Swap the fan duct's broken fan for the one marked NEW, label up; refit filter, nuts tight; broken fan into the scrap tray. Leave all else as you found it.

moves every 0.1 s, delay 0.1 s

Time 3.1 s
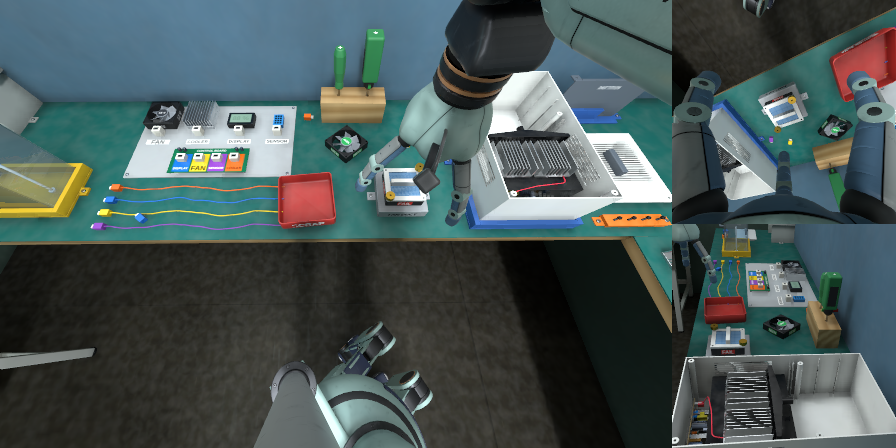C566 R535573304500600500442501582142t500418647i571541647m429541647e543505217

hold
B502503500
B508510500
B514518500
B518523500
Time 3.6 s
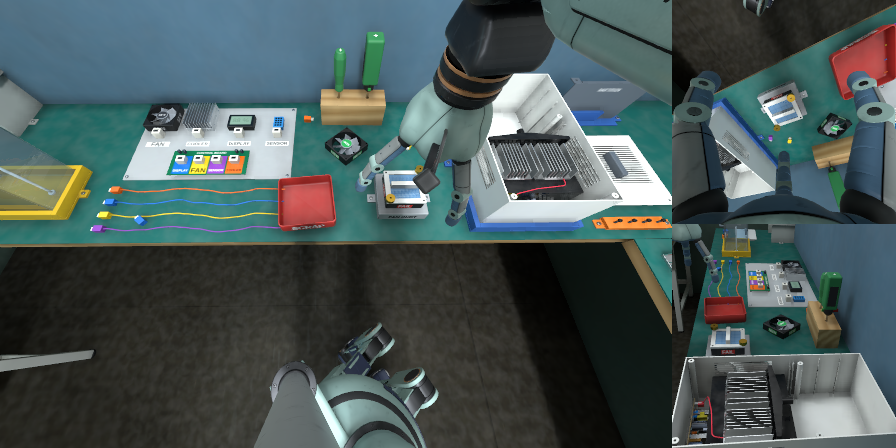C566 R535573304500600500442500582142t500418647i571541647m429541647e543505217

B518523500
B514517500
B507509500
hold
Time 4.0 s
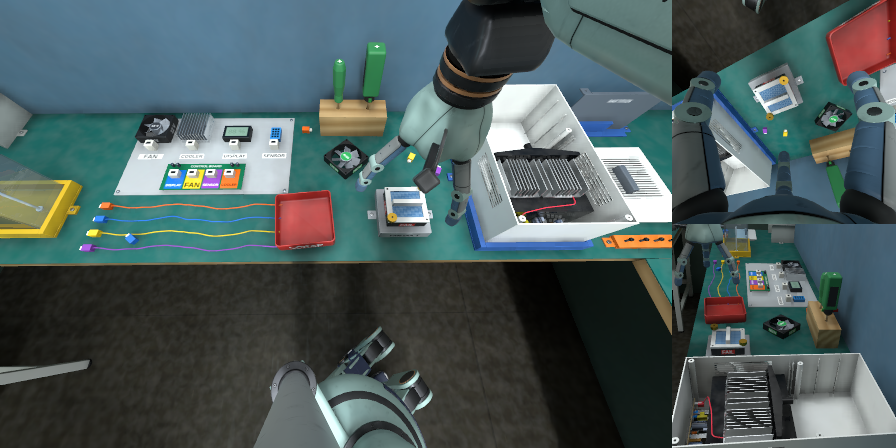C566 R535573303500600499442501581142t500418647i571541647m429541647e543505216

hold
hold
hold
hold
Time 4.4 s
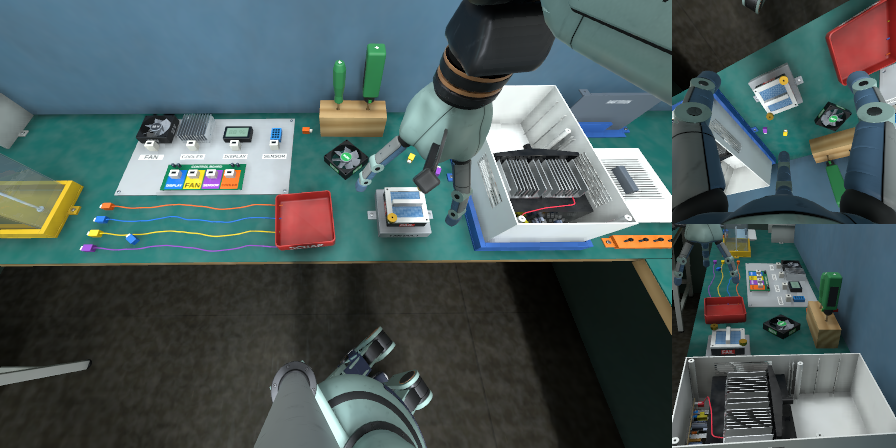C566 R535573304500600500442501581142t500418647i571541647m429541647e543505217

hold
R501501500500511500500t500503500i497498500m503498500
R501503502500524500500t500512500i490494500m510494500
R502506503500538500500i490494500m510494500
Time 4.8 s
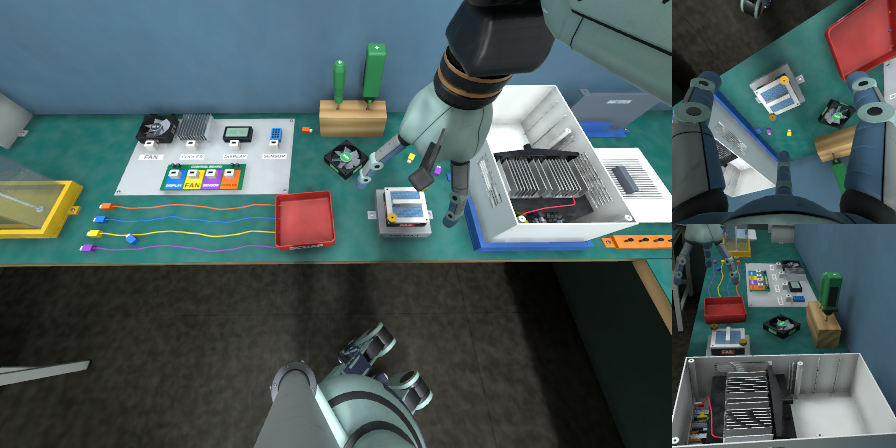C566 R535574304500600500452501588142t500420647i569540647m431540647e543505217

R503508504500549500500t500510499i491495499m509495499
R504511504500553500500t500507499i491495499m509495499
R505513505500553500500t500506500i490495500m510495500
R505515505500553500500t500506500i489494500m511494500
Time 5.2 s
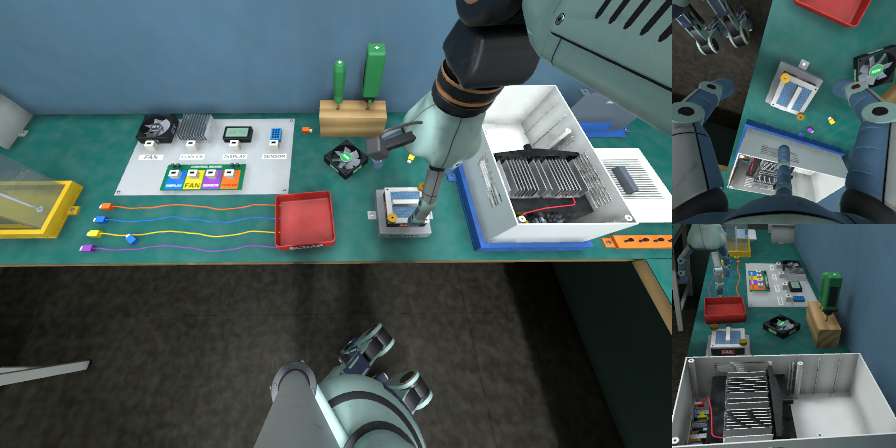C566 R537578305500600499522501598115t500433646i556532646m444532646e543505219

R505518506500554500500t500506500i489494500m511494500
R505521506501555500500t500507500i490494500m510494500
R505522506501553500500t500508500i490494500m510494500
R505523504500553500500t500508500i490494500m510494500
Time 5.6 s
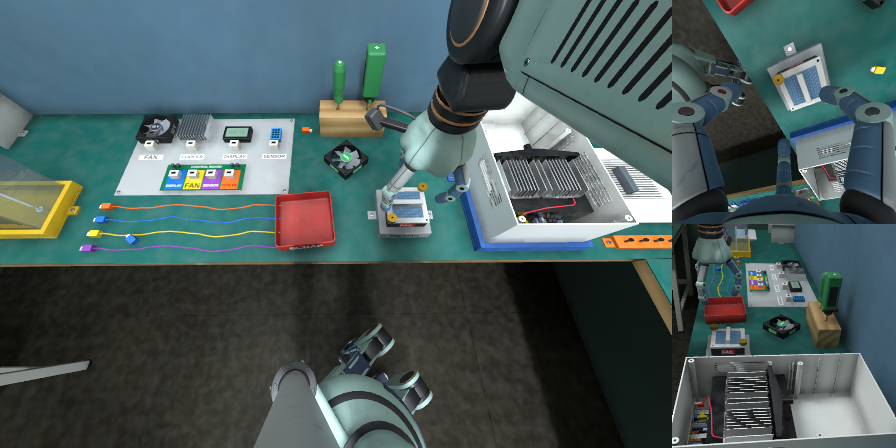C566 R539586308500600500586500551091t500441646i544526647m456526647e544506222

R504523504500553500500t500509500i490494500m510494500
R502522503500554500500t500509500i490494500m510494500
R501519502501554500500t500511500i490494500m510494500
R501516501501553500500t500512500i490494500m510494500
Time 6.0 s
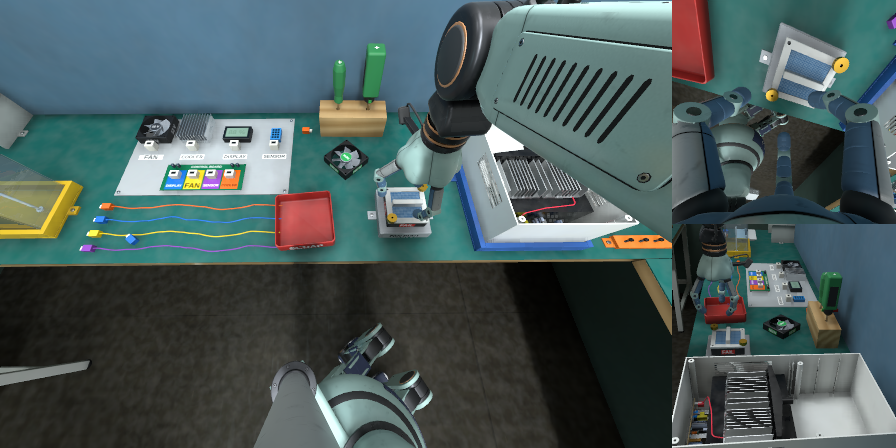C566 R540596309500600499596500472066t500452646i532519647m467519647e544508226

R501513500500552500500t500512500i490494500m510494500
R501509500500544500500t500512500i496497500m504497500
R500507500500535500500t500512500i495497500m505497500
R500504500500522500500t500512500
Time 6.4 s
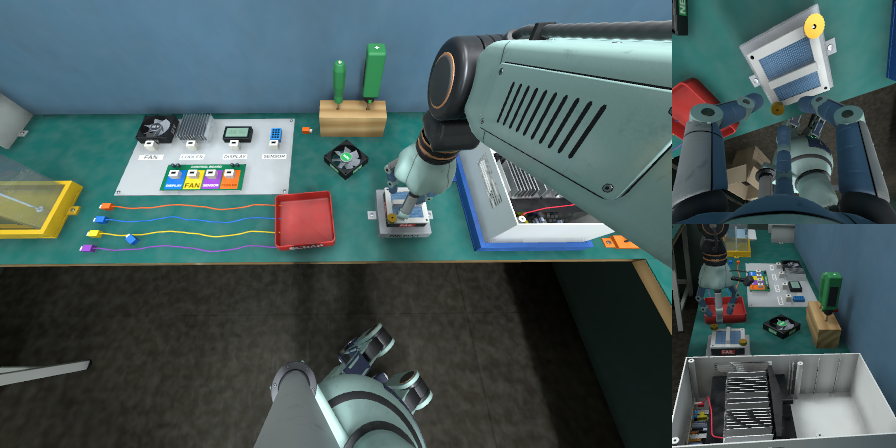C566 R541601310500600500555500416042t500467646i523513647m477513647e544508228

R500502500500511500500t500508497i487493495m513493495
R500501500t500503500i498499500m502499500
Rt500509497i488493495m512493495
Rt500518493i480489488m520489488
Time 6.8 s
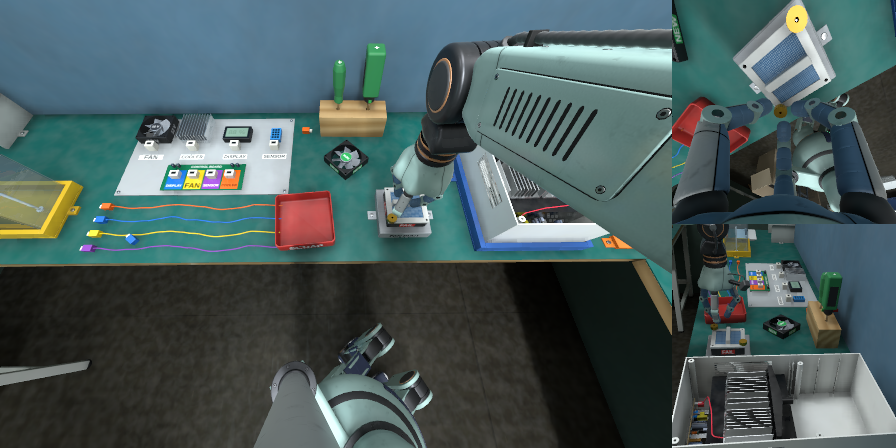C566 R541602310500600500541500409025t500476645i516509645m484509645e544509228

Rt500500502i504503502m496503502
Rt500493504
Rt500489505
hold
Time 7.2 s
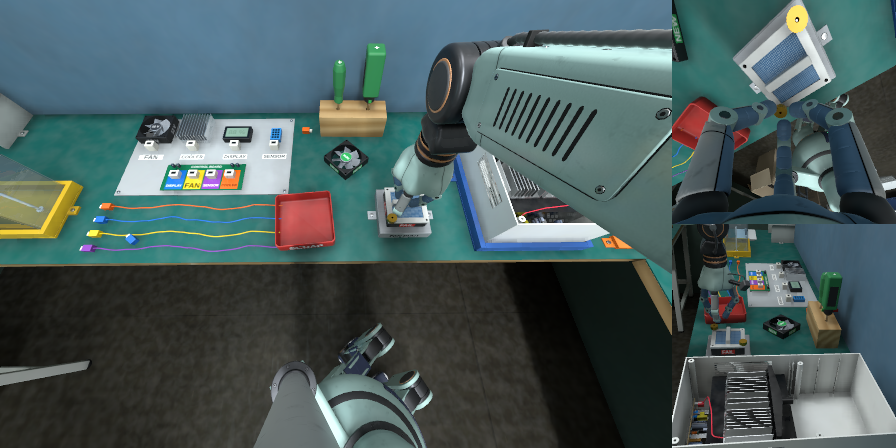C566 R541602310500600500541500409022t500479646i516509646m484509646e544509228

hold
R495503496500502500500
R490507491500503500500i501500500
R490516490500504500500
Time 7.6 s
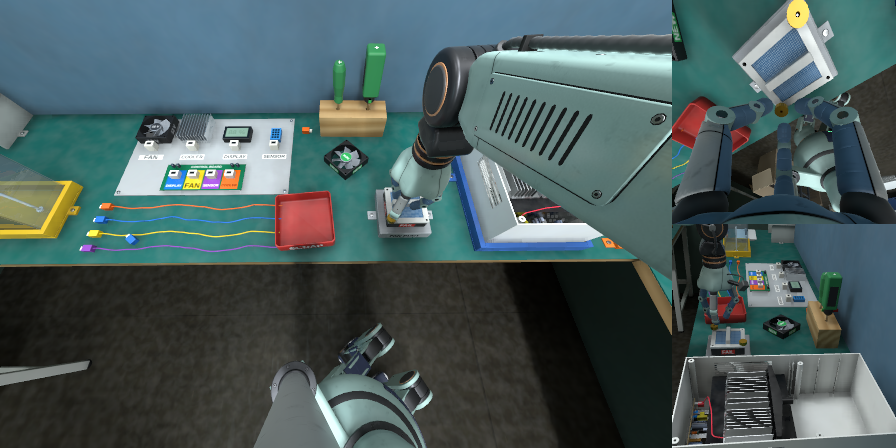C566 R539603308500600500539500408030t500477647i519512647m481512647e544508228

R491523492500505501500
R495521496500505501500
R498514499500504500500
R500507500
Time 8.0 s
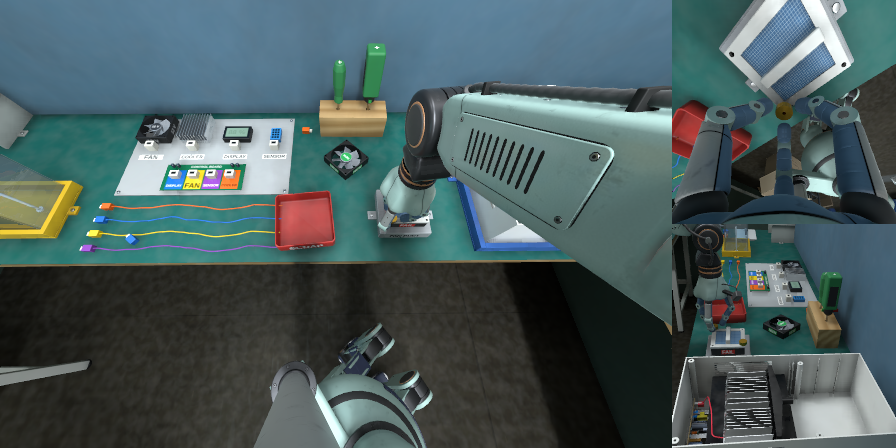C566 R536611306500600500533500406030t500477647i520512647m480512647e544509228

hold
hold
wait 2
R500500500500498500500t500505500i495497500m505497500
R500500499500497500500
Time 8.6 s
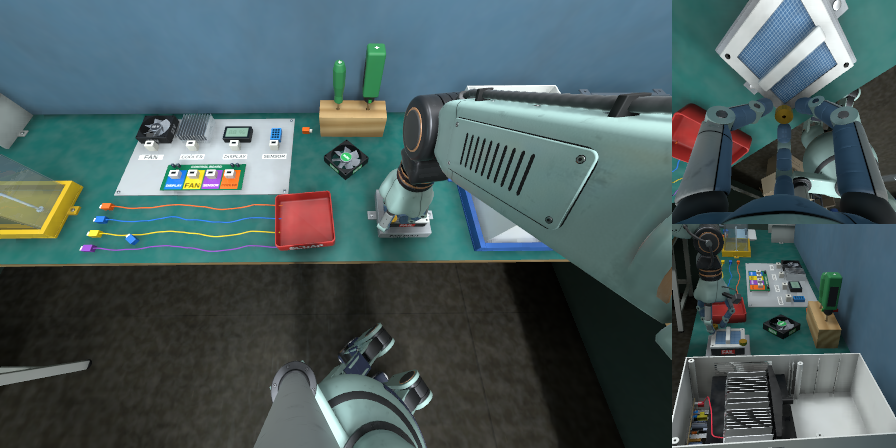C566 R536612306500600500532500405030t500477647i520512647m480512647e543509229

R500500499500497500500t500505500
R500500500500496500500t500505500i495497500m505497500
R500500500500494500500t500505498i494496497m506496497
R500500500500489500500t500511495i486492492m514492492
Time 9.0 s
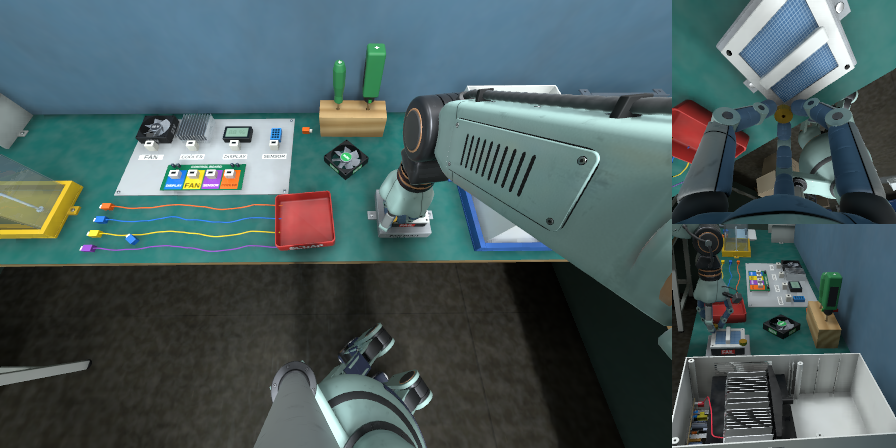C566 R536612306500600500537500407020t500482647i515509647m485509647e544509229

R500500500501470500500t500515492i482489488m519489487
R500500500501451500500
R500500500500443500500t500515492i481489488m520489487
R500499500500442499500t500517490i479487485m522488485
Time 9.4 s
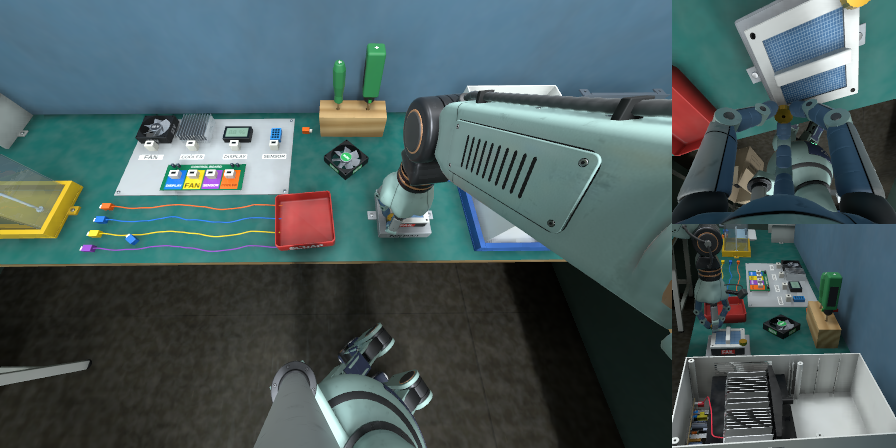C566 R536612306500600501573501431016t500484646i514508646m486508646e544509229

R500499500500441499500t500519489i476486483m524486483
R500499500500440500500
R500499500500441500500
R500499500501442500500
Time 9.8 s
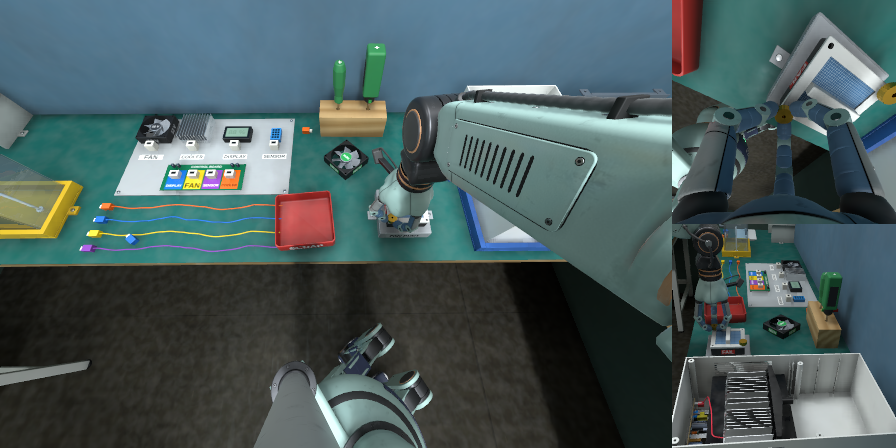C566 R536612306500600500599500514015t500484646i513508646m487508646e544509229

R500499500500441500500
R500499500500442499500
R500499500500441499500
R500499499500441500500
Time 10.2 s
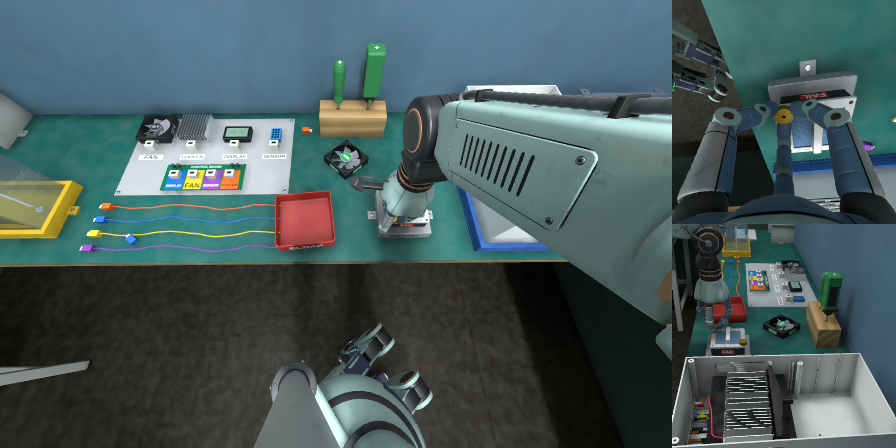C566 R536612306500600500552500585015t500484646i513508646m487508646e543509229

R500499500500440500500
R500499500500441500500
R500499500500442500500
R500499500500441500500
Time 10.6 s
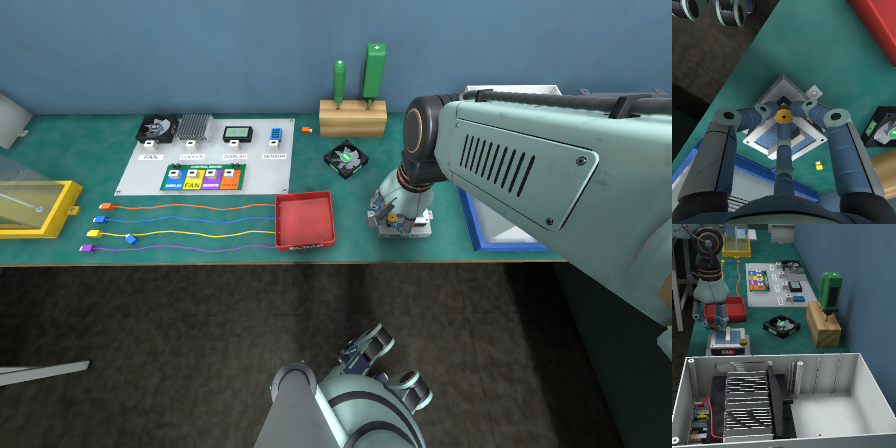C566 R536612306500600500467500594015t500484646i513508646m487508646e544509229

R500499499501440499500
R500499500501441499500
R500499500500441500500
R501499500500441500500
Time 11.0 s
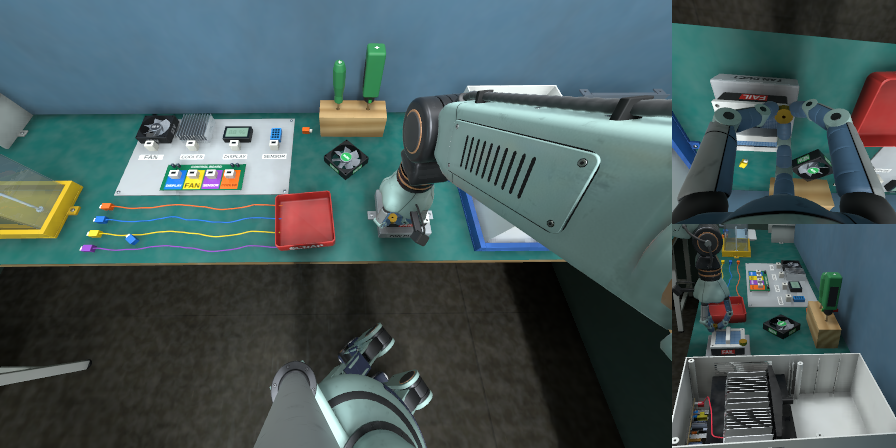C566 R536612306500600501406500533015t500484646i513508646m487508646e544509229

R501499500500441499500
R500499500501442499500
R500499500501440500500
R501499500500440500500
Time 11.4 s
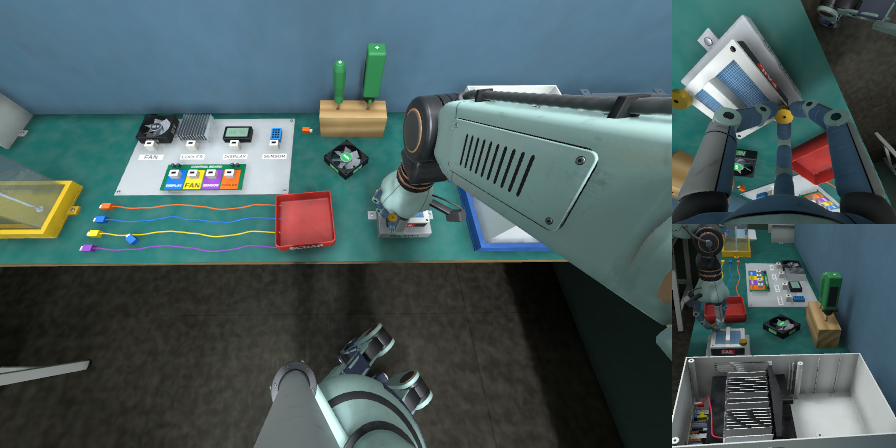C566 R536612306500600500415500448015t500484645i513508646m487508646e544509229

R500499500500441499500
R500499500501445499500
R500499500501466500500
R500499500500488500500
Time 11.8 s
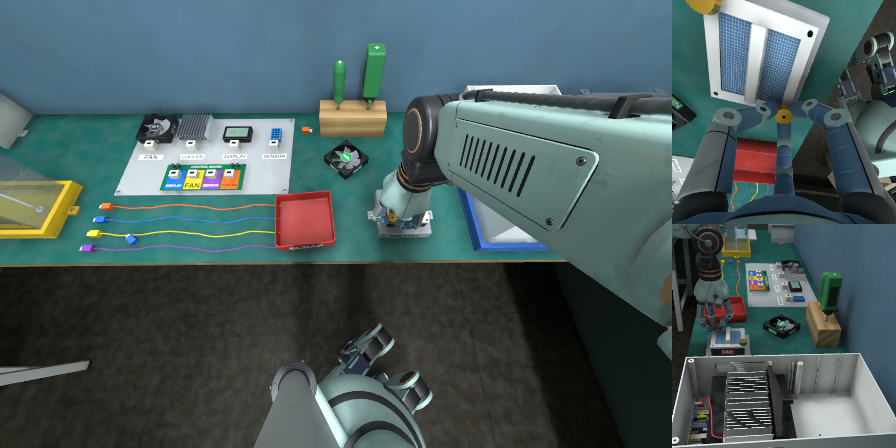C566 R536612306500600500485500401015t500484645i513508646m487508646e543509229

hold
hold
hold
hold
Ri477485483m525487483
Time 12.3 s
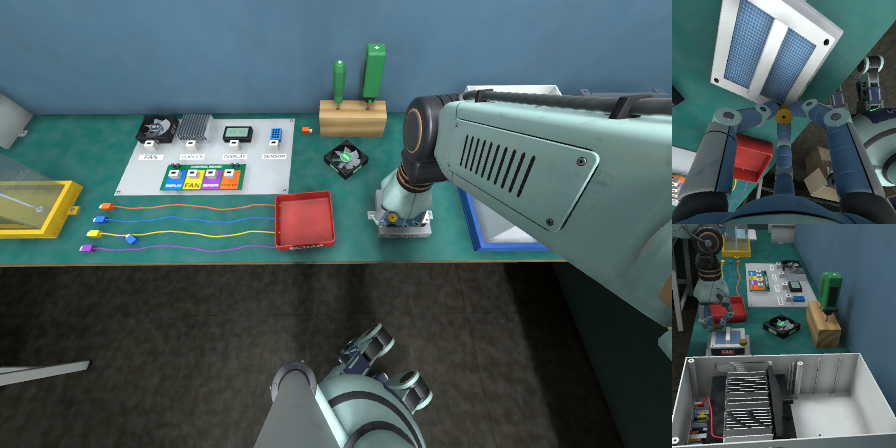C566 R536612306500600500495500400015t500484646i513508646m487508646e544509229

R501498500
hold
hold
R500498500500501500500t500514493i481489488m519489488
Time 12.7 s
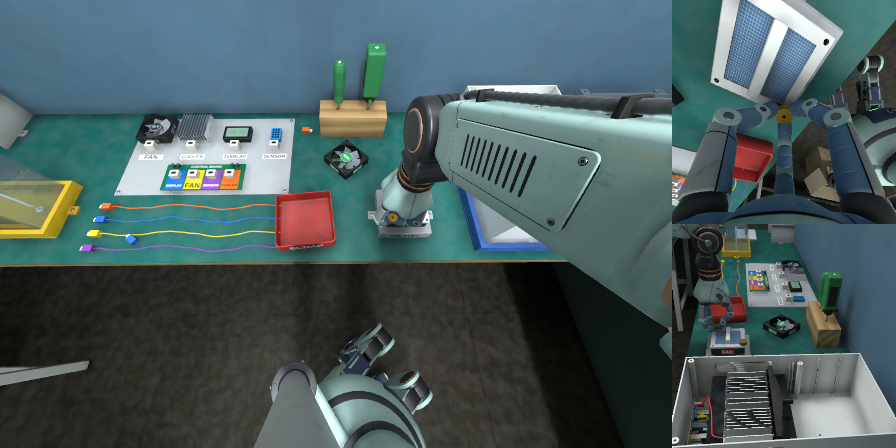C566 R536612306500600500495500400015t500484646i514507646m487509646e544509229

R500498500500503500500t500505498i493496497m507496497
R501499500500507500500t500499500i501501500m499500500
R501499500500514500500t500497500i502502500m497501500
R500499500500532500500t500496499i503502499m497501499
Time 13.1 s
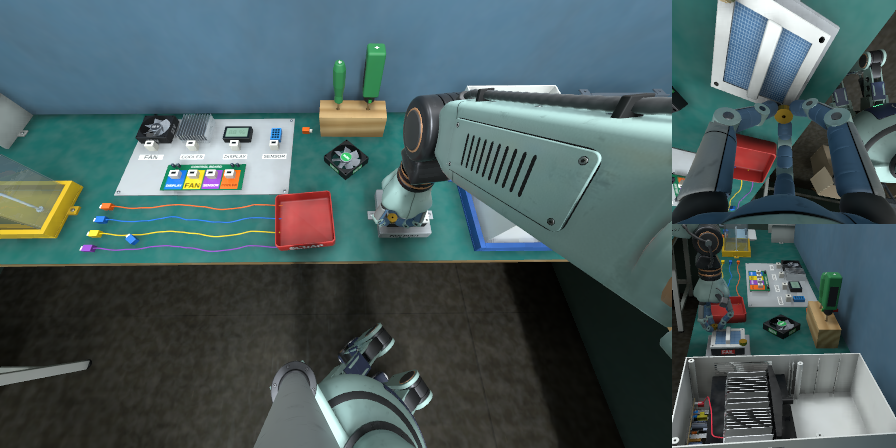C566 R536612306500600500487500401018t500483646i515508646m486510647e544509229

R500499500500550500500
R500500499500558501500t500499500i502501500
R500501500500559501500m498501500
R500501500499560500500t500499501i502501501
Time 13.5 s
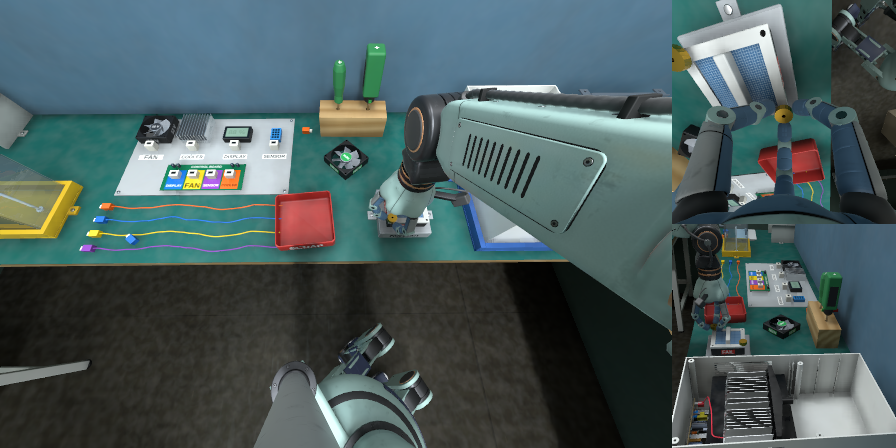C566 R536612306500600501424500435024t500480645i517510646m483510646e544509228

R500500500499559500500m498501501
R500500500500559501500t500498501
R500500500500559501500i501501500
R500500500499559500500m499500500
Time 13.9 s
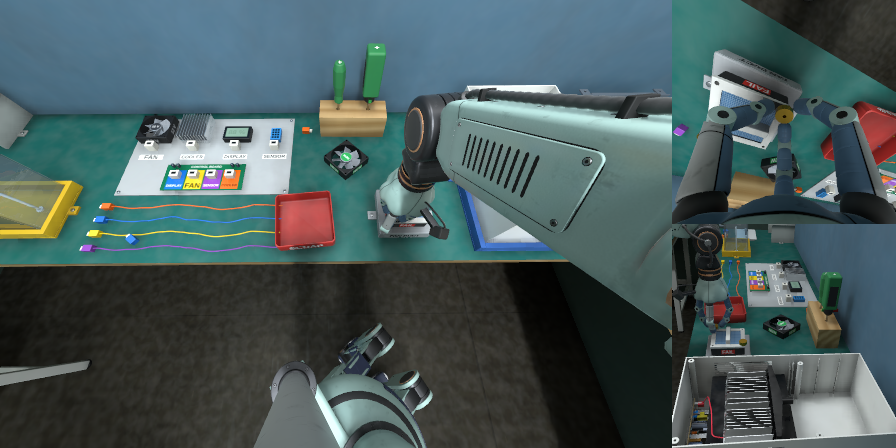C566 R536612306500600501402500519027t500478646i519511646m481512647e544509228

R500500500499560500500
R500500500500560500500
R500500500500559500500
R500500500500559501500
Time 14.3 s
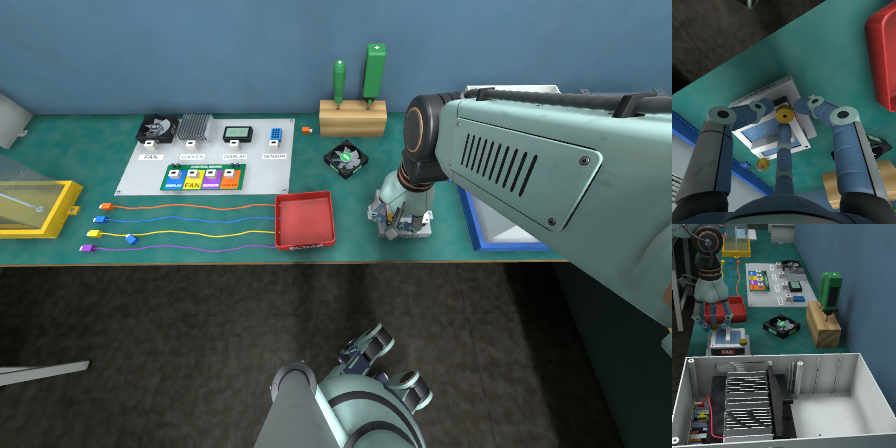C566 R536612306500600500454500589028t500478647i519511646m481512646e543509229

R500500500500560501500
R500500500500560500500
R500500500500560500500
R500500500500559501500
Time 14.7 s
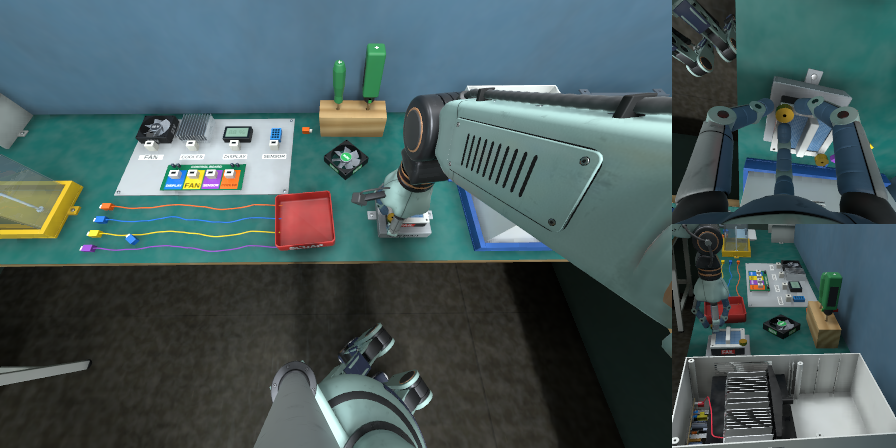C566 R536612306500600500541500591028t500478647i519511646m481512646e543509229

R500500500500559501500
R500500500500559500500
R500500500500559500500
R500500500500560501500
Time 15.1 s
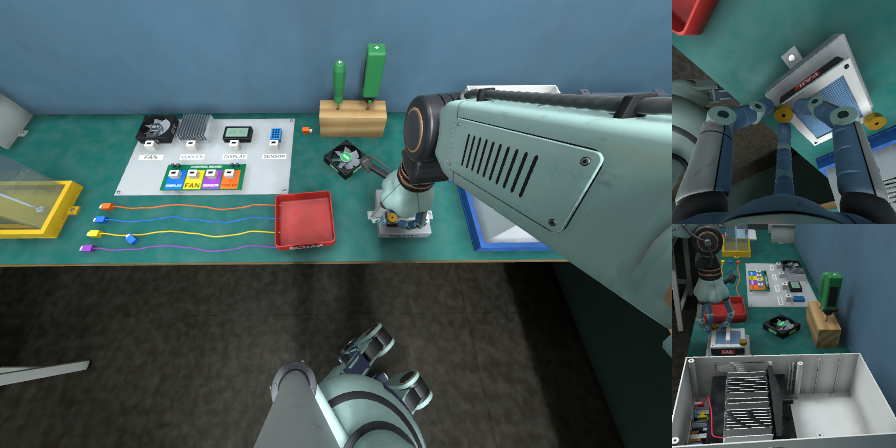C566 R536612306500600500597500525028t500478647i519511646m481512646e544509229

R500500500500555501500
R500500500500534500500
hold
hold
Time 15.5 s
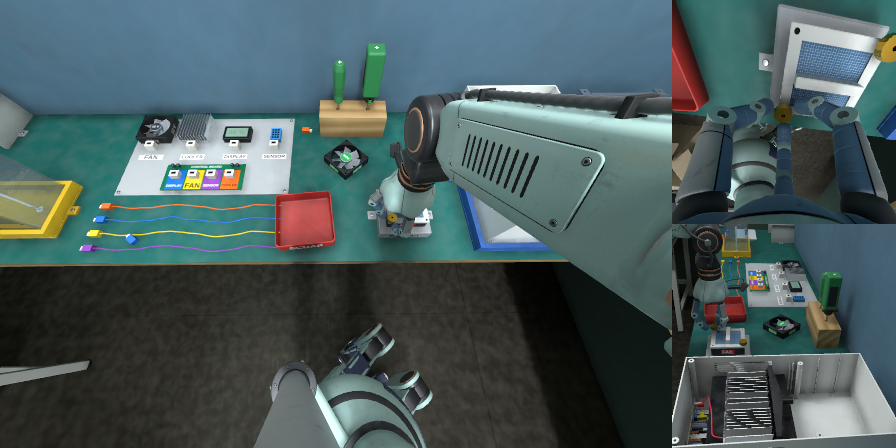C566 R536612306500600501593500462028t500478647i519511646m481512646e544509228

R500500500500500500500
hold
Rt500505500i497498500m504497500
R500500500500498500500
R500501500500497500500t500505500i497498500
R500501500500497500500t500501500i496498500m504498500
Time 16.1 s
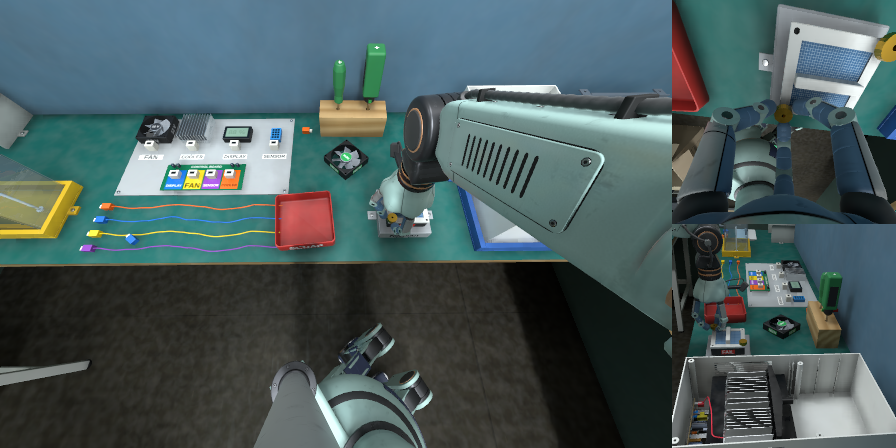C566 R536612306500600501593500464022t500482647i517510646m484509647e544509228

R500501500500496500500m504498500
R500500500500494500500i496498500m500501500
R500500500500489500500t500505498i497498498m504498498
R500501500500470500500t500511496i490494495m511494494
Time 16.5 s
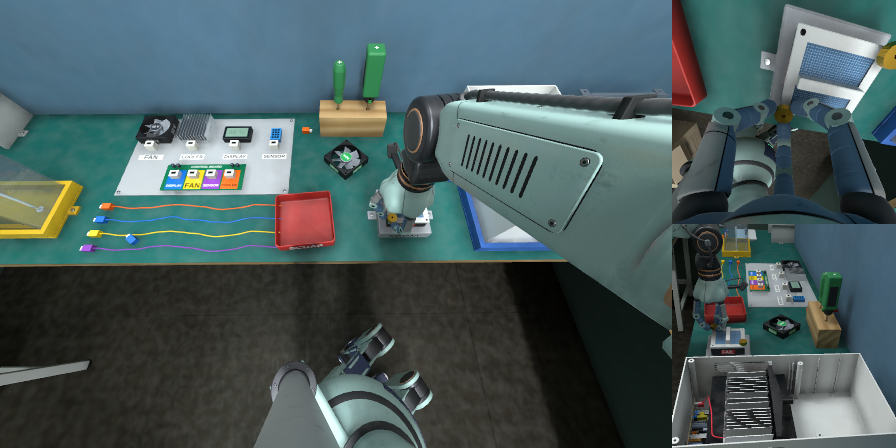C566 R536612306500600501596500471020t500481647i515509647m484509647e543509229

R500501500500451500500t500512495i489493493m513492493
R500500500500443499500t500511495i489492494m513493493
R500500500500440499500t500512494i488491492m514492492
R500500500500440500500t500513493i486490491m516491490
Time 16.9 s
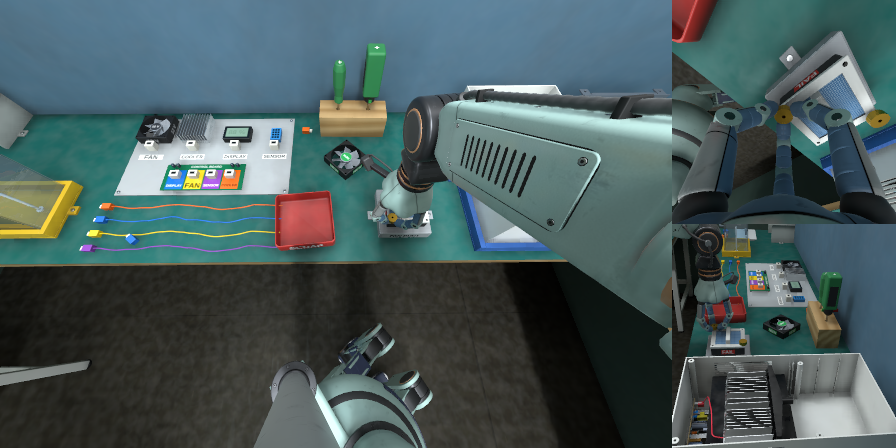C566 R536612306500600500591500542016t500484647i513509646m486508646e544509229

R500500500500441500500t500514493m517491490
R500499500500442499500i486489491
R500499500500441499500
R500500500500440500500
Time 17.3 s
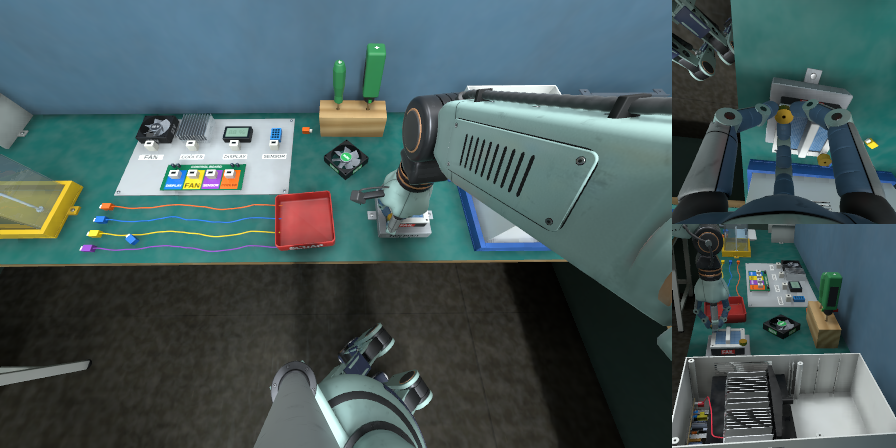C566 R536612306500600500524500597016t500484646i513509646m486508646e543509229

R500500500500441500500
R500499500501440500500
R500499500501440500500
R500500500500441499500
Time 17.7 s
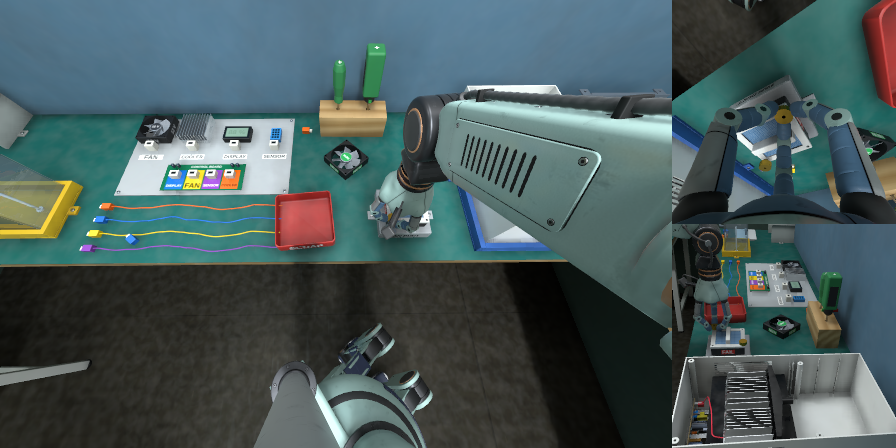C566 R536612306500600501439499579016t500484646i513508646m486508646e544509229

R500500500500440499500
R500499500500440500500
R500499500500441500500
R500500500500440499500
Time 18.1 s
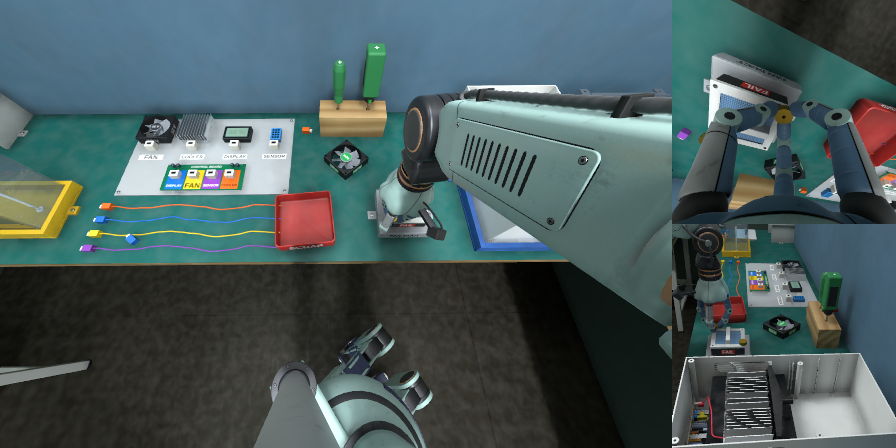C566 R536612306500600500400500501016t500484646i513508646m486508646e544509229

R500500500501441499500
R500499500501441500500
R500499500500440500500
R500500500500441500500
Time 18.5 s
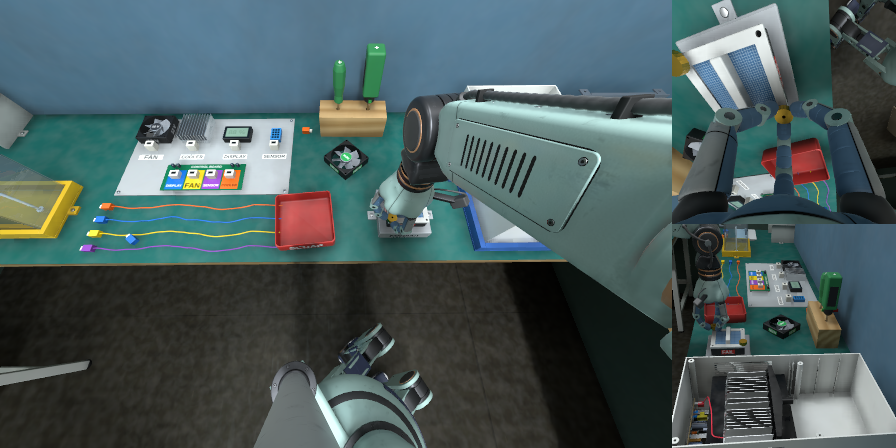C566 R536612306500600500436500423016t500484646i513508646m486508646e543509229

R500500500500445500500
R500499500500466500500
hold
R500500500501498500500t500511495i489490493m514492493
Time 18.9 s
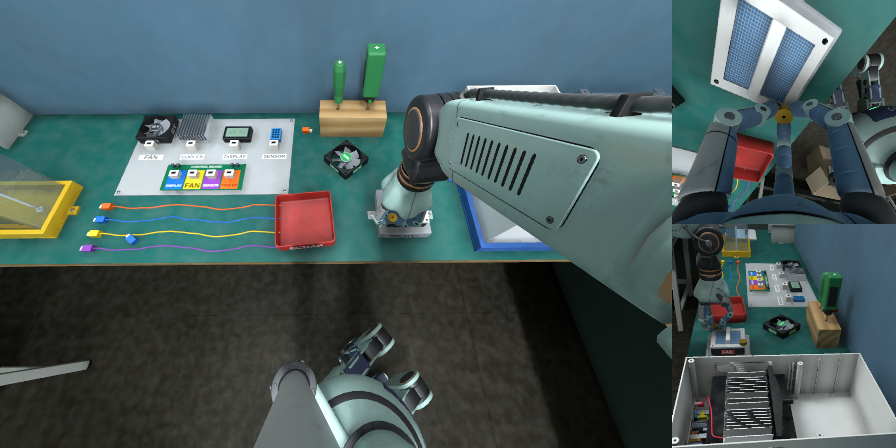C566 R536612306500600500495500400016t500484646i513508646m486508646e544509229

Rt500509496i491491494m511494494
hold
hold
hold
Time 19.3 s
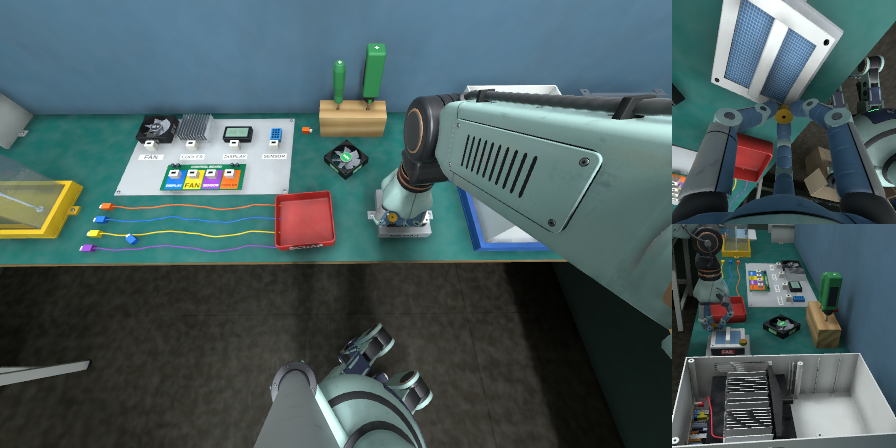C566 R536612306500600501496501400016t500484646i514508646m486508646e544509229

hold
hold
R500501500
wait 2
R500500500500501500500t500507497i493494496m509495496
R500500500500504500500t500502499i497498499m503498499
R500500500499508500500t500499500i501500500m499501500
R500501500499514500500t500497500i503501500m497501500
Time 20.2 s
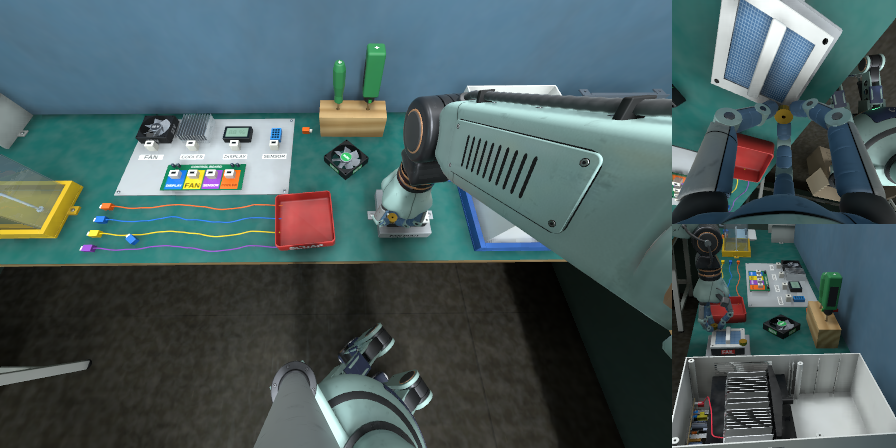C566 R536612306500600501493501400017t500483647i514508646m486508646e544509229

R500501500500531500500t500496500i504502500m496502500
R500500500500549500500
R500500500500558500500i501501500m498501500
R500500500500560500500t500499500i501501500m499501500
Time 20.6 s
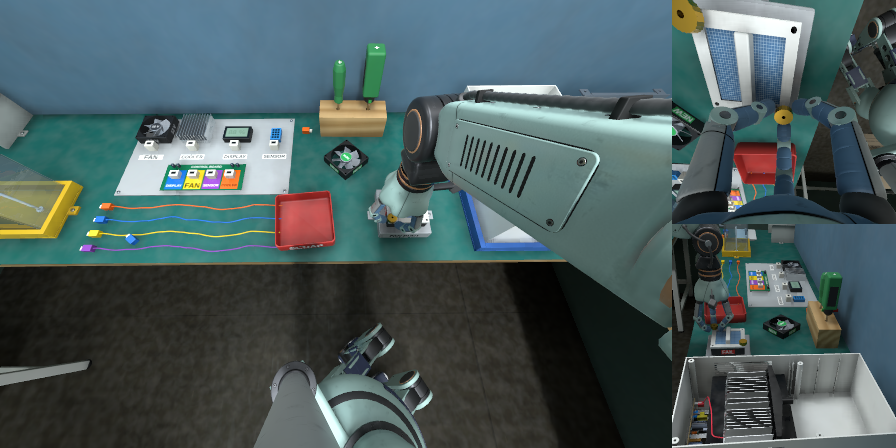C566 R536612306500600500450500414025t500479647i518510646m482510646e543509229

R500500500500560501500t500499500m499501500
R500500500500559501500
R500500500499559500500i501501501
R500500500499560500500
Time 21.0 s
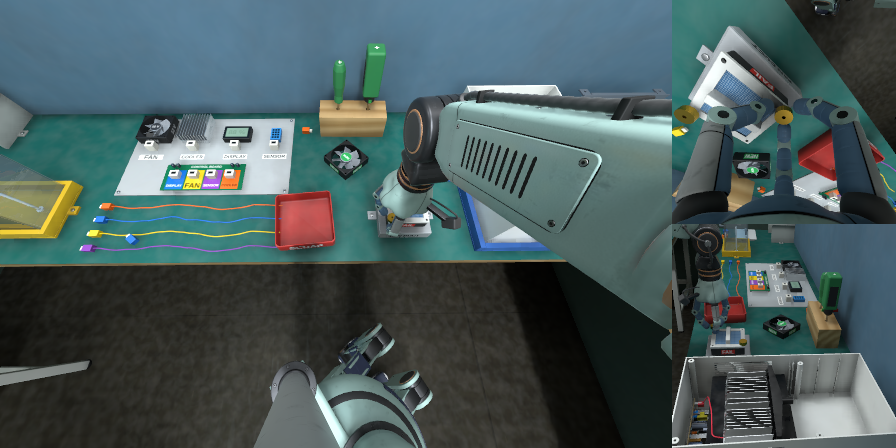C566 R536612306500600501401500485027t500478647i519510646m481511646e544509229

R500500500500560501500
R500500500500560501500
R500500500500559500500
R500500501500559500500m498499501
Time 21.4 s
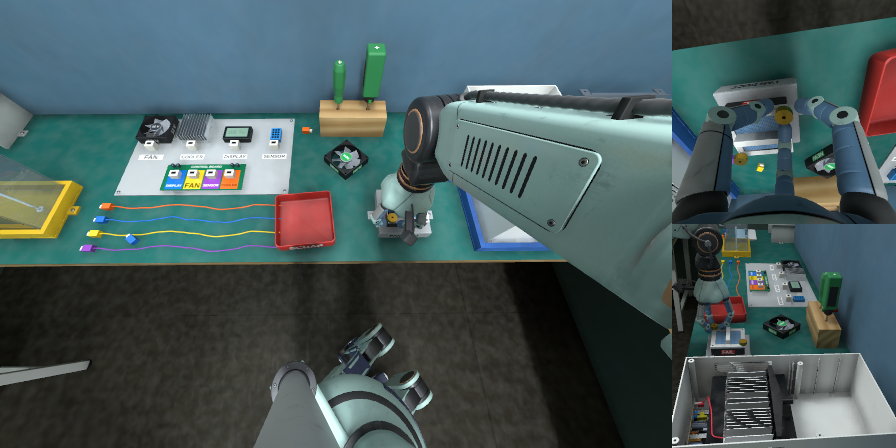C566 R536612306500600500428500569028t500478647i520511647m482512646e544509229

R500500500500558501500
R500500500500559501500m499500500
R500500500499559501500
R500500500499559501500
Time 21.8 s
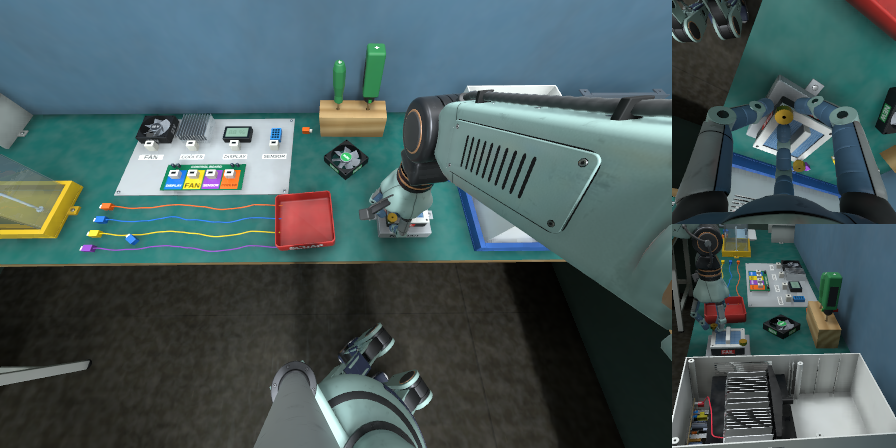C566 R536612306500600501509499600029t500478647i520511647m480511647e543509229

R500500500500560500500
R500500500500559500500
R500500500500560500500
R501500500500559500500
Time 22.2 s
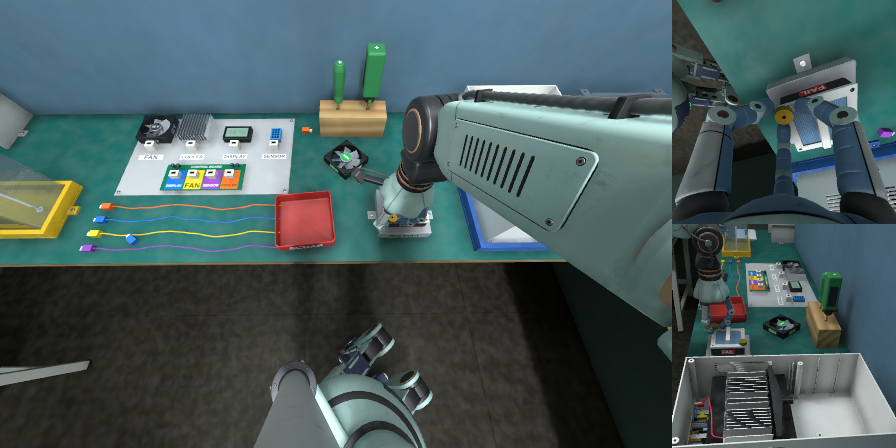C566 R536612306500600500583500556029t500478647i520511647m480511646e543509229

R501500500500559501500
R500500500500555501500
R500500500500535500500
hold
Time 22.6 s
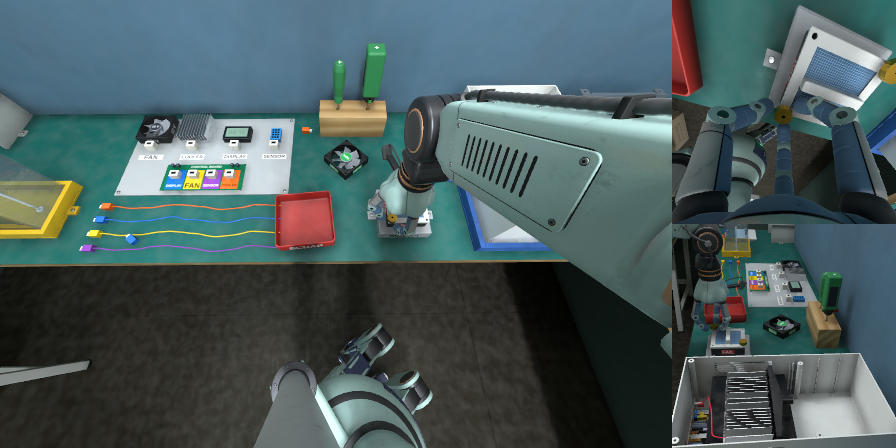C566 R536612306500600500596500473029t500478647i519511647m480511646e544509229

hold
hold
R499500500500498500500t500505500i495497500m504498500
R499500500500497500500
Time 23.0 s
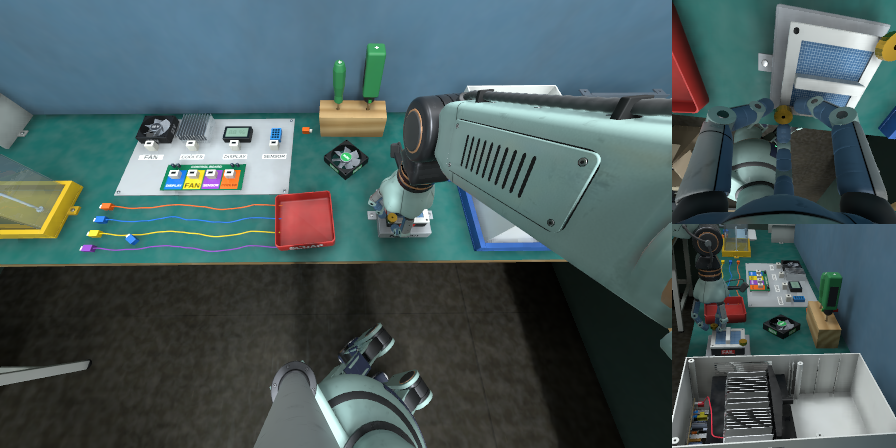C566 R536612306500600500593500462029t500478647i519511647m480511646e544509229

R500500500500497500500t500505500i495497500m504498500
R500500500500496500500t500505500i496498500m504498500
R500500500500494500500t500501500i499500499m504498500
R500500500500489500500t500504498i494497497m504498498
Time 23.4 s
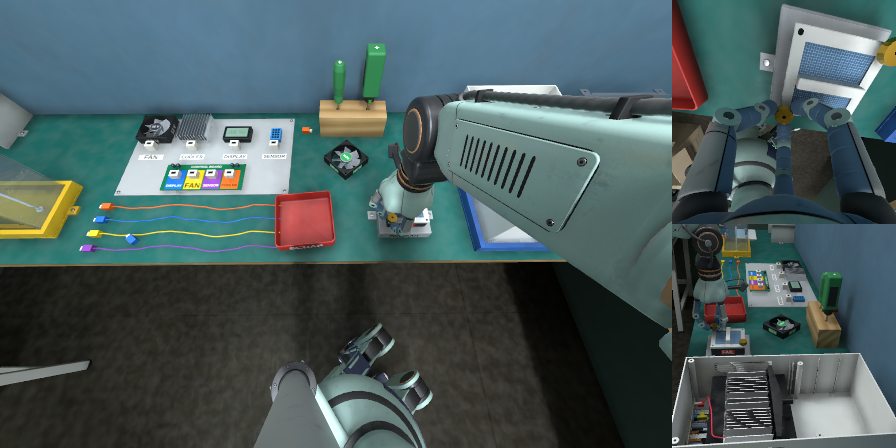C566 R536612306500600501594500467020t500483647i515509647m484509647e543509229

R500500500500470500500t500509495i488492493m510494494
R500500500500451500500t500511495i486491493m512494493
R500499500500443500500t500511495i486491492m513494493
R500499499500440499500t500512494i485490491m514493492
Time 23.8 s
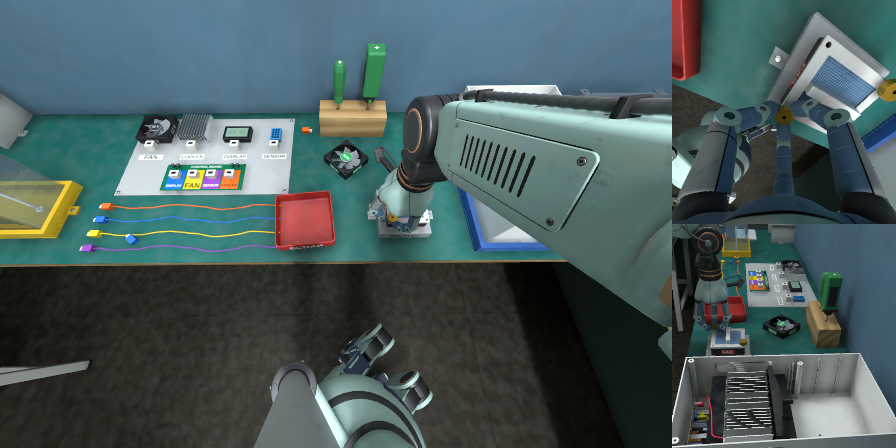C566 R536612306500600500600500509017t500484646i514508647m485508646e544509229

R500499500500439499500t500513494i484489490m516492491
R500499500500440500500t500513493i483489489
R501499500500441500500
R500499500501440500500m516491491
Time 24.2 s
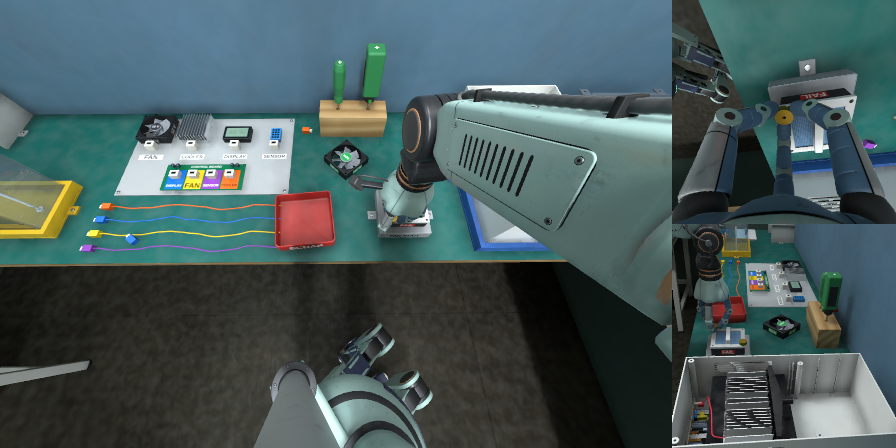C566 R536612306500600500555500584016t500484646i514508646m486508646e543509229

R500499500501441500500
R500499500500441499500
R500499500500441499500
R500499500500441500500
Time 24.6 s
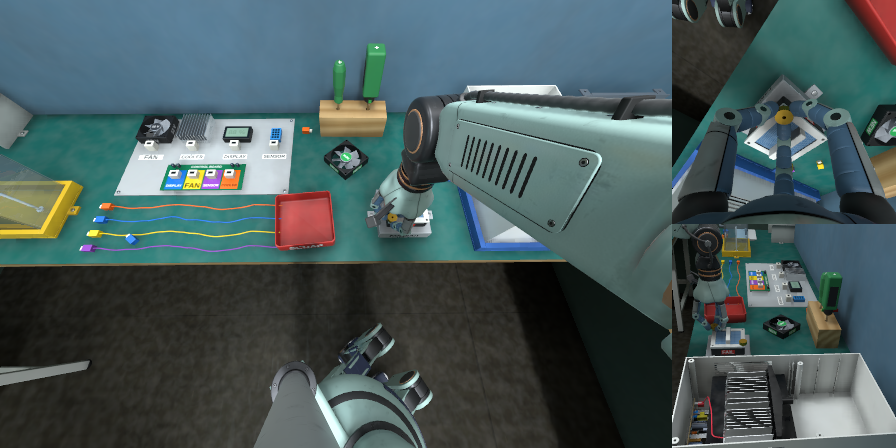C566 R536612306500600500468500595016t500484646i514508646m486508646e543509229

R500499500500441500500
R500499500500441499500
R500499500501441499500
R500499500501441500500
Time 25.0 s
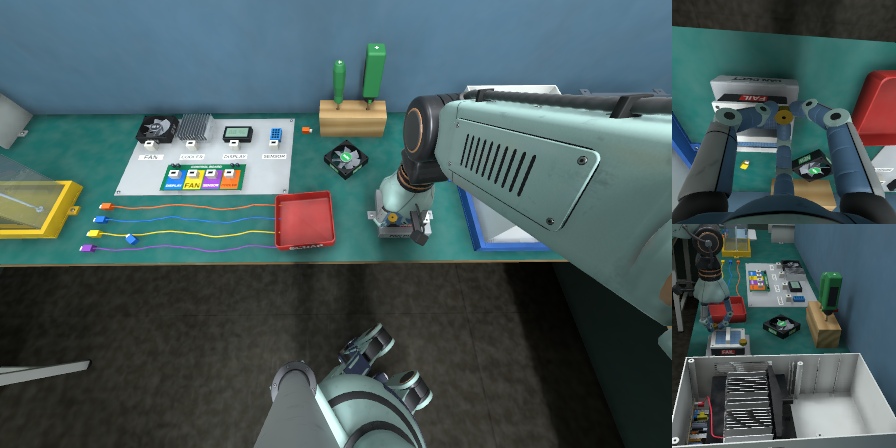C566 R536612306500600500406500535016t500484646i514508646m486508646e543509229

R500499500500441500500
R500499500500440499500
R500499500500440499500
R500499500500441500500
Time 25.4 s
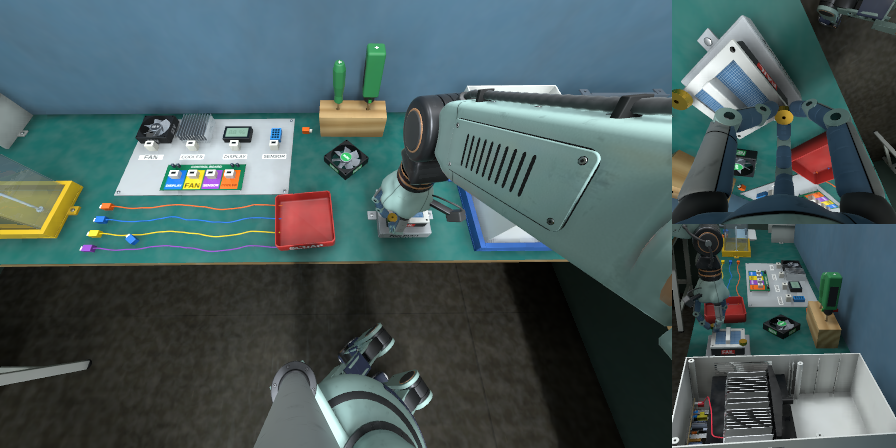C566 R536612306500600500415500448016t500484646i514508646m486508646e543509229

R500499500500441500500
R500499500501444500500
R500499500501465500500
R500499500500488500500
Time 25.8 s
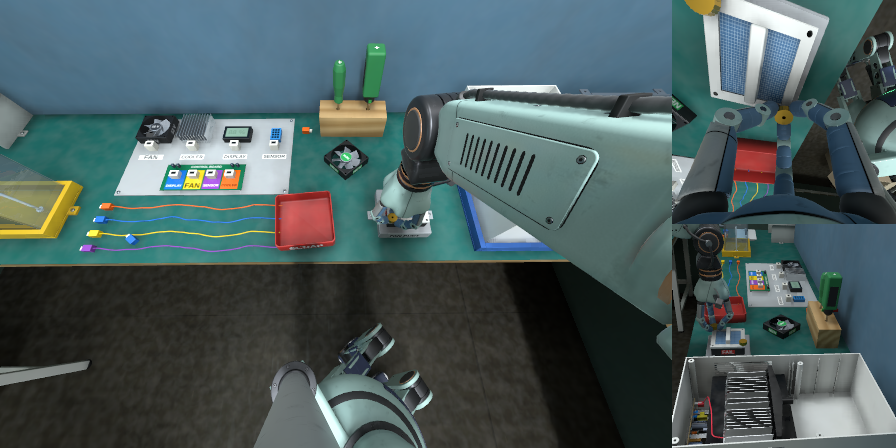C566 R536612306500600500485500401016t500484646i514508646m486508646e544509229

Rt500511495i486490492m514493492
Rt500509496i489492494m511495494
hold
hold
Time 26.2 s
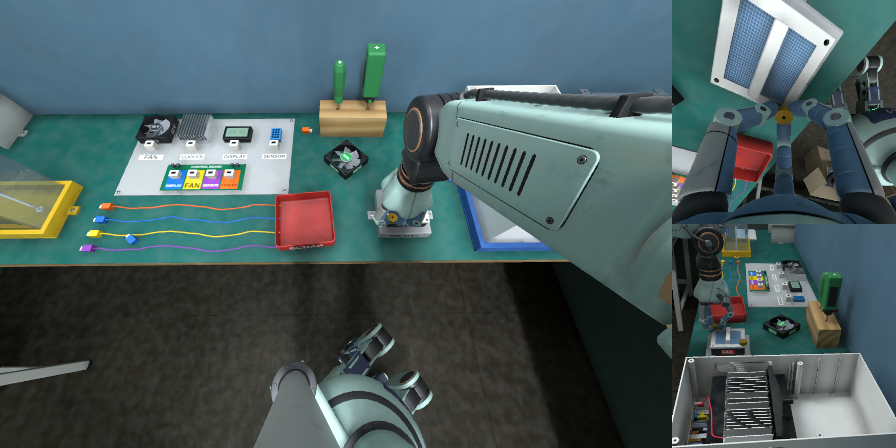C566 R536612306500600500496500400016t500484646i514508646m486508646e544509229

R500499500500502500500t500505498i494496497m506497497
R499499499500504500500t500501500i499500500m500499500
R499499500500507500500t500498500i502501500m498501500
R500500500500514500500t500496500i503502500m496502500
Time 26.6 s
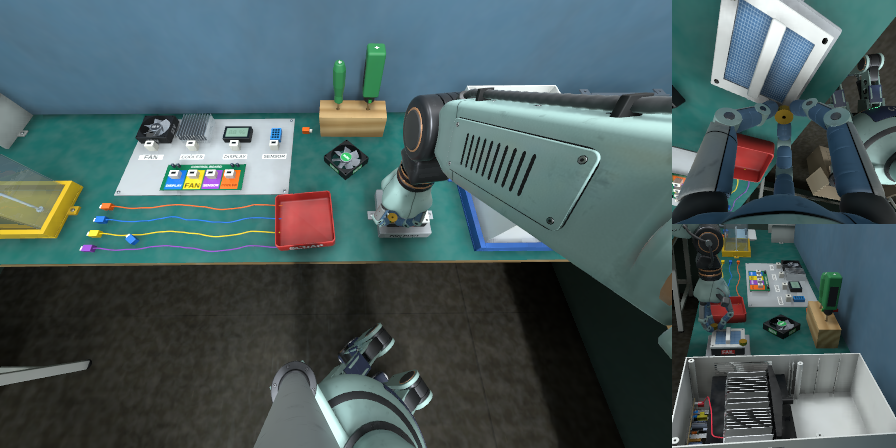C566 R536612306500600500493500400018t500483647i515508647m486509646e543509229

R500500500500532500500t500496499i503502499m496502500
R500500499500550500500m498501500
R500500500500558500500t500498500i502502500m499501500
R500500500500558501500m499500500
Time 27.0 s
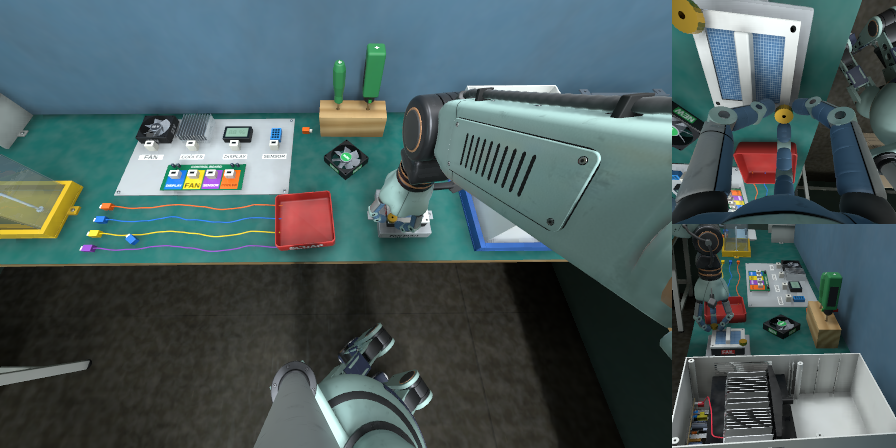C566 R536612306500600500449500414026t500479646i518510646m482511646e543509229

R500500500500559501500
R500500500499560500500
R500500500499559500500m499501500
R500500500500560501500
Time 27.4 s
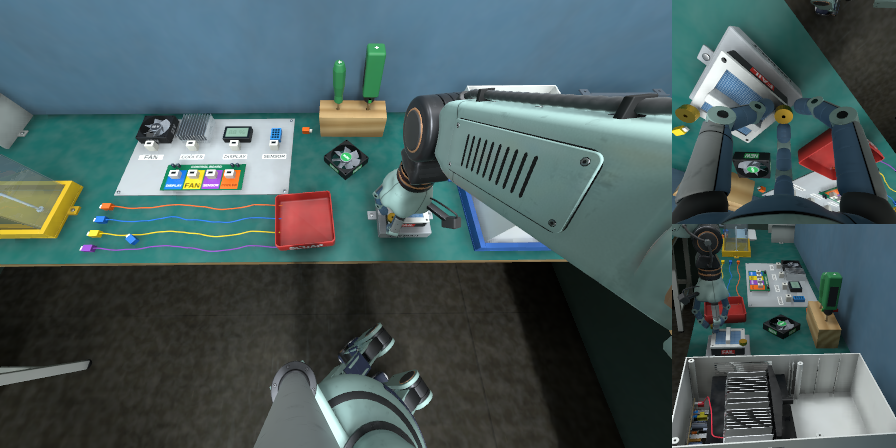C566 R536612306500600500401500486028t500478646i519511647m481511646e543509229

R500500500500560501500
R500500500500559500500
R500501500500559500500
R500500500500559501500m500500501
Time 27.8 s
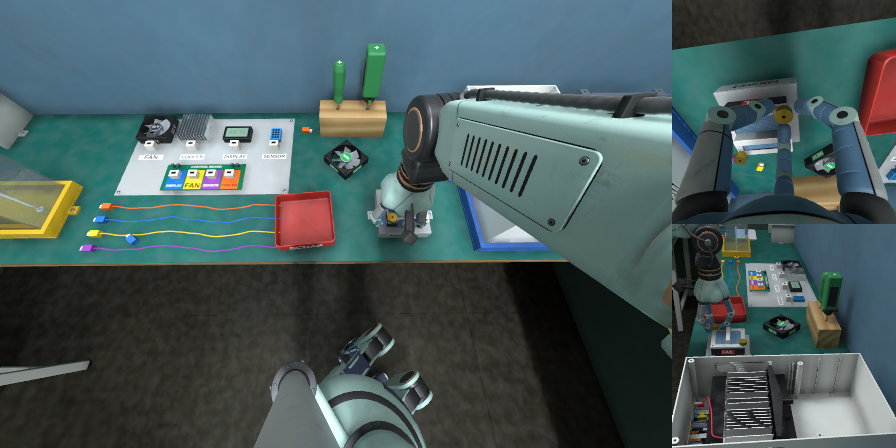C566 R536612306500600500427500569028t500478646i519511647m481512646e543509229

R500500500499559501500
R500500500499559501500
R500500500500560500500
R500500500500560500500
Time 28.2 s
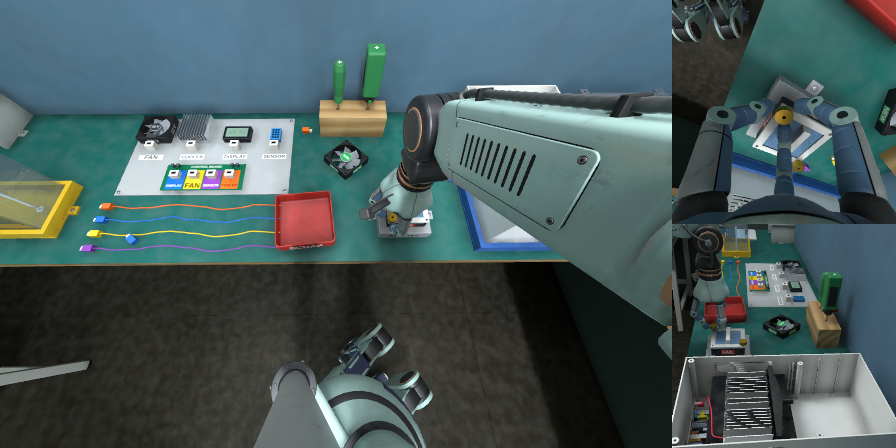C566 R536612306500600500508500600028t500478646i519511647m481512647e543509229

R500500500500559501500
R500500500500560501500
R500500500500560500500
R500500500500560500500
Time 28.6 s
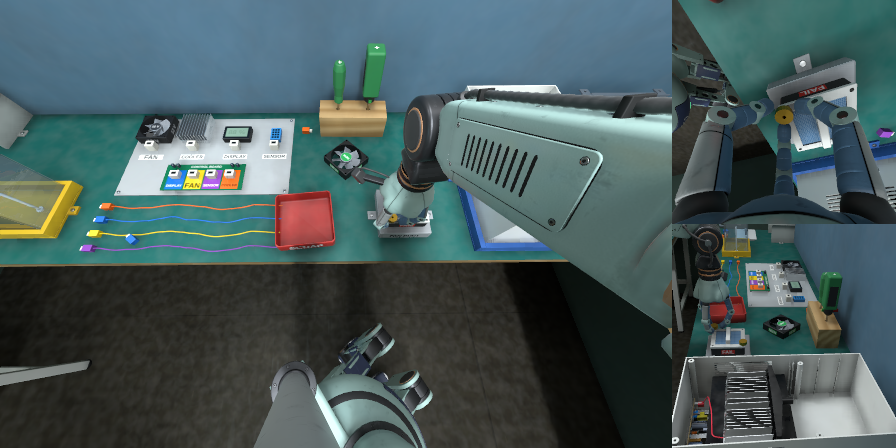C566 R536612306500600500583500556028t500478646i519511647m481512647e544509229

R500500500500560500500
R500500500500559501500
R500500500500559501500
R500500500499556500500
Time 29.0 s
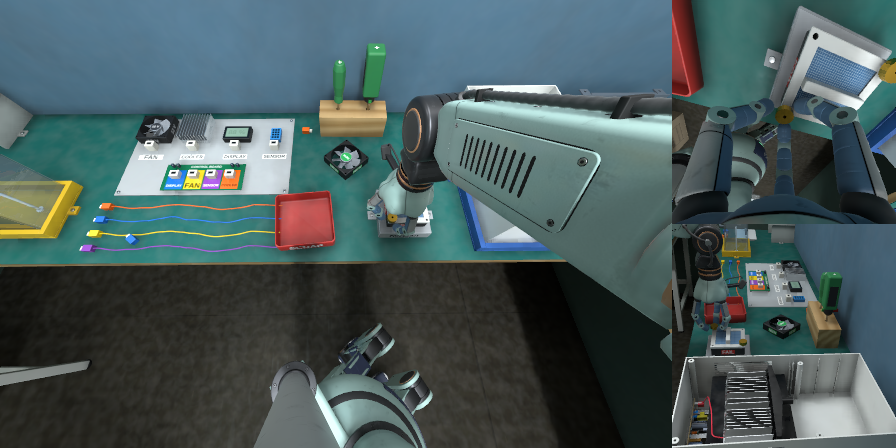C566 R536612306500600501596500471028t500478646i519511647m481512647e543509229

R500500500499535500500
R500500500500513500500
hold
hold
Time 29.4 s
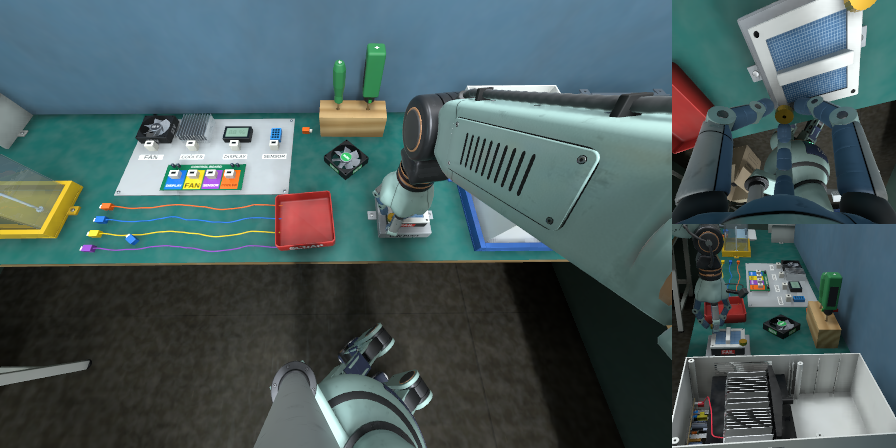C566 R536612306500600500567500425028t500478646i519511647m481512647e543509229

R500500500500498500500t500505500i496498500m505497500
R500500500500496500500
R501500500500496500500t500505500i496497500m505497500
R501500500500496500500t500505500i495497500m504497500
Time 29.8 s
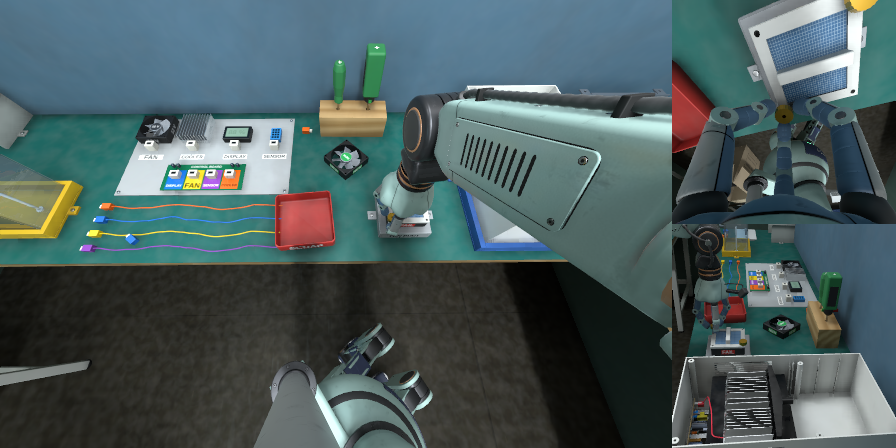C566 R536612306500600500569500427022t500481647i517510647m484510647e543509229

R500500500500494500500t500503499i496498498m505497498
R500500500500489500500t500508496i491495495m510494494
R500500500500470500500t500512493i486492491m516491490
R500500500500451500500t500509495i489493494m512494493
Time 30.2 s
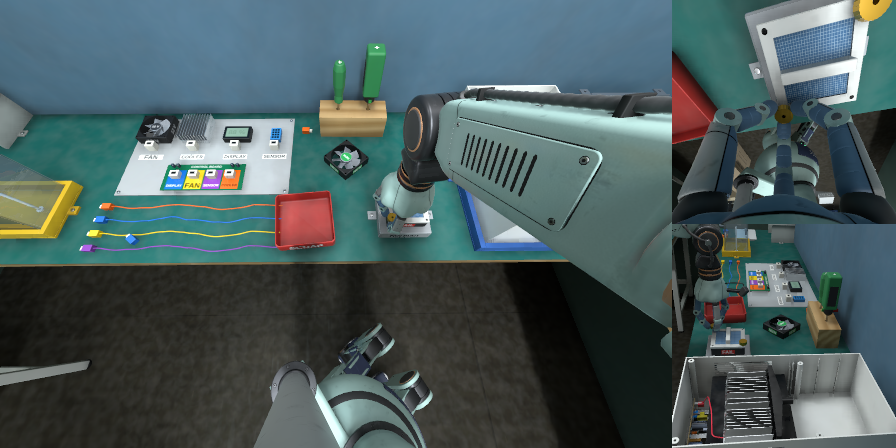C566 R536612306500600500576500435017t500483647i514509646m486508647e544509229

R500500500501443500500t500510495i489492494m513494493
R500499500501442500500t500511495i488491493m514493492
R500499500500440499500t500512494i486490491m516492490
R500500500500440499500t500513494i485490491m517491490
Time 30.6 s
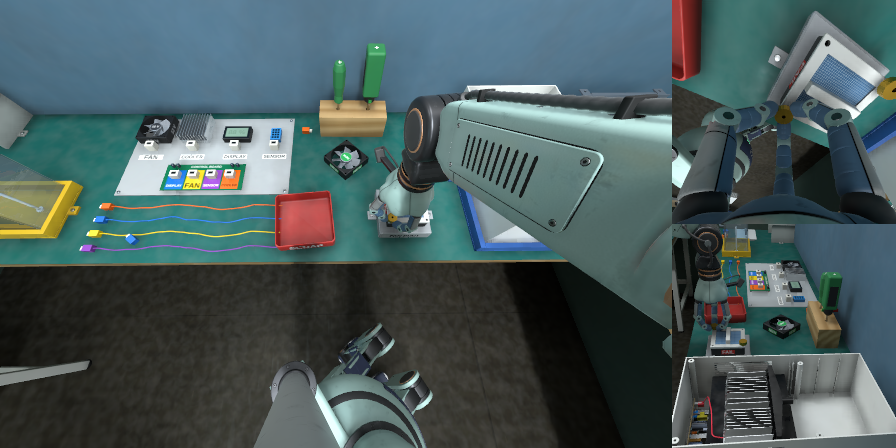C566 R536612306500600501600500509016t500484646i514508646m486508646e544509229

R500499500500441500500
R500499500500441500500
R500499500500441500500
R500499500500440500500
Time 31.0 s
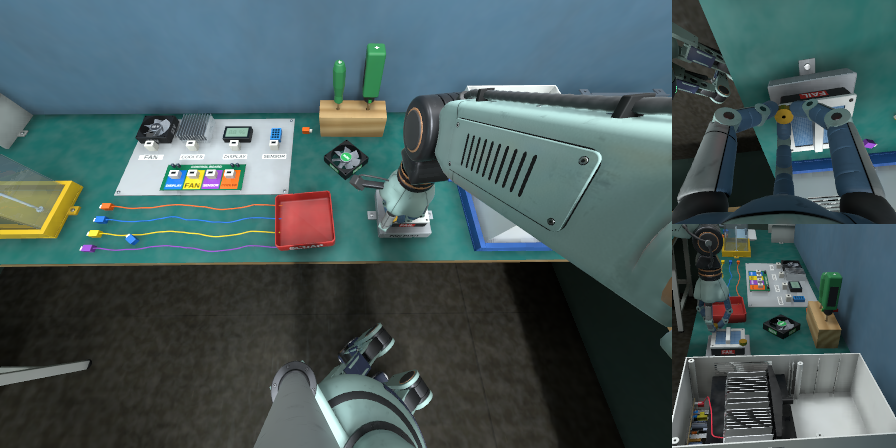C566 R536612306500600500555500584016t500484646i514508646m487508646e544509229

R500499500500440500500
R500499500501440499500
R500499500501441499500
R500499499500440500500
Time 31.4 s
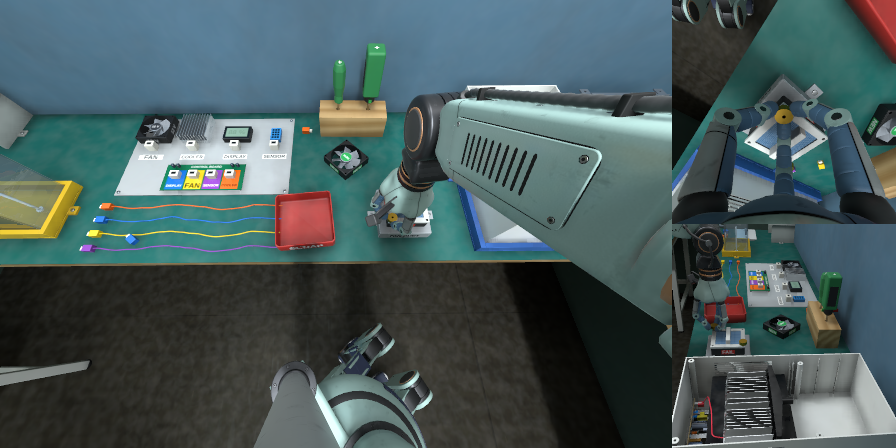C566 R536612306500600500469500595016t500484646i514508646m487508646e544509229

R500499500500440500500
R500499500500440499500
R500499500501440499500i486489491m517492490
R500499500500441500500
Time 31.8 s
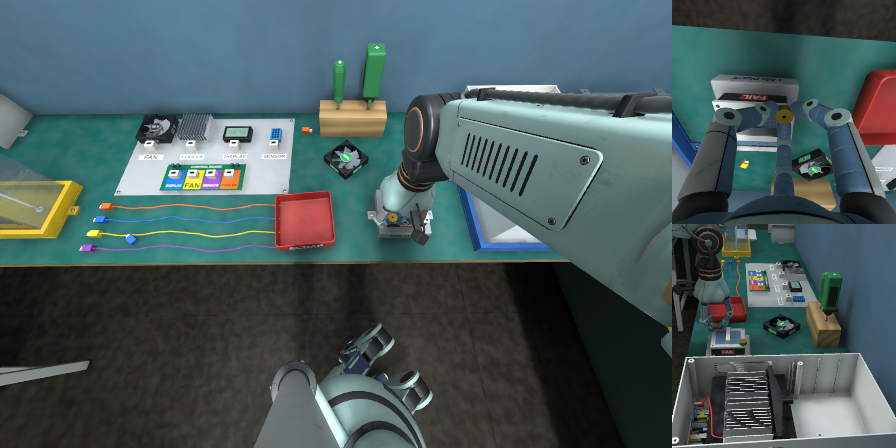C566 R536612306500600500406500534016t500484646i514508646m486508646e543509229

R500499499500440500500
R500500500500440499500
R501499500501441499500
R501499500500441500500
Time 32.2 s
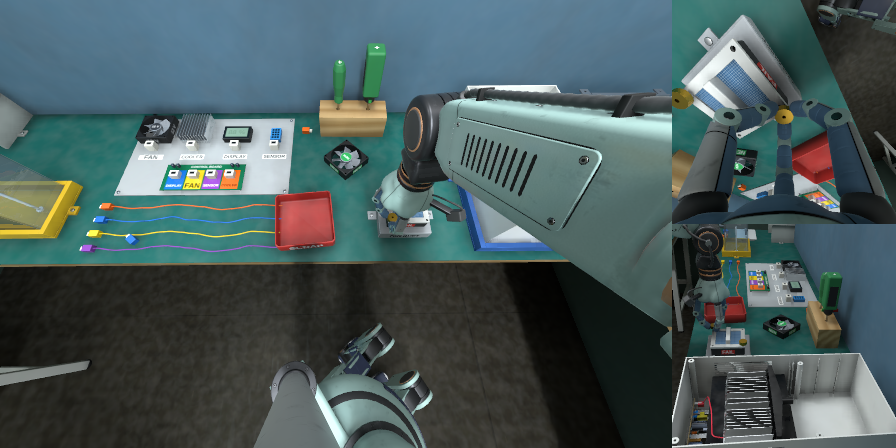C566 R536612306500600500415500448016t500484646i514508646m487508646e543509229

R501499500500441500500
R500499500500445500500
R500499500501465500500
hold
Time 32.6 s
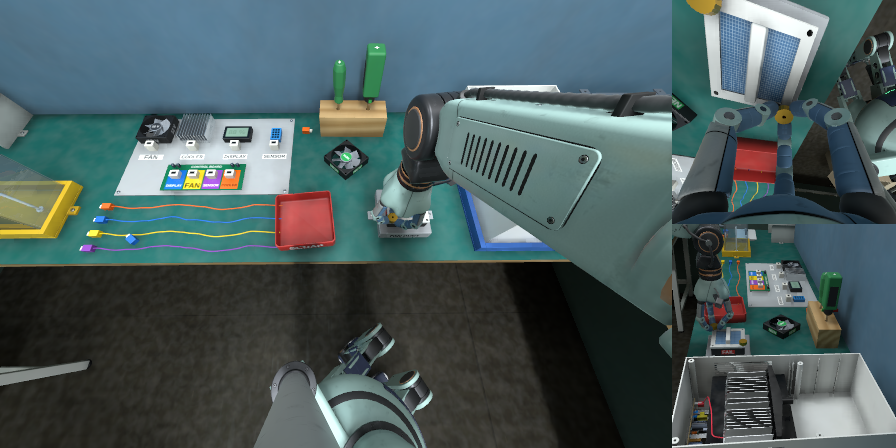C566 R536612306500600500485500401016t500484646i514508646m487508646e544509229

Rt500510495i488491493m513492492
Rt500509496i489492494m512493494
Rt500506497i493495496m508495496
R501499500500501500500t500502499i497498499m503498499
R500500500500503500500t500499500i501500500m500501500
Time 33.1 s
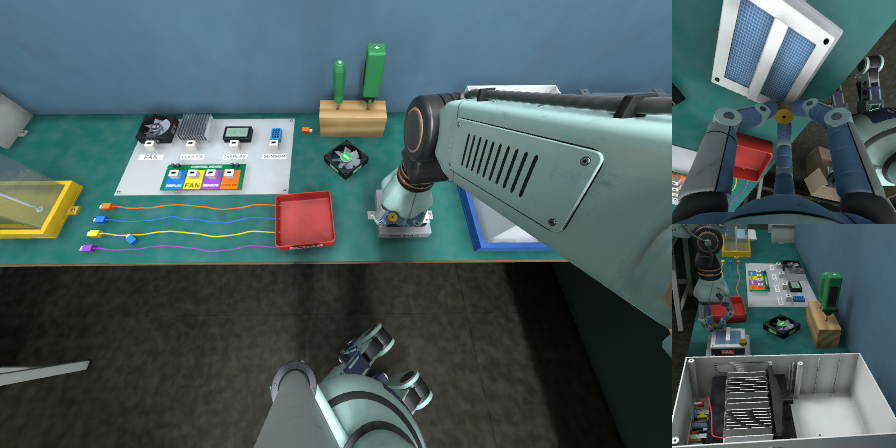C566 R536612306500600500495500400016t500484646i514508646m486508646e544509229

R500500500500507500500t500497500i503501500m498502500
R500500500500514500500t500496500i504502500m497502500
R500500500500532500500
R500500500499550500500
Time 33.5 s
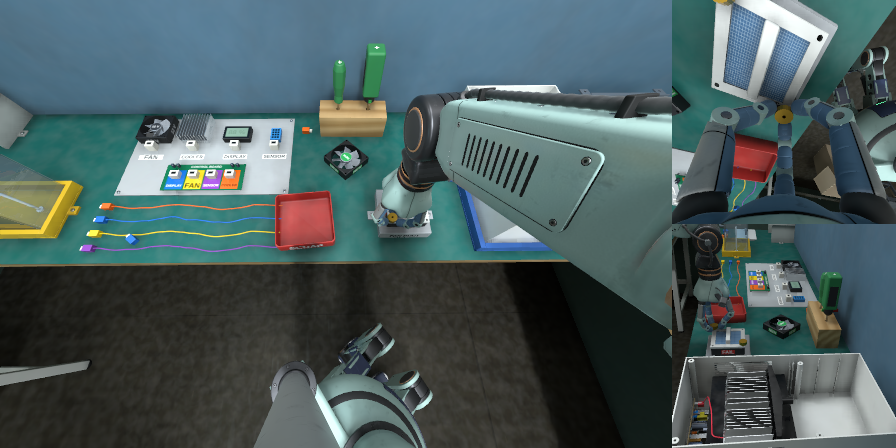C566 R536612306500600501484501401022t500481646i517509646m484510647e544509228

R500500500499558501500t500499500m498501500
R500500500500559501500t500499500m498500500
R500500500500559500500i501501500
R500500500499560500500t500499500
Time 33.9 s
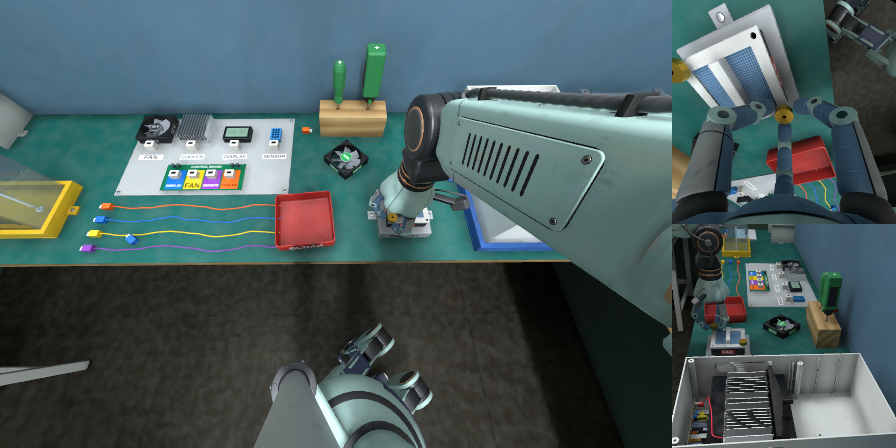C566 R536612306500600500417500444027t500479646i519510646m482511647e544509228

R500500500499559500500
R500500500500559500500
R500500500500560500500
R500500500500560501500
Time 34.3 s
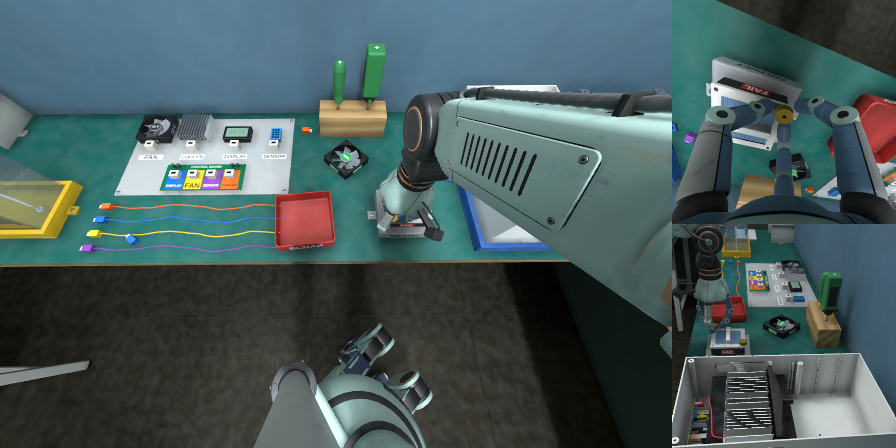C566 R536612306500600500404500530028t500478646i520511646m481511647e543509229

R500500500500560501500
R500500500500559500500m499500500
R500500500500560500500
R500500500500559501500
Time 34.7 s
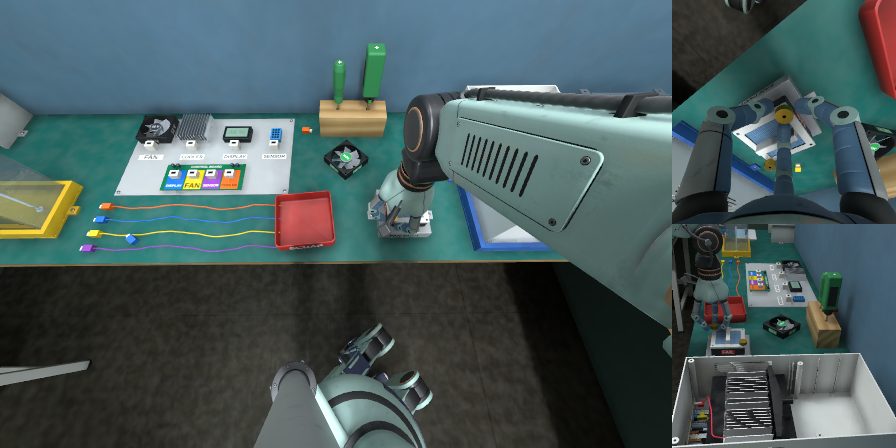C566 R536612306500600500464500593028t500478646i520511646m481511647e543509229

R500500500500559501500
R500500500500560501500
R500500500500559501500
R500500500499560500500
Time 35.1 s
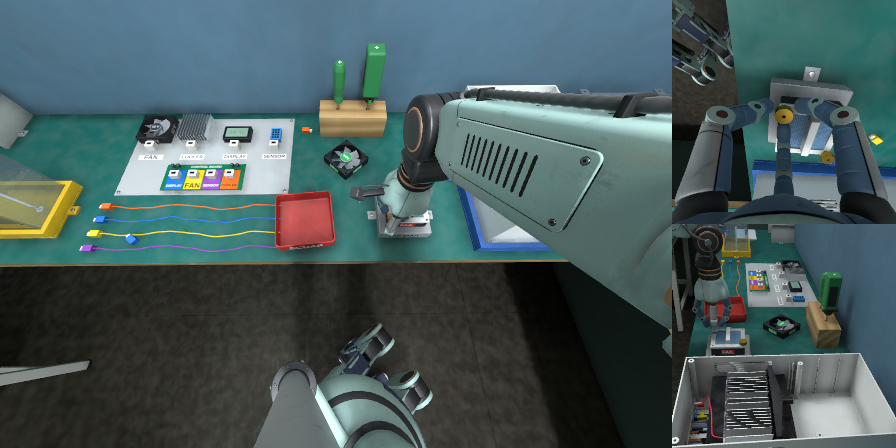C566 R536612306500600501550500586029t500478646i520511646m480511647e543509228

R500500500499560500500
R500500500500559500500
R500500500500559500500
R500500500500560501500
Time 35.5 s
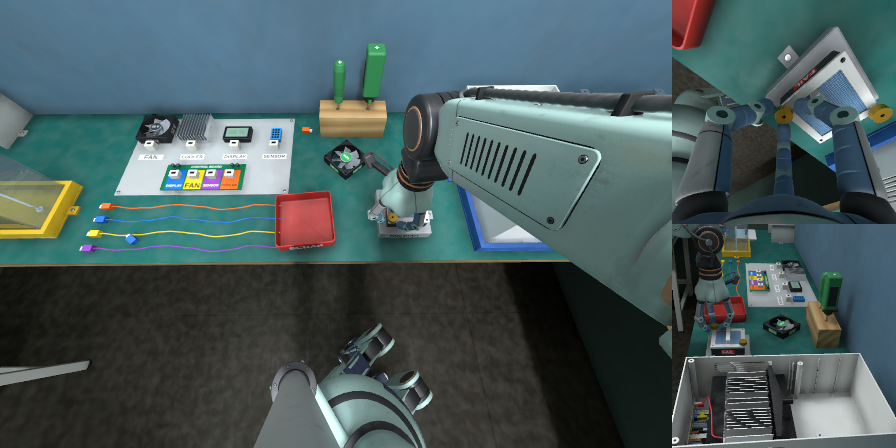C566 R536612306500600500599500515029t500478646i519511646m480511647e543509229

R500500500500559501500
R500500500500555500500
R500500500500534500500
hold
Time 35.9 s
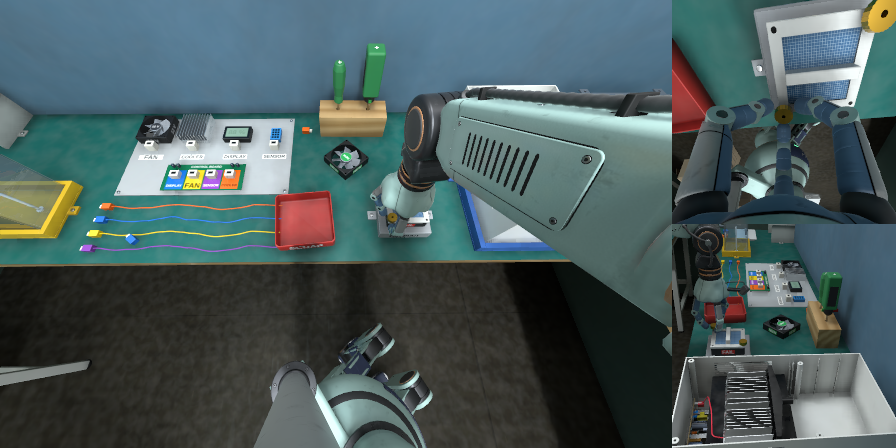C566 R536612306500600500575500433029t500478646i519511646m480511647e543509229

hold
hold
R500500500500499500500t500504500i496498500m505497499
R500500500500497500500
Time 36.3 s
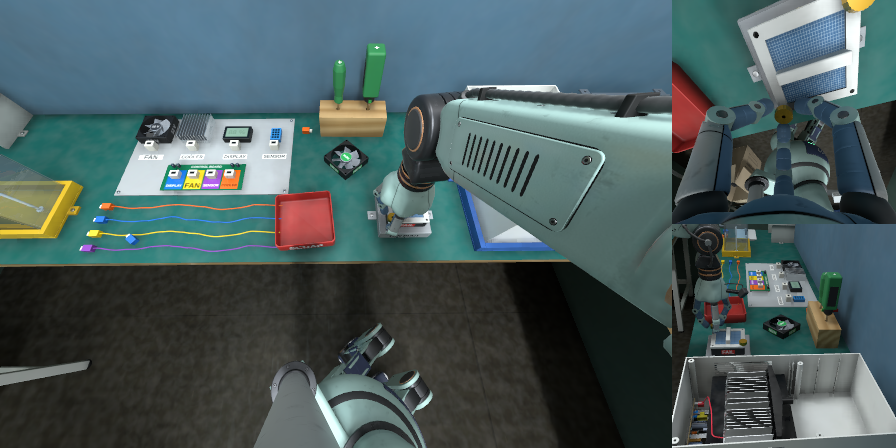C566 R536612306500600500567500426029t500478646i519511646m480511647e544509229

R500500500500496500500t500504500m505498500
R500500500500496500500t500504500i496498500m504498500
R500500500500494500500t500504500i496498500m500501500
R500500500500489500500t500502499i497498499m504498498
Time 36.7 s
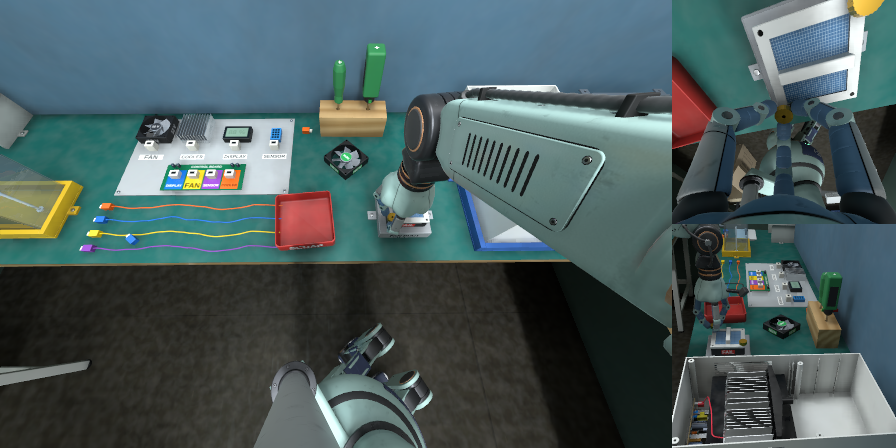C566 R536612306500600500571500430020t500482647i516509647m485509647e544509229

R500500500500470499500t500506497i492495495m510495495
R500501500500451499500t500509495i489493493m514492493
R500500500500443500500t500510495i489492493
R500500500500441500500t500510495i488491493m514493492
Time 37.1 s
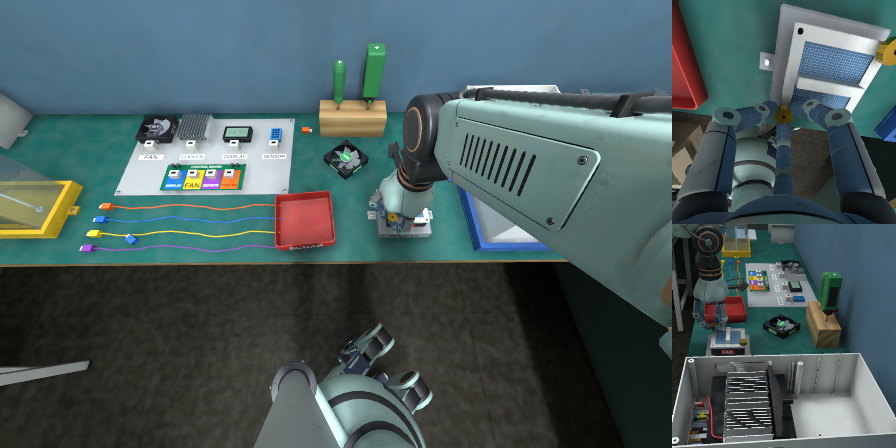C566 R536612306500600500597500477016t500483646i514509646m486507646e543509229

R500500500501441500500t500511495i486490492m516492491
R500500500501440500500t500512494i486490491m517492490
R500500500500441500500
R500500500500440499500
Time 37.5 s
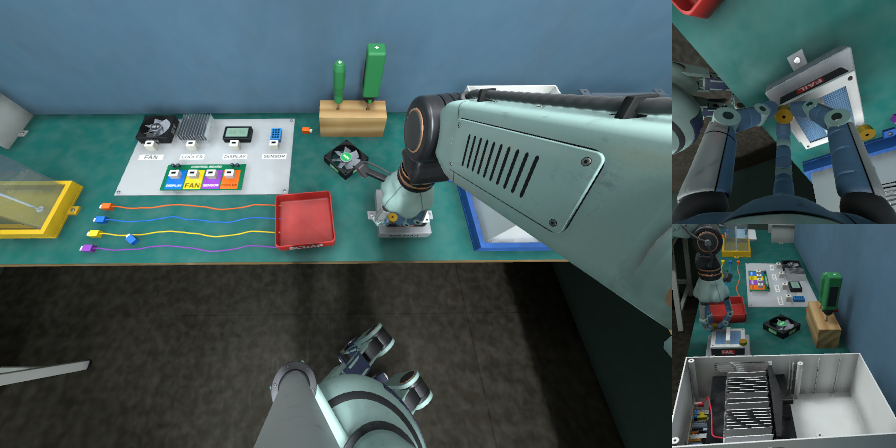C566 R536612306500600501579500561016t500484646i513508646m486507646e544509228

R500499500500440499500
R500499499500440500500
R500500500500440500500
R500500500500441499500
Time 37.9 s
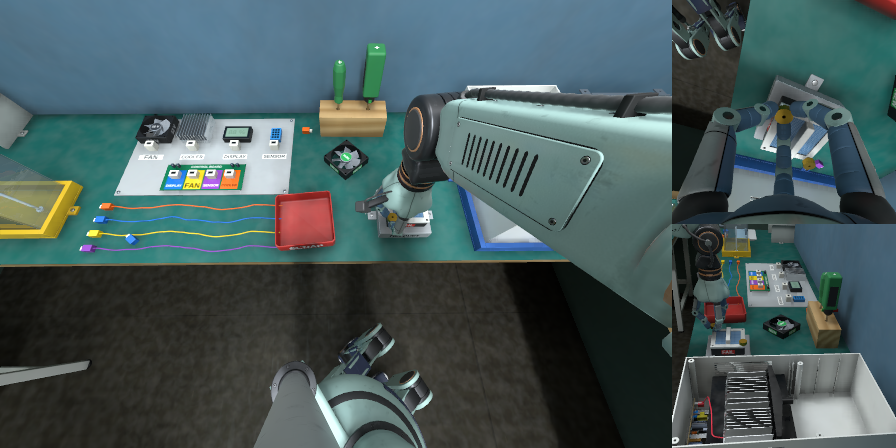C566 R536612306500600500502500600016t500484646i514508646m486508646e544509228

R500499499500440499500
R500499499500440500500
R500500500500441500500
R500500500501440500500
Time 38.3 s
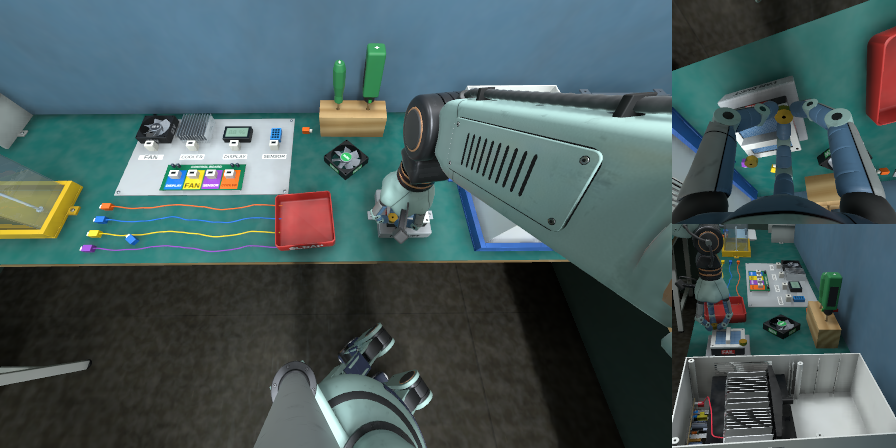C566 R536612306500600500423500564016t500484646i514508646m486508646e544509229

R500499499501440500500
R500499499500441499500
R500500500500441499500
R500500500500441500500
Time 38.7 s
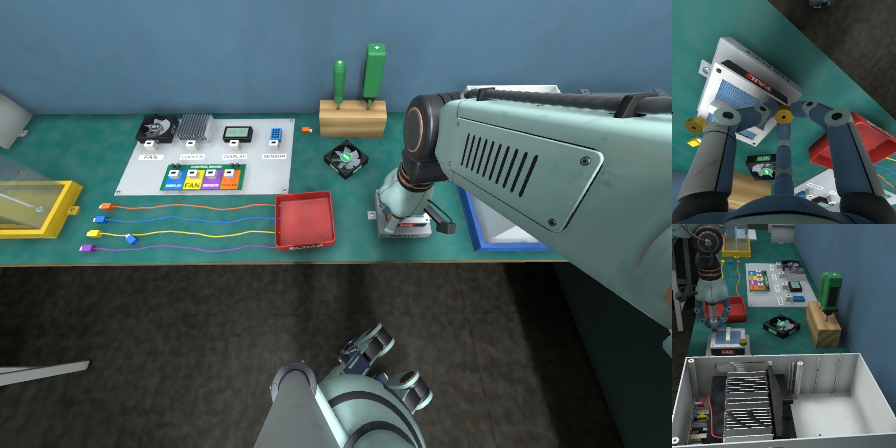C566 R536612306500600500402500480016t500484646i513508645m486507646e544509228

R500499500500441500500
R500500500501440499500
R500500500501441499500
R500499500500444500500
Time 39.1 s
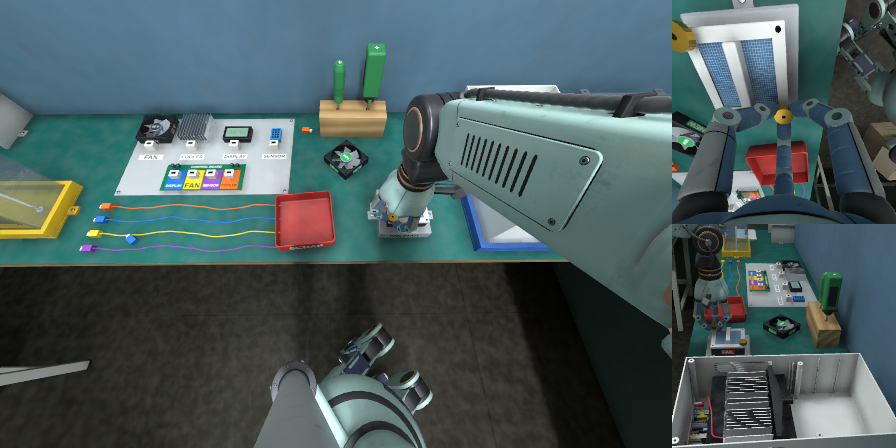C566 R536612306500600500455501411016t500484646i514508645m487508646e543509229

R500498500500465500500
R500498500
Rt500510495i488492493m513492493
R500499500500500500500t500508497i491493495m510494495
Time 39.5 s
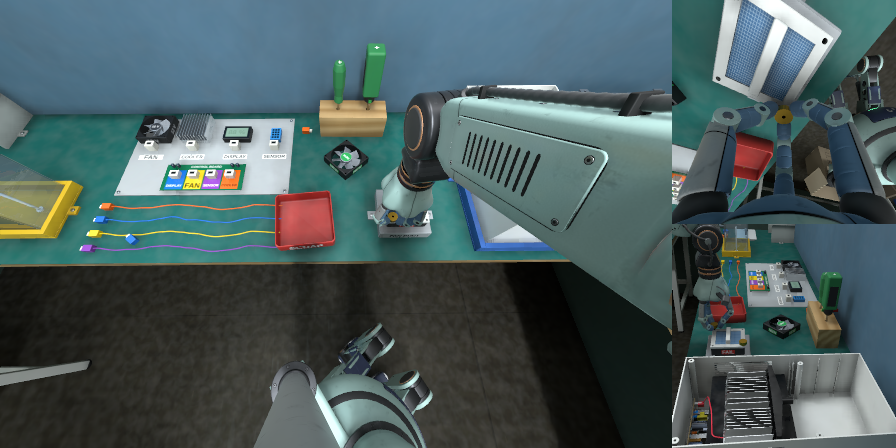C566 R536611306500600500495500400016t500484646i514508645m487508646e543509228

hold
hold
R500497500500512500500i491494495
R500493500500525500500
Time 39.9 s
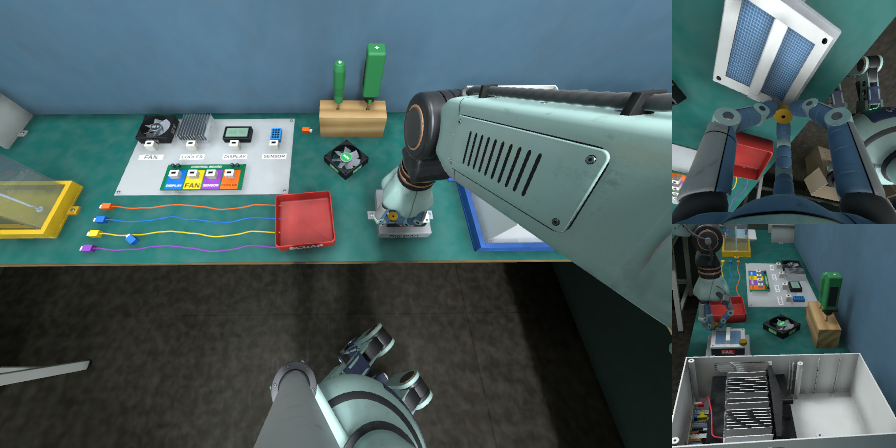C566 R536611306500600500493500400016t500483646i514507646m486507646e543509228

R497488500500539500500t500508496m510495495
R493487500500549501500t500509495m511494494
R484493502500554501500t500510495i489493494m512493494
R475502503499556501500
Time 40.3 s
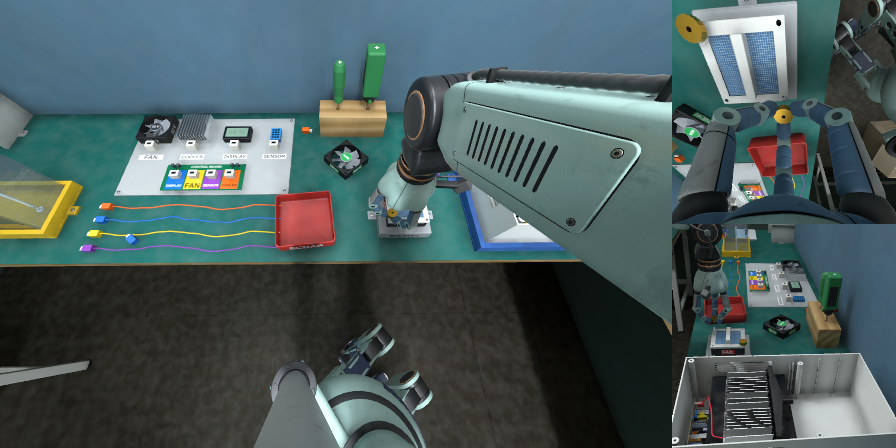C566 R534606306500600501435501424016t500483646i514508646m486508646e543508226

R471512504499555500500
R473515504499550500500
R484510502500530501500
R495503501500510501500
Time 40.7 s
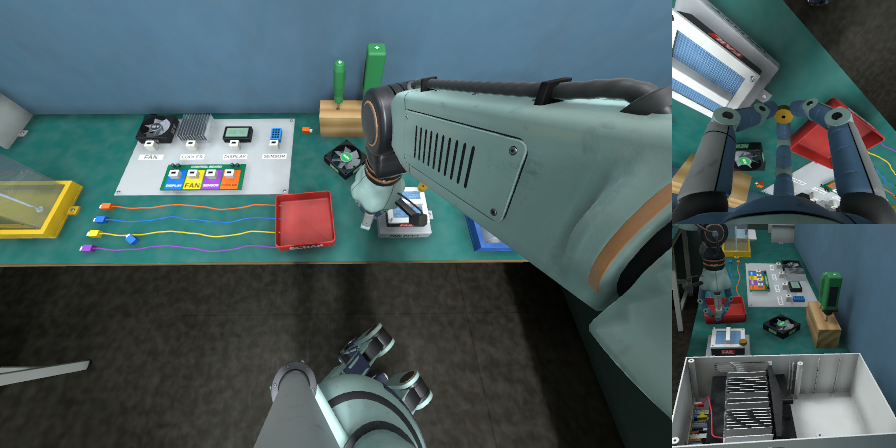C566 R522611307500600500401500488016t500483646i514508646m486507646e540509231

Rt500508496i491494495m510495495
R501500500500500500500t500506497i493495496m508496496
hold
hold
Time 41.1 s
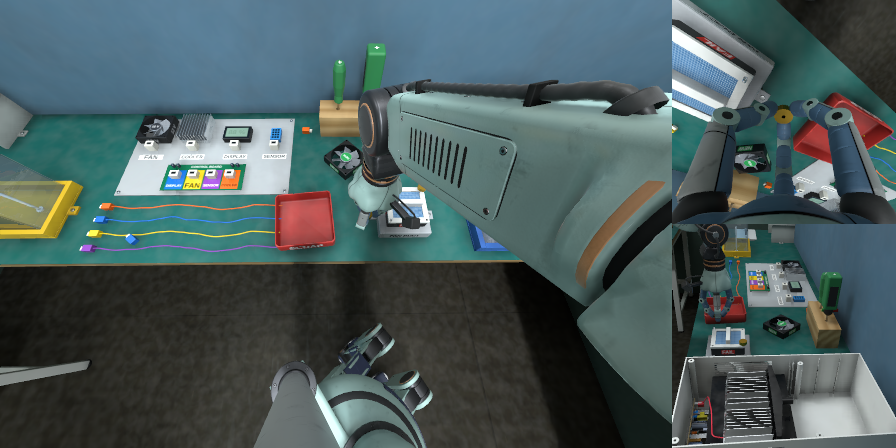C566 R522611308500600500400500492017t500483646i514508646m486508646e540510232

Rm507495496
B500500501
R502500500500501500500 B500500502
R503500500 B500500504
R504500500500501500500 B500500506
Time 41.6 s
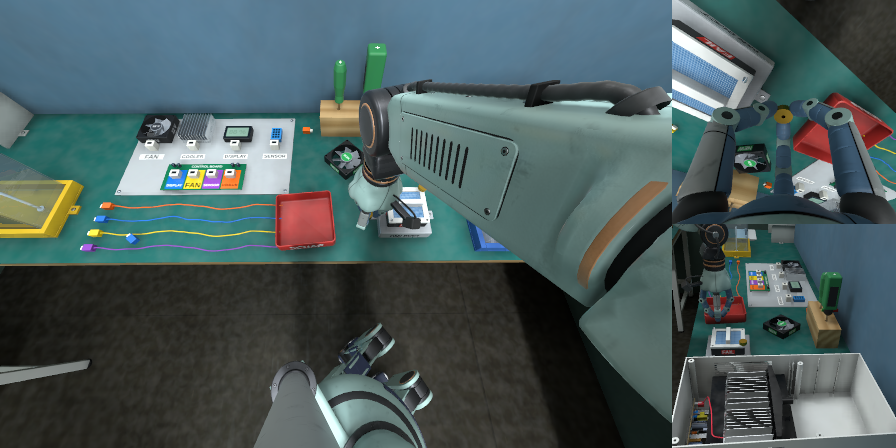C566 R522611308500600500400500492017t500483646i514508646m486507646e540509231

R505500500500501500500 B500500507
R507500500500502500500 B501501508
R508500500500502500500 B501501510
R509500501500502500500 B500501512
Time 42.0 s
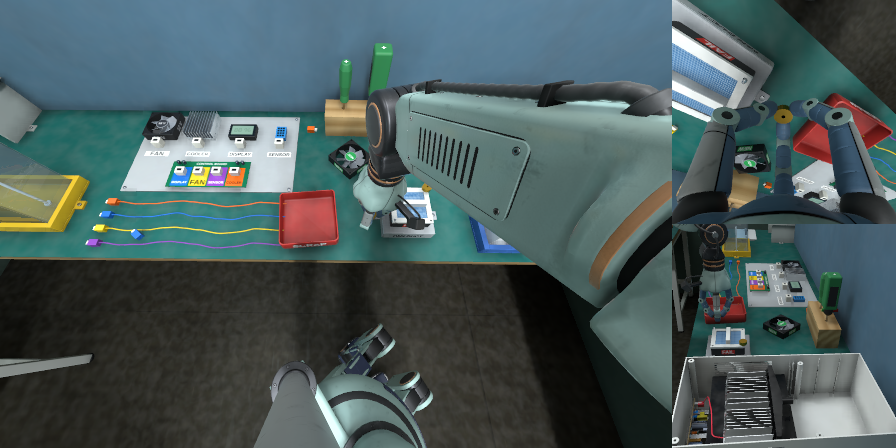C566 R525611308500600500400500494017t500483646i514508646m486507646e540509231

R510500500500503500500 B500501513
R511500499500503500500 B501501514
R512500500500503500500 B501501515
R513500500500503500500 B501501517
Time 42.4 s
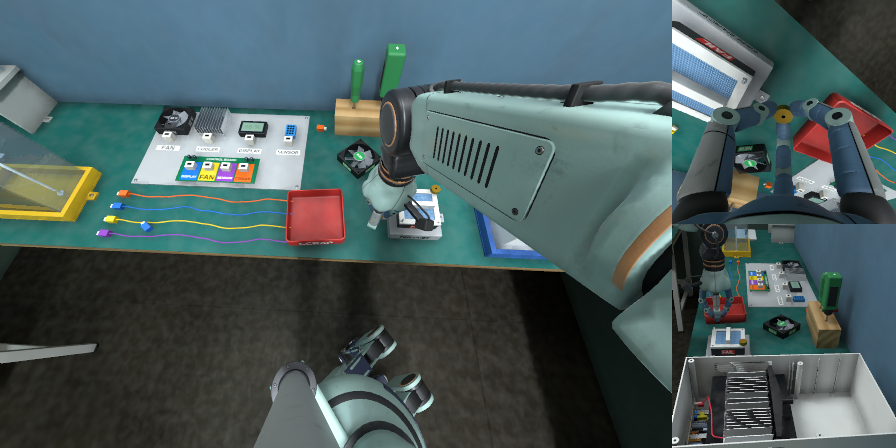C566 R529611307500600500400500498017t500483646i514508646m486507646e542509231

R513500499500504499500 B501501518
R514500499500504499500 B501501519
R515500499500504500500 B501501520
R516500499500504500500 B501501521
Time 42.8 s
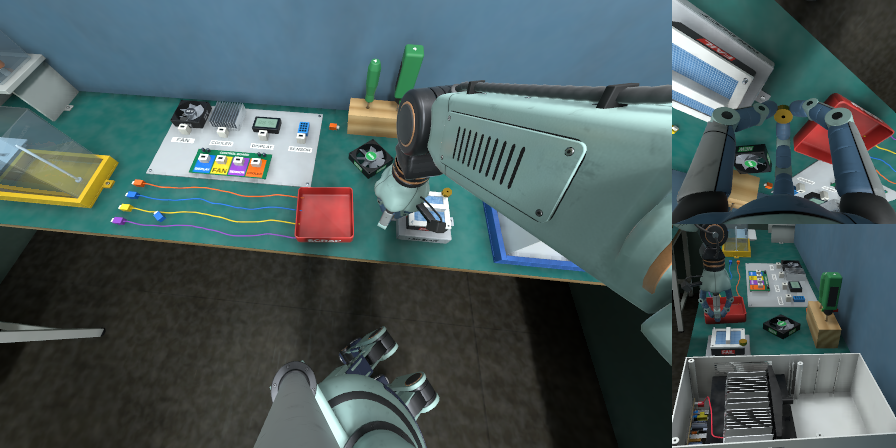C566 R535611307500600500400500504017t500483646i514508646m486507646e543509230

R516499499500504500500 B501501522
R517499498500504500500 B501502522
R517500497500505500500t500507497i494496497m508496496 B501502523
R517501498500505500500 B501501523
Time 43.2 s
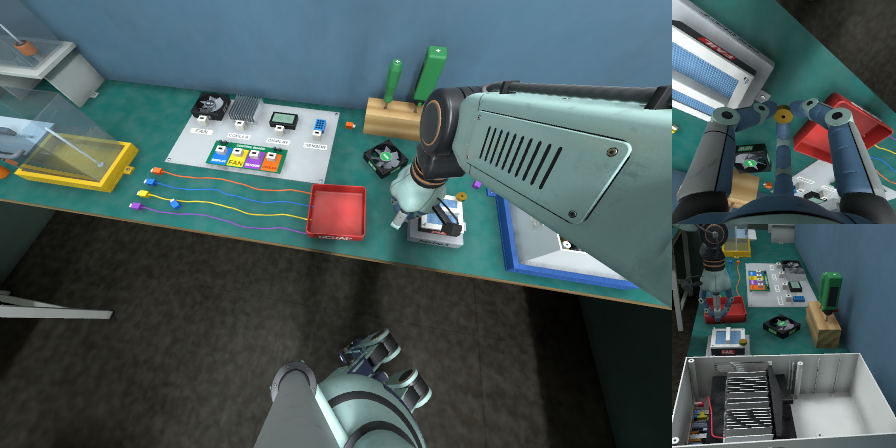C566 R542611306500600500400500510017t500483646i514508646m486507646e545509229

R518500497500505500500 B501501524
R519500496500505499500 B501502525
R518500496500505499500 B501502525
R518500496500505500500 B501502524
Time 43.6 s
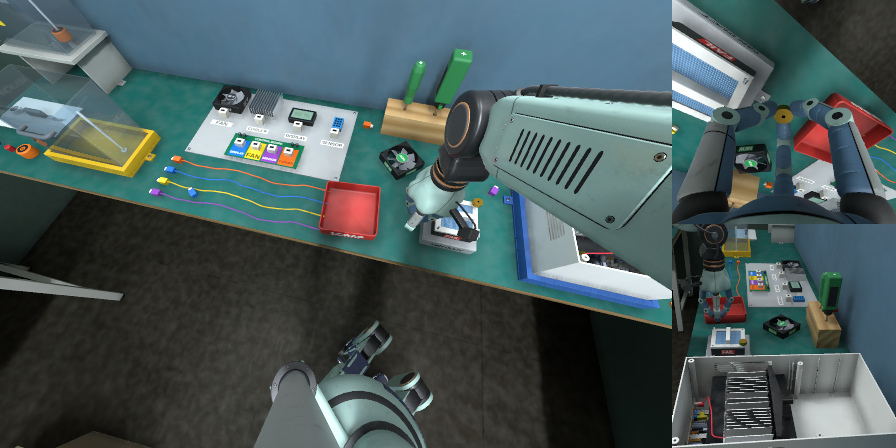C566 R550611305500600500402500518017t500483646i515508646m486507646e547509228

R518500496500504500500 B501501524
R518500496500504500500 B501501524
R517499495500505500500 B501501524
R516500495500505500500 B501502524
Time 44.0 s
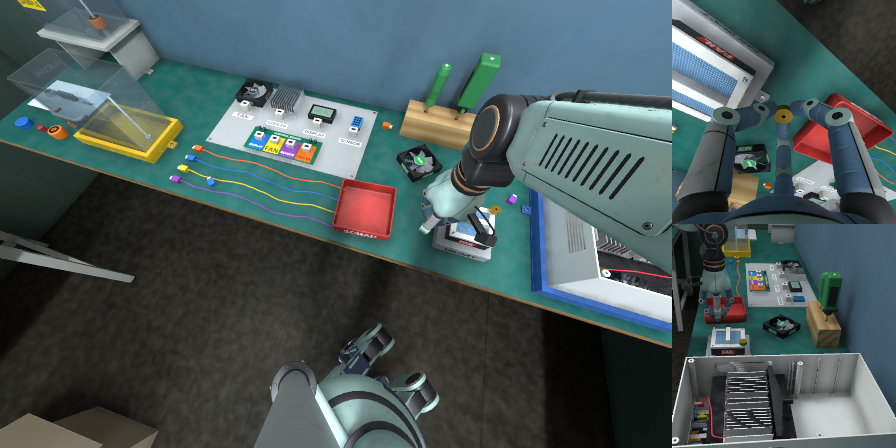C566 R558611303500600500403500524017t500483646i515508646m486507646e548509226

R516500495500505499500 B501502523
R516500494500505499500 B501502522
R516500494500504500500 B501501522
R515500494500504500500 B501501522
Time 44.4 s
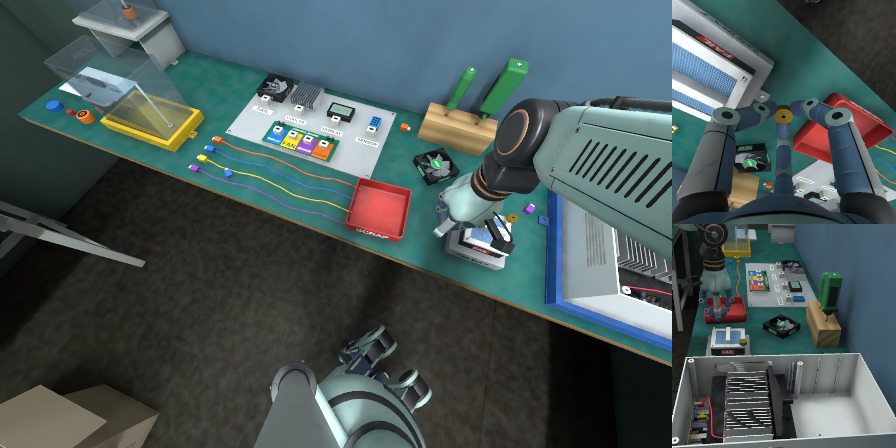C566 R565611300500600500405500532017t500483646i515508646m486507646e550508224

R514500494500504500500 B501501521
R514500495500504500500 B501501519
R513500495500504500500 B501501518
R512499495500503500500 B501501517
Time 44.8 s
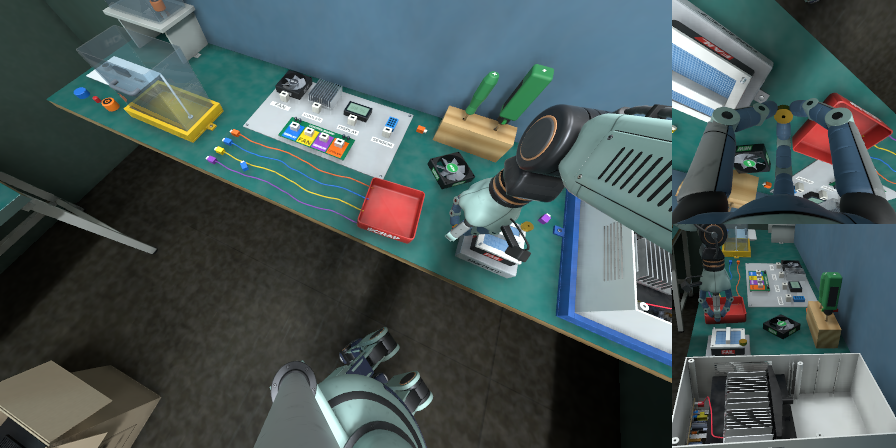C566 R571611298500600500407500537017t500483646i515508646m486507646e551508223

R510499495500503500500 B501501516
R510500495500503500500 B500501515
R509500495500503500500 B500501514
R508500496 B501501512
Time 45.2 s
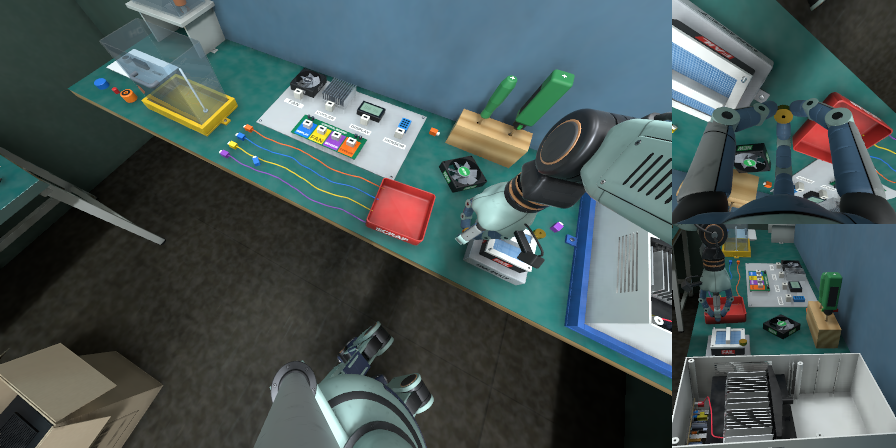C566 R576611296500600501409500542017t500483646i515508646m486507646e552508222

R507500496499502499500 B501501511
R506501497 B500501509
R504500497500502500500 B500500507
R504500498 B500500506
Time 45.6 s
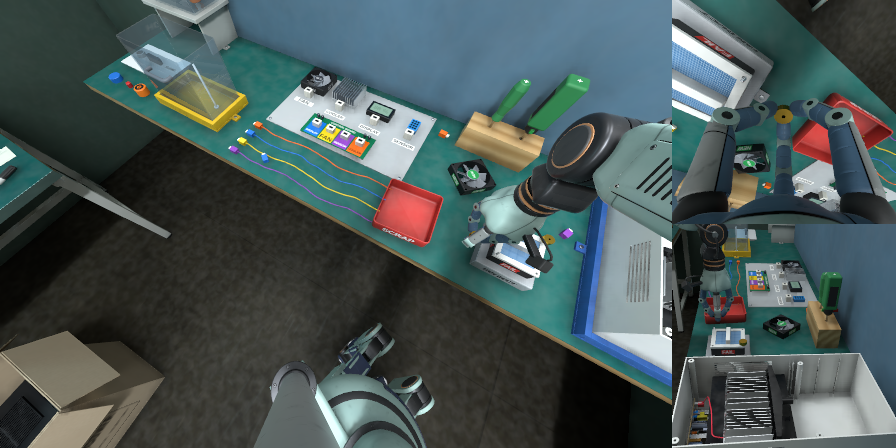C566 R579611294501600500410501544017t500483646i515508646m486507646e552508222

R504500499 B501500505
R502500499
B500500501
hold
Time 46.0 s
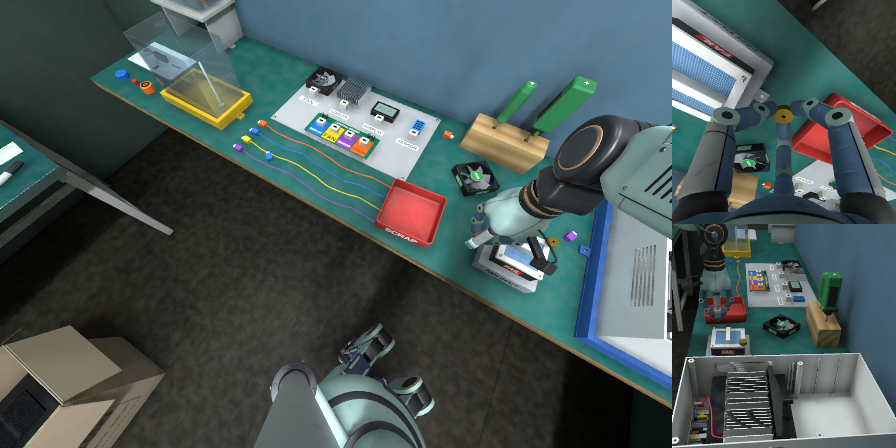C566 R581611293500600500411500546017t500483646i515508646m486507646e552508221

hold
hold
R498503502500509500500
R495506504500519500500
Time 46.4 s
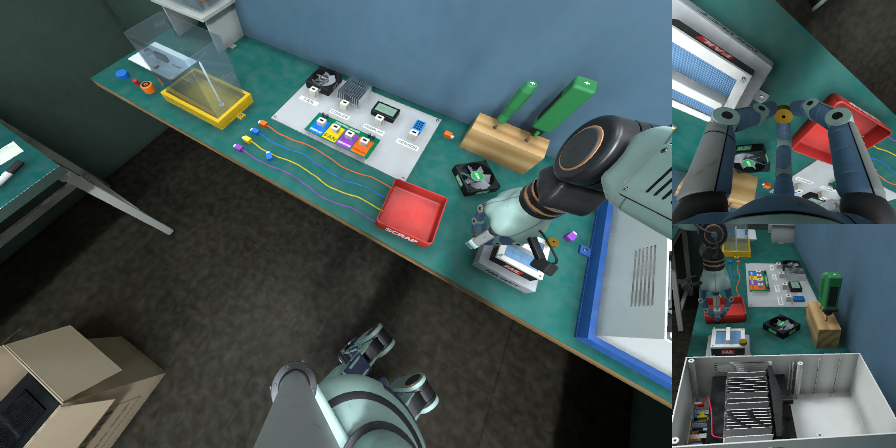C566 R581611293500600500411500546017t500483646i515508646m486507646e552508221

R493511506500530500500
R492516507500538500500t500508497i493495497m508494496
R492523507500542501500
R494527505500541501500t500509496i491494496m509494495
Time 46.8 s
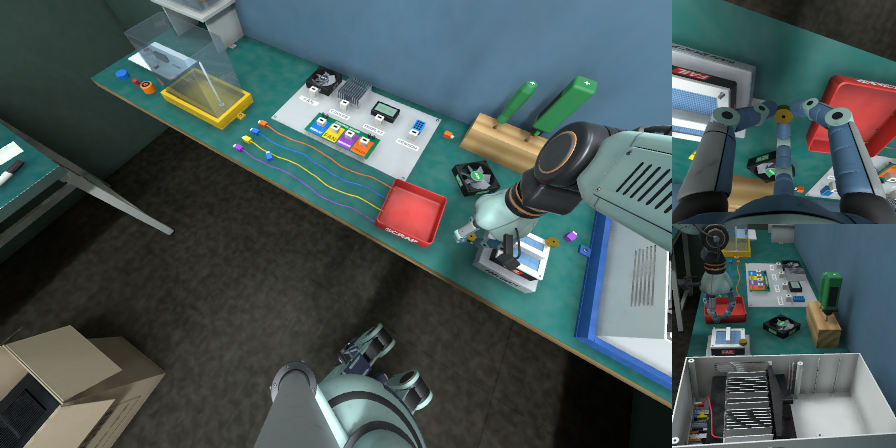C566 R578616296501600500438500578017t500483646i515508646m486507646e553509225

R497524503500536500500i489494494m511493494
R499518501501528500500t500510495i489493494
R500512500501518500500
R501506499500509500500
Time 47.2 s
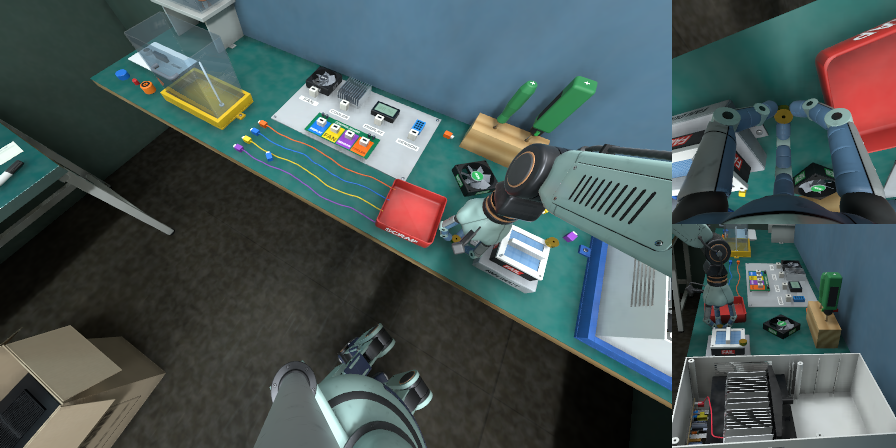C566 R576626297500600500486500599016t500483646i514508646m486507646e555512230

Rt500506497i494495497m508495496
R500501500
hold
Rt500507497
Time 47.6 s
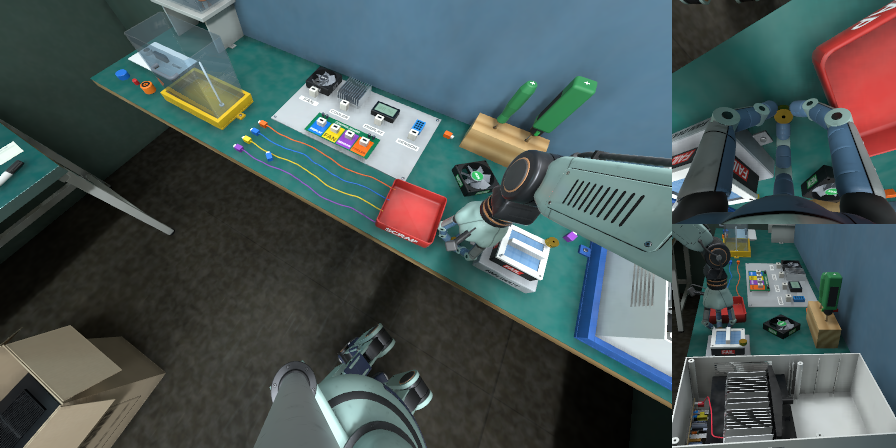C566 R576628297500600500494500600017t500483646i514508646m486507646e555512231

Rt500505498i495497498m506496497
R500500500500501500500t500502499i498499499m502499499
R500500500500503500500t500499500i501501500m499501500
Rt500497500i503501500m497502500
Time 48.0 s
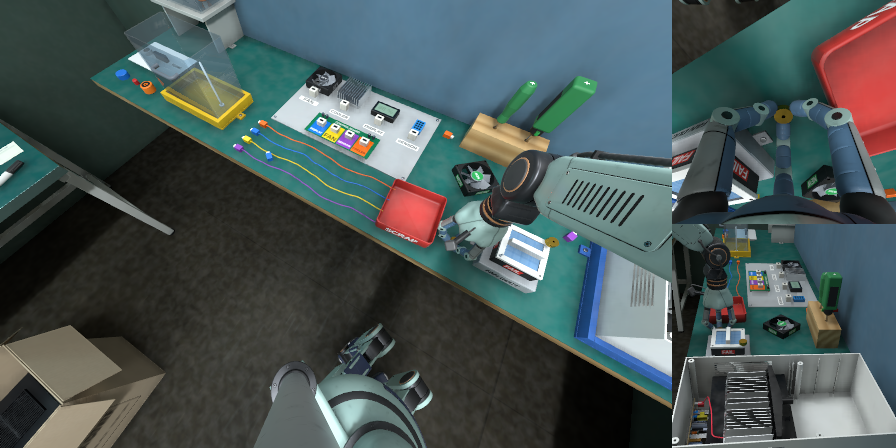C566 R576628297500600500495500600018t500482646i515508646m485507646e555512231

R500499500500503500500t500496500i504502500m497502500
R500496500500512500500
R500492500500523500500m497502500
R500486500500537500500i502501500
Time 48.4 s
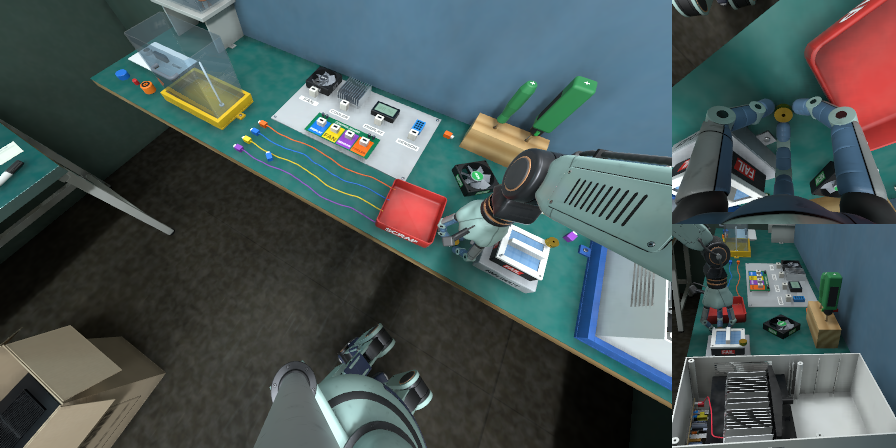C566 R576627297500600500509500600025t500478646i518510646m482509646e555512230

R501480500500547500500t500499500i501501500m498502500
R505475499500552501500
R511472498500552501500
R518472498500552500500
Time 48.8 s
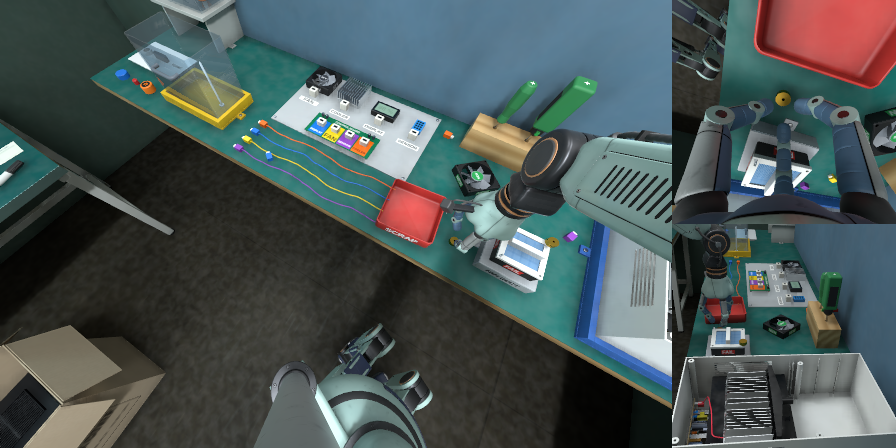C566 R578617297500600500572500570029t500477646i519511646m480511646e553510226

R524473497500552500500i501501500
R529477496500553501500
R532482495500552501500
R534485495499553500500
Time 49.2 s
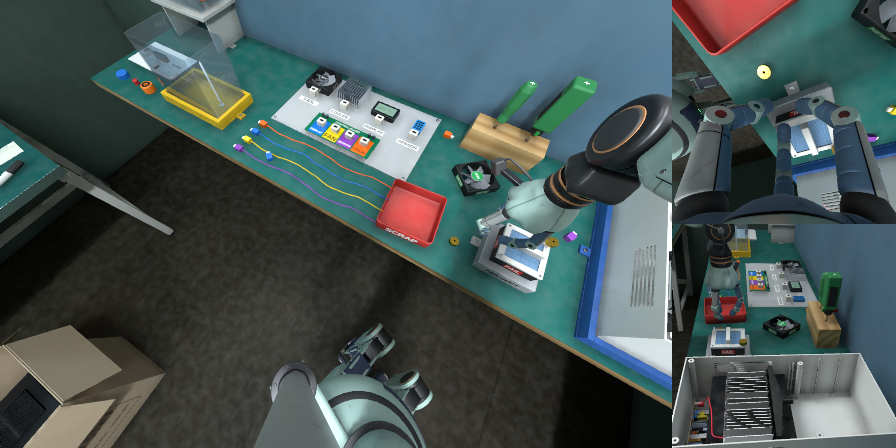C566 R589606295500600501600500498030t500477646i520512646m480511646e554509223

R535488495499553500500
R536492496500552500500
R537495495500553500500
R537499495499552500500
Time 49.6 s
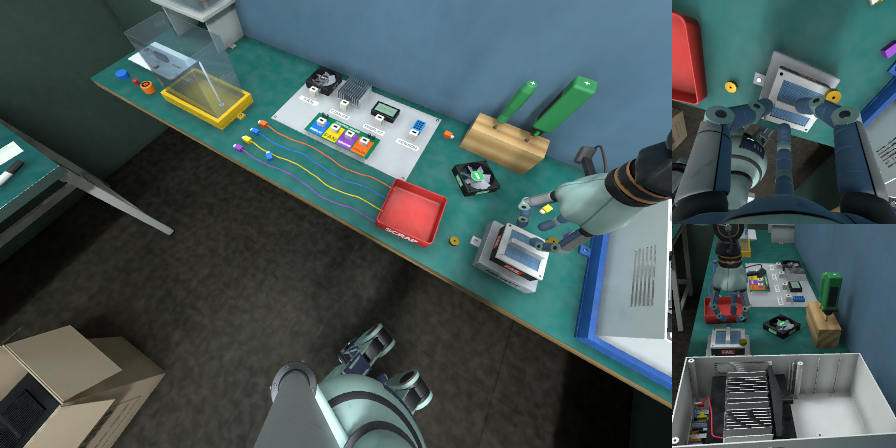C566 R605601293499600500568501427030t500477646i520512646m480511646e558510224

R535504496499552499500
R529513496500553499500
R520520497500550500500
R511521498500544500500
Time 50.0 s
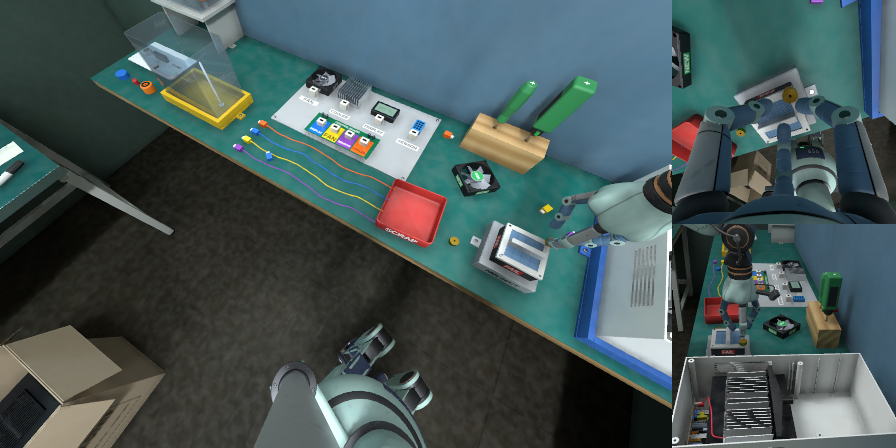C566 R618605290500600500496500400030t500477646i520512646m480511646e564514227

R504517500500534499500
R500511500500521499500
R499507500500511500500
R499503500500504500500
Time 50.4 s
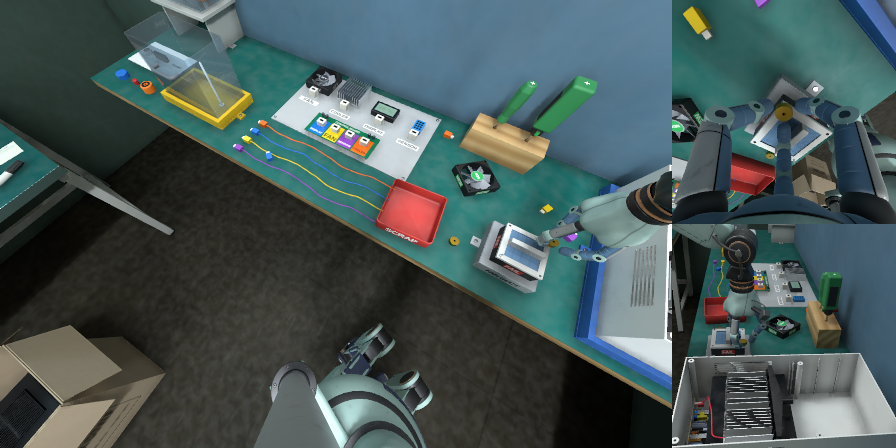C566 R620611290500600500454500411030t500477646i520512646m480511646e567516229

R500501500
hold
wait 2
R500500500500498500500t500509500i492495500m504498500
R500500500500497500500
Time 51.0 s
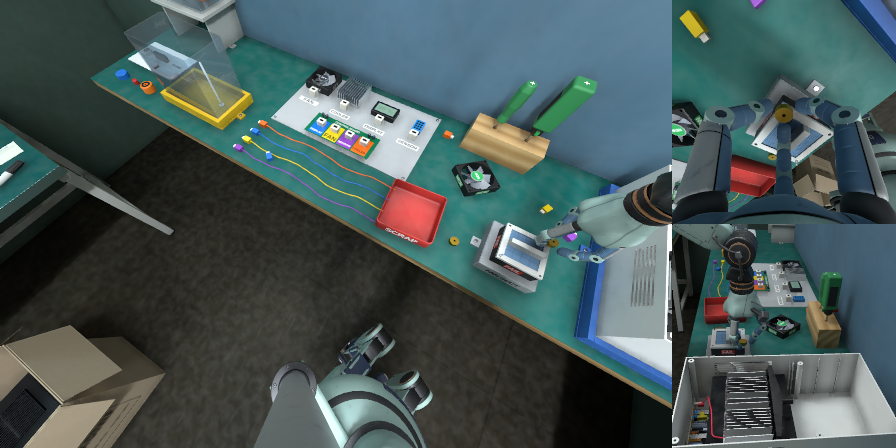C566 R620612290500600500452500412030t500477646i520512646m480511646e567516229

R501501500500497500500t500504500i496498500
R501501500500496500500t500498500m504498500
R500501500500494500500m504498500
R500500500500489500500t500501500i499499500m499500500
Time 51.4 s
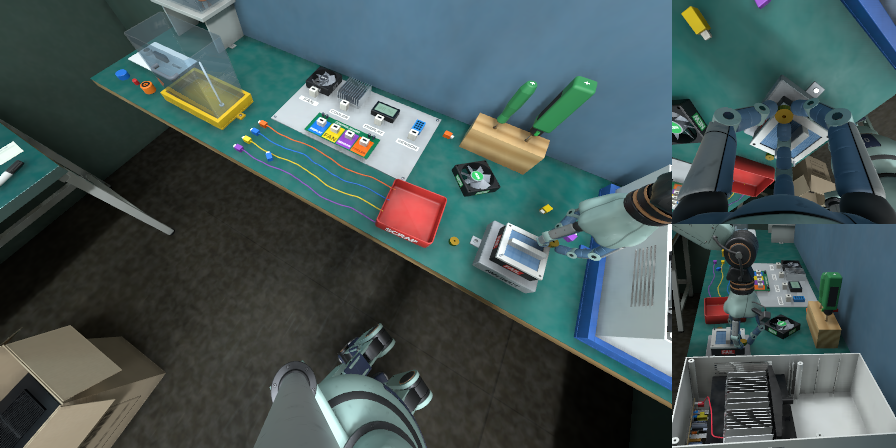C566 R620612290500600500456500410020t500482646i515509647m484510646e567516229

R500500500500470500500t500508497i491494496m508495496
R501500500500451500500t500516493i481489489m517490489
R500500500500443500500t500521489i474485482m526486483
R500500500500442499500i476485483m525487483
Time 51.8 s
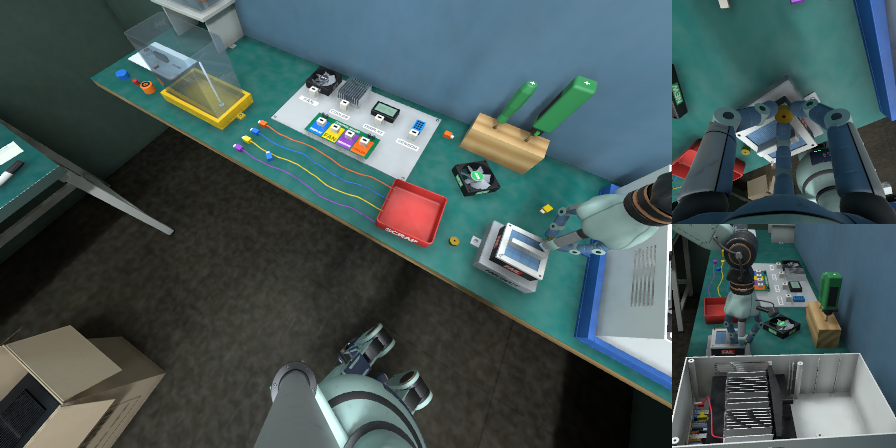C566 R620612290500600500499500400016t500484646i513508646m485508646e567517230

R500500500500440499500
R500499499500441500500
R500499499500441500500m525488484
R500500499500442500500t500519489
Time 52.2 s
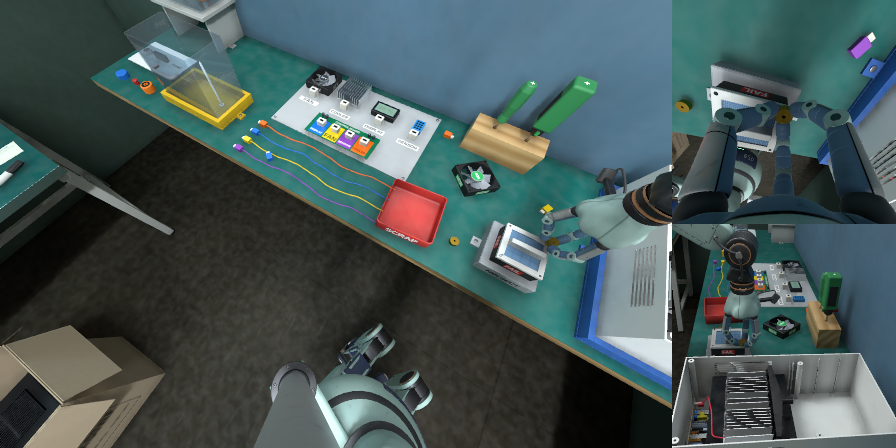C566 R620612290500600500577500436015t500484646i512508646m486507645e567517229

R500499499500442500500
R500499500500440500500
R501500500500441499500
R501499499500440499500
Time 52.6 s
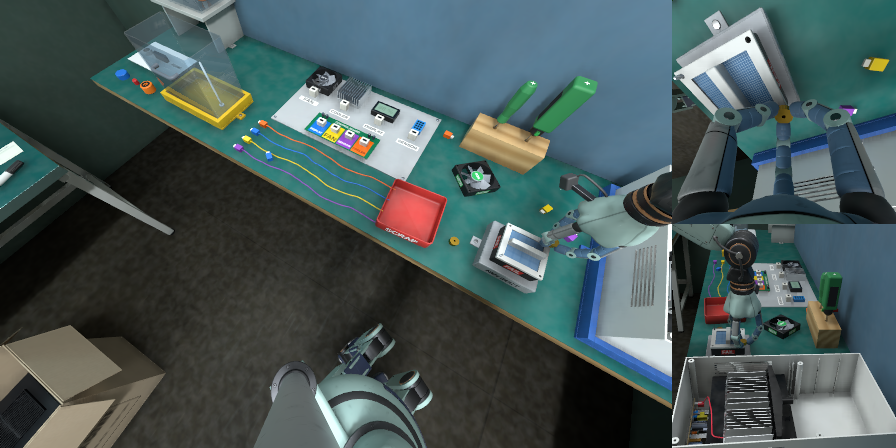C566 R620612290500600500598500519015t500485646i513508646m486507645e567517229

R501499499500441500500
R501500500500441500500
R501499500500441499500
R501499500500441499500
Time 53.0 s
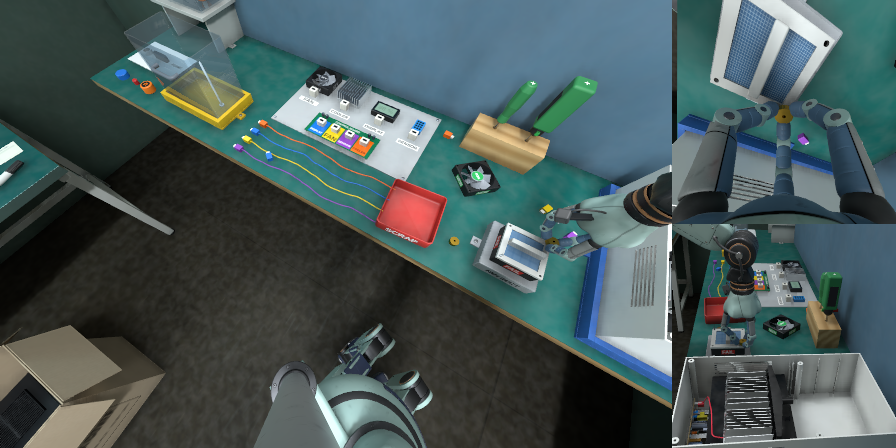C566 R620612290500600500547500588015t500485646i513508646m486507645e567516229

R501500500500440500500
R501499500500441500500
R501499500500441499500
R501499500500440499500
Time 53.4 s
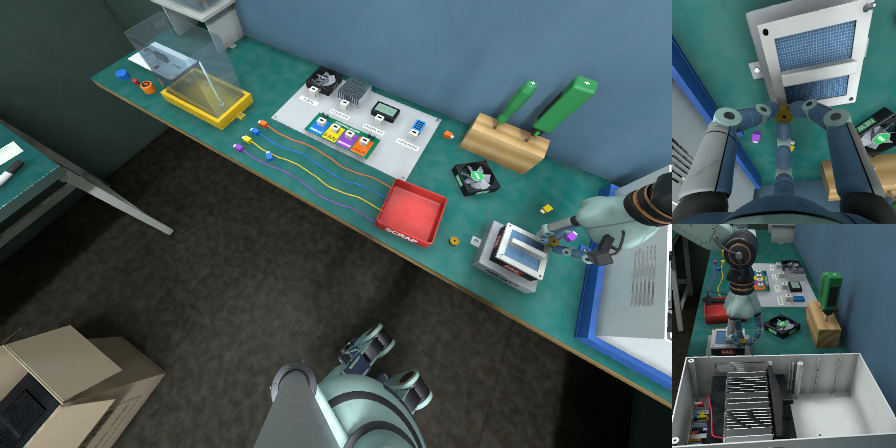C566 R620612290500600500461500592015t500485645i513508646m486508645e567517229

R500499500500441500500
R500500500500441500500
R500500500500441499500
R500499500501441499500
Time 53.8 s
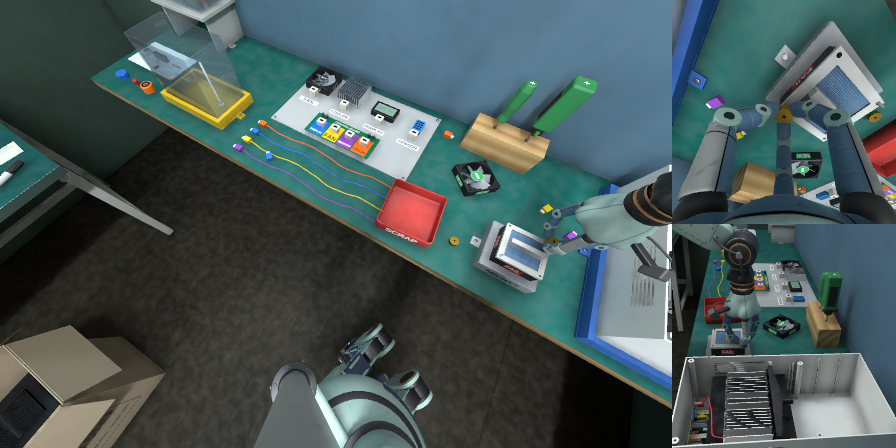C566 R620612290500600500404500527015t500485645i513508646m486508645e567517230

R500499500500441500500
R500500500500445500500
R500500500500466500500
R500499500500488500500
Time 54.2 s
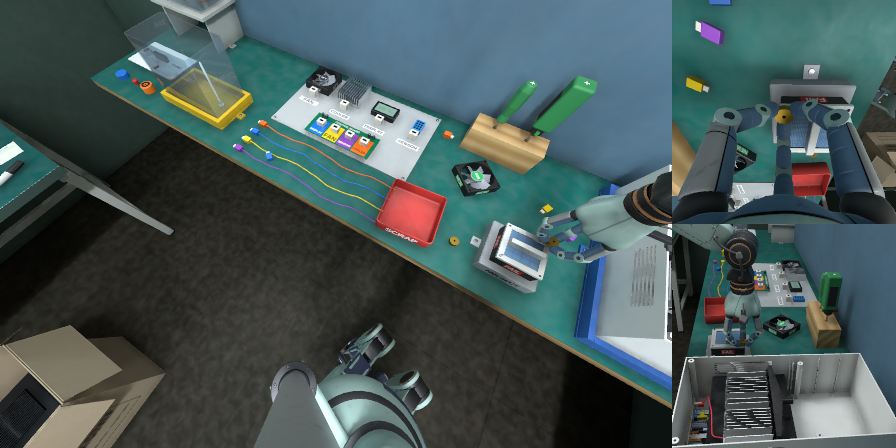C566 R620612290500600500417500444015t500485645i513508646m486508646e567517229

hold
Ri477484483m524488484
Rt500514493i482488488m519491489
R500500500500501500500t500505498i493496497m507497497
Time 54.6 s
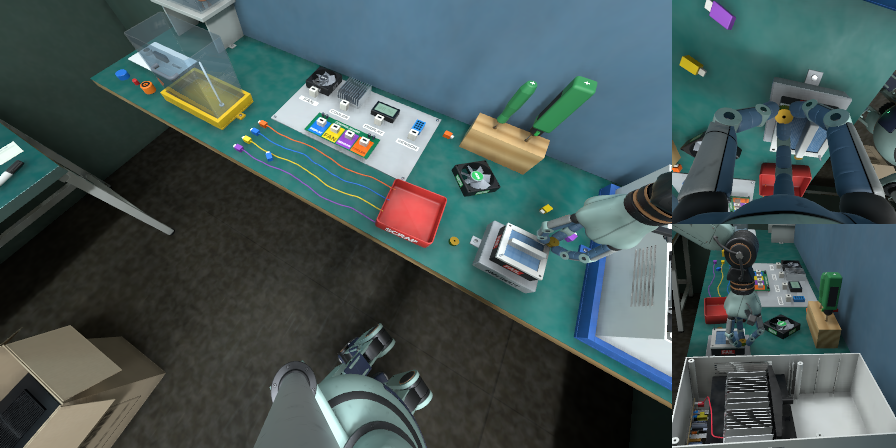C566 R620612290500600500423500436015t500485645i513508646m486508646e567517230

R500500500500503500500t500499500i501501500m499500500
R500500500500507500500t500497500i502502500m497501500
R500500499500514500500t500496500i503502500m497502500
R500500499500532500500
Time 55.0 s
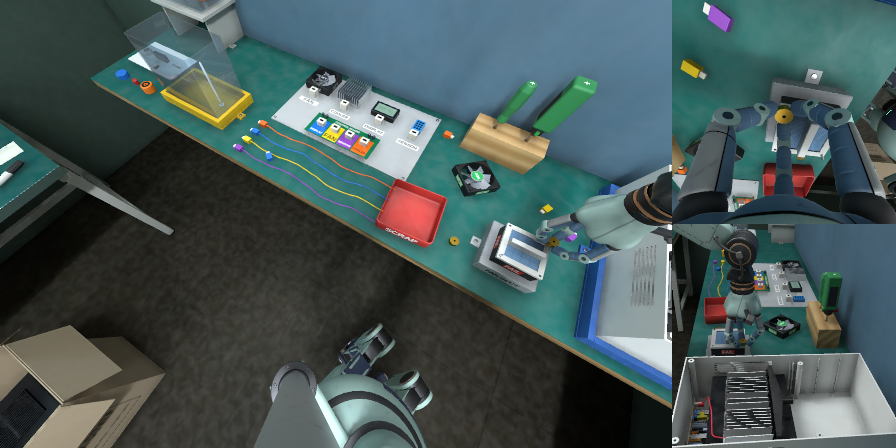C566 R620612290500600500420500440019t500483646i515509646m484509646e567517230

R500500500500550500500
R500500500500558500500i502501500
R500500500500559500500t500499500i502501500m499501500
R500500500500560500500t500498500
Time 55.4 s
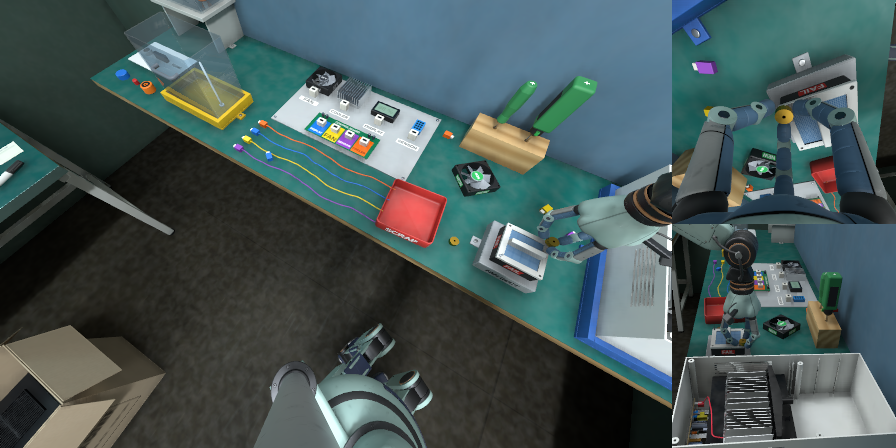C566 R620612290500600500400500501024t500480646i517511646m482510646e567516229

R500500500500560501500m499501500
R500500500500560501500i501500500
R500500500500559500500
R500500500500559500500
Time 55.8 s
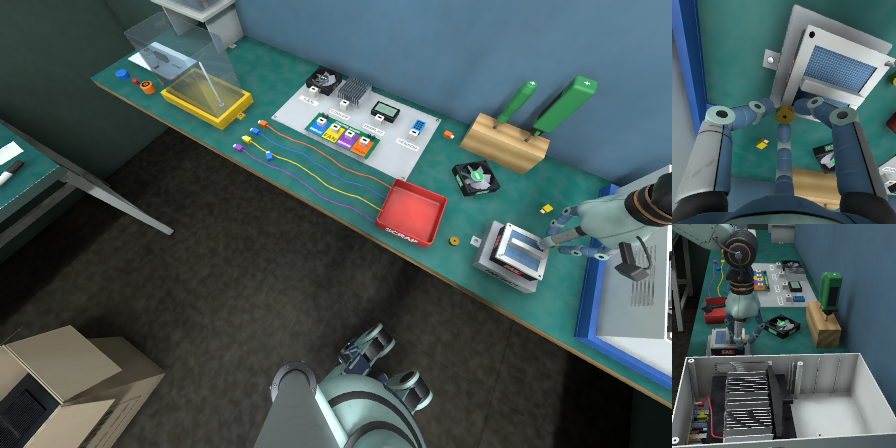C566 R620612290500600500439500579028t500478646i519511646m481511646e567516229

R500500500500559501500
R500500500500559501500
R500500500500559500500
R500500500500560500500
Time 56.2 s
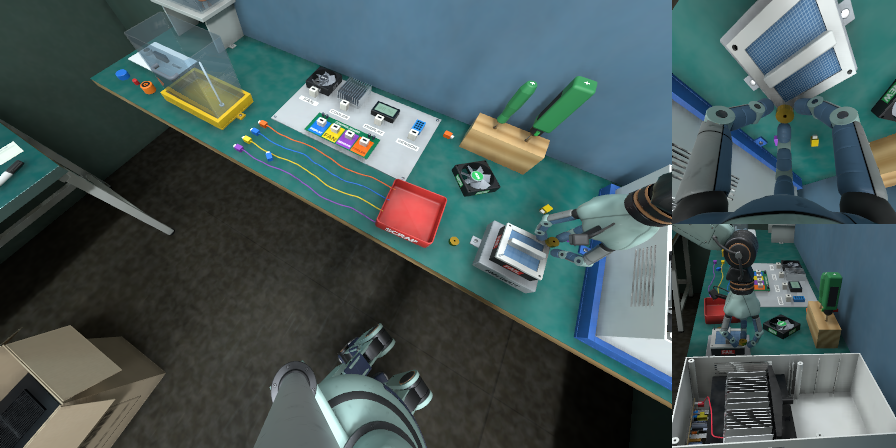C566 R620612290500600500523500597028t500478646i519511646m481511646e567516229

R500500500500560500500
R500500500500559501500
R500500500500559501500
R500500500500560500500
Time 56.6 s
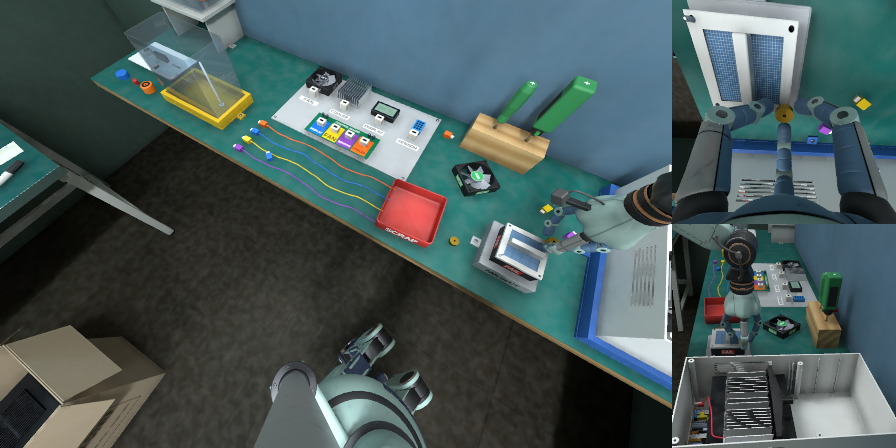C566 R620612290500600500590500543028t500478646i519511646m481511646e567516229

R500500500500560500500
R500500500500559500500
R500500500500559500500
R500500500500559500500
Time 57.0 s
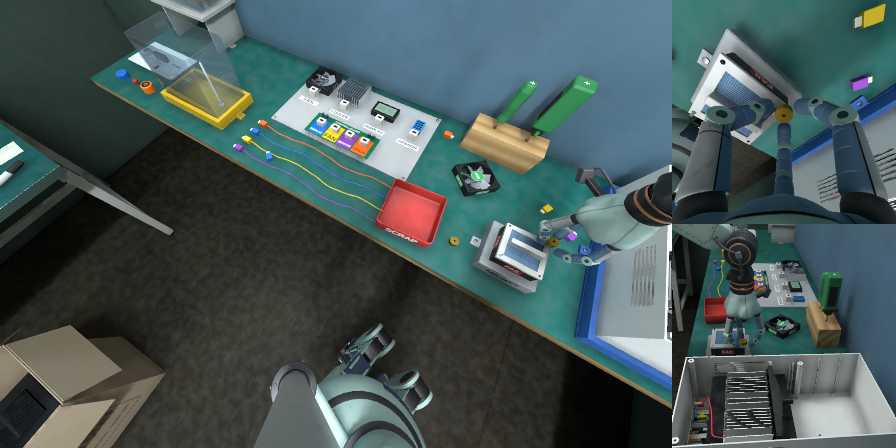C566 R620612290500600500589500455028t500478646i519511646m481511646e567516229

R500500500500555500500
R500500500500535500500
R500500500500512500500
hold
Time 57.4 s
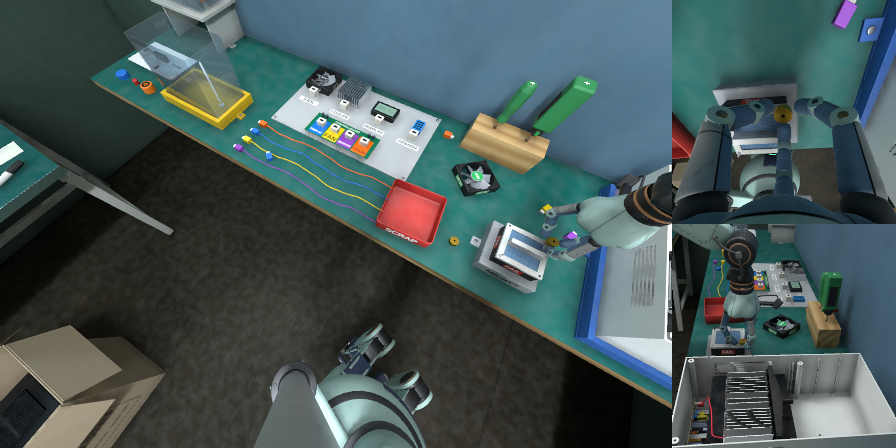C566 R620612290500600500536500407028t500478646i519511646m481511646e567516229

R500500500500500500500
hold
Rt500504500i496498500m503498500
R500500500500498500500
R500500500500497500500i496498500
R500500500500497500500t500504500i496497500m503498500
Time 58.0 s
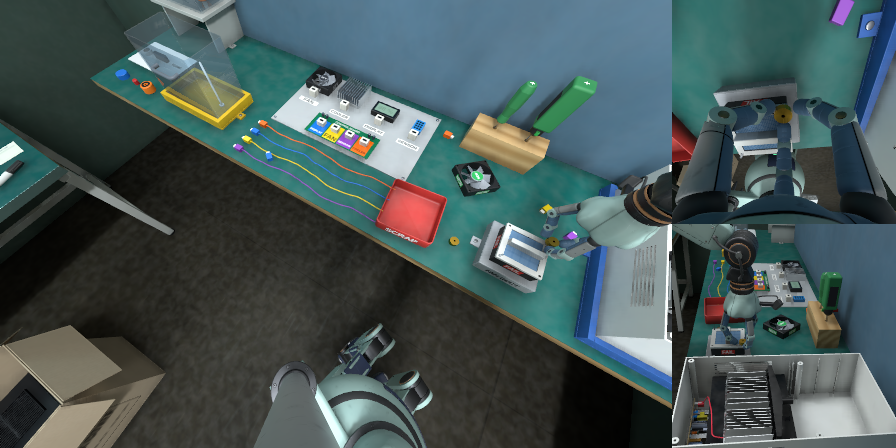C566 R620612290500600500536500407023t500481646i517510646m483510646e567516229

R500500500500496500500t500499500i496498500m503498500
R500500500500494500500i500499500m503498500
R500501500500489500500t500503499i496497498m503498499
R500501500500470500500t500509497i490493494m510495495
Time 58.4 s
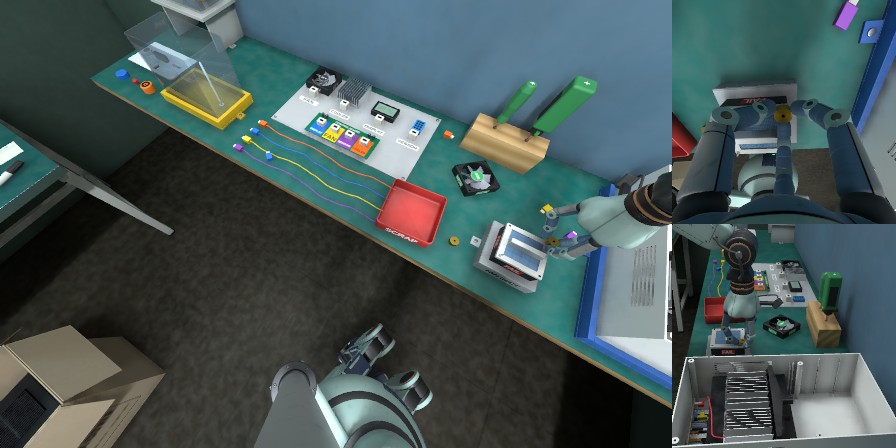C566 R620612290500600500542500409020t500480646i515509647m485509647e567516229

R500500501500451500500t500514494i483490490m516491490
R500500500500442500500t500514494i483489490m517491490
R500500500500441500500i484489490
R500499500500440500500m516492491
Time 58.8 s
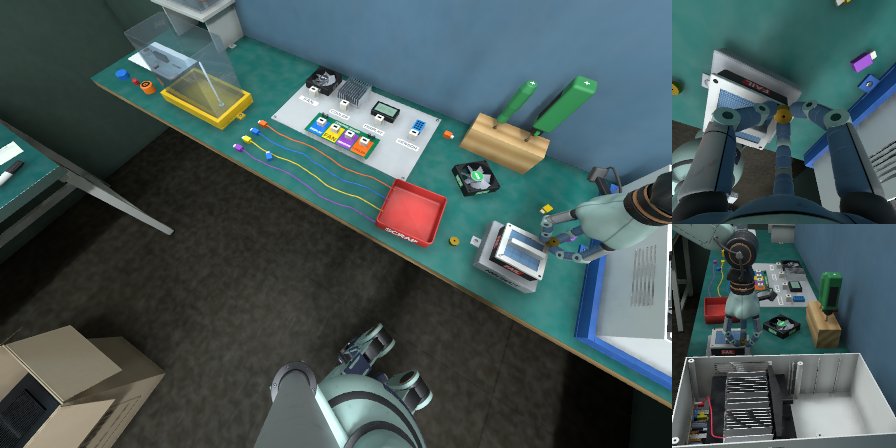C566 R620612290500600500587500451016t500483646i513509646m486507646e567517230

R500499500500441500500
R500500500501440500500m516493491
R500500499501441499500
R500499499500440499500
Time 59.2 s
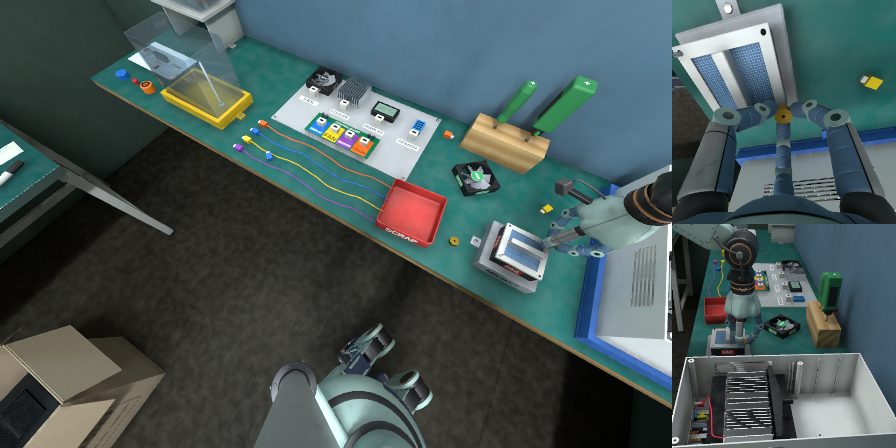C566 R620612290500600500593500538016t500483646i513509646m486507646e567517229

R500499500499441499500
R500500500500440500500
R500500499500440500500
R501500499500441499500
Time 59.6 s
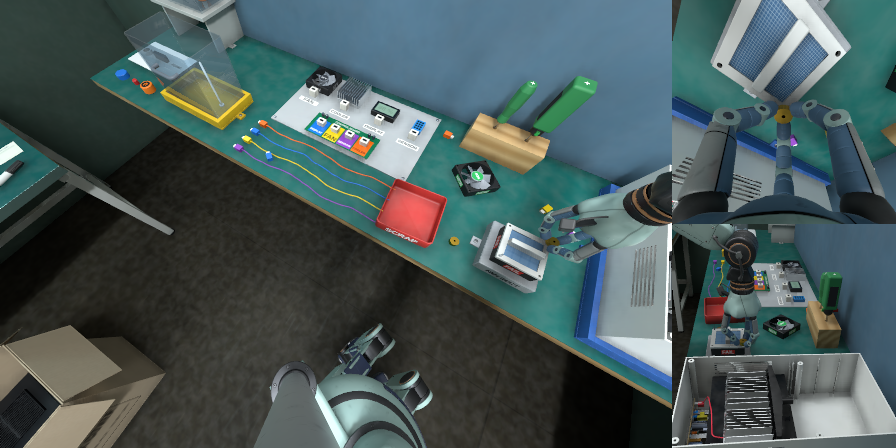C566 R620612290500600500528500596016t500484646i513509646m486508646e567516229

R500499500500440499500
R500499500500440500500
R501500500500440500500
R501500500500440499500
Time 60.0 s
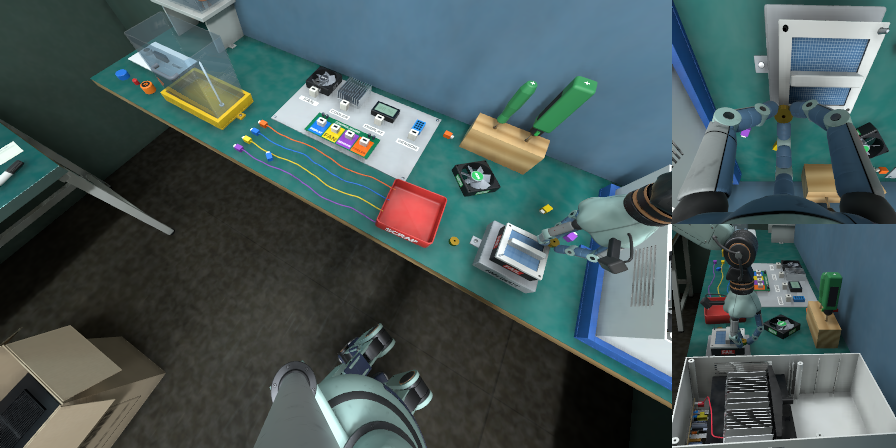C566 R620612290500600500443500582016t500484646i513509646m486508646e567516229

R501499500500440499500
R501500500500441499500
R501500500500440499500
R500499500500440500500
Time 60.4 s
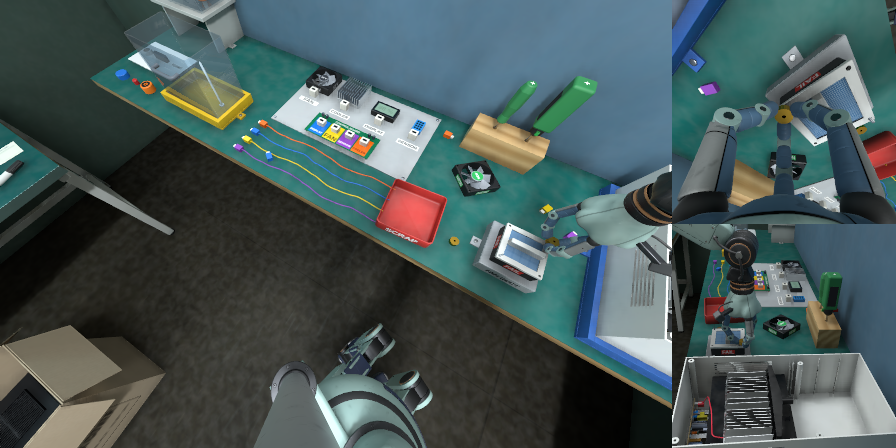C566 R620612290500600500400500507016t500484646i513509646m486508646e567516229

R500500500500445500500
R501500500500466500500t500512494i485488490m517493491
R500499500500487500500
Rt500510495i487489492m515495493
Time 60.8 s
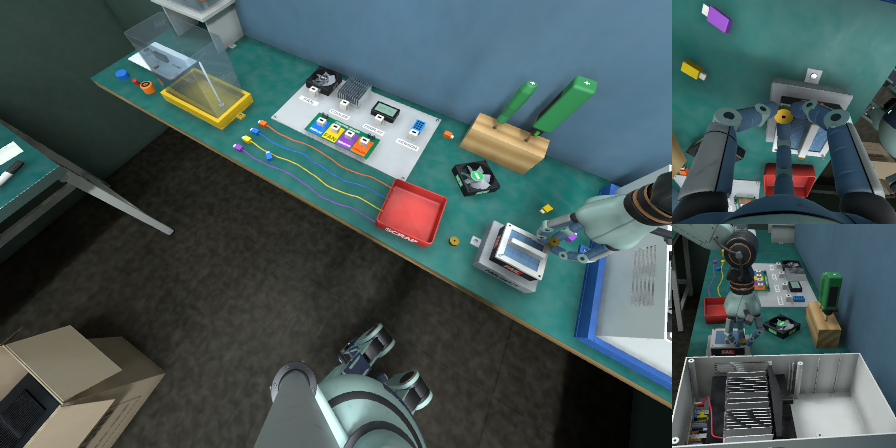C566 R620612290500600500422500437016t500484646i513509646m486508646e567517230

Rt500508496i490491494m512496494
Rt500506497i492493495m509497496
R500500500500502500500t500502499i497498499m503499499
R500500500500504500500t500499500i500501500m499500500
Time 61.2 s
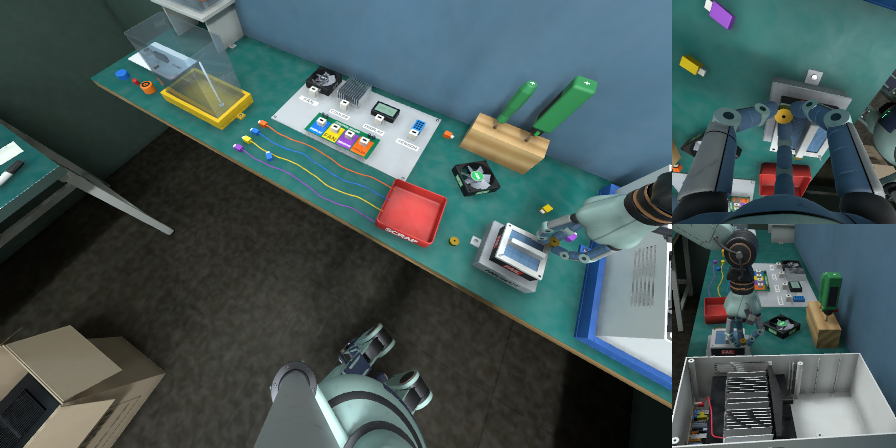C566 R620612290500600500423500436016t500484646i513509646m486509646e567517230

R500500500500507500500t500497500i502502500m497501500
R500500500500514500500t500496500i503502500m497502500
R500500500500532500500
R500500500500550500500i503501500
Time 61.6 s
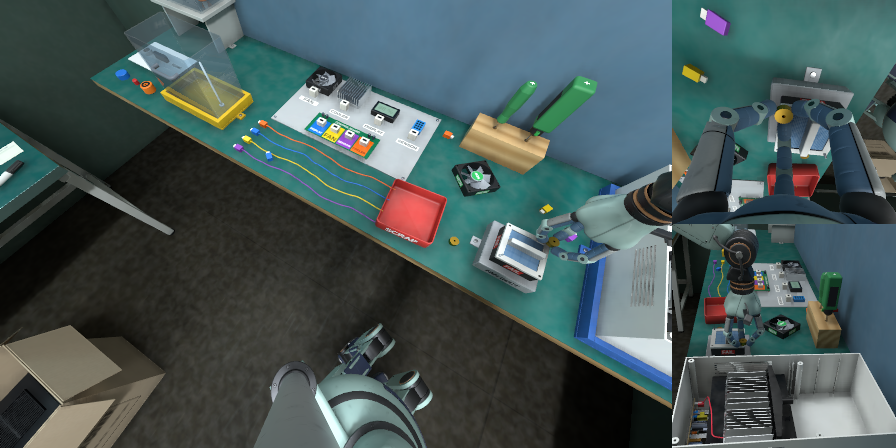C566 R620612290500600500416500446022t500481646i515510647m484510646e567516229

R500500500500557500500t500499500m498500500
R500500500500559500500i502500500m498500500
R500500500500559500500t500499500
R500500500500559501500i501500500
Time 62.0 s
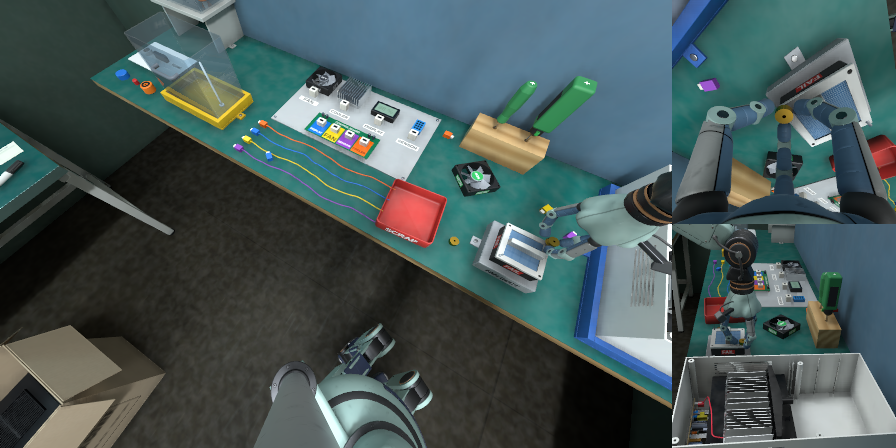C566 R620612290500600500403500524027t500479646i518511647m482511646e567516229

R500500500500559501500i501500500
R500500500500560500500
R500500500500560500500
R500500500500560500500
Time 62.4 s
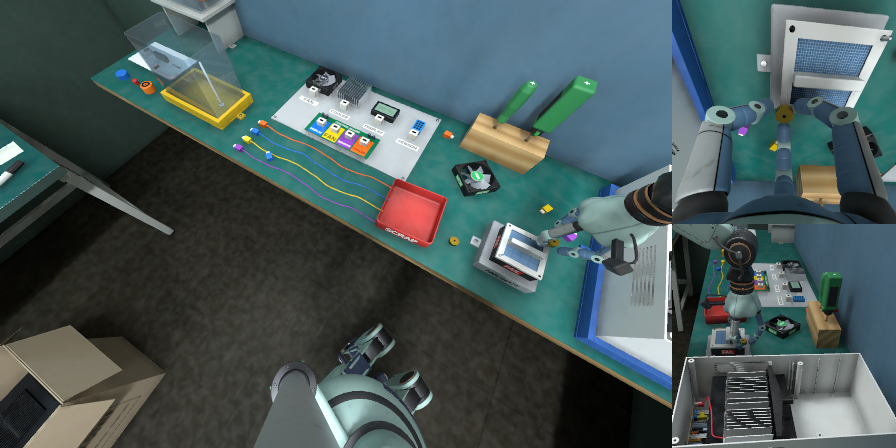C566 R620612290500600500457500590028t500478646i519511647m481511646e567516229

R500500500500560501500
R500500500500560501500
R501500500500559500500
R500500500500560500500
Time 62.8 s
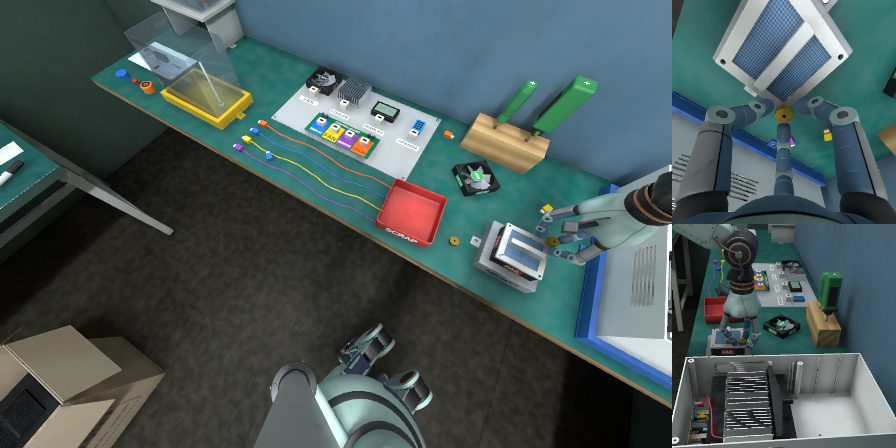C566 R620612290500600500545500590028t500478646i519511647m481511646e567516229

R500500500500560500500
R500500500500560500500
R500500500500559500500
R500500500501560501500
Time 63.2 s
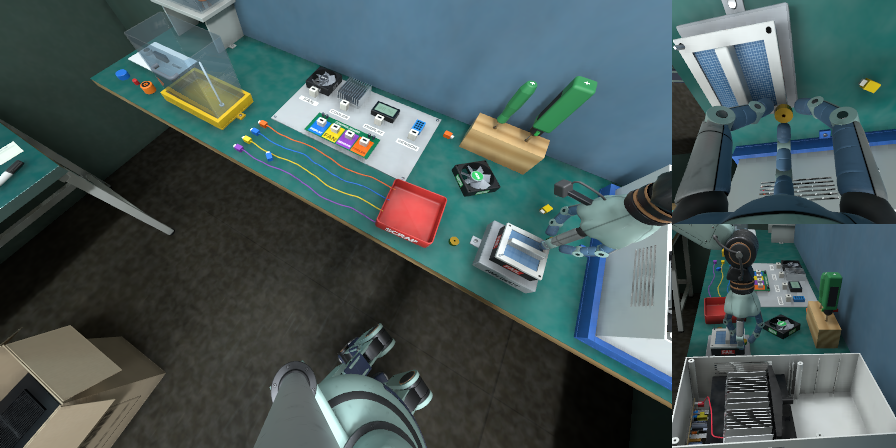C566 R620612290500600500598500521028t500478646i519511647m481511646e567516229

R500500500501559501500
R500500500500559500500
R500500500500559500500
R500500500500555500500
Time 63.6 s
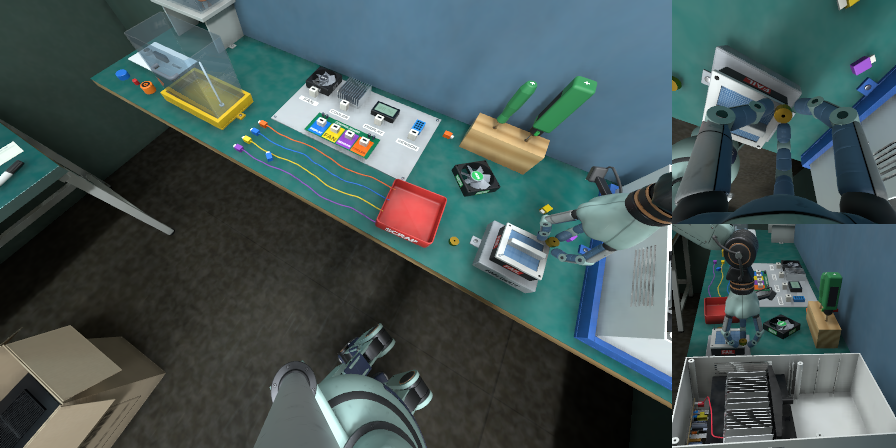C566 R620612290500600500577500436028t500478646i519511647m481511646e567516229

R500500500500535500500
hold
R500500500500502500500
hold
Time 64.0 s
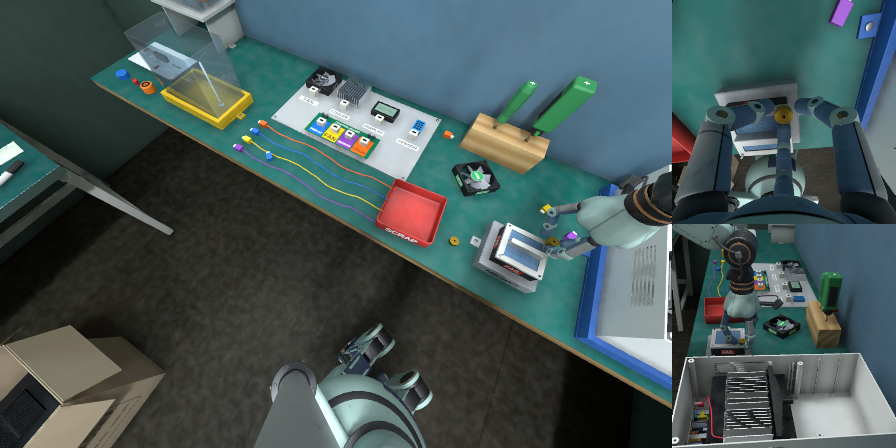C566 R620612290500600500534500406028t500478646i519511647m481511646e567516229

hold
R500500500500498500500t500504500i496497500m504498500
R500500500500496500500
R500500499500496500500i495497500m504498500
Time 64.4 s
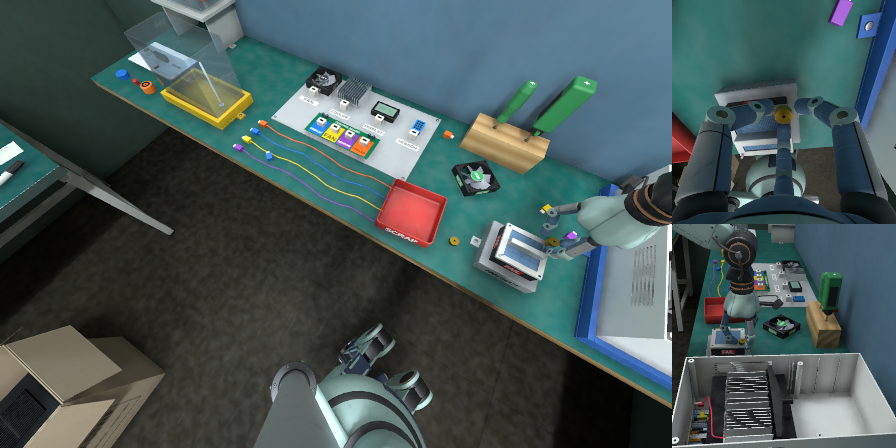C566 R620612290500600500535500406027t500479646i519511647m481511646e567516229

R500501499500496500500t500504500i495497500m504498500
R500500500500494500500t500499500i499500499m501500499
R500500500500489500500t500505498i493496496m507496497
R500501500500470500500t500510495i487492492m513492492
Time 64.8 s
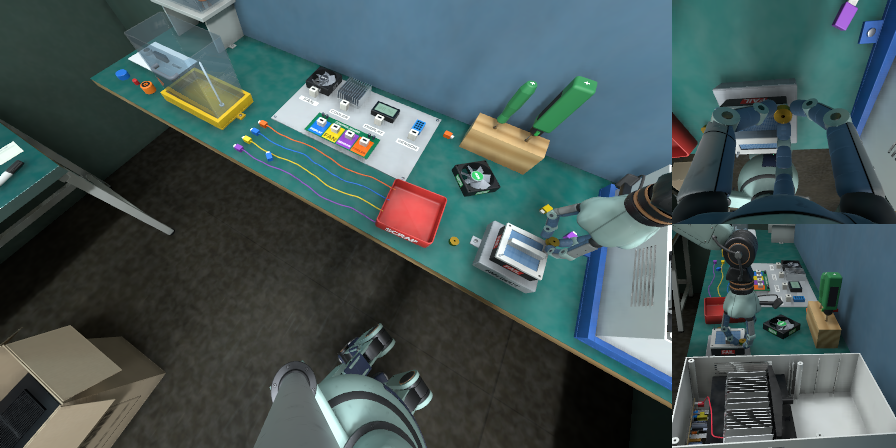C566 R620612290500600500542500409019t500482647i515508647m484509647e567516229

R500500500500451500500t500514493i483490490m517490490
R499500500500443500500i485490491m516492491
R499499500500440499500
R499499500500440499500i486488491
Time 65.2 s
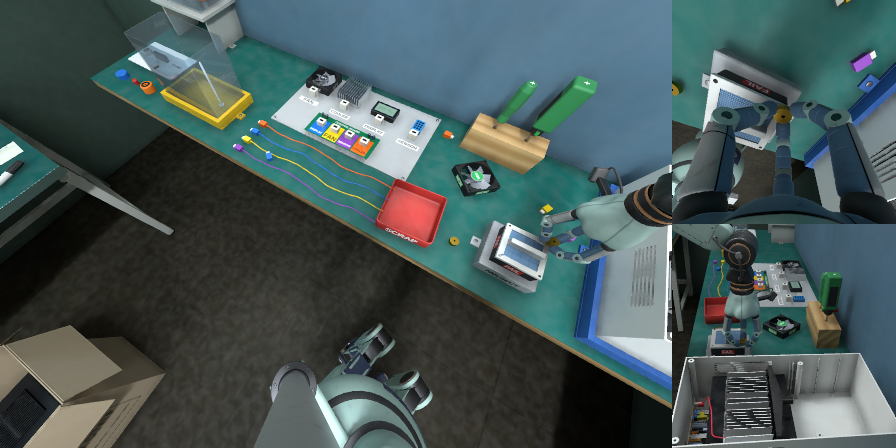C566 R620612290500600500587500451016t500483645i513509646m486507645e567516229

R500499499500441500500
R500499499500440500500
R500499499500441500500
R500499499500441499500
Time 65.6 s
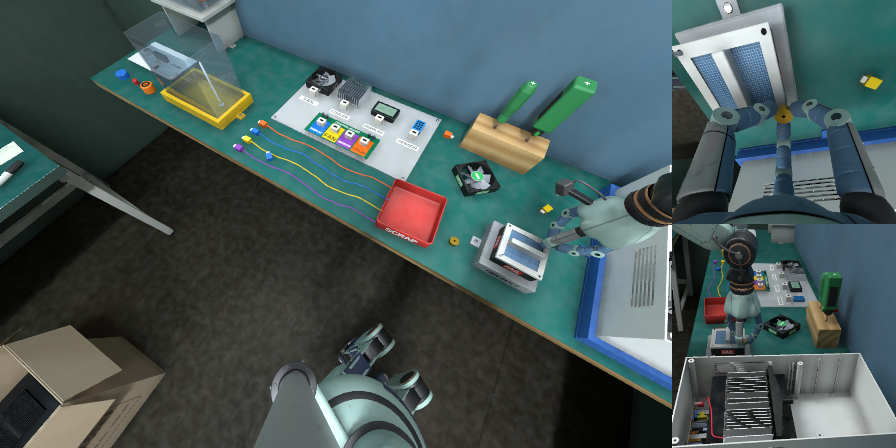C566 R620612290500600500593500538016t500483645i513508646m486507645e567516229

R500500499500440499500
R500499499500440499500
R500499499499441500500
R500499499499440500500
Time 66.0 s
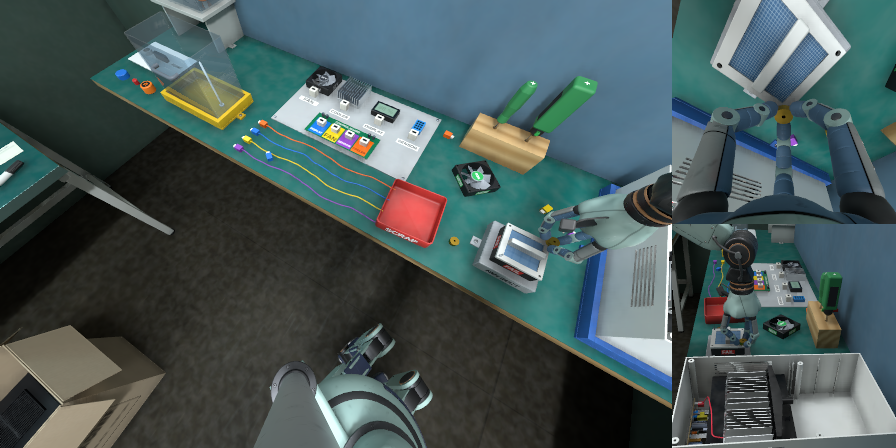C566 R620612290500600501529499596016t500484645i514508646m486508645e567516229

R500499499500441499500
R500499499500440499500
R501499499500441500500
R501500499500440500500
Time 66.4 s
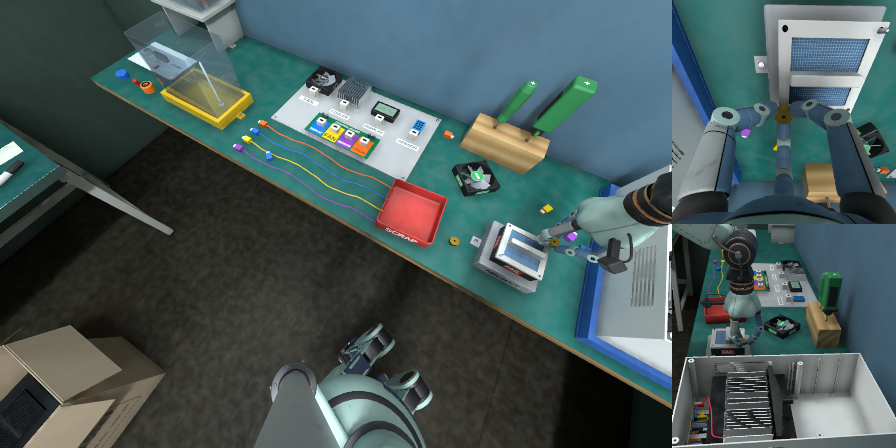C566 R620612290500600500443500582016t500484645i513508646m486508646e567516229

R501500499500440499500t500511495i486487490m516493491
R501499500500440499500
R501499500500441499500
R501499500500440499500
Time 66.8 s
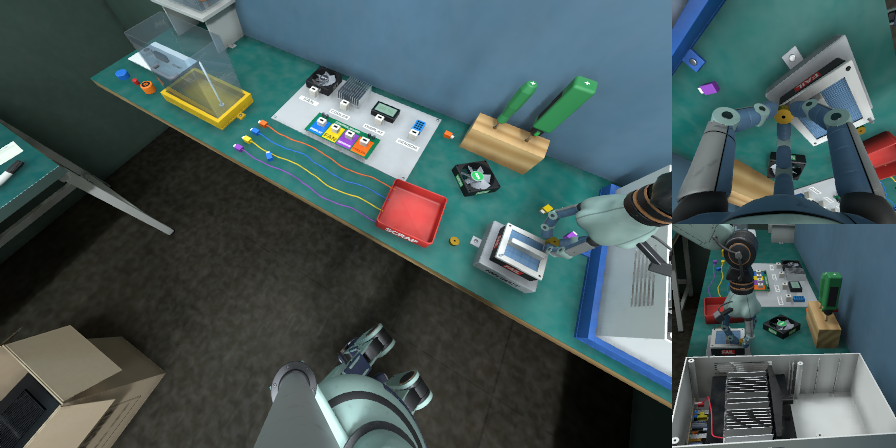C566 R620612290500600500400500507016t500484645i513508646m486508646e567516229

R501499500500445500500
R501499500500465500500
hold
R500500500501498500500i485490491
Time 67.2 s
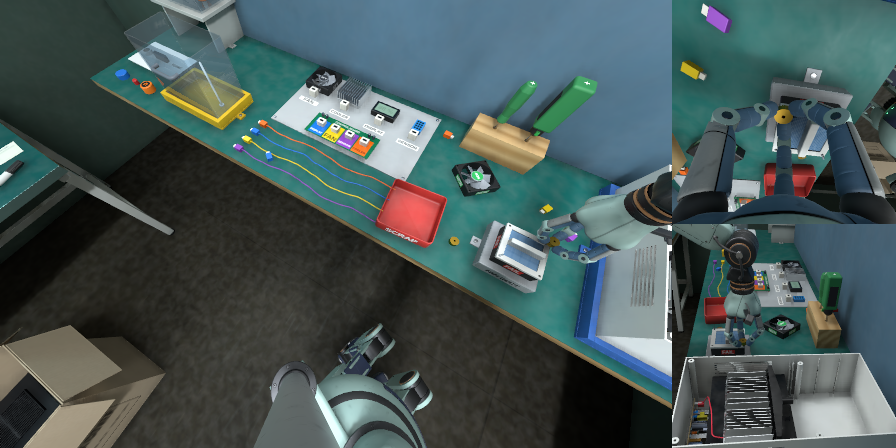C566 R620612290500600500422500437016t500483645i514507646m486508646e567516229

hold
R500499500500500500500
hold
Rt500509496i488492493m512494494
R500500500500502500500t500503499i496497498m504498498
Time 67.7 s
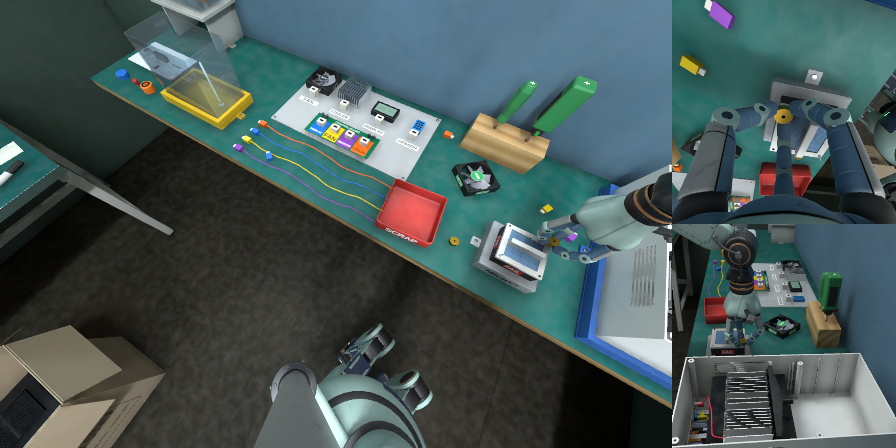C566 R620612290500600500423500436016t500483645i514507646m486508646e567516229

R500500500500504500500t500499500i501500500m499501500
R500500500500507500500t500497500i503502500m497502500
R500500500500514500500t500497500m497502500
R500500500500532500500i502501500
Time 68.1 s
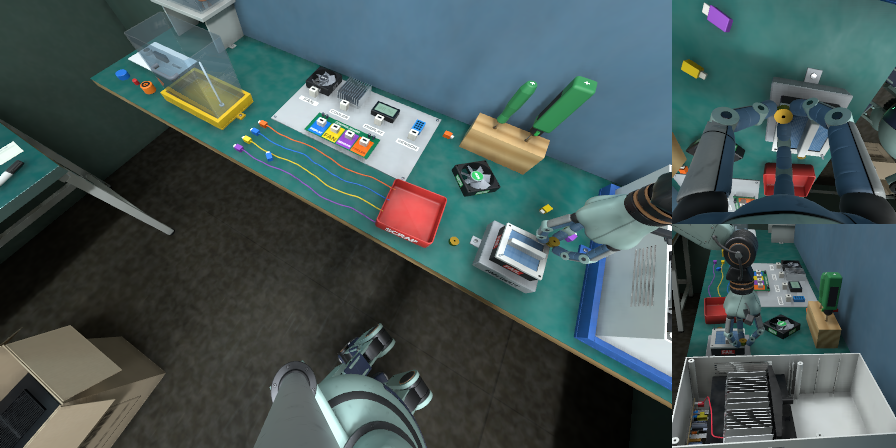C566 R620612290500600500420500441020t500481646i516508646m484509646e567516229

R500500500500549500500i502501500
R500500500500557500500t500499500i502502500m498501500
R500500500500560501500t500498500i502502500
R500500500500560501500
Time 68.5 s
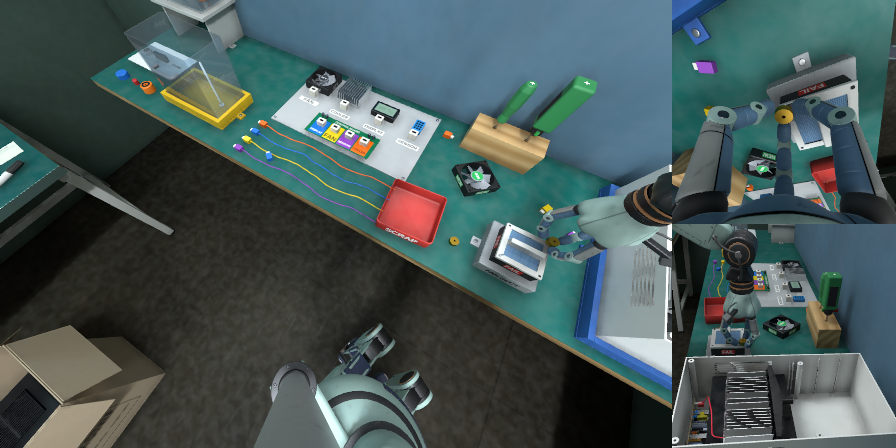C566 R620612290500600500400500501025t500479646i518509646m482511646e567516229

R500500500500560501500
R500500500500559500500t500499501m499500501
R500500500500560500500
R500500500500560501500
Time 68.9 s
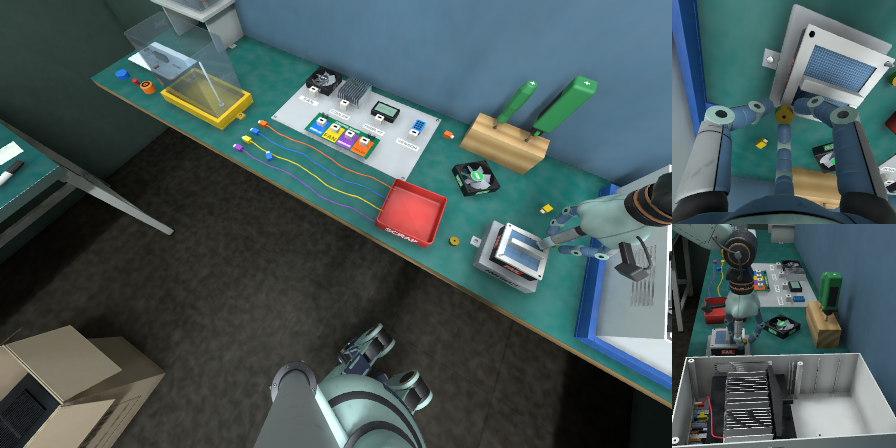C566 R620612290500600500438500579028t500478646i519511646m481511646e567516229

R500500500500560501500
R500500500500559501500
R500500500500559500500
R501500500500559500500
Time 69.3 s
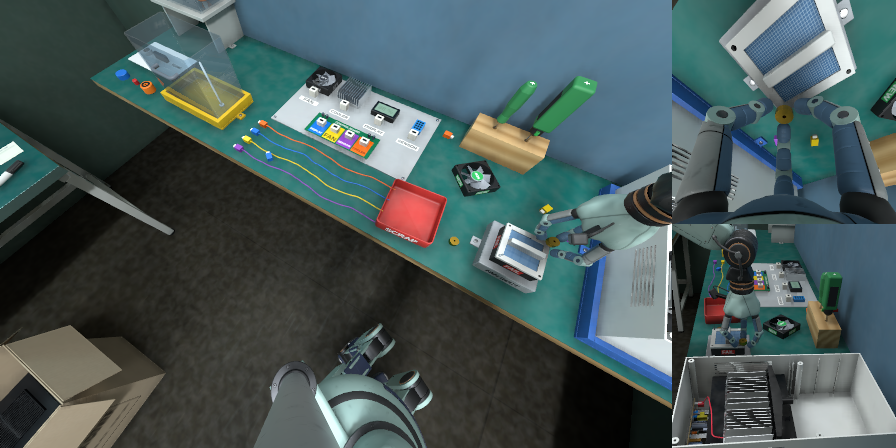C566 R620612290500600500524500597029t500477647i519511646m480511647e567516229

R500500500500559501500
R500500499500560501500
R500500500500560500500
R500500500500559500500
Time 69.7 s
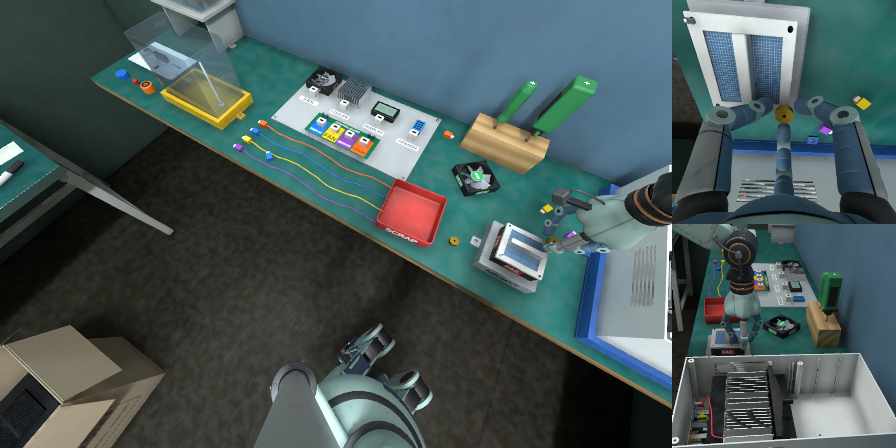C566 R620612290500600500591500542029t500477647i519511646m480511647e567516229

R500500500500559501500
R500500500500560501500
R500500500500559500500
R500500500500559500500
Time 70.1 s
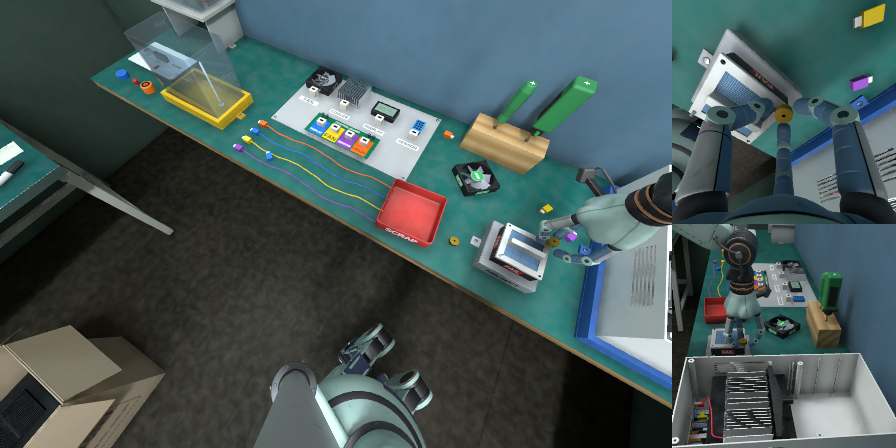C566 R620612290500600500589500455029t500477647i519511646m480511647e567516229

R500500500500560500500
R500500500500560500500
R500500500500556500500
R500500500500534500500
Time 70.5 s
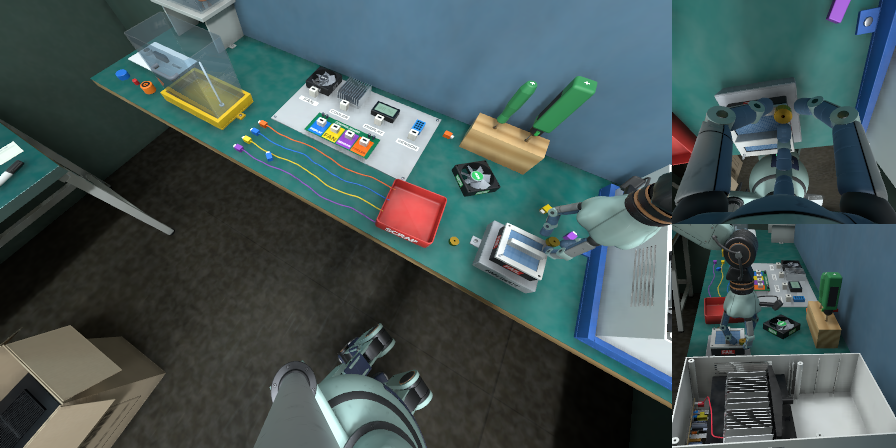C566 R620612290500600500521500402029t500477647i519511646m481511647e567516229

R500500500500512500500
hold
hold
R500500500500498500500t500506500i497498501m505497500
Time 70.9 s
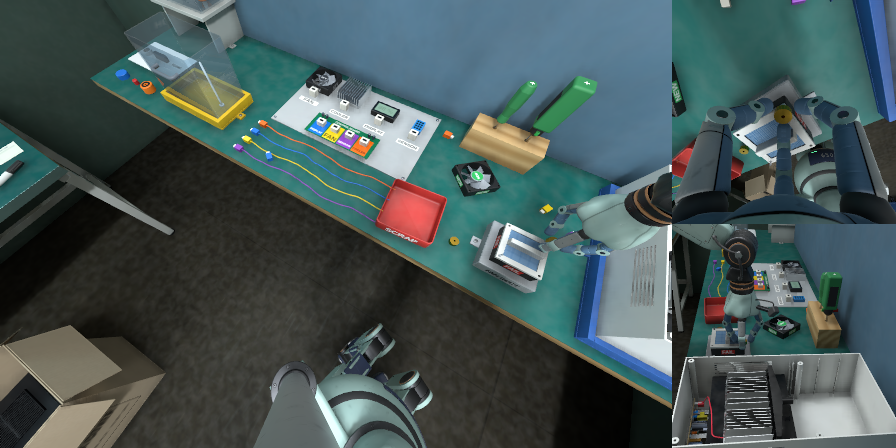C566 R620612290500600500490500401029t500477647i519511646m480511647e567516229

R500500500500497500500
R500500500500497500500t500506500i496498501m505497500
R500500500500496500500t500505500i495497500m505498500
R500500500500494500500t500504498i496498498m504498498
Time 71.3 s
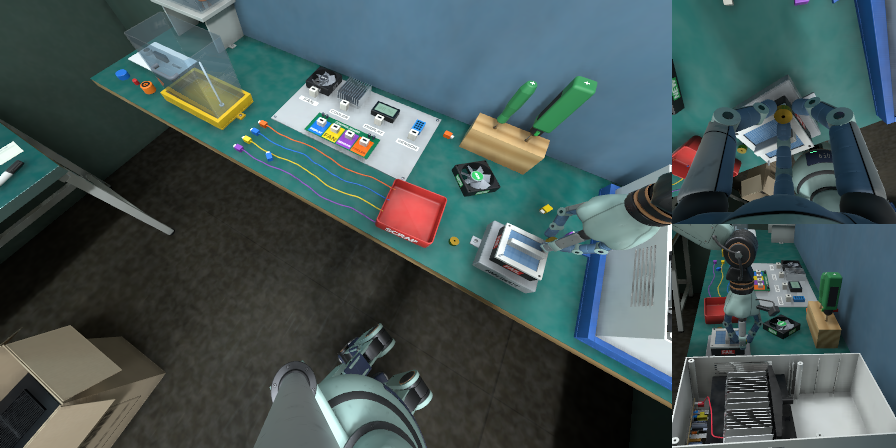C566 R620612290500600500493500400021t500482647i517509647m484509647e567516229

R500500500500488500500t500507496i492496495m509495495
R500500500500470500500t500510494i489494493m513493492
R500500500500451500500t500510495
R500499500500442500500t500510495i489493494m513492492
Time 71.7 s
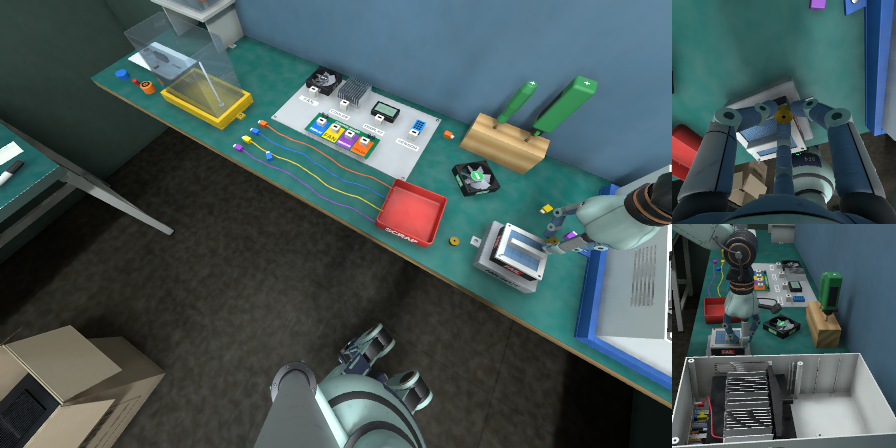C566 R620612290500600500517500402017t500483646i514508646m486508647e567516229

R500499500500441499500t500511495i487492493m514491492
R500499500500440499500t500513494i486492492m516490491
R500499500500440500500i485491491m517490490
R500499500500441500500
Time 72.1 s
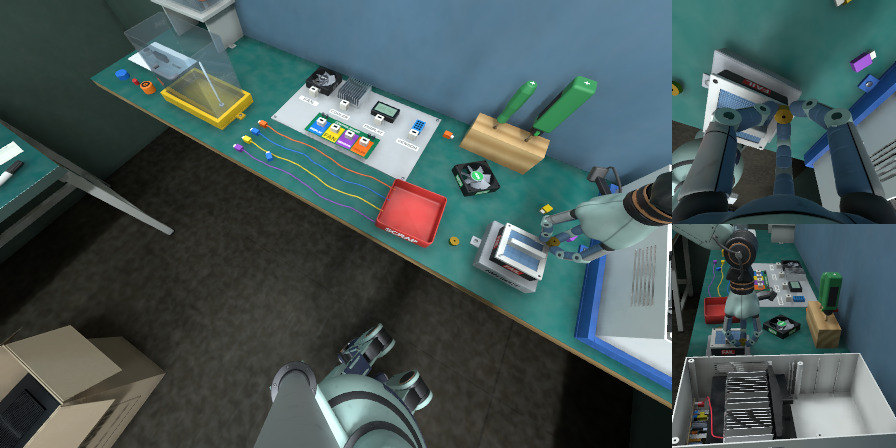C566 R620612290500600500588500452016t500484646i514508646m486508646e567516229

R500499499500440500500
R500499499500440500500
R500499500500440500500
R500499500500441499500
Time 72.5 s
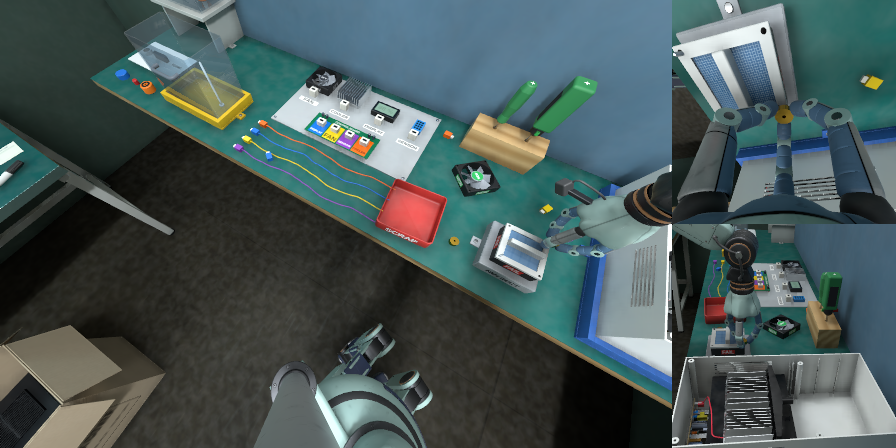C566 R620612290500600500593500538016t500484646i514508646m486508646e567516229

R500499500500441499500
R500499500500440500500
R500499499500440500500
R500499499500440500500
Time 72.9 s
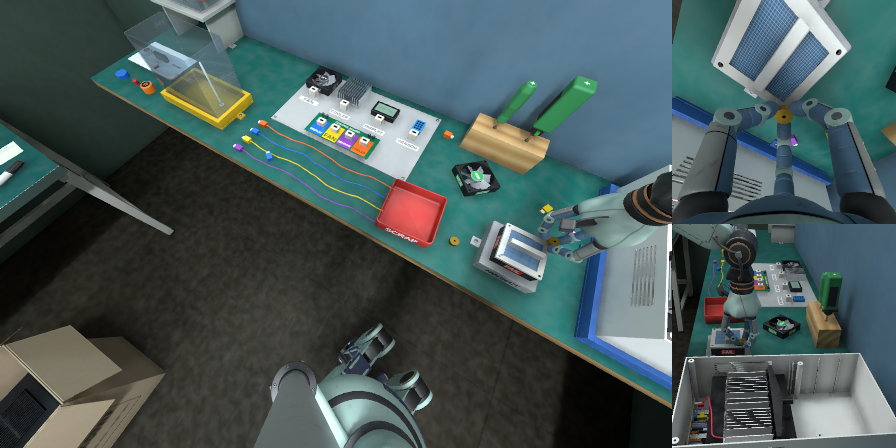C566 R620612290500600500528500596016t500484646i514508646m486508646e567516229

R500499500500440500500
R500499500500441499500
R500499500500440499500
R500499500500440500500
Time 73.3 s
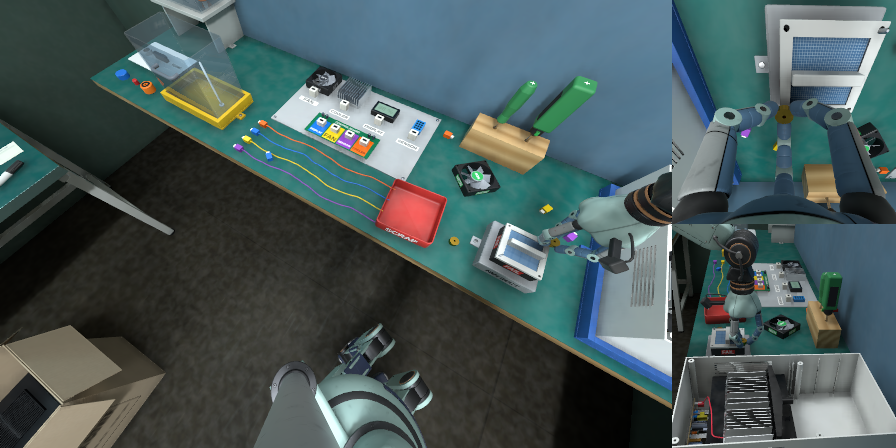C566 R620612290500600500443500582016t500484646i514508646m486508646e567516229

R500499500500440500500
R500499499500441499500
R500499499500441499500
R500499500500441500500
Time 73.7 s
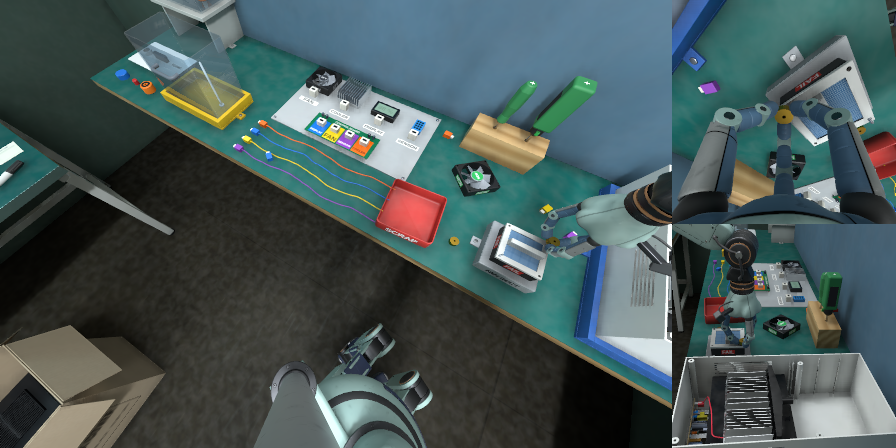C566 R620612290500600500400500506016t500484646i514508646m486508646e567516229

R500499500500445500500
R500499500500466500500
R500499500500487500500i485492492m516489490
Rt500511495i488493494m514490492
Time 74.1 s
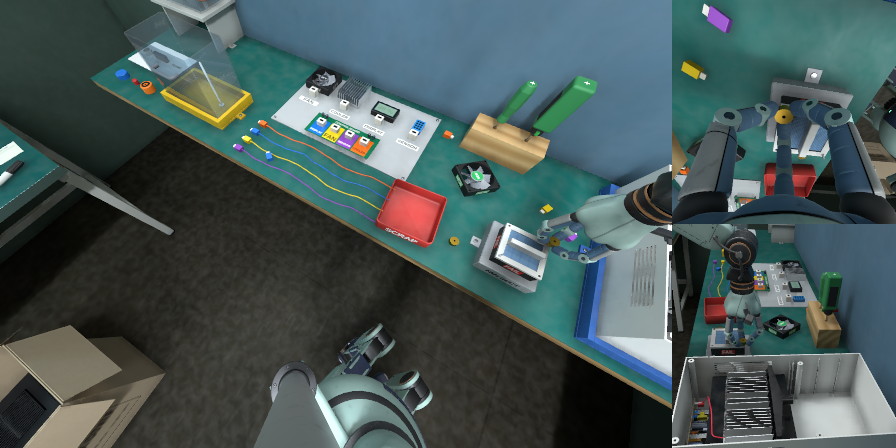C566 R620612290500600500422500437016t500484646i514508646m486508646e567516229

Rt500509495i491495495m511492493
Rt500509496
hold
R500499499500501500500t500505498i495497498m506496497
R500499499500503500500t500501500i499500500m500500501
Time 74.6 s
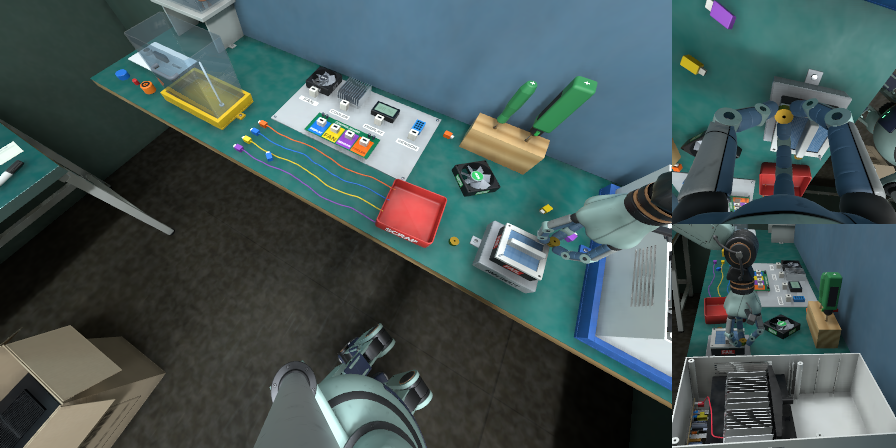C566 R620612290500600500423500436017t500484646i514508646m486508646e567516229

R500499500500506500500t500498500i502501500m498501500
R500499500500509500500t500496500i504502500m497502500
R500500500500522500500m497501499
R500500500500542500500
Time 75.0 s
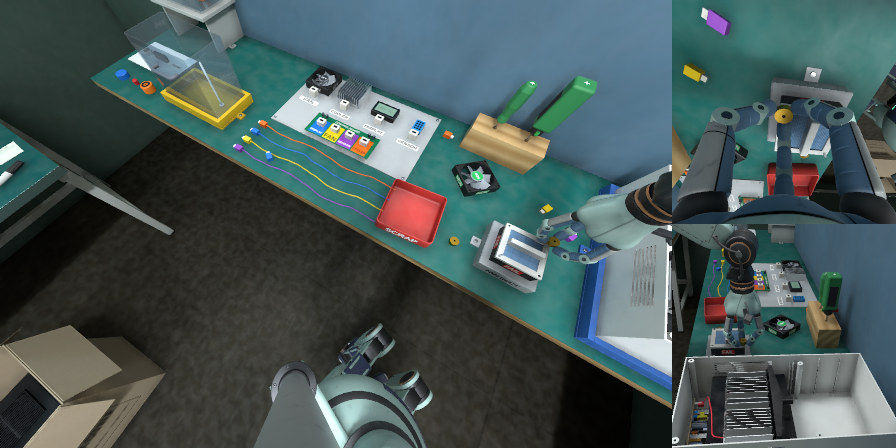C566 R620612290500600500416500446022t500481647i517509646m484510647e567516229

R500500500500555500500t500498500i501501500m498501500
R500500500500559500500i501501500
R500500500500559501500m499501500
R500500500500559501500t500499500
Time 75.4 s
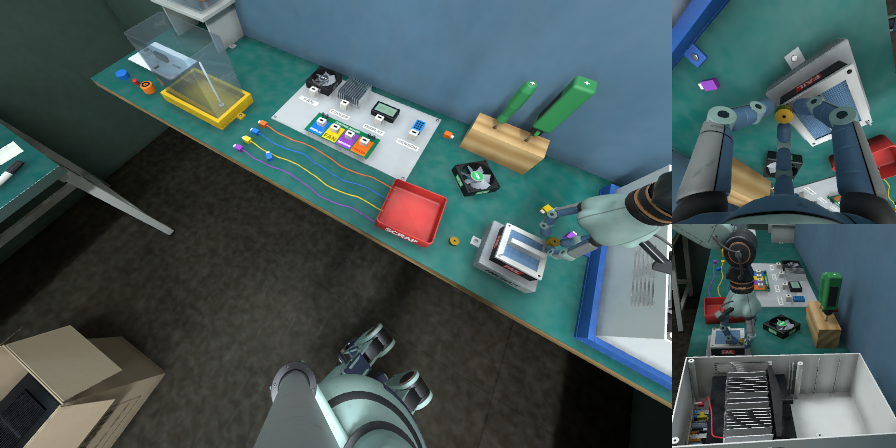C566 R620612290500600500403500523027t500478647i519510646m481511646e567516229

R500500500500560500500
R500500500500560500500
R500500500500560501500
R500500500500559501500
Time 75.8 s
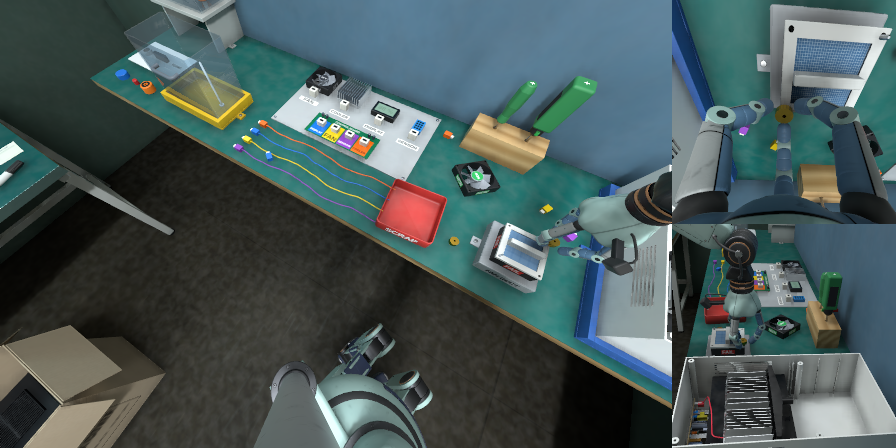C566 R620612290500600500458500591028t500478647i519511646m481511646e567516229

R500500500500560500500
R500500500500560500500
R500500500500560501500
R500500500500560501500
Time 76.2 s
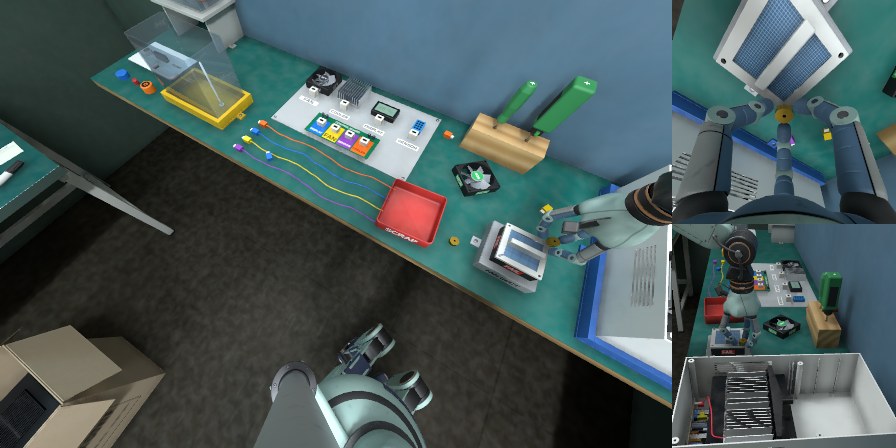C566 R620612290500600500545500589028t500478647i519511646m481511646e567516229

R500500500500559500500
R500500500500560500500
R500500500500559500500
R500500500500560501500
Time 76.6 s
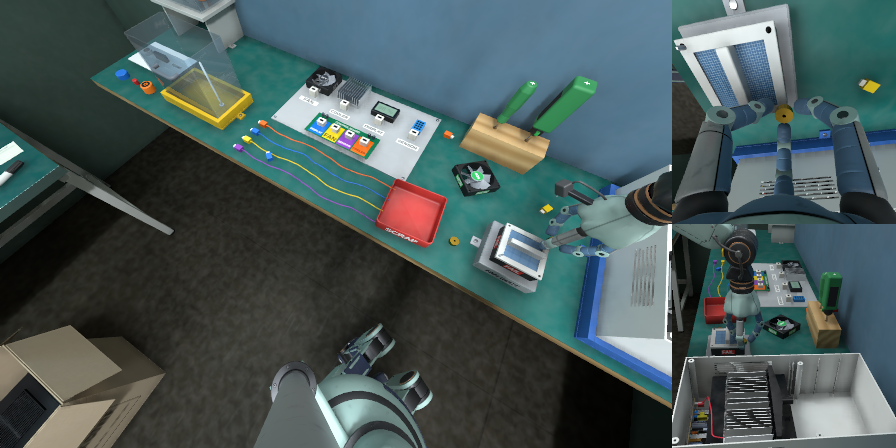C566 R620612290500600500598500521028t500478647i519511646m481511646e567516229

R500500500500559501500
R500500500500560500500
R500500500500559500500
R500500500500559500500
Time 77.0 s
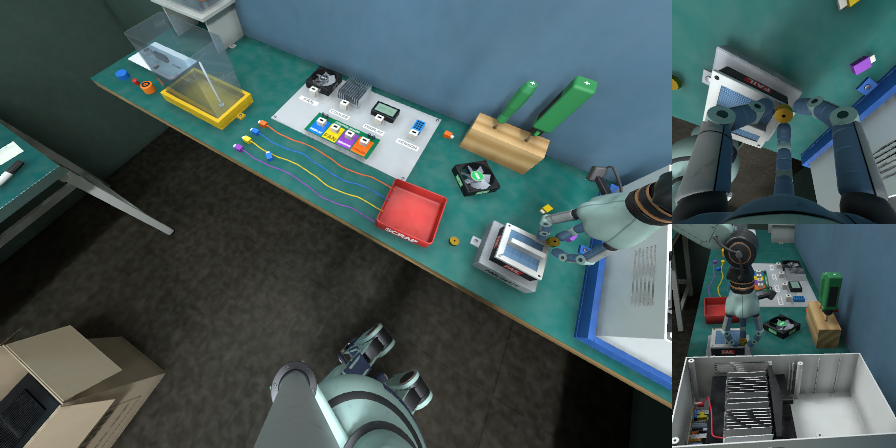C566 R620612290500600500577500436028t500478647i519511646m481511646e567516229

R500500500500559500500
R500500500500559500500
R500500500500545500500
R500500500500523500500
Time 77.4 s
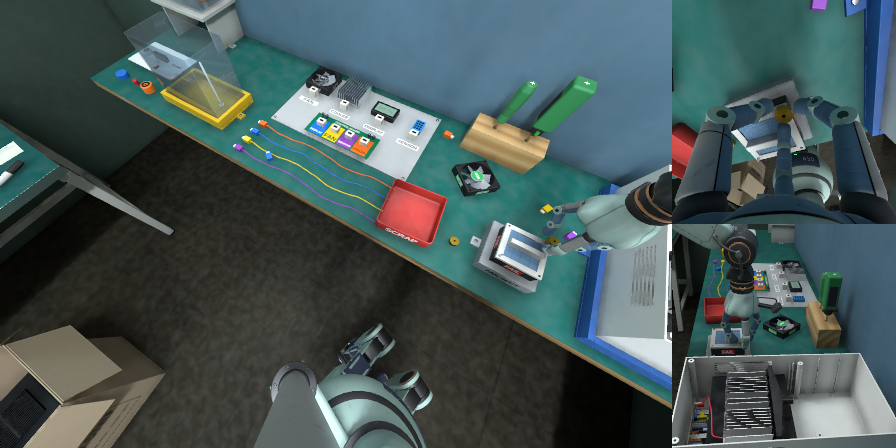C566 R620612290500600500502500400028t500478647i519511646m481511646e567516229

hold
hold
R500500500500498500500t500505500i496498500m504498500
R500500500500497500500
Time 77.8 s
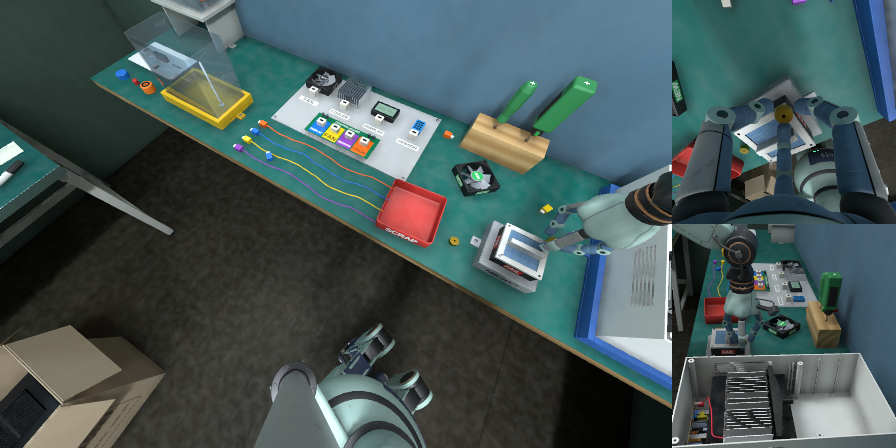C566 R620612290500600500490500400028t500478647i519511646m481511646e567516229

R500501500500497500500t500505500m504498500
R500501500500496500500t500505500i496498500m504497500
R500500500500494500500t500501500i498499500m502499500
R500500499500488500500t500505497i494496497m506496497
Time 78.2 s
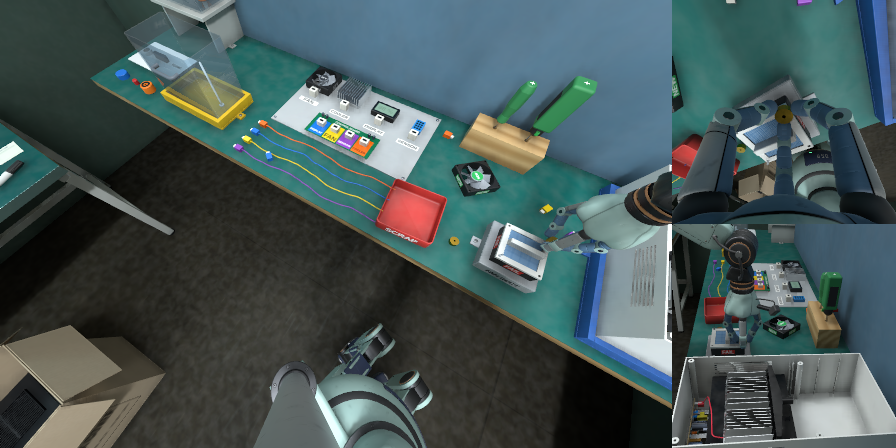C566 R620612290500600500496500400019t500483647i515509647m485509647e567516229

R500500499500470500500t500510495i488493493m513493493
R500500500500451500500t500514493i484490490m517491490
R500500500500443500500t500514493
R500500500500441499500
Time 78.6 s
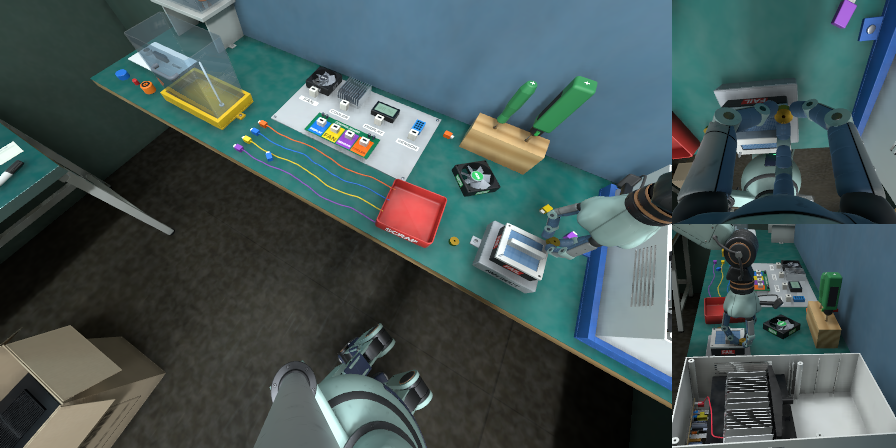C566 R620612290500600500548500412016t500484646i513508646m486507646e567516229

R500499500500440499500
R500499500500441500500
R500500500500440500500
R500499499500440500500
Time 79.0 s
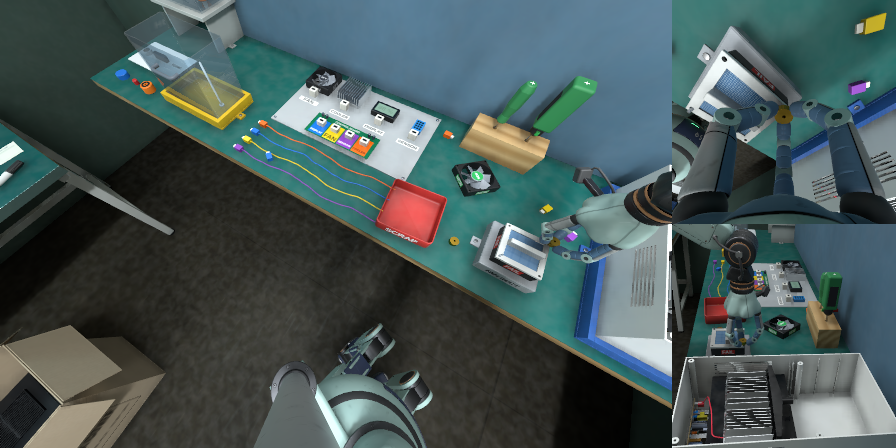C566 R620612290500600500598500482016t500484646i513508645m486508646e567516229

R500499499500440500500
R500500500500441500500
R500499500500441499500
R500499500500440499500
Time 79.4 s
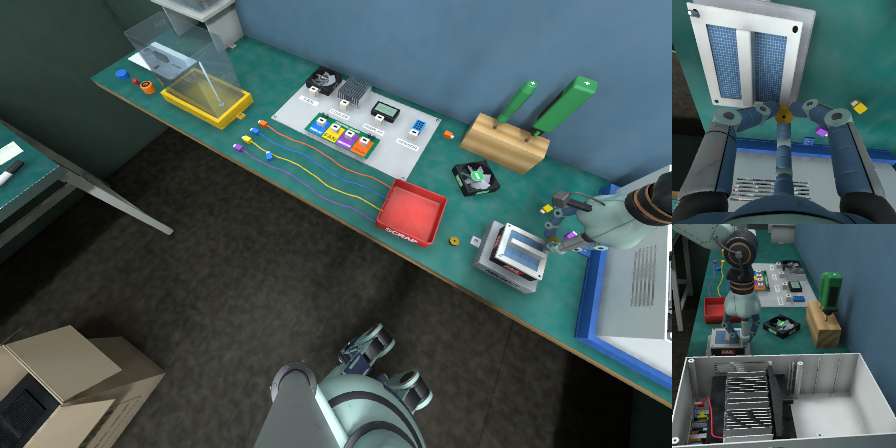C566 R620612290500600500575500566016t500484646i514508646m486508646e567516229

R500500500500441500500
R501500499500441500500
R500499499500440500500t500512494i486489491
R500499500500440499500
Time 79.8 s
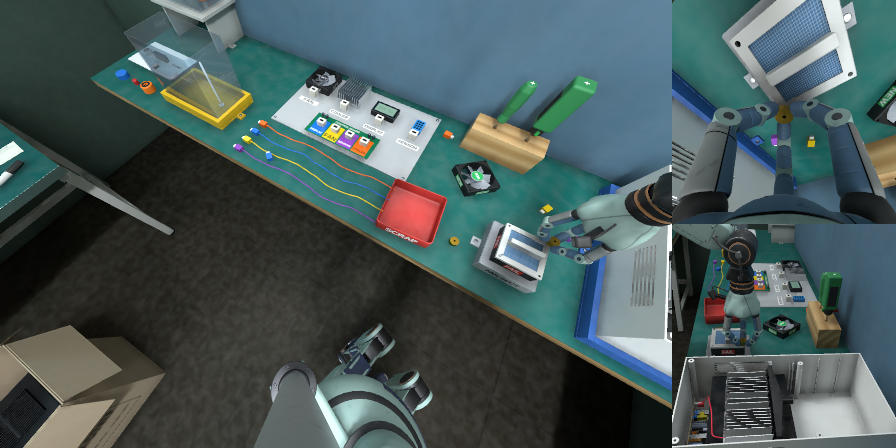C566 R620612290500600500495500600016t500484646i514508646m486508646e567516229

R500500500500440499500
R500499500500440500500
R500499500500441500500
R500500500500441499500
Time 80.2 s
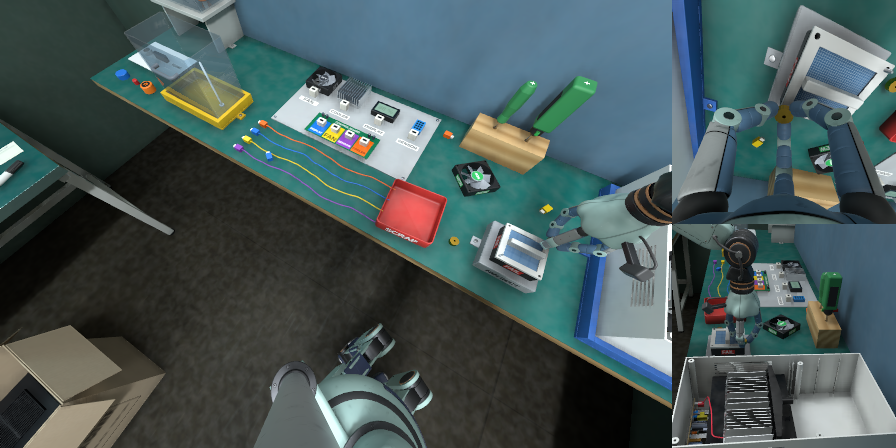C566 R620612290500600500419500558016t500484646i514508646m486508646e567516229

R500500499500441499500
R500499499500441500500
R500500500500441500500
R500500500500444499500
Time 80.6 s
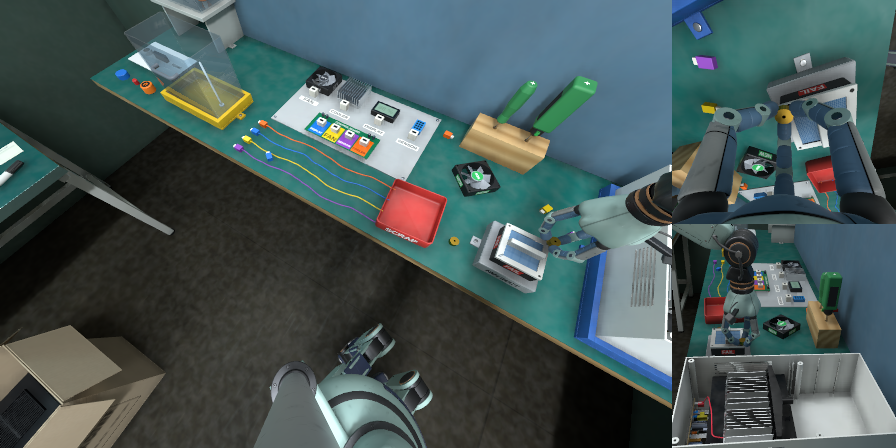C566 R620612290500600500404500473016t500484646i514507646m487508646e567516229

R500498500500465499500
R500497500500488500500
Rt500510495i488492493m513493492
Rt500508496i490494494m510494494
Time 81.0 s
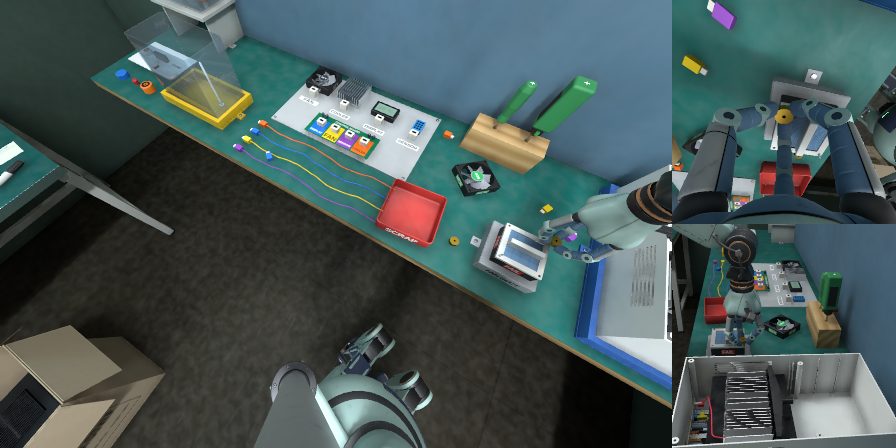C566 R620611290500600500423500436016t500484646i514507646m487508646e567516229

hold
hold
R500495500500511500500i490494495m509495495
R500489500500524500500t500508497i491495496
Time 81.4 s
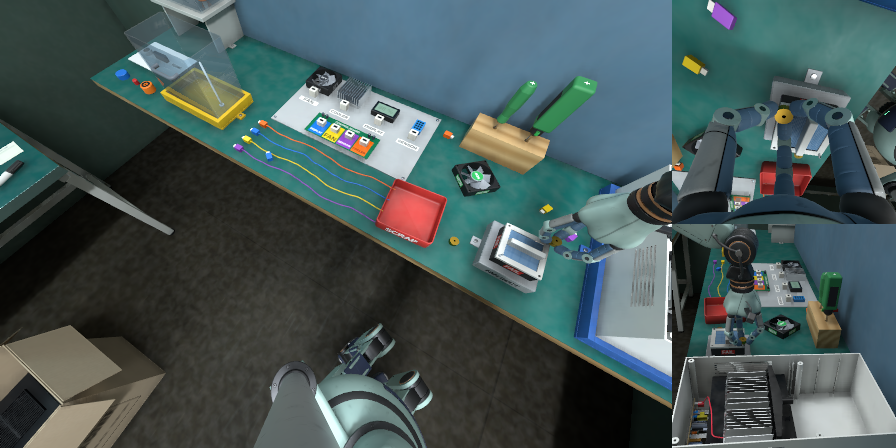C566 R620611290500600500422500438016t500484646i514508645m487508645e567516229

R496483503500536500500t500507497m508495496
R490480507500546500500
R479485513500550501500t500509496i489494494m510494495
R469492520500552501500t500510496i488493494m511493494
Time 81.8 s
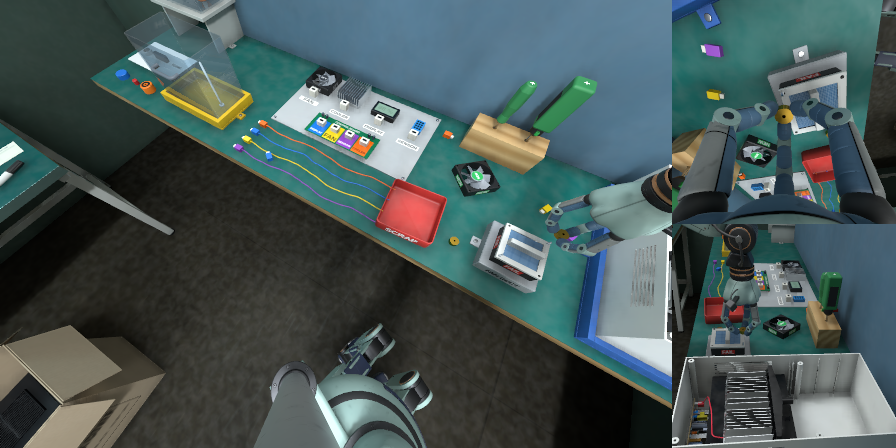C566 R617604292500600500400500491017t500484646i515508646m486508646e565515228

R465500523500553501500t500510495
R464506524500553501500
R465511523500553501500
R467515522500552500500
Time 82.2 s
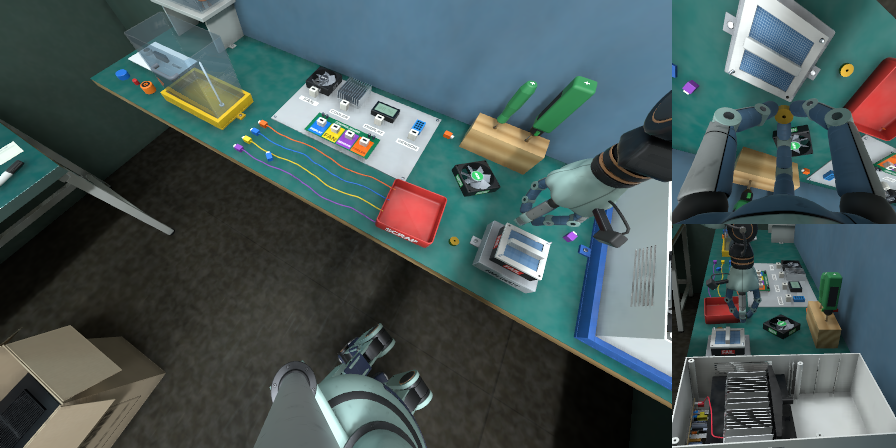C566 R602604302500600500423500564016t500484646i514508646m486508646e561514230

R468520521500552501500
R471525519500552501500
R478531515500552501500
R484534511501551500500
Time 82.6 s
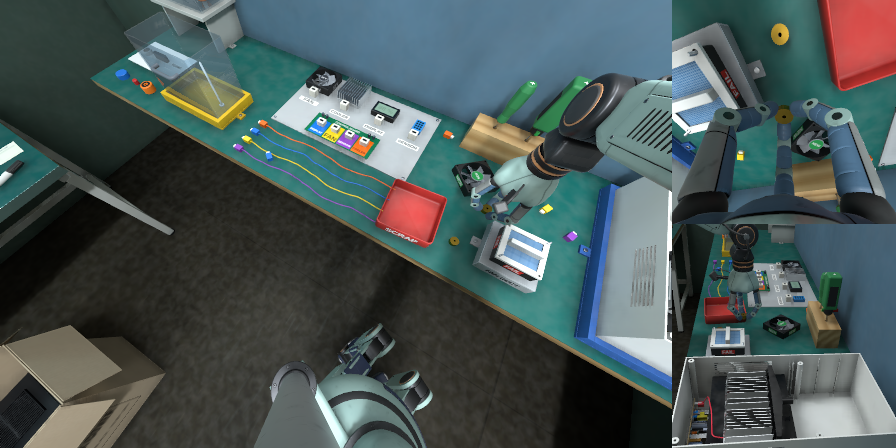C566 R589614311500600499492501600016t500484646i514508646m486508646e559517237

R492530506501543500500
R497524502500534501500
R500516500500522501500
R500509499501511500500
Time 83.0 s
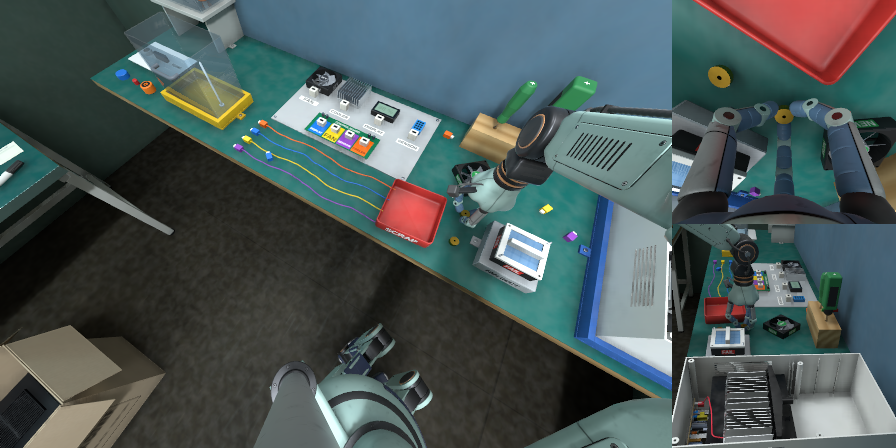C566 R586626314500600499548501588016t500484646i514508646m486508646e559520242

R500504499501504500500
hold
hold
R500500500500498500500t500505498i494496497m506497497
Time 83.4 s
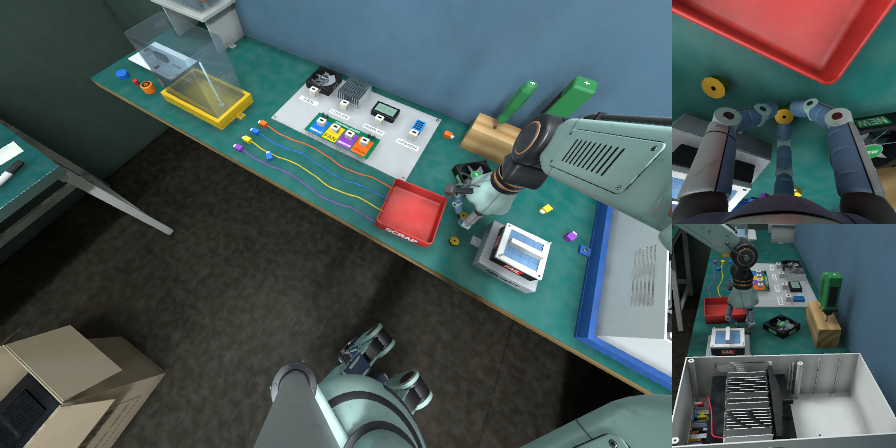C566 R586628313500600500554500584016t500484646i514508646m486508646e560521243

R500500500500497500500t500501500i499500500m501500500
Rt500498500i502501500m498501500
R500498500500499500500t500496500i504502500m497502500
R500491500t500492500i507504500m493503500
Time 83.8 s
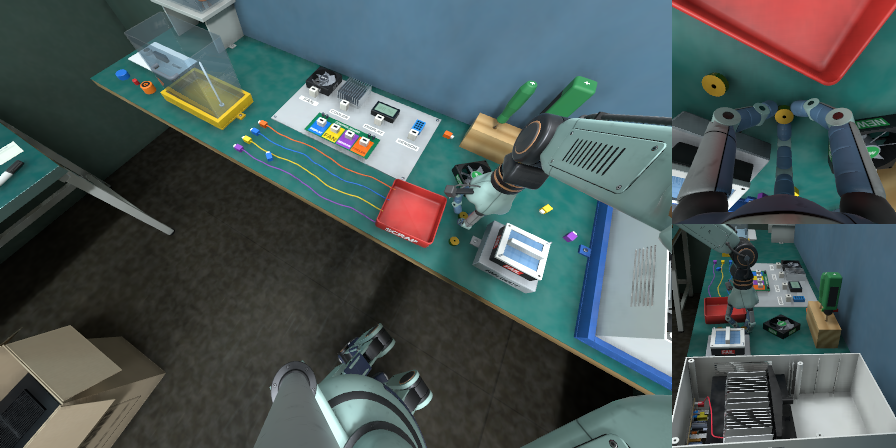C566 R586628313500600500552500586020t500482646i516509646m485509646e560521243

R501482500t500492500i507504500m493503500
R504469495i505503500
R509459488t500498500
R519459477500502500500i501500501m499501501
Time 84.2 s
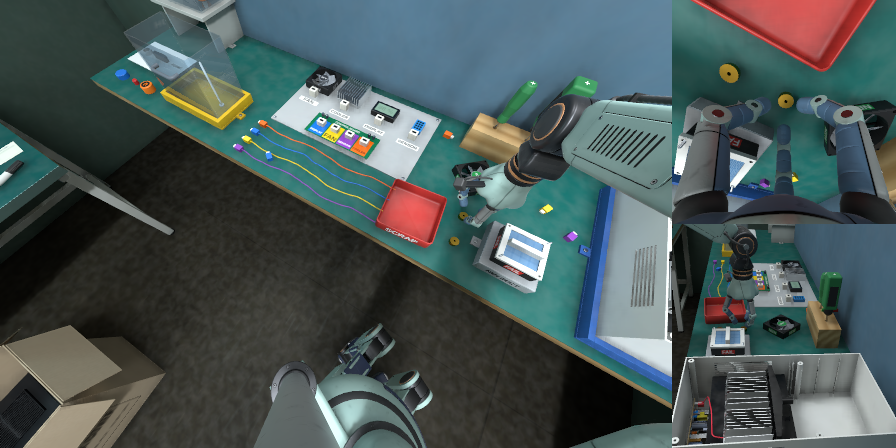C566 R587617312500600500551500586035t500474646i522513646m478512646e559518239

R528465467
R534474460499502500500
R534487459
R528506466
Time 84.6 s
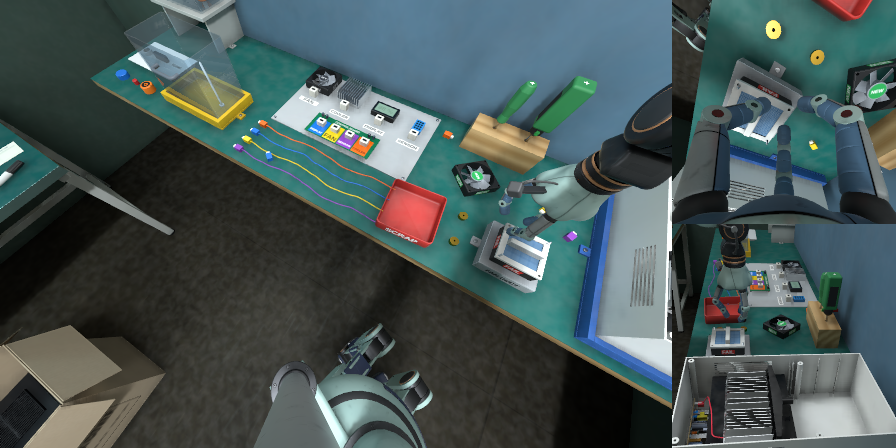C566 R599604297500600501553500584036t500474646i523513647m477513647e558512227

R521521476
R511523488
R503516496
R500507499
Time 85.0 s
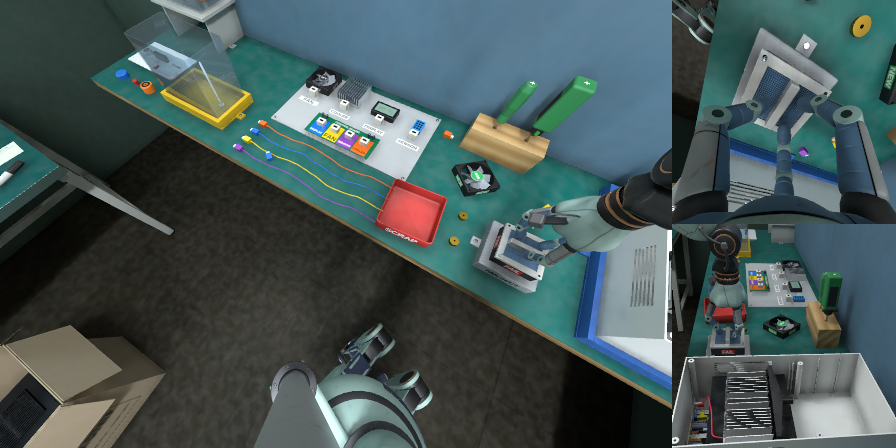C566 R607611288499600500554500584036t500474646i523513647m477513647e560511224

R500502500
hold
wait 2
Rt500504501i495497500m505497500
hold
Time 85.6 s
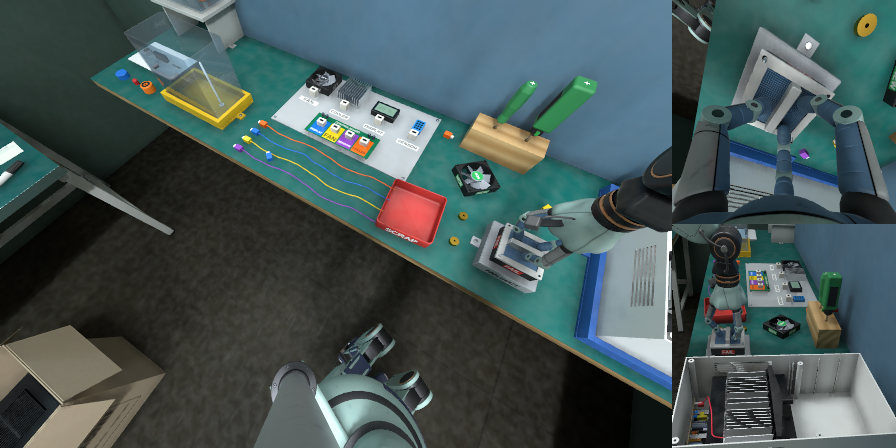C566 R607612288500600500554500584036t500474646i523513647m478513647e560512225

Rt500505500i495497500m505497500
Rt500506500i494497500m505497500
Rt500506500i495497500m505497500
Rt500505500i495497500m505497500
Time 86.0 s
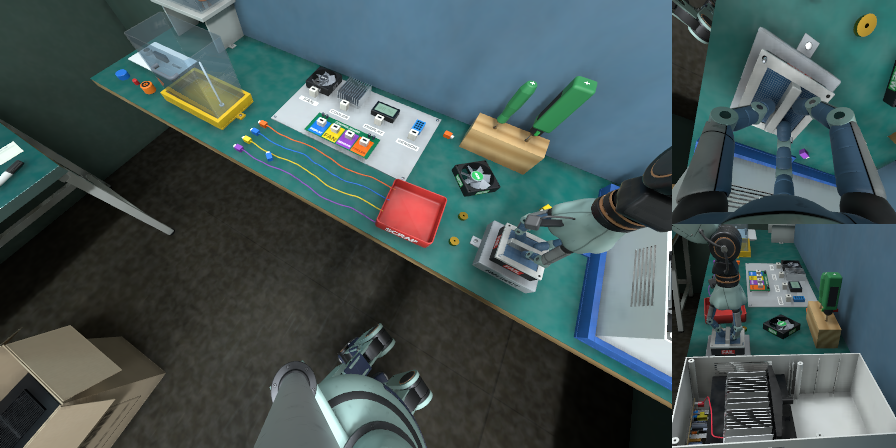C566 R607612288500600500554500584022t500481647i517509647m483510647e560512225

Ri494497500m505497500
Rt500500499i499500499m506497499
Rm506496499
Ri501500499m506496499
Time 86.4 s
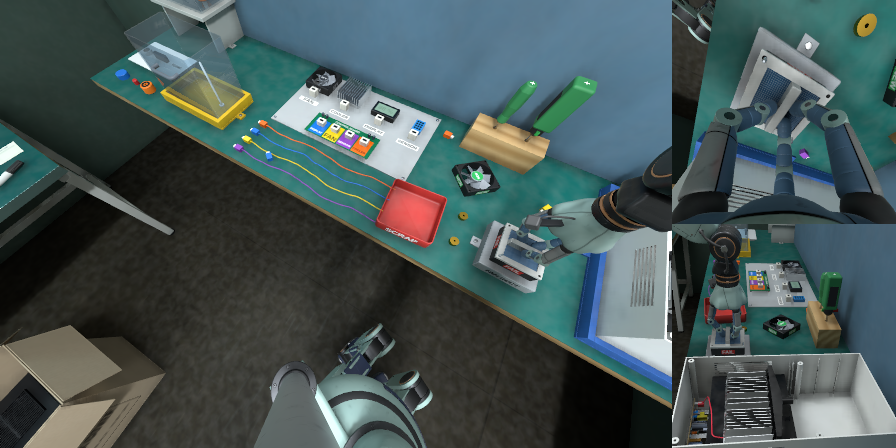C566 R607612288500600500554500584016t500482647i513508647m488508648e560512225

Rt500509496i489493495m508494495
R499500500t500517492i481488489m516489488
Rt500522489i475485483m522485482
Ri482486487m518485485
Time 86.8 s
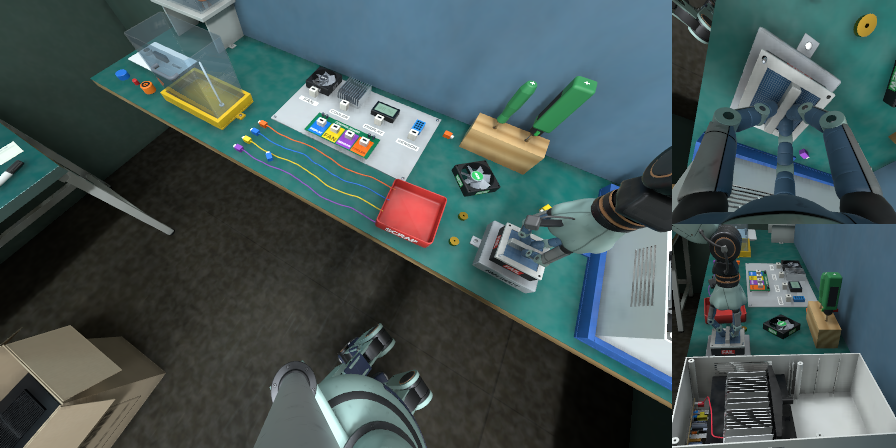C566 R607612288500600500554500584007t500484646i507506645m494506645e560512225

R500496500i485486488m516485486
R500488500t500519490
R501478504
R504469510
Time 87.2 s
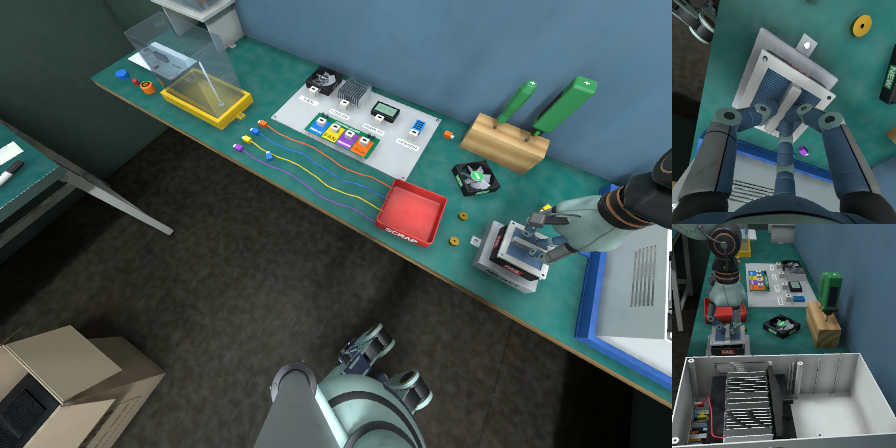C566 R607608288500600500554500584006t500484646i506506644m494506645e560511224

R511472522500506500500i482487486m519487485
R519485538500516500500
R523502547500529500500
R524515549500541500500
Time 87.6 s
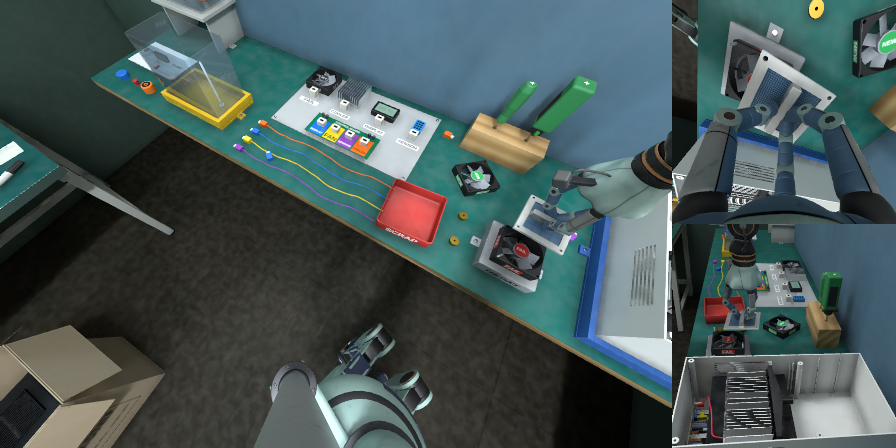C566 R613599301500600500567500574006t500484646i506507644m494506645e563514229

R521526543500542500500
R517537536501534500500
R512544525501522500500
R506545512501510500500
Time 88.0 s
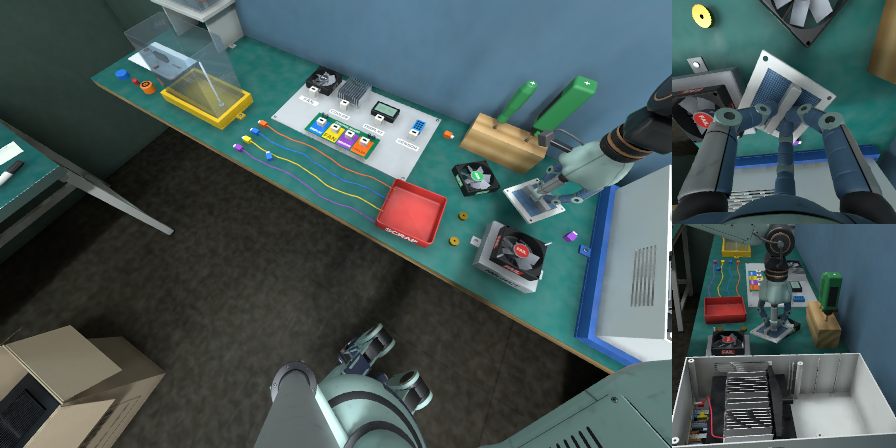C566 R621612318499600499596501529006t500484646i506507644m494506645e572530246

R502538503
R500524500
R499511500
R499505500
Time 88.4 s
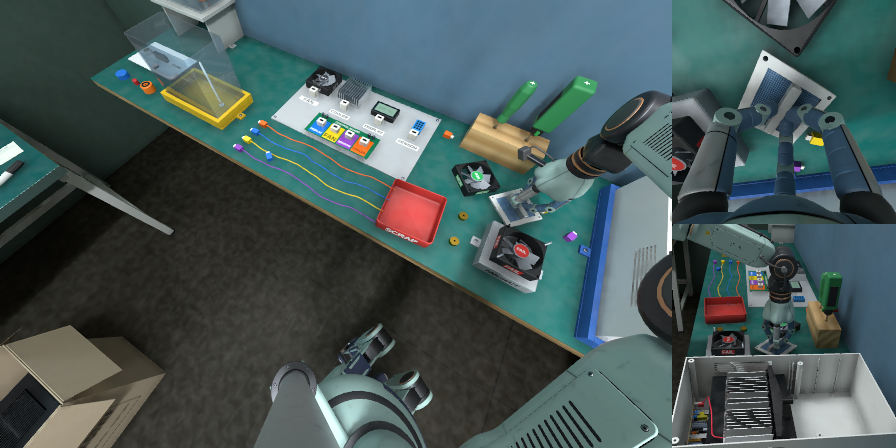C566 R622625319499600500597501524006t500484646i506507644m494506645e575536251

R500501500
hold
hold
R500500500500499500500t500510496i491493494m510492494
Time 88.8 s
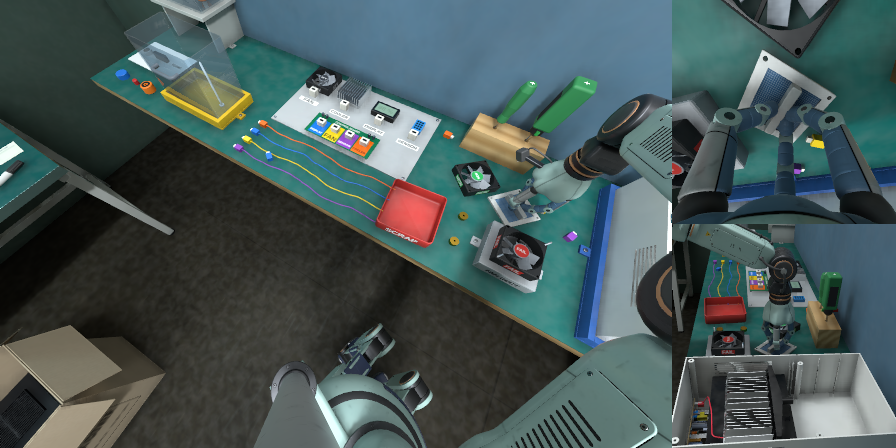C566 R622626319499600500597500524006t500484646i506507644m494507645e576537251

R500500500500498500500t500499500i499500500m501500500
R500500500500497500500t500498500i502501500m498501500
R500498500t500496500i504502500m497502500
R500491500t500490499i511505500m488506500
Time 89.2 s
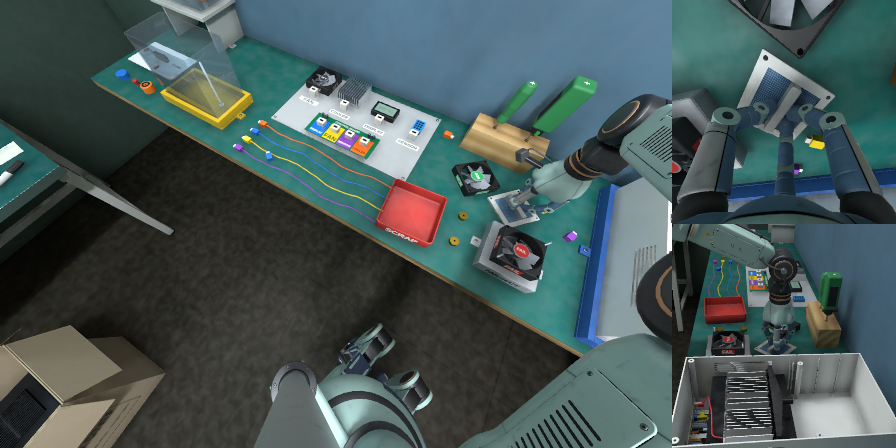C566 R622626319499600500596501527010t500482647i507508645m493508646e576537251

R500482499t500476499i523511502m477511501
R498468497t500468500i532516502m468516501
R495457492500498500500t500464500i537519501m464519501
R490456479500490499500t500469500i534518500m466518500
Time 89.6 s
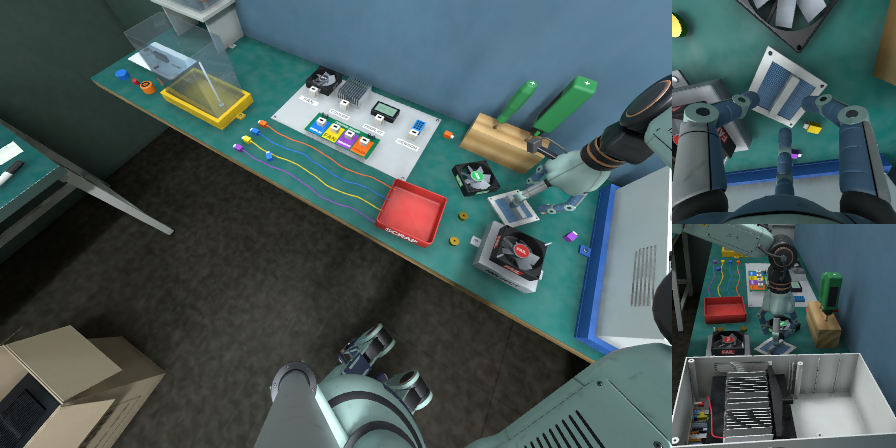C566 R621615319499600500596500527063t500455647i531520647m469520647e574534249

R484459466500479499500t500481500
R478470455500467500500i513507499
R476484450499459500500
R477504452499463500500m498501500
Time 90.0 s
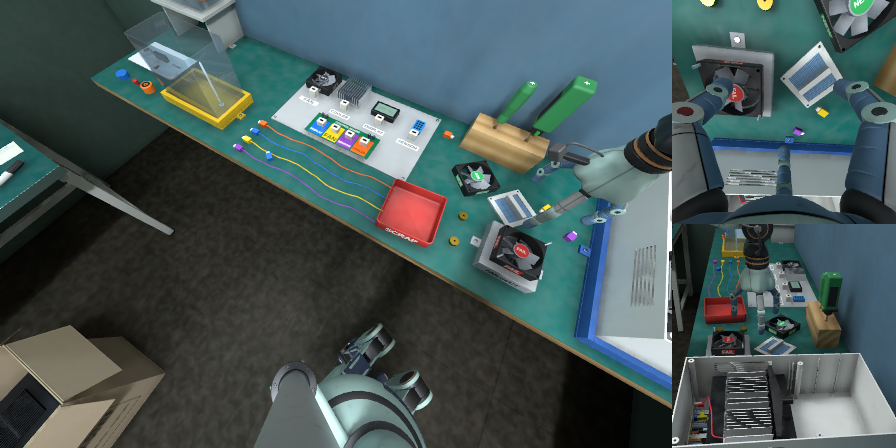C566 R614600303500600501579499561121t500430647i559534647m441534647e566519235

R480522458499473500500
R488536474499485500500
R495542491
R499534499
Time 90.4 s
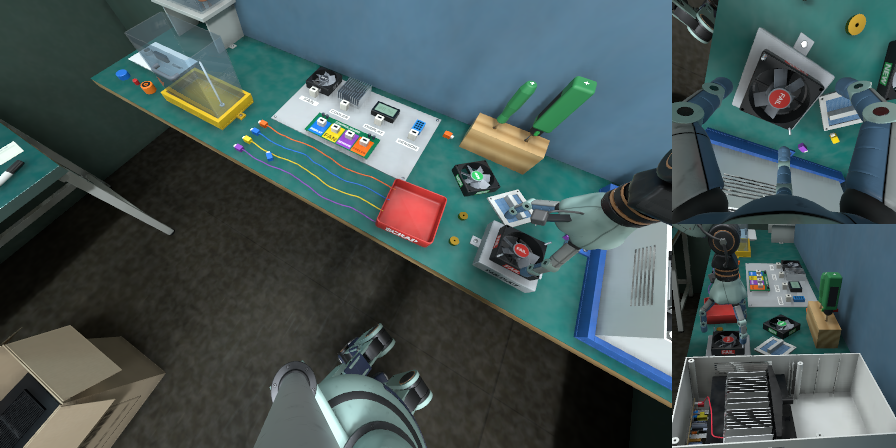C566 R607611289501600501554499584123t500430647i560535646m440535647e560511224

R500519500
R500508499
hold
hold
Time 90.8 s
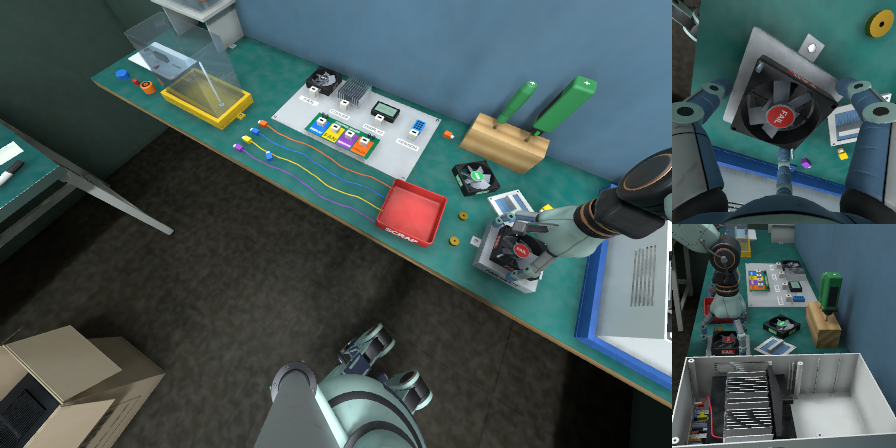C566 R606619288500600500554500584123t500430647i560535646m440535647e562513226

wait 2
Rt500513500i489494500m510494500
hold
Ri489494500m509494500
Rt500504500i491494500m503498500
Rt500495500i498499500m501500500
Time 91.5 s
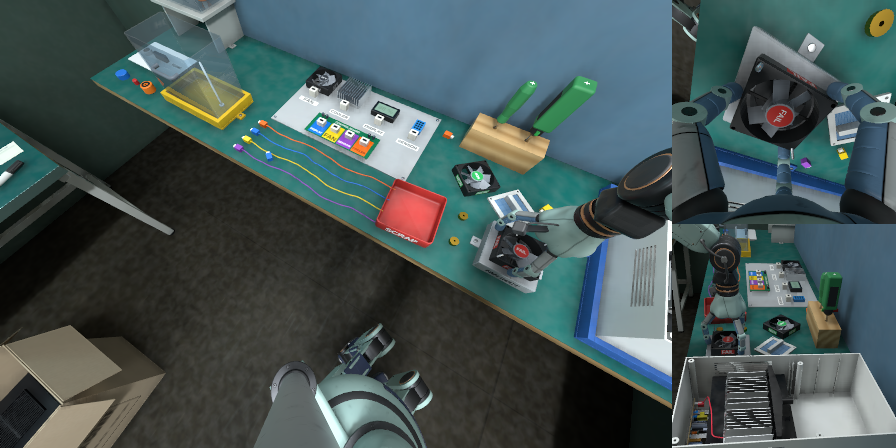C566 R606618288500600500554500584104t500442647i552530646m447530647e562513226

Rt500498500i490495500m510495500
Rt500507500i481490499m519490499
Rt500514500i476486498m525486498
Ri476487498
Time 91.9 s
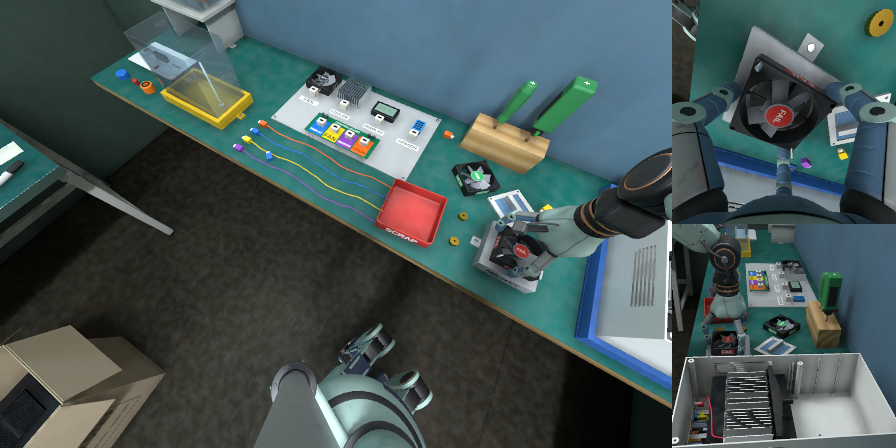C566 R606618288500600500554500584102t500441647i551528646m448529647e562513226

hold
R500495500m524489498
R500488500i476489498
R498475500
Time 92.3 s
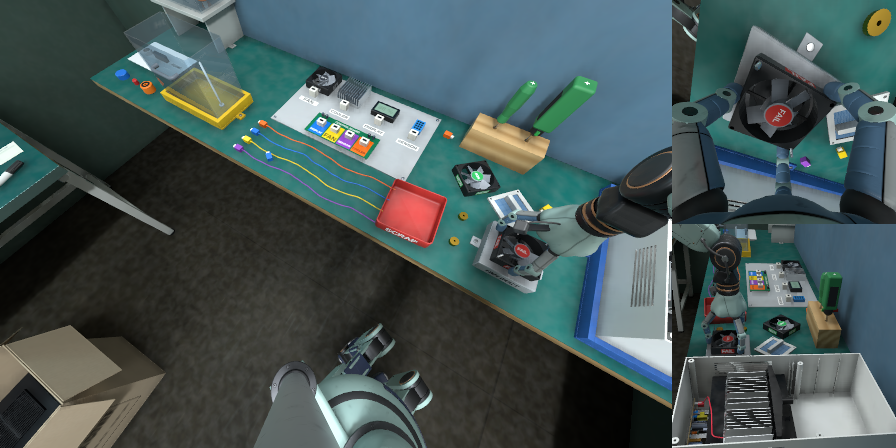C566 R607617288500600500554500584100t500442647i551527646m448528647e562513226

R496463500
R484465507
R464479517500499501500
R452493525500498500500
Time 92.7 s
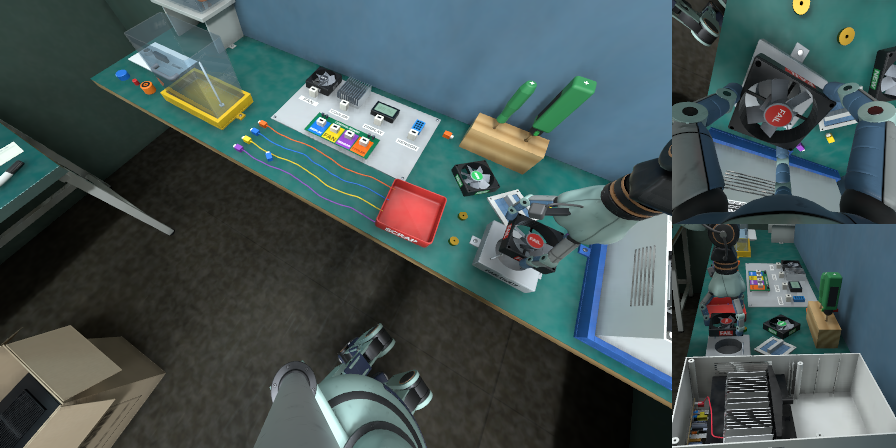C566 R601604291500600500554499584100t500442647i550527647m448527647e558510223

R448500527500497500500
R448504527500497501500
R448506527500496501500
R448508527500496501500
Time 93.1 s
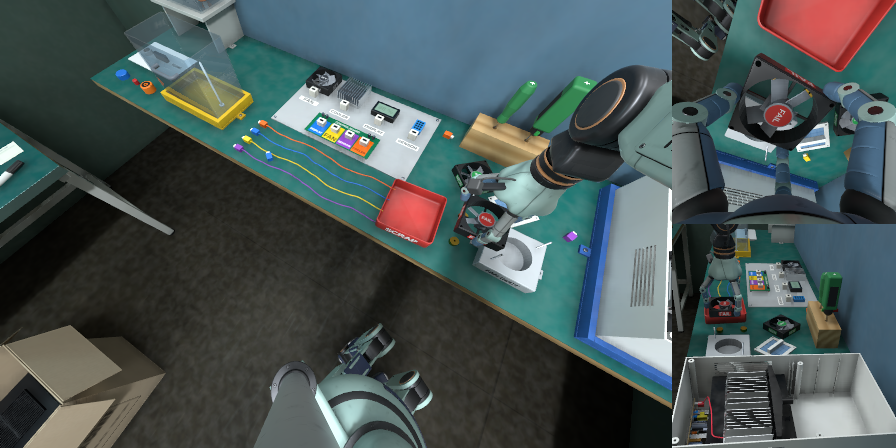C566 R579604303501600500550500586100t500442647i550527647m448527647e553509225

R449510526500497501500i476490498m525491498
R452513525500497501500
R457517522
R469517516501498501500
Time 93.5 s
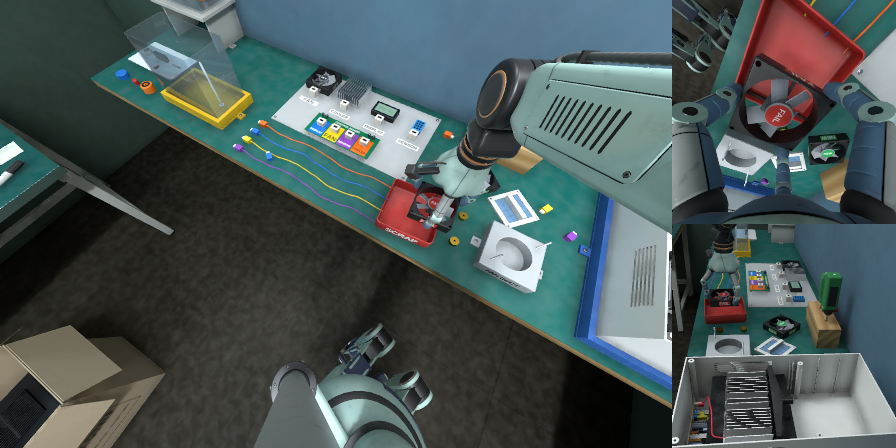C566 R558609314501600499546500589100t500442647i550527647m448528647e549512233

R484513508
R495508503
R499503501500500500500
hold
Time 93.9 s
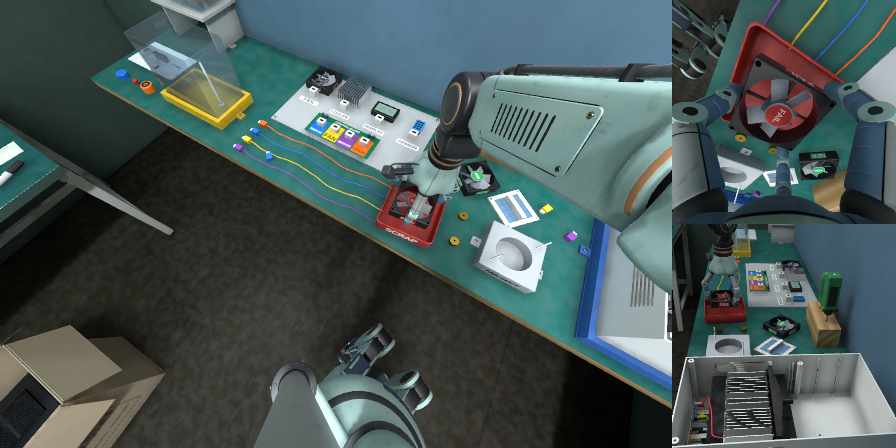C566 R551614317500600500545500589100t500442647i550527647m448528647e547514238

hold
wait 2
R504502500
R506506501500501500500
R505511501i475491497
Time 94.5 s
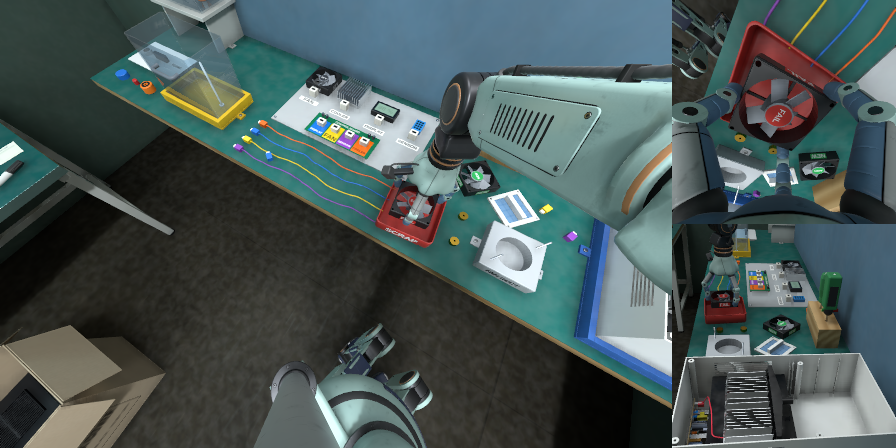C566 R552615318500600500545500589100t500442647i550527647m448528647e547515239

R502515501
R500519500
R500520500
R500515500
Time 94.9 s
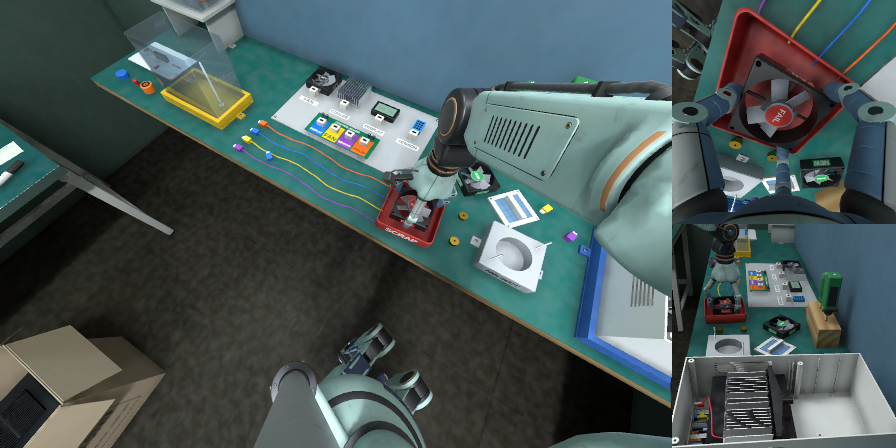C566 R553621318500600500546500589100t500442647i550527646m448528647e548516242

R500506500
R500502499
hold
R500500500
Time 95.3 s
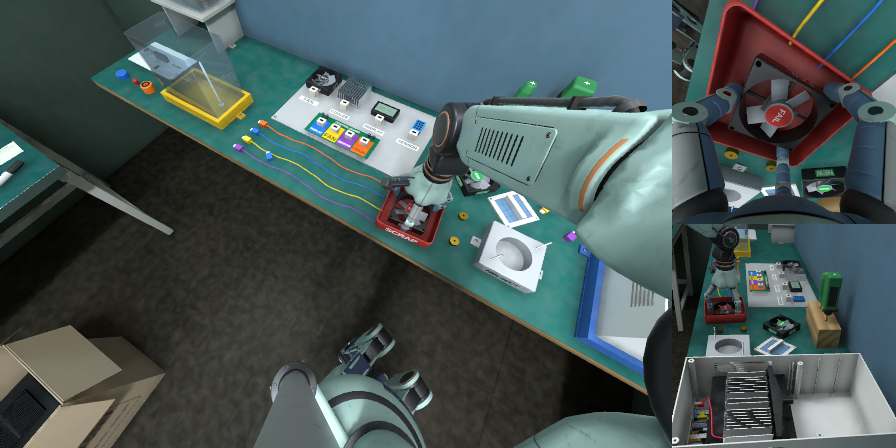C566 R553625318500600500546500589100t500442647i550527646m448528647e548517243

Ri475491498m525492498
Rt500508500i481493499m519493499
R500500500500499500500t500503500i494498500m507498500
R500500500500497500500t500499500i501501500m499500500
Rt500497500i503502500m497502500
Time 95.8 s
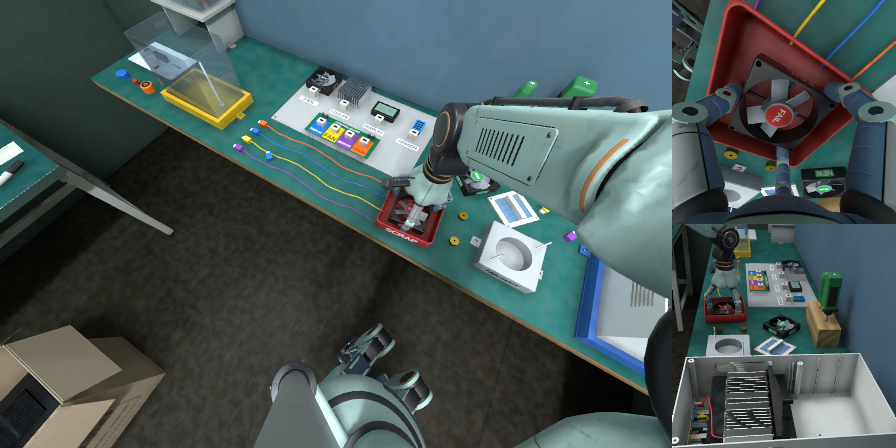C566 R553625318500600500544500590101t500442647i551528646m448528646e548517243

R500498500500498500500t500495500i504502500m496502500
R500492500t500494500i504503500m496504500
R502484500t500496499i503503500m498503500
R510476500t500499499i501502500m500502500
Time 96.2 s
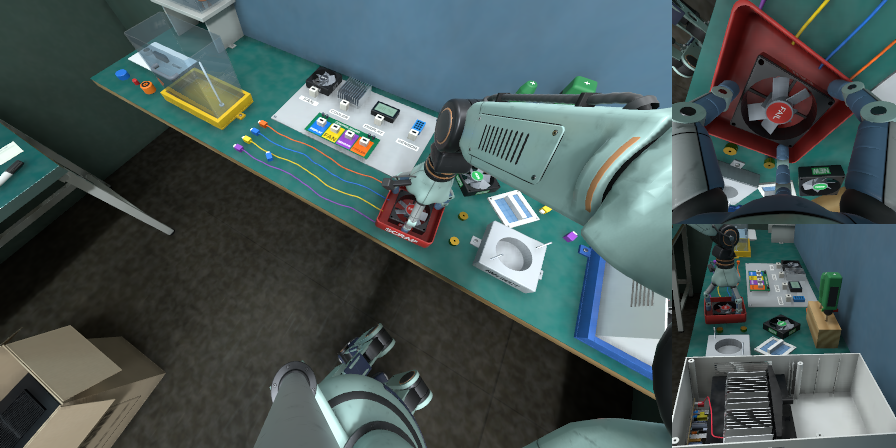C566 R553623318500600500542500591111t500436647i555530647m443531646e548517242

R522473502500499500500m501500500
R539481506500495500500m501500500
R551491511500489500500
R555497518500482500500
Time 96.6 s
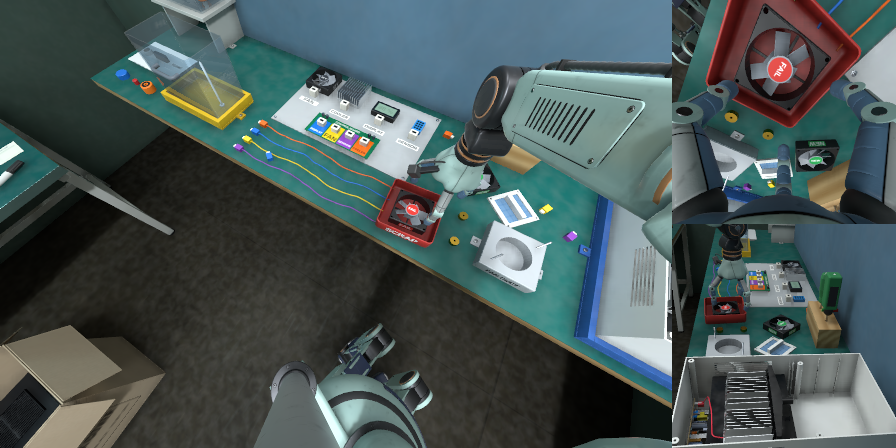C566 R566613320500600500537500593112t500436646i556532647m444532646e551516240

R553499524500478499500
R549501531500476499500
R544504536500475499500
R538507538501479499500
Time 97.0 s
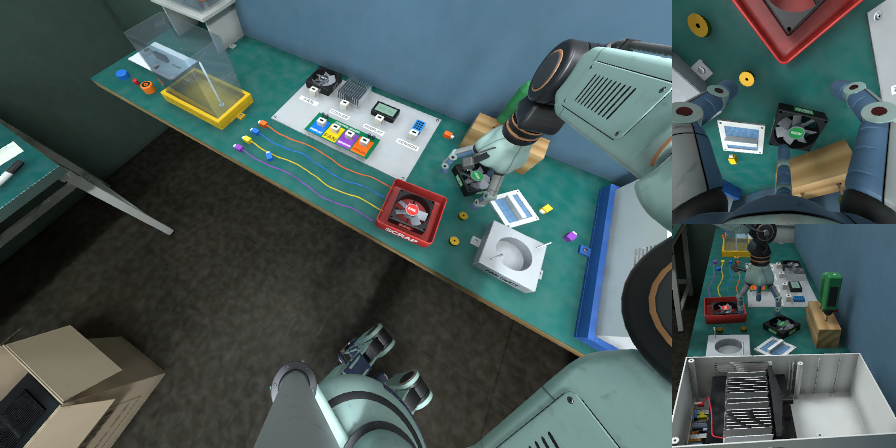C566 R588613331499600500504501600112t500436646i556532647m444532646e559526250

R529508535501484499500
R517508524501490499500
R508507514501495499500
R503503505501498499500
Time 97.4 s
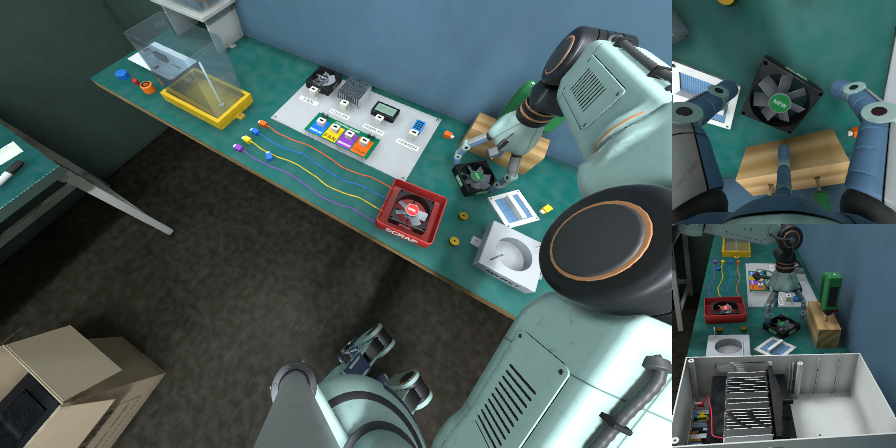C566 R599616343500600500483500599112t500436646i556532647m444532646e565543263

hold
R500500500500500500500
hold
hold
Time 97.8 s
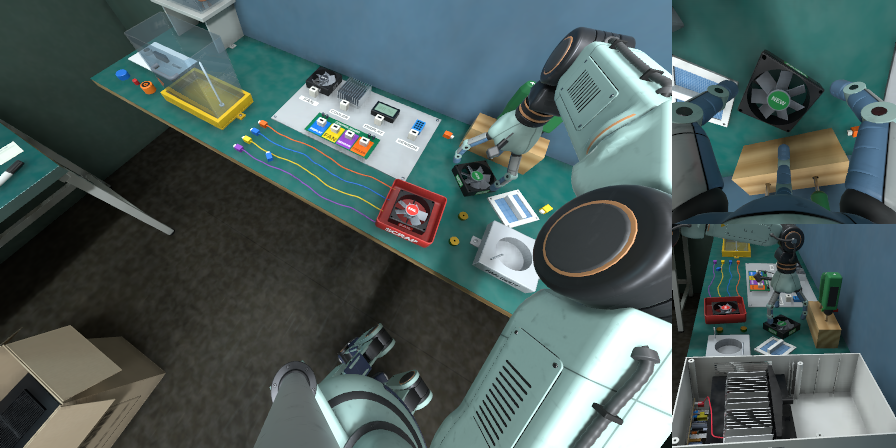C566 R600617344500600500482500598112t500436646i556532647m444532646e566545264

hold
R501502500t500494500i505503500m495503500
R502505499500501500500
R501510499
R500513499
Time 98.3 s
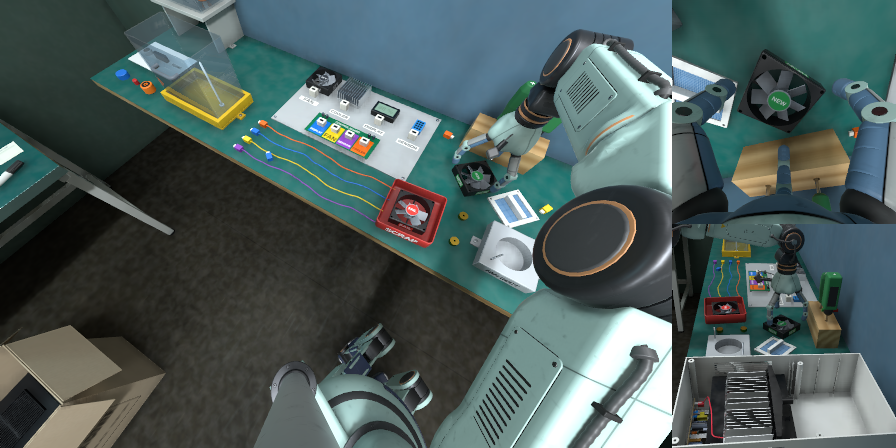C566 R600618343500600500483500599120t500432646i559534647m441534647e566545264

R500517500
R501518500
R501513500
R500506500
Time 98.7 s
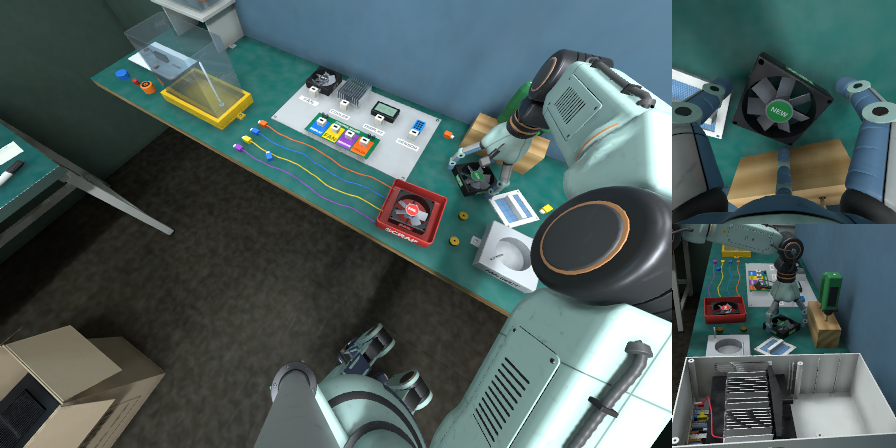C566 R600625343500600500483500599123t500430646i560534647m439535647e567546265

hold
hold
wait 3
Rt500516500i490494500m511494500
hold
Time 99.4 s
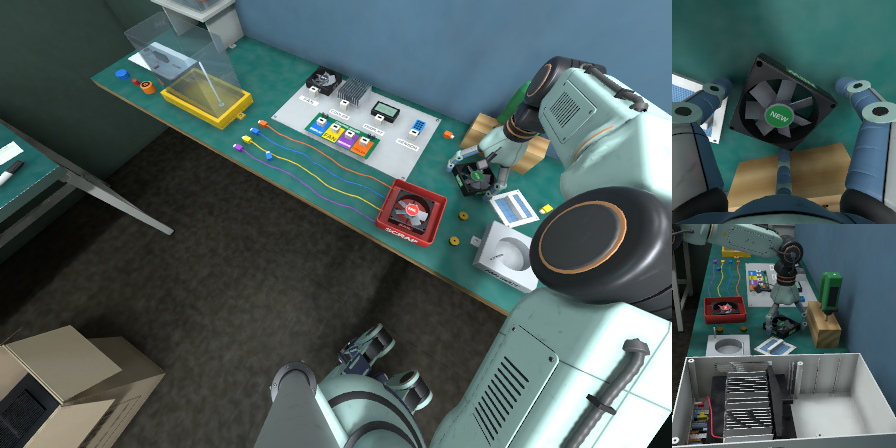C566 R600626343500600500483500599123t500431646i560534647m439535647e567547265

Rt500513500i490494500m511494500
Rt500497500i490495500m510494500
Rt500497501i492496501m508496501
Rt500505501i484491500m516491500
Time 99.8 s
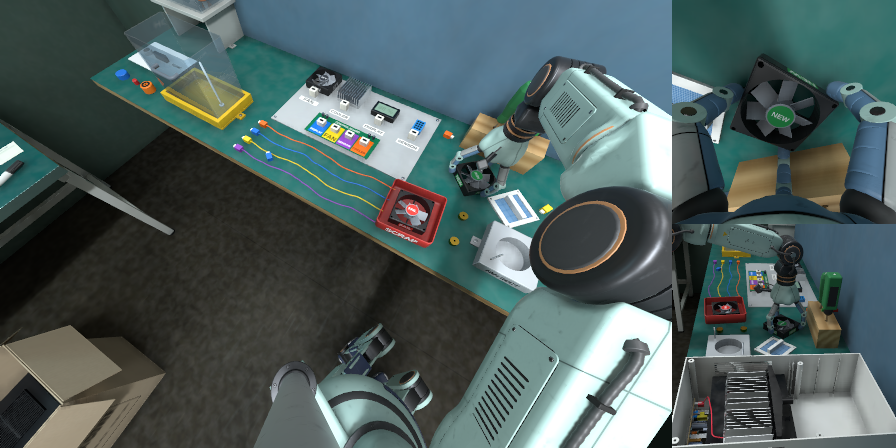C566 R600626343500600500483500599103t500441647i552529646m448529646e567547265

Rt500514500i477488498m524488498
hold
R500496500i477490498
R500489500m523490498
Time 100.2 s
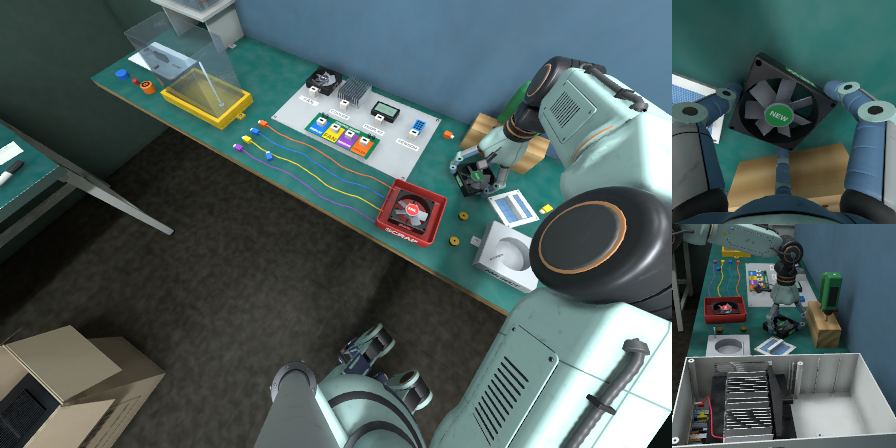C566 R600626343500600500483500599100t500442647i551527647m449527647e567547265

R500479498
R501468493i476490498
R502464482500503500500
R504468467500508500500
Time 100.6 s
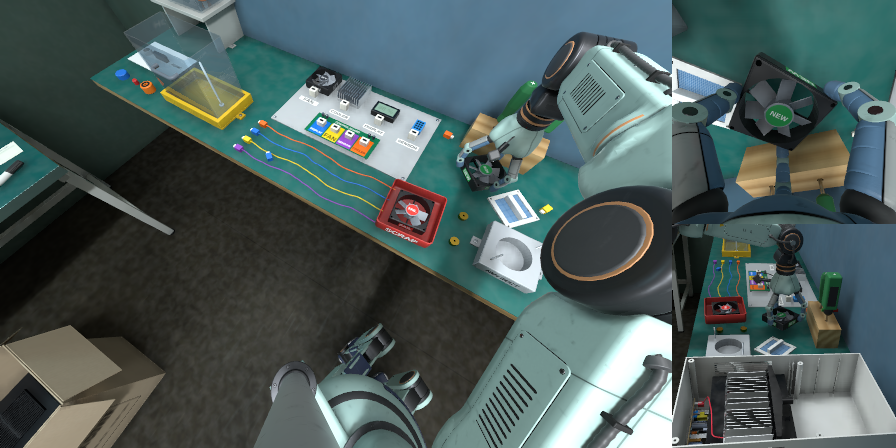C566 R601616341500600500484500599099t500442647i551527647m449527647e566543263

R506473455500514500500
R506480450500519500500
R506486449499523501500
R506489448499524501500
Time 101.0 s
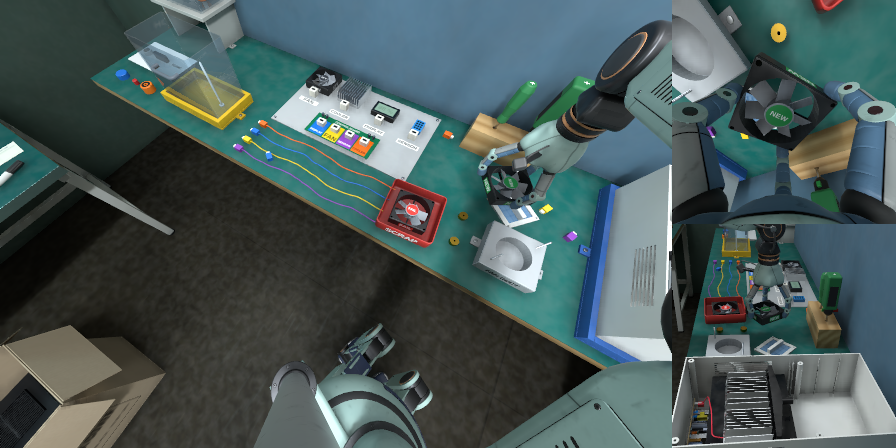C566 R603605322500600501507499600099t500442647i551527647m449527647e564526247

R507492447499524500500
R507495447499524500500
R507500450499522500500
R505506458499517501500i476491498m524491498
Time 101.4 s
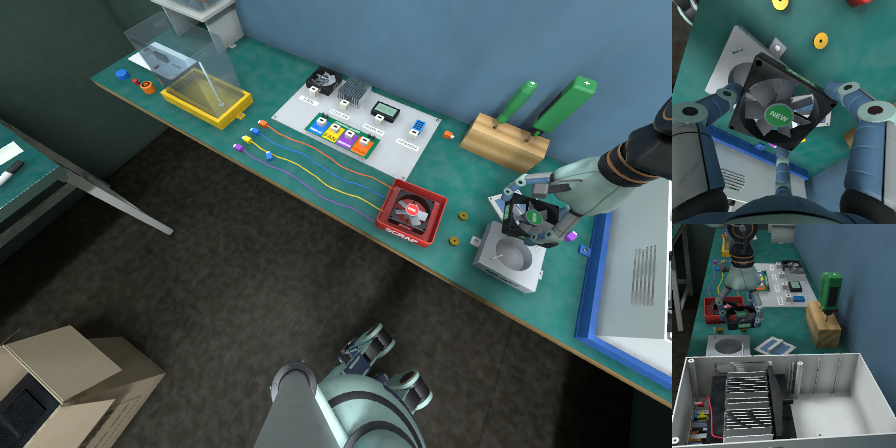C566 R605602299500600501543499590099t500442647i551527647m449527647e561514230

R503510471499510501500
R502510488499504500500
R501508498
hold
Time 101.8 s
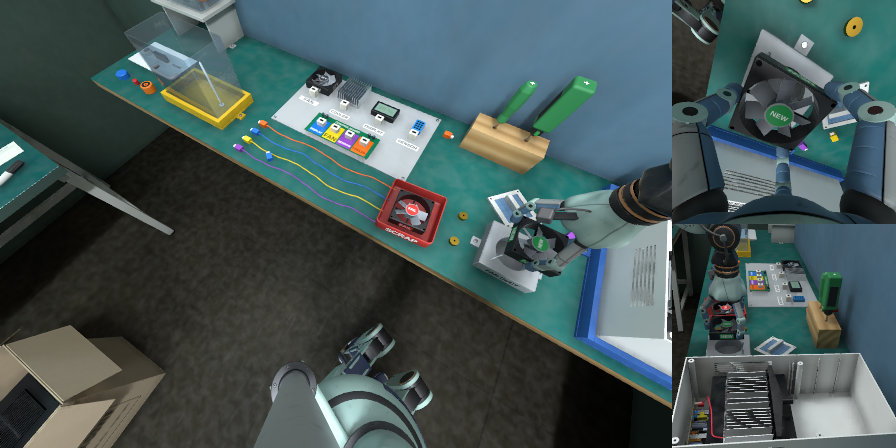C566 R607606288500600500554500584099t500442647i551527647m449527647e559510223

hold
hold
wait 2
R500502500
R501504500
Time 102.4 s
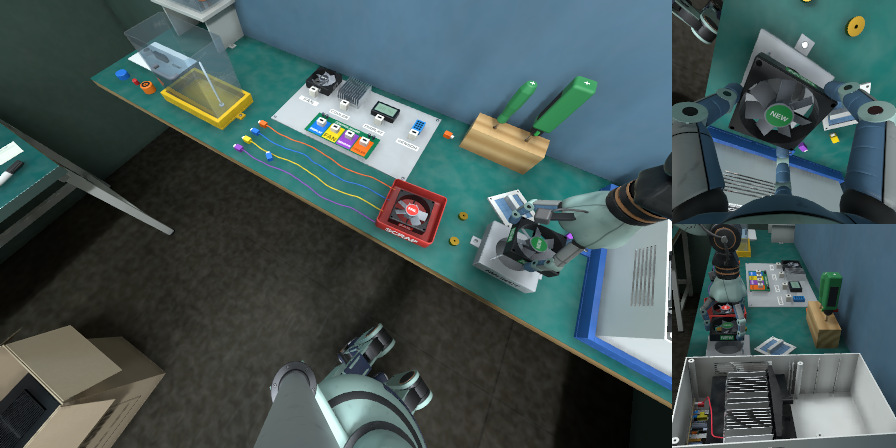C566 R607607288500600500554500584099t500442647i551527647m449527647e559511223

R501505500i475492498m524491498
R500505500
R500504500
R500503500
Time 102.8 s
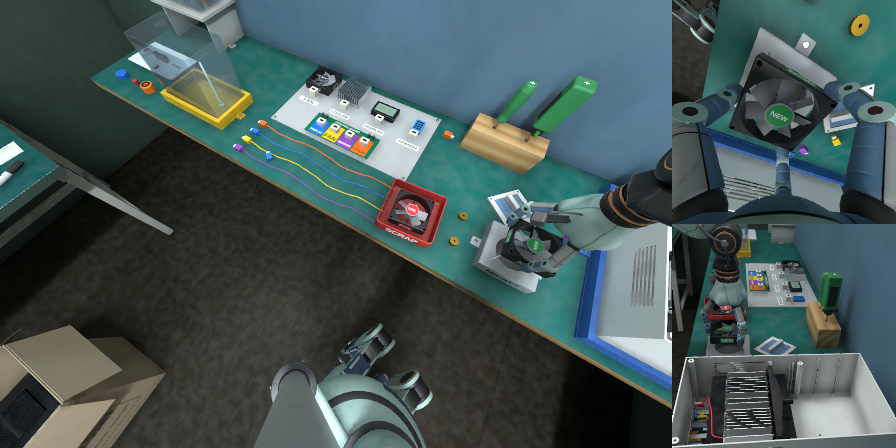C566 R607609288500600500554500584099t500443647i551527647m449527647e560511224

hold
hold
hold
R500507500
R500515500
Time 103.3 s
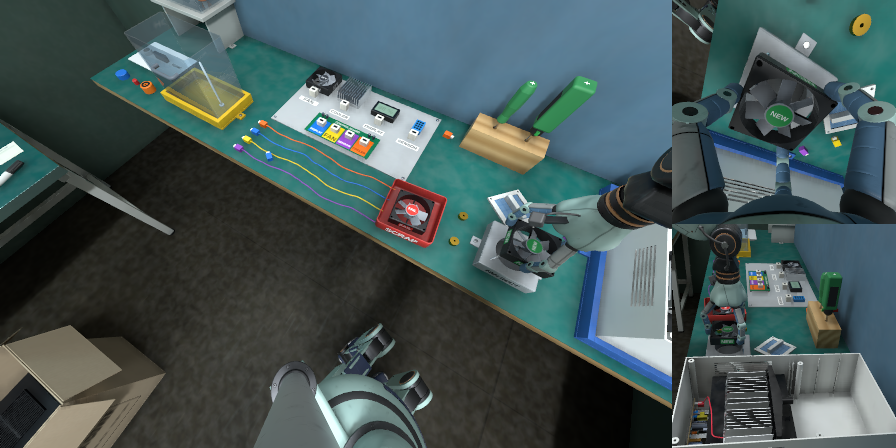C566 R607610288500600500554500584099t500443647i551528647m449527647e560511224

R500519500
R500518500t500511500m525492498
R500512500
R500505500
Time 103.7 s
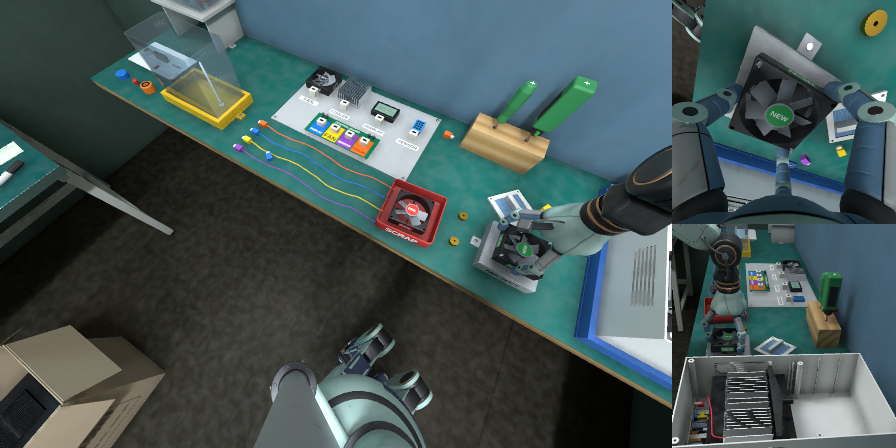C566 R607617288500600500554500584099t500443647i551528647m449527647e562513227

R500502500
hold
hold
R500501500500502500500t500505500i487496500m513496500
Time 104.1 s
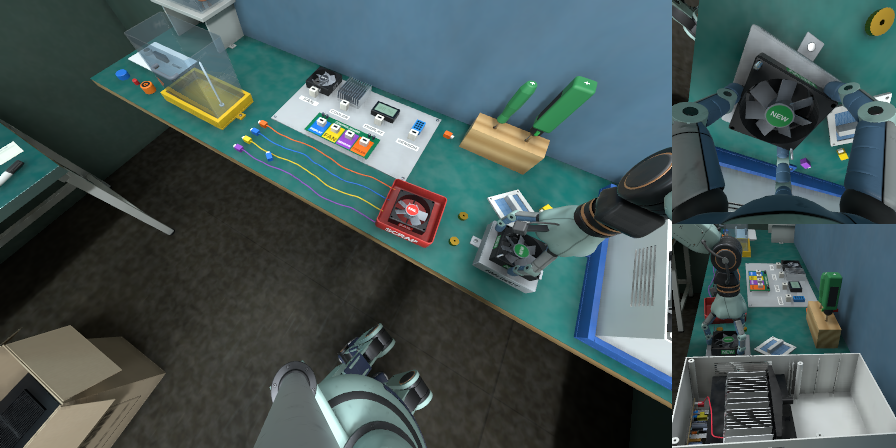C566 R607619288500600500554500584099t500443647i551528647m449528647e562513227

R500500500500503500500t500499500i500500501m500500501
R500500500500502500500t500498500i502501500m498501500
R500498500500502500500t500496500i503502500m497502500
R500491500t500492500i505504500m494504500
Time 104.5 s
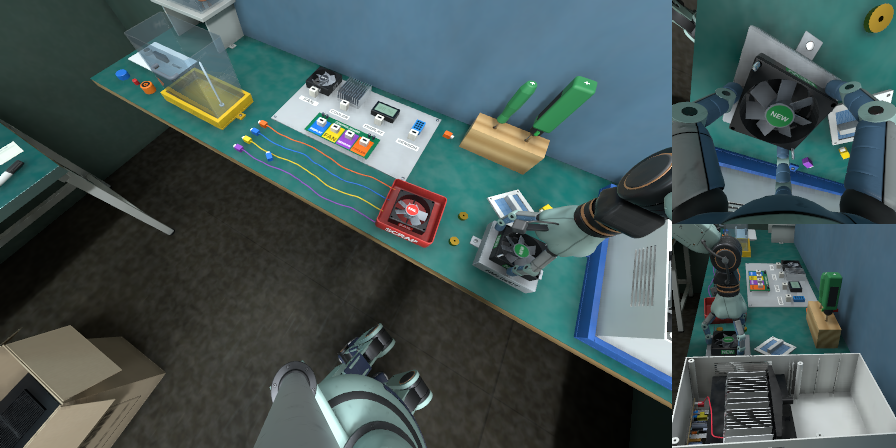C566 R607619288500600500556500583104t500441647i553528647m447529647e562513227

R500485500i505506500m495504500
R499484500i503504500m497503500
R500486500t500499499
R500491500i499500500
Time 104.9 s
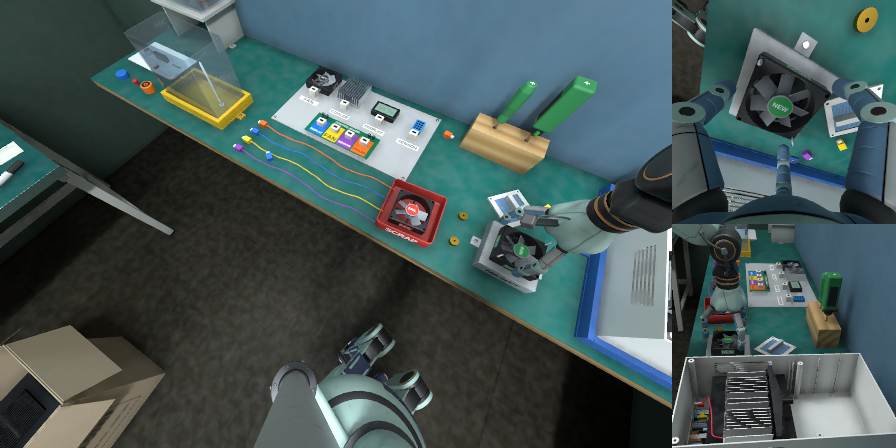C566 R607613288500600500557500582117t500434647i558533647m442532647e561512225

hold
hold
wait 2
R500495500t500512500i491495499m509495499
R501488501500501500500
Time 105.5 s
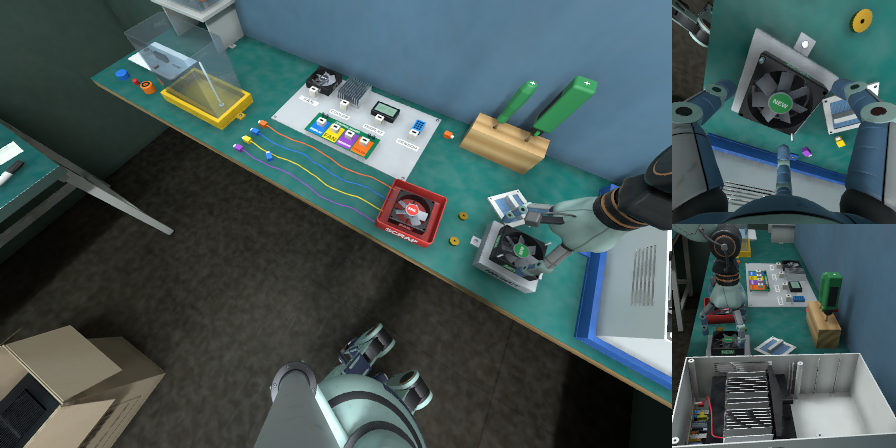C566 R607611288500600500557500582116t500434646i557533647m443533647e560511224

R503480506500505500500i490494500m510495500
R506475514500510500500t500505500i489494500m511494500
R512481526500515500500t500503500i489494500m511494500
R518491538500520500500t500504500i490494500m510494500
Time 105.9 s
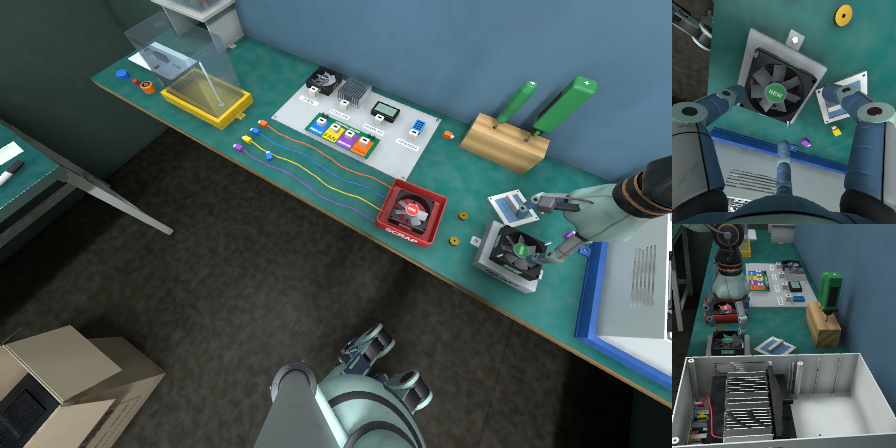C566 R608603291500600500563500577092t500446646i546527647m453527647e560511225

R521503543500523500500t500506500i490494500m510494500
R520511542500523500500t500509500i490494500m510494500
R518520539501523500500t500512500i490494500m510494500
R517527535501522500500t500512500i490494500m510494500
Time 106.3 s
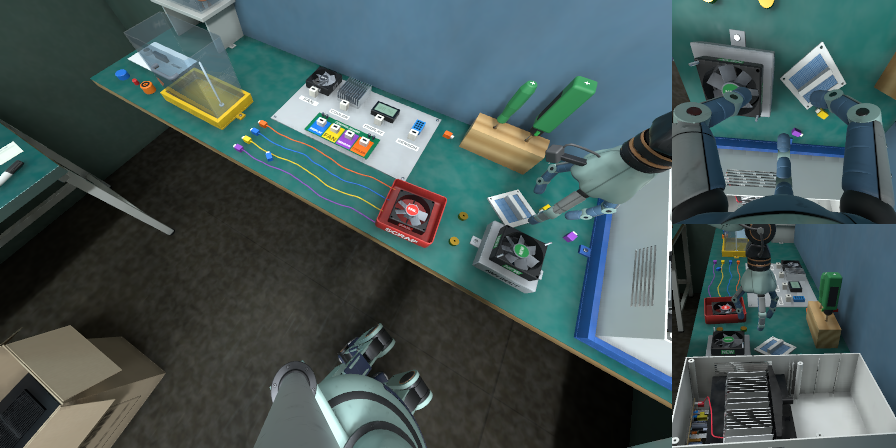C566 R616603308500600499585500553068t500452646i534520647m466520647e568522238

R512530525501519500500t500512500i491495500m509495500
R507528515501515500500t500512500i496498500m504498500
R503520506501509499500t500503500
R501511502501504499500t500504499i492496498m508496498
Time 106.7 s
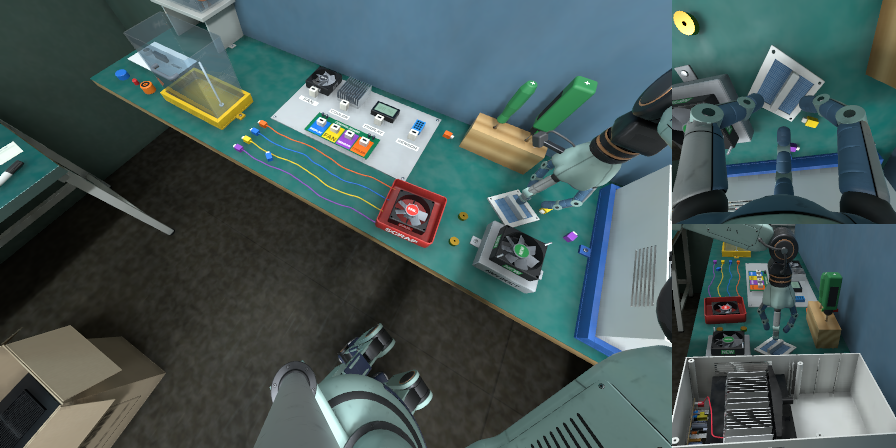C566 R622615319499600500596501527043t500467646i524514647m476514647e574534249

R500505500500502500500t500504500i498499500m502499500
Rt500506499i494496498m506496498
Rt500503501i502501501m498501501
Rt500503499i496497498m504497498
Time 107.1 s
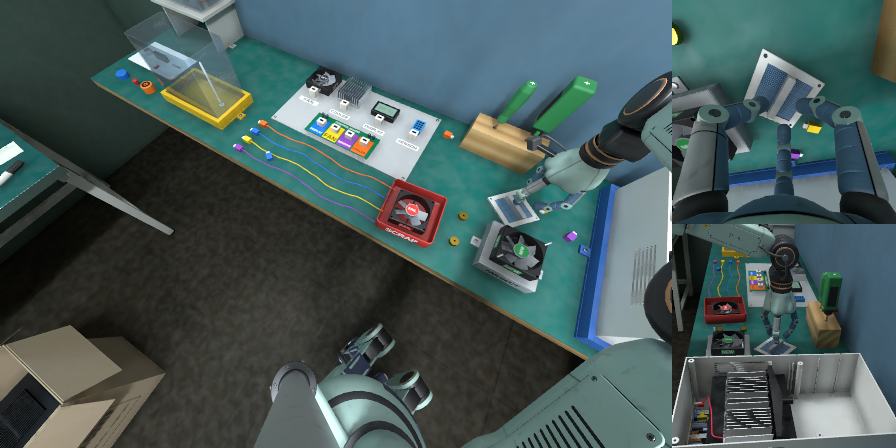C566 R622618320500600500597500522034t500473646i520512646m479512646e574535250

Rt500500501i503502501m497502501
hold
hold
R500507500500498500500
R499514500500496500500
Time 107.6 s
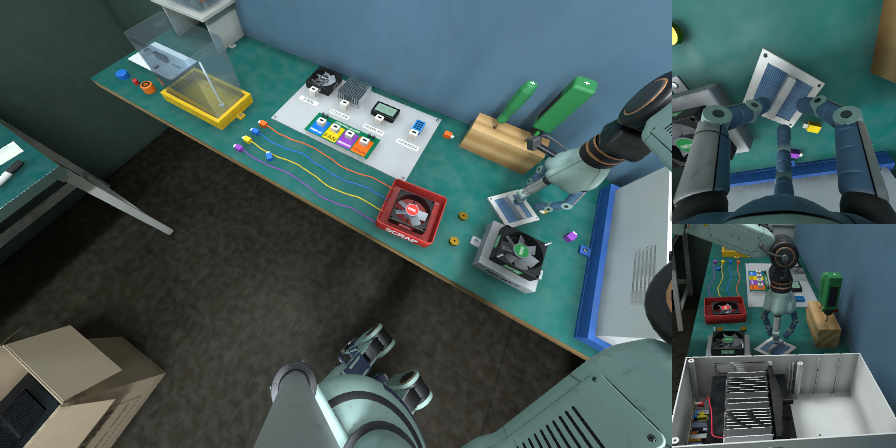C566 R622618320500600500597500522035t500474647i522513646m478513646e574535250

R499518500
R500516500
R500512499
R500506500
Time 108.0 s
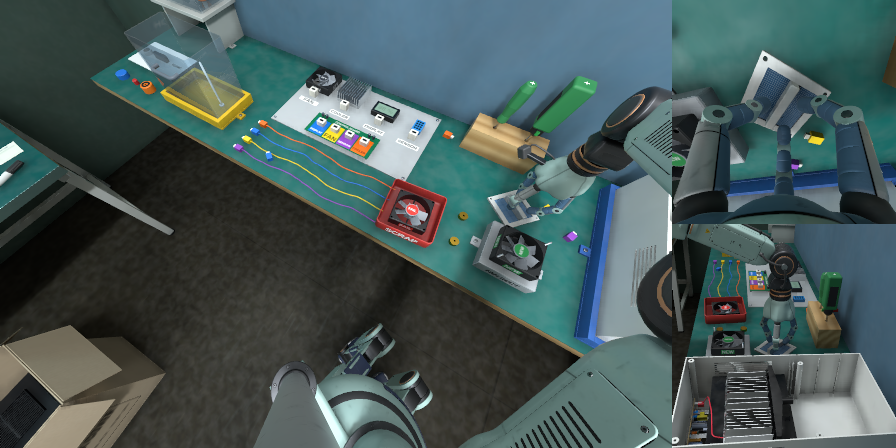C566 R622624320500600500597500526036t500474647i522513646m478513646e575536251

R500502500
hold
hold
hold
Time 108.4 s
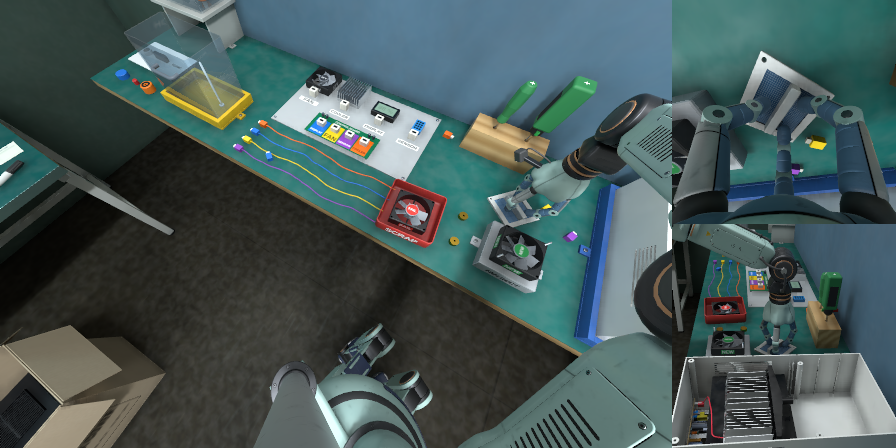C566 R622626320500600500597500526036t500474647i522513646m478513646e575537251

hold
Rt500506500i496498500m504498500
hold
Rt500506500i496497500m504498500
Rt500506500i496497500m504498500
Rt500506500i496497500m504498500
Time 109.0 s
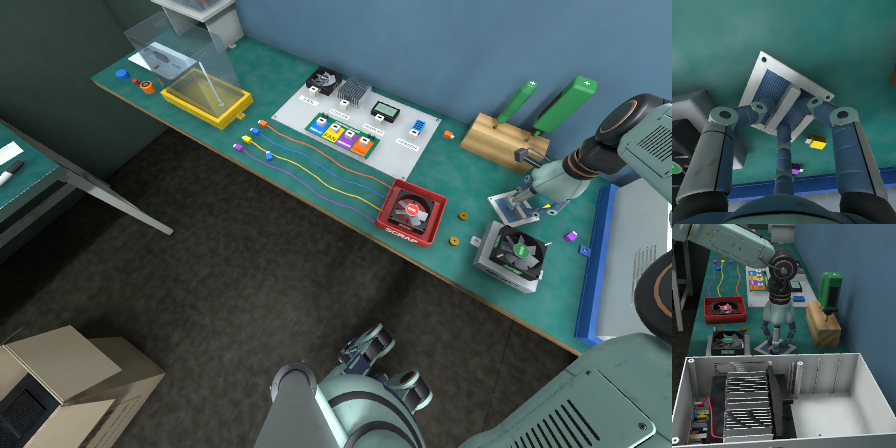C566 R622626320500600500597500526026t500480647i519511646m481511646e575537251

Rt500506500i496498500m504498500
Rt500501499i496498500m504497500
Rt500500499i501500500m504497500
Ri501500500m505497500
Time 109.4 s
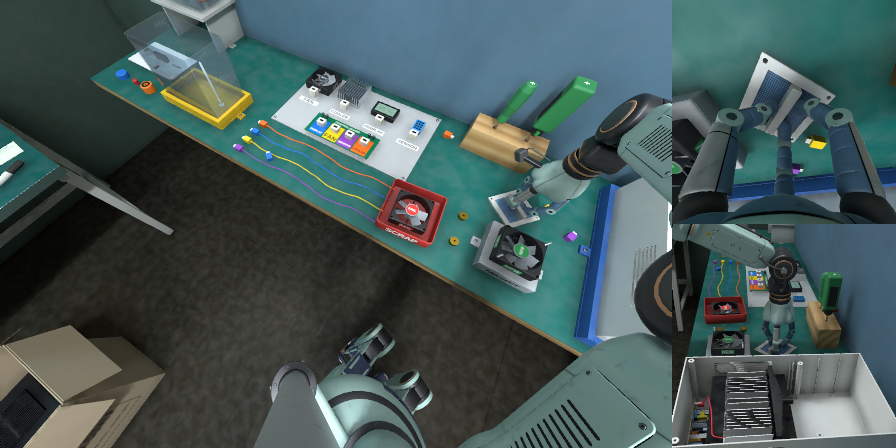C566 R622626320500600500597500526019t500484647i515509647m485510647e575537251

Rm505497500
Rt500505498i494496497m505497497
Rt500512494i485491492m512491491
Rt500519490i478487486m519487485
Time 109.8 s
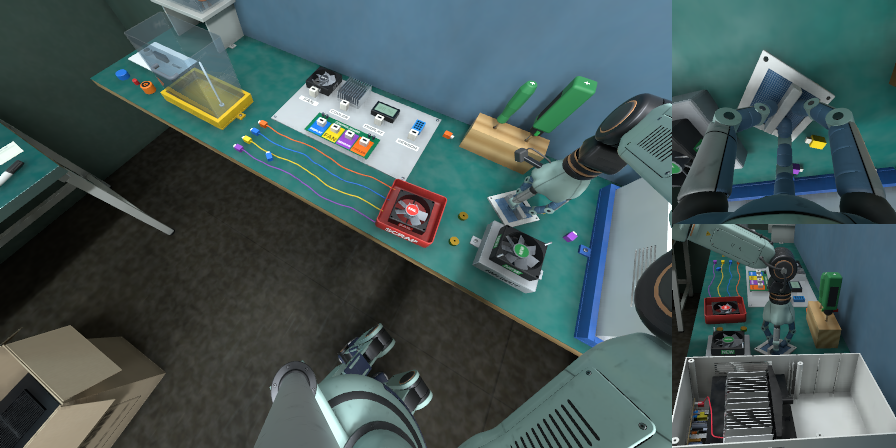C566 R622626320500600500597500526015t500483647i514509646m489508647e575537251

Rt500520489i480487487m519486486
R500496500t500519490m517487487
R500489500
R500479499
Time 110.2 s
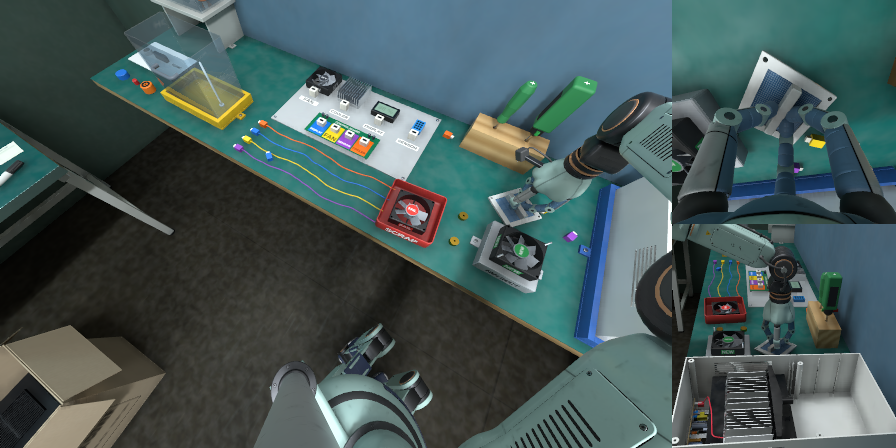C566 R622625320500600500597500526006t500485646i506507643m494507643e575536251

R499467497m515487488
R495460490500496500500
R490457480500490500500
R486461469500482500500
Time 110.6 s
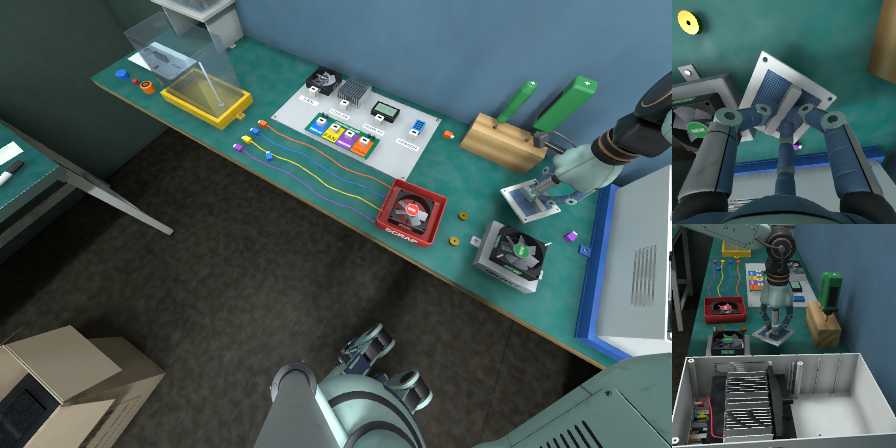C566 R620610317500600500595500530006t500485646i506507643m494507643e573531247

R482468461500473500500
R480480457499469500500
R478490454499468500500
R481504459499471500500
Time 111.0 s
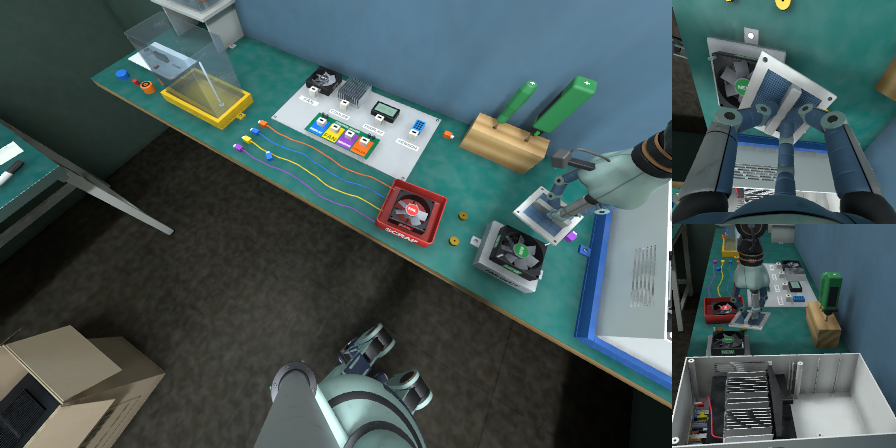C566 R612598300501600501576499565006t500485646i506507643m494507643e564516232

R485519469499477500500
R492523482499486501500
R497518493
R499510498500499500500
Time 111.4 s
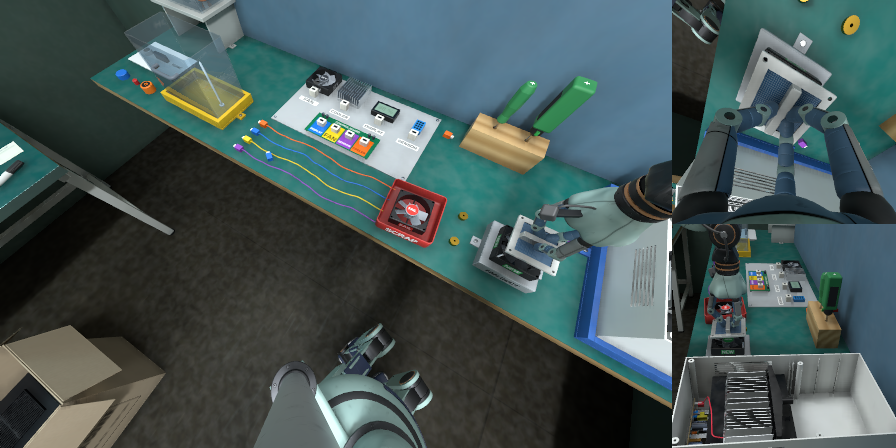C566 R607605288500600500554500584006t500485646i506507643m494507643e559510223

hold
R500500500
hold
hold
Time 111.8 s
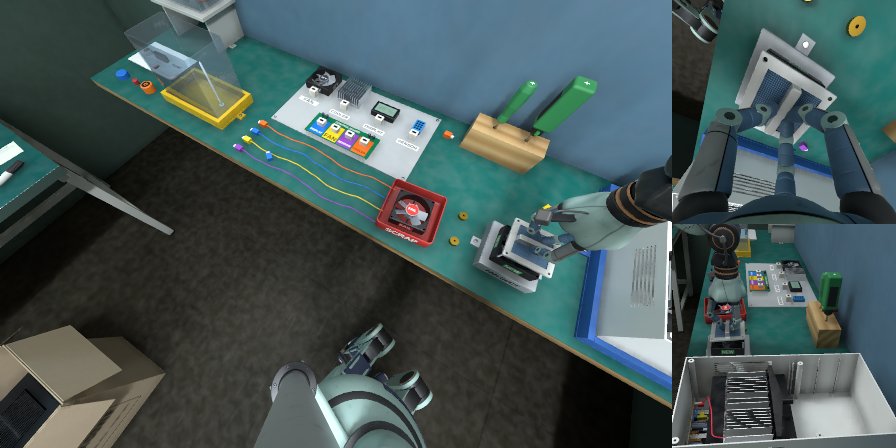C566 R607607288500600500554500584006t500485646i506507643m494507643e559510223

hold
R500503500498500502500
R500506500496500503500
R501507501
R501505501499501501500
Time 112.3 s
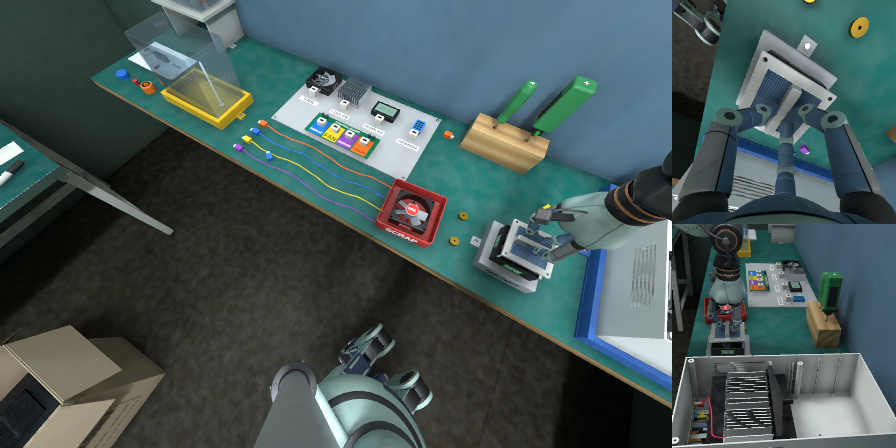C566 R607608288498600497554503584006t500485646i506507643m494507643e560512225

R500504500
R500504500500500500500
hold
hold
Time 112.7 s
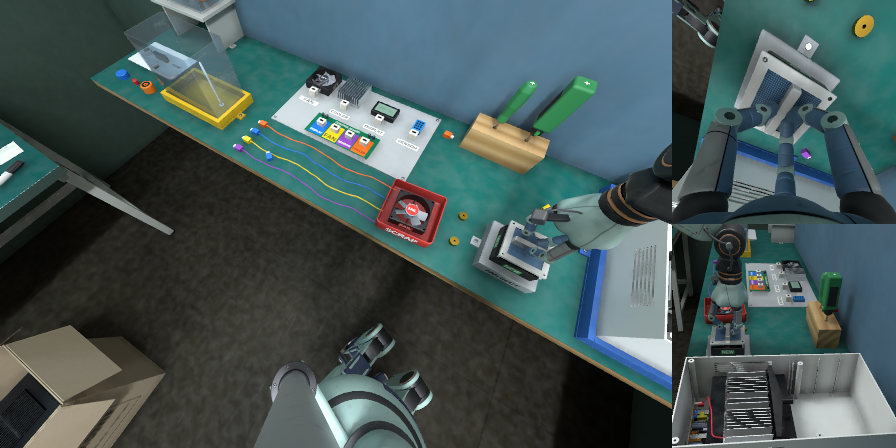C566 R607610288497600496554505584006t500485646i506507643m494507643e561512226

hold
R500503500
R500507501
R500507501
R500504500
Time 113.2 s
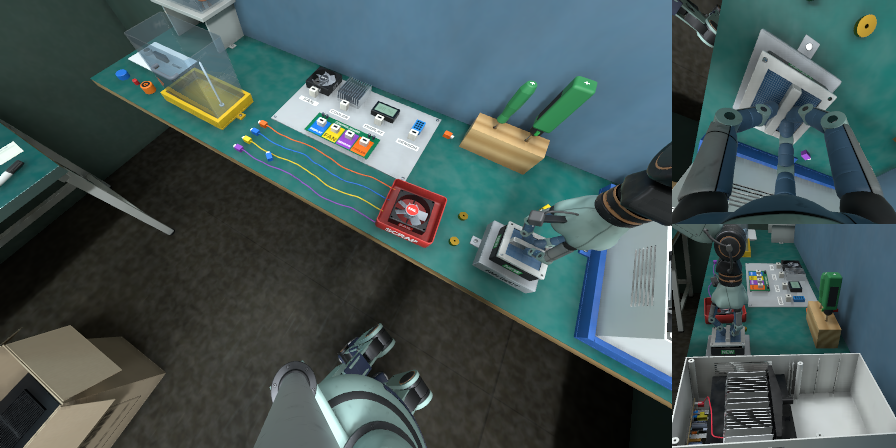C566 R607612288497600496554505584006t500485646i506507643m494507643e562513227

R500502500
hold
hold
R500501500500501500500t500514493i489491492m511490492
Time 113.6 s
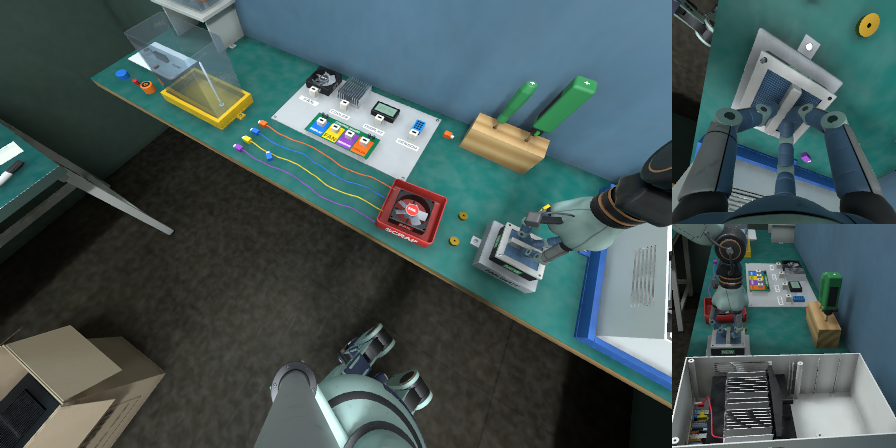C566 R607613288497600496554505584006t500485646i506507643m494507643e562513227

R500500500500502500500t500505498i496497498m504496498
R500500500500503500500t500499500i501501500m499500500
R500499500t500497500i503502500m497501500
R500496500t500495500i504502500m496502500
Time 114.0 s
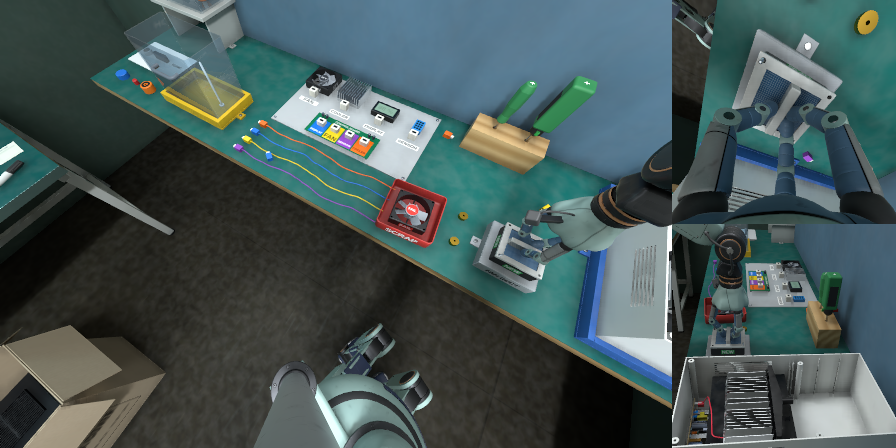C566 R607613288497600496557505582009t500483646i507508643m493508644e562513227

R500492500t500493500i508503502m489504502
R499484501i509502503m488503502
R497479504500498500500t500498500i508502503m491502502
R488482513501489500500i506501502
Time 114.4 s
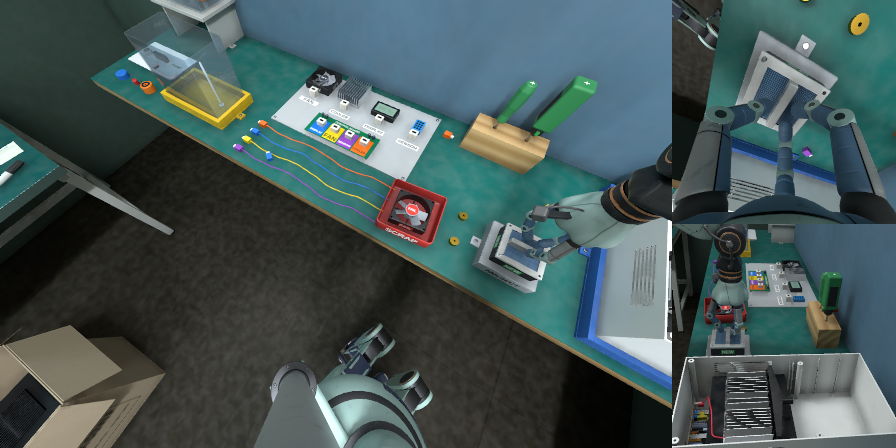C566 R606608289497600497557504582025t500476646i515511645m483511645e561512226

R480490523501476500500m498500501
R476499529501461500500
R474506530502450501500
R474512529503445501500
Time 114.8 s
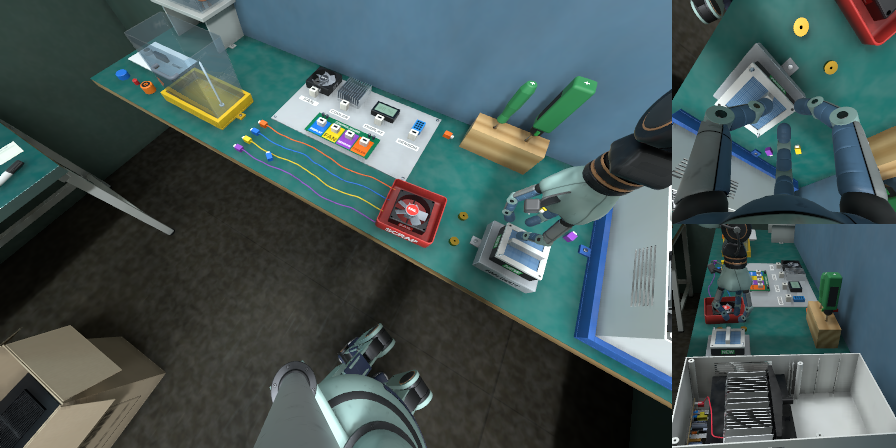C566 R598605299498600497515503599029t500477646i519511647m480511646e559513228

R476517527502444500500i501500500
R479521525502444500500
R482524521502447500500
R488523514502454499500
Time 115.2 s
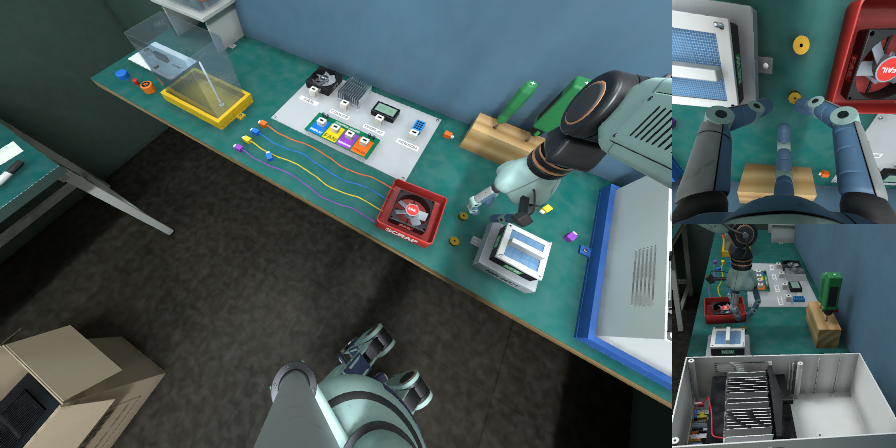C566 R588613310499600499437501577030t500477646i520511647m480511647e558516236

R494519507502464499500
R498513503501477500500
R499508501500489500500
R500504500500496500500
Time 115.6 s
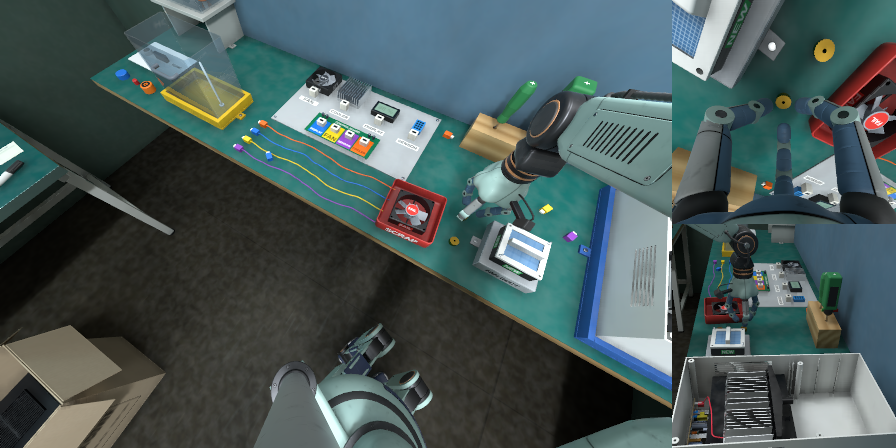C566 R586620314500600500409500540030t500477646i520511647m480511647e558519240

hold
hold
hold
hold
R500512500
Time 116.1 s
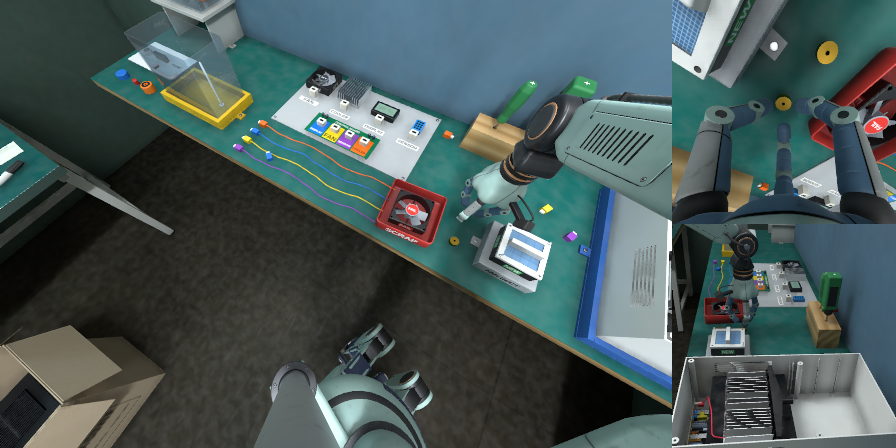C566 R586621314500600500408500539030t500477646i520511647m480511647e559519241

R500522499
R501518500
R501508500
hold
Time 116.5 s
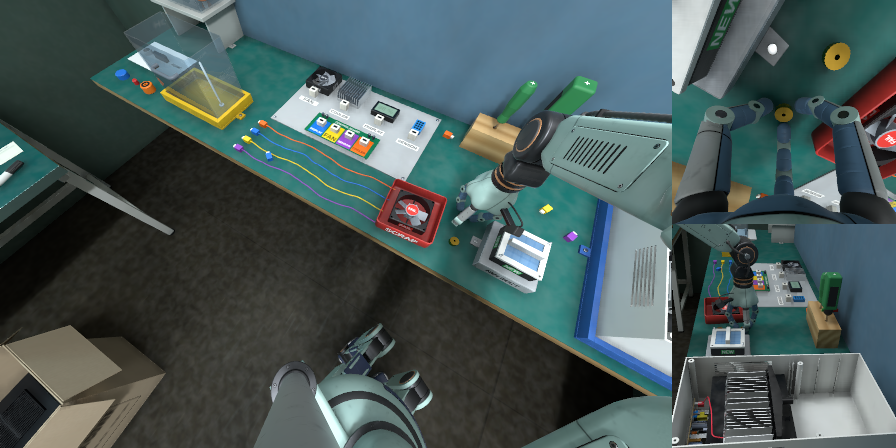C566 R586627313500600500408500539030t500477646i520511647m480511647e560521243

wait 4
Rt500504500i496498500m504498500
hold
Rt500504500i496498500m504498500
Rt500504500i495497500m504497500
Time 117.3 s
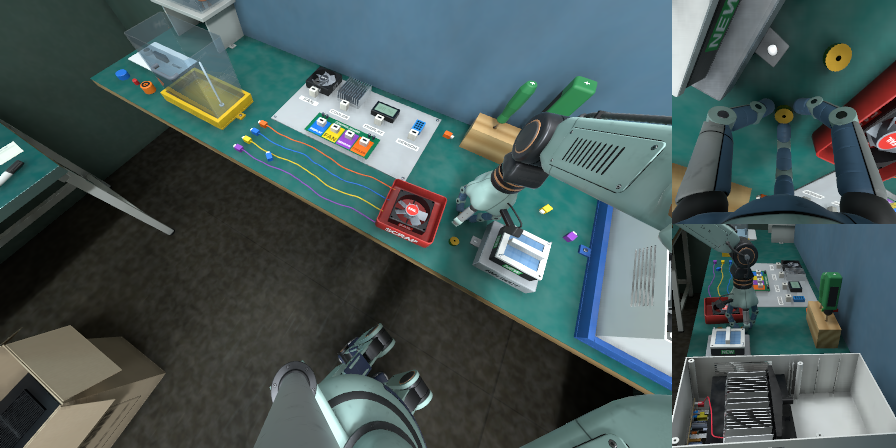C566 R586627313500600500408500539025t500480646i518510647m482510647e560521243

Rt500504500m504497500
Rt500504500i496498500m504498500
Rt500503498i495498497m505498497
Rt500507496i490495494m510495494
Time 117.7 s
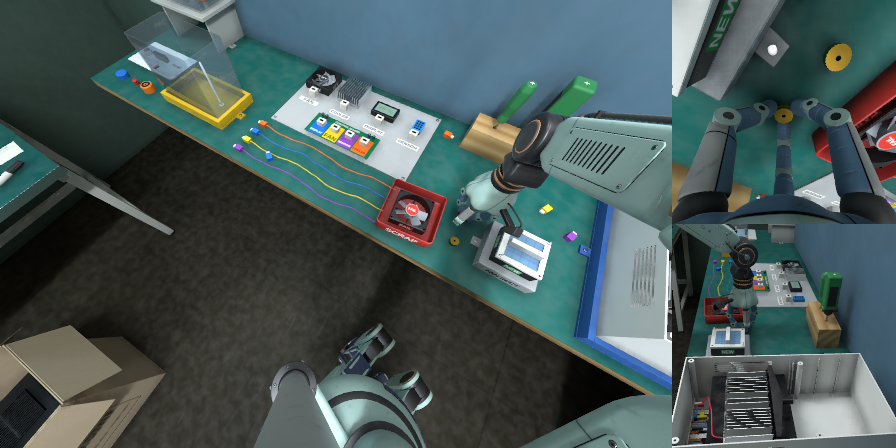C566 R586627313500600500408500539019t500483647i515508647m485508647e560521243

Rt500510494i486492491m514492491
Rt500510495
R500496500501497500500t500509496i487493493m512493493
R500489500501491500500
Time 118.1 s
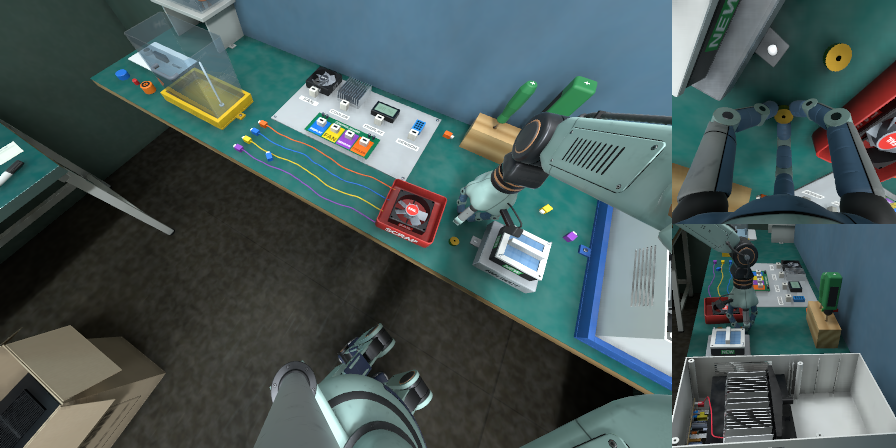C566 R586627313500600500408500539016t500484646i514508646m486508646e560521243

R502478498500484500500
R505467496500478500500
R514461490500474500500
R526462483500473499500
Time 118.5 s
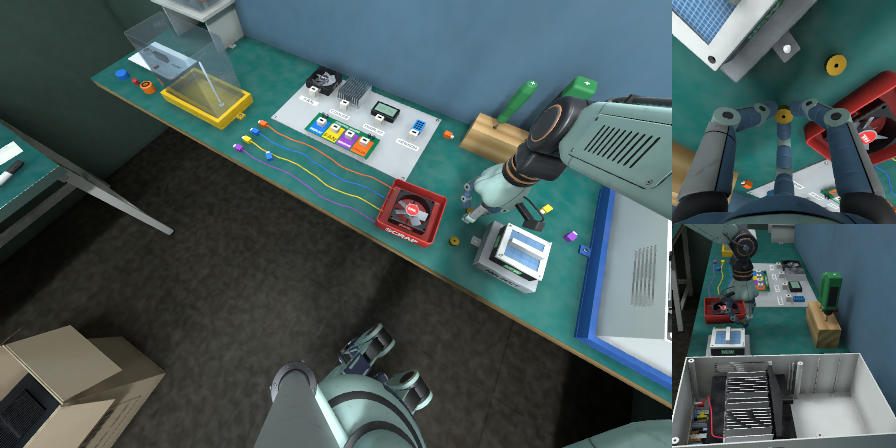C566 R587618313500600501401500517016t500483646i514508646m486508646e559518239

R535468477500473499500
R540475474499473500500
R543484472499473500500
R545491471500473499500
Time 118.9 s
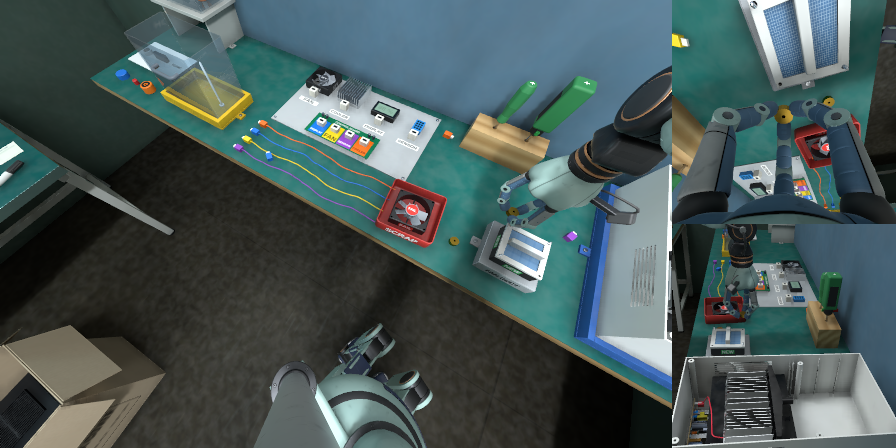C566 R601604303500600500403500477016t500483646i514508646m486508646e560514231

R540501474500476499500
R533512479500480499500
R522518486499485499500
R510516494499491499500
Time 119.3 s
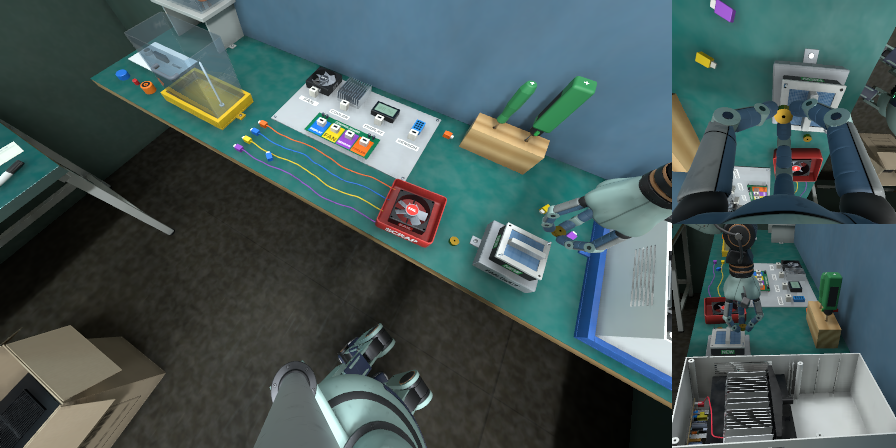C566 R618604292500600501417500444016t500483646i514508646m486508646e565515228

R501509499
R499503500500499500500
R500500500
hold
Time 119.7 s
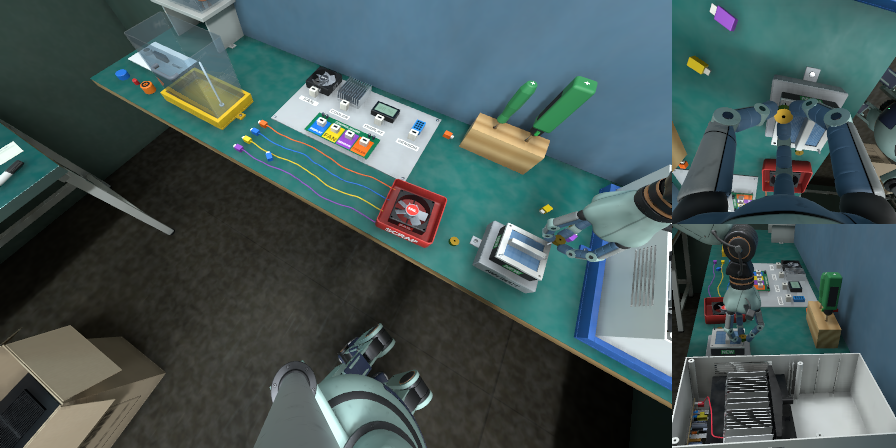C566 R620609290500600500422500437016t500483646i514508646m486508646e566516228

hold
hold
R500502500
R499503500500499500500
R499504500
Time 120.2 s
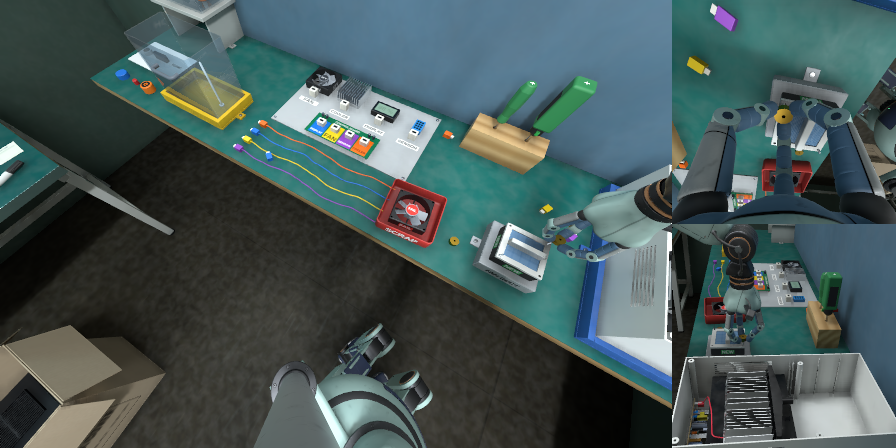C566 R620609290500600500422500437016t500483646i514508646m486508646e567516229

R500503500m511492494
R500503500
R500503500
hold
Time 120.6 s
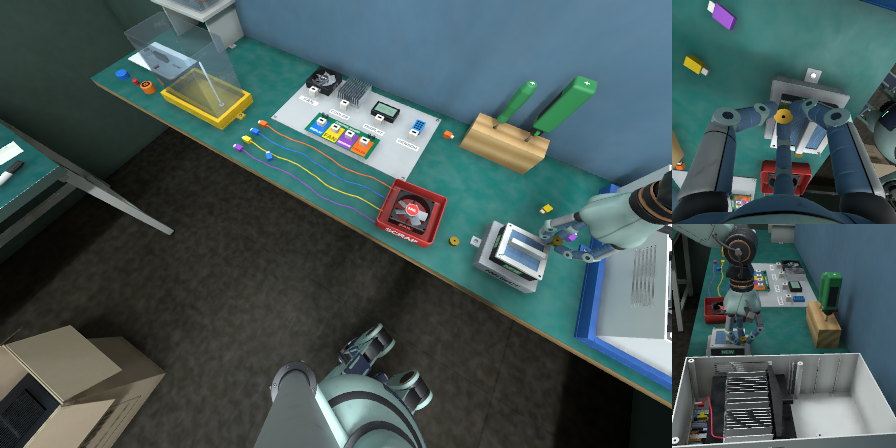C566 R620611290500600500423500437016t500483646i514508646m486507646e567516229

hold
hold
R500502500500501500500t500512494i485491491m515491491
R501504500500503500500m516491491
R501503500500507500500t500513494i484491491
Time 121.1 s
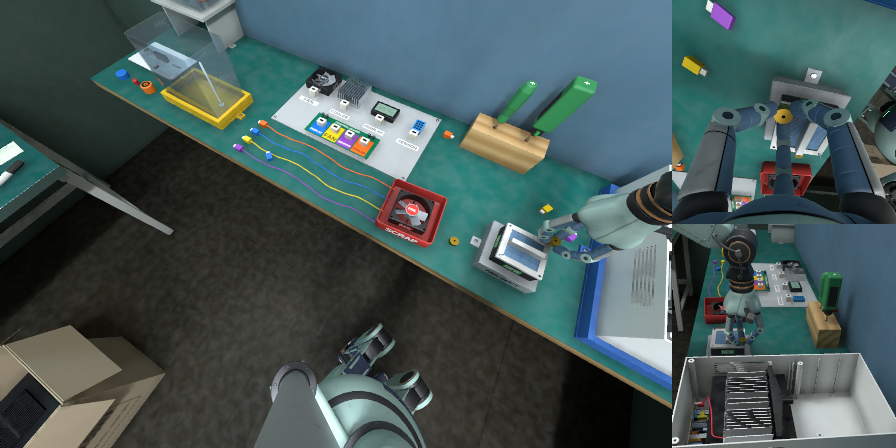C566 R620611290500600500422500437016t500483646i514508646m486507646e567516229

R500501500500514500500
R500501500500532500500t500512494
R500501500500550500500
R500501500500557500500
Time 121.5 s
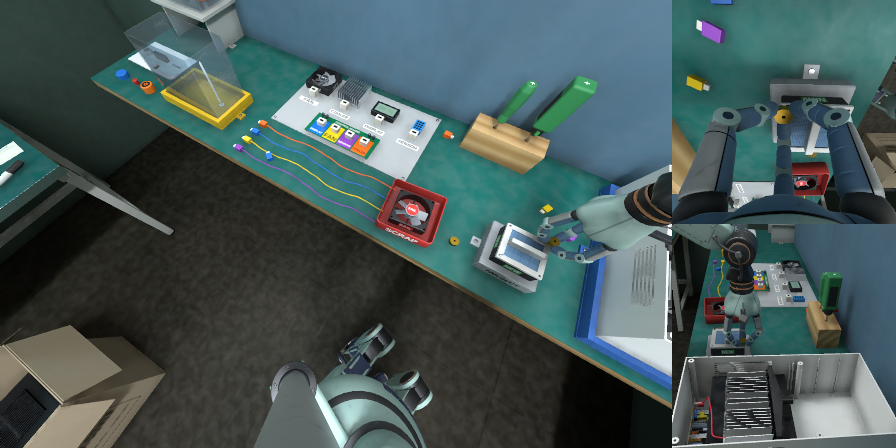C566 R620612290500600500408500460016t500484645i514507646m486508646e567516229

R500501500500559501500
R500501500500560501500
R500501500500560501500
R500501500500560500500
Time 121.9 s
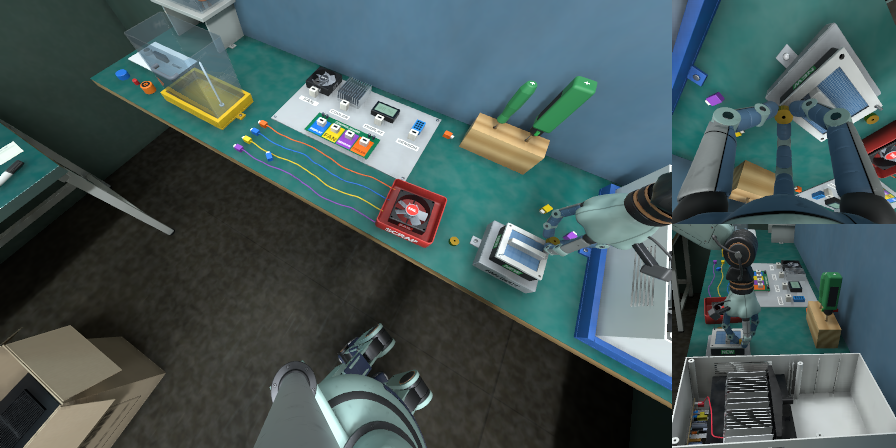C566 R620612290500600500411500545016t500484645i514507646m486508646e567516229

R500501500500559500500
R500501500500559501500
R501501500500560501500
R500501500500559501500
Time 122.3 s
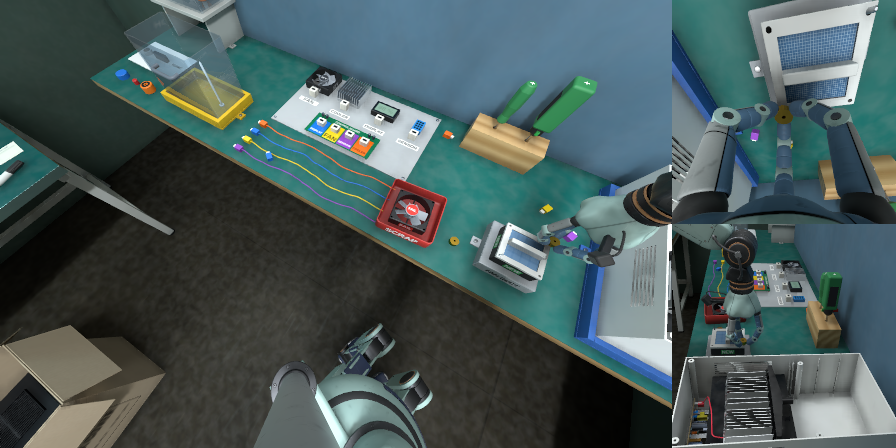C566 R620612290500600500480500598016t500484645i514507646m486508646e567516229

R500501500500560501500
R500501500500559501500
R500501500500559500500
R500501500500560500500
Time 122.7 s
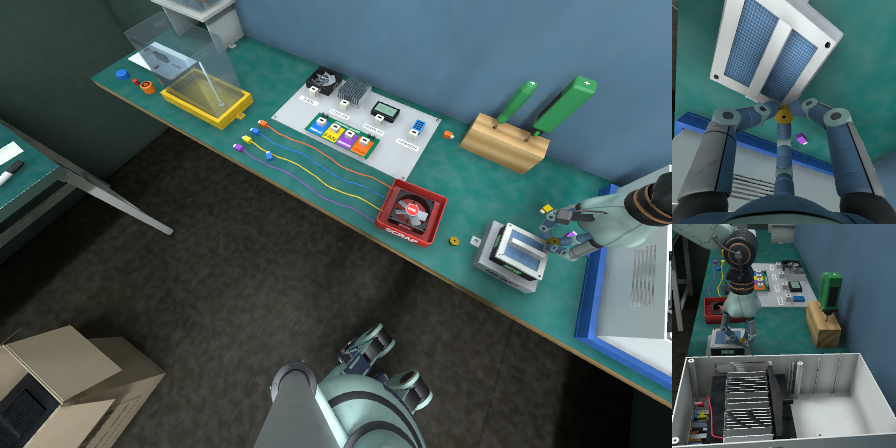C566 R620612290500600500563500578016t500484645i514507646m487508646e567516229

R500501500500559501500
R500501500500559501500i483492490m515489490
R500501500500560500500
R500501500500560500500
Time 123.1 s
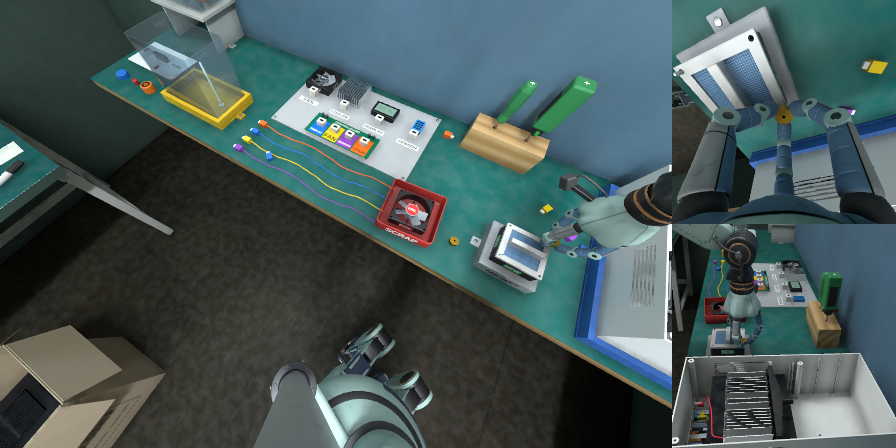C566 R620612290500600500600500500016t500484645i514507646m487508646e567516229

R500501500500559501500
R500501500500559501500
R500501500500559500500
R500501500500559500500
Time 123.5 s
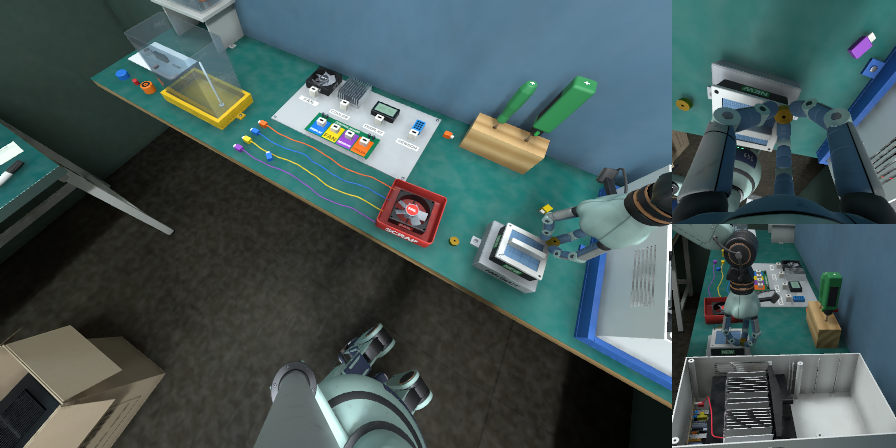C566 R620612290500600500562500421015t500484645i514507646m486508646e567516229

R500501500500560500500
R500501500500559500500
R500501500500555500500
R500501500500535500500
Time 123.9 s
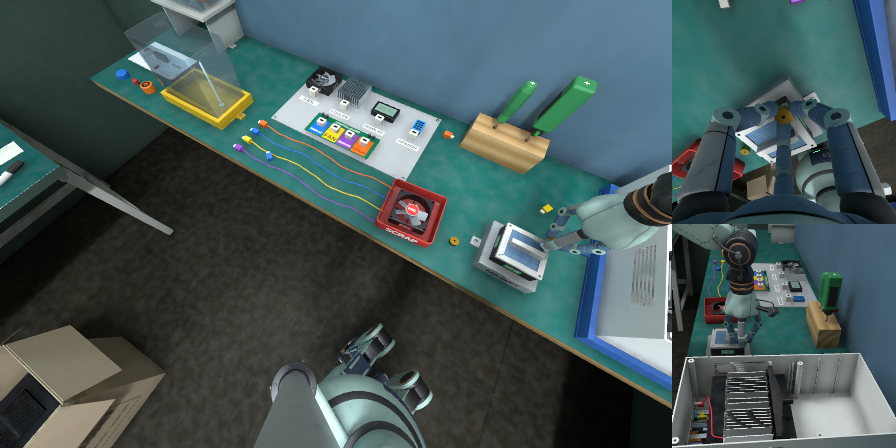C566 R620612290500600500478500403015t500484645i513507646m486507646e567516229

R500501500500512500500
hold
hold
R500500500500498500500t500506497i492496496m508495496
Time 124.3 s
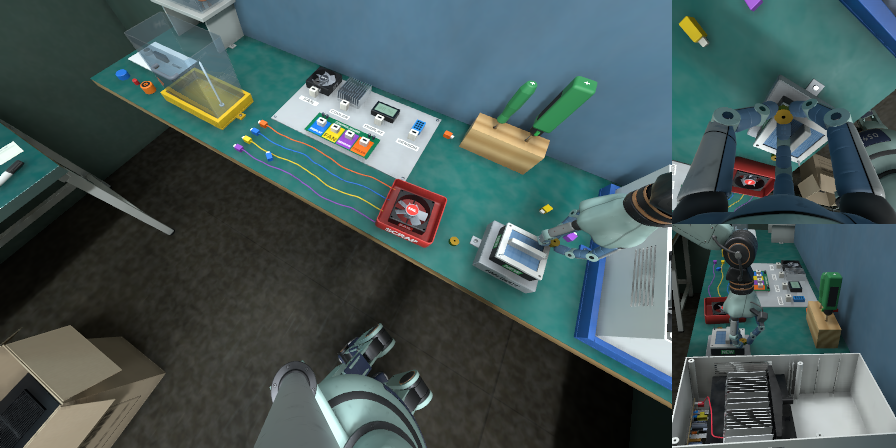C566 R620612290500600500448500414015t500484645i513507646m486507646e567516229

R500499500500496500500t500501500i499500500m501500500
R500499500500492500500t500498500i502501500m498501500
R500499500500486500500t500496500i503502500m497502500
R500500500500468500500
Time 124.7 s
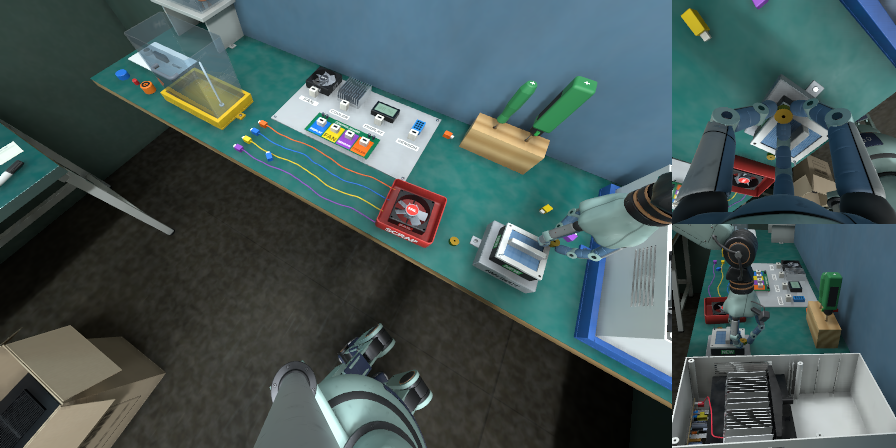C566 R620612290500600500456500410020t500482646i515509646m484508646e567516229

R500500500500450500500
R500500500500442499500i502501500m498501500
R500500500500440499500i502501500m498501500
R500500500500440500500t500499501
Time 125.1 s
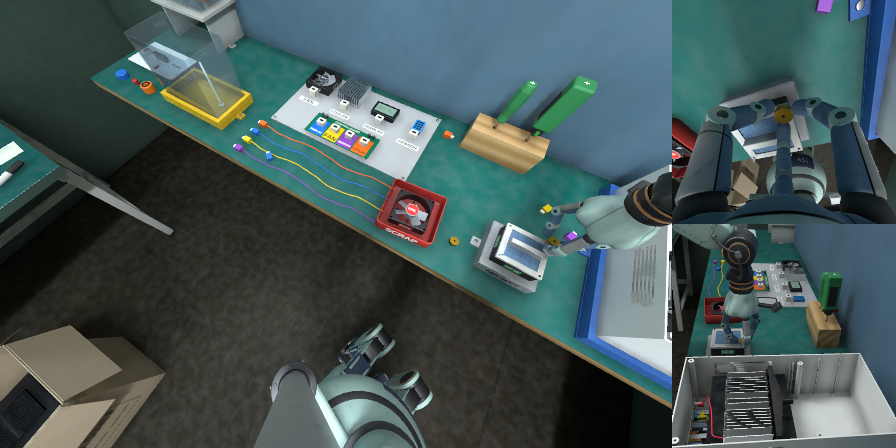C566 R620612290501600500527500404025t500479646i517510646m482510646e567516229

R501500500500440500500i502501501m499501501
R501500500500441500500t500499501
R500500500500440499500t500499500
R500500500500440499500
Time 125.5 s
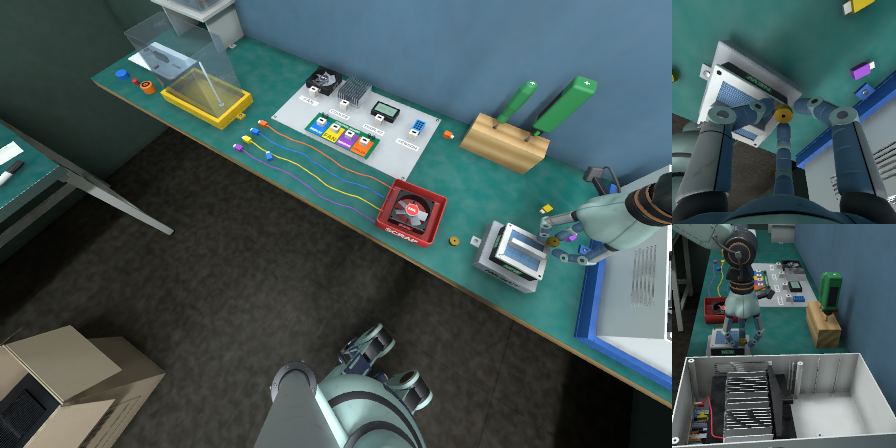C566 R620612290500600500592500462028t500478647i519511647m481511647e567516229

R500500500500441500500
R500500500500441500500
R500500500500440500500
R500500500500440499500
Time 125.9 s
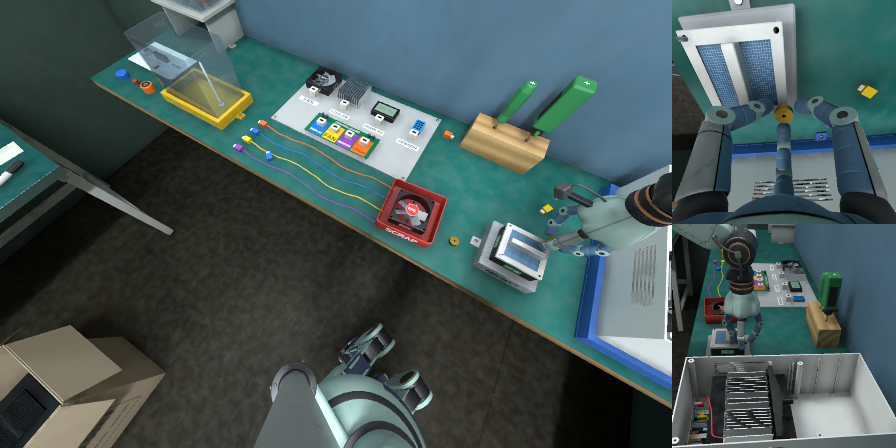C566 R620612290500600500587500549029t500477646i519511647m481511647e567516229

R500500500500441499500
R499500500500441499500
R500500500500441500500
R500500500499440500500
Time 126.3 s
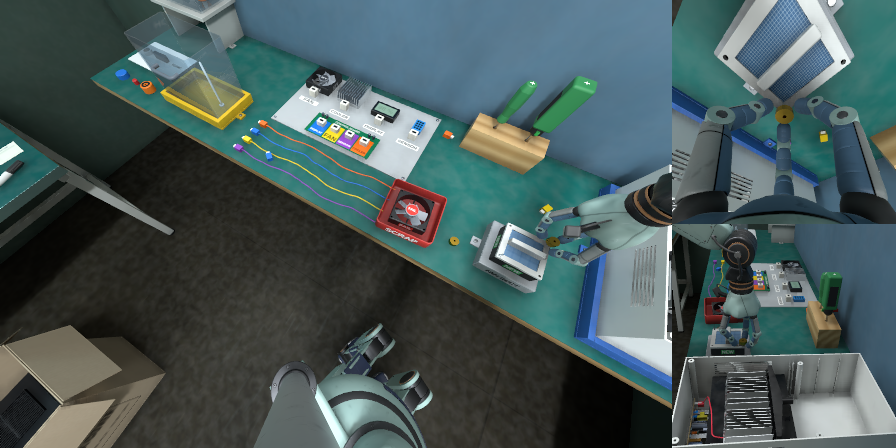C566 R620612290500600501517499599029t500477646i519511647m481511647e567516229

R500500501500441499500
R500500501500440499500
R500500500500440499500
R500500500500440499500
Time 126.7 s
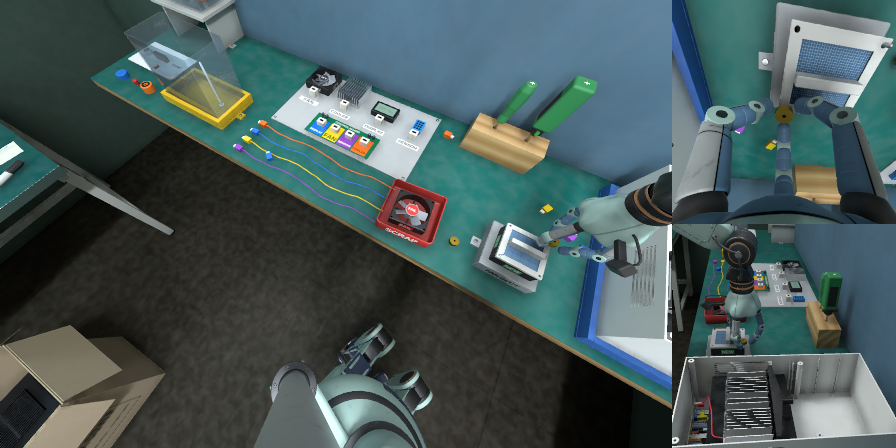C566 R620612290500600500433500575029t500477646i519511647m481511647e567516229

R500500500500441499500
R500500500500441500500
R500500500500441500500
R500500500500441499500
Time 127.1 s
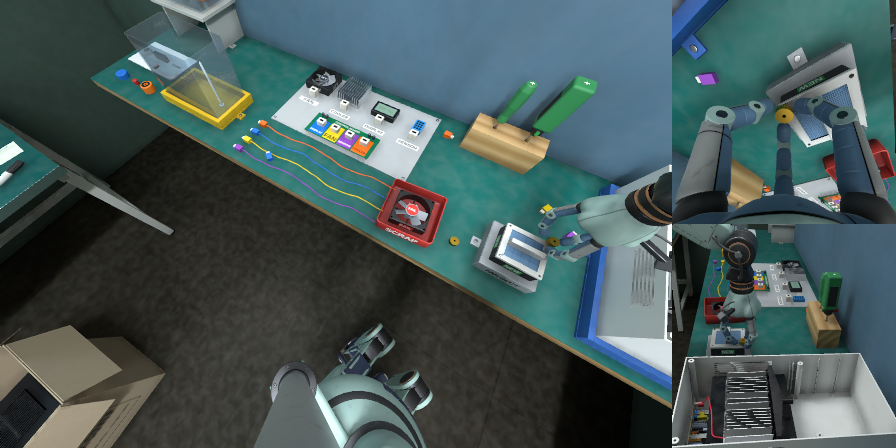C566 R620612290500600501400500495029t500477646i519511647m481511647e567516229

R500500500500444499500
R500500500500466499500
R500500499500488500500
hold
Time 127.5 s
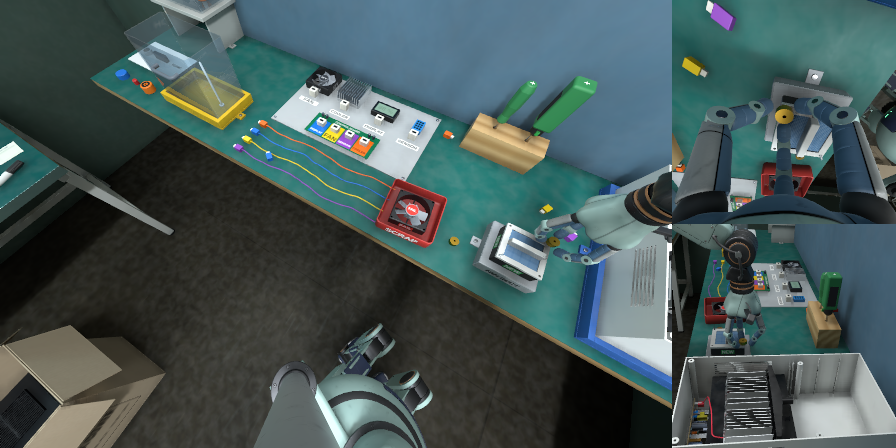C566 R620612290500600500423501436029t500477646i519511647m481511647e567516229

R500500500
Rt500505500i495497500m505497500
R500500500500502500500
R500500500500503500500t500505500i495497500m505497500
R500500500500503500500t500505500i495498499m504498499
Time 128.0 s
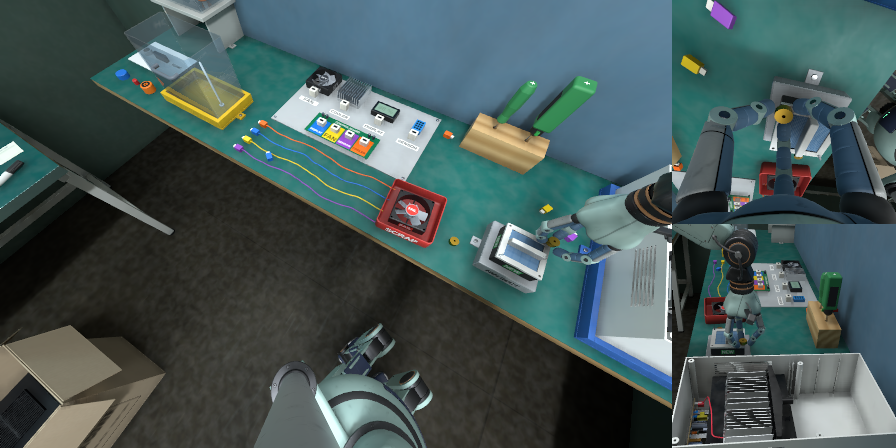C566 R620612290500600500423500436022t500481647i517509647m484509647e567516229

R500500500500504500500t500502499i496498498m505498498
R501500500500506500500t500507496i489494494m511494494
R500500500500512500500t500512493i483490490m517490489
R500500500500530500500t500513493i483490489m518489488
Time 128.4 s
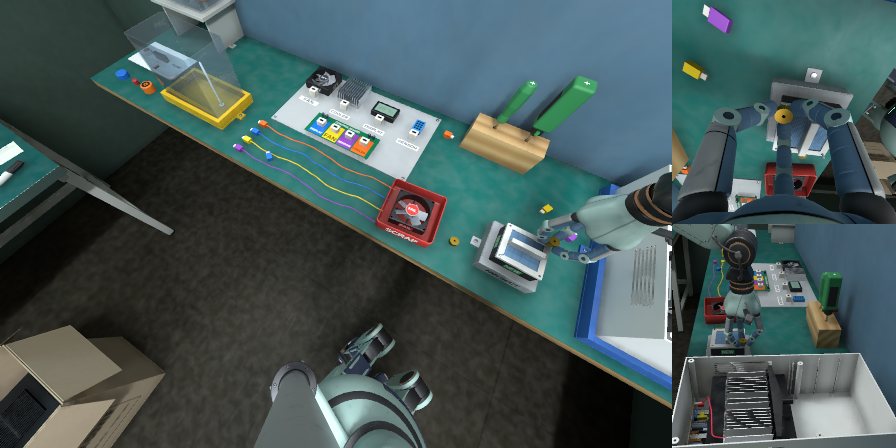C566 R620612290500600500419500441018t500483646i514508647m485509647e567516229

R500499500500549500500t500512494i483491490m517489489
R501499500500557500500m516489490
R501499500500560501500
R501499500500559501500
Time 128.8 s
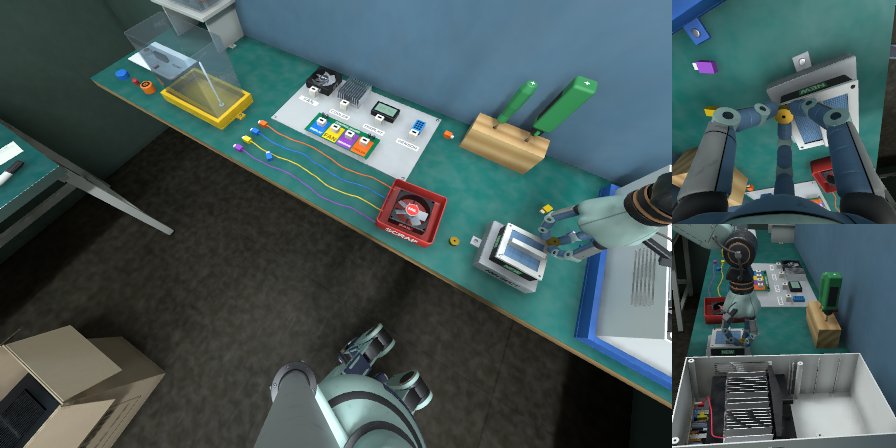C566 R620612290500600500400500501016t500484645i514507646m487509646e567516229

R501499500500559500500
R500499500500560500500
R500499500500559501500
R501499500500559501500
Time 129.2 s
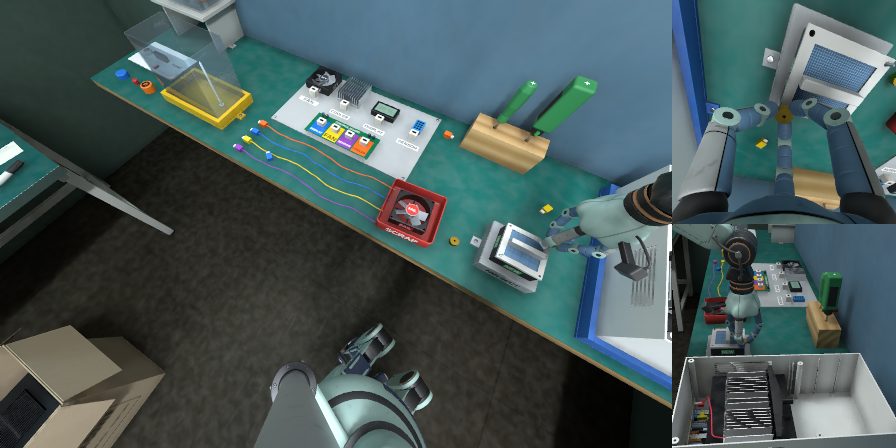C566 R620612290501600500438500579016t500484645i514507646m487509646e567516229

R501499500500559500500i482493490m515488490
R500499500500560500500
R500499500500560500500
R500499500500560501500
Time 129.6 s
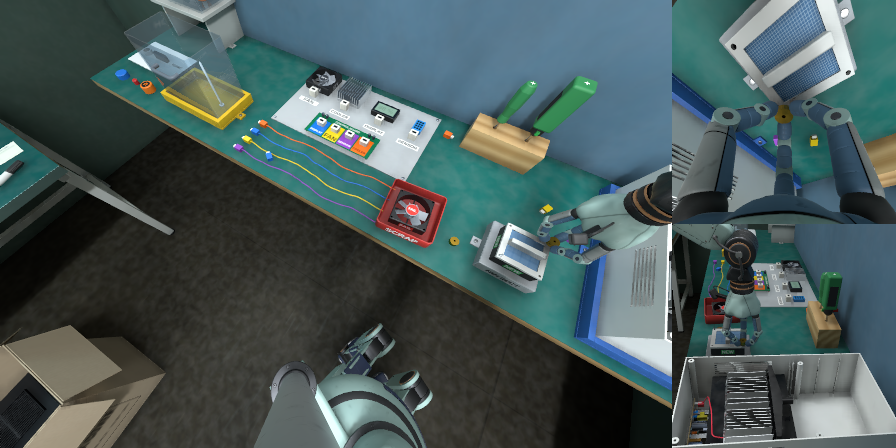C566 R620612290500600500523500597016t500484645i514507646m487508646e567516229

R500499500501559501500
R500499500501560500500
R500499500500559500500
R500499500500559501500
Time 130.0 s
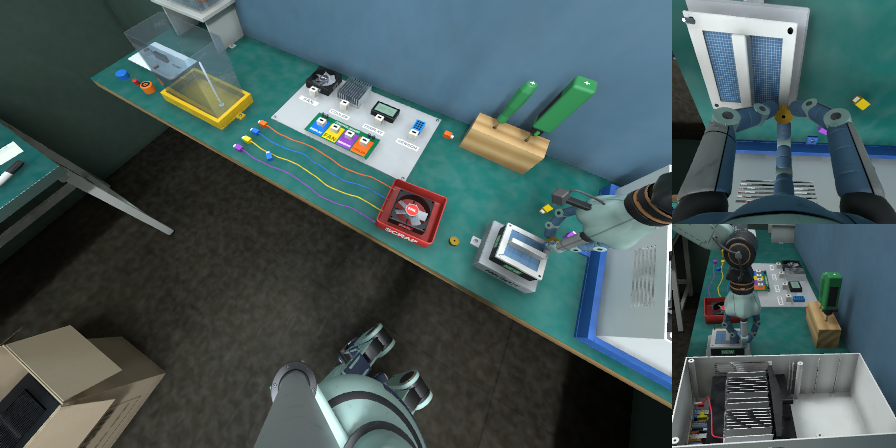C566 R620612290500600500590500543016t500484646i514508646m486508646e567516229

R500499500500560501500
R500499500500560500500
R500499500500559500500
R500499500500560500500
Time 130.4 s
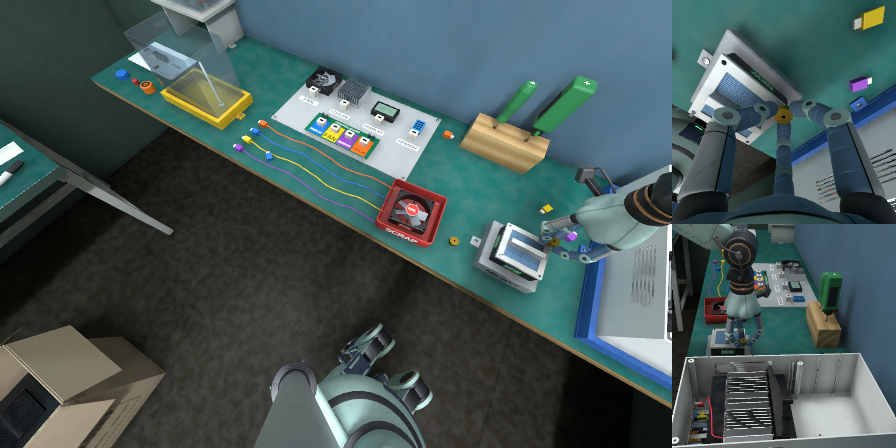C566 R620612290500600500590500456016t500484646i514508646m486508646e567516229

R500499500500559501500
R500499500500559501500
R500499500500560500500
R500499500500559500500
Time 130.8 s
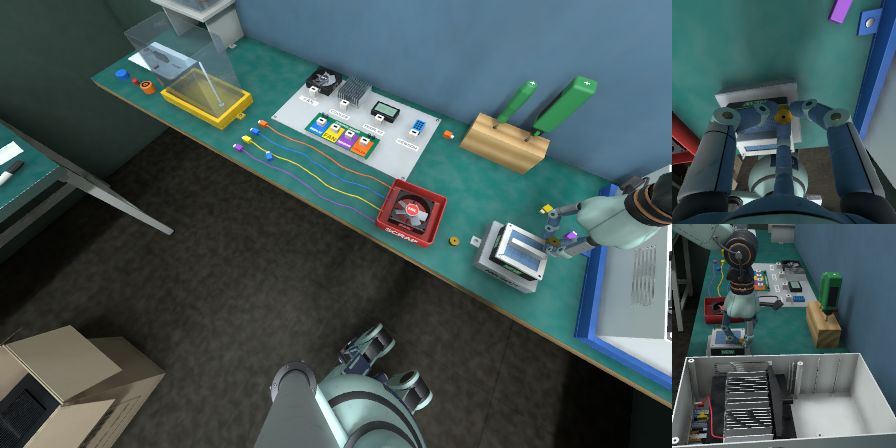C566 R620612290500600500521500402016t500484645i513508646m486508646e567516229

R500499500500555500500
R500499500500534500500
R500499500500513500500
hold
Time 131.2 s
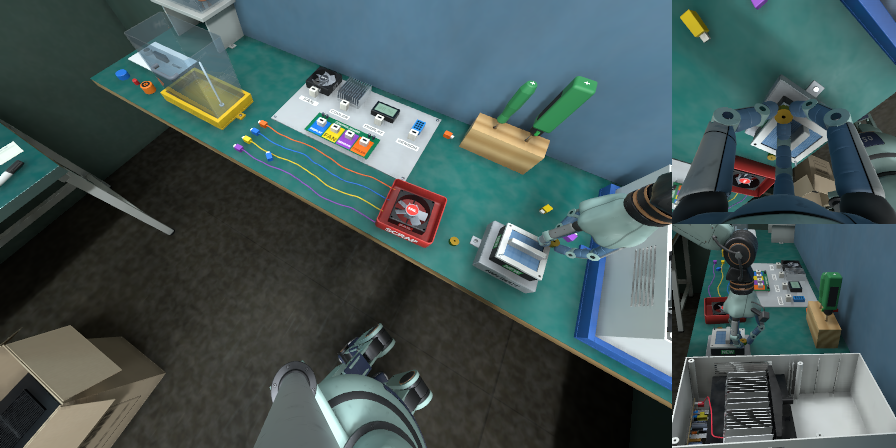C566 R620612290500600500450500413016t500484645i513508646m486508646e567516229

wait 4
R500498500
hold
hold
R500498500500499500500t500509496i487494493m512491494
R500498501500497500500t500503499i495498498m504497498
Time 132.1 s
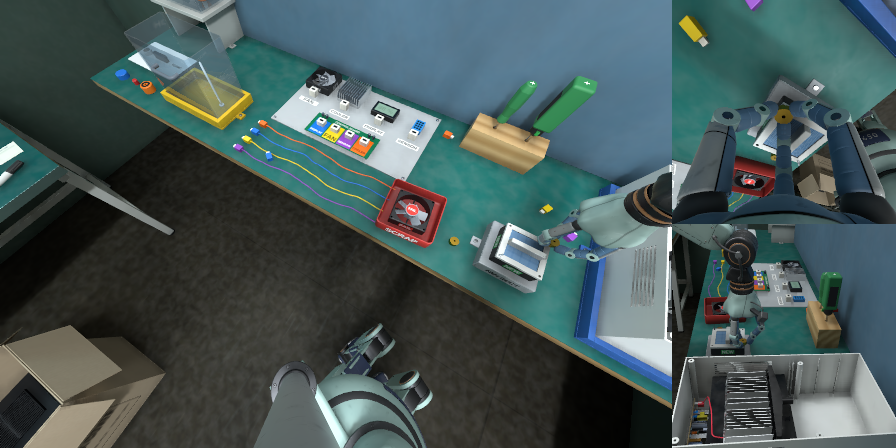C566 R620612290500600500449500414016t500484645i513508646m486508646e567516229

R500499500500493500500t500499500i501501500m499500500
R500499500500486500500t500497500i503501500m498501500
R500499500500468500500t500496499i503501499m497502499
R500500500500450499500
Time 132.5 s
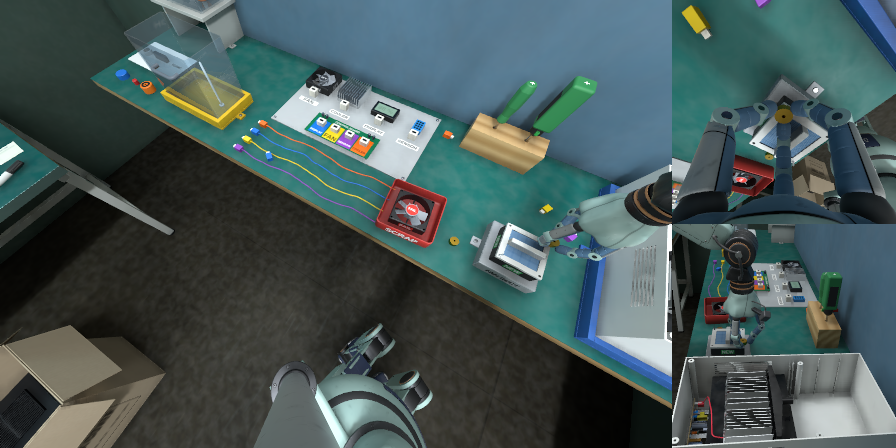C566 R620612290500600500459500409020t500482646i515509647m484509647e567516229

R500500500500442499500t500499500i501501500
R500500500500441500500t500499501i502501501
R500500500500441500500t500499501i502501501m499501501
R500501500500441500500m499501501
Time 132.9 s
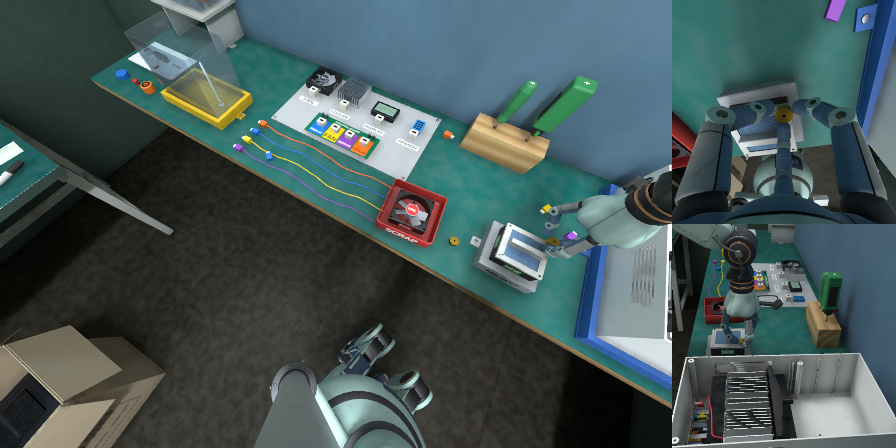C566 R620612290500600500538500408025t500479646i517510646m482510646e567516229

R500500500500440499500
R500500500500441499500i501501500
R500500500500440500500t500499501
R500500500500441500500
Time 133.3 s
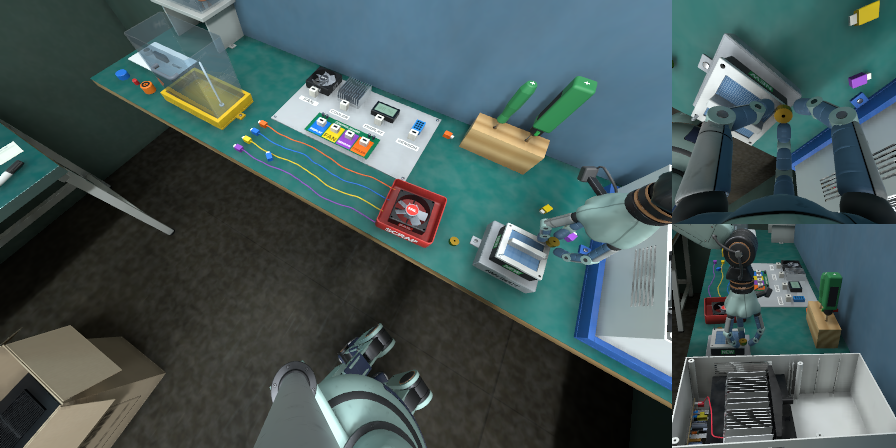C566 R620612290501600500596499472027t500478646i519511647m481511647e567516229

R500500500500441500500
R500500500500441499500
R500500500500441499500
R500500500500440499500
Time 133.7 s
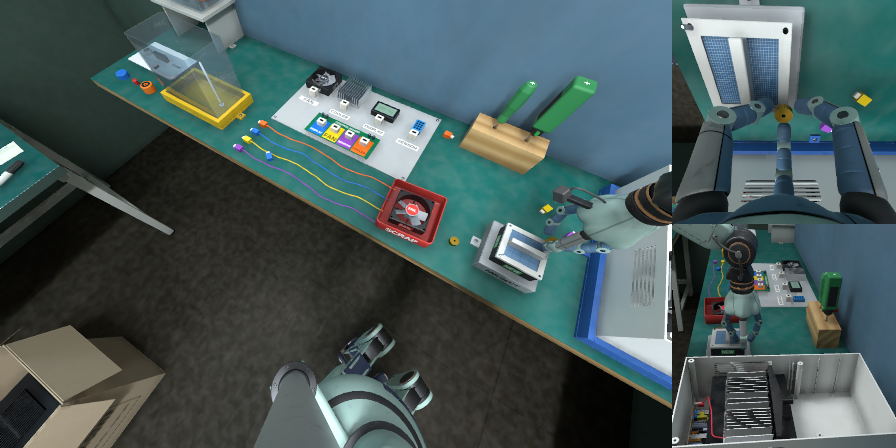C566 R620612290500600501582499557028t500477647i519511647m481511647e567516229

R500500500500441500500
R500500500499441500500
R500500500499441499500
R500500500500440499500
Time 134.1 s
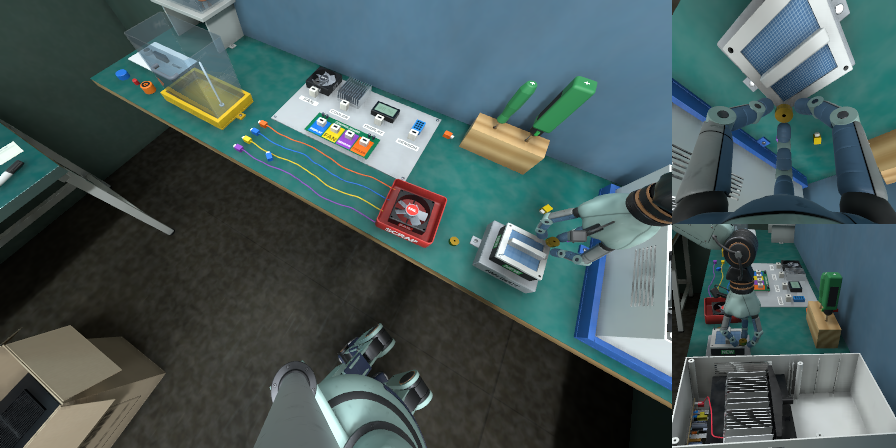C566 R620612290500600500507500600029t500477647i519511647m481511647e567516229

R500500500500440500500
R500500500500441500500
R500500500500441499500
R500500500500441499500
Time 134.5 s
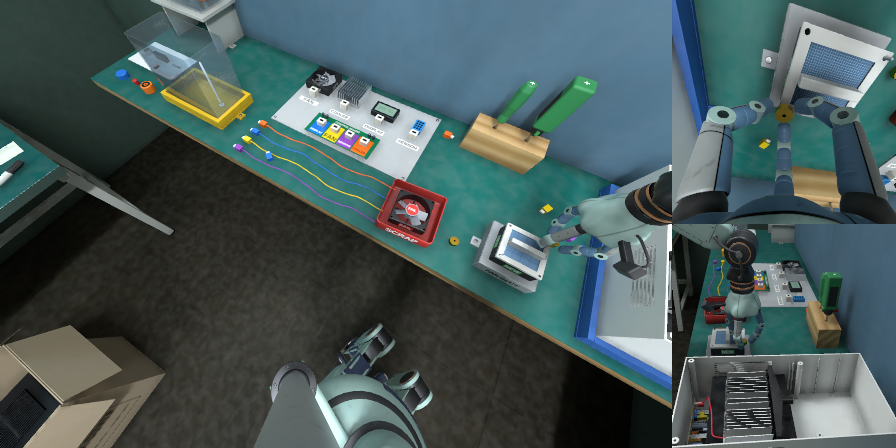C566 R620612290500600500426500567029t500477647i519511647m481511647e567516229

R500500500500441499500
R500500500500440500500
R500500500500441500500
R500500500500445499500
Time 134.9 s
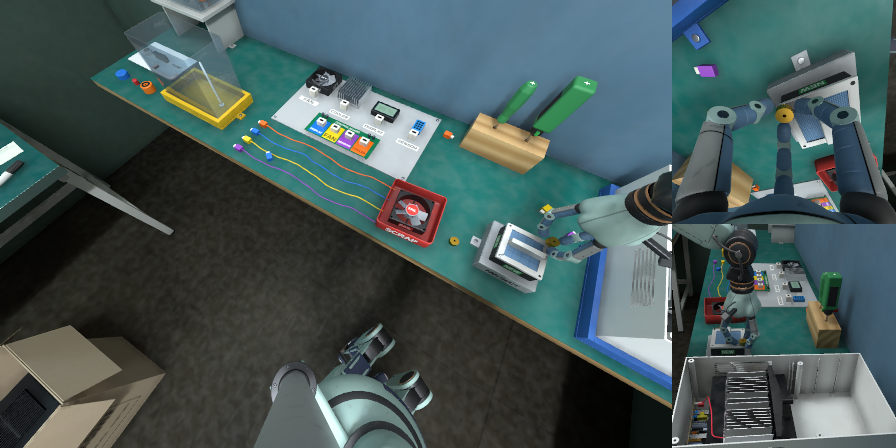C566 R620612290500600500401500484029t500477647i519511647m481511647e567516229

R500500500500466499500
R500500500500488500500
hold
hold
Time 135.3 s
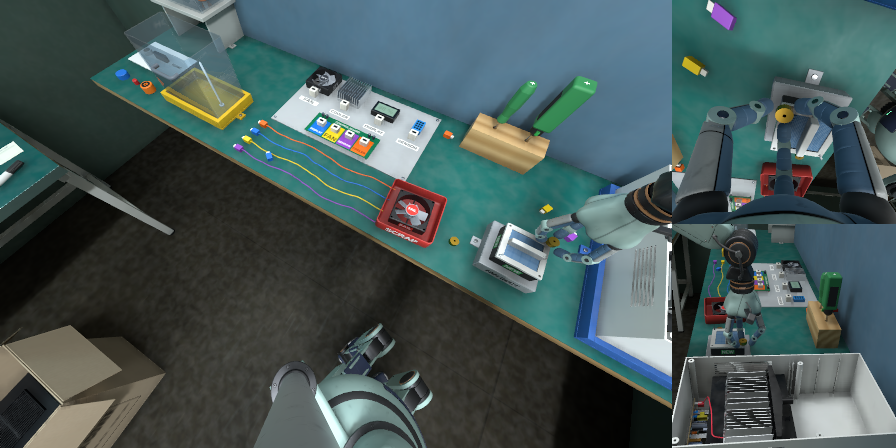C566 R620612290500600500423500436029t500477647i519511647m481511647e567516229

hold
hold
hold
R500501500
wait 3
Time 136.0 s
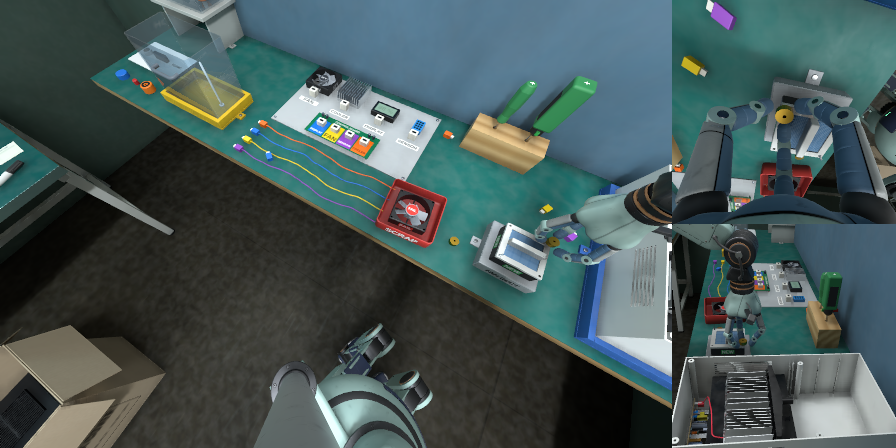C566 R620612290500600500423500436029t500477647i519511647m481511647e567516229

R500500500500501500500t500506500i496497500m505497500
R500500499500503500500
R500500499500504500500t500506500
R500500499500504500500t500504500i495498500
R500500500500506500500t500504498i497498499m505497498
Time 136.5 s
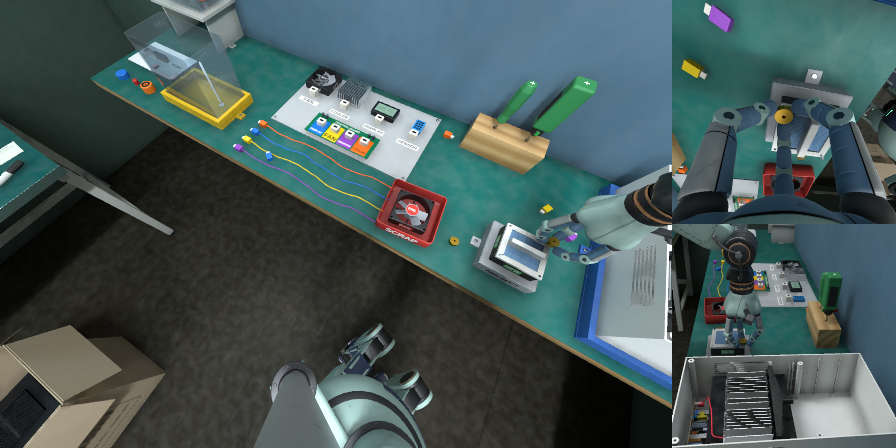C566 R620612290500600500421500439020t500482647i516509647m484509647e567516229

R500500500500511500500t500508496i492496496m510494495
R500500500500530500500t500511494i488493493m514492492
R500500500500549501500i488494493
R500499499500558501500i488494493m513491492
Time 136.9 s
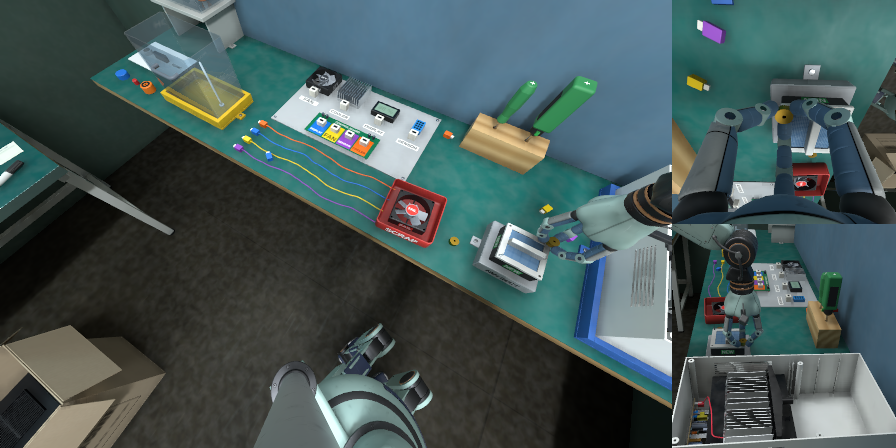C566 R620612290500600500409500460017t500484647i515508646m486509647e567516229

R500499499500559500500t500511494i486494492m514490491
R500499500500560500500t500513494i484493491m515488490
R500499500500560501500m516488490
R500499500500559501500i483493491
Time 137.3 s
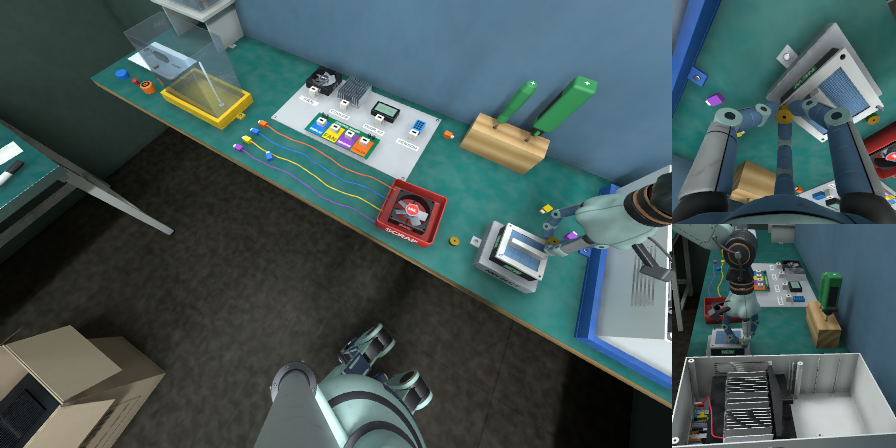C566 R620612290500600500411500545016t500485646i514507646m486509646e567516229

R500499500500560500500t500513493
R500499500500560500500
R500499500500559501500
R500499500500559501500
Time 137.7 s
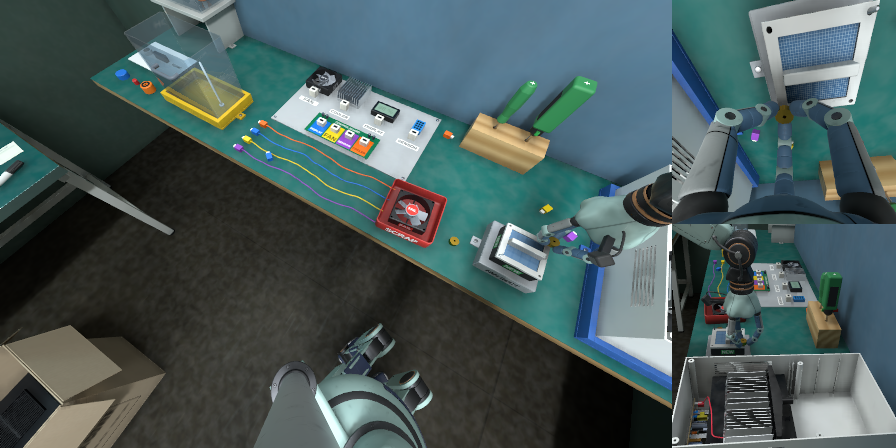C566 R620612290501600500480500598016t500485646i514508646m487509646e567516229

R500499500500559500500
R500499500500560500500
R500499500501559500500
R501499500501559501500
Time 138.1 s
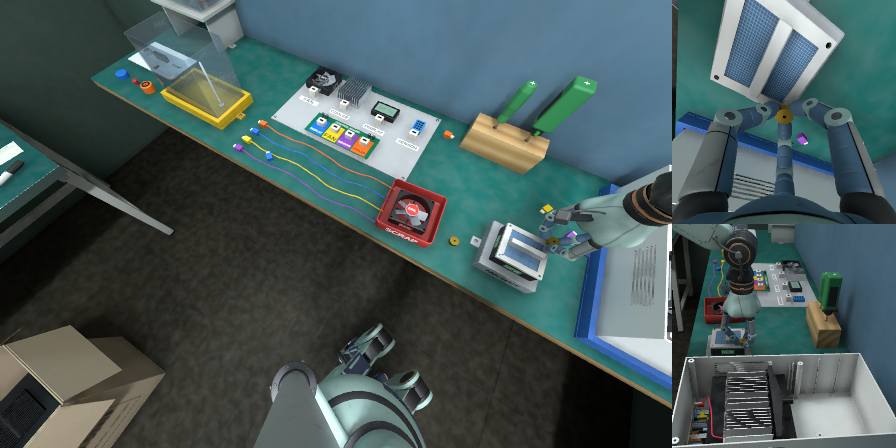C566 R620612290500600500564500577016t500485646i514508646m487509646e567516229

R500499500500559501500
R500499500500559501500i483493490m515488490
R500499499500560500500
R500499499500560500500
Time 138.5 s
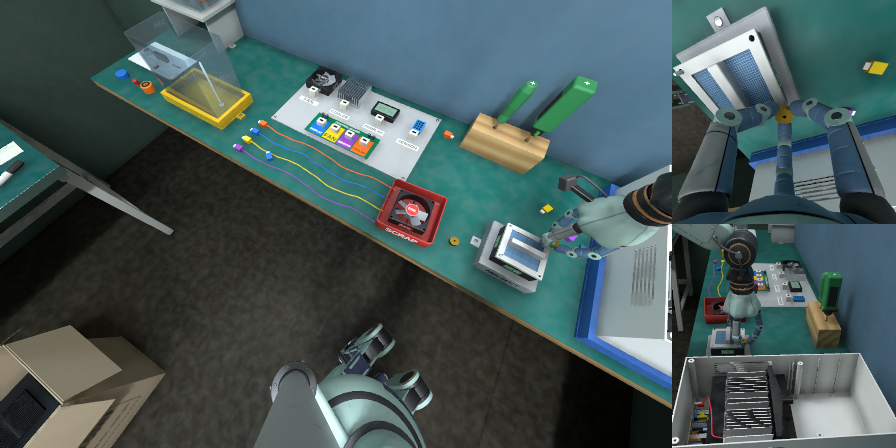C566 R620612290500600500600500500016t500484646i514507646m487509646e567516229

R500499500500560500500
R500499499500560501500
R500499499500559501500
R500499499500559500500
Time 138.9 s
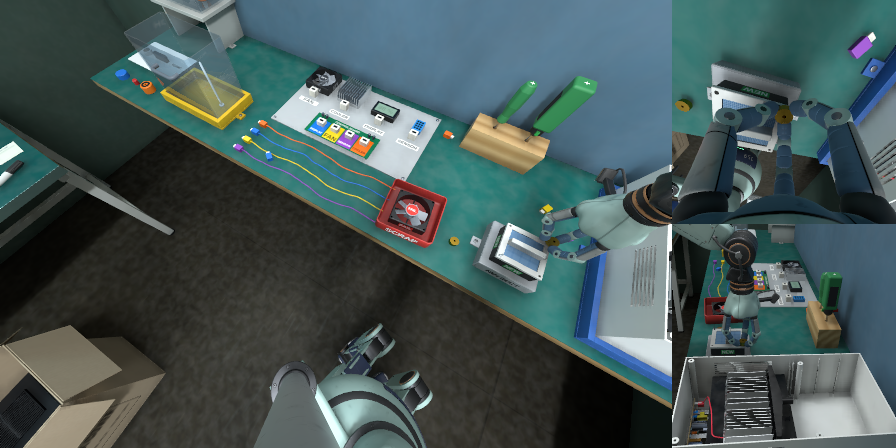C566 R620612290500600500561500421016t500484646i514507646m487508646e567516229

R500499499500560500500
R500499499500559500500
R500499500500556500500
R500499500500535500500
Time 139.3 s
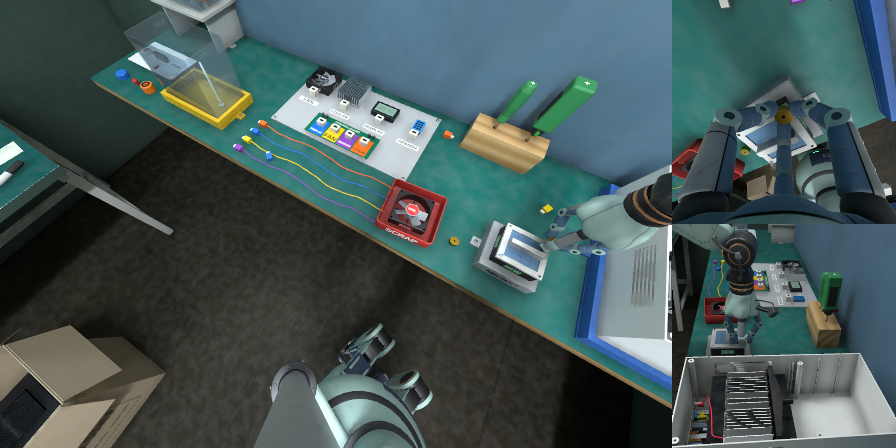C566 R620612290500600500478500403016t500484646i514507645m486508646e567516229

R500499499500512500500
R500499499500502500500t500512494i486495493m513490492
Rt500510496i489497495m510491494
Rt500508497i491497496m508493496
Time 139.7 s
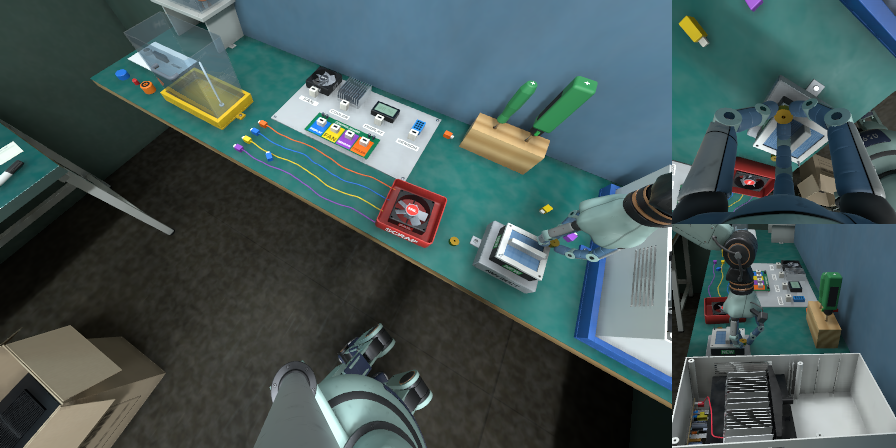C566 R620612290500600500449501414016t500484646i514507645m486508646e567516229

R500499500500499500500t500503499i497499499m503498499
R500499500500497500500t500499500i501500500m500501500
R500499500500492500500t500497500i503501500m498502500
R500500500500485500500t500496499i503502499m497502499
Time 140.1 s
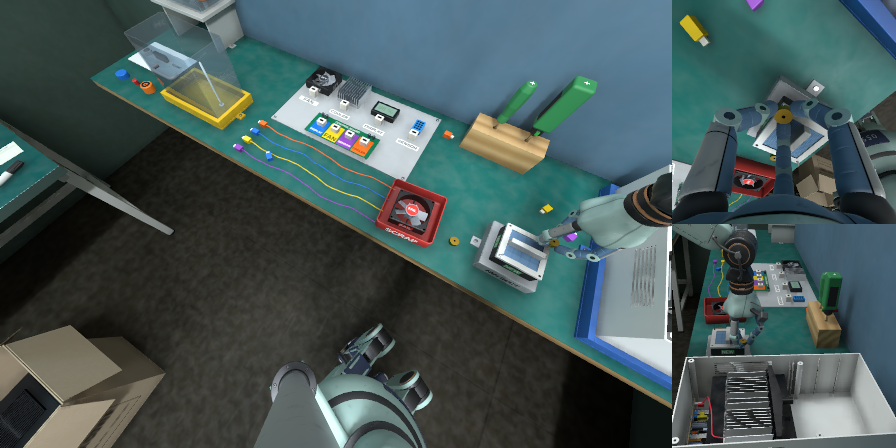C566 R620612290500600500450501413018t500483647i515508646m484508647e567516229

R500500500500468500500
R500500500500451500500
R500500500500442499500t500499500i502501501
R500500500500441499500m499501500
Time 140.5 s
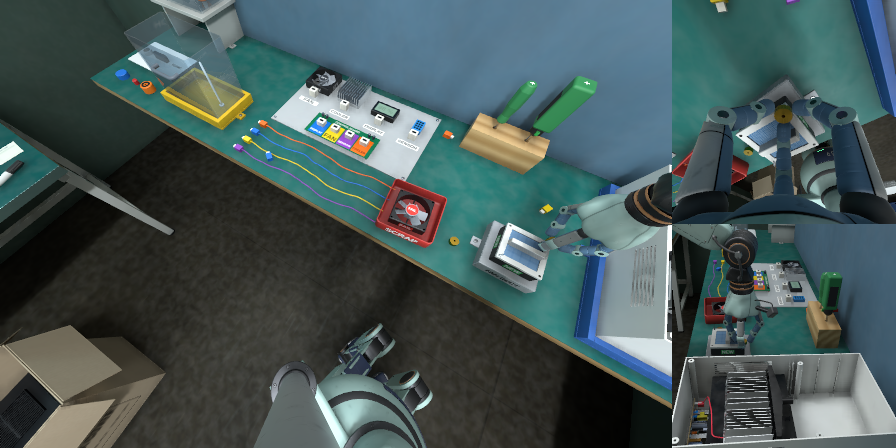C566 R620612290500600500495500400025t500479646i517510645m482510646e567516229

R500500500500441500500t500499500
R500500500500440500500t500499501i501501501m499501501
R500500500500440499500
R500500500500441499500
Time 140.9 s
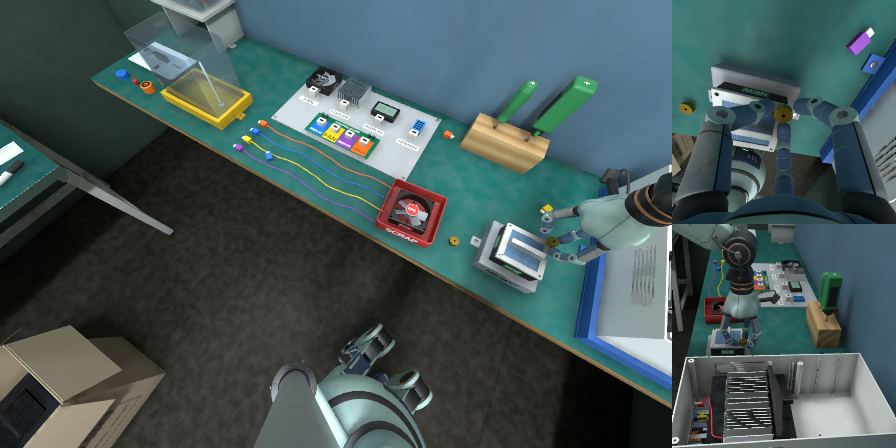C566 R620612290500600500575500434027t500478646i519511646m481511646e567516229

R500500500500440500500
R500500500500441500500
R500500500500440499500
R500500500500440499500
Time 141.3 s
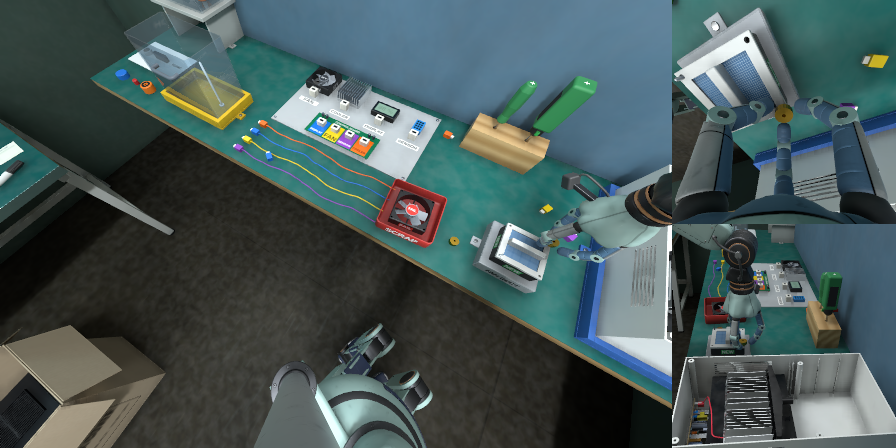C566 R620612290500600500599500516029t500478647i519511647m480511647e567516229

R500500500500441499500
R500500500500440500500
R500500500499440500500
R500500500500441499500
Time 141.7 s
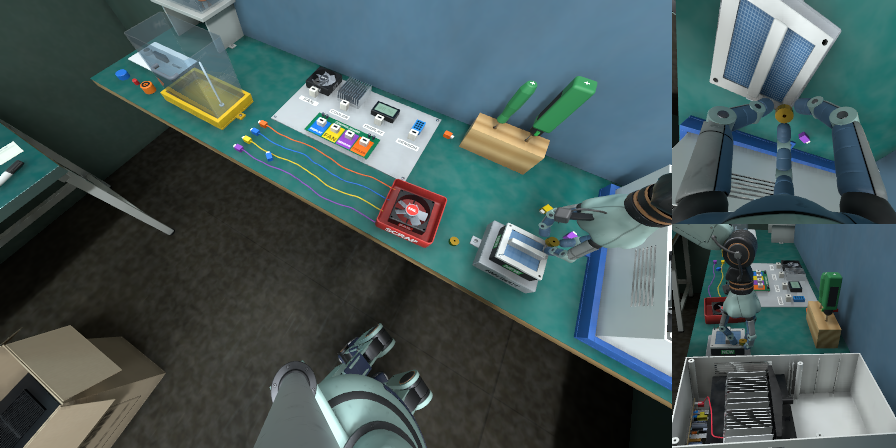C566 R620612290500600501548499587029t500478647i519511647m480511647e567516229

R500500500500442499500
R500500500500441499500
R500500500500440499500
R500500500500441500500
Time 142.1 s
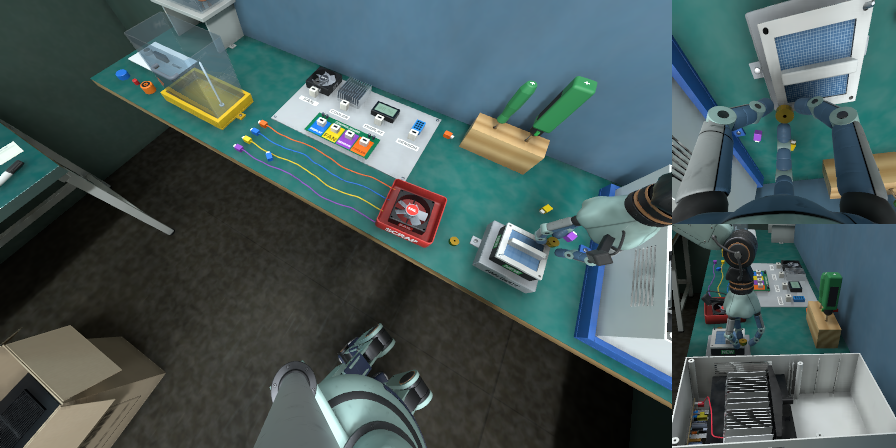C566 R620612290500600501462500593029t500478647i519511647m480511647e567516229

R500500500499441500500
R500500500500441499500
R500500500500441499500
R500500500500441499500
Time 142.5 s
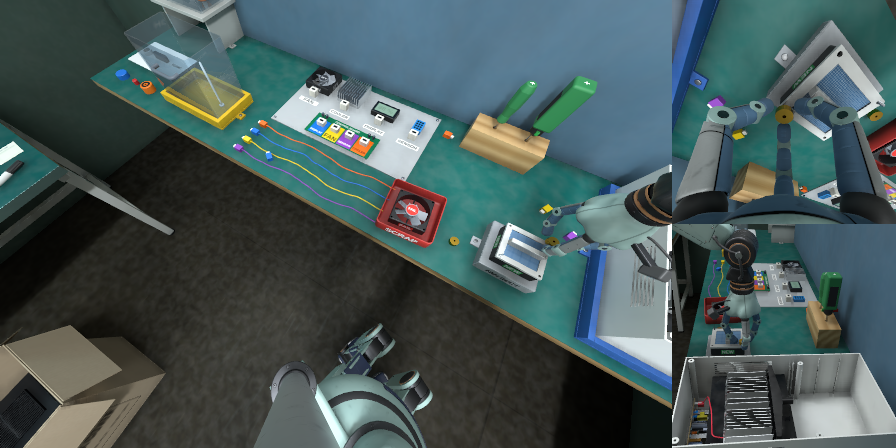C566 R620612290500600500404500528029t500478647i519511647m480511647e567516229

R500501500500440499500
R500500500500444500500
R500500500500466500500
R500500500500488500500
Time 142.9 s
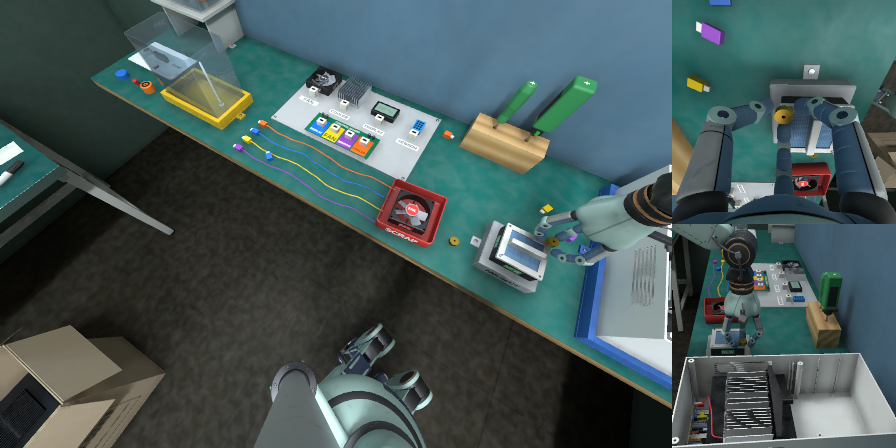C566 R620612290500600500417500445029t500478647i519511647m480511647e567516229

hold
hold
R500500500500501500500t500506500i496497500m505497500
R500500500500503500500
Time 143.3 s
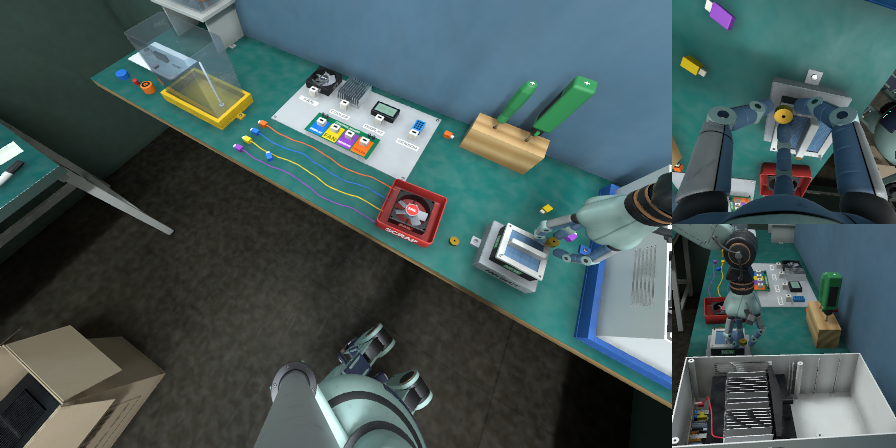C566 R620612290500600500423500436028t500478647i519511647m480511647e567516229

R500500500500504500500t500506500i495497500m505497500
R500500500500504500500t500502499
R500500500500506500500t500506497i493496497m507496496
R500500500500512500500t500511494i487493492m514492492
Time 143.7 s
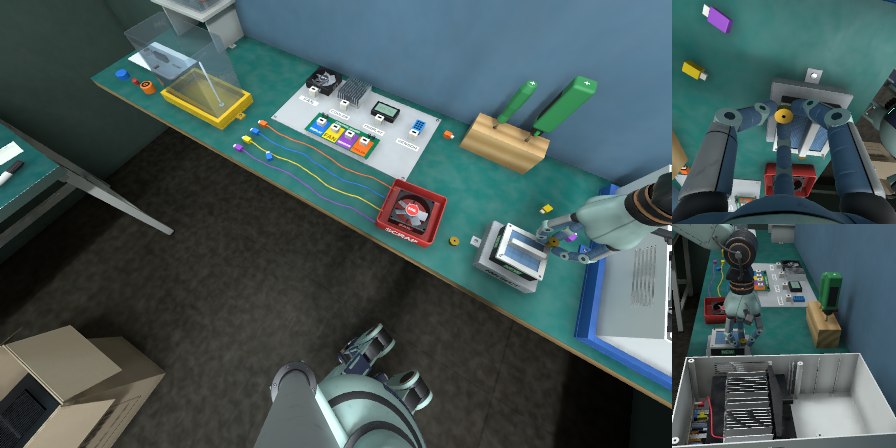C566 R620612290500600500419500441019t500482647i515509647m484509647e567516229

R500501500500530500500i488493493m513492492
R500500500500549500500
R500499500500557500500
R500500500500559501500t500511495i486494492m513490492
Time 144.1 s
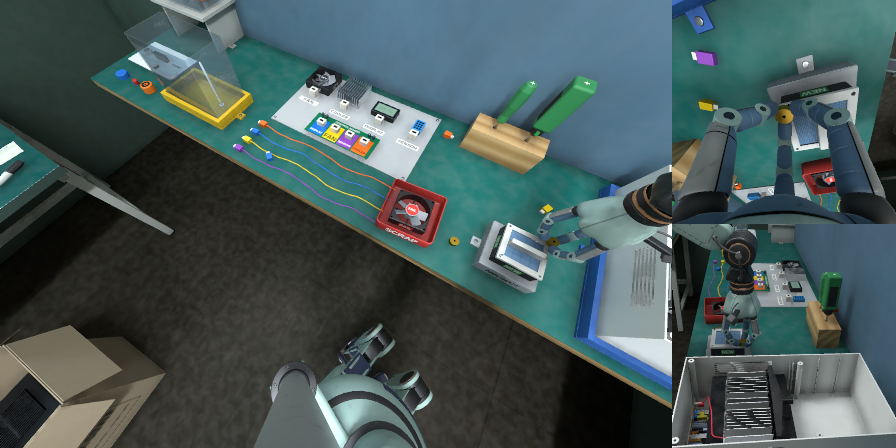C566 R620612290500600500400500490016t500484646i515507646m486509646e567516229

R500500500500560501500t500512494i484493491m514489491
R500499500500560500500t500513494i483493491m515489491
R500499500500560500500
R500500500500559501500m514488491
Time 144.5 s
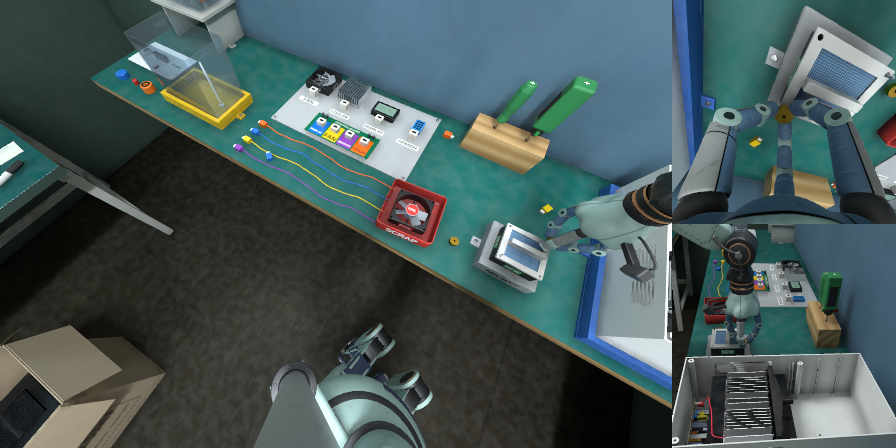C566 R620612290501600500431500572016t500484646i514507646m487509646e567516229

R500500500500559501500
R500499500500560500500
R500499500500560500500
R501500500501559501500
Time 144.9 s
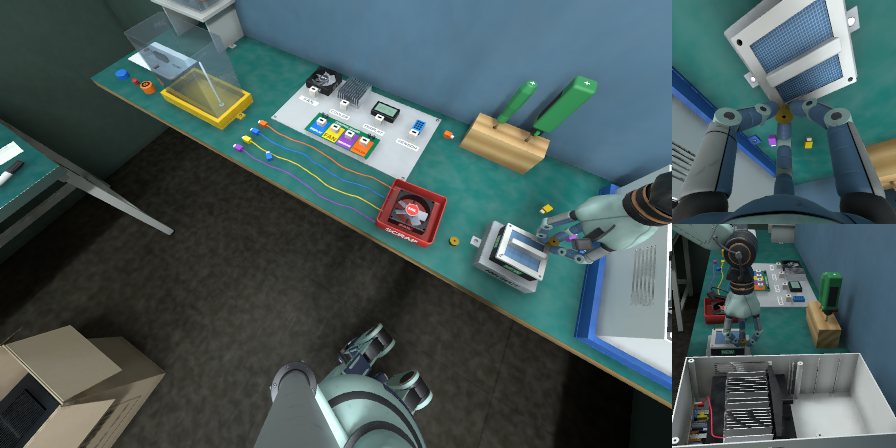C566 R620612290501600500512500599016t500484646i514507646m486508646e567516229

R501500500501560501500
R500499500500559500500
R500499500500559500500
R500500499500560501500
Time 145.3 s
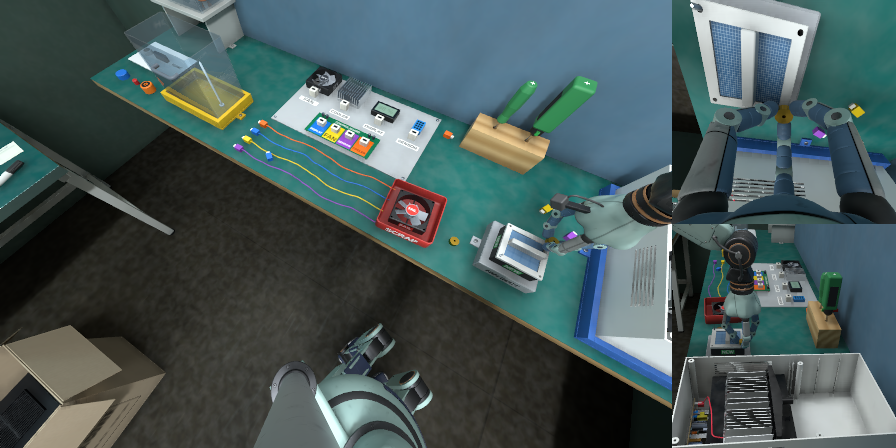C566 R620612290500600500585500553016t500484646i514507646m486508646e567516229

R500500499500560501500
R500499500500559500500
R500499500500560500500
R500500500500559500500
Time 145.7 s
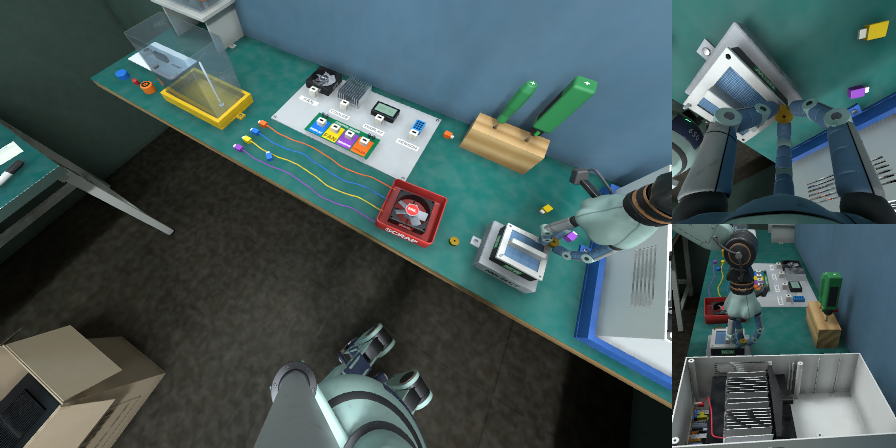C566 R620612290500600500594500466016t500484646i514507646m486508646e567516229

R500500500500559500500
R500499500501560500500
R500499499501559501500
R500500500500559501500
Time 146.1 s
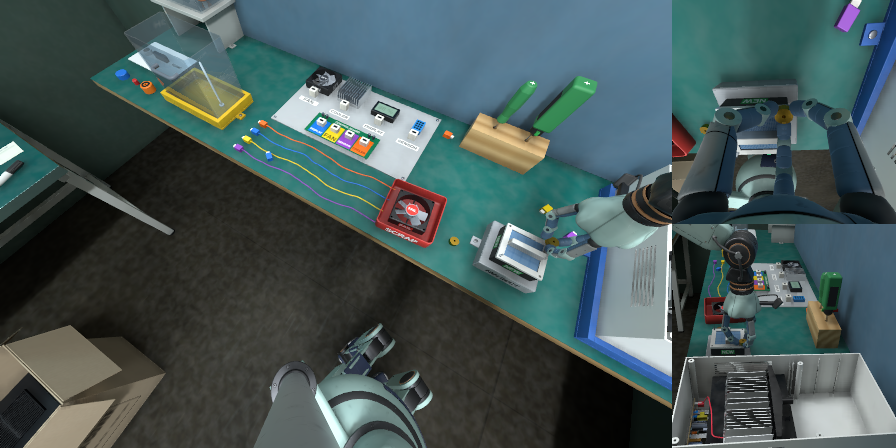C566 R620612290500600501532500405016t500484646i514507646m486508646e567516229

R500500500500559501500
R500499500500555500500
R500499500500535500500
R500500500500513500500
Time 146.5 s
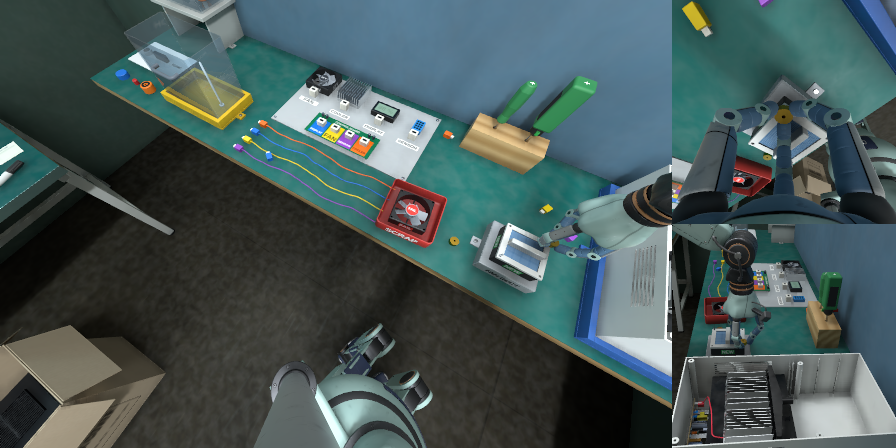C566 R620612290500600501453501412016t500484646i514507646m486508646e567516229

Rt500511494i486495492m512490492
Rt500509496i488496494m509491494
Rt500507497i491497496m507493496
R500499500500498500500t500502499i497498499m503498499
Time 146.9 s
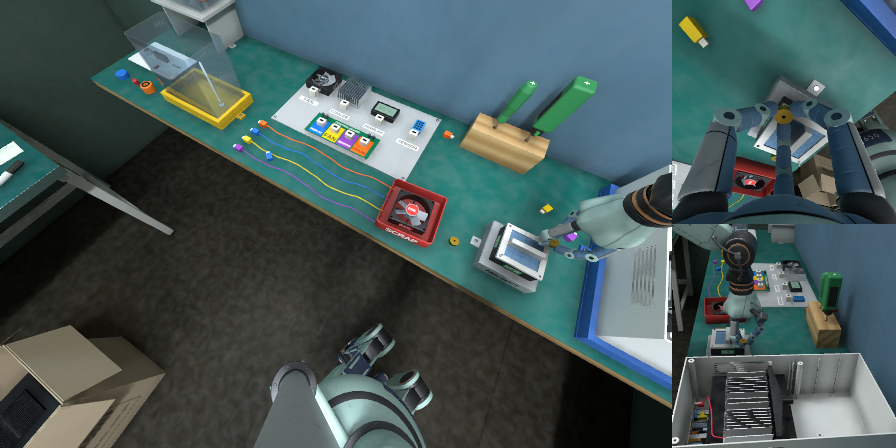C566 R620612290500600501448501414016t500484646i514508646m485508646e567516229

R500499500500496500500t500499500i501500500m500501500
R500500500500493500500t500497500i503501500m498502500
R500500500500486500500t500496500i504502500m497502500
R500500500500469500500
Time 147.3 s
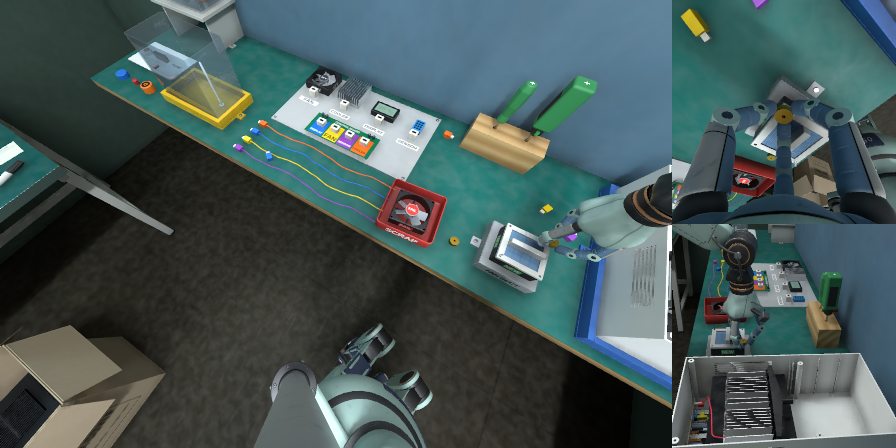C566 R620612290500600501456501410021t500481647i516509646m484509647e567516229

R500500500500453499500i502501500
R500500500500445499500t500499500i501501500m499501500
R500500500499444500500t500499500i501501500m499501500
R500500500499444500500
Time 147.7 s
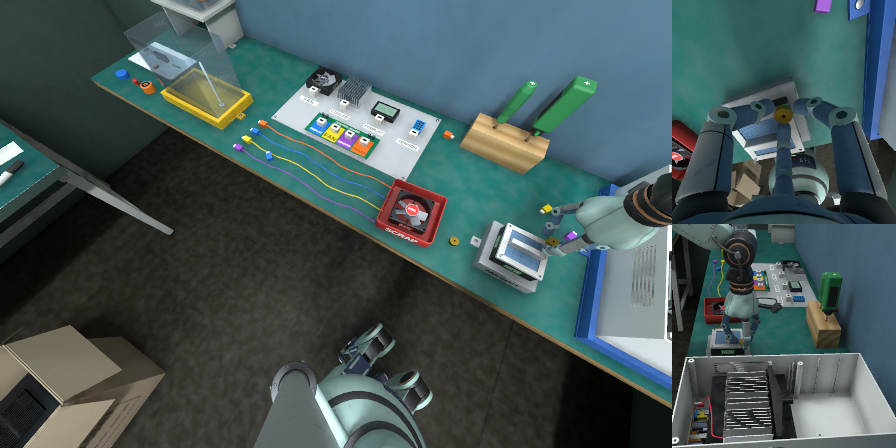C566 R620612290500600500525500403026t500479647i518510646m482510647e567516229

R500501500500444499500
R500500500501444499500
R500500500500443500500
R500500500500443500500
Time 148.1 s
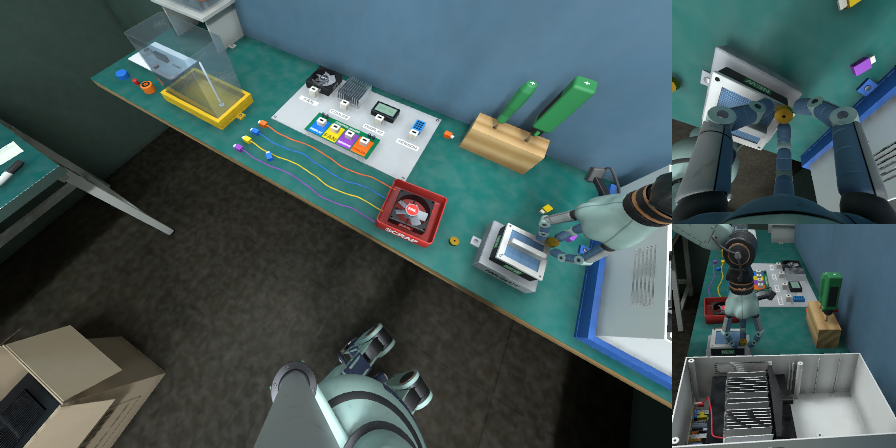C566 R620612290501600501589500455028t500478647i519511646m481511647e567516229

R500500500500444500500
R500500499500443499500
R500500500500443499500
R500500500500444500500
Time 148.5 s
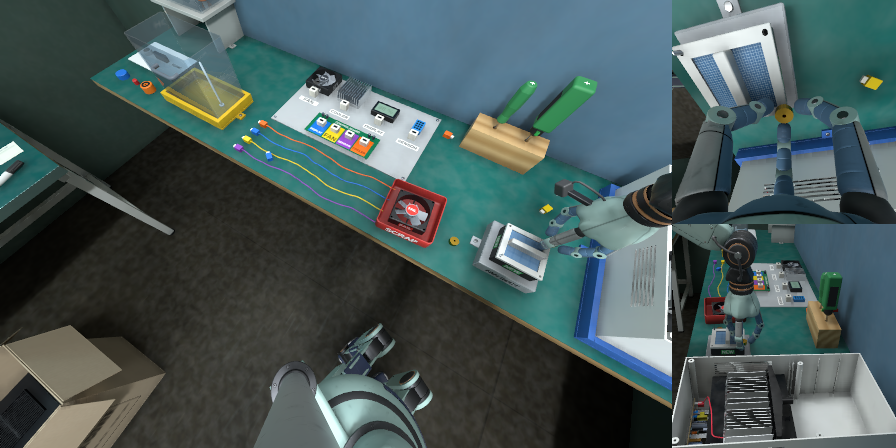C566 R620612290500600501592499538028t500478647i519511646m481511647e567516229

R500500500500444500500
R500500500500443499500
R500500500500443499500
R500500500499444499500
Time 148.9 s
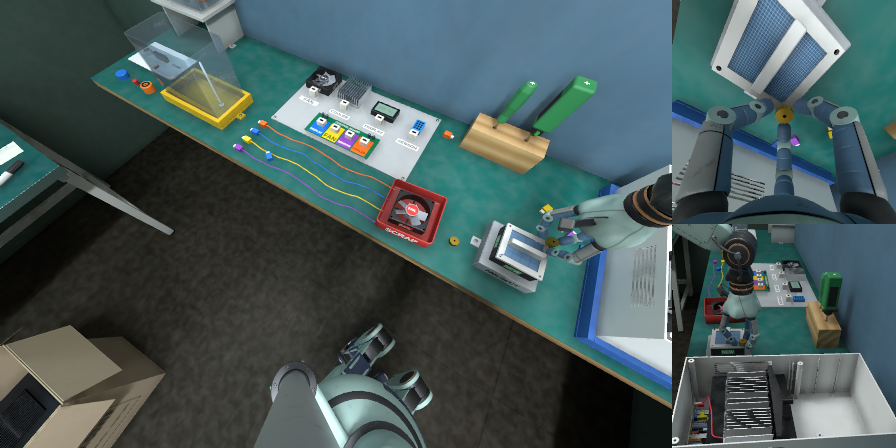C566 R620612290500600501532499595028t500478647i519511646m481511647e567516229

R500500500499443499500
R500500500500443500500
R500500500500444500500
R500500500500444499500
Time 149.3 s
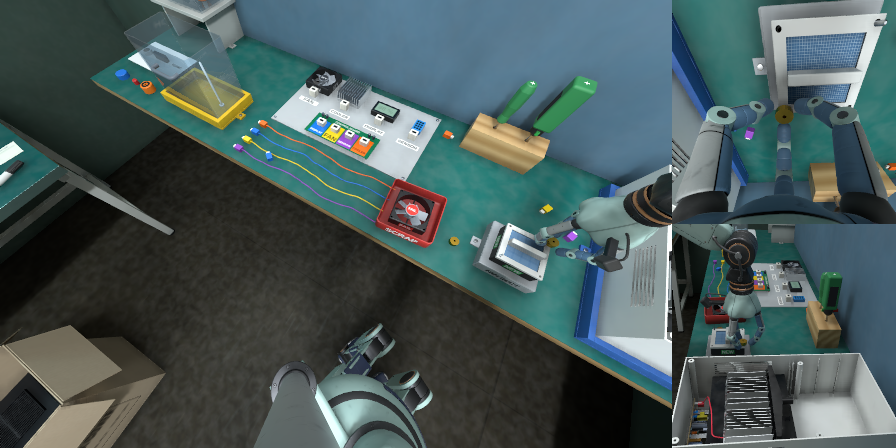C566 R620612290500600500450500586028t500478647i519511646m481511647e567516229

R500500500500443499500
R500500500500444500500
R500500500500444500500
R500500500500444499500
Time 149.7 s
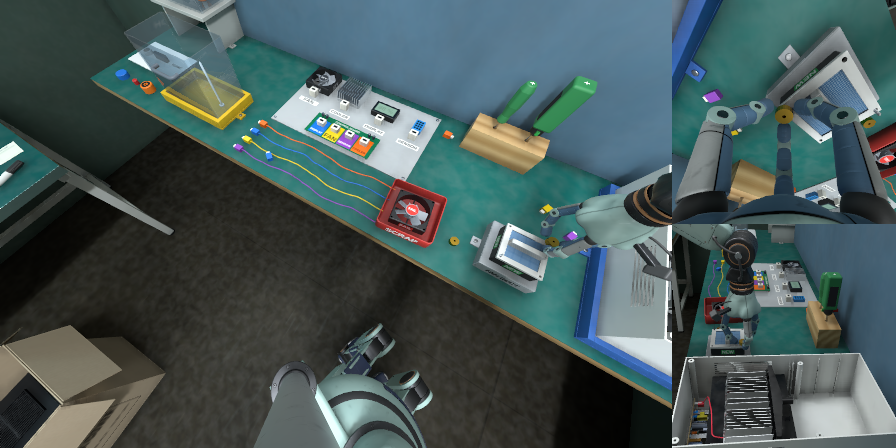C566 R620612290500600500402500519027t500478647i518511646m481511647e567516229

R500500500500447499500
R500500500500467500500
R500500500500488500500
hold
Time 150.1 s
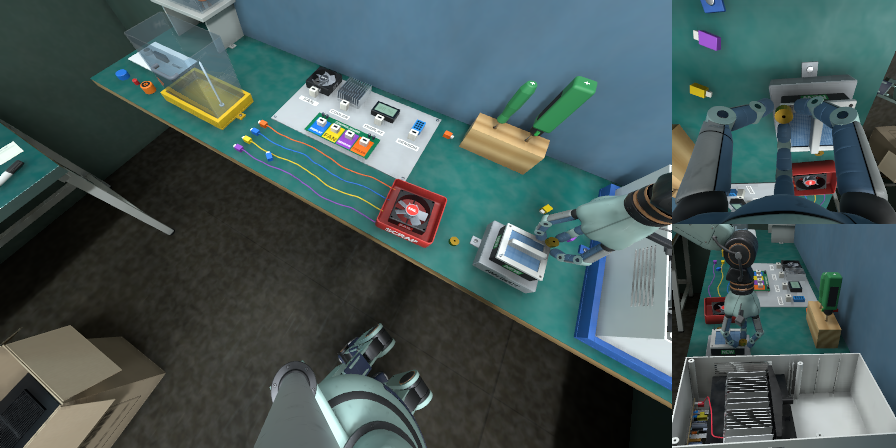C566 R620612290500600500409500459028t500478647i519511646m481511647e567516229

hold
R500500500500502500500t500505500i497498500m504497500
R500500500500503500500
R500500500500504500500t500505500i496498500m505497500
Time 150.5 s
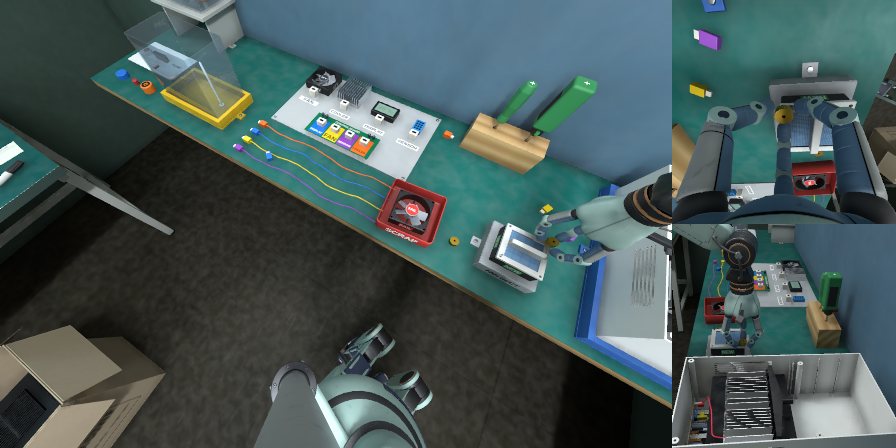C566 R620612290500600500408500460025t500480647i518510646m482510647e567516229

R500500500500504500500t500505500i496498500m505497500
R500500500500506500500t500501500i496498500m501500500
R500500500500511500500t500505497i495497497m507496496
R500500500500529500500t500514492i484490490m518489488
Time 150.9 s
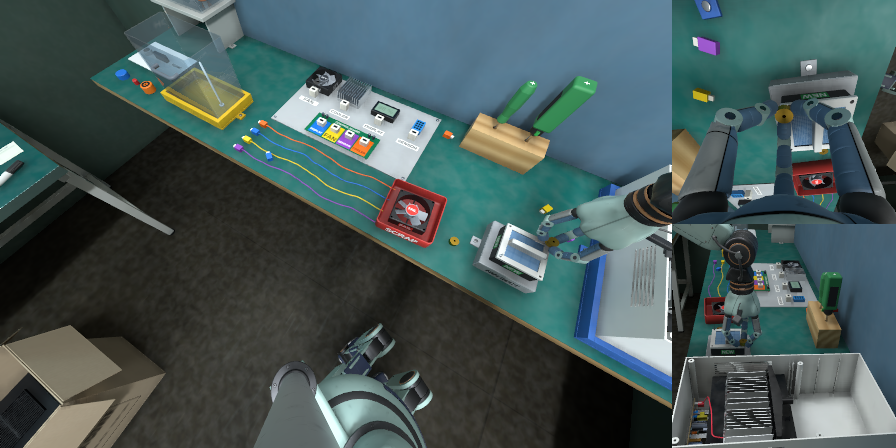C566 R620612290500600500405500468019t500483647i515509647m485509648e567516229

R500500500500547500500t500517491i481489487m521487486
R500500500500555501500t500518491i479489486m522486485
R501499499500557501500t500521488i474486482m526483481
R501499499500557501500t500524485i471485478m529481477
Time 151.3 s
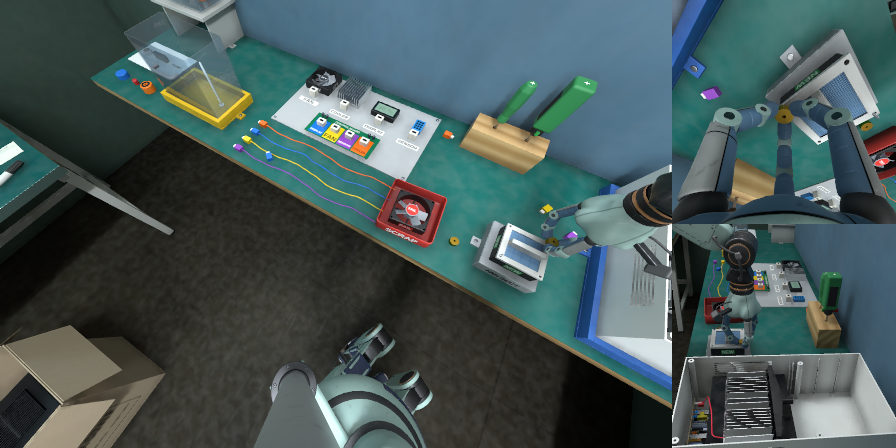C566 R620612290500600500406500535015t500485646i514507645m487509646e567516229

R500499500500557500500t500525485i470484477m530480475
R500499500500557500500t500524485
R500499500500556501500
R500499500500556501500
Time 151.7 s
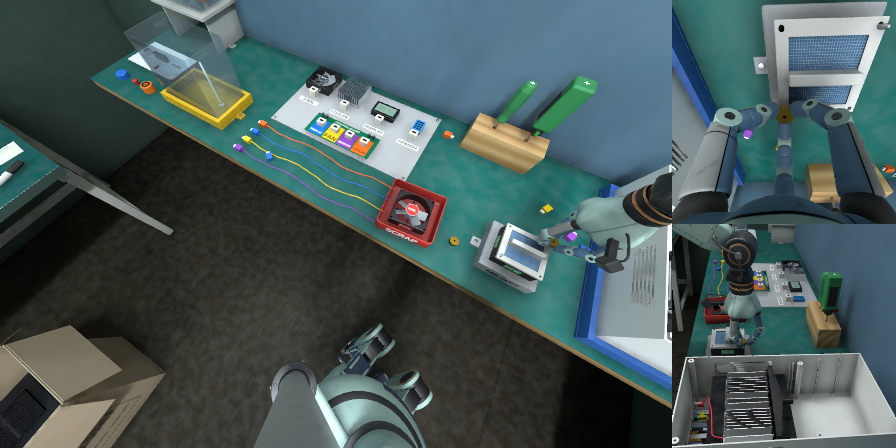C566 R620612290500600500465500594015t500485645i514508645m487508646e567516229

R500499500500558500500
R500499500500557500500
R500499500500557501500
R501499500500557501500
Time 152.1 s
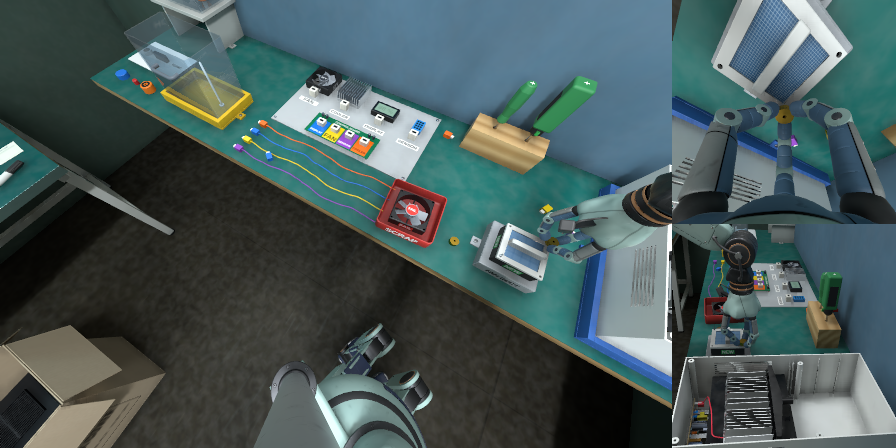C566 R620612290500600500548500588015t500485645i514508645m487508646e567516229

R501499500500556500500
R501499500500556500500
R501499500501557500500
R501499500501557500500
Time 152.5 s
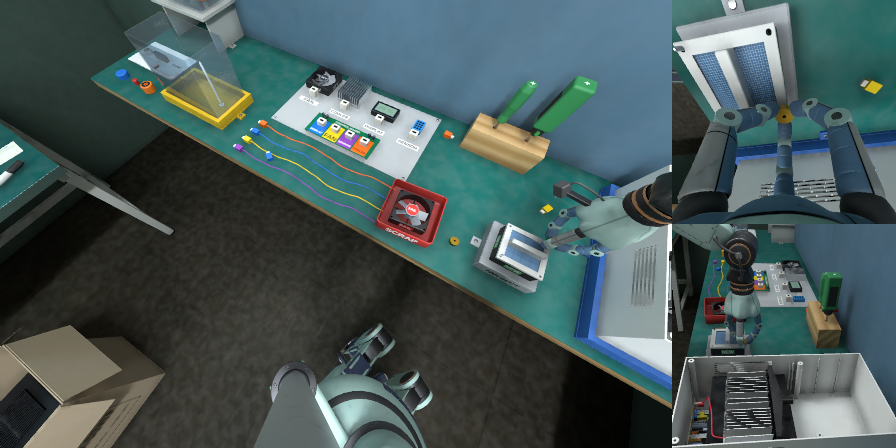C566 R620612290500600500598500522014t500485646i514507645m487508646e567517229

R501499500500557500500
R501499500500557501500i469485476m529480476
R501499500500557500500
R501499500500557500500
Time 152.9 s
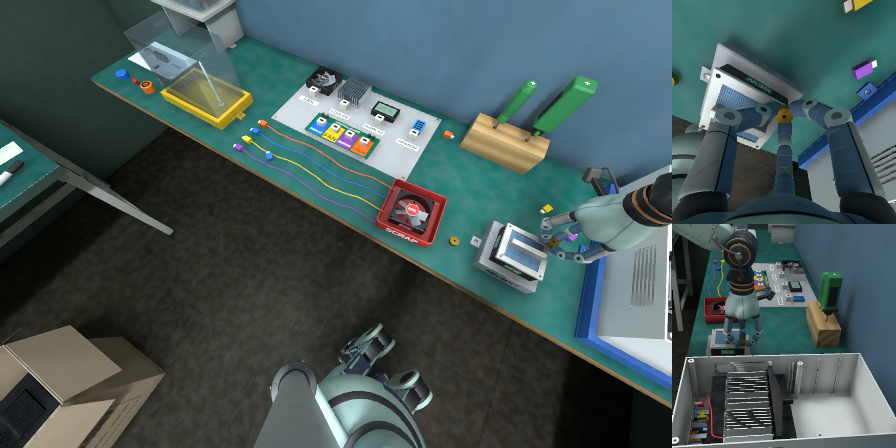C566 R620612290500600500580500441015t500485646i514507645m487508646e567516229

R501499500500557500500
R501499499500557500500
R501499499500558500500i468487477m528478476
R501499499500558500500
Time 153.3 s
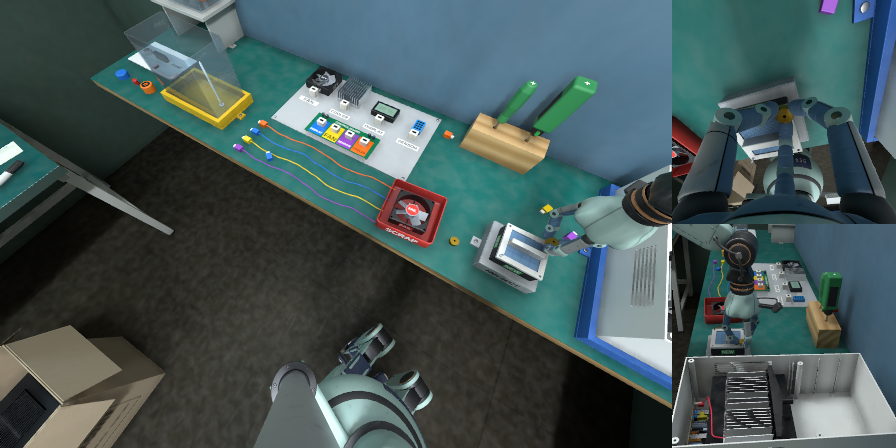C566 R620612290500600500508500400015t500485646i515506645m489510646e567516229

R501499499500553500500i466490477m526475476
R500499499500533500500i467494478m524471476
Ri467498479m521468476
Rt501523486i471502482m519466477
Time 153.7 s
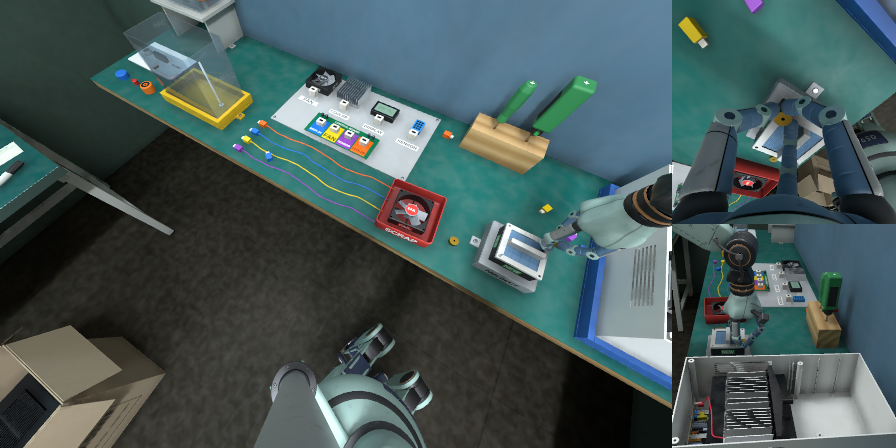C566 R621613290500600500449500414013t500486645i512499643m492515645e567517229

R498498501500500500500i471503483m518466477
Rt501517490i478500487m516473483
R498499501500498500500t500506497i492499496m507492496
R498499501500497500500t500499500i501498500m500501500
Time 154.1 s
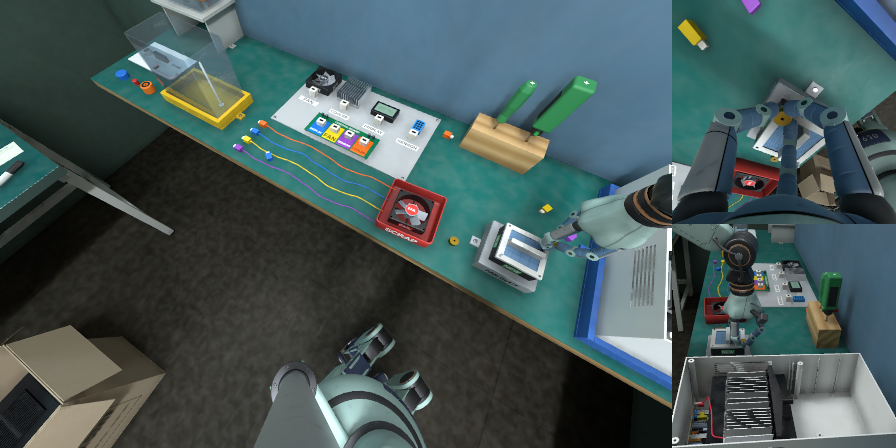C566 R621613290500600500449500414013t500485645i512501644m492515645e567517229

R498498501500497500500t500497500i502499500m497502500
Rt500496500i503501500m495502500
R499497500t500494500i505507500m492500500
R499494500500499500500t500494501i506508501m491497501
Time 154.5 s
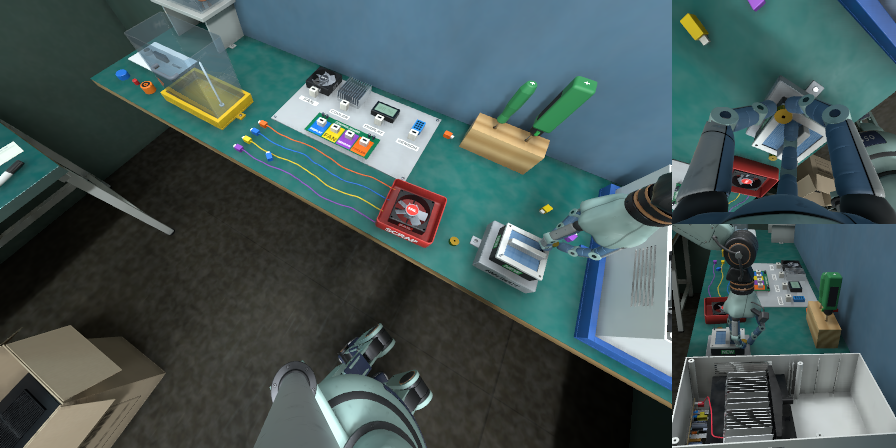C566 R620612290500600500451500413022t500481646i517501645m489517645e567516229

R500490500t500497501i504510502m493496501
R499486500500498500500i501506502m496496501
R494483501500489500500
R488482502500476500500
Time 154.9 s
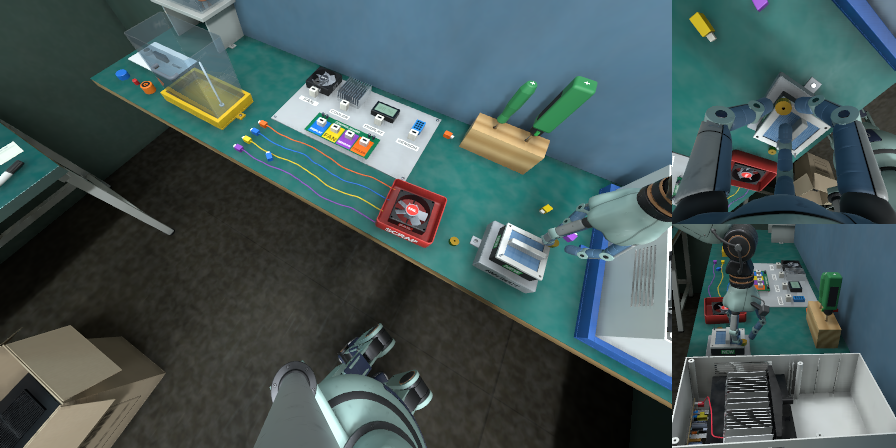C566 R620607290500600500455500411031t500477647i521511647m481513646e566515228

R479487502500462500500
R473492503500452500500
R470497504500448500500
R468500505500446500500
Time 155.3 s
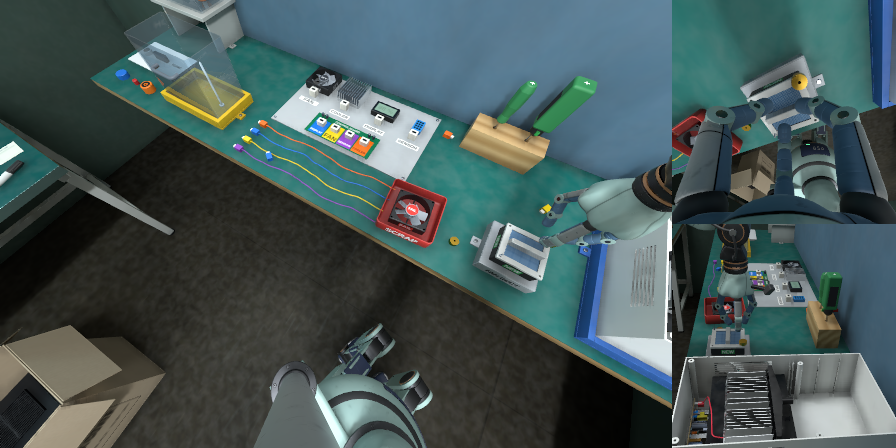C566 R610602292500600500513500401030t500477647i520512647m480512647e561512225

R468504505500446500500
R469506504500446500500
R470508504500445500500
R470509504500446500500
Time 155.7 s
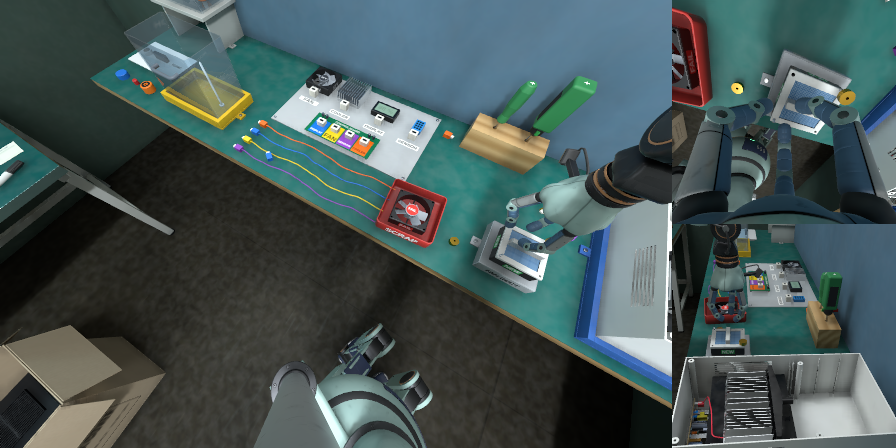C566 R597604294501600500581500442030t500477647i520512647m480512647e557510223

R471511504500446500500
R472514503500447500500
R475517503500447500500
R477519503500446500500
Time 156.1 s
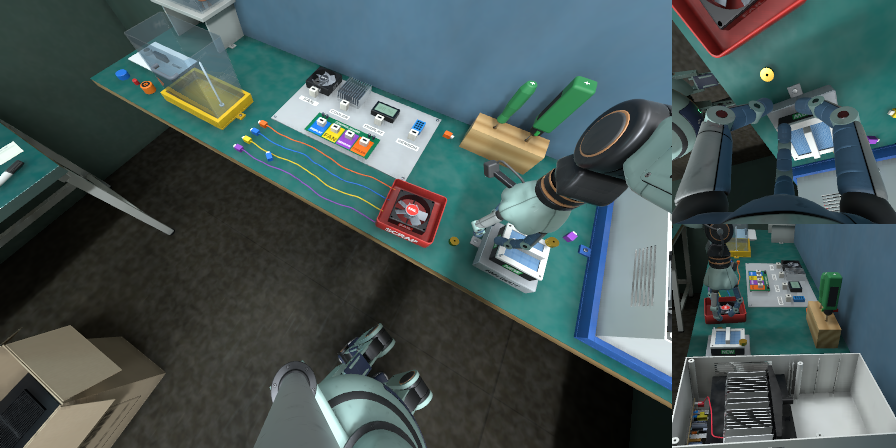C566 R584609295501600500598499520030t500477647i520512647m480512647e554509223

R482519503500447500500
R487519502500447500500
R493516501500455500500
R497512500500465500500
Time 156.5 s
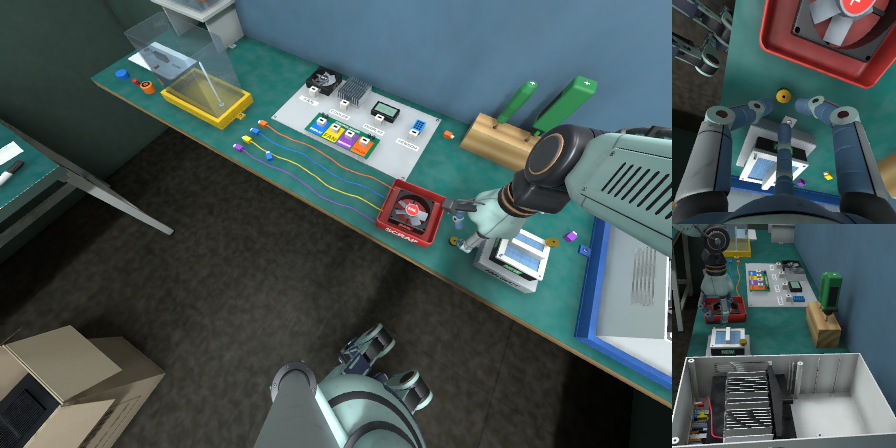C566 R577618297501600500555499584030t500477647i520512647m480512647e553509225

R499508500500478500500
R500504501500489500500
R500502500
R500501500500499500500
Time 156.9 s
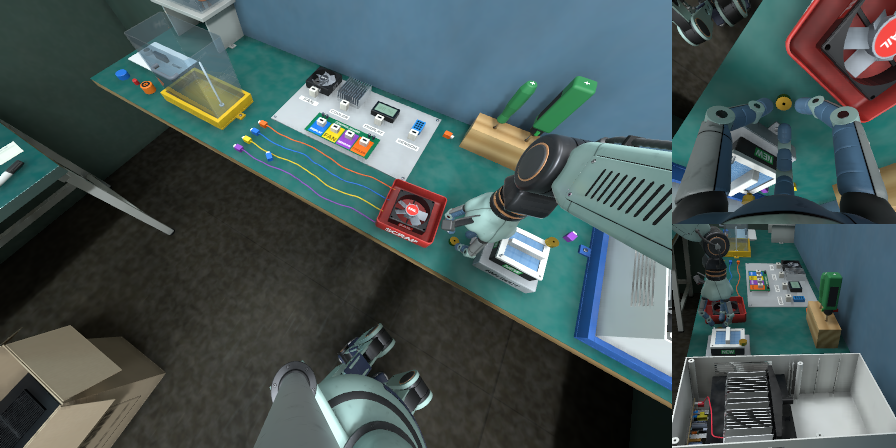C566 R576621297500600500529500596030t500477647i520512647m480512647e553510227

hold
hold
hold
R500511500
R499521500
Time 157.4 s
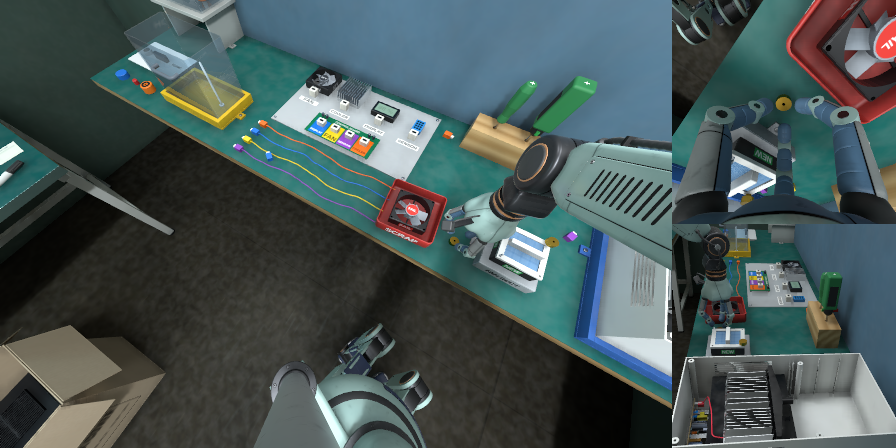C566 R576621297501600501528499596030t500477647i520512647m480512647e553510227

R499517500
R500508500
hold
hold
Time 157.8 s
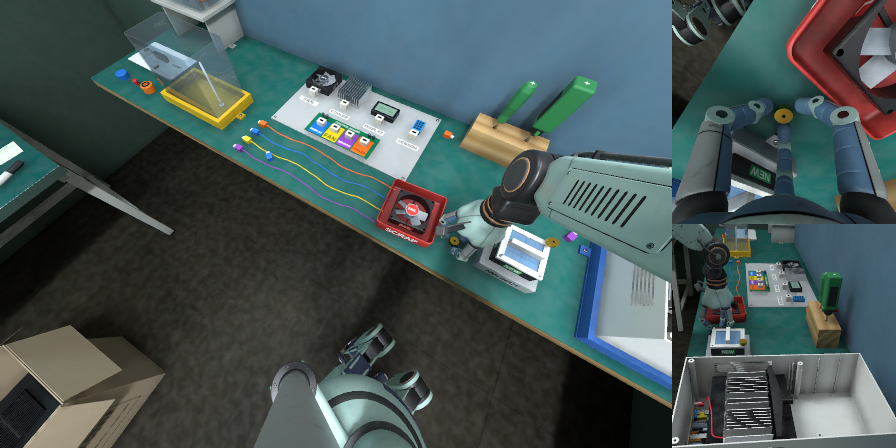C566 R576627297500600500529500596030t500477647i520512647m480512647e555512230

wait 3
Rt500505500i495497500m504497500
hold
Rt500505500i495497500m504497500
Rt500505500i495497500m505497500
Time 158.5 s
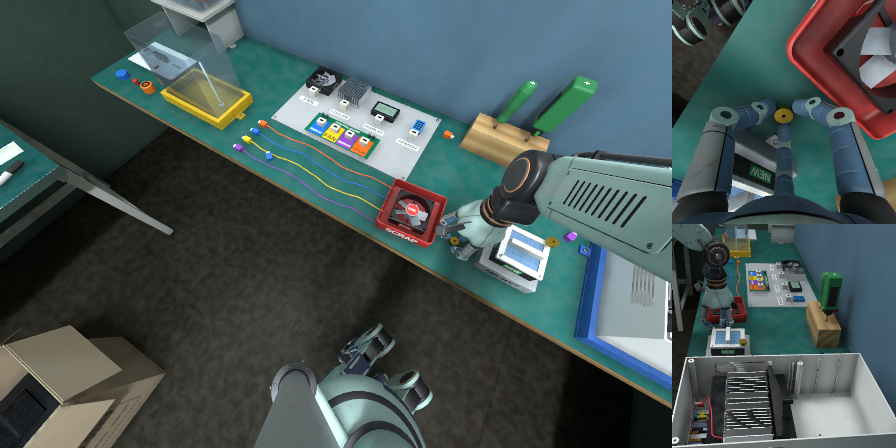C566 R576627297500600500529500596022t500481647i516509647m483510647e555512230

Rt500501499i498499499m501499499
Rt500505498i493496497m506496497
Rt500508496i488493493m511493494
Rt500511495i486492492m513492493
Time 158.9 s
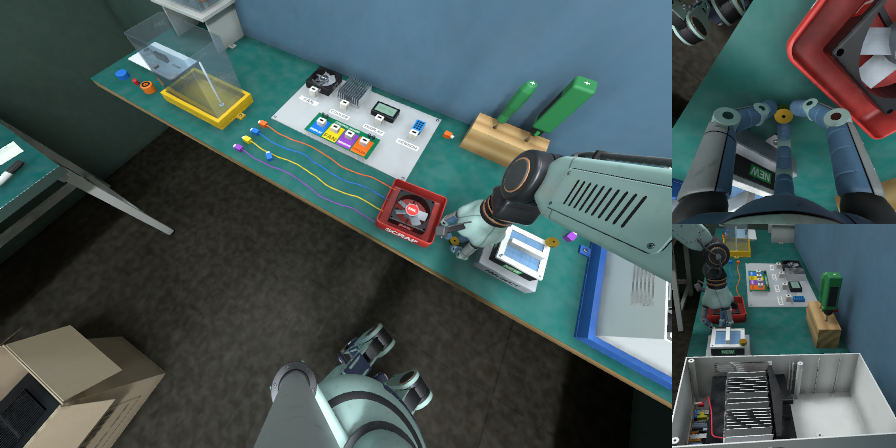C566 R576627297500600500529499596018t500483646i514508647m485509646e555512230

R500498500500493500500
R500495500500482500500
R500491500500468500500i488493493
R500486500500453500500
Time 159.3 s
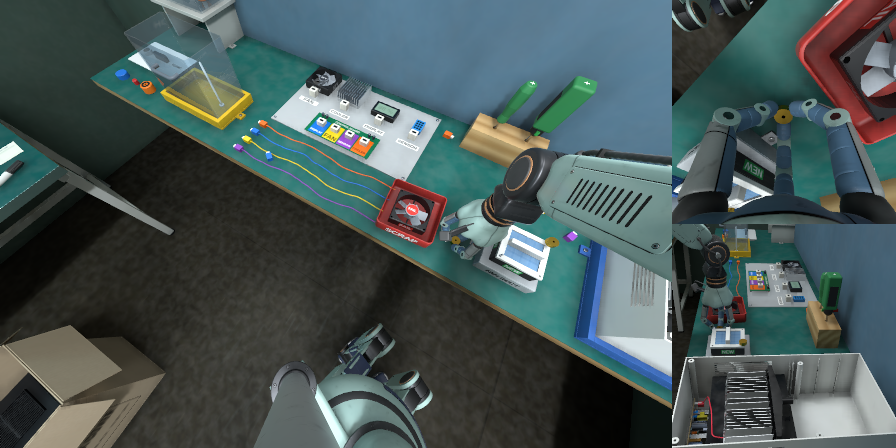C566 R576626297500600500510500599016t500484646i513508646m486508646e554512230

R501480499500444500500
R503475497500442499500
R507473494500442499500
R512473490500441500500
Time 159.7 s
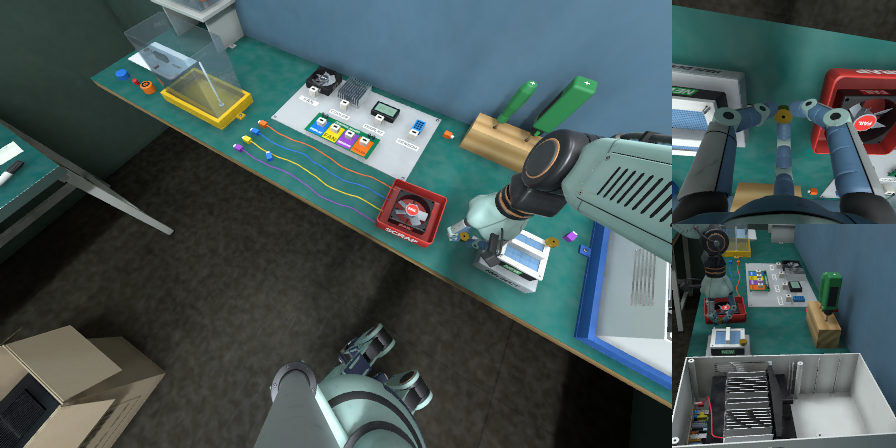C566 R577617296500600501434500575016t500484646i513507646m486508646e553510225

R518476485499441500500
R522480482500442499500
R523486482500441499500
R521492482500441499500
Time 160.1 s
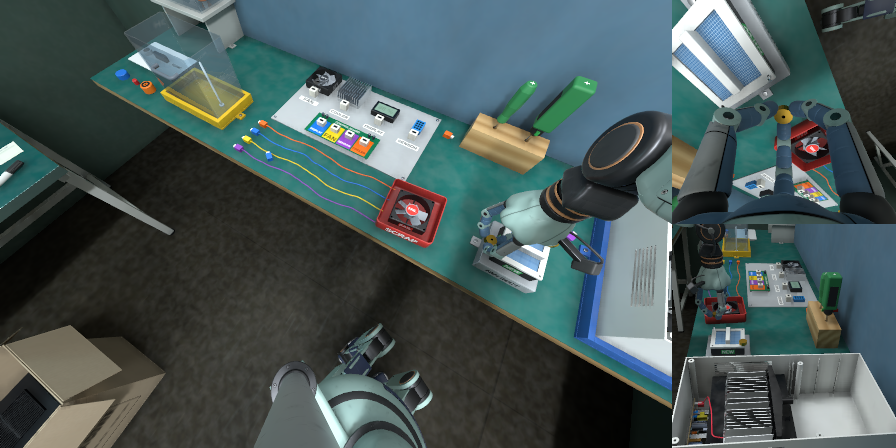C566 R585607289500600501400500496016t500484646i513507646m486508646e552507218

R517499487500447499500
R510506492500457499500
R505509496499469499500
R501507499499482500500
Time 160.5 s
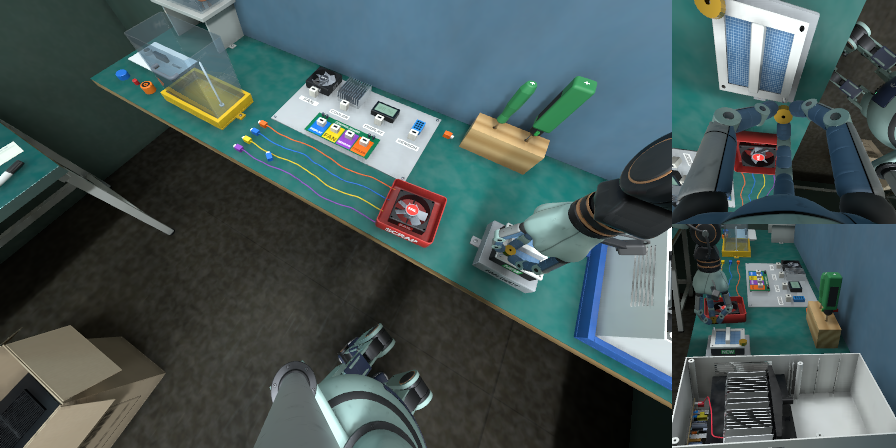C566 R591607284500600500427500431016t500484646i513507646m486508646e552506216

R500504500500492500500
hold
hold
hold
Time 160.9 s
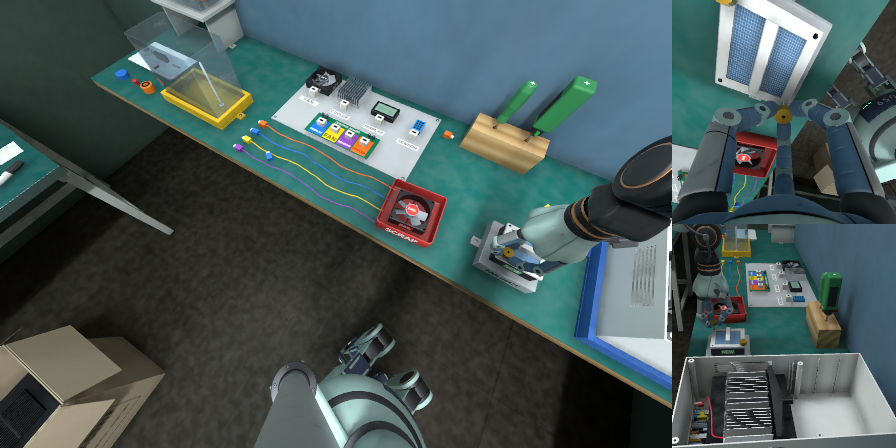C566 R592609284500600500436500423016t500484646i513507646m486508646e553506216

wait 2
R500502500500499500500
R501504500500498500500
R501504500
R501503500
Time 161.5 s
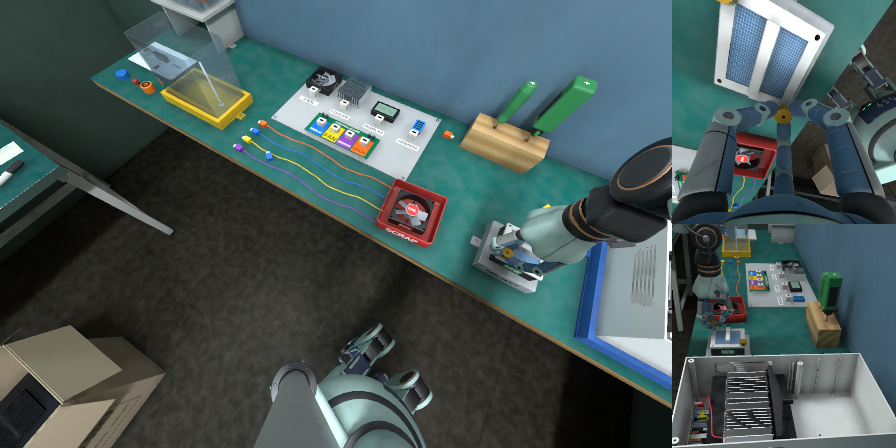C566 R592610284500600500437500422016t500484646i513507646m486508646e553507217

R500503500
R500503500
hold
hold
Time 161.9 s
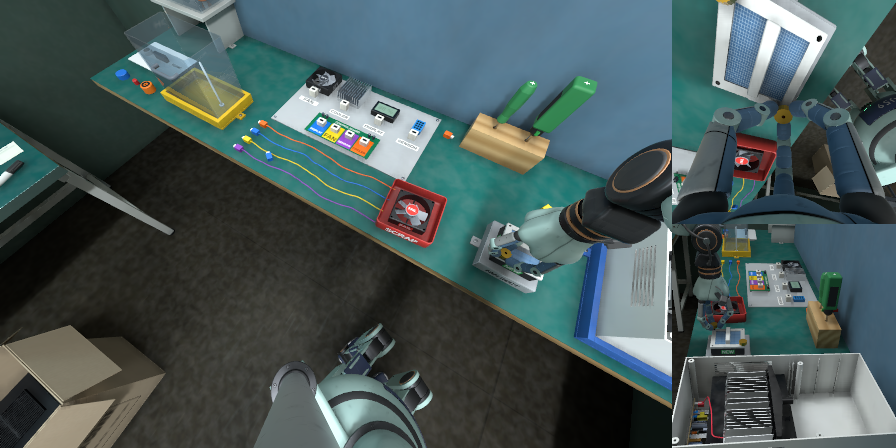C566 R592611284500600500437500422016t500484646i513507646m486508646e553507217

hold
R500502500500501500500t500512494i486491492m515491491
R500504501500503500500t500513493i485491491m516491490
R500503501500507500500
R499501500500514500500i484491491
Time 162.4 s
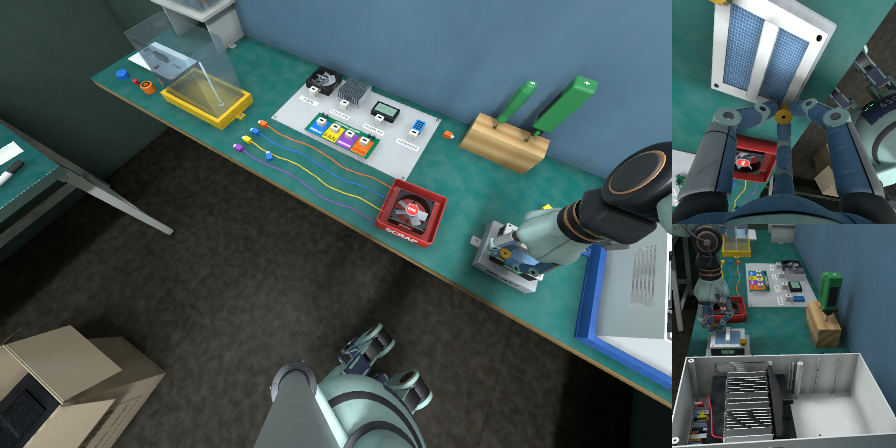C566 R592612284500600500434500424016t500484646i514507646m486508645e554507218

R500501500500532500500m515490491
R500501500500550500500
R500501500500558501500
R500501500500560501500
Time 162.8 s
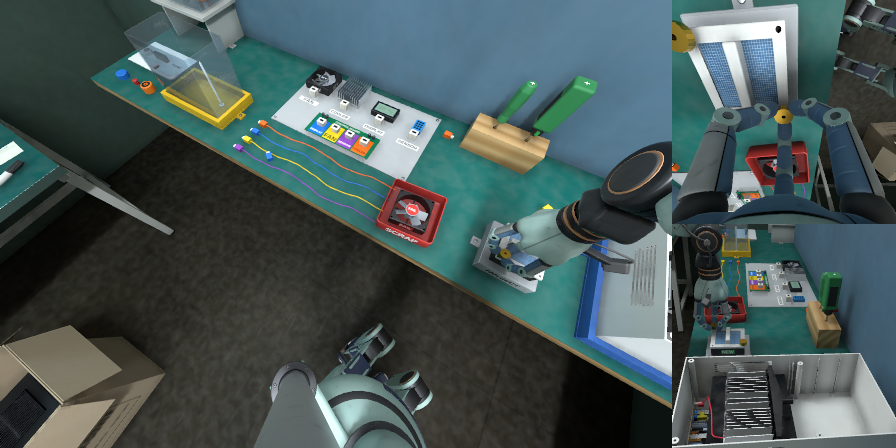C566 R592612284500600500404500470016t500484646i514506646m487509645e554507218

R500501500500559500500
R500501500500559500500i483493491m514489492
R500501500500560501500
R500501500500559501500
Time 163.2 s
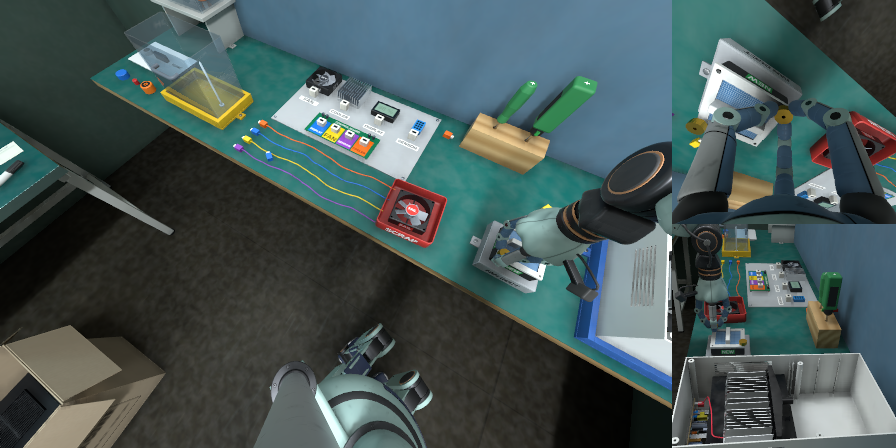C566 R592612284500600500417500556016t500484645i514507646m486508646e554507218

R500501500500559500500
R500501500500560500500
R500501500500559501500
R500501500500559501500
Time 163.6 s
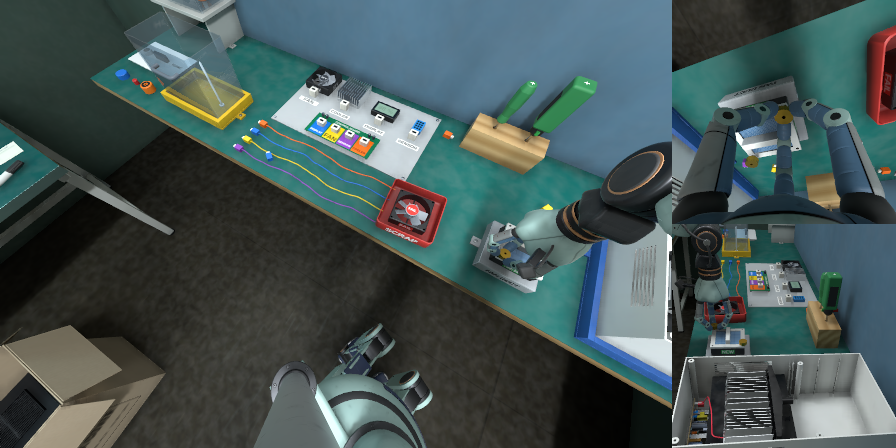C566 R592612284500600500492500600016t500484645i513508646m486508646e554507218

R500501500500560500500
R500501500500560500500
R500501500500560501500
R500501500500559501500
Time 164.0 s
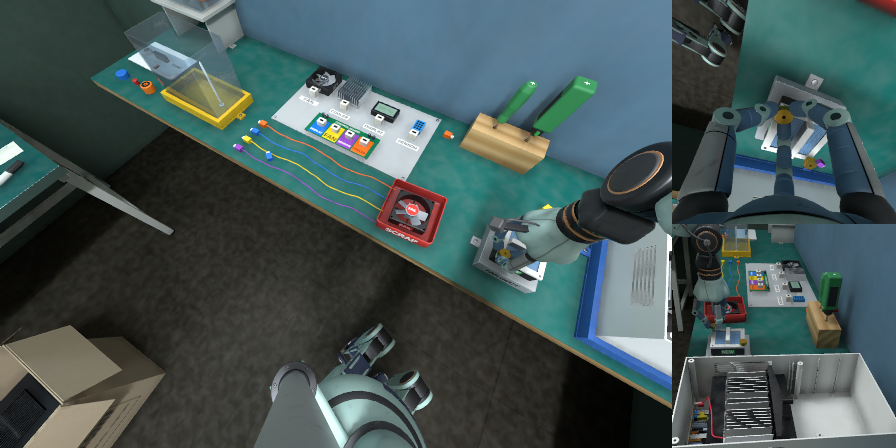C566 R592612284500600500573500568016t500484645i514508646m486508646e554507218

R500501500500559500500
R500501499500560500500
R500501499500560501500
R499501500500559501500
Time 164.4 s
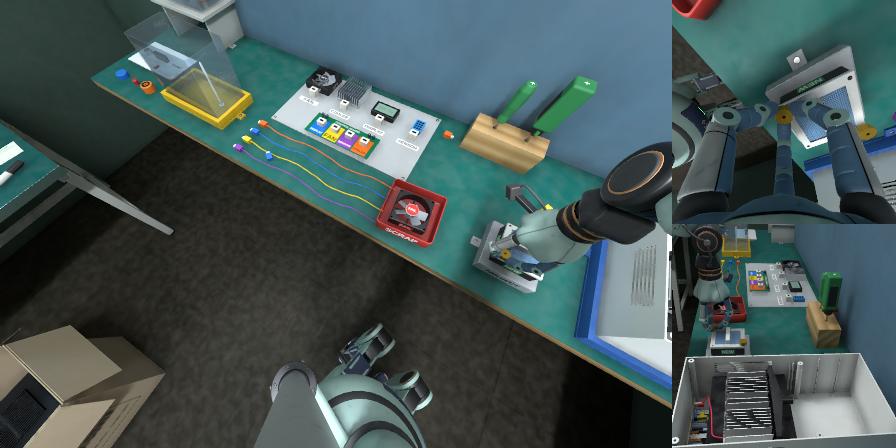C566 R592612284500600500599500485016t500484645i514508646m486508646e554507218

R499501500500559500500
R499501500500559500500
R499501500500559501500
R500501500500560501500
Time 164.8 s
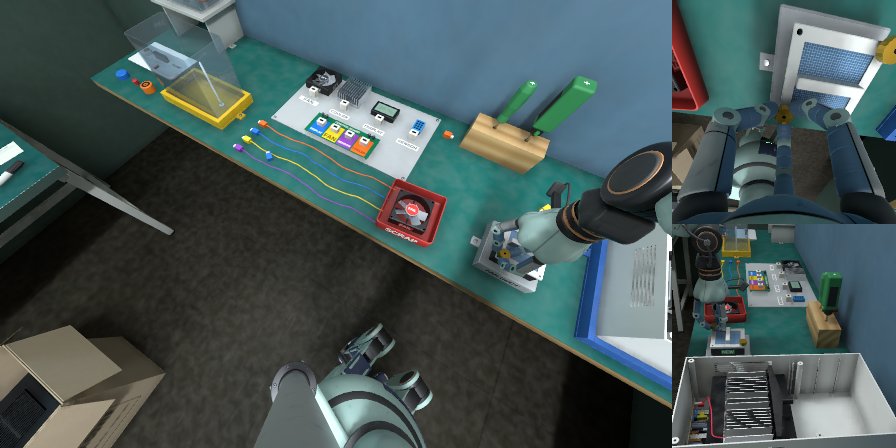C566 R592612284500600500550500414016t500484645i514508646m486508646e554507218

R500501500500559500500
R499501500500556500500
R499501500500535500500
R499501500500512500500
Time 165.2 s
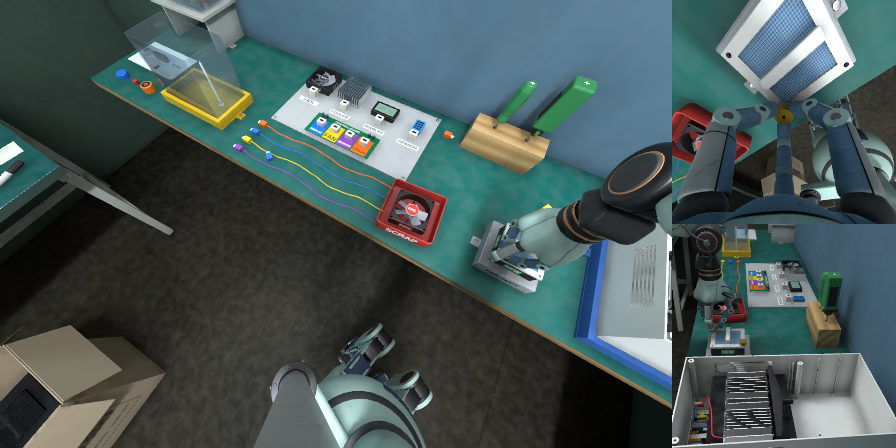C566 R592612284500600500471500404016t500484645i514507646m486508646e554507218

hold
hold
R500500500500498500500t500509496i487494493m511492493
R500500500500496500500t500503499i495498498m504497498
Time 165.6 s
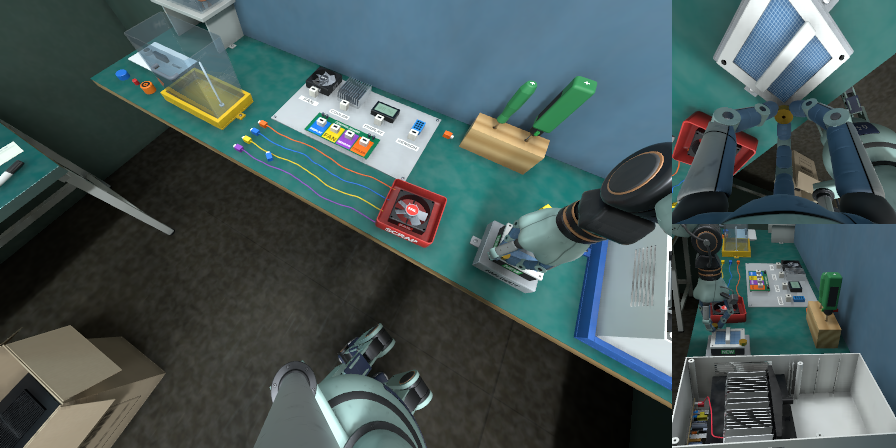C566 R592612284500600500466500406016t500484645i514507646m486508646e553507218

R499500500500492500500t500499500i501500500m499501500
R499500500500485500500t500497500i503502500m498502500
R500500500500468500500t500497500i503502500m497502500
R500500500500450500500
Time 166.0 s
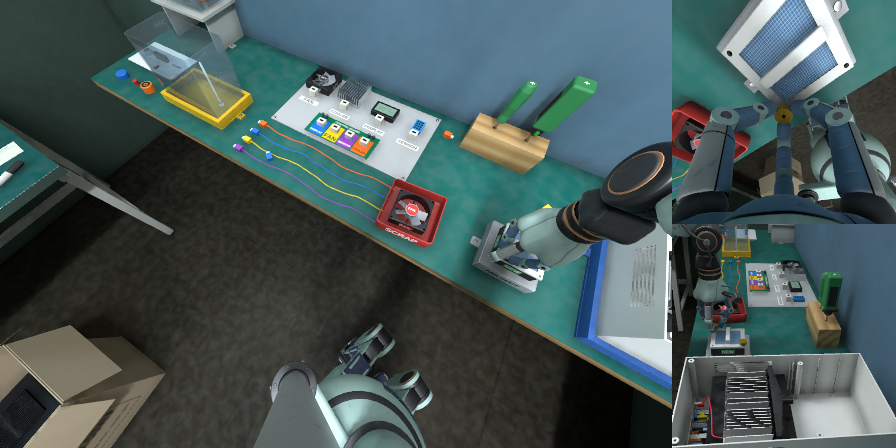C566 R592612284500600500484500401021t500481646i516509646m484509646e553507218

R500500500500442500500
R500500500500442500500t500499500i502501500m498501500
R500500500500441500500t500499500
R500500500500441499500t500498500i502501500
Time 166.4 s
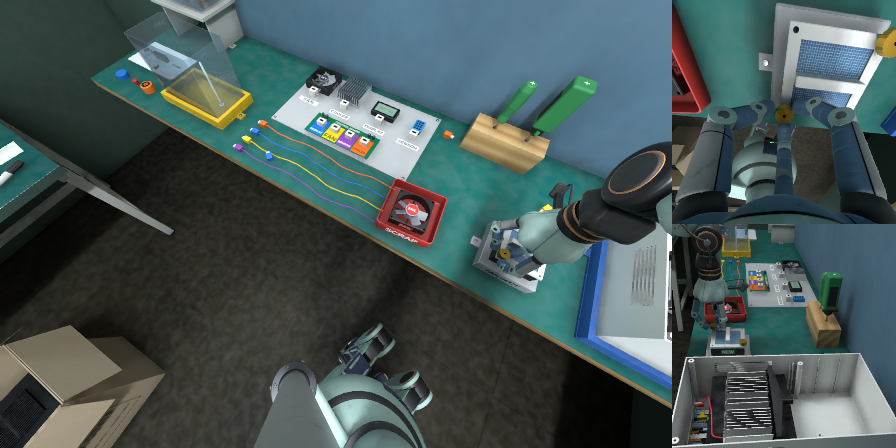C566 R592612284500600500565500424025t500479646i518510646m482511646e554507218

R500500500500441499500
R500500500500441500500
R500500500500440500500m499500500
R500500500500441500500
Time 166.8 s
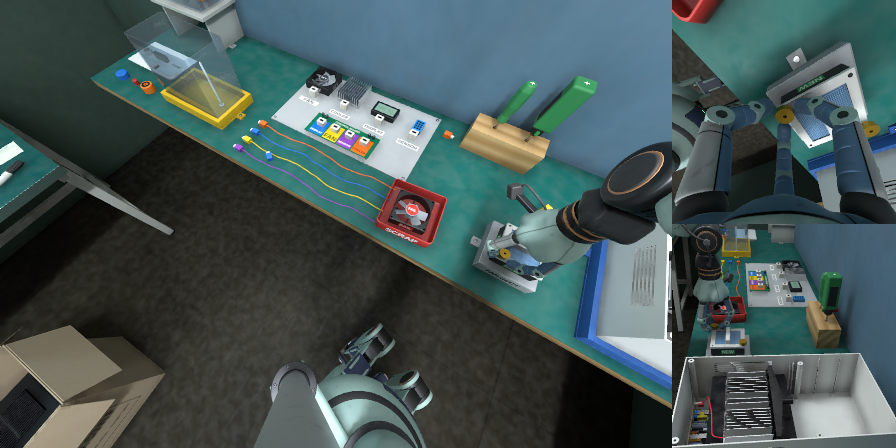C566 R592612284500600500600500503028t500478646i519511646m481511646e553507218

R500500500500440500500
R500500500500440500500
R500500500500441500500
R500500500500441499500
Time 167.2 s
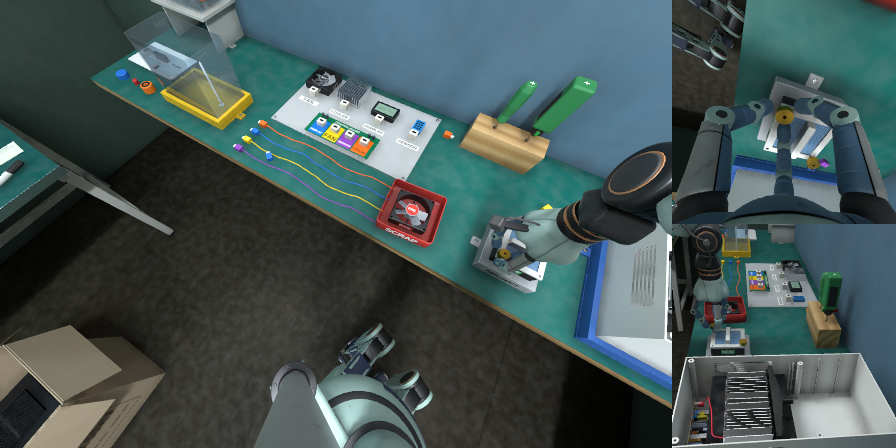C566 R592612284500600500560500580028t500478646i519511646m481511646e553507218

R501500500500440499500
R500500500500441500500
R500500500500441500500
R500500500500441499500
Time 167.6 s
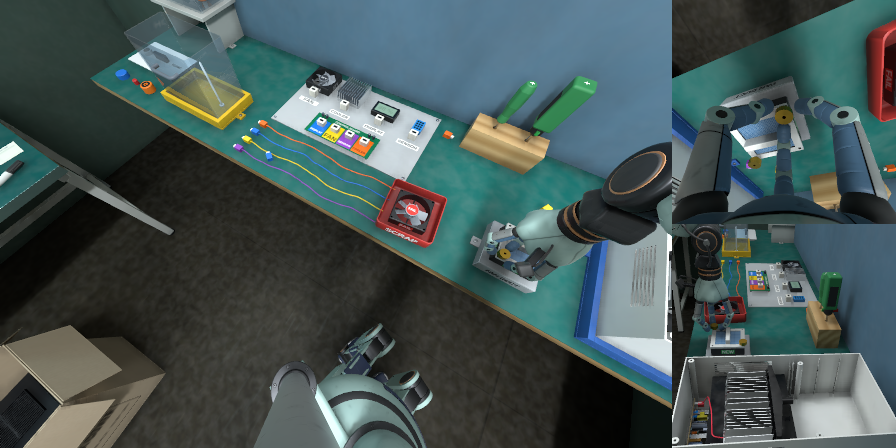C566 R592612284500600500474500597028t500478646i519511646m481511646e553507218

R500500500500441499500
R500500500500440500500
R500500500500440500500
R500500500500441499500
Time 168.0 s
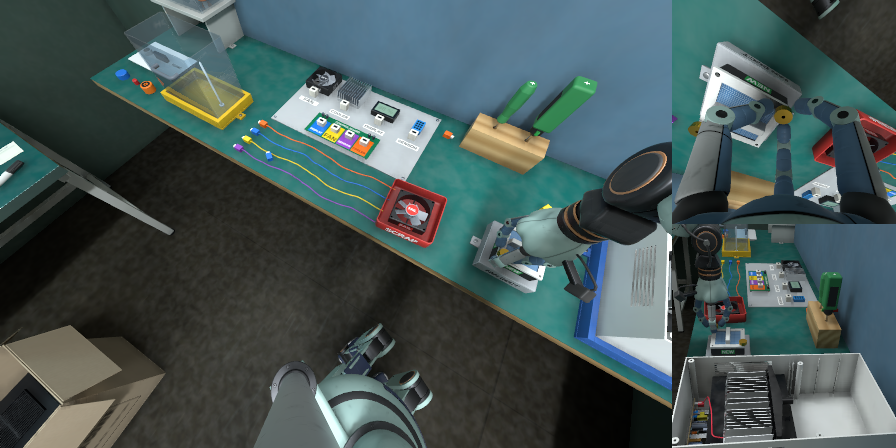C566 R592612284500600500409500541028t500478646i519511646m481511646e554507218

R500500500500440499500
R500500500500441500500
R500500500500440500500
R500500500500444499500
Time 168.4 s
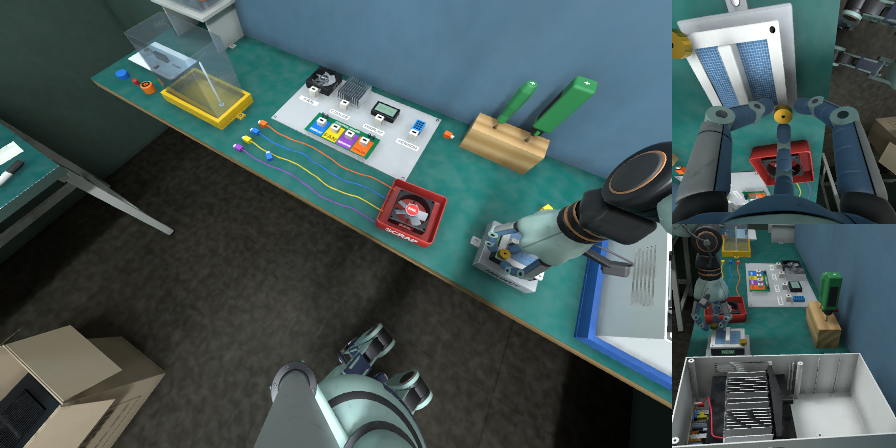C566 R592612284500600500411500454028t500478646i519511646m481511646e554507218

R500500500500465499500
R500500500500488500500
hold
hold
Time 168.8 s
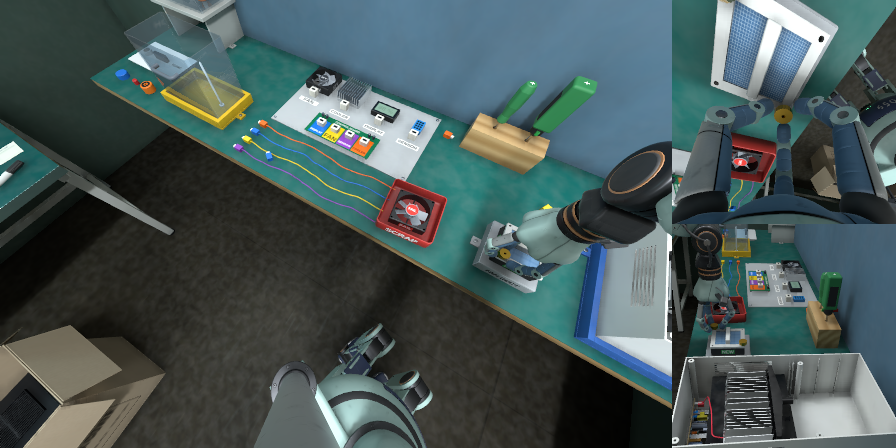C566 R592612284500600500438500421028t500478646i519511646m481511646e554507218

R500500500500502500500t500504500i496498500m503498500
R500500500500503500500
R500500500500503500500i496498500
R500500500500504500500t500504500i496498500m503498500
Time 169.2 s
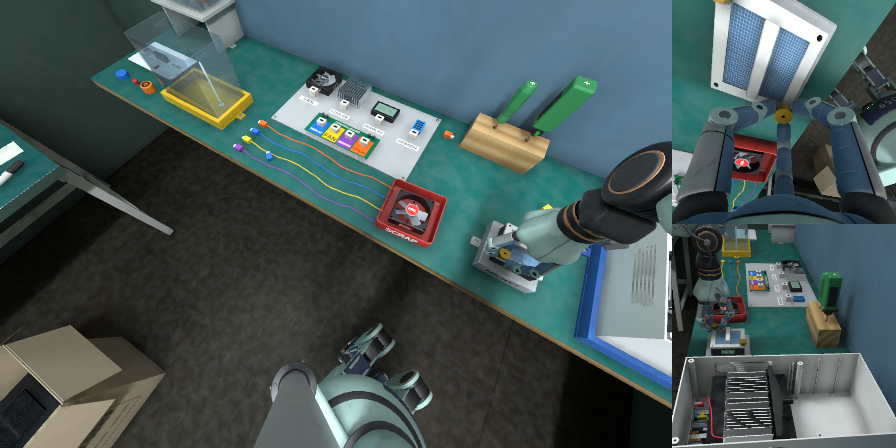C566 R592612284500600500436500423023t500481646i517510647m483510646e554507218

R500500500500506500500i496498500m503498500
R500500500500512500500t500499500m503498500
R500500500500530500500t500501500i498499499m501500500
R500500500500549500500t500506497i492496495m507496496
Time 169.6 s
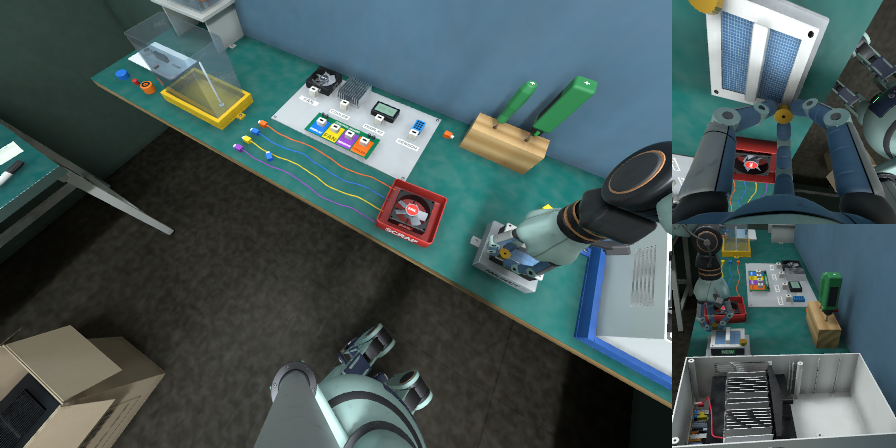C566 R592612284500600500424500435019t500481647i515508647m485509647e554507218

R500500501500558501500t500512495i486492492m513492493
R500500501500559501500t500514493i482490489m517489490
R500500500500560500500i482491490m515490491
R500500500500560500500
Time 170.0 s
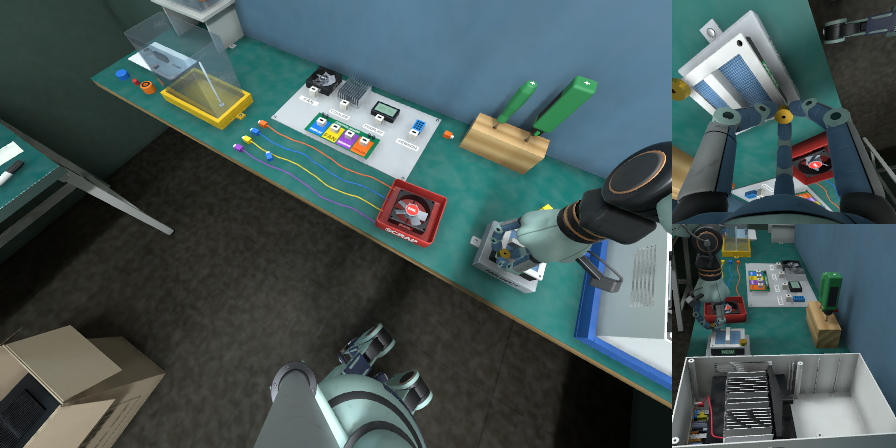C566 R592612284500600500401500514016t500484646i514507646m487509646e554507218

R500500500500560500500
R500500500500559501500
R500499500500559501500
R500499500500560500500
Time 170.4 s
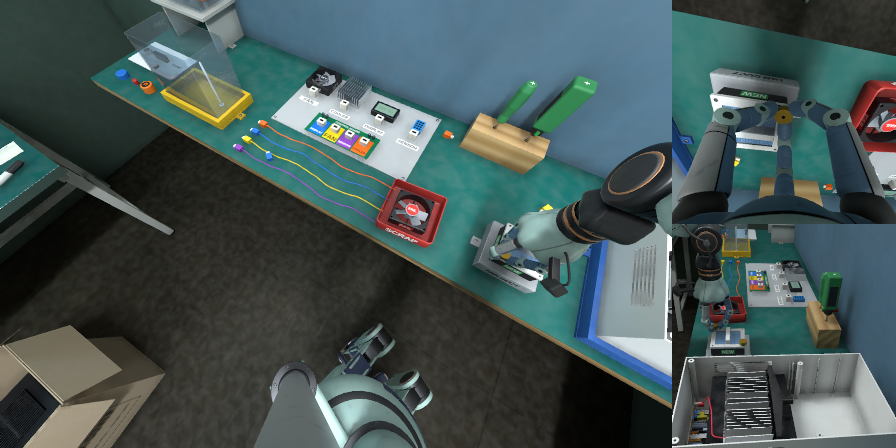C566 R592612284500600500449500586016t500484646i513507646m486509646e554507218

R500500500500560500500
R500500500500560501500
R500500500500559501500
R500500500500560500500
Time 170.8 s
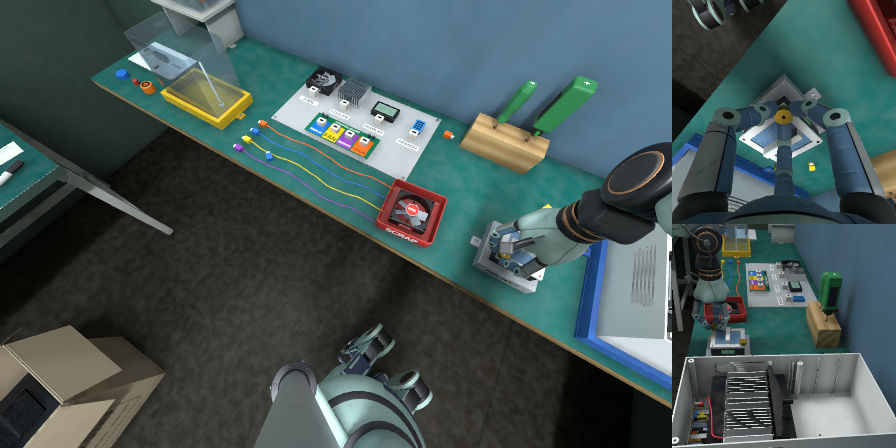C566 R592612284500600500536500593016t500484646i513507646m486509646e554507218

R500499499500559500500
R500499499500559501500
R500500500500560501500
R500500500500560500500
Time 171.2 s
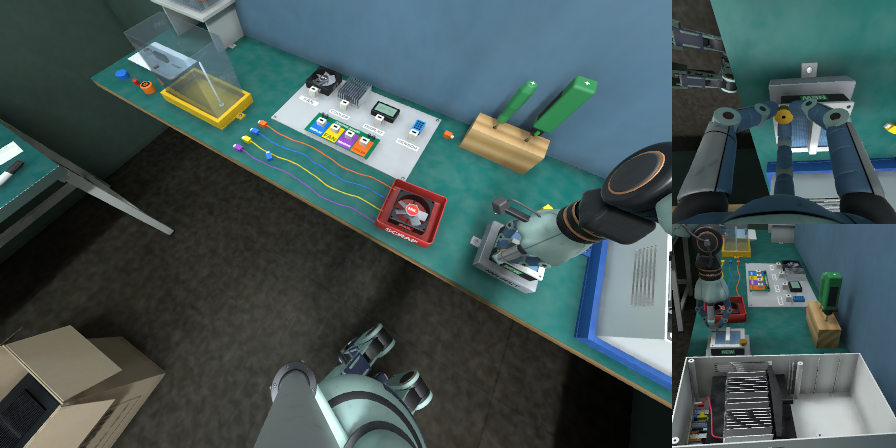C566 R592612284500600500595500531016t500484646i514507646m487509646e554507218

R499499499500560500500
R499500499500560501500
R500500500500559501500
R499499500500559500500
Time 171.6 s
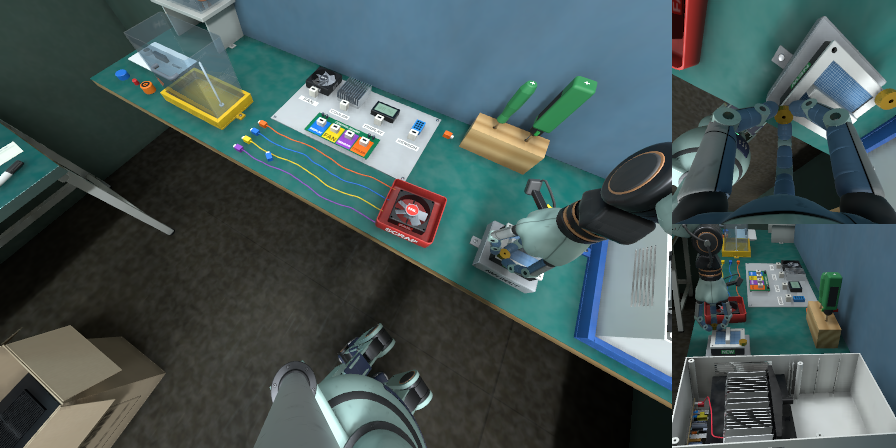C566 R592612284500600500583500444016t500484646i514507646m487509646e554507218

R499500500500559500500i482492490
R499500500500560500500
R499499500500560501500
R499500500500555501500
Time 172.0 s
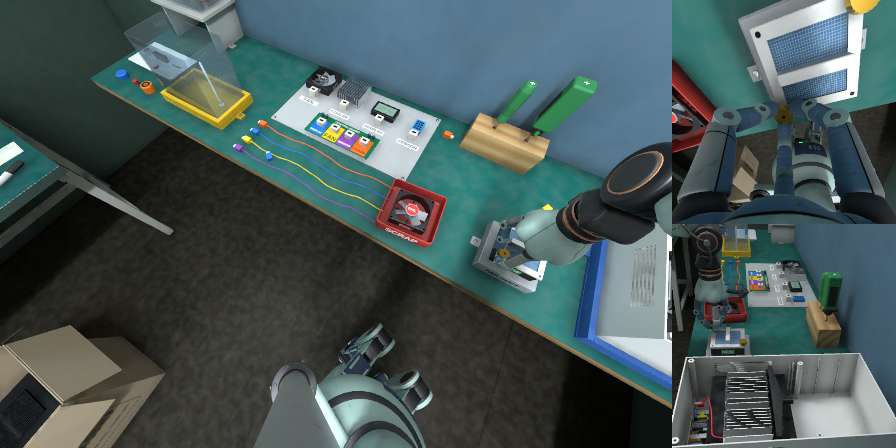C566 R592612284500600500508500400016t500484646i514508646m487509646e554507218

R499500500500535500500
hold
R499500500500502500500
hold
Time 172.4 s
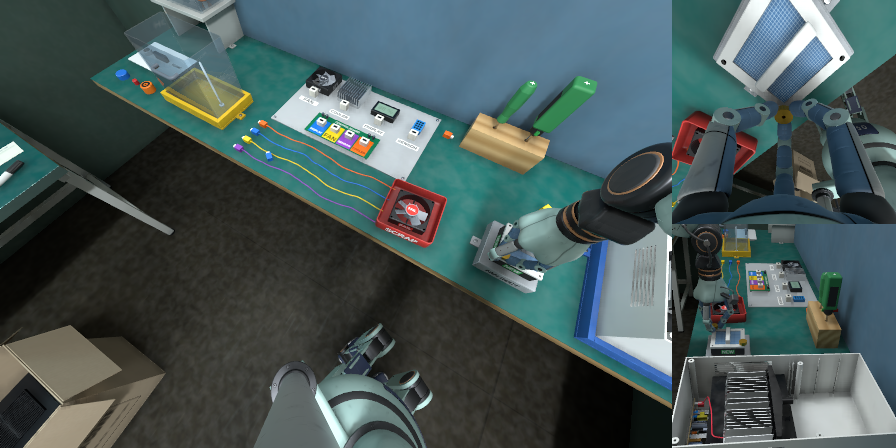C566 R592612284500600500467500406016t500484646i514508646m487509646e553507218

Rt500509496i486494493m511492494
R499499500500498500500t500503499i495498498m504497498
R499499500500496500500t500499500i501501500m499501500
R500500500500492500500t500497500i503502500m497502500
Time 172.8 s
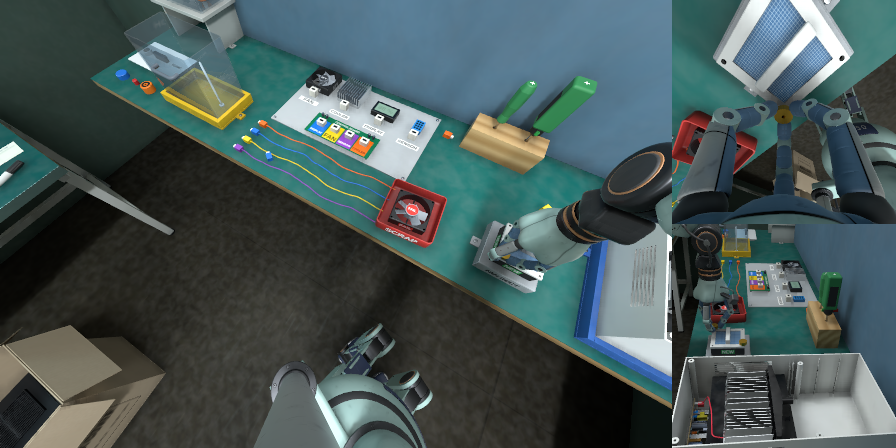C566 R592612284500600500468500405017t500483646i514508647m486509646e553507218

R500500500500485500500t500496500i503502500m497502500
R500500500500468500500
R500500500500451500500t500499500i503502500m498501500
R500500500500442500500t500499500m498501500
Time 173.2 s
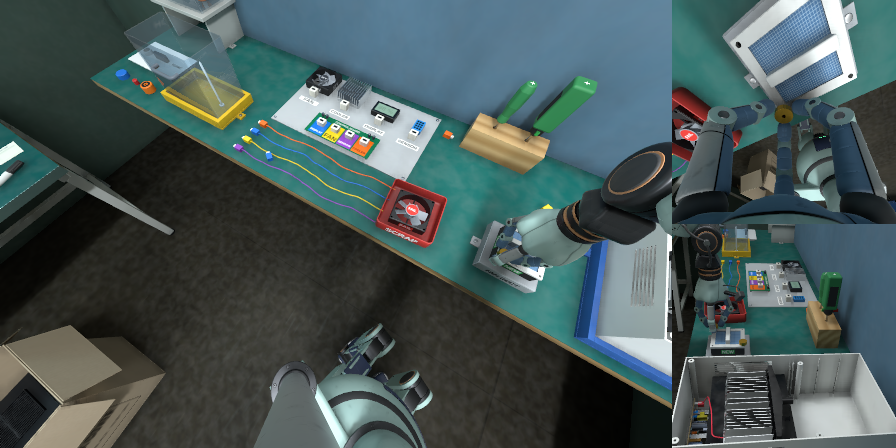C566 R592612284500600500504500400024t500479646i517510647m483510646e554507218

R500500500500441500500
R500500500500440499500t500499500
R500500500500441499500
R500500500500442500500
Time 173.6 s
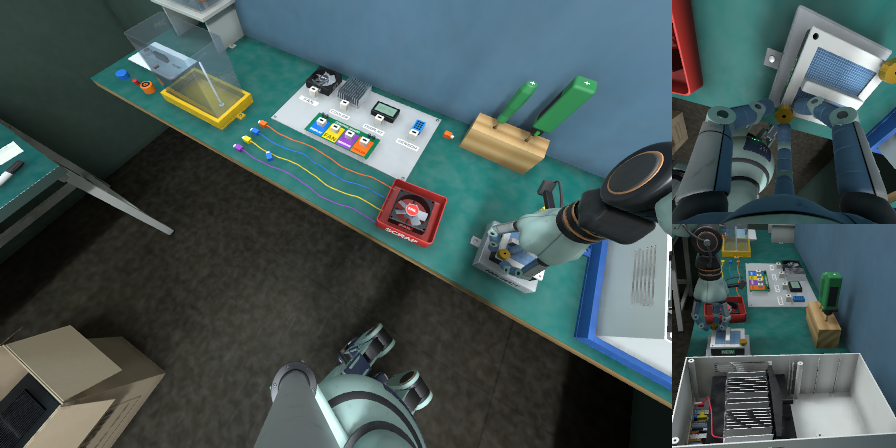C566 R592612284501600500580499440028t500478646i519511647m481511646e554507218

R500500500500441500500
R500500500500440500500
R500500500500440500500i501500500
R500500500500441500500
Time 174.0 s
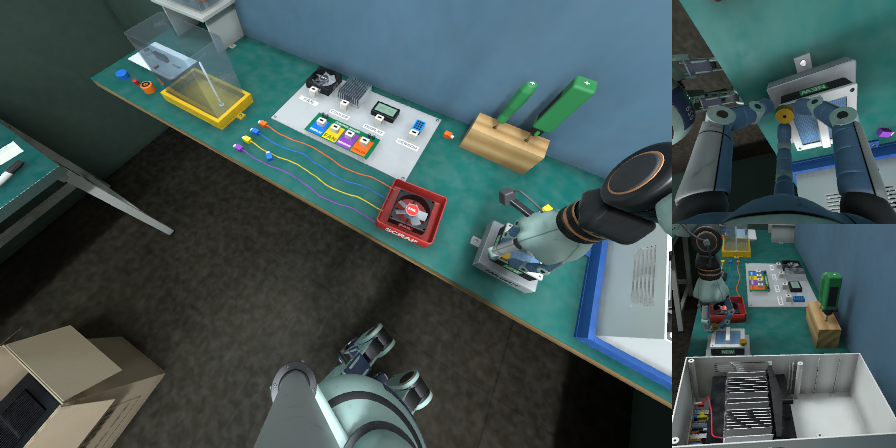C566 R592612284500600500597500525028t500478646i519511646m481511646e554507218

R500500500500441500500
R500500500500441500500
R500500500500441499500
R500500500500440499500
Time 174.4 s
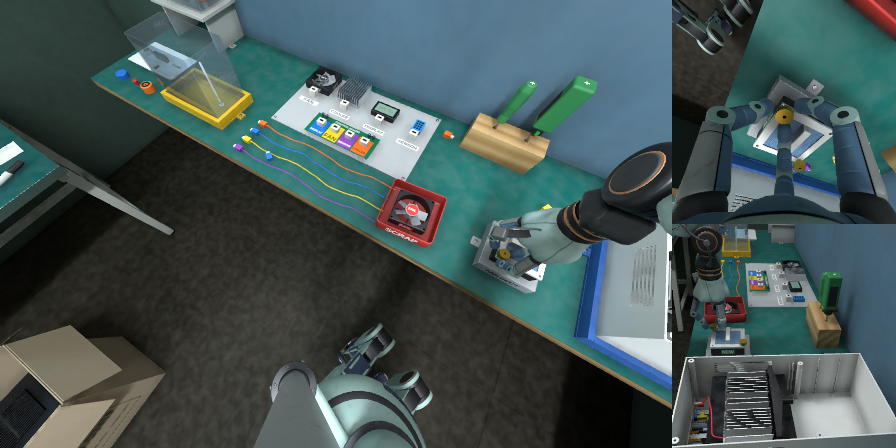C566 R592612284500600500541500591028t500478646i520511646m481511646e554507218

R500500500500440500500
R500500501500440500500
R500500500500440499500
R500500500500441499500m499500500
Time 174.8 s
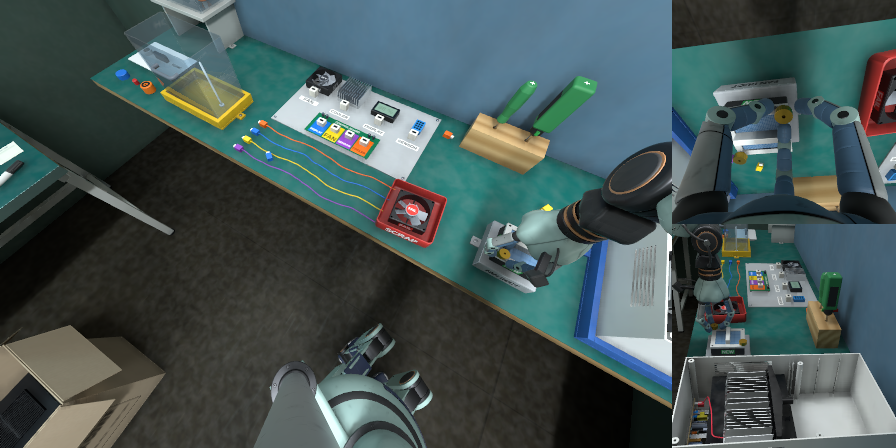C566 R592612284500600500454500589028t500478646i520511646m481511646e554507218

R500500500500441500500
R500501500500441500500
R500500500500441499500
R500500500500440499500
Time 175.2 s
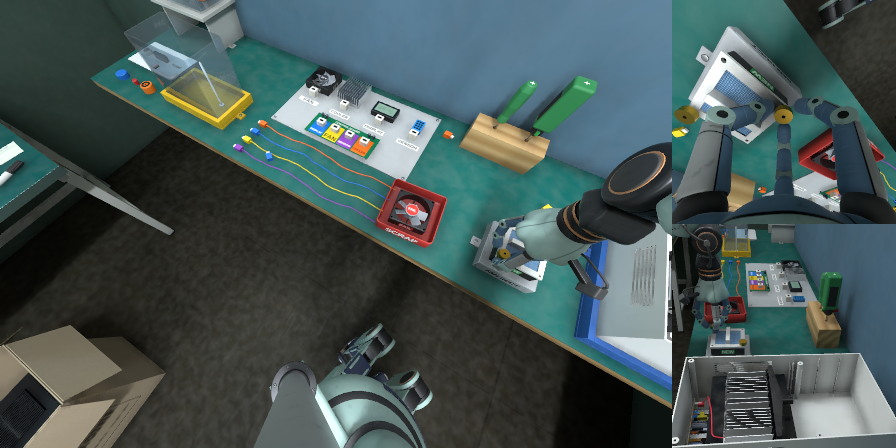C566 R592612284500600500402500520028t500478646i520511646m481511646e554507218

R500500500500440500500
R500500500500441500500
R500500500500445499500
R500500500500465499500
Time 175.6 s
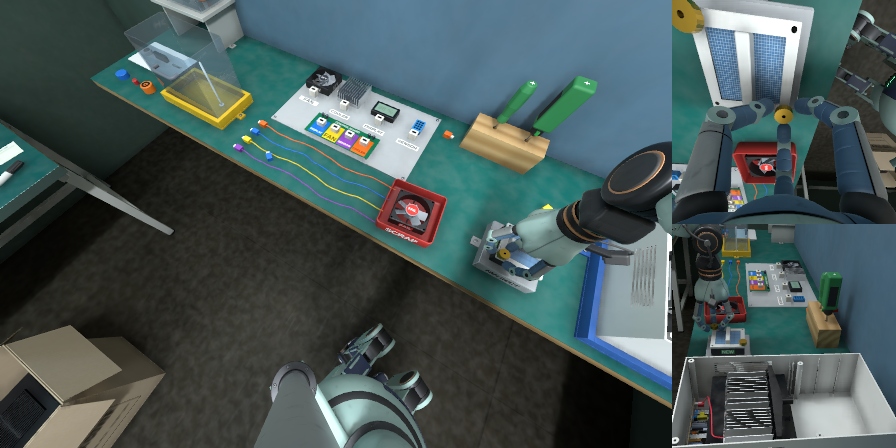C566 R592612284500600500423500436029t500478646i520511646m481511646e554507218

hold
hold
hold
R500500500500501500500t500504500i496498500m503498500
R500500500500503500500
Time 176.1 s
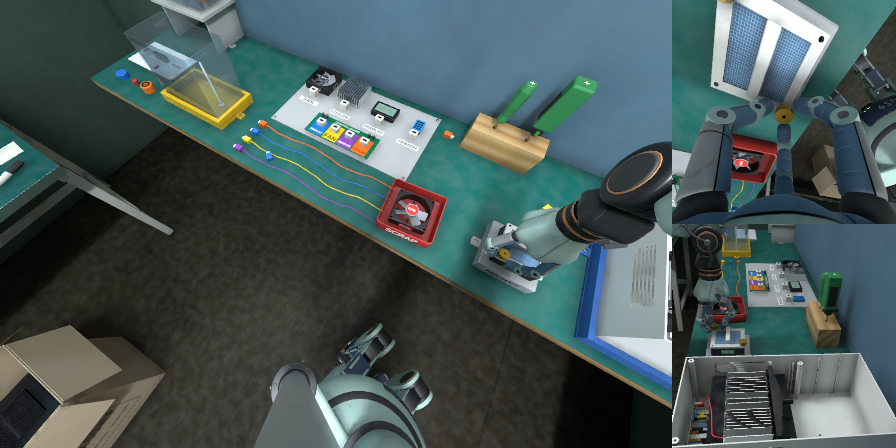C566 R592612284500600500437500422029t500478646i520511646m481511646e554507218

R500500500500504500500t500504500i496498500
R500499499500504500500t500504500i496498500m503498500
R500499499500506500500t500504500i496498500m503498500
R500500500500511501500t500499500m503498500
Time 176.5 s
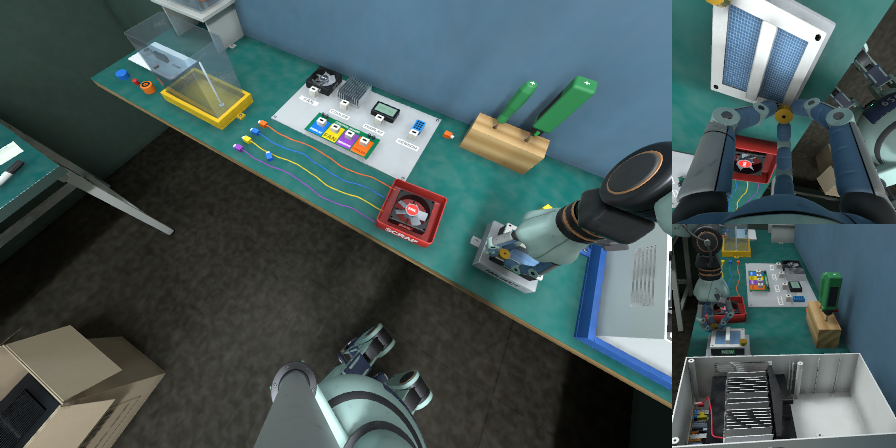C566 R592612284500600500433500425021t500482647i516509647m484509646e553507218

R500501500500530501500i499500500m501499501
R500500500500549500500t500506497i493496496m505497497
R500500500500558500500t500513494i486493492m511493493
R500500500500559500500t500516493i482490489m517489489
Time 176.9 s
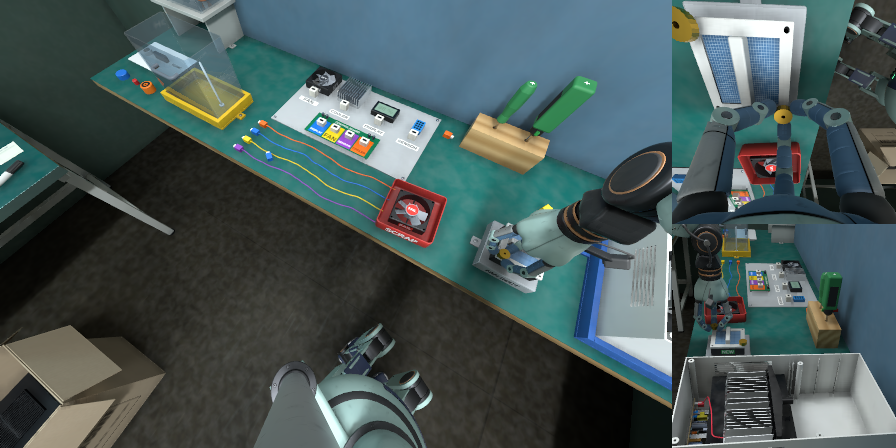C566 R592612284500600500408500461019t500482646i515508647m485509647e554507218

R500500500500559500500
R500500500500560500500
R500499500500559501500
R500499500500559501500m515488490
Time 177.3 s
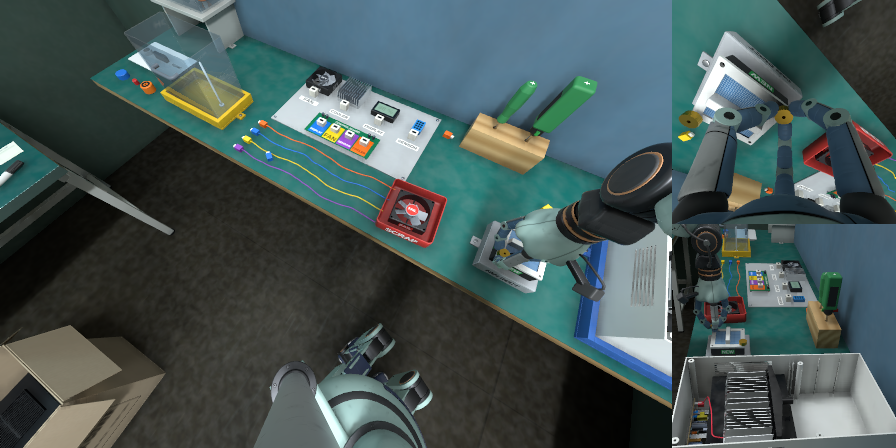C566 R592612284501600500412500547016t500484646i514507646m486509646e554507218

R500500500500559501500
R500500500500560500500
R500499500500560500500i482492490
R500499500500559500500
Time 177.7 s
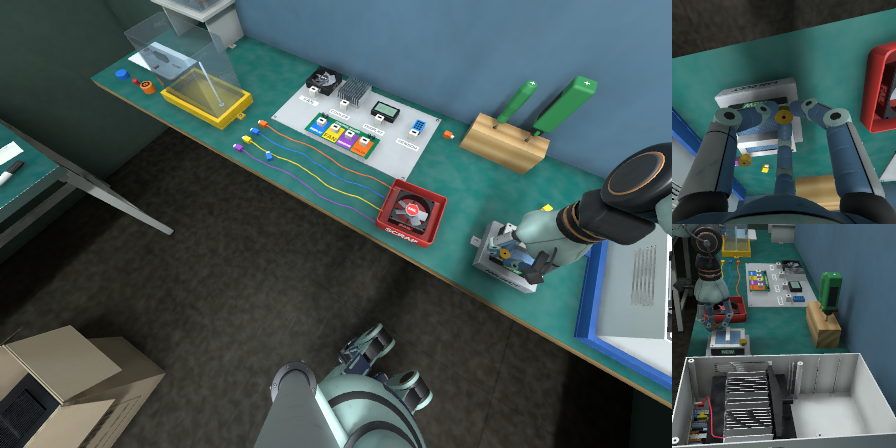C566 R592612284500600500481500598016t500484646i514507646m486509646e554507218

R500500500500559501500
R500500500500560501500
R500499499500560500500
R500499499500559500500
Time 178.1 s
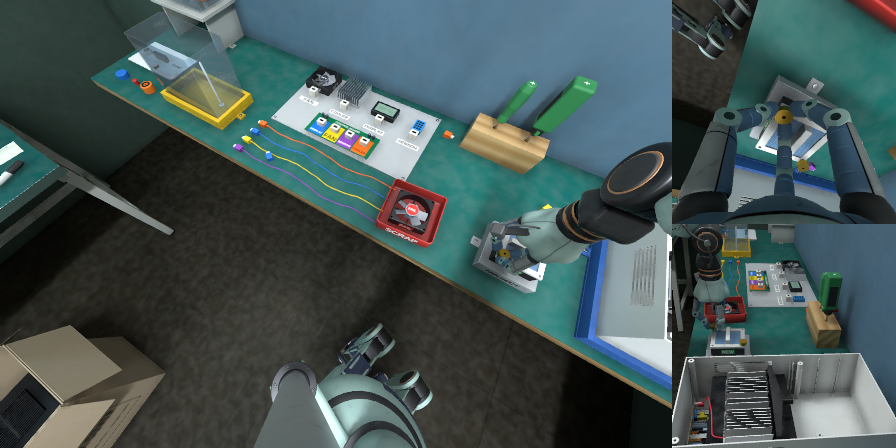C566 R592612284500600500565500576016t500484646i513508646m486509646e554507218

R500500499500559500500
R500500499500559500500
R500499499500560501500m514487490
R500499499500560501500
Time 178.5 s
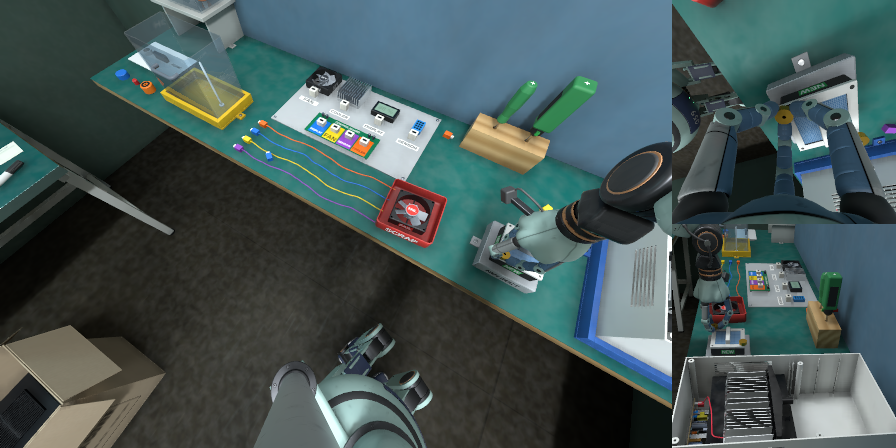C566 R592612284500600500600500498016t500485646i514508646m486509646e554507218

R500500499500560500500
R499500499500559500500
R499499499500559500500
R499500499500560500500
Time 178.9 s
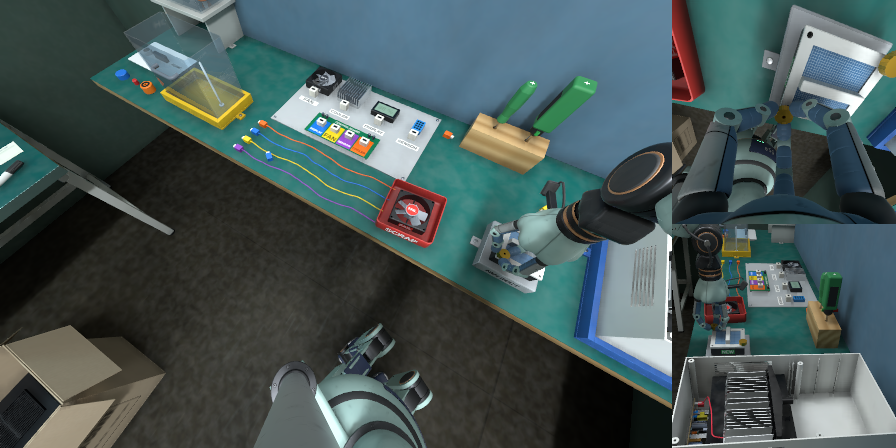C566 R592612284500600500561500420016t500484646i513508646m486508645e554507218

R499500499500559500500
R499499499500555501500
R499500500500535501500
hold
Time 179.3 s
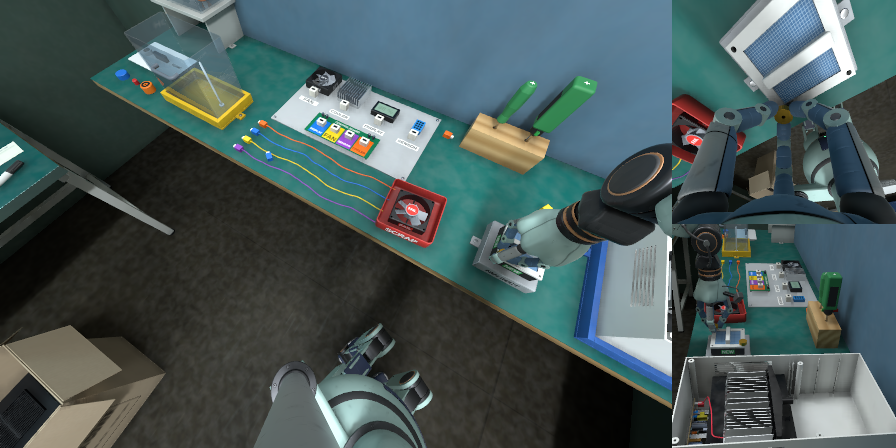C566 R592612284500600501477501403016t500484646i513508646m486508645e553507218

hold
hold
R499499500500498500500t500507497i491496496m508494496
R499499500500496500500t500499500i499500500m501500500
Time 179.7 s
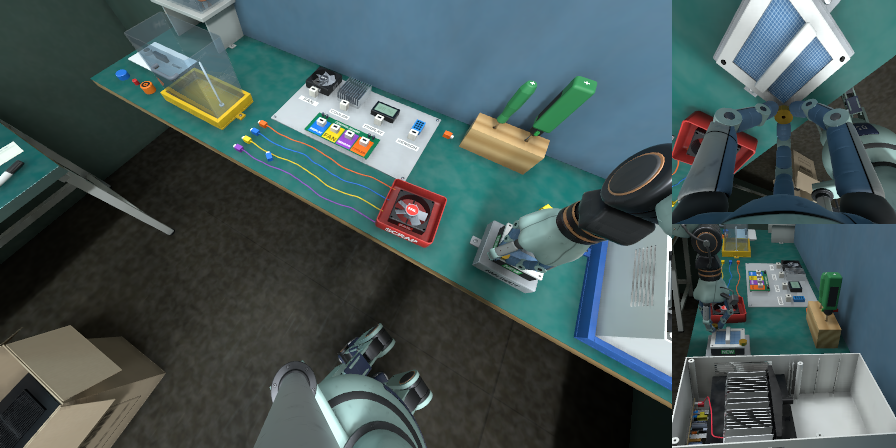C566 R592612284500600501467501406016t500484646i513508646m486508645e553507218

R499500500500492500500t500498500i502501500m498501500
R499500500500486500500t500496500i503502500m496502500
R500500500500468500500i503502499
R500500500500450500500m498501500
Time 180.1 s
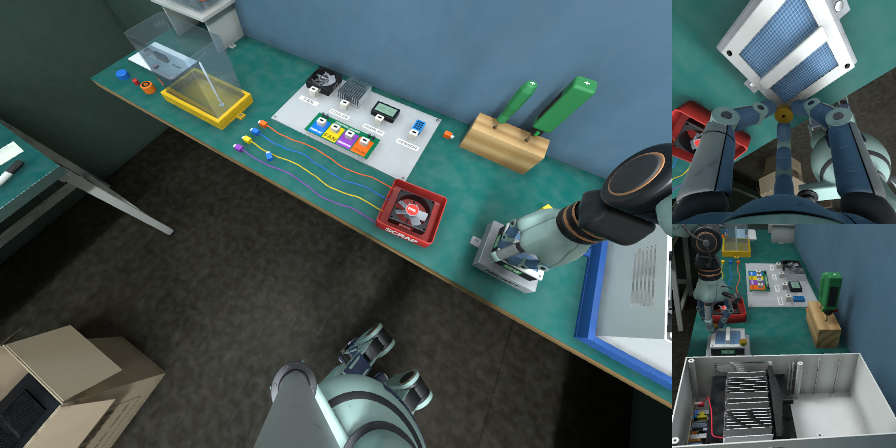C566 R592612284500600501485501401022t500481647i516510647m483509646e554507218

R500500500500442499500t500499500i502501500
R500500500500441499500t500499500i502501500
R500500500500441500500t500498500m499501500
R500500500500441500500
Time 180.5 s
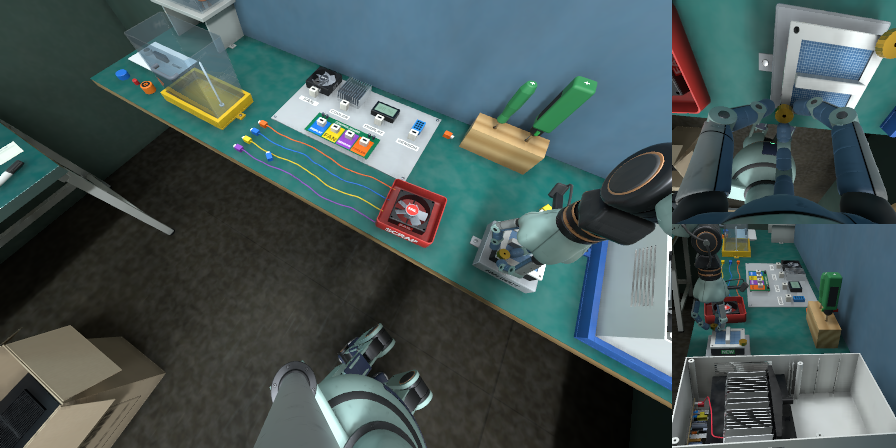C566 R592612284500600500566500425026t500479646i518511646m482510646e554507218

R500500500500442499500
R500500500500441499500m499501501
R500500500500440500500i501500501
R500500500500440500500
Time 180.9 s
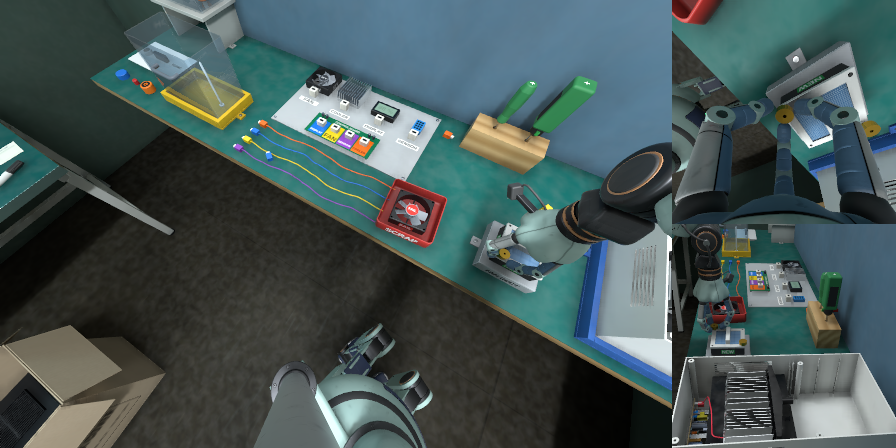C566 R592612284500600500600500503028t500477646i519511646m481511646e554507218

R500500500500440500500
R500500500500440500500
R500500500500442499500
R500500500500441499500
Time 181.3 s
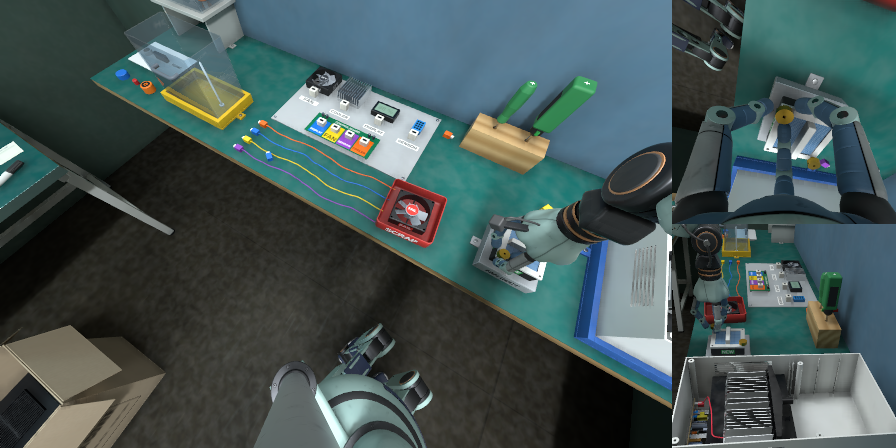C566 R592612284500600500560500580029t500477646i520511647m480512647e554507218

R500500500500441500500
R500500500500441500500
R500500500500440499500
R500500500500441499500
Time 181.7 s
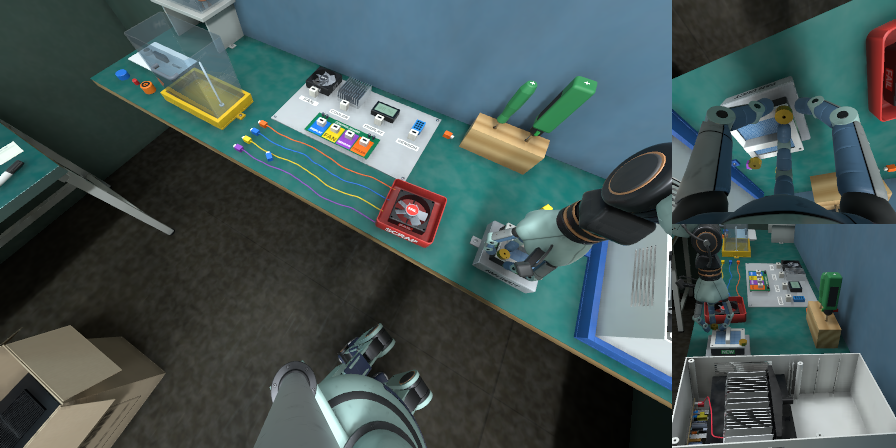C566 R592612284500600500475500597029t500477646i520511647m481511647e554507218

R500501500500441500500
R500501500500441500500
R500500500500440499500
R500499500500441499500
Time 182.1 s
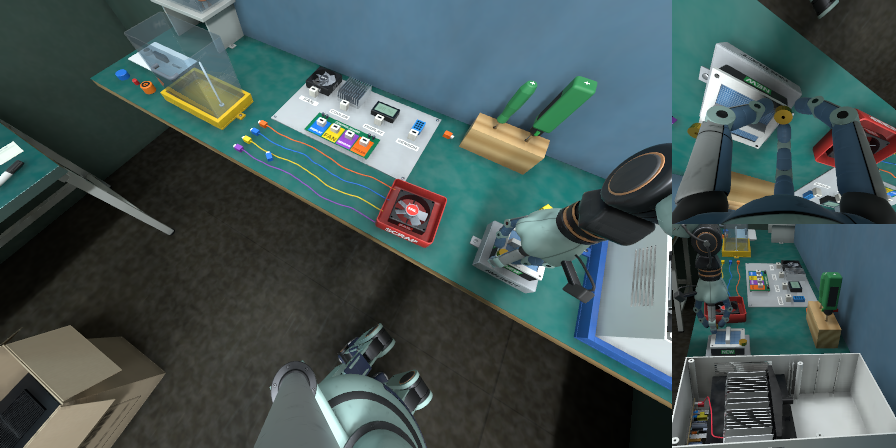C566 R592612284500600500409500541029t500477646i520511647m481511647e554507218

R500500500500441499500
R500500500500441500500
R500500500500441500500
R500500500500445499500
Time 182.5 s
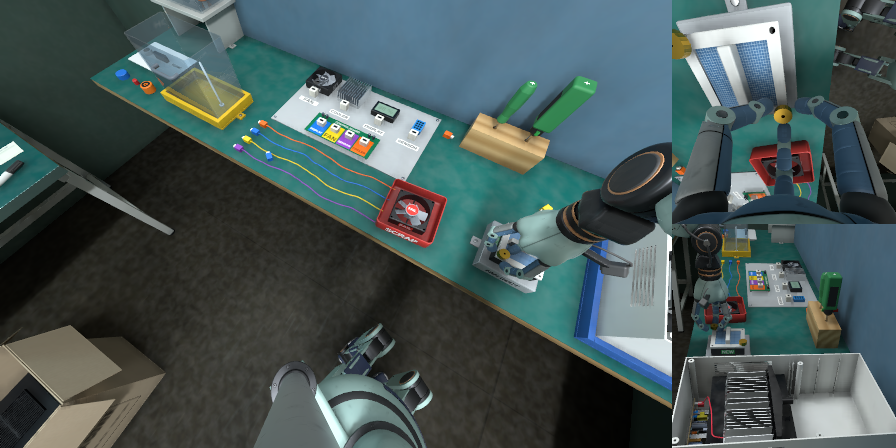C566 R592612284500600500411500455029t500477646i520511647m481511647e554507218

R500500500500466499500
R500500500500488500500
hold
hold
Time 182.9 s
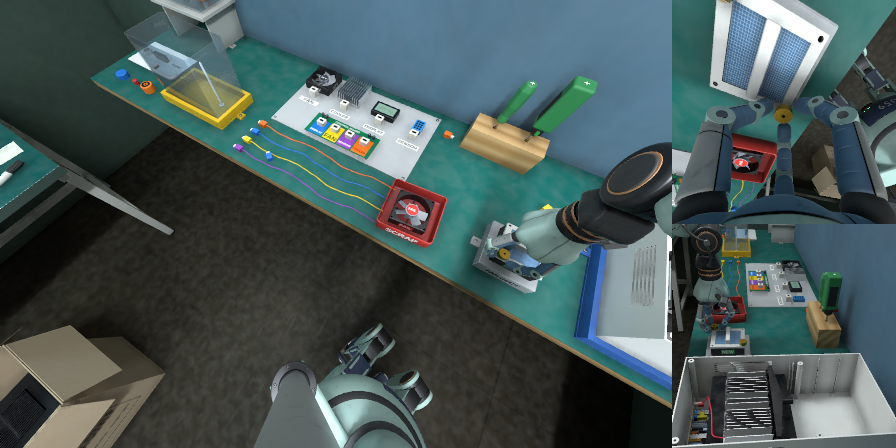C566 R592612284500600500438500422029t500477646i520511647m481511647e554507218

R500500500500502500500t500505500i495497500m505497500
R500500500500503500500
R500500500500504500500t500505500i495497500
R500500500500504500500t500505500i495497499m504497499
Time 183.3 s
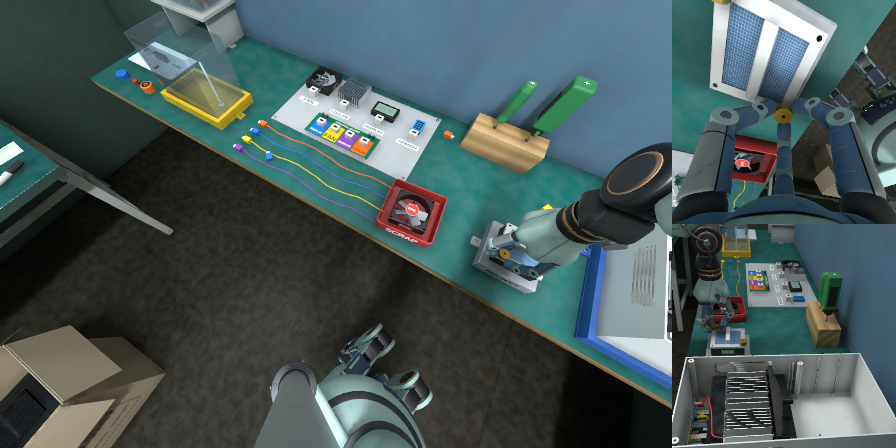C566 R592612284500600500435500424021t500481647i516509647m484509647e554507218

R500500500500506500500t500503498i495497497m505497497
R500500500500512500500t500508496i489494494m511493494
R500500500500530500500t500513492i483490489m517490489
R500500500500549501500i483491490
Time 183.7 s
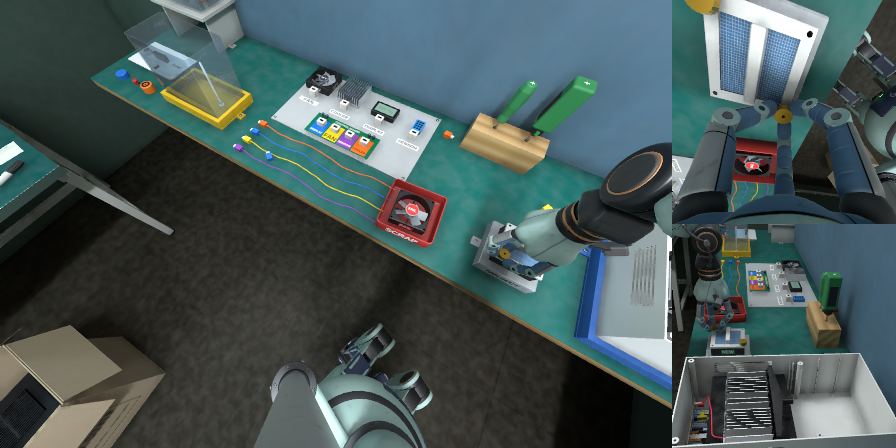C566 R592612284500600500423500436017t500483646i514508646m486509646e554507218

R500499500500557501500t500512494
R501499500500559500500m515489491
R500499500500559500500i483493491
R500499500500560500500m514489491
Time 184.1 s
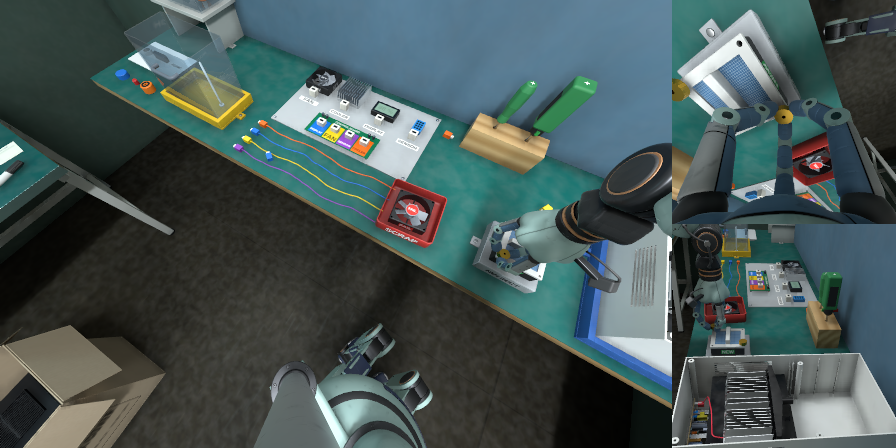C566 R592612284500600500401500515016t500484645i514507646m487509646e554507218

R501499499500560501500
R500499499500560501500
R500499500500559500500
R500499500500559500500
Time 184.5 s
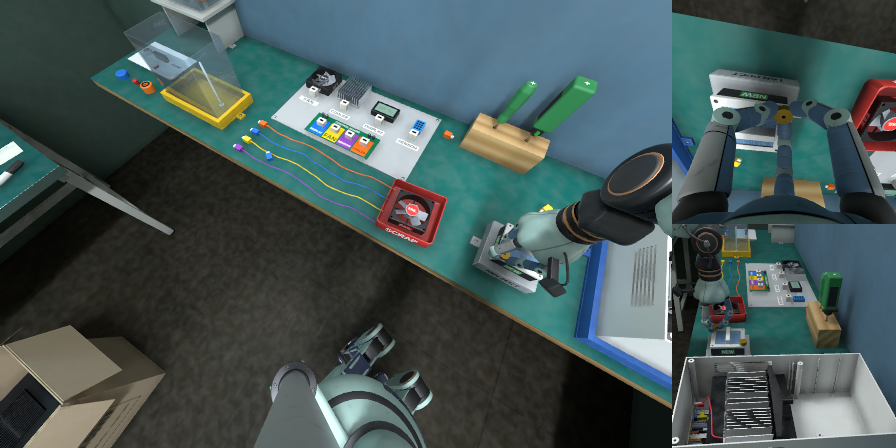C566 R592612284500600500450500587016t500484645i514508646m487508646e554507218

R500499499500560501500
R500499499500560501500
R500499500500560501500
R500499500500560500500
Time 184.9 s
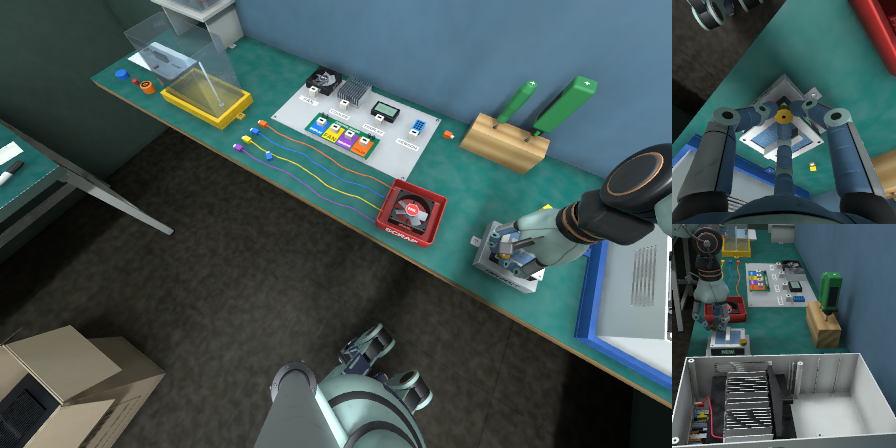C566 R592612284500600500536500593016t500484645i514508646m487508646e554507218

R500499499500560500500
R500499499500560501500
R500499500500560501500
R500499500500559500500
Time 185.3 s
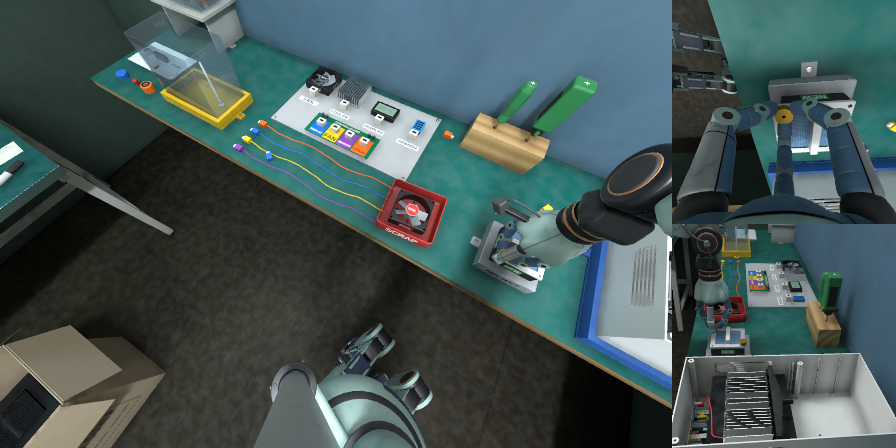C566 R592612284500600500596500529016t500484645i514508646m487508646e554507218

R499499500500559500500
R499499500500559501500
R500499500500559501500
R500499500500559500500
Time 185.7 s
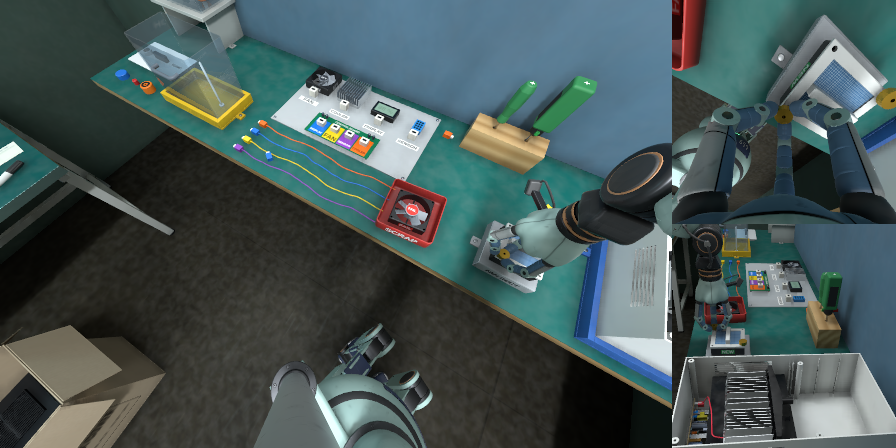C566 R592612284500600500583500444016t500484645i514508646m487508646e554507218

R500499500500560500500
R500499500500560500500
R500499500500560500500
R500499500500556500500m514488491
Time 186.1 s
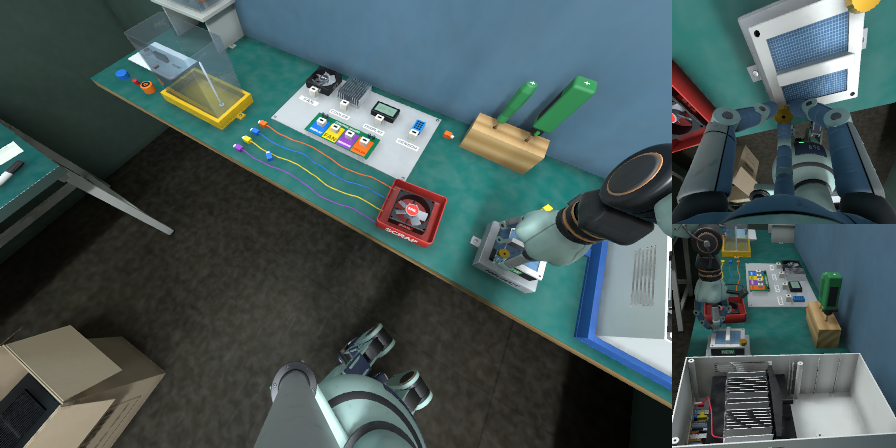C566 R592612284500600500508500400016t500484645i514508646m487508646e554507218

R500499500500535500500
hold
hold
hold
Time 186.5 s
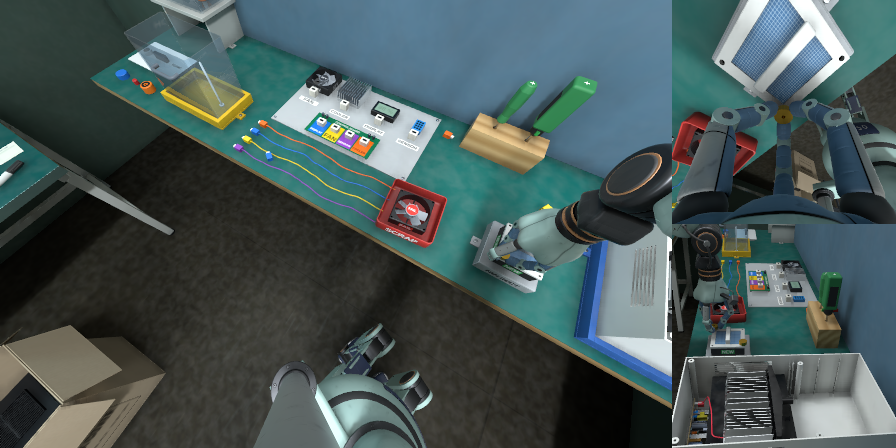C566 R592612284500600500466500406016t500484645i513508646m486508646e554507218

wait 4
R500498500500499500500t500506498i491496496m508494496
R500498500500497500500t500499500i499500500m501500500
R500499500500493500500t500498500i502501500m498501500
R500499500500486500500t500496500i503502500m497502500
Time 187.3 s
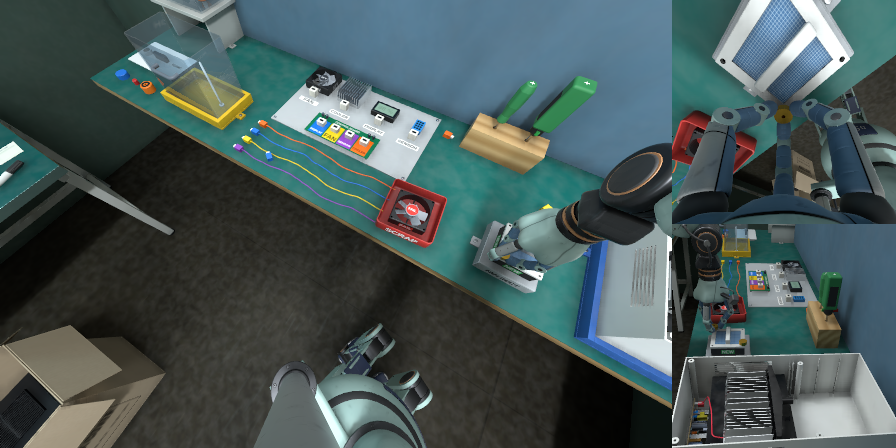C566 R592612284500600500468500405017t500483646i514508646m486508646e554507218

R500500500500469500500
R500500500500453500500
R500500500500445500500i502501500m498501500
R500500500500444500500i502501500m498501500
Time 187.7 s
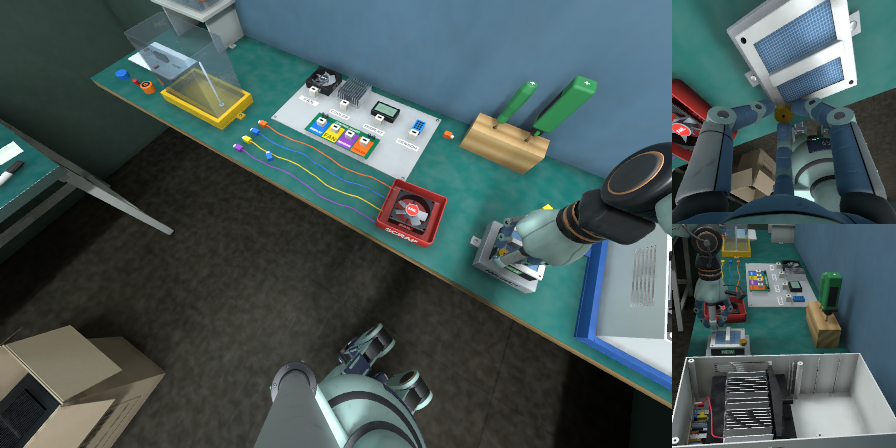C566 R592612284500600500512500401024t500479646i517510646m483510646e554507218

R500500500500443500500t500499500i502501500m498501500
R500500500500443500500i502501500
R500500500500444500500
R500500500501444500500
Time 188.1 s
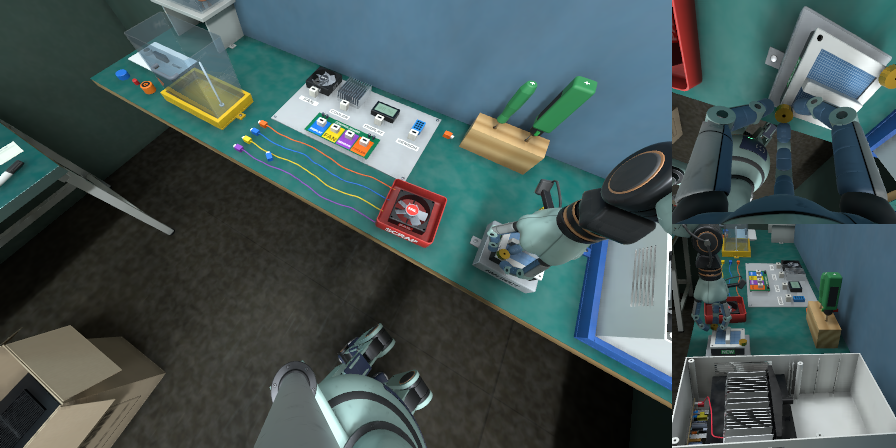C566 R592612284500600500583500444028t500478646i519511646m481511646e554507218

R500500500501442500500
R500500500500443499500
R500500500500444499500
R500500500500443500500
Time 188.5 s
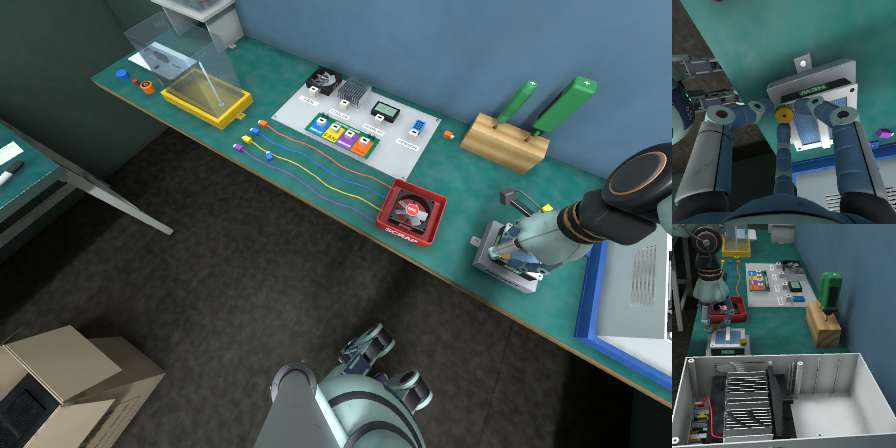C566 R592612284500600500597500525028t500478646i519511646m481511647e554507218

R500500500500444500500
R500500500500443499500
R500500500500444499500
R500500500500443500500
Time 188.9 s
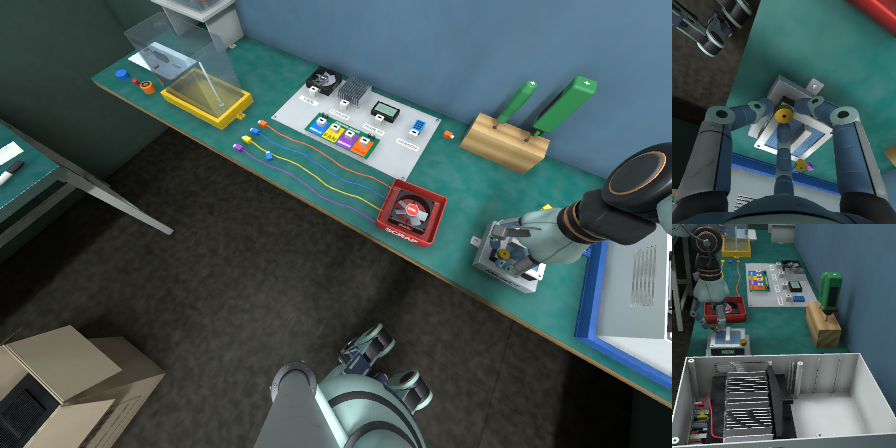C566 R592612284500600500544500590028t500478646i519511646m481511647e553507218

R500501500500443500500
R500500500500444499500
R500500500500443499500
R500500500500443500500
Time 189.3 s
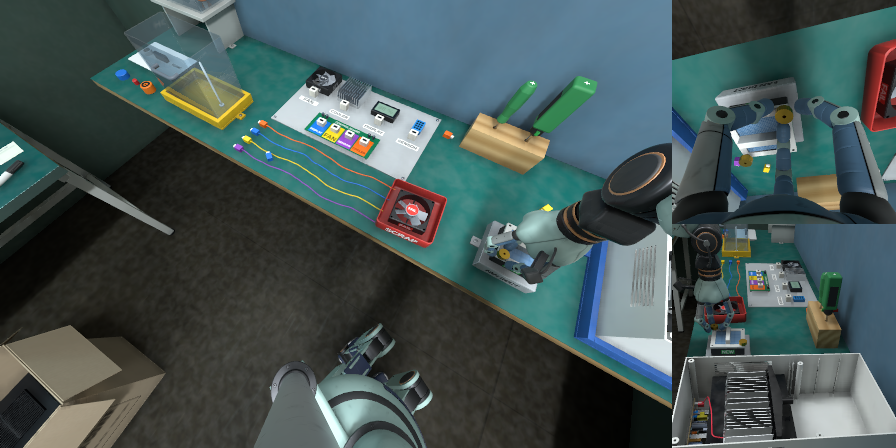C566 R592612284500600500462500592028t500478646i519511646m481510646e553507218

R500500500500444500500
R500500500500443499500
R500500500500443499500
R500500500500444499500
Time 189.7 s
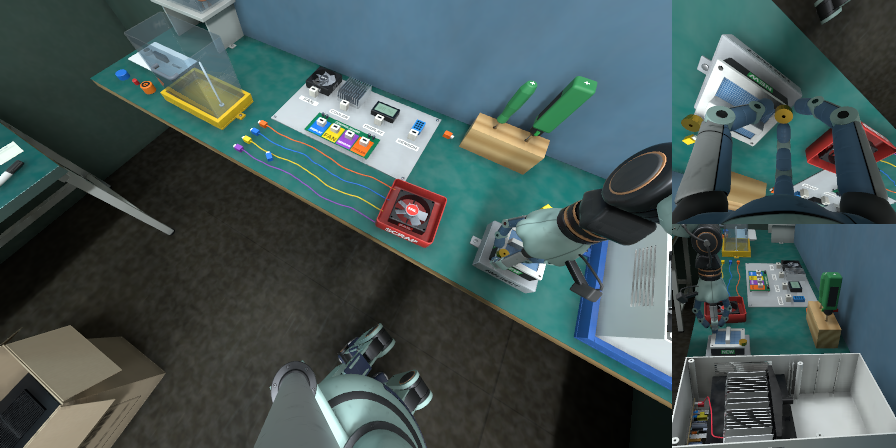C566 R592612284500600500405500531028t500478646i519511646m481511646e554507218

R500500500500443500500
R500500500500447500500
R500500500500467500500
R500500500500488500500
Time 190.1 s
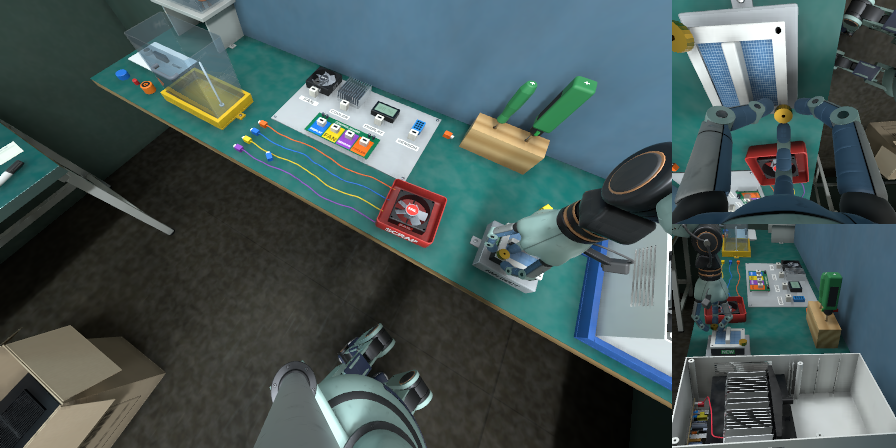C566 R592612284500600500413500451028t500478646i519511646m481511646e554507218

hold
hold
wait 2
R500501500
hold
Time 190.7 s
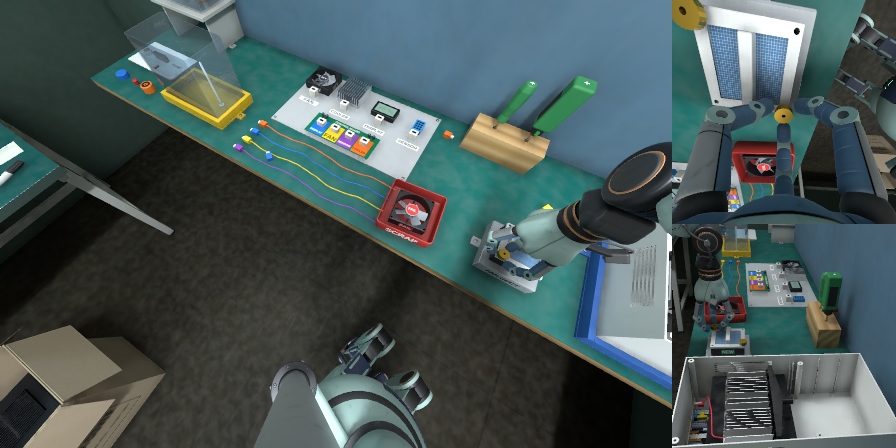C566 R592612284500600500418500442028t500478646i519511646m481511646e554507218

hold
hold
R500500500500501500500t500504500i496498500m504498500
R500500500500503500500
R500500500500503500500i496498500m504498500
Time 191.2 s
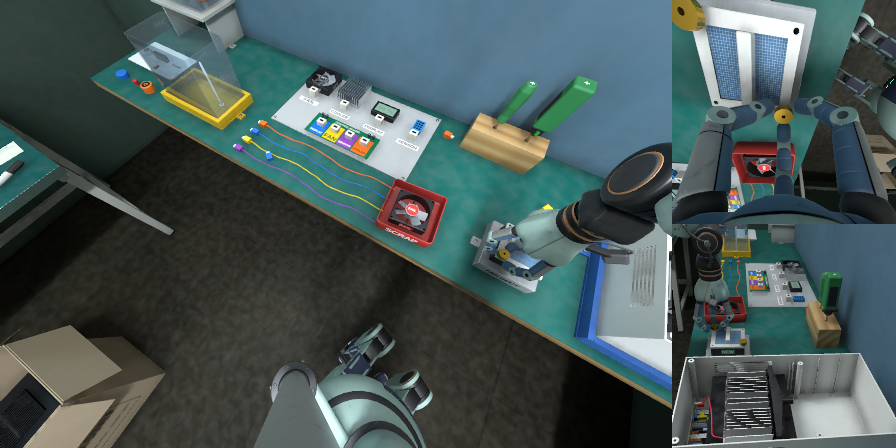C566 R592612284500600500418500443025t500480646i518511646m482510646e554507218

R500500500500504500500t500504500i496498500m504498500
R500500500500506500500t500504500i496498500m504498500
R500500500500511500500t500499500i500499500m501500500
R500500500500529500500t500509496i488493493m513492493
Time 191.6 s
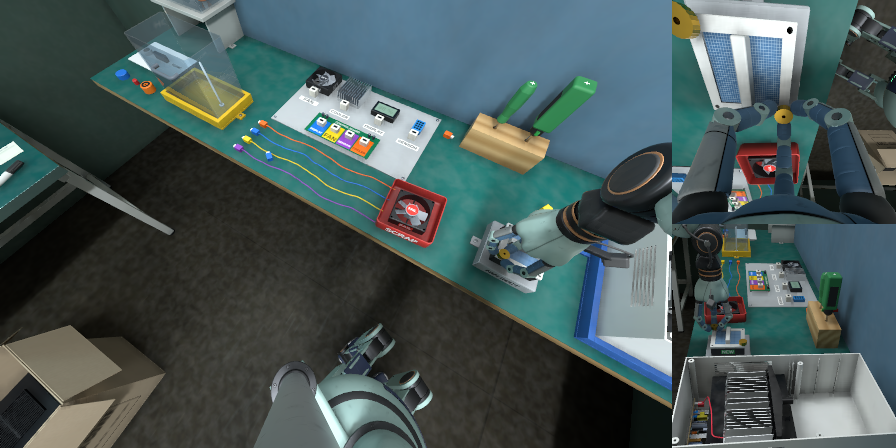C566 R592612284500600500413500450019t500483647i515509647m485509647e554507218

R500500500500547500500t500519489i476486483m524485483
R500500500500555500500t500525485i469484476m530481475
R500499500500557500500t500525485m530481475
R500499500500556501500i470484477
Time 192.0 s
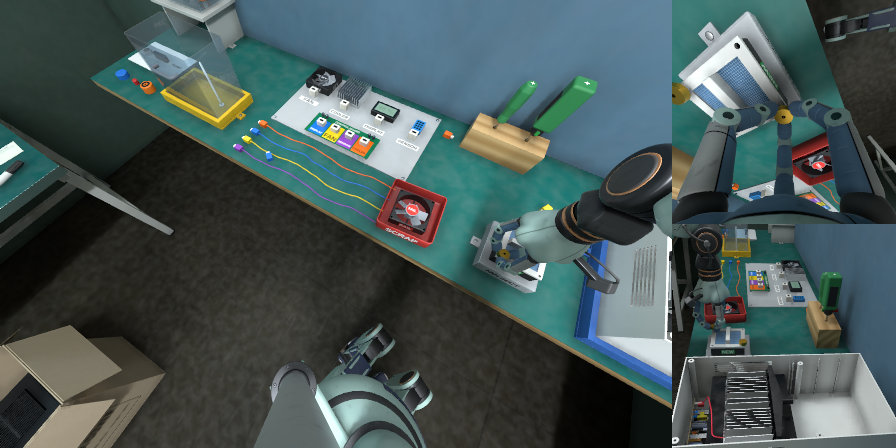C566 R592613284500600500401500517015t500484645i513507645m487508646e554507218

R500499500500556501500
R500499500500556500500
R500499500500557500500
R500499500500557501500
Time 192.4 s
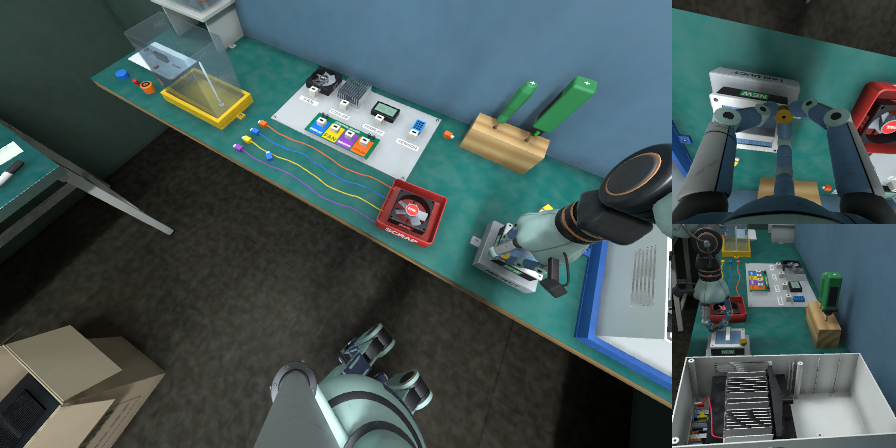C566 R592613284500600500448500585015t500484645i513507645m487508646e554507218

R500499500500557501500
R500499500500557500500
R500499499500556500500
R500499499500557501500
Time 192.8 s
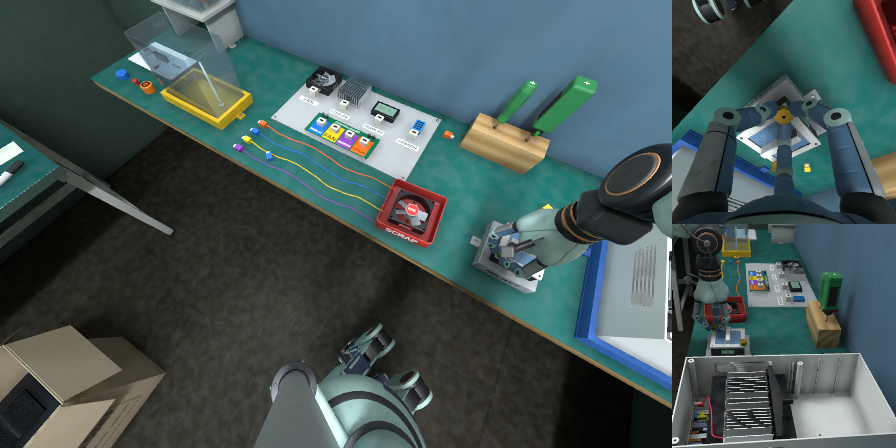C566 R592613284501600500530500595015t500484645i513507645m487508646e554507218

R500499500500557501500
R500499500500557501500
R500499500500557500500i469485477m529480476
R500499500500556500500
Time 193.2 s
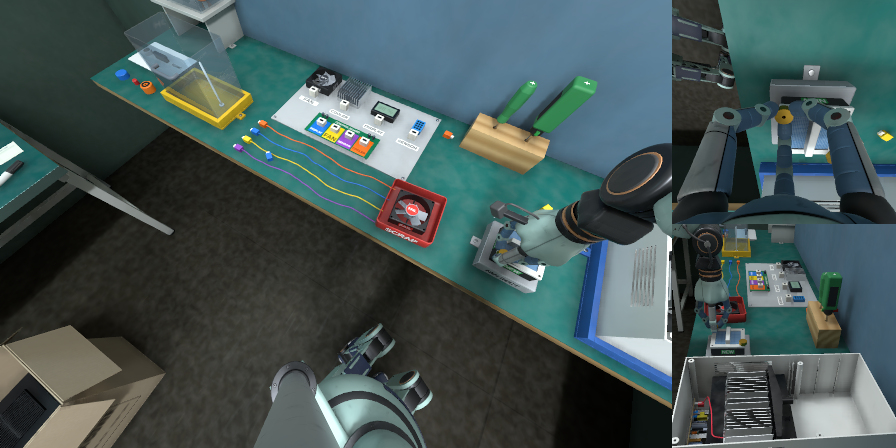C566 R592613284500600500592500540015t500484645i514507645m487508646e554507218

R500499500500557500500
R500499500500557500500
R500499500500557500500
R500499500501558500500
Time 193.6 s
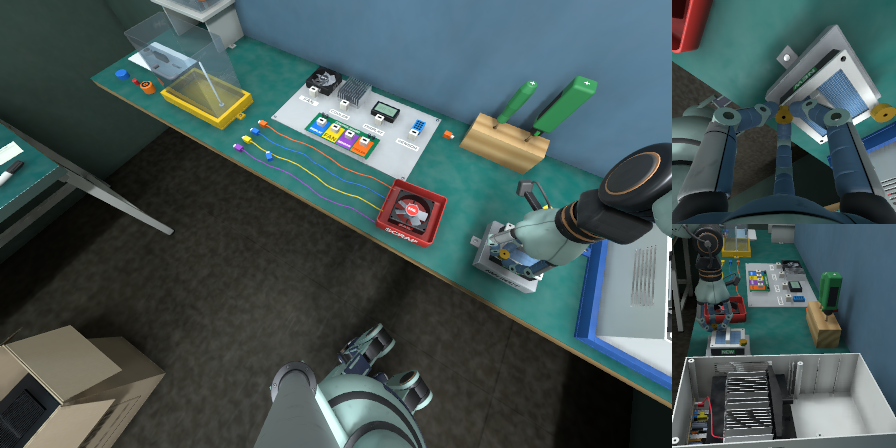C566 R592613284500600500591500458015t500484645i513508645m487508646e554507218

R500499500501557500500
R500499500500556501500
R500499500500557501500
R500499500500556500500
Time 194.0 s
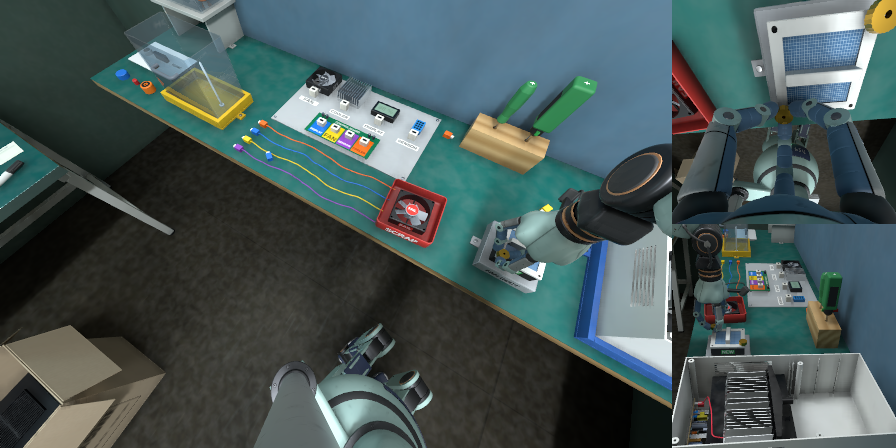C566 R592613284500600500527500404015t500484645i514507645m487509646e554507218

R500499500500553500500i469486477m528478475
R499499500500533500500i468490477m526475475
R499499500500513500500t500521488i469496481m521473479
Rt500523485i465496478m521470476
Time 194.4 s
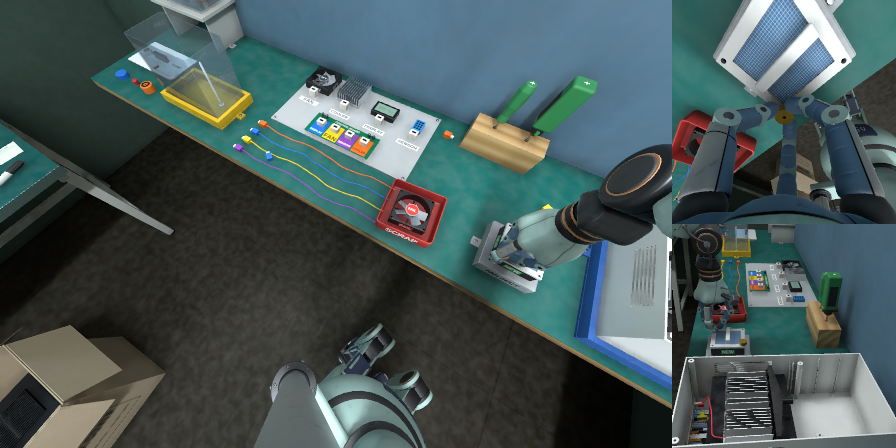C566 R592613284500600500467500406015t500485645i516501645m492513645e554507218

Ri465497478m521469476
Rt500518489i472494483m520476481
R500498500500499500500t500506497i490498496m507492496
R500498500500498500500t500499500i502498500m500501500
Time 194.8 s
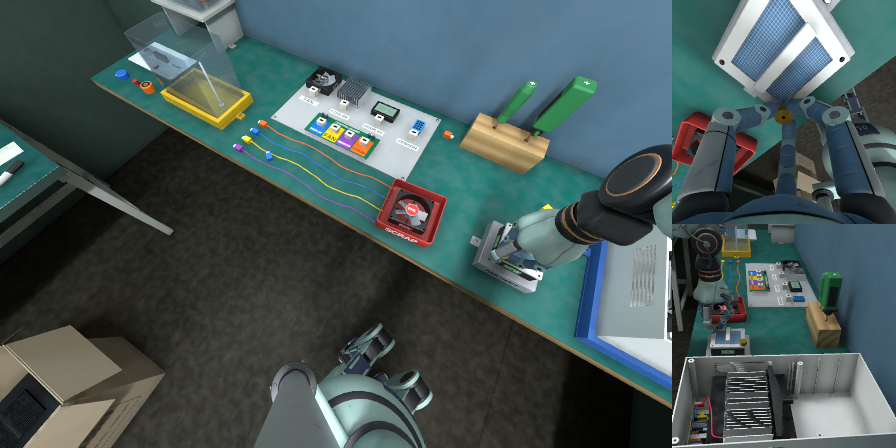C566 R592613284500600500467500406015t500484645i515503645m491513645e554507218

R500498500500498500500t500497500i503500500m498502500
R500498500500498500500t500496500i504501499m496502499
R500493500t500482500i514512500m482506500
R500487500t500476501i521518501m472509501
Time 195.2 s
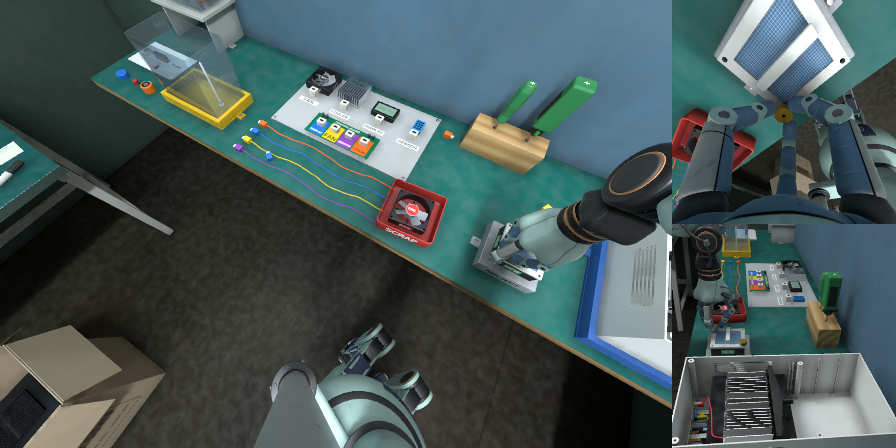C566 R592612284500600500470500405023t500480645i519503645m488515645e554507218

R499476499i517516501m477507501
R498467497m486503501
R494460490i503504500
R490458484
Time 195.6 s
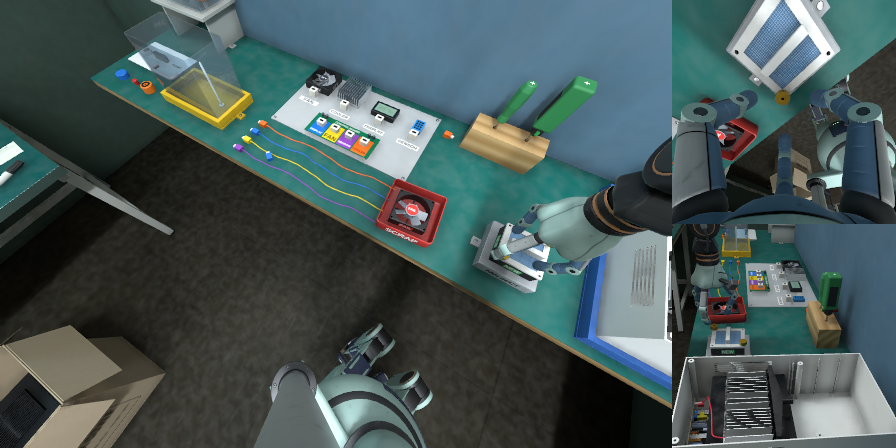C566 R591600283500600501470501405068t500458646i537520646m464522647e551505214

R487463480
R488473480
R491486486
R495494492
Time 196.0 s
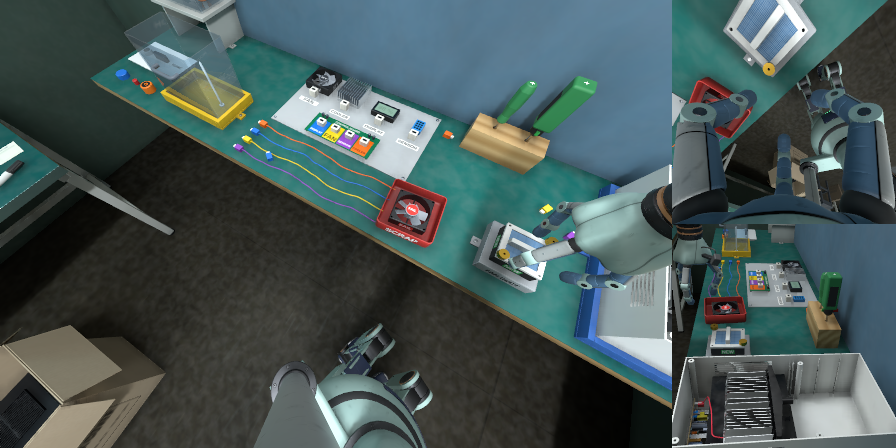C566 R586586275500600501470501405070t500457646i537521646m463522647e544502202

R498498497
hold
hold
hold
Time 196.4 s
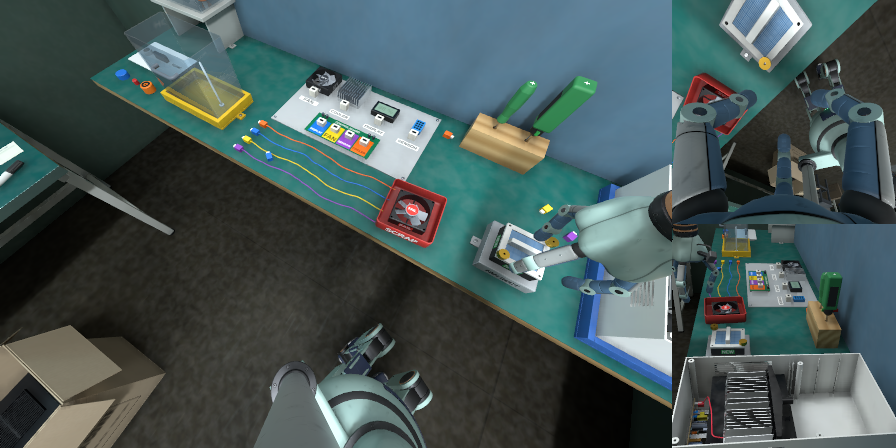C566 R585585274500600500470500405070t500457646i537521646m463522647e543502200

hold
hold
hold
hold
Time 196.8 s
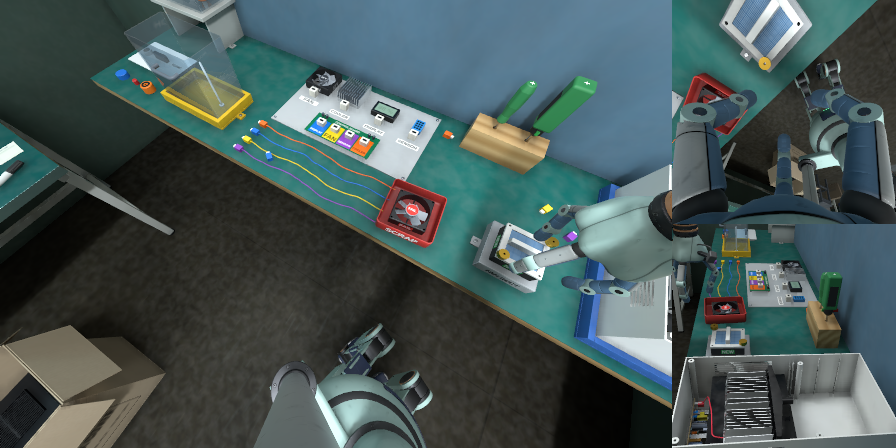C566 R585585274500600500470500405070t500457646i537521646m463522647e543502200

hold
hold
hold
hold
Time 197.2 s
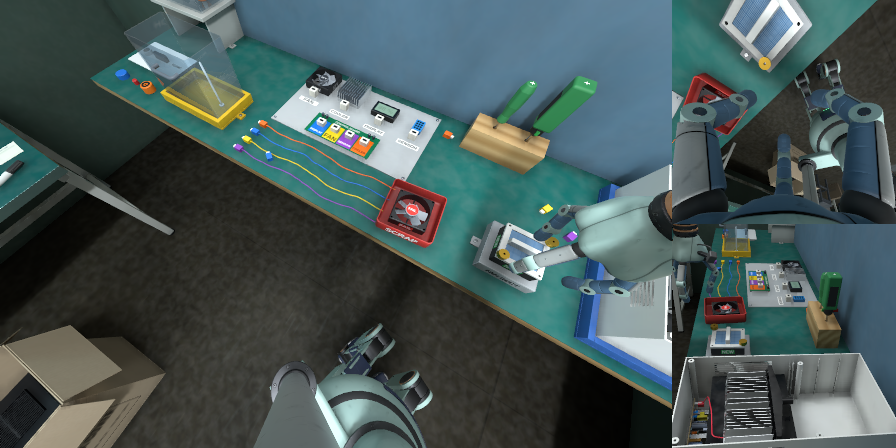C566 R585585274500600500470500405070t500457646i537521646m463522647e543502200

done
